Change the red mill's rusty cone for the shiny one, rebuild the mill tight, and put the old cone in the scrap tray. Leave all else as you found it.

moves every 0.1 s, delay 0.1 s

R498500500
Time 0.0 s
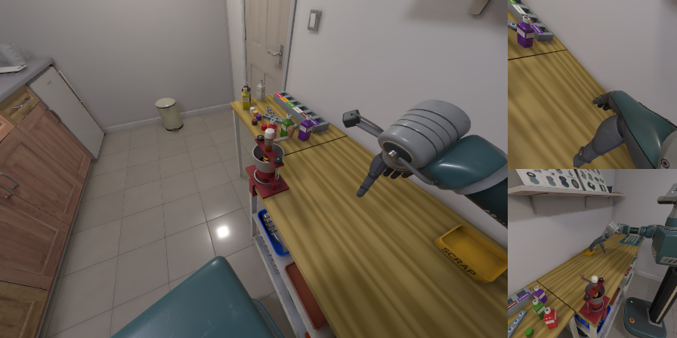C546 R575586320499600499578501563096t515488623i521606624m504606625r487607622l472604602e602559239 E551546

hold
R497500501501500501500
R494501502501500504500e502500500
R490503502502501507500e501499498
R487504503503502509500e501498498
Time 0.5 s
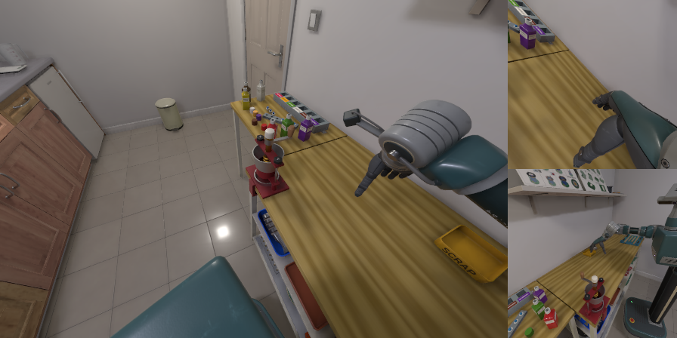C546 R574586321495600501578503563096t515488623i521606624m504606625r487607622l472604602e602559239 E551546

R484505503504502512500e502499496
R480506503504502515500e503499494
R476506503504504518500e503499494
R472504503505505522500
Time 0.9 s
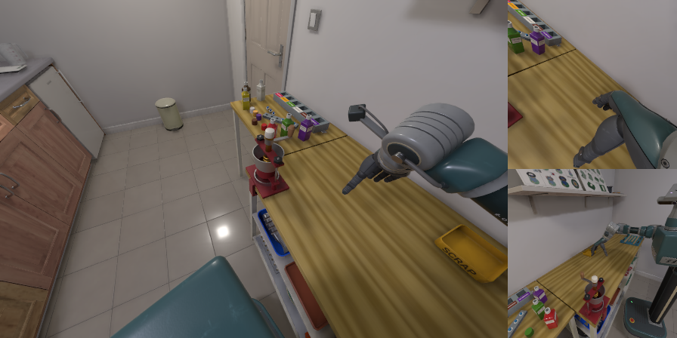C546 R566588322477597506578515560096t515488623i521606624m504606625r487607622l472604602e603558237 E551546

R469503503504507526500e504499492
R467500502503509529500e505493490
R466495502502512532500e505492490
R464492501501514535500e505497490
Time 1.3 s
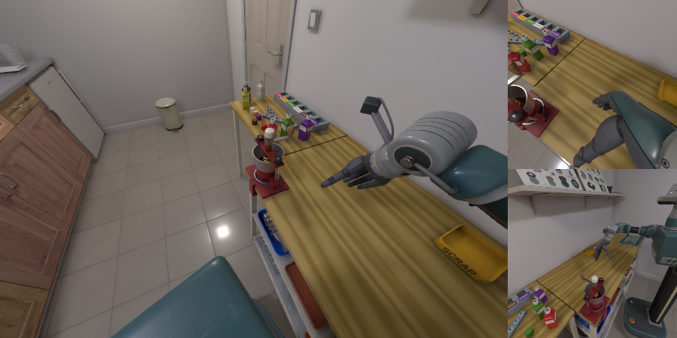C546 R550588324439577518573546551096t515488623i521606624m504606625r487607622l472604602e605557233 E551546

R465487501499516538500e505499489
R466482501496518542500e505499489
R469476502493521545500e505498488
R474471503490523548500
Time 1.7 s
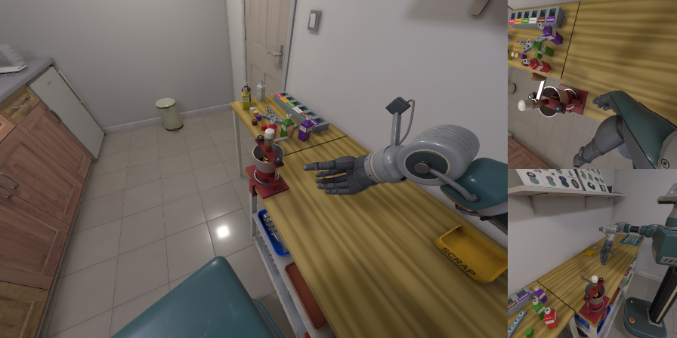C546 R537581325414540533550580534096t515488623i521606624m504606625r487607622l472604602e606557230 E551546

R482467505487525550500
R490465508484526552500
R498464510481527554500
R506466512478527556500e507475484
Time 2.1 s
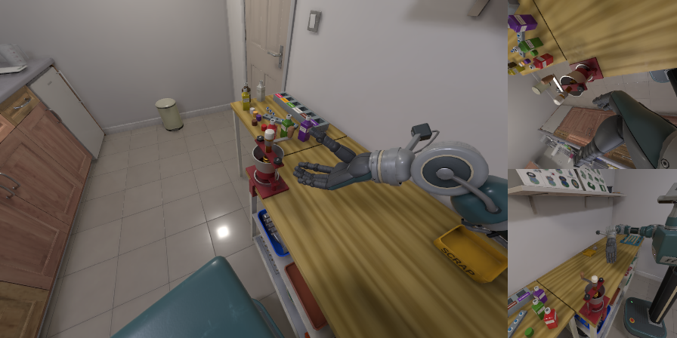C546 R531563330428482567479598504096t515488623i521606624m504606625r487607622l472604602e607566226 E551546

R514470514476526557500
R523474517474526556500
R523483517472523557500
R524489517472522555500
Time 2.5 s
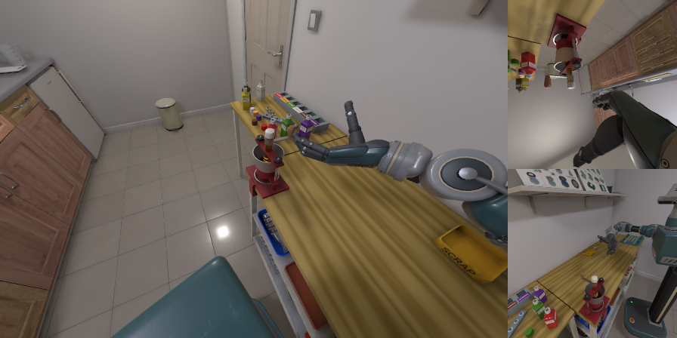C546 R542552337480474595413549495096t515488623i521606624m504606625r487607622l472604602e609556221 E551546

R521497516472521554500
R518504515472519552500
R514511515472518550500e498490506
R510517513472517548500
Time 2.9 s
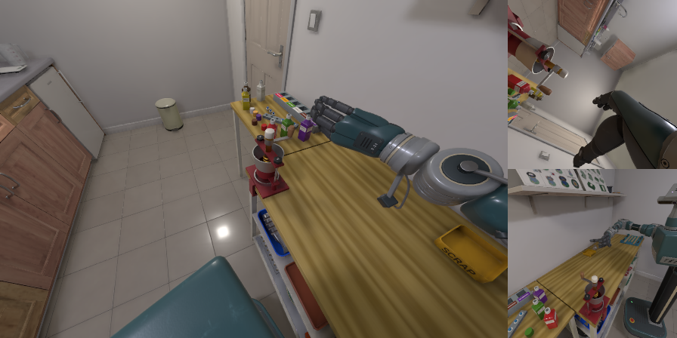C546 R551553343512508599402486513096t515488623i521606624m504606625r487607622l472604602e609550221 E551546

R507524512469518550500
R503526509470519547500
R501526506471519542500
R502527503472521539500e494485512
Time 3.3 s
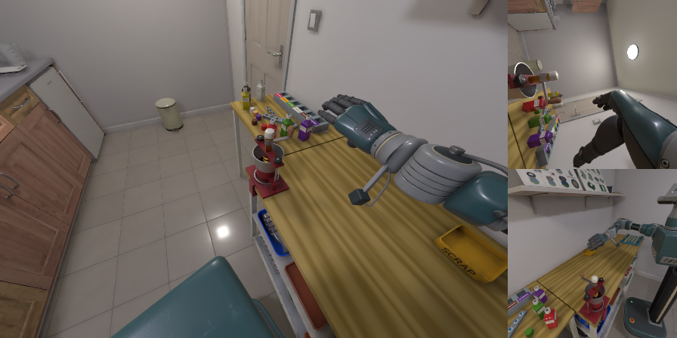C546 R554566347512562577443441557096t515488623i521606624m504606625r487607622l472604602e607546227 E551546

R505526501472524536500e493482512
R508524499473528533500e491480514
R512520497474532529500e489475514
R516516494475535525500e487472514
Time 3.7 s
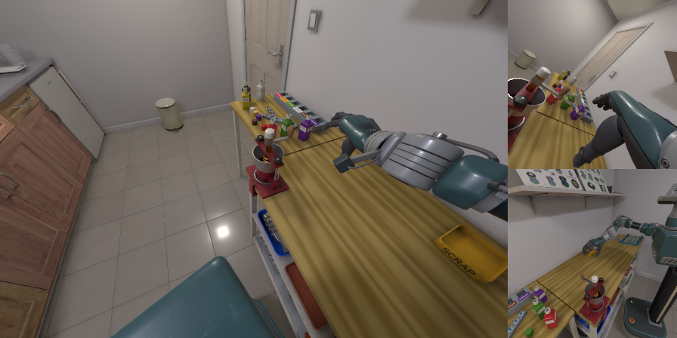C546 R557577346499587548493452587096t515488623i521606624m504606625r487607622l472604602e604541231 E551546

R521508491477537520500e485468512
R523501487480539515500e483466511
R523493484483539511500e481466510
R521488482485537507500e480467509
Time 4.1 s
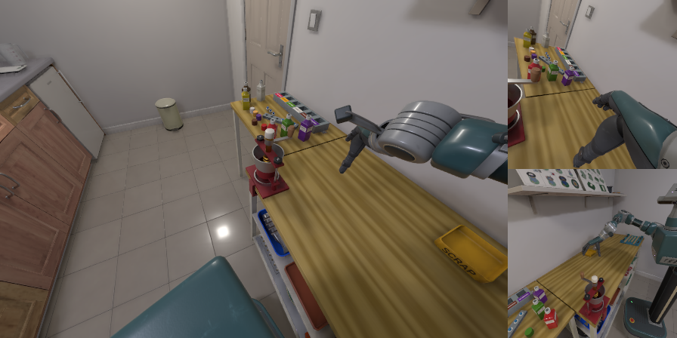C546 R567580339491598519557489581096t515488623i521606624m504606625r487607622l472604602e597524236 E551546

R520484481488535504500e479469507
R517481480490533502500e479471506
R513479479492531500500e480474505
R509477479493528499500e481476504
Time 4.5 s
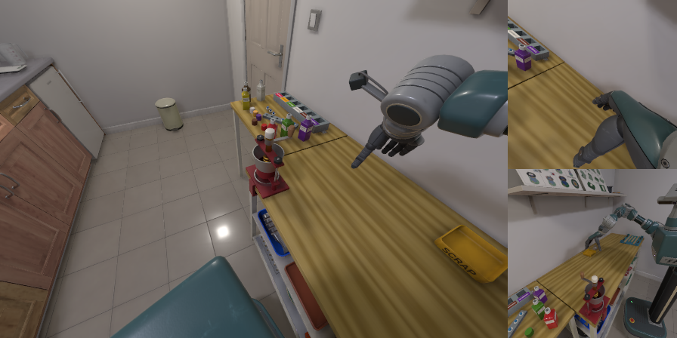C546 R574574331493599509586502550096t515488623i521606624m504606625r487607622l472604602e590515238 E551546

R507478480494525499500e482479503
R504480481495523498500e483482502
R502481483496520498500e485486502
R500483485497517498500e487488502
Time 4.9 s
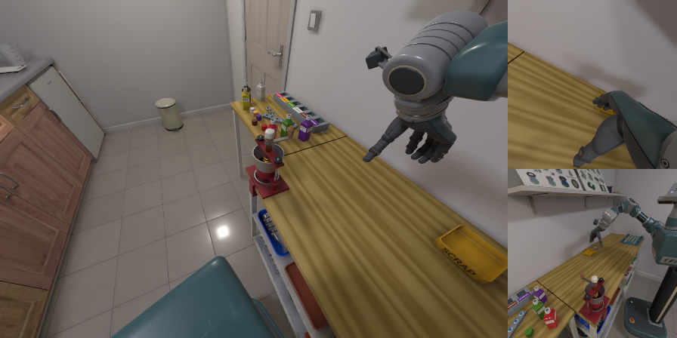C546 R578564322497600503599503513096t515488623i521606624m504606625r487607622l472604602e581504239 E551546

R500486488498513498500e489490501
R499489490498510498500
R498491492498508499500
R498494495499505499500
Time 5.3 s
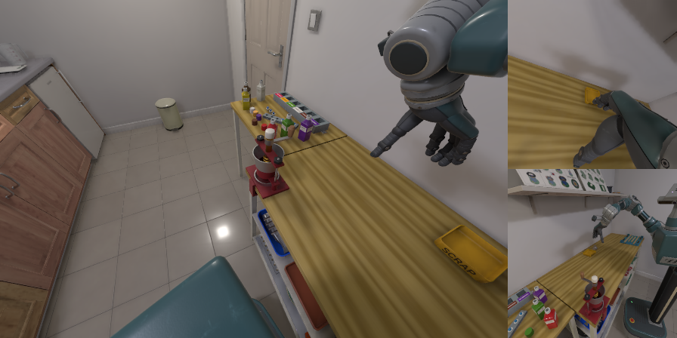C546 R578559317499600500600501496096t515488623i521606624m504606625r487607622l472604602e578500239 E551546

hold
hold
R499500500
hold
hold
R498500500
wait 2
R498499500
B499503500
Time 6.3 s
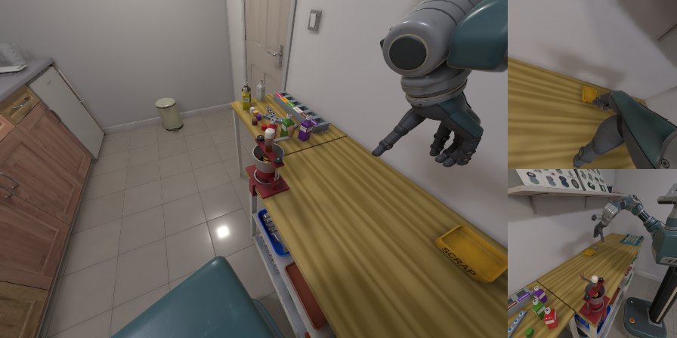C546 R578558317500600500600500494096t515488623i521606624m504606625r487607622l472604602e577500239 E551546

B498510500
B495520500
B493530500
B490539501
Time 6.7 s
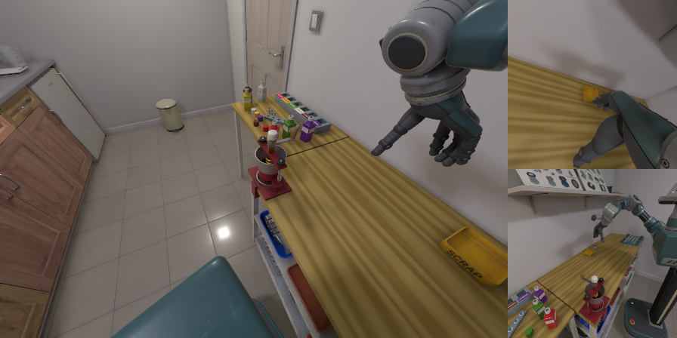C546 R577558317500600500600500494096t515488623i521606624m504606625r487607622l472604602e576500240 E551546

B488547501
B487554501
B486559500
B485562501
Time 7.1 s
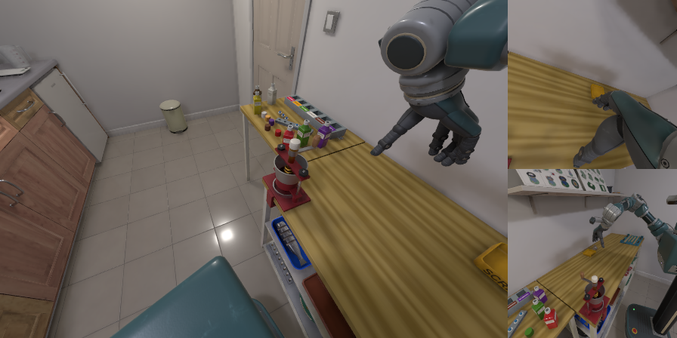C546 R577558317500600500600500494096t515488623i521606624m504606625r487607622l472604602e579500238 E551546

B484564501
R499500499 B484564501
B485563500
B486560501
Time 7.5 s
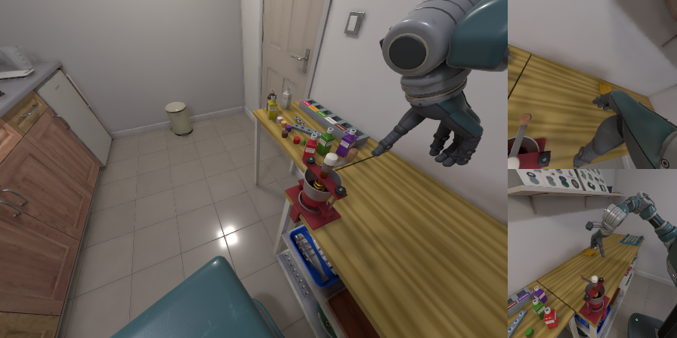C546 R578558317500600500600500494096t515488623i521606624m504606625r487607622l472604602e580500237 E551546

B487555501
B488549501
B489542500
B491534500
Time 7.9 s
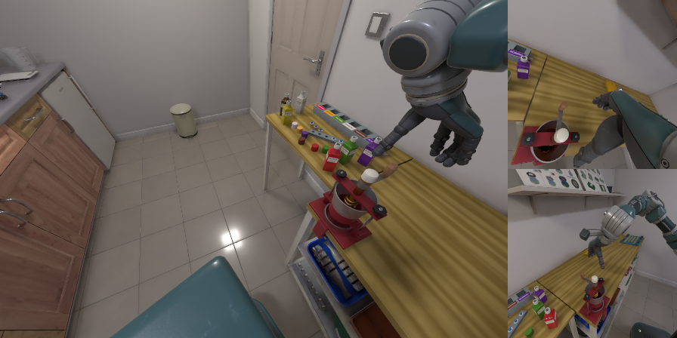C546 R578558317500600500600500494096t515488623i521606624m504606625r487607622l472604602e578500238 E551546

B494524500
B497514500
hold
hold
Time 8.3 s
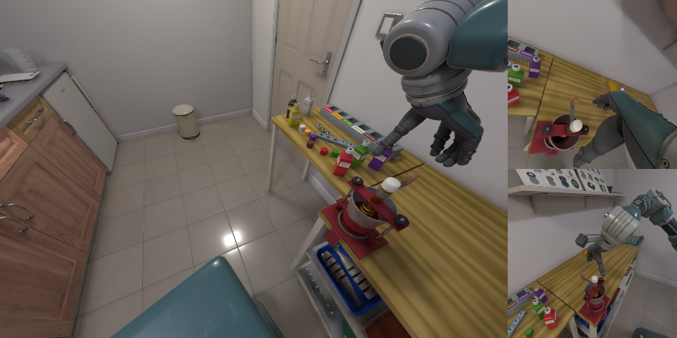C547 R578558317500600500600500494096t515488623i521606624m504606625r487607622l472604602e578500238 E551546

hold
hold
hold
hold
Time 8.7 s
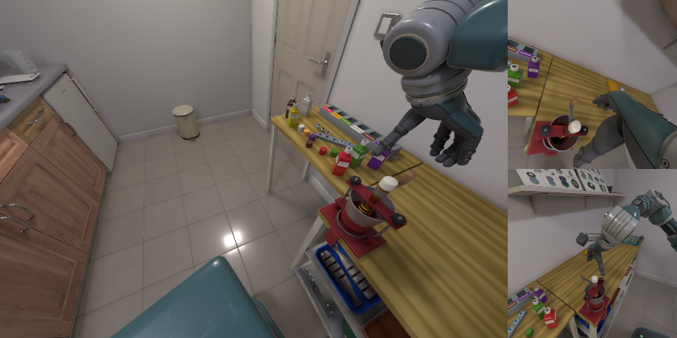C546 R578558317500600500600500494096t515488623i521606624m504606625r487607622l472604602e577500239 E551546

hold
hold
hold
E489499
E465498
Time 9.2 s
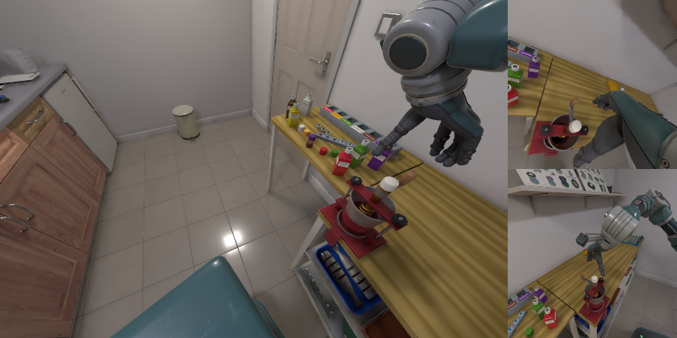C546 R578558317500600500600500495096t515488623i521606624m504606625r487607622l472604602e577500239 E551546

E432496
E398494
E372493
E357492
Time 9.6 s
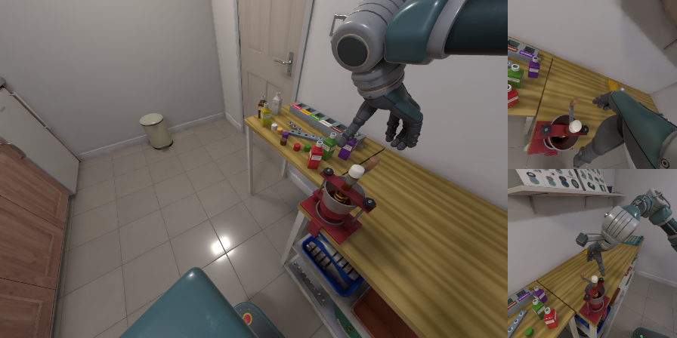C546 R557559332500600500599500517096t515488623i521606624m504606625r487607622l472604602e574500256 E538546

E356492
E370493
E396494
E431496
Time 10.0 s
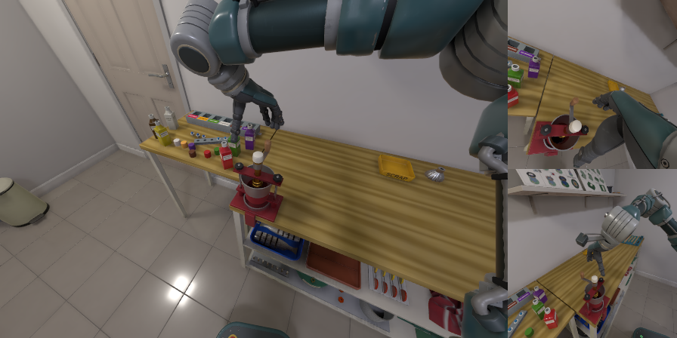C544 R484559345500600500568500573096t515488623i521606624m504606625r487607622l472604602e544501295 E501544

hold
hold
hold
hold
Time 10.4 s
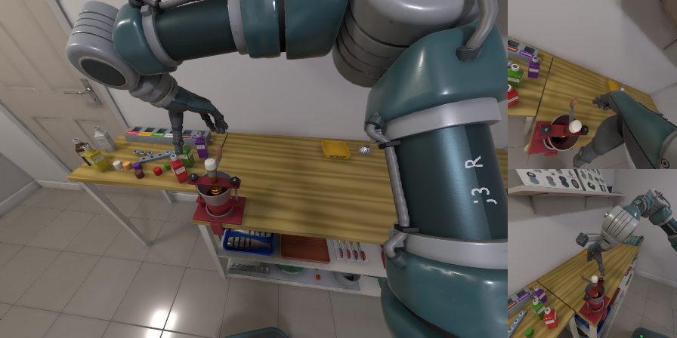C543 R464560341500600500554500584096t515488623i521606624m504606625r487607622l472604602e532501302 E491543

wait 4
Ri501500500r500487501l500497502
Ri502500500m501500500r500460494l502476507
Rm502500500r502439468l506444494
Ri502500500m502500500r503449451l507439465
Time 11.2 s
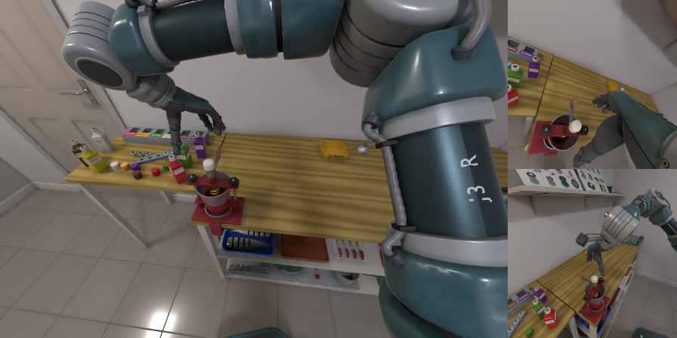C543 R464560341500600500554500584096t515488623i522605624m504606625r487579620l473589608e531501302 E491543

Rr502475452l504461454
Rr501495473l502490464
Rl500500488
Rt500501500i500497501m500499500l501501495
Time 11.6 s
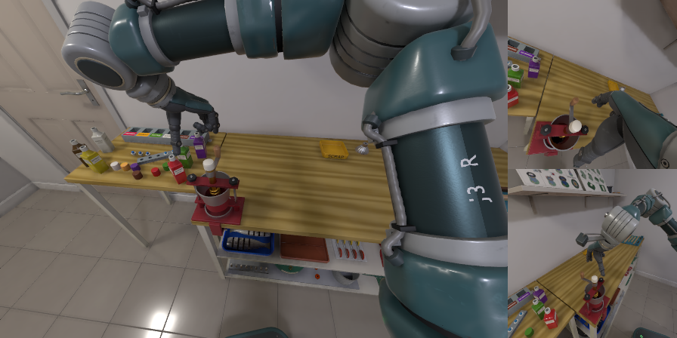C543 R464560341500600500554500584096t515488623i524605624m506606625r490540568l478538565e531501302 E491543

R502505500t500506501i500490501m500493500
R505514503t500511501i500485501m500488500
R507525505t500515501i500488500m500488500
R507533505t500513500i500490500m500488500
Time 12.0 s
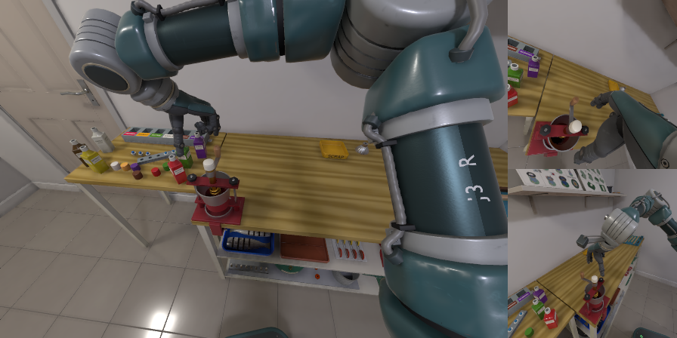C543 R465562341500600500554500584089t515494624i524595626m506600625r490540566l479539560e532502303 E491543

R504534502t500512500i500489500m500488500
R502530500t500513500i500489500m500488500e498510508
R500523499t500506500i500496500m500489500e497507505
R500517499t500504500i500497500m500495500
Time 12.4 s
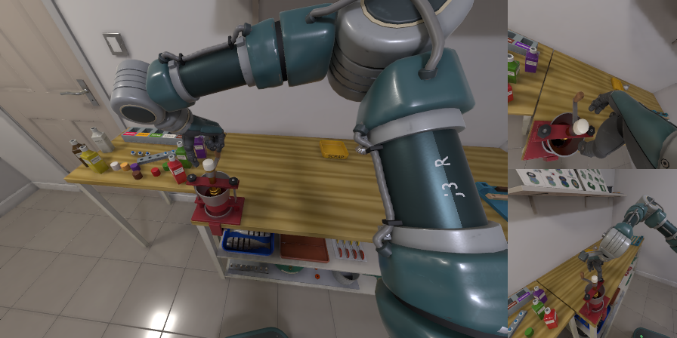C543 R467576343500600500554500584058t515510624i524581626m506584625r490540566l479539560e533507307 E491543

R499510499t500499500m501500500l500500499
R499506499t500509499i499493499m500497499r500500499l500500498
Rt500502500i500499500m500498500r500501500l500500499
R499502499t500507499i500496499m500495499r500500499
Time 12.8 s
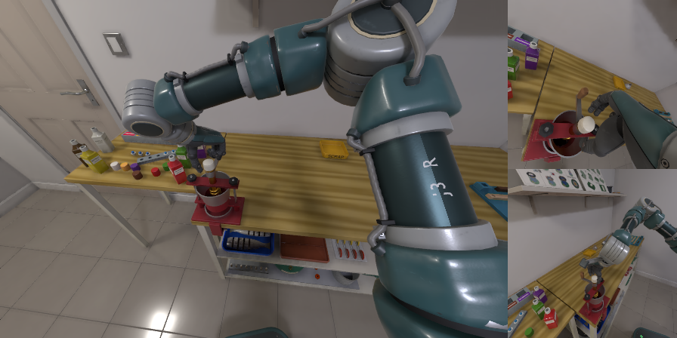C543 R467581343500600500554500584049t515514624i524577625m506580625r490540566l479539559e532509308 E491543

Rt500498500i500502500m500500501r500500501l500500501
Rm500501500
Rt500499501i500500501m500500501
R500498498t500504500i500496500m500495500
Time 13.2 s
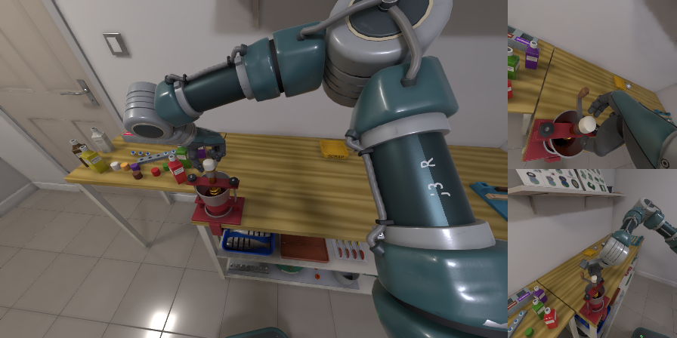C543 R467581343500600500554500584045t515517624i523577625m506577625r490540566l478539560e532509308 E491543

Rt500505500
Rt500505500i500495500m500494500
Rt500504500i500496500m500495500
Rt500503500i500496500m500495500
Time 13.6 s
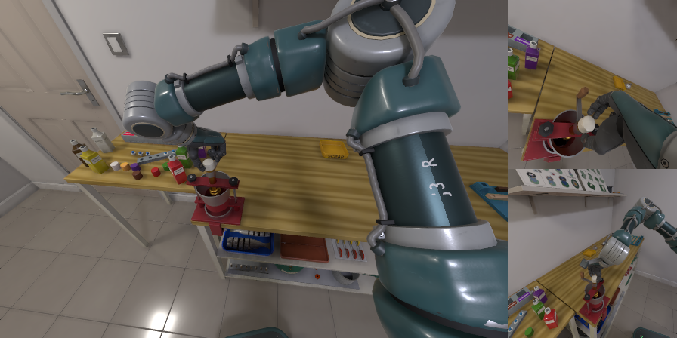C543 R467581343500600500554500584033t515522624i523571625m506570626r490540566l478539560e532509308 E491543

Rt500504500i500495500m500495500
R500500499i500495500m500495500
Rt500504500i500498500m500495500
Rt500499500i500501500m500494500
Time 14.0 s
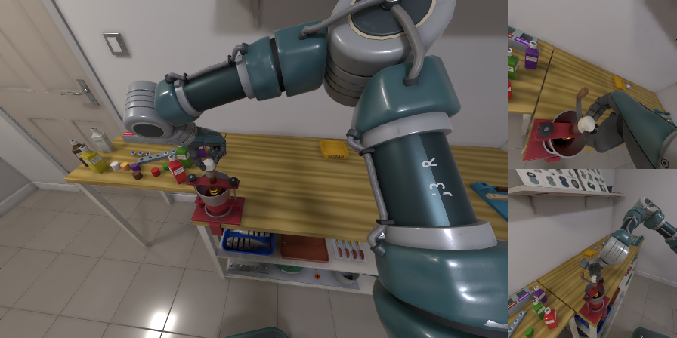C543 R467581343500600500554500584026t515525625i524567626m506565626r490540566l478539560e533509308 E491543

Rt500509498i500495499m500496498r500500499l501500499
Rt501521494i499488497m500491496r500500497l501500498
Rt502525492i499487496m499490494l501500497
Rt502524492m499489495r500500497
Ri498487497r500500497l501500497
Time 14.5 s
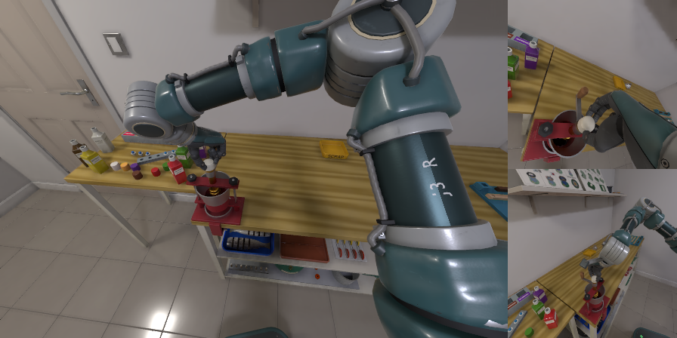C543 R467581343500600500554500584022t515527624i524566625m506563625r490540563l479539557e533509308 E491543

Rr500500497
R499500499500492500500i498487496r500500497l501501498
R499500499500480500500r500500497l500500498
R499500499500473500500t502525491i498485495m500489495l500500498
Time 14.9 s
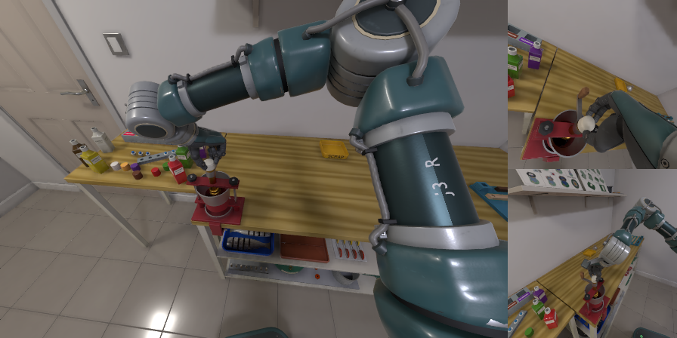C543 R467581343500600500543500590022t517527624i524567626m505562625r490540560l479539554e536509309 E491543

R498500499500470500500t501529490i497483495m500488495r500501497l500500498e526502501
R497500499500463500500t498532488i497481494m500488495l500501498
R497500499500453500500t496532487i498480493
R497501498500447500500t493531488i498479493r499501499l500501499e549519505
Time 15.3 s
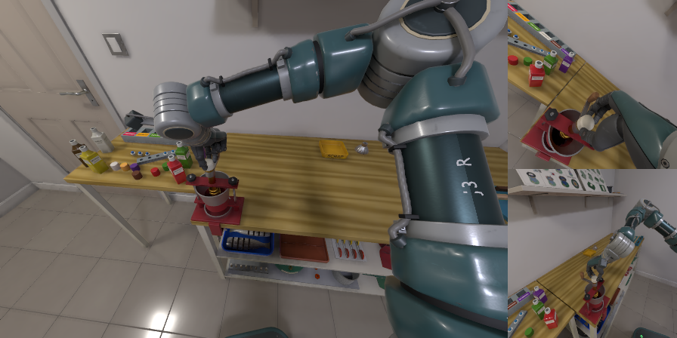C543 R467581343500600499502501600021t523529624i523568626m505561624r490541557l479540552e545510309 E491543

R497501498500446500500l500501499
R497501497501460500500t493530487m501487494r500501499
R499501497501481501500
Rt503529488i498480493m500483492r500502499l500501500
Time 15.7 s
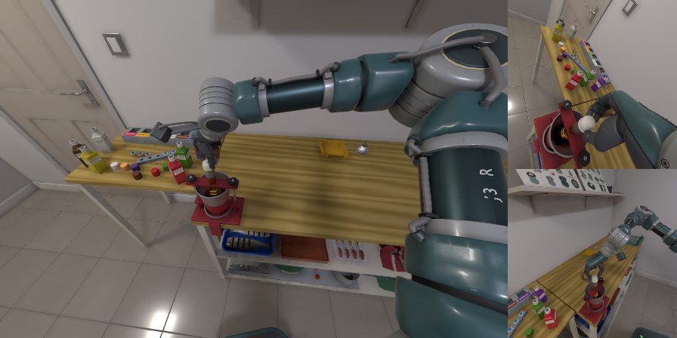C543 R467581343500600501442499581021t511529623i524567626m506564626r490542556l478541551e563519310 E491543

hold
Rt506527490i498483494m500484493
R500501497t503512497i498493498m501493497r500499500
R500502497t500499500i499500500m501500500l500499500
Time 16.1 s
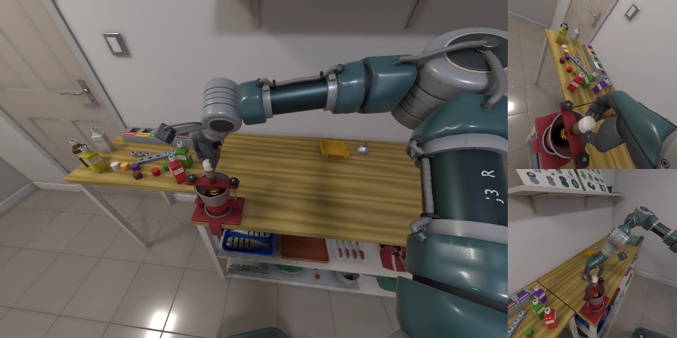C543 R467581343499600501441499581021t511529623i525566625m506565626r490543556l478542551e564519310 E491543

R499502497499500499500i499501500m500501500
R499501497t500498500i499501500m500501500
Rt500498500i499502500m500501500
Rt500496500i499503500m500503500
R496500507t502491500i499509499m500509499r500500503l500500503
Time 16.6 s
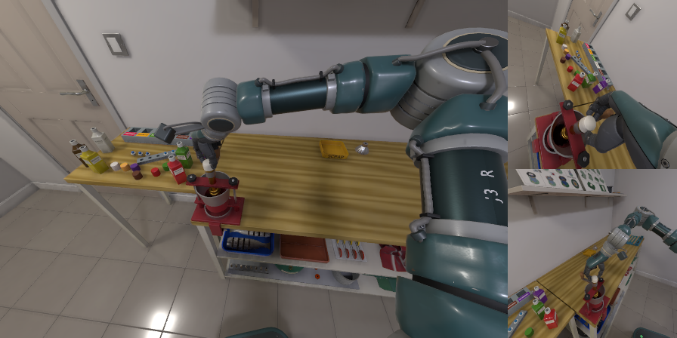C543 R467581343500600500441500581028t510526623i524570626m506568626r490542556l478541551e563519311 E491543

R492499519t503491501i499510499m500511499r500499503l501499503e490503504
R492499522t504494501i500505500m500507500r500498507l501498506
R496499516t503500500i501500500m500501500r500499505l501500504
R496499510t504508500l500500503
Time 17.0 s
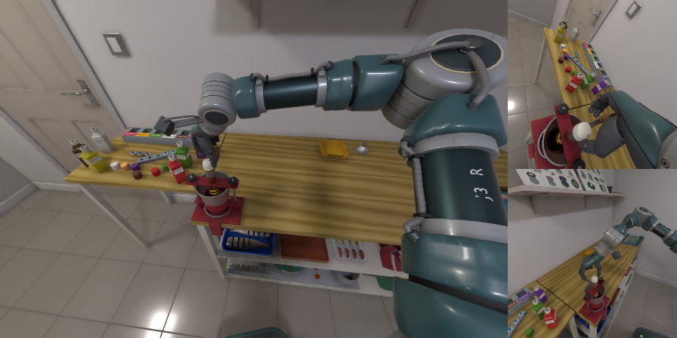C543 R465581349500600500441500581053t512510624i523579625m506578625r490541560l478540554e560520312 E491543

R494500506t504510500i500498500r500500502l500500502
R491500502t505512500r500500502l500499502
R488499499t507513500r500500502l500500502
R487499496t509514500r500500502l501500501
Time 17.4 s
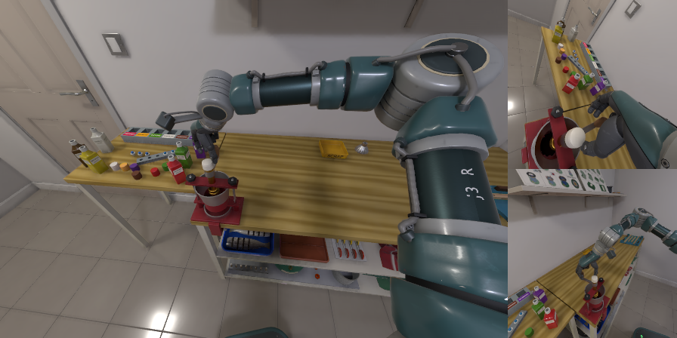C543 R463581352501600500441500581050t508511624i524576625m506577625r490540565l478539559e557521313 E491543

R486500492t513513500
R488500488t514508500
R490500486t516501500
R496500486t512493501
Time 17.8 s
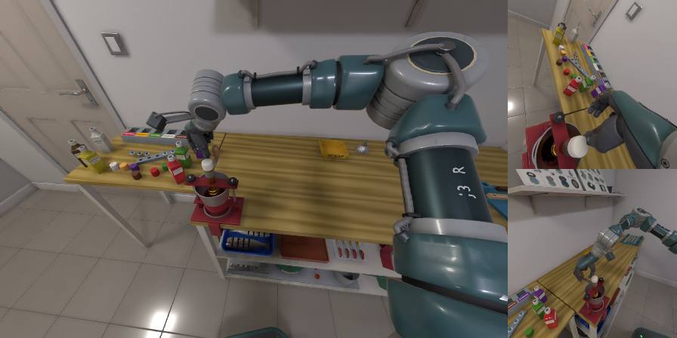C543 R459580351500600500441500580031t513530623i524576625m506577625r490540566l479539559e555520313 E491543

R501499490t505491501
R505499494t496492501
R506500496t492494501
R508500499t491495501e507498498
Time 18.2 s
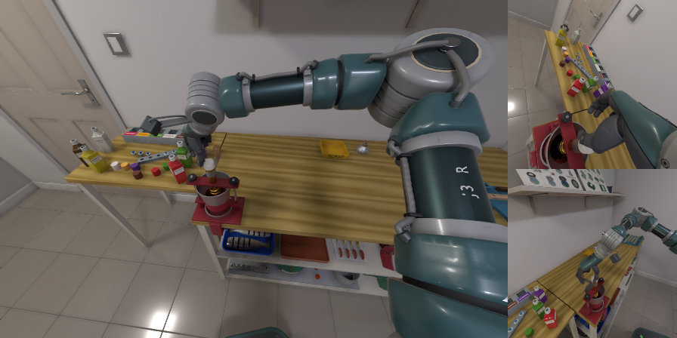C543 R460580347500600500441500581039t524522624i524576625m506577625r490540566l479539559e557519313 E491543

R510500501t489493501
R512500505t487492500
R512500509t486492500
R510501512t484495499
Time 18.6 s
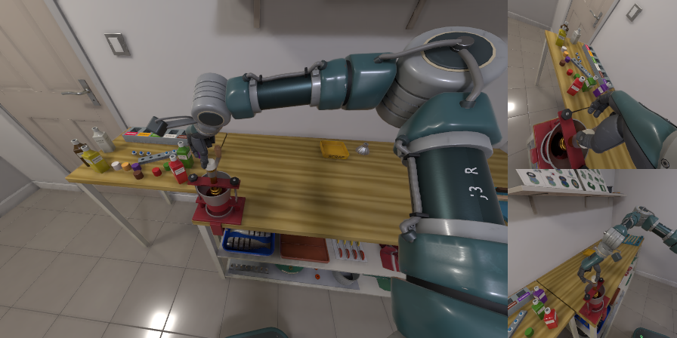C543 R463580348500600500441500581047t525514625i524576625m506577625r490540566l479539559e560520313 E491543

R507501513t483504499
R500501510t487511499
R494500505t494511499
R490499500t504505500
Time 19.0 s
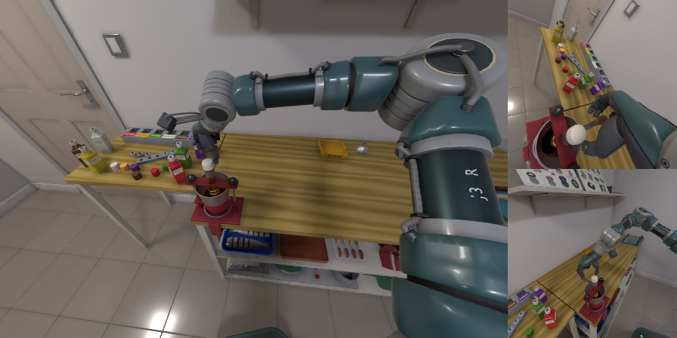C543 R464581352500600500441500581047t507514624i524576625m506577625r490540566l479539559e559521313 E491543

R490499498t508502501
R490499496t510501501
R489499493t512502501
R488499490t514502501
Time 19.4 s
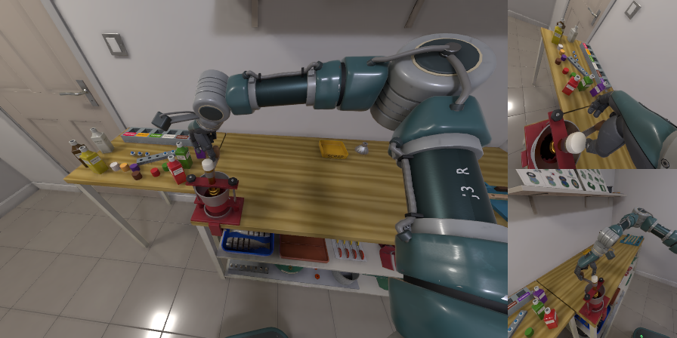C543 R462581352500600500441500581045t505516623i524576625m506577625r490540566l479539559e557521313 E491543

R489499486t517500501
R492499484t521499502
R494498483
R497498484t524491503
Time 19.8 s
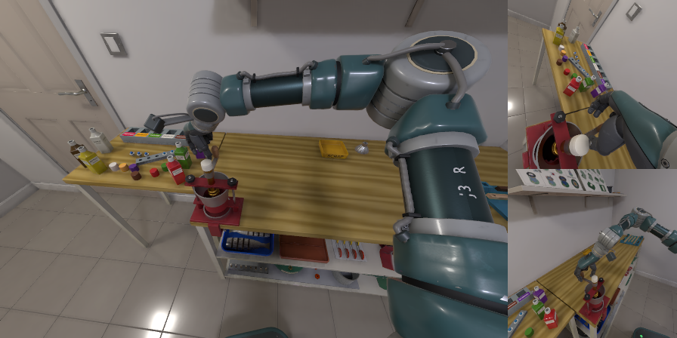C543 R460581350501600501440500580036t501525622i524576625m506577625r490540566l479539559e555520312 E491543

R500499485t525486503e504497497
R506500490t523477503
R512501500t508482501
R511501507t492497500
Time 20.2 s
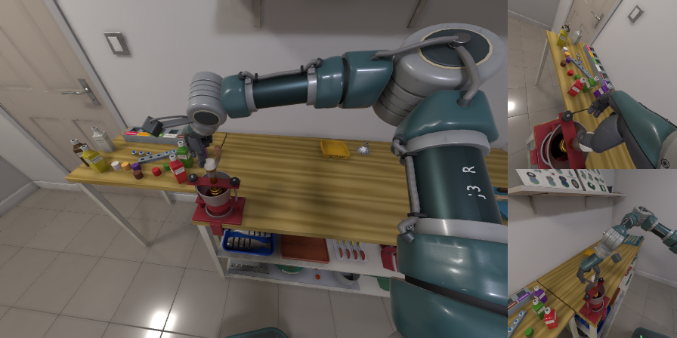C543 R462580347500600501441500581045t530516624i524576625m506577625r490540566l479539559e559519312 E491543

R508501508t487502500
R504499508t491505500
R502499510t490509500
R499500510t489513500
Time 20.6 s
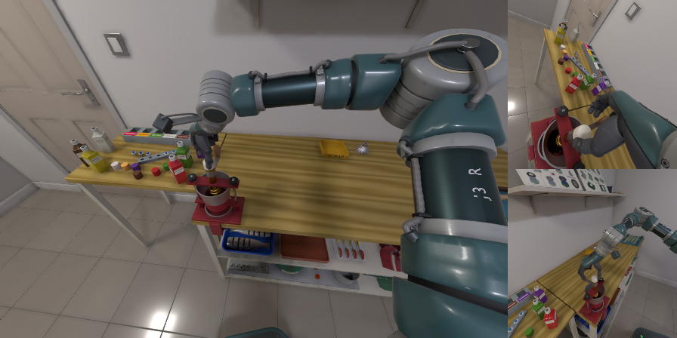C543 R465580350500600500441500581056t526506624i524576625m506577625r490540566l479539559e560520313 E491543

R495500509t488518499
R490500506t488522498
R487500501t495521498
R487499495t501516499
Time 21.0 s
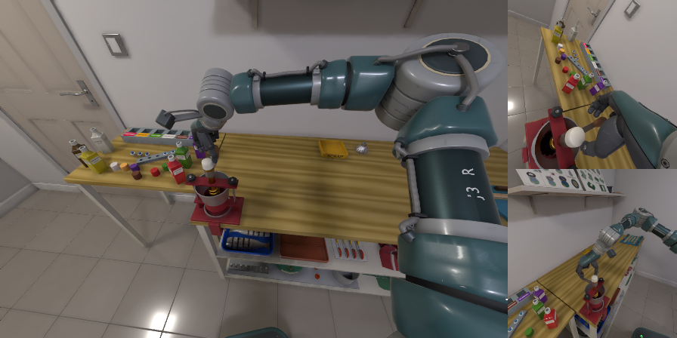C543 R463580353500600500441501581048t509513624i524576625m506577625r490540566l479539559e558521313 E491543

R489498492t504509500
R492498490t506502501
R494499489t506496501
R497500490t506492502
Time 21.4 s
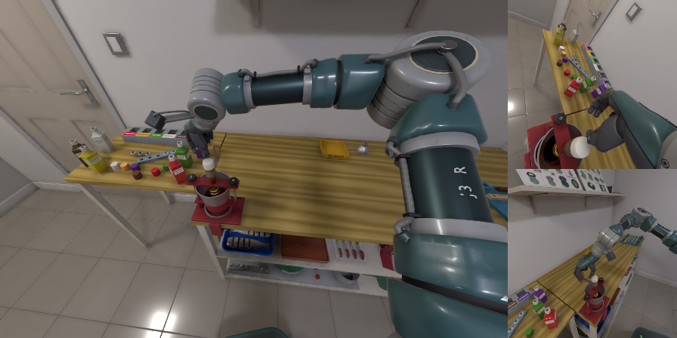C543 R459579350500600500441500581029t510532622i524576625m506577625r490540566l479539559e555520313 E491543

R500501491t505488502
R504501492t504485502e504497498
R507501493t502481502
R510501496t499478503
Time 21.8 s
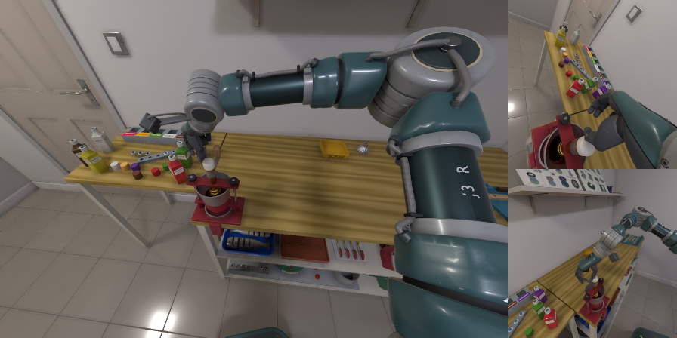C543 R460579347500600500441500581029t519533622i524576625m506577625r490540566l479539559e557518312 E491543

R512501500t495477502
R512501505t491481501
R512502509t489486500
R508502510t488495500
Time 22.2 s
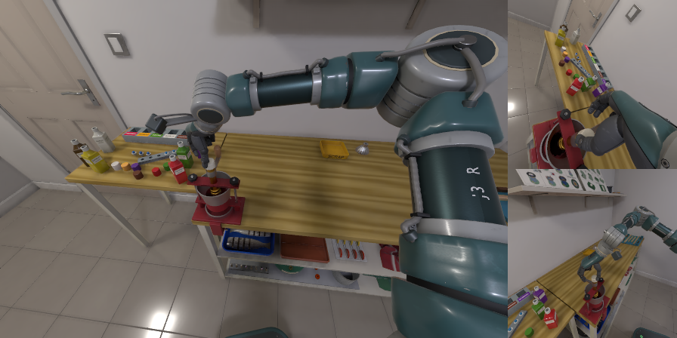C543 R463579348500600500441500581054t522507624i524576625m506577625r490540566l479539559e560519312 E491543

R503501509t489502500
R498500506t493506500
R494499504t499509500
R492499502t504510500
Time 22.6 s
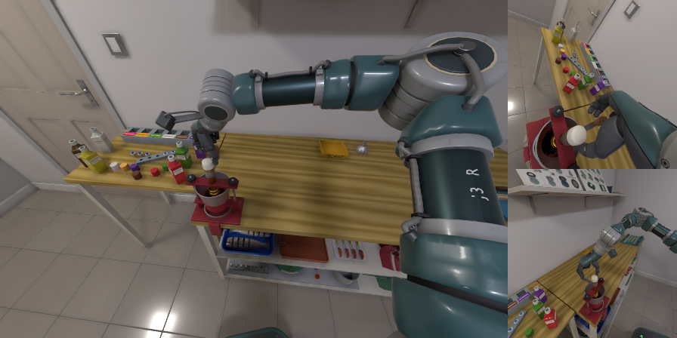C543 R464580351500600500441500581054t509507624i524576625m506577625r490540566l479539559e559520312 E491543

R490499500t506512500
R489499497t509513500
R487499493t511513500
R487499490t514512500
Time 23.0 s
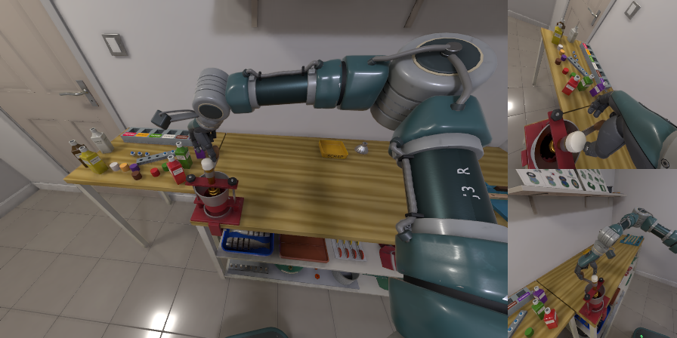C543 R462580352500600500441500581049t505512624i524576625m506577625r490540566l479539559e557520313 E491543

R489500486t517508500e494496499
R493500484t520502501e497495498
R498500485t517493502
R505500492t507490502
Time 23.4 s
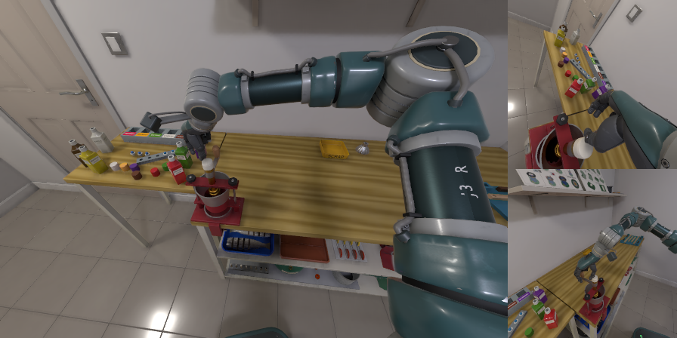C543 R459580348500600500441500580034t521527623i524576625m506577625r490540566l479539559e556518312 E491543

R508500497t495492501
R508500500t491494501
R508500501t491496500
R511501497t490498500
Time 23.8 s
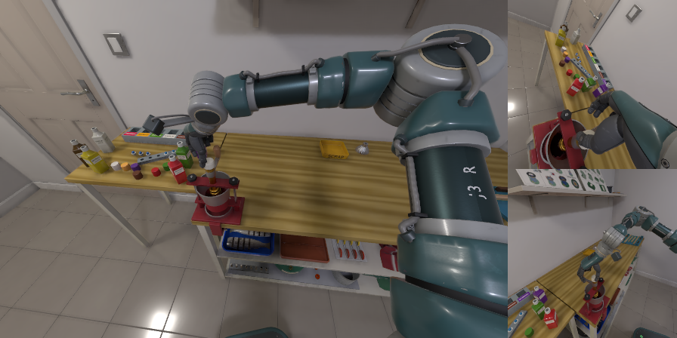C543 R461580347500600500441500581043t525518624i524576625m506577625r490540566l479539559e558519312 E491543

R514501490t488501500
R511501489t488504499
R504500492t495503500
Rt501501500
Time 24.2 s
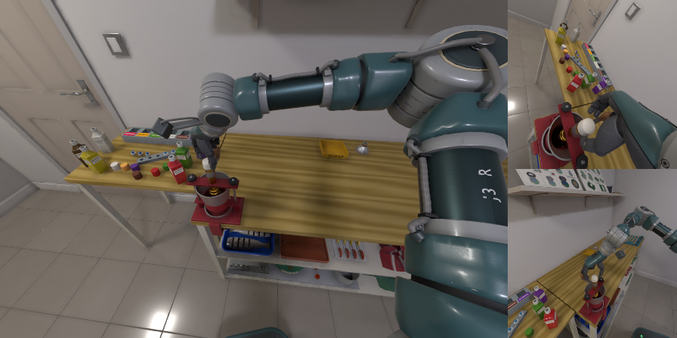C543 R466580344500600500441500581045t511516624i524576625m506577625r490540566l479539559e562519311 E491543

Rt504501500
hold
Rt502500500
Rt501503500i500496500m500496500
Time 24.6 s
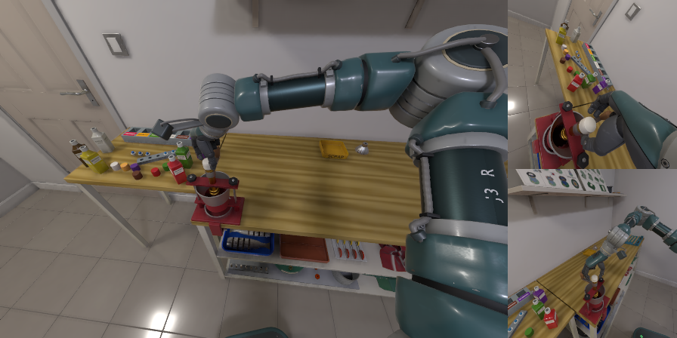C543 R466580344500600500441500581044t515518624i524576625m506577625r490540566l479539559e563518311 E491543

R498500498t500505500i500495500m500495500
Ri500495500m500495500
Rt500504500i500495500m500495500
R499500499500501500500t500503500i500495500m500495500
Rt500503500i500495500m500495500
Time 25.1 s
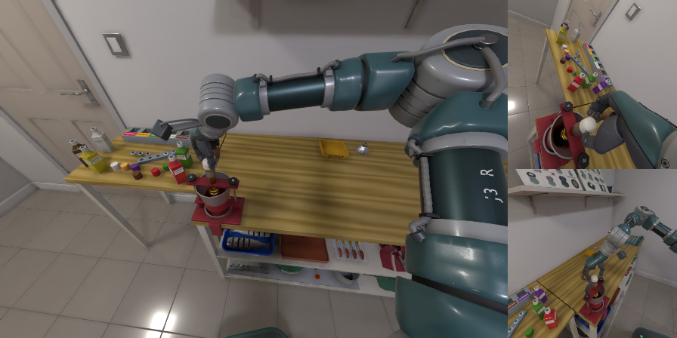C543 R466580343500600500441500581033t515522624i524570625m506571625r490540566l479539559e562518311 E491543

Rt500504500i500495500m500495500
Rt500501500i500495500m500495500
Ri500499500m500499500
Rt501510498i499496499m500496498r500500499l500500499
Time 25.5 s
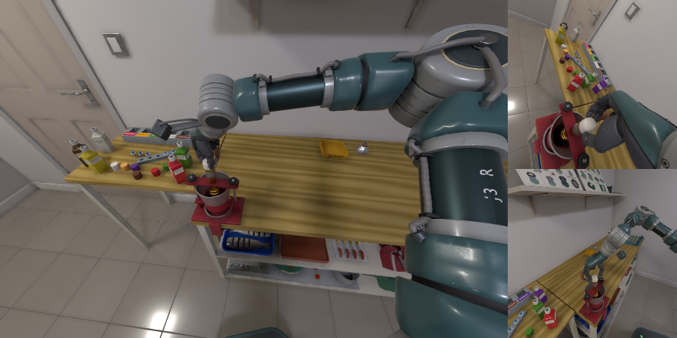C543 R466580344500600500442500581027t515523625i524565626m506566626r490540566l479539559e562518311 E491543

Rt502518495i499493497m500493496r500500497l500500497
Rt502523494i499490497m500490496
Rt502521494r500500497
Rt502521494i498490497m499489496r500500497l501501498
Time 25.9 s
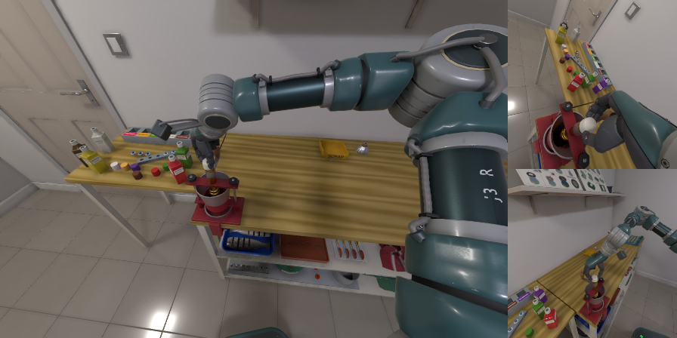C543 R466580343500600500442500581024t515526624i524564625m506566625r490540563l479539557e562518311 E491543

Rl501501498
R499500499500494500500r500500497l501501498
R499499499500479500500m500490496r500500497l500500498
R500499499500464500500e517522505
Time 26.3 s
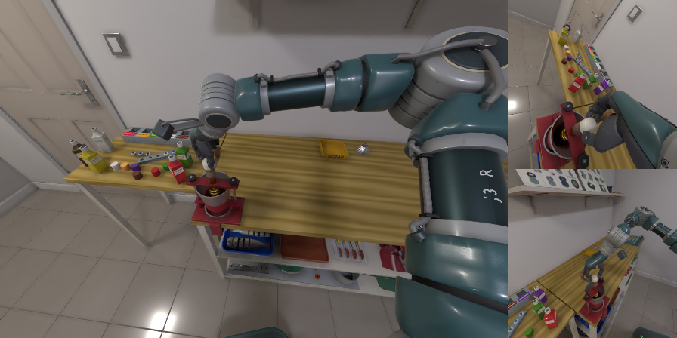C543 R466580343500600500436500577024t515526624i523564625m505565625r490540560l479540554e563519311 E491543

R500499499500458500500r500501497l500500498e515533509
R499498499501457500500e508548515
R499497499501459500500e499556518
R500490500500473500500t501521494r499501499l500501499e495539512
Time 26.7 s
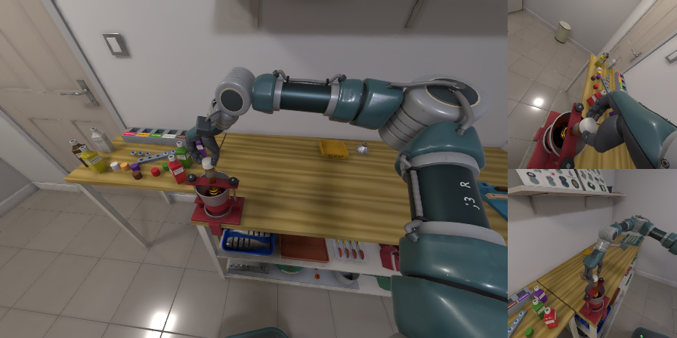C543 R466579343500600500402500522024t515526624i523564625m506565625r491541557l479540552e568538316 E491543

R500483499e494513505
R505481498
R512487499501501500500r500502499l500501499
R526499501500506500500
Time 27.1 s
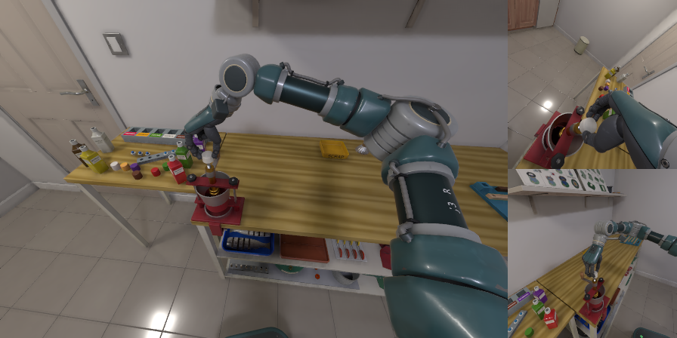C543 R468573343500600500401500513024t515526624i523564625m506565625r490542556l478542551e569541317 E491543

R536510502500511500500
R544520502500514500500
R546525502500515499500e542509478
R545530502500516499500
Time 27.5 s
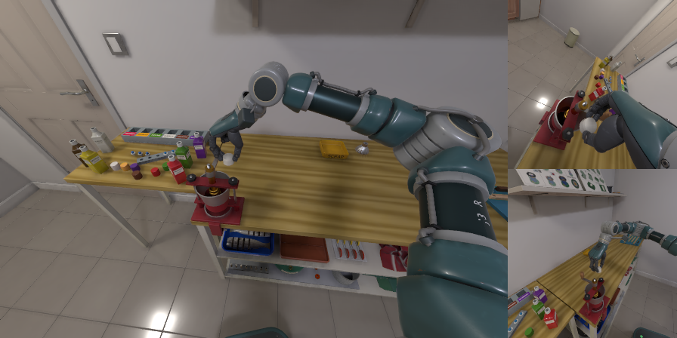C543 R483578345500600500404500528024t515526624i523564625m506565625r490543556l478542551e580543312 E491543

R543532502500516500500
R542535502500516500500
R541536503500516499500
R538538502500516499500
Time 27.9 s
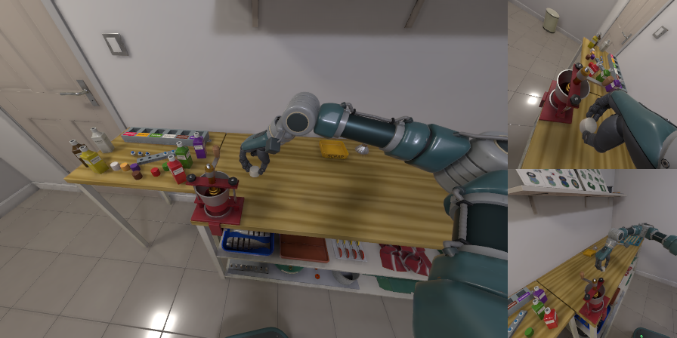C543 R502592346500600500413500550024t515526624i523564625m506565625r490543556l478542551e596549302 E491543

R536540502500516500500e524512475
R534542501500516500500
R532544501500516500500
R527547501500516500500
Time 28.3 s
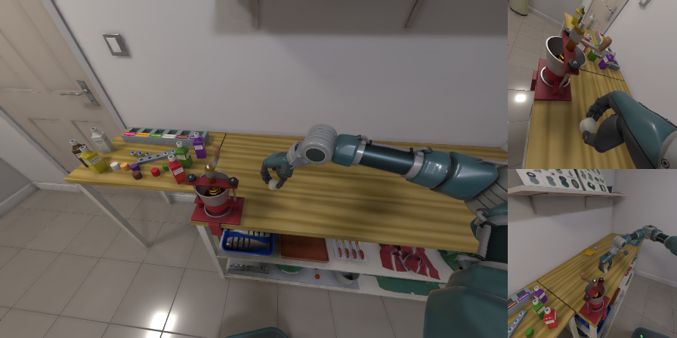C543 R518612348500600499430500571024t515526624i523564625m506565625r490543556l478542551e607556290 E491543

R522547501500515499500
R515543500500511499500
R508536500501506500500
R503527500
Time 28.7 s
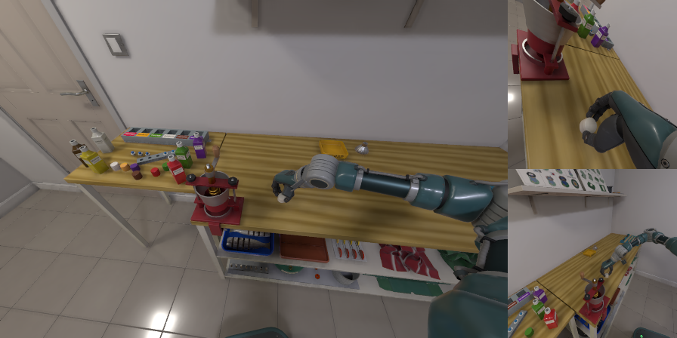C543 R526630348500600499442500581024t515526624i523564625m506565625r490543556l478542551e609563287 E491543

R500519499
R499511499
R499506499
R499502499
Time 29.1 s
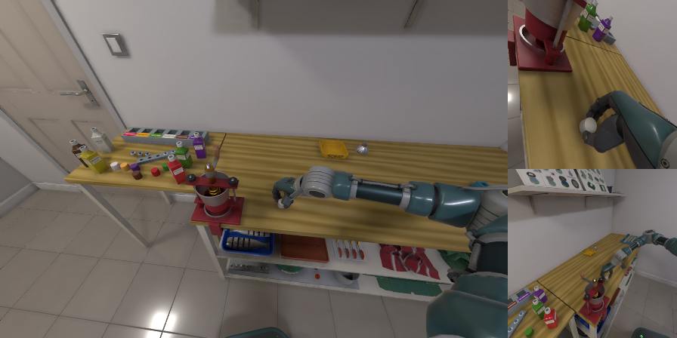C543 R526636348500600500442500582024t515526624i523564625m506565625r490543556l478542551e609565287 E491543

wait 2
R500502499t501511498i500495499m500495499
Rt501500500i500500501m500499500
Rt500499500i500501500m500501500
Rt500499500i499502500m500502500
Rt500499500i500502500m500502500
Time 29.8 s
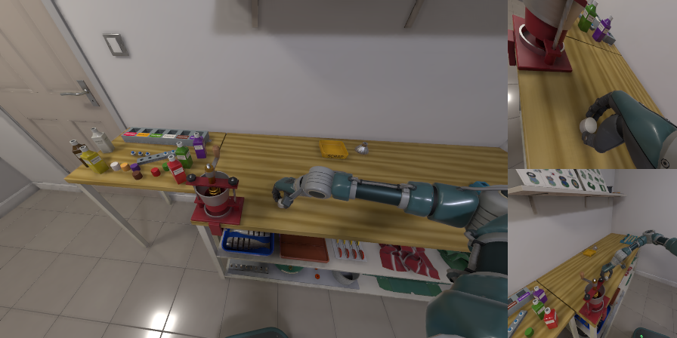C543 R526636349500600500442500582027t515524624i524565626m506567625r490543556l478542551e609565287 E491543

Rt500498500i500503500m500503500
R499498499t500491500i500509500m500509500r500498504l500498503
R499496499i500510500m500509500r500499503
R499488499t500494500r500498507l501498506
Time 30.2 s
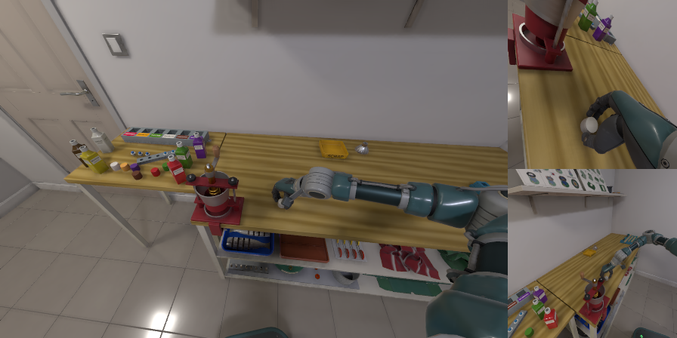C543 R526636348500600500442500582038t515519624i523572626m506573625r490542558l478541552e609565287 E491543

R498479498500501500500r500500504l500500504e502491498
R493466498501504500500r500500504l500500502e500487501
R487457498501508500500i500501500r500500502l500500502
R478453497502511500500r500500502
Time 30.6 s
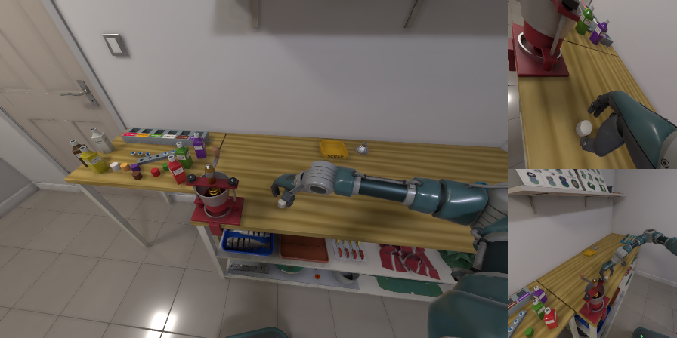C543 R524626348500600501445499584047t514515624i523577626m506577625r490542563l478540557e609561288 E491543

R472454496502512500500
R466457496502513501500r500500502l501500501
R463459496502514501500r500499501e473482530
R461461496502514500500l500500501e467479533
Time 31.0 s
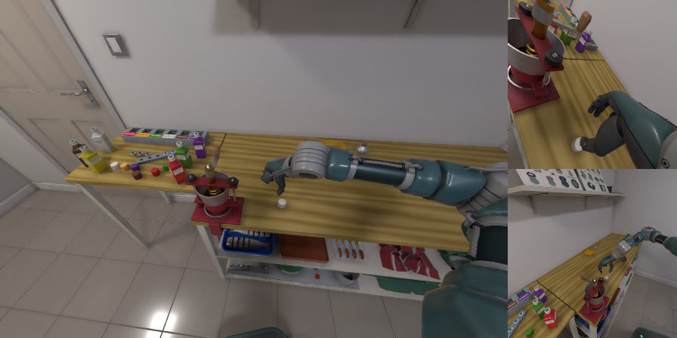C543 R514609347499600503459497591047t514515624i523578626m506577625r490541565l478540558e603557295 E491543

R460462495502513500500r500499501l500499501
R458464495502513501500
R457466495502514501500
R455468495502514500500
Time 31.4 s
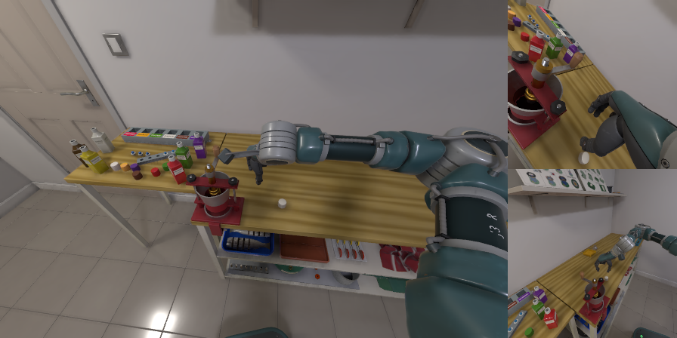C543 R496592346499600506480494598047t514515624i523578626m506577625r490540566l479539559e582547312 E491543

R454470495502513500500e444476522
R454473495502513500500e444477517
R456477495502512501500e445482512
R461484495502509501500e453489508
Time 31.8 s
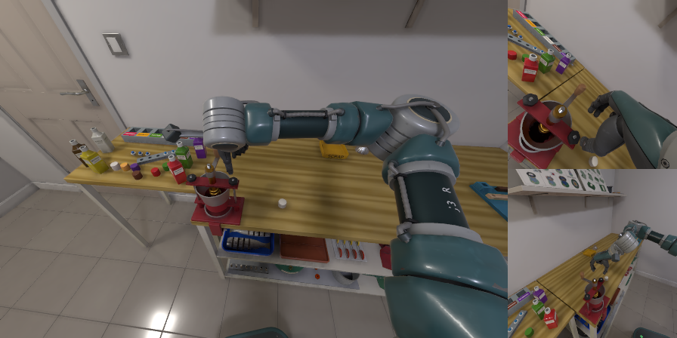C543 R478580344501600509500491600047t514515624i523578626m506577625r490540566l479539560e558537319 E491543

R469492496501506500500e464492504
R480501498
R489507499
R496509499
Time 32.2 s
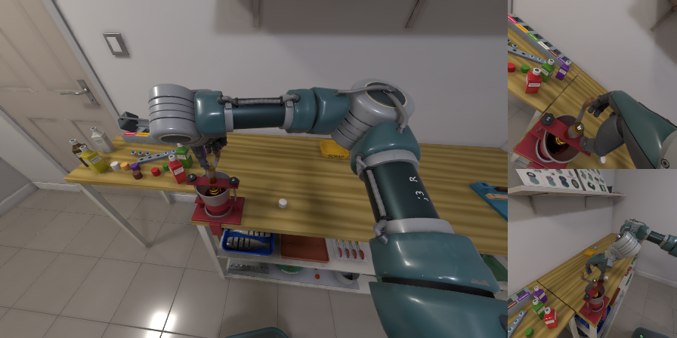C543 R467578343501599510507490599047t514515624i523578626m506577625r490540566l479539560e548536321 E491543

R498507498
hold
R499501499
hold
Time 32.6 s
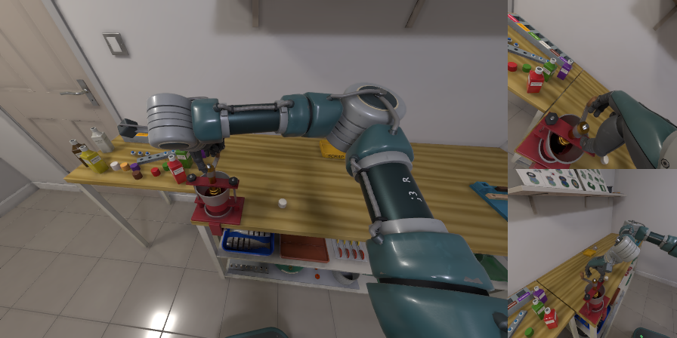C543 R466580343501599510507490599047t514515624i523578626m506577625r490540566l479539560e547537321 E491543

hold
hold
R500508498t501503500i500497500m500497500
R501516498501500500500t501505500i500494500m500495500
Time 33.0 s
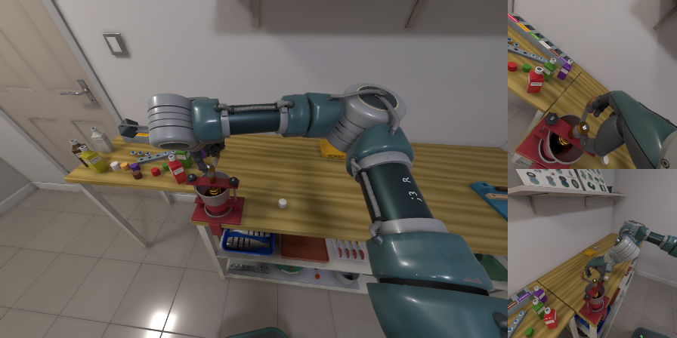C543 R466580343501599510507490599047t514515624i523578626m506577625r490540566l479539560e547537321 E491543

R501519499t500505500m500495500
R500515499t500505500i500494500m500495500
R499510499500501500500t500504500i500494500m500495500
R499506498t500504500i500494500m500495500
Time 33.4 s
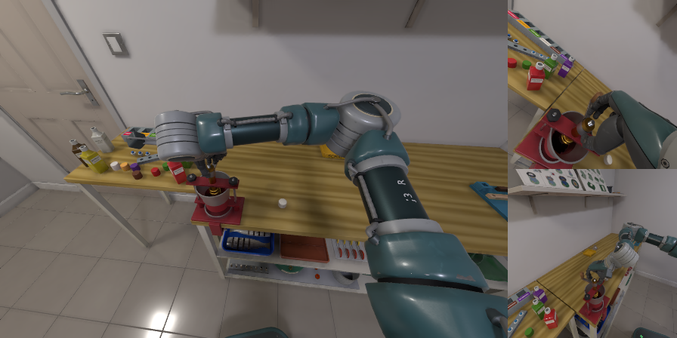C543 R467587343501599511507489599036t515520624i523572626m506572625r490540566l479539560e548541322 E491543

R499503499t500504500i500494500m500495500
Rt500505500i500494500m500495500
Rt500505500i500494500m500495500
Rt500500499i500499500m500495500
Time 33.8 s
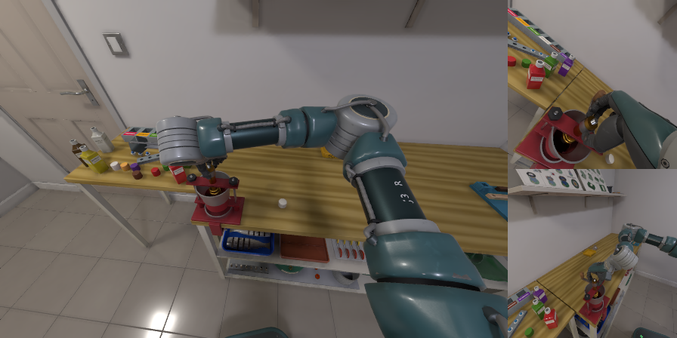C543 R467589343501599511508489599025t515525625i524565626m506565626r490540566l479539560e547542322 E491543

Rt500499500i500499499m500494500
Rt501512497i499492497m500496498r500500499l500500499
Rt502524494i498487496m500492496r500500497l501500498
Rt502525493i498487497l501501497
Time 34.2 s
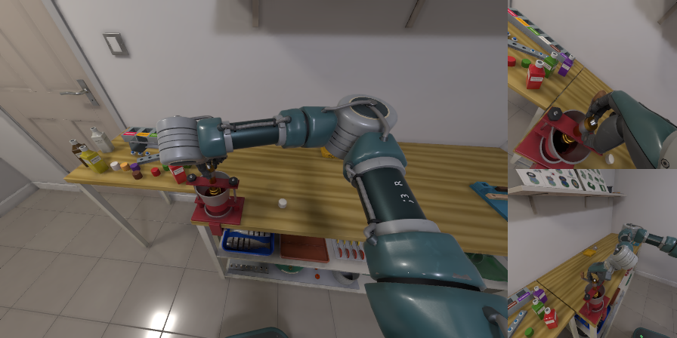C543 R467589343501599511508489599023t515525624i524563625m506562626r490540566l478539559e547542322 E491543

R499499498t502522493m500492496r500500497
Rt502521494i498487496r500500497l501500497
Rr500500497l500500498
Rr500500497l500500498
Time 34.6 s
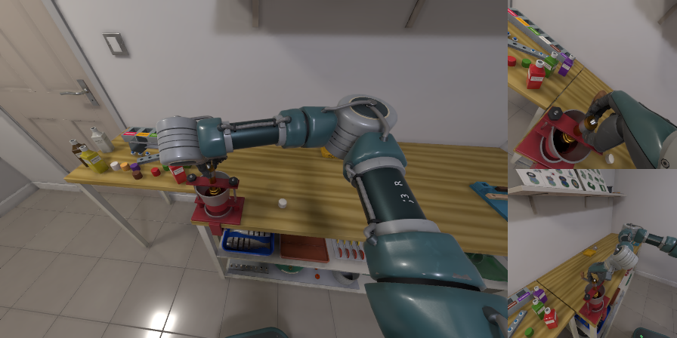C543 R467589343501599511508489599021t515527624i524563626m506562625r490540562l479540556e547542322 E491543

Rr500500497l500500498
hold
R499498499r500501497l500501498
R499489498
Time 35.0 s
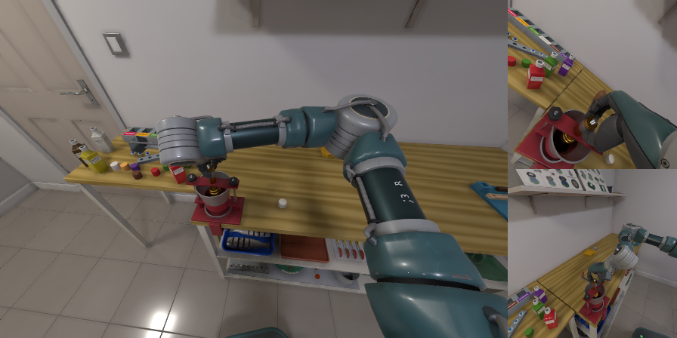C543 R467589343501599511508489599021t515527624i524563626m506562625r491540558l479540553e547542322 E491543

R499477498
R499468498r499501499l500501499e501482496
R500465499e502480495
R505471501t503524492i498486495m499491496r499501499l500501499
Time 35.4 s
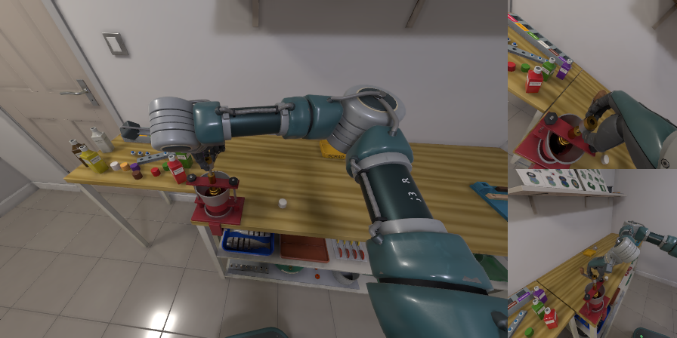C543 R467577343501599511508489599021t515527624i524563626m506562625r490541557l478541552e548535320 E491543

R512482504t503526491i497484494m499490495r500502499
R524495511t503529490i497483494m499488495
R534505516501500500500
R542514519m500489495
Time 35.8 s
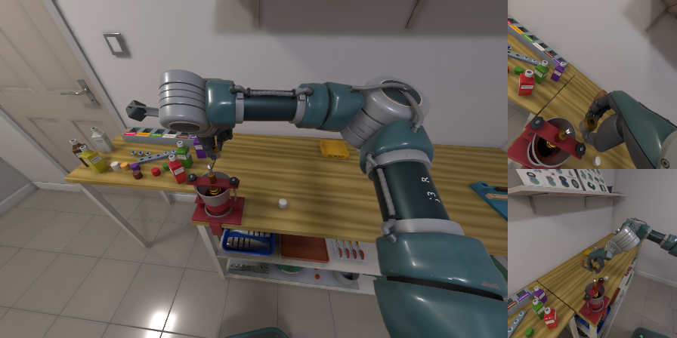C543 R474573347501599511508489599020t515527624i524563626m506561625r490543556l478542551e553534319 E491543

R544520520501500500500e545515491
R544524520e544515488
R543526519501500499500
R543529519502501499500
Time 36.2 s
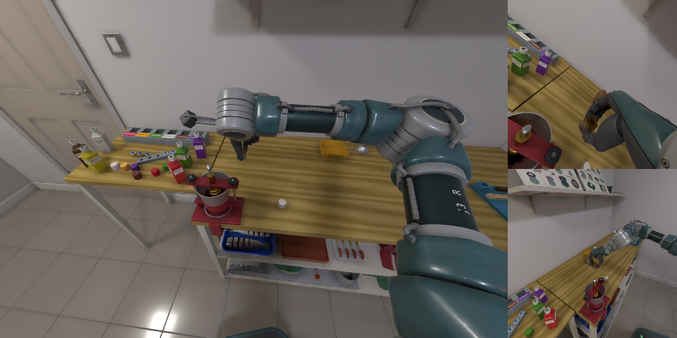C543 R492582356501599512508488599020t515527624i524563626m506561625r490543556l478542551e571540316 E491543

R542530519
R541531518
R539533517501500500500e532517481
R538535517
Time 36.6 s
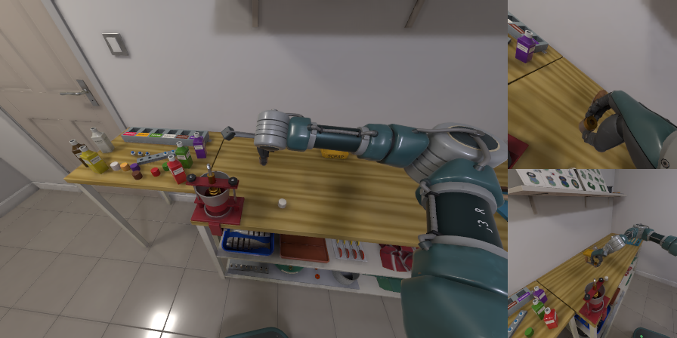C543 R512597365501599513508487599020t515527624i524563626m506561625r490543556l478542551e589551307 E491543

R537535517502500500500
R536537517
R534539515
R531542514501501500500
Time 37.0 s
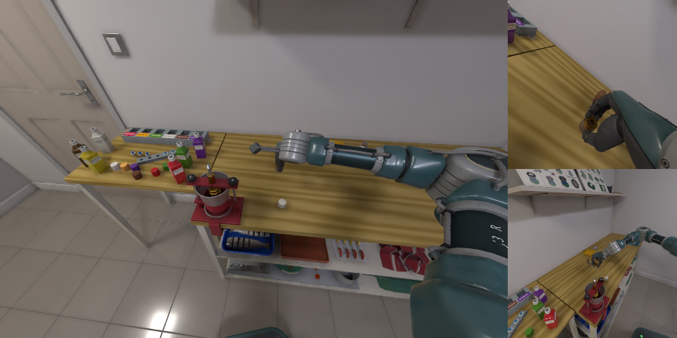C543 R527613373501599515508485599020t515527624i524563626m506561625r490543556l478542551e598558300 E491543

R527543512502501500500e510514490
R519540508e504512495
R511535505
R505527502
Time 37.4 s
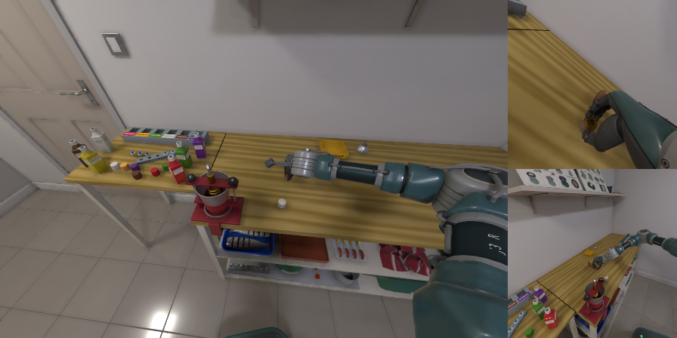C543 R536631377501599516509484598020t515527624i524563626m506561625r490543556l478542551e600564298 E491543

R501519500t504529489
R499510499
R499506498
hold
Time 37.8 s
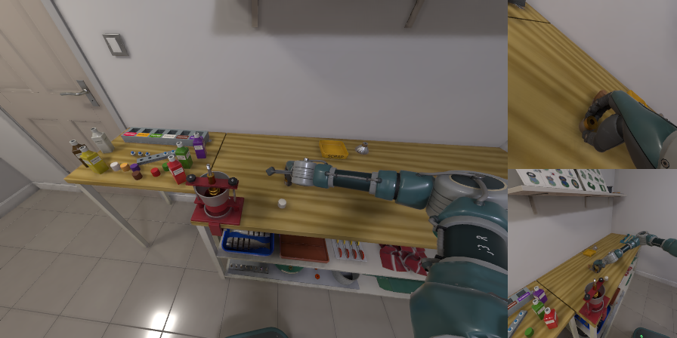C543 R537637377501599516509484598020t515527624i524563626m506562625r490543556l478542551e599567298 E491543

R499500499
hold
hold
R499501499t503522493i497486495m500492496
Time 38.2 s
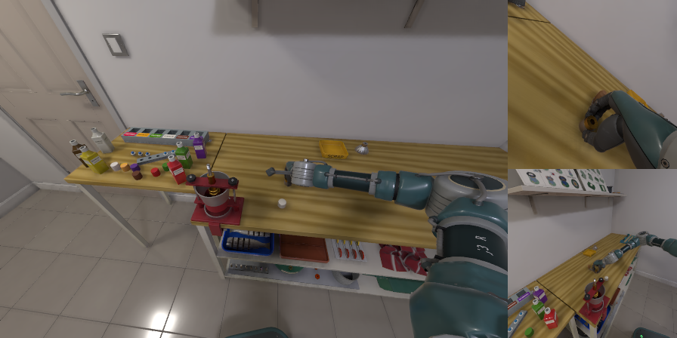C543 R537637377501599516509484598020t515527624i524563626m506562625r490543556l478542551e599567298 E491543

Rt501507499i499495499m500497499
Rt500499500i500501500m500501500
Rt500499500i500501500
Rt500499500i500502500m500502500
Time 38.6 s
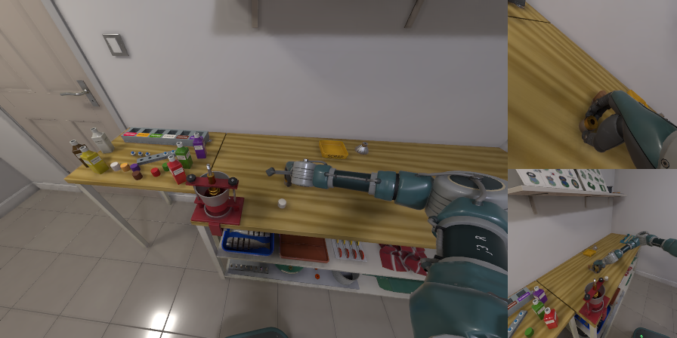C543 R537637377501599516509484598024t515525624i525565626m506564625r490543556l478542551e599567298 E491543

R500500499t500498500i500502500m500502500
Rt500495500i500506500m500506500r500499501l500499501
Rt500490500i500513499m500511500r500499502
R499498499t500492500i499512499m500511500r500498506l501498505
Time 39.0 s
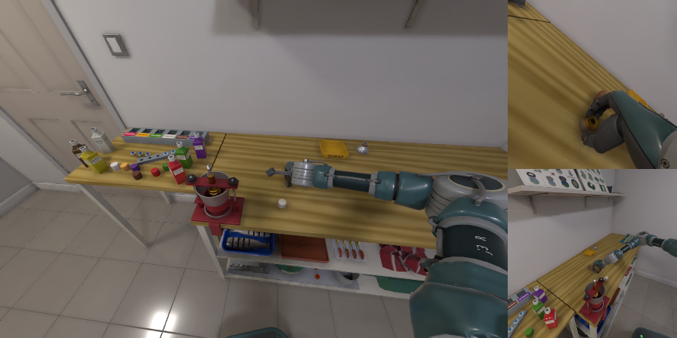C543 R537637377501599516509484598035t515521624i524572626m506570625r490542557l478541552e599567298 E491543

R499496499t500495500i499506499r500499504l501499504
R499488499r500499507l501498504
R498478498i500499500l500499504
R493468495499498500500t500501500i500499500r500499504l500500504
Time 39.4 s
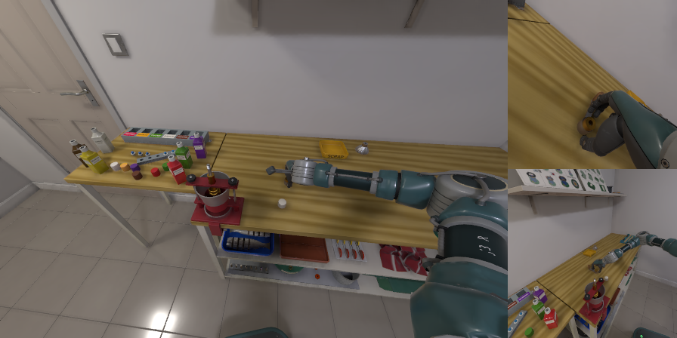C543 R537634377501599516510484598046t515516624i524578625m506577625r490541563l479539556e599567298 E491543

R487462491498497500500t500501500l500500502e503483499
R478459486498495499500l500500501e500481502
R471460480497493499500e495483506
R465462477496492499500e493485507
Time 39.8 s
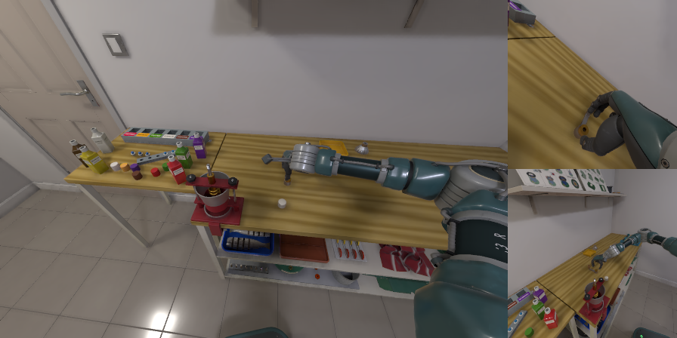C543 R528617372500599513502487599045t515517624i524577625m506577625r490540566l478539559e599559299 E491543

R462465475496492499500
R460467475496492500500
R459470474496492500500e482484514
R458472473497492500500e479483515
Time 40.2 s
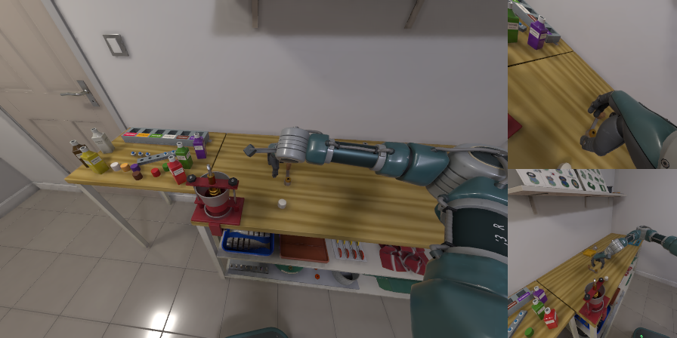C543 R512603361500600508491492599045t515517624i524577625m506577625r490540566l478539559e594553304 E491543

R457473472497492499500e479482515
R457476471496492500500
R457479472496493500500
R460486474496493500500
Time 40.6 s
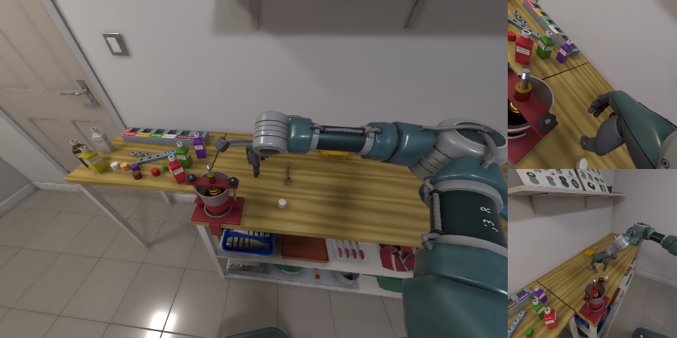C543 R495593350500600503480497598045t515517624i524577625m506577625r490540566l478539559e583546311 E491543

R464492477497494500500
R474501483
R484509489
R492515494e495503503
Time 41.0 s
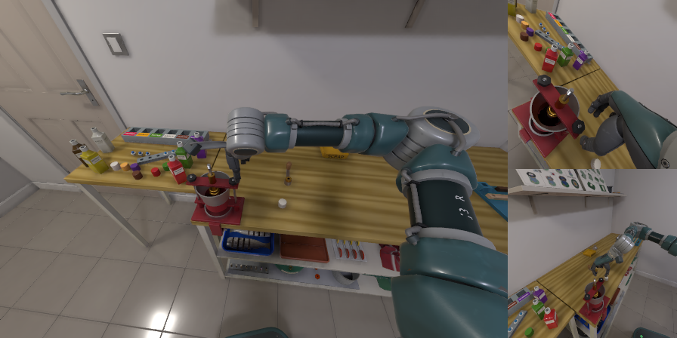C543 R484592342500600500475500597045t515517624i524577625m506577625r490540566l478539559e575545315 E491543

R497515497e498503501
R499511499e499506501
R499507499
R499503499
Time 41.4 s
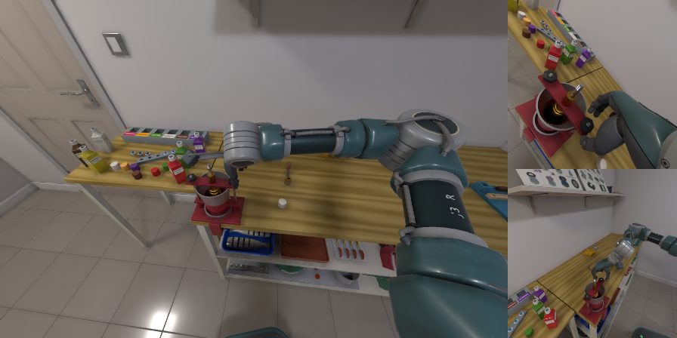C543 R483597342500600500475500597045t515517624i524577625m506577625r490540566l478539559e574546316 E491543

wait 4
R499500499
hold
hold
R496501509i500499500m500499500
R494501518
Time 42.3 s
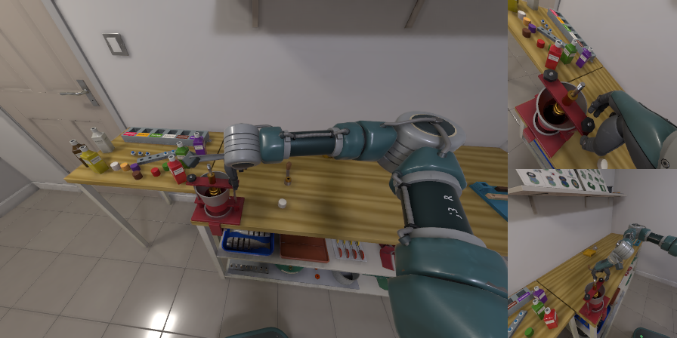C543 R483598342499600500475500597045t515517624i524577625m506577625r490540566l478539559e574547316 E491543

R498501516
R504500510t500506500
R506500508t500512500
R504500508t500515499
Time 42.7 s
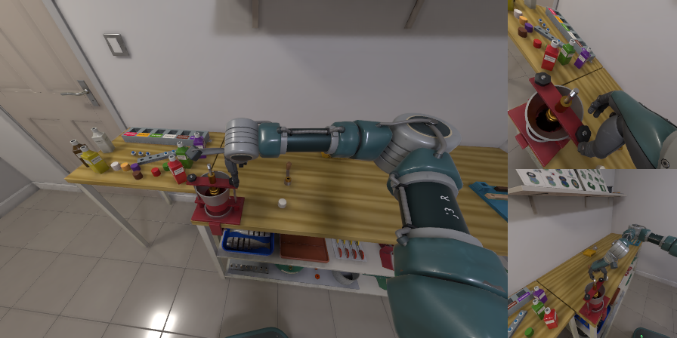C543 R483598348500600500475500597054t514507624i524576625m506576625r490540566l478539559e573548317 E491543

R499500507t502516499
R496500505t504516499
R492499503t507514499
R489499500t508510500
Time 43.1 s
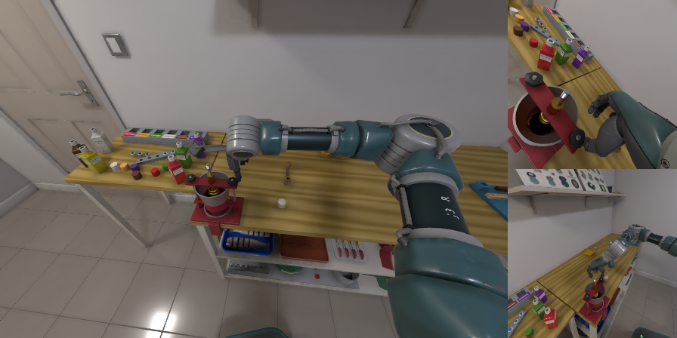C543 R483598351500600500475500597039t510522623i524576625m506576625r490540566l478539559e573548316 E491543

R488499497t509505500
R488499495t509499501
R490500493t508493502
R493501491t506489502
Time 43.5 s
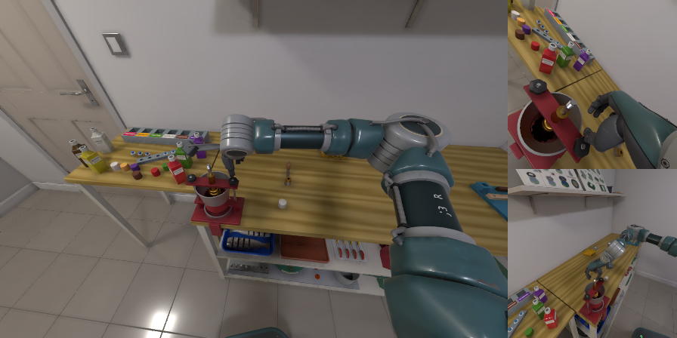C543 R479598351499600500474500597030t518531623i524576625m506576625r490540566l478539559e570548317 E491543

R497501490t503487502e499497500
R499501491t500485502
R502501492t496484502
R506501493t494485501
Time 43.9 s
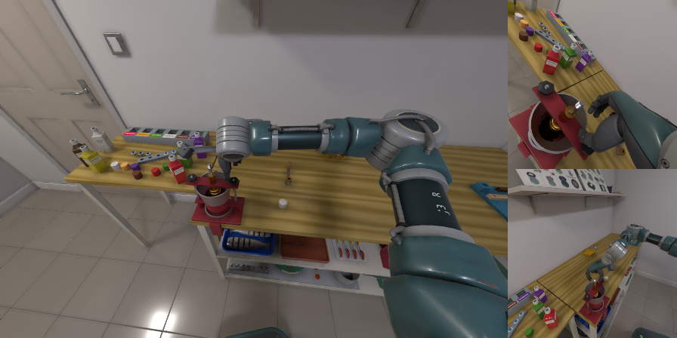C543 R478598348499600500475500597038t524523624i524576625m506576625r490540566l478539559e569547318 E491543

R509500496t493488500
R511500499t492492500
R511500501t491497500
R509500503t490503500
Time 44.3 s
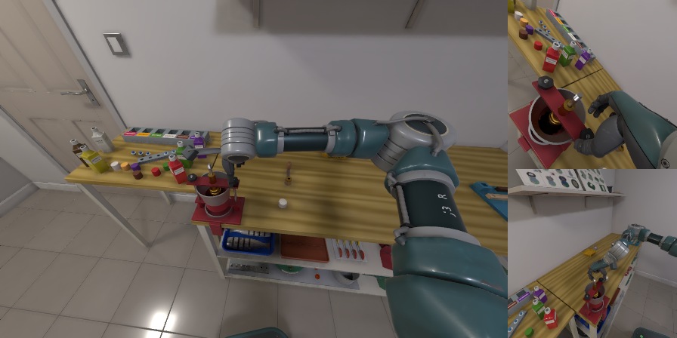C543 R482598347499600500475500597055t522506625i524576625m506576625r490540566l478539559e572547317 E491543

R506500505t489508500
R504500507t491512499
R500500507t494514499
R497499505t499514499
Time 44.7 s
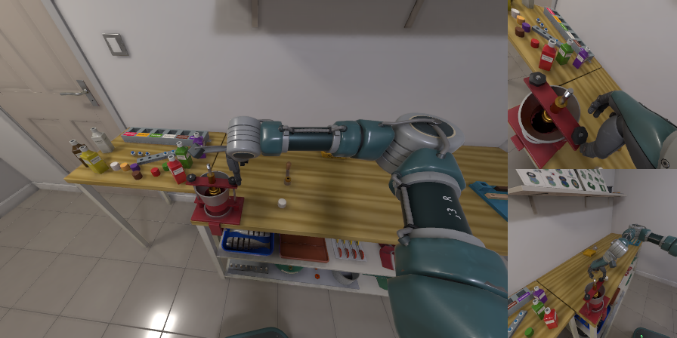C543 R484598350499600500475500597051t508511624i524576625m506576625r490540566l478539559e574548316 E491543

R493499503t502512500
R491499501t505510500
R489499498t508508500
R488499496
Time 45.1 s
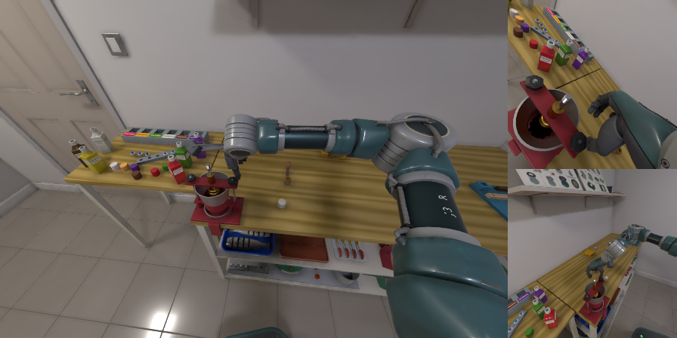C543 R481598351500600500474500597037t506524623i524576625m506576625r490540566l478539559e571548317 E491543

R489499493t510500501
R491499491t510494502
R495500489t511489503
R498501489t508485503
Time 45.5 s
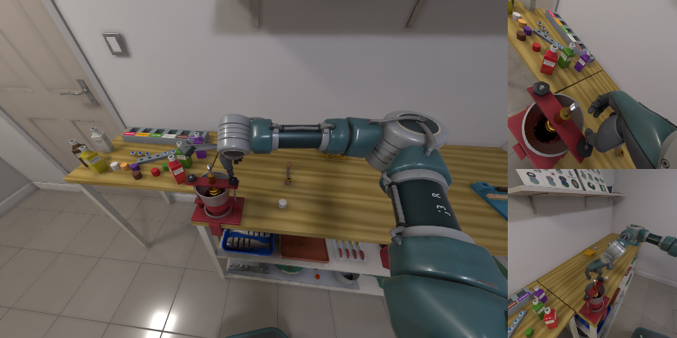C543 R479597349499600500475500597030t517531622i524576625m506576625r490540566l478539559e569547317 E491543

R502502490500500499500t504483503
R506502493t499482502
R509501496t496485501
R510501498t495489500
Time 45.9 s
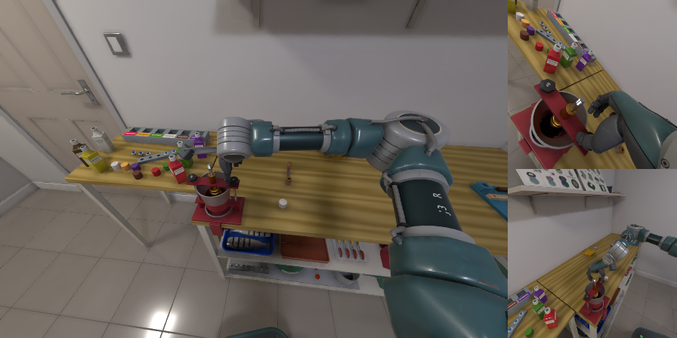C543 R480597347500600500474500597045t526517625i524576625m506576625r490540566l478539559e570547318 E491543

R511501501t490494500
R510500503t489500499e509499496
R507500505t488505499e507498497
R504500506t491510499e505499498
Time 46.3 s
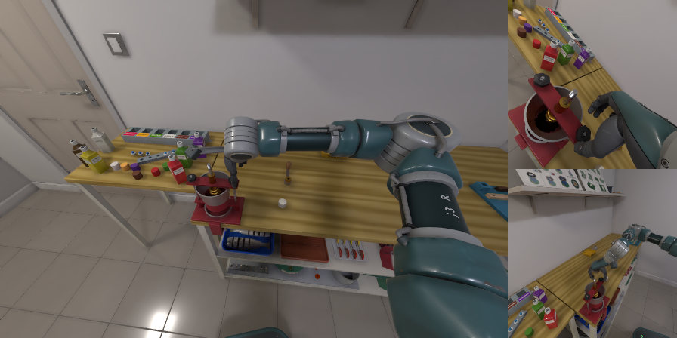C543 R483598348500600500475500597057t519504624i524576625m506576625r490540566l478539559e573547317 E491543

R500500506t494513500
R497499506t498514500
R493499504t501514500
R491499501t504512500
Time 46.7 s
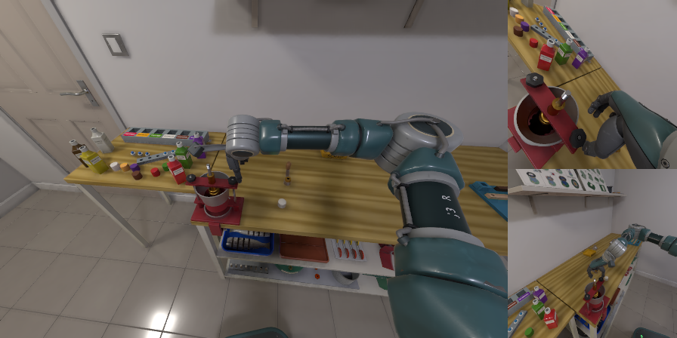C543 R483598351500600500475500597048t507514624i524576625m506576625r490540566l478539559e572547316 E491543

R489499498t508510500
R488499496t510508500
R488499493t511503501
R490499490t511497502
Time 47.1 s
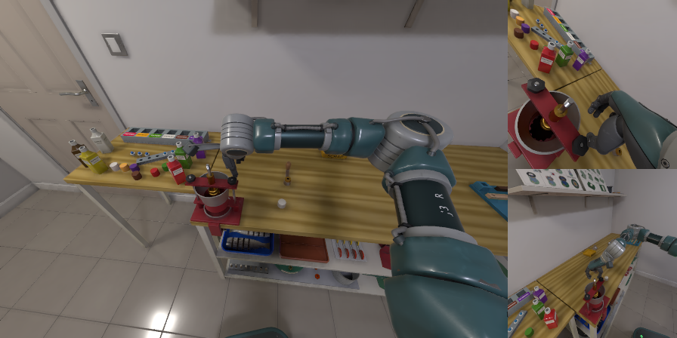C543 R479597351500600500474500597031t511530622i524576625m506576625r490540566l478539559e569547317 E491543

R495500490t510491502
R499501490t506487502
R503501492t502486502
R506501494t497487501
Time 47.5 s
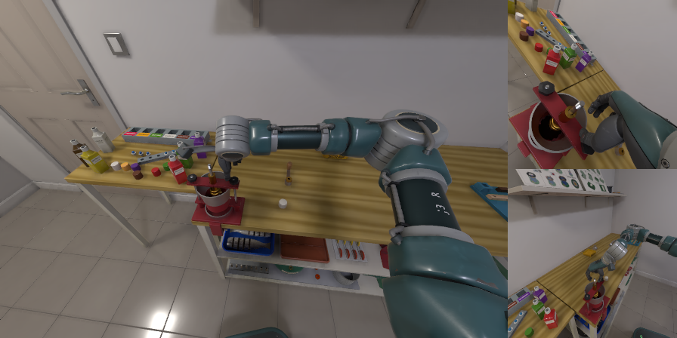C543 R479597348500600500474500597040t523521624i524576625m506576625r490540566l478539559e569547318 E491543

R508500497t496490501
R510500499
R510500502t494499500
R509500504t493504500
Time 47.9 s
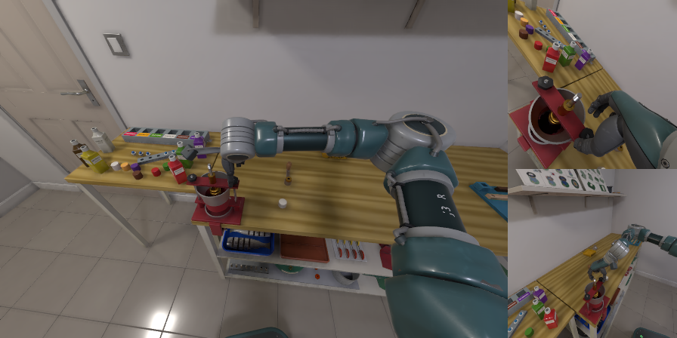C543 R482598347500600500475500597055t523506625i524576625m506576625r490540566l478539559e572547317 E491543

R506500505t492509500
R504500506t491513499
R499500506t495515499
R496499505t500513499
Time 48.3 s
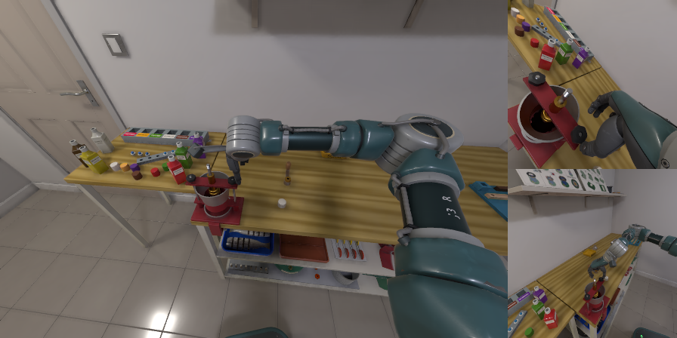C543 R484598350500600500475500597048t509514624i524576625m506576625r490540566l478539559e573548316 E491543

R493499502t503510500
R491499500t505506500e495497502
R490499498t506502500
R489500496t508499501
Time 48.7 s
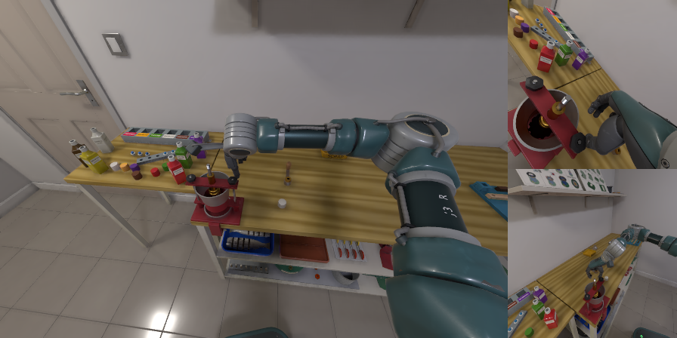C543 R482597351500600500474500597036t508525623i524576625m506576625r490540566l478539559e572547316 E491543

R490501493t509494502
R492501490t508490502
R495501489t505487502
R499501490t501484502
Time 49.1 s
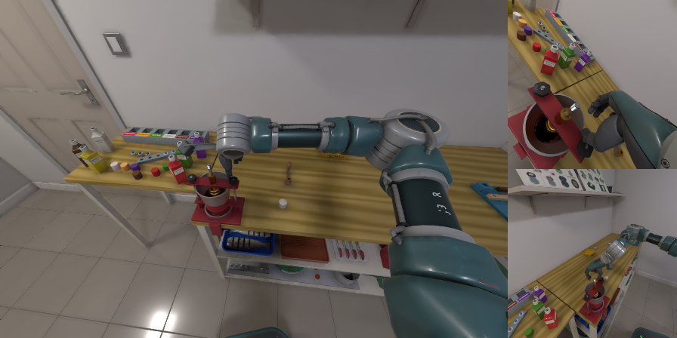C543 R479597349500600500475500597033t520528623i524576625m506576625r490540566l478539559e569546317 E491543

R503501492t497485502
R507501494t495488501
R509501497t493493500
R510501498t493498499
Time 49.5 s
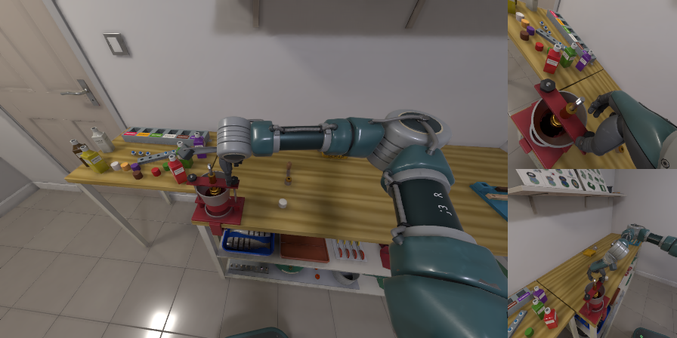C543 R480597347500600500475500597053t522508625i524576625m506576625r490540566l478539559e571547317 E491543

R509501490t492503499
R507500482t492508500
R503499485t497508500
R500499493t500506500
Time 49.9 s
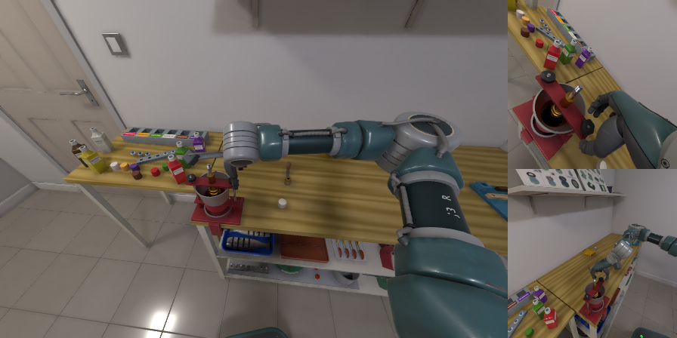C543 R483597342500600500475500597048t513513624i524576625m506576625r490540566l478539559e573547316 E491543

Rt502504500
hold
hold
R499498498t501502500i500497500m500497500
R498497497t501505500i500495500m500495500
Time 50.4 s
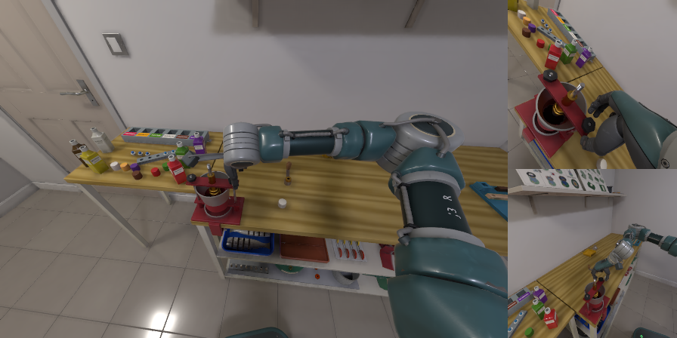C543 R483597342500600500475500597043t515517624i524576625m506576625r490540566l478539559e573547316 E491543

Ri500495500m500495500
Rt500505500i500495500m500495500
Rt500504500i500495500m500495500
Rt500504500i500495500m500495500
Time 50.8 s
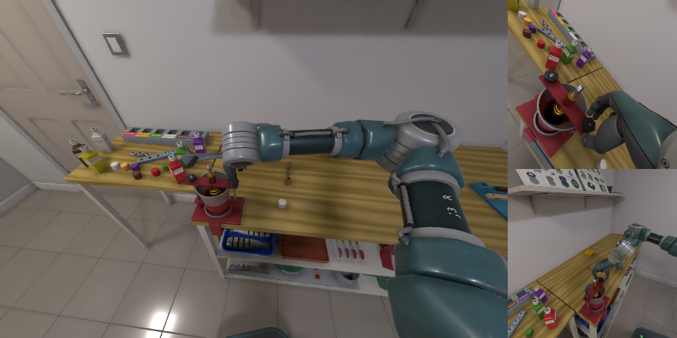C543 R483597342500600500475500597033t515522624i524570625m506570625r490540566l478539559e573547316 E491543

Rt500504500i500495500m500495500
Rt500504500i500495500m500495500
Rt499500500i500495500m500495500
Rt500504499i500498499m500498499
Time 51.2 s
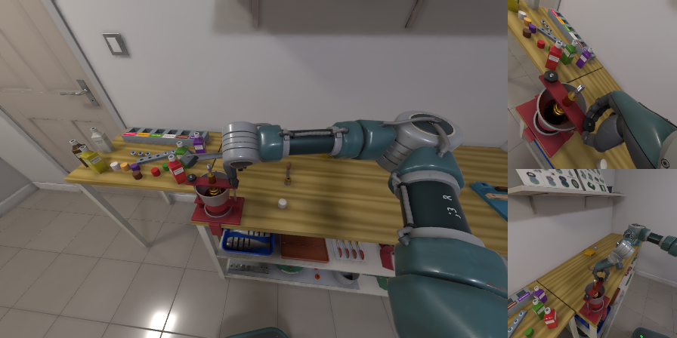C543 R483597342500600500475500597025t515525625i524565626m506565626r490540566l478539559e573547316 E491543

Rt501513497i499495498m500495497r500501498l501501498
Rt502521494i499492497m500492496r500500497
Rt502522493i498491497m500491496l501501497
Rt502522493i498490497m499490496r500500497
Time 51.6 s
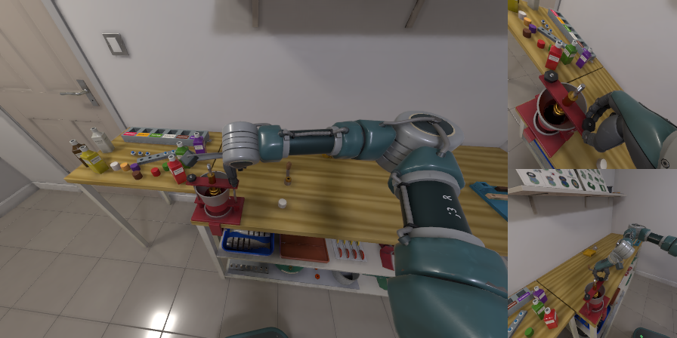C543 R483597342500600500475500597022t515527624i524564625m507564625r490540563l479540557e573547316 E491543

Rt502521494r500500497l500500498
Rr500500497l500500498
R499499498500496500500i499489497r500500497l500500498
R499499498500478500500e518502492
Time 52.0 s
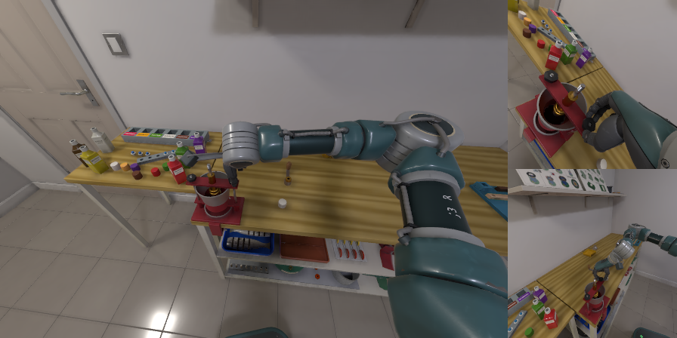C543 R483597342500600500473500596022t515527624i523564625m505564625r490540560l479540554e574547316 E491543

R500499499500459500500r500501497l500501498
R500499499500452500500e528503485
R500499499500453500500
R499498499500455500500r499501499l500501498
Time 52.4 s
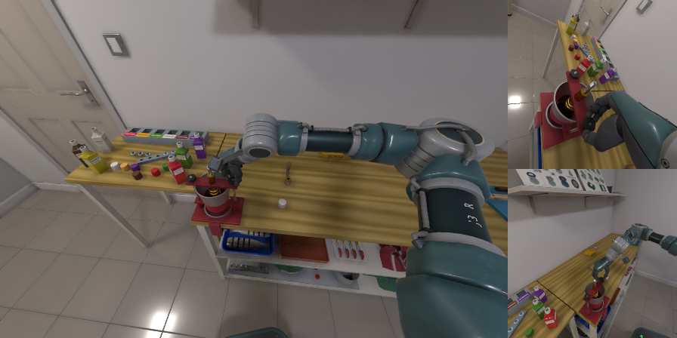C543 R483597342501600500427501569021t515528624i524564625m505564625r490541557l478541553e582548312 E491543

R499498499500456500500
R499497499500459501500
R499489499500474501500r500501499
R499480499500490500500
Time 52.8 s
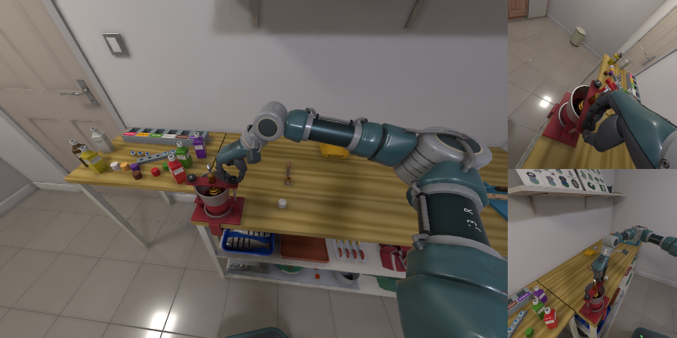C543 R483595342500600500401500514021t515528624i524564625m505564625r490542556l478542551e583552311 E491543

R500477501
R501482505
R502491512500504500500
R503499519500509500500
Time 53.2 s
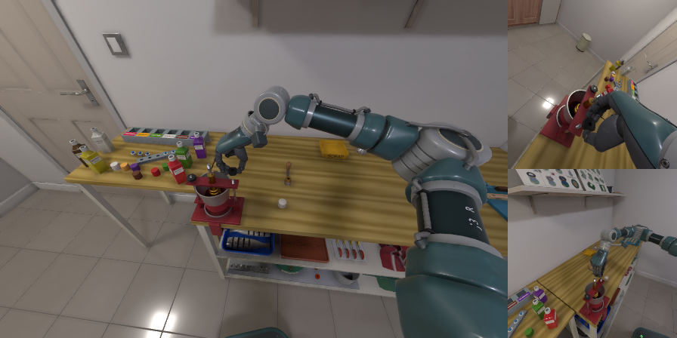C543 R483587345500600500401500514021t515528624i524564625m505564625r490542556l478542551e582550312 E491543

R504506526500513500500
R505511532500517500500
R506515534501519500500
R506518534501519500500
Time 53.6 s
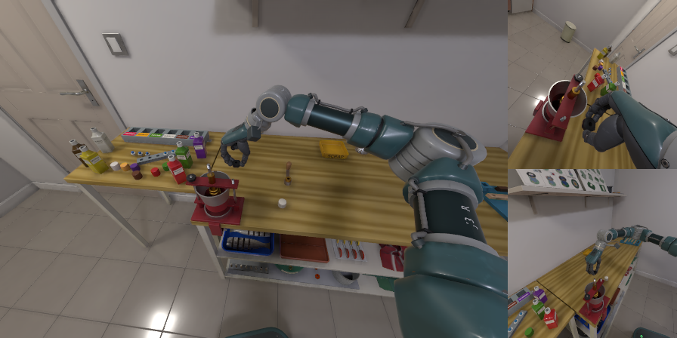C543 R486592357500600500407500536021t515528624i524564625m505564625r490542556l478542551e581551312 E491543

R506520532501519500500
R506520532500519500500e493502504
R506521532500519500500
R505521531501519500500
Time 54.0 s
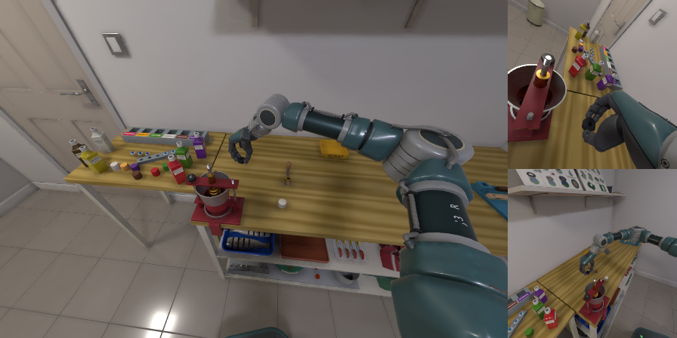C543 R488599370500600499418500558021t515528624i524564625m505564625r490542556l478542551e579552313 E491543

R505524530501519500500
R505525529501519499500
R505525529501520500500
R505526528501520500500
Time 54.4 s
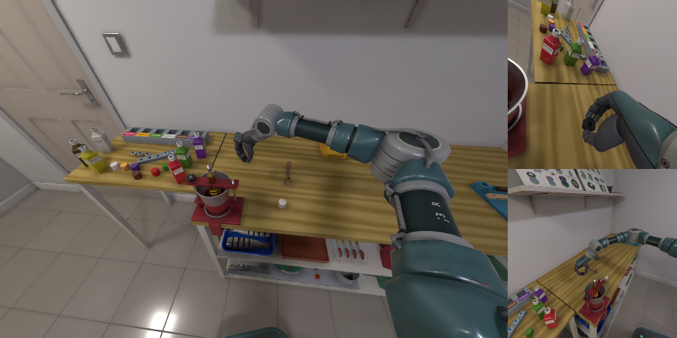C543 R491611385500600500440500580021t515528624i524564625m505564625r490542556l478542551e573556317 E491543

R505528526501519500500e483508507
R504529524501519500500e479509507
R503528521501518500500
R503528517500516499500
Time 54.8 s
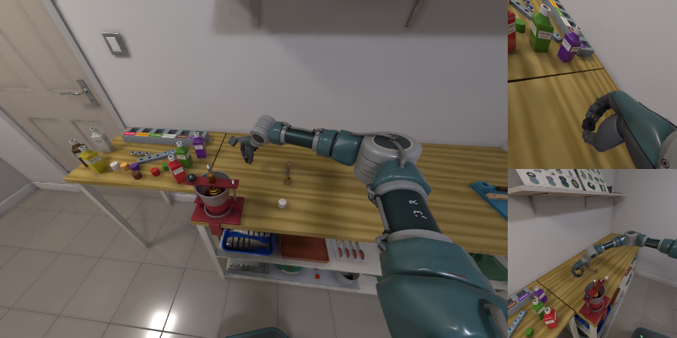C543 R493623395500600500464500593021t515528624i524564625m505564625r490542556l478542551e566560319 E491543

R502526512500511499500i498488496r500501500
R501525507501506500500
R500522503
R500517500500501500500
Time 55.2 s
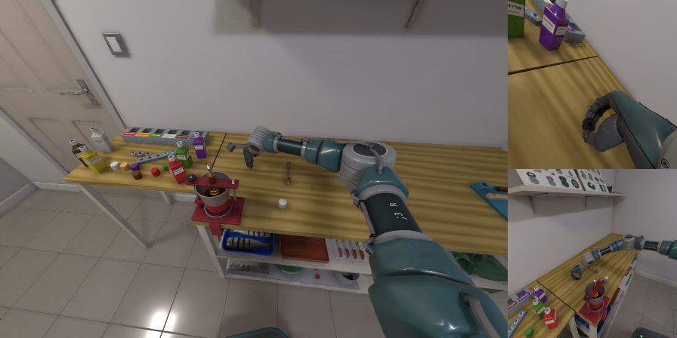C543 R494634399500600500475500597021t515528624i524564625m505564625r490543556l478542551e561566320 E491543

R499511499
R499506499
hold
hold
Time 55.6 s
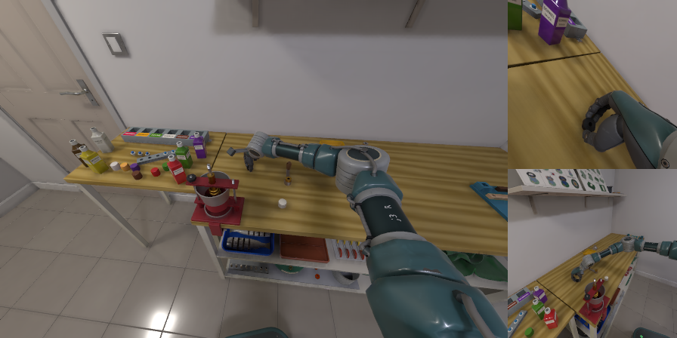C543 R494638400500600500475500597021t515527624i524564625m505564625r490543556l478542551e560568320 E491543

R500501498t501516496i498491498m500493498
Rt500505499i499497499m500497499
Rt500499500i500501500m500501500
R499500499t500499500m500501500
Rt500499500i500502500m500502500
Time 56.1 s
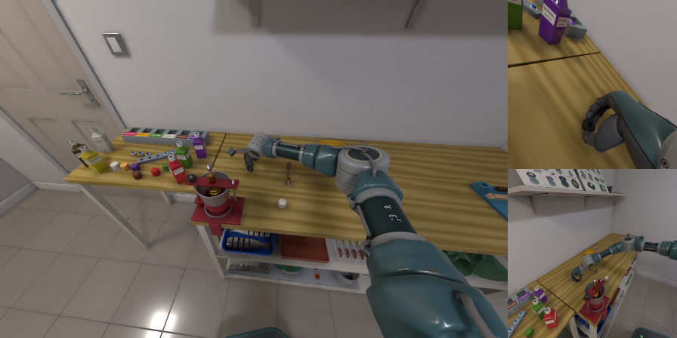C543 R494638400500600500475500597024t515526624i524565625m505565625r490543556l478542551e560568320 E491543

Rt500498500i500503500m500502500
Rt501495500i500507500m500506500r500499501l500499501
R500497498t500491500i500510500m500510500r500500503
R500487498t500494500r500498506l501498505
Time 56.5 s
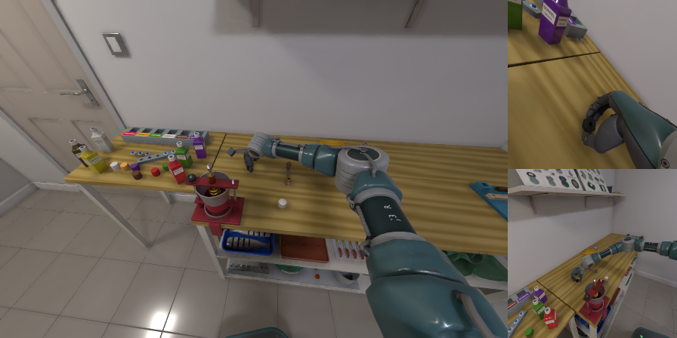C543 R494638399500600500475500597036t515521624i524572625m506571625r490542557l478541552e560568320 E491543

R499476498m501505500r500499504l501499504
R494463493501497500500r500497504e506480500
R489454487500495500500r500498503l500500502e506474500
R485450481500493500500r500499503
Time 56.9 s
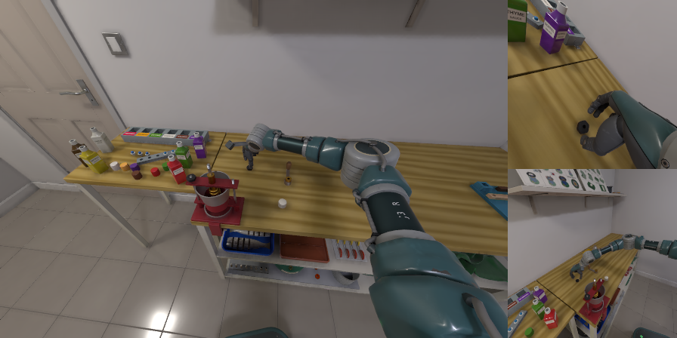C543 R493626398500600501473499596044t515517624i524576625m506576625r490540562l479540555e562563320 E491543

R481451477500492500500r500500502l500500502
R478453474500491500500r500500502
R476454472500491499500r500500502l500500502
R475457470500492499500e497478499
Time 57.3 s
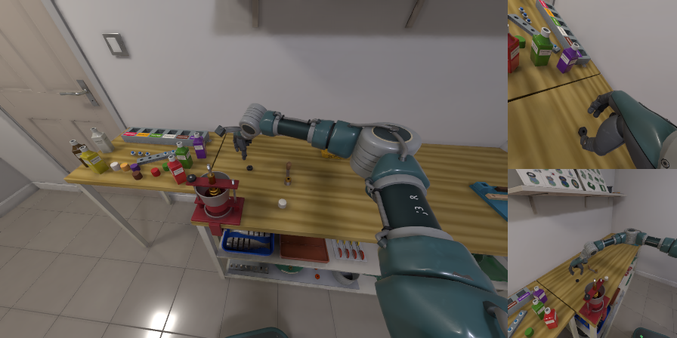C543 R484604387500600501460499592044t515517624i524576625m506576625r490540566l478540558e565552320 E491543

R474459468499492500500e495478499
R473461467499491500500l501500501e494481499
R471463465500491500500e490482500
R470466464500491500500e488482500
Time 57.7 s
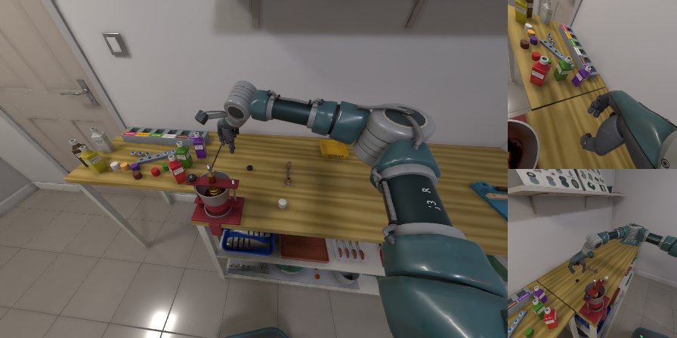C543 R474590376500600500451500587044t515517624i524576625m506576625r490540566l479539559e563545319 E491543

R469468463500492500500
R467473461499492500500
R466480459499491500500
R468492461500492500500
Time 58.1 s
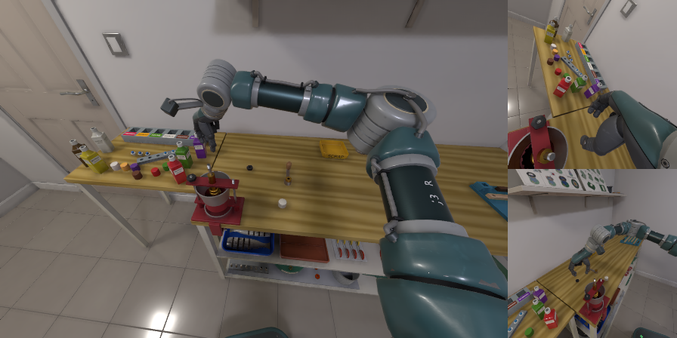C543 R461577360500600500440500580044t515517624i524576625m506576625r490540566l479540559e558537319 E491543

R472504466500493500500
R477519473500493500500e488504503
R483531480500494500500
R490537488500496500500
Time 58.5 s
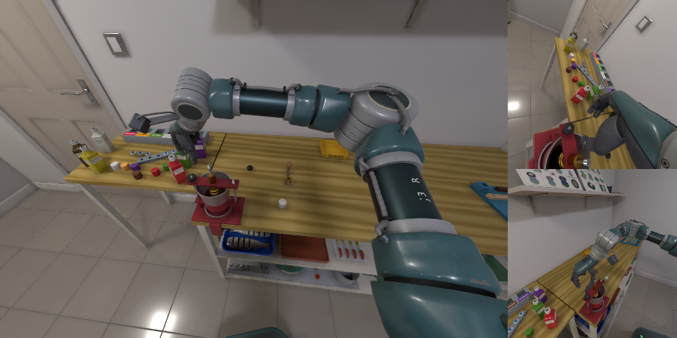C543 R451581347500600500432500573044t515517624i524576625m506576625r490540566l479540559e551536320 E491543

R494537493
R497529497500499500500
R499521498
R500512499
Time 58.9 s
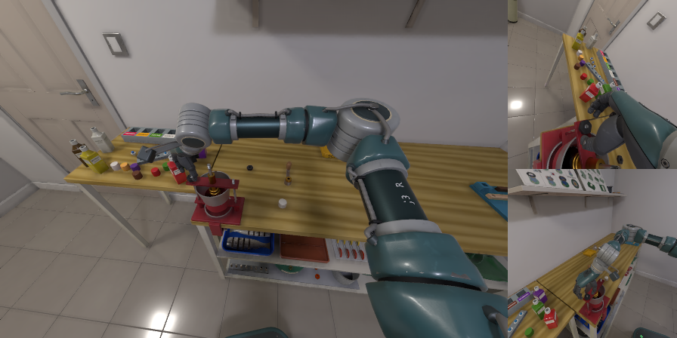C543 R449596345501600500430500571044t515517624i524576625m506576625r490540566l479540559e550544322 E491543

R500507499
R499504499
hold
hold
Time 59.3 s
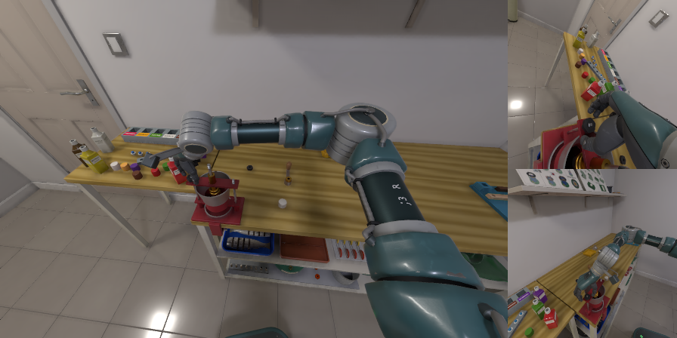C543 R449598345500600500430500571044t515517624i524576625m506576625r490540566l479540559e550546322 E491543

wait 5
R493500507
R488501515
R491501514
R498500511e498499500
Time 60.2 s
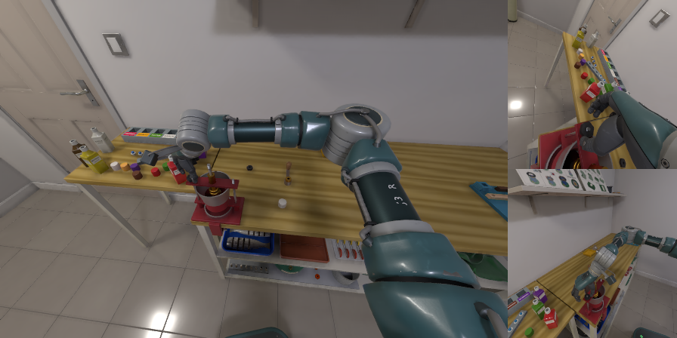C543 R446598349501600500430501571052t515509625i524576625m506576625r490540566l479540559e546546323 E491543

R500500510t500512500
R499500509t500515499
R495500505500500501500t502516499
R493500502t504516499
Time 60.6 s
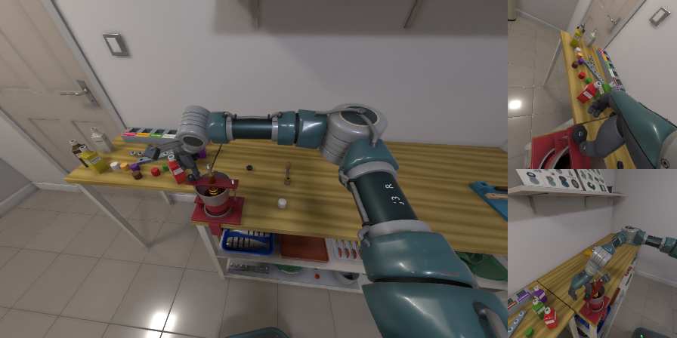C543 R446598353501600500430501571050t511511624i524576625m506576625r490540566l479540559e546546323 E491543

R491499498t506513499
R490499495t508509499
R490499492t509504500
R490500490t509499501
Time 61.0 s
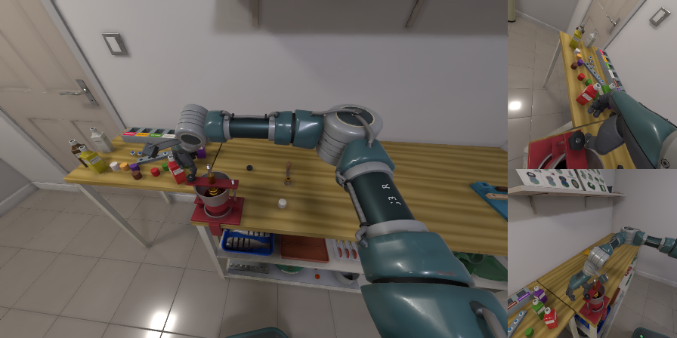C543 R444598353500600500430500571035t510526623i524576625m506576625r490540566l479540559e544546322 E491543

R493500489t508493502
R497501489t506490502
R500501490t503487502
R503501492t500486502
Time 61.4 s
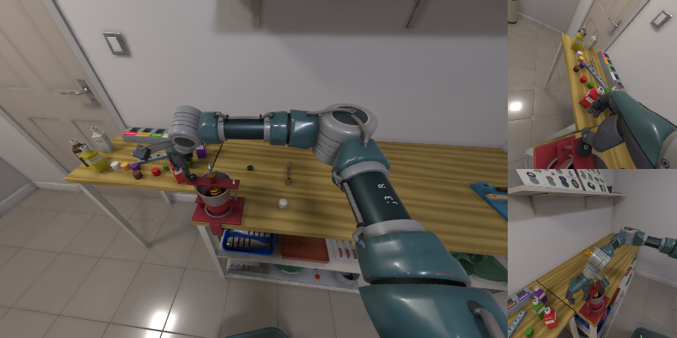C543 R442597350500600500430500571032t520529623i524576625m506576625r490540566l479540559e543546323 E491543

R506501495t496485502
R508501498t494486501
R509501501t492489501
R510501504t490492500
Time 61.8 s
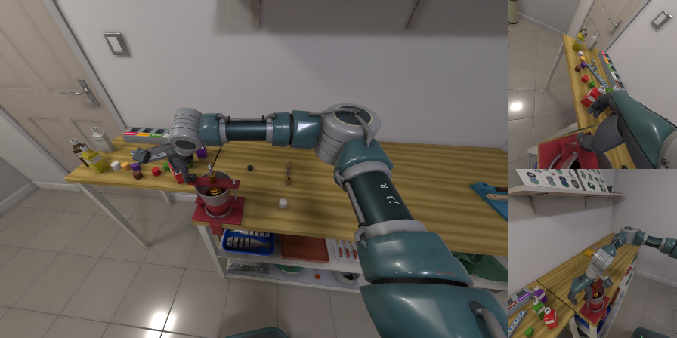C543 R443597348500600500430500571044t524517625i524576625m506576625r490540566l479540559e544546323 E491543

R510500507t489496500
R508500509t488502499
R504500509t489508499
R500500507t492512499
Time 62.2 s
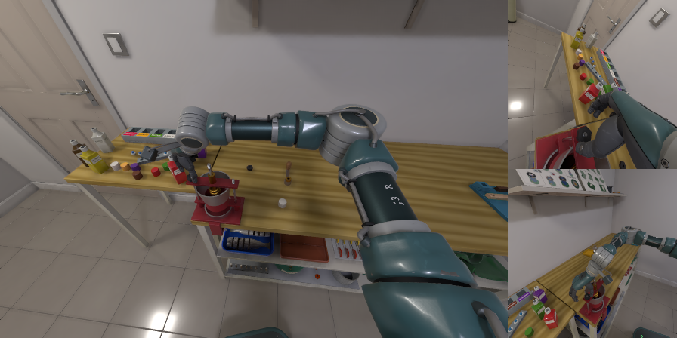C543 R446598351500600500430500572056t514505624i524576625m506576625r490540566l479540559e547547323 E491543

R496499505t497512500
R494499502t500511500
R492499499t503509500
R491499497t506508500e492497500
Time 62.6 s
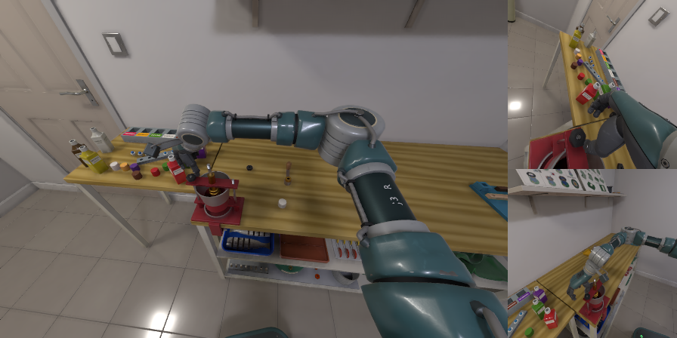C543 R445598353500600500430500571046t507515624i524576625m506576625r490540566l479540559e545547323 E491543

R490500494t508506500
R490500491t511505500
R492500488t513502501
R494500486t514496502
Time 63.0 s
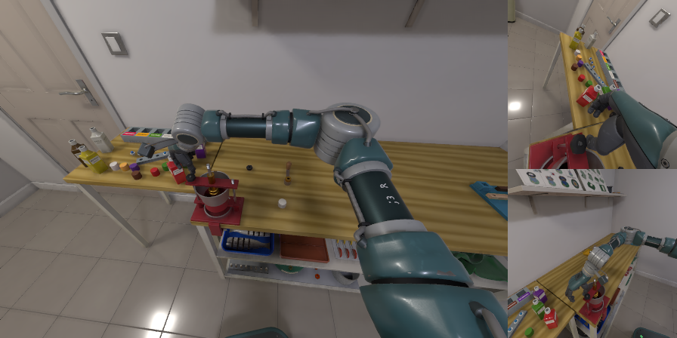C543 R443597352500600500430500571036t506525622i524576625m506576625r490540566l479540559e543546322 E491543

R498500487t512490502
R503502490t507486502
R507502495t502486502
R508501498t498487502
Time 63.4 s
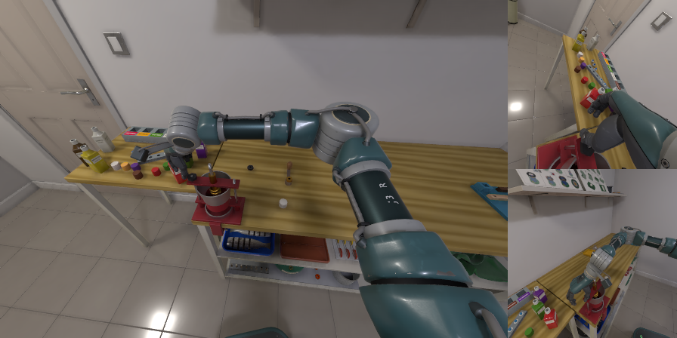C543 R442597349500600500430500571036t523525623i524576625m506576625r490540566l479540559e543545323 E491543

R509501501t496490501
R509501504t494492500
R509501507t490495500
R508500509t488499500
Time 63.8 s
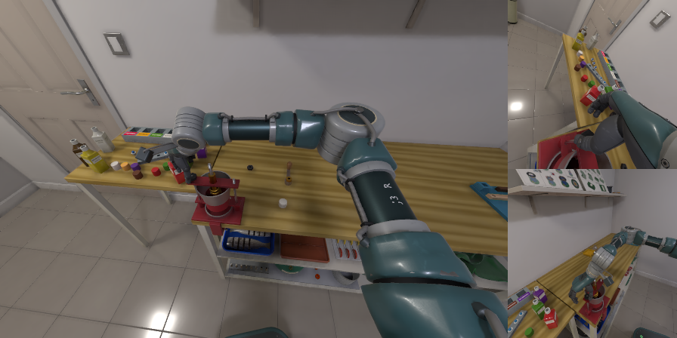C543 R445597349500600500430500571051t526510625i524576625m506576625r490540566l479540559e546546323 E491543

R505500509t487505500
R501500509t489511499
R496500506t493514499
R493500503t497514499
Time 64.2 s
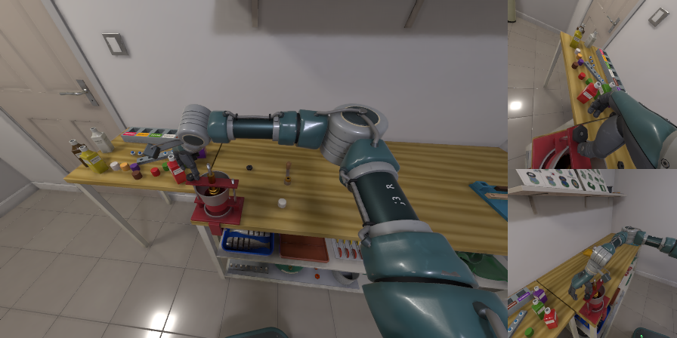C543 R446597352500600500430500571053t511508624i524576625m506576625r490540566l479540559e546546323 E491543

R492499499t501512500
R491499497t505511500
R490499494t507508500
R490499491t509505500
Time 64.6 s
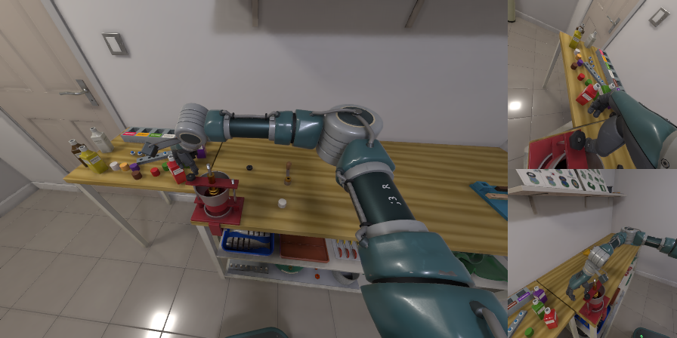C543 R444597353500600500430500571040t506521623i524576625m506576625r490540566l479540559e543546323 E491543

R492499488t511500501
R495500487t512495502
R499500488t511490502e499497500
R502501490t507486502
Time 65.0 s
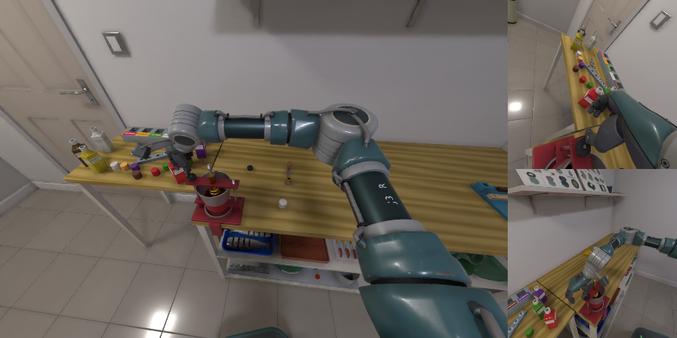C543 R442597350500600500430500571030t514531622i524576625m506576625r490540566l479540559e543546322 E491543

R506502494t502484502
R508502498t498485502
R509501502t495487501
R509501504t493491501
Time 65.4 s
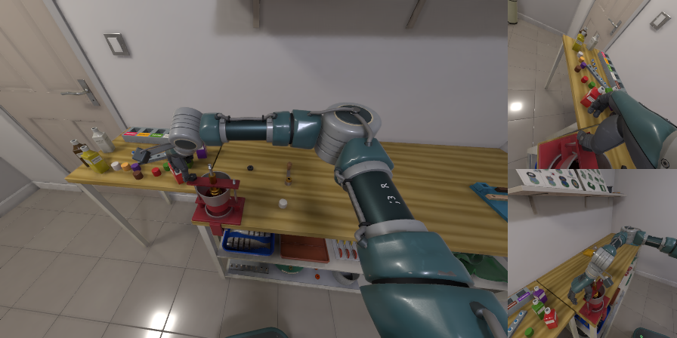C543 R443597348500600500430500571045t525517625i524576625m506576625r490540566l479540559e545546323 E491543

R509501506t492495500
R507500508t491502500
R503500508t491508500
R499500507t493511500
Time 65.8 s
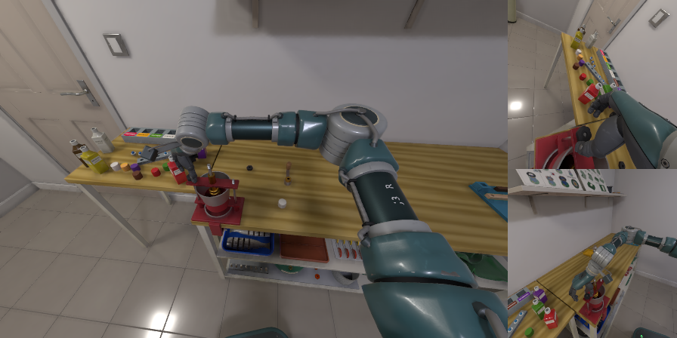C543 R446597351500600500430500571056t516505625i524576625m506576625r490540566l479540559e547546323 E491543

R496500504t496512499
R494500502t501511499
R492500499t504509499
R491499496t506506500
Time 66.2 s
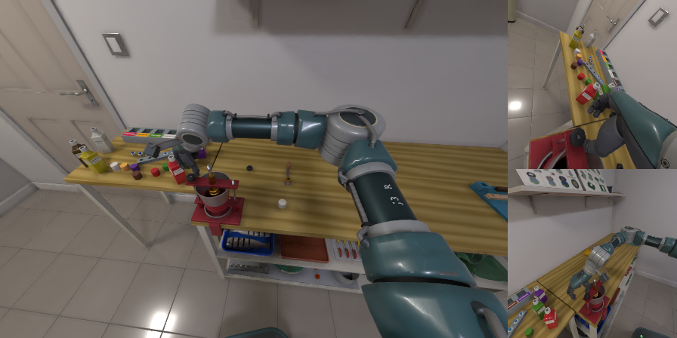C543 R445597353500600500430500571044t508517623i524576625m506576625r490540566l479540559e545547323 E491543

R491500493t507503501
R491500490t508499501
R493501488t510495502
R496500488t509490502
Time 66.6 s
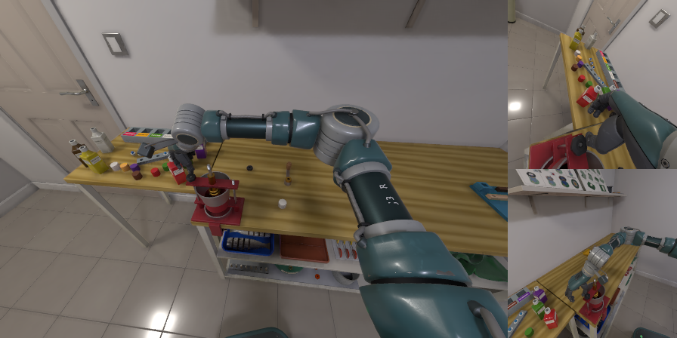C543 R443597352500600500430500571033t510528622i524576625m506576625r490540566l479540559e543546322 E491543

R500501489t506486502
R504502492t502485502
R507501496t498487501
R508501499t495490501e506497499
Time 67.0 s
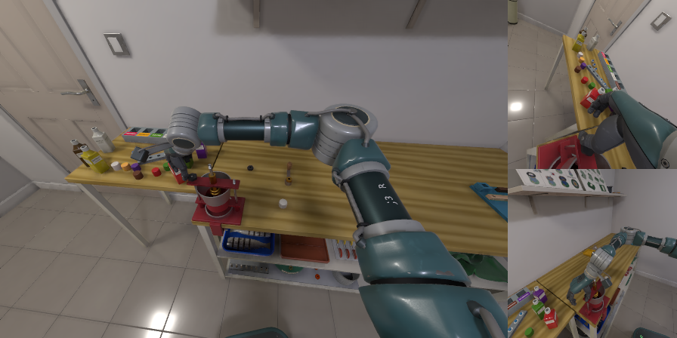C543 R442597348500600500430500571043t523518624i524576625m506576625r490540566l479540559e544546323 E491543

R509501502t493494500
R510500503t492499500
R513500496t491504499
R514500488t492508499
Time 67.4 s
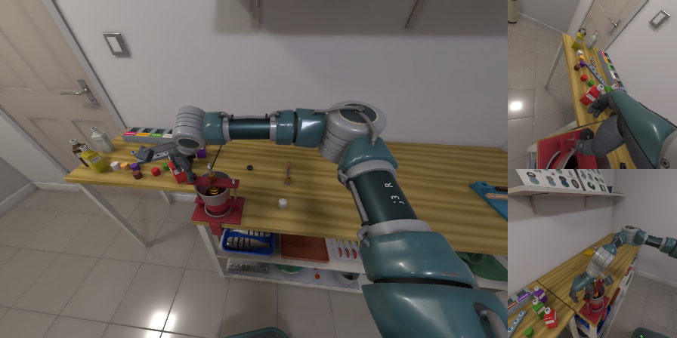C543 R446597349500600500430500571055t518507625i524576625m506576625r490540566l479540559e547545323 E491543

R510500488t497508500
Rt501506500
hold
Rt502502500
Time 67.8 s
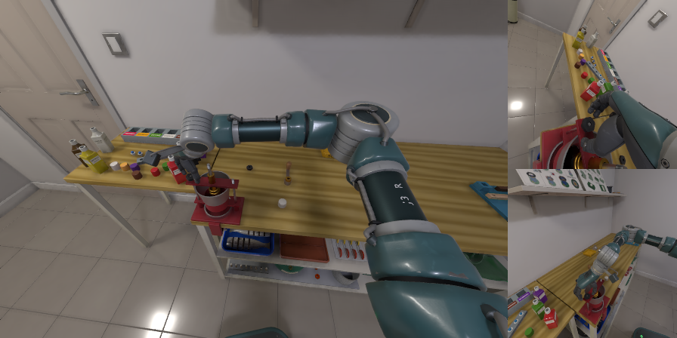C543 R449597345500600500430500571045t513516624i524576625m506576625r490540566l479540559e550545322 E491543

hold
hold
Rt501505500i500495500m500495500
R499499498
Ri500495500m500495500
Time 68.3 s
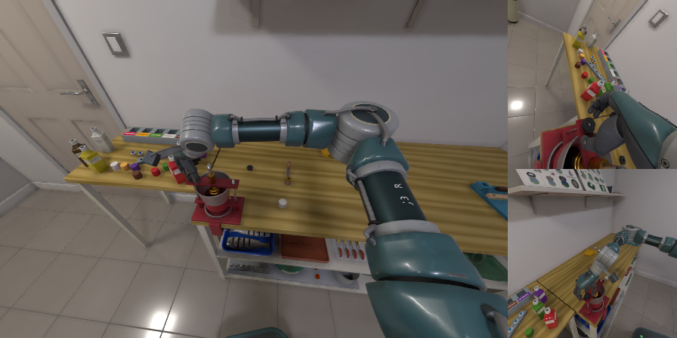C543 R449597345500600500430500571039t515519624i524574625m506574625r490540566l479540559e550545322 E491543

Rt500504500i500495500m500495500
Rt500504500i500495500m500495500
Rt500504500i500495500m500495500
Rt500504500i500495500m500495500
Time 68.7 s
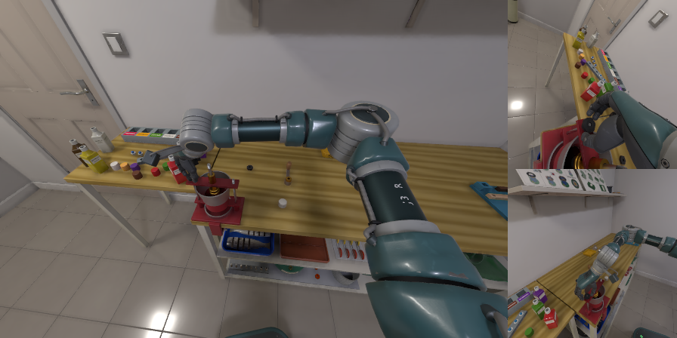C543 R449597345500600500430500571028t515524624i524568625m506568625r490540566l479540559e550545322 E491543

Rt500499500i500495500m500495500
Rt500499500i500495500m500499500
Rt500508498i499497499m500497498r500501499
Rt501518496i499495498m499494497r500500497l500500497
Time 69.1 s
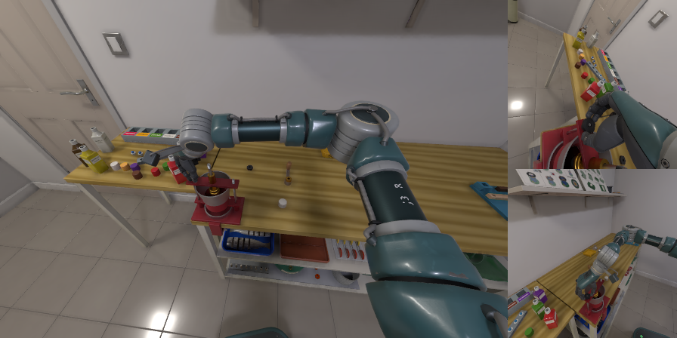C543 R449597345500600500430500571026t515523625i524564626m507565626r490540566l479540559e550545322 E491543

Rt502521494i498494497m499492497
Rt502519495i499492497r500500497
Rt502519495i498491497m500491497r500500497l501500498
Rr500500497l501501498
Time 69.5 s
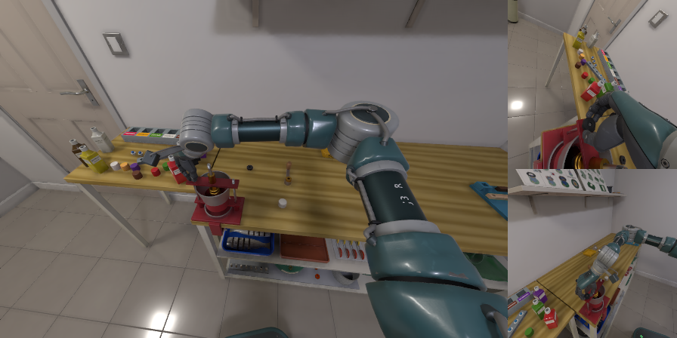C543 R449597345500600500430500571022t515527624i524564625m506564625r490540563l479540557e550545322 E491543

Ri498490497r500500497l501501498
R499499499501497500500t502520494m500491496r500500497l500500498
R499499499501482499500m500490496l500500498e506499499
R499499499500466499500t502521493r500501497l500500498
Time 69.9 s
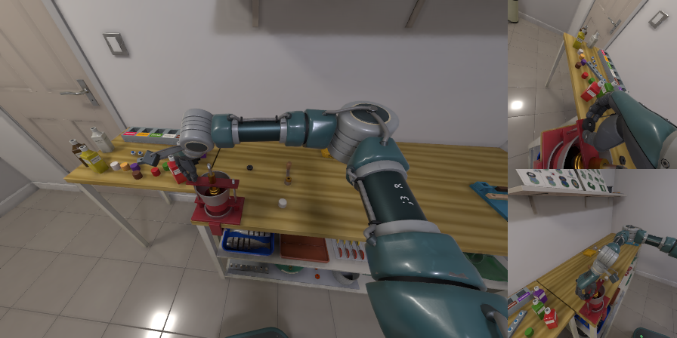C543 R449597345500600500427500568022t515527624i523564625m506564625r491540559l479540554e551544322 E491543

R499499500500458500500l500501498
R500499500500457500500
R499498499500456500500e490530504
R499498499500453499500i499489497r499501499l500501499e477539504
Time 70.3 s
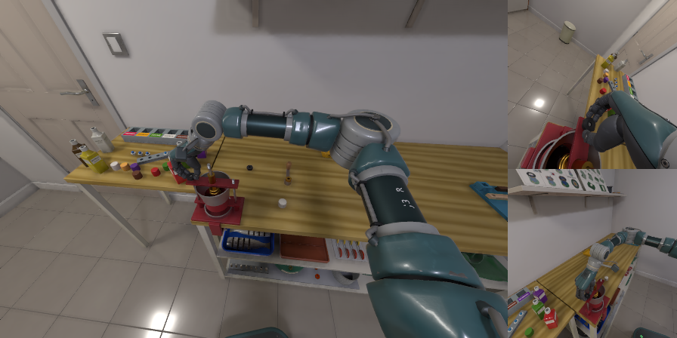C543 R449596345500600500401500516022t516528624i524564625m506564625r491541557l479541552e552553323 E491543

R499498499500451500500
R499490499500466500500
R500479499500486500500t500520494r500502499
R503472501
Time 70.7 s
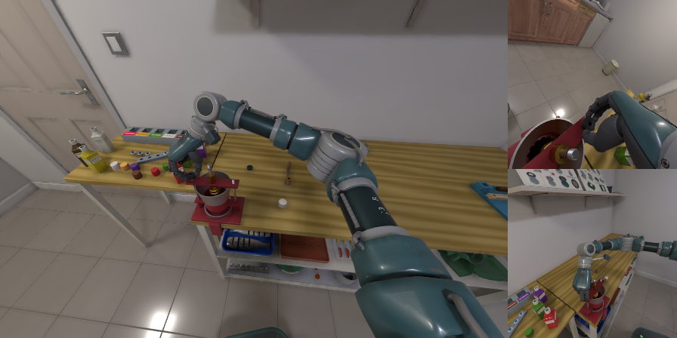C543 R449595345500600500407500464022t516527624i525564625m506564625r490541556l478542551e544560323 E491543

R508474503500502499500
R518482511500508499500e514488499
R529492519500513500500e526494498
R538503524500517500500t503521494e535502496
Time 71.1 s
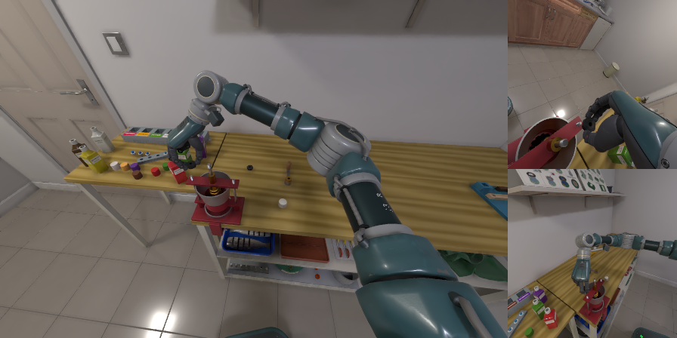C543 R455585349500600500405500469021t514527624i524563625m506564625r490543556l478542551e549555323 E491543

R541511526500519500500e537506494
R541516526500520500500e538506492
R540521526500520500500
R539522525500520500500
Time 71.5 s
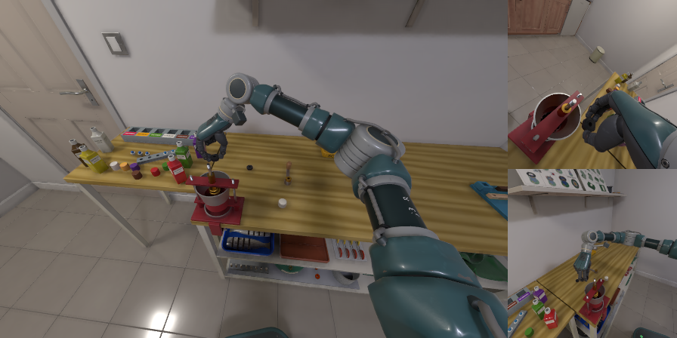C543 R471590360500600500400500496021t514527624i524563625m506564625r490543556l478542551e564558320 E491543

R538525525500520500500
R538526524501520500500
R537527524501520499500e524508489
R536529523500519499500e520507490
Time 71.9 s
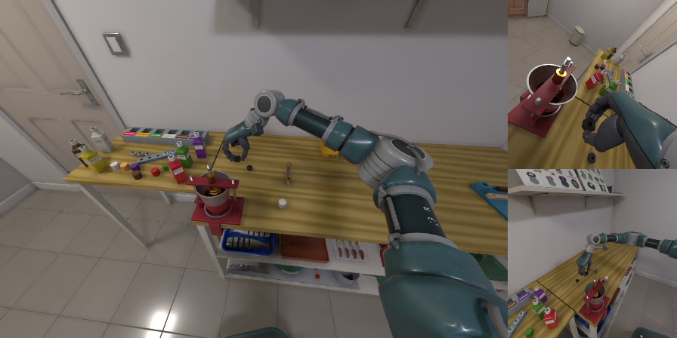C543 R486599370500600500402500521021t514527624i524563625m506564625r490543556l478542551e573561316 E491543

R535529523500519500500
R535532523500520500500t504521494
R534533522501520500500
R531535520501520500500
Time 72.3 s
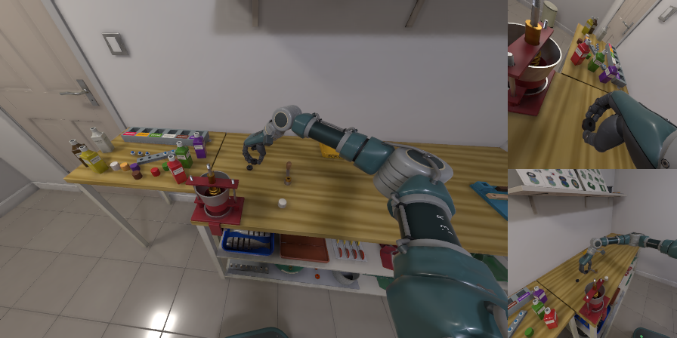C543 R503613382500600499414500551022t515527624i524563625m506564625r490543556l478542551e582566311 E491543

R528537518500519500500
R522537514500514500500e502511497
R516534510501509499500
R508526505
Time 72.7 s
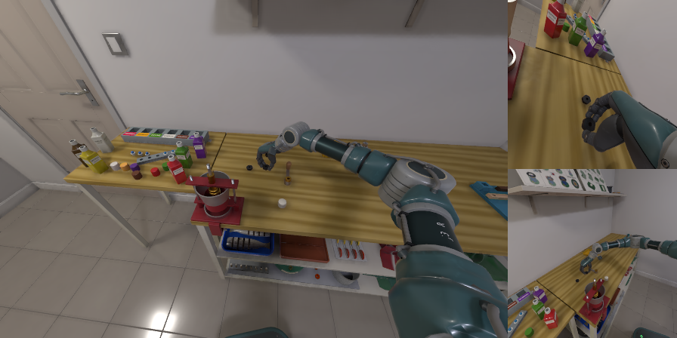C543 R514629389500600499428500570022t516527624i524564625m506564625r490543556l478542551e584571310 E491543

R502520501500501500500
R499512500
R499508499
hold
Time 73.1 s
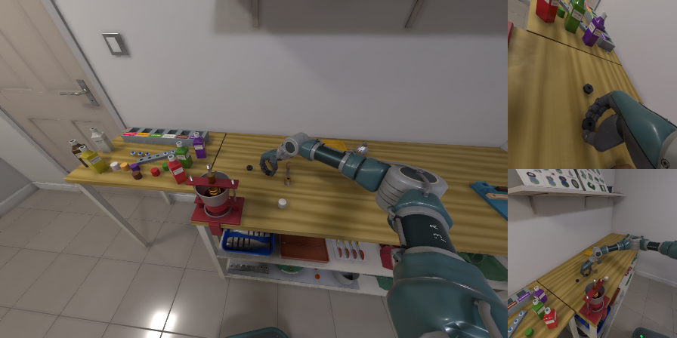C543 R515637390500600499430500571022t516527624i524564625m506564625r490543556l478542551e583574310 E491543

R499501498
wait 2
Rt501512497i499494498m500495498
Rt500501500i500499500m500499500
Rt500499500i500501500m500501500
Rt500499500i500502500m500501500
Rt500499500i500502500m500502500
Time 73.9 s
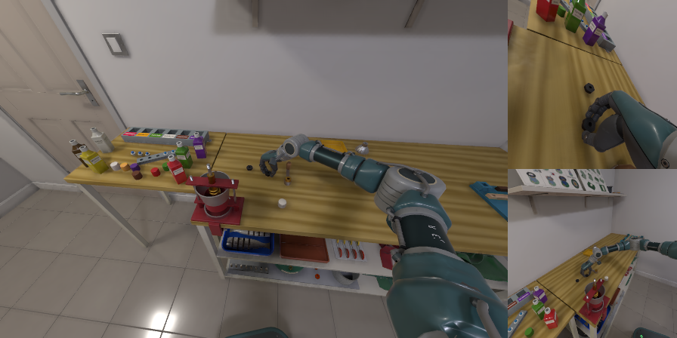C543 R515637390500600500430500571024t515525625i525564625m506565625r490543556l478542551e583575310 E491543

Rt500498500i500503500m500503500
R499499499t500492500i500508500m500509500r500499502l500499501
R499496499t500488500i499513500m500513500r500498506l501498505
R499486499t500490500i499512500m500511500r500499504l500498504
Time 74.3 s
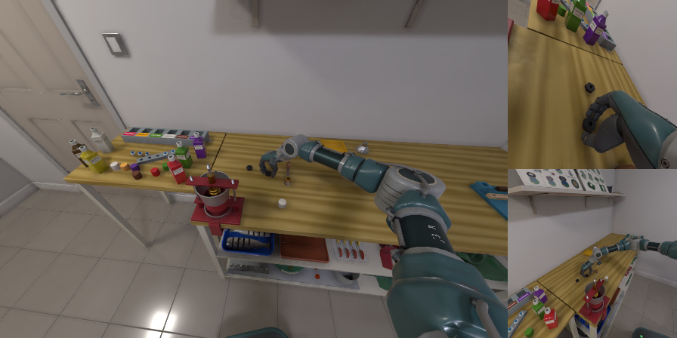C543 R515638390500600499430500571031t515523625i525569625m506569625r490543556l478542551e583575310 E491543

R498475497501501500500t500495500r500497504l501498504
R493462493501506500500r500499505l500499504
R487454487500511500500m500501500
R480450481500514500500l500500503e504474501
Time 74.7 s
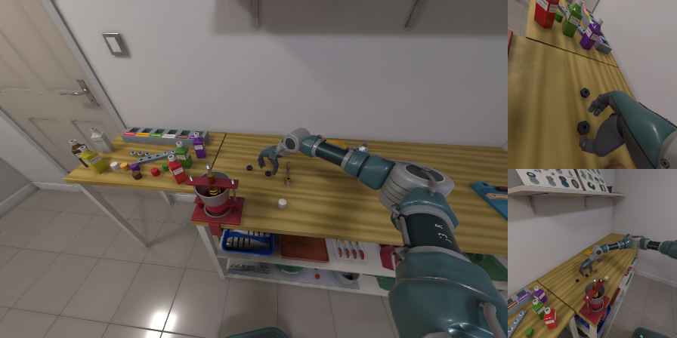C543 R514626388500600500434500575052t515513625i524580625m506580625r490540563l479539557e585568309 E491543

R475452476500516500500r500500502
R472455473500518500500
R469458471499518500500
R467460469499518500500
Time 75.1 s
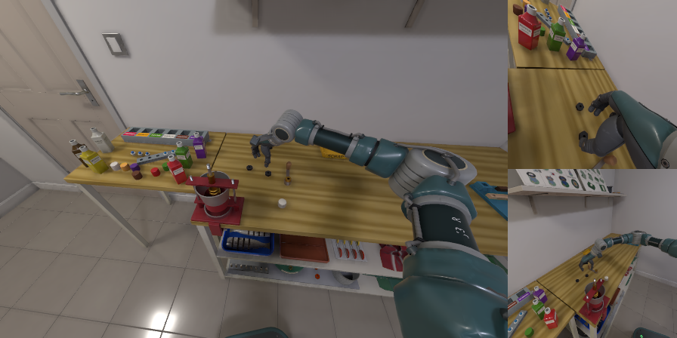C543 R505609380500600500451500587052t515513625i524580625m506580625r490540566l479539559e585561310 E491543

R466462468500518500500
R465463467500517500500e473477513
R465465467500517500500e469475513
R464467466500517500500e463476513
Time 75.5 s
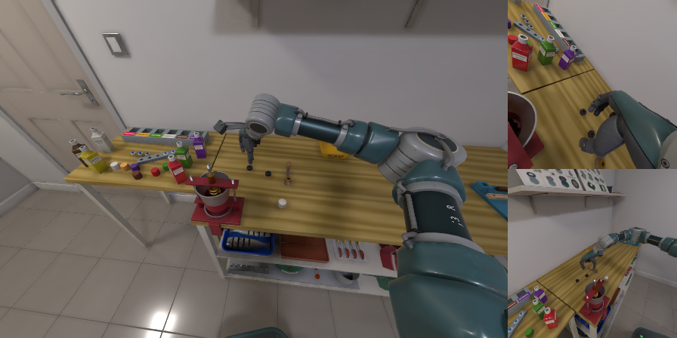C543 R490591366500600500477500597052t515513625i524580625m506580625r490540566l479539559e573550316 E491543

R463470465499518500500e458477512
R462474464499517500500e455478510
R463479465500515500500e455480507
R469487470500511500500e463485504
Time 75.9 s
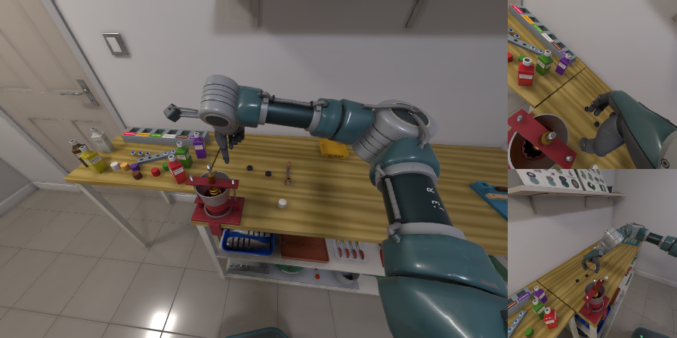C543 R475579352500600500502500600052t515513625i524580625m506580625r490540566l479539559e555540320 E491543

R476496477500507500500e472489502
R486510486e485492500
R493522494e495501501
R498531498e499513503
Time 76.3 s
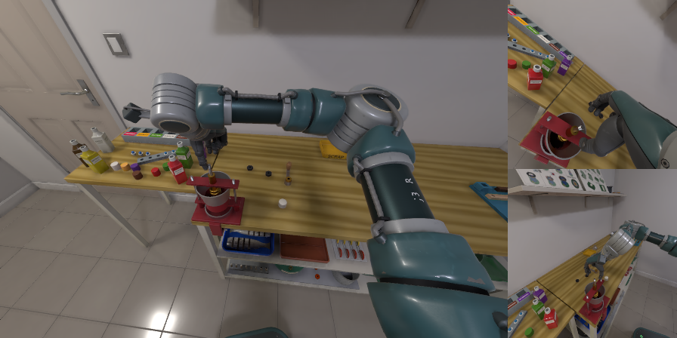C543 R467580344500600501511499599052t515513625i524580625m506580625r490540566l479539559e548537321 E491543

R499536499e500518504
R499531499e500515503
R499522498
R499513498
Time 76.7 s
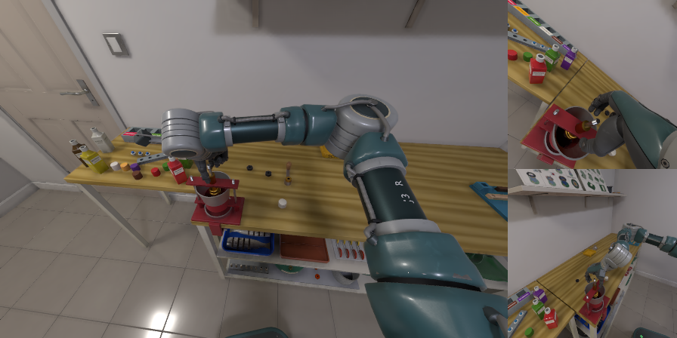C543 R467593344500600500511500599052t515513625i524580625m506580625r490540566l479539559e548543322 E491543

R499508498
R499503499
R499501499
hold
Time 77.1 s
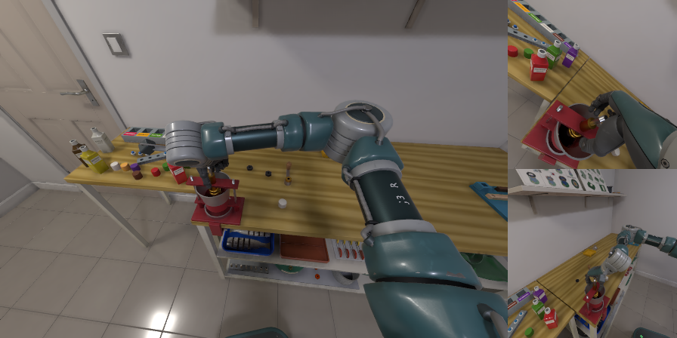C543 R466596343500600500510500599052t515513625i524580625m506580625r490540566l479539559e547544322 E491543

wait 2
R499505499
R499511499499500500500
R499512498
R499509498
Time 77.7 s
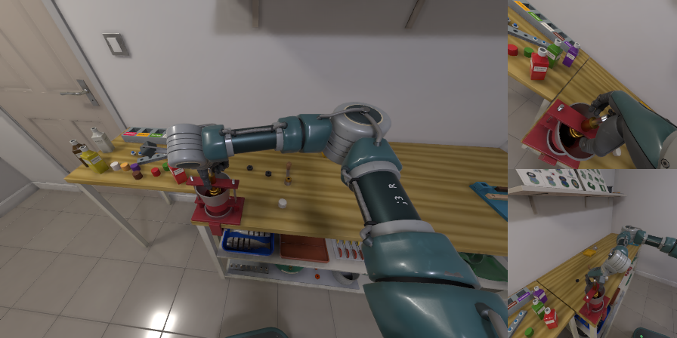C543 R466599343500600499511501599052t515513625i524580625m506580625r490540566l479539559e547547323 E491543

R499506498
R499505499
hold
hold
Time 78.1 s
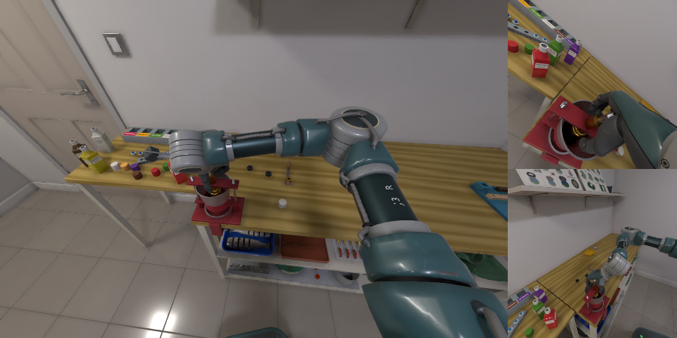C543 R466602343500600499510501599052t515513625i524580625m506580625r490540566l479539559e547548323 E491543

hold
R499499498501500500500t500506500i500494500m500495500
R499498498t500511500i500489500m500489500
R500499499t500512500i500488500m500488500
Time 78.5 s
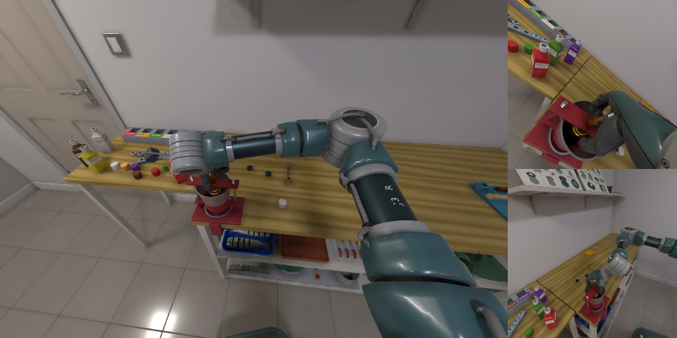C543 R466602343500600500510500599047t515516625i524577625m506578625r490540566l479539559e547548323 E491543

R500500499t500508500
Rt500507498i499496499m500497499r500500499
R499501498t501518495i499492498m499493497r500500497l500501498
Rt503529490i498487496m499488495l501500497
R499500499t503529490i499486496m499487495r500500497l501501497
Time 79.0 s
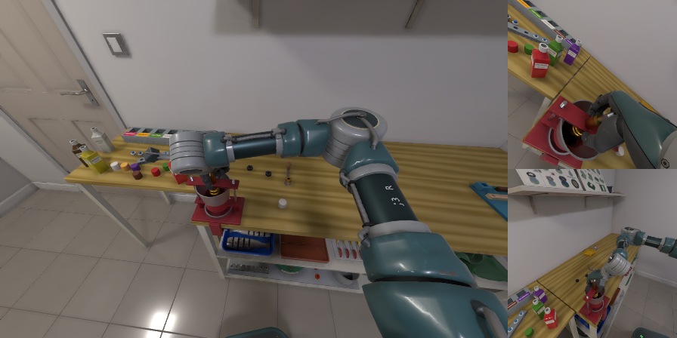C543 R466602343500600500510500599029t515525624i523569625m506569625r490540564l478540558e547548323 E491543

Rt503529490i498484496m500485495r500500497l501501498
Rr500500497l500500498
Rr500500497l500500498
Rm499486495r500500497l500500498
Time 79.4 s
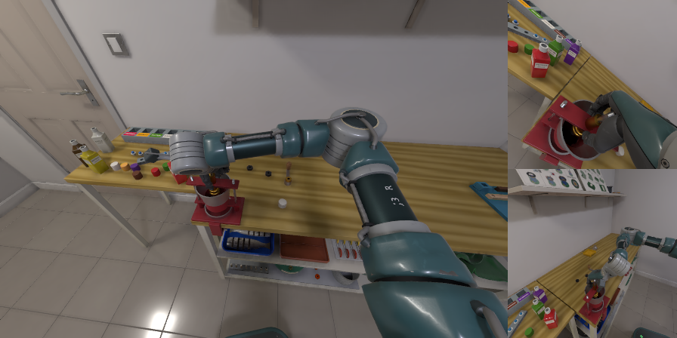C543 R466602343500600500510500599028t515525624i523568625m507568625r490540561l479540555e547548323 E491543

hold
R499497499i499485496m499487495r500501498l500501498
R499494499
R499490499t502528490l500501498
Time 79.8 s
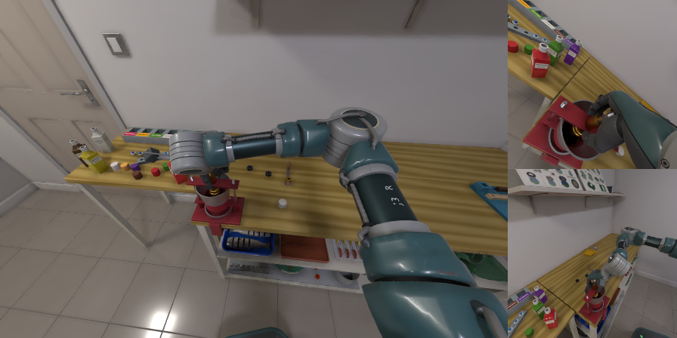C543 R467601343500600500510500599028t515525624i524568625m506568625r491540558l479541553e547547323 E491543

R499487498t502527491i498486496r499501499
R499485498m500488496l500501499
R500483499t503526492i498487496r499501499
R500478499r500501499e501488498
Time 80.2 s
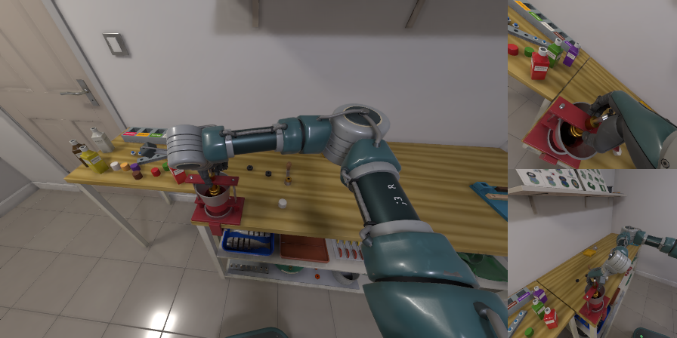C543 R466597343500600500510500599028t515525624i524568626m506568625r490541557l478542551e547546322 E491543

R499473499t502525492r500502499e500484497
R499465498e500481496
R499460499e500482496
R503462500500499500500e504482495
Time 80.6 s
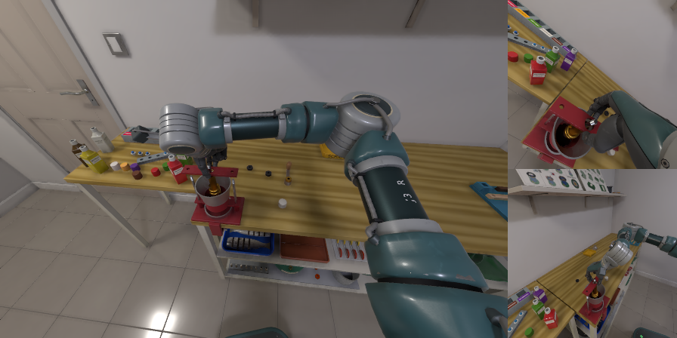C543 R467584343500600500510500599028t515525624i524568625m507569625r490543556l478542551e548537321 E491543

R508468502500498500500
R520477508500495500500
R532485514500492501500
R543497518499490502500
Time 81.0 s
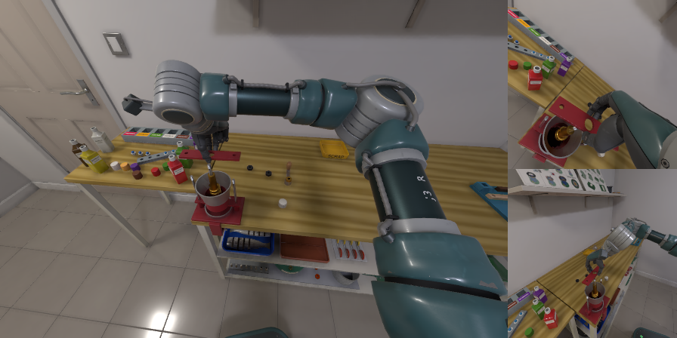C543 R473573346500600500505500600028t515525624i524568625m507569625r490543556l478542551e558534319 E491543

R548507520499489502500e556517487
R547519520499489501500e553522485
R543527518499489501500e549526483
R537536516499489501500e541528483
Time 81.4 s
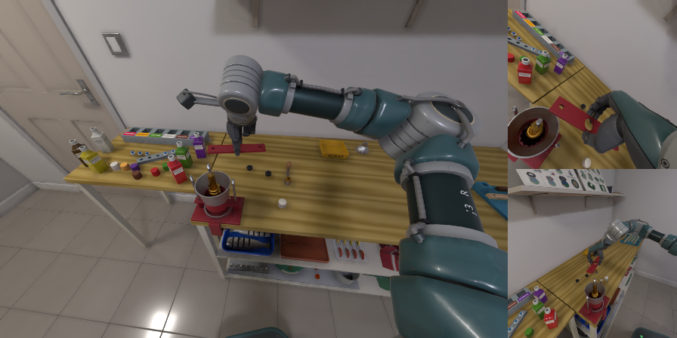C543 R491577354497600498489502599028t515525624i524568625m507569625r490543556l478542551e579543313 E491543

R531542514499489502500e537529482
R524548510499488502500e528527484
R518551507500489502500t504525492
R510553504500492501500
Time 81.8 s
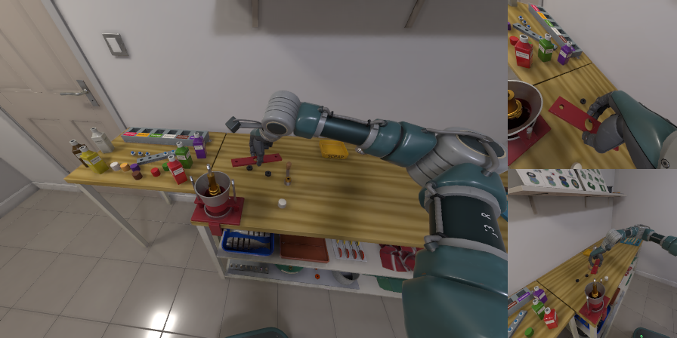C543 R504596360495600495473503596028t515525624i524568625m507569625r490543556l478542551e591555306 E491543

R504554501500496500500
R500555500500498500500
R499553499e499522499
R499547499e498517500
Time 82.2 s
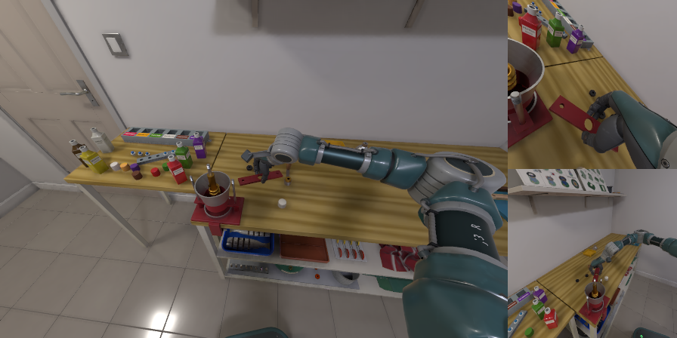C543 R506620361495600495467503594028t516525624i524568625m507568625r490543556l478542551e592565305 E491543

R500538499
R499528499
R499519498
R499511499
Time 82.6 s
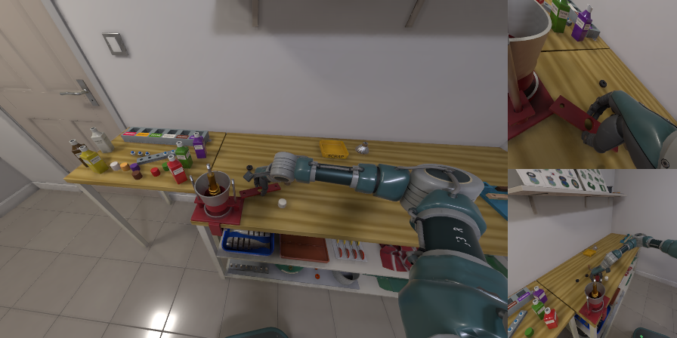C543 R506634361494600495467503594028t516525624i524568625m507568625r490543556l478542551e591569305 E491543

R499505499
R499502499
hold
hold
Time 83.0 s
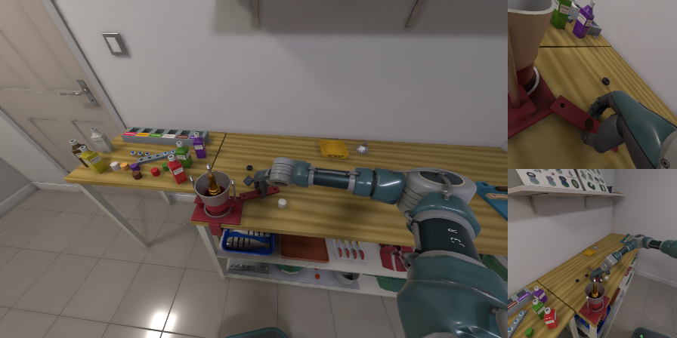C543 R506637361494600495467503594028t516525624i524568625m507568625r490543556l478542551e591571305 E491543

R500502499t501513497i499494499m499494498
Rt500501500i500500501m500499500
Rt500499500i500501500m500501500
R499501499t500499500i500502500m500502500
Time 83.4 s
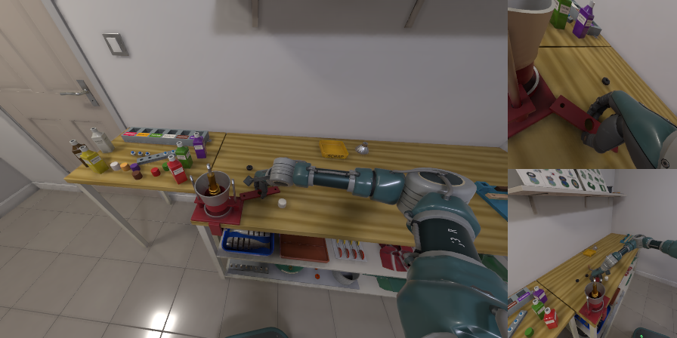C543 R506638361494600495467503594031t516523625i524569626m507569625r490543556l478542551e591571305 E491543

Rt500499500m500503500
Rt500498500i500503500m500503500
R500499498t500492500i500508500m500509500r500498503l501498502
R500497498t500491500i500509500m500513500r500497504l500499503
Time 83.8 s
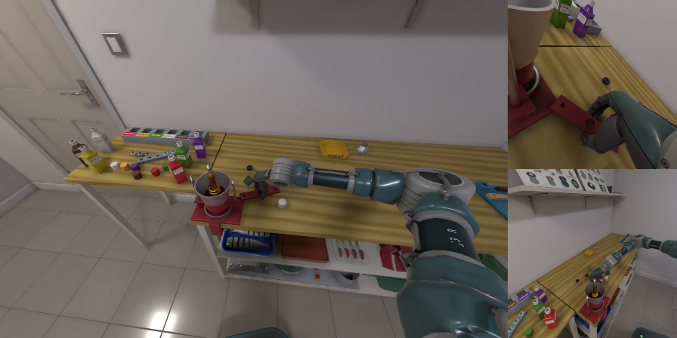C543 R506638361494600495467503594038t516520625i524573626m507573625r490543556l478542551e591571305 E491543

R499489499t499493500m500513500r500498506l501498505
R499478499m500505500l500499504
R498465498500503499500m500499500
R496455497500505499500r500500502l500500502e498480504
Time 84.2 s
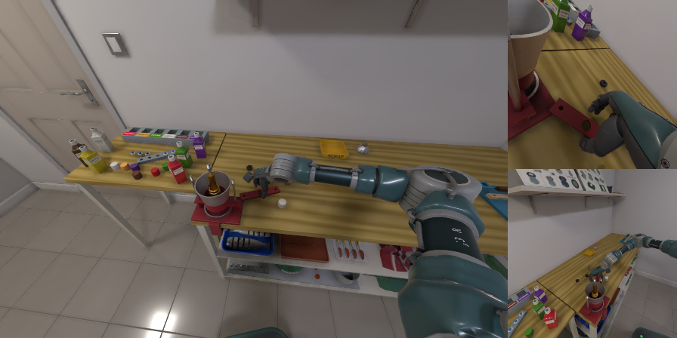C543 R506630361495600495469503595053t515513625i523580626m507583625r490541562l478540557e592568305 E491543

R492449496501507499500m500497501r500500502e495478506
R489448494501509499500m500498500r500500502l500500502e492476508
R484449492501509499500r500500502
R481450491501509498500r500500502
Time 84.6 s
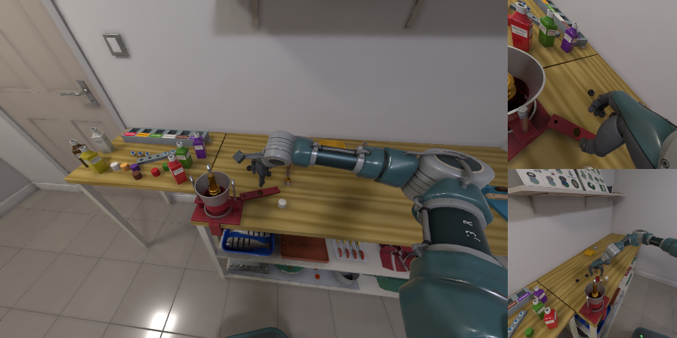C543 R502608359495600497480502598052t515513625i523580626m507580625r490540565l478540559e588558308 E491543

R476452489501509498500l501500501
R472455487500509498500
R468459485500509499500l501499501
R465462483501509499500e461474515
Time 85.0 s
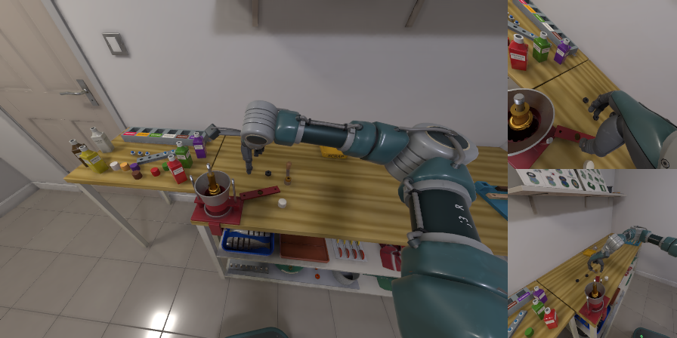C543 R491589354497600498493502600052t515513625i523580626m507580625r490540566l479539560e576549315 E491543

R461467481501509498500e455473514
R458472481501509498500
R459480481501508499500
R463488483501507499500
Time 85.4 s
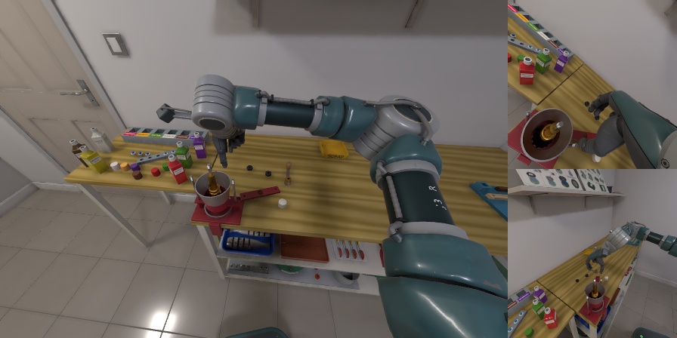C543 R475578347499600500506500600052t515513625i523580626m507580625r490540566l479539560e557540320 E491543

R472499487500504499500
R481507491
R491517495
R497522497e499509502
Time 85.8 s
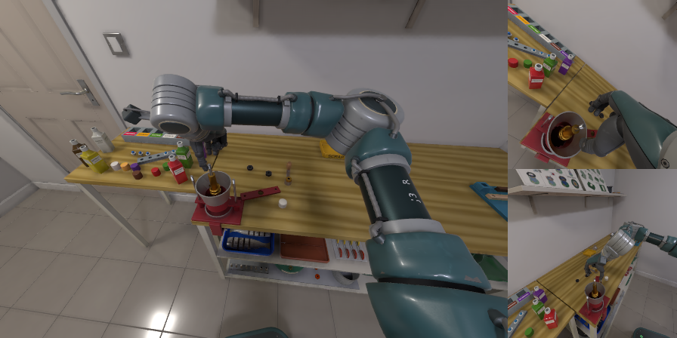C543 R467580343500600500510500600052t515513625i523580626m507580625r490540566l479539560e547540322 E491543

R499521499
R499516499
R499511499
R499507499
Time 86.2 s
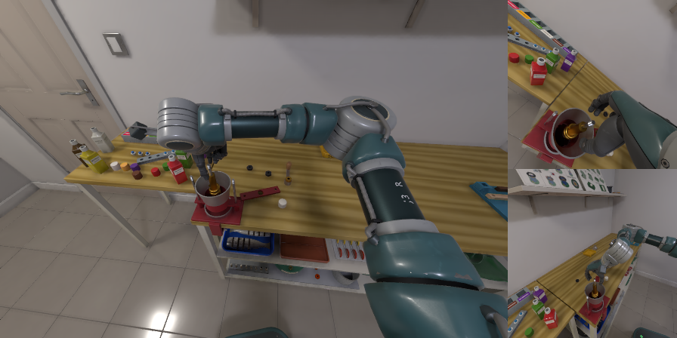C543 R466587343500600500509500600052t515513625i523580626m507580625r490540566l479539560e547542322 E491543

hold
hold
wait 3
R500507499500501500500t500505500i500495500m500495500
R500514499
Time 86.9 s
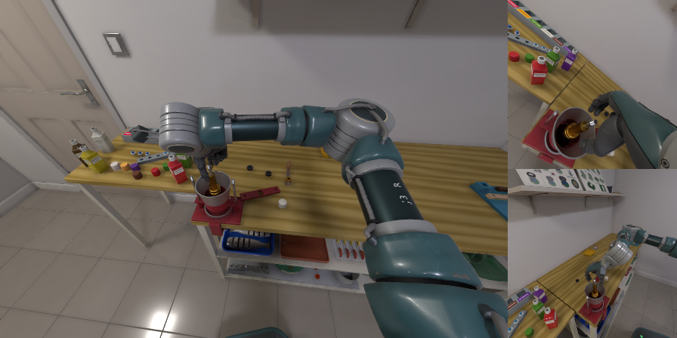C543 R466588343500600500509500600052t515513625i523580626m507580625r490540566l479539560e548544322 E491543

R499516498t500505500i500495500m500495500
R499512498t500505500i500494500m500495500
R499508498t500504500i500494500m500495500
R499505499t500504500i500494500m500495500
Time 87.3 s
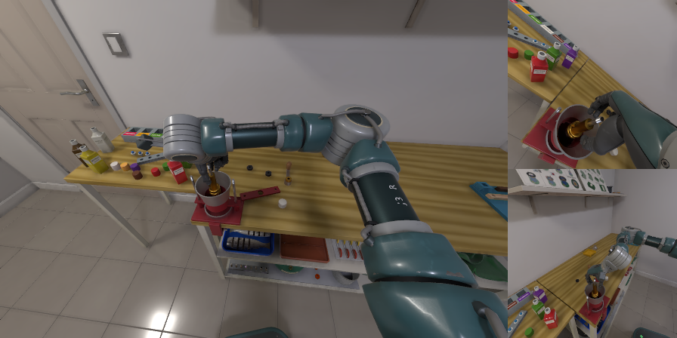C543 R466594343500600500510500599040t515518625i523574626m507574625r490540566l479539560e547547323 E491543

Rt500505500i500494500m500495500
R499501499t500505500i500494500m500495500
Rt500505500i500494500m500495500
Rt500505499i500494499m500495500
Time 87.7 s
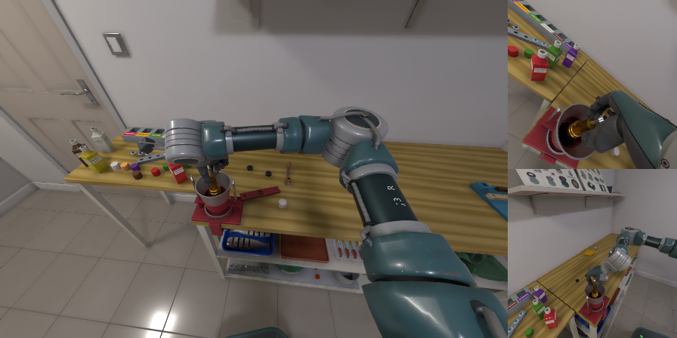C543 R466595343500600500510500599026t515525625i524565626m507567625r490540566l479539560e547548323 E491543

Rt500505499i500494499m500495500
Rt500505500i500494500m500495500
Ri500501500m500495500
Rt500498500i500501500m500495500
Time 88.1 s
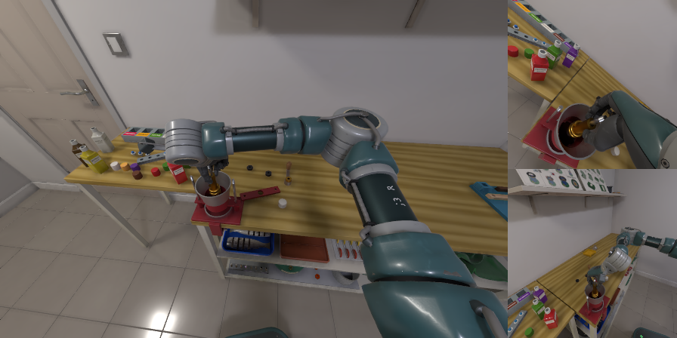C543 R466596343500600500510500599017t515529624i524560626m507561625r490540566l479539560e547548323 E491543

Rt500502499i500497499m500499500
Rt501510497i499492498m499497498r500500499l500500499
Rt501515497i499490498m499494497r500500497l501500497
Rt501516496m499493497
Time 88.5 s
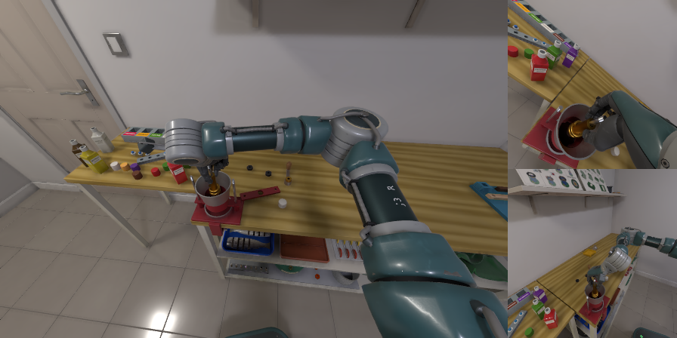C543 R466595343500600500510500599015t515529624i524559626m506559625r490540566l479539559e547548323 E491543

Rt502517495i498490497m500493497r500500497l501500497
Rr500500497l501500497
R499498499t502516495
R499488499r500500497l500500498
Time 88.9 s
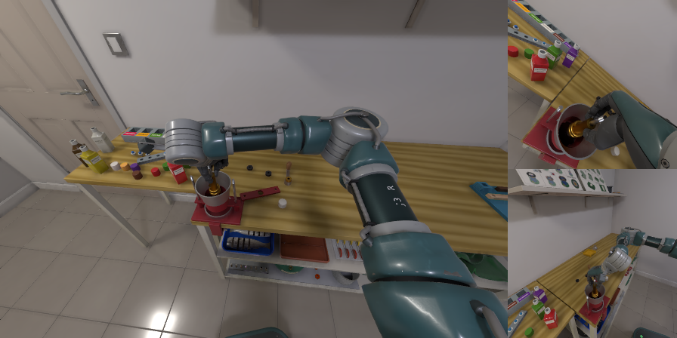C543 R466595343500600500510500599013t515531624i524559626m506559625r490540562l479539556e547548323 E491543

R499477499r500500497l500500498
R499466498t502518495i498489496m499493497l500500498e501480497
R500459498t502520493i497487495m499492496r500501497l500501498e500474495
R499455498t503522492m499491495e501468493
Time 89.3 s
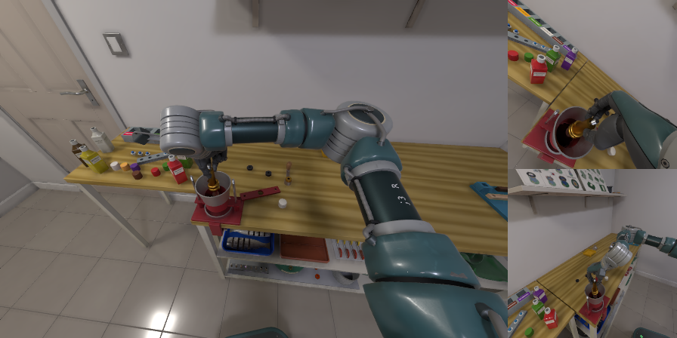C543 R466585343500600500510500599013t515531624i524559626m506559625r490540559l479539553e547540321 E491543

R499456498i497486495m500491496e500466491
R499456499r499501499l500501499e499470491
R500457499e500472490
R500461499e500471489
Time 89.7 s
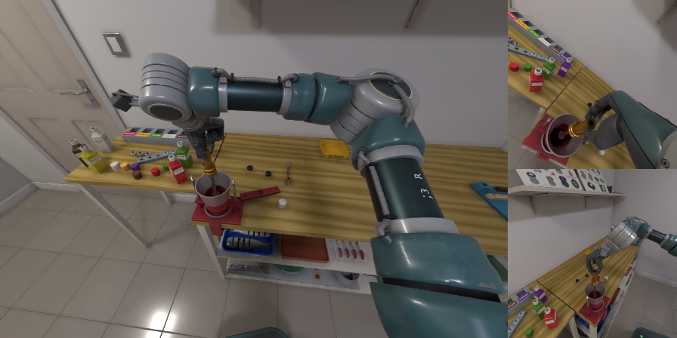C543 R467567343500600500510500599013t515531624i524560626m506558625r490541557l479540552e547527318 E491543

R501467500i497485494r500502499l500501499e501477490
R505479505e505490495
R511492512e511501499
R519508521e519510502
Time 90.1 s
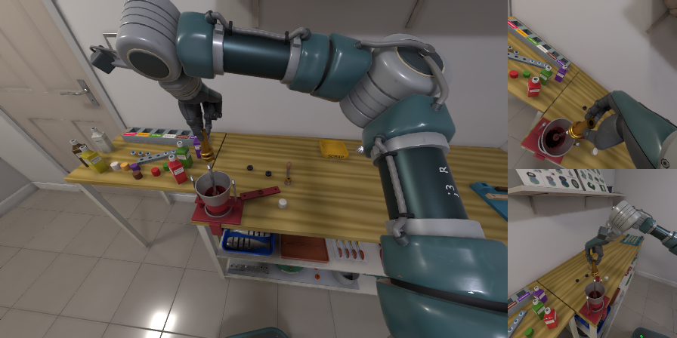C543 R468556344500600500510500599012t515531624i524559626m506558625r490543556l478541551e548521315 E491543

R525520527e524516503
R528529529
R528534529
R526538528
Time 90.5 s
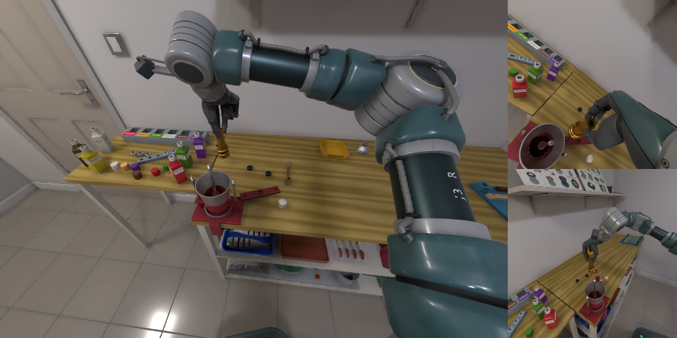C543 R479565357500600500510500599012t515531624i524559626m506558625r490543556l478542551e559529316 E491543

R525540527
R524541525
R523542524
R521544523
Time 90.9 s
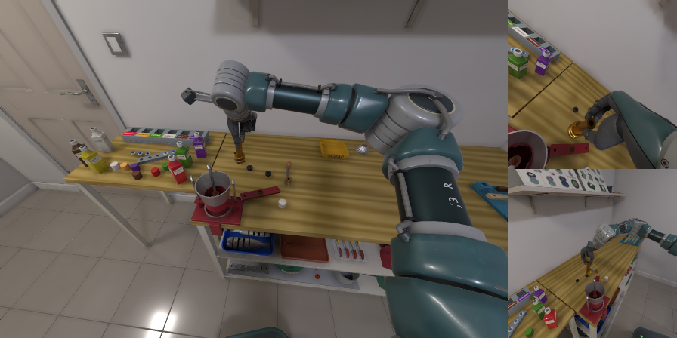C543 R490583368500600500510500599012t515531624i524559626m506558625r490543556l478542551e568540317 E491543

R520546521
R517547518
R515547515
R509543510m500492497e504521500
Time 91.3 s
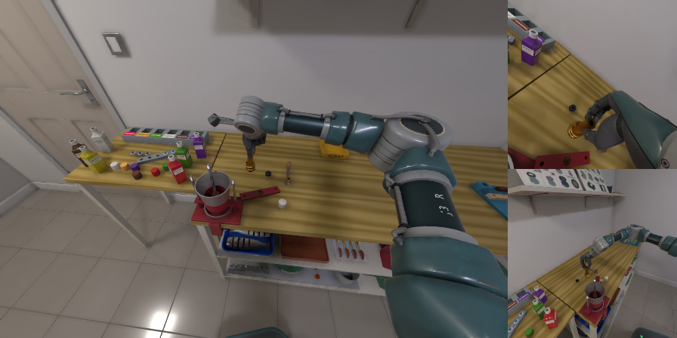C543 R498603377500600499510501599012t515531624i524559626m506558625r490543556l478542551e572552317 E491543

R506536506e502516500
R502526502e499513501
R500518500e499510501
R499511499e499506501
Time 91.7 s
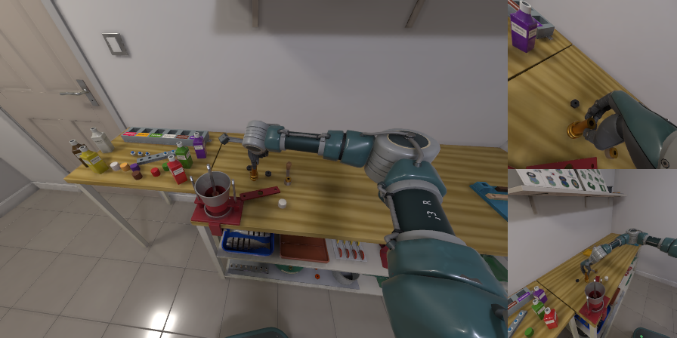C543 R500618380500600500510500599013t515531624i524559626m507558626r490543556l478542551e572557317 E491543

R499505499
R499502499
hold
hold
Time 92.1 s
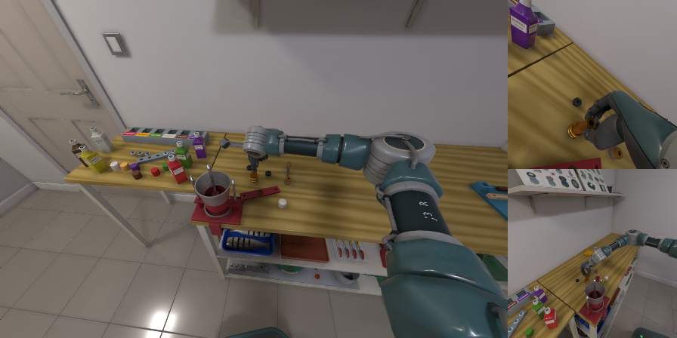C543 R500619380500600500510500599012t515531624i524559626m507558625r490543556l478542551e572558317 E491543

R500502498t502511497i498492497m499496498
Rt500501500i500500501m500500501
Rt500499500i500501500m500501500
R500501499t500499500i500502500m501502500
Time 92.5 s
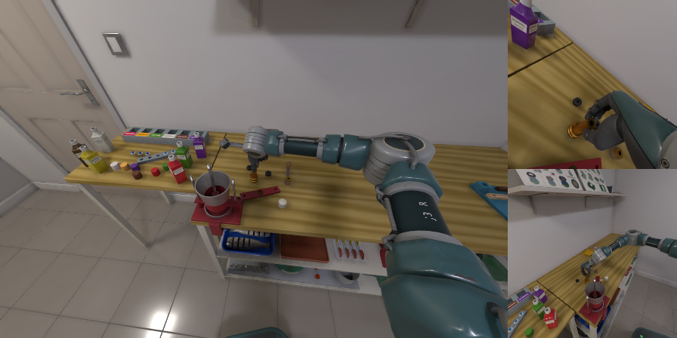C543 R500619380500600500510500599015t515530624i524560627m506559626r490543556l478542551e572558317 E491543

Rt500499499i500502499m500503499
Rt500498500i500503500m500503500
Rt500492500i500510500m500510500r500498504l500499503
Rt500490500i499512499m500512500r500499504
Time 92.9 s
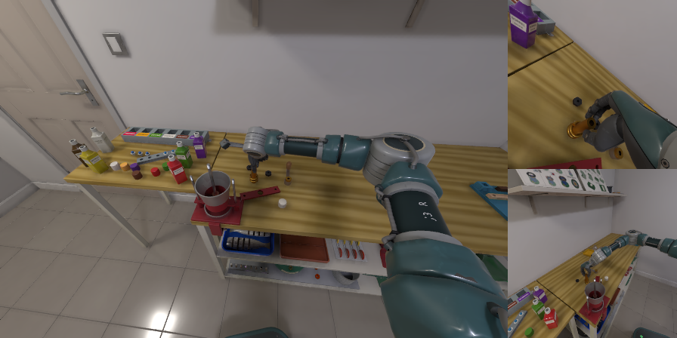C543 R500620380500600500510500599019t515528624i524562626m507561625r490543556l478542551e572558317 E491543

R499498499t500492500i499509499r500498507l501498506
R499496499t500497500l501499503
R499488499t500501500r500500503
R498477498r500500502l500500502
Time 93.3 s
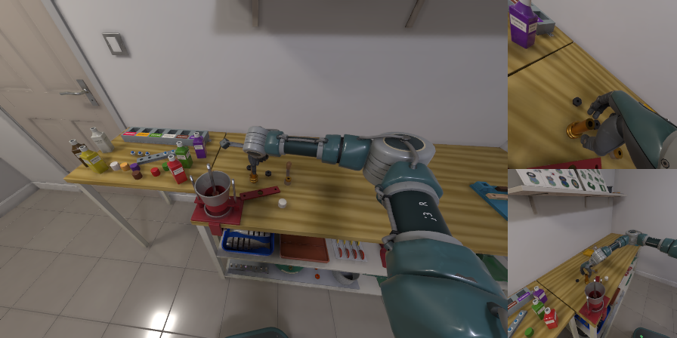C543 R500619380500600500510500599039t515519624i523573625m507573625r490541562l479540556e572558317 E491543

R495462493501501502500r500500502l500500503
R490453487501502505500l500500502e502479498
R483451479501504507500r500500502l500500502
R478454473501504508500
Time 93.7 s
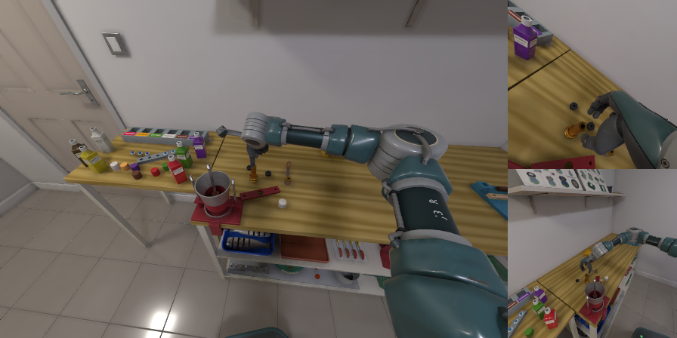C543 R497603377495600501513500599038t515520624i523573625m507573625r490541565l478539558e573549316 E491543

R473459469502504509500
R471462467502504509500
R469465465501505508500e487484503
R468469463501505508500e485483503
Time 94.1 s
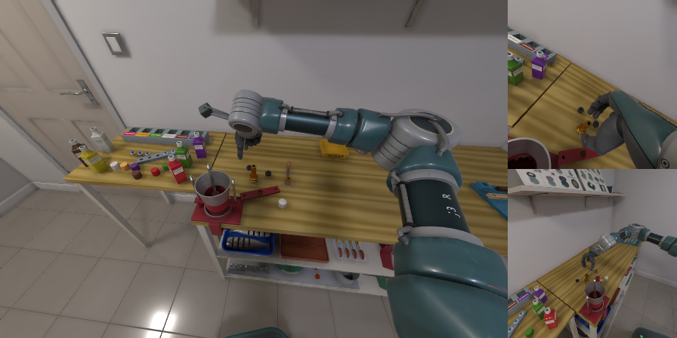C543 R486586364483598504519499598038t515520624i523573625m507573625r490541566l478539559e570543317 E491543

R467473461501504508500
R467479461501504508500
R470488466501503507500
R476499473501502505500
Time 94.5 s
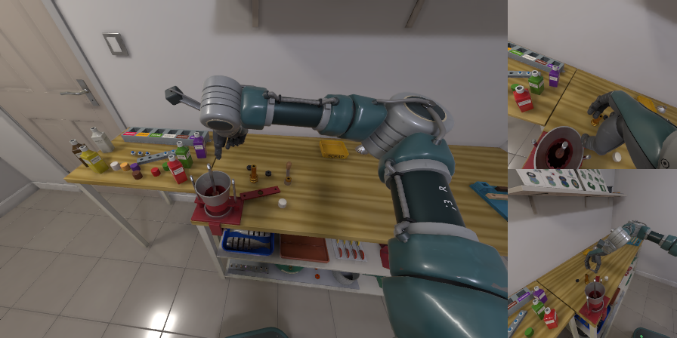C543 R472576349472596508526500597038t515520624i523573625m507573625r490541566l478539559e561539319 E491543

R485512482
R491520490500501501500
R496522496
R498518499e501506501
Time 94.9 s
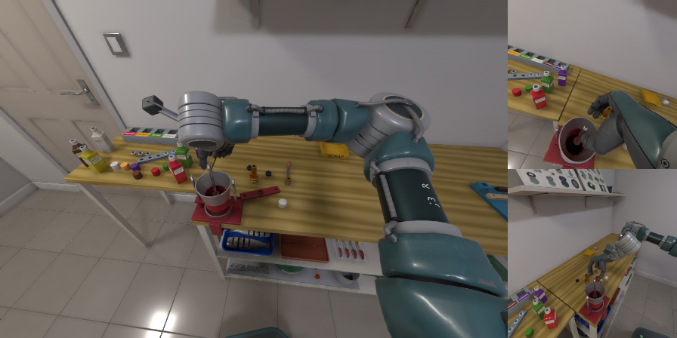C543 R467581343469595509527500596038t515520624i523573625m507573625r490541566l478539559e558542320 E491543

R500513499e501503500
R500508498e503505501
Re502505501
R499501499
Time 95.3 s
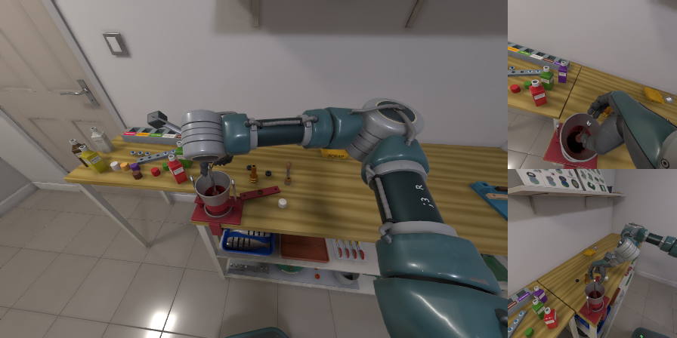C543 R467586342468595509527500596038t515520624i523573625m507573625r490541566l478539559e558544321 E491543

hold
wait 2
Rt500493501i500509500m500504500r500499501
Rt499475501i500528497m499518500r499501515l501498506
Rt499458493i499544489m499538494r497523541l499506530
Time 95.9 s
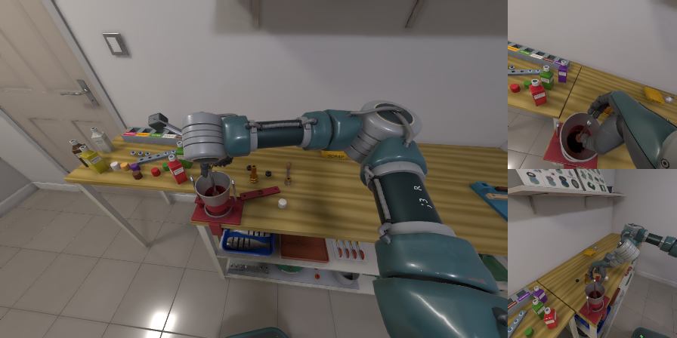C543 R467586343469595509527500596045t515517625i523578625m507576625r490540567l478539560e558544321 E491543

Rt501453482i497541486m498544488r495564545l495541545
Rt500467481i498530484m498537484r497587521l489579524
Rt498483487r500568498l490578495
Rt500495494m499511493l497544482
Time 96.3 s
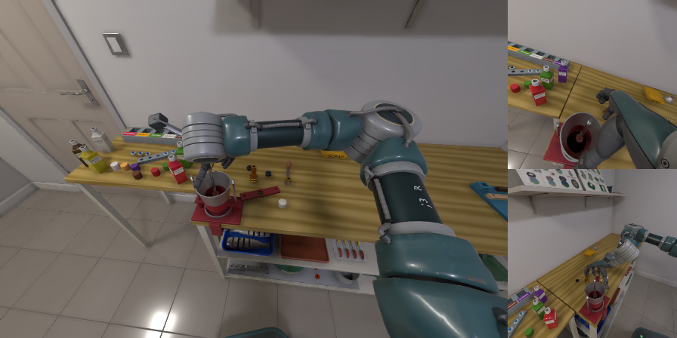C543 R467586343469595509527500596096t515469612i521623612m505620615r486596616l472577607e558544321 E491543

Rr501510494l501513488
R499501499t502502502i500498503m500498503r501498502l503499501
R499508499t501504505i500495505m500495505r500496504
R499517498m500494504
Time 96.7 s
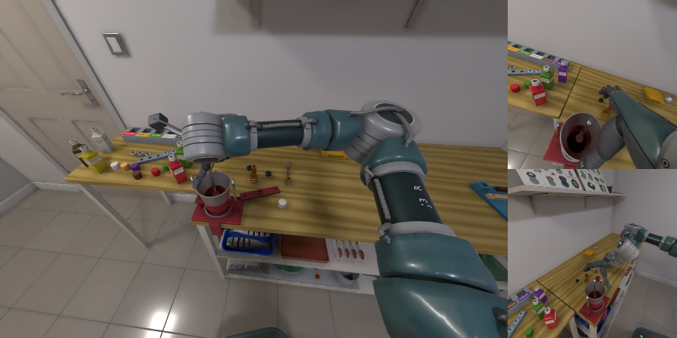C543 R467586343469595509527500596096t515464606i521629607m504630609r487629605l470620589e558544321 E491543

R499527498t500504504i500494505m500495504r500496504
R500532498t500504503r500497503e501517502
R500530499m500498502e500513501
R499525499i500497501
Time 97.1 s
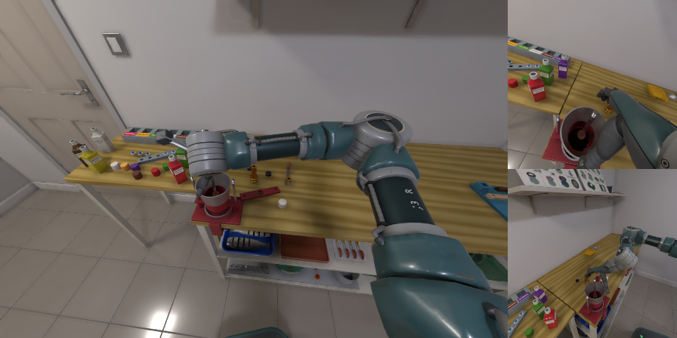C543 R467598342469595509527500596096t515470613i521622614m504623615r487623611l471619591e558551321 E491543

R499518499t499500500i500499500
R499512499t500501500i500498501m500499500
R500508499t500506503i500496502m500497501
R499506499t500501500i500501500m500499500
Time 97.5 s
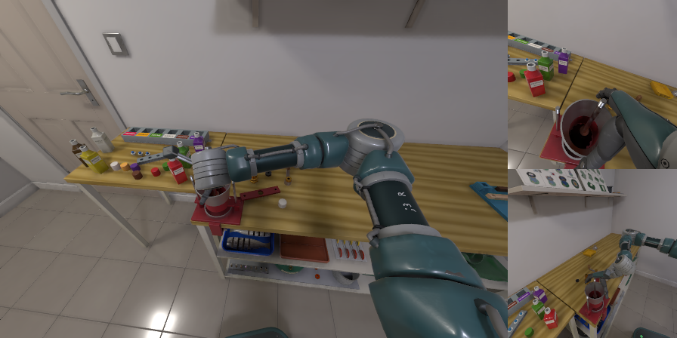C543 R467605342469595509527500596096t515472614i521620614m504622615r487623612l471619591e558553322 E491543

Rt500499499m500501500
hold
Rt501498499
hold
Rt501502501i500496502m500497502r500496503l501497503
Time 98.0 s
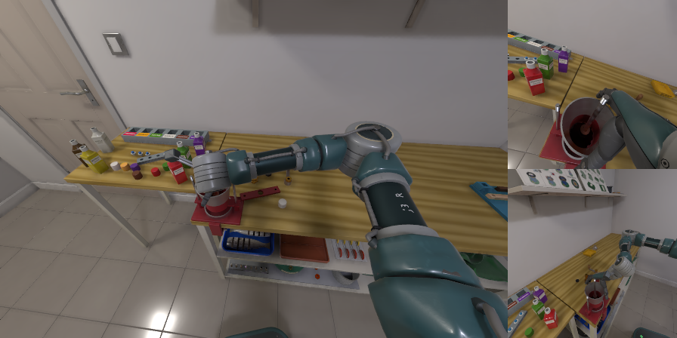C543 R467606342469595509527500596096t514473614i521621615m504622616r487623612l471619591e557554322 E491543

R500498498500499500500t501505503i500494504m500494504r500494504l501495505
Rr500494504
Rt500503503i500496503m500495504r500494504l500495504
R499500499i500495503m500495503r500495503l500495504
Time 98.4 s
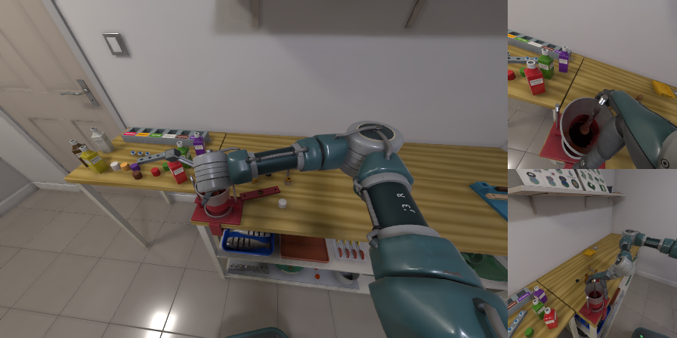C543 R467606342468595508527500596096t515477617i521616618m504617619r488617616l472614595e558554322 E491543

Rt500501501i500495503m500495503r500494503l500495503
Rt500502501i499500500m500494503r500494503l500495503
Rt500504502i500501499m500495503r500495503l500496503
Rt500504502m500495503r500496502l500495504
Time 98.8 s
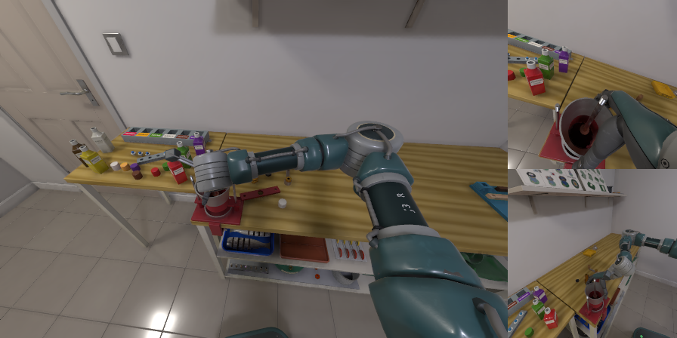C543 R467606342468595508527500596096t515480619i521614620m504609624r488609620l472607600e558554322 E491543

Rt500506503m500495501r500496501l500496503
Rt500506503i500501500m500499500r500495501l500496502
Rt500504502m500499500r500497500l501500500
Rt500507502i500498501m500497501r500501500l500501499
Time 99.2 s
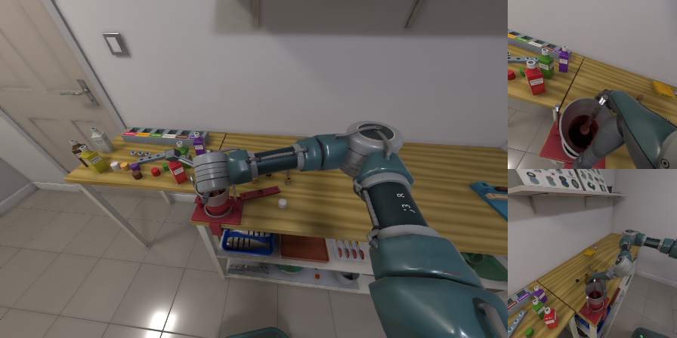C543 R467606342468595508527500596096t515483621i521615619m504609624r488604622l472602603e558554322 E491543

Rt500513503i500494502m500493501
Rt500518504i500491503m500490502
Rt500516503
Rt500516503i499491503m500489501r500499500l499502499
hold
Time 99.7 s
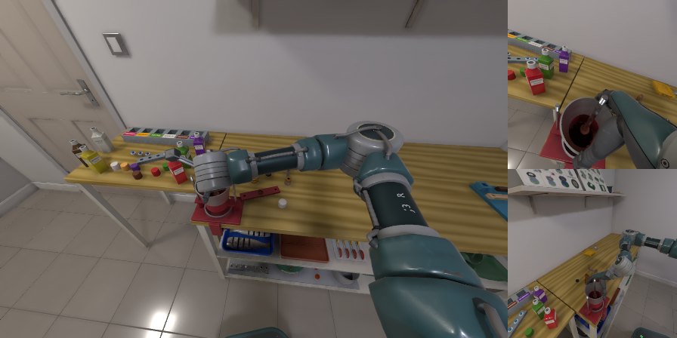C543 R467606342468595508527500596096t515487622i521613620m504609625r488606621l473601604e558554322 E491543

Rt499514503m501488502
hold
hold
R499490499
R499478499
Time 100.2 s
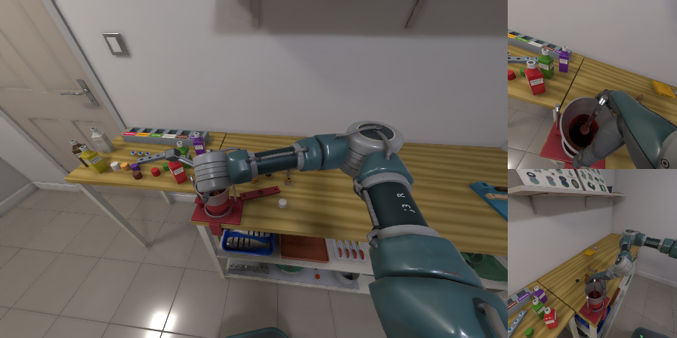C543 R467606342468595508527500596096t516487622i521613619m504609625r488605621l472601604e558554322 E491543

R499465499501500500500t498514503
R500459498e501476497
R499457498
R499457498
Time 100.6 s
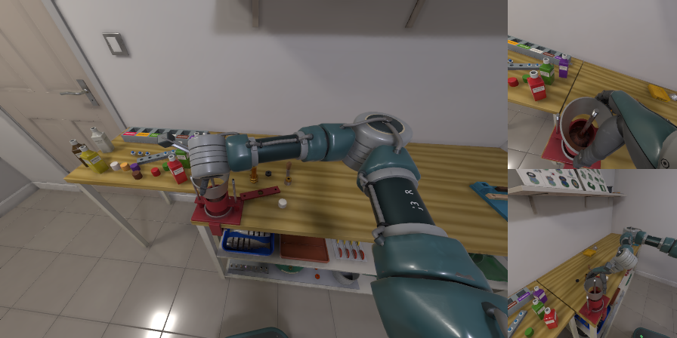C543 R467594342468595509527500596096t515487622i521613619m504609625r488605621l472601604e558548321 E491543

R499457499
R499457499
R499459499e499478495
R500461500
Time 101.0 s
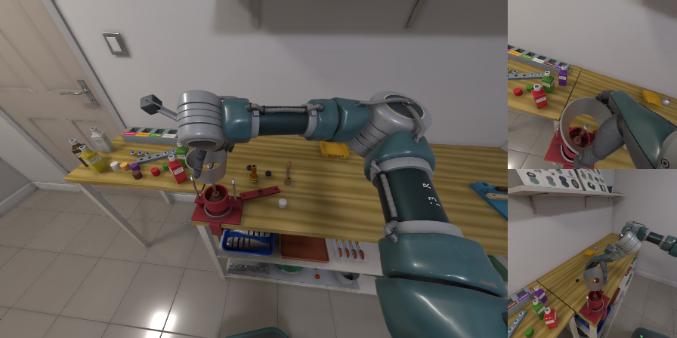C543 R467574342468595509527500596096t514486622i521613620m504609625r488605621l472601604e558536319 E491543

R504467505
R509477512
R516490525
R522500535
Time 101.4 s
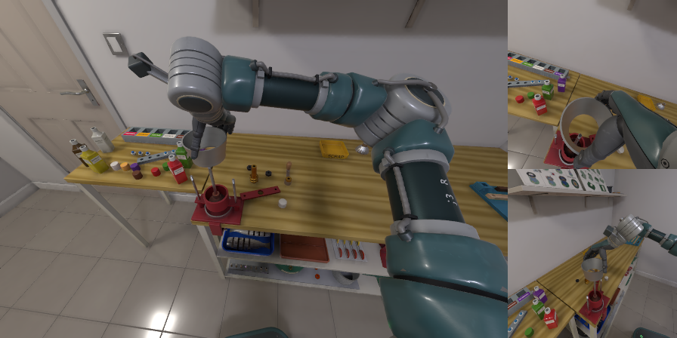C543 R470562346469595508526500596096t514486622i521613620m504609625r488605621l472601604e561533317 E491543

R526510541
R527515542e522515497
R527520541e520516497
R527522540e518518497
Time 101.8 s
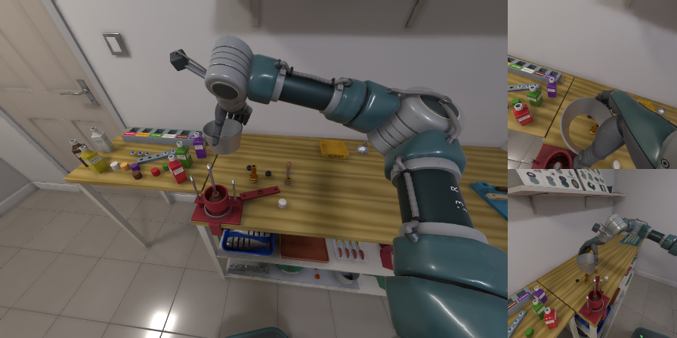C543 R480567364468595508526500596096t514486622i521613620m504609625r488605621l472601604e570540316 E491543

R526525540e514519498
R525526540e512519498
R525527539e508516499
R525530537
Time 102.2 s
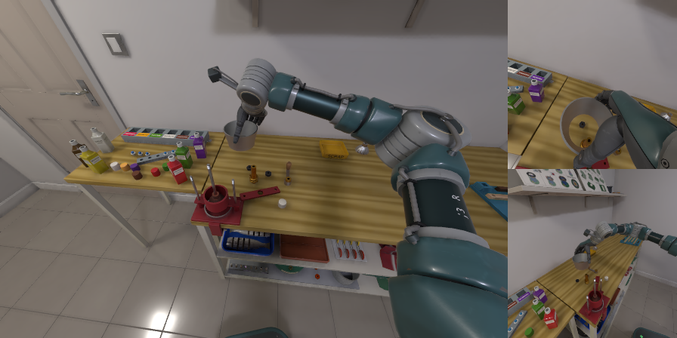C543 R490576379468595508526500597096t514486622i521613620m504609625r488605621l472601604e574545315 E491543

R524530537t500514503i499490504
R523532536
R522533535
R522535534
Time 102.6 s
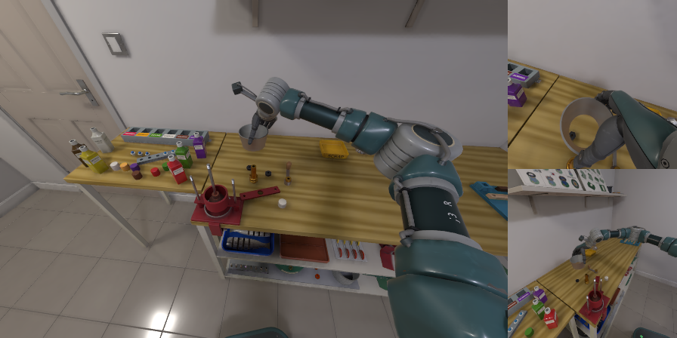C543 R501590395468594508526500597096t514486622i521613620m504609625r488605621l472601604e576552315 E491543

R521536533
R519538531500501500500e488516505
R517540529
R515541525
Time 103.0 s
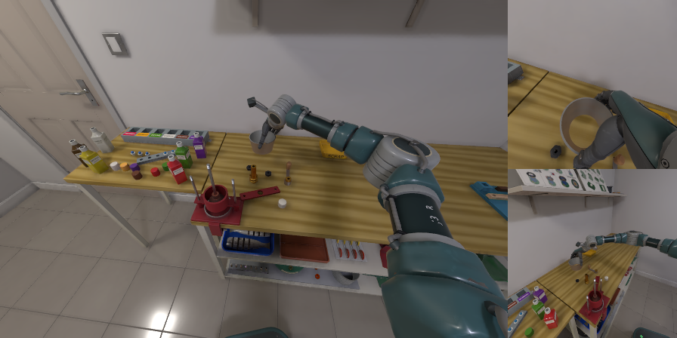C543 R511608411468595508527501596096t514486622i521613620m504609625r488605621l472601604e571562317 E491543

R511538518
R506533510
R501524504t500513503i499490503m501487502
R499517500
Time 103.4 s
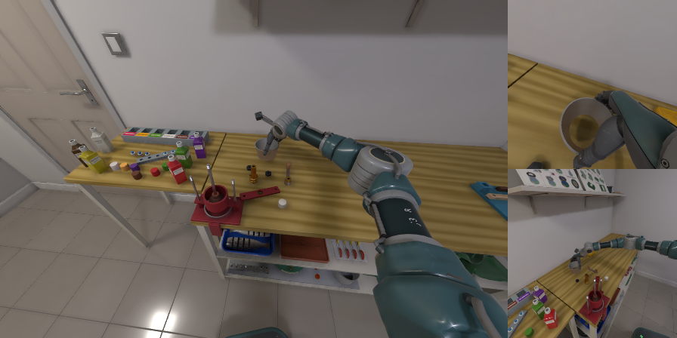C543 R516624418468595508527501596096t514486622i521613620m504609625r488605621l472601604e567569318 E491543

R499510499
R498506498
R498502498
hold
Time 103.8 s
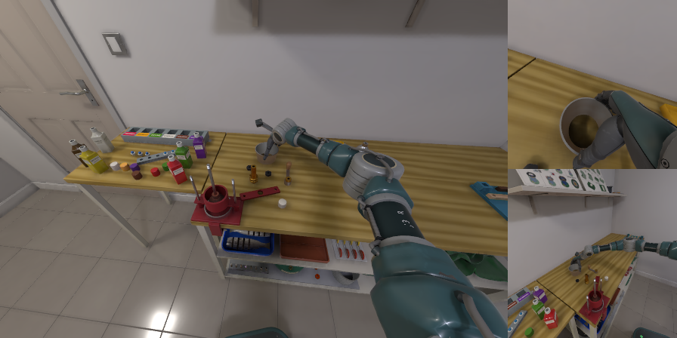C543 R516628419468594509527500596096t515485622i521612620m504608625r488605621l472601604e566571318 E491543

hold
R499502499t499510502i499493502m501491501
Rt499503501i500498501m500497501l500501500
Rt500499500i500501500m500501500
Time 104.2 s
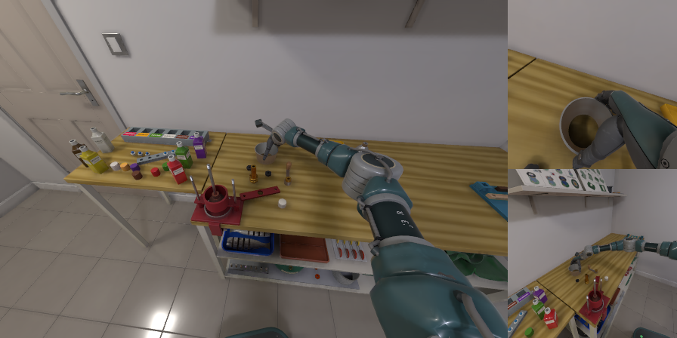C543 R515628419468594509527500596096t516486622i521613620m504608625r488605621l472602604e566571318 E491543

R500501498i500501499m500501499r500502500
Rt500499500i500501499m500502499r500503500l500502499
Rt500499499i500502498m500502498r500503499l500502499
Rt499497499i500506496m500505497r500506497l500506496
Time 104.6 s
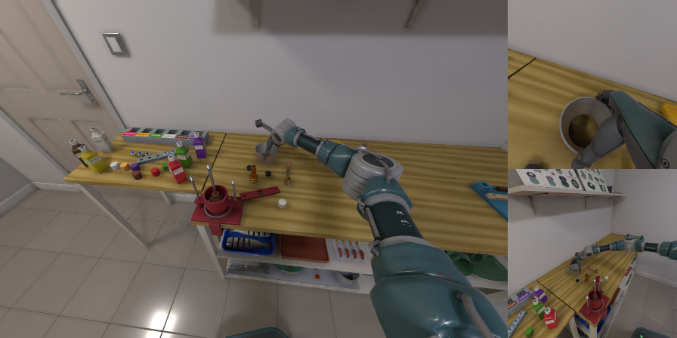C543 R516628419468594508527501596096t516482621i521615618m504611624r488608621l472604603e566571318 E491543

Rt499489493i500512490m500509493r500508495l500511492
R499498499t501486490i500513489m500511491r500512492l500514489
R499496499t500491493i500508493m500507494r500510493
R499488498t498499498i500502499
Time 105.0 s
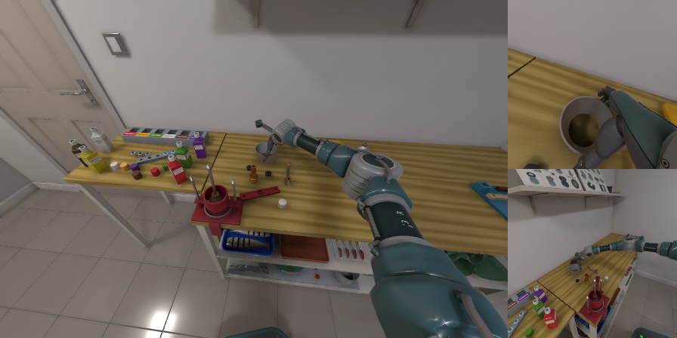C543 R516628419468594508527501596096t516469612i521628608m504621616r487619614l472617593e566571318 E491543

R499479497t499503501i500498503r500503498e502487502
R496468493500501500500i500496504e505483501
R492462488500503500500i500495504e508483498
R486460479500506500500i500495503e510483497
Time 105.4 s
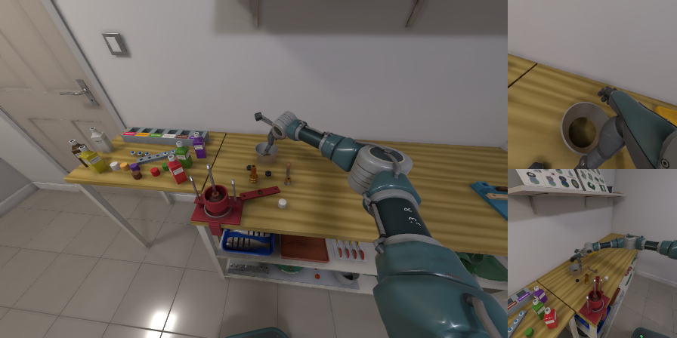C543 R515619417468594509528501596096t515472613i521625611m504622615r487622612l471618591e568567318 E491543

R481460471500509500500i500497503e509479498
R478463465500511500500e507481499
R476465462500511500500
R475467461500511500500
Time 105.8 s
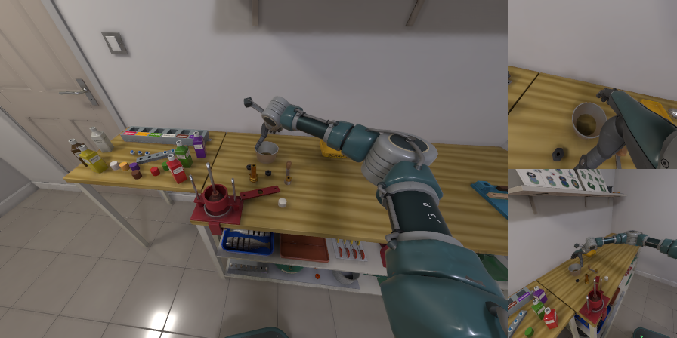C543 R507602406470594514541500591096t515472613i521622614m504622615r487622612l471618591e572558317 E491543

R474470460500510500500
R473471460500510500500
R473472459500511500500
R472474458499511500500e482482505
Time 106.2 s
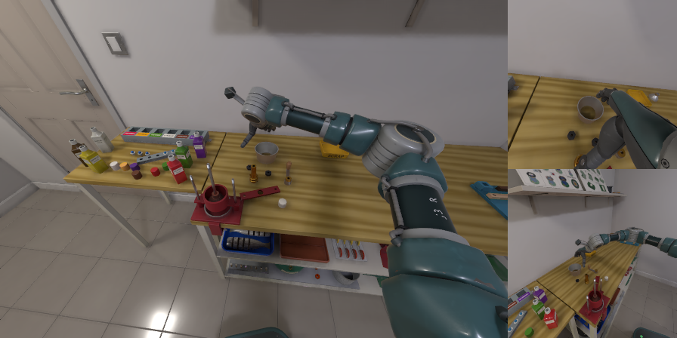C543 R497590390472594519555499584096t515472613i521622614m504622615r487622612l471618591e570552317 E491543

R472475457499510500500
R471477456499510500500
R471479456500510500500e473485505
R470480456500511501500e470473502
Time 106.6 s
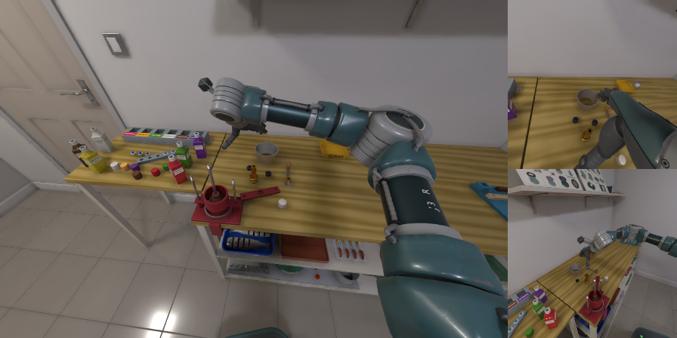C543 R486580372475594523567500574096t515472613i521622614m504622615r487622612l471618591e563546320 E491543

R469482455499511500500e467462498
R469484454499510500500e465455493
R471488456499509500500e464455489
R475494461500508500500e468462487
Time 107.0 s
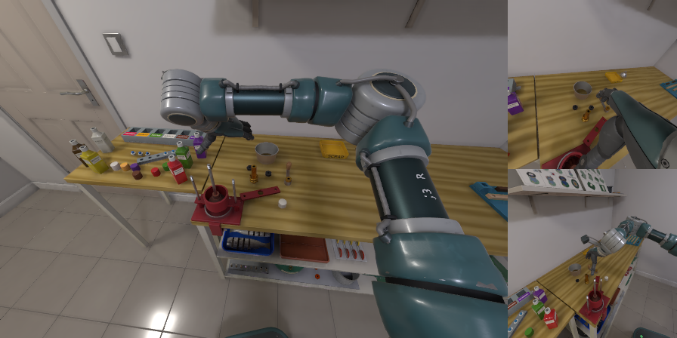C543 R473573352479594527578500562096t515472613i521622614m504622615r487622612l471618591e546527318 E491543

R480500469500506500500e472471488
R486506479499503500500e481482491
R491509487e489491495
R496509493e494499499
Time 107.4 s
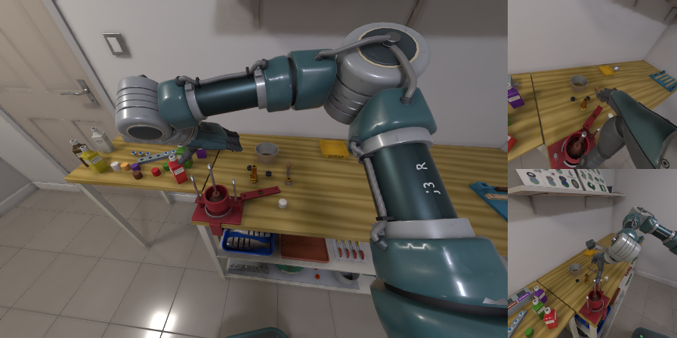C543 R468574343480594528582500557096t515472613i521622614m504622615r487622612l471618591e537517314 E491543

R498506497
R499504498
hold
hold
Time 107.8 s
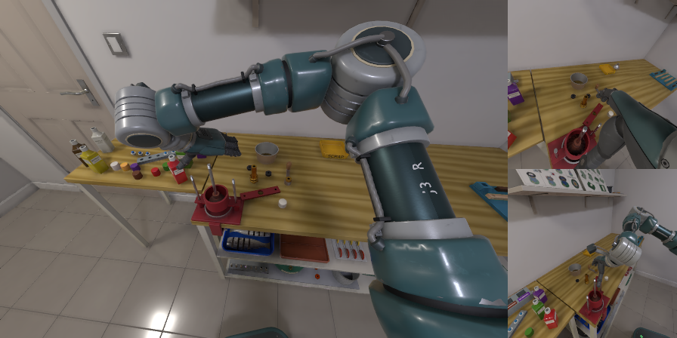C543 R467576342480594528582500557096t515472613i521622614m504622615r487622612l471618591e537518314 E491543

R499499499
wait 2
Ri500499500
Rt500503503i501495503m501498502r500491503l500499501
Rt502508506i502490507m502493505r500458505l501478513
Rt500512508i502488508m502488508r501426480l505442511
Rt500512507i502490507m502487508r502432456l507425483
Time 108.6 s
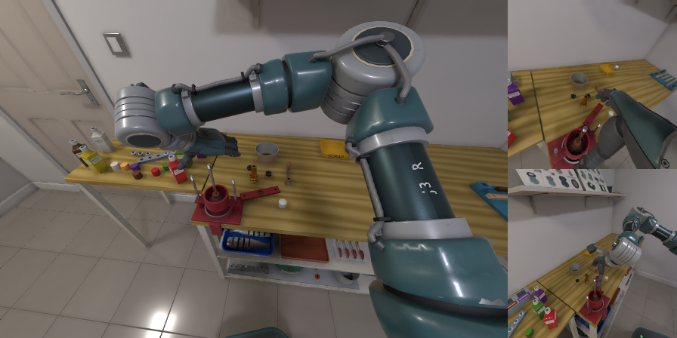C543 R467576342480594528582500557096t516477618i523615619m505618619r488595617l472606600e537518314 E491543

Rt501508504i501493504r501463454l505445457
Rt500505502i500496502r501490476l502478459
Rr501498491l501497482
Rt499501500r501499496l500500495
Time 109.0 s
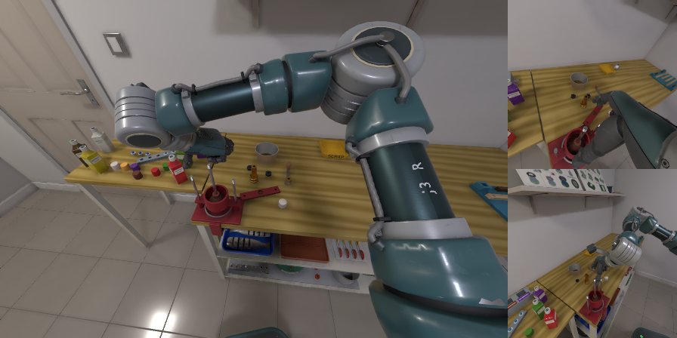C543 R467576342480594528582500557096t516487623i524606624m507607625r490541571l478539563e537518314 E491543

R499506499r500500496l501500498
R500516498r500500498l500501497
R500531498r500500499
R499543498
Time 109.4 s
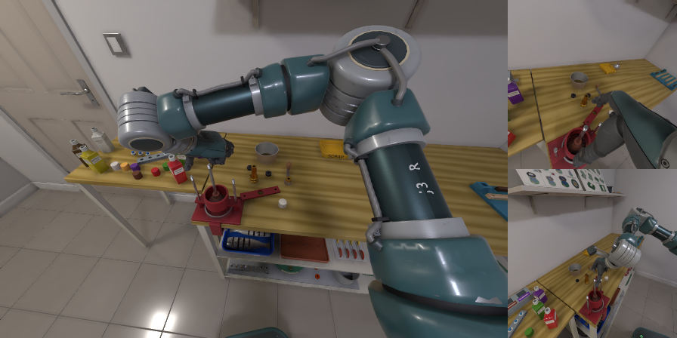C543 R467581342480594528582500557096t515488623i524606624m507607625r490540567l478539560e536521316 E491543

R499552498l501500500e491524510
R499555498e490526509
R499552498e490526508
R500547498
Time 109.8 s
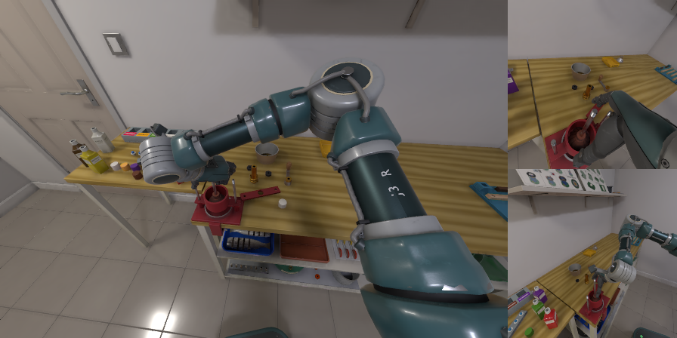C543 R467600342480594528582500557096t515488623i524606624m507607625r490540566l479539560e533529319 E491543

R500536499
R500526499
R501517498m498500500
R501511498
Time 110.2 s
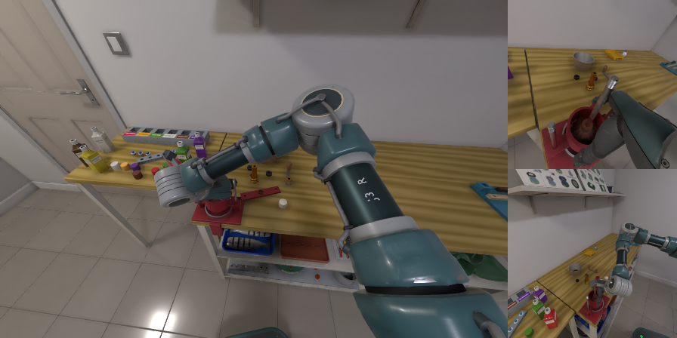C543 R467617342481594528582500558096t515488623i524606624m507606625r490540566l479539560e530539321 E491543

R501506499
hold
hold
Rm498501500
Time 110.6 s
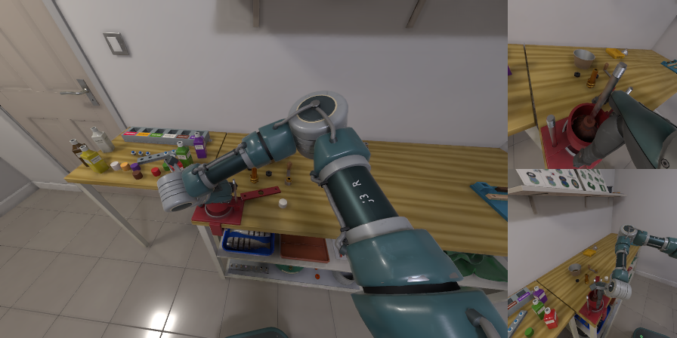C543 R467619342481594528581500558096t515488623i524606624m506605625r490540566l479539560e530540321 E491543

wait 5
Rm499500499
hold
hold
R502499500t500511502i500495501m500496500
Rm500494500
R502498500i500495500m500494500
Rt500505500i500504499m500495500
Rt500499500m500495500
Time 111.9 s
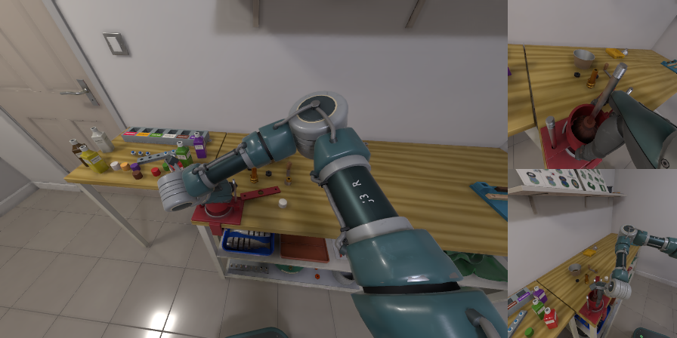C543 R467619342481594528582500558087t515497624i523599626m507599625r490540566l479539560e530541321 E491543

Rm500495500
Rt500499500m500495500
Rt500507501i500498501m499497500r500500499
Rt500522501i500490503m499491500r500500497l500500498
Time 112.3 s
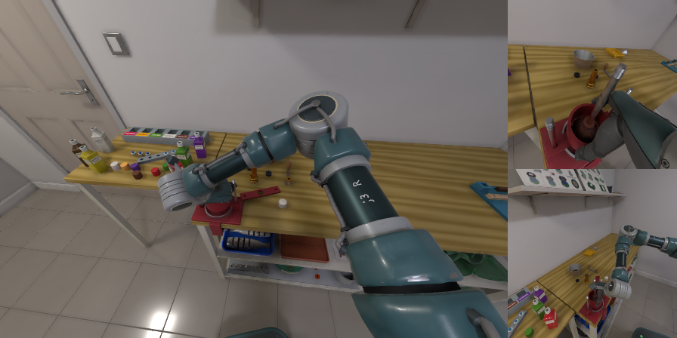C543 R467619342481594528582500558088t515496624i523604625m507594625r490540566l479539560e530541321 E491543

Rt501535499i499483504m499485499
Rt501538497i499483503m499481498r500500497l501500497
Rm500479498r500500497
Rr500500497l501500497
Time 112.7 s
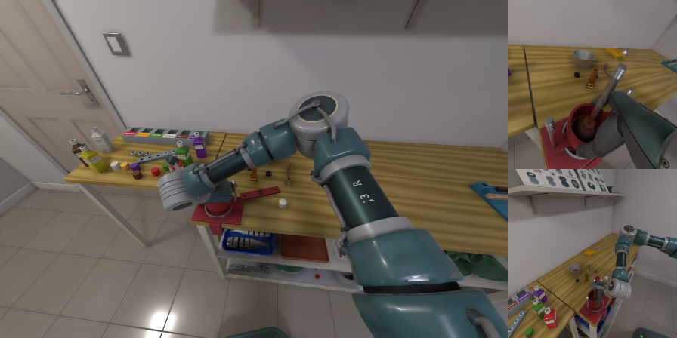C543 R467619342480594528582500558080t516501625i523598627m506594625r490540563l479539557e530540321 E491543

Rr500500497
R501497500t501537497r500500497l500500498
R501488499r500500497l500500498
R501476499501500501500e505485497
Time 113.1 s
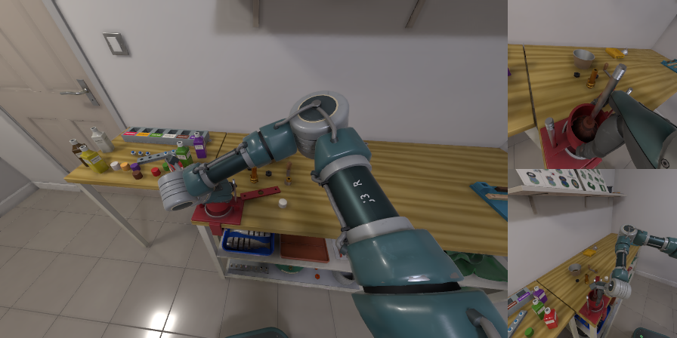C543 R468619342481594528582500558080t516501625i523597627m507593626r490540560l479539554e530540321 E491543

R500463499m499480497r500501498l500501498e507477495
R501454499e508475494
R501451499e510477494
R501453499r499501499l500501499e508477493
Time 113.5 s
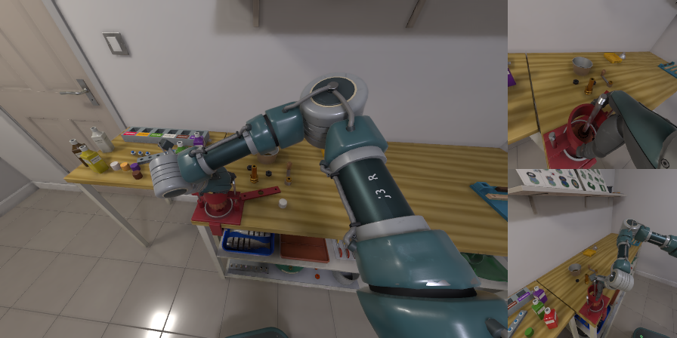C543 R467602342480594528582500558080t515500625i523597627m506593626r491540558l479540552e534531319 E491543

R501455499e507478492
R501455499e506478491
R501454498r500502499l500501499e505479491
R500454498e505480491
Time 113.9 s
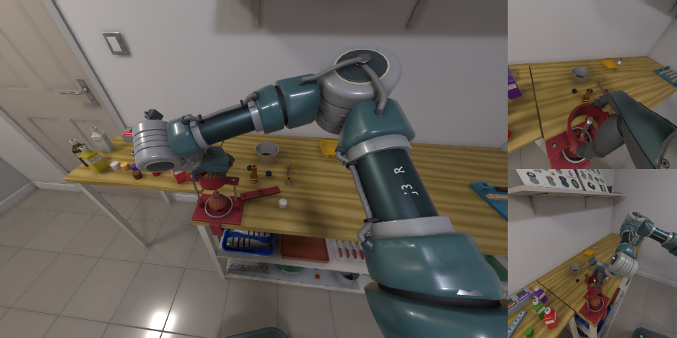C543 R468584342480594528582500558080t515501625i523597627m506593625r490541557l478541551e537522315 E491543

R500455498e504481490
R500458499e503476487
R505463499e506473484
R512470500e512477485
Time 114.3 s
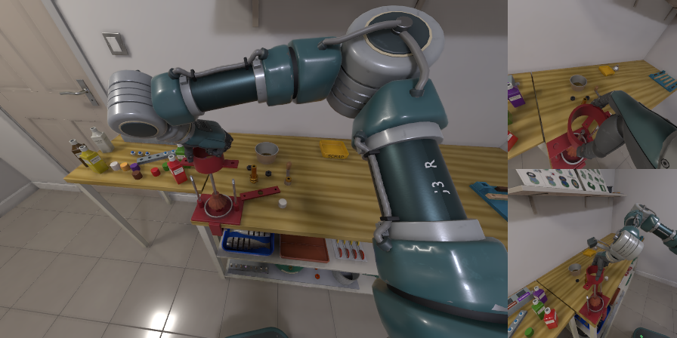C543 R468568342480594528582500558080t514501625i523597627m506593625r490543556l478542551e539512310 E491543

R526481502e524479485
R538490505e536486488
R548500506e545497492
R552508506e549508495
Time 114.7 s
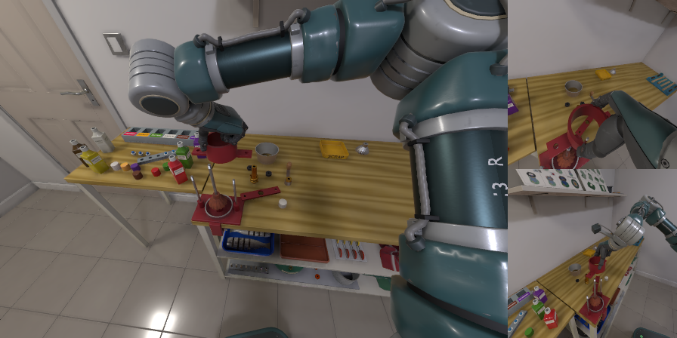C543 R483564345480594528582500558080t514501625i523597627m506594625r490543556l478542551e553506305 E491543

R552513506e549512494
R551517506e548515493
R550519506500500499500e546518492
R549521506e545520490
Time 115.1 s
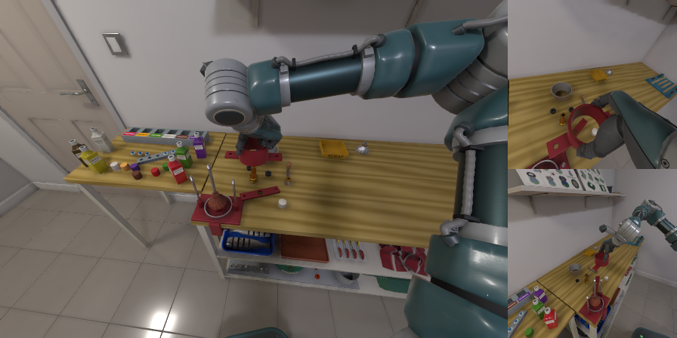C543 R502570347479594528582501558080t514501625i523597627m506594625r490543556l478542551e568510303 E491543

R548523506
R547524505
R546525505
R546527505
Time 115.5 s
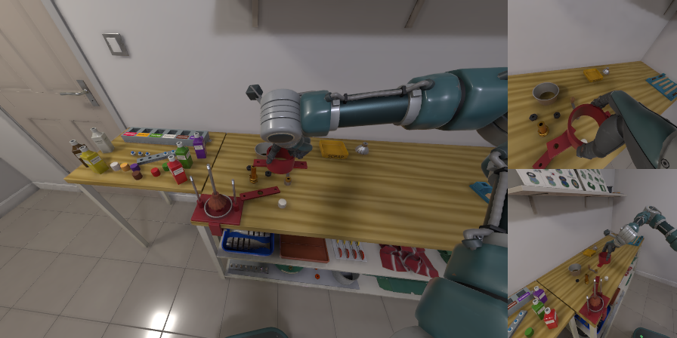C543 R525582351480594528582500558080t514501625i523597627m506594625r490543556l478542551e591523297 E491543

R545529505
R544529505
R542531505
R541533505e527536477
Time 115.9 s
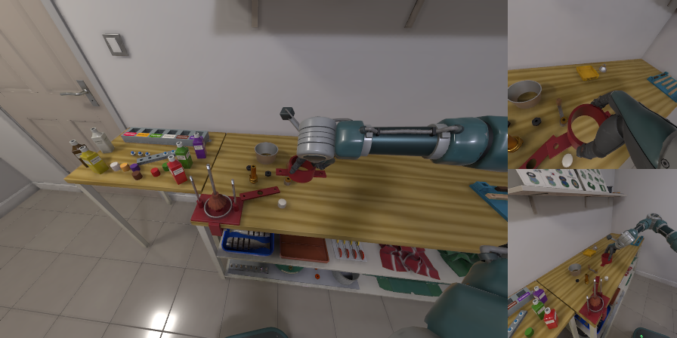C543 R544596354480594528582500558080t514501625i523597627m506594625r490543556l478542551e605536288 E491543

R539535505
R538536504
R533539504e515528481
R529541503e511526485
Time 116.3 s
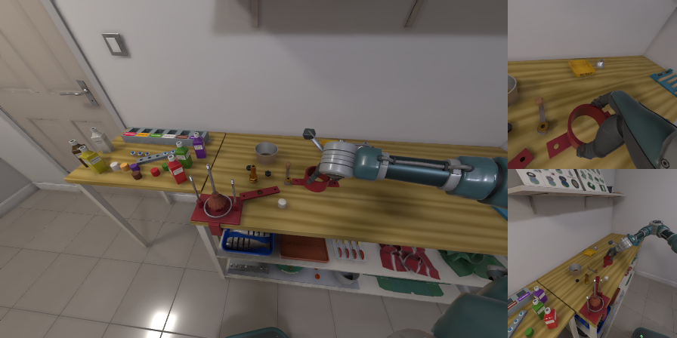C543 R559612357480594528582500558080t514501625i523597627m506594625r490543556l478542551e613549279 E491543

R520538502
R512532501
R504524499
R500517498
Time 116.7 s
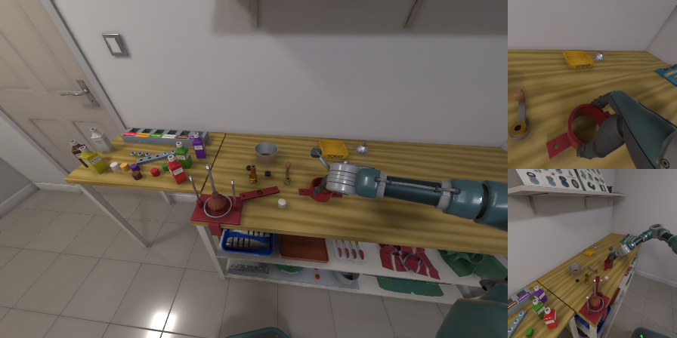C543 R566626357480594528582500558080t514501625i523597627m506594625r490543556l478542551e614554277 E491543

R499509499
R500504499e499506501
R499501498500500499500
hold
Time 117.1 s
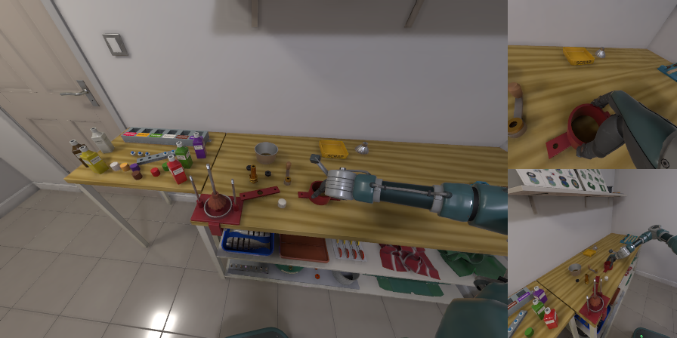C543 R566630358480594528582500558080t516501625i523597627m506593625r490543556l478542551e614556279 E491543

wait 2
R499502499t500519500i499494501m500490499
R499503499t499500500i500499500m500500501
R499502499t500499500i500501500m500501500
R500501499500500500500t500498500i500501500m500501500
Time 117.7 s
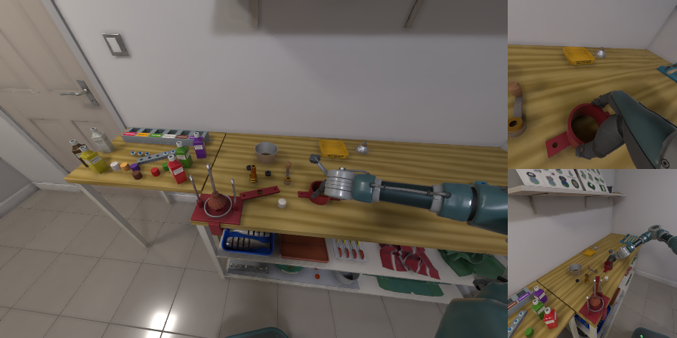C543 R566630358480594528582500558082t516499625i523598627m506595626r490543556l478542551e614556279 E491543

Rt500499501i500501500m500502500
Rt500498501m500503500
Rt499494499i500503499m500509500r500500503l500498503
R499497499t499493498i500505499r500499504l500499503
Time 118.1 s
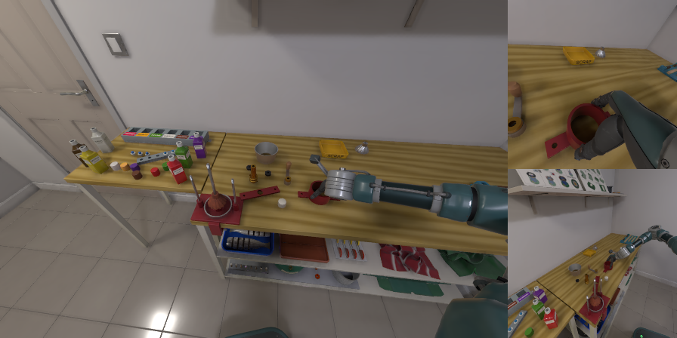C543 R566631358480594528581500558088t516496625i523600626m506597626r490543556l478542551e614556279 E491543

R499488499t499493498i501506498r500497505l501498506
R497477499t500497499i501505498r500498505l500500504
R491467497i500502499r500500504l500500503
R482461496t500501500r500501503l500500502
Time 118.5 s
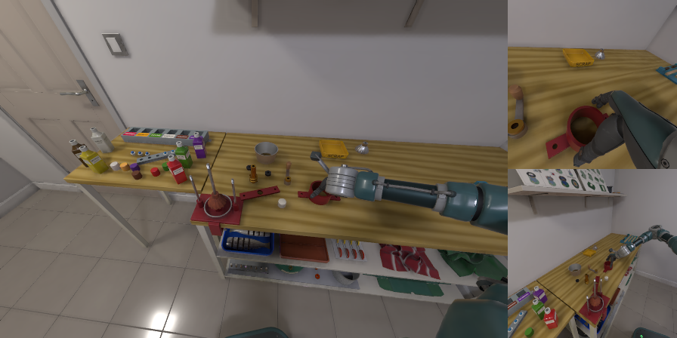C543 R566626358480594528582500558096t515489623i524605624m506604625r490540562l478540556e615555278 E491543

R470459495r500500502
R461461494i500498501r500500502
R455463493500499500500l501500501e481482527
R453465492r500500501e477478529
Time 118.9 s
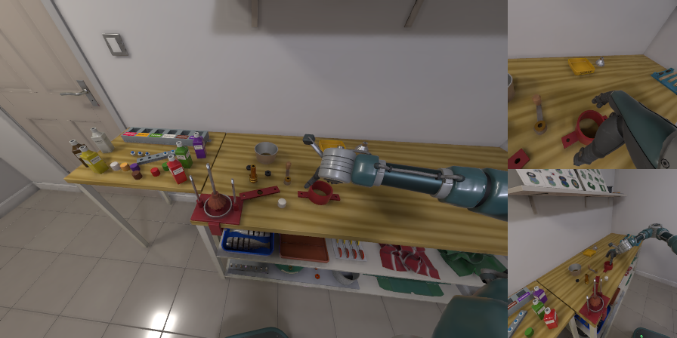C543 R553608356480594528582500558096t515490623i523605624m506604625r490541565l478540558e610549285 E491543

R451468492e473478531
R450470492l500499501e470479531
R450471492499499500500e466479530
R449472492e463479529
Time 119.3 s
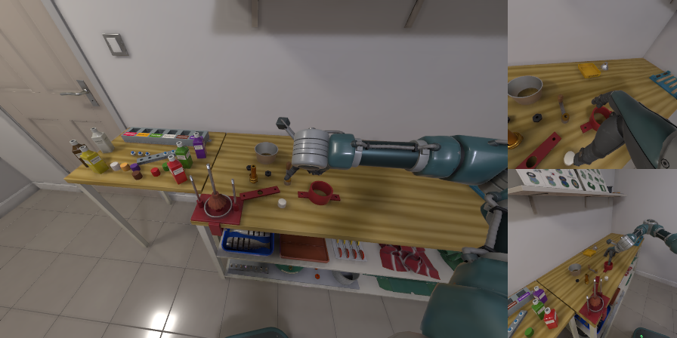C543 R532595353480594528581500559096t515490623i523604625m506604625r490541566l479539559e597539299 E491543

R448474491e459479527
R447476491500499500500e457481525
R447477491e455482522
R447478491e452480518
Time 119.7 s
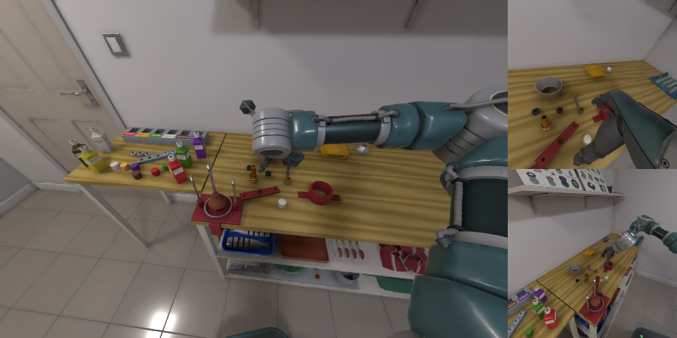C543 R514586350480594527581500559096t515490623i523604625m506604625r490541566l479539560e583533307 E491543

R446480491500499500500e449472511
R445481491e447466504
R444484491e445469501
R445488491e447482502
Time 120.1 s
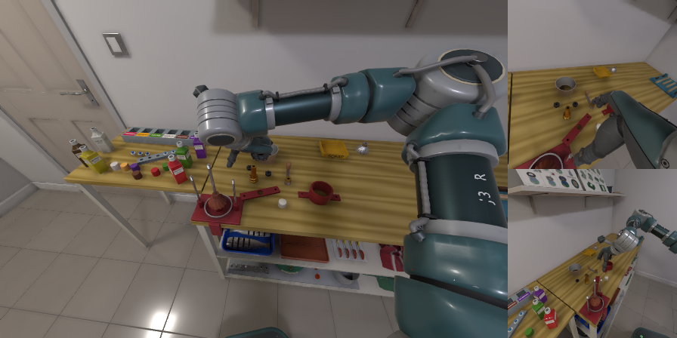C543 R489576346480594527580500560096t515490623i523604625m506604625r490541566l479539560e556518312 E491543

R451495492e453494503
R459503493500499500500e460502504
R472513495e472507505
R484523497e483512506
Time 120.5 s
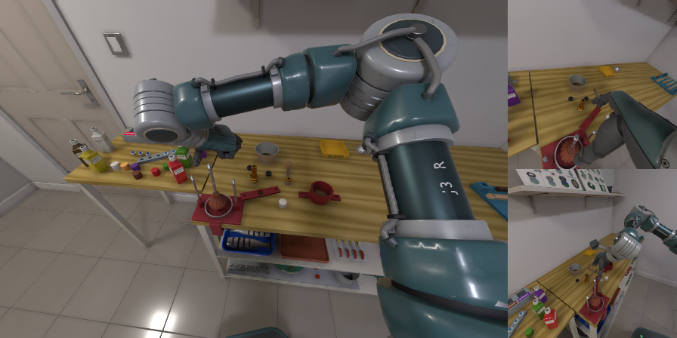C543 R470576343480594527580500560096t515490623i523604625m506604625r490541566l479539560e539517314 E491543

R493536498e490519509
R498547499e492522510
R499554499e494531513
R499556499e494538514
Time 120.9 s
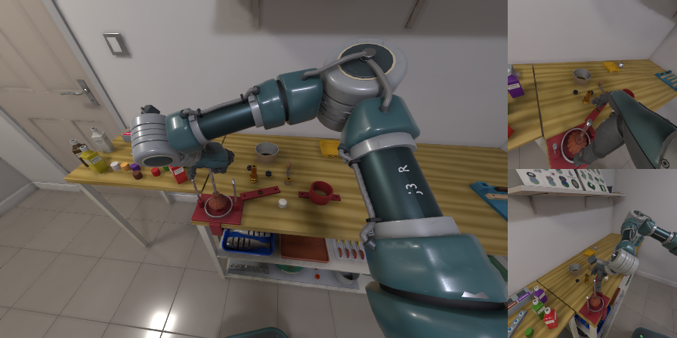C543 R467589343480594527580500561096t515490623i523604625m506604625r490541566l479539560e535523316 E491543

R499557499e491536511
R500556499e490532508
R500550499
R500543499e495534506
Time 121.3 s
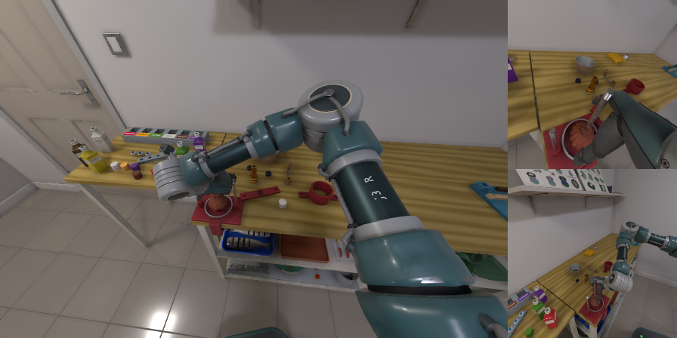C543 R467616343480594527579500561096t515490623i523604625m506604625r490541566l479539560e531541322 E491543

R499532499e500533505
R500522499e501525503
R500513499e503518502
R500508499e501514501
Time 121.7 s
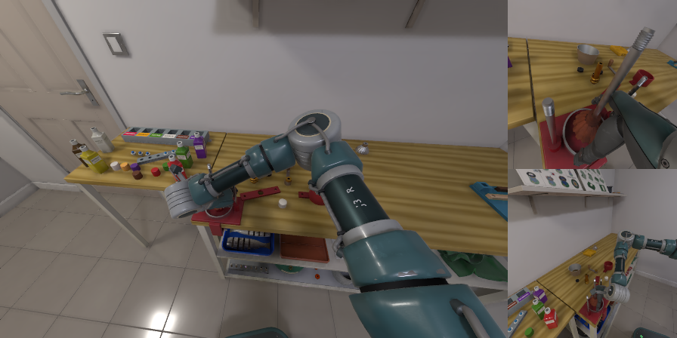C543 R467628343480594527579500561096t515490623i523604625m506604625r490541566l479539560e531552323 E491543

R499504499
hold
hold
hold
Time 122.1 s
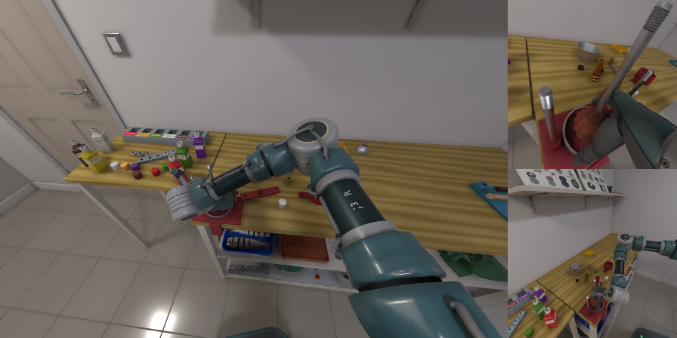C543 R467630343480594527579500561096t515490623i523604625m506604625r490541566l479539560e531554323 E491543

R500500499
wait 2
R498500500t500510501i500494500m500495500
R497500500t500515501i500488500m500489500
Rt500515501i500488500m500488500
Rt500512500i500489500m500488500
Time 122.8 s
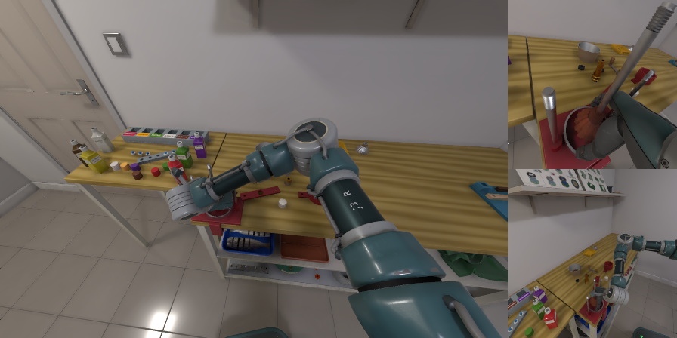C543 R467630343480594527579500561076t515503624i523592625m506595625r490541566l479539560e531554323 E491543

Rt500513500i500487500m500501500
Rt500513500i500488500
Rt500501500i500489500
Rt500508499i500499500m500492499l500500499
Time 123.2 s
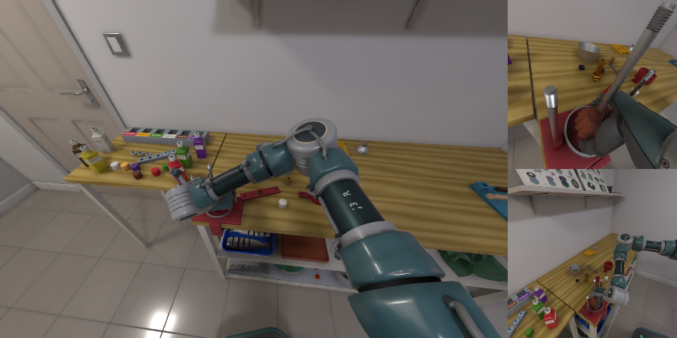C543 R466630343480594527579500561063t515511625i524582625m506595625r490541566l479539560e531554323 E491543

Rt501520497i499494499m500485498r500500497l501500498
Rt502533494i499488499m500481498l501500497
Ri499487499r500500497
Rt503532493i499480498m500489499r500500497l501500497
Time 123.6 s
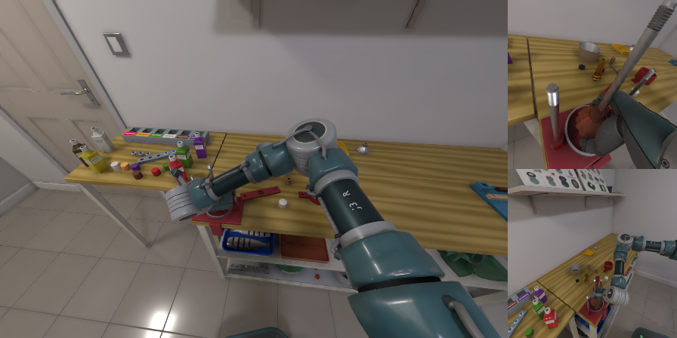C543 R466630343480594527579500561050t515516624i524584625m506579624r490541563l479539557e531554323 E491543

Rt503531492i498478496r500500497
Rl500500498
Rr500500497l500500498
hold
Rt504532492i497479497m500495499r500501497l500501498
hold
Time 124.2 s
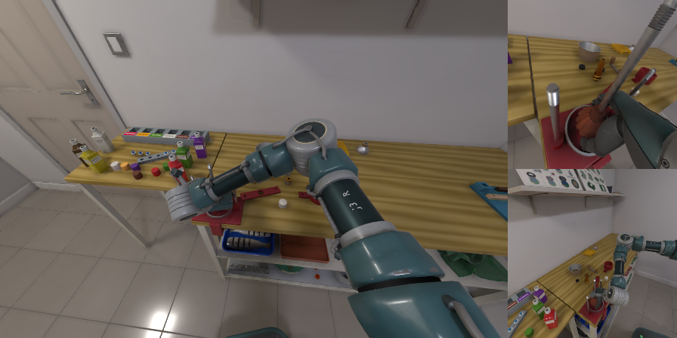C543 R466631343479594527579500561048t514516624i524583625m506576624r490541558l479540553e531554323 E491543

hold
Rr499501499l500501499
hold
hold
R502498500500501500500r500501499l500501499
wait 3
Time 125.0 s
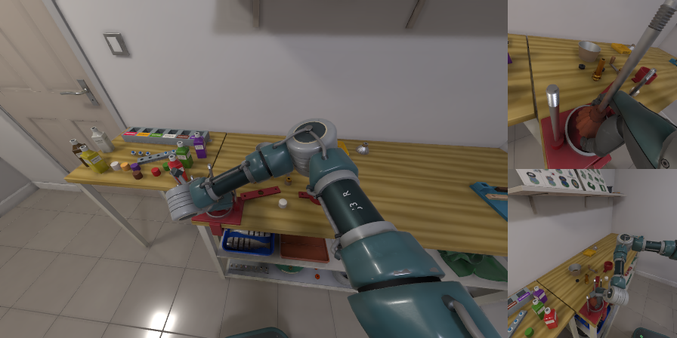C543 R466631343479594526580501561049t515516624i524583625m506576624r490543556l478542551e531554323 E491543

hold
R502487500
R502476500
R502463501
R502456500t504532492i498482498m500494498e507474498
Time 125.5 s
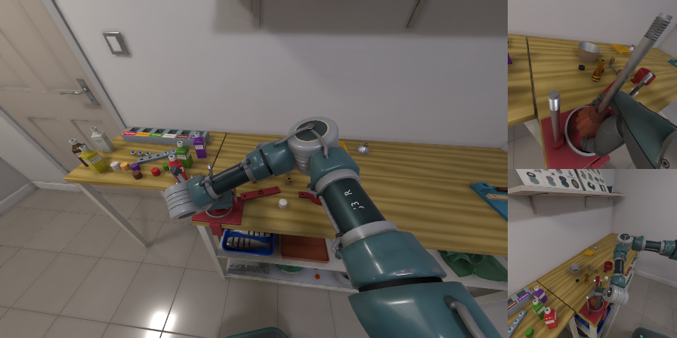C543 R466627342480595525580501561049t514515624i524583625m506576624r490543556l478542551e532551322 E491543

R503449499e507472497
R503448499t504531493e508475497
R503451500e507475496
R503454500e505475495
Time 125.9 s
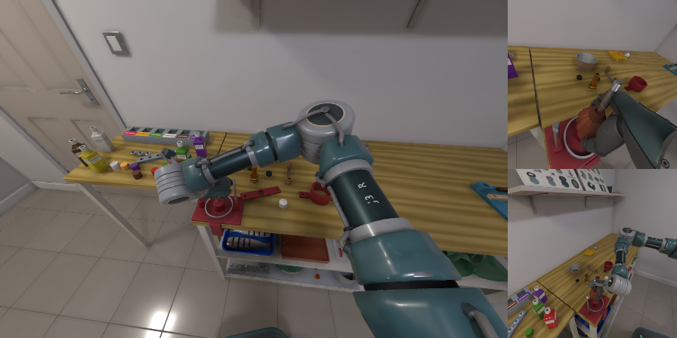C543 R466610342480595526580501561049t513515624i524583625m506576624r490543556l478542551e535541321 E491543

R503454499e505478495
R503453499e507479495
R503453499e505478494
R503453499e504475492
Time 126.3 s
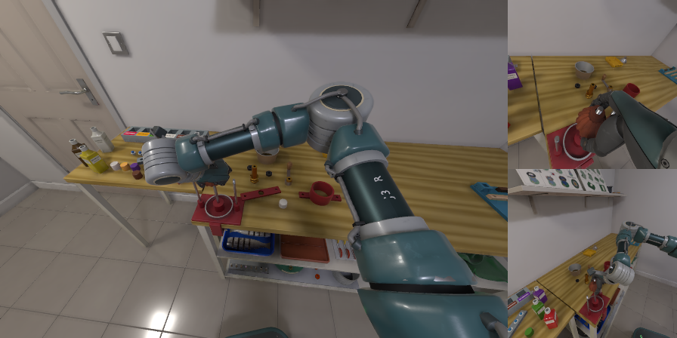C543 R467597342480595526580501561049t513515624i524583625m506576624r490543556l478542551e536535320 E491543

R503452499e503466488
R504452499e504466487
R508455501e508470487
R515462505e514477489
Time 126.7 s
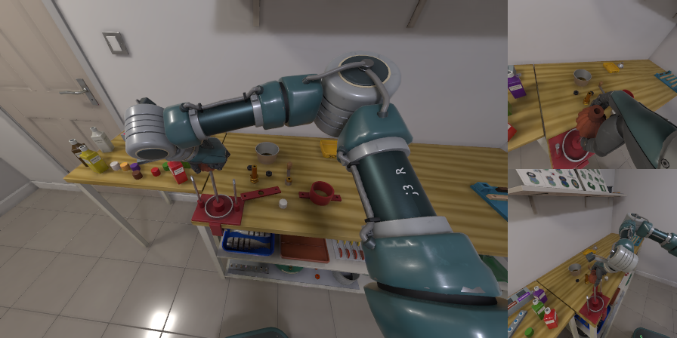C543 R467578342480594526580500560048t513517624i524584625m506576624r490543556l478542551e539521315 E491543

R525479515500501500500e524487493
R536488522500502500500t505530492i498480497m500494499r500501500e535495495
R545495525500502500500e542502496
R550498525501502500500e544507496
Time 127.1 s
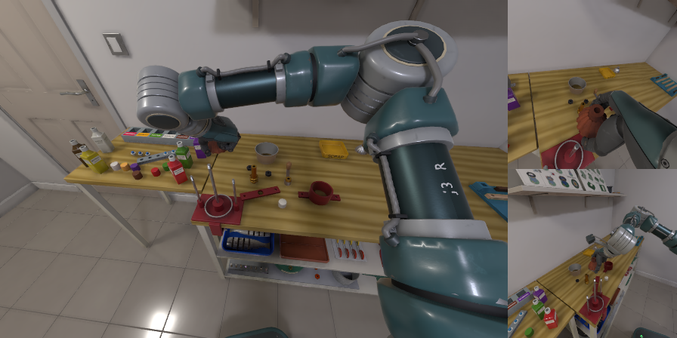C543 R479571350480594526581501559047t512517624i524584625m506576624r490543556l478542551e552518313 E491543

R550503524501503500500e543509495
R549506525501503500500e540512494
R548509525500503499500e537513493
R549511525500503499500t506528493i498478497e535514492
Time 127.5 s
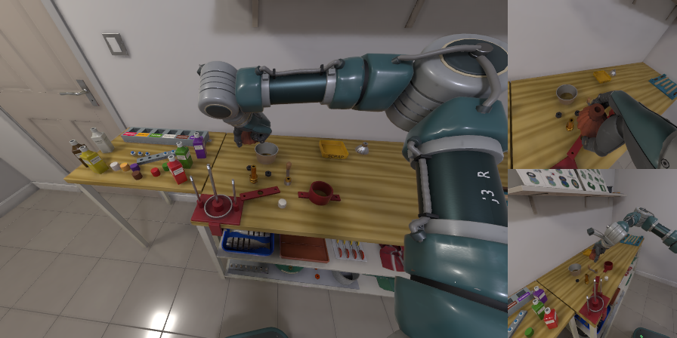C543 R500573361481594528583501556047t512518624i524585625m505576624r490543556l478542551e569523310 E491543

R548512525501503500500e533515491
R548513525501503500500e531515490
R547514524t505527493e528515490
R547516524501503499500e525516491
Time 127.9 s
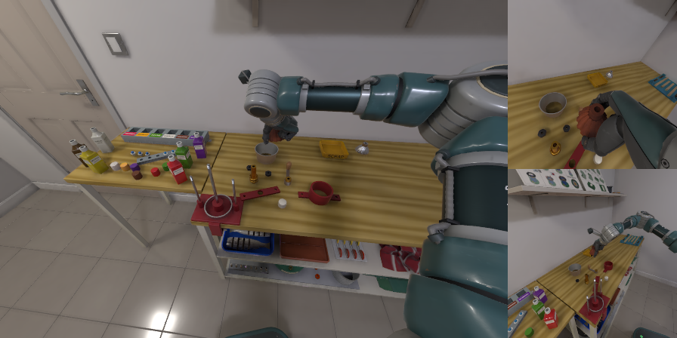C543 R520579373482594528585501552047t513518624i525585625m505575624r490543556l478542551e582529306 E491543

R547517524501503499500e522516491
R546518524500503500500e520515491
R546519523501503500500t506526494i497479498m500495499e518516492
R546521523501503500500e515517494
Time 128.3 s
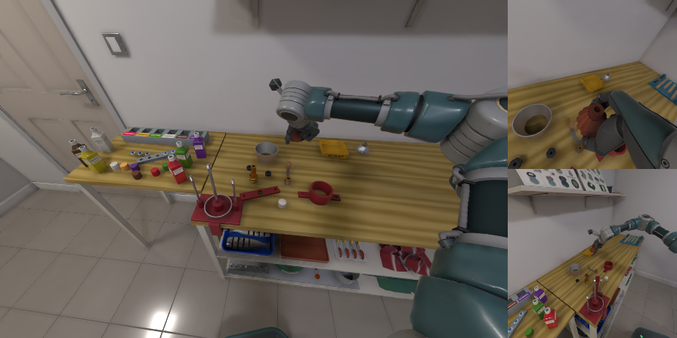C543 R540588383483594529587501549047t513518624i525585625m505575624r490543556l478542551e591535302 E491543

R545522523501503500500e511515496
R544523523501503500500e508513497
R543524522501503499500t504528493i497477497m501494498
R543526522500503499500
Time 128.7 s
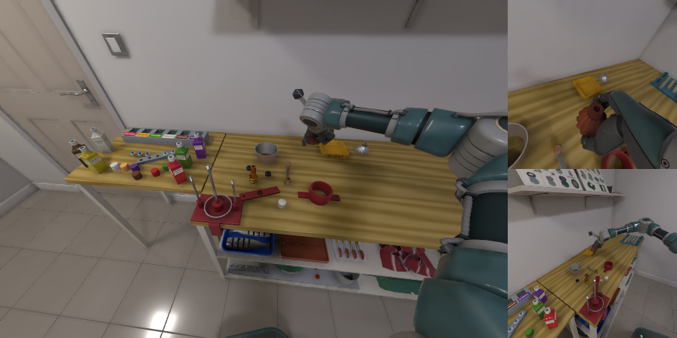C543 R559599394484594530589501545047t514518624i524585625m505575624r490543556l478542551e594541301 E491543

R541528521500503500500
R538531520
R531531516501502500500e495516507
R524529512e493513508
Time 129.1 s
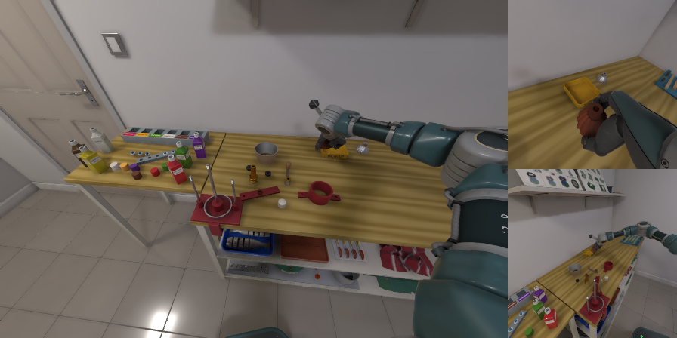C543 R577612403485594530590501543047t513518624i524585625m506575623r490543556l478542551e594549302 E491543

R514522508
R507517504
R501510501
R500506499
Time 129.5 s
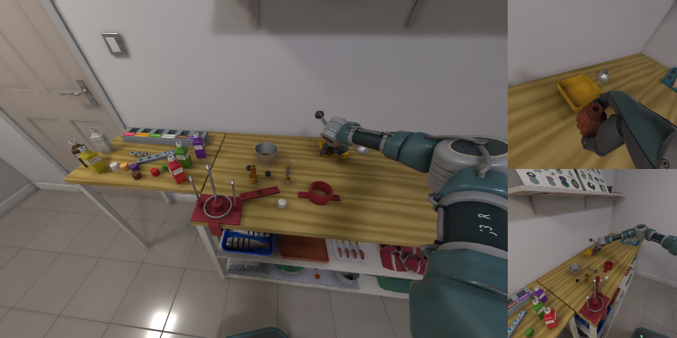C543 R583623406485594531591501542047t513518624i524585625m506575623r490543556l478542551e592553304 E491543

hold
hold
hold
hold
hold
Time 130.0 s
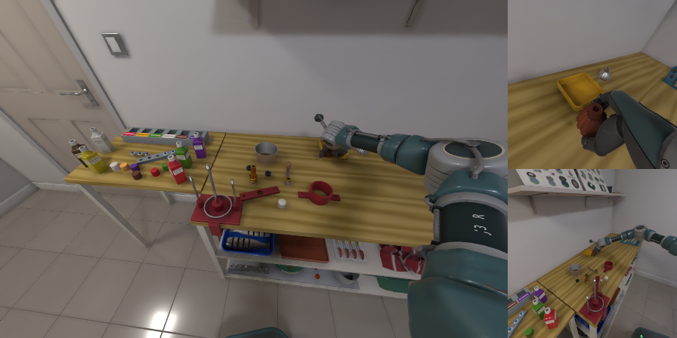C543 R583624407485594531591500542047t513518624i524585625m506575623r490543556l478542551e592553304 E491543

hold
R499496498
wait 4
B500496502
B499490504
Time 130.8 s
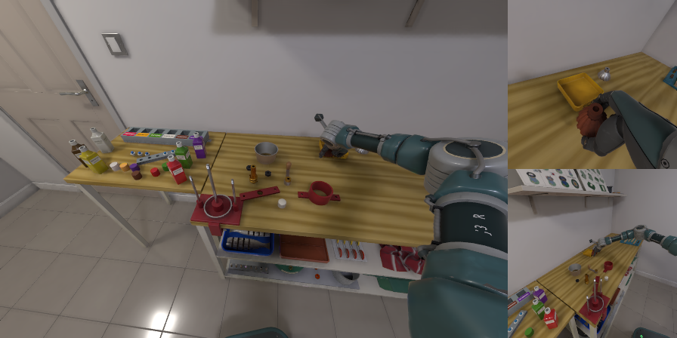C543 R583624407485594531591500542047t513518624i524585625m506575623r490543556l478542551e593553304 E491543

B499481508
B499474511
B498467514
B498463516
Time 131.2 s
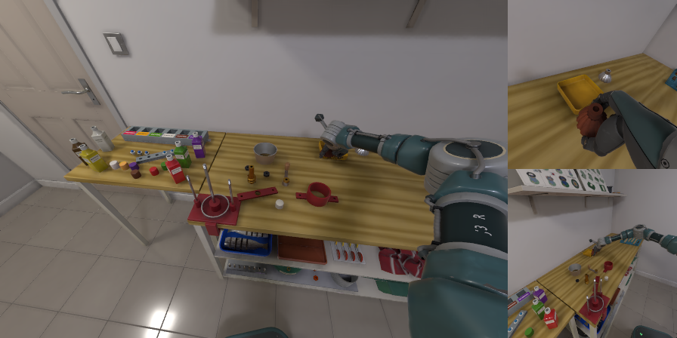C543 R583624407485594531591500542047t513518624i524585625m506575623r490543556l478542551e594553305 E491543

B498458518
B498455519
B497452520
B497450521
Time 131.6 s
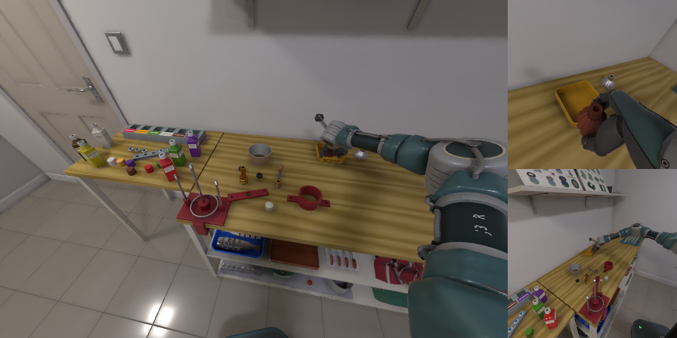C543 R583624407485594531591500542047t513518624i524585625m506575623r490543556l478542551e594553305 E491543

B498450521
B498451521
B498454520
B498457519
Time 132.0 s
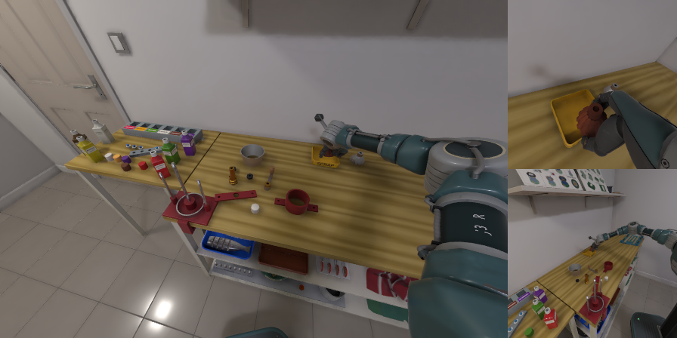C543 R583624407485594531591501542047t513518624i524585625m506575623r490543556l478542551e592553304 E491543

B498462517
B498467514
B498473511
B499479509
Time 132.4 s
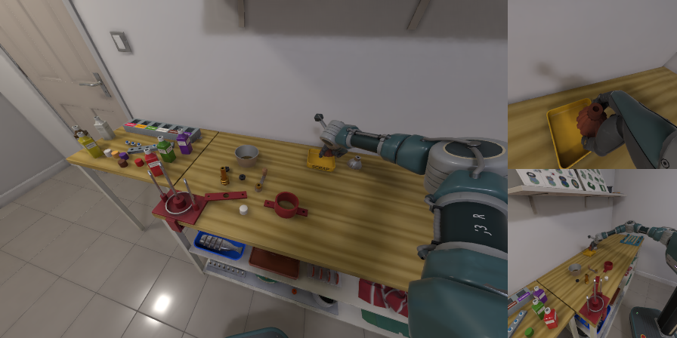C543 R582624407485594531591500542047t513518624i524585625m506575623r490543556l478542551e593553305 E491543

B500487506
B500494503
hold
hold
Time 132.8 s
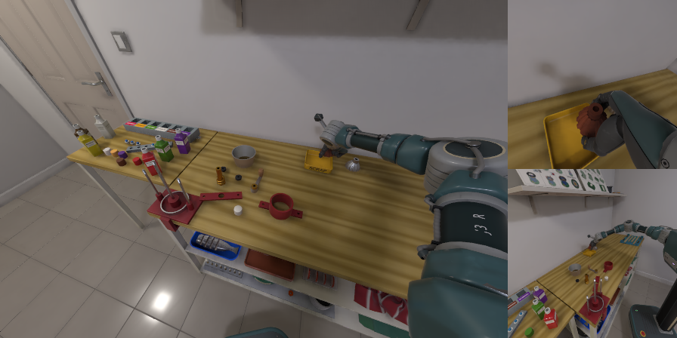C543 R582624406485594531591501542047t513518624i524585625m506575623r490543556l478542551e591553304 E491543

hold
hold
hold
hold
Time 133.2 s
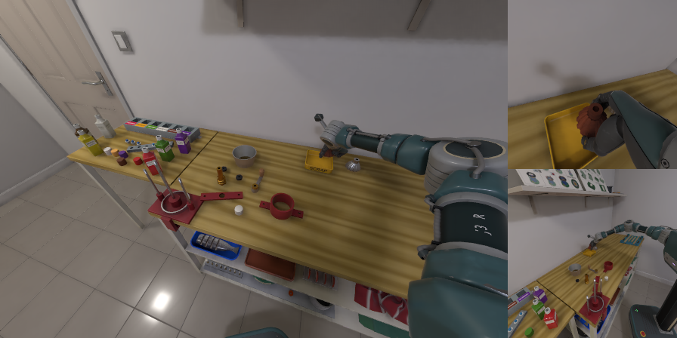C543 R583624407485594531591500542047t513518624i524585625m506575623r490543556l478542551e592553304 E491543

hold
R495505500497500498500
R492512501495500497500
R489516502494499496500
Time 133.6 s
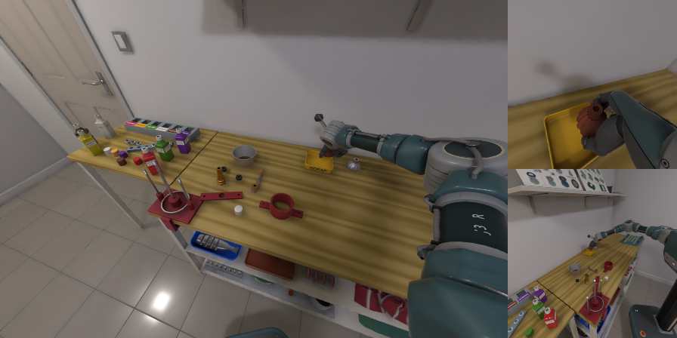C543 R582626407487595528591500542047t513518624i524585625m506575623r490543556l478542551e589554307 E491543

R492513502494500496500
R495510501493500496500
R497508500492500496500
R498507499491500496500
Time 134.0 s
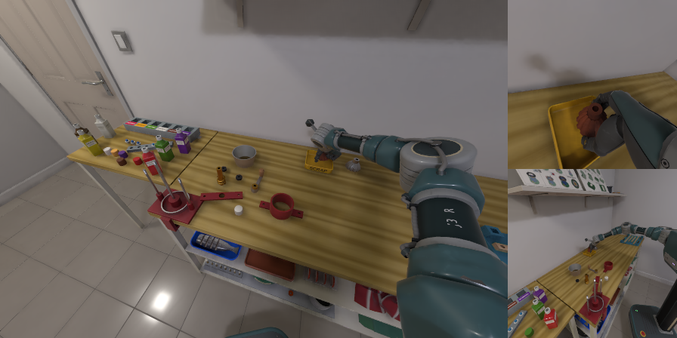C543 R580632408492598518591500542047t513518624i524585625m506575623r490543556l478542551e582557311 E491543

R499507499490500495500
R499506500492500496500
R498503499495500497500
R499501498497500498500
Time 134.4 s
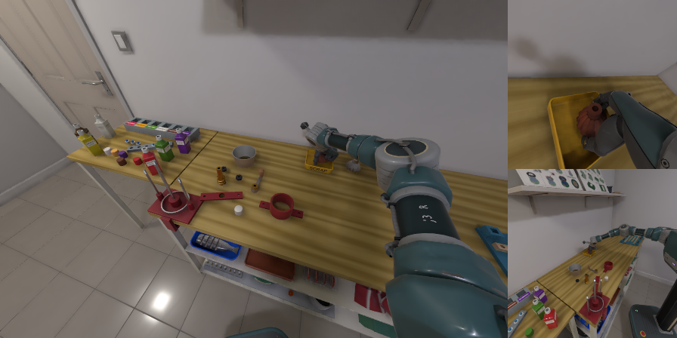C543 R580636408497600506591500542047t514518624i524585625m506575623r490543556l478542551e575561315 E491543

R500499498
R500498499
hold
hold
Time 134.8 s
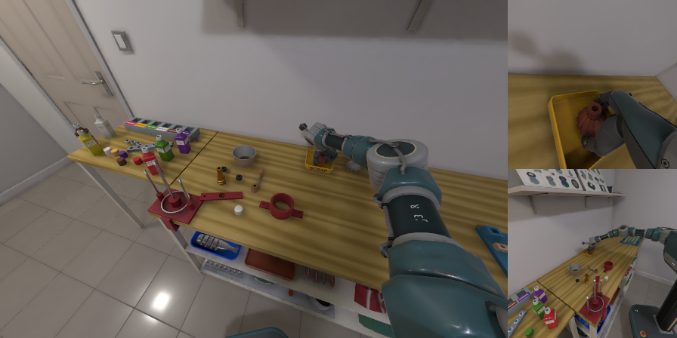C543 R580637408498600504591500542047t514518624i524585625m506575623r490543556l478542551e573561316 E491543

hold
hold
hold
R499498497
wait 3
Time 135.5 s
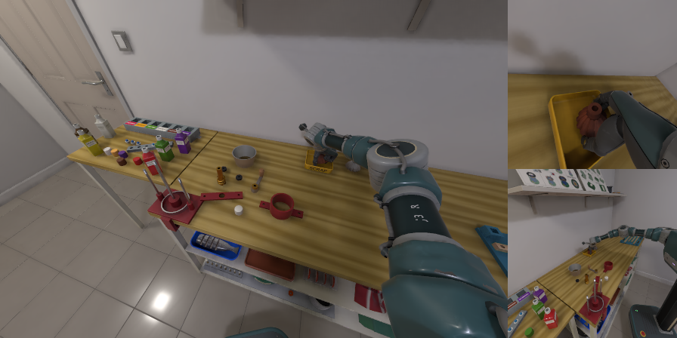C543 R580637407498600504591500542047t514518624i524585625m506575623r490543556l478542551e574561316 E491543

R499500498t501515497i499488499m500498500
Rt499500500i500499500m500499500
R499500498499500499500t500499500i500501500m500501500
R498499499t500498500i500501500m500501500
R498499498t500498500i499502500m500502500
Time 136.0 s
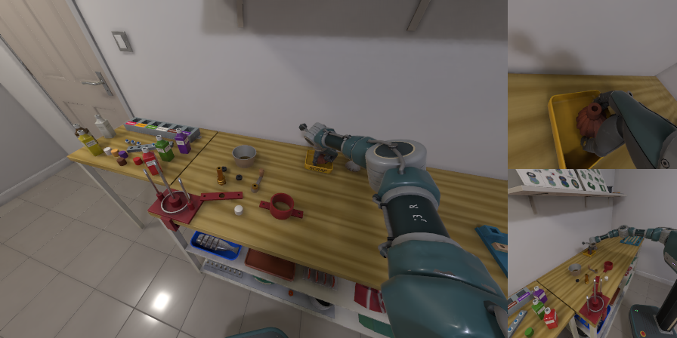C543 R580637408498600503591500542051t514516624i525588625m506577624r490543556l478542551e573562316 E491543

Rt500497500i499502500m500502500
Rt501487500i499508500m500510500r500498503l500499503
Rt501483500i499512500m501516501r500499503
Rt501482500i500507500m501516501r500498506l501498506
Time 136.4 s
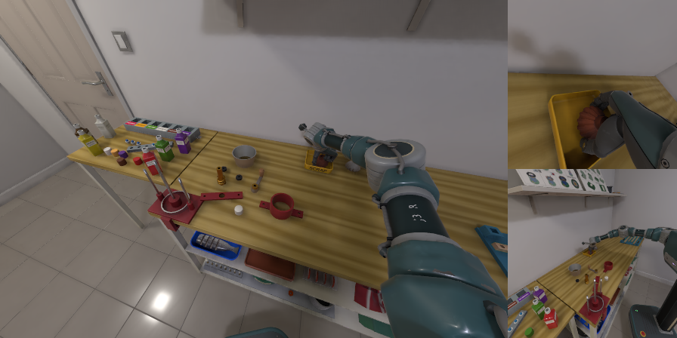C543 R580637408498600503591500542070t515506624i524596626m506586624r490542558l478541553e573562316 E491543

R499496499t501490500i500500499m501512501l500499504
R500488499t501500500i500495500m500509500l500500503
R500478498t500505500i500496500r500500502l500500502
R500471498i500496500m499502500r500500502e505484498
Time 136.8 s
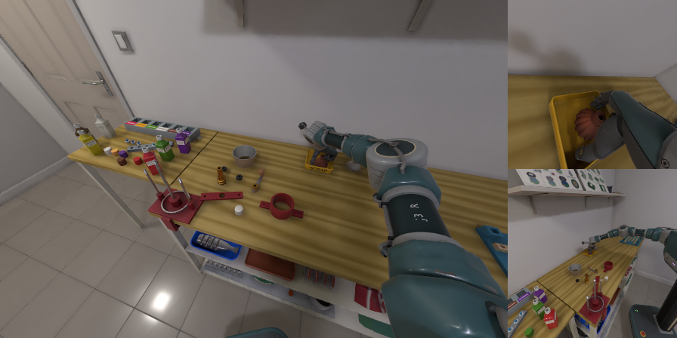C543 R580633408499600503591500542082t516499624i524595625m507598625r490541563l478540557e574560316 E491543

R501469498i500496500m500495500r500500502
R510473497500496500500m500493500r500500502l501500501
R522479496500491500500i500499500m500494500
R538483494499486500500r500499501
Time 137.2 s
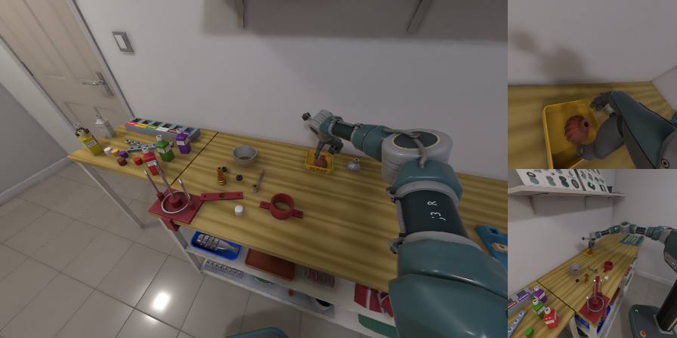C543 R584623407499600503588500548075t515502624i524591625m506592625r490541565l479540559e580554313 E491543

R548486493499483499500l500499501
R553491493499481499500e528499481
R552496493499481499500
R547500494500483499500
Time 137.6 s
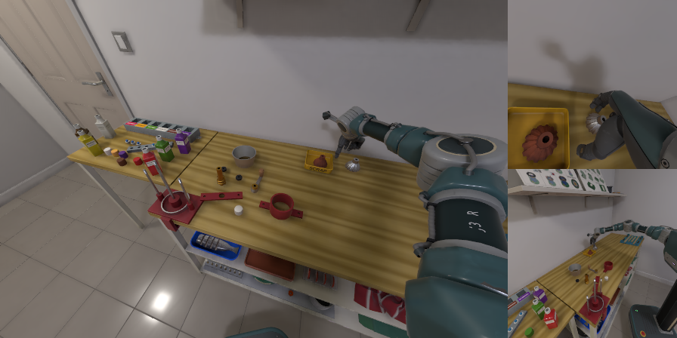C543 R605619405499600501573500569074t515502624i524591625m506592625r490540566l478539560e592552305 E491543

R539504494500485499500
R527506496500490499500
R516507497500494499500
R507507498
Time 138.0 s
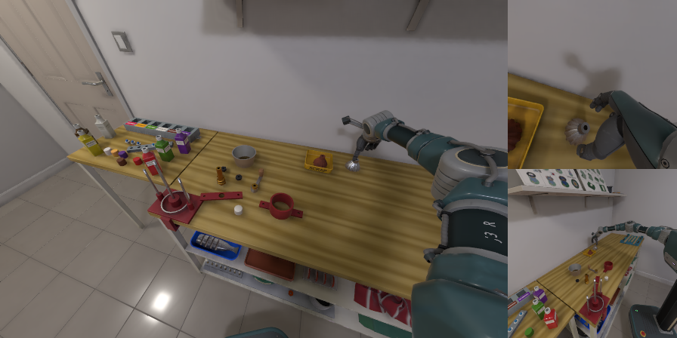C543 R618621404500600500561500579074t515502624i524591625m506592625r490540566l478539560e596556302 E491543

R503505497
R500502498
R499500498
hold
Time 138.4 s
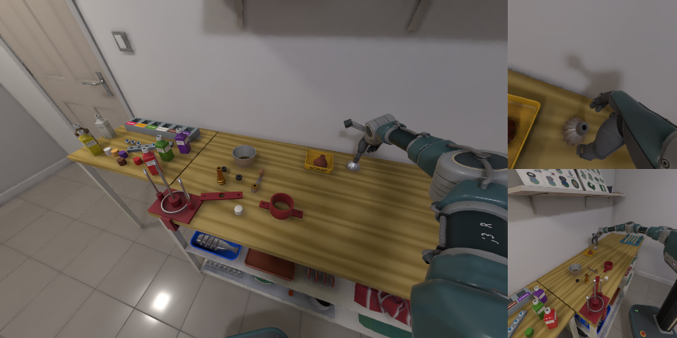C543 R619623404500600500561499580074t515502624i524591625m506592625r490540566l478539560e596557302 E491543

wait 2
R498506497t500507500i500494500m500494500
R498512496t500513500i500488500m500489500
R498513496t500513500i500487500m500488500
R499510497500500501500t500512500i500488500m500488500
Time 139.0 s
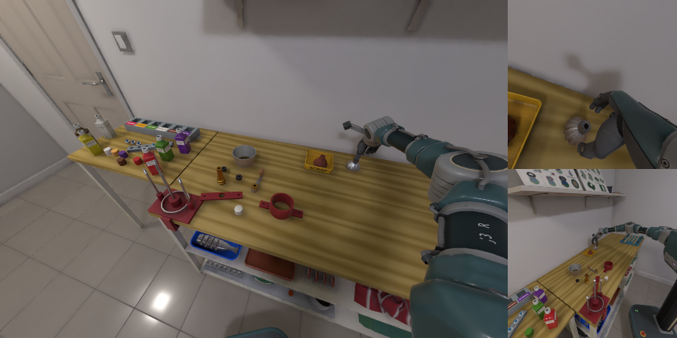C543 R619627403500600500561500580058t515511624i524583625m506584625r490540566l478539560e596559302 E491543

R499507498t500504500i500499500m500498500
R499504498t501513498i500494499m500495499r500501498l501501498
R498501498t500501500i500498500m500497500r500500501l501500500
Rt500504500i500496500r500500501
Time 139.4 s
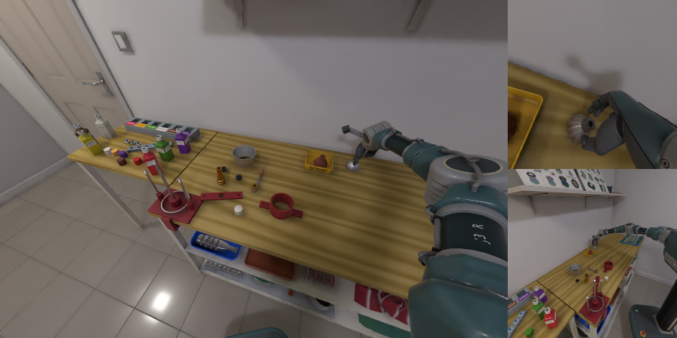C543 R619630403499600500561500580043t515519624i524577625m506578625r490540565l479539559e595560302 E491543

Rt500513498i499492499m500491499r500500498l500500499
Rt499498500i500500501m500499500r499500500l500500501
R499498498500500499500t500498501i500499501m500499501r500500501
Ri501497501m500497501l500500501
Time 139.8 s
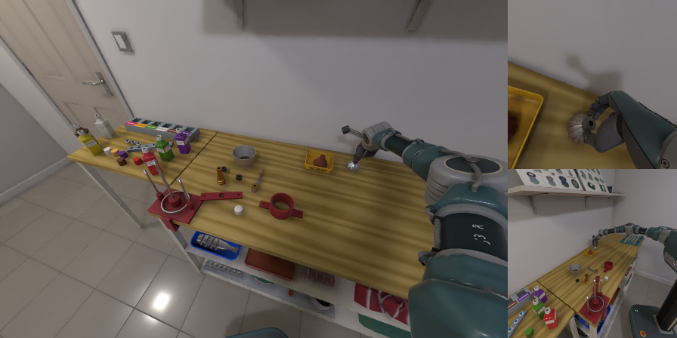C543 R619630403499600500561500580026t515528623i523569625m506570624r490540564l479539559e595560302 E491543

R499497499t500498501i500494500
R499498499t500499500i500493500m500494500
Ri500493500m500495500
R498500498i500493500m500495500
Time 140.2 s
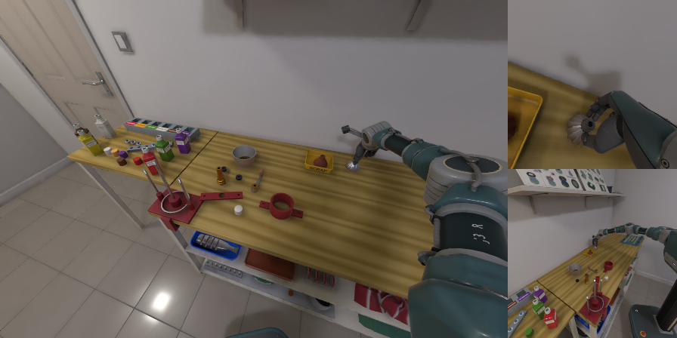C543 R619629403500600500561500580028t515522624i524565626m506566625r490540566l479539560e595560302 E491543

Ri500493500m500495500
Ri500498499m500495500
Rm500495500
Rm500494500
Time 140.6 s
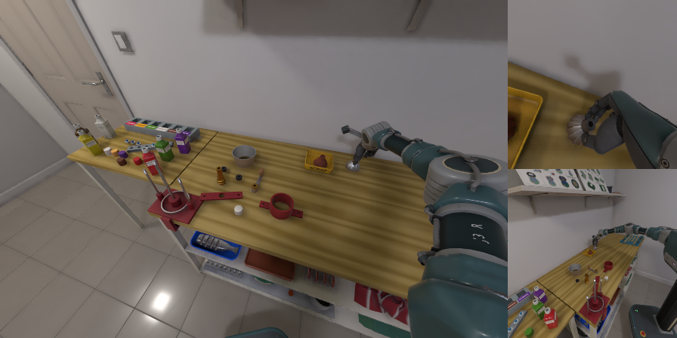C543 R619630403500600500561500580024t515522624i524561626m506560626r490540566l479539560e595560302 E491543

Rt500504500i499496499m500498499
Rt501512498i499492498m500495497r500500498l500500498
Rt501521495i498489497m499492495r500500497
Rt502524492i498487495m499490494l501500497
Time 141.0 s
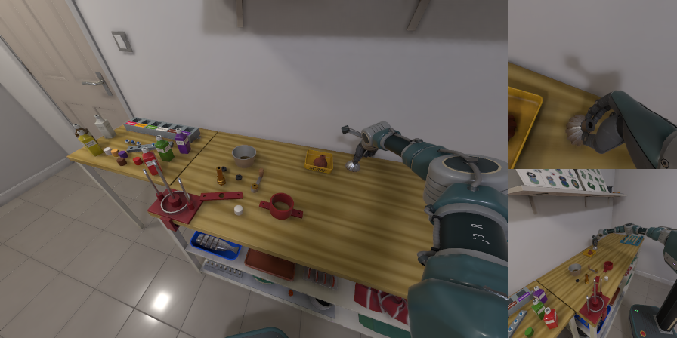C543 R619630403500600500561500580017t515526624i524558625m506557625r490540565l479539559e595560302 E491543

Rr500500497
Rt503523493i497485495m500489496r500500497l501501497
Rr500500497
Rr500500497l500500498
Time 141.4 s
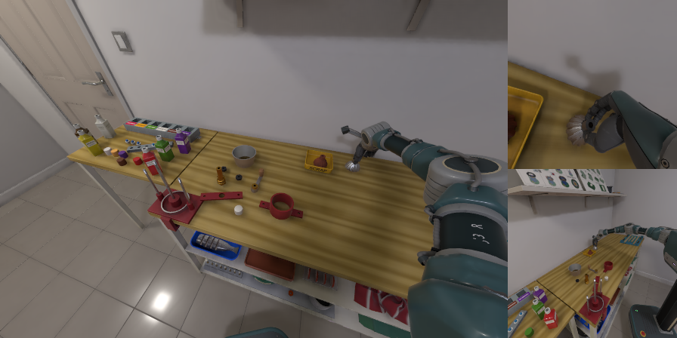C543 R619630403500600500561500580014t514528624i524558625m506556624r490540562l479539556e595560302 E491543

Rt504524492m499490495r500500497l500500498
R499497498
R499488498r500501498l500501498
R497476497
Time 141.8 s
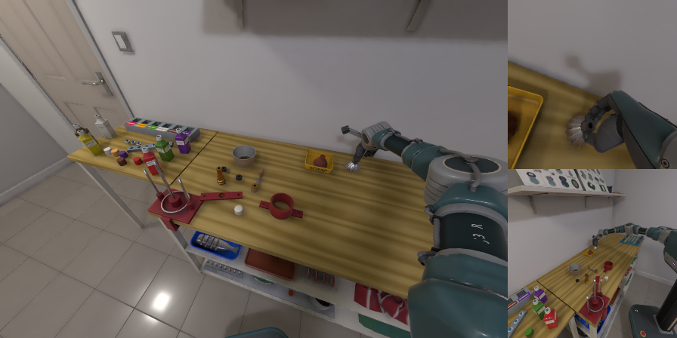C543 R619629403500600500560500580014t515527624i523557626m506555625r491540559l479540553e596560302 E491543

R489462494e506479495
R479452490500501500500t503524492r499501499l500501499
R469451486500502500500
R463457484500502500500
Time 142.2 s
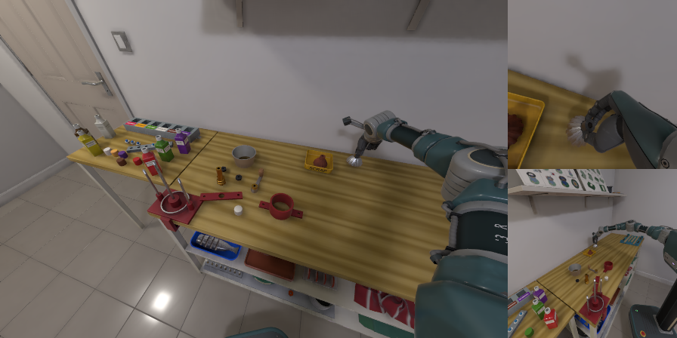C543 R615617402500600500561500579014t515527624i523558626m506555625r490541558l479541552e598552298 E491543

R459462483499502500500r500501499
R457464482499503500500
R455466481500503500500e500485497
R454468481500503500500e497484499
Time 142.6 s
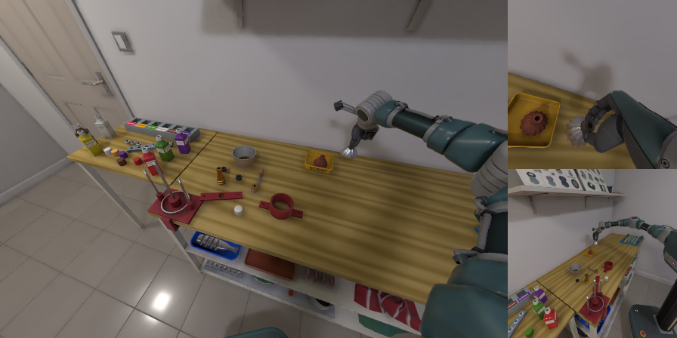C543 R597600394501600500564499577014t515527624i523558626m506555625r490542556l478541551e603544293 E491543

R453470481e495486502
R452472481499502500500e493487504
R452473481499503500500e490486506
R451473481e488486508
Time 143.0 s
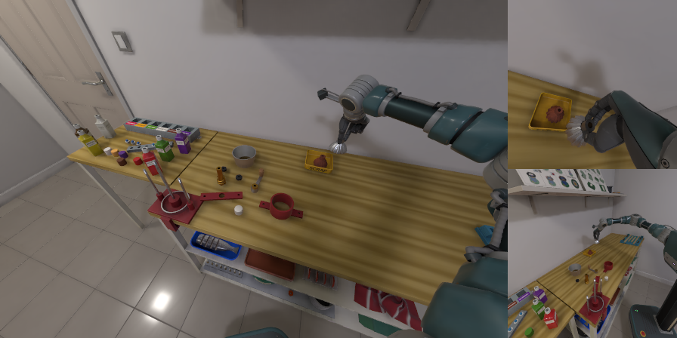C543 R578588387501600500567499574014t515527624i523558626m506555625r490542556l478541551e600537294 E491543

R450474480499502501500e486486509
R450475480499502501500e484485510
R451477480500503500500e481483511
R451477480500503500500
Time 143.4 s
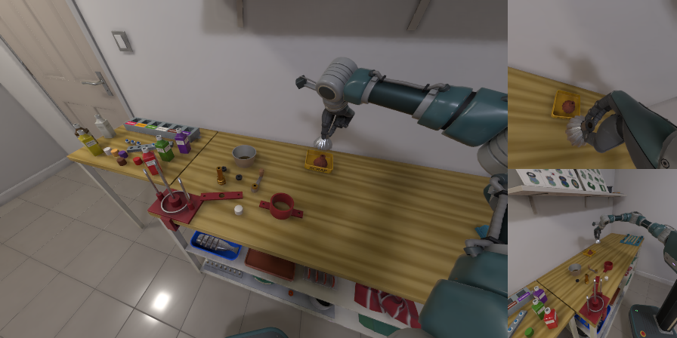C543 R558578379501600500569500572014t515527624i523558626m506555625r490542556l478541551e594531297 E491543

R450478479
R450479479499502500500
R450480479499503500500e471483513
R449480479500503500500e469482512
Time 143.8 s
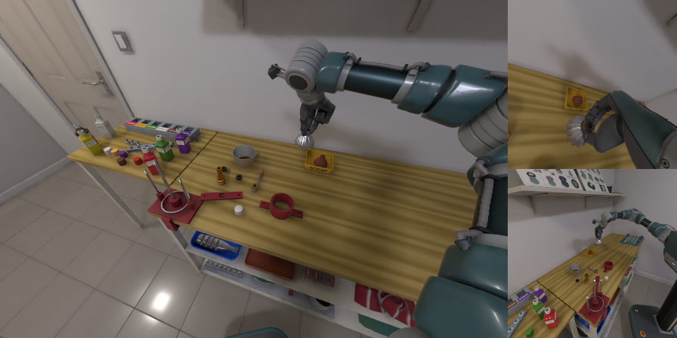C543 R540571372501600500572499570014t515527624i523558626m506555625r490542556l478541551e587526301 E491543

R449481479500502500500e466478509
R449483479499502500500e461469503
R449484479499503500500t502524492i498485494m500492496r500501499e458468500
R449484479500503500500e456470498
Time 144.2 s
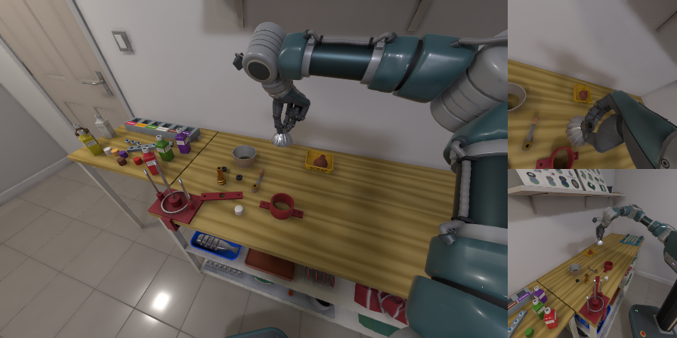C543 R519564363501600499574500567014t515527624i523558626m506555625r490542556l478541551e572516305 E491543

R449486479e455475497
R449488479500502500500e455481497
R448491478500503501500e452482495
R448493478e451486495
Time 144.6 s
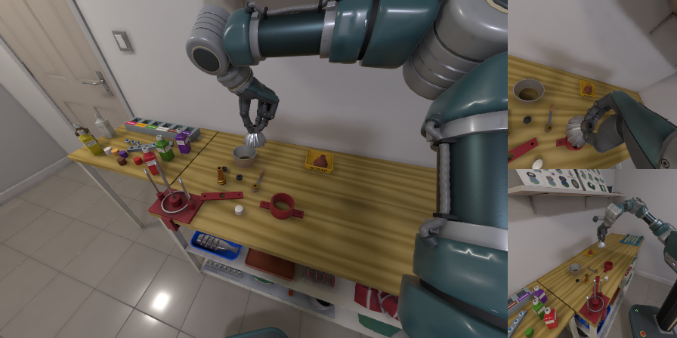C543 R496559354502600499577499564014t514527624i525557626m507556625r490543556l478541551e549503303 E491543

R448496478500502500500e452493497
R450501479500502500500t504524492m499490495e454501500
R457509483e460506501
R466514486e469508502
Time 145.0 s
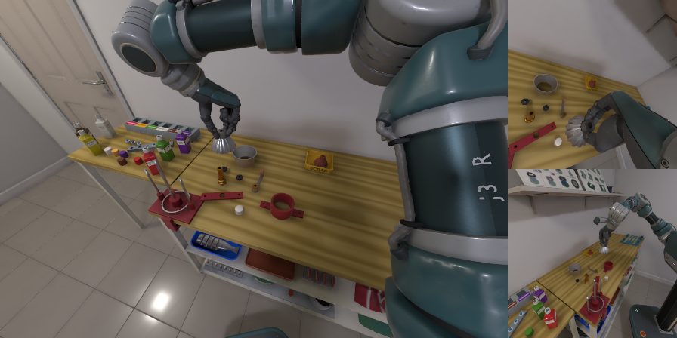C543 R477559346502600499579499561014t514527624i525557626m507556625r490543556l478541551e534501302 E491543

R478515490e480508503
R488514494e488507504
R496511497e495506504
R499506498500501500500t505524492i496485493e498504503
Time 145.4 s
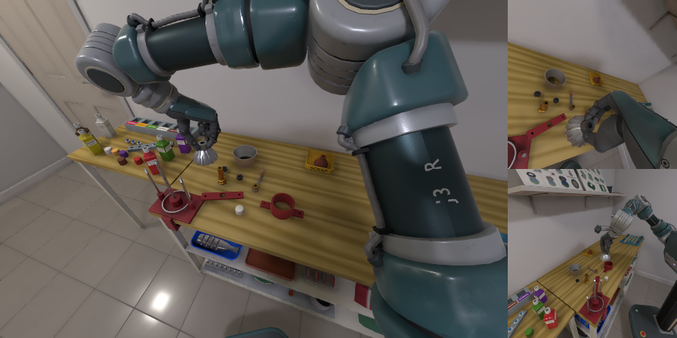C543 R467566342501600499579499561014t515527624i525557626m507556625r490543556l478541551e525504303 E491543

R500502499e499502502
Re500501501
hold
R500498498
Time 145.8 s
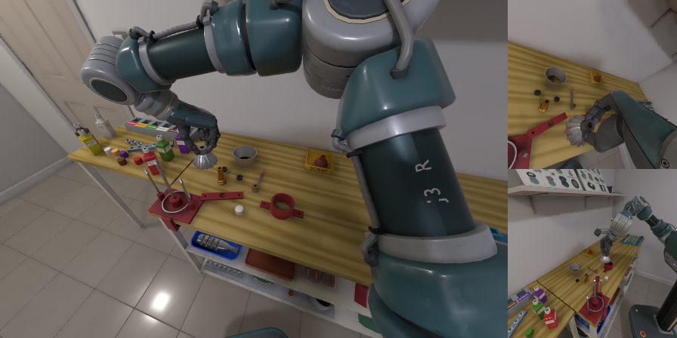C543 R466568342501600499580499561014t516527624i524557625m507555625r490543556l478541551e524505303 E491543

B500501500
B500506498
B501515493
B503527488
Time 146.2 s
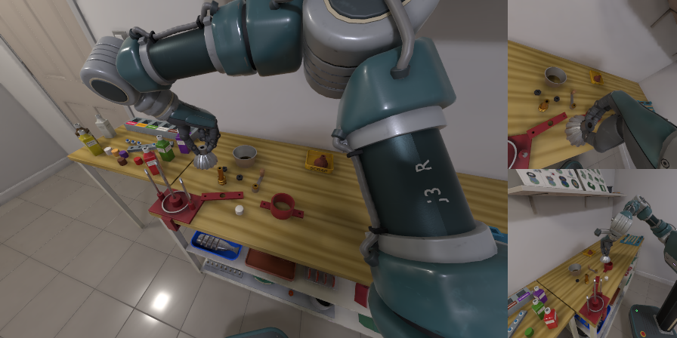C543 R466568342501600499580500561014t516527624i524557625m507555625r490543556l478541551e523505303 E491543

B504538484
B504547480
B505554477
B506559475
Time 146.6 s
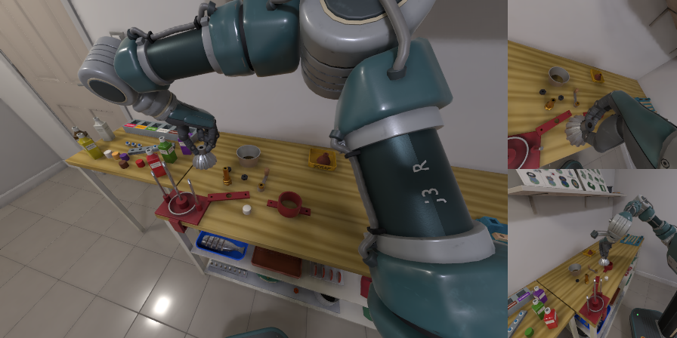C543 R466568342502600499580499561014t516527624i524557625m507555625r490543556l478541551e521505303 E491543

Rm498492496 B506561474
B506561473
B506559473
B506556475
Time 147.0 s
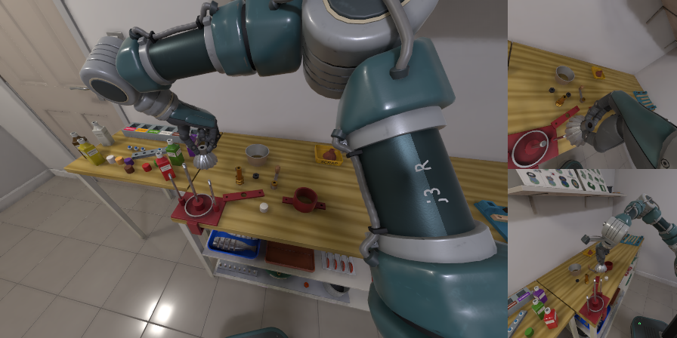C543 R467568342502600499580499561014t516527624i524557626m505555625r490543556l478541551e522505303 E491543

B505550478
B504543482
B503533486
B502523490
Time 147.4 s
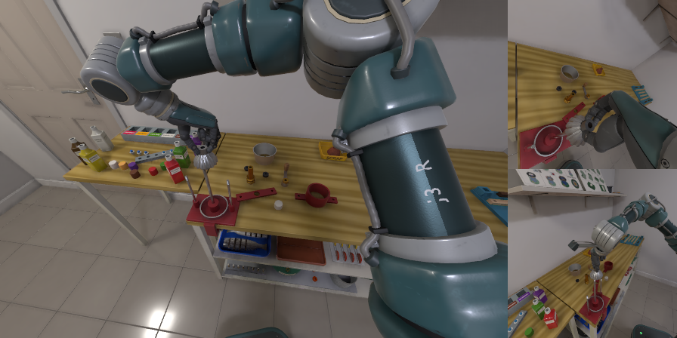C543 R467568342502600499580499561014t516527624i524557626m505555625r490543556l478541551e525505303 E491543

B501511494
hold
hold
hold
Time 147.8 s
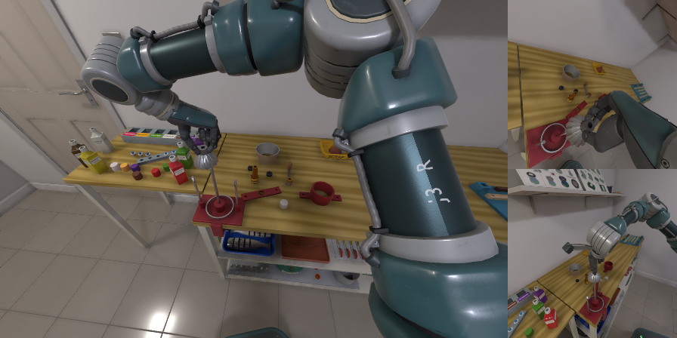C543 R467568342502600499580499561014t516527624i524557626m505555625r490543556l478541551e525505303 E491543

Rt502524492i497484493m500493496
hold
hold
hold
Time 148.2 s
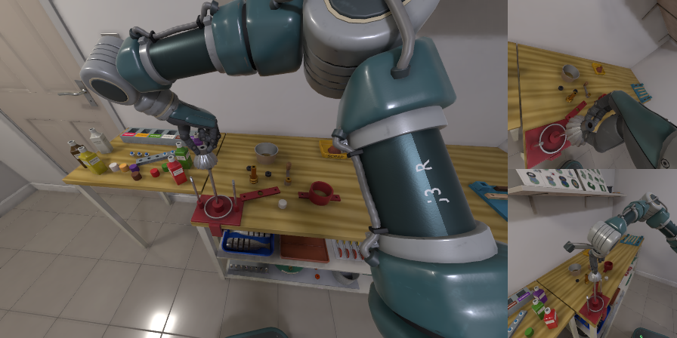C543 R467568342501600499580499561014t515527624i525557625m505555625r490543556l478541551e524505303 E491543

hold
hold
R501500499501500500500
R501502499
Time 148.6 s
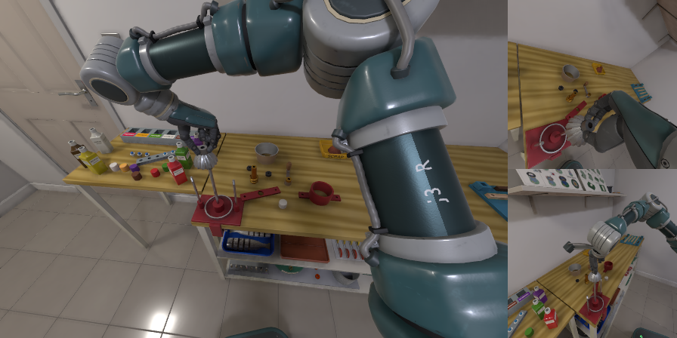C543 R467568342501600499580499561014t515527624i525557625m505555625r490543556l478541551e524505303 E491543

R501503500501500499500
R501503500
R500503499
R500503498
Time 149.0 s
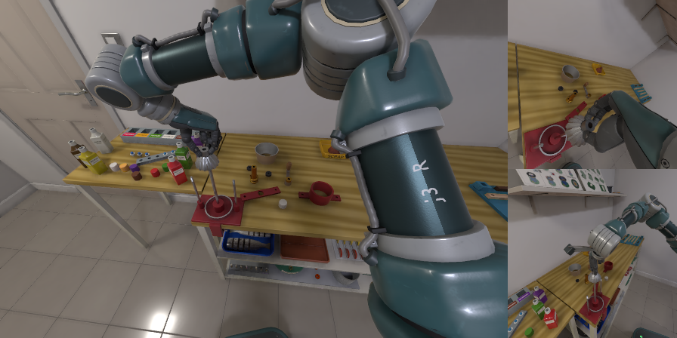C543 R467570343502600500580498561014t514527624i525557625m505555625r490543556l478541551e524506304 E491543

R500503498
R500503499
R500503499
R500503499
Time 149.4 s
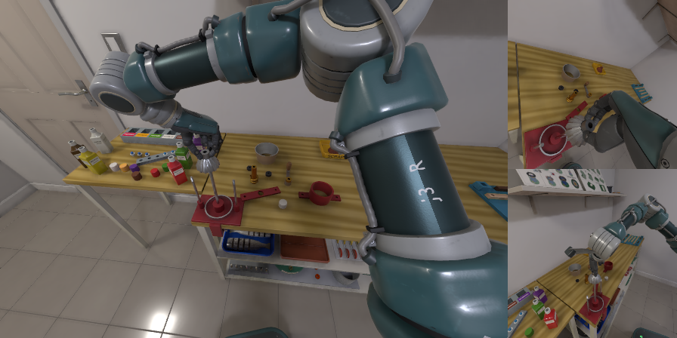C543 R467572343502600500579498561014t514527624i525557625m505555625r490543556l478541551e524506305 E491543

R500498499t505524492i496484493m500493497
hold
hold
hold
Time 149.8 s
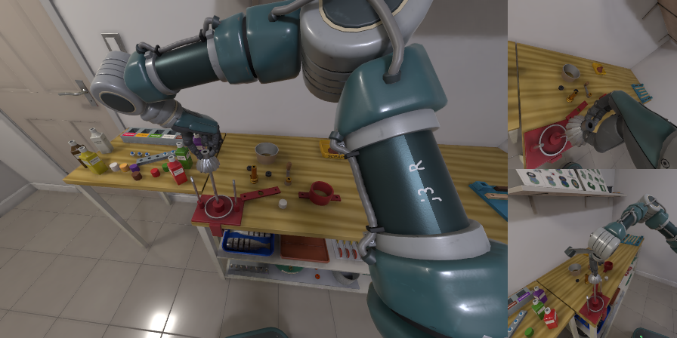C543 R467572343502600500580498561014t515527624i524557625m506555625r490543556l478541551e524506305 E491543

hold
hold
R499495498
R499493498
R500492498
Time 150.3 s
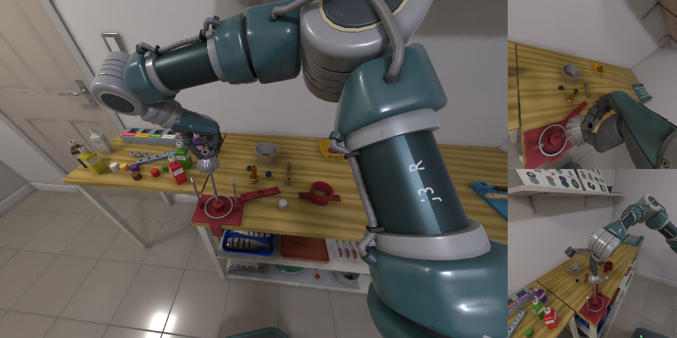C543 R467572343502600500580498561014t515527624i524557625m506555625r490543556l478541551e524506304 E491543

R500494498
hold
R499497499
Ri496483492
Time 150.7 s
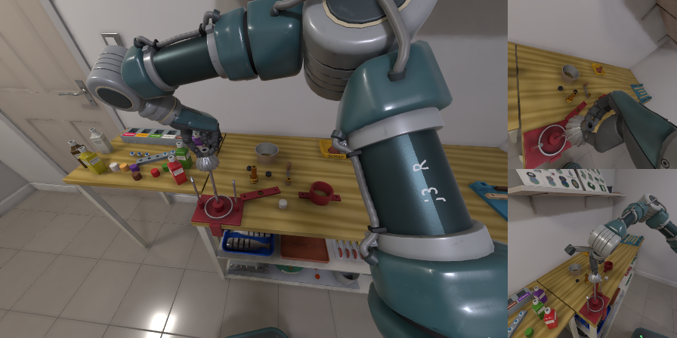C543 R467570342502600500580498561014t515527624i524557625m506555625r490543556l478541551e524506304 E491543

hold
hold
hold
hold
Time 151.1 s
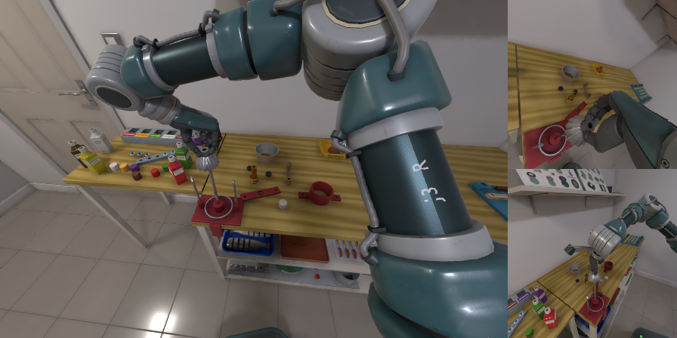C543 R467570343502600500580498561014t515527624i524557625m506555625r490543556l478541551e524506304 E491543

R500499499
hold
hold
hold
R500499499
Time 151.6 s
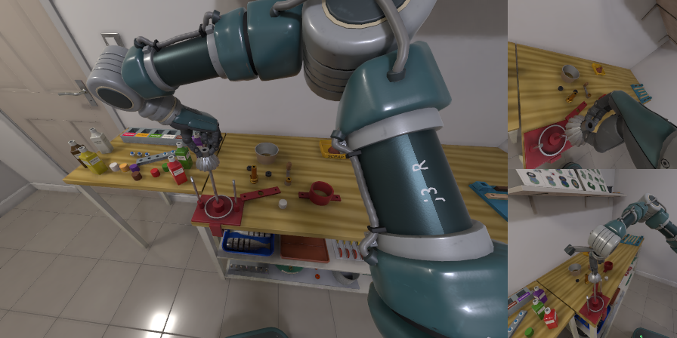C543 R467570343502600500580498561014t515527624i524557625m506555625r490543556l478541551e525506304 E491543

R501500499500500499500
R501502499
R500503499
R500504499
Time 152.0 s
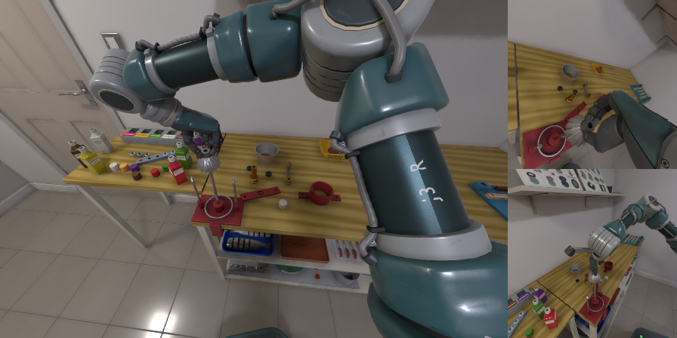C543 R468571343503600500579497561014t515527624i524557625m506555625r490543556l478541551e524506305 E491543

R500504499
R500503499
R500503499
R500502498
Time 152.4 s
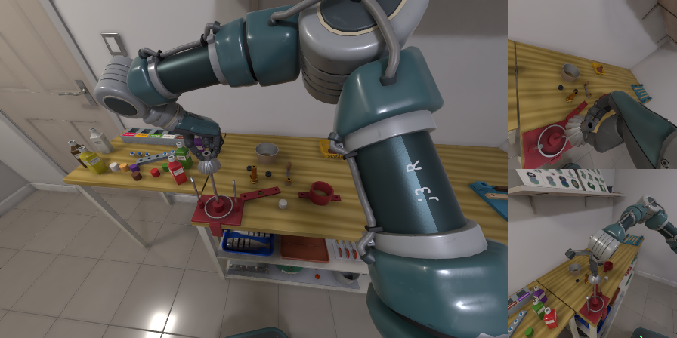C543 R468574343503600500579497561014t515527624i524557625m506555625r490543556l478541551e524507305 E491543

hold
R499498499
R499498499
hold
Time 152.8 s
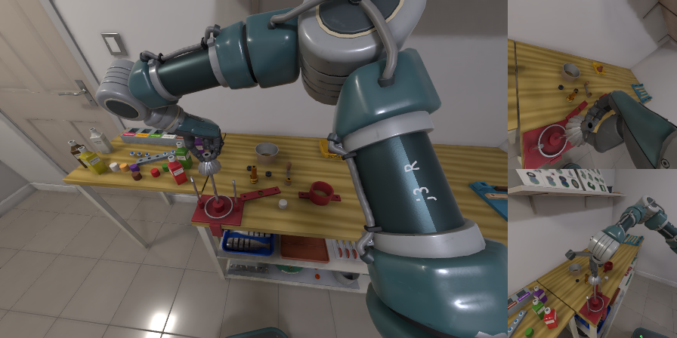C543 R468574343503600500579497561014t515527624i524557625m506555625r490543556l478541551e524508305 E491543

R500503498
R500513499
R500521499
R499524499t505524492i496482492m500494497
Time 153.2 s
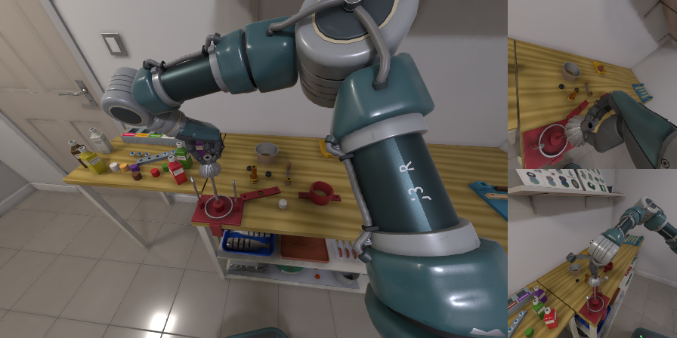C543 R468580343503600500579497561014t515527624i524557625m506555625r490543556l478541551e524510307 E491543

R500521499501500501500e497508505
R500517498503500503500e500503502
R500516497507500505500
R501520497511500508500
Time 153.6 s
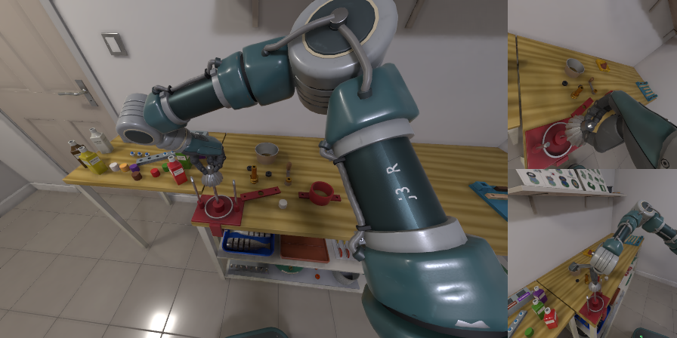C543 R468588343500600505580497560014t515527624i525557625m506555625r490543556l478541551e524512308 E491543

R501524497513499510500
R501525498513499510500e510515511
R500521498511500508500e509520513
R499517498508500506500e506518511
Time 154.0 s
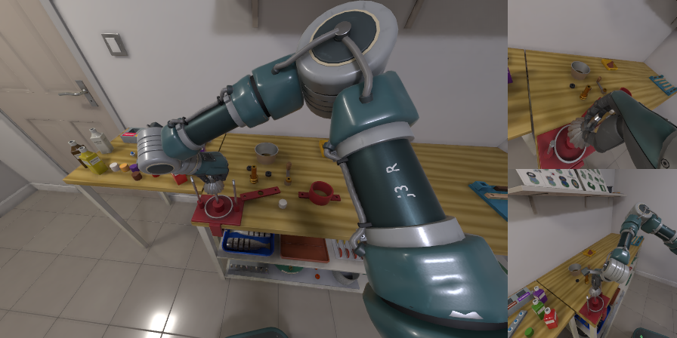C543 R468598343488597520579497561014t515527624i525557625m506555624r490543556l478541551e526514311 E491543

R498517499505500505500e504518510
R498522499e502524512
R498527500501500501500e501534515
R498530500e503541516
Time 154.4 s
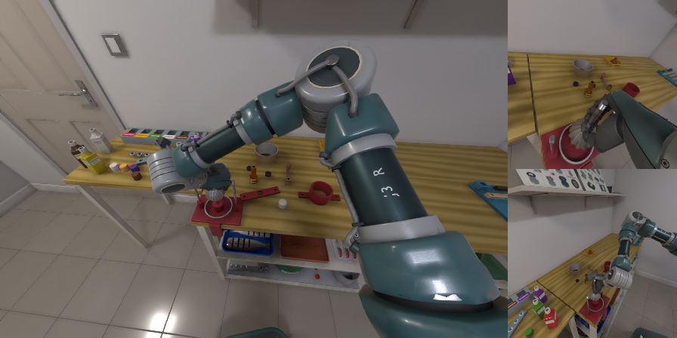C543 R468608343483595526580498561014t515527624i525557625m506556624r490543556l478541551e528527317 E491543

R498527500e504538513
R499520500e500525507
R498512500e499512503
R498508500e497506501
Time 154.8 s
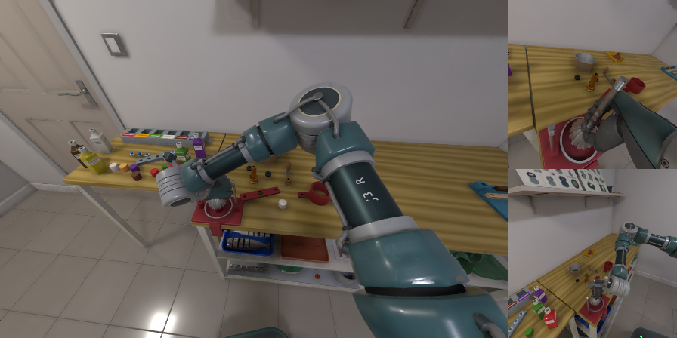C543 R468617343483595526580498561014t515527624i525557625m506556624r490543556l478541551e529537320 E491543

R498504500
Rt507525492m500495499
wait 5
R498503500t504513497i497491497m500497500
Rt499500500i500499500m500499500
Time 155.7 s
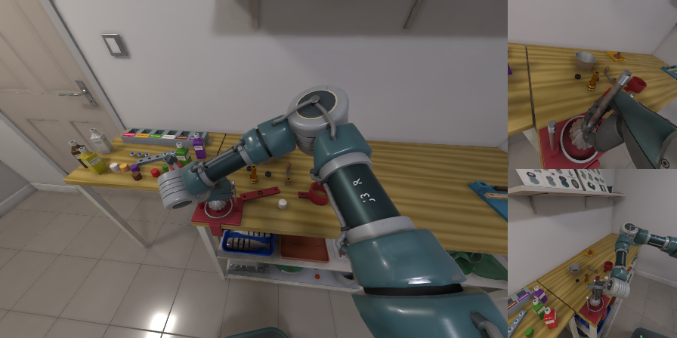C543 R468618343483595526580497561016t514526624i524557626m506555624r490543556l478541551e528538321 E491543

Rt500499500i500501500m500501500
Rt500499499i500502499m500502500
R498502499t501499500m500503501
Rt501498500i500503500m500504501
Rt501493500i500512500m500514501r500499504l500499502
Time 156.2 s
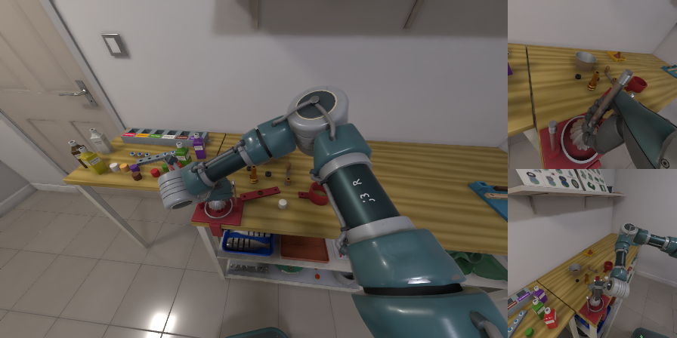C543 R467619343483595526580498561020t514523624i524559625m505558624r490543556l478541551e529538321 E491543

Rt501489500i500517500m501522501l500498505
Rt501486500i500520500m501524501r500498507l500499504
R500497498t500485500i499519500m501519501
R500488498t500484500i499518500m500516500r500500503l500500502
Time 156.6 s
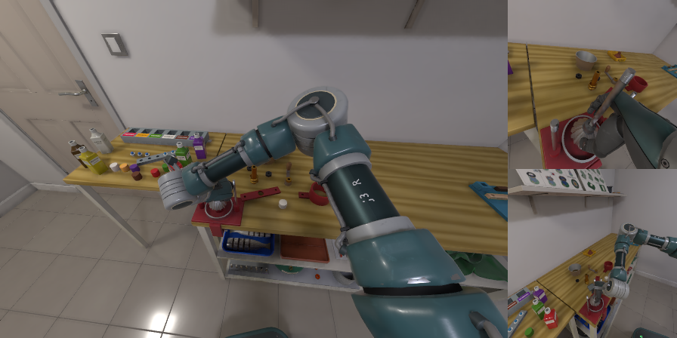C543 R467619343483595526580498561058t515509624i524581625m506584625r490541562l478540555e529538321 E491543

R500478499t500483500i499517500m500515500r500500502
R500464499t500484499i500517500m500516500r500500502
R499453499i500511500l501500502e508472492
R499447498t500496499i500505499r500500502
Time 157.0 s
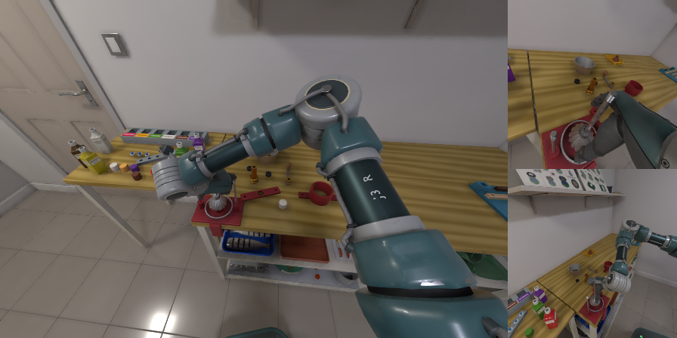C543 R467605343483595526579498561096t515489623i524603625m507602625r490541565l478540557e532530319 E491543

R499446498t501500500m500502500
R499449499t500501500i500501500l500500501
R500454500l500499501
R503463500e508481491
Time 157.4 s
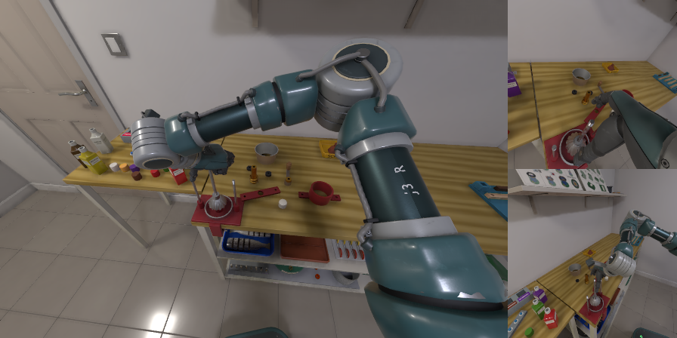C543 R468584343483595526580498561096t515490623i524604625m507604625r490541566l479539559e535520315 E491543

R508472500
R521481501e522486493
R534490504e533484490
R546499506e543490490
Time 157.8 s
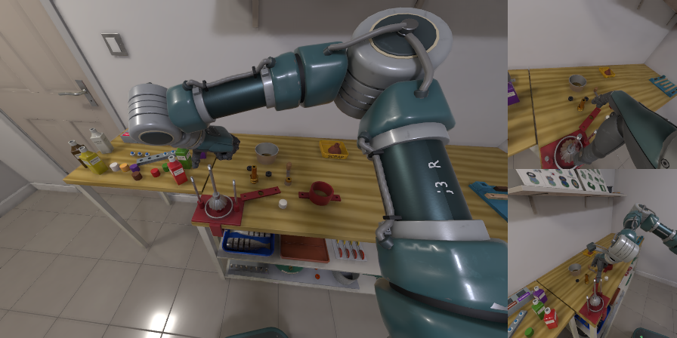C543 R474575344483595526579498561096t515490623i524604625m507604625r490541566l479539559e541515312 E491543

R551506507e549500492
R553511507501500501500e552508493
R552514507e551512492
R551516506e549515490
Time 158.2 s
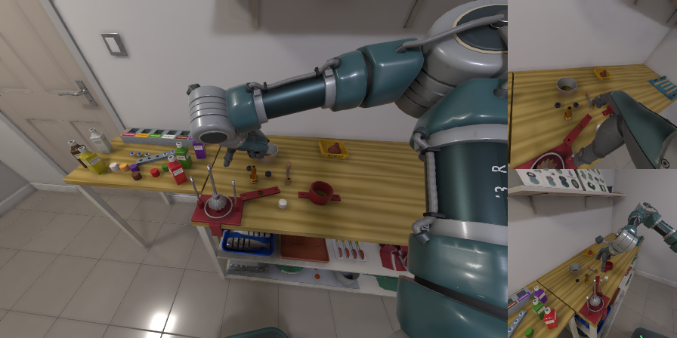C543 R495578347482595527579498561096t515490623i524604625m507604625r490541566l479539559e560514309 E491543

R549517506500501500500e548519489
R549518507e548525488
R549520507e547526484
R549522507e545525480
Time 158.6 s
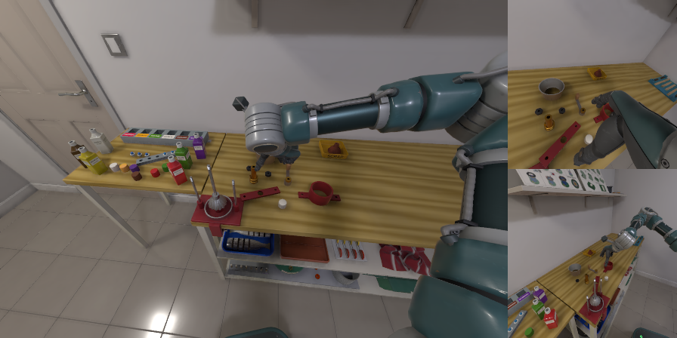C543 R519587351481595527580499560096t515490623i524604625m507604625r490541566l479539559e585524302 E491543

R549523506e542525477
R548524506501501501500e540524474
R547526506e537528473
R546527506e533531473
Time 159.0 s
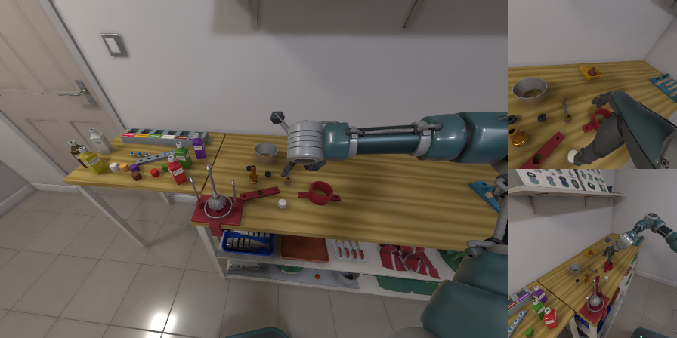C543 R537596354480594527580499560096t515490623i524604625m507604625r490541566l479539559e598532295 E491543

R545529506500500500500e531535472
R543530506e525534473
R540531506
R533530504
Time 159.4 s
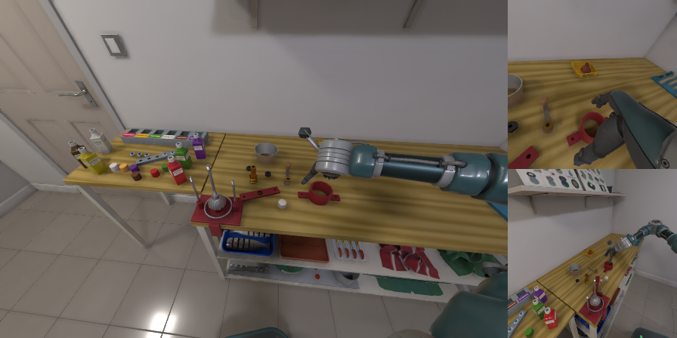C543 R557610357480594527580500560096t515490623i524604625m507604625r490541566l479539559e612547281 E491543

R525527503
R515522502e507514491
R508516501e503510496
R503511499
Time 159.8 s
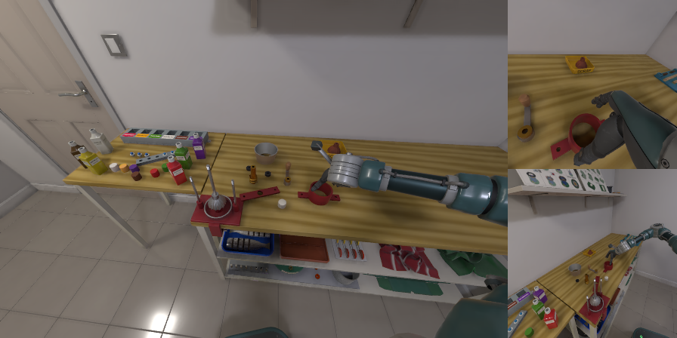C543 R565621359480594527580500560096t515490623i524604625m507604625r490541566l479539559e615554277 E491543

R500507499
hold
hold
hold
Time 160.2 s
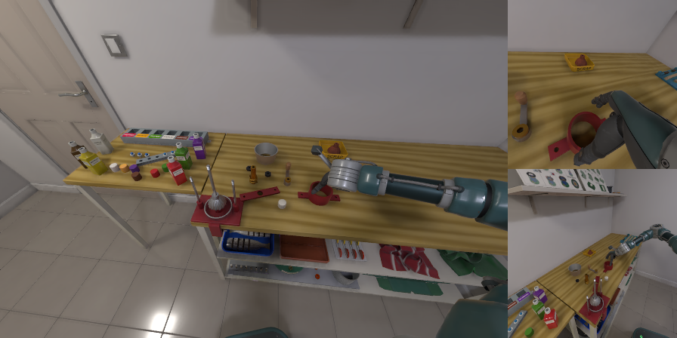C543 R566623359480594527580500560096t515490623i524604625m507604625r490541566l479539559e615554277 E491543

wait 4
R499499500
hold
hold
hold
R500508497500502501500t500502501i500498501m500498500
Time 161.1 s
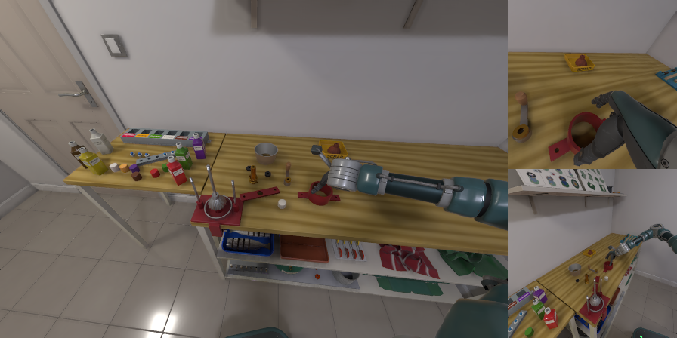C543 R566622359480594527580500560096t515490623i524604625m507604625r490541566l479539559e615554277 E491543

R500516496
R500518497500502501500
R499514498
R499509498
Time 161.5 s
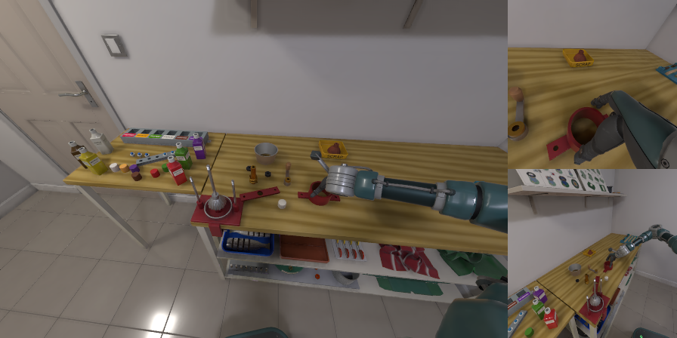C543 R566628358480594528582501557095t515491624i524601626m507602625r490541566l479539559e614555278 E491543

R499506498
hold
hold
hold
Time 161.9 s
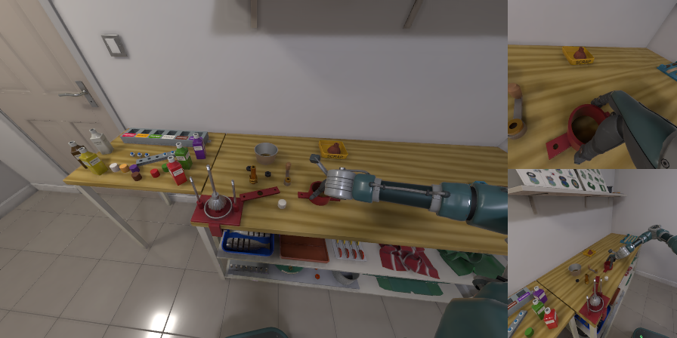C543 R566631358479594528582501557095t515492624i524601626m507602625r490541566l479539559e614556279 E491543

R499499500501499499500t500505500i500499499m500495500
Ri500499499
R499500499500500499500i500499499m500495500
Rt500498500i500506498m500495500
Rm500495500
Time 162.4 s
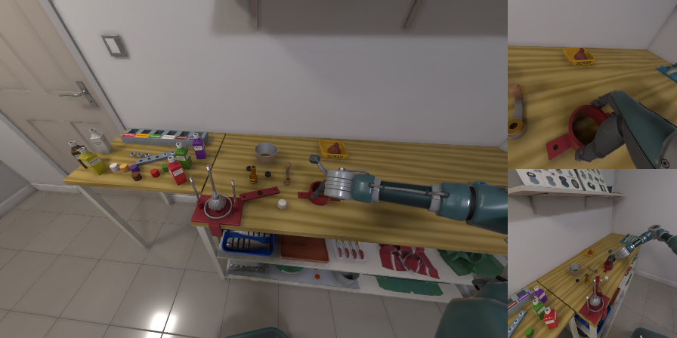C543 R566631358480594528581499558087t515496624i523598627m506597625r490541566l479539559e614556279 E491543

Rm500495500
Rm500495500
R499500499t500508502i500501500m500497500r500500499
Rt501522502i500493501m500490499r500500497l500501498
Rt501536501i500486503m499484499l501500497
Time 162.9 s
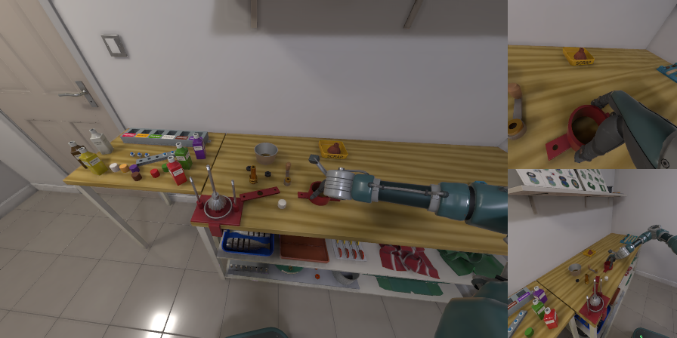C543 R566631358480594528582500558086t515495625i523600626m507593625r490541566l479539559e614556280 E491543

Rt501537499i499485502m499480497r500500497l501501497
Ri499486502m500477497r500500497l501501497
Ri499485502m500477497
Rr500500497l500500498
R499497499i499487502r500500497l500500498
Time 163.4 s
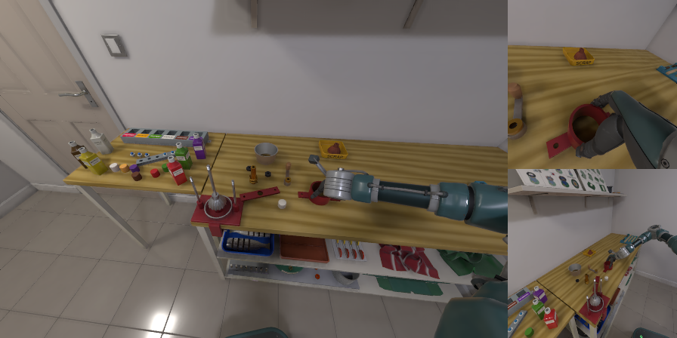C543 R566631358481594528582499558079t515500626i523596627m506593625r490541561l479540555e614556280 E491543

R499488499
R497476499r500501497l500501498
R489461498e502490496
R481451495e499486500
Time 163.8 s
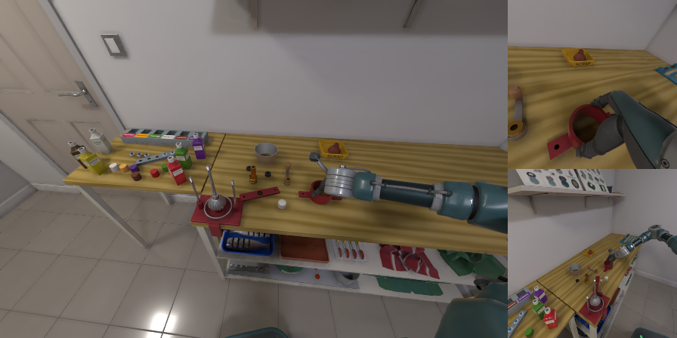C543 R565625358481594528582500558079t515500626i523596627m506593625r490541558l479541553e614554278 E491543

R471449494r499501499l500501499e493483509
R465453493500499499500
R460456493
R458458493
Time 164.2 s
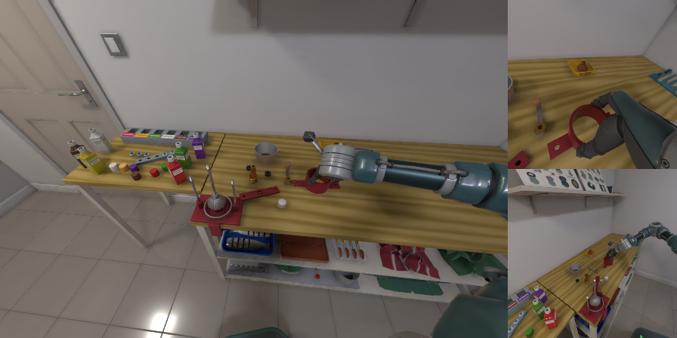C543 R553605356481594528581499558080t515500626i523596627m506593625r490542557l478542551e610546284 E491543

R457460492
R455462492e473475526
R454464491e469474526
R453465491500499500500e467474524
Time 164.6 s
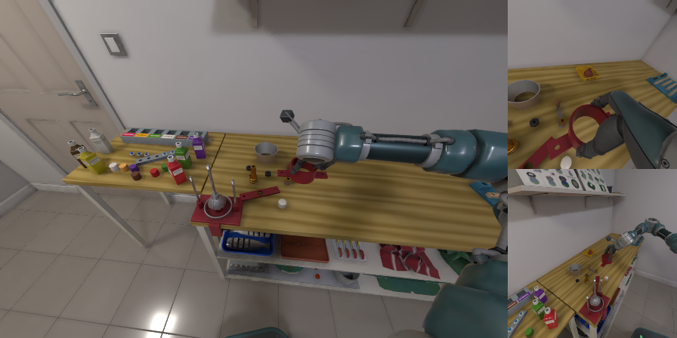C543 R538592353481594528581499558080t515500626i523596627m506593625r490542557l478542551e602539293 E491543

R453467491e465476522
R452468492e462475520
R451470491e459477519
R450471491e457475515
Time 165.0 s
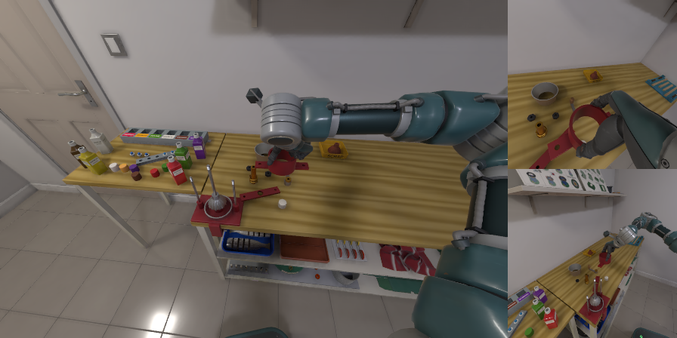C543 R516578350481594528581499559079t515500626i523596627m506593625r490542557l478542551e582526305 E491543

R450472491e455469508
R449473490500499500500e452463501
R449475490e450465498
R448478490e450474498
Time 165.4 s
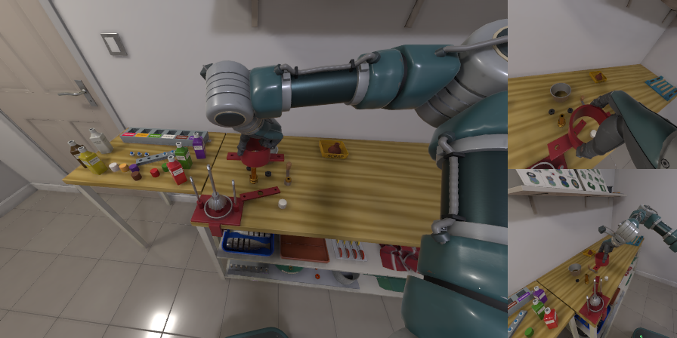C543 R495567346481594527580499560079t515500626i523596627m506593625r490542557l478542551e562511306 E491543

R448484491e448477495
R449489491e449483494
R456497492e457493498
R467507493e467503503
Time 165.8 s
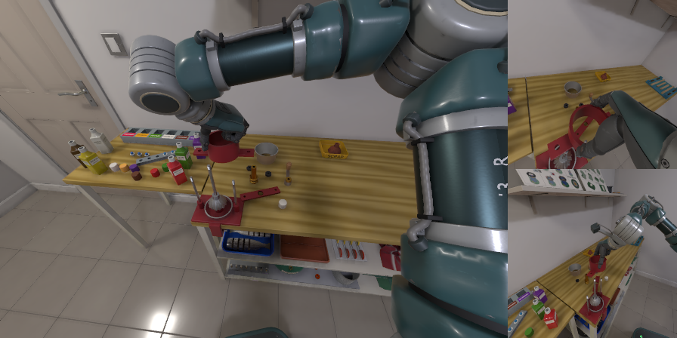C543 R474562343481594527580499559079t515500626i523596627m506593625r490542557l478542551e541504305 E491543

R481520496e479509507
R491529497e488512509
R497533498500499500500e492514510
R500533498e494514509
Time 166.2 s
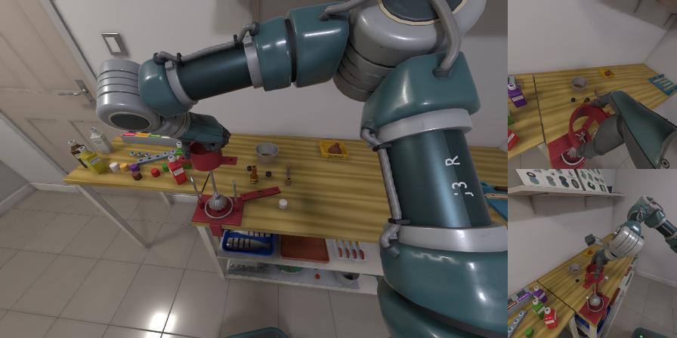C543 R466572342481594527580499560079t515500626i523596627m506593625r490542557l478542551e535509308 E491543

R500526498
R500518498e498515509
R500510499
R500506499
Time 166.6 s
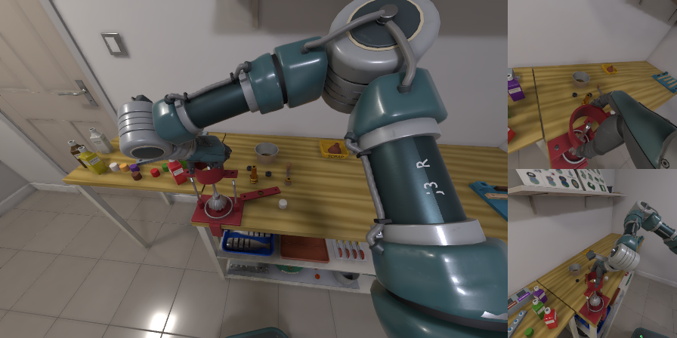C543 R466583342481594527580499560079t515500626i523596627m506593625r490542557l478542551e534514312 E491543

hold
hold
hold
hold
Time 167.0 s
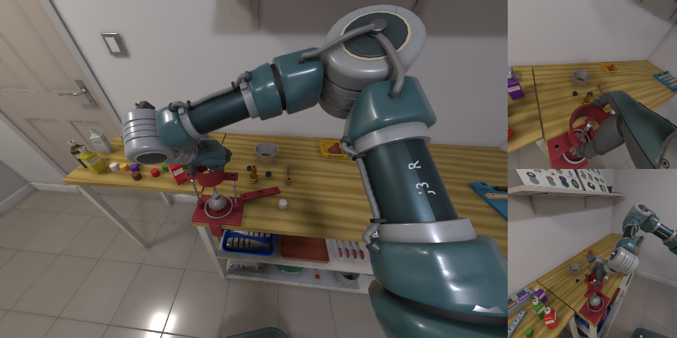C543 R466584342481594527580499560079t515500626i523596627m506593625r490542557l478542551e534515312 E491543

hold
R500498498501501500500t501533499i498486502r500501499
R500500498502502501500
R500501498502503502500
R500502499
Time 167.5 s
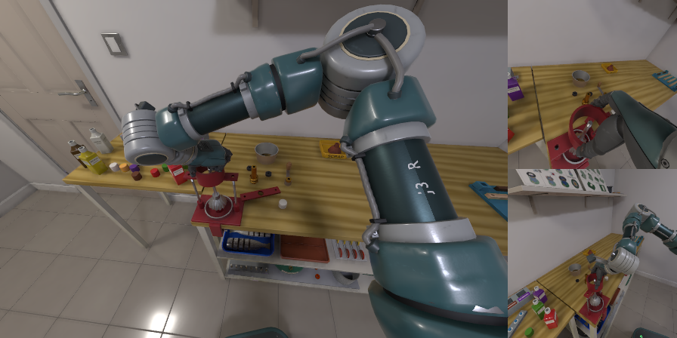C543 R466584342481594529581499559080t514500626i523596627m506593625r490543556l478542551e533515312 E491543

R500502499501501501500
R499503499
R499503498
R500503498
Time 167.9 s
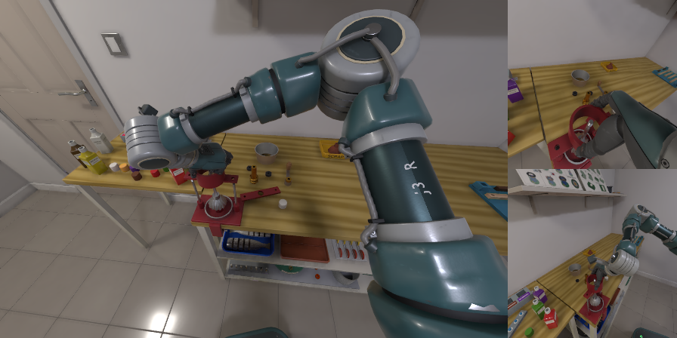C543 R466586342480593530582499557080t514500626i523596627m505593625r490543556l478542551e533516312 E491543

R500503498
R500503499
R499502499
hold
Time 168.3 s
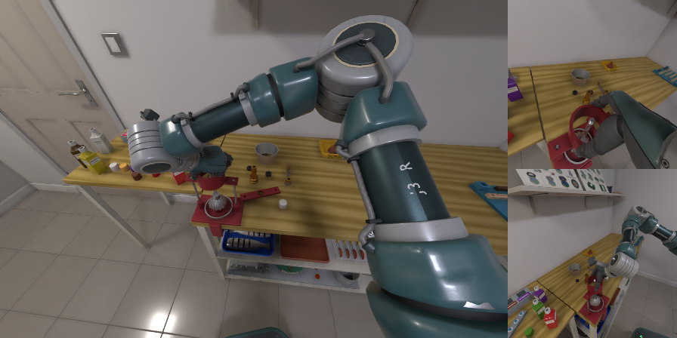C543 R466588342480593530582499557080t514500626i523596627m505593625r490543556l478542551e533517313 E491543

hold
R500497498
hold
hold
R499507498
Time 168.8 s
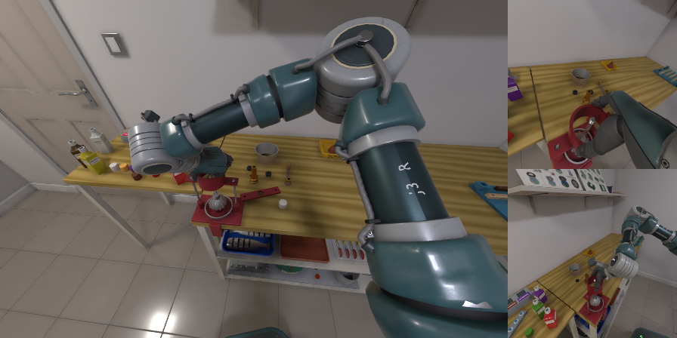C543 R466589342480593530582499557080t514500626i523596627m505593625r490543556l478542551e533517313 E491543

R499517499
R499528499
R499533499t500532499m502477498e491517507
R499536499e490519507
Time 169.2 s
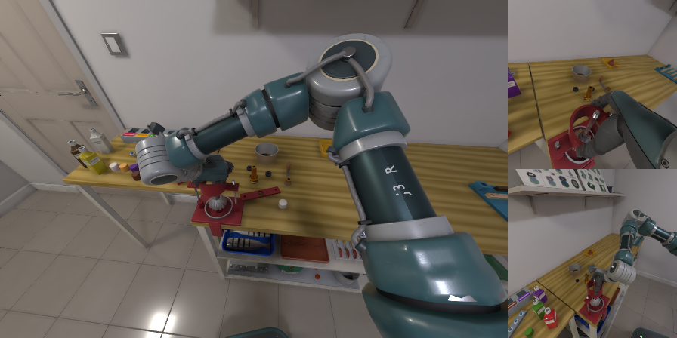C543 R466600342480593530582499557080t514500625i523596627m506594625r490543556l478542551e530523316 E491543

R498535499e493527510
R498532499e498534512
R498528500e500535511
R498521500e502529508
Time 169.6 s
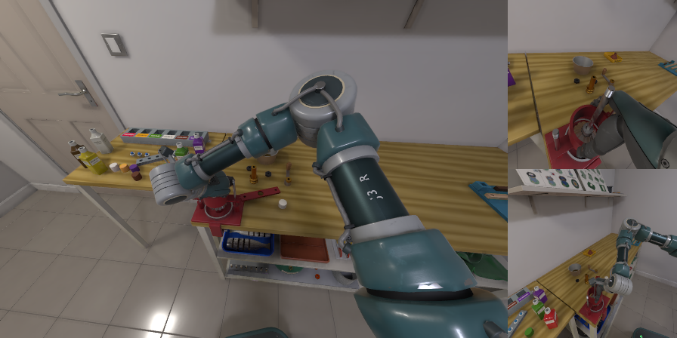C543 R466614342480593530582499557080t514500625i523596627m506594626r490543556l478542551e528536320 E491543

R499513499e502521505
R499508499e500511502
R499504499
R499502499
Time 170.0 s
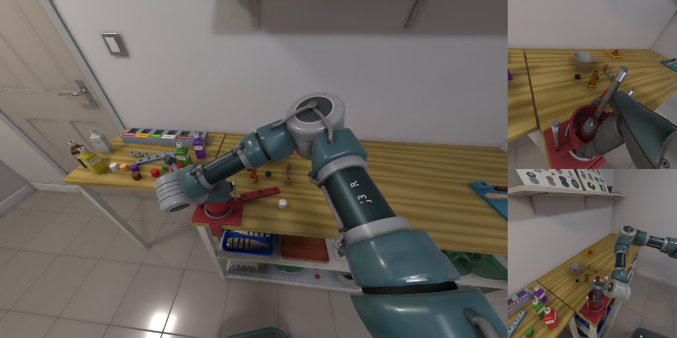C543 R466618343480593531582499557080t513500625i523596627m506594626r490543556l478542551e528541321 E491543

Rt502532499
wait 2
R498502500t501516501i499493501m500488499
Rt499500500i500499500m500499500
Rt500499500i500501500m500501500
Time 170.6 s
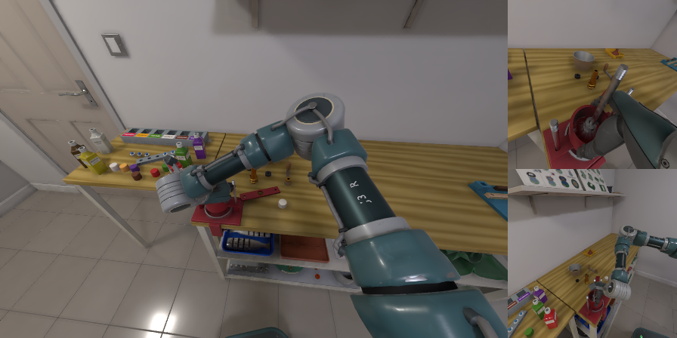C543 R466619343480593531582499557080t513499625i523596627m506594626r490543556l478542551e528541322 E491543

Rt500499500i500502499m501502500
Rt501499501i500501500
Rt501498500m501502500
R499499498t501497500m500503500
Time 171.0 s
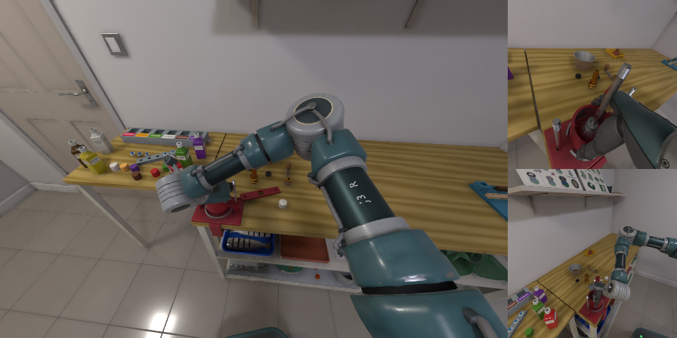C543 R466619343480593530582499557086t513497625i523599626m506597626r490543556l478542551e528541321 E491543

R500497498t500498500
R500489498t500499500
R499478499i500498500
R499464499t500499500i500501500m500502500r500499502l500499501
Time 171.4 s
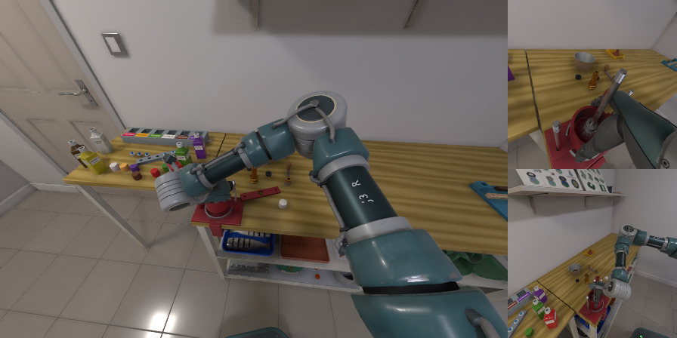C543 R466616343480593530582499557089t514494625i523599627m506599626r490543556l478542551e529540321 E491543

R500453499t501497499i501505499m500505500r500497503l500498503e508473494
R500447498t501496499i501506498r500498506l501497504e509469492
R500445498i501503499r500499504l501499505e508470490
R499449498r500500503e507474490
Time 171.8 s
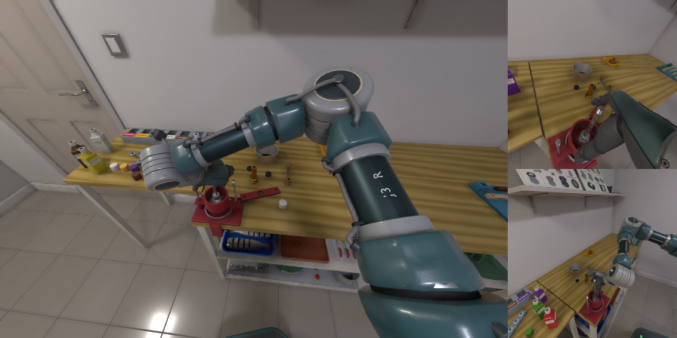C543 R466597343480593530582499557096t514491624i523601626m506604626r490540560l478539555e532530319 E491543

R499454500i500504499r500500502l500500503
R501463502r500500502
R504473506t501499500i500503499r500500502l500500502
R511483517500497499500r500500502
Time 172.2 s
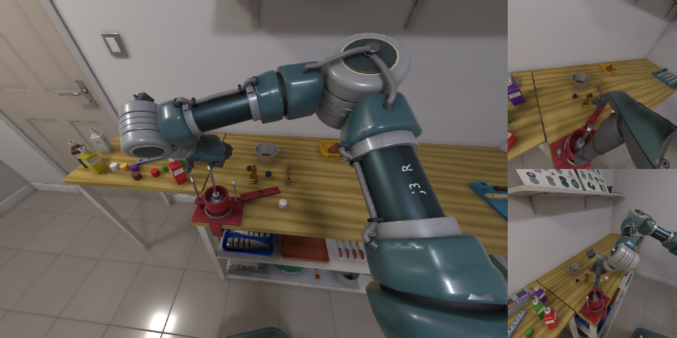C543 R466579344480593530582499557096t515490624i523604625m506604626r490540563l478539558e535521315 E491543

R518491529500493499500r500500502
R525500538500490500500l501500501
R529507543500489500500r500500501e538510502
R530512544500489499500e536512501
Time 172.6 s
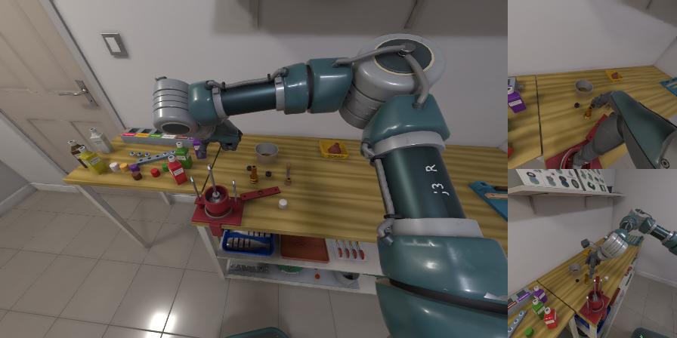C543 R476577359477594527574499567096t515489624i523604625m506604626r490540566l479539560e549522315 E491543

R528514544500488499500e532515501
R527517543500488500500e530518501
R527519543500489500500
R527520543500489499500
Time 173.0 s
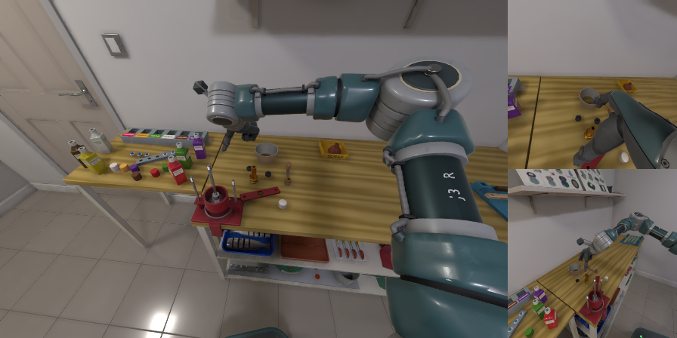C543 R486583375474594522563500578096t515489624i523604625m506604626r490540566l479539560e559527315 E491543

R527522543500489499500
R527523542500488500500
R526524541501488500500e512520501
R525526540501489500500
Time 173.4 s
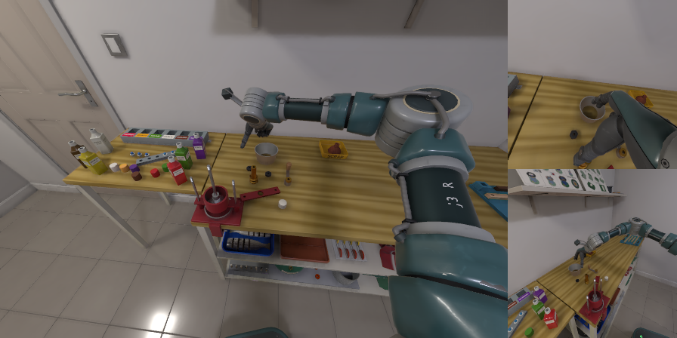C543 R499594395471594516547500588096t515489624i523604625m506604626r490540566l479539560e569538316 E491543

R524527539500489500500
R523530538500489500500
R522531536500489500500
R518531529500491499500
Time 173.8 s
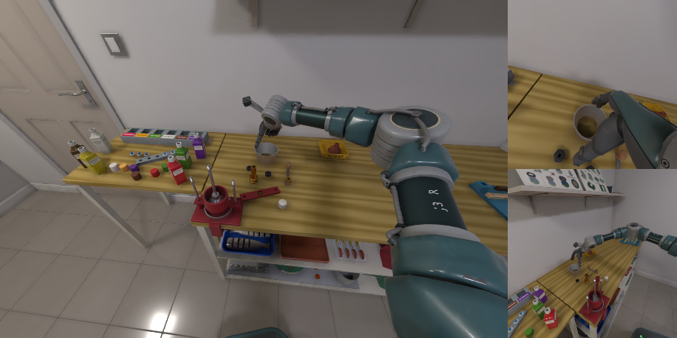C543 R510606412469595510532500595096t515489624i523604625m506604626r490540566l479539560e569548318 E491543

R513527522501493500500
R506522513
R503516507e490511505
R500511502500500500500
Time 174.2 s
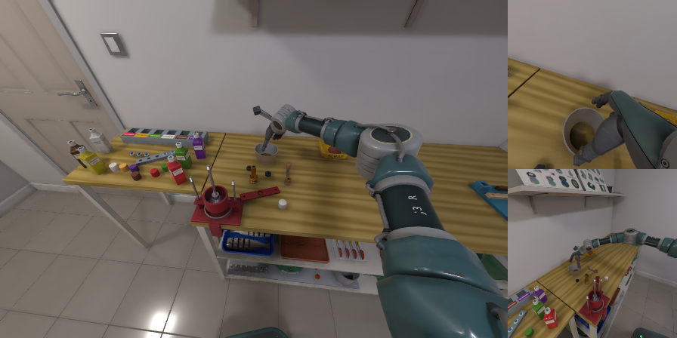C543 R514616419468594509526500597096t515489624i523604625m506604626r490540566l479539560e565555319 E491543

R500506500
R499503499
hold
R499500498
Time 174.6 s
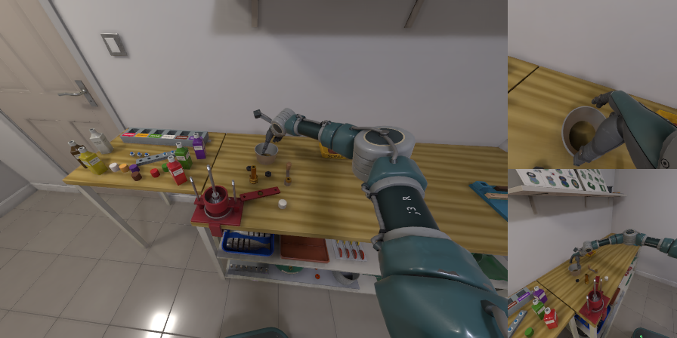C543 R514619419468594509526500597096t515489624i523604625m506604626r490540566l479539560e565556320 E491543

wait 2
Rt500497499i500505498m500502499r500500501
Rt499488495i499514493m499509495r499501515l500499504
Rt499481489i498518489m498518489r497524542l499505528
Rt501479486i498523483m498520487r495565545l494539545
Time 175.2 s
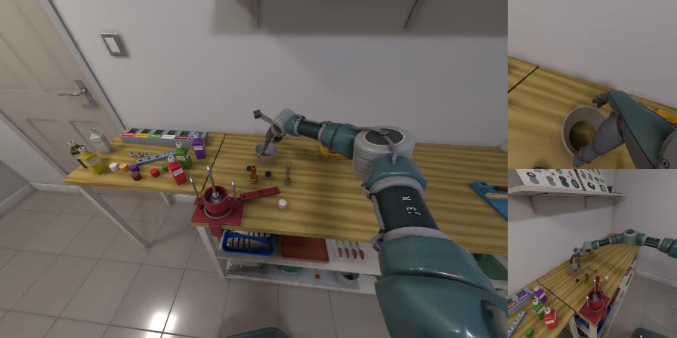C543 R514619419468594509526500597096t515486622i523609623m506607624r490540569l479539561e565556320 E491543

Rt499485488i499514488m499513491r498588521l490579524
Rt500492492m499510492l491578497
Rr502532489l494548479
Rr501509494l500516486
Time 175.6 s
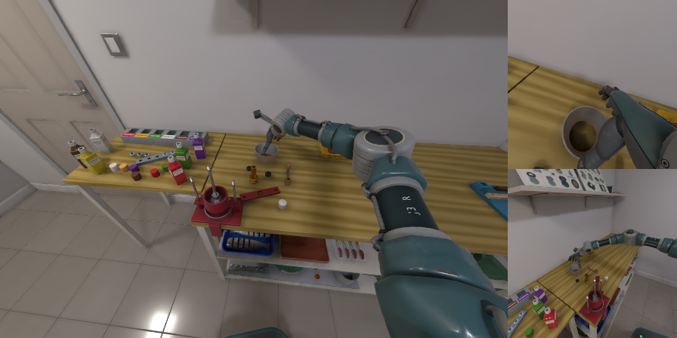C543 R514619419468594509526500597096t515464607i522630607m504628610r487626608l469616593e565556320 E491543

R499500498t500502502i499497503m500497503r500498503l503499501
R501509498t500504505i499495505m500495505r500496504l502499502
R502518498t500504504i500494504r500495504l501498503
R502521498t500505504i500494505m500495504r500495504l501498503
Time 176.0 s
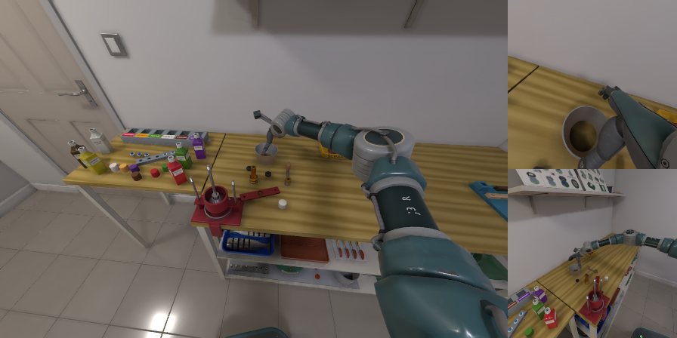C543 R514620419468594509526500597096t515466609i521627610m504627611r487627608l471621588e565557320 E491543

R500516498t500504503i500496503
R499511498
R499506498i500498501
R499503498t500504502i500495502m500497501
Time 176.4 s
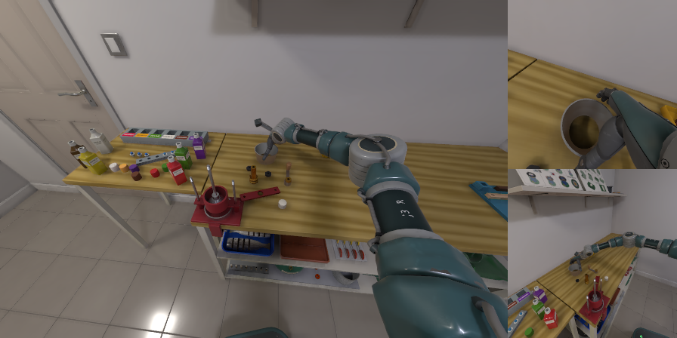C543 R515627419468594508526500597096t515471613i521622614m504622615r487623612l471618591e564561320 E491543

Rt500501500i500499500m500499500
Rt500503502i500498501m500498501
Rt500499499i500503499m500501500
Rt500501501i500500501m500499502r500497502l500498502
R500498498t500504503i500497503m500496504r500494504l500496504
R500497498500501499500i500495504
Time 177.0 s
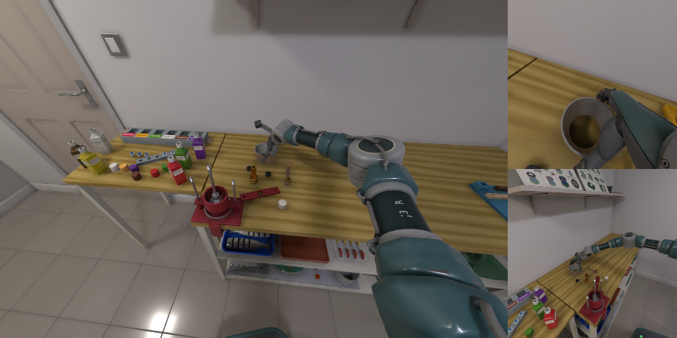C543 R515629419468594509526500597096t515474615i521620615m504621616r487622612l471618591e564561320 E491543

R500498498t500504502i500494504m500494504r500495503l500496504
R499500498500500500500i500494504m500494504r500495503l500495504
Ri500493503m500494503r500495503l500495504
Rt500502501i500498501m500494503r500496503l500496503
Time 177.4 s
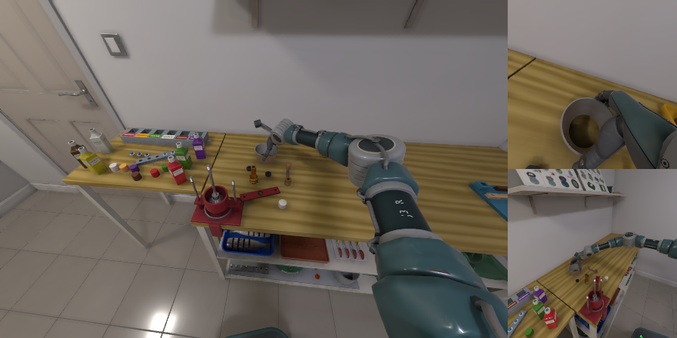C543 R515628419469595509527500596096t515478618i521614620m504614621r488615617l471613596e564561320 E491543

Rt500503502m500494503r500496503l501496503
Rt500503502m500495502r500495503l501494504
Rt500503502m500495501r500494502l500494504
Rt500505503m500499500r500494501l500495503
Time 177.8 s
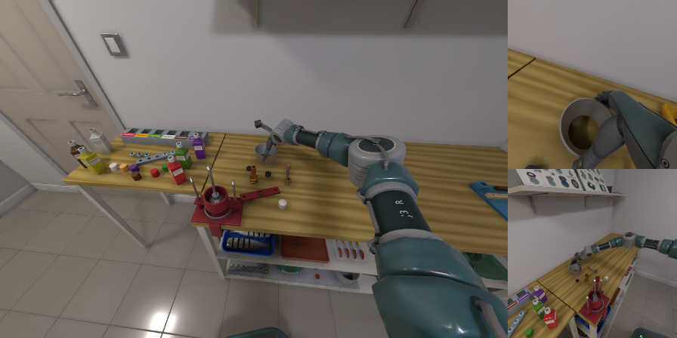C543 R515628419469595509527500596096t515482620i521613620m504607625r488608621l472606601e564561320 E491543

Rt500504501i500497501l500498501
Rt500510502i500494502m500497500
Rt500516503i500490503m500494501
Rt500517504i500490503m500492501
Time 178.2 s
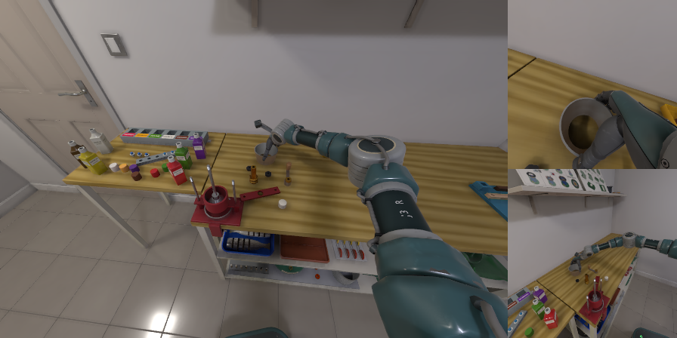C543 R515628419469595508527500596096t515486621i521612620m504608625r488604622l472602603e564561320 E491543

Rt499514503i500489504
Ri500488504m500491501
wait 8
Rt498512502
hold
hold
R499489497m501490501
R498476496
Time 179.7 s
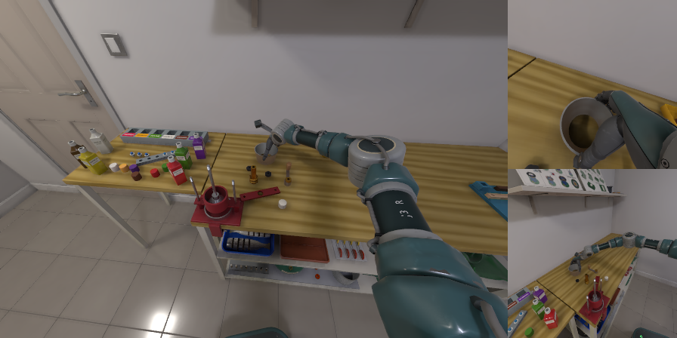C543 R515627418469595508527500596096t515487621i521612621m504608625r488604622l472602603e565561319 E491543

R494461491
R489453483e510471496
R484451475e512469494
R481453470t500511502i499487504m500490502e511471493
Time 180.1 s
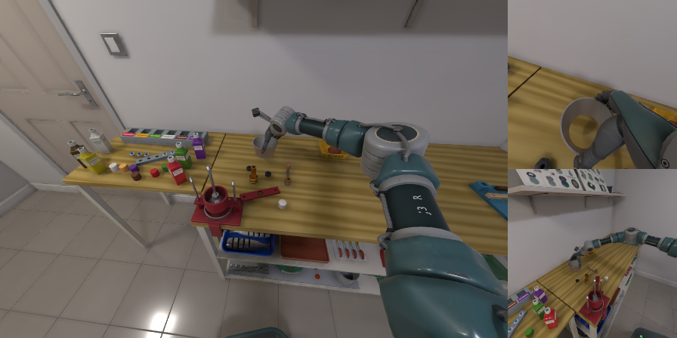C543 R511610412469595509527500596096t514487621i522612621m504608625r488604622l472602603e570550317 E491543

R479457466e510476493
R477460464e507476493
R476462462
R475463461
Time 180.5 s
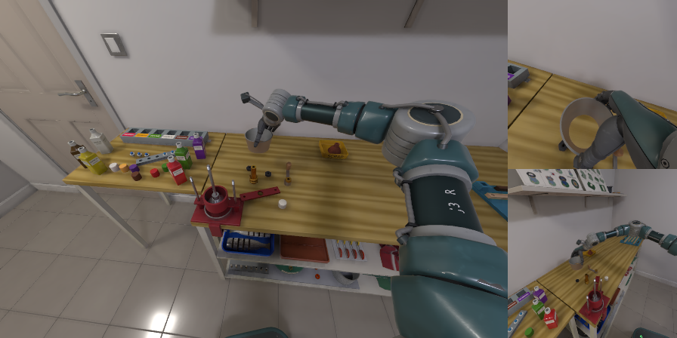C543 R502593398469595509527500596096t515487621i521612621m504608625r488604622l472602603e574539314 E491543

R474465460
R473467460
R472468459e494478495
R472469458e492477495
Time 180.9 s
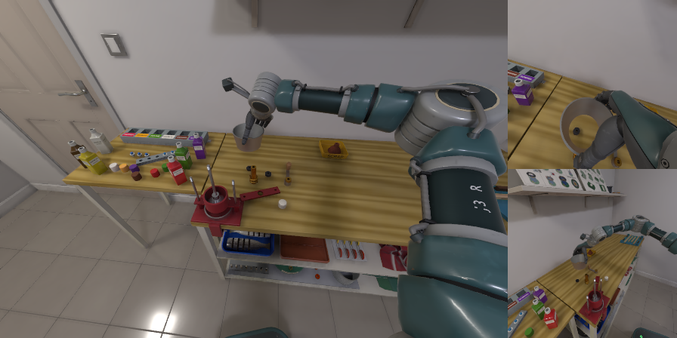C543 R492580382469595509527500596096t515487621i521612621m504608625r488604622l472602603e573530312 E491543

R472471457e490479496
R472473456e489481496
R472474456499499500500t500510502i499487504e486480496
R472476456
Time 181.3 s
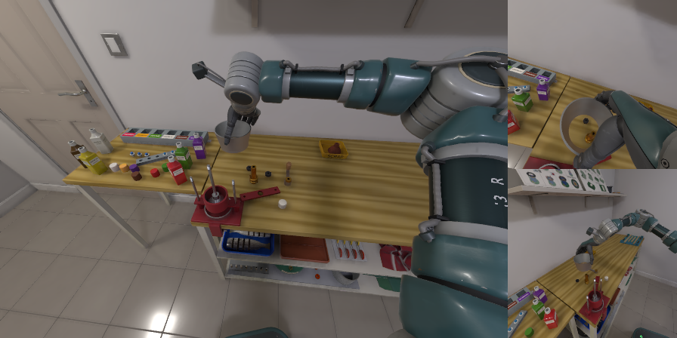C543 R482569367469595509527500596096t515487621i521612621m504608625r488604622l472602603e570523310 E491543

R471479455499500500500
R471485456
R475492462
R480501470e484491499
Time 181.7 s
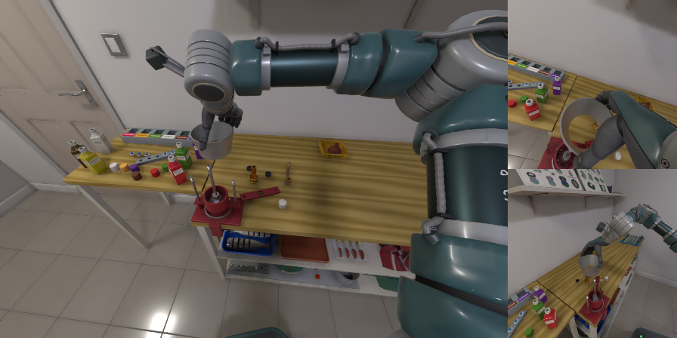C543 R470562347469595508527501596096t515487621i521612621m504607625r488604622l472602603e561514309 E491543

R488512481e489497501
R494523490
R498532496
R499539498
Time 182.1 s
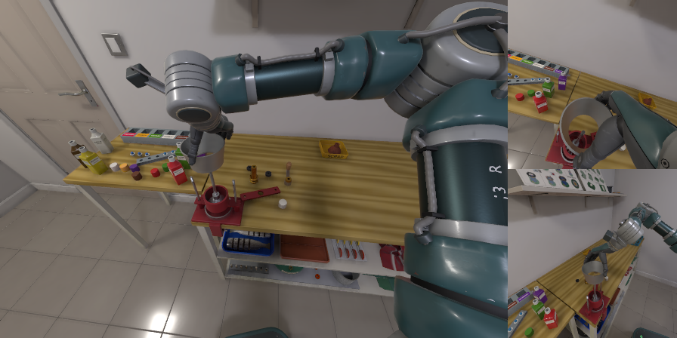C543 R467569342469595508527501596096t515487621i521612621m504607625r488604622l472602603e558514310 E491543

R499542499e496517510
R499541499e495517510
R499539498e495516509
R499536498
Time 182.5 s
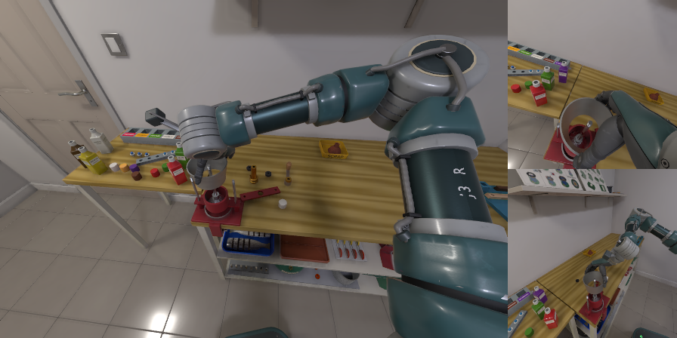C543 R467586342469595507527501596096t515487621i521612621m504607625r488604622l472602603e556521314 E491543

R499528499
R500519499
R500512499
R499507499
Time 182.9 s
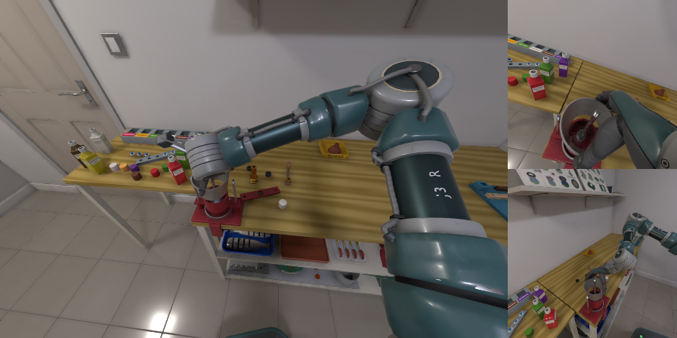C543 R467597342469595508527501596096t515487621i521612621m504607625r488604622l472602603e555527317 E491543

R499503499
hold
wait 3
R499500499
R500502499
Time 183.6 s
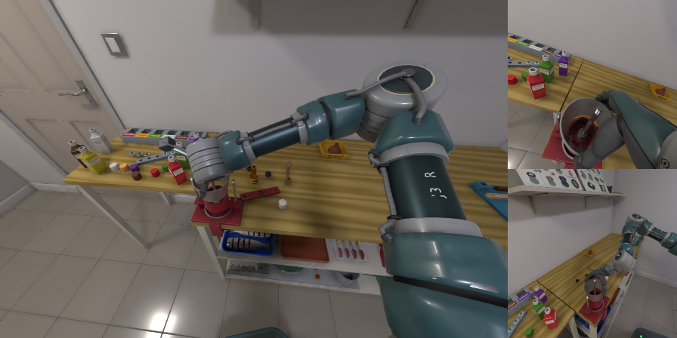C543 R467599342469595507527501596096t515487621i521612621m504607625r488604622l472602603e554528317 E491543

R501504498
R501505498501500500500t498510502i499486504m501490501
R500505498
R499505498
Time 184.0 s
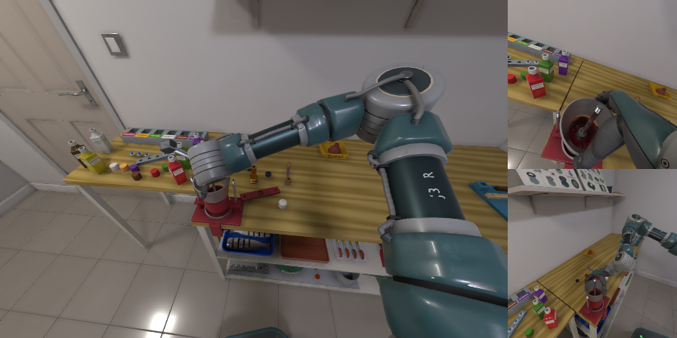C543 R467601342469595508527500596096t515486621i521611621m504607625r488604622l472602603e554530318 E491543

R499504499
R499504499
R499504499
R499504499
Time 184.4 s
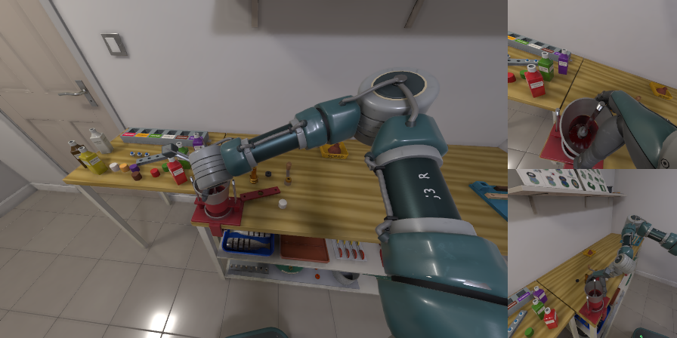C543 R467603342469595508527500596096t515486621i521611621m504607625r488604622l472602603e554531318 E491543

R500504499
R500505498e499500500
R499505498
R499504499
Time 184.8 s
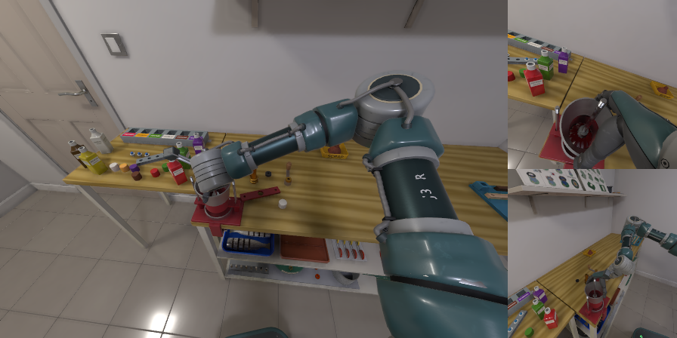C543 R467605342469595508527500596096t514486621i521611621m504607625r488604622l472602603e553531318 E491543

R499503499
hold
R500499499t500511502
hold
R499499499
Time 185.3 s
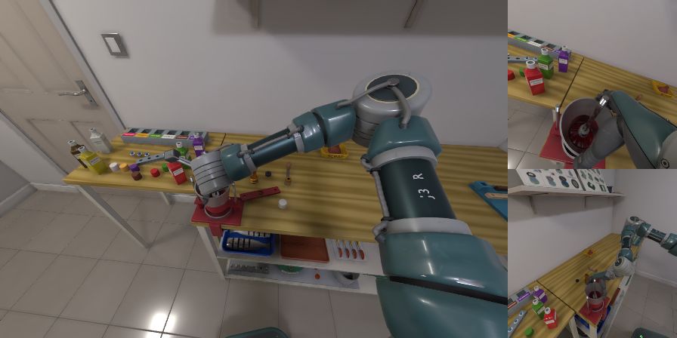C543 R467606342469595508527500596096t515486621i521611621m504607625r488604622l472602603e553532319 E491543

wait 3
R499500499t500506502i500492503m500494501
R500501499t500501500i500499500m500499500
R500500499t500500499i500501500m500501500r500501500l500501499
Rt500500499i500502499m500502499r500502500l500502499
R499499499t500498499i500502499m500502499r500503500l500503498
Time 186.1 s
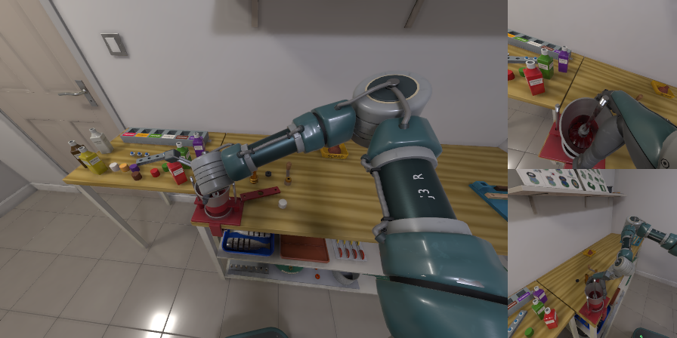C543 R467606342469595508527500596096t515485620i521613620m504608625r488604622l472603603e553532319 E491543

Rt500497499i500502498m500503498r500503500l500503498
Rt500493497i500507494m500510493r500510495l500510493
R499497498t503490495i500509494m500512492r500511493l500512491
R499489498t502491495i500506496m500510493
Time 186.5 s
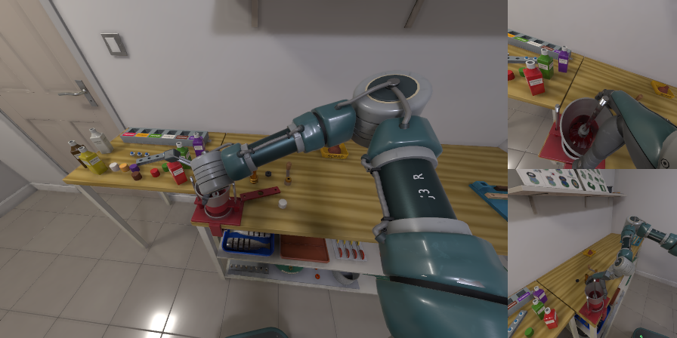C543 R467606342469595508527500596096t515479618i521617616m504615620r488611619l472611598e553532319 E491543

R499479499t498495497r500509494l500505495
R499466499t498498498
R499456499e507478490
R500454498e507476488
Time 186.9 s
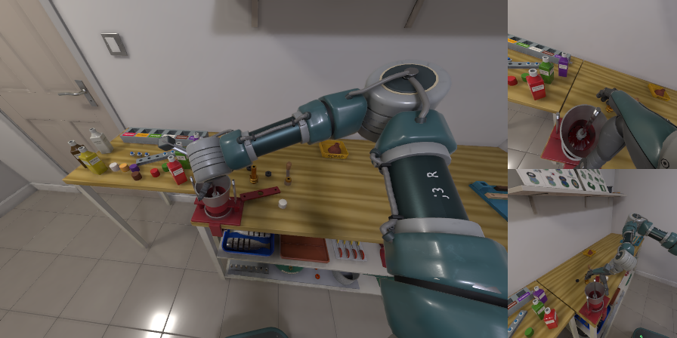C543 R467593342469595508527500596096t515473614i521622614m504622615r487622612l472616594e556525316 E491543

R500459499l499503497e506480489
R500469501e505487492
R502478504
R509489511500499498500
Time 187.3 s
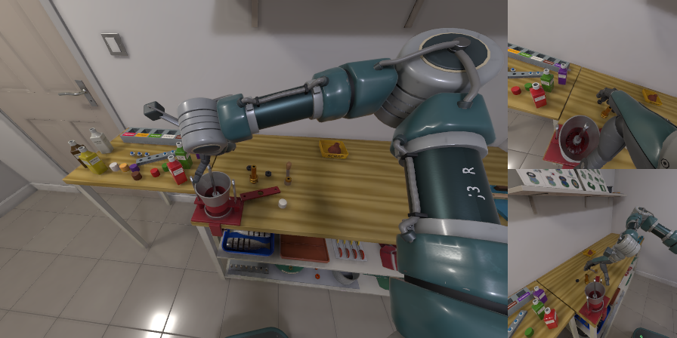C543 R468579343469595508527500596096t515473614i521622614m504622615r487622612l472616593e558519312 E491543

R517497520500498495500
R524507529499496493500
R528514534499496492500
R530520536499496492500e515513501
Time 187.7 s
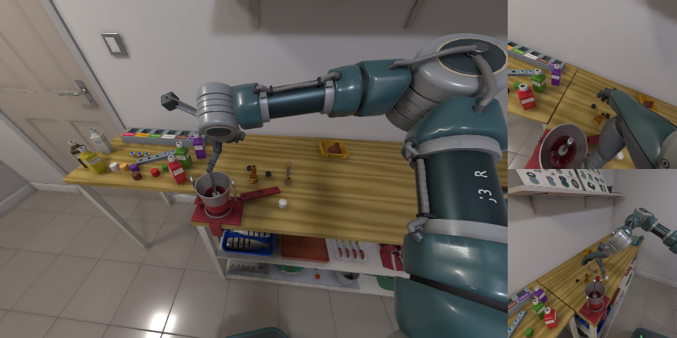C543 R477581354477597506522499598096t515473614i521622614m504622615r487622612l472616593e565522312 E491543

R529524535499496492500e512513502
R527527534499495491500e509515504
R526531532499495491500e506517505
R524533530499496492500e502518506
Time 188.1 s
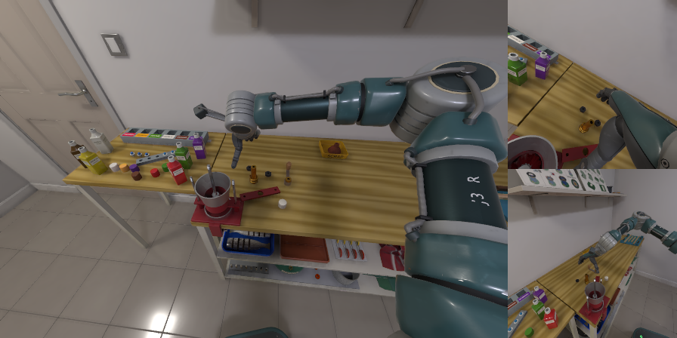C543 R490593369489599502515499599096t515473614i521622614m504622615r487622612l472616593e568528313 E491543

R522535527499496492500e500518506
R516533520499497493500
R510530513499497494500
R506523507
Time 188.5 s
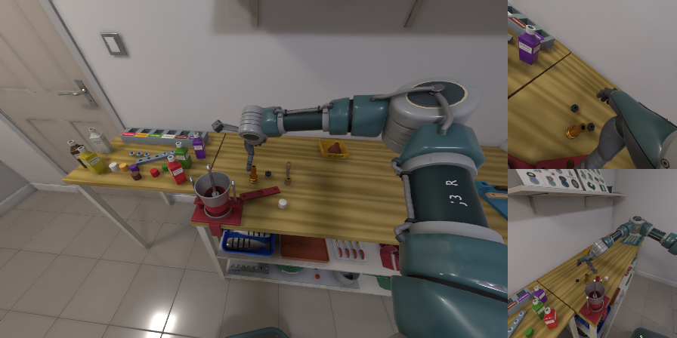C543 R497606378499600500510501600096t515473614i521622614m504622615r487622612l472616593e567535315 E491543

R503516503
R501510501501500500500
R500507500
R499504499
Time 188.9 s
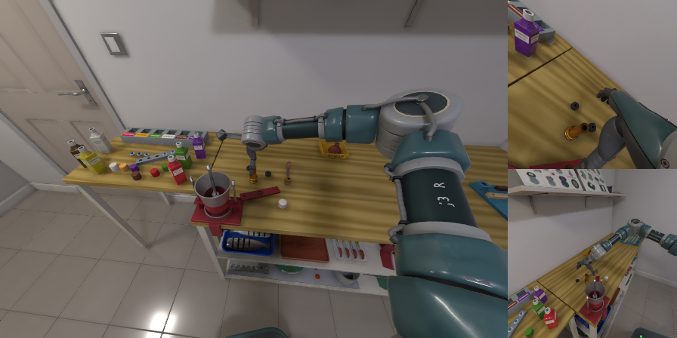C543 R499612379500600500509500600096t515473614i521622614m504622615r487622612l472616593e567538316 E491543

hold
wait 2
Rt500499500i500499501
Rt500502502i501496504m500497502r500491503l500501499
Rt502507505i501489508m501492505r500457504l501480511
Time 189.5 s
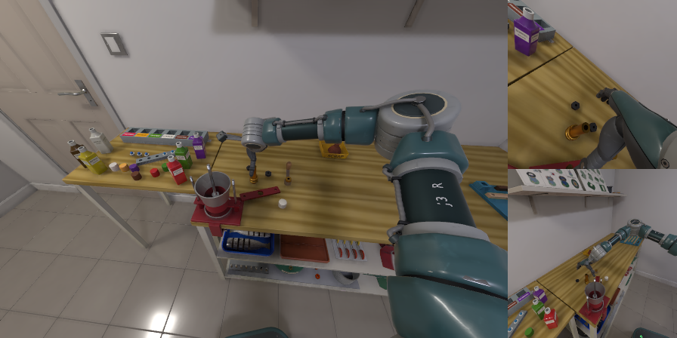C543 R498612379500600500509500600096t515473614i522621615m504622616r488621612l472616593e567538316 E491543

Rt501512507i502487508m502488508r501425480l504443508
Rt501513507i501487507m502487508r502432456l507426481
Rt502509504i501493503r501464455l505447458
Rt501504502r501490472l503479460
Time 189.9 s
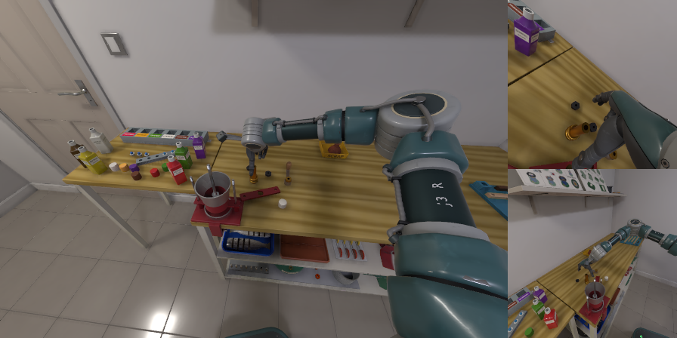C543 R498612379500600500509500600096t516486622i523607624m506608625r489542577l478541581e567538316 E491543

Rt499501501r501498491l500497480
Rr501499497l501500494
Rr500500498
Rt499503501i500502499l501500499
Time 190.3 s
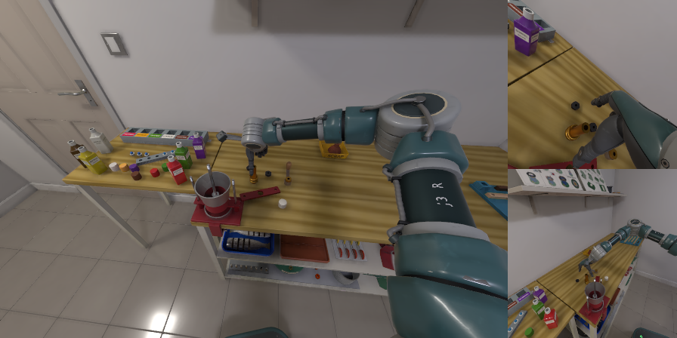C543 R498612379500600500509500600096t516487623i523601626m506606625r490540568l479539561e567538316 E491543

R500503498t499508502i500497500m500494500l500500499
R502510497500500499500t500513501i501492499m500488500
R503514497t500512501i501493499m500488500e499505502
R501513498t500510500m500488500e498504502
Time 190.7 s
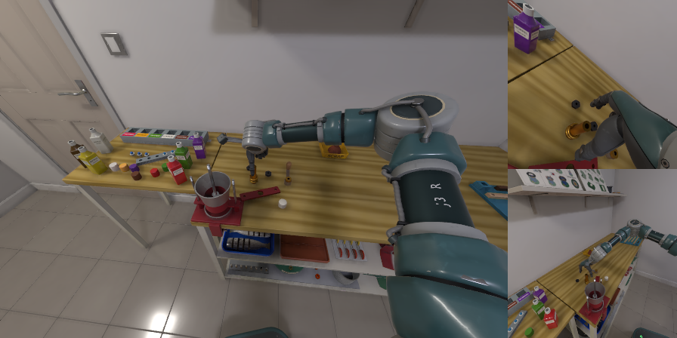C543 R499615379501600500509500600083t515498625i523594627m506598625r490540566l479539560e567539317 E491543

R499509499t500511500i500494499m500488500
R499507499t500511500i500489500m500488500
Rt500510500i500488500m500488500
R500501498t500509500i500488500m500488500
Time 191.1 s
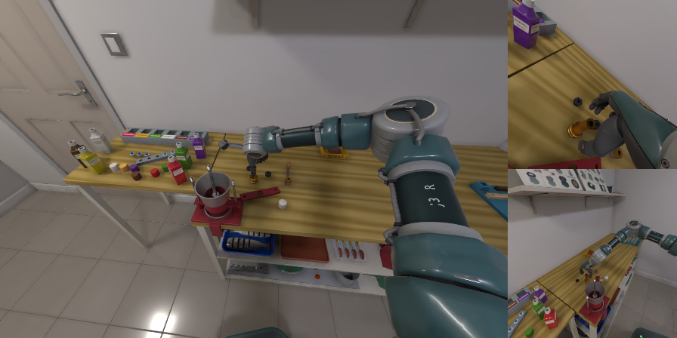C543 R499619379501600500509500600055t515512625i524582626m506582625r490540566l479539560e567541317 E491543

Rt500508500i500495500m500495500
Rt500502500i500495500m500496500
Rt500503500i500497500
Ri500498500
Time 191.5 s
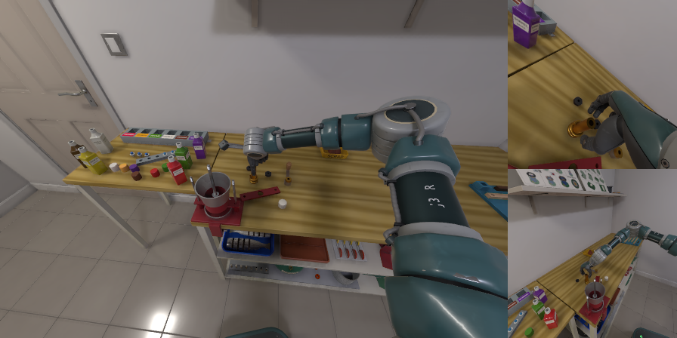C543 R500620379501600500509500600042t515518625i524575626m506575625r490540566l479539560e567541317 E491543

Ri500497500m500497500
R498500499t500505500i500495500m500495500
Rt500506500i500495500m500495500
Ri500495500m500495500
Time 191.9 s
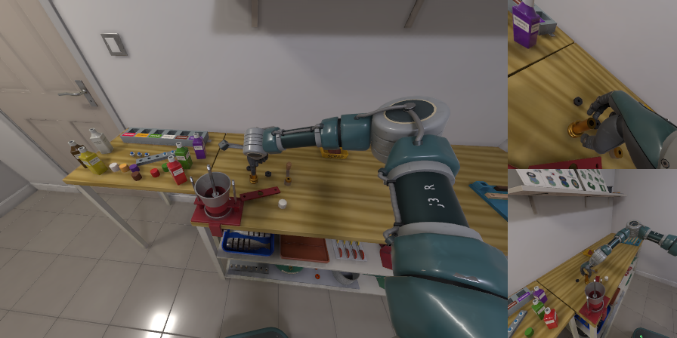C543 R499620379501600500509500600034t515521625i524571626m506571625r490540566l479539560e567541317 E491543

Rt500506500i500495500m500495500
Rt500506500i500494500m500495500
Rt500506500i500494500m500495500
Rt500506500i500494500m500495500
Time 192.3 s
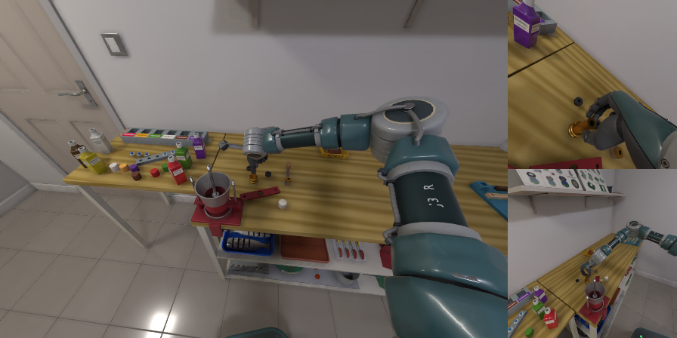C543 R499620379501600500509500600019t515529625i524563626m506564625r490540566l479539560e567541317 E491543

Rt500506500i500494500m500495500
Rt500501500i500499500m500495500
Rt500504499i499497499m500499500
Rt501514496i499494498m500496498r500500498l500500499
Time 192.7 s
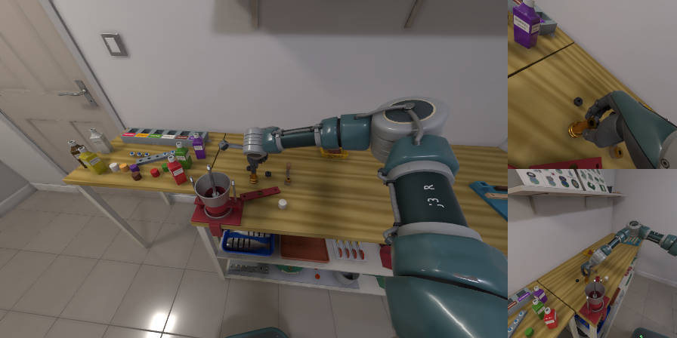C543 R499620379501600500509500600016t515530626i524561626m506560626r490540566l479539560e567541317 E491543

Rt502523493i498490497m500493496r500500497l501500497
Rt503527490i498487495m499490495
Ri497486495r500500497l501501497
Ri497485495m499489495r500500497l501500497
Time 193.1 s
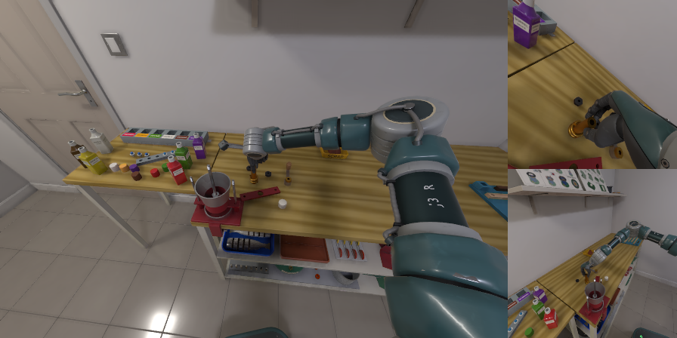C543 R499620379501600500509500600012t515533625i524561626m506560625r490540564l479539557e567541317 E491543

Rt503524491
Rr500500497l500500498
hold
R499493499r500501497l500500498
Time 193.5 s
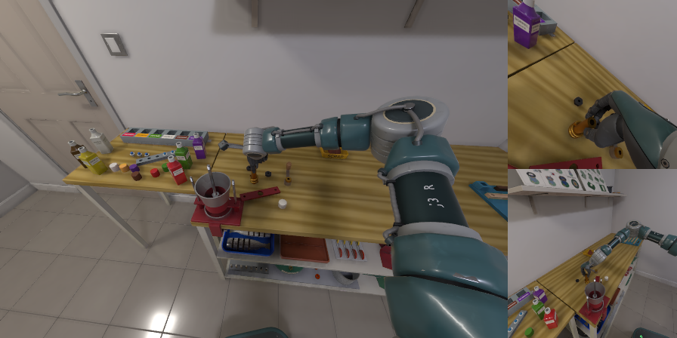C543 R499620379501600500509500600012t514533625i524561626m506559625r490540560l479540554e567541317 E491543

R499483499
R497469497r500501498l500501498
R495456494e503479493
R491449490501500500500e499475493
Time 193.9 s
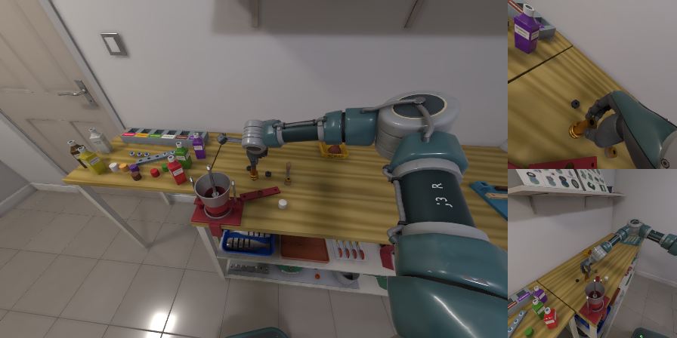C543 R498609378500600500509500600012t514533625i524561626m506559625r490541557l478540552e568536315 E491543

R487448486r500501499l500501499e497475493
R483451481e494475493
R481453479
R478454477501500499500r500501499
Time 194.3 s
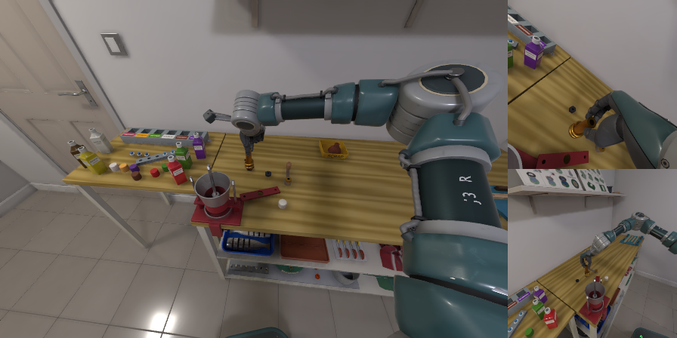C543 R492588371500600501509499600012t514533625i524561626m506559625r490541557l478541551e566525312 E491543

R477456475
R475458473e484477493
R474460472e482476492
R472462470
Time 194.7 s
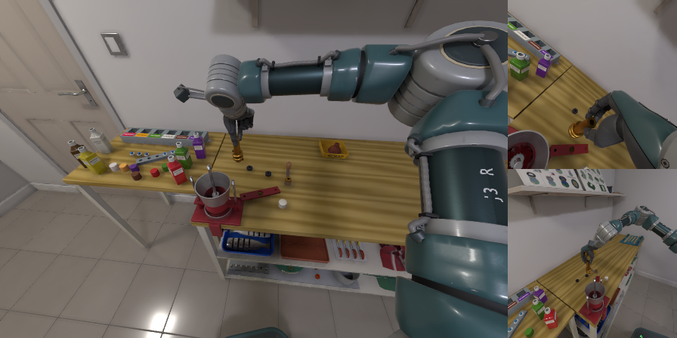C543 R483571361501600502509498600012t514533625i524561626m506559625r490542556l478541551e560515309 E491543

R471464469501500499500
R472468470
R473472471
R477481474
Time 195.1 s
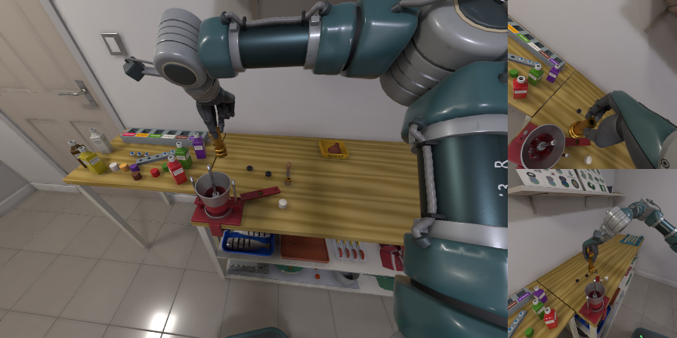C543 R471558349502600503509497600012t514533625i524561626m506559625r490542556l478541551e551507306 E491543

R481490479e484490495
R487499487
R493507493
R497510497
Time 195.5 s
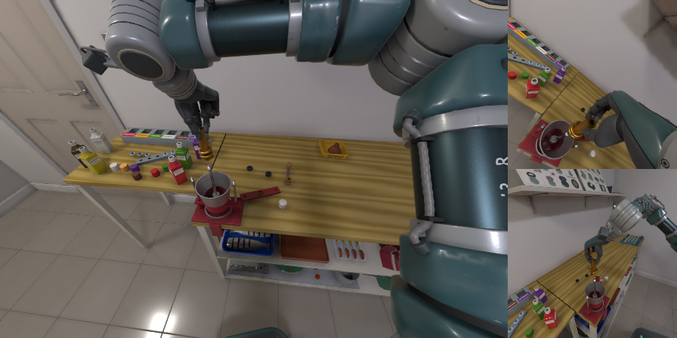C543 R466557343502600503509497600012t514533625i524561626m506559625r490542556l478541551e546505305 E491543

R499507498
R499503498
hold
hold
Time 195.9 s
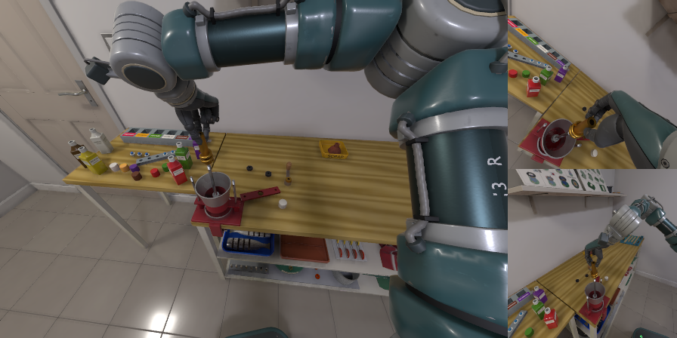C543 R466559342502600503509497600012t514533625i524561626m506559625r490542556l478541551e546506306 E491543

R499499499
hold
hold
hold
R500499498500500501500
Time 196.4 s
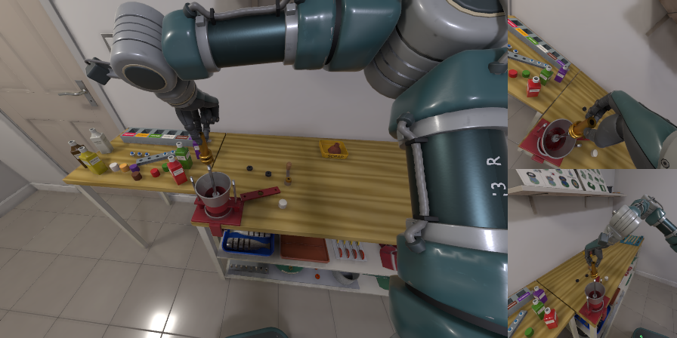C543 R466559343502600503509497600012t514533625i524561626m506559625r490542556l478541551e546506306 E491543

R502500498500500504500
R503502498500500505500
R503503498
R500503498501500502500
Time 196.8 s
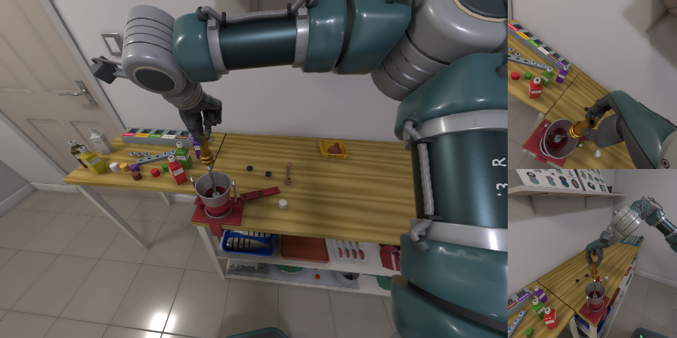C543 R467560342497600502509498600012t514533625i524561626m506559625r490542556l478541551e549507306 E491543

R499504499
R499504499500500500500
R499504499
R499504498
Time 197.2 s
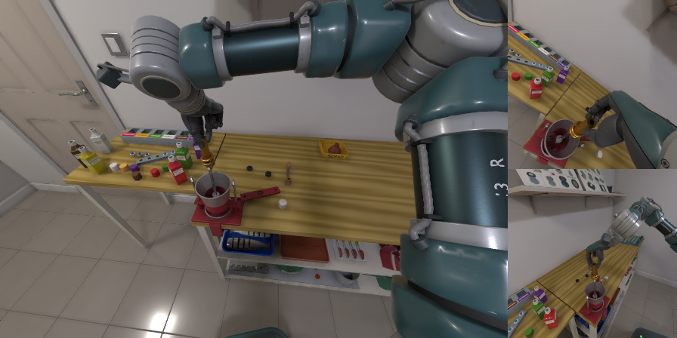C543 R467562342496600503509498600012t514533625i524561626m506559625r490542556l478541551e550508307 E491543

R499505498
R499503499
R499501499
hold
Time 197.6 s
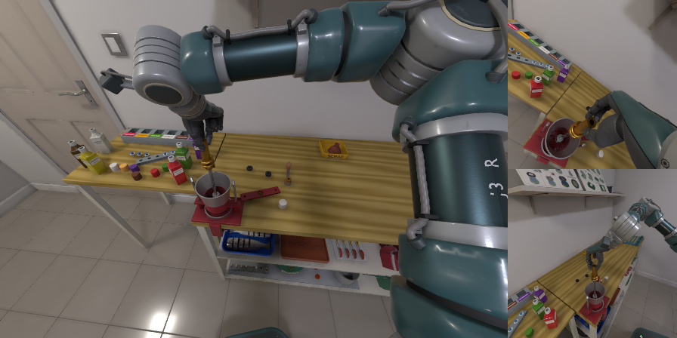C543 R467564342496600503509498600012t514533625i524561626m506559625r490542556l478541551e549508307 E491543

hold
R499500498i498484494m500490496r499501500
R499508499
R499518499e498506504
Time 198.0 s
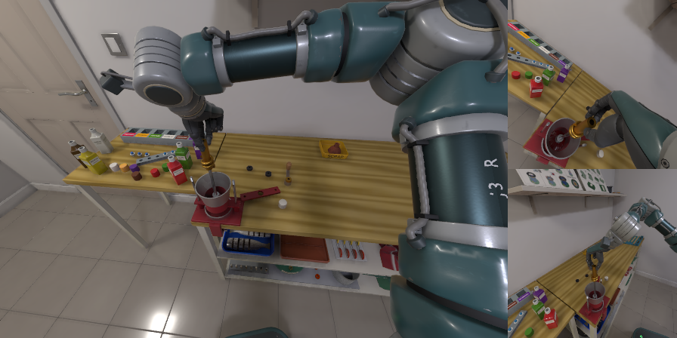C543 R467564342496600503509498600012t514533625i524561626m506559625r490543556l478541551e549509308 E491543

R498529499e497509506
R498535499e496513509
R498538499e495515510
R498538499e494516510
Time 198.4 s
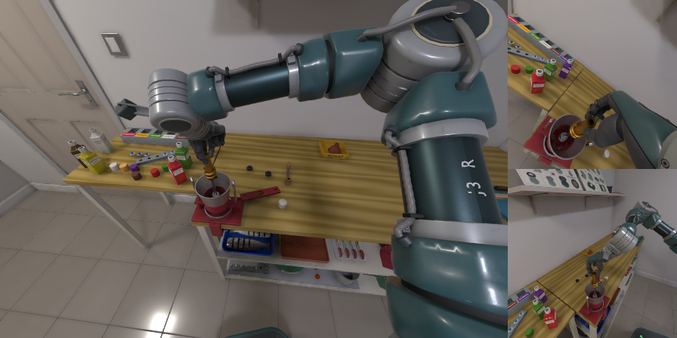C543 R466579343496600503509498600012t514533625i525560626m506560625r490543556l478541551e548513311 E491543

R497535498t505524491e494515509
R497530499e494514508
R497523499
R497516499
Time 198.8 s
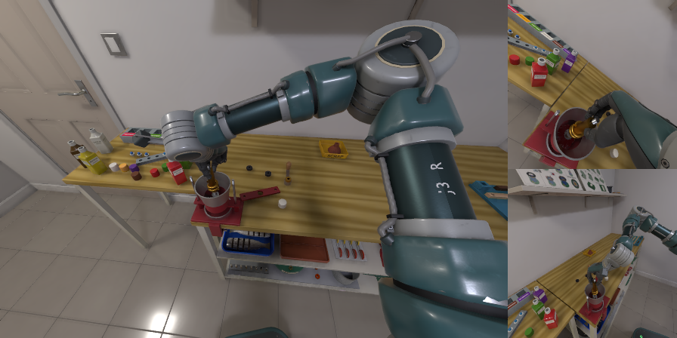C543 R466592342497600503509498600012t514533625i525560626m506560626r490543556l478541551e545519314 E491543

R497509499
R497505499
R497502499t507524491m499489495
hold
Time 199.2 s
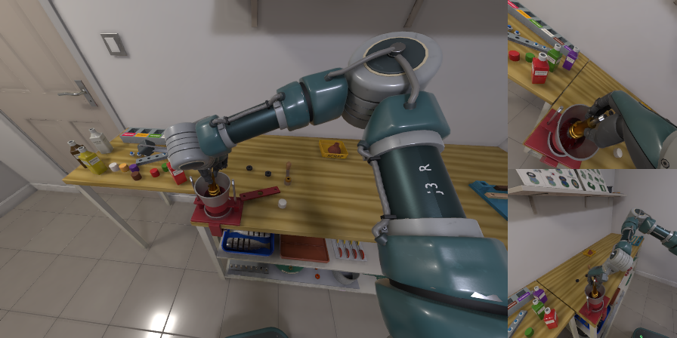C543 R466595343497600503510498600012t513533625i525560626m506560626r490543556l478541551e544521315 E491543

hold
R497500499t503513497i498492498m500495498
Rt499500500i500499500m501500500
Rt500499500i500501500m500501500
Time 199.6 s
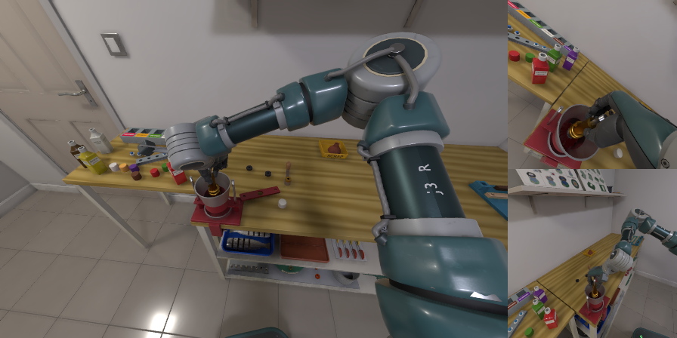C543 R466595343496600503510497600014t513531625i524560626m506560625r490543556l478541551e544521315 E491543

R497500498t500499500i500502500m500502500
Rt501499500i500503500m500502500
Rt501498500i500503500m500503500
Rt502493499i500508499m500508499r500498503l500500502
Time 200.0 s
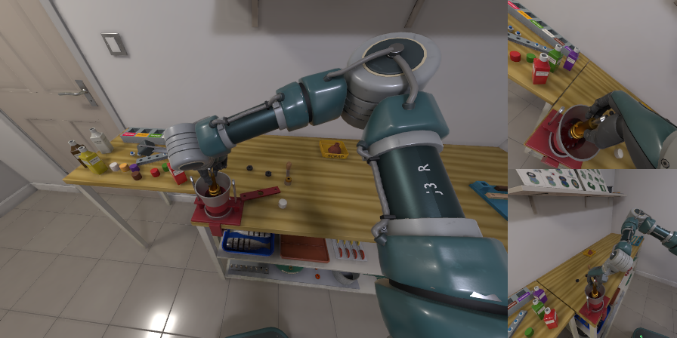C543 R466596342496600503509498600019t513529625i525563626m506563626r490543556l478541551e544521315 E491543

Rt502489499i499512499m500514499r501497504l500499503
R500498499t501485499i499515499m500517499r500498506l501497504
R500496499t501489500m500511500l501498505
R500489499i500506500r500500503l500500503
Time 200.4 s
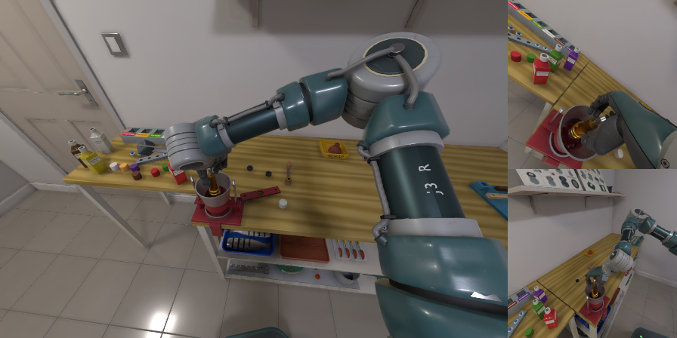C543 R466595342496600503509498600045t514517624i524577625m506578625r490540561l478539555e545521315 E491543

R499480499r500500502l500500503
R499470499r500500502e504486493
R499466499r500500502l501500502e505484491
R501469499r500500502e506487492
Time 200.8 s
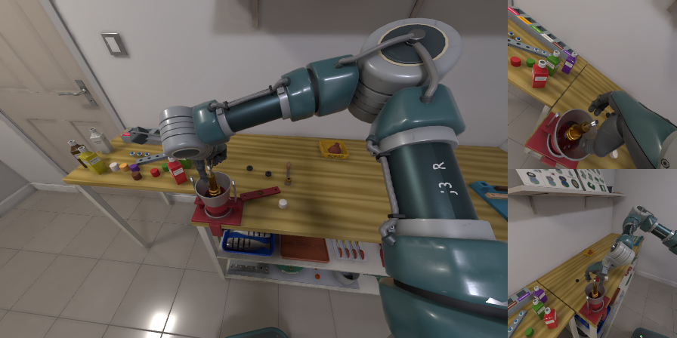C543 R466584342496600503509498600052t515513624i524580625m506581625r490540564l478539559e546515312 E491543

R505478501
R514488506500498500500r500500501
R524496511500495500500
R535507516500493500500
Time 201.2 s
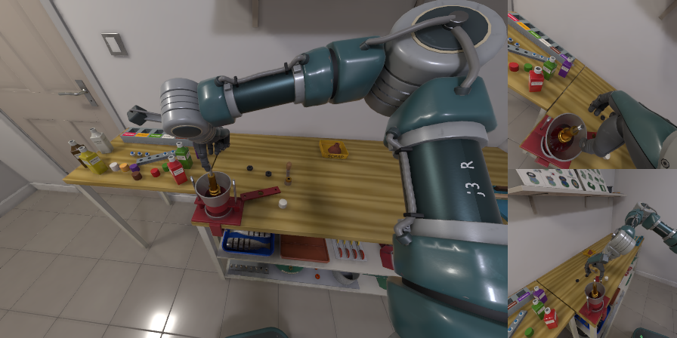C543 R470578345496600503507498600052t515513624i524580625m506581625r490540566l479539559e551514311 E491543

R541516518499492501500e547517497
R542525519499491501500e545522496
R538531517500491501500e542525495
R534537515500491500500e536528496
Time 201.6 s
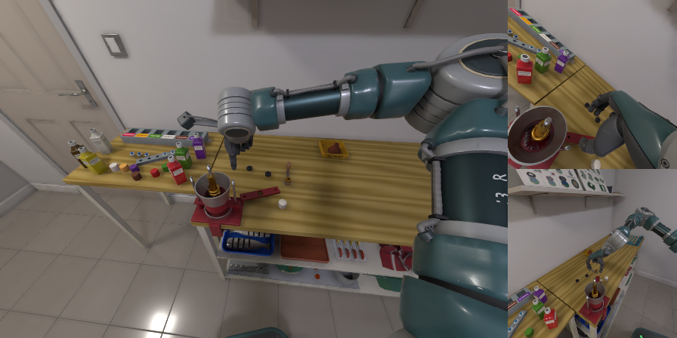C543 R488588353494600501494499600052t515513624i524580625m506581625r490540566l479539559e573523309 E491543

R531540514500491500500e531529496
R526543512499491500500e527528496
R523546510500491501500e521528497
R518548508500491501500
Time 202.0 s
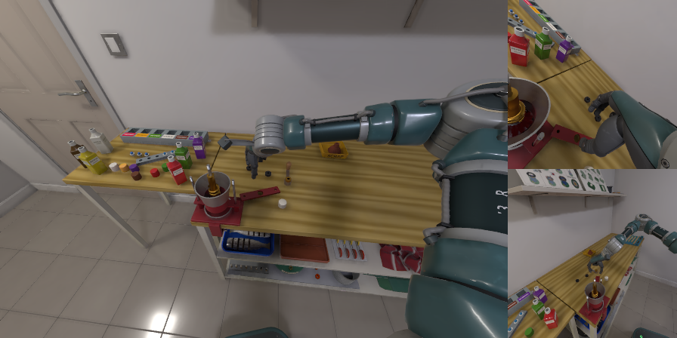C543 R500606359494600499480500598052t515513624i524580625m506581625r490540566l479539559e584534307 E491543

R514549506500491501500
R509545504500492500500
R505538502500494500500
R502528500500496500500e499513503
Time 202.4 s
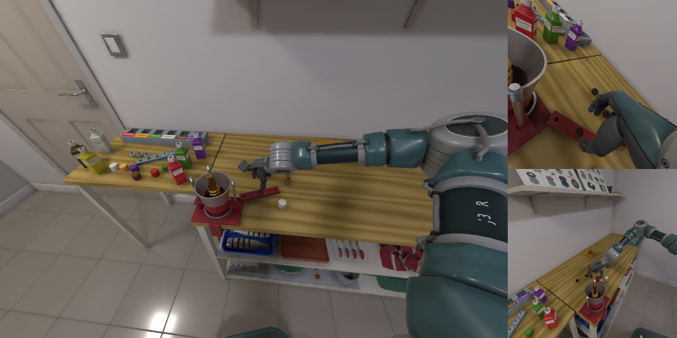C543 R504623361494600498470500595052t515513624i524580625m506581625r490540566l479539559e587543308 E491543

R501520499
R499513499
R499509499
R499504500
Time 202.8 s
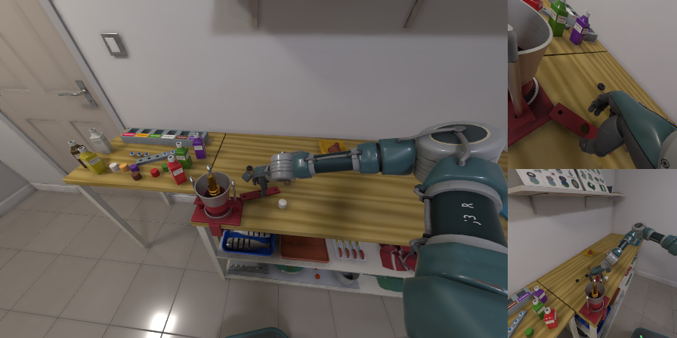C543 R505632361493600498468500595052t515513624i524580625m506581625r490540566l479539559e586548309 E491543

hold
hold
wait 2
R502505498
R503510498500501501500
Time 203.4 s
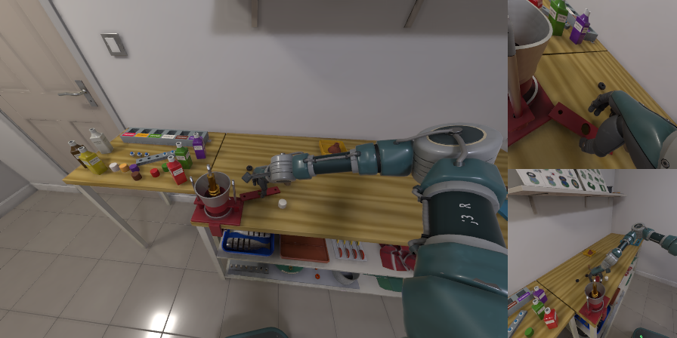C543 R505632361493600498468500595052t515513624i524580625m506581625r490540566l479539559e586549309 E491543

R503512498
R501509498
R500506499
R499504499
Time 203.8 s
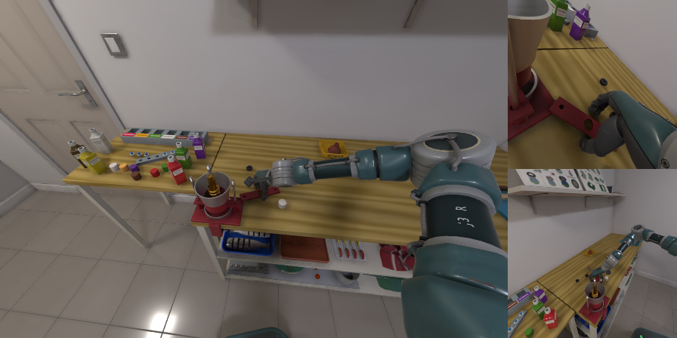C543 R506637361492600498469500595052t515513624i524580625m506581625r490540566l479539559e587552309 E491543

hold
hold
hold
Rt500506500i500495500m500495500
R499498500500500499500t500511500i500489500m500489500
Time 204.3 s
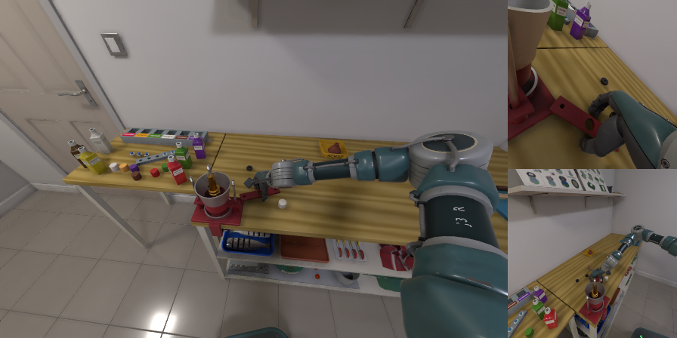C543 R506638361492600498469500595052t515513625i524580625m506581625r490540566l479539559e587552309 E491543

R499499500t500512500i500488500m500488500
R499500499t500511500i500490500m500489500
Rt500506498i499498499m500499499r500500499
Rt501516495i499494498m500496497r500500497l500500498
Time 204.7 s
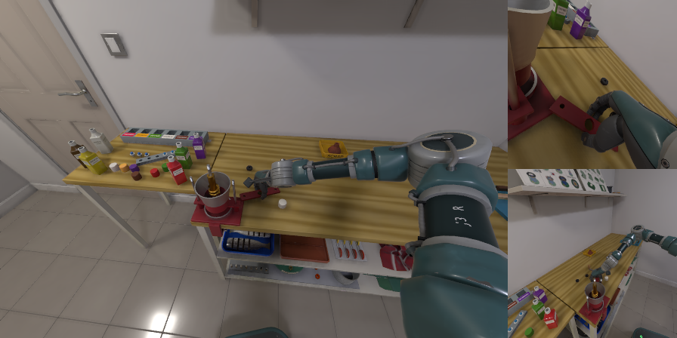C543 R506637361493600498469500595031t515523625i524569626m506569625r490540566l479539559e586552309 E491543

Rt503527490i498489496m500490495
Rt503527491i498487496m500488496r500500497l501500497
Rt503527491i498484496m499485496r500500497
Rl501501498
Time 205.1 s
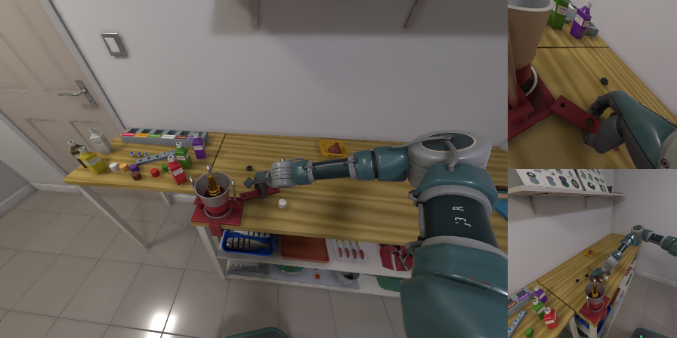C543 R506638361493600498469500595028t515526623i523570625m507570624r490540563l479540557e586552309 E491543

Rm499486495r500500497l500500498
Rl500500498
R499498499t503528490r500501497l500500498
R499489499
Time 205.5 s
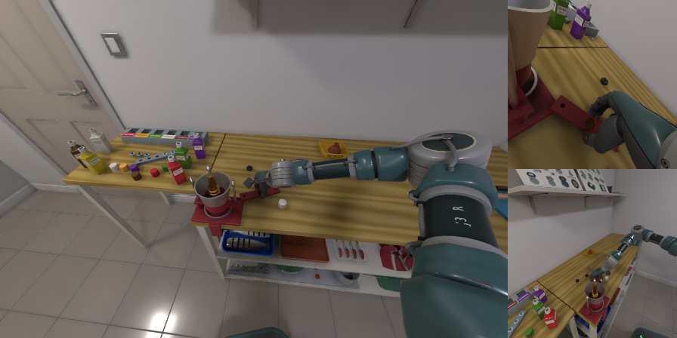C543 R506638361493600498469500595028t515525624i523569625m506569625r490540559l479540554e586552309 E491543

R499477499r500501498l500501498e502484497
R499461499
R499449498
R499443498500503499500r500501499l500501499e504471491
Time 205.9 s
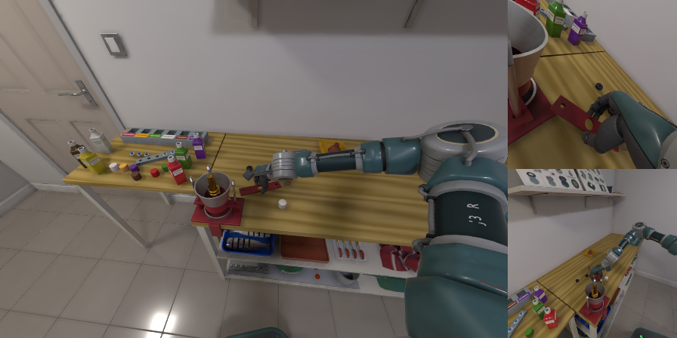C543 R506627361493600498469500595028t515526624i523569625m506569625r490541557l478541552e587547308 E491543

R497442498500505499500e500470492
R494443497500507498500e496471494
R491444495500508498500t502528490r499501499e493472495
R488444494500508498500e488472497
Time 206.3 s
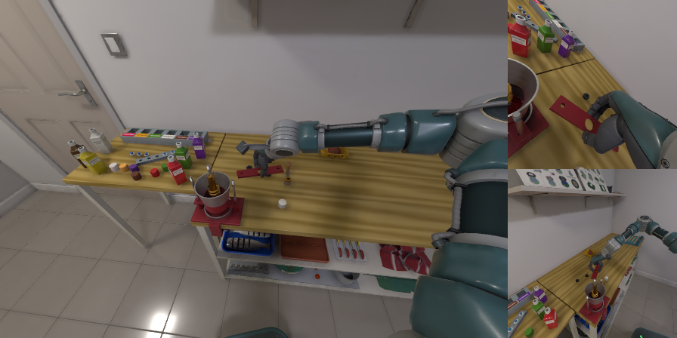C543 R504600360495600498478500597028t515526624i523569625m506569625r490542556l478542551e587532304 E491543

R485445492500509498500e485471498
R479447490500509498500e479470500
R473450487500509498500e473470501
R466457484500508498500e466471502
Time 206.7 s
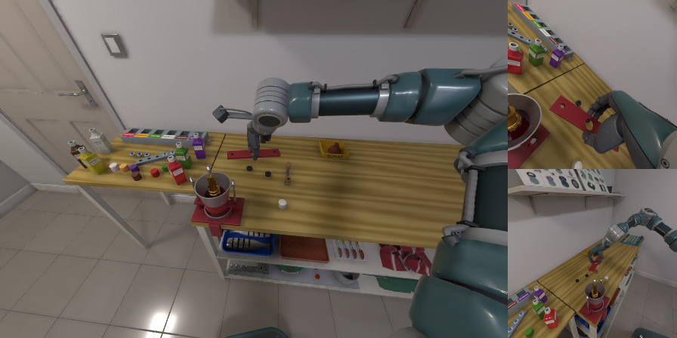C543 R496579356497600499491501600028t515526624i523569625m506569625r490542556l478542551e578519304 E491543

R460465481501508498500e460473503
R454477479501508498500e453477505
R451489477500509498500e448481506
R453503478500508498500e448488507
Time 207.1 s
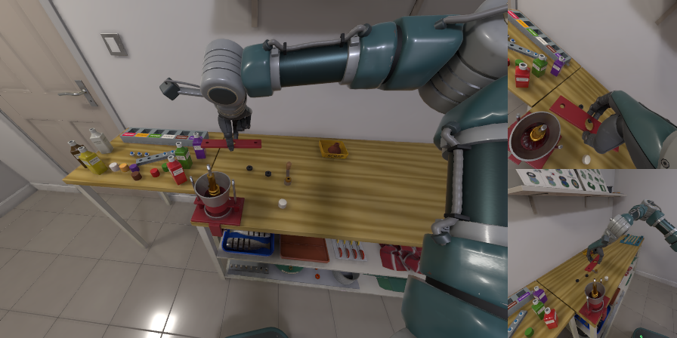C543 R481568350500600500501500600028t515526624i523569625m506569625r490542556l478542551e565510305 E491543

R459513480500507498500e452495507
R471520486500504499500e466503507
R484523492e480507507
R494528496e490511508
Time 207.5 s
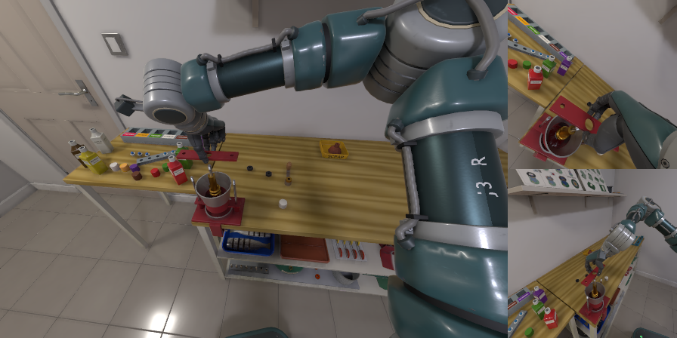C543 R467576343502600500509500600028t515526624i523569625m506569625r490542556l478542551e545509308 E491543

R498530498e494512508
R499526499
R499518499
R499511498
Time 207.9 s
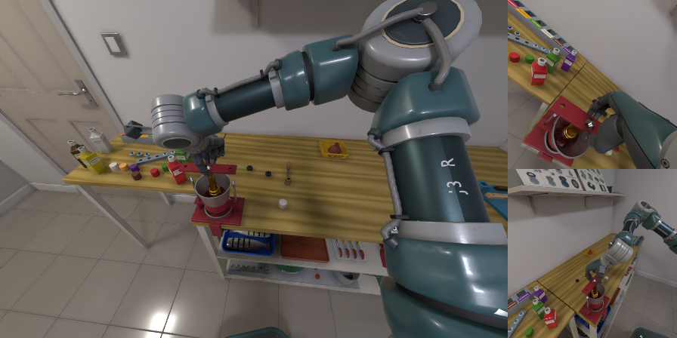C543 R466587342502600499509500600028t515526624i523569625m506569625r490542556l478542551e543513311 E491543

R499506499
R499502499
hold
hold
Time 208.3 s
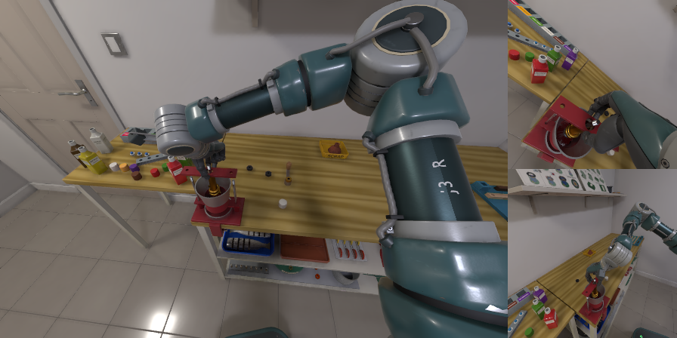C543 R466589342502600500509500600028t515526624i523569625m506569625r490542556l478542551e542514311 E491543

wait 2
R500499499500500501500
R502501499500500502500
R502503499500500502500
R501504499
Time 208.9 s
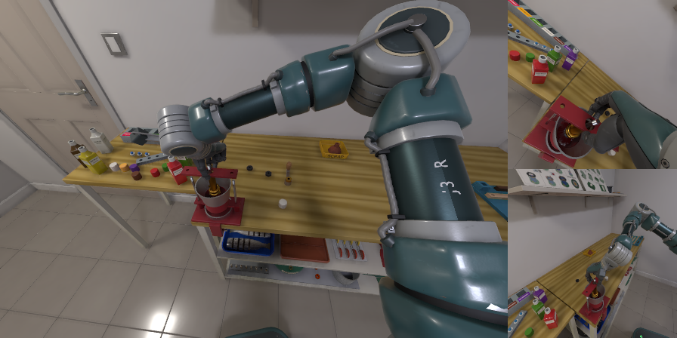C543 R466590342500600499509501600028t515526624i523569625m506569625r490542556l478542551e543514312 E491543

R499504499
R499504498
R499504498
R500504499
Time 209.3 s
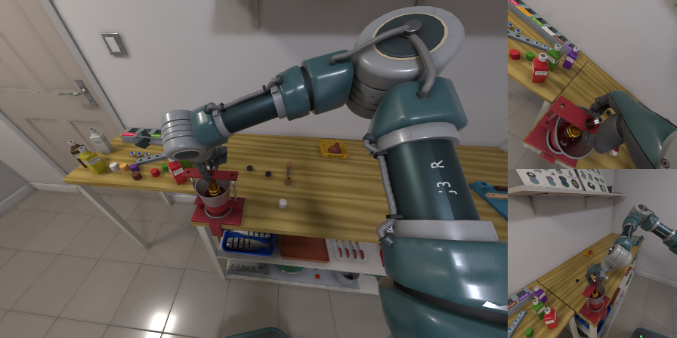C543 R466592342500600499509501600028t515526624i523569625m506569625r490542556l478542551e544515312 E491543

R500505499
R499504499
R499504499
R499504499
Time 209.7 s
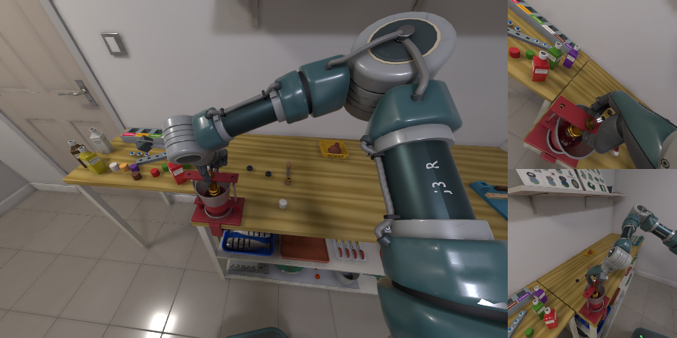C543 R466594342500600499509501600028t515525624i523569625m506569625r490542556l478542551e543516313 E491543

R499505499
R499504498
R499503498
hold
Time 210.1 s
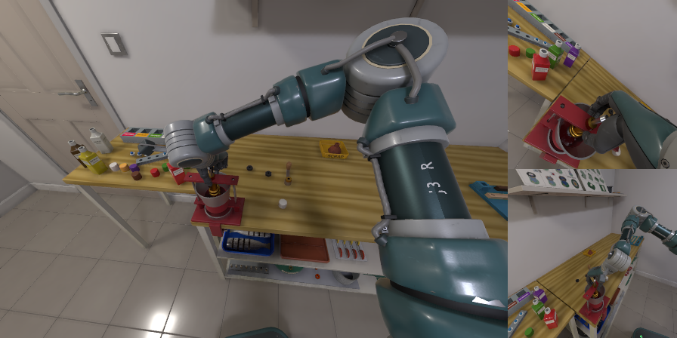C543 R467596342500600499509501600028t515526624i523569625m506569625r490542556l478542551e543518314 E491543

R499499499
hold
Rt501527491r500501500
R499500499e500498499
R499502499500499500500
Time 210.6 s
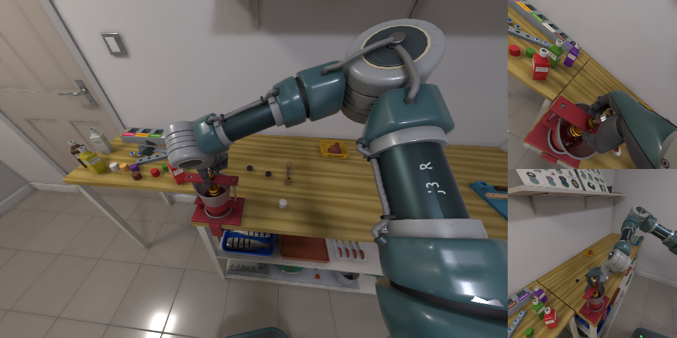C543 R466597342500600499509501600028t515525624i523569625m506569625r490543556l478542551e543518314 E491543

R499503499
R500504499500499500500
R500504498
R500504498
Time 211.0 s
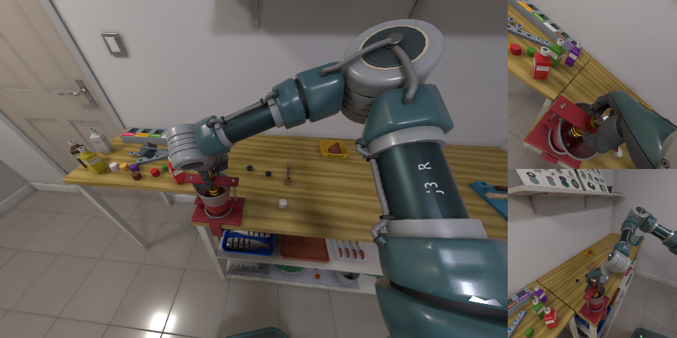C543 R467599342499600499508501600028t514525624i523569625m506569625r490543556l478542551e543518314 E491543

R499504498
R499504498
R499504499
R499504499
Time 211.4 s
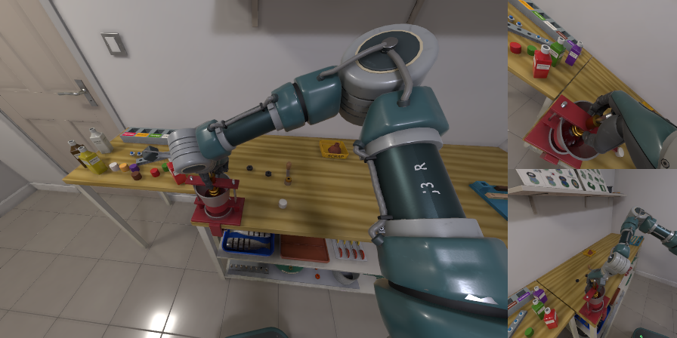C543 R467600342499600499508501600028t514525624i523569625m506569625r490543556l478542551e542519314 E491543

R499503498
R499503498
R499499499
hold
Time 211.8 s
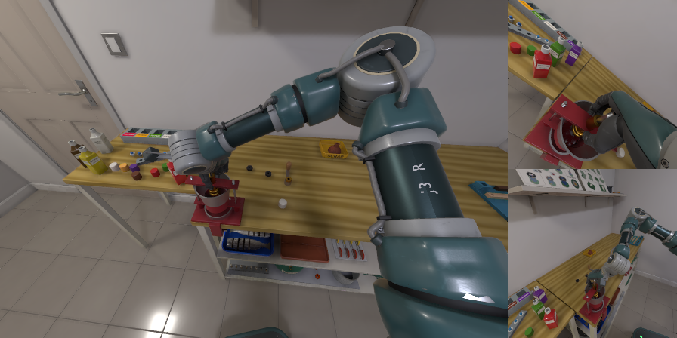C543 R466601343499600499508501600028t514525624i523569625m506569625r490543556l478542551e542519315 E491543

hold
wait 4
R499500498498498499500
R499501498498498498500
R499503498
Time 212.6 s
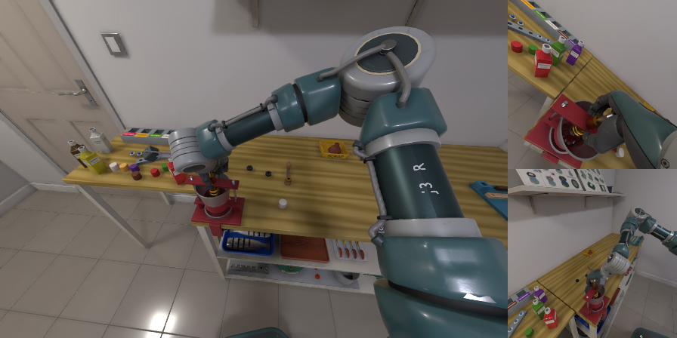C543 R466601342500600498506502600028t515525624i523569625m506568625r490543556l478542551e542520315 E491543

R499504498
hold
R499499499
hold
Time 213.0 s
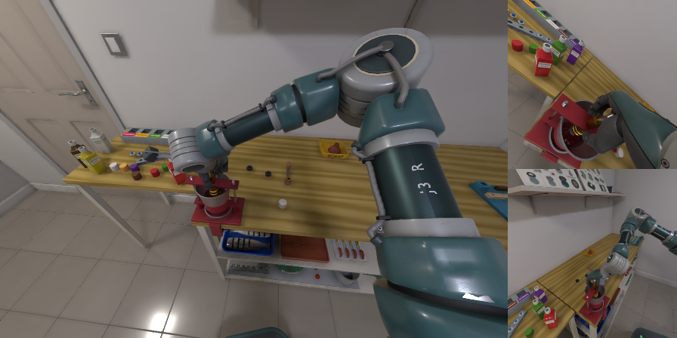C543 R466601343501600498507502600028t515525624i523569625m506568624r490543556l478542551e542520315 E491543

hold
hold
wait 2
R499498498
R499496498
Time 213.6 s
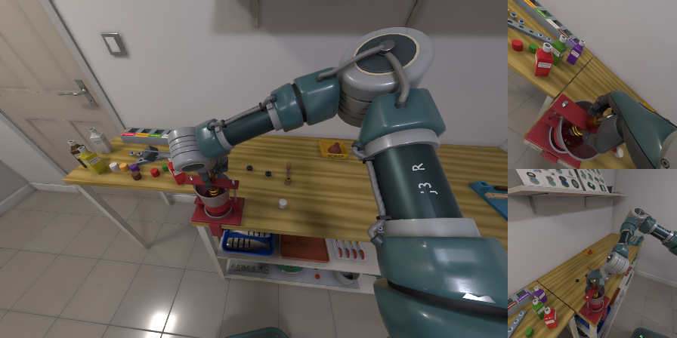C543 R466601343501600498507502600028t515525624i523569625m506568625r490543556l478542551e542520315 E491543

R499495498
R499495498
hold
hold
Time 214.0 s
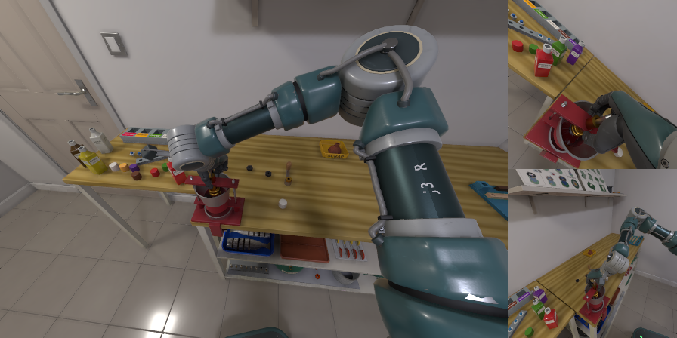C543 R466599342501600497507503600028t515525624i523569625m506568624r490543556l478542551e542519314 E491543

hold
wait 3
R500499499500499501500
R501499499500498503500
R501500499499498504500
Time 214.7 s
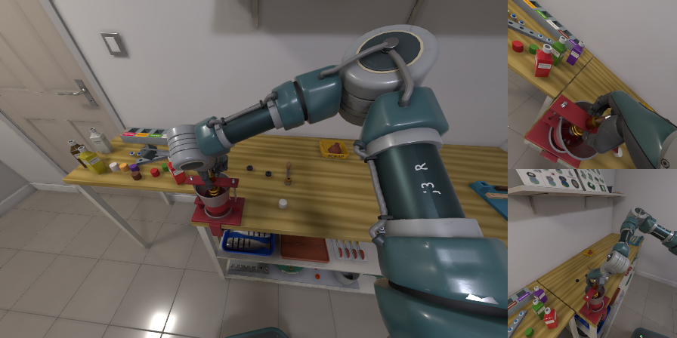C543 R467599342500600497506503600028t515525624i523569625m506568624r490543556l478542551e544519314 E491543

R500502499
R499504499
R499505498
R499504498
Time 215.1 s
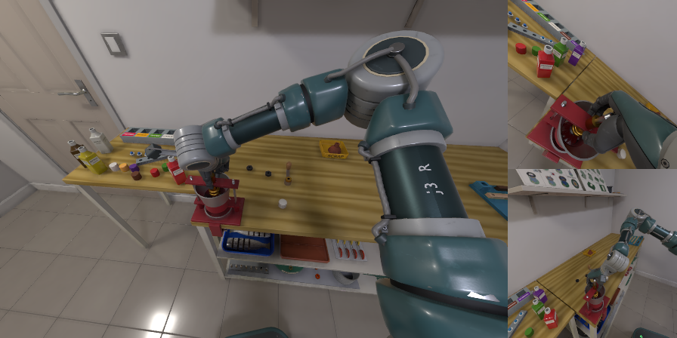C543 R467600342497600496505504600028t515525624i523569625m506568624r490543556l478542551e545520315 E491543

hold
R499499499
hold
hold
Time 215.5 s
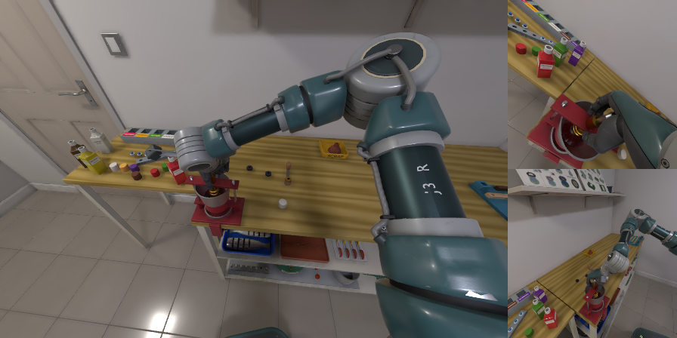C543 R466601343497600497505503600028t515525624i523569625m506568624r490543556l478542551e545521315 E491543

hold
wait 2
R500498498
R500496498
R499495499
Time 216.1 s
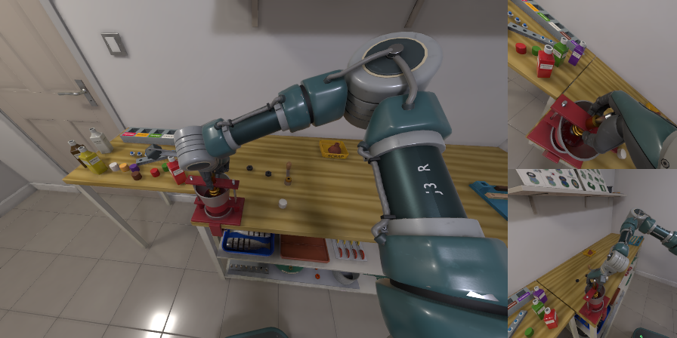C543 R467600342497600496505504600028t515525624i523569625m506568624r490543556l478542551e545521315 E491543

R499495499
R499496498501499500500
hold
Rt499527491i499484495m500488496
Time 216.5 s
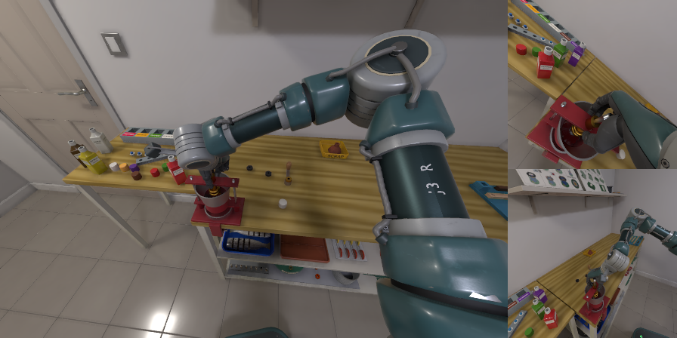C543 R467599342497600497504503600028t515525624i523569625m506568624r490543556l478542551e546520315 E491543

hold
hold
R499500499
R499501498501500501500
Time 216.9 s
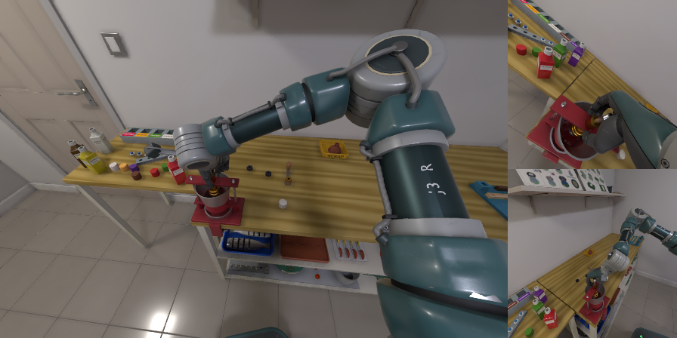C543 R467599343497600497504503600028t515525624i523569625m506568625r490543556l478542551e546520315 E491543

R500502498
R500503498
R499503499
R499503499
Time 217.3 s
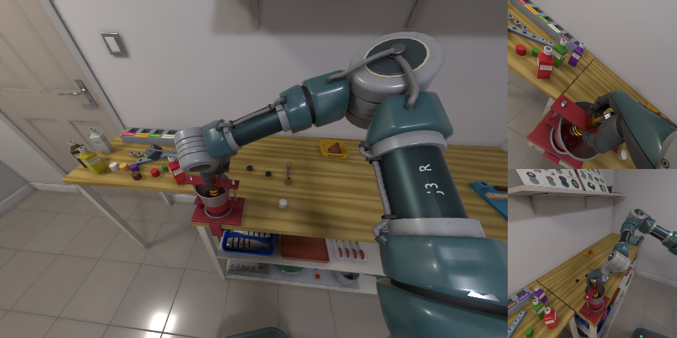C543 R467601343496600498505502600028t515525624i523568625m506568625r490543556l478542551e546521315 E491543

R499503498
hold
R499499499
hold
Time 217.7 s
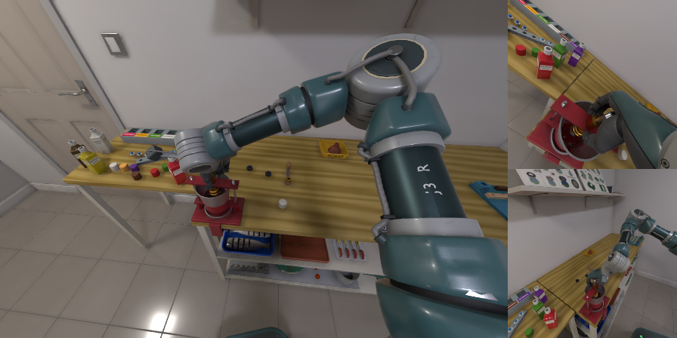C543 R467601343496600498505502600028t515525624i523568625m506568625r490543556l478542551e545521315 E491543

hold
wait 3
R500498498
R500496498
R499495498
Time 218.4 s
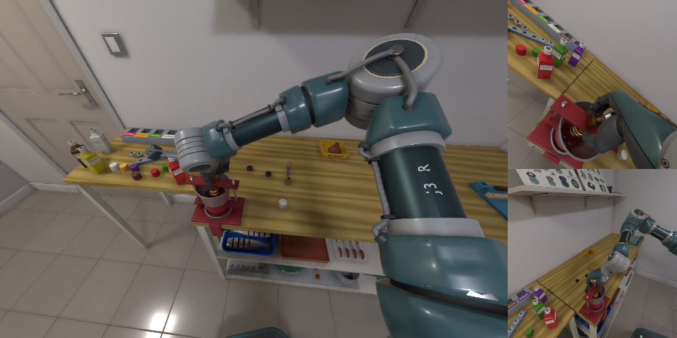C543 R467600343496600498505502600028t515525624i523568625m506568625r490543556l478542551e546521315 E491543

R499495498
hold
hold
hold
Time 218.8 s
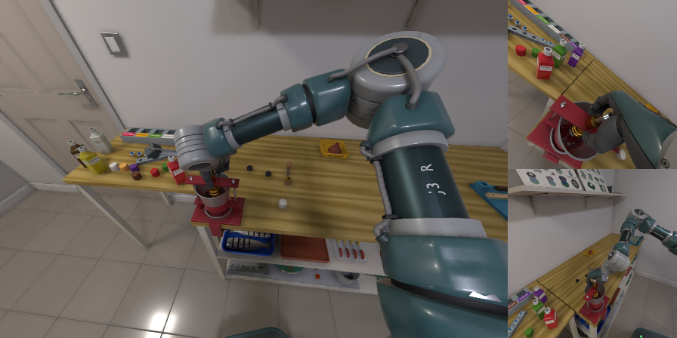C543 R467599342496600498505502600028t515525624i523568625m506568625r490543556l478542551e546520315 E491543

hold
hold
hold
R499499499500499499500
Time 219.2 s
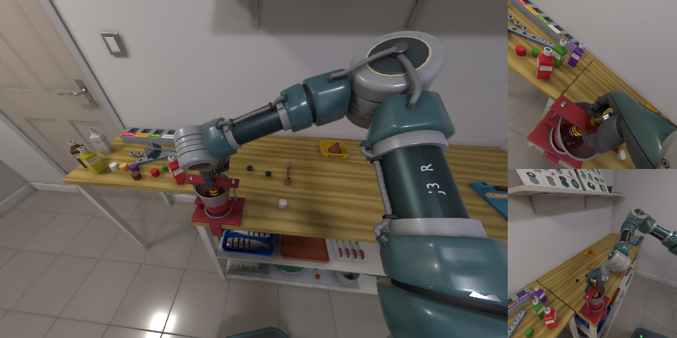C543 R467599342496600498505502600028t515525624i523568625m506568625r490543556l478542551e546520315 E491543

R498499499499499498500
R498500498
R499502498
R500504498
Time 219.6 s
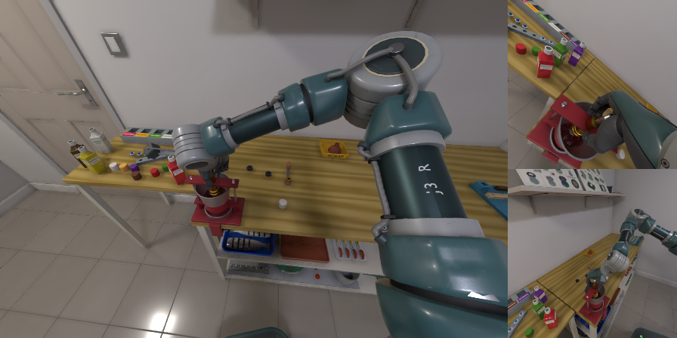C543 R467600342498600497505503600028t515525624i523569625m506568625r490543556l478542551e545520315 E491543

R499504498
R499503498
hold
R499499499500500500500
hold
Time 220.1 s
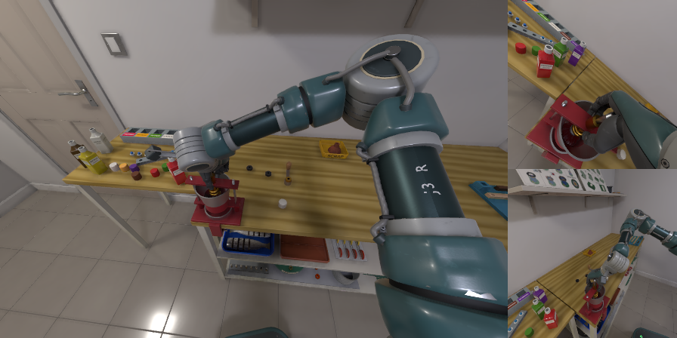C543 R467601343497600497505503600028t515525624i523568625m506568625r490543556l478542551e545521315 E491543

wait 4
R499500498
R499502498
R499504498
R499504498
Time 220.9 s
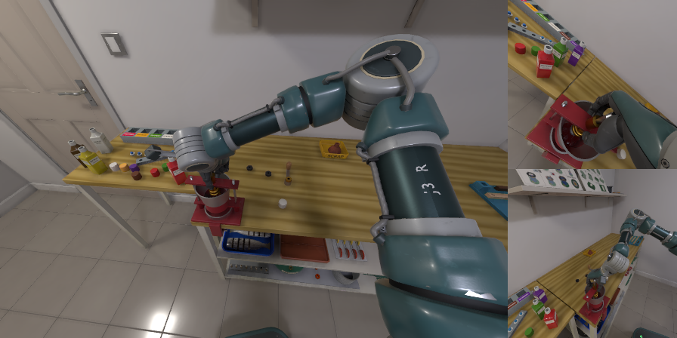C543 R466601343497600498505503600028t515525624i523568625m506568625r490543556l478542551e545521316 E491543

hold
R499504498499499499500
hold
hold
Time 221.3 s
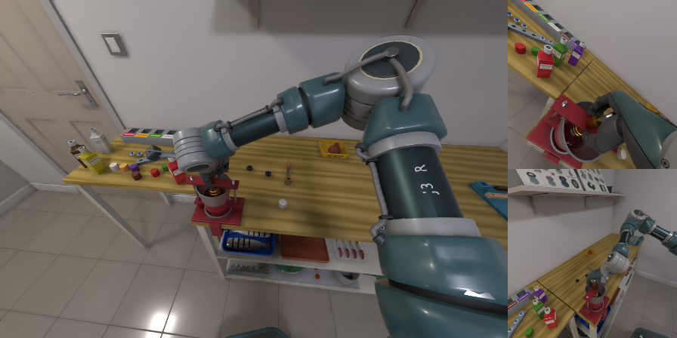C543 R466601343497600498505503600028t515525624i523568625m506568625r490543556l478542551e545522316 E491543

hold
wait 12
R499505498
R499507498
R500508498
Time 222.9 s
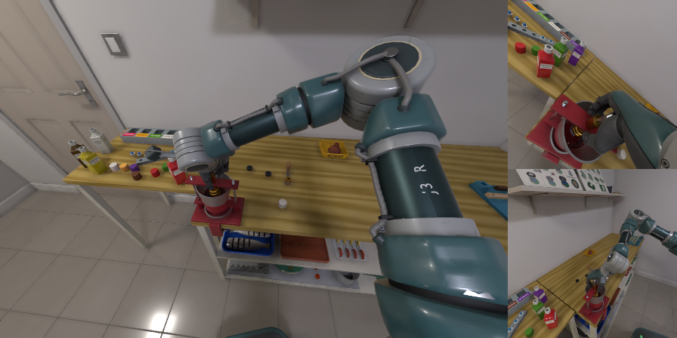C543 R466601343498600497505503600028t515525624i523568625m506568624r490543556l478542551e544522316 E491543

R500509498
hold
R499499499500500500500
hold
hold
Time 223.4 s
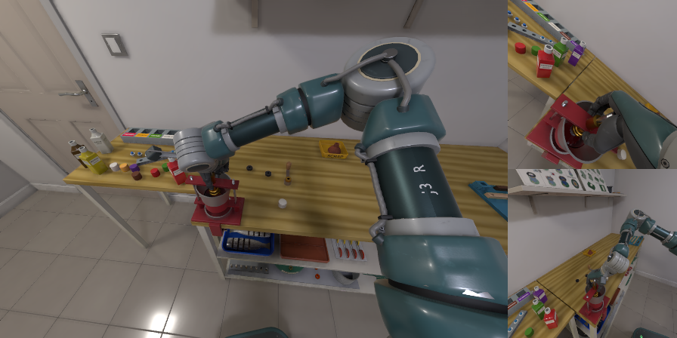C543 R466601343497600498505503600028t515525624i523568625m506568624r490543556l478542551e545522316 E491543

hold
hold
hold
R500501498499499499500
R500501498499500499500
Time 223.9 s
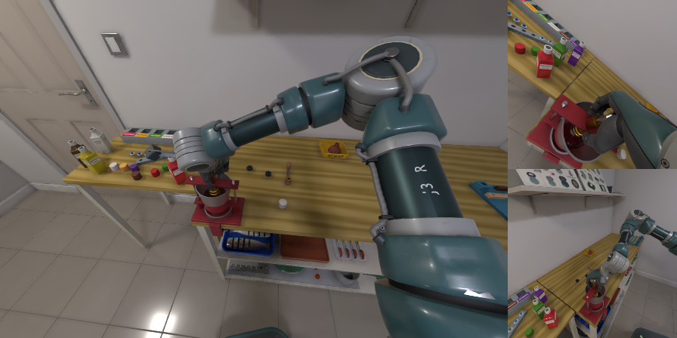C543 R466601343497600498505503600028t515525624i523568625m506568624r490543556l478542551e545522316 E491543

hold
R500502498
R500502498500500500500
R499502498
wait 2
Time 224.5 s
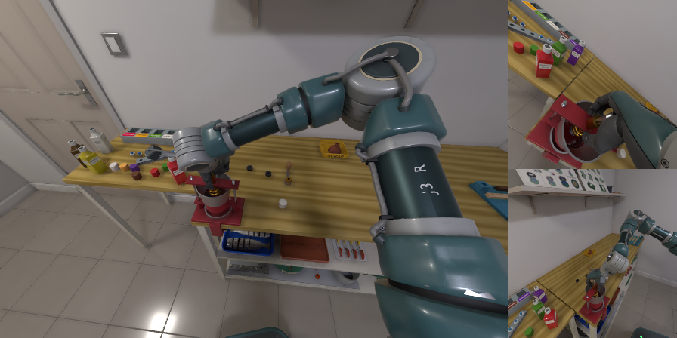C543 R467601343498600497506503600028t514525624i523568625m506568624r490543556l478542551e545522316 E491543

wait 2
R499502499500500500500
R499502499500501500500
hold
R499502500500501499500
hold
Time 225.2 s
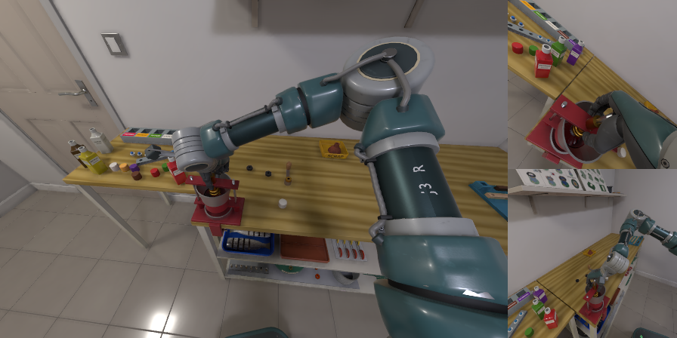C543 R466601343498600497508503600028t514525624i523568625m506568624r490543556l478542551e544522316 E491543

R500502500500501500500
R500502500500501500500
hold
hold
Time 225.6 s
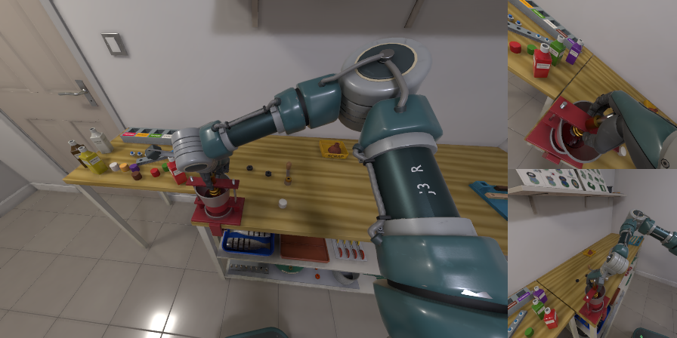C543 R467602343498600497509503600028t514524624i524567625m506568624r490543556l478542551e544522316 E491543

Ri499486496
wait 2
R499501500500500500500t500515496i499493498m500494498
Rt499500500i499500500m500499500
Rt500499500i500501500m500501500
Rt500499500i500502500m500502500
Rt500499500i500503500m500503500
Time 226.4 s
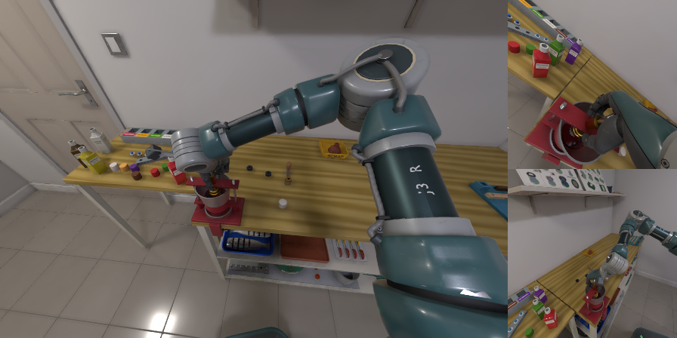C543 R467602343498600497509503600032t514521624i524568625m506568624r490543556l478542551e544522316 E491543

Rt500499500i500503500m500503500
R499499498t500492500i500509501m500509501r500498503l501498502
R499496498t501491500i500509501m500509501r500499503l500499503
R499488499t501493500r500498506l501498506
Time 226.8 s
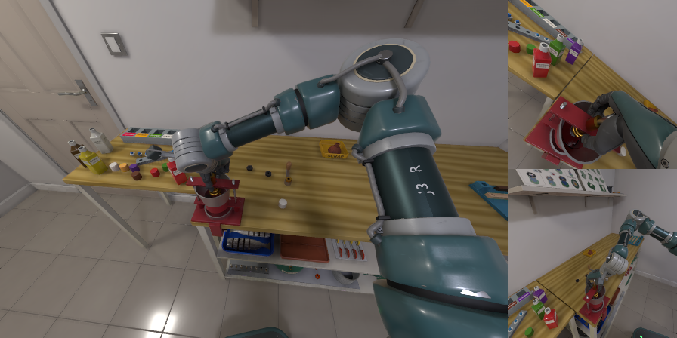C543 R467602343498600497509503600043t514517624i524575625m506575625r490542558l478541552e544522316 E491543

R499477499t501498500i500503500m500503500r500500504
R499463499l500500503e506483491
R499454499m500501500r500500502l500500502e506479489
R499453501r500500502e506481489
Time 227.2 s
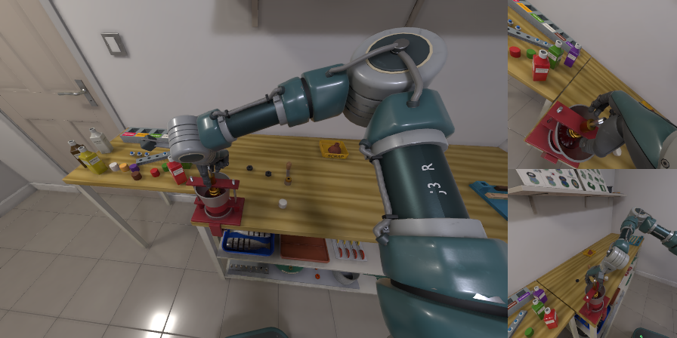C543 R467593343498600497509503600052t515513624i524580626m506580625r490541562l479539557e545518314 E491543

R500459503r500500502e506486491
R504472510500499500500r500500502l501500501
R508484518500497500500
R513501529500495499500r500499501
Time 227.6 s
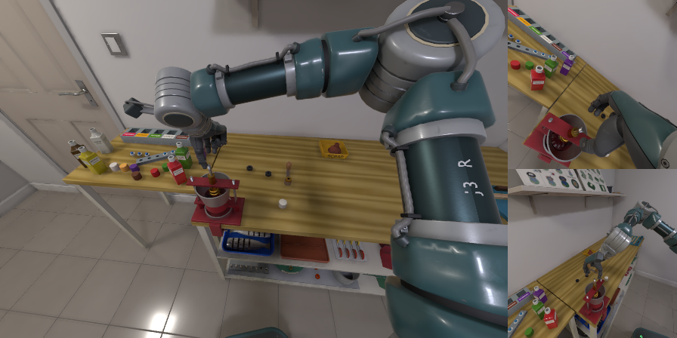C543 R468576347498600497508503600052t515513624i524580626m506580625r490541565l479539559e550512310 E491543

R517513538500494499500r500499501
R520523542501494499500e515521509
R520528542501494500500e514522509
R519532540501493500500e512524509
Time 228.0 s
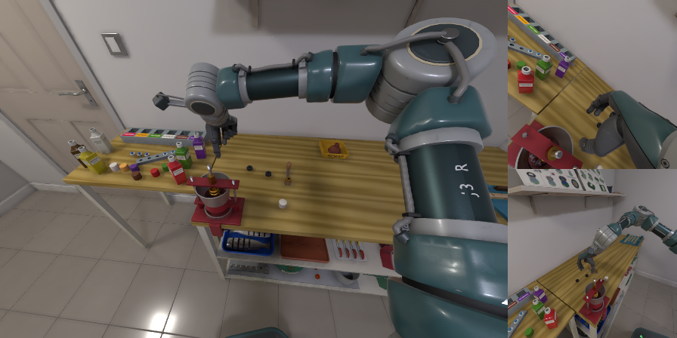C543 R475582363499600497500503600052t515513624i524580626m506580625r490540566l479539559e556520313 E491543

R518535538501493500500
R517537537501493500500
R517539536501493499500
R516541534501493499500
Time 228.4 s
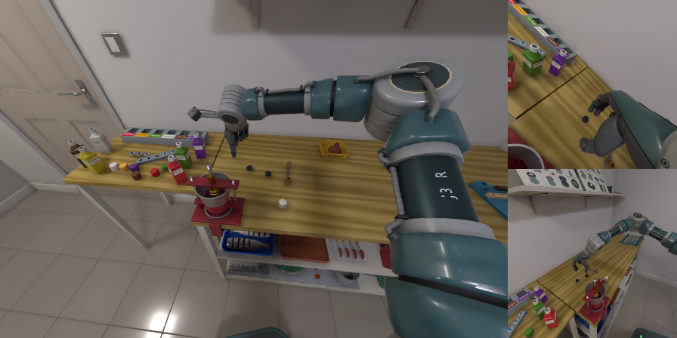C543 R483597379500600497489503599052t515513624i524580626m506580625r490540566l479539559e559532317 E491543

R515542532501493500500e500529508
R514543529501493500500e497530508
R513544526501494500500e494531508
R510542521501494500500
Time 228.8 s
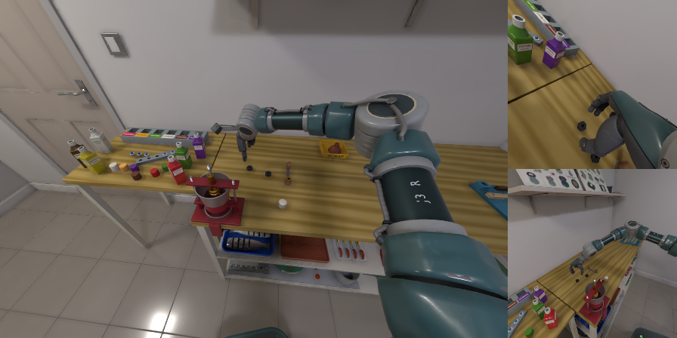C543 R489612391501600497480503598052t515513624i524580626m506580625r490540566l479539559e559541320 E491543

R507536515501495500500
R504528508
R502520503
R500512501
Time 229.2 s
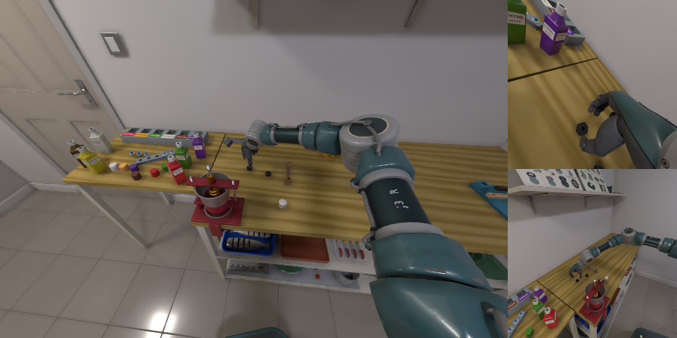C543 R493629399501600498474502596052t515513624i524580626m506580625r490540566l479539559e557553321 E491543

R499507499
R499503499
hold
hold
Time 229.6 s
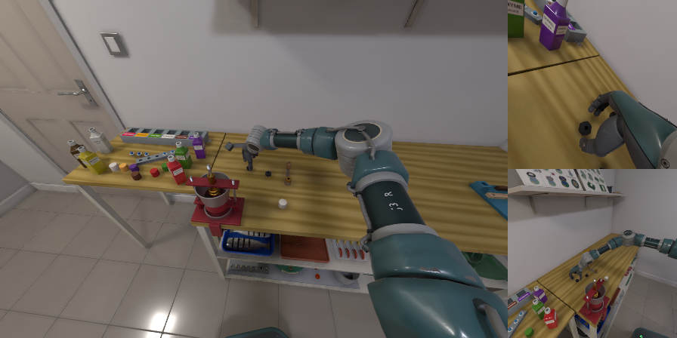C543 R493632399501600498474502597052t515513624i524580626m506580625r490540566l479539559e556554322 E491543

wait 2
R501504498501500500500t500505500i500495500m500495500
R503508497
R504510497501501500500t500505500i500495500m500495500
R502507498t500504500i500494500m500495500e499503500
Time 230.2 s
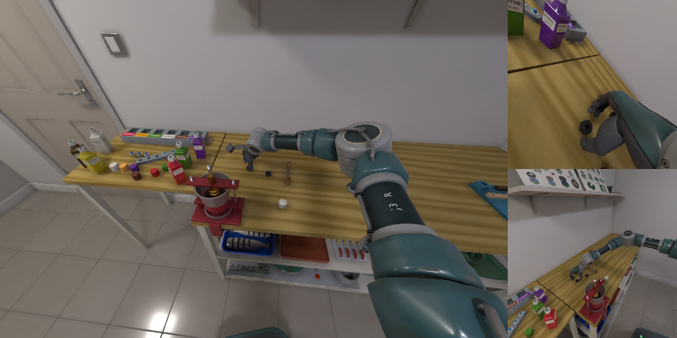C543 R494634399501600499474501597044t515517625i524576626m506576625r490540566l479539559e557556322 E491543

R500505499t500504500i500494500m500495500e496502501
R499503499501500500500t500504500i500494500m500495500
Rt500504500i500494500m500495500
Rt500505500i500494500m500495500
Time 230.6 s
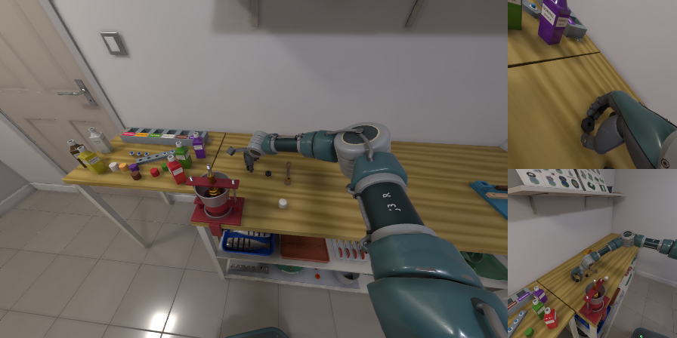C543 R494636399501600500475500597034t515521625i524570626m506571625r490540566l479539559e557556322 E491543

Rt500505500i500494500m500495500
Rt500505500i500494500m500495500
Rt500500499i500498500m500495500
Rm500495500
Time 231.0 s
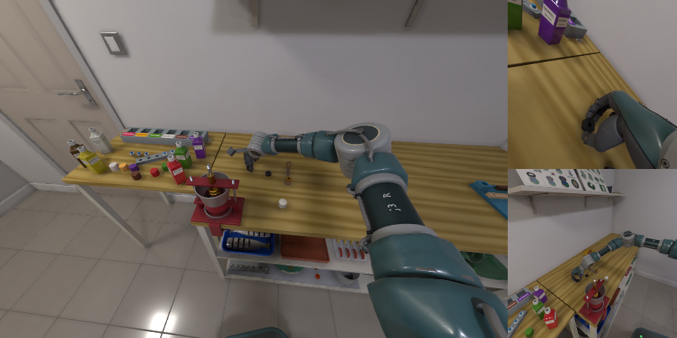C543 R494636399500600500475500597024t515525625i524564626m506564626r490540566l479539559e557556322 E491543

Rt501508499i499495499m500498499
Rt501517497i499491498m500496498r500500498l500500498
Rt501520496i499491497m500495497r500500497
Rl501500497
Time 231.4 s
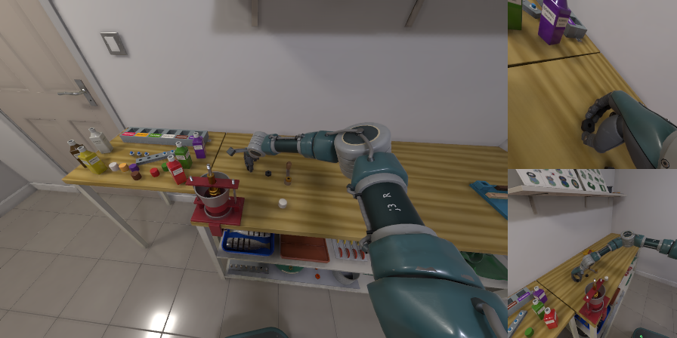C543 R494636399500600500475500597022t515526625i524563626m506563626r490540565l479539558e557556322 E491543

Ri498489497m500492497r500500497
Rt503518495r500500497l501501498
R499497499l500500498
R499488499r500500497l500500498
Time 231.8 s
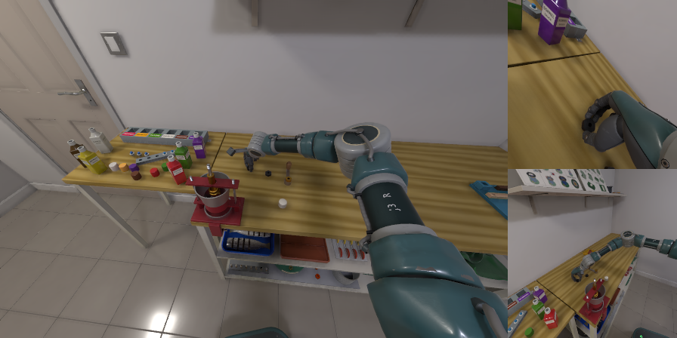C543 R494636399500600500475500597021t514526625i525562626m506563625r490540562l479540556e557556322 E491543

R499476497500499500500
R497463489500493500500i497489496r500501497l500501498
R495455479500487500500e519474493
R493452470499483500500t503519495r500501498l500501498
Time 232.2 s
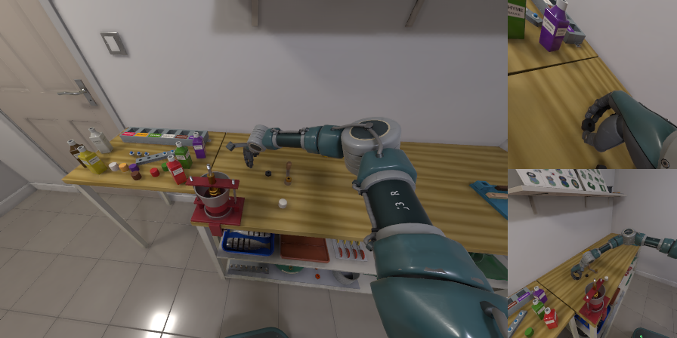C543 R494628397500600500471500596021t515526625i525562626m506563625r490540559l479540554e560551321 E491543

R491454464499482499500t503521494i498487496m500491496r500501498
R490458460499481499500t503523493i498486495m500490496l500501499
R489461457499481499500r500501499l500501499
R489463455499481500500r499502499e519484488
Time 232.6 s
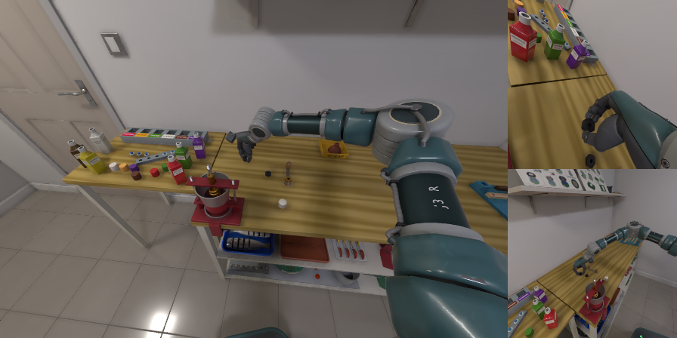C543 R490607382501600500445501584021t515526625i525562626m506563625r490542556l478541551e572539315 E491543

R489465453499480500500t503524493e517484488
R489467452499480499500
R488469451499481499500
R488474451498482499500
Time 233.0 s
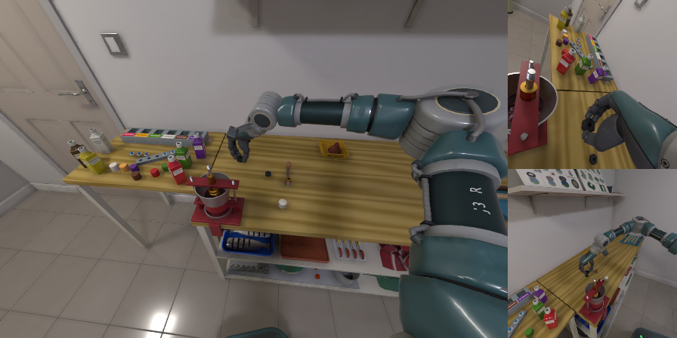C543 R486593363502600500424502565021t515526625i525562626m507563625r490543556l478542551e578533310 E491543

R489479453498483500500
R490488460499488500500e505495495
R492496469499493500500e504495496
R495506480
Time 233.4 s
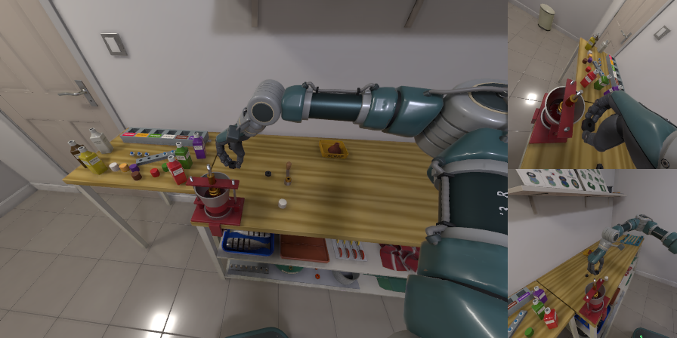C543 R482585347502600499413502549021t515526625i525562626m507563625r490543556l478542551e580531308 E491543

R497511491500499500500
R499511497
R499507498
R499504498
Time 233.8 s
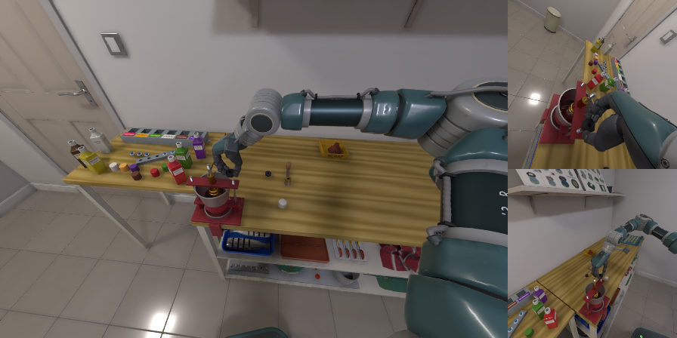C543 R481589342502600499412503547021t515526625i525562626m507563625r490543556l478542551e581532308 E491543

hold
hold
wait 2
R500500499
R502502498501500501500
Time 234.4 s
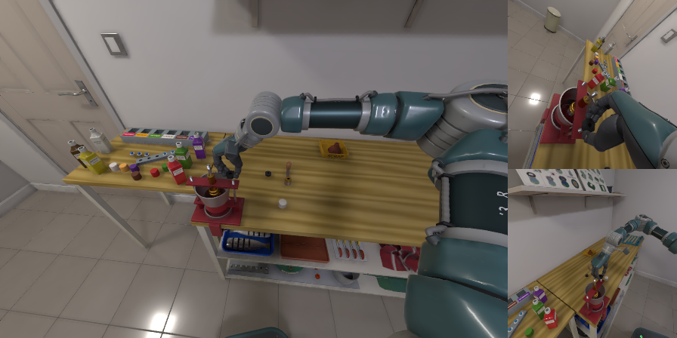C543 R481590342502600499412503547021t515526625i525562626m507563625r490543556l478542551e581532309 E491543

R503503497501500502500
R503504497
R501505498501500501500
R500506499
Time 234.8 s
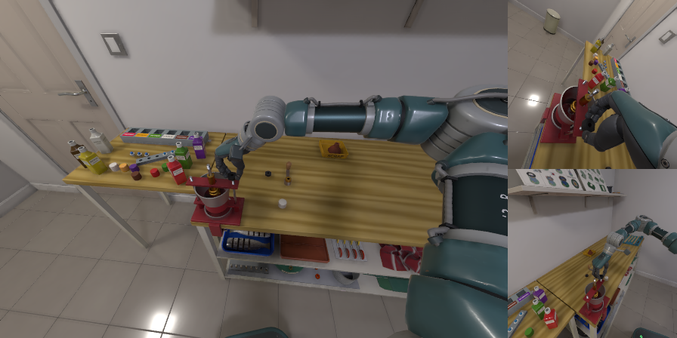C543 R482592341500600500412500547021t515526625i525562626m507563625r490543556l478542551e583534308 E491543

R499506499
R499506499
R499506499t504524493m499490496
R499506498
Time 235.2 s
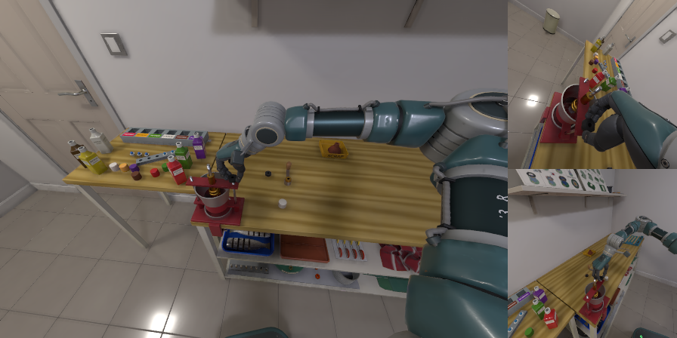C543 R483595341500600500412500547021t515526625i525562626m506563625r490543556l478542551e583535308 E491543

R499505498
R499505499
R499504499
hold
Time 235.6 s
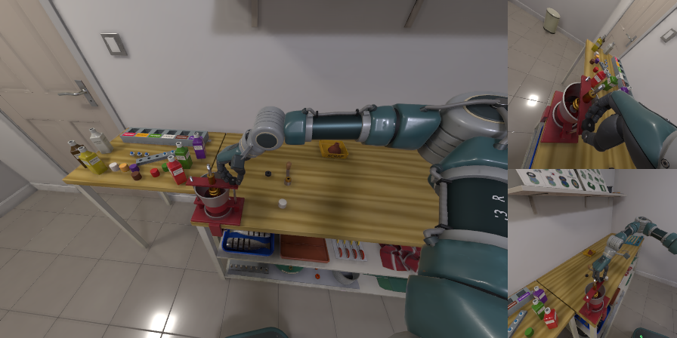C543 R482596341500600501412500547021t516526625i525562626m506562625r490543556l478542551e583536309 E491543

R499500499
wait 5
R499500499500516500500
R499500499500531500500e494502504
R499500498500540500500e490515510
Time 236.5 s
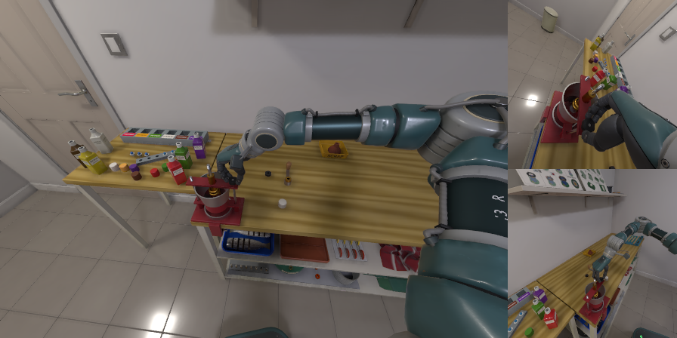C543 R482596341500600500419500559021t516526625i525562626m506562625r490543556l478542551e582535309 E491543

R499500499500547500500e481519516
R499500499500549500500
R499500499501532500500
R499499498501512500500
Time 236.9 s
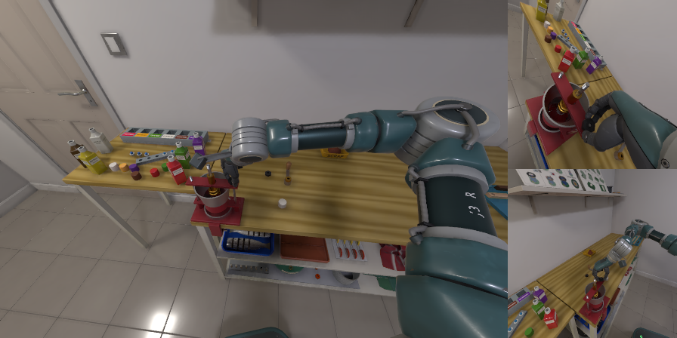C543 R483596341500600500464500593021t515526625i525562626m506562625r490543556l478542551e575539314 E491543

hold
R499500499
hold
hold
hold
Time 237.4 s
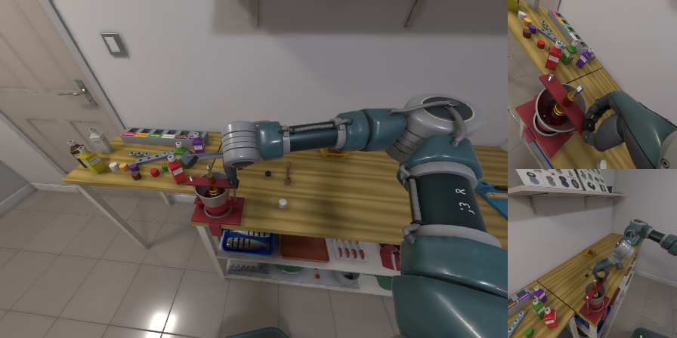C543 R483596341500600500474500596021t515526625i525562626m506562625r490543556l478542551e573539315 E491543

R498501499
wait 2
Rt503517495i498491497m500494497
Rt501505499i499497499m500498499
Rt500499500i500501500m500501500
Rt500499500i500501500m500501500
Rt500499500i500502500m500502500
Rt501498500i500503500m500503500
Rt501495500i500508500m500507500r500499502l500499501
Rt501491499i500513499m500512500r500498504l501498503
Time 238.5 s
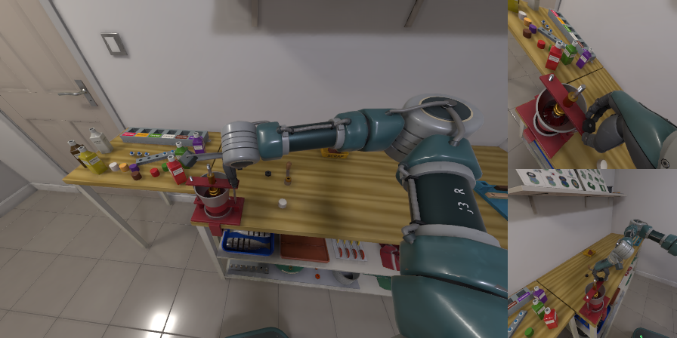C543 R482597341500600500474500596027t514523625i524564626m506565625r490543556l478542551e572539315 E491543

R500498499t500494499r501497505l501498506
R500498501t500498500i499506500r500499506l500500504
R498500509t500501500m501501500l500499503
R495503517r500500504l500500502
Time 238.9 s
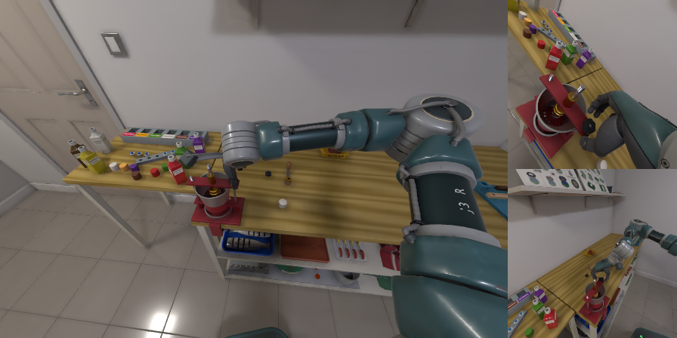C543 R483596342500600500474500596045t515516624i524577625m506577625r490540561l478540556e573539315 E491543

R493503514r500500502
R492501507r500500502l501500502
R491501503t501513500
R492501504t502516500
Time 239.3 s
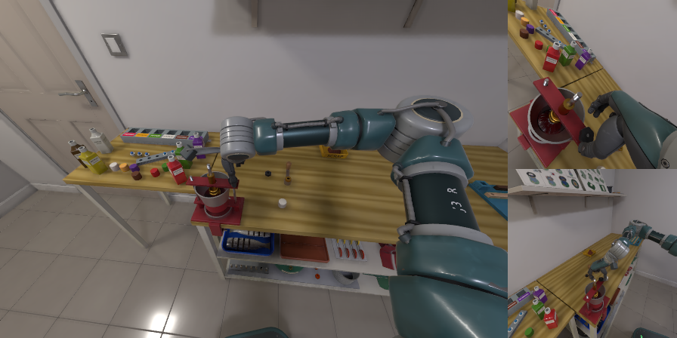C543 R480597347500600500474500596056t514505624i523577626m507576625r490541565l478540558e570540317 E491543

R494501505t502519500l500500501
R497501506t500521499
R500501507t497521498
R503501507t494517498
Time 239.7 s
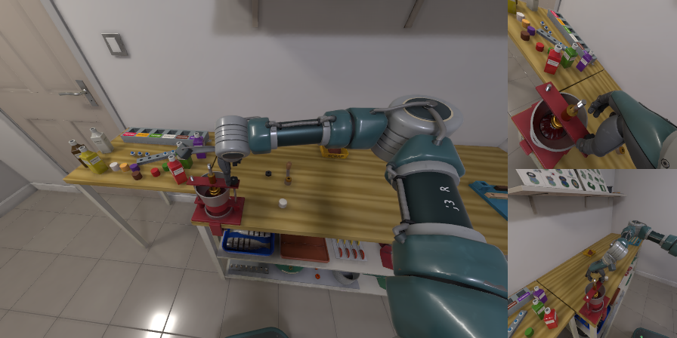C543 R478597348500600500474500597044t521517625i523577626m507576625r490541566l478539559e568540317 E491543

R505500505t492509498
R506500502t492502499
R507500501t493496500
R507500500t496491501
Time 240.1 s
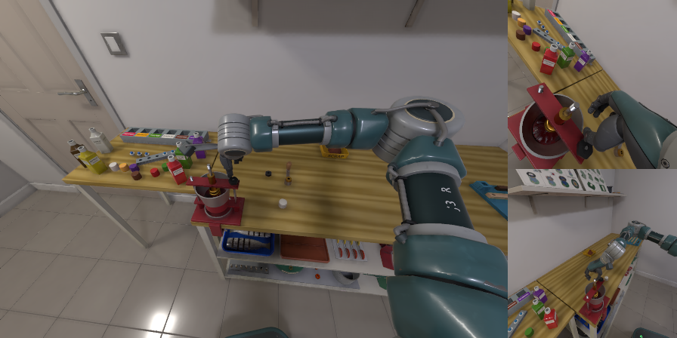C543 R480597350500600500474500597029t515532622i523577626m507576625r490541566l478539559e570541316 E491543

R507501499t497488502
R506501497t499486502e506498497
R505501495t500485502
R503501493t501484502
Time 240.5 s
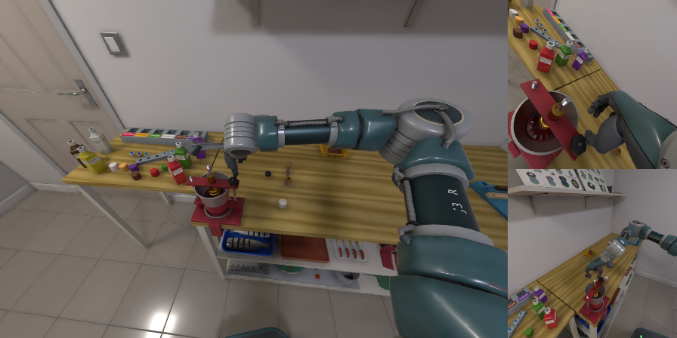C543 R483597351500600500474500597033t511528622i523577626m507576625r490541566l478539559e572540315 E491543

R501501491t503485502
R499500491t505487501
R496500492t507490501
R493500492t509494501
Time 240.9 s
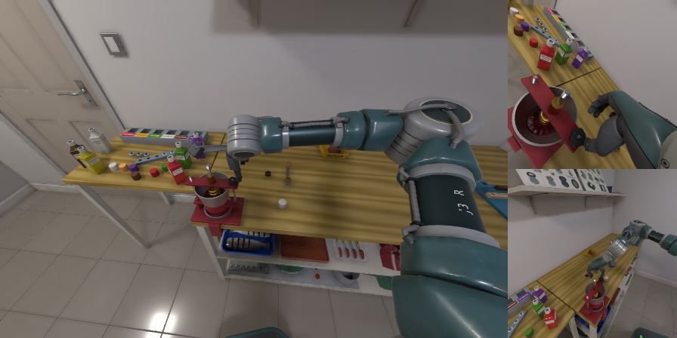C543 R484597349500600500474500596048t509513624i523577626m507576625r490541566l478539559e573540315 E491543

R492500493t509499501
R491500495t509503501
R490500497t509507500
R489500499t508511500
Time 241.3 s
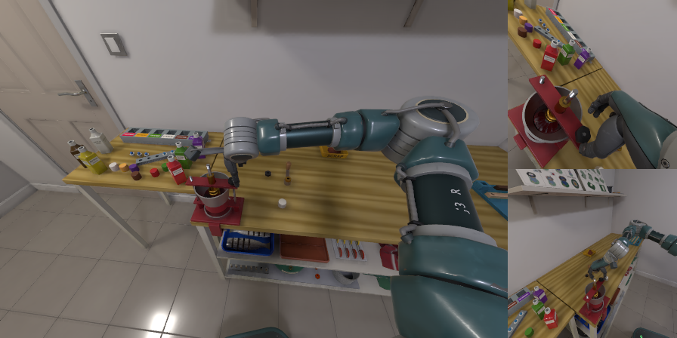C543 R482597347500600500473500596057t513504625i523577626m507576625r490541566l478539559e571540316 E491543

R490500500t507514500
R492500502t504517500
R495500504t500517499
R497500505t497515499
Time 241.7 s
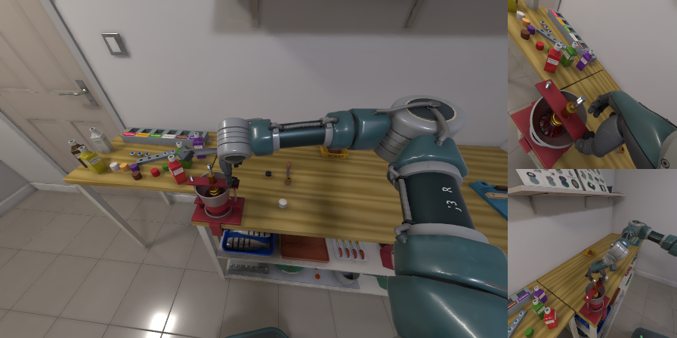C543 R479598347500600500474500596049t523512625i523577626m507576625r490541566l478539559e569540317 E491543

R500500505t495512498
R502499505t493507499
R504499504t492503499
R506500503t490499500
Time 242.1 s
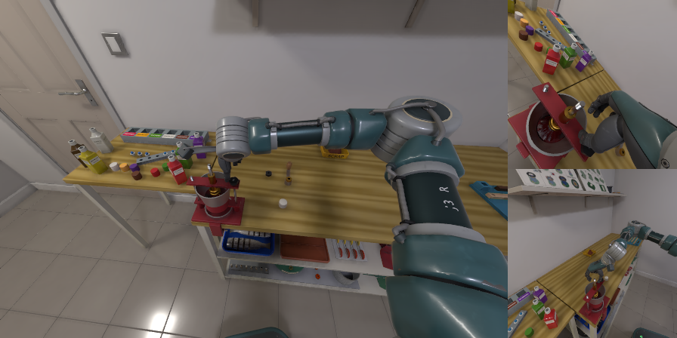C543 R479598349500600500474500597035t522526623i523577626m507576625r490541566l478539559e569540317 E491543

R508500502t490495501
R508501501t490491501
R508501498t491488502
R507502496t494485502
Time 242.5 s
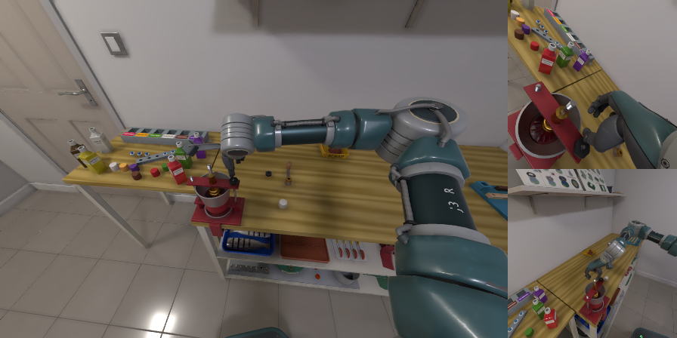C543 R481597351500600500474500597032t514530622i523577626m507576625r490541566l478539559e572541316 E491543

R505501495t497483502
R503501493t500484501
R501501492t503486501
R499501493t506490500
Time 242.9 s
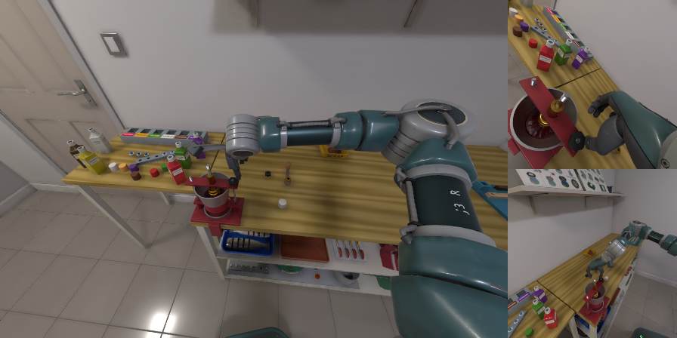C543 R483598350500600500474500597043t507518624i523577626m507576625r490541566l478539559e573541315 E491543

R497500493t507494500
R495500493t509497500e496497501
R492500493t509500501
R492500493t509504501
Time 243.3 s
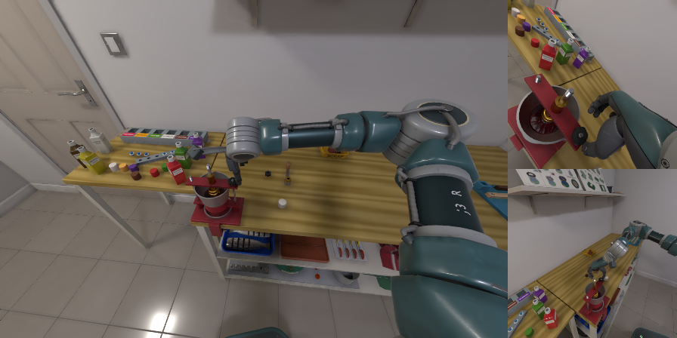C543 R483598348500600500474500596054t510508624i523577626m507576625r490541566l478539559e572541315 E491543

R496499486t510508501
R500499481t509511501
R502499485t506510500
Rt498505500
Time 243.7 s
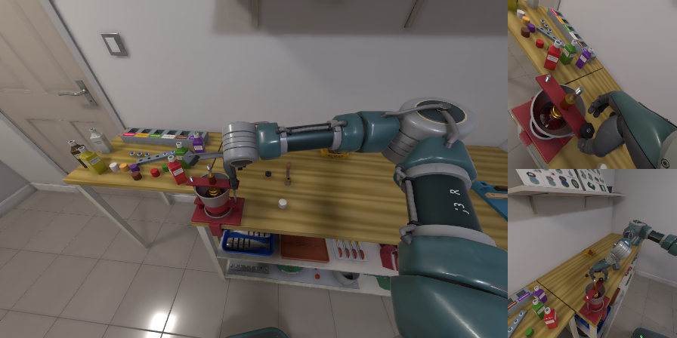C543 R482598343500600500474500596049t519513625i523577626m507576625r490541566l478539559e572540315 E491543

R500500498t495502500
Rt495500500
hold
hold
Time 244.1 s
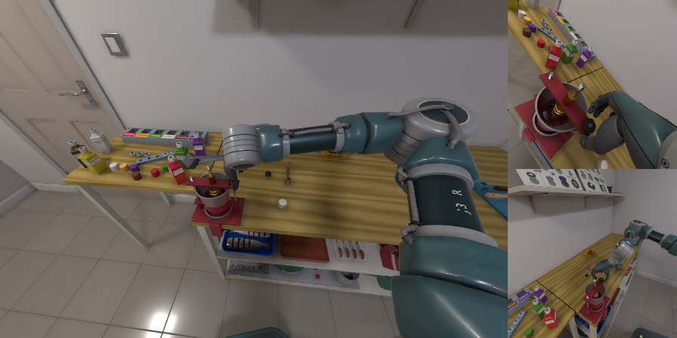C543 R483598342500600500474500596044t515517625i523577626m507576625r490541566l478539559e573540315 E491543

R499490499
R500481500
R503480505500499500500
R508487513500498500500e510496494
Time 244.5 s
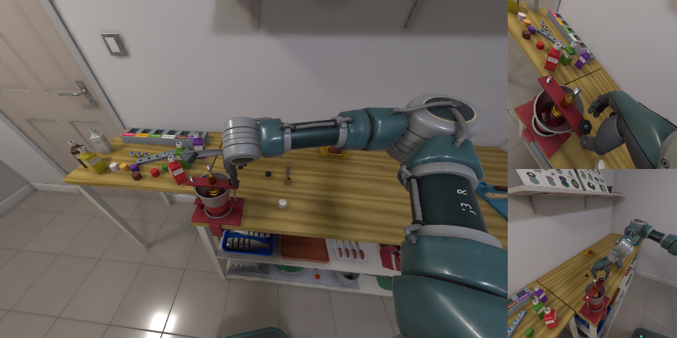C543 R483594342500600500474500596044t515517625i523577626m507576625r490541566l478539559e573539315 E491543

R516497525500494500500e517504492
R522506535500491500500e522512491
R526515540499489500500e523516491
R527521542500488500500
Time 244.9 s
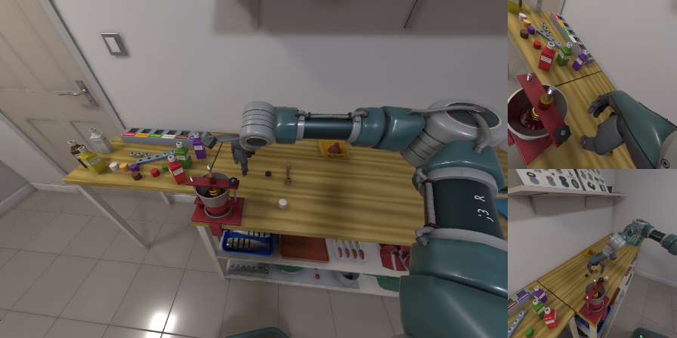C543 R490593354500600500465500593044t515517625i523577626m507576625r490541566l478539559e580540312 E491543

R527524542500488500500
R526528540500488499500
R525530538500487499500
R524533537501487500500
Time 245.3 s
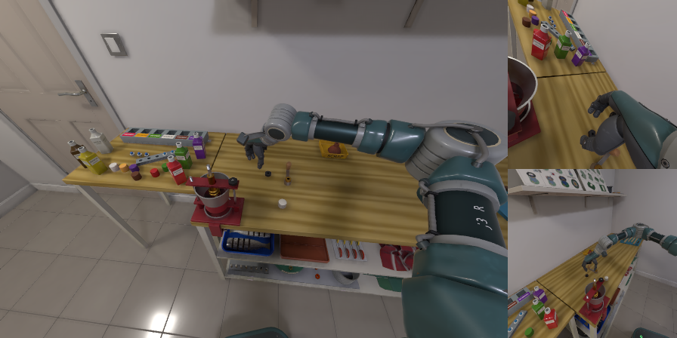C543 R503606374501600498446502584044t515517625i523577626m507576625r490541566l478539559e586550309 E491543

R523535535501488500500
R521538532500488500500
R516537525500489500500e490521507
R512534517501491500500
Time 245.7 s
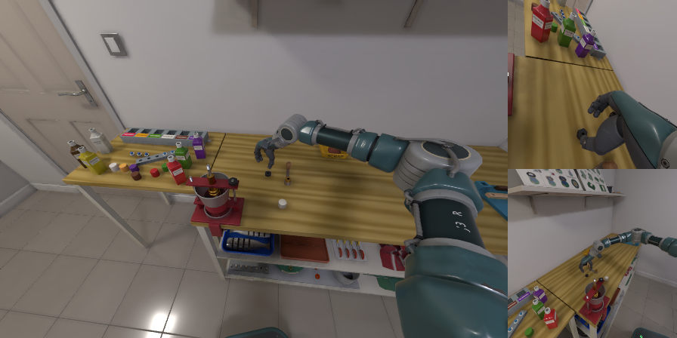C543 R512622387500600498433502574044t515517625i523577626m507576625r490541566l478539559e584559311 E491543

R507525509501495500500
R503519504501498500500
R500512501
R499508499
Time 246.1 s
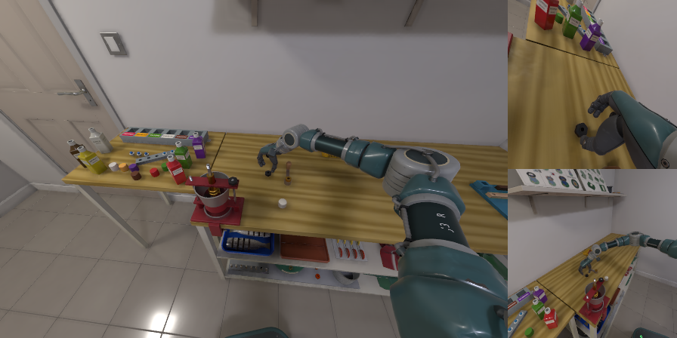C543 R514630390500600499429501571044t515517625i523577626m507576625r490541566l478539559e582564312 E491543

R499503499
hold
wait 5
R500498498
hold
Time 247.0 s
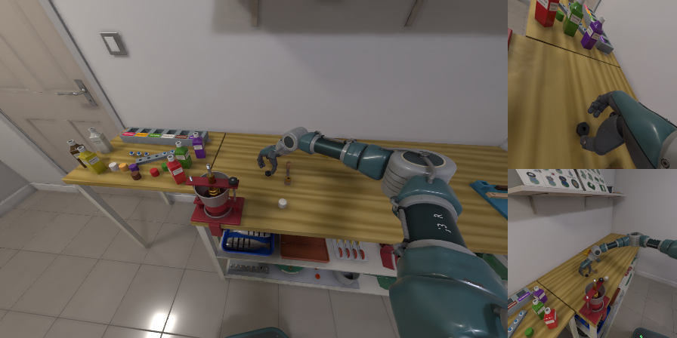C543 R514631390500600499429501571044t515517625i523577626m507576625r490541566l478539559e582564312 E491543

hold
R499499499
hold
R499500499t500503500i500496500m500497500
R501505498t500506500i500494500m500495500
R503509496i500494500
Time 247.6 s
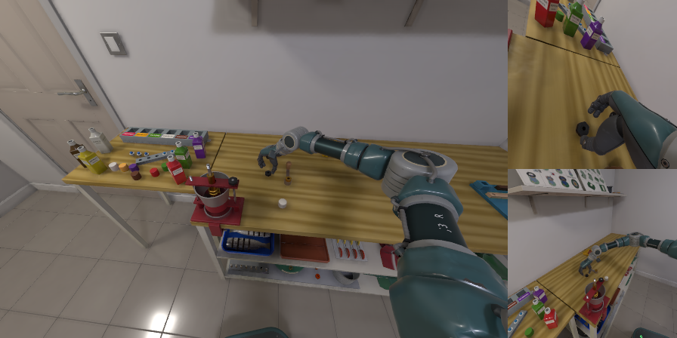C543 R514631390500600499430501571043t515518625i523576626m507576625r490541566l478539559e582564312 E491543

R503511497501500500500t500505500i500494500m500495500
R501509498t500505500i500494500m500495500
R499506499t500505500i500494500m500495500
R499504498t500505500i500494500m500495500
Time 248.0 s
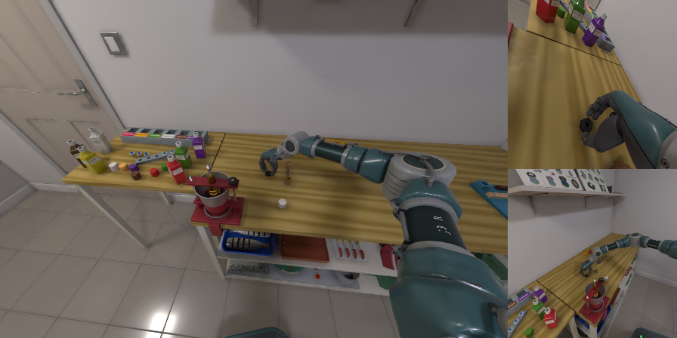C543 R516636390500600500429500571028t515525625i523567626m507568625r490541566l478539559e583566311 E491543

R499502498t500500499i500499499m500495500
Rm500495500
Rt500503499i500497499m499500500
Rt501513498i499493499m499498499r500500499l501500499
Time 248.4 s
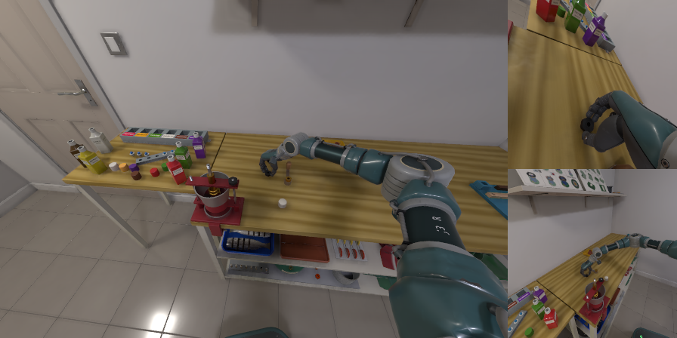C543 R515636390500600500429500571025t515525624i524566625m507564626r490541566l478539559e583567311 E491543

Rt502521495i499490498m499495497r500500497l501500497
Rt502524493i498487497m500491496
Ri498487496r500500497
Rm500491496r500500497l500500498
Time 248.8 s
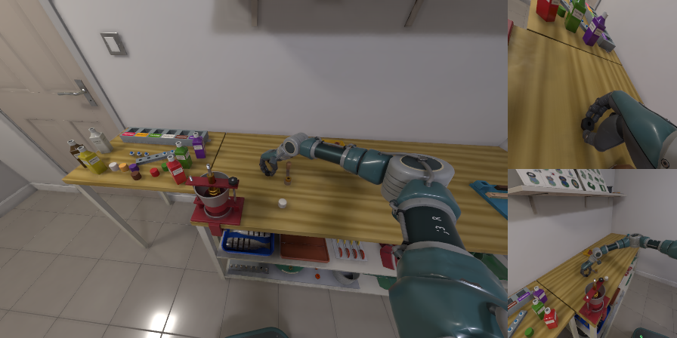C543 R515636390500600500429500571021t514528624i524565626m506564625r490540563l479540557e583567311 E491543

Ri498487496l500500498
Rr500500497l500501498
R499499499t503522493r500501497l501501498
R499489498
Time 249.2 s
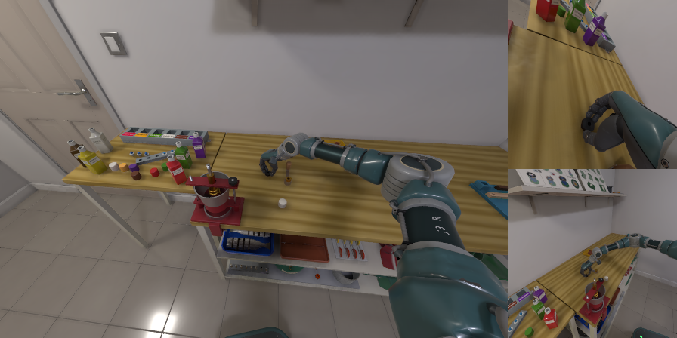C543 R515636390500600500429500571021t514528624i524565626m506564625r490540560l479540555e583567311 E491543

R497477497r500501497l500501498e502488500
R491463494500496500500e501483501
R483455489500492500500e500482501
R476452484500489500500t504522493r499501499l500501499e498483502
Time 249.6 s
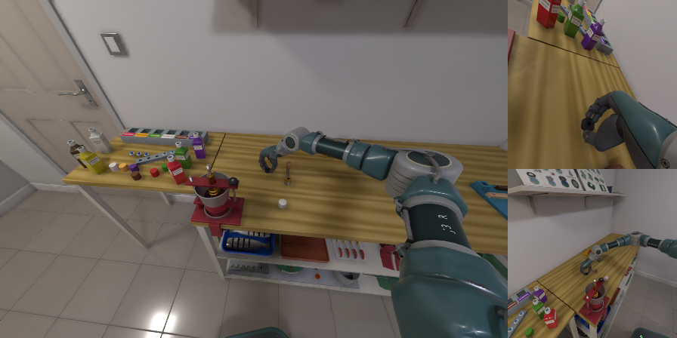C543 R513626388500600500427501568021t514528624i524565626m506564625r490541557l478541552e584561311 E491543

R471453481500488500500e495484503
R468456478499487500500e491484505
R466459477499487499500
R464460476500487499500
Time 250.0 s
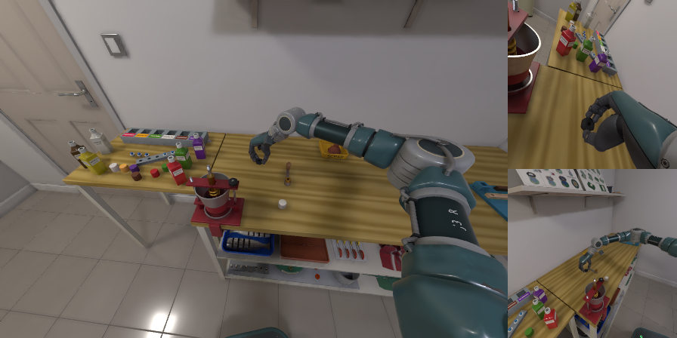C543 R503610382500600499417501556021t515528624i524565626m506563625r490542556l478542551e582556312 E491543

R463461476500487500500
R463463475499487500500
R462465474499487500500e479485508
R460466473500487500500e477484508
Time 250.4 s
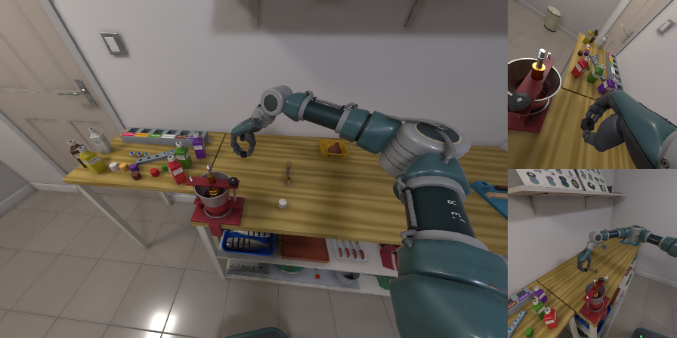C543 R488593372501600499408501540021t515528624i524565626m506563625r489542556l478542551e576549315 E491543

R459469472500487500500e474484508
R458472472499487500500
R457475471499487500500
R456482470500487500500
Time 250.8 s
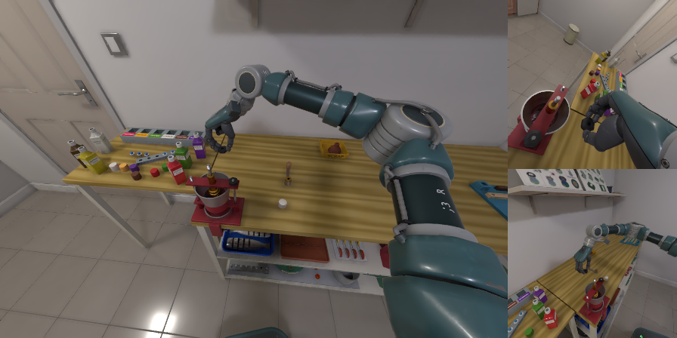C543 R469579359501600499402502519021t515528624i524565626m506563625r489542556l478542551e562541319 E491543

R457489470500488500500
R462501474500489500500e472499505
R470513479500491500500
R480524485500493500500
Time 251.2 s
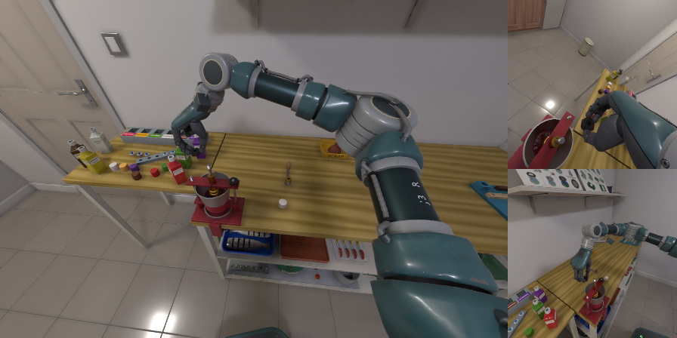C543 R455576349502600499400502504021t515528624i524565626m506563625r489542556l478542551e553540321 E491543

R488531490500496500500
R494528495500498500500
R497520498
R499512499
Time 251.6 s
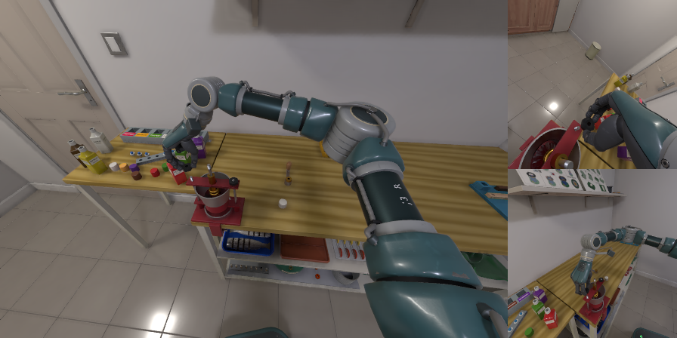C543 R449587345502600499400502496021t515528624i524565626m506563625r489542556l478542551e549547322 E491543

R500508498
hold
Ri497486496m500492497r500501499
R499499499
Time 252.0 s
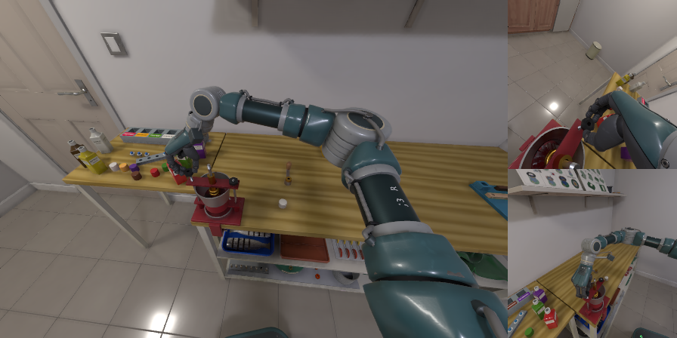C543 R449590345502600499400502496021t515528624i524565626m506563625r489542556l478542551e549548323 E491543

hold
hold
hold
R500501498500500501500
R502503498500500502500
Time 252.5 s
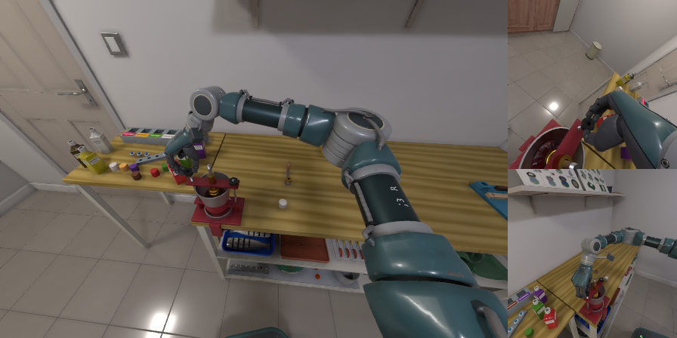C543 R449590345502600499400502497021t515528624i524565626m506564625r490543556l478542551e549548323 E491543

R502505498
R500506498
R498506498e500501500
R499506499
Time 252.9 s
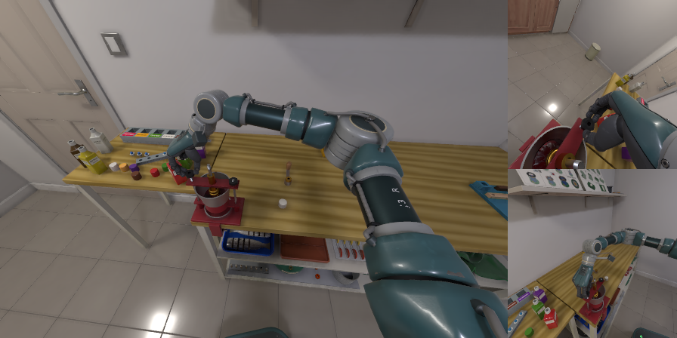C543 R449593345500600499400500497021t515528624i524565626m506564625r490543556l478542551e551549323 E491543

R499506499500500500500
R499507499
R499506499
R499505499
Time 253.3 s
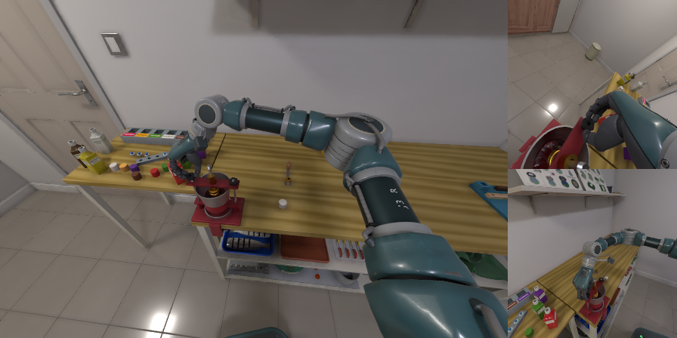C543 R449595345500600498400500497021t515528624i524565626m506563625r490543556l478542551e551551323 E491543

Rt502522493
R499500499
hold
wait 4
R499500499500516500500e505485498
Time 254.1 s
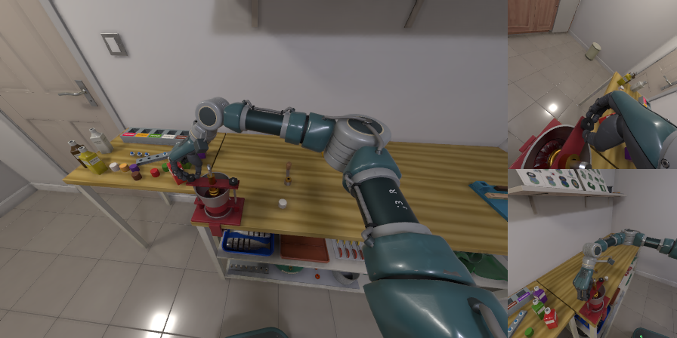C543 R449596345500600498400500497021t515528624i524565626m506563625r490543556l478542551e551551323 E491543

R499500499500533500500
R499500499500540500500
R499500499500540500500
R498500499500541499500e490480497
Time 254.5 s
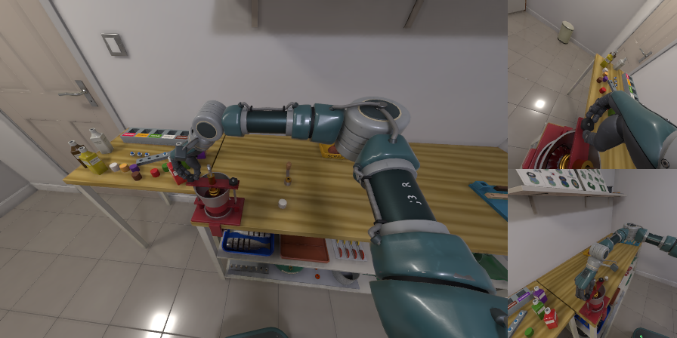C543 R449596345500600498408501539021t515527624i523564626m506563625r490543556l478542551e553542321 E491543

R498500499500534500500e488497501
R498500499500519500500
R499499499500506500500
hold
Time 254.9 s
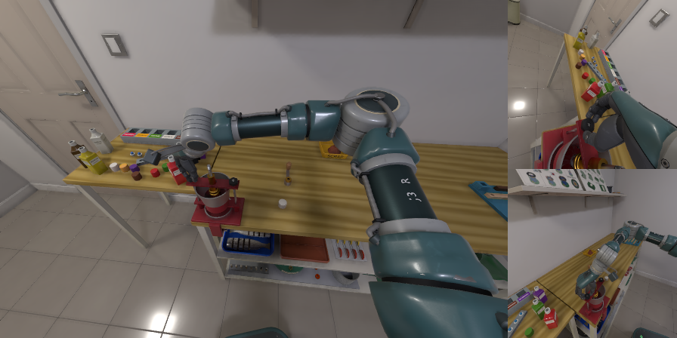C543 R449596345500600498429501571021t513527624i523564626m506563625r490543556l478542551e550538321 E491543

hold
R498500499t502513497i499493498m500496499
R498501499t500501500i500499500m500499500
Rt500499500i500501500m500501500
R499500499t500499500i500502500m500502500
Rt500499500i500503500m500503500
Rt501499500i500503500m500503500
R499499499t501494499i500509499m500508500r500499502l500499501
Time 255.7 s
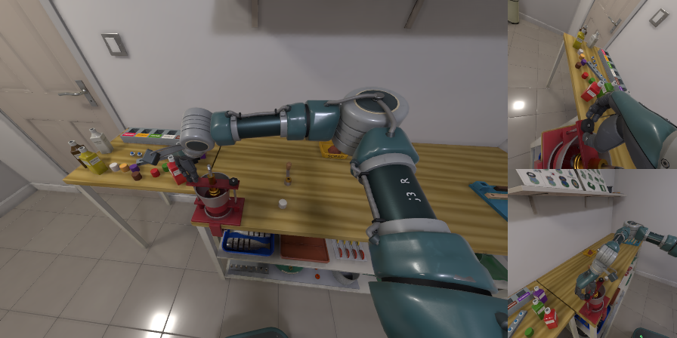C543 R449596345500600498429501571028t513523625i524567626m506566625r490543556l478542551e550538321 E491543

R498499500t502490499i500510499m500510500r500498506l501497503
R492501506t501494500i500508500r500499505l500498503
R486504510t501498500r500499503l501498505
R485504507r500500502
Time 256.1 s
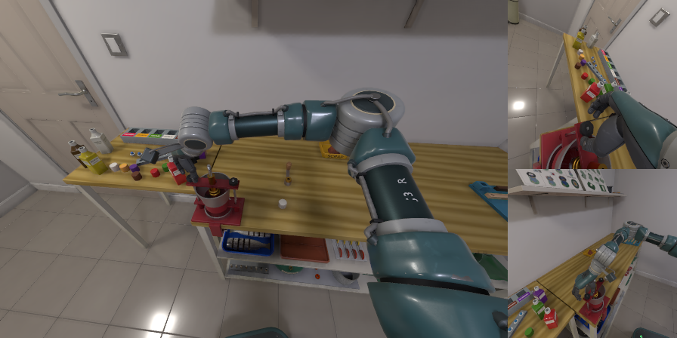C543 R446597347500600498429501571050t514511624i524576626m506575625r490541561l478540555e547539322 E491543

R489502501t501507500m500501500r500500502l501499504
R491502498t503513500r500500502l500500502
R491501499t503516500r500500502l500500502
R492501501t503519500r500500502
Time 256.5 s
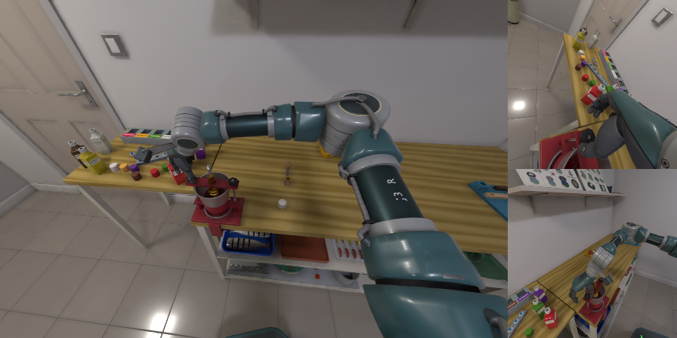C543 R443597347500600498429502571056t514505624i524577626m506576625r490541563l478539558e544540322 E491543

R493501503t501521499r500500502
R496501506t498520499
R499501507t496514498r500499501
R502500506t494508499
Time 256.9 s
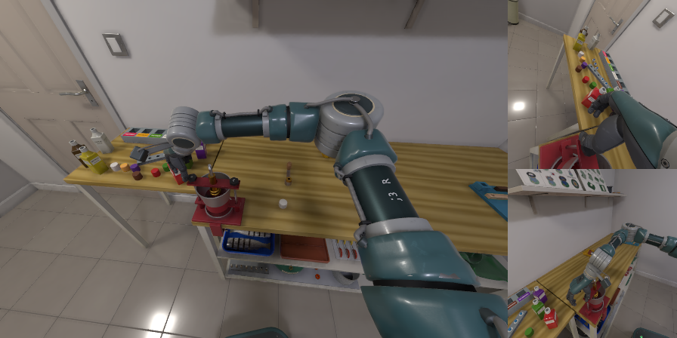C543 R441598348500600498430501571037t520525624i524577626m506576625r490541565l478539559e542540322 E491543

R504500506t494501499
R506500505t494496500
R506501504t495492501
R507501503t495488502
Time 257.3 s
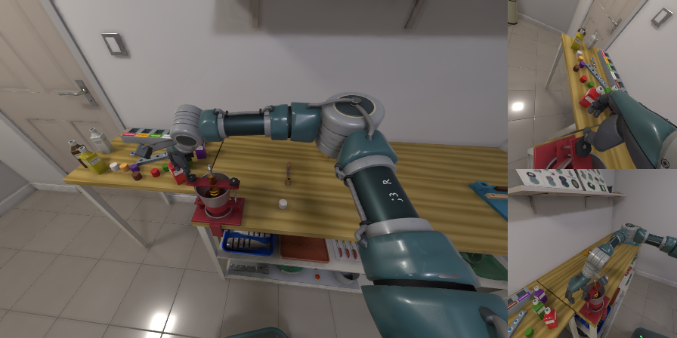C543 R443597351500600498430501571029t516532622i524577626m506576625r490540566l478539559e543541322 E491543

R508501502t496485502
R508501499t497483502
R507501496t499482502
R504501494t502481502
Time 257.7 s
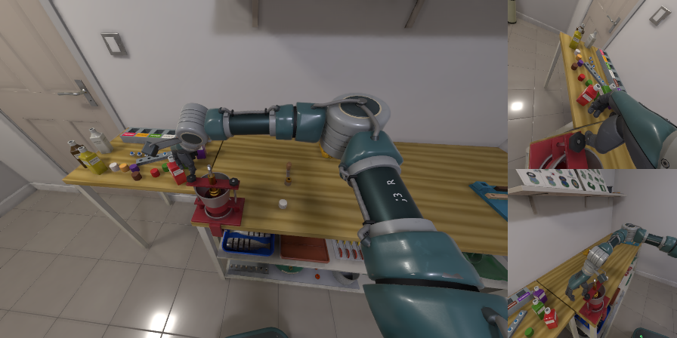C543 R446597352500600498430501571038t509523623i524577626m506576625r490540566l478539559e546541321 E491543

R502501492t505484501
R500501491t507489501
R498500491t509494500
R496500492t508500500
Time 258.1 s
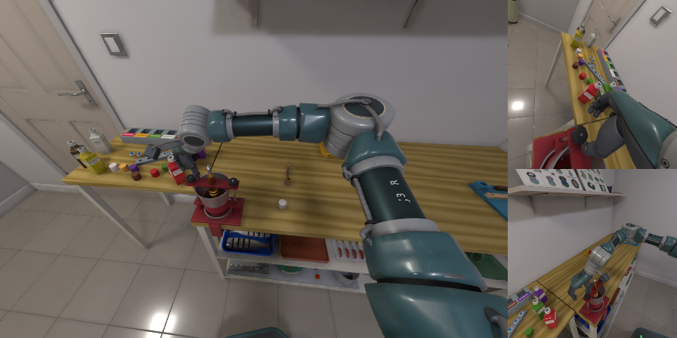C543 R446598350500600498429501571055t511507624i524577626m506576625r490540566l478539559e546541322 E491543

R494500491t508504500
R493500492t507508501
R492499493t507511501
R491499496t505514500e492498500
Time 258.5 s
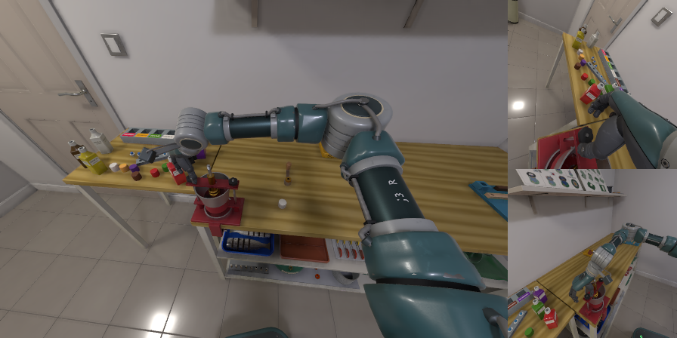C543 R445598348500600498429501571057t516505624i524577626m506576625r490540566l478539559e545541322 E491543

R491499498t504516500e491498500
R492500501t500516499e494499500
R495500503t498515499
R497500504t495512499
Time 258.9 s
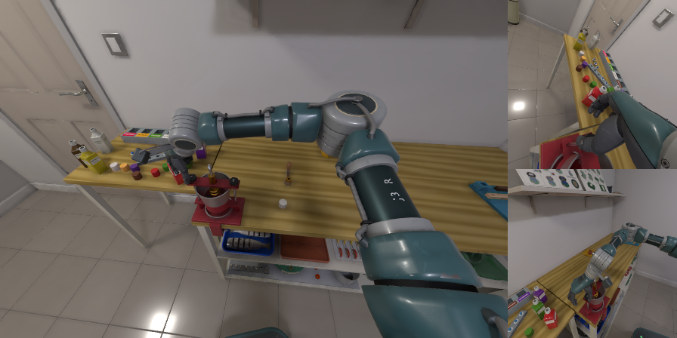C543 R442598348500600498429501571044t522518624i524577626m506576625r490540566l478539559e542540322 E491543

R499500505t494508499
R501499506t492504499
R503500507t492500500
R506500506t491496500
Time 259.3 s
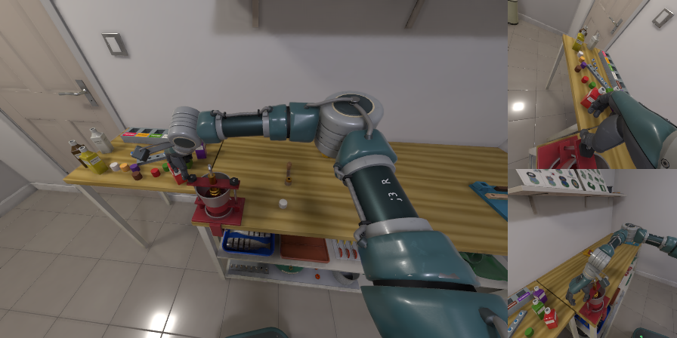C543 R442598350500600498429501571034t519528623i524577626m506576625r490540566l478539559e542540322 E491543

R508501505t491493501
R509501504t492489501
R509502502t493486502
R508502499t496483502
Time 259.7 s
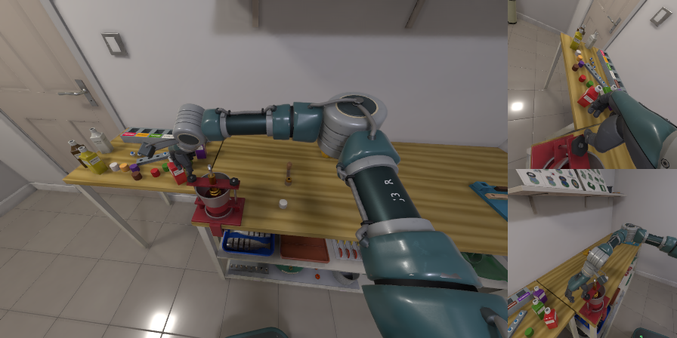C543 R444597352500600498430501571032t512529623i524577626m506576625r490540566l478539559e544541322 E491543

R506502496t499483502
R504501494t503485501
R502500493t505489500
R500500492t507493500
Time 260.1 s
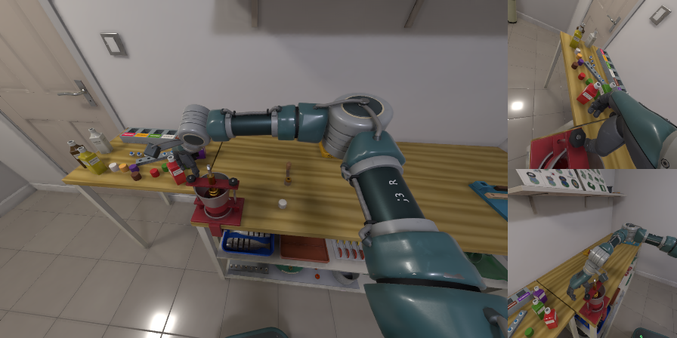C543 R446598351500600498429501571049t508513624i524577626m506576625r490540566l478539559e546541322 E491543

R498500491t508496500
R496500491t509500501
R494499491t509504501
R493499492t509507501
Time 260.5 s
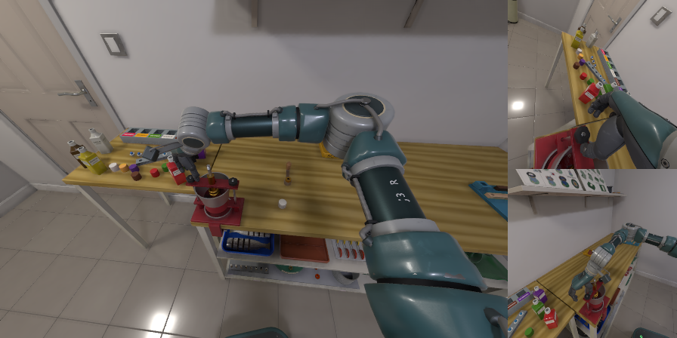C543 R446598349500600498429501571056t512505624i524577626m506576625r490540566l478539559e546541322 E491543

R492500493t508511501
R491500495t507514500
R491500498t504516500
R492500501t501517499
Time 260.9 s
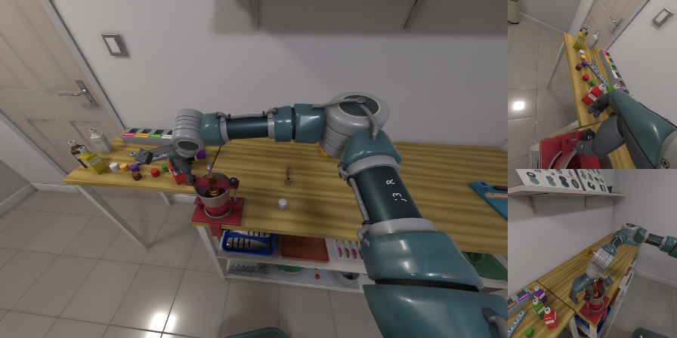C543 R443598347500600498429501571051t521510625i524577626m506576625r490540566l478539559e543541322 E491543

R494499503t498515499
R497499504t496512499
R499499505t494507499
R501500505t493502499
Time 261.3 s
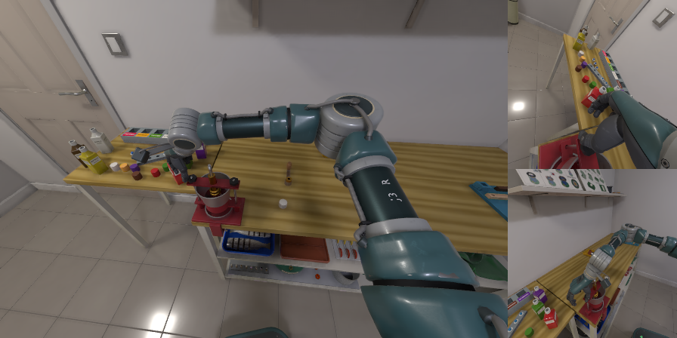C543 R442598349500600498430501571037t522525624i524577626m506576625r490540566l478539559e542541322 E491543

R503500506t492499500
R505500506t491496500
R507500505t491492501e505497499
R508501504t491489501e506497499
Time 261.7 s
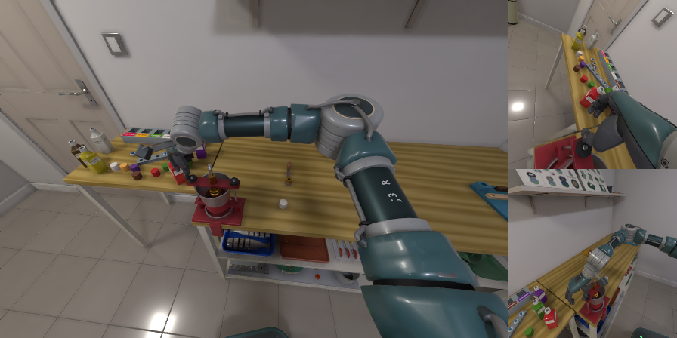C543 R443598351499600498430501571032t517530622i524577626m506576625r490540566l478539559e543541322 E491543

R509501502t492486501e506501500
R508502499t494483502
R507502496t498482502
R505502494t501483502
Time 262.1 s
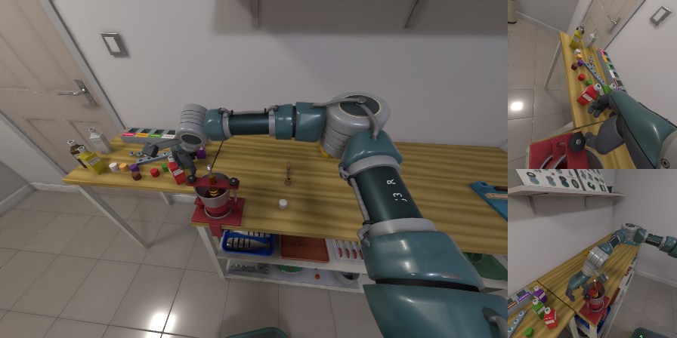C543 R445598352500600498430501571037t508524623i524577626m506576625r490540566l478539559e545541321 E491543

R503501493t504487501
R500500492t506490501
R498500491t508493500
R496500490t509495500
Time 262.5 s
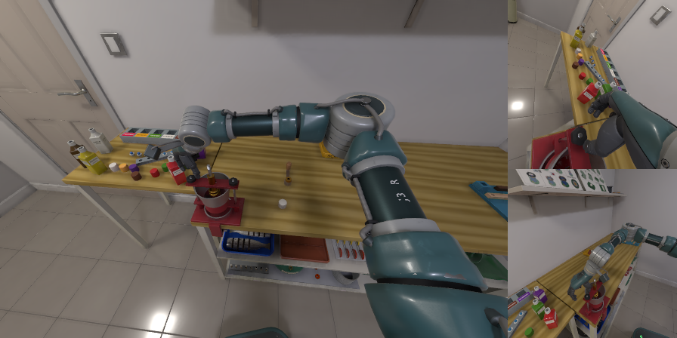C543 R446598350500600498429501571050t507512624i524577626m506576625r490540566l478539559e546541321 E491543

R496500488t511498500
R502500483t513500501
R509499479t514501501
R508499485t513503501
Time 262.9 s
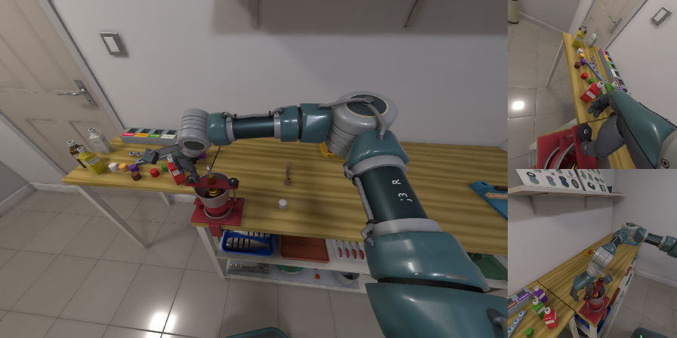C543 R447598346500600498429501570051t515510624i524577626m506576625r490540566l478539559e547540321 E491543

R504500495t500506500
Rt495506500
hold
hold
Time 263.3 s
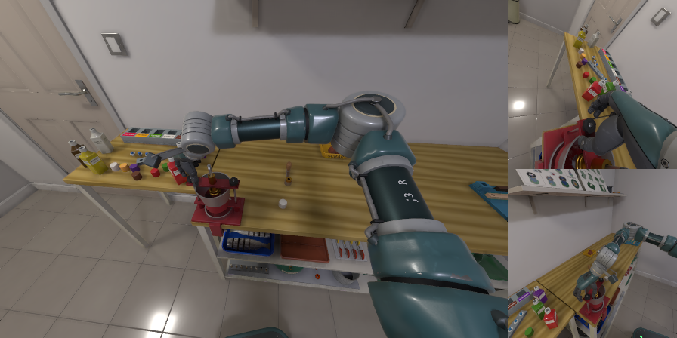C543 R449598345500600498429501571045t516516625i524577626m506576625r490540566l478539559e550540321 E491543

hold
R499499498500483500500
R499500499500466500500
R500500500500459500500
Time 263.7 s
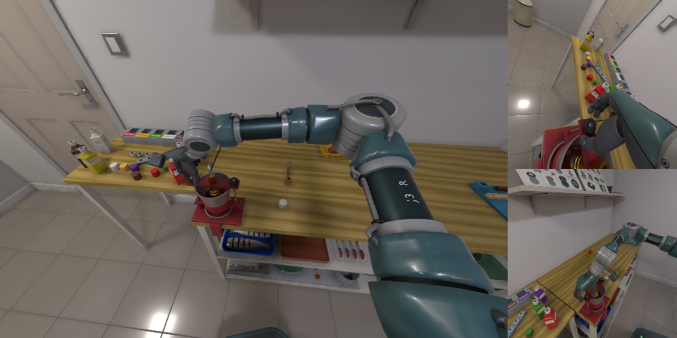C543 R449598344500600498419501559044t516517625i524577626m506576625r490540566l478539559e551541321 E491543

R499500500500458501500
R498499499501457501500
R499500499501456501500
R499500498500454500500
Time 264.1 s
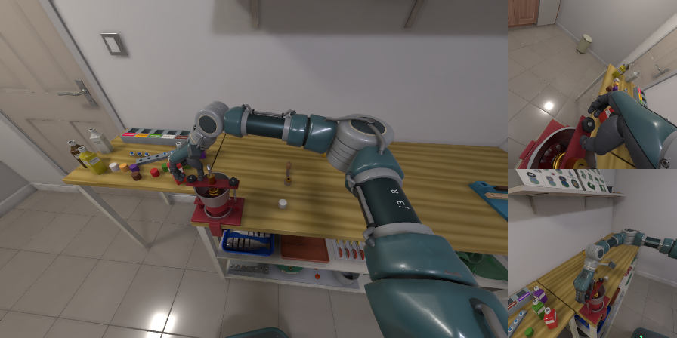C543 R449598345500600498400500502044t516517625i524577626m506576625r490540566l478539559e552551322 E491543

R500501498500452500500
R499500499500451501500
R499500499500451501500
R499500498501459500500e453496497
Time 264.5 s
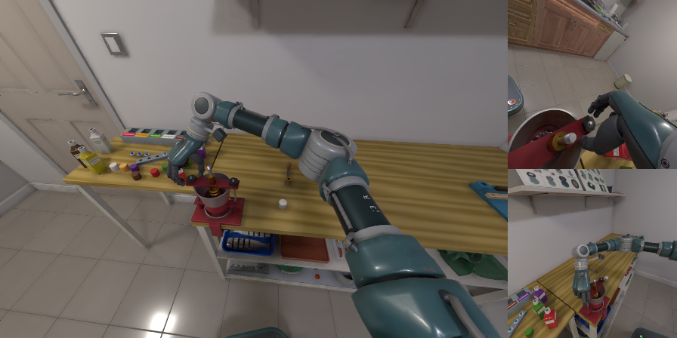C543 R449598344499600497427498432044t516517625i524577626m506576625r490540566l478539559e533560323 E491543

R499499498501477500500
hold
hold
hold
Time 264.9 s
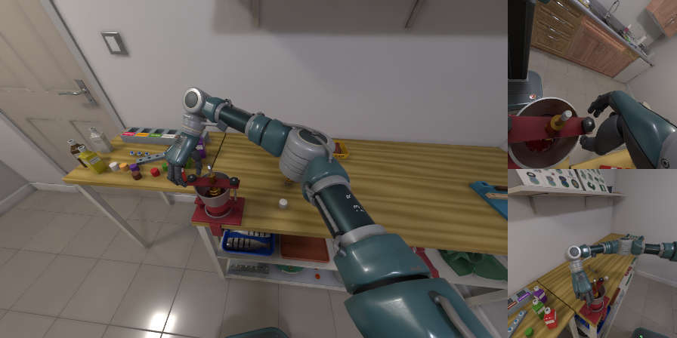C543 R449598344499600498442498418044t516517625i524577626m506576625r490540566l478539559e527558323 E491543

hold
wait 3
R500501499
hold
hold
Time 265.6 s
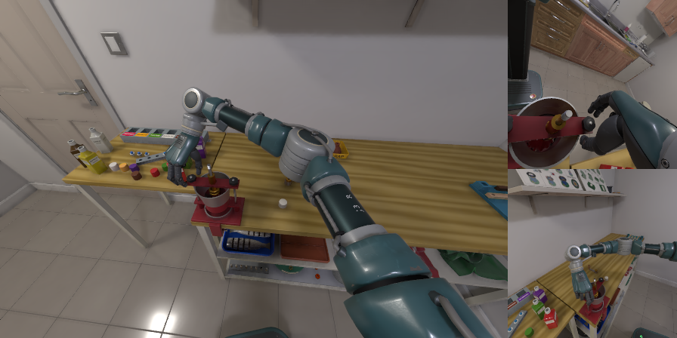C543 R449598344500600498442498419044t516517625i524577626m506576625r490540566l478539559e527558323 E491543

hold
R500499498501500499500t499504500i500495500m500496501
Rt499505500i500494500
R500498498502500500500i500494500m500495500
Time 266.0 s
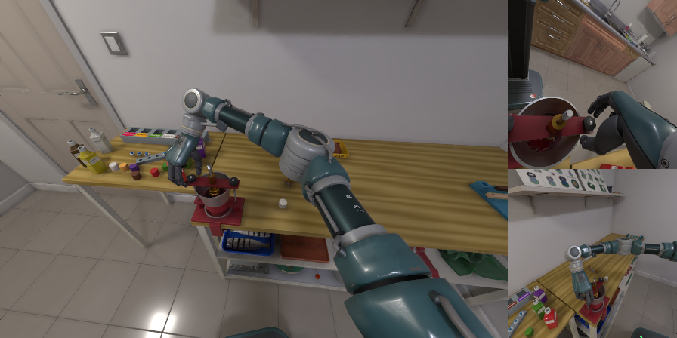C543 R449598344500600499442499419038t515520625i524573626m506574626r490540566l478539559e527558323 E491543

R500498499501500500500t500505500i500494500m500494500
R500498499t500505500i500494500m500494500
Rt500505500i500494500m500495500
Rt500505500i500498500m500494500
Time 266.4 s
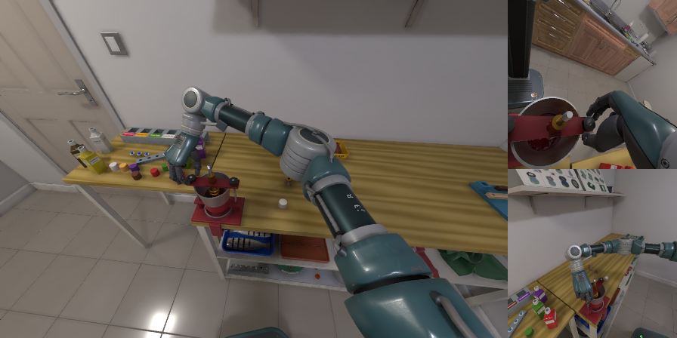C543 R449597344500600500442500418027t515525625i524567626m506567626r490540566l478539559e528558323 E491543

Rt500505500m500494500
Rt501506499i499494499m500497499
Rt502517495i499488497m500492496r500500498l501501498
Rt502524491i498485495m499489494r500500497
Rt502523492l501501497
Rt502524492i497485495m499488495r500500497
Ri498484495r500500497l500500498
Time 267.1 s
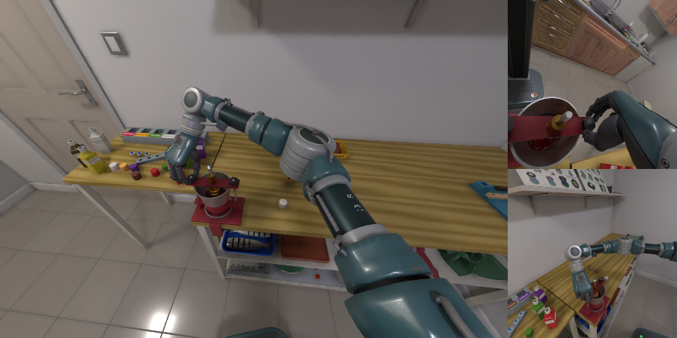C543 R449597344500600500442500419022t515528624i524565626m506564625r490540563l479540557e528558323 E491543

Rt503525492l500500498
Rt503526491i498484495r500500497l500500498
R500499499501502500500i497484495l500501498
R500499499501513500500r500501497l500501498
R500499499500526500500l500501498
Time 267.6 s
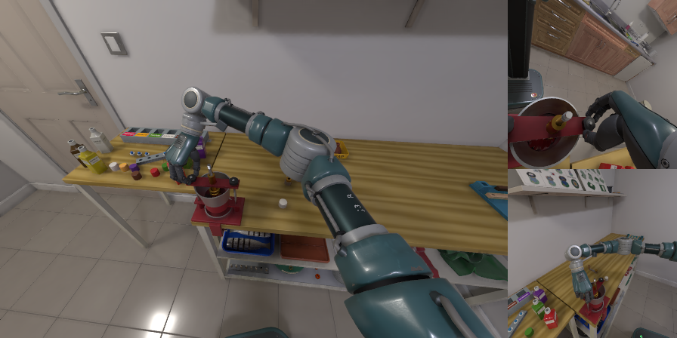C543 R449597344501600500440501420021t515528624i525565626m505564625r490540559l478541553e530558323 E491543

R500499499500533501500t504529489i496482494m500487495r500501498l500501498
R499499499501535501500t506532487i496481493m500485493r500501499e535496501
R499499500501536500500m500484493r500501499
R499499500500536500500t510532487r500501499
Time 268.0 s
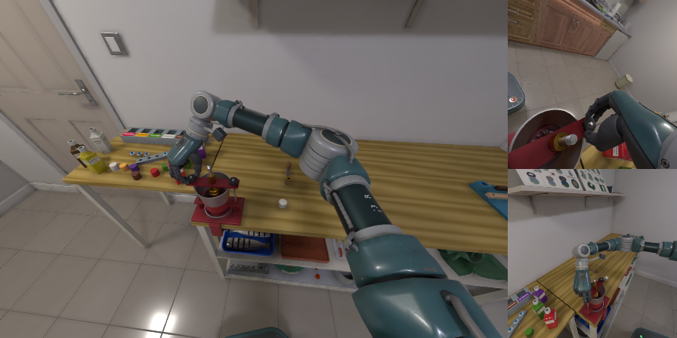C543 R449598344501600500411501455020t510529624i524563626m506565625r490541557l478542551e544557324 E491543

R499499501500535501500r500501499
R499500499500490500500
Rt514533487r499501499
hold
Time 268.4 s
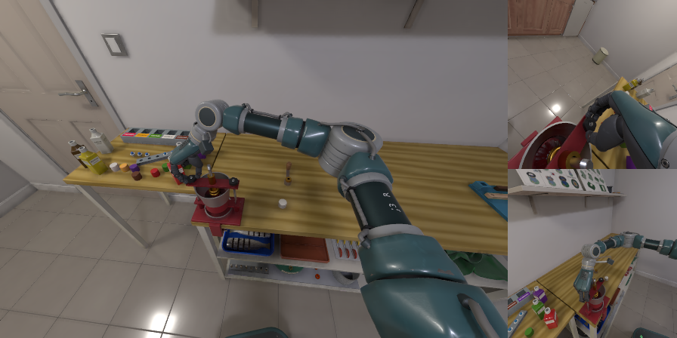C543 R449598344501600500405501468020t512528624i524563625m507564625r490542556l478542551e545558324 E491543

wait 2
Rt505521494i498489497m499491497
R500501498t501504499i500498499m500498499
Rt500499500i500501500m500501500
R499500498t501499500i500501500m501501500
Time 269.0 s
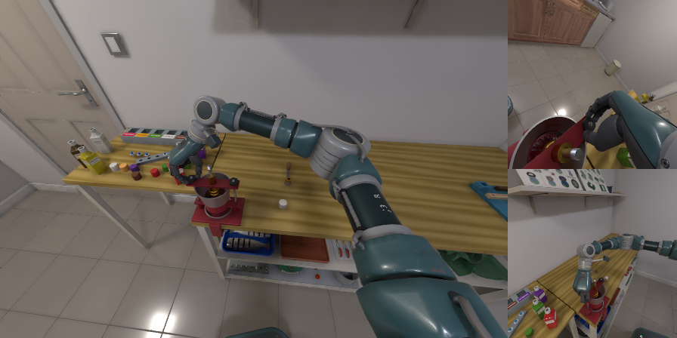C543 R449598344501600500406501465023t513527624i525565626m506565625r489543556l478542551e545558323 E491543

Rt501498500i500502500m500501500
Rt501498500i500502500m500502500
Rt502493500i499507500m500507500r500498502l500499502
Rt501491500i499510500m500513500r500499504
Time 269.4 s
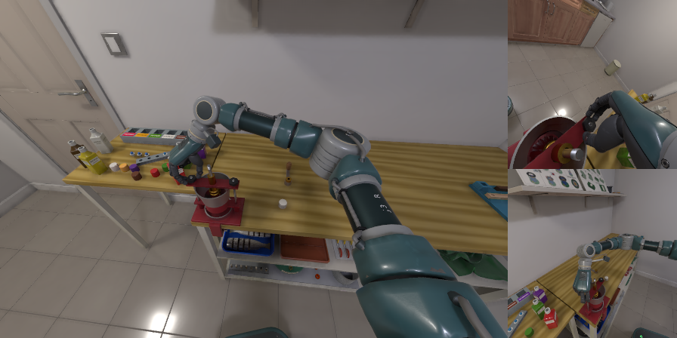C543 R449598344501600500406501465030t514523625i525568626m506568625r490542556l478542551e545558323 E491543

R499499499t501493500m500510500r501497505l501498506
R499497499m500504500r500499506l501499503
R499488499
R500479499501501500500r500501503l500500502e499487500
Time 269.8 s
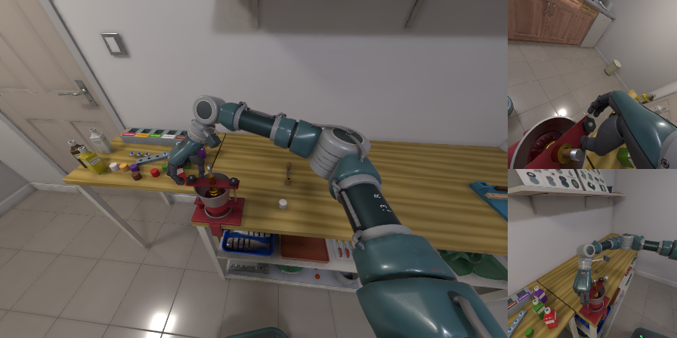C543 R449596344501600500406501465045t515517625i524576626m506577625r490540563l478540556e545557323 E491543

R500473498501505500500t500501500r500500502e501483500
R501473498500510500500r500500502e505482499
R501474498500515500500r500500502l501500502
R503475499500518500500
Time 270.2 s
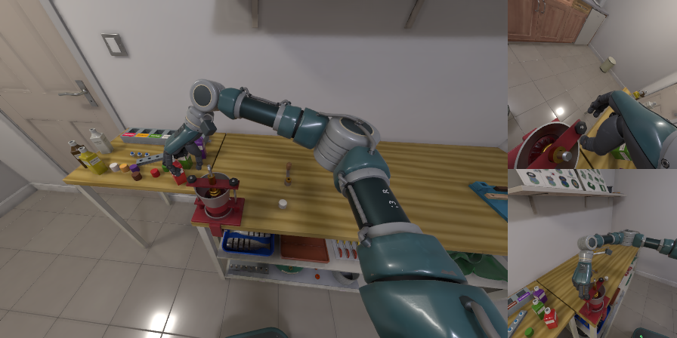C543 R450585344501600500403501477044t515517625i524577626m506577625r490540565l478540558e547549323 E491543

R504475498500519501500
R506476498500519500500l500499501
R508477498501520500500
R510478497501520500500
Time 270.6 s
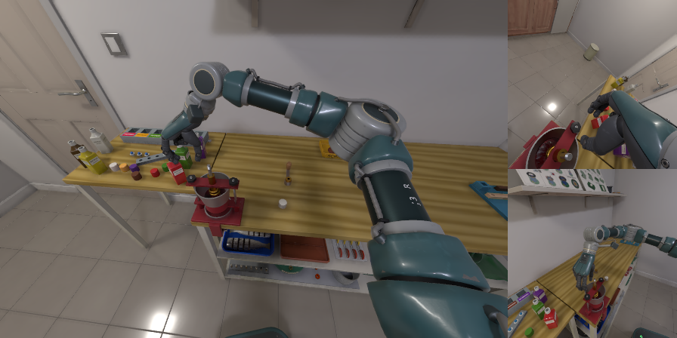C543 R453575344501600500400501505044t515518625i524577626m506577625r490540566l478539560e553541321 E491543

R513481496500519501500e518479492
R517483497500519500500
R520488497500520500500
R521493496500520500500
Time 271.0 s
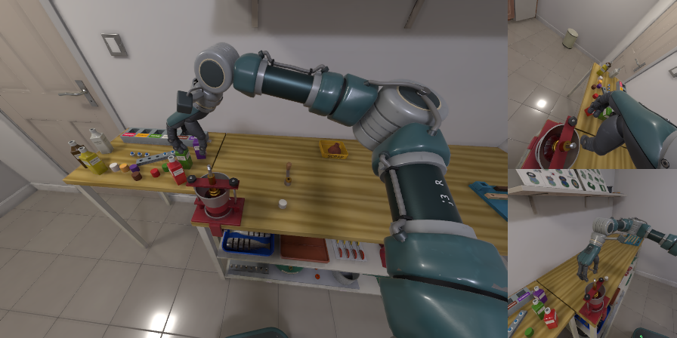C543 R460569343501600500406501533044t515518625i524577626m506577625r490540566l478539560e562533317 E491543

R522498496500520500500
R523503497500519500500
R522508497500519500500
R521511497500520500500e517494490
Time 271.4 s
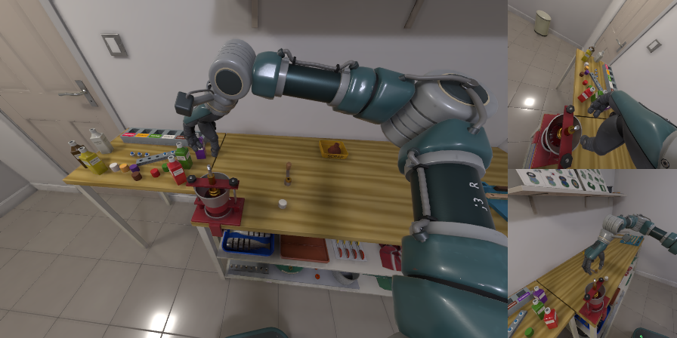C543 R468569342500600500417500555044t515518625i524577626m506577625r490540566l478539560e568531314 E491543

R519514496500520500500
R517515496500519500500
R515517497500519500500
R513519498501520500500
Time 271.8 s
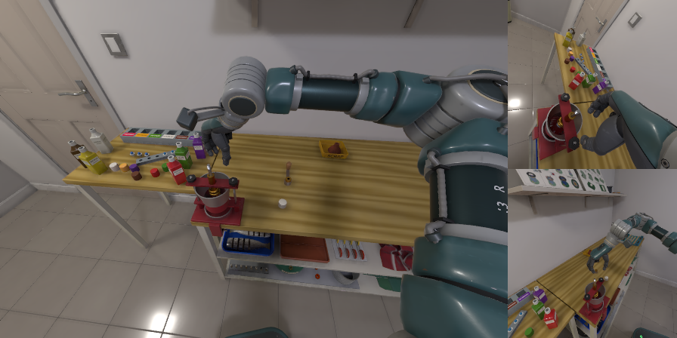C543 R477576341500600500438500579044t515518625i524577626m506577625r490540566l478539560e575529310 E491543

R512520498501520500500
R510521498500519500500
R508521498500518500500e495500503
R506521498500517500500
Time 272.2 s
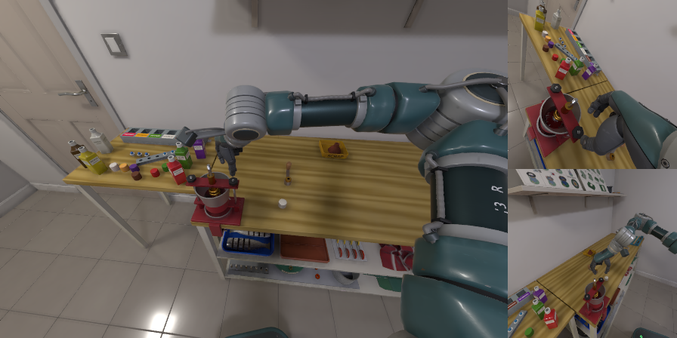C543 R481583341500600500460499591044t515518625i524577626m506577625r490540566l478539560e575529310 E491543

R503521498500513500500
R502523498500508500500
R501521499
R500517499
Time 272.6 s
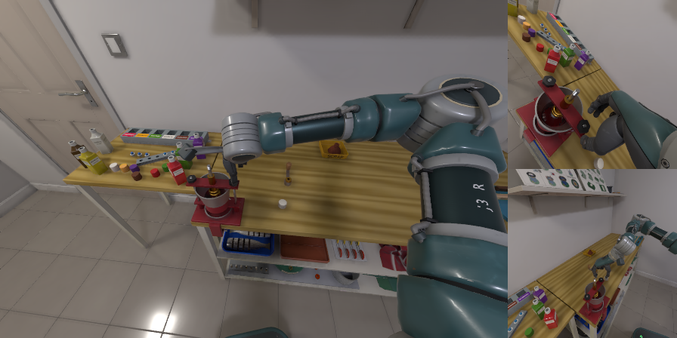C543 R484594341500600501475499597044t515518625i524577626m506577625r490540566l478539560e573533313 E491543

R499512499
R499508499
hold
hold
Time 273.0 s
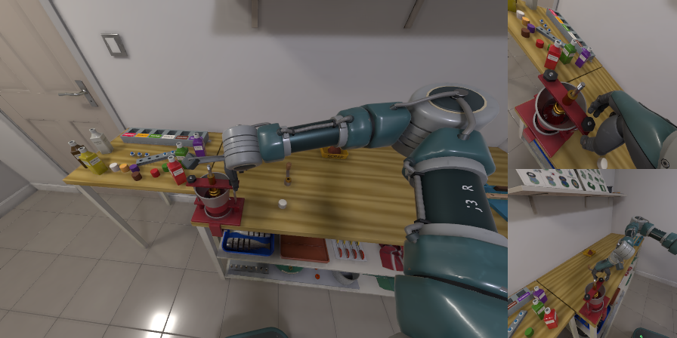C543 R483598341500600501475499597044t515518625i524577626m506577625r490540566l478539560e572535314 E491543

hold
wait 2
R496500510
R493500519e492501503
R491501515e491499503
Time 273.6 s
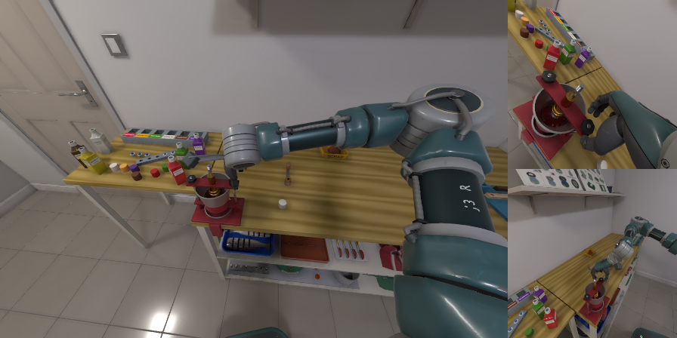C543 R482598345500600500475500597049t514513625i524577626m506577625r490540566l478539560e571535315 E491543

R491500507
R491500503t502511500
R492500504t504515500
R493500505t505518499
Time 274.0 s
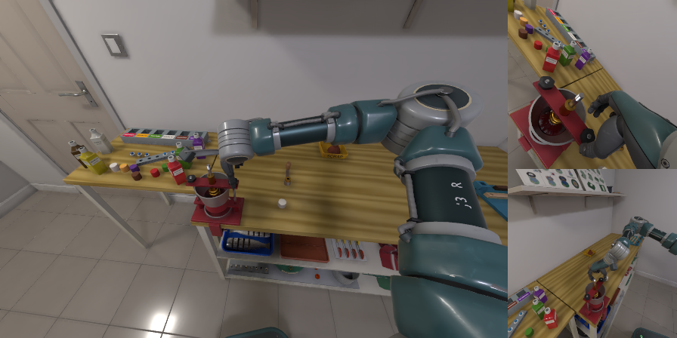C543 R479598347500600500475500597057t512505624i524577626m506577625r490540566l478539560e568534316 E491543

R495500506t505521499
R499500507t503523498
R502500507t500523498
R505500507t496521497
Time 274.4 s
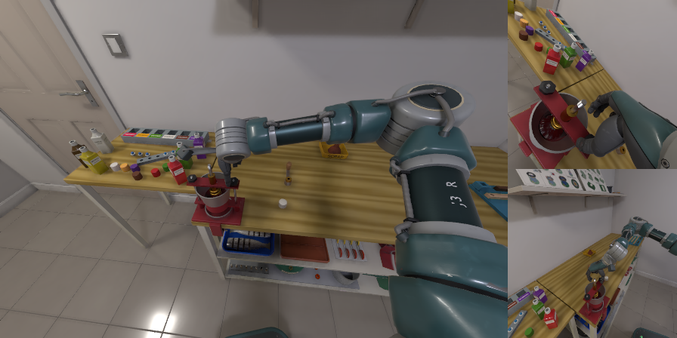C543 R478598349500600500475500597045t523516624i524577626m506577625r490540566l478539560e568535316 E491543

R507500506t493516498
R509499503t491505499
R508499500t493496501
R506500498t495491502
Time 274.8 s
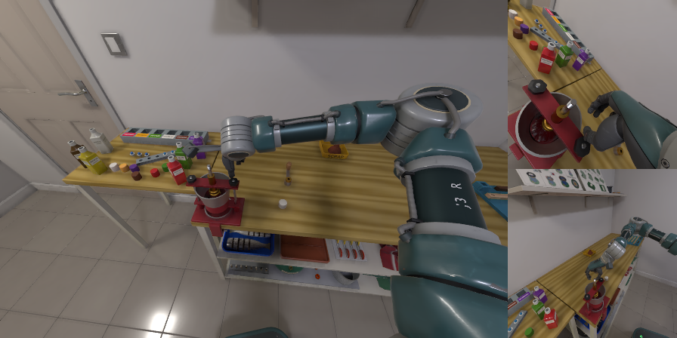C543 R481598350500600500475499597028t516533622i524577626m506577625r490540566l478539560e569535315 E491543

R505500497t497488502
R505501495t498486502
R504501494t500485502
R501501492t501483502
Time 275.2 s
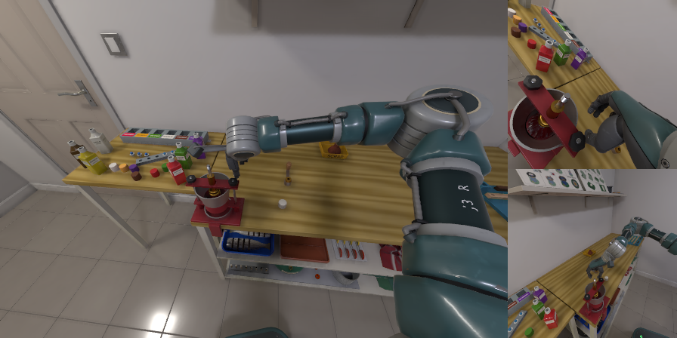C543 R484598350500600501475499597032t512529622i524577626m506577625r490540566l478539560e572535314 E491543

R499500492t503483502
R496500491t504483502
R494501490t506483501
R492501491t508485501
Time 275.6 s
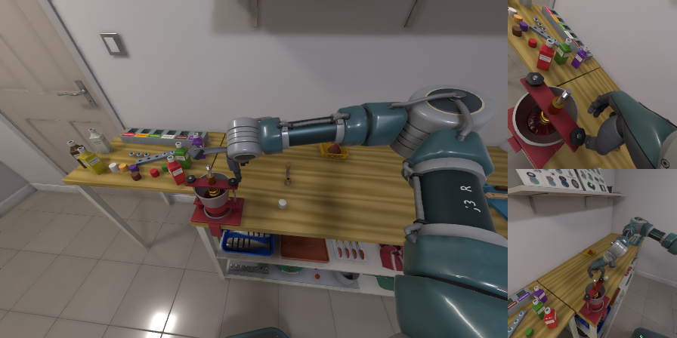C543 R484598348500600501475499597042t508519624i524577626m506577625r490540566l478539560e572535313 E491543

R491500490t511488501
R494500484t513492501
R498500479t514497500e501496498
R502500485t504505500
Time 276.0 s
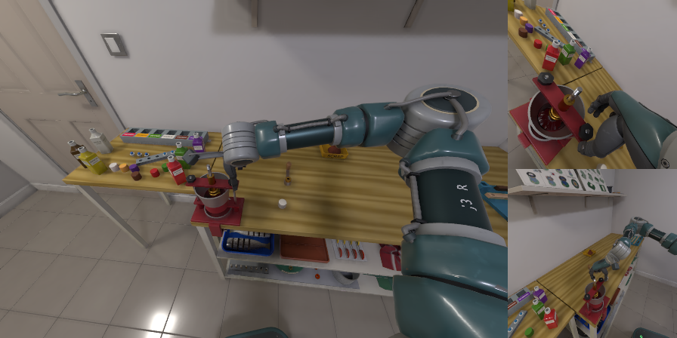C543 R482598344500600501475499597055t517506625i524577626m506577625r490540566l478539560e571535314 E491543

Rt497509500
Rt495509500
R499500499
hold
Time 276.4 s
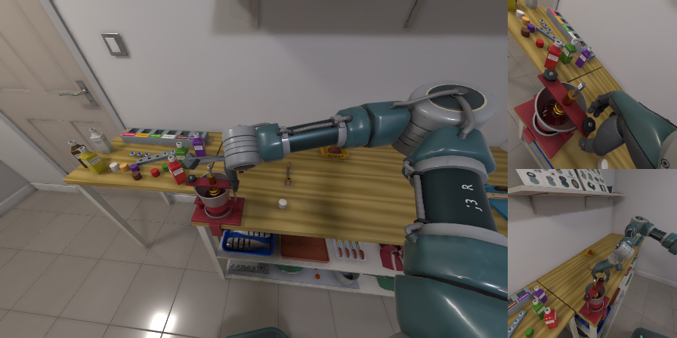C543 R483598342500600501475499597046t516516625i524577626m506577625r490540566l478539560e572534314 E491543

hold
R499499498500479499500t500501500
R499500499500459499500
R501500500500453500500e529509487
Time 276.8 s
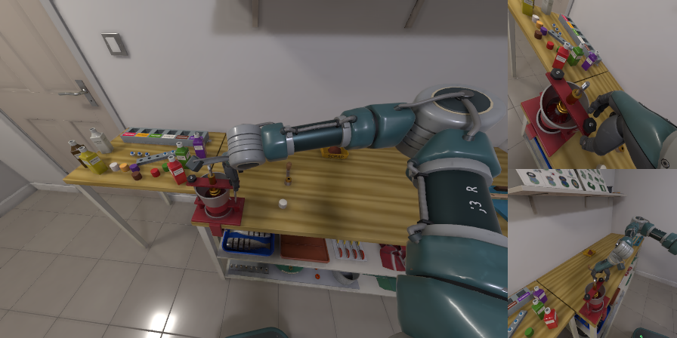C543 R483598341501600500449500586045t515517625i524577626m506577625r490540566l478539560e578536312 E491543

R500499500500456500500
R498499499500459500500e513506494
R498500499500461500500
R499499499501461500500e505526503
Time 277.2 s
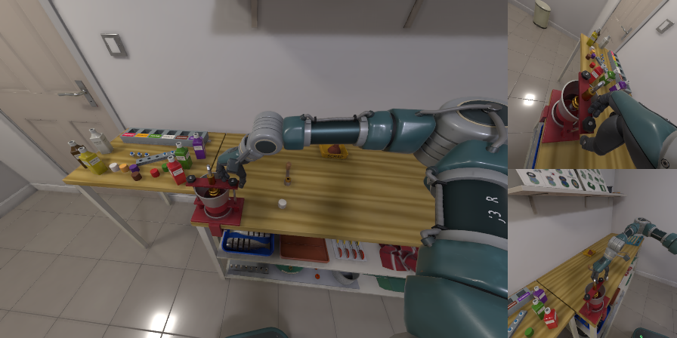C543 R483598341501600500413501548045t515517625i524577626m506577625r490540566l478539560e583538309 E491543

R500500499501458500500e498543509
R501501500500455499500e488544513
R500501499500452499500
R498500498500449499500
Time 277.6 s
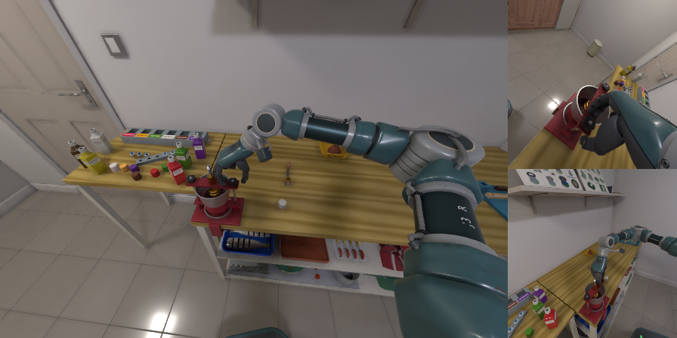C543 R483598341501600500402501481045t515517625i524577626m506577625r490540566l478539560e579554314 E491543

R498500498500448499500
R499500499500447499500e456506518
R499499499500458500500
R499499499500479500500
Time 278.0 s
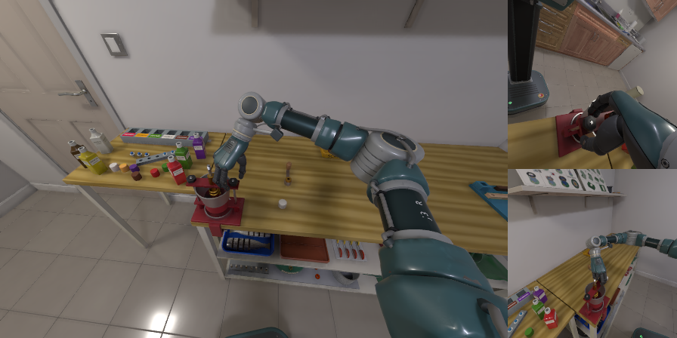C543 R483598341499600500438500422045t515517625i524577626m506577625r490540566l478539560e564558320 E491543

hold
R501500499501499499500
hold
hold
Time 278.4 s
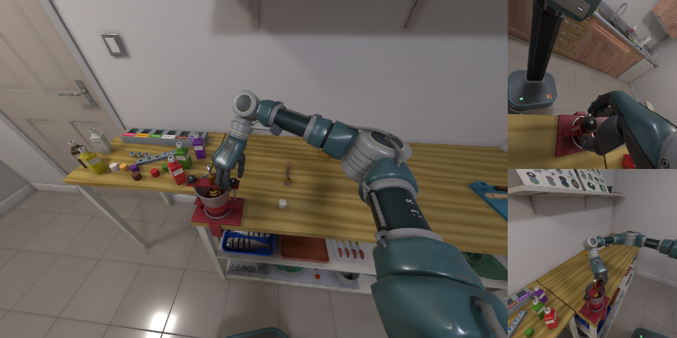C543 R483599341500600500442500418045t515517625i524577626m506577625r490540566l478539560e562558321 E491543

hold
R499498498500501500500t500505500i500494500m500495500
hold
R499498498t500505500i500494500m500495500
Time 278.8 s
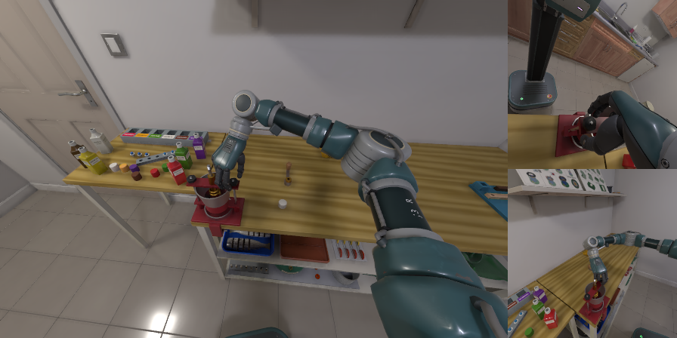C543 R483598341500600500442500419037t515520625i524572626m506573625r490540566l478539560e563558320 E491543

Rt500505500i500494500m500495500
Rt500504500i500494500m500495500
Rt500505500i500494500m500495500
Rt500505500i500498500m500495500
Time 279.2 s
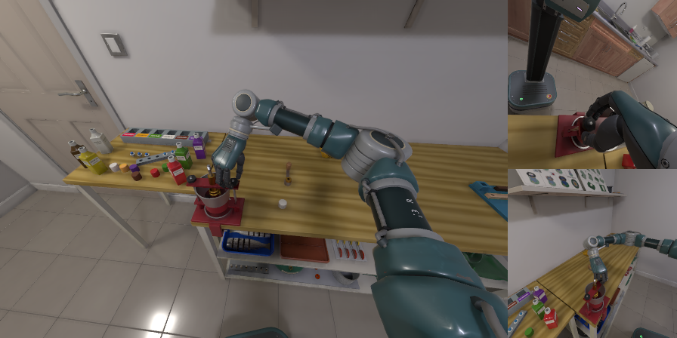C543 R483598341500600500442500419027t516525625i524567626m506567626r490540566l478539560e563558320 E491543

Rt499505500m500494500
Rt500505499i499495499m500497499
Rt501516495i498488497m499492496r500500498l501501498
Rt502523492i498485496m499489495r500500497
Rl501501497
Rt502523492i498485495m500489495r500500497
Rr500500497l500500498
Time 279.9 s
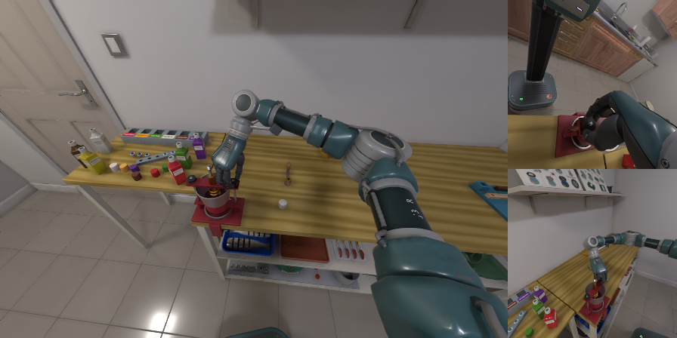C543 R483598341500600500442500419021t515529624i524565626m506565625r490540563l479540557e563558321 E491543

Rl500500498
Rm500489496r500500497l500500498
R499499499500502499500
R499499499500514500500r500501497l500501498
R499499499500527500500e524498493
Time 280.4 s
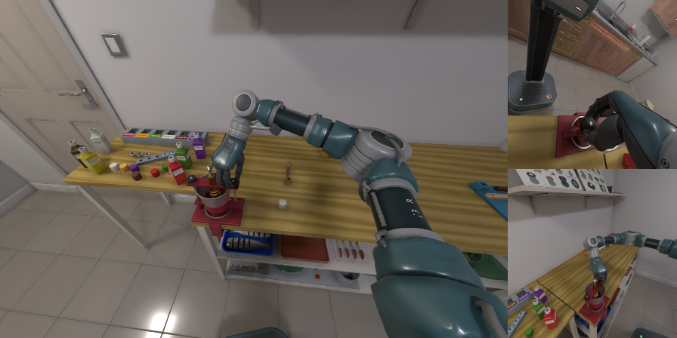C543 R483598341501600500439500421021t515528624i525564626m506565625r490540559l479540554e563558320 E491543

R500499499500533500500t503525491i497485495m499488495r500501498l500501498
R499499499500534500500t505527490i497484495m499486494r500501498l500501498
R499499499501535501500t506530488i497482494m499484493e527493488
R499499500501535501500t506532487r499501499
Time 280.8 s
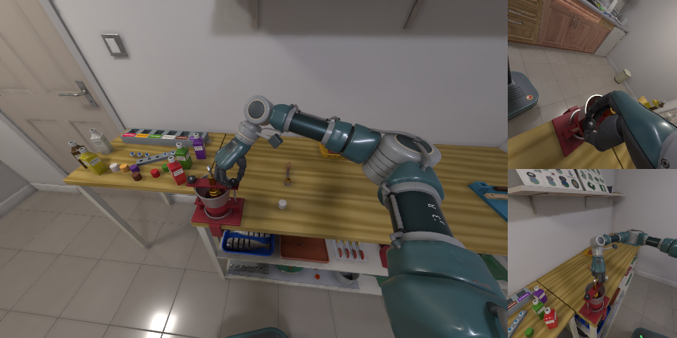C543 R483598341501600500407500462020t513529624i525564626m506565625r490542557l478542551e576556316 E491543

R499499499500535500500i496482493r499501499
R499499499500535500500t507532487
R499499500501534501500e515484490
R499499500501534501500
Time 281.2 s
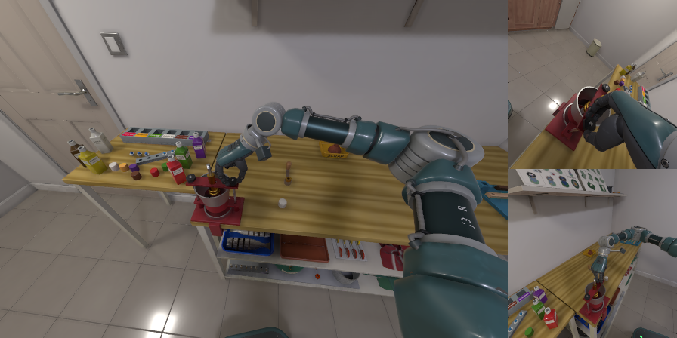C543 R483597341500600500401500511020t514529624i525564626m506565625r490543556l478542551e583550311 E491543

R499499500500535500500
R499499500500535500500
R499499500500535500500
R499499500500535500500
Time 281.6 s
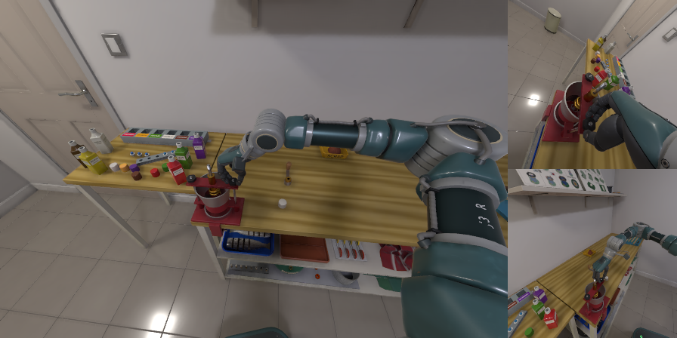C543 R483598341500600500418500557020t514528624i525563626m506564625r490543556l478542551e584545310 E491543

R499499500500535500500
R499499500501536500500t509533486e483490508
R500499501501536500500
R500498501500534500500t517533486i496484494m499483492
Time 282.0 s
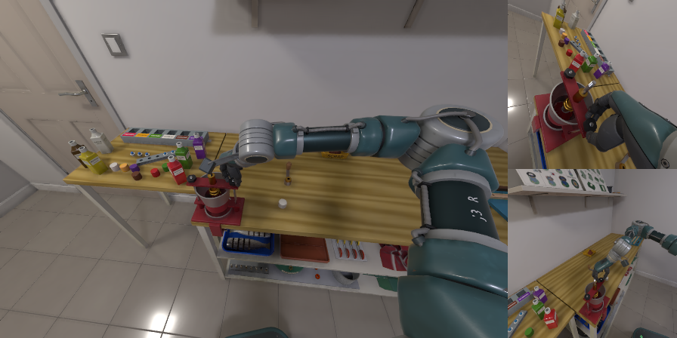C543 R483598341500600500454500589019t505529623i525561625m507566625r490543556l478542551e578541313 E491543

R500500498500489500500
R499500498t522533486
hold
Rt517532486i496480492m499484493
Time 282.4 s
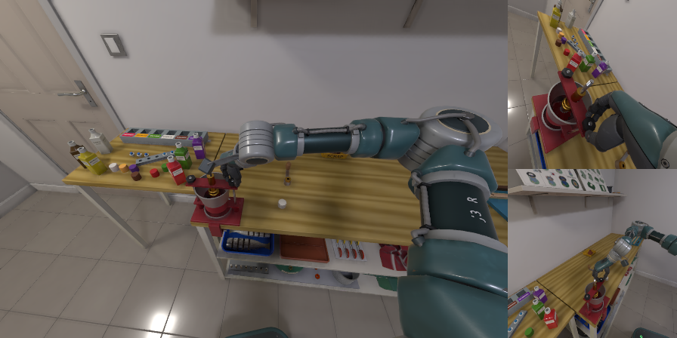C543 R482598341499600500445499584020t510529624i525564626m506564625r490543556l478542551e579543312 E491543

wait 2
Rt511519495i497489497m500491497
Rt501502500i500499500m500499500
Rt500499500i500501500m500501500
Rt501499500i500502500m500501500
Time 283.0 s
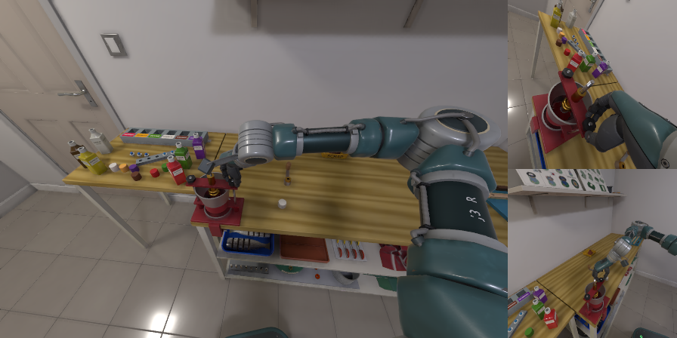C543 R482598341499600500446499584022t509527624i525564626m506565626r490543556l478542551e579543312 E491543

Rt502499500i500503500m500502500
Rt502499500i500503500m500502500
Rt504493500i500508500m500508500r500498502l500499501
Rt506489500i499510500m500511500r500498506l501498505
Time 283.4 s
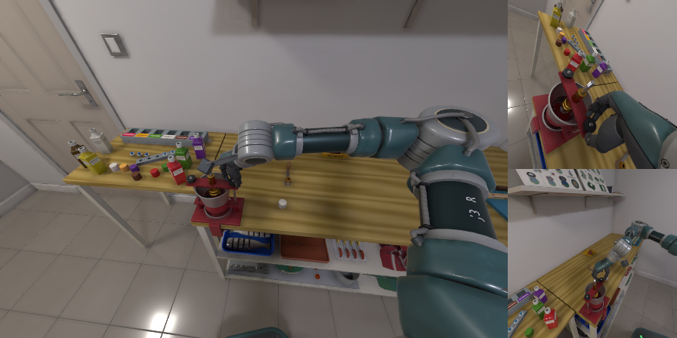C543 R482598341499600500446500584028t509525624i525567626m506568626r490542556l478542551e579543312 E491543

R499499499t505491500m500508500r500500505l500499504
R500497499t503497500m500503499r500500503l501498504
R500488499r500500502l501498503e500493498
R499478499500499500500m500499500r500500502l501499503e501486496
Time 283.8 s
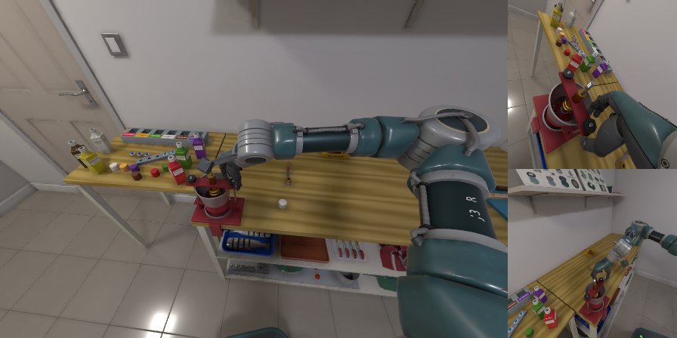C543 R483596341500600500446500584045t515516624i524576626m506577625r490541562l479539557e579542312 E491543

R496464499500495500500r500500502
R492454499500490499500r500500502
R484449500500485499500r500500502l500500501
R476451501500483500500r500500502l500500501
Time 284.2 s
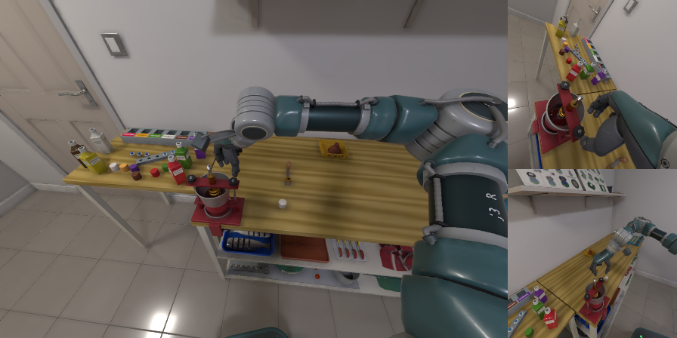C543 R479579341500600500436500576044t515517624i524576626m506576625r490541564l479539559e578534311 E491543

R466460503500483500500
R460470503500483500500r500499501e467490511
R457485503500484500500e464495512
R459500503500486500500
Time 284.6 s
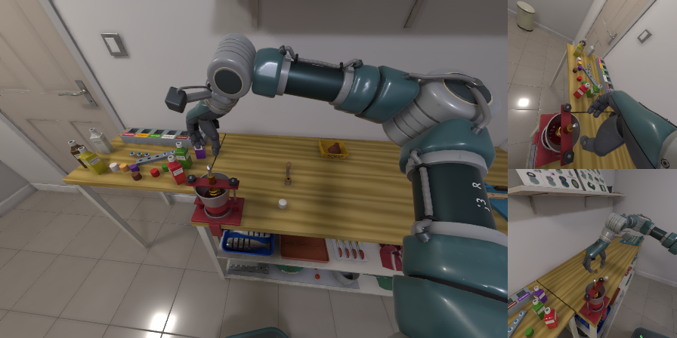C543 R464566343500600500419500558044t515517624i524576626m506576625r490540566l478539559e565530315 E491543

R463519503500486500500
R468532503500485500500
R476544502500483500500
R483548501501484500500e489530509
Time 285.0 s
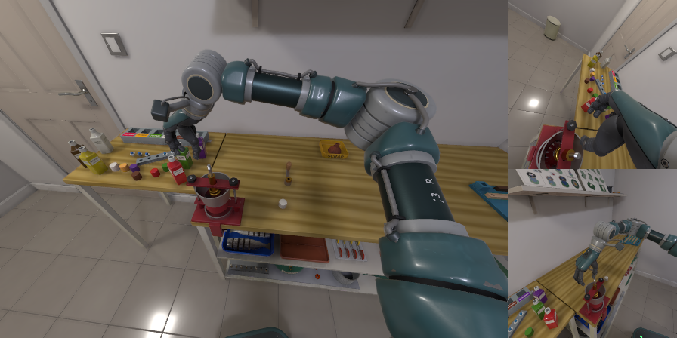C543 R451578344501600499408501539044t515517624i524576626m506576625r490540566l478539559e554538320 E491543

R491546500501488500500
R495538499500493500500
R498528498500497501500
R499519498
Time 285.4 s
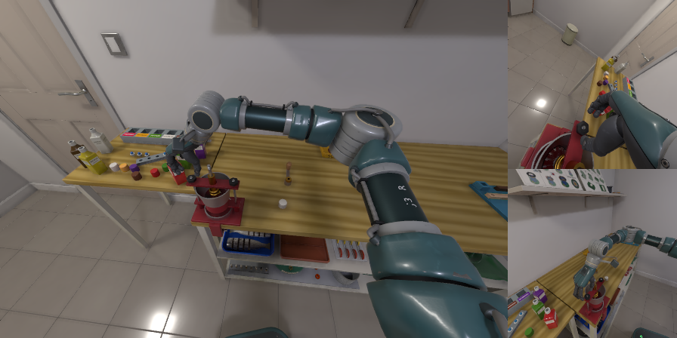C543 R448593344501600499404501528044t515517624i524576626m506576625r490540566l478539559e552546322 E491543

R500512498
R500508499
hold
R499501499
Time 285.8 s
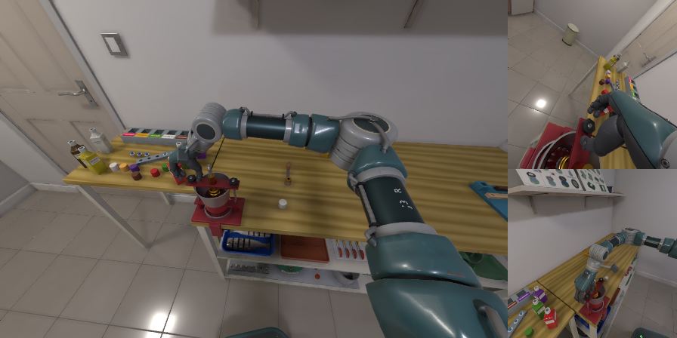C543 R449598344500600500404500527044t515517624i524576626m506576625r490540566l478539559e553550322 E491543

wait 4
R500499499t500503500i500496500m500497500
R501498499501499500500t500505500i500494500m500495500
Ri500494500m500495500
R500499499t500504500i500493500m500495500
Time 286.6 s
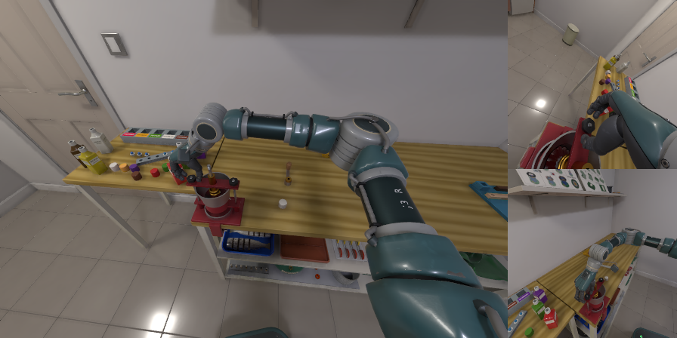C543 R449598344500600500404500527036t515521624i524571626m506572625r490540566l478539559e553550322 E491543

Rt500503500i500493500m500495500
Rt500503500i500493499m500495500
Rt500504500i500493499m500495500
Rt500504500i500498500m500495500
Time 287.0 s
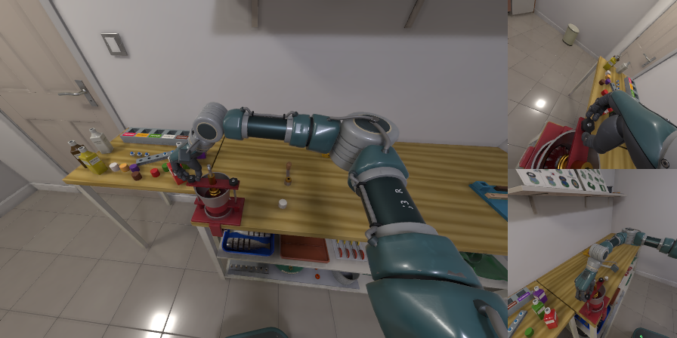C543 R449598344500600500404500527026t515524624i524564626m506566625r490540566l478539559e553550322 E491543

Rt500499500i499499500m500495500
Rm500495500
Rt501507499i499494499m500497499
Rt502521495i498488497m500492496r500501498l501501498
Rt503531489i498483494m499486492r500500497
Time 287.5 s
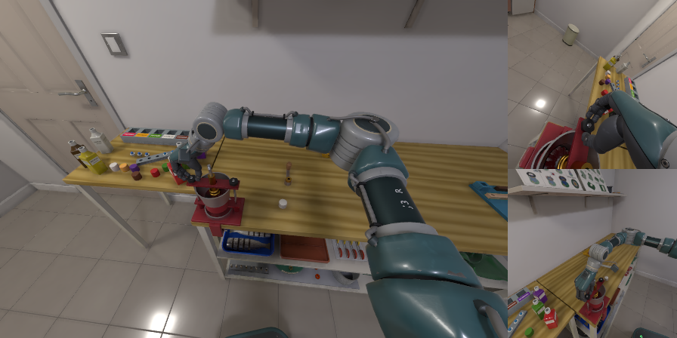C543 R449598344500600500404500527024t515524624i524564626m506563626r490540566l478539559e554550322 E491543

Rt503528491i498485495m499487494l501501497
Ri497485494r500500497
Rt504528490i497484494m500487494r500500497l500500498
R499500499500502499500t504531488i497483493m500486493l500500498
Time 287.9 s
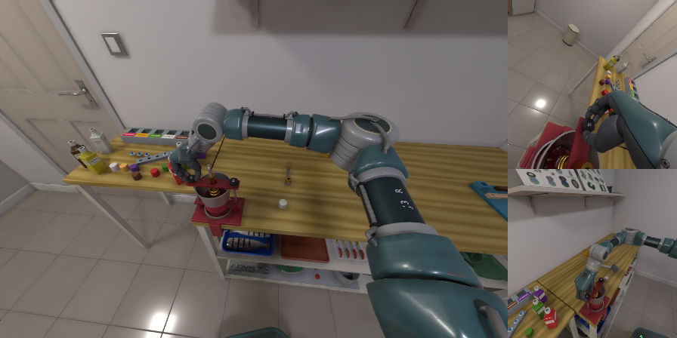C543 R449598344500600500404500526021t514526624i524563626m506562625r490540562l479540556e554550322 E491543

R500500499500514500500r500500497l500500498
R499500499500527500500l500501498e499482498
R499499499500534500500t506531488r500501497l500501498
R499499498500535500500t508527491i496485495m499486494l500501498
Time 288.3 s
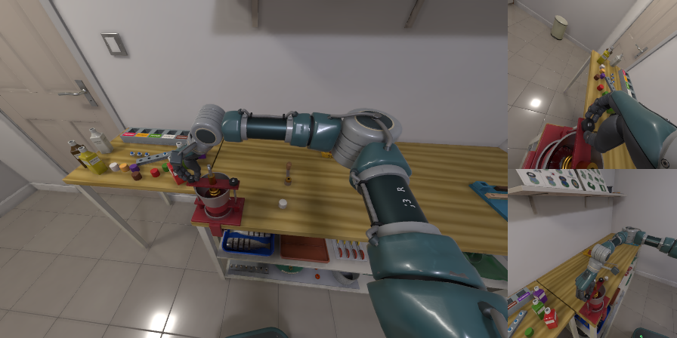C543 R449598344500600500413500550020t510527624i525562625m507563625r490540559l478541554e552544322 E491543

R499499499500536500500t511528490i496485495m498485493r500501498l500501498
R500499500501534500500t515530489i496485494m498483492r500501498l500501498
R500499500501527500500t517530489
R500500499500490500500t520530489i496487495m499482492r500501499
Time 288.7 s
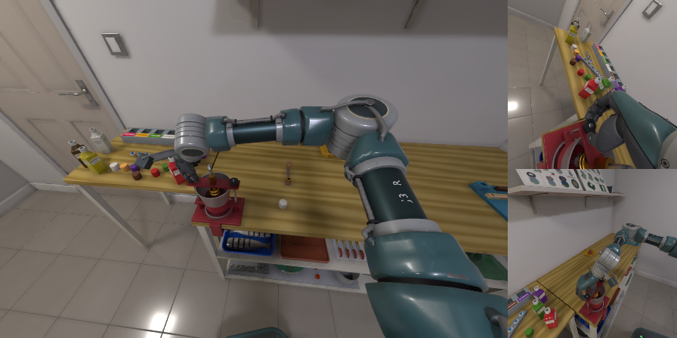C543 R449598344500600500442500581018t505528623i525559625m506564625r490541557l478542551e547541322 E491543

hold
R501499499t522531488r500502500
hold
Ri496485494
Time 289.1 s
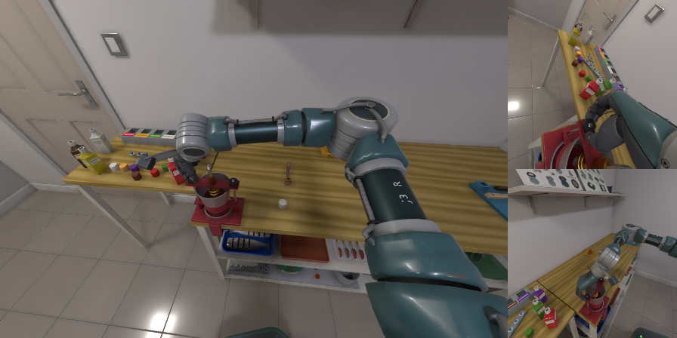C543 R449598344500600500434500575020t509527623i524561625m507564625r490543556l478542551e549543322 E491543

Rt511518495i498491497m499490496r499500500
R499501499t501502500i500499500m500499500r500499500
Rt500499500i500501500m500501500
R500500499t500499500i500502500m500501500
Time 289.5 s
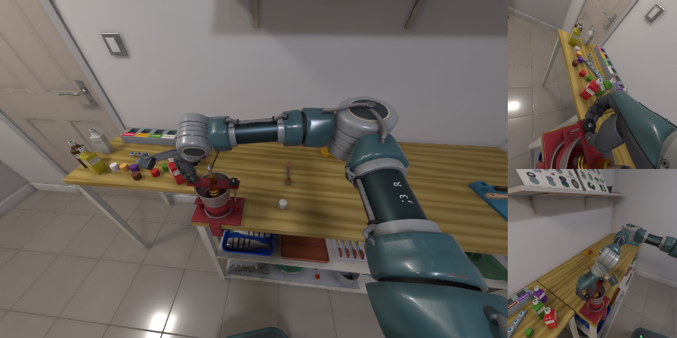C543 R449598344500600500434500575022t507526624i525561625m506565626r490543556l478542551e549543322 E491543

Rt501499500i500503500m500502500
Rt501498500i500503500m500502500
Rt504493500i500510499m500507499r500498502l500499501
Rt505490500i500516499m500510499r500499504l501498505
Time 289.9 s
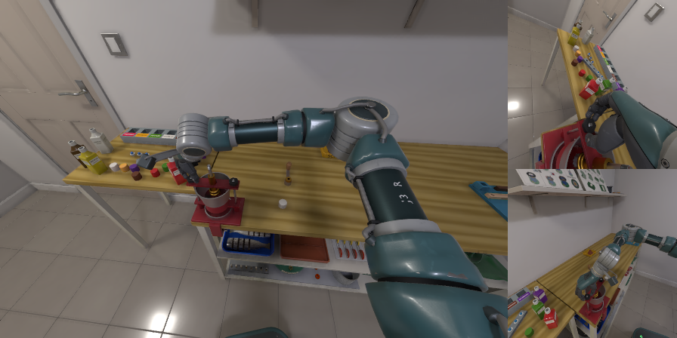C543 R449598344500600500435500576029t509523624i525566625m507568626r490542557l478542551e549543322 E491543

R498499498t505493501i499512500m500509500l500498504
R498498498t504497501i499505501r500499506l501498504
R499494498l501499505
R499485499r500499505e500490498
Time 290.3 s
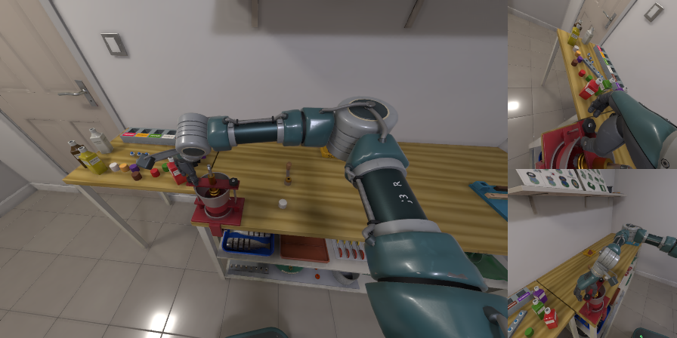C543 R449597344500600500435500576046t514516625i524578626m507577625r490540563l479539557e549542322 E491543

R501472499500501500500t501501500r500500502l500500503
R503459501500503500500r500500502
R510454503501506500500
R519457506501509500500
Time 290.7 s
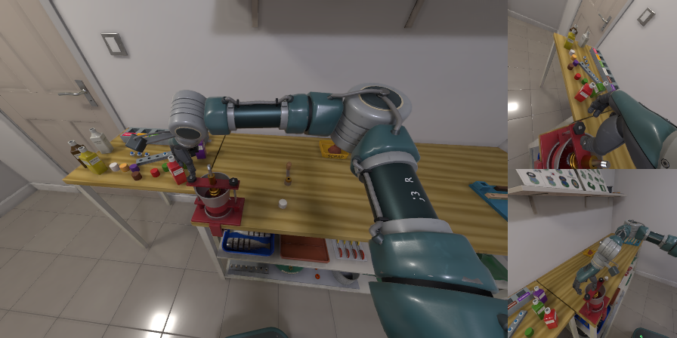C543 R451582345500600500438500579045t515517625i524577626m507577625r490540566l479539559e550534320 E491543

R529467509501510500500e521482491
R539479513501511500500e529490491
R545491516502511500500e534497491
R549503517502512500500e536505491
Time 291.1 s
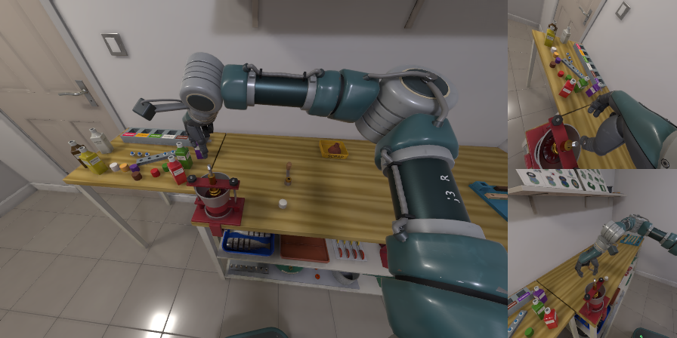C543 R466573351500600502451498587045t515517625i524577626m507577625r490540566l479539559e562530316 E491543

R549510518502512500500e537508490
R548516517501512500500e535512490
R547520517501512500500e534514489
R546524516501513500500e531516489
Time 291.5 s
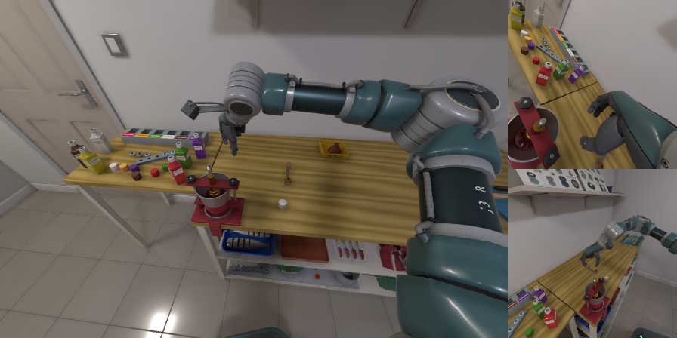C543 R484577358500600504465496594045t515517625i524577626m507577625r490540566l479539559e573532313 E491543

R545527515502513500500e528516489
R544528514502512500500e526518489
R543530515502512500500e525517488
R542532515501512500500
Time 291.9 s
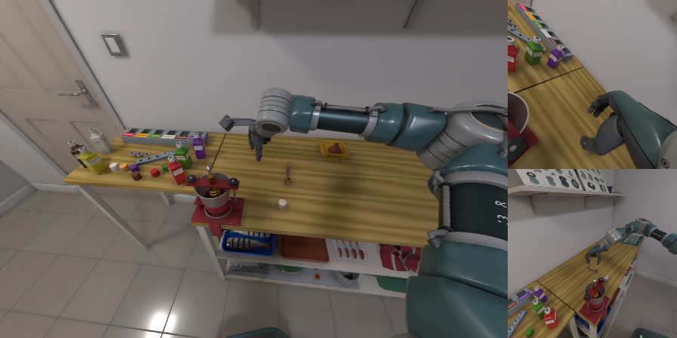C543 R506591366500600507485494599045t515517625i524577626m507577625r490540566l479539559e588541307 E491543

R540533514501512500500
R539534513502512500500
R538536513502512500500
R536538512502512500500e512516492
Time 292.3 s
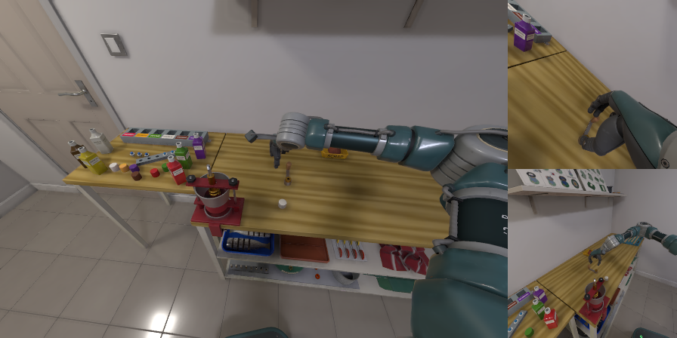C543 R521603371501600508500492600045t515517625i524577626m507577625r490540566l479539559e593547303 E491543

R532537511502511500500
R525534509501509500500
R518529506501506500500
R510521503
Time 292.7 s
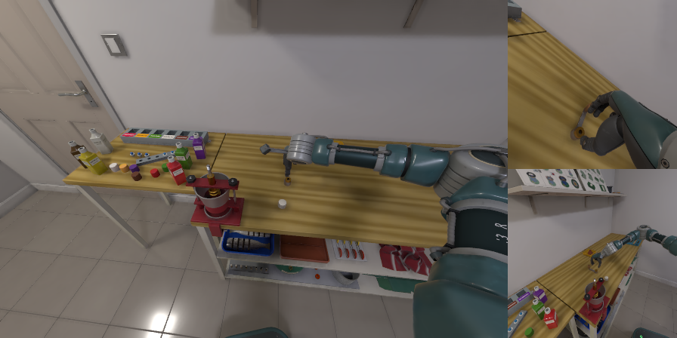C543 R534620376502600510515490598045t515517625i524577626m507577625r490540566l479539559e597555301 E491543

R505514500
R502509499
R500506499
hold
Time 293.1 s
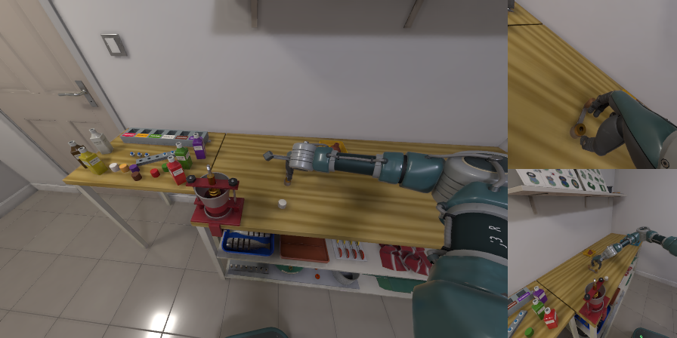C543 R536625377502599510516490598045t515517625i524577626m507577625r490540566l479539559e598557300 E491543

R499500499
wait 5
R499499499
hold
hold
R499507499i500499500
R500515499
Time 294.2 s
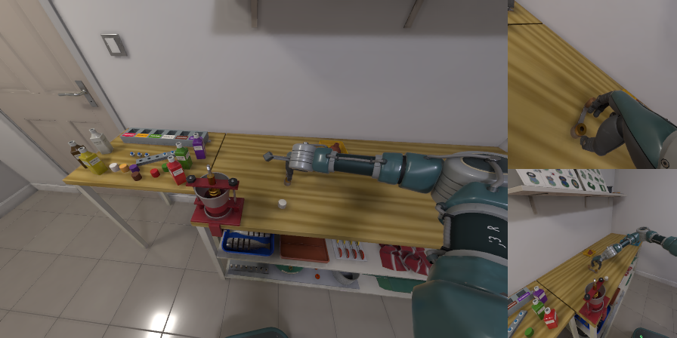C543 R536625377502599510516490598045t515517625i524577626m507577625r490540566l479539559e598557300 E491543

R500520499e497504503
R500519500500501500500e497504503
R500515499
R500511499
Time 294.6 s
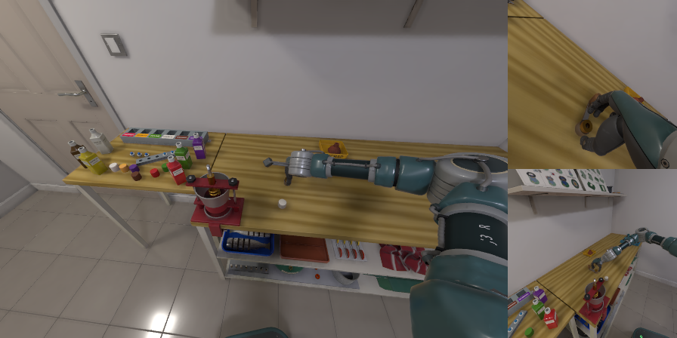C543 R536632377502600510516490598045t515517625i524576626m507577625r490540566l479539559e596559302 E491543

R499507499
R499505499
R499502499
hold
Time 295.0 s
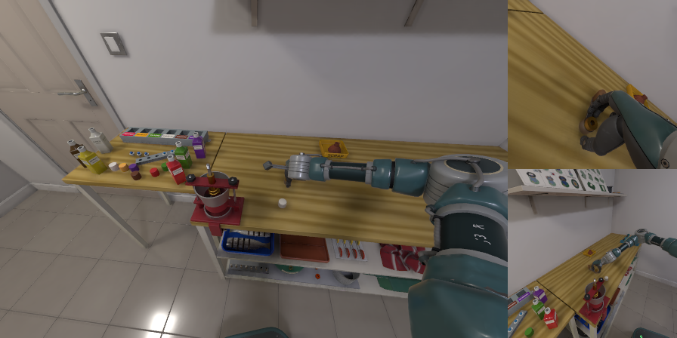C543 R536635377502600510517490598045t515517625i524576626m507577625r490540566l479539559e596560302 E491543

hold
R500500498t500503500i500496500m500497500
R500500498501499500500t500505500i500494500m500495500
Rt500505500i500493500m500495500
Rt500505500i500493500m500495500
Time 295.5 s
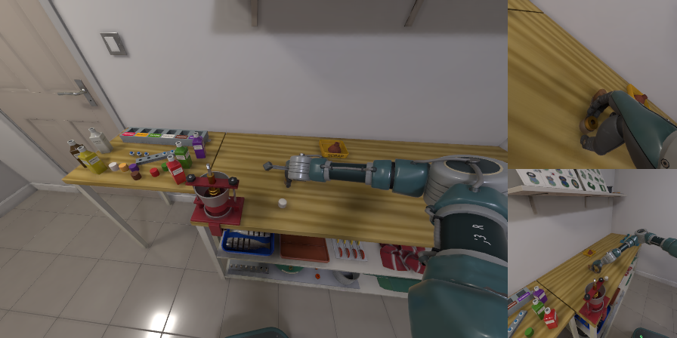C543 R536636377502599510516489598038t515520625i524572626m507574625r490540566l479539559e596560302 E491543

Rt500505500i500493500m500495500
Rt500505500i500493500m500495500
Rt500505500i500493500m500495500
Rt500500499i500498500m500495500
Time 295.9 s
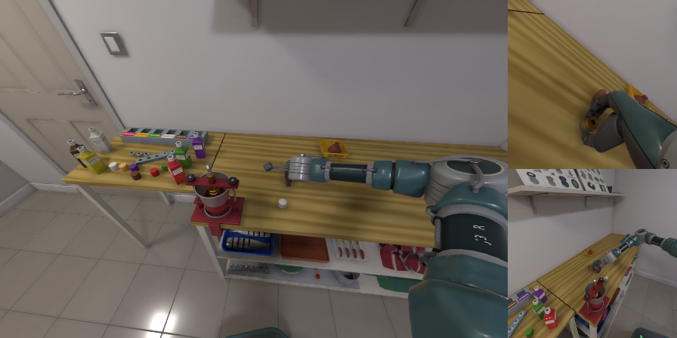C543 R536636377502599511516489598027t515525625i524565626m507568625r490540566l479539559e596560302 E491543

Ri499499499m500494500
Rm500494500
Rt500501500m500497500
Rt501512498i499493498m500497498r500500499l500500499
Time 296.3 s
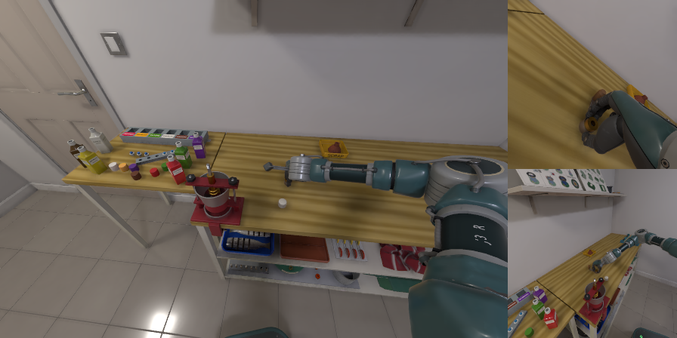C543 R536636377502599511516489598025t515523624i523564626m507562626r490540566l479539559e596560302 E491543

Rt502521495i499489497m499493496r500500497l501500497
Rt502519495
Rt502520494i499488496m499492496r500500497l501501497
Rt502519495r500500497l501501497
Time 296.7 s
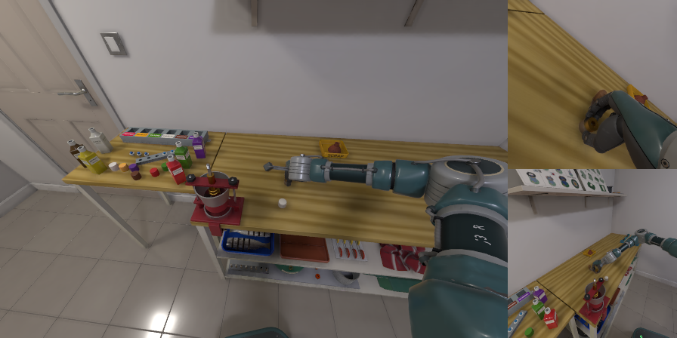C543 R536636377502599511516489598021t515526624i524563625m506561625r491540563l479539557e596560302 E491543

hold
Rm500493497r500500497l500500498
R499497499
R499488499r499500497l500500498
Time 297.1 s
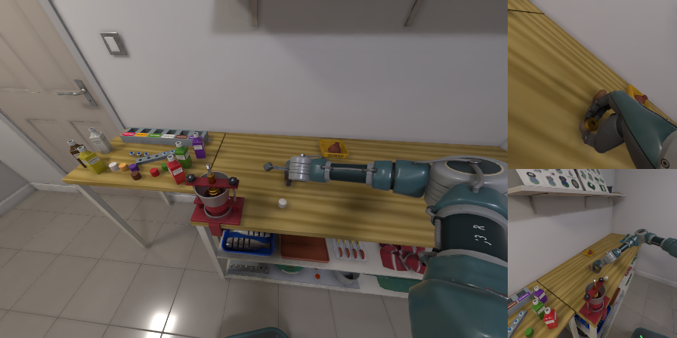C543 R536636377502599510516489598021t515525624i525562625m506561625r491540561l479540554e596560302 E491543

R498476498
R492462495
R484453492r500501499l500501499e500481500
R474450488500499500500t502522493i497487496m500492497e495478504
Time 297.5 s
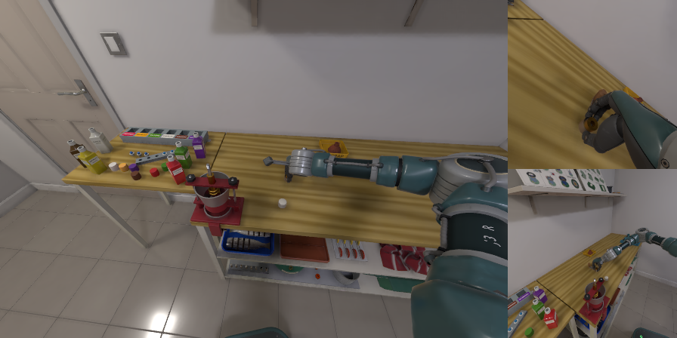C543 R535627376502599511516489598021t515525624i525562625m506561625r490540558l479540552e597557301 E491543

R468452486500498500500t502525492i497486495m500491496l500501499e489478508
R465456483500498499500t503528490i497484494m499489495r500501499l500501499
R463457482
R461460481500499500500r500501499
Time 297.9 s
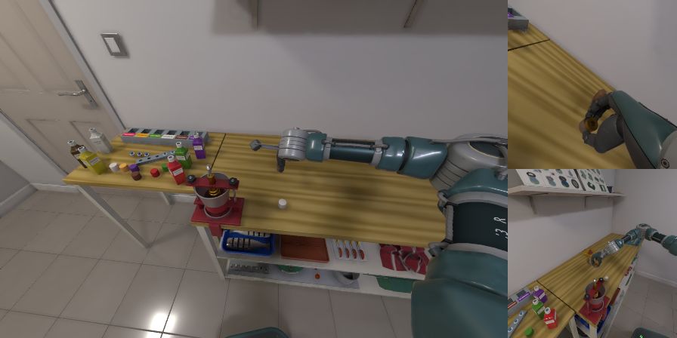C543 R523608371502599511514489598021t514526624i524562625m507561625r490541557l478541551e593549304 E491543

R459462481500498500500r500502499
R458464480500498500500e475479513
R457465479500498500500e470477513
R456466478e467478513
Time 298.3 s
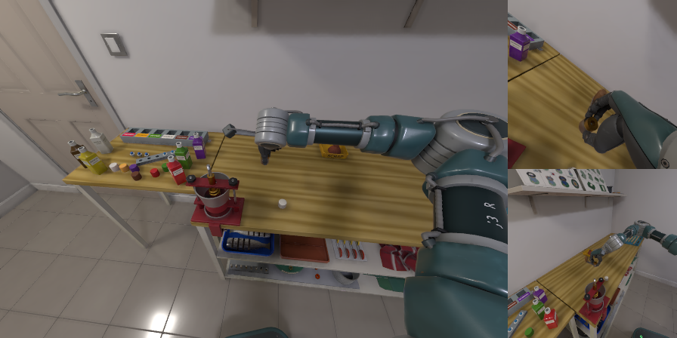C543 R507592363501599511512489599020t514527624i525562625m506561625r490543556l478542551e584542309 E491543

R455468478500498500500e465480512
R454470478e462480510
R454472478500498500500e460481508
R454476478e459483507
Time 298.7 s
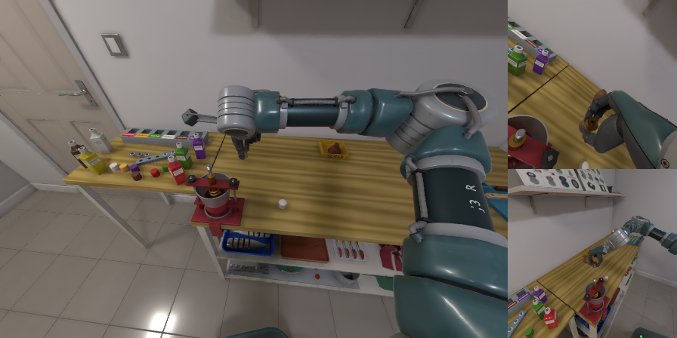C543 R488579354501599511509489599020t514527624i525562625m506561625r490543556l478542551e569532314 E491543

R455480478500499500500e459485505
R461490481
R469498485500499500500
R482506491
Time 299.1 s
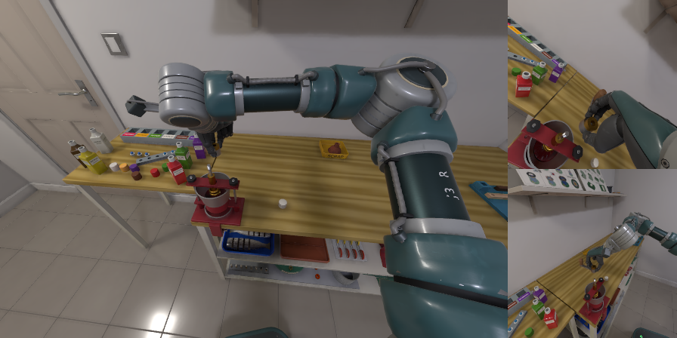C543 R471571346501599511508489599020t514527624i525562625m506561625r490543556l478542551e552526317 E491543

R491511495t504526491i496483494
R497511498
R499508498
hold
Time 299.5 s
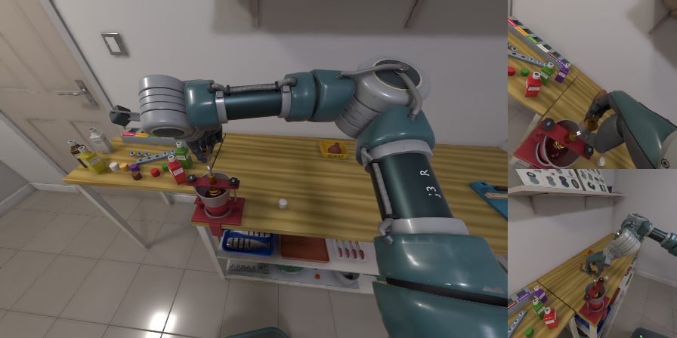C543 R466574344501599511507489599020t515526624i524562626m506561625r490543556l478542551e547527318 E491543

Rm500490496
hold
hold
hold
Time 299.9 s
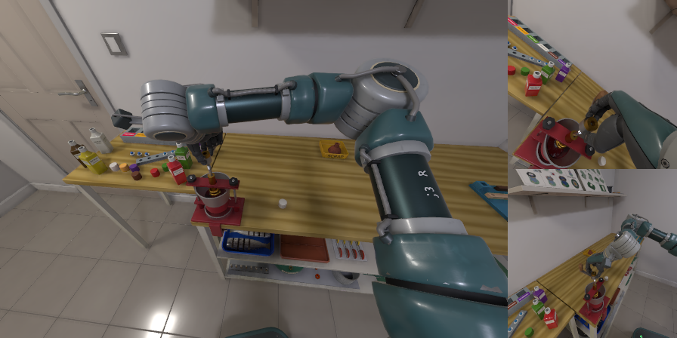C543 R466575343501599511507489599020t515526624i523563626m506561625r490543556l478542551e547528318 E491543

R500500499501499501500
R502501497501497502500
R503503497502496502500
R502503497502496502500
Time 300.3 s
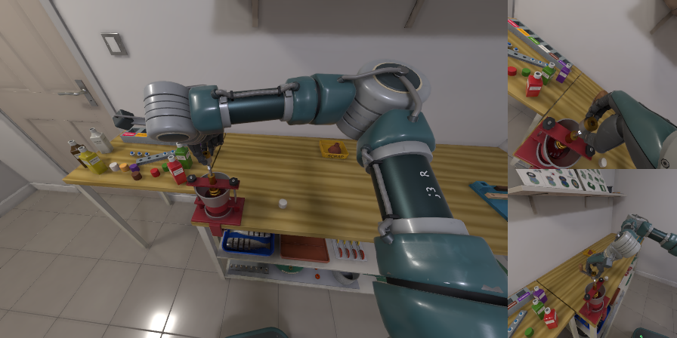C543 R466576343499599511505489599020t515526624i523563626m506561625r490543556l478542551e549528318 E491543

R501504498
R500505498
R499505498
R499505498
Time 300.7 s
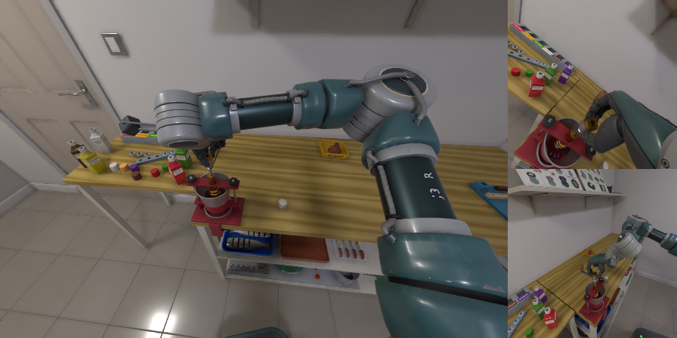C543 R467578343497599513502487599020t515526624i523563626m506561625r490543556l478542551e551530318 E491543

R499505499t502526491m500491496
R499505499
R499505499
R499505499e501499500
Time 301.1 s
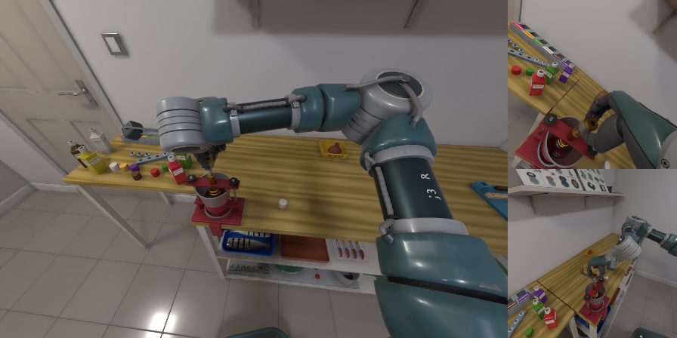C543 R467580343497599513502487599020t515526624i523562626m506561625r490543556l478542551e551531319 E491543

R499504499
hold
hold
hold
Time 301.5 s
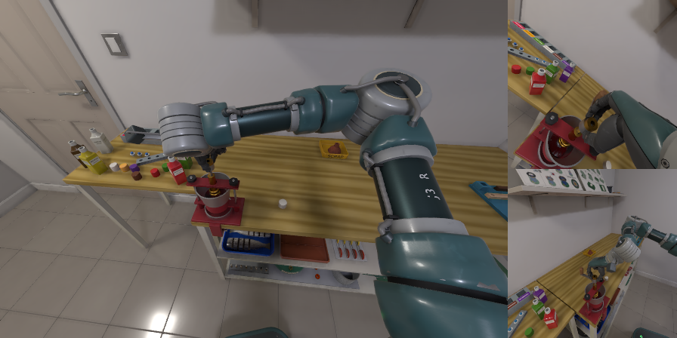C543 R467582343497599513502487599020t515526624i523562626m506561625r490543556l478542551e551531319 E491543

R499489498
R500479499
R504476501
R510482503
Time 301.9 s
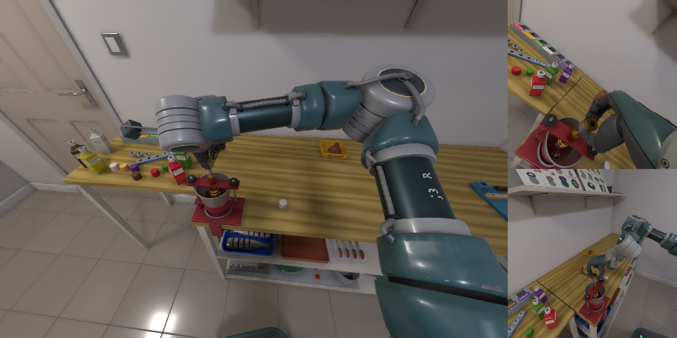C543 R467578343497599513502487599020t515526624i523562626m506561625r490543556l478542551e551529318 E491543

R522492509
R533503515
R542513519e542513493
R545519520e544516490
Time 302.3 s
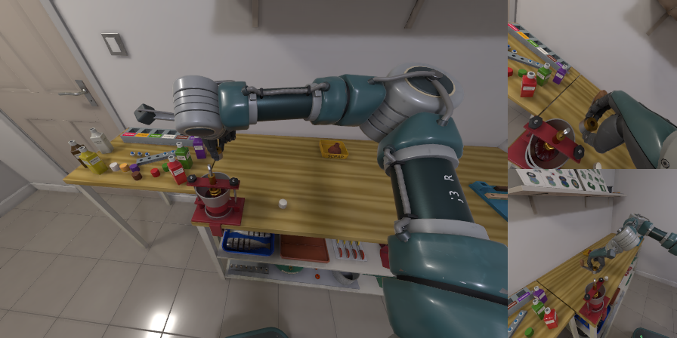C543 R476574347497599513502487599020t515526624i523562626m506561625r490543556l478542551e561530316 E491543

R545524519t502526491i497482493e543519488
R544527519e540522487
R542528519501501500500e537521486
R542530519e535521484
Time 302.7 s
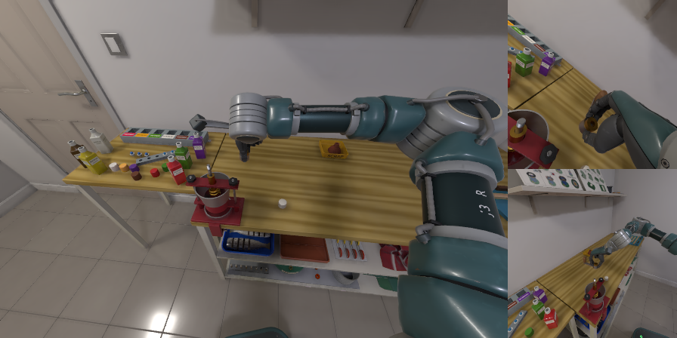C543 R497585357497599513502487599020t515526624i522563626m506561625r490543556l478542551e582539310 E491543

R541532518
R541533518
R539534517
R538535517500501499500
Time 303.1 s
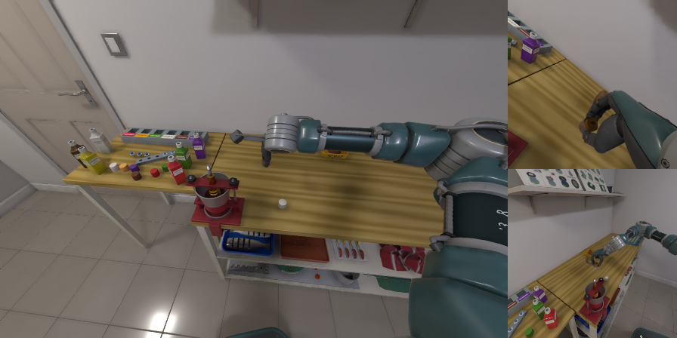C543 R514599365497599513503487599020t515526624i522563626m506561625r490543556l478542551e594548303 E491543

R536537516e519516485
R534539515e515515487
R531542514e511516490
R528544512e508517493
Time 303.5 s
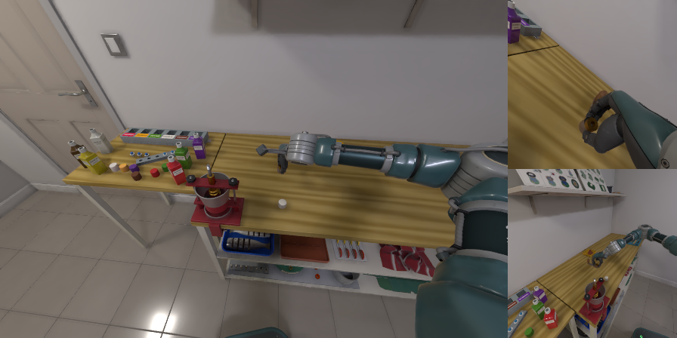C543 R528613372498599513504487599020t515526624i522563626m506561625r490543556l478542551e599553299 E491543

R520541508e503517496
R512535504e502514498
R505526502e499509501
R501519500
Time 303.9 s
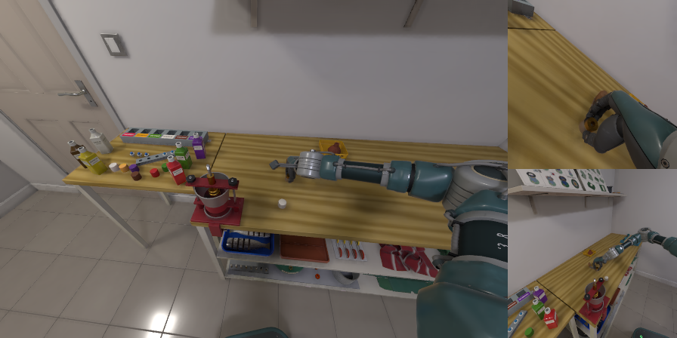C543 R537632376498599513504487599020t515526624i522563626m506561625r490543556l478542551e601560297 E491543

R499511499t501526491m500492497
R499507498
hold
hold
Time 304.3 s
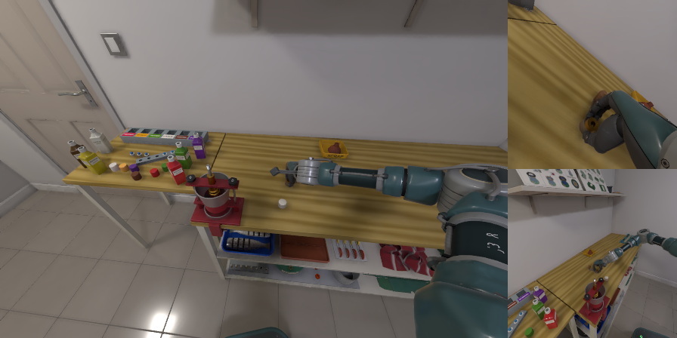C543 R537636376498599513504487599020t514527624i522563626m506562625r490543556l478542551e600562298 E491543

R499502499t501513497i499490497m500495498
Rt501500500i500499500m500499500
Rt501499500i500501500m500501500
R500501499t500499500i500502500m500502500
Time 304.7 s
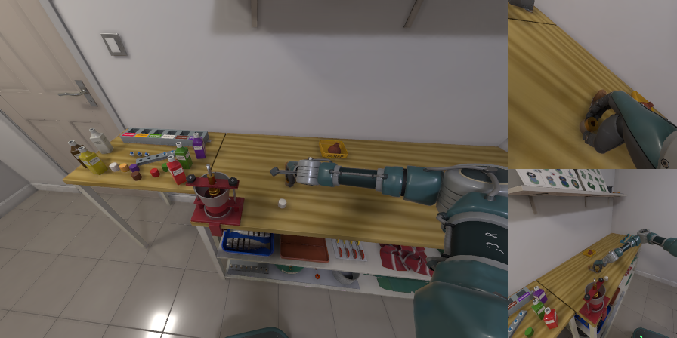C543 R537636376498599514504487599023t513525624i523563626m507562625r490543556l478542551e600562298 E491543

Rt500499500i499502500m500503500
Rt500498500i499503500m500503500
Rt501493500i500510499m500511500r500499504l500499503
Rt501491500i501515499m500517500
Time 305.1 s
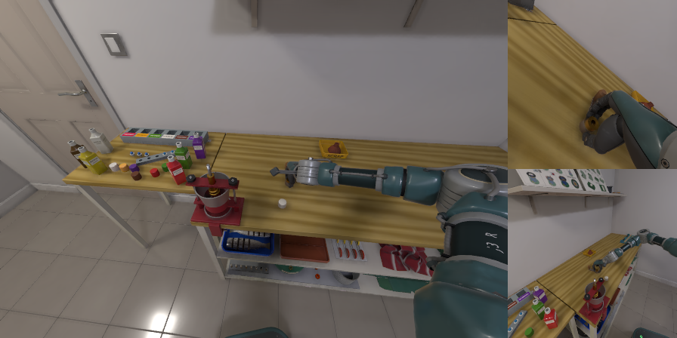C543 R537637376498599513504487599027t514523624i522566626m506565625r490543556l478542551e600562298 E491543

Rt501494500m500517500r500498507l501498506
R499497499t501498500i501504500m500508500
R499488499m500499500r499501503l500500503
R499480499i501497500m500496500r500500502l500500502
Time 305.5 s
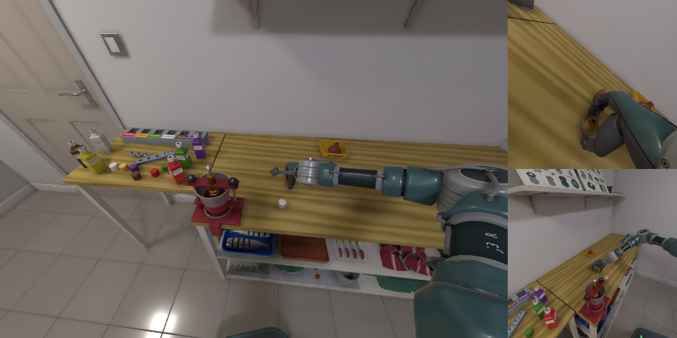C543 R537636376498599513504487599049t515516624i523579625m507582625r490541563l479539557e601561297 E491543

R499478499500502499500m500496500r500500502l500500502
R499482498499503499500i500499500
R498484499498504499500r500499501
R498486499498504498500r500499501
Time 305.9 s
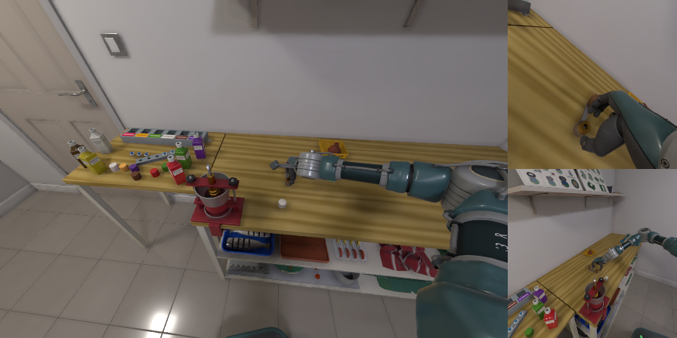C543 R537629376499599513506487599046t515516624i524577625m506577625r490541565l479539559e601559297 E491543

R498490498498503498500
R499494498499502499500
R500497498
hold
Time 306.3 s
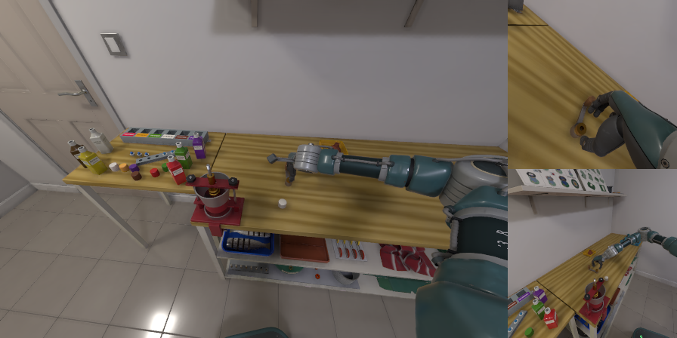C543 R537625376501599510511490599045t515516624i524577625m506577625r490540566l479539559e600557298 E491543

hold
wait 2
R499503500498500500500t500504500i500496500m500495500
R500508500495500500500
R500513500494500500500t500504500i500495500m500495500e495500506
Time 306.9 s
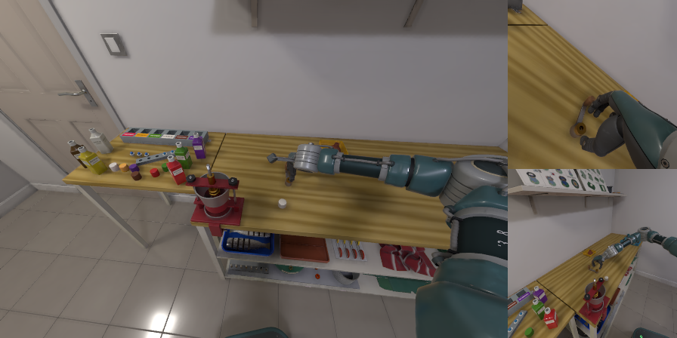C543 R537625376501600509511491599044t515517624i524576625m506576625r490540566l479539559e600557298 E491543

R500515500496500500500t500504500i500496500m500495500e495501505
R500513500498500501500i500496500m500495500
R500511499t500503500i500496500m500495500
R500506499500500500500t500503500i500496500m500495500
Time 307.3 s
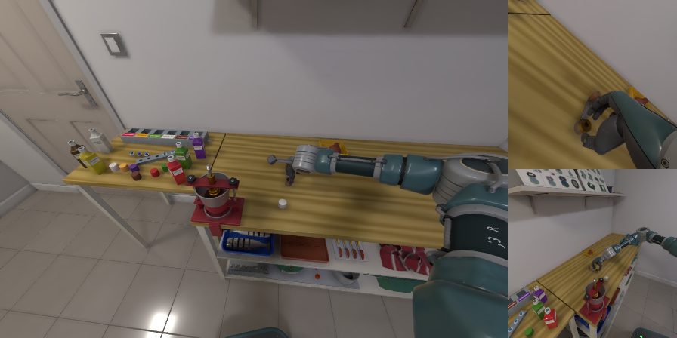C543 R538631376501600503511497599033t515522624i524570625m506569625r490540566l479539559e598558300 E491543

R499504499t500504500i500496500m500495500
Ri500496500m500495500
Rt500504500i500496500m500495500
Rt499504500i500496500m500495500
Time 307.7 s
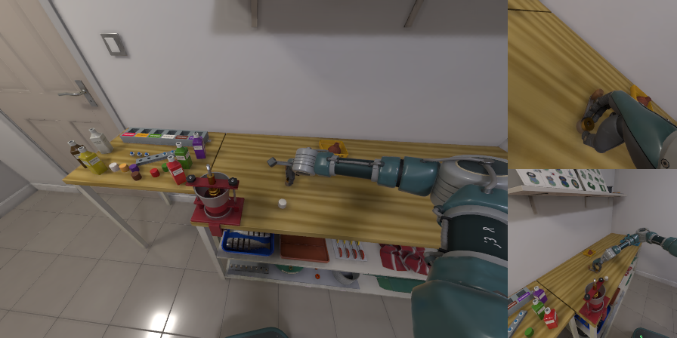C543 R538634376500600503511497599023t516526624i524565625m506562625r490540566l479539559e598559300 E491543

Rt499501500i500496500m499500500
Rt500499500i500498500m500501500
Rt500505499m500497499
Rt501510498i499497499m500495498r500500498l500500498
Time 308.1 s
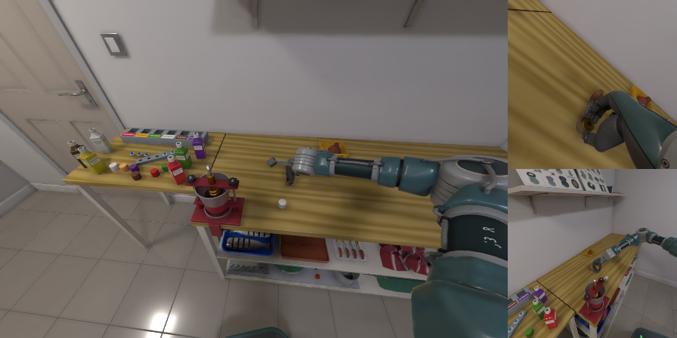C543 R538633376500600503511497599021t515526625i524562626m506562626r490540566l479539559e598559300 E491543

Rt501508498i500498499r500500497
Rt501508499i499497499l501500497
Rr500500497
Rt500508498i499496499r500500497l501501498
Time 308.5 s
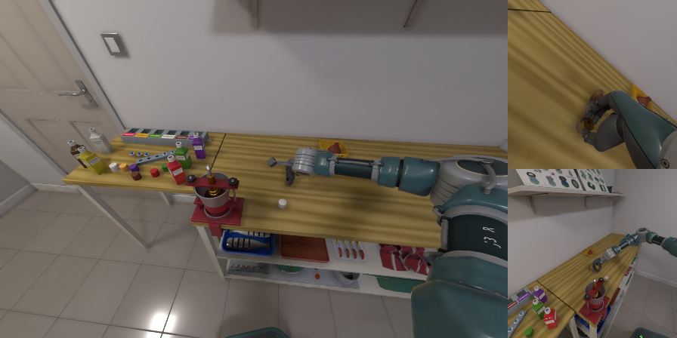C543 R538634376500600503511497599018t516528624i524563625m506560625r490540563l479540557e598559300 E491543

Rl500500498
Rr500500497l500500498
Rl500500498
Rt500508498m500496499r500501497l500501498
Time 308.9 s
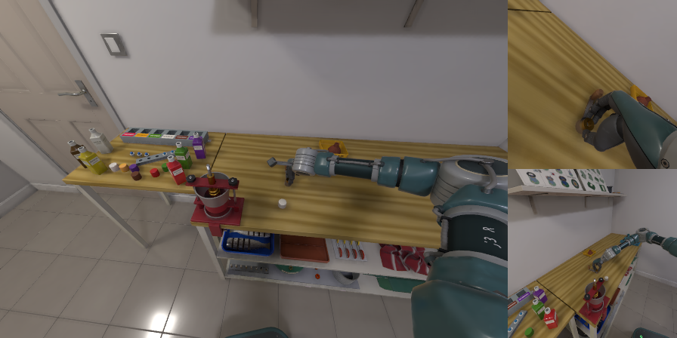C543 R538634376500600503511497599018t516528624i523563625m506560625r490540559l479540554e598559300 E491543

Rl500501498
Rt500509498i500495498l500501498
Rr499501499
Rm500495498l500501499
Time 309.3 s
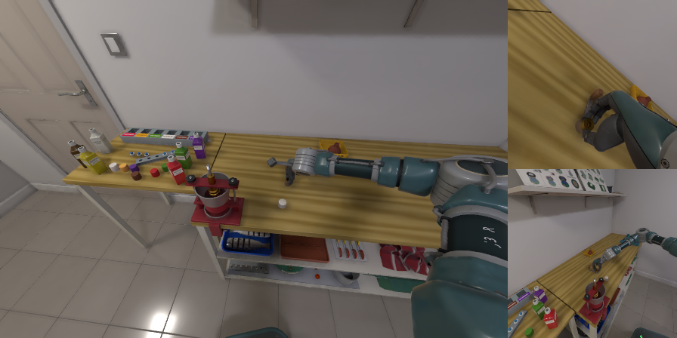C543 R538634376500600503511497599018t516528624i524562625m506560625r490541557l478541551e598559300 E491543

R499498499
R497493501r500501499
R492488503i499496499
R481489510
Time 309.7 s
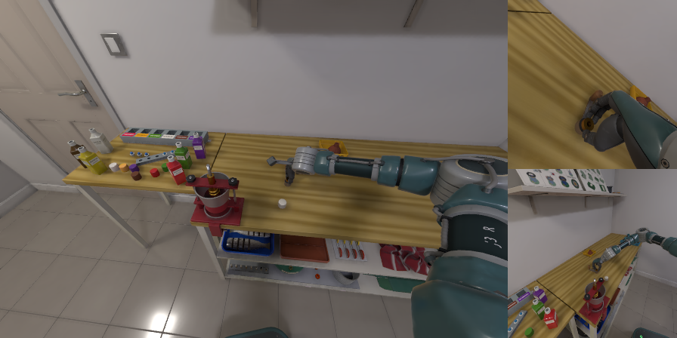C543 R536631377500600503511497599018t516528624i524562625m506560625r490542556l478542551e597558301 E491543

R470493517
R461499522t500510497i499495499r500501499
R459504523t500511497e461502527
R466509518
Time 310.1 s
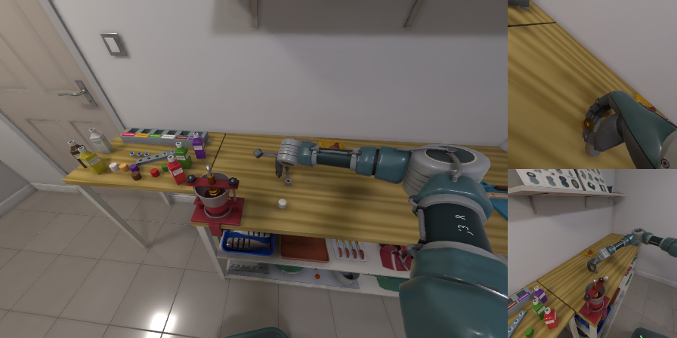C543 R522631385500600502511498599018t516528624i524562625m506560625r490543556l478542551e584559311 E491543

R476511513
R488513506500499500500
R496512502
R499510499
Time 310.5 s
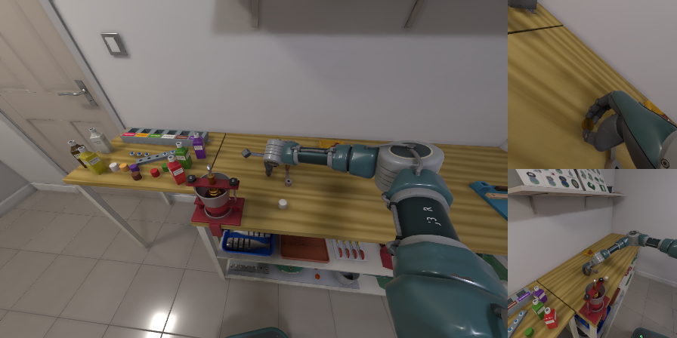C543 R516636389501600502510498600018t516529624i524563625m506560625r490543556l478542551e577562314 E491543

R500507499
R499503499
hold
hold
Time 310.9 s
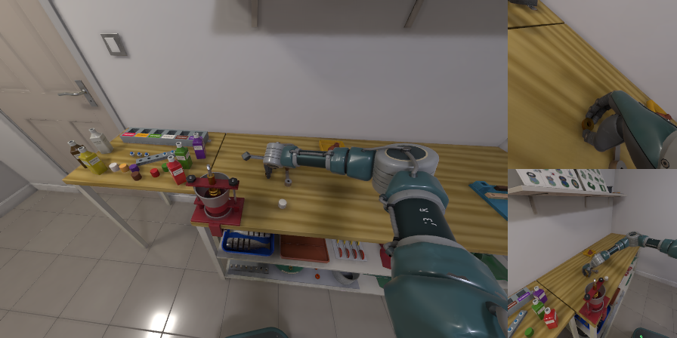C543 R516638389500600502510498600018t515529624i524563625m506560625r490543556l478542551e577563315 E491543

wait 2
Rt500505499i500497499m500497499
R500501499t500499500i500499500m500499500
Ri500501500m500501500
R499500498t500498500i500502500m500502500
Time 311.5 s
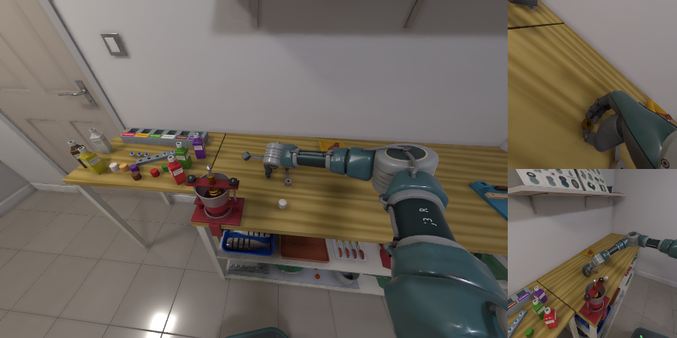C543 R516638389500600502510498600019t515528624i524563626m507561626r490543556l478542551e577563315 E491543

R499500498t500498500i500502500
Rt500496500i500503500m500502500
Rt500490500i500508500m500512499r500499504l500499503
R500498499t500484501i500511500m500515500r500499503
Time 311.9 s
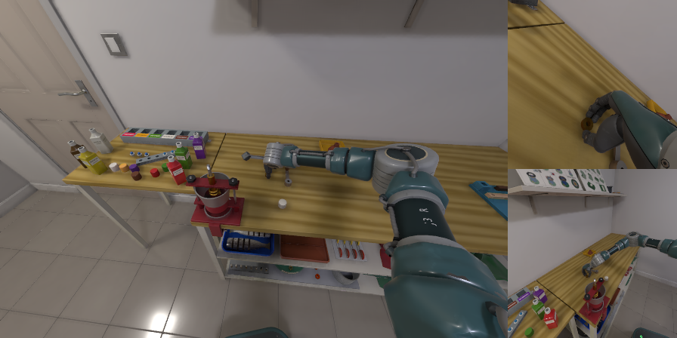C543 R516638389500600502510498600027t515525624i524568626m507565626r490543556l478542551e577563315 E491543

R500491499t500484501m500512500r500498507l501498506
R500483498t500488500m500505500r500499504l500499503
R505478495501500500500t500501500r500500504l500500503
R513478490502499500500t500506500r500500502l500500502e518487491
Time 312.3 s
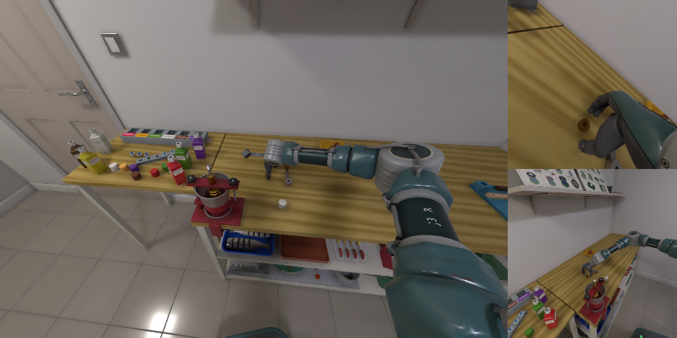C543 R517633388501600502510498600052t515510624i524576626m507577625r490541562l478540556e579561314 E491543

R526478482503498500500r500500502
R535479476504498499500r500500502
R536483476504498499500r500500502l501500501
R530489479503498500500
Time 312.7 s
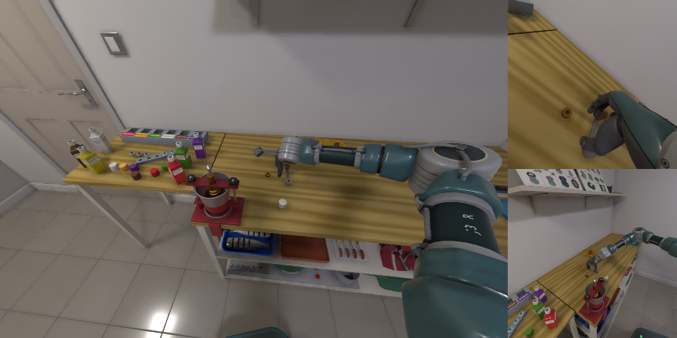C543 R530624380501600508507492599046t515516625i524577626m507577625r490541565l478540558e593556304 E491543

R521496485502498500500r500499501
R514500489l500499501
R508503493
R504504496501500500500
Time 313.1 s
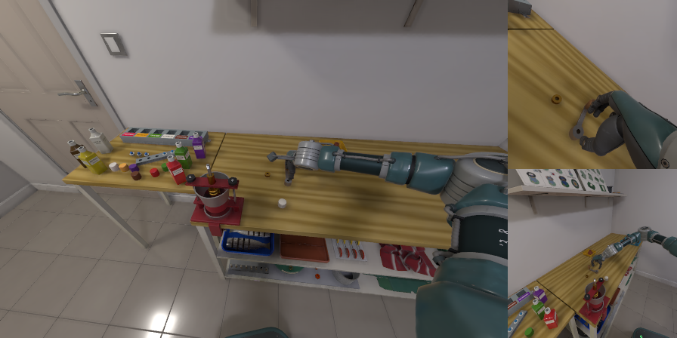C543 R537624376501600510505490599046t515516625i524577626m507577625r490540566l479539559e600556298 E491543

hold
hold
hold
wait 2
R498507499500502500500
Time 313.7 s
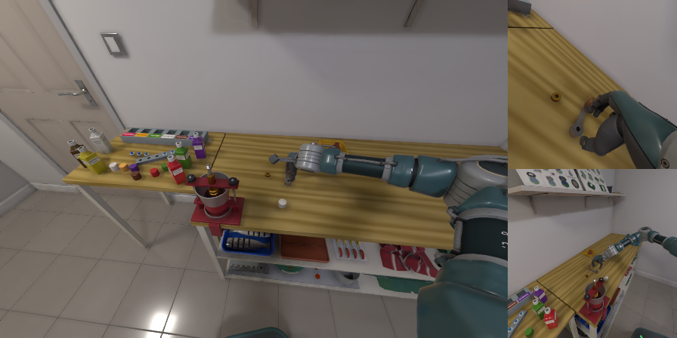C543 R537624376501599511505489599046t515516625i524577626m507577625r490540566l479539560e601557297 E491543

R497515499500503500500e493503507
R497520499500503500500
R498519500
R499516499500501500500
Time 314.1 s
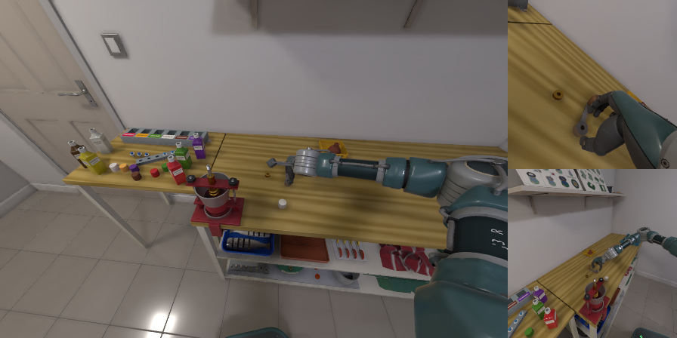C543 R537631376501599510509490599046t515516625i524577626m507577625r490540566l479539560e599560299 E491543

R500511499
R500507499
R499505499
R499502499
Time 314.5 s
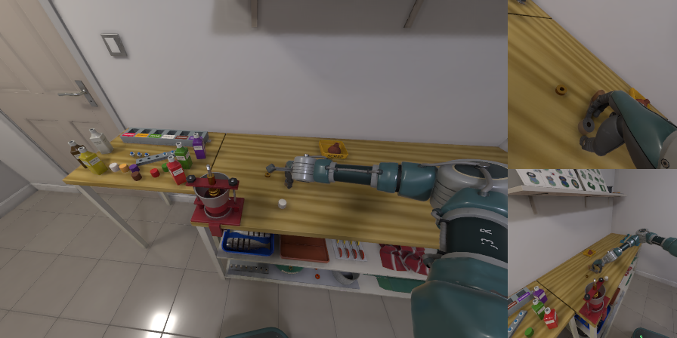C543 R537636376501599510509490599046t515516625i524577626m507577625r490540566l479539560e598561300 E491543

hold
hold
R499498499t500505500i500494500m500495500
hold
Rt500505500i500494500m500495500
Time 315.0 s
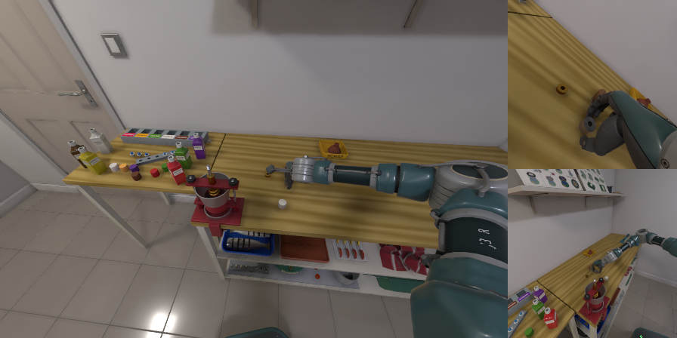C543 R537636376501599510509490599041t515518625i524574626m507575625r490540566l479539560e598562300 E491543

R499500499t500504500i500494500m500495500
Rt499504500i500494500m500495500
Rt499504500i500494500m500495500
Rt500505500i500494500m500495500
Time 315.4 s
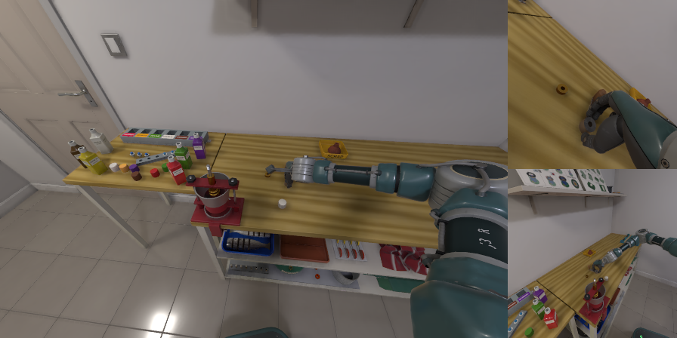C543 R536636376501599510509490599030t515523625i524567626m507569625r490540566l479539560e598562300 E491543

Rt500505500i500494500m500495500
Rt500501500i499499500m500495500
Rm500494499
Rt501513497i499492498m499496498r500500499l500500499
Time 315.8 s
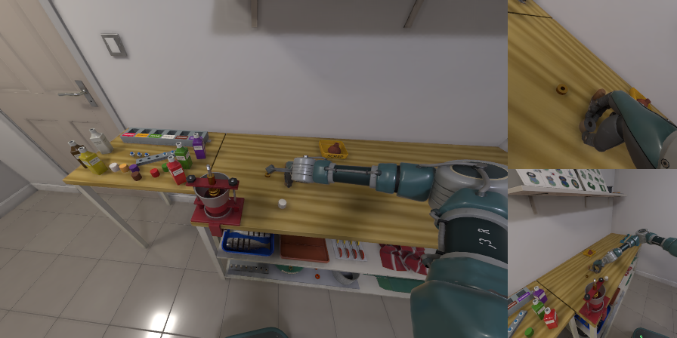C543 R536636376501599510509490599024t515525625i524563626m507564626r490540566l479539560e598562300 E491543

Rt502524493i498487496m499492496r500500497l501500497
Rt502524493
Ri498487496m500491496r500500497l501501497
Rr500500497l501501497
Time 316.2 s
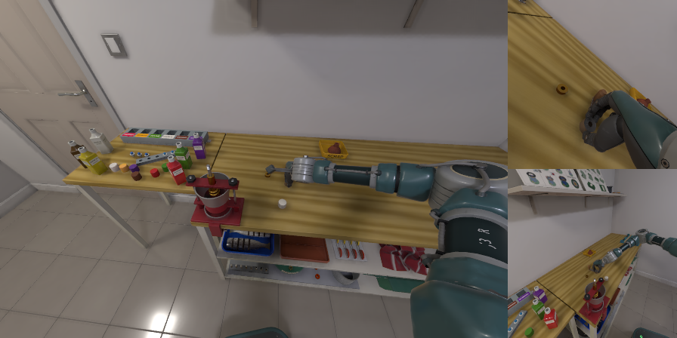C543 R536636376501599510509490599021t514526624i524563626m506562625r490540563l479539557e598562300 E491543

Rr500500497
Rr500500497l500500498
Rr500500497l500500498
R499497499
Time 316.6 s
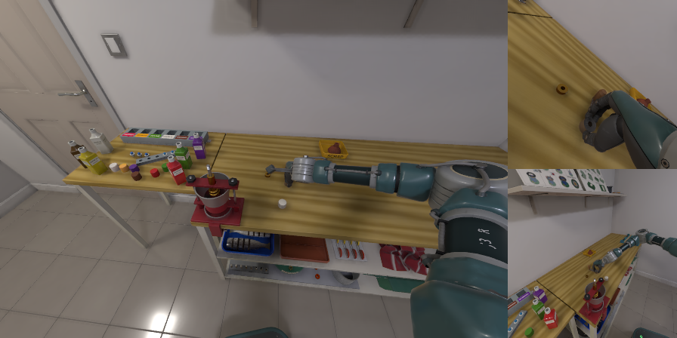C543 R536636376501599510509490599021t514526624i525562626m506562625r490540560l479540554e598562300 E491543

R499488498m499492497r500501498l500501498
R498476498
R491462495
R484454491t503524493i497486495m500491496r499501499l500501499
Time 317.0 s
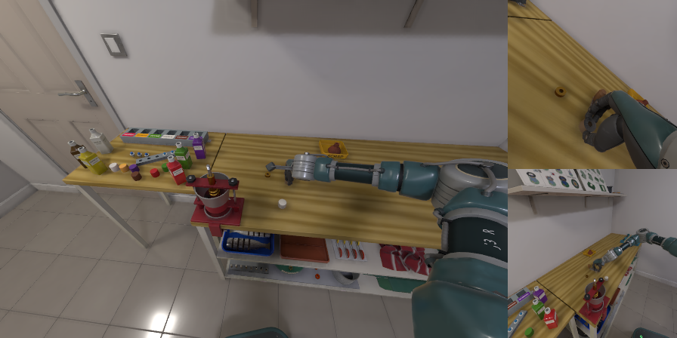C543 R536632376501599510509490599021t514526624i525563626m506562625r491541558l479541552e599560299 E491543

R475451488t504526491i497485494m500490495e494479505
R469453486t504529490i497483494m500488495r499501499e489477509
R465455484500500499500t504530489r500501499
R463458482i497483494
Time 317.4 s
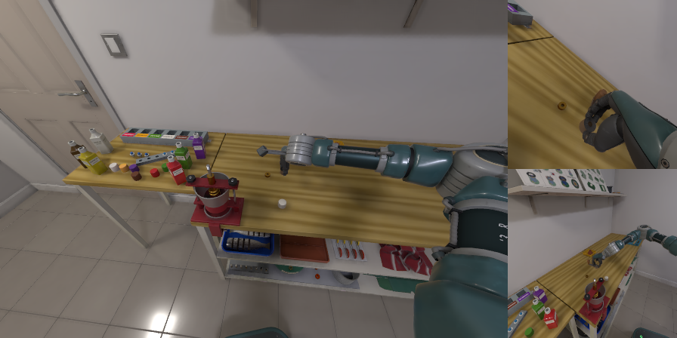C543 R525610371501599510509490599020t514527624i524562626m506562625r490542557l478542551e595550302 E491543

R461460481r500502499
R459461481e475479515
R458463480e472477515
R457465479e468478515
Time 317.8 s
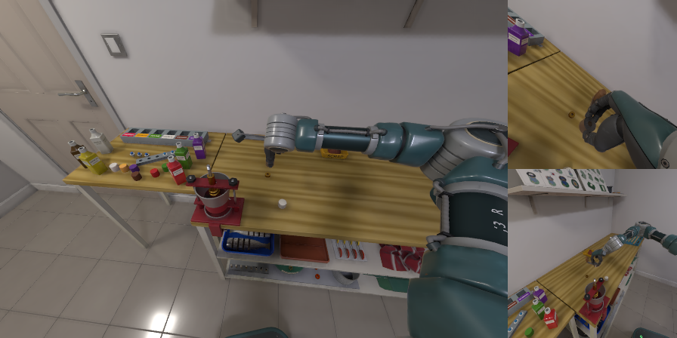C543 R509594363502599510509489599020t514527624i525563626m507562625r490543556l478542551e585541309 E491543

R456467479e466479514
R456469479499499499500e463480513
R455470478e461480511
R453472478e458480509
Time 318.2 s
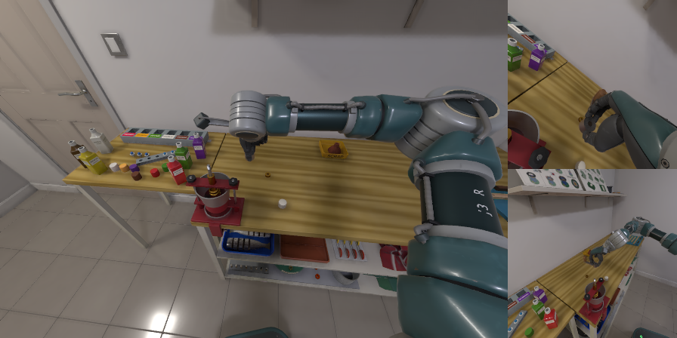C543 R494582356502599510509490599020t514527624i525563626m507562625r490543556l478542551e574535313 E491543

R453476478e457482507
R455480478e458484505
R462489481
R470498485
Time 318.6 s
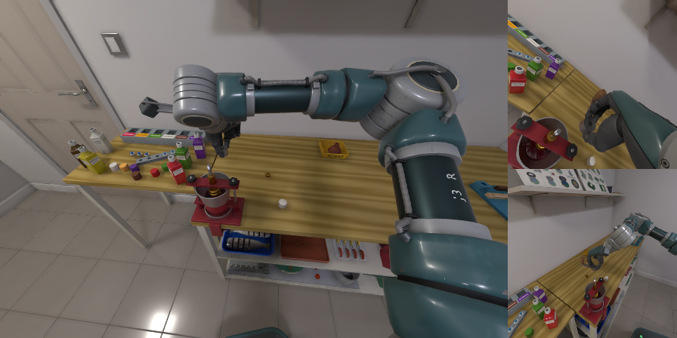C543 R475572347503600509508490599020t514527624i525563626m507562625r490543556l478542551e556526316 E491543

R482507491
R491512495
R497511498t504526491i497484494m499489495
R499507498t504521493i497486495m499492496
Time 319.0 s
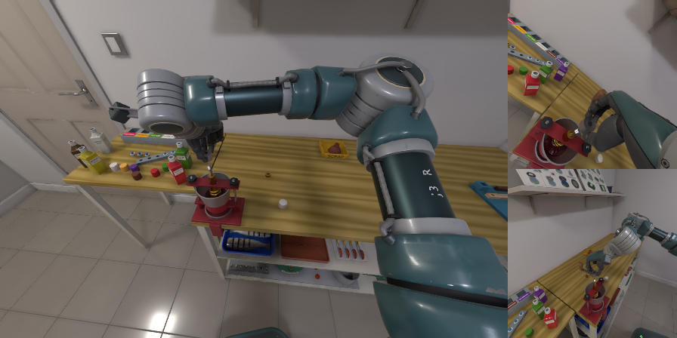C543 R467573343503600509508490599020t514527624i525563626m507562625r490543556l478542551e547526318 E491543

R499503499
R499501499t504521494
Rm500493497
hold
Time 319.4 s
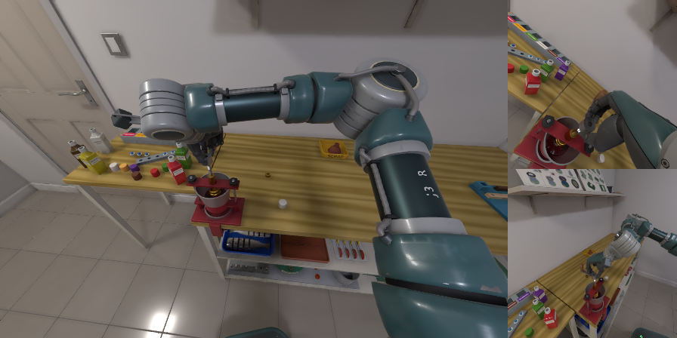C543 R466576343502600509508490599021t516526624i524563626m506562625r490543556l478542551e547527318 E491543

hold
R500500498501499501500t502522493
R500501498502498502500
R500503498503497503500
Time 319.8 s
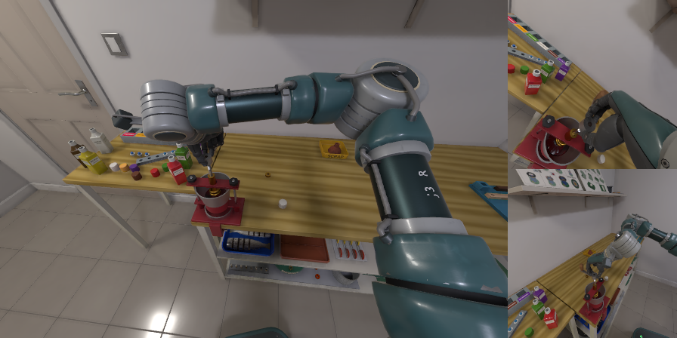C543 R466576343501599510507490599021t516526624i524563626m506562625r490543556l478542551e547528318 E491543

R500504498
R500504498502499501500
R499504499
R499504499
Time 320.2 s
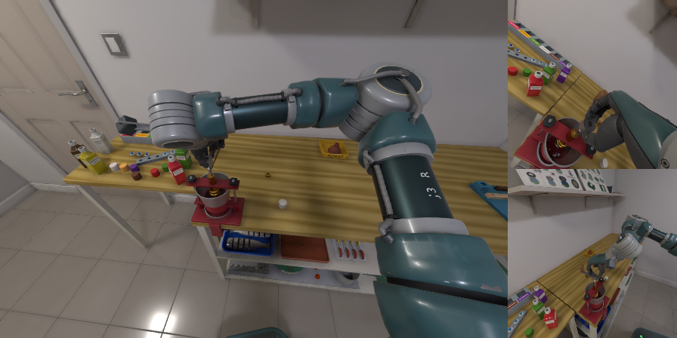C543 R467577343498599513505487599021t515526624i524563626m506562625r490543556l478542551e549529318 E491543

R499505499
R499505498
R500505498
R500505499
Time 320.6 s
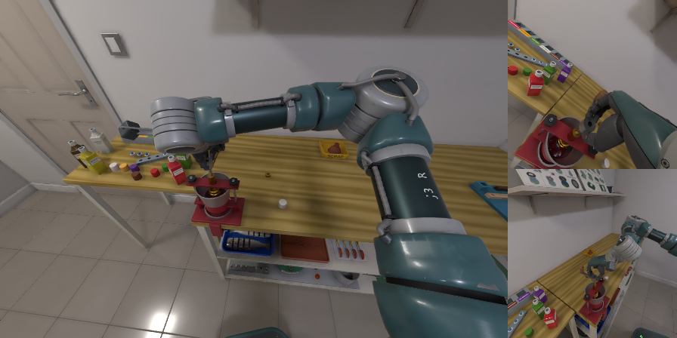C543 R467580343498599513505487599021t515526624i524563626m506562625r490543556l478542551e549530319 E491543

R499505499t501522494m500493498
R499503499
hold
hold
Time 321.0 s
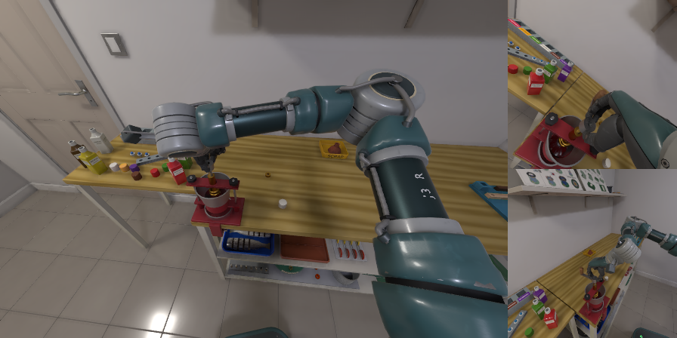C543 R467581343498599513505487599021t514527625i524562626m506562625r490543556l478542551e549531319 E491543

hold
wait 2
R499508499e501502501
R499515499e500505502
R499517499
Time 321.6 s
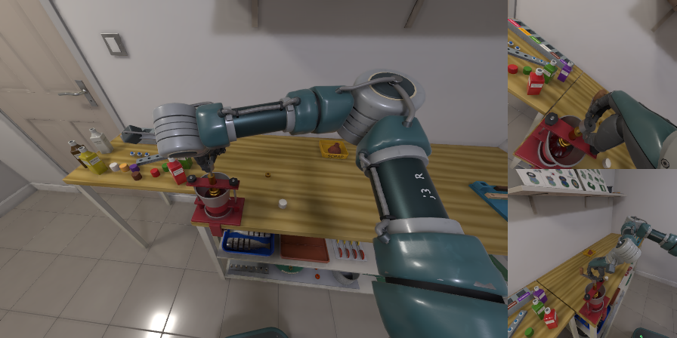C543 R467583343498599513505487599021t514527625i524562626m507562625r490543556l478542551e549531319 E491543

R500514498
R500510498
R499507499
hold
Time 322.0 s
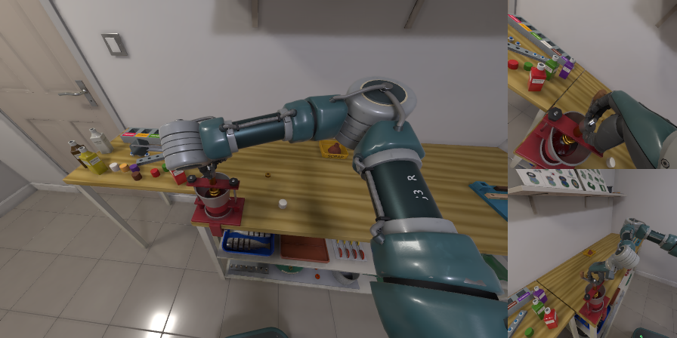C543 R467589343498599513505487599021t514527625i524562626m507562625r490543556l478542551e549534320 E491543

Rt504523492m499492496
Rt504526491i497484494m499490495
Rt504529490i497483494m499489495
Rt503523493i498486495m500491496
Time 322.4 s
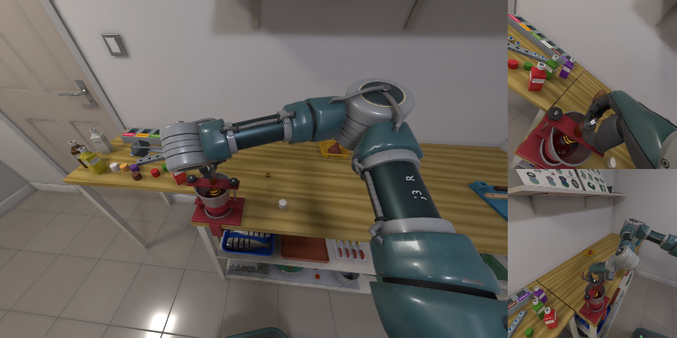C543 R467589343498599513505487599020t514527624i524563626m506562625r490543556l478542551e549535320 E491543

R500502499t501508498i499495499m500497499
R500503499t500499500i500501500m500501500
Rt500499500i500502500m500502500
R499501499t500498500i500502500m500502500
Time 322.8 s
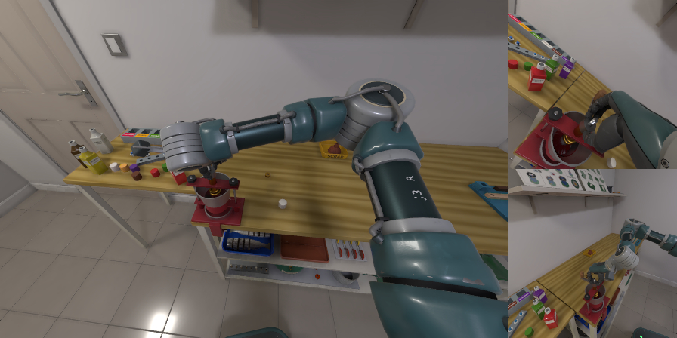C543 R467589343498599514505487599023t514525624i524564626m506563625r490543556l478542551e549535320 E491543

Rt500498500i500502500m500502500
Rt500495500i499507500m500506500r500499501l500499501
Rt501490500i500513499m500511500r500500503
Ri499512499m500511500r500499505l500498505
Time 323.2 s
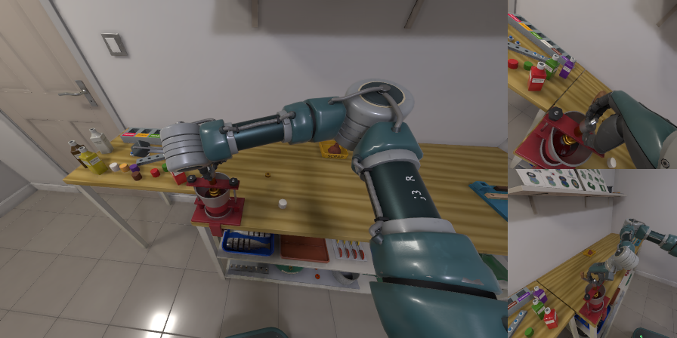C543 R467590343498599513505487599032t514522624i524569626m506568625r490543556l478541551e549535320 E491543

Rt501496500i500506499r500497505l500499504
R499497498r500498506l501498504
R499488498t500502500i500499500r500500503l501499504
R500477499r500501503l501500504
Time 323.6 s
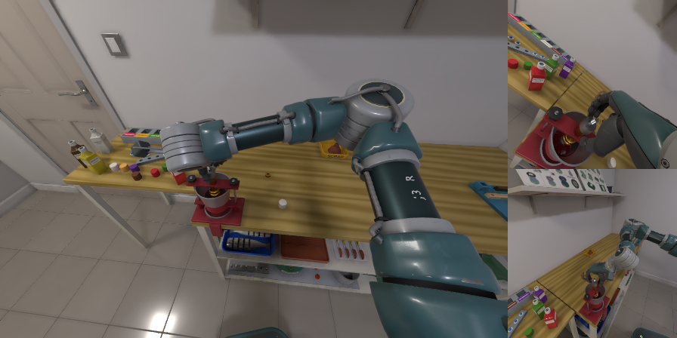C543 R467589343498599513505487599047t515516624i524577625m506577625r490540563l478539556e549534320 E491543

R501468500t500501500r500500502e505484494
R504466502e507483493
R510474509499500500500r500499501e513489494
R518487517
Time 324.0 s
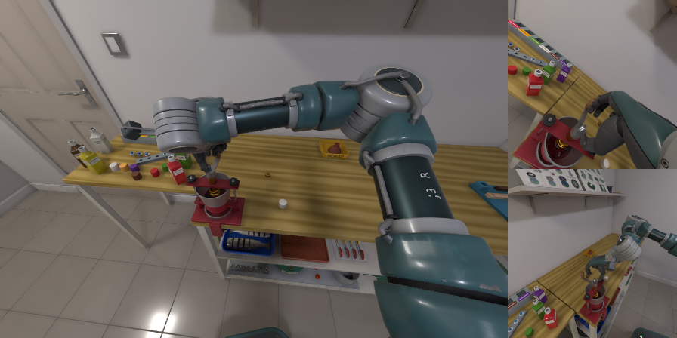C543 R468576344498599513505487599045t515517624i524577625m506577625r490541565l479539560e552528318 E491543

R527502526498500500500
R533514531498501500500
R536523534498501499500
R536529533499501499500
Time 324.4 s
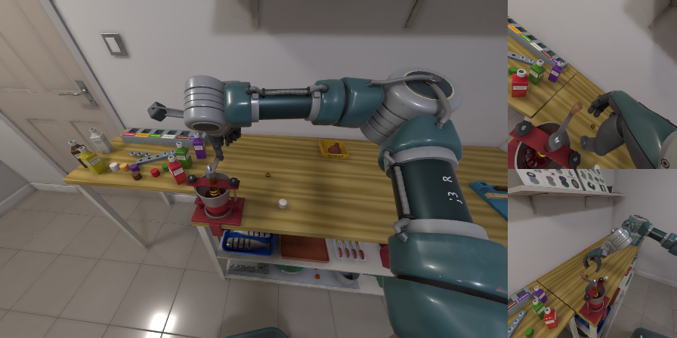C543 R478577354498599511506490599045t515517624i524577625m506577625r490540566l479539560e561531317 E491543

R534532532499501499500e527520496
R533534531498501500500e522519496
R531536529498501500500e520520496
R531538529499501500500e516522497
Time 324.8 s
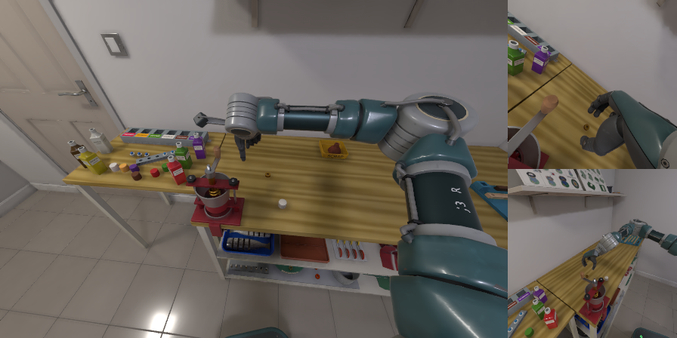C543 R493590367499600508507493599045t515517624i524577625m506577625r490540566l479539560e572540315 E491543

R530540527499501499500e514522497
R528541526499501499500e510521498
R526544525499501500500e507523499
R524545523498501500500e505522499
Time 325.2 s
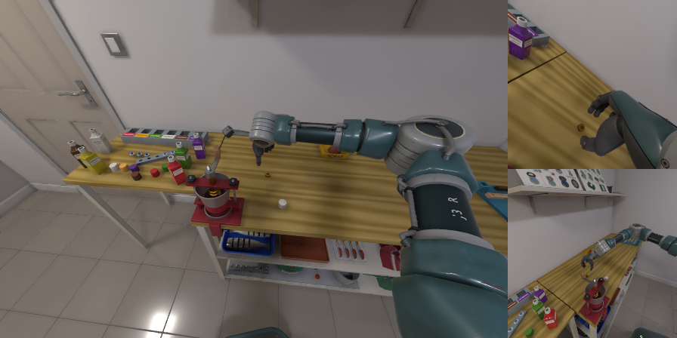C543 R506607379500600505508495600045t515517624i524577625m506577625r490540566l479539560e578548314 E491543

R520543518
R514537513499501500500
R508528507
R504521503
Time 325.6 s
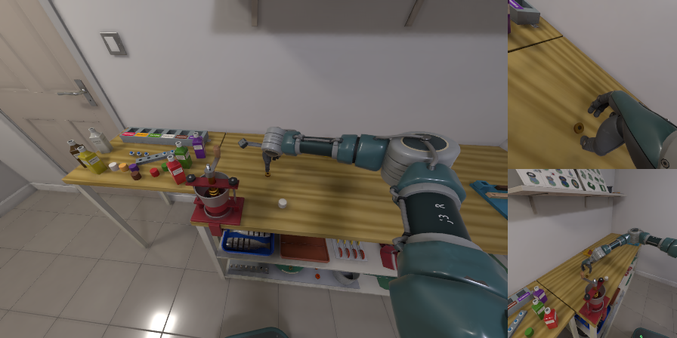C543 R515626388500600502510498600045t515517624i524577625m506577625r490540566l479539560e578558314 E491543

R501513500
R500508500
R499503500
R499501499
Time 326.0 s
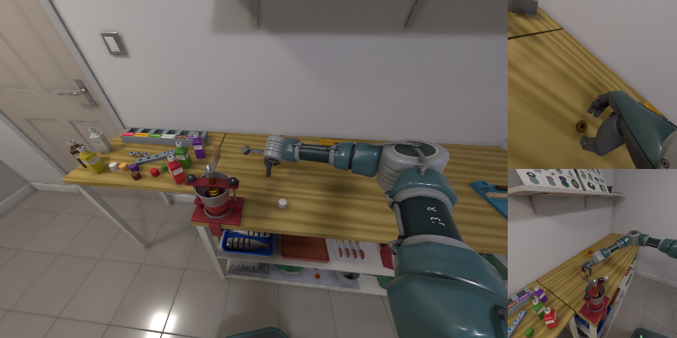C543 R516632389500600502510498600045t515517624i524577625m506577625r490540566l479539560e578560314 E491543

hold
hold
hold
R498505498t500505500i500495500m500496500
R497510498e494503503
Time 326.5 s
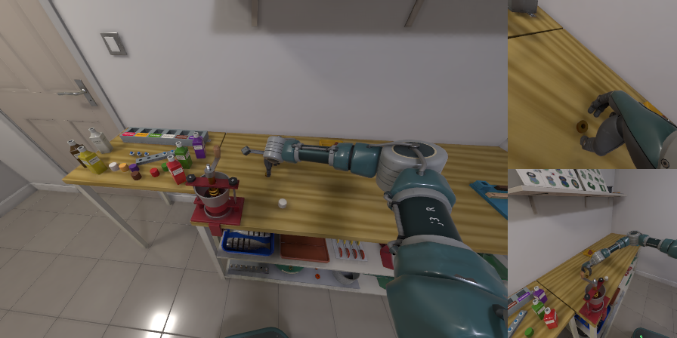C543 R516633389500600502510498599044t515517624i524576625m506576625r490540566l479539560e578561314 E491543

R497512499500500499500t500505500m500496500
R498509499t500504500i500496500m500496500
R500507499t500504500i500496500m500496500
R500504499t500504500i500496500m500496500
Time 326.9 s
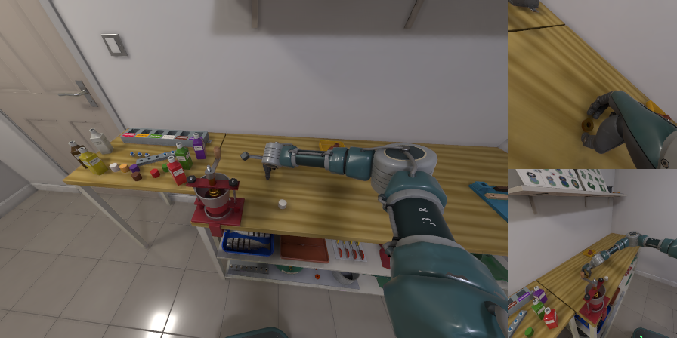C543 R515638389501600502510498600032t515523625i524570625m506571625r490540566l479539560e576563315 E491543

Rt500504500i500496500m500496500
Rt500505500i500496500m500496500
Rt500505500i500496500m500496500
Rt500506500i500496500m500496500
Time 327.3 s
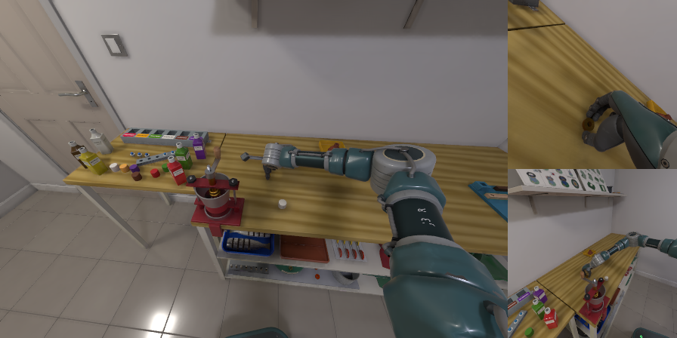C543 R515639389501600502510498600025t515526625i524566625m506567625r490540566l479539560e576564315 E491543

Rt500506499i500496500m500496500
Rt500501499i499500500m500496500
Rt500503499i500499500m501500500
Rt501507498i499497499m500499499r500500499l500500499
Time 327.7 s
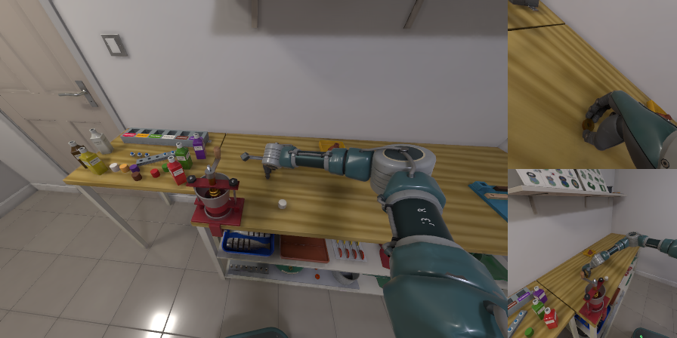C543 R515639389501600502510498600021t515528624i523564625m506563625r490540566l479539560e576564315 E491543

Rt501512498i500495499m500497499r500500497l500500497
Rt501514497i499494498m500495498
Rr500500497
Rr500500497l501501498
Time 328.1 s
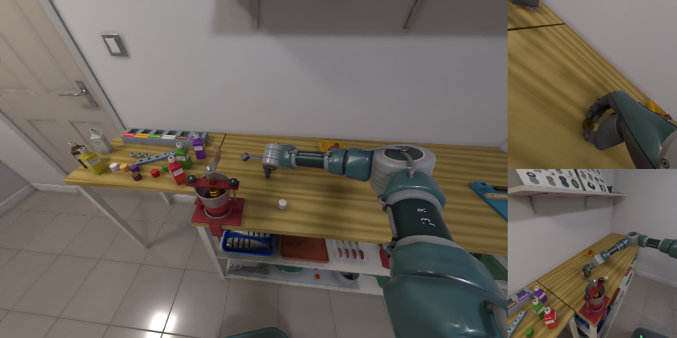C543 R515639389501600502510498600018t515530624i524563625m506563625r490540563l479539557e576564315 E491543

Rl501501498
Rr500500497l501501498
R500499499i499494498r500500497l500500498
R500490499
R499478498t501510498i499494499r500501497l500500498
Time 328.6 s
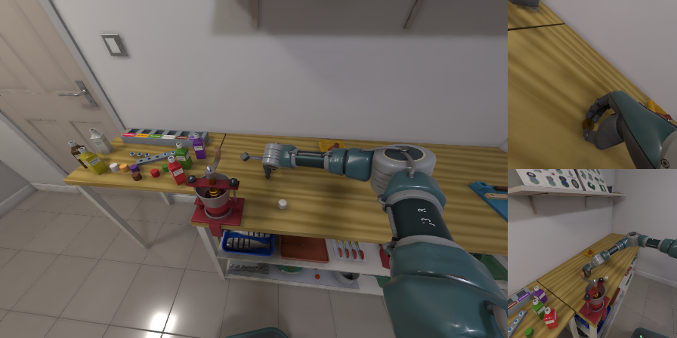C543 R515638389501600502510498600018t515530625i524563625m507563625r490540559l479540554e576564315 E491543

R494463494t501508498i499495499m499497499l500501498
R489454489
R482451484r499502499l500501499e499475500
R478453480t501509498e496475501
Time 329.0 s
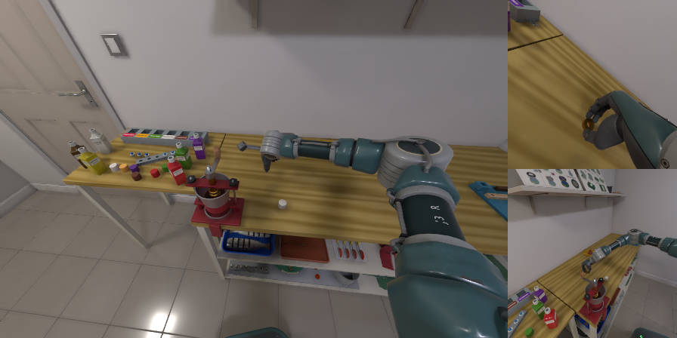C543 R512623386501600503510497599018t515530625i523564626m506563625r490541557l478541552e578558314 E491543

R475455477t501511497i500494498e493479502
R473457475t501512497m500496498e492481502
R472460473i499493498m500495498e488480503
R470461472500500499500t501511497i499494498m500496498l500500499e484480504
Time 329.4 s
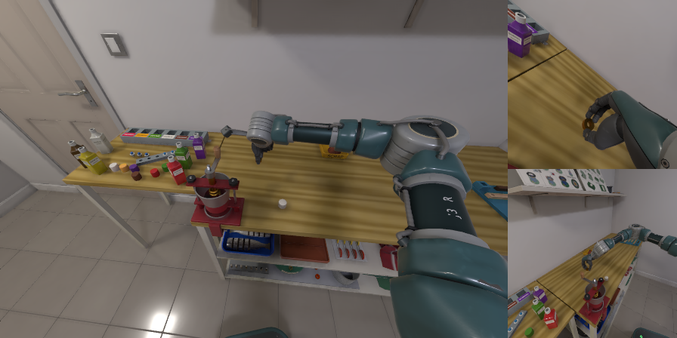C543 R501602375501600503510497599018t515530625i524563625m506563625r490543556l478542551e575546315 E491543

R469463471t501512496e482480504
R468465470t501508498i499495499m500497499e479480504
R468466469e478479503
R467467468e475480503
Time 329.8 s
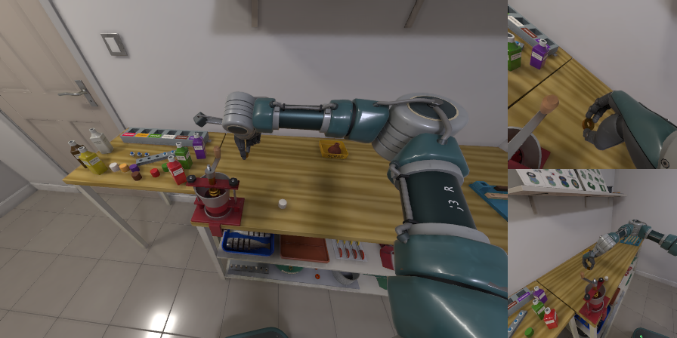C543 R488587363502600503510497599018t515530624i524564626m506563625r490543556l478542551e566537317 E491543

R466469467e471482503
R465472467e470482502
R466477469499500499500e470483501
R469482471e471486500
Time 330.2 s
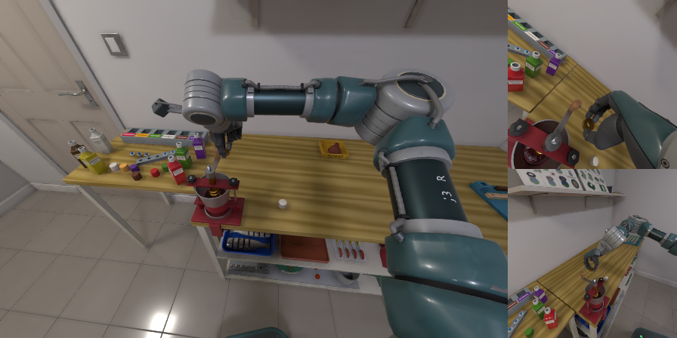C543 R476577351502600503510497599018t515530624i524564626m506563625r490543556l478542551e558531317 E491543

R475492477e477492500
R482501483
R490508490
R496512495
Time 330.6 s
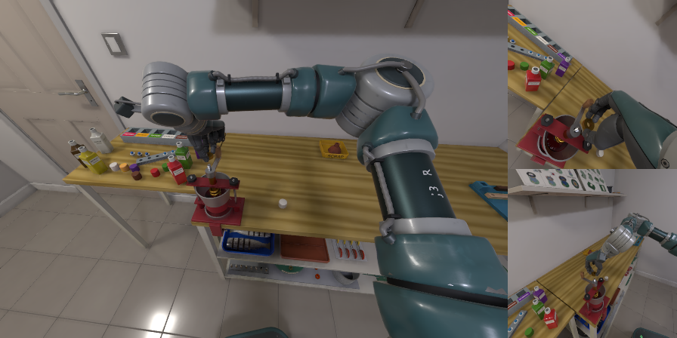C543 R466575343503600502510498599018t515530624i524564626m506563625r490543556l478542551e547527318 E491543

R499511498
R499507499
R499503499
hold
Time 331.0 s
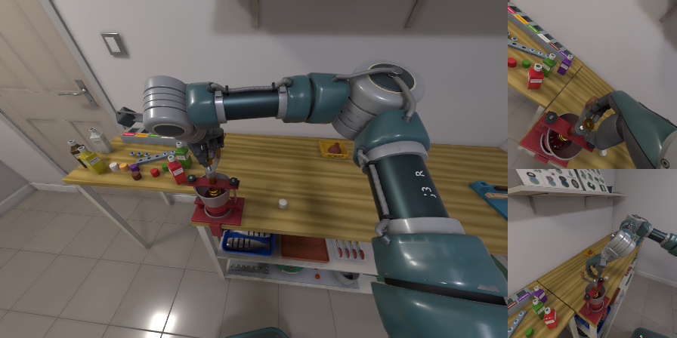C543 R466578343503600502510498599018t515530624i524564626m506563625r490543556l478542551e546528318 E491543

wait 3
R499500498500500501500
R500501498499500502500
R500503498499500502500
R500504498
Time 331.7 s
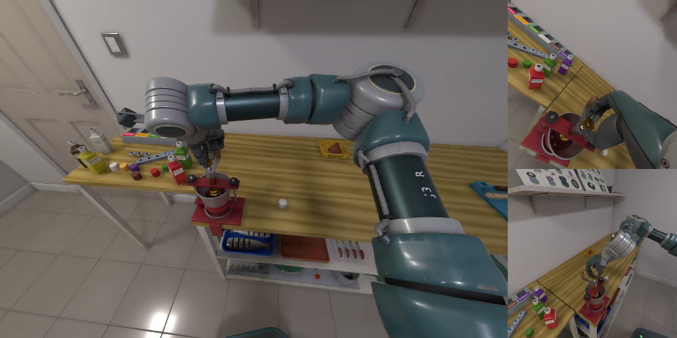C543 R466578342501600501510499600018t515530624i524564626m506563625r490543556l478542551e547529318 E491543

R499505498
R499505499
R499505499
R499505499
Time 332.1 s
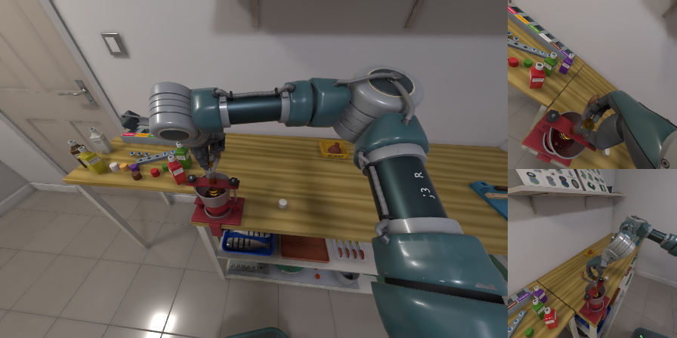C543 R466581342500600501510499600018t515530624i524564626m506563625r490543556l478542551e548530319 E491543

R499505499
R499505499
R499505498
R499505498
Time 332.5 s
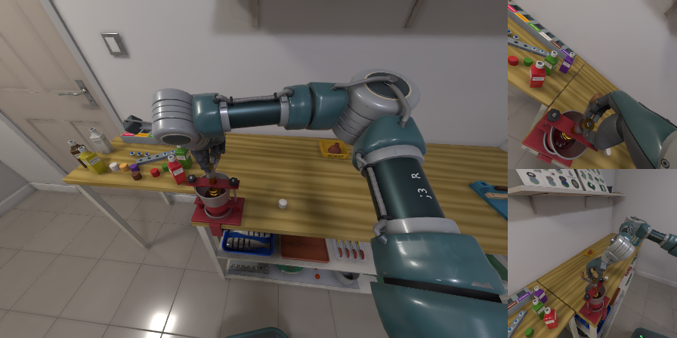C543 R466583342500600501510499600018t515530624i524564626m506563625r490543556l478542551e548531319 E491543

R499505499
R499505499
R500504499
hold
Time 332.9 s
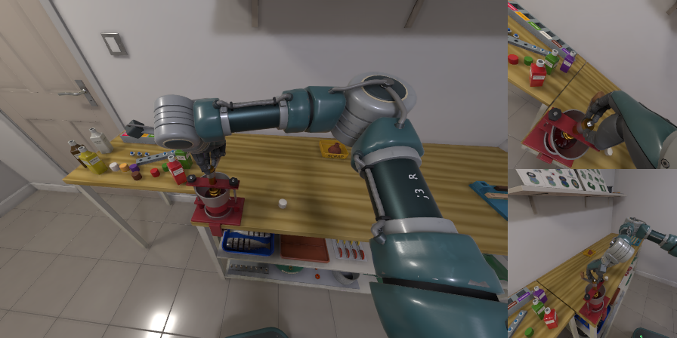C543 R466585342500600501510499600018t515530624i524564626m506563625r490543556l478542551e548533320 E491543

hold
Rt500509498i499493498
Rt500508498i499494498
R499501498t500504499i500497499m500499500
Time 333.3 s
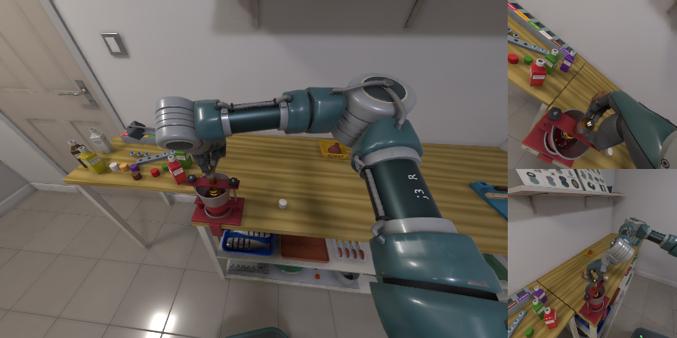C543 R467585342500600501510499600018t514530625i524563626m506563625r490543556l478542551e548533320 E491543

Rt501500500i500501500m500501500
Rt500499500
Rt500498500i500502500m500502500
R499500499t500498500i500502500m500502500
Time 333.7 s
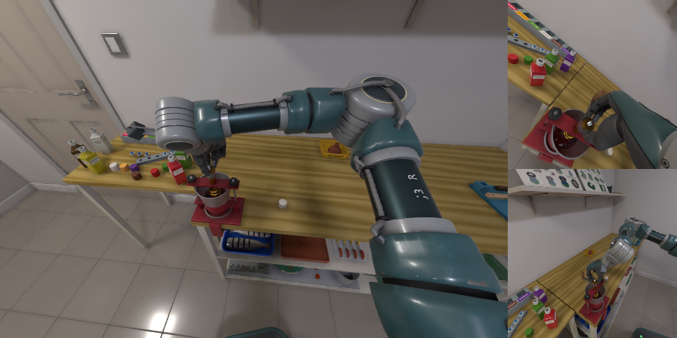C543 R466585342500600501510499600021t515528625i524565626m506564625r490543556l478542551e548533320 E491543

Rt500497500i500503500m500503500
Rt500492500i500508500m500508500r500499502l501499503
R499498499t500489500i500512500m500512500r500498506l500499503
R499493499r500499505l501498506
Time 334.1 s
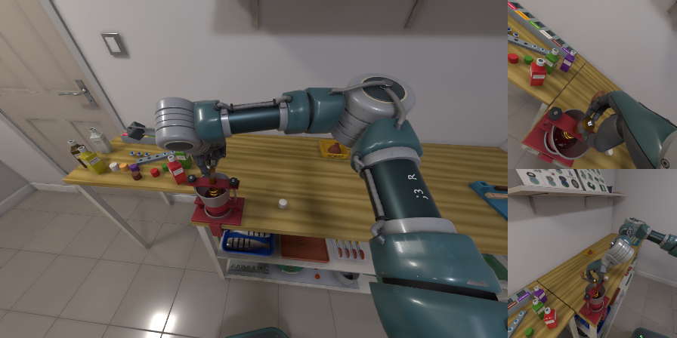C543 R466586342500600501510499600032t515523625i524571626m506570625r490542557l478541552e548533320 E491543

R499485499i500505500l500499503
R501480499r500500502e503488496
R505482499r500500502l500500502
R515489500500497500500
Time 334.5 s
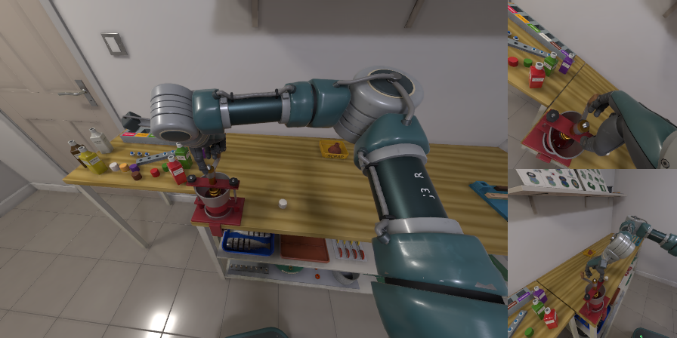C543 R468579342500600501510499600047t515516625i524578626m506578625r490541563l478540556e549529318 E491543

R528501501500493500500r500500502
R539511504500490500500r500500502l501500502
R546521504500487500500
R547527504500485500500r500499501e560523484
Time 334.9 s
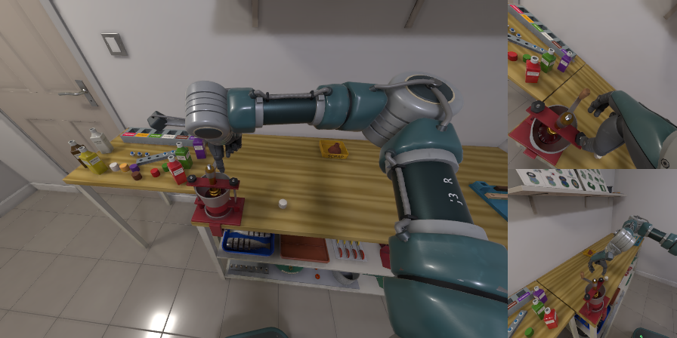C543 R482583344500600501496499600047t515516625i524578626m506578625r490541565l479539559e567534316 E491543

R546530504500485500500r500499501e559524479
R545532503500485499500e555525475
R544534503500485499500e552526471
R542536504500485500500
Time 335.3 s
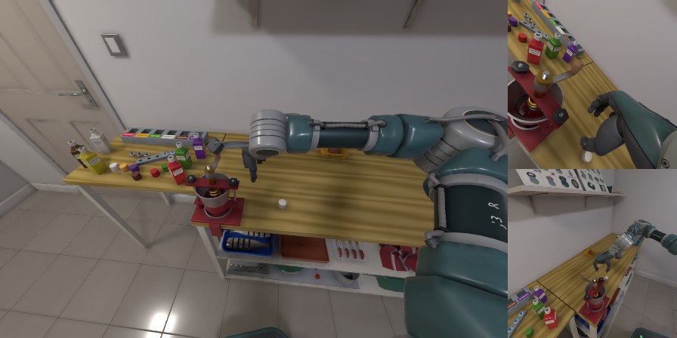C543 R499594346500600500477500597047t515516625i524578626m506578625r490540566l479539559e585542309 E491543

R540537504500486500500
R538540503500486500500
R536542503500485499500
R531541503500486499500
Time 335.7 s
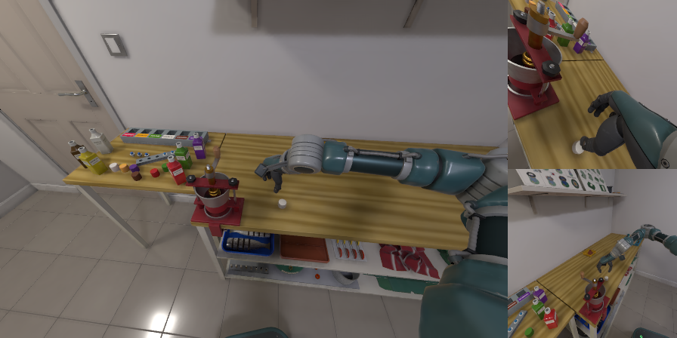C543 R518613348500600500454500589047t515516625i524578626m506578625r490540566l479539559e605554293 E491543

R523537502500488500500
R514531500500492500500
R508523500500496500500e503504496
R503516500
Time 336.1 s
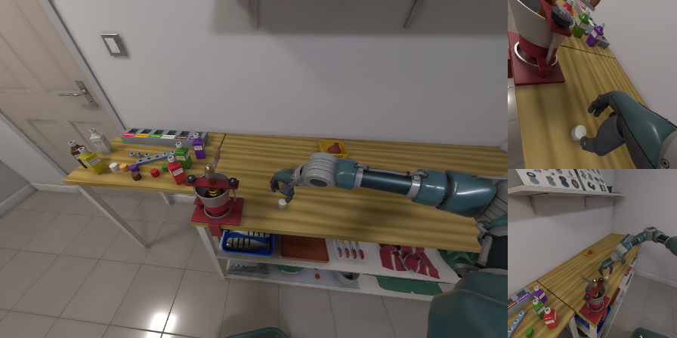C543 R525626349500600500444500583047t515516625i524578626m506578625r490540566l479539559e609558288 E491543

R501510499
R500506498
hold
hold
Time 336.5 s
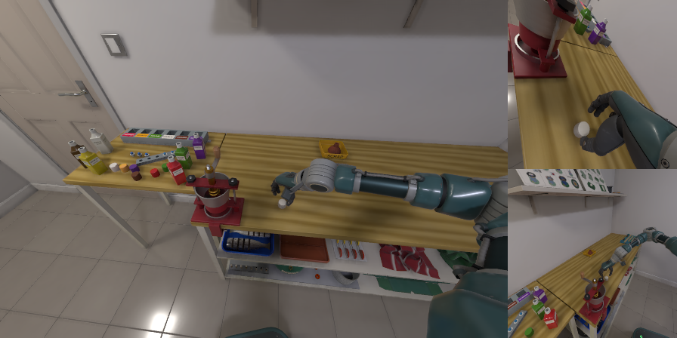C543 R526630349500600500443500583047t515516625i524578626m506578625r490540566l479539559e609559288 E491543

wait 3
R500506499t500505500i500494500m500496501
R502512498
R502514498t500505500i500494500m500495500
R501511499t500505500i500494500m501494500
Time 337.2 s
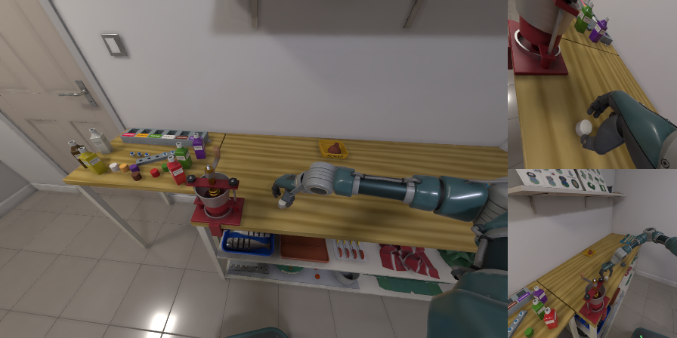C543 R527634349500600500443500582038t515520625i524572626m506574626r490540566l479539559e609561288 E491543

R500508499t500505500i500494500m501494500
R499505499t500505500i500494500m500495500
Rt500505500i500494500m500494500
Rt501500500i499499500m500494500
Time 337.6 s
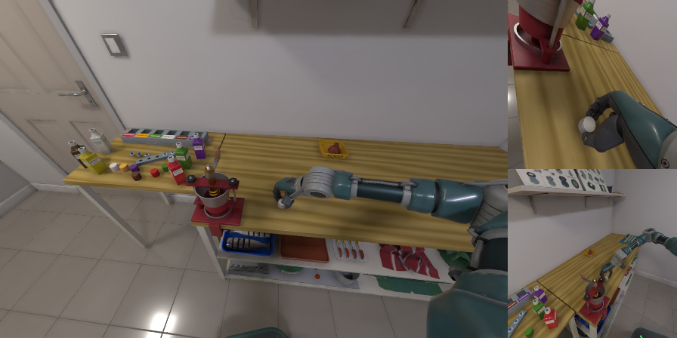C543 R527636349500600500443500583027t514524625i524566626m506567626r490540566l479539559e608562288 E491543

Rm500494500
Rt501506499i499495499m500498499
Rt501516497i499492498m500496498r500500498l500500498
Rt501520495i499490498m500495497r500500497
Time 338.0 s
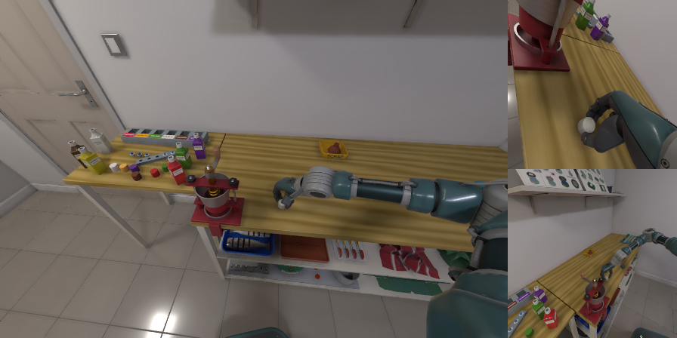C543 R527636349500600500444500583026t515524625i524565626m506564626r490540566l479539559e608562288 E491543

Rt501519495l501500497
Ri499490497m499493497r500500497
Ri499489497r500500497l501501498
Rl500500498
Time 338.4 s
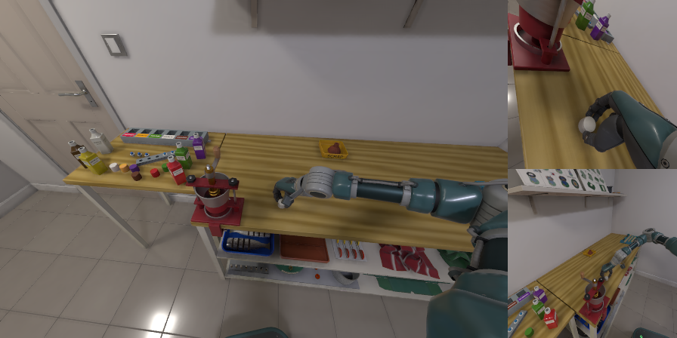C543 R527636349500600500443500583024t514526624i525565626m506565625r490540562l479540556e608562288 E491543

Rr500500497l500500498
hold
R499494499t503518495m500492497r500501497l500501498
R499483499i497489497l500501498
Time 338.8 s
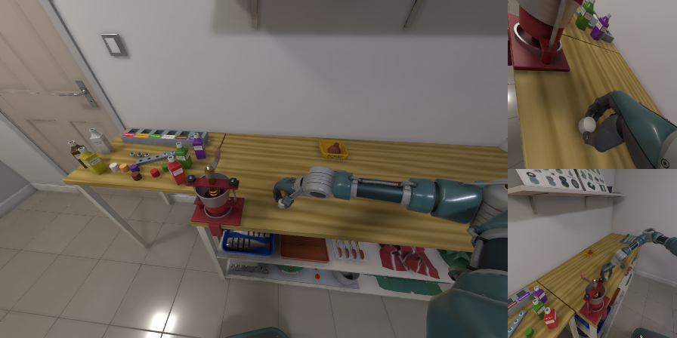C543 R527636349500600500443500583024t513526624i525565626m506565625r490540559l479540554e608562288 E491543

R495469498500497500500t504519495m500491497r500501498l500501498
R489457498500492500500r500501498
R480450498500487500500t504520494i498488496l500501499
R473449497500485499500r500501499e490479512
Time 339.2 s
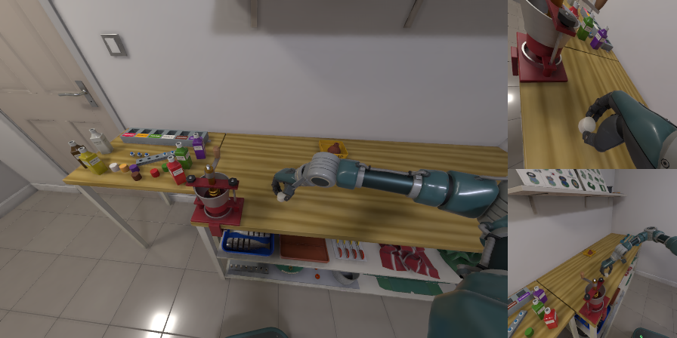C543 R522619348500600500435500576024t514526625i524565626m506564625r490541556l478541551e608557288 E491543

R467451496500484499500t503521494i498487496r500502499
R464454496500483499500m500491496
R461456495499483500500
R459458495499484500500t503522493
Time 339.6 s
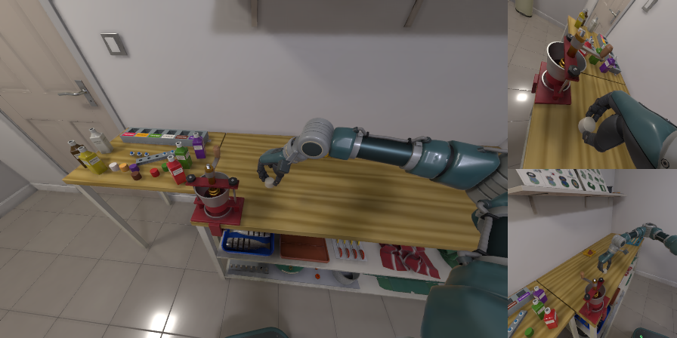C543 R508599347501600500419501559023t514526625i524565626m506564625r490543556l478542551e601548296 E491543

R458460495500484500500i498487496
R456461496500484500500t503523493e469482524
R455463495500484500500m499490496e466481523
R453465495500484500500
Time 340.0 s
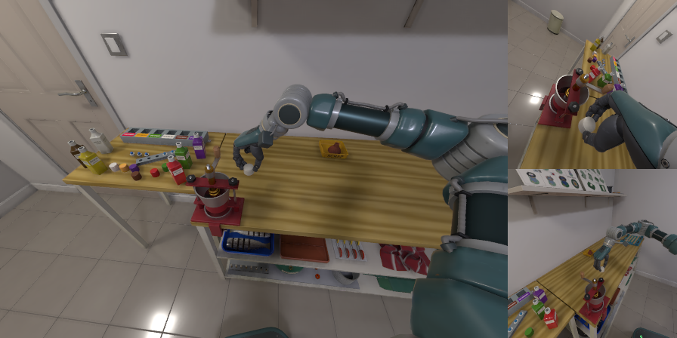C543 R490584345501600500408501538023t514526624i524565626m506564625r490543556l478542551e588540306 E491543

R453469495500484500500
R454472495500485500500
R459480495500488500500
R466490496500493500500e470494511
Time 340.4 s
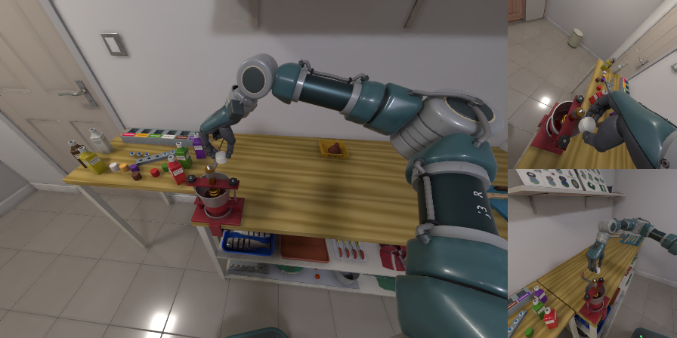C543 R474573344501600500402501519023t514526624i524565626m506564625r490543556l478542551e575537313 E491543

R477500497500497500500e480497507
R488508498e491502504
R496511499
R499510498
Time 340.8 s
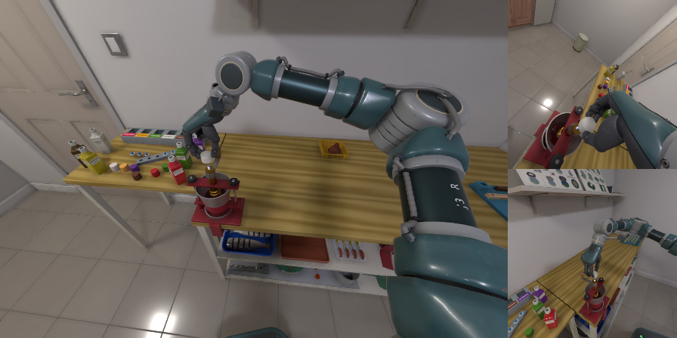C543 R466574343502600499401502515023t514526624i524565626m506564625r490543556l478542551e566536316 E491543

R499506498
hold
R499500499
hold
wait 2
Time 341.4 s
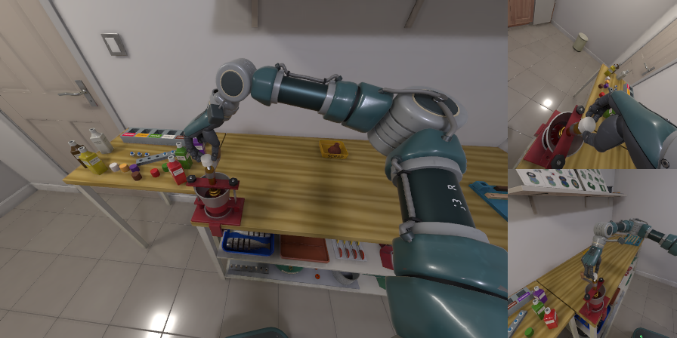C543 R466576343501600499401502515023t514526624i524565626m506564625r490543556l478542551e567537317 E491543

R500500499500500501500
R500502499500500502500
R501504498499500502500
R500505498
R499505499500500501500
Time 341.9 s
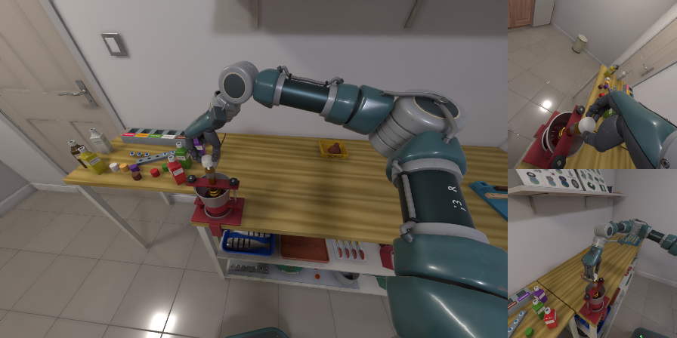C543 R466577343499600499401500515023t514526624i524565626m506564625r490543556l478542551e568538316 E491543

R498505499
R499505499
R499506499
R499504499
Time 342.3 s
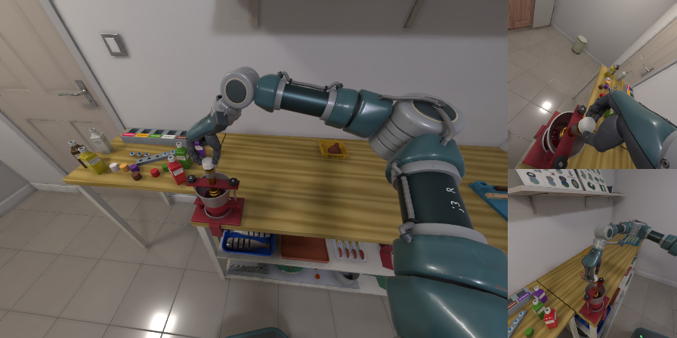C543 R466579343498600499401499515023t514526624i524565626m506564625r490543556l478542551e568540317 E491543

R499499499t502523493i498486496m500492497
hold
hold
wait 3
R499500499500518500500e503482494
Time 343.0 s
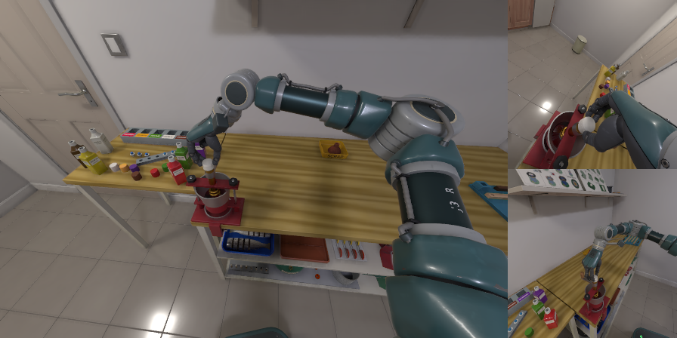C543 R466580343498600499401499515023t514526624i525565626m506563625r490543556l478542551e568540317 E491543

R499500499500536499500
R499500498500545499500
R498500499500545500500
R498500499500542500500e482470494
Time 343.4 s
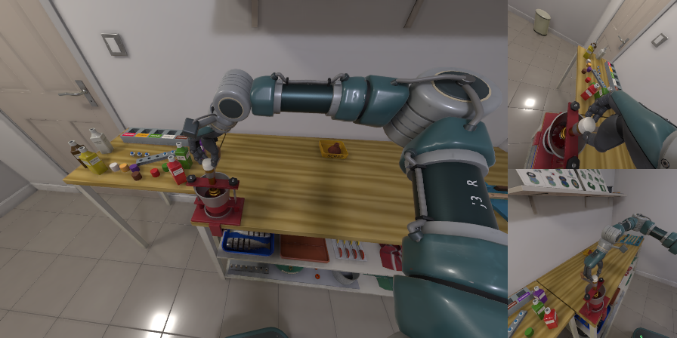C543 R466580343499600499425500566022t512526624i525564626m506563625r490543556l478542551e567527313 E491543

R498499499500528500500
hold
Rt506523493
hold
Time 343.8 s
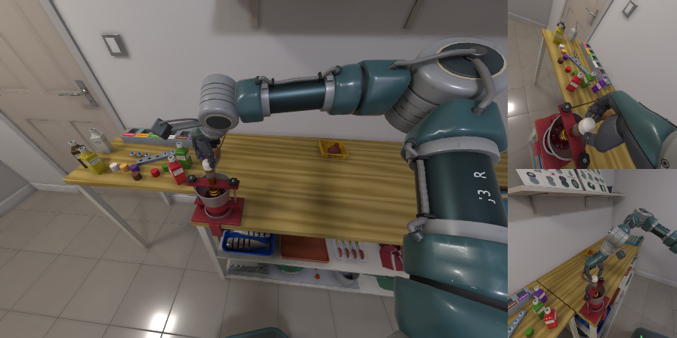C543 R466580343499600499443500582022t511526624i525563626m506563625r490543556l478542551e563521312 E491543

R499500499t505518496i498491497m500494498
Rt501506499i499497499m500498499
R499501499499500500500t499500500i500501500m500501500
Rt499499500i500501500m500502500
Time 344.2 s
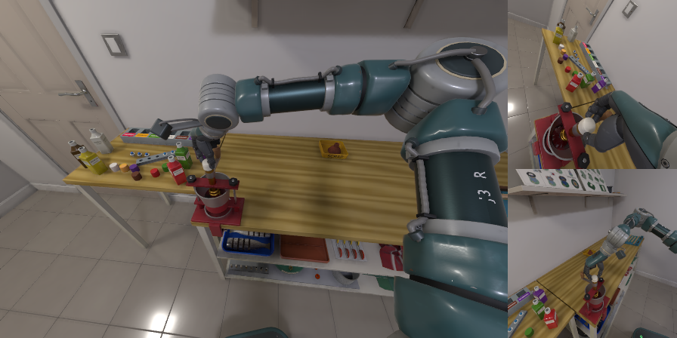C543 R466580343499600499443500582025t512524625i525564626m506564625r490543556l478542551e563522312 E491543

R499500499t500499500i500502500m500502500
Rt500499500i500502500m500503500
Rt501496499i500507499m500506500r500499501l500499501
Rt502491499i499512499m500510500r500499502l500500503
R499499498t503492499i499510499m500509500r500498506l501498505
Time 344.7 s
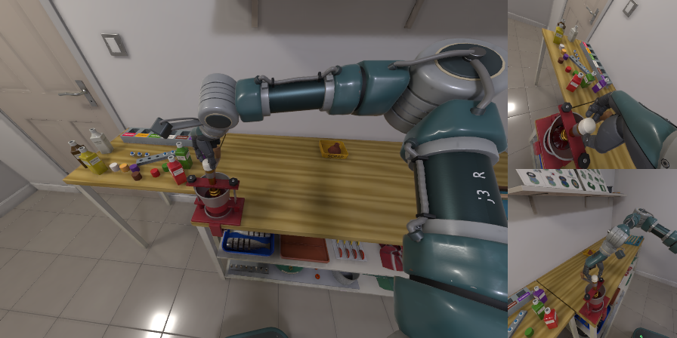C543 R466580343499600498443501582030t511522625i525567626m506567625r490543556l478542551e563522312 E491543

Rt503497500i499505500r500499504l501499503
R498498500t502501500r500497504l501498505
R493499507r500499505
R488501513t500502500
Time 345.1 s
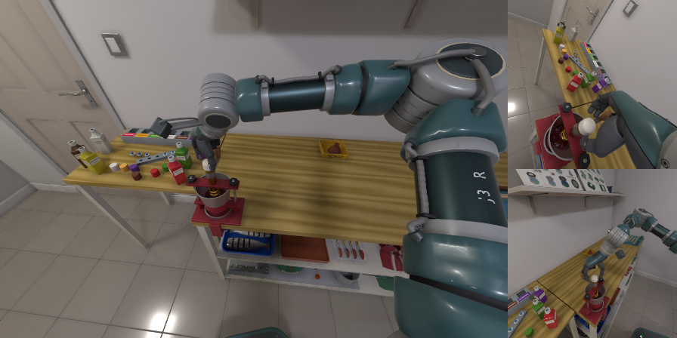C543 R466579344499600499443500582045t515516624i524576625m506576625r490540562l479539557e562522313 E491543

R486501509l500500502
R488500503
R488501501t502513500r500500501
R490501503t502516500
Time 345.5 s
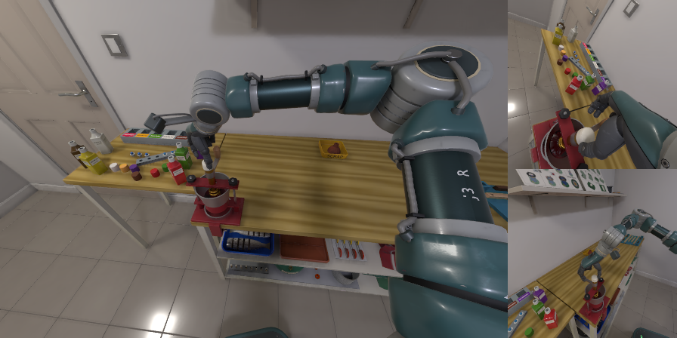C543 R461580347499600498443501582055t515506624i524576625m506576625r490540565l479539560e557523315 E491543

R493501505t500518500
R497501508t497518499
R501501509t495513499
R504501508t493507499
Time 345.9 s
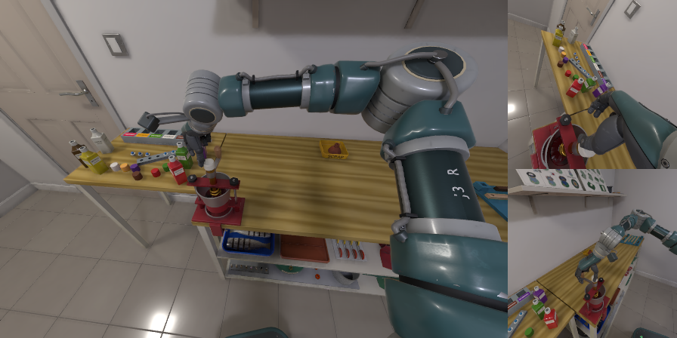C543 R459580348499600498443501582041t521520624i524576625m506576625r490540566l478539560e556523315 E491543

R507501506t493501499
R509500504t494496500
R509500502t495493500
R508500499t497490501
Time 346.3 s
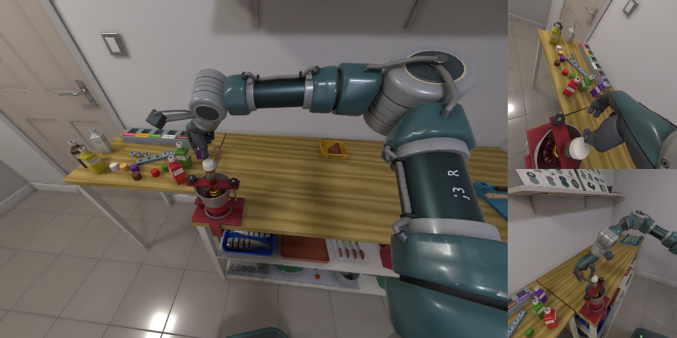C543 R461580351499600498444501583032t515529623i524576625m506576625r490540566l478539560e558524315 E491543

R507500496t499488501
R505500494t501488502e506497497
R502500491t503488502
R498500489t504490501
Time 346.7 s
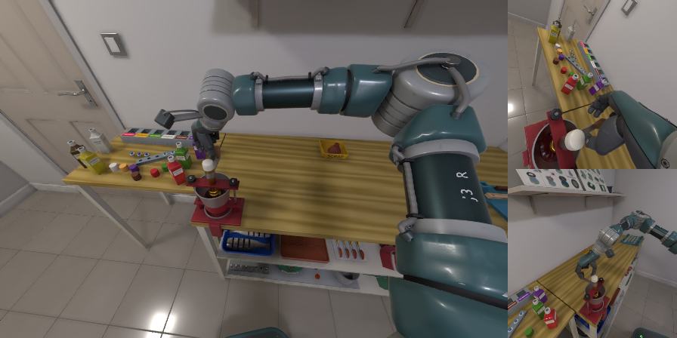C543 R464580351499600499443501582039t510522623i524576625m506576625r490540566l478539560e561524314 E491543

R494501488t507491501
R491500489t509496501
R488500491t511500501
R487500494t511506501
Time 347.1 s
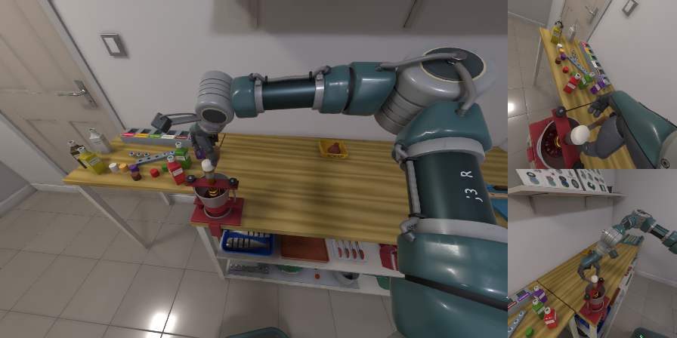C543 R463580348499600499443501582053t509508624i524576625m506576625r490540566l478539560e560523313 E491543

R487500498t509511500
R489501502t505514500
R493501505t501514500
R497500506t498512499
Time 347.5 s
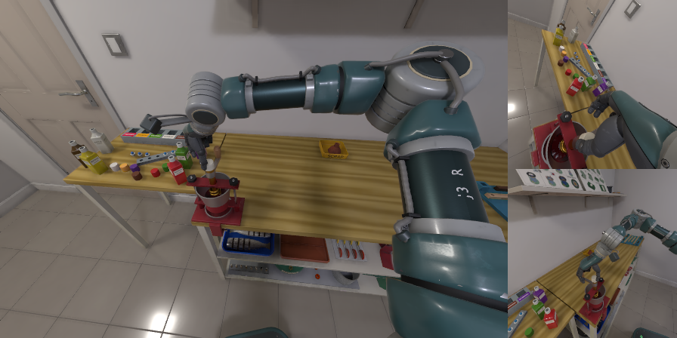C543 R459580347499600498443501582049t522512625i524576625m506576625r490540566l478539560e556523315 E491543

R500500507t495509499
R503499508t493505499
R506499508t491501500
R509499506t490497500
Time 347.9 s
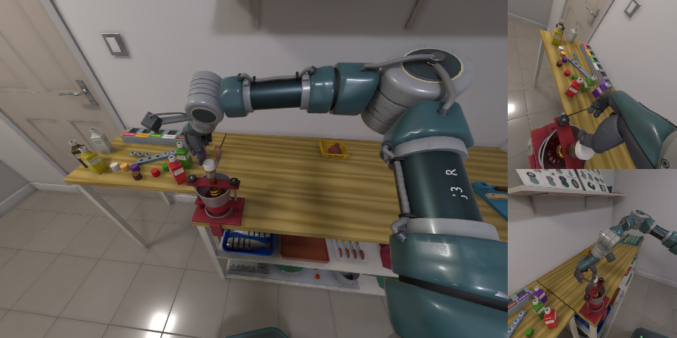C543 R460580350499600498444501583035t522526623i524576625m506576625r490540566l478539560e557524315 E491543

R510499502t490493501
R510501499t492490501
R508501496t495487501
R505500493t499487501
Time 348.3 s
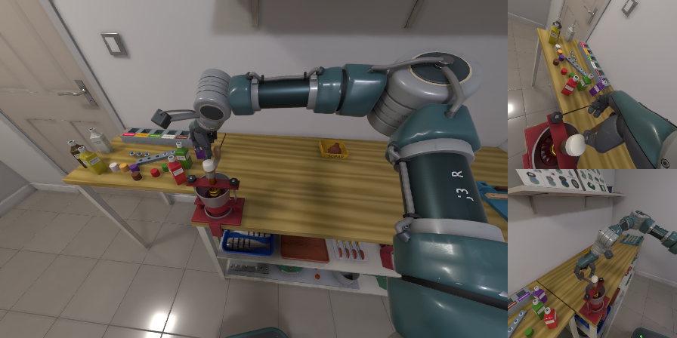C543 R464580352499600499444500583036t511525623i524576625m506576625r490540566l478539560e560524314 E491543

R501500491t501489501
R498500490t504491501e500496498
R494500490t506494501
R491500489t508497501
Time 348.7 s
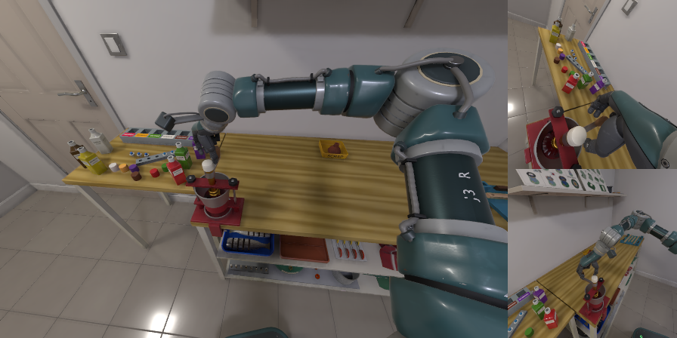C543 R464580349499600499443501582049t507512624i524576625m506576625r490540566l478539560e560523313 E491543

R489500492t510502501
R488500494t511506501
R488500498t509511501
R489500502t506515500
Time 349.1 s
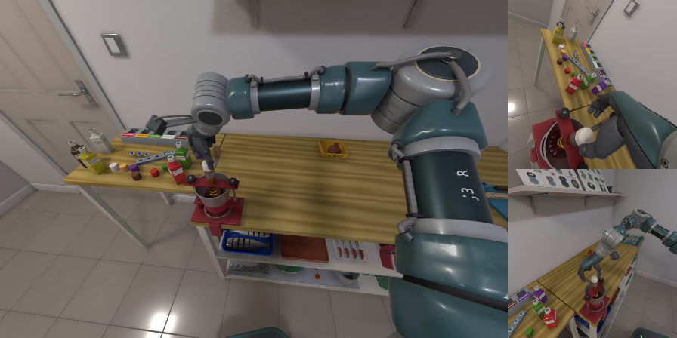C543 R461580347499600498443501582056t516505625i524576625m506576625r490540566l478539560e557523314 E491543

R492500505t502515499
R496500507t499514499
R500500508t496511499
R503500508t494509499
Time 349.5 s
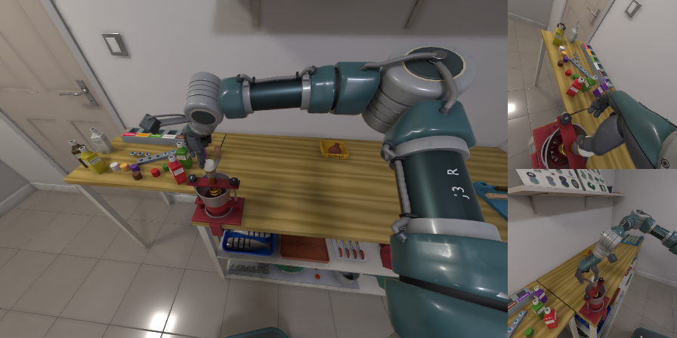C543 R459581349499600498443501582045t523516625i524576625m506576625r490540566l478539560e556523315 E491543

R506500509t492507499
R509500508t490503499
R512500506t488500500
R511501501t490494501
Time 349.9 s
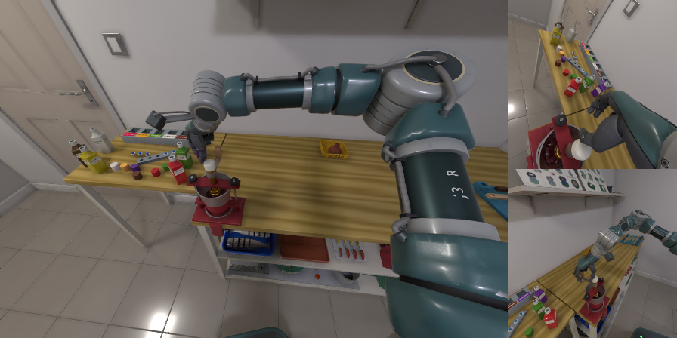C543 R461580352499600498444501583033t519529623i524576625m506576625r490540566l478539560e559524315 E491543

R509501496t492491501
R505500493t495489501
R501500491t499489501
R498500491t502490501
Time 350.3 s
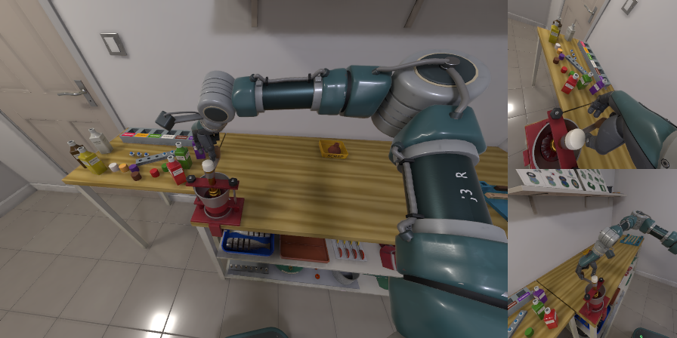C543 R464581351499600499443501582038t508523623i524576625m506576625r490540566l478539560e561524314 E491543

R496500490t504489501e498496499
R495499487t507488502
R499499481t510487502
R504500476t513485503
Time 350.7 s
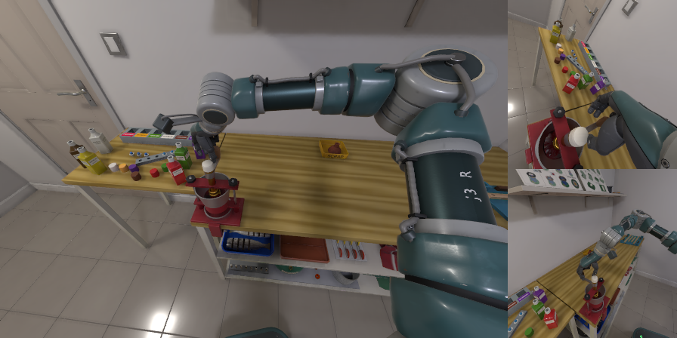C543 R464581348499600499443500582037t503524622i524576625m506576625r490540566l478539560e561523312 E491543

R504500479t516482503
Rt518480502m501500500
Rt505499500
Rt498507499
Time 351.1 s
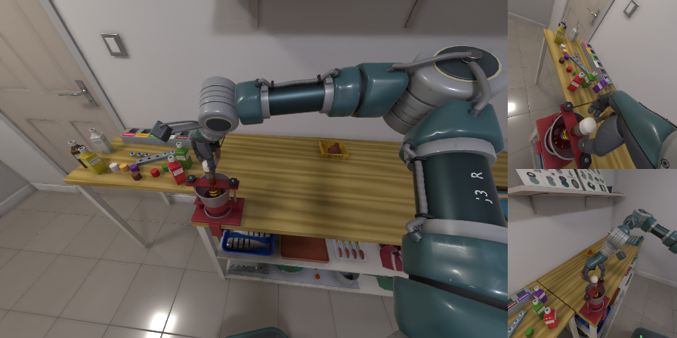C543 R466581343499600499443500582052t518509625i524576625m506576625r490540566l478539560e563522313 E491543

Rt495509499
hold
Rt498503500
R499499498
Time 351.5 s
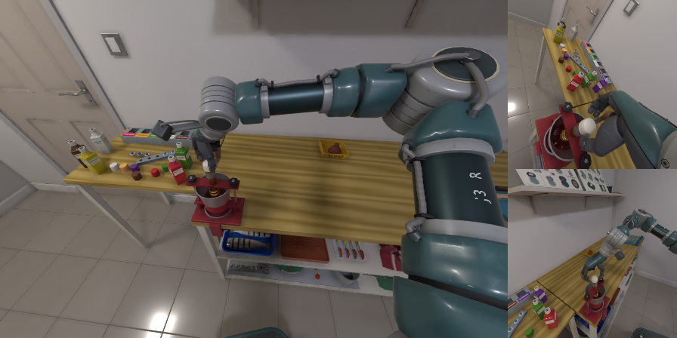C543 R466581343499600498443501582045t515516624i524576625m507576625r490540566l478539560e563523312 E491543

R500499498501500500500t500504500i500495500m500495500
R501500498t500504500
R501500499501500499500t500504500m500495500
R501500499501500499500t500504500i500496500m500495500
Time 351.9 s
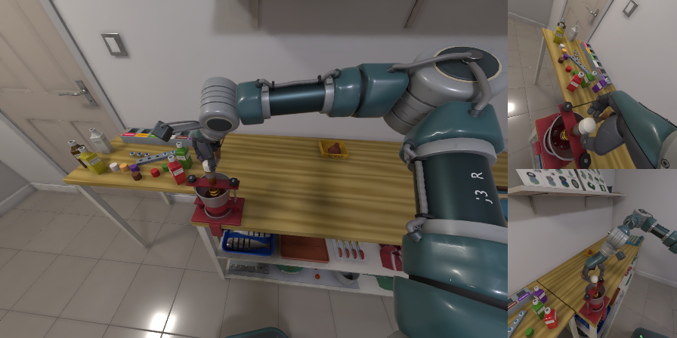C543 R466581343499600499443500582037t515520624i524572625m507572625r490540566l478539560e564522312 E491543

R500500499501500499500t500504500i500496500m500495500
Ri500496500m500495500
R499500499t500504500i500496500m500495500
Rt500504500i500495500m500495500
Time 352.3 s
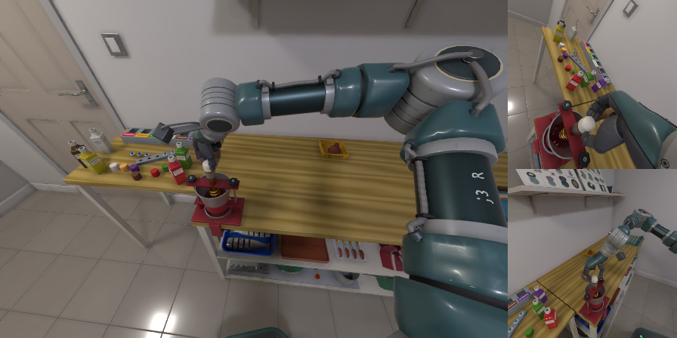C543 R467581343500600500443500582027t515524624i524567625m507565625r490540566l478539560e563522312 E491543

Rt500499500i499500500m499500500
Rt501512497i499495498m499495497r500500499l500500499
Rt502525492i498489496m499490495r500500497l501500497
Rt503533487i498484494m499485493
Rt503531488i498484495r500500497
Rt504531488i498483495m500486494r500500497l501500497
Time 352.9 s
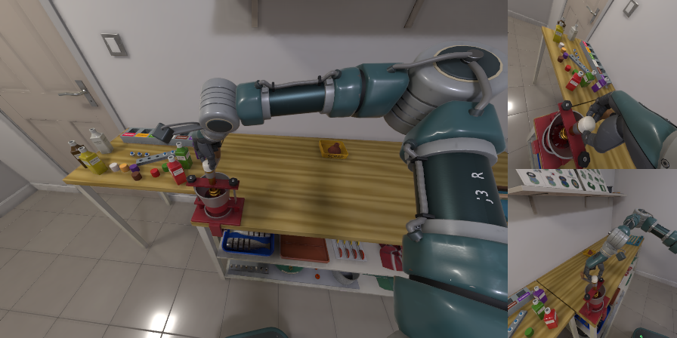C543 R467581343500600500443500582022t515527623i523566625m505563624r490540563l479539557e563522312 E491543

hold
Rr500500497
Rt503531488r500500497l500500498
R499500499500508500500
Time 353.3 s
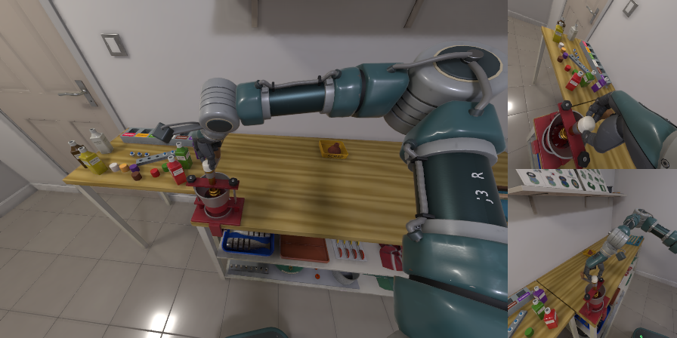C543 R467581343500600500443500582022t515527624i524566625m506563624r491540560l479539554e563522312 E491543

R499500499500522500500e484488499
R498500499500532500500r499501498l500501498
R499500499501536500500
R500500500500536500500t511531489i497486495m499485494e467486498
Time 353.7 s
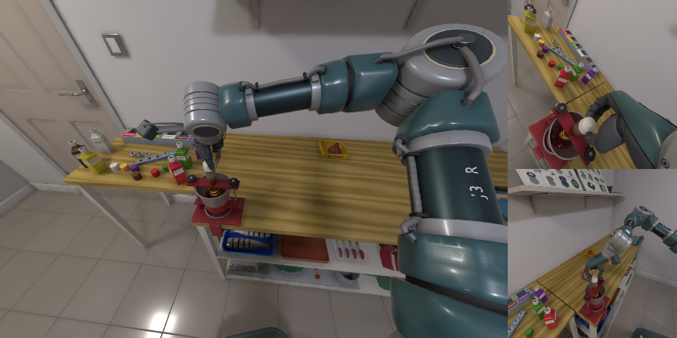C543 R466581343500600500479499598020t507528623i525563625m506564625r490540557l479540552e555517312 E491543

R501500500500537500500
R500500499501493500500t519530488m499484493r500502499l500501499
Rt523530489
Rt524531488m499483492
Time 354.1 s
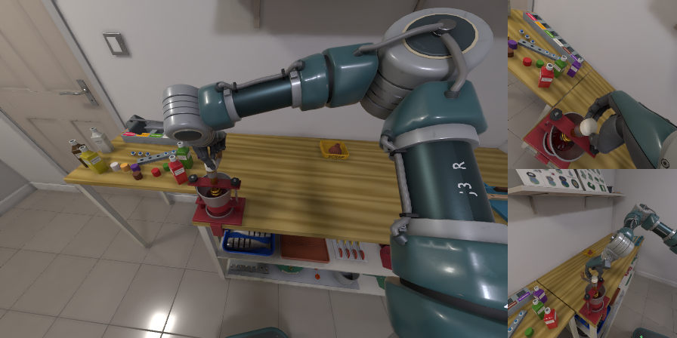C543 R466581343499600501485499599020t507528623i525563625m507564625r490542556l478541551e553517312 E491543

R499500499
R499500499t519531487i496485495m499484493r500501500l500501500
Rt514523493i497490497m499489496
Rt504507499i499497499m500497499r500500499l501500500
R499501499t500499500i501500500m500501500r500499500l500499500
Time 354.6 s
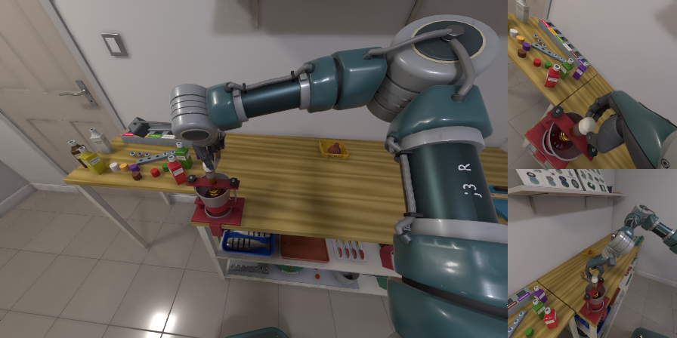C543 R466581343499600501484499599021t507528623i524564625m506564625r490543556l478542551e553517312 E491543

Rt500499500i500501500
R500500499t501499500i500502500m500501500
Rt502498500i500503500m500502500
Rt504494500i500507500m500506500r500500502l501500501
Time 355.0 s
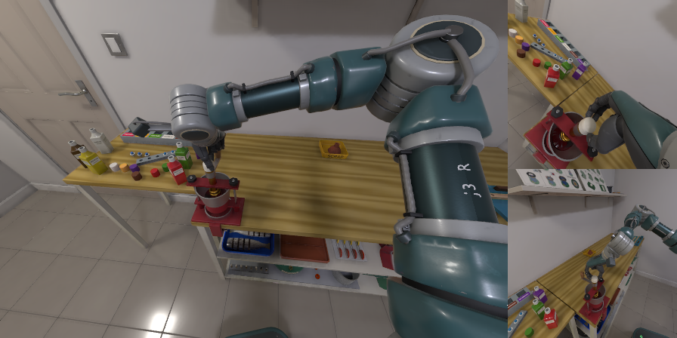C543 R466581343499600501485499599025t506526623i525565625m506566625r490542556l478541551e553517312 E491543

Rt507488501i499514500m500512500l501499503
Rt507484501i499517500m500516500r500499506l501498506
R499499498t505484501i499518500m500518500r500499504
R499496498t502484500i499517500m500517500
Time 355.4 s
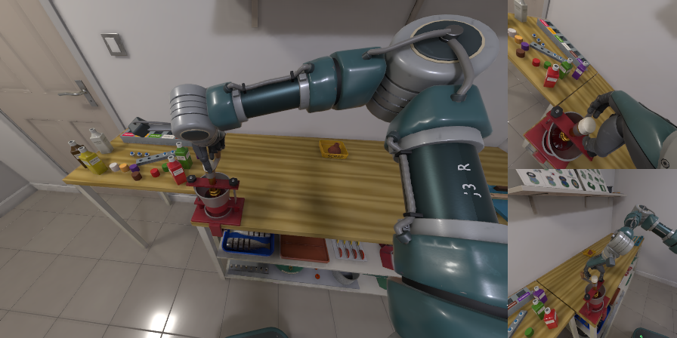C543 R467581343499600501486499599053t513512624i524581625m506580625r490541560l479539555e553516312 E491543

R499489499t501489500i500510500r500500502l500500503
R500481500t501494500l500500502
R505475504r500500502
R511473509r500500502l500500501
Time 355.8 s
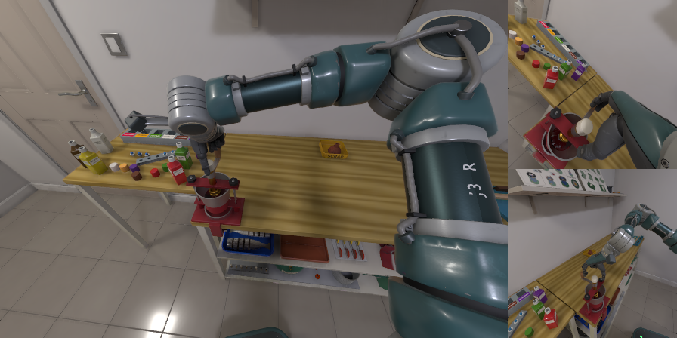C543 R467577343499600501486499599079t514499624i524594625m507593625r490541563l478539558e553515311 E491543

R521471517e520494492
R529470522r500500502
R534472526
R534476526
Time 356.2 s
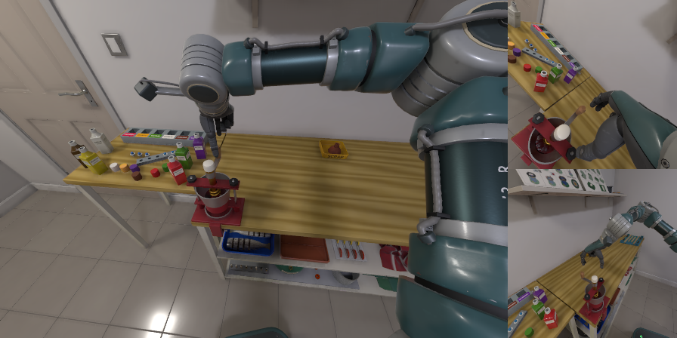C543 R477564351499600501485499599080t515499624i524594625m507594625r490541565l478539559e564514307 E491543

R529482524
R524489519
R517496514500500499500e510503497
R512500509
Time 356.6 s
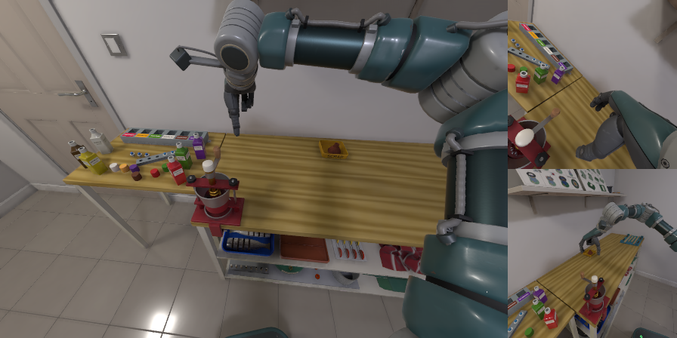C543 R489558361499600501485499599080t515499624i524594625m507594625r490541566l478539559e571515305 E491543

R505502504
R502503501
hold
R499501499
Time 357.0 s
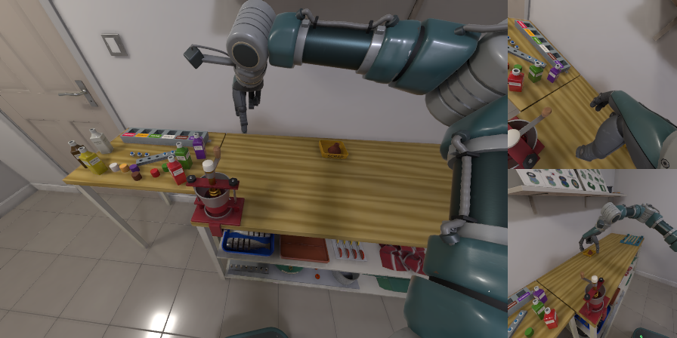C543 R491558364500600501485499599080t515499624i524594625m507594625r490541566l478539559e572516305 E491543

hold
hold
hold
hold
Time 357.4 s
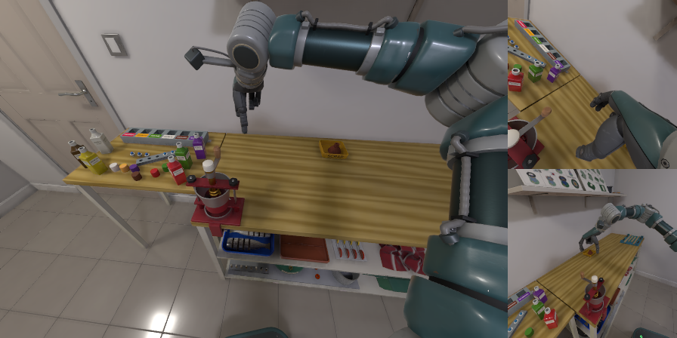C543 R491559364500600501485499599080t515499624i524594625m507594625r490541566l478539559e572516305 E491543

hold
hold
hold
hold
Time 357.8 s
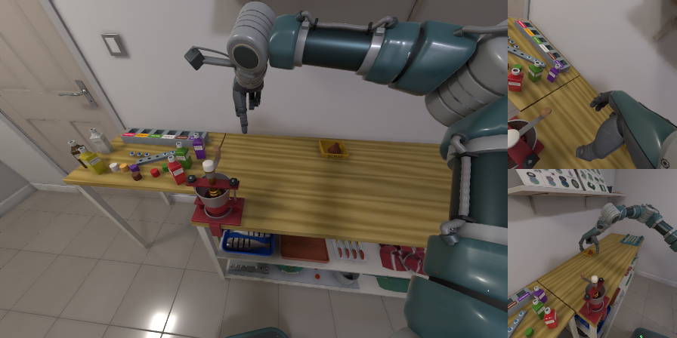C543 R491559364500600501485499599080t515499624i524594625m507594625r490541566l478539559e572516305 E491543

hold
hold
hold
hold
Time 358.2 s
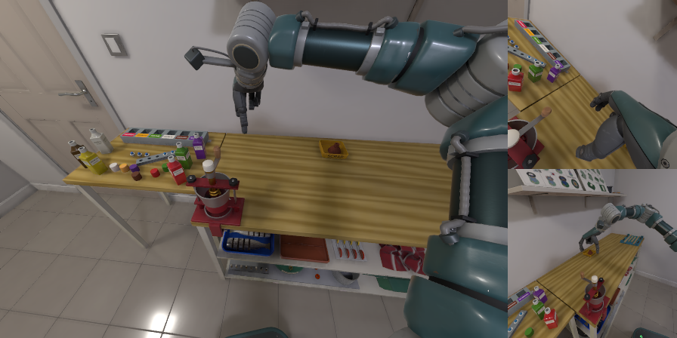C543 R491559364500600501485499599080t515499624i524594625m507594625r490541566l478539559e572516305 E491543

done
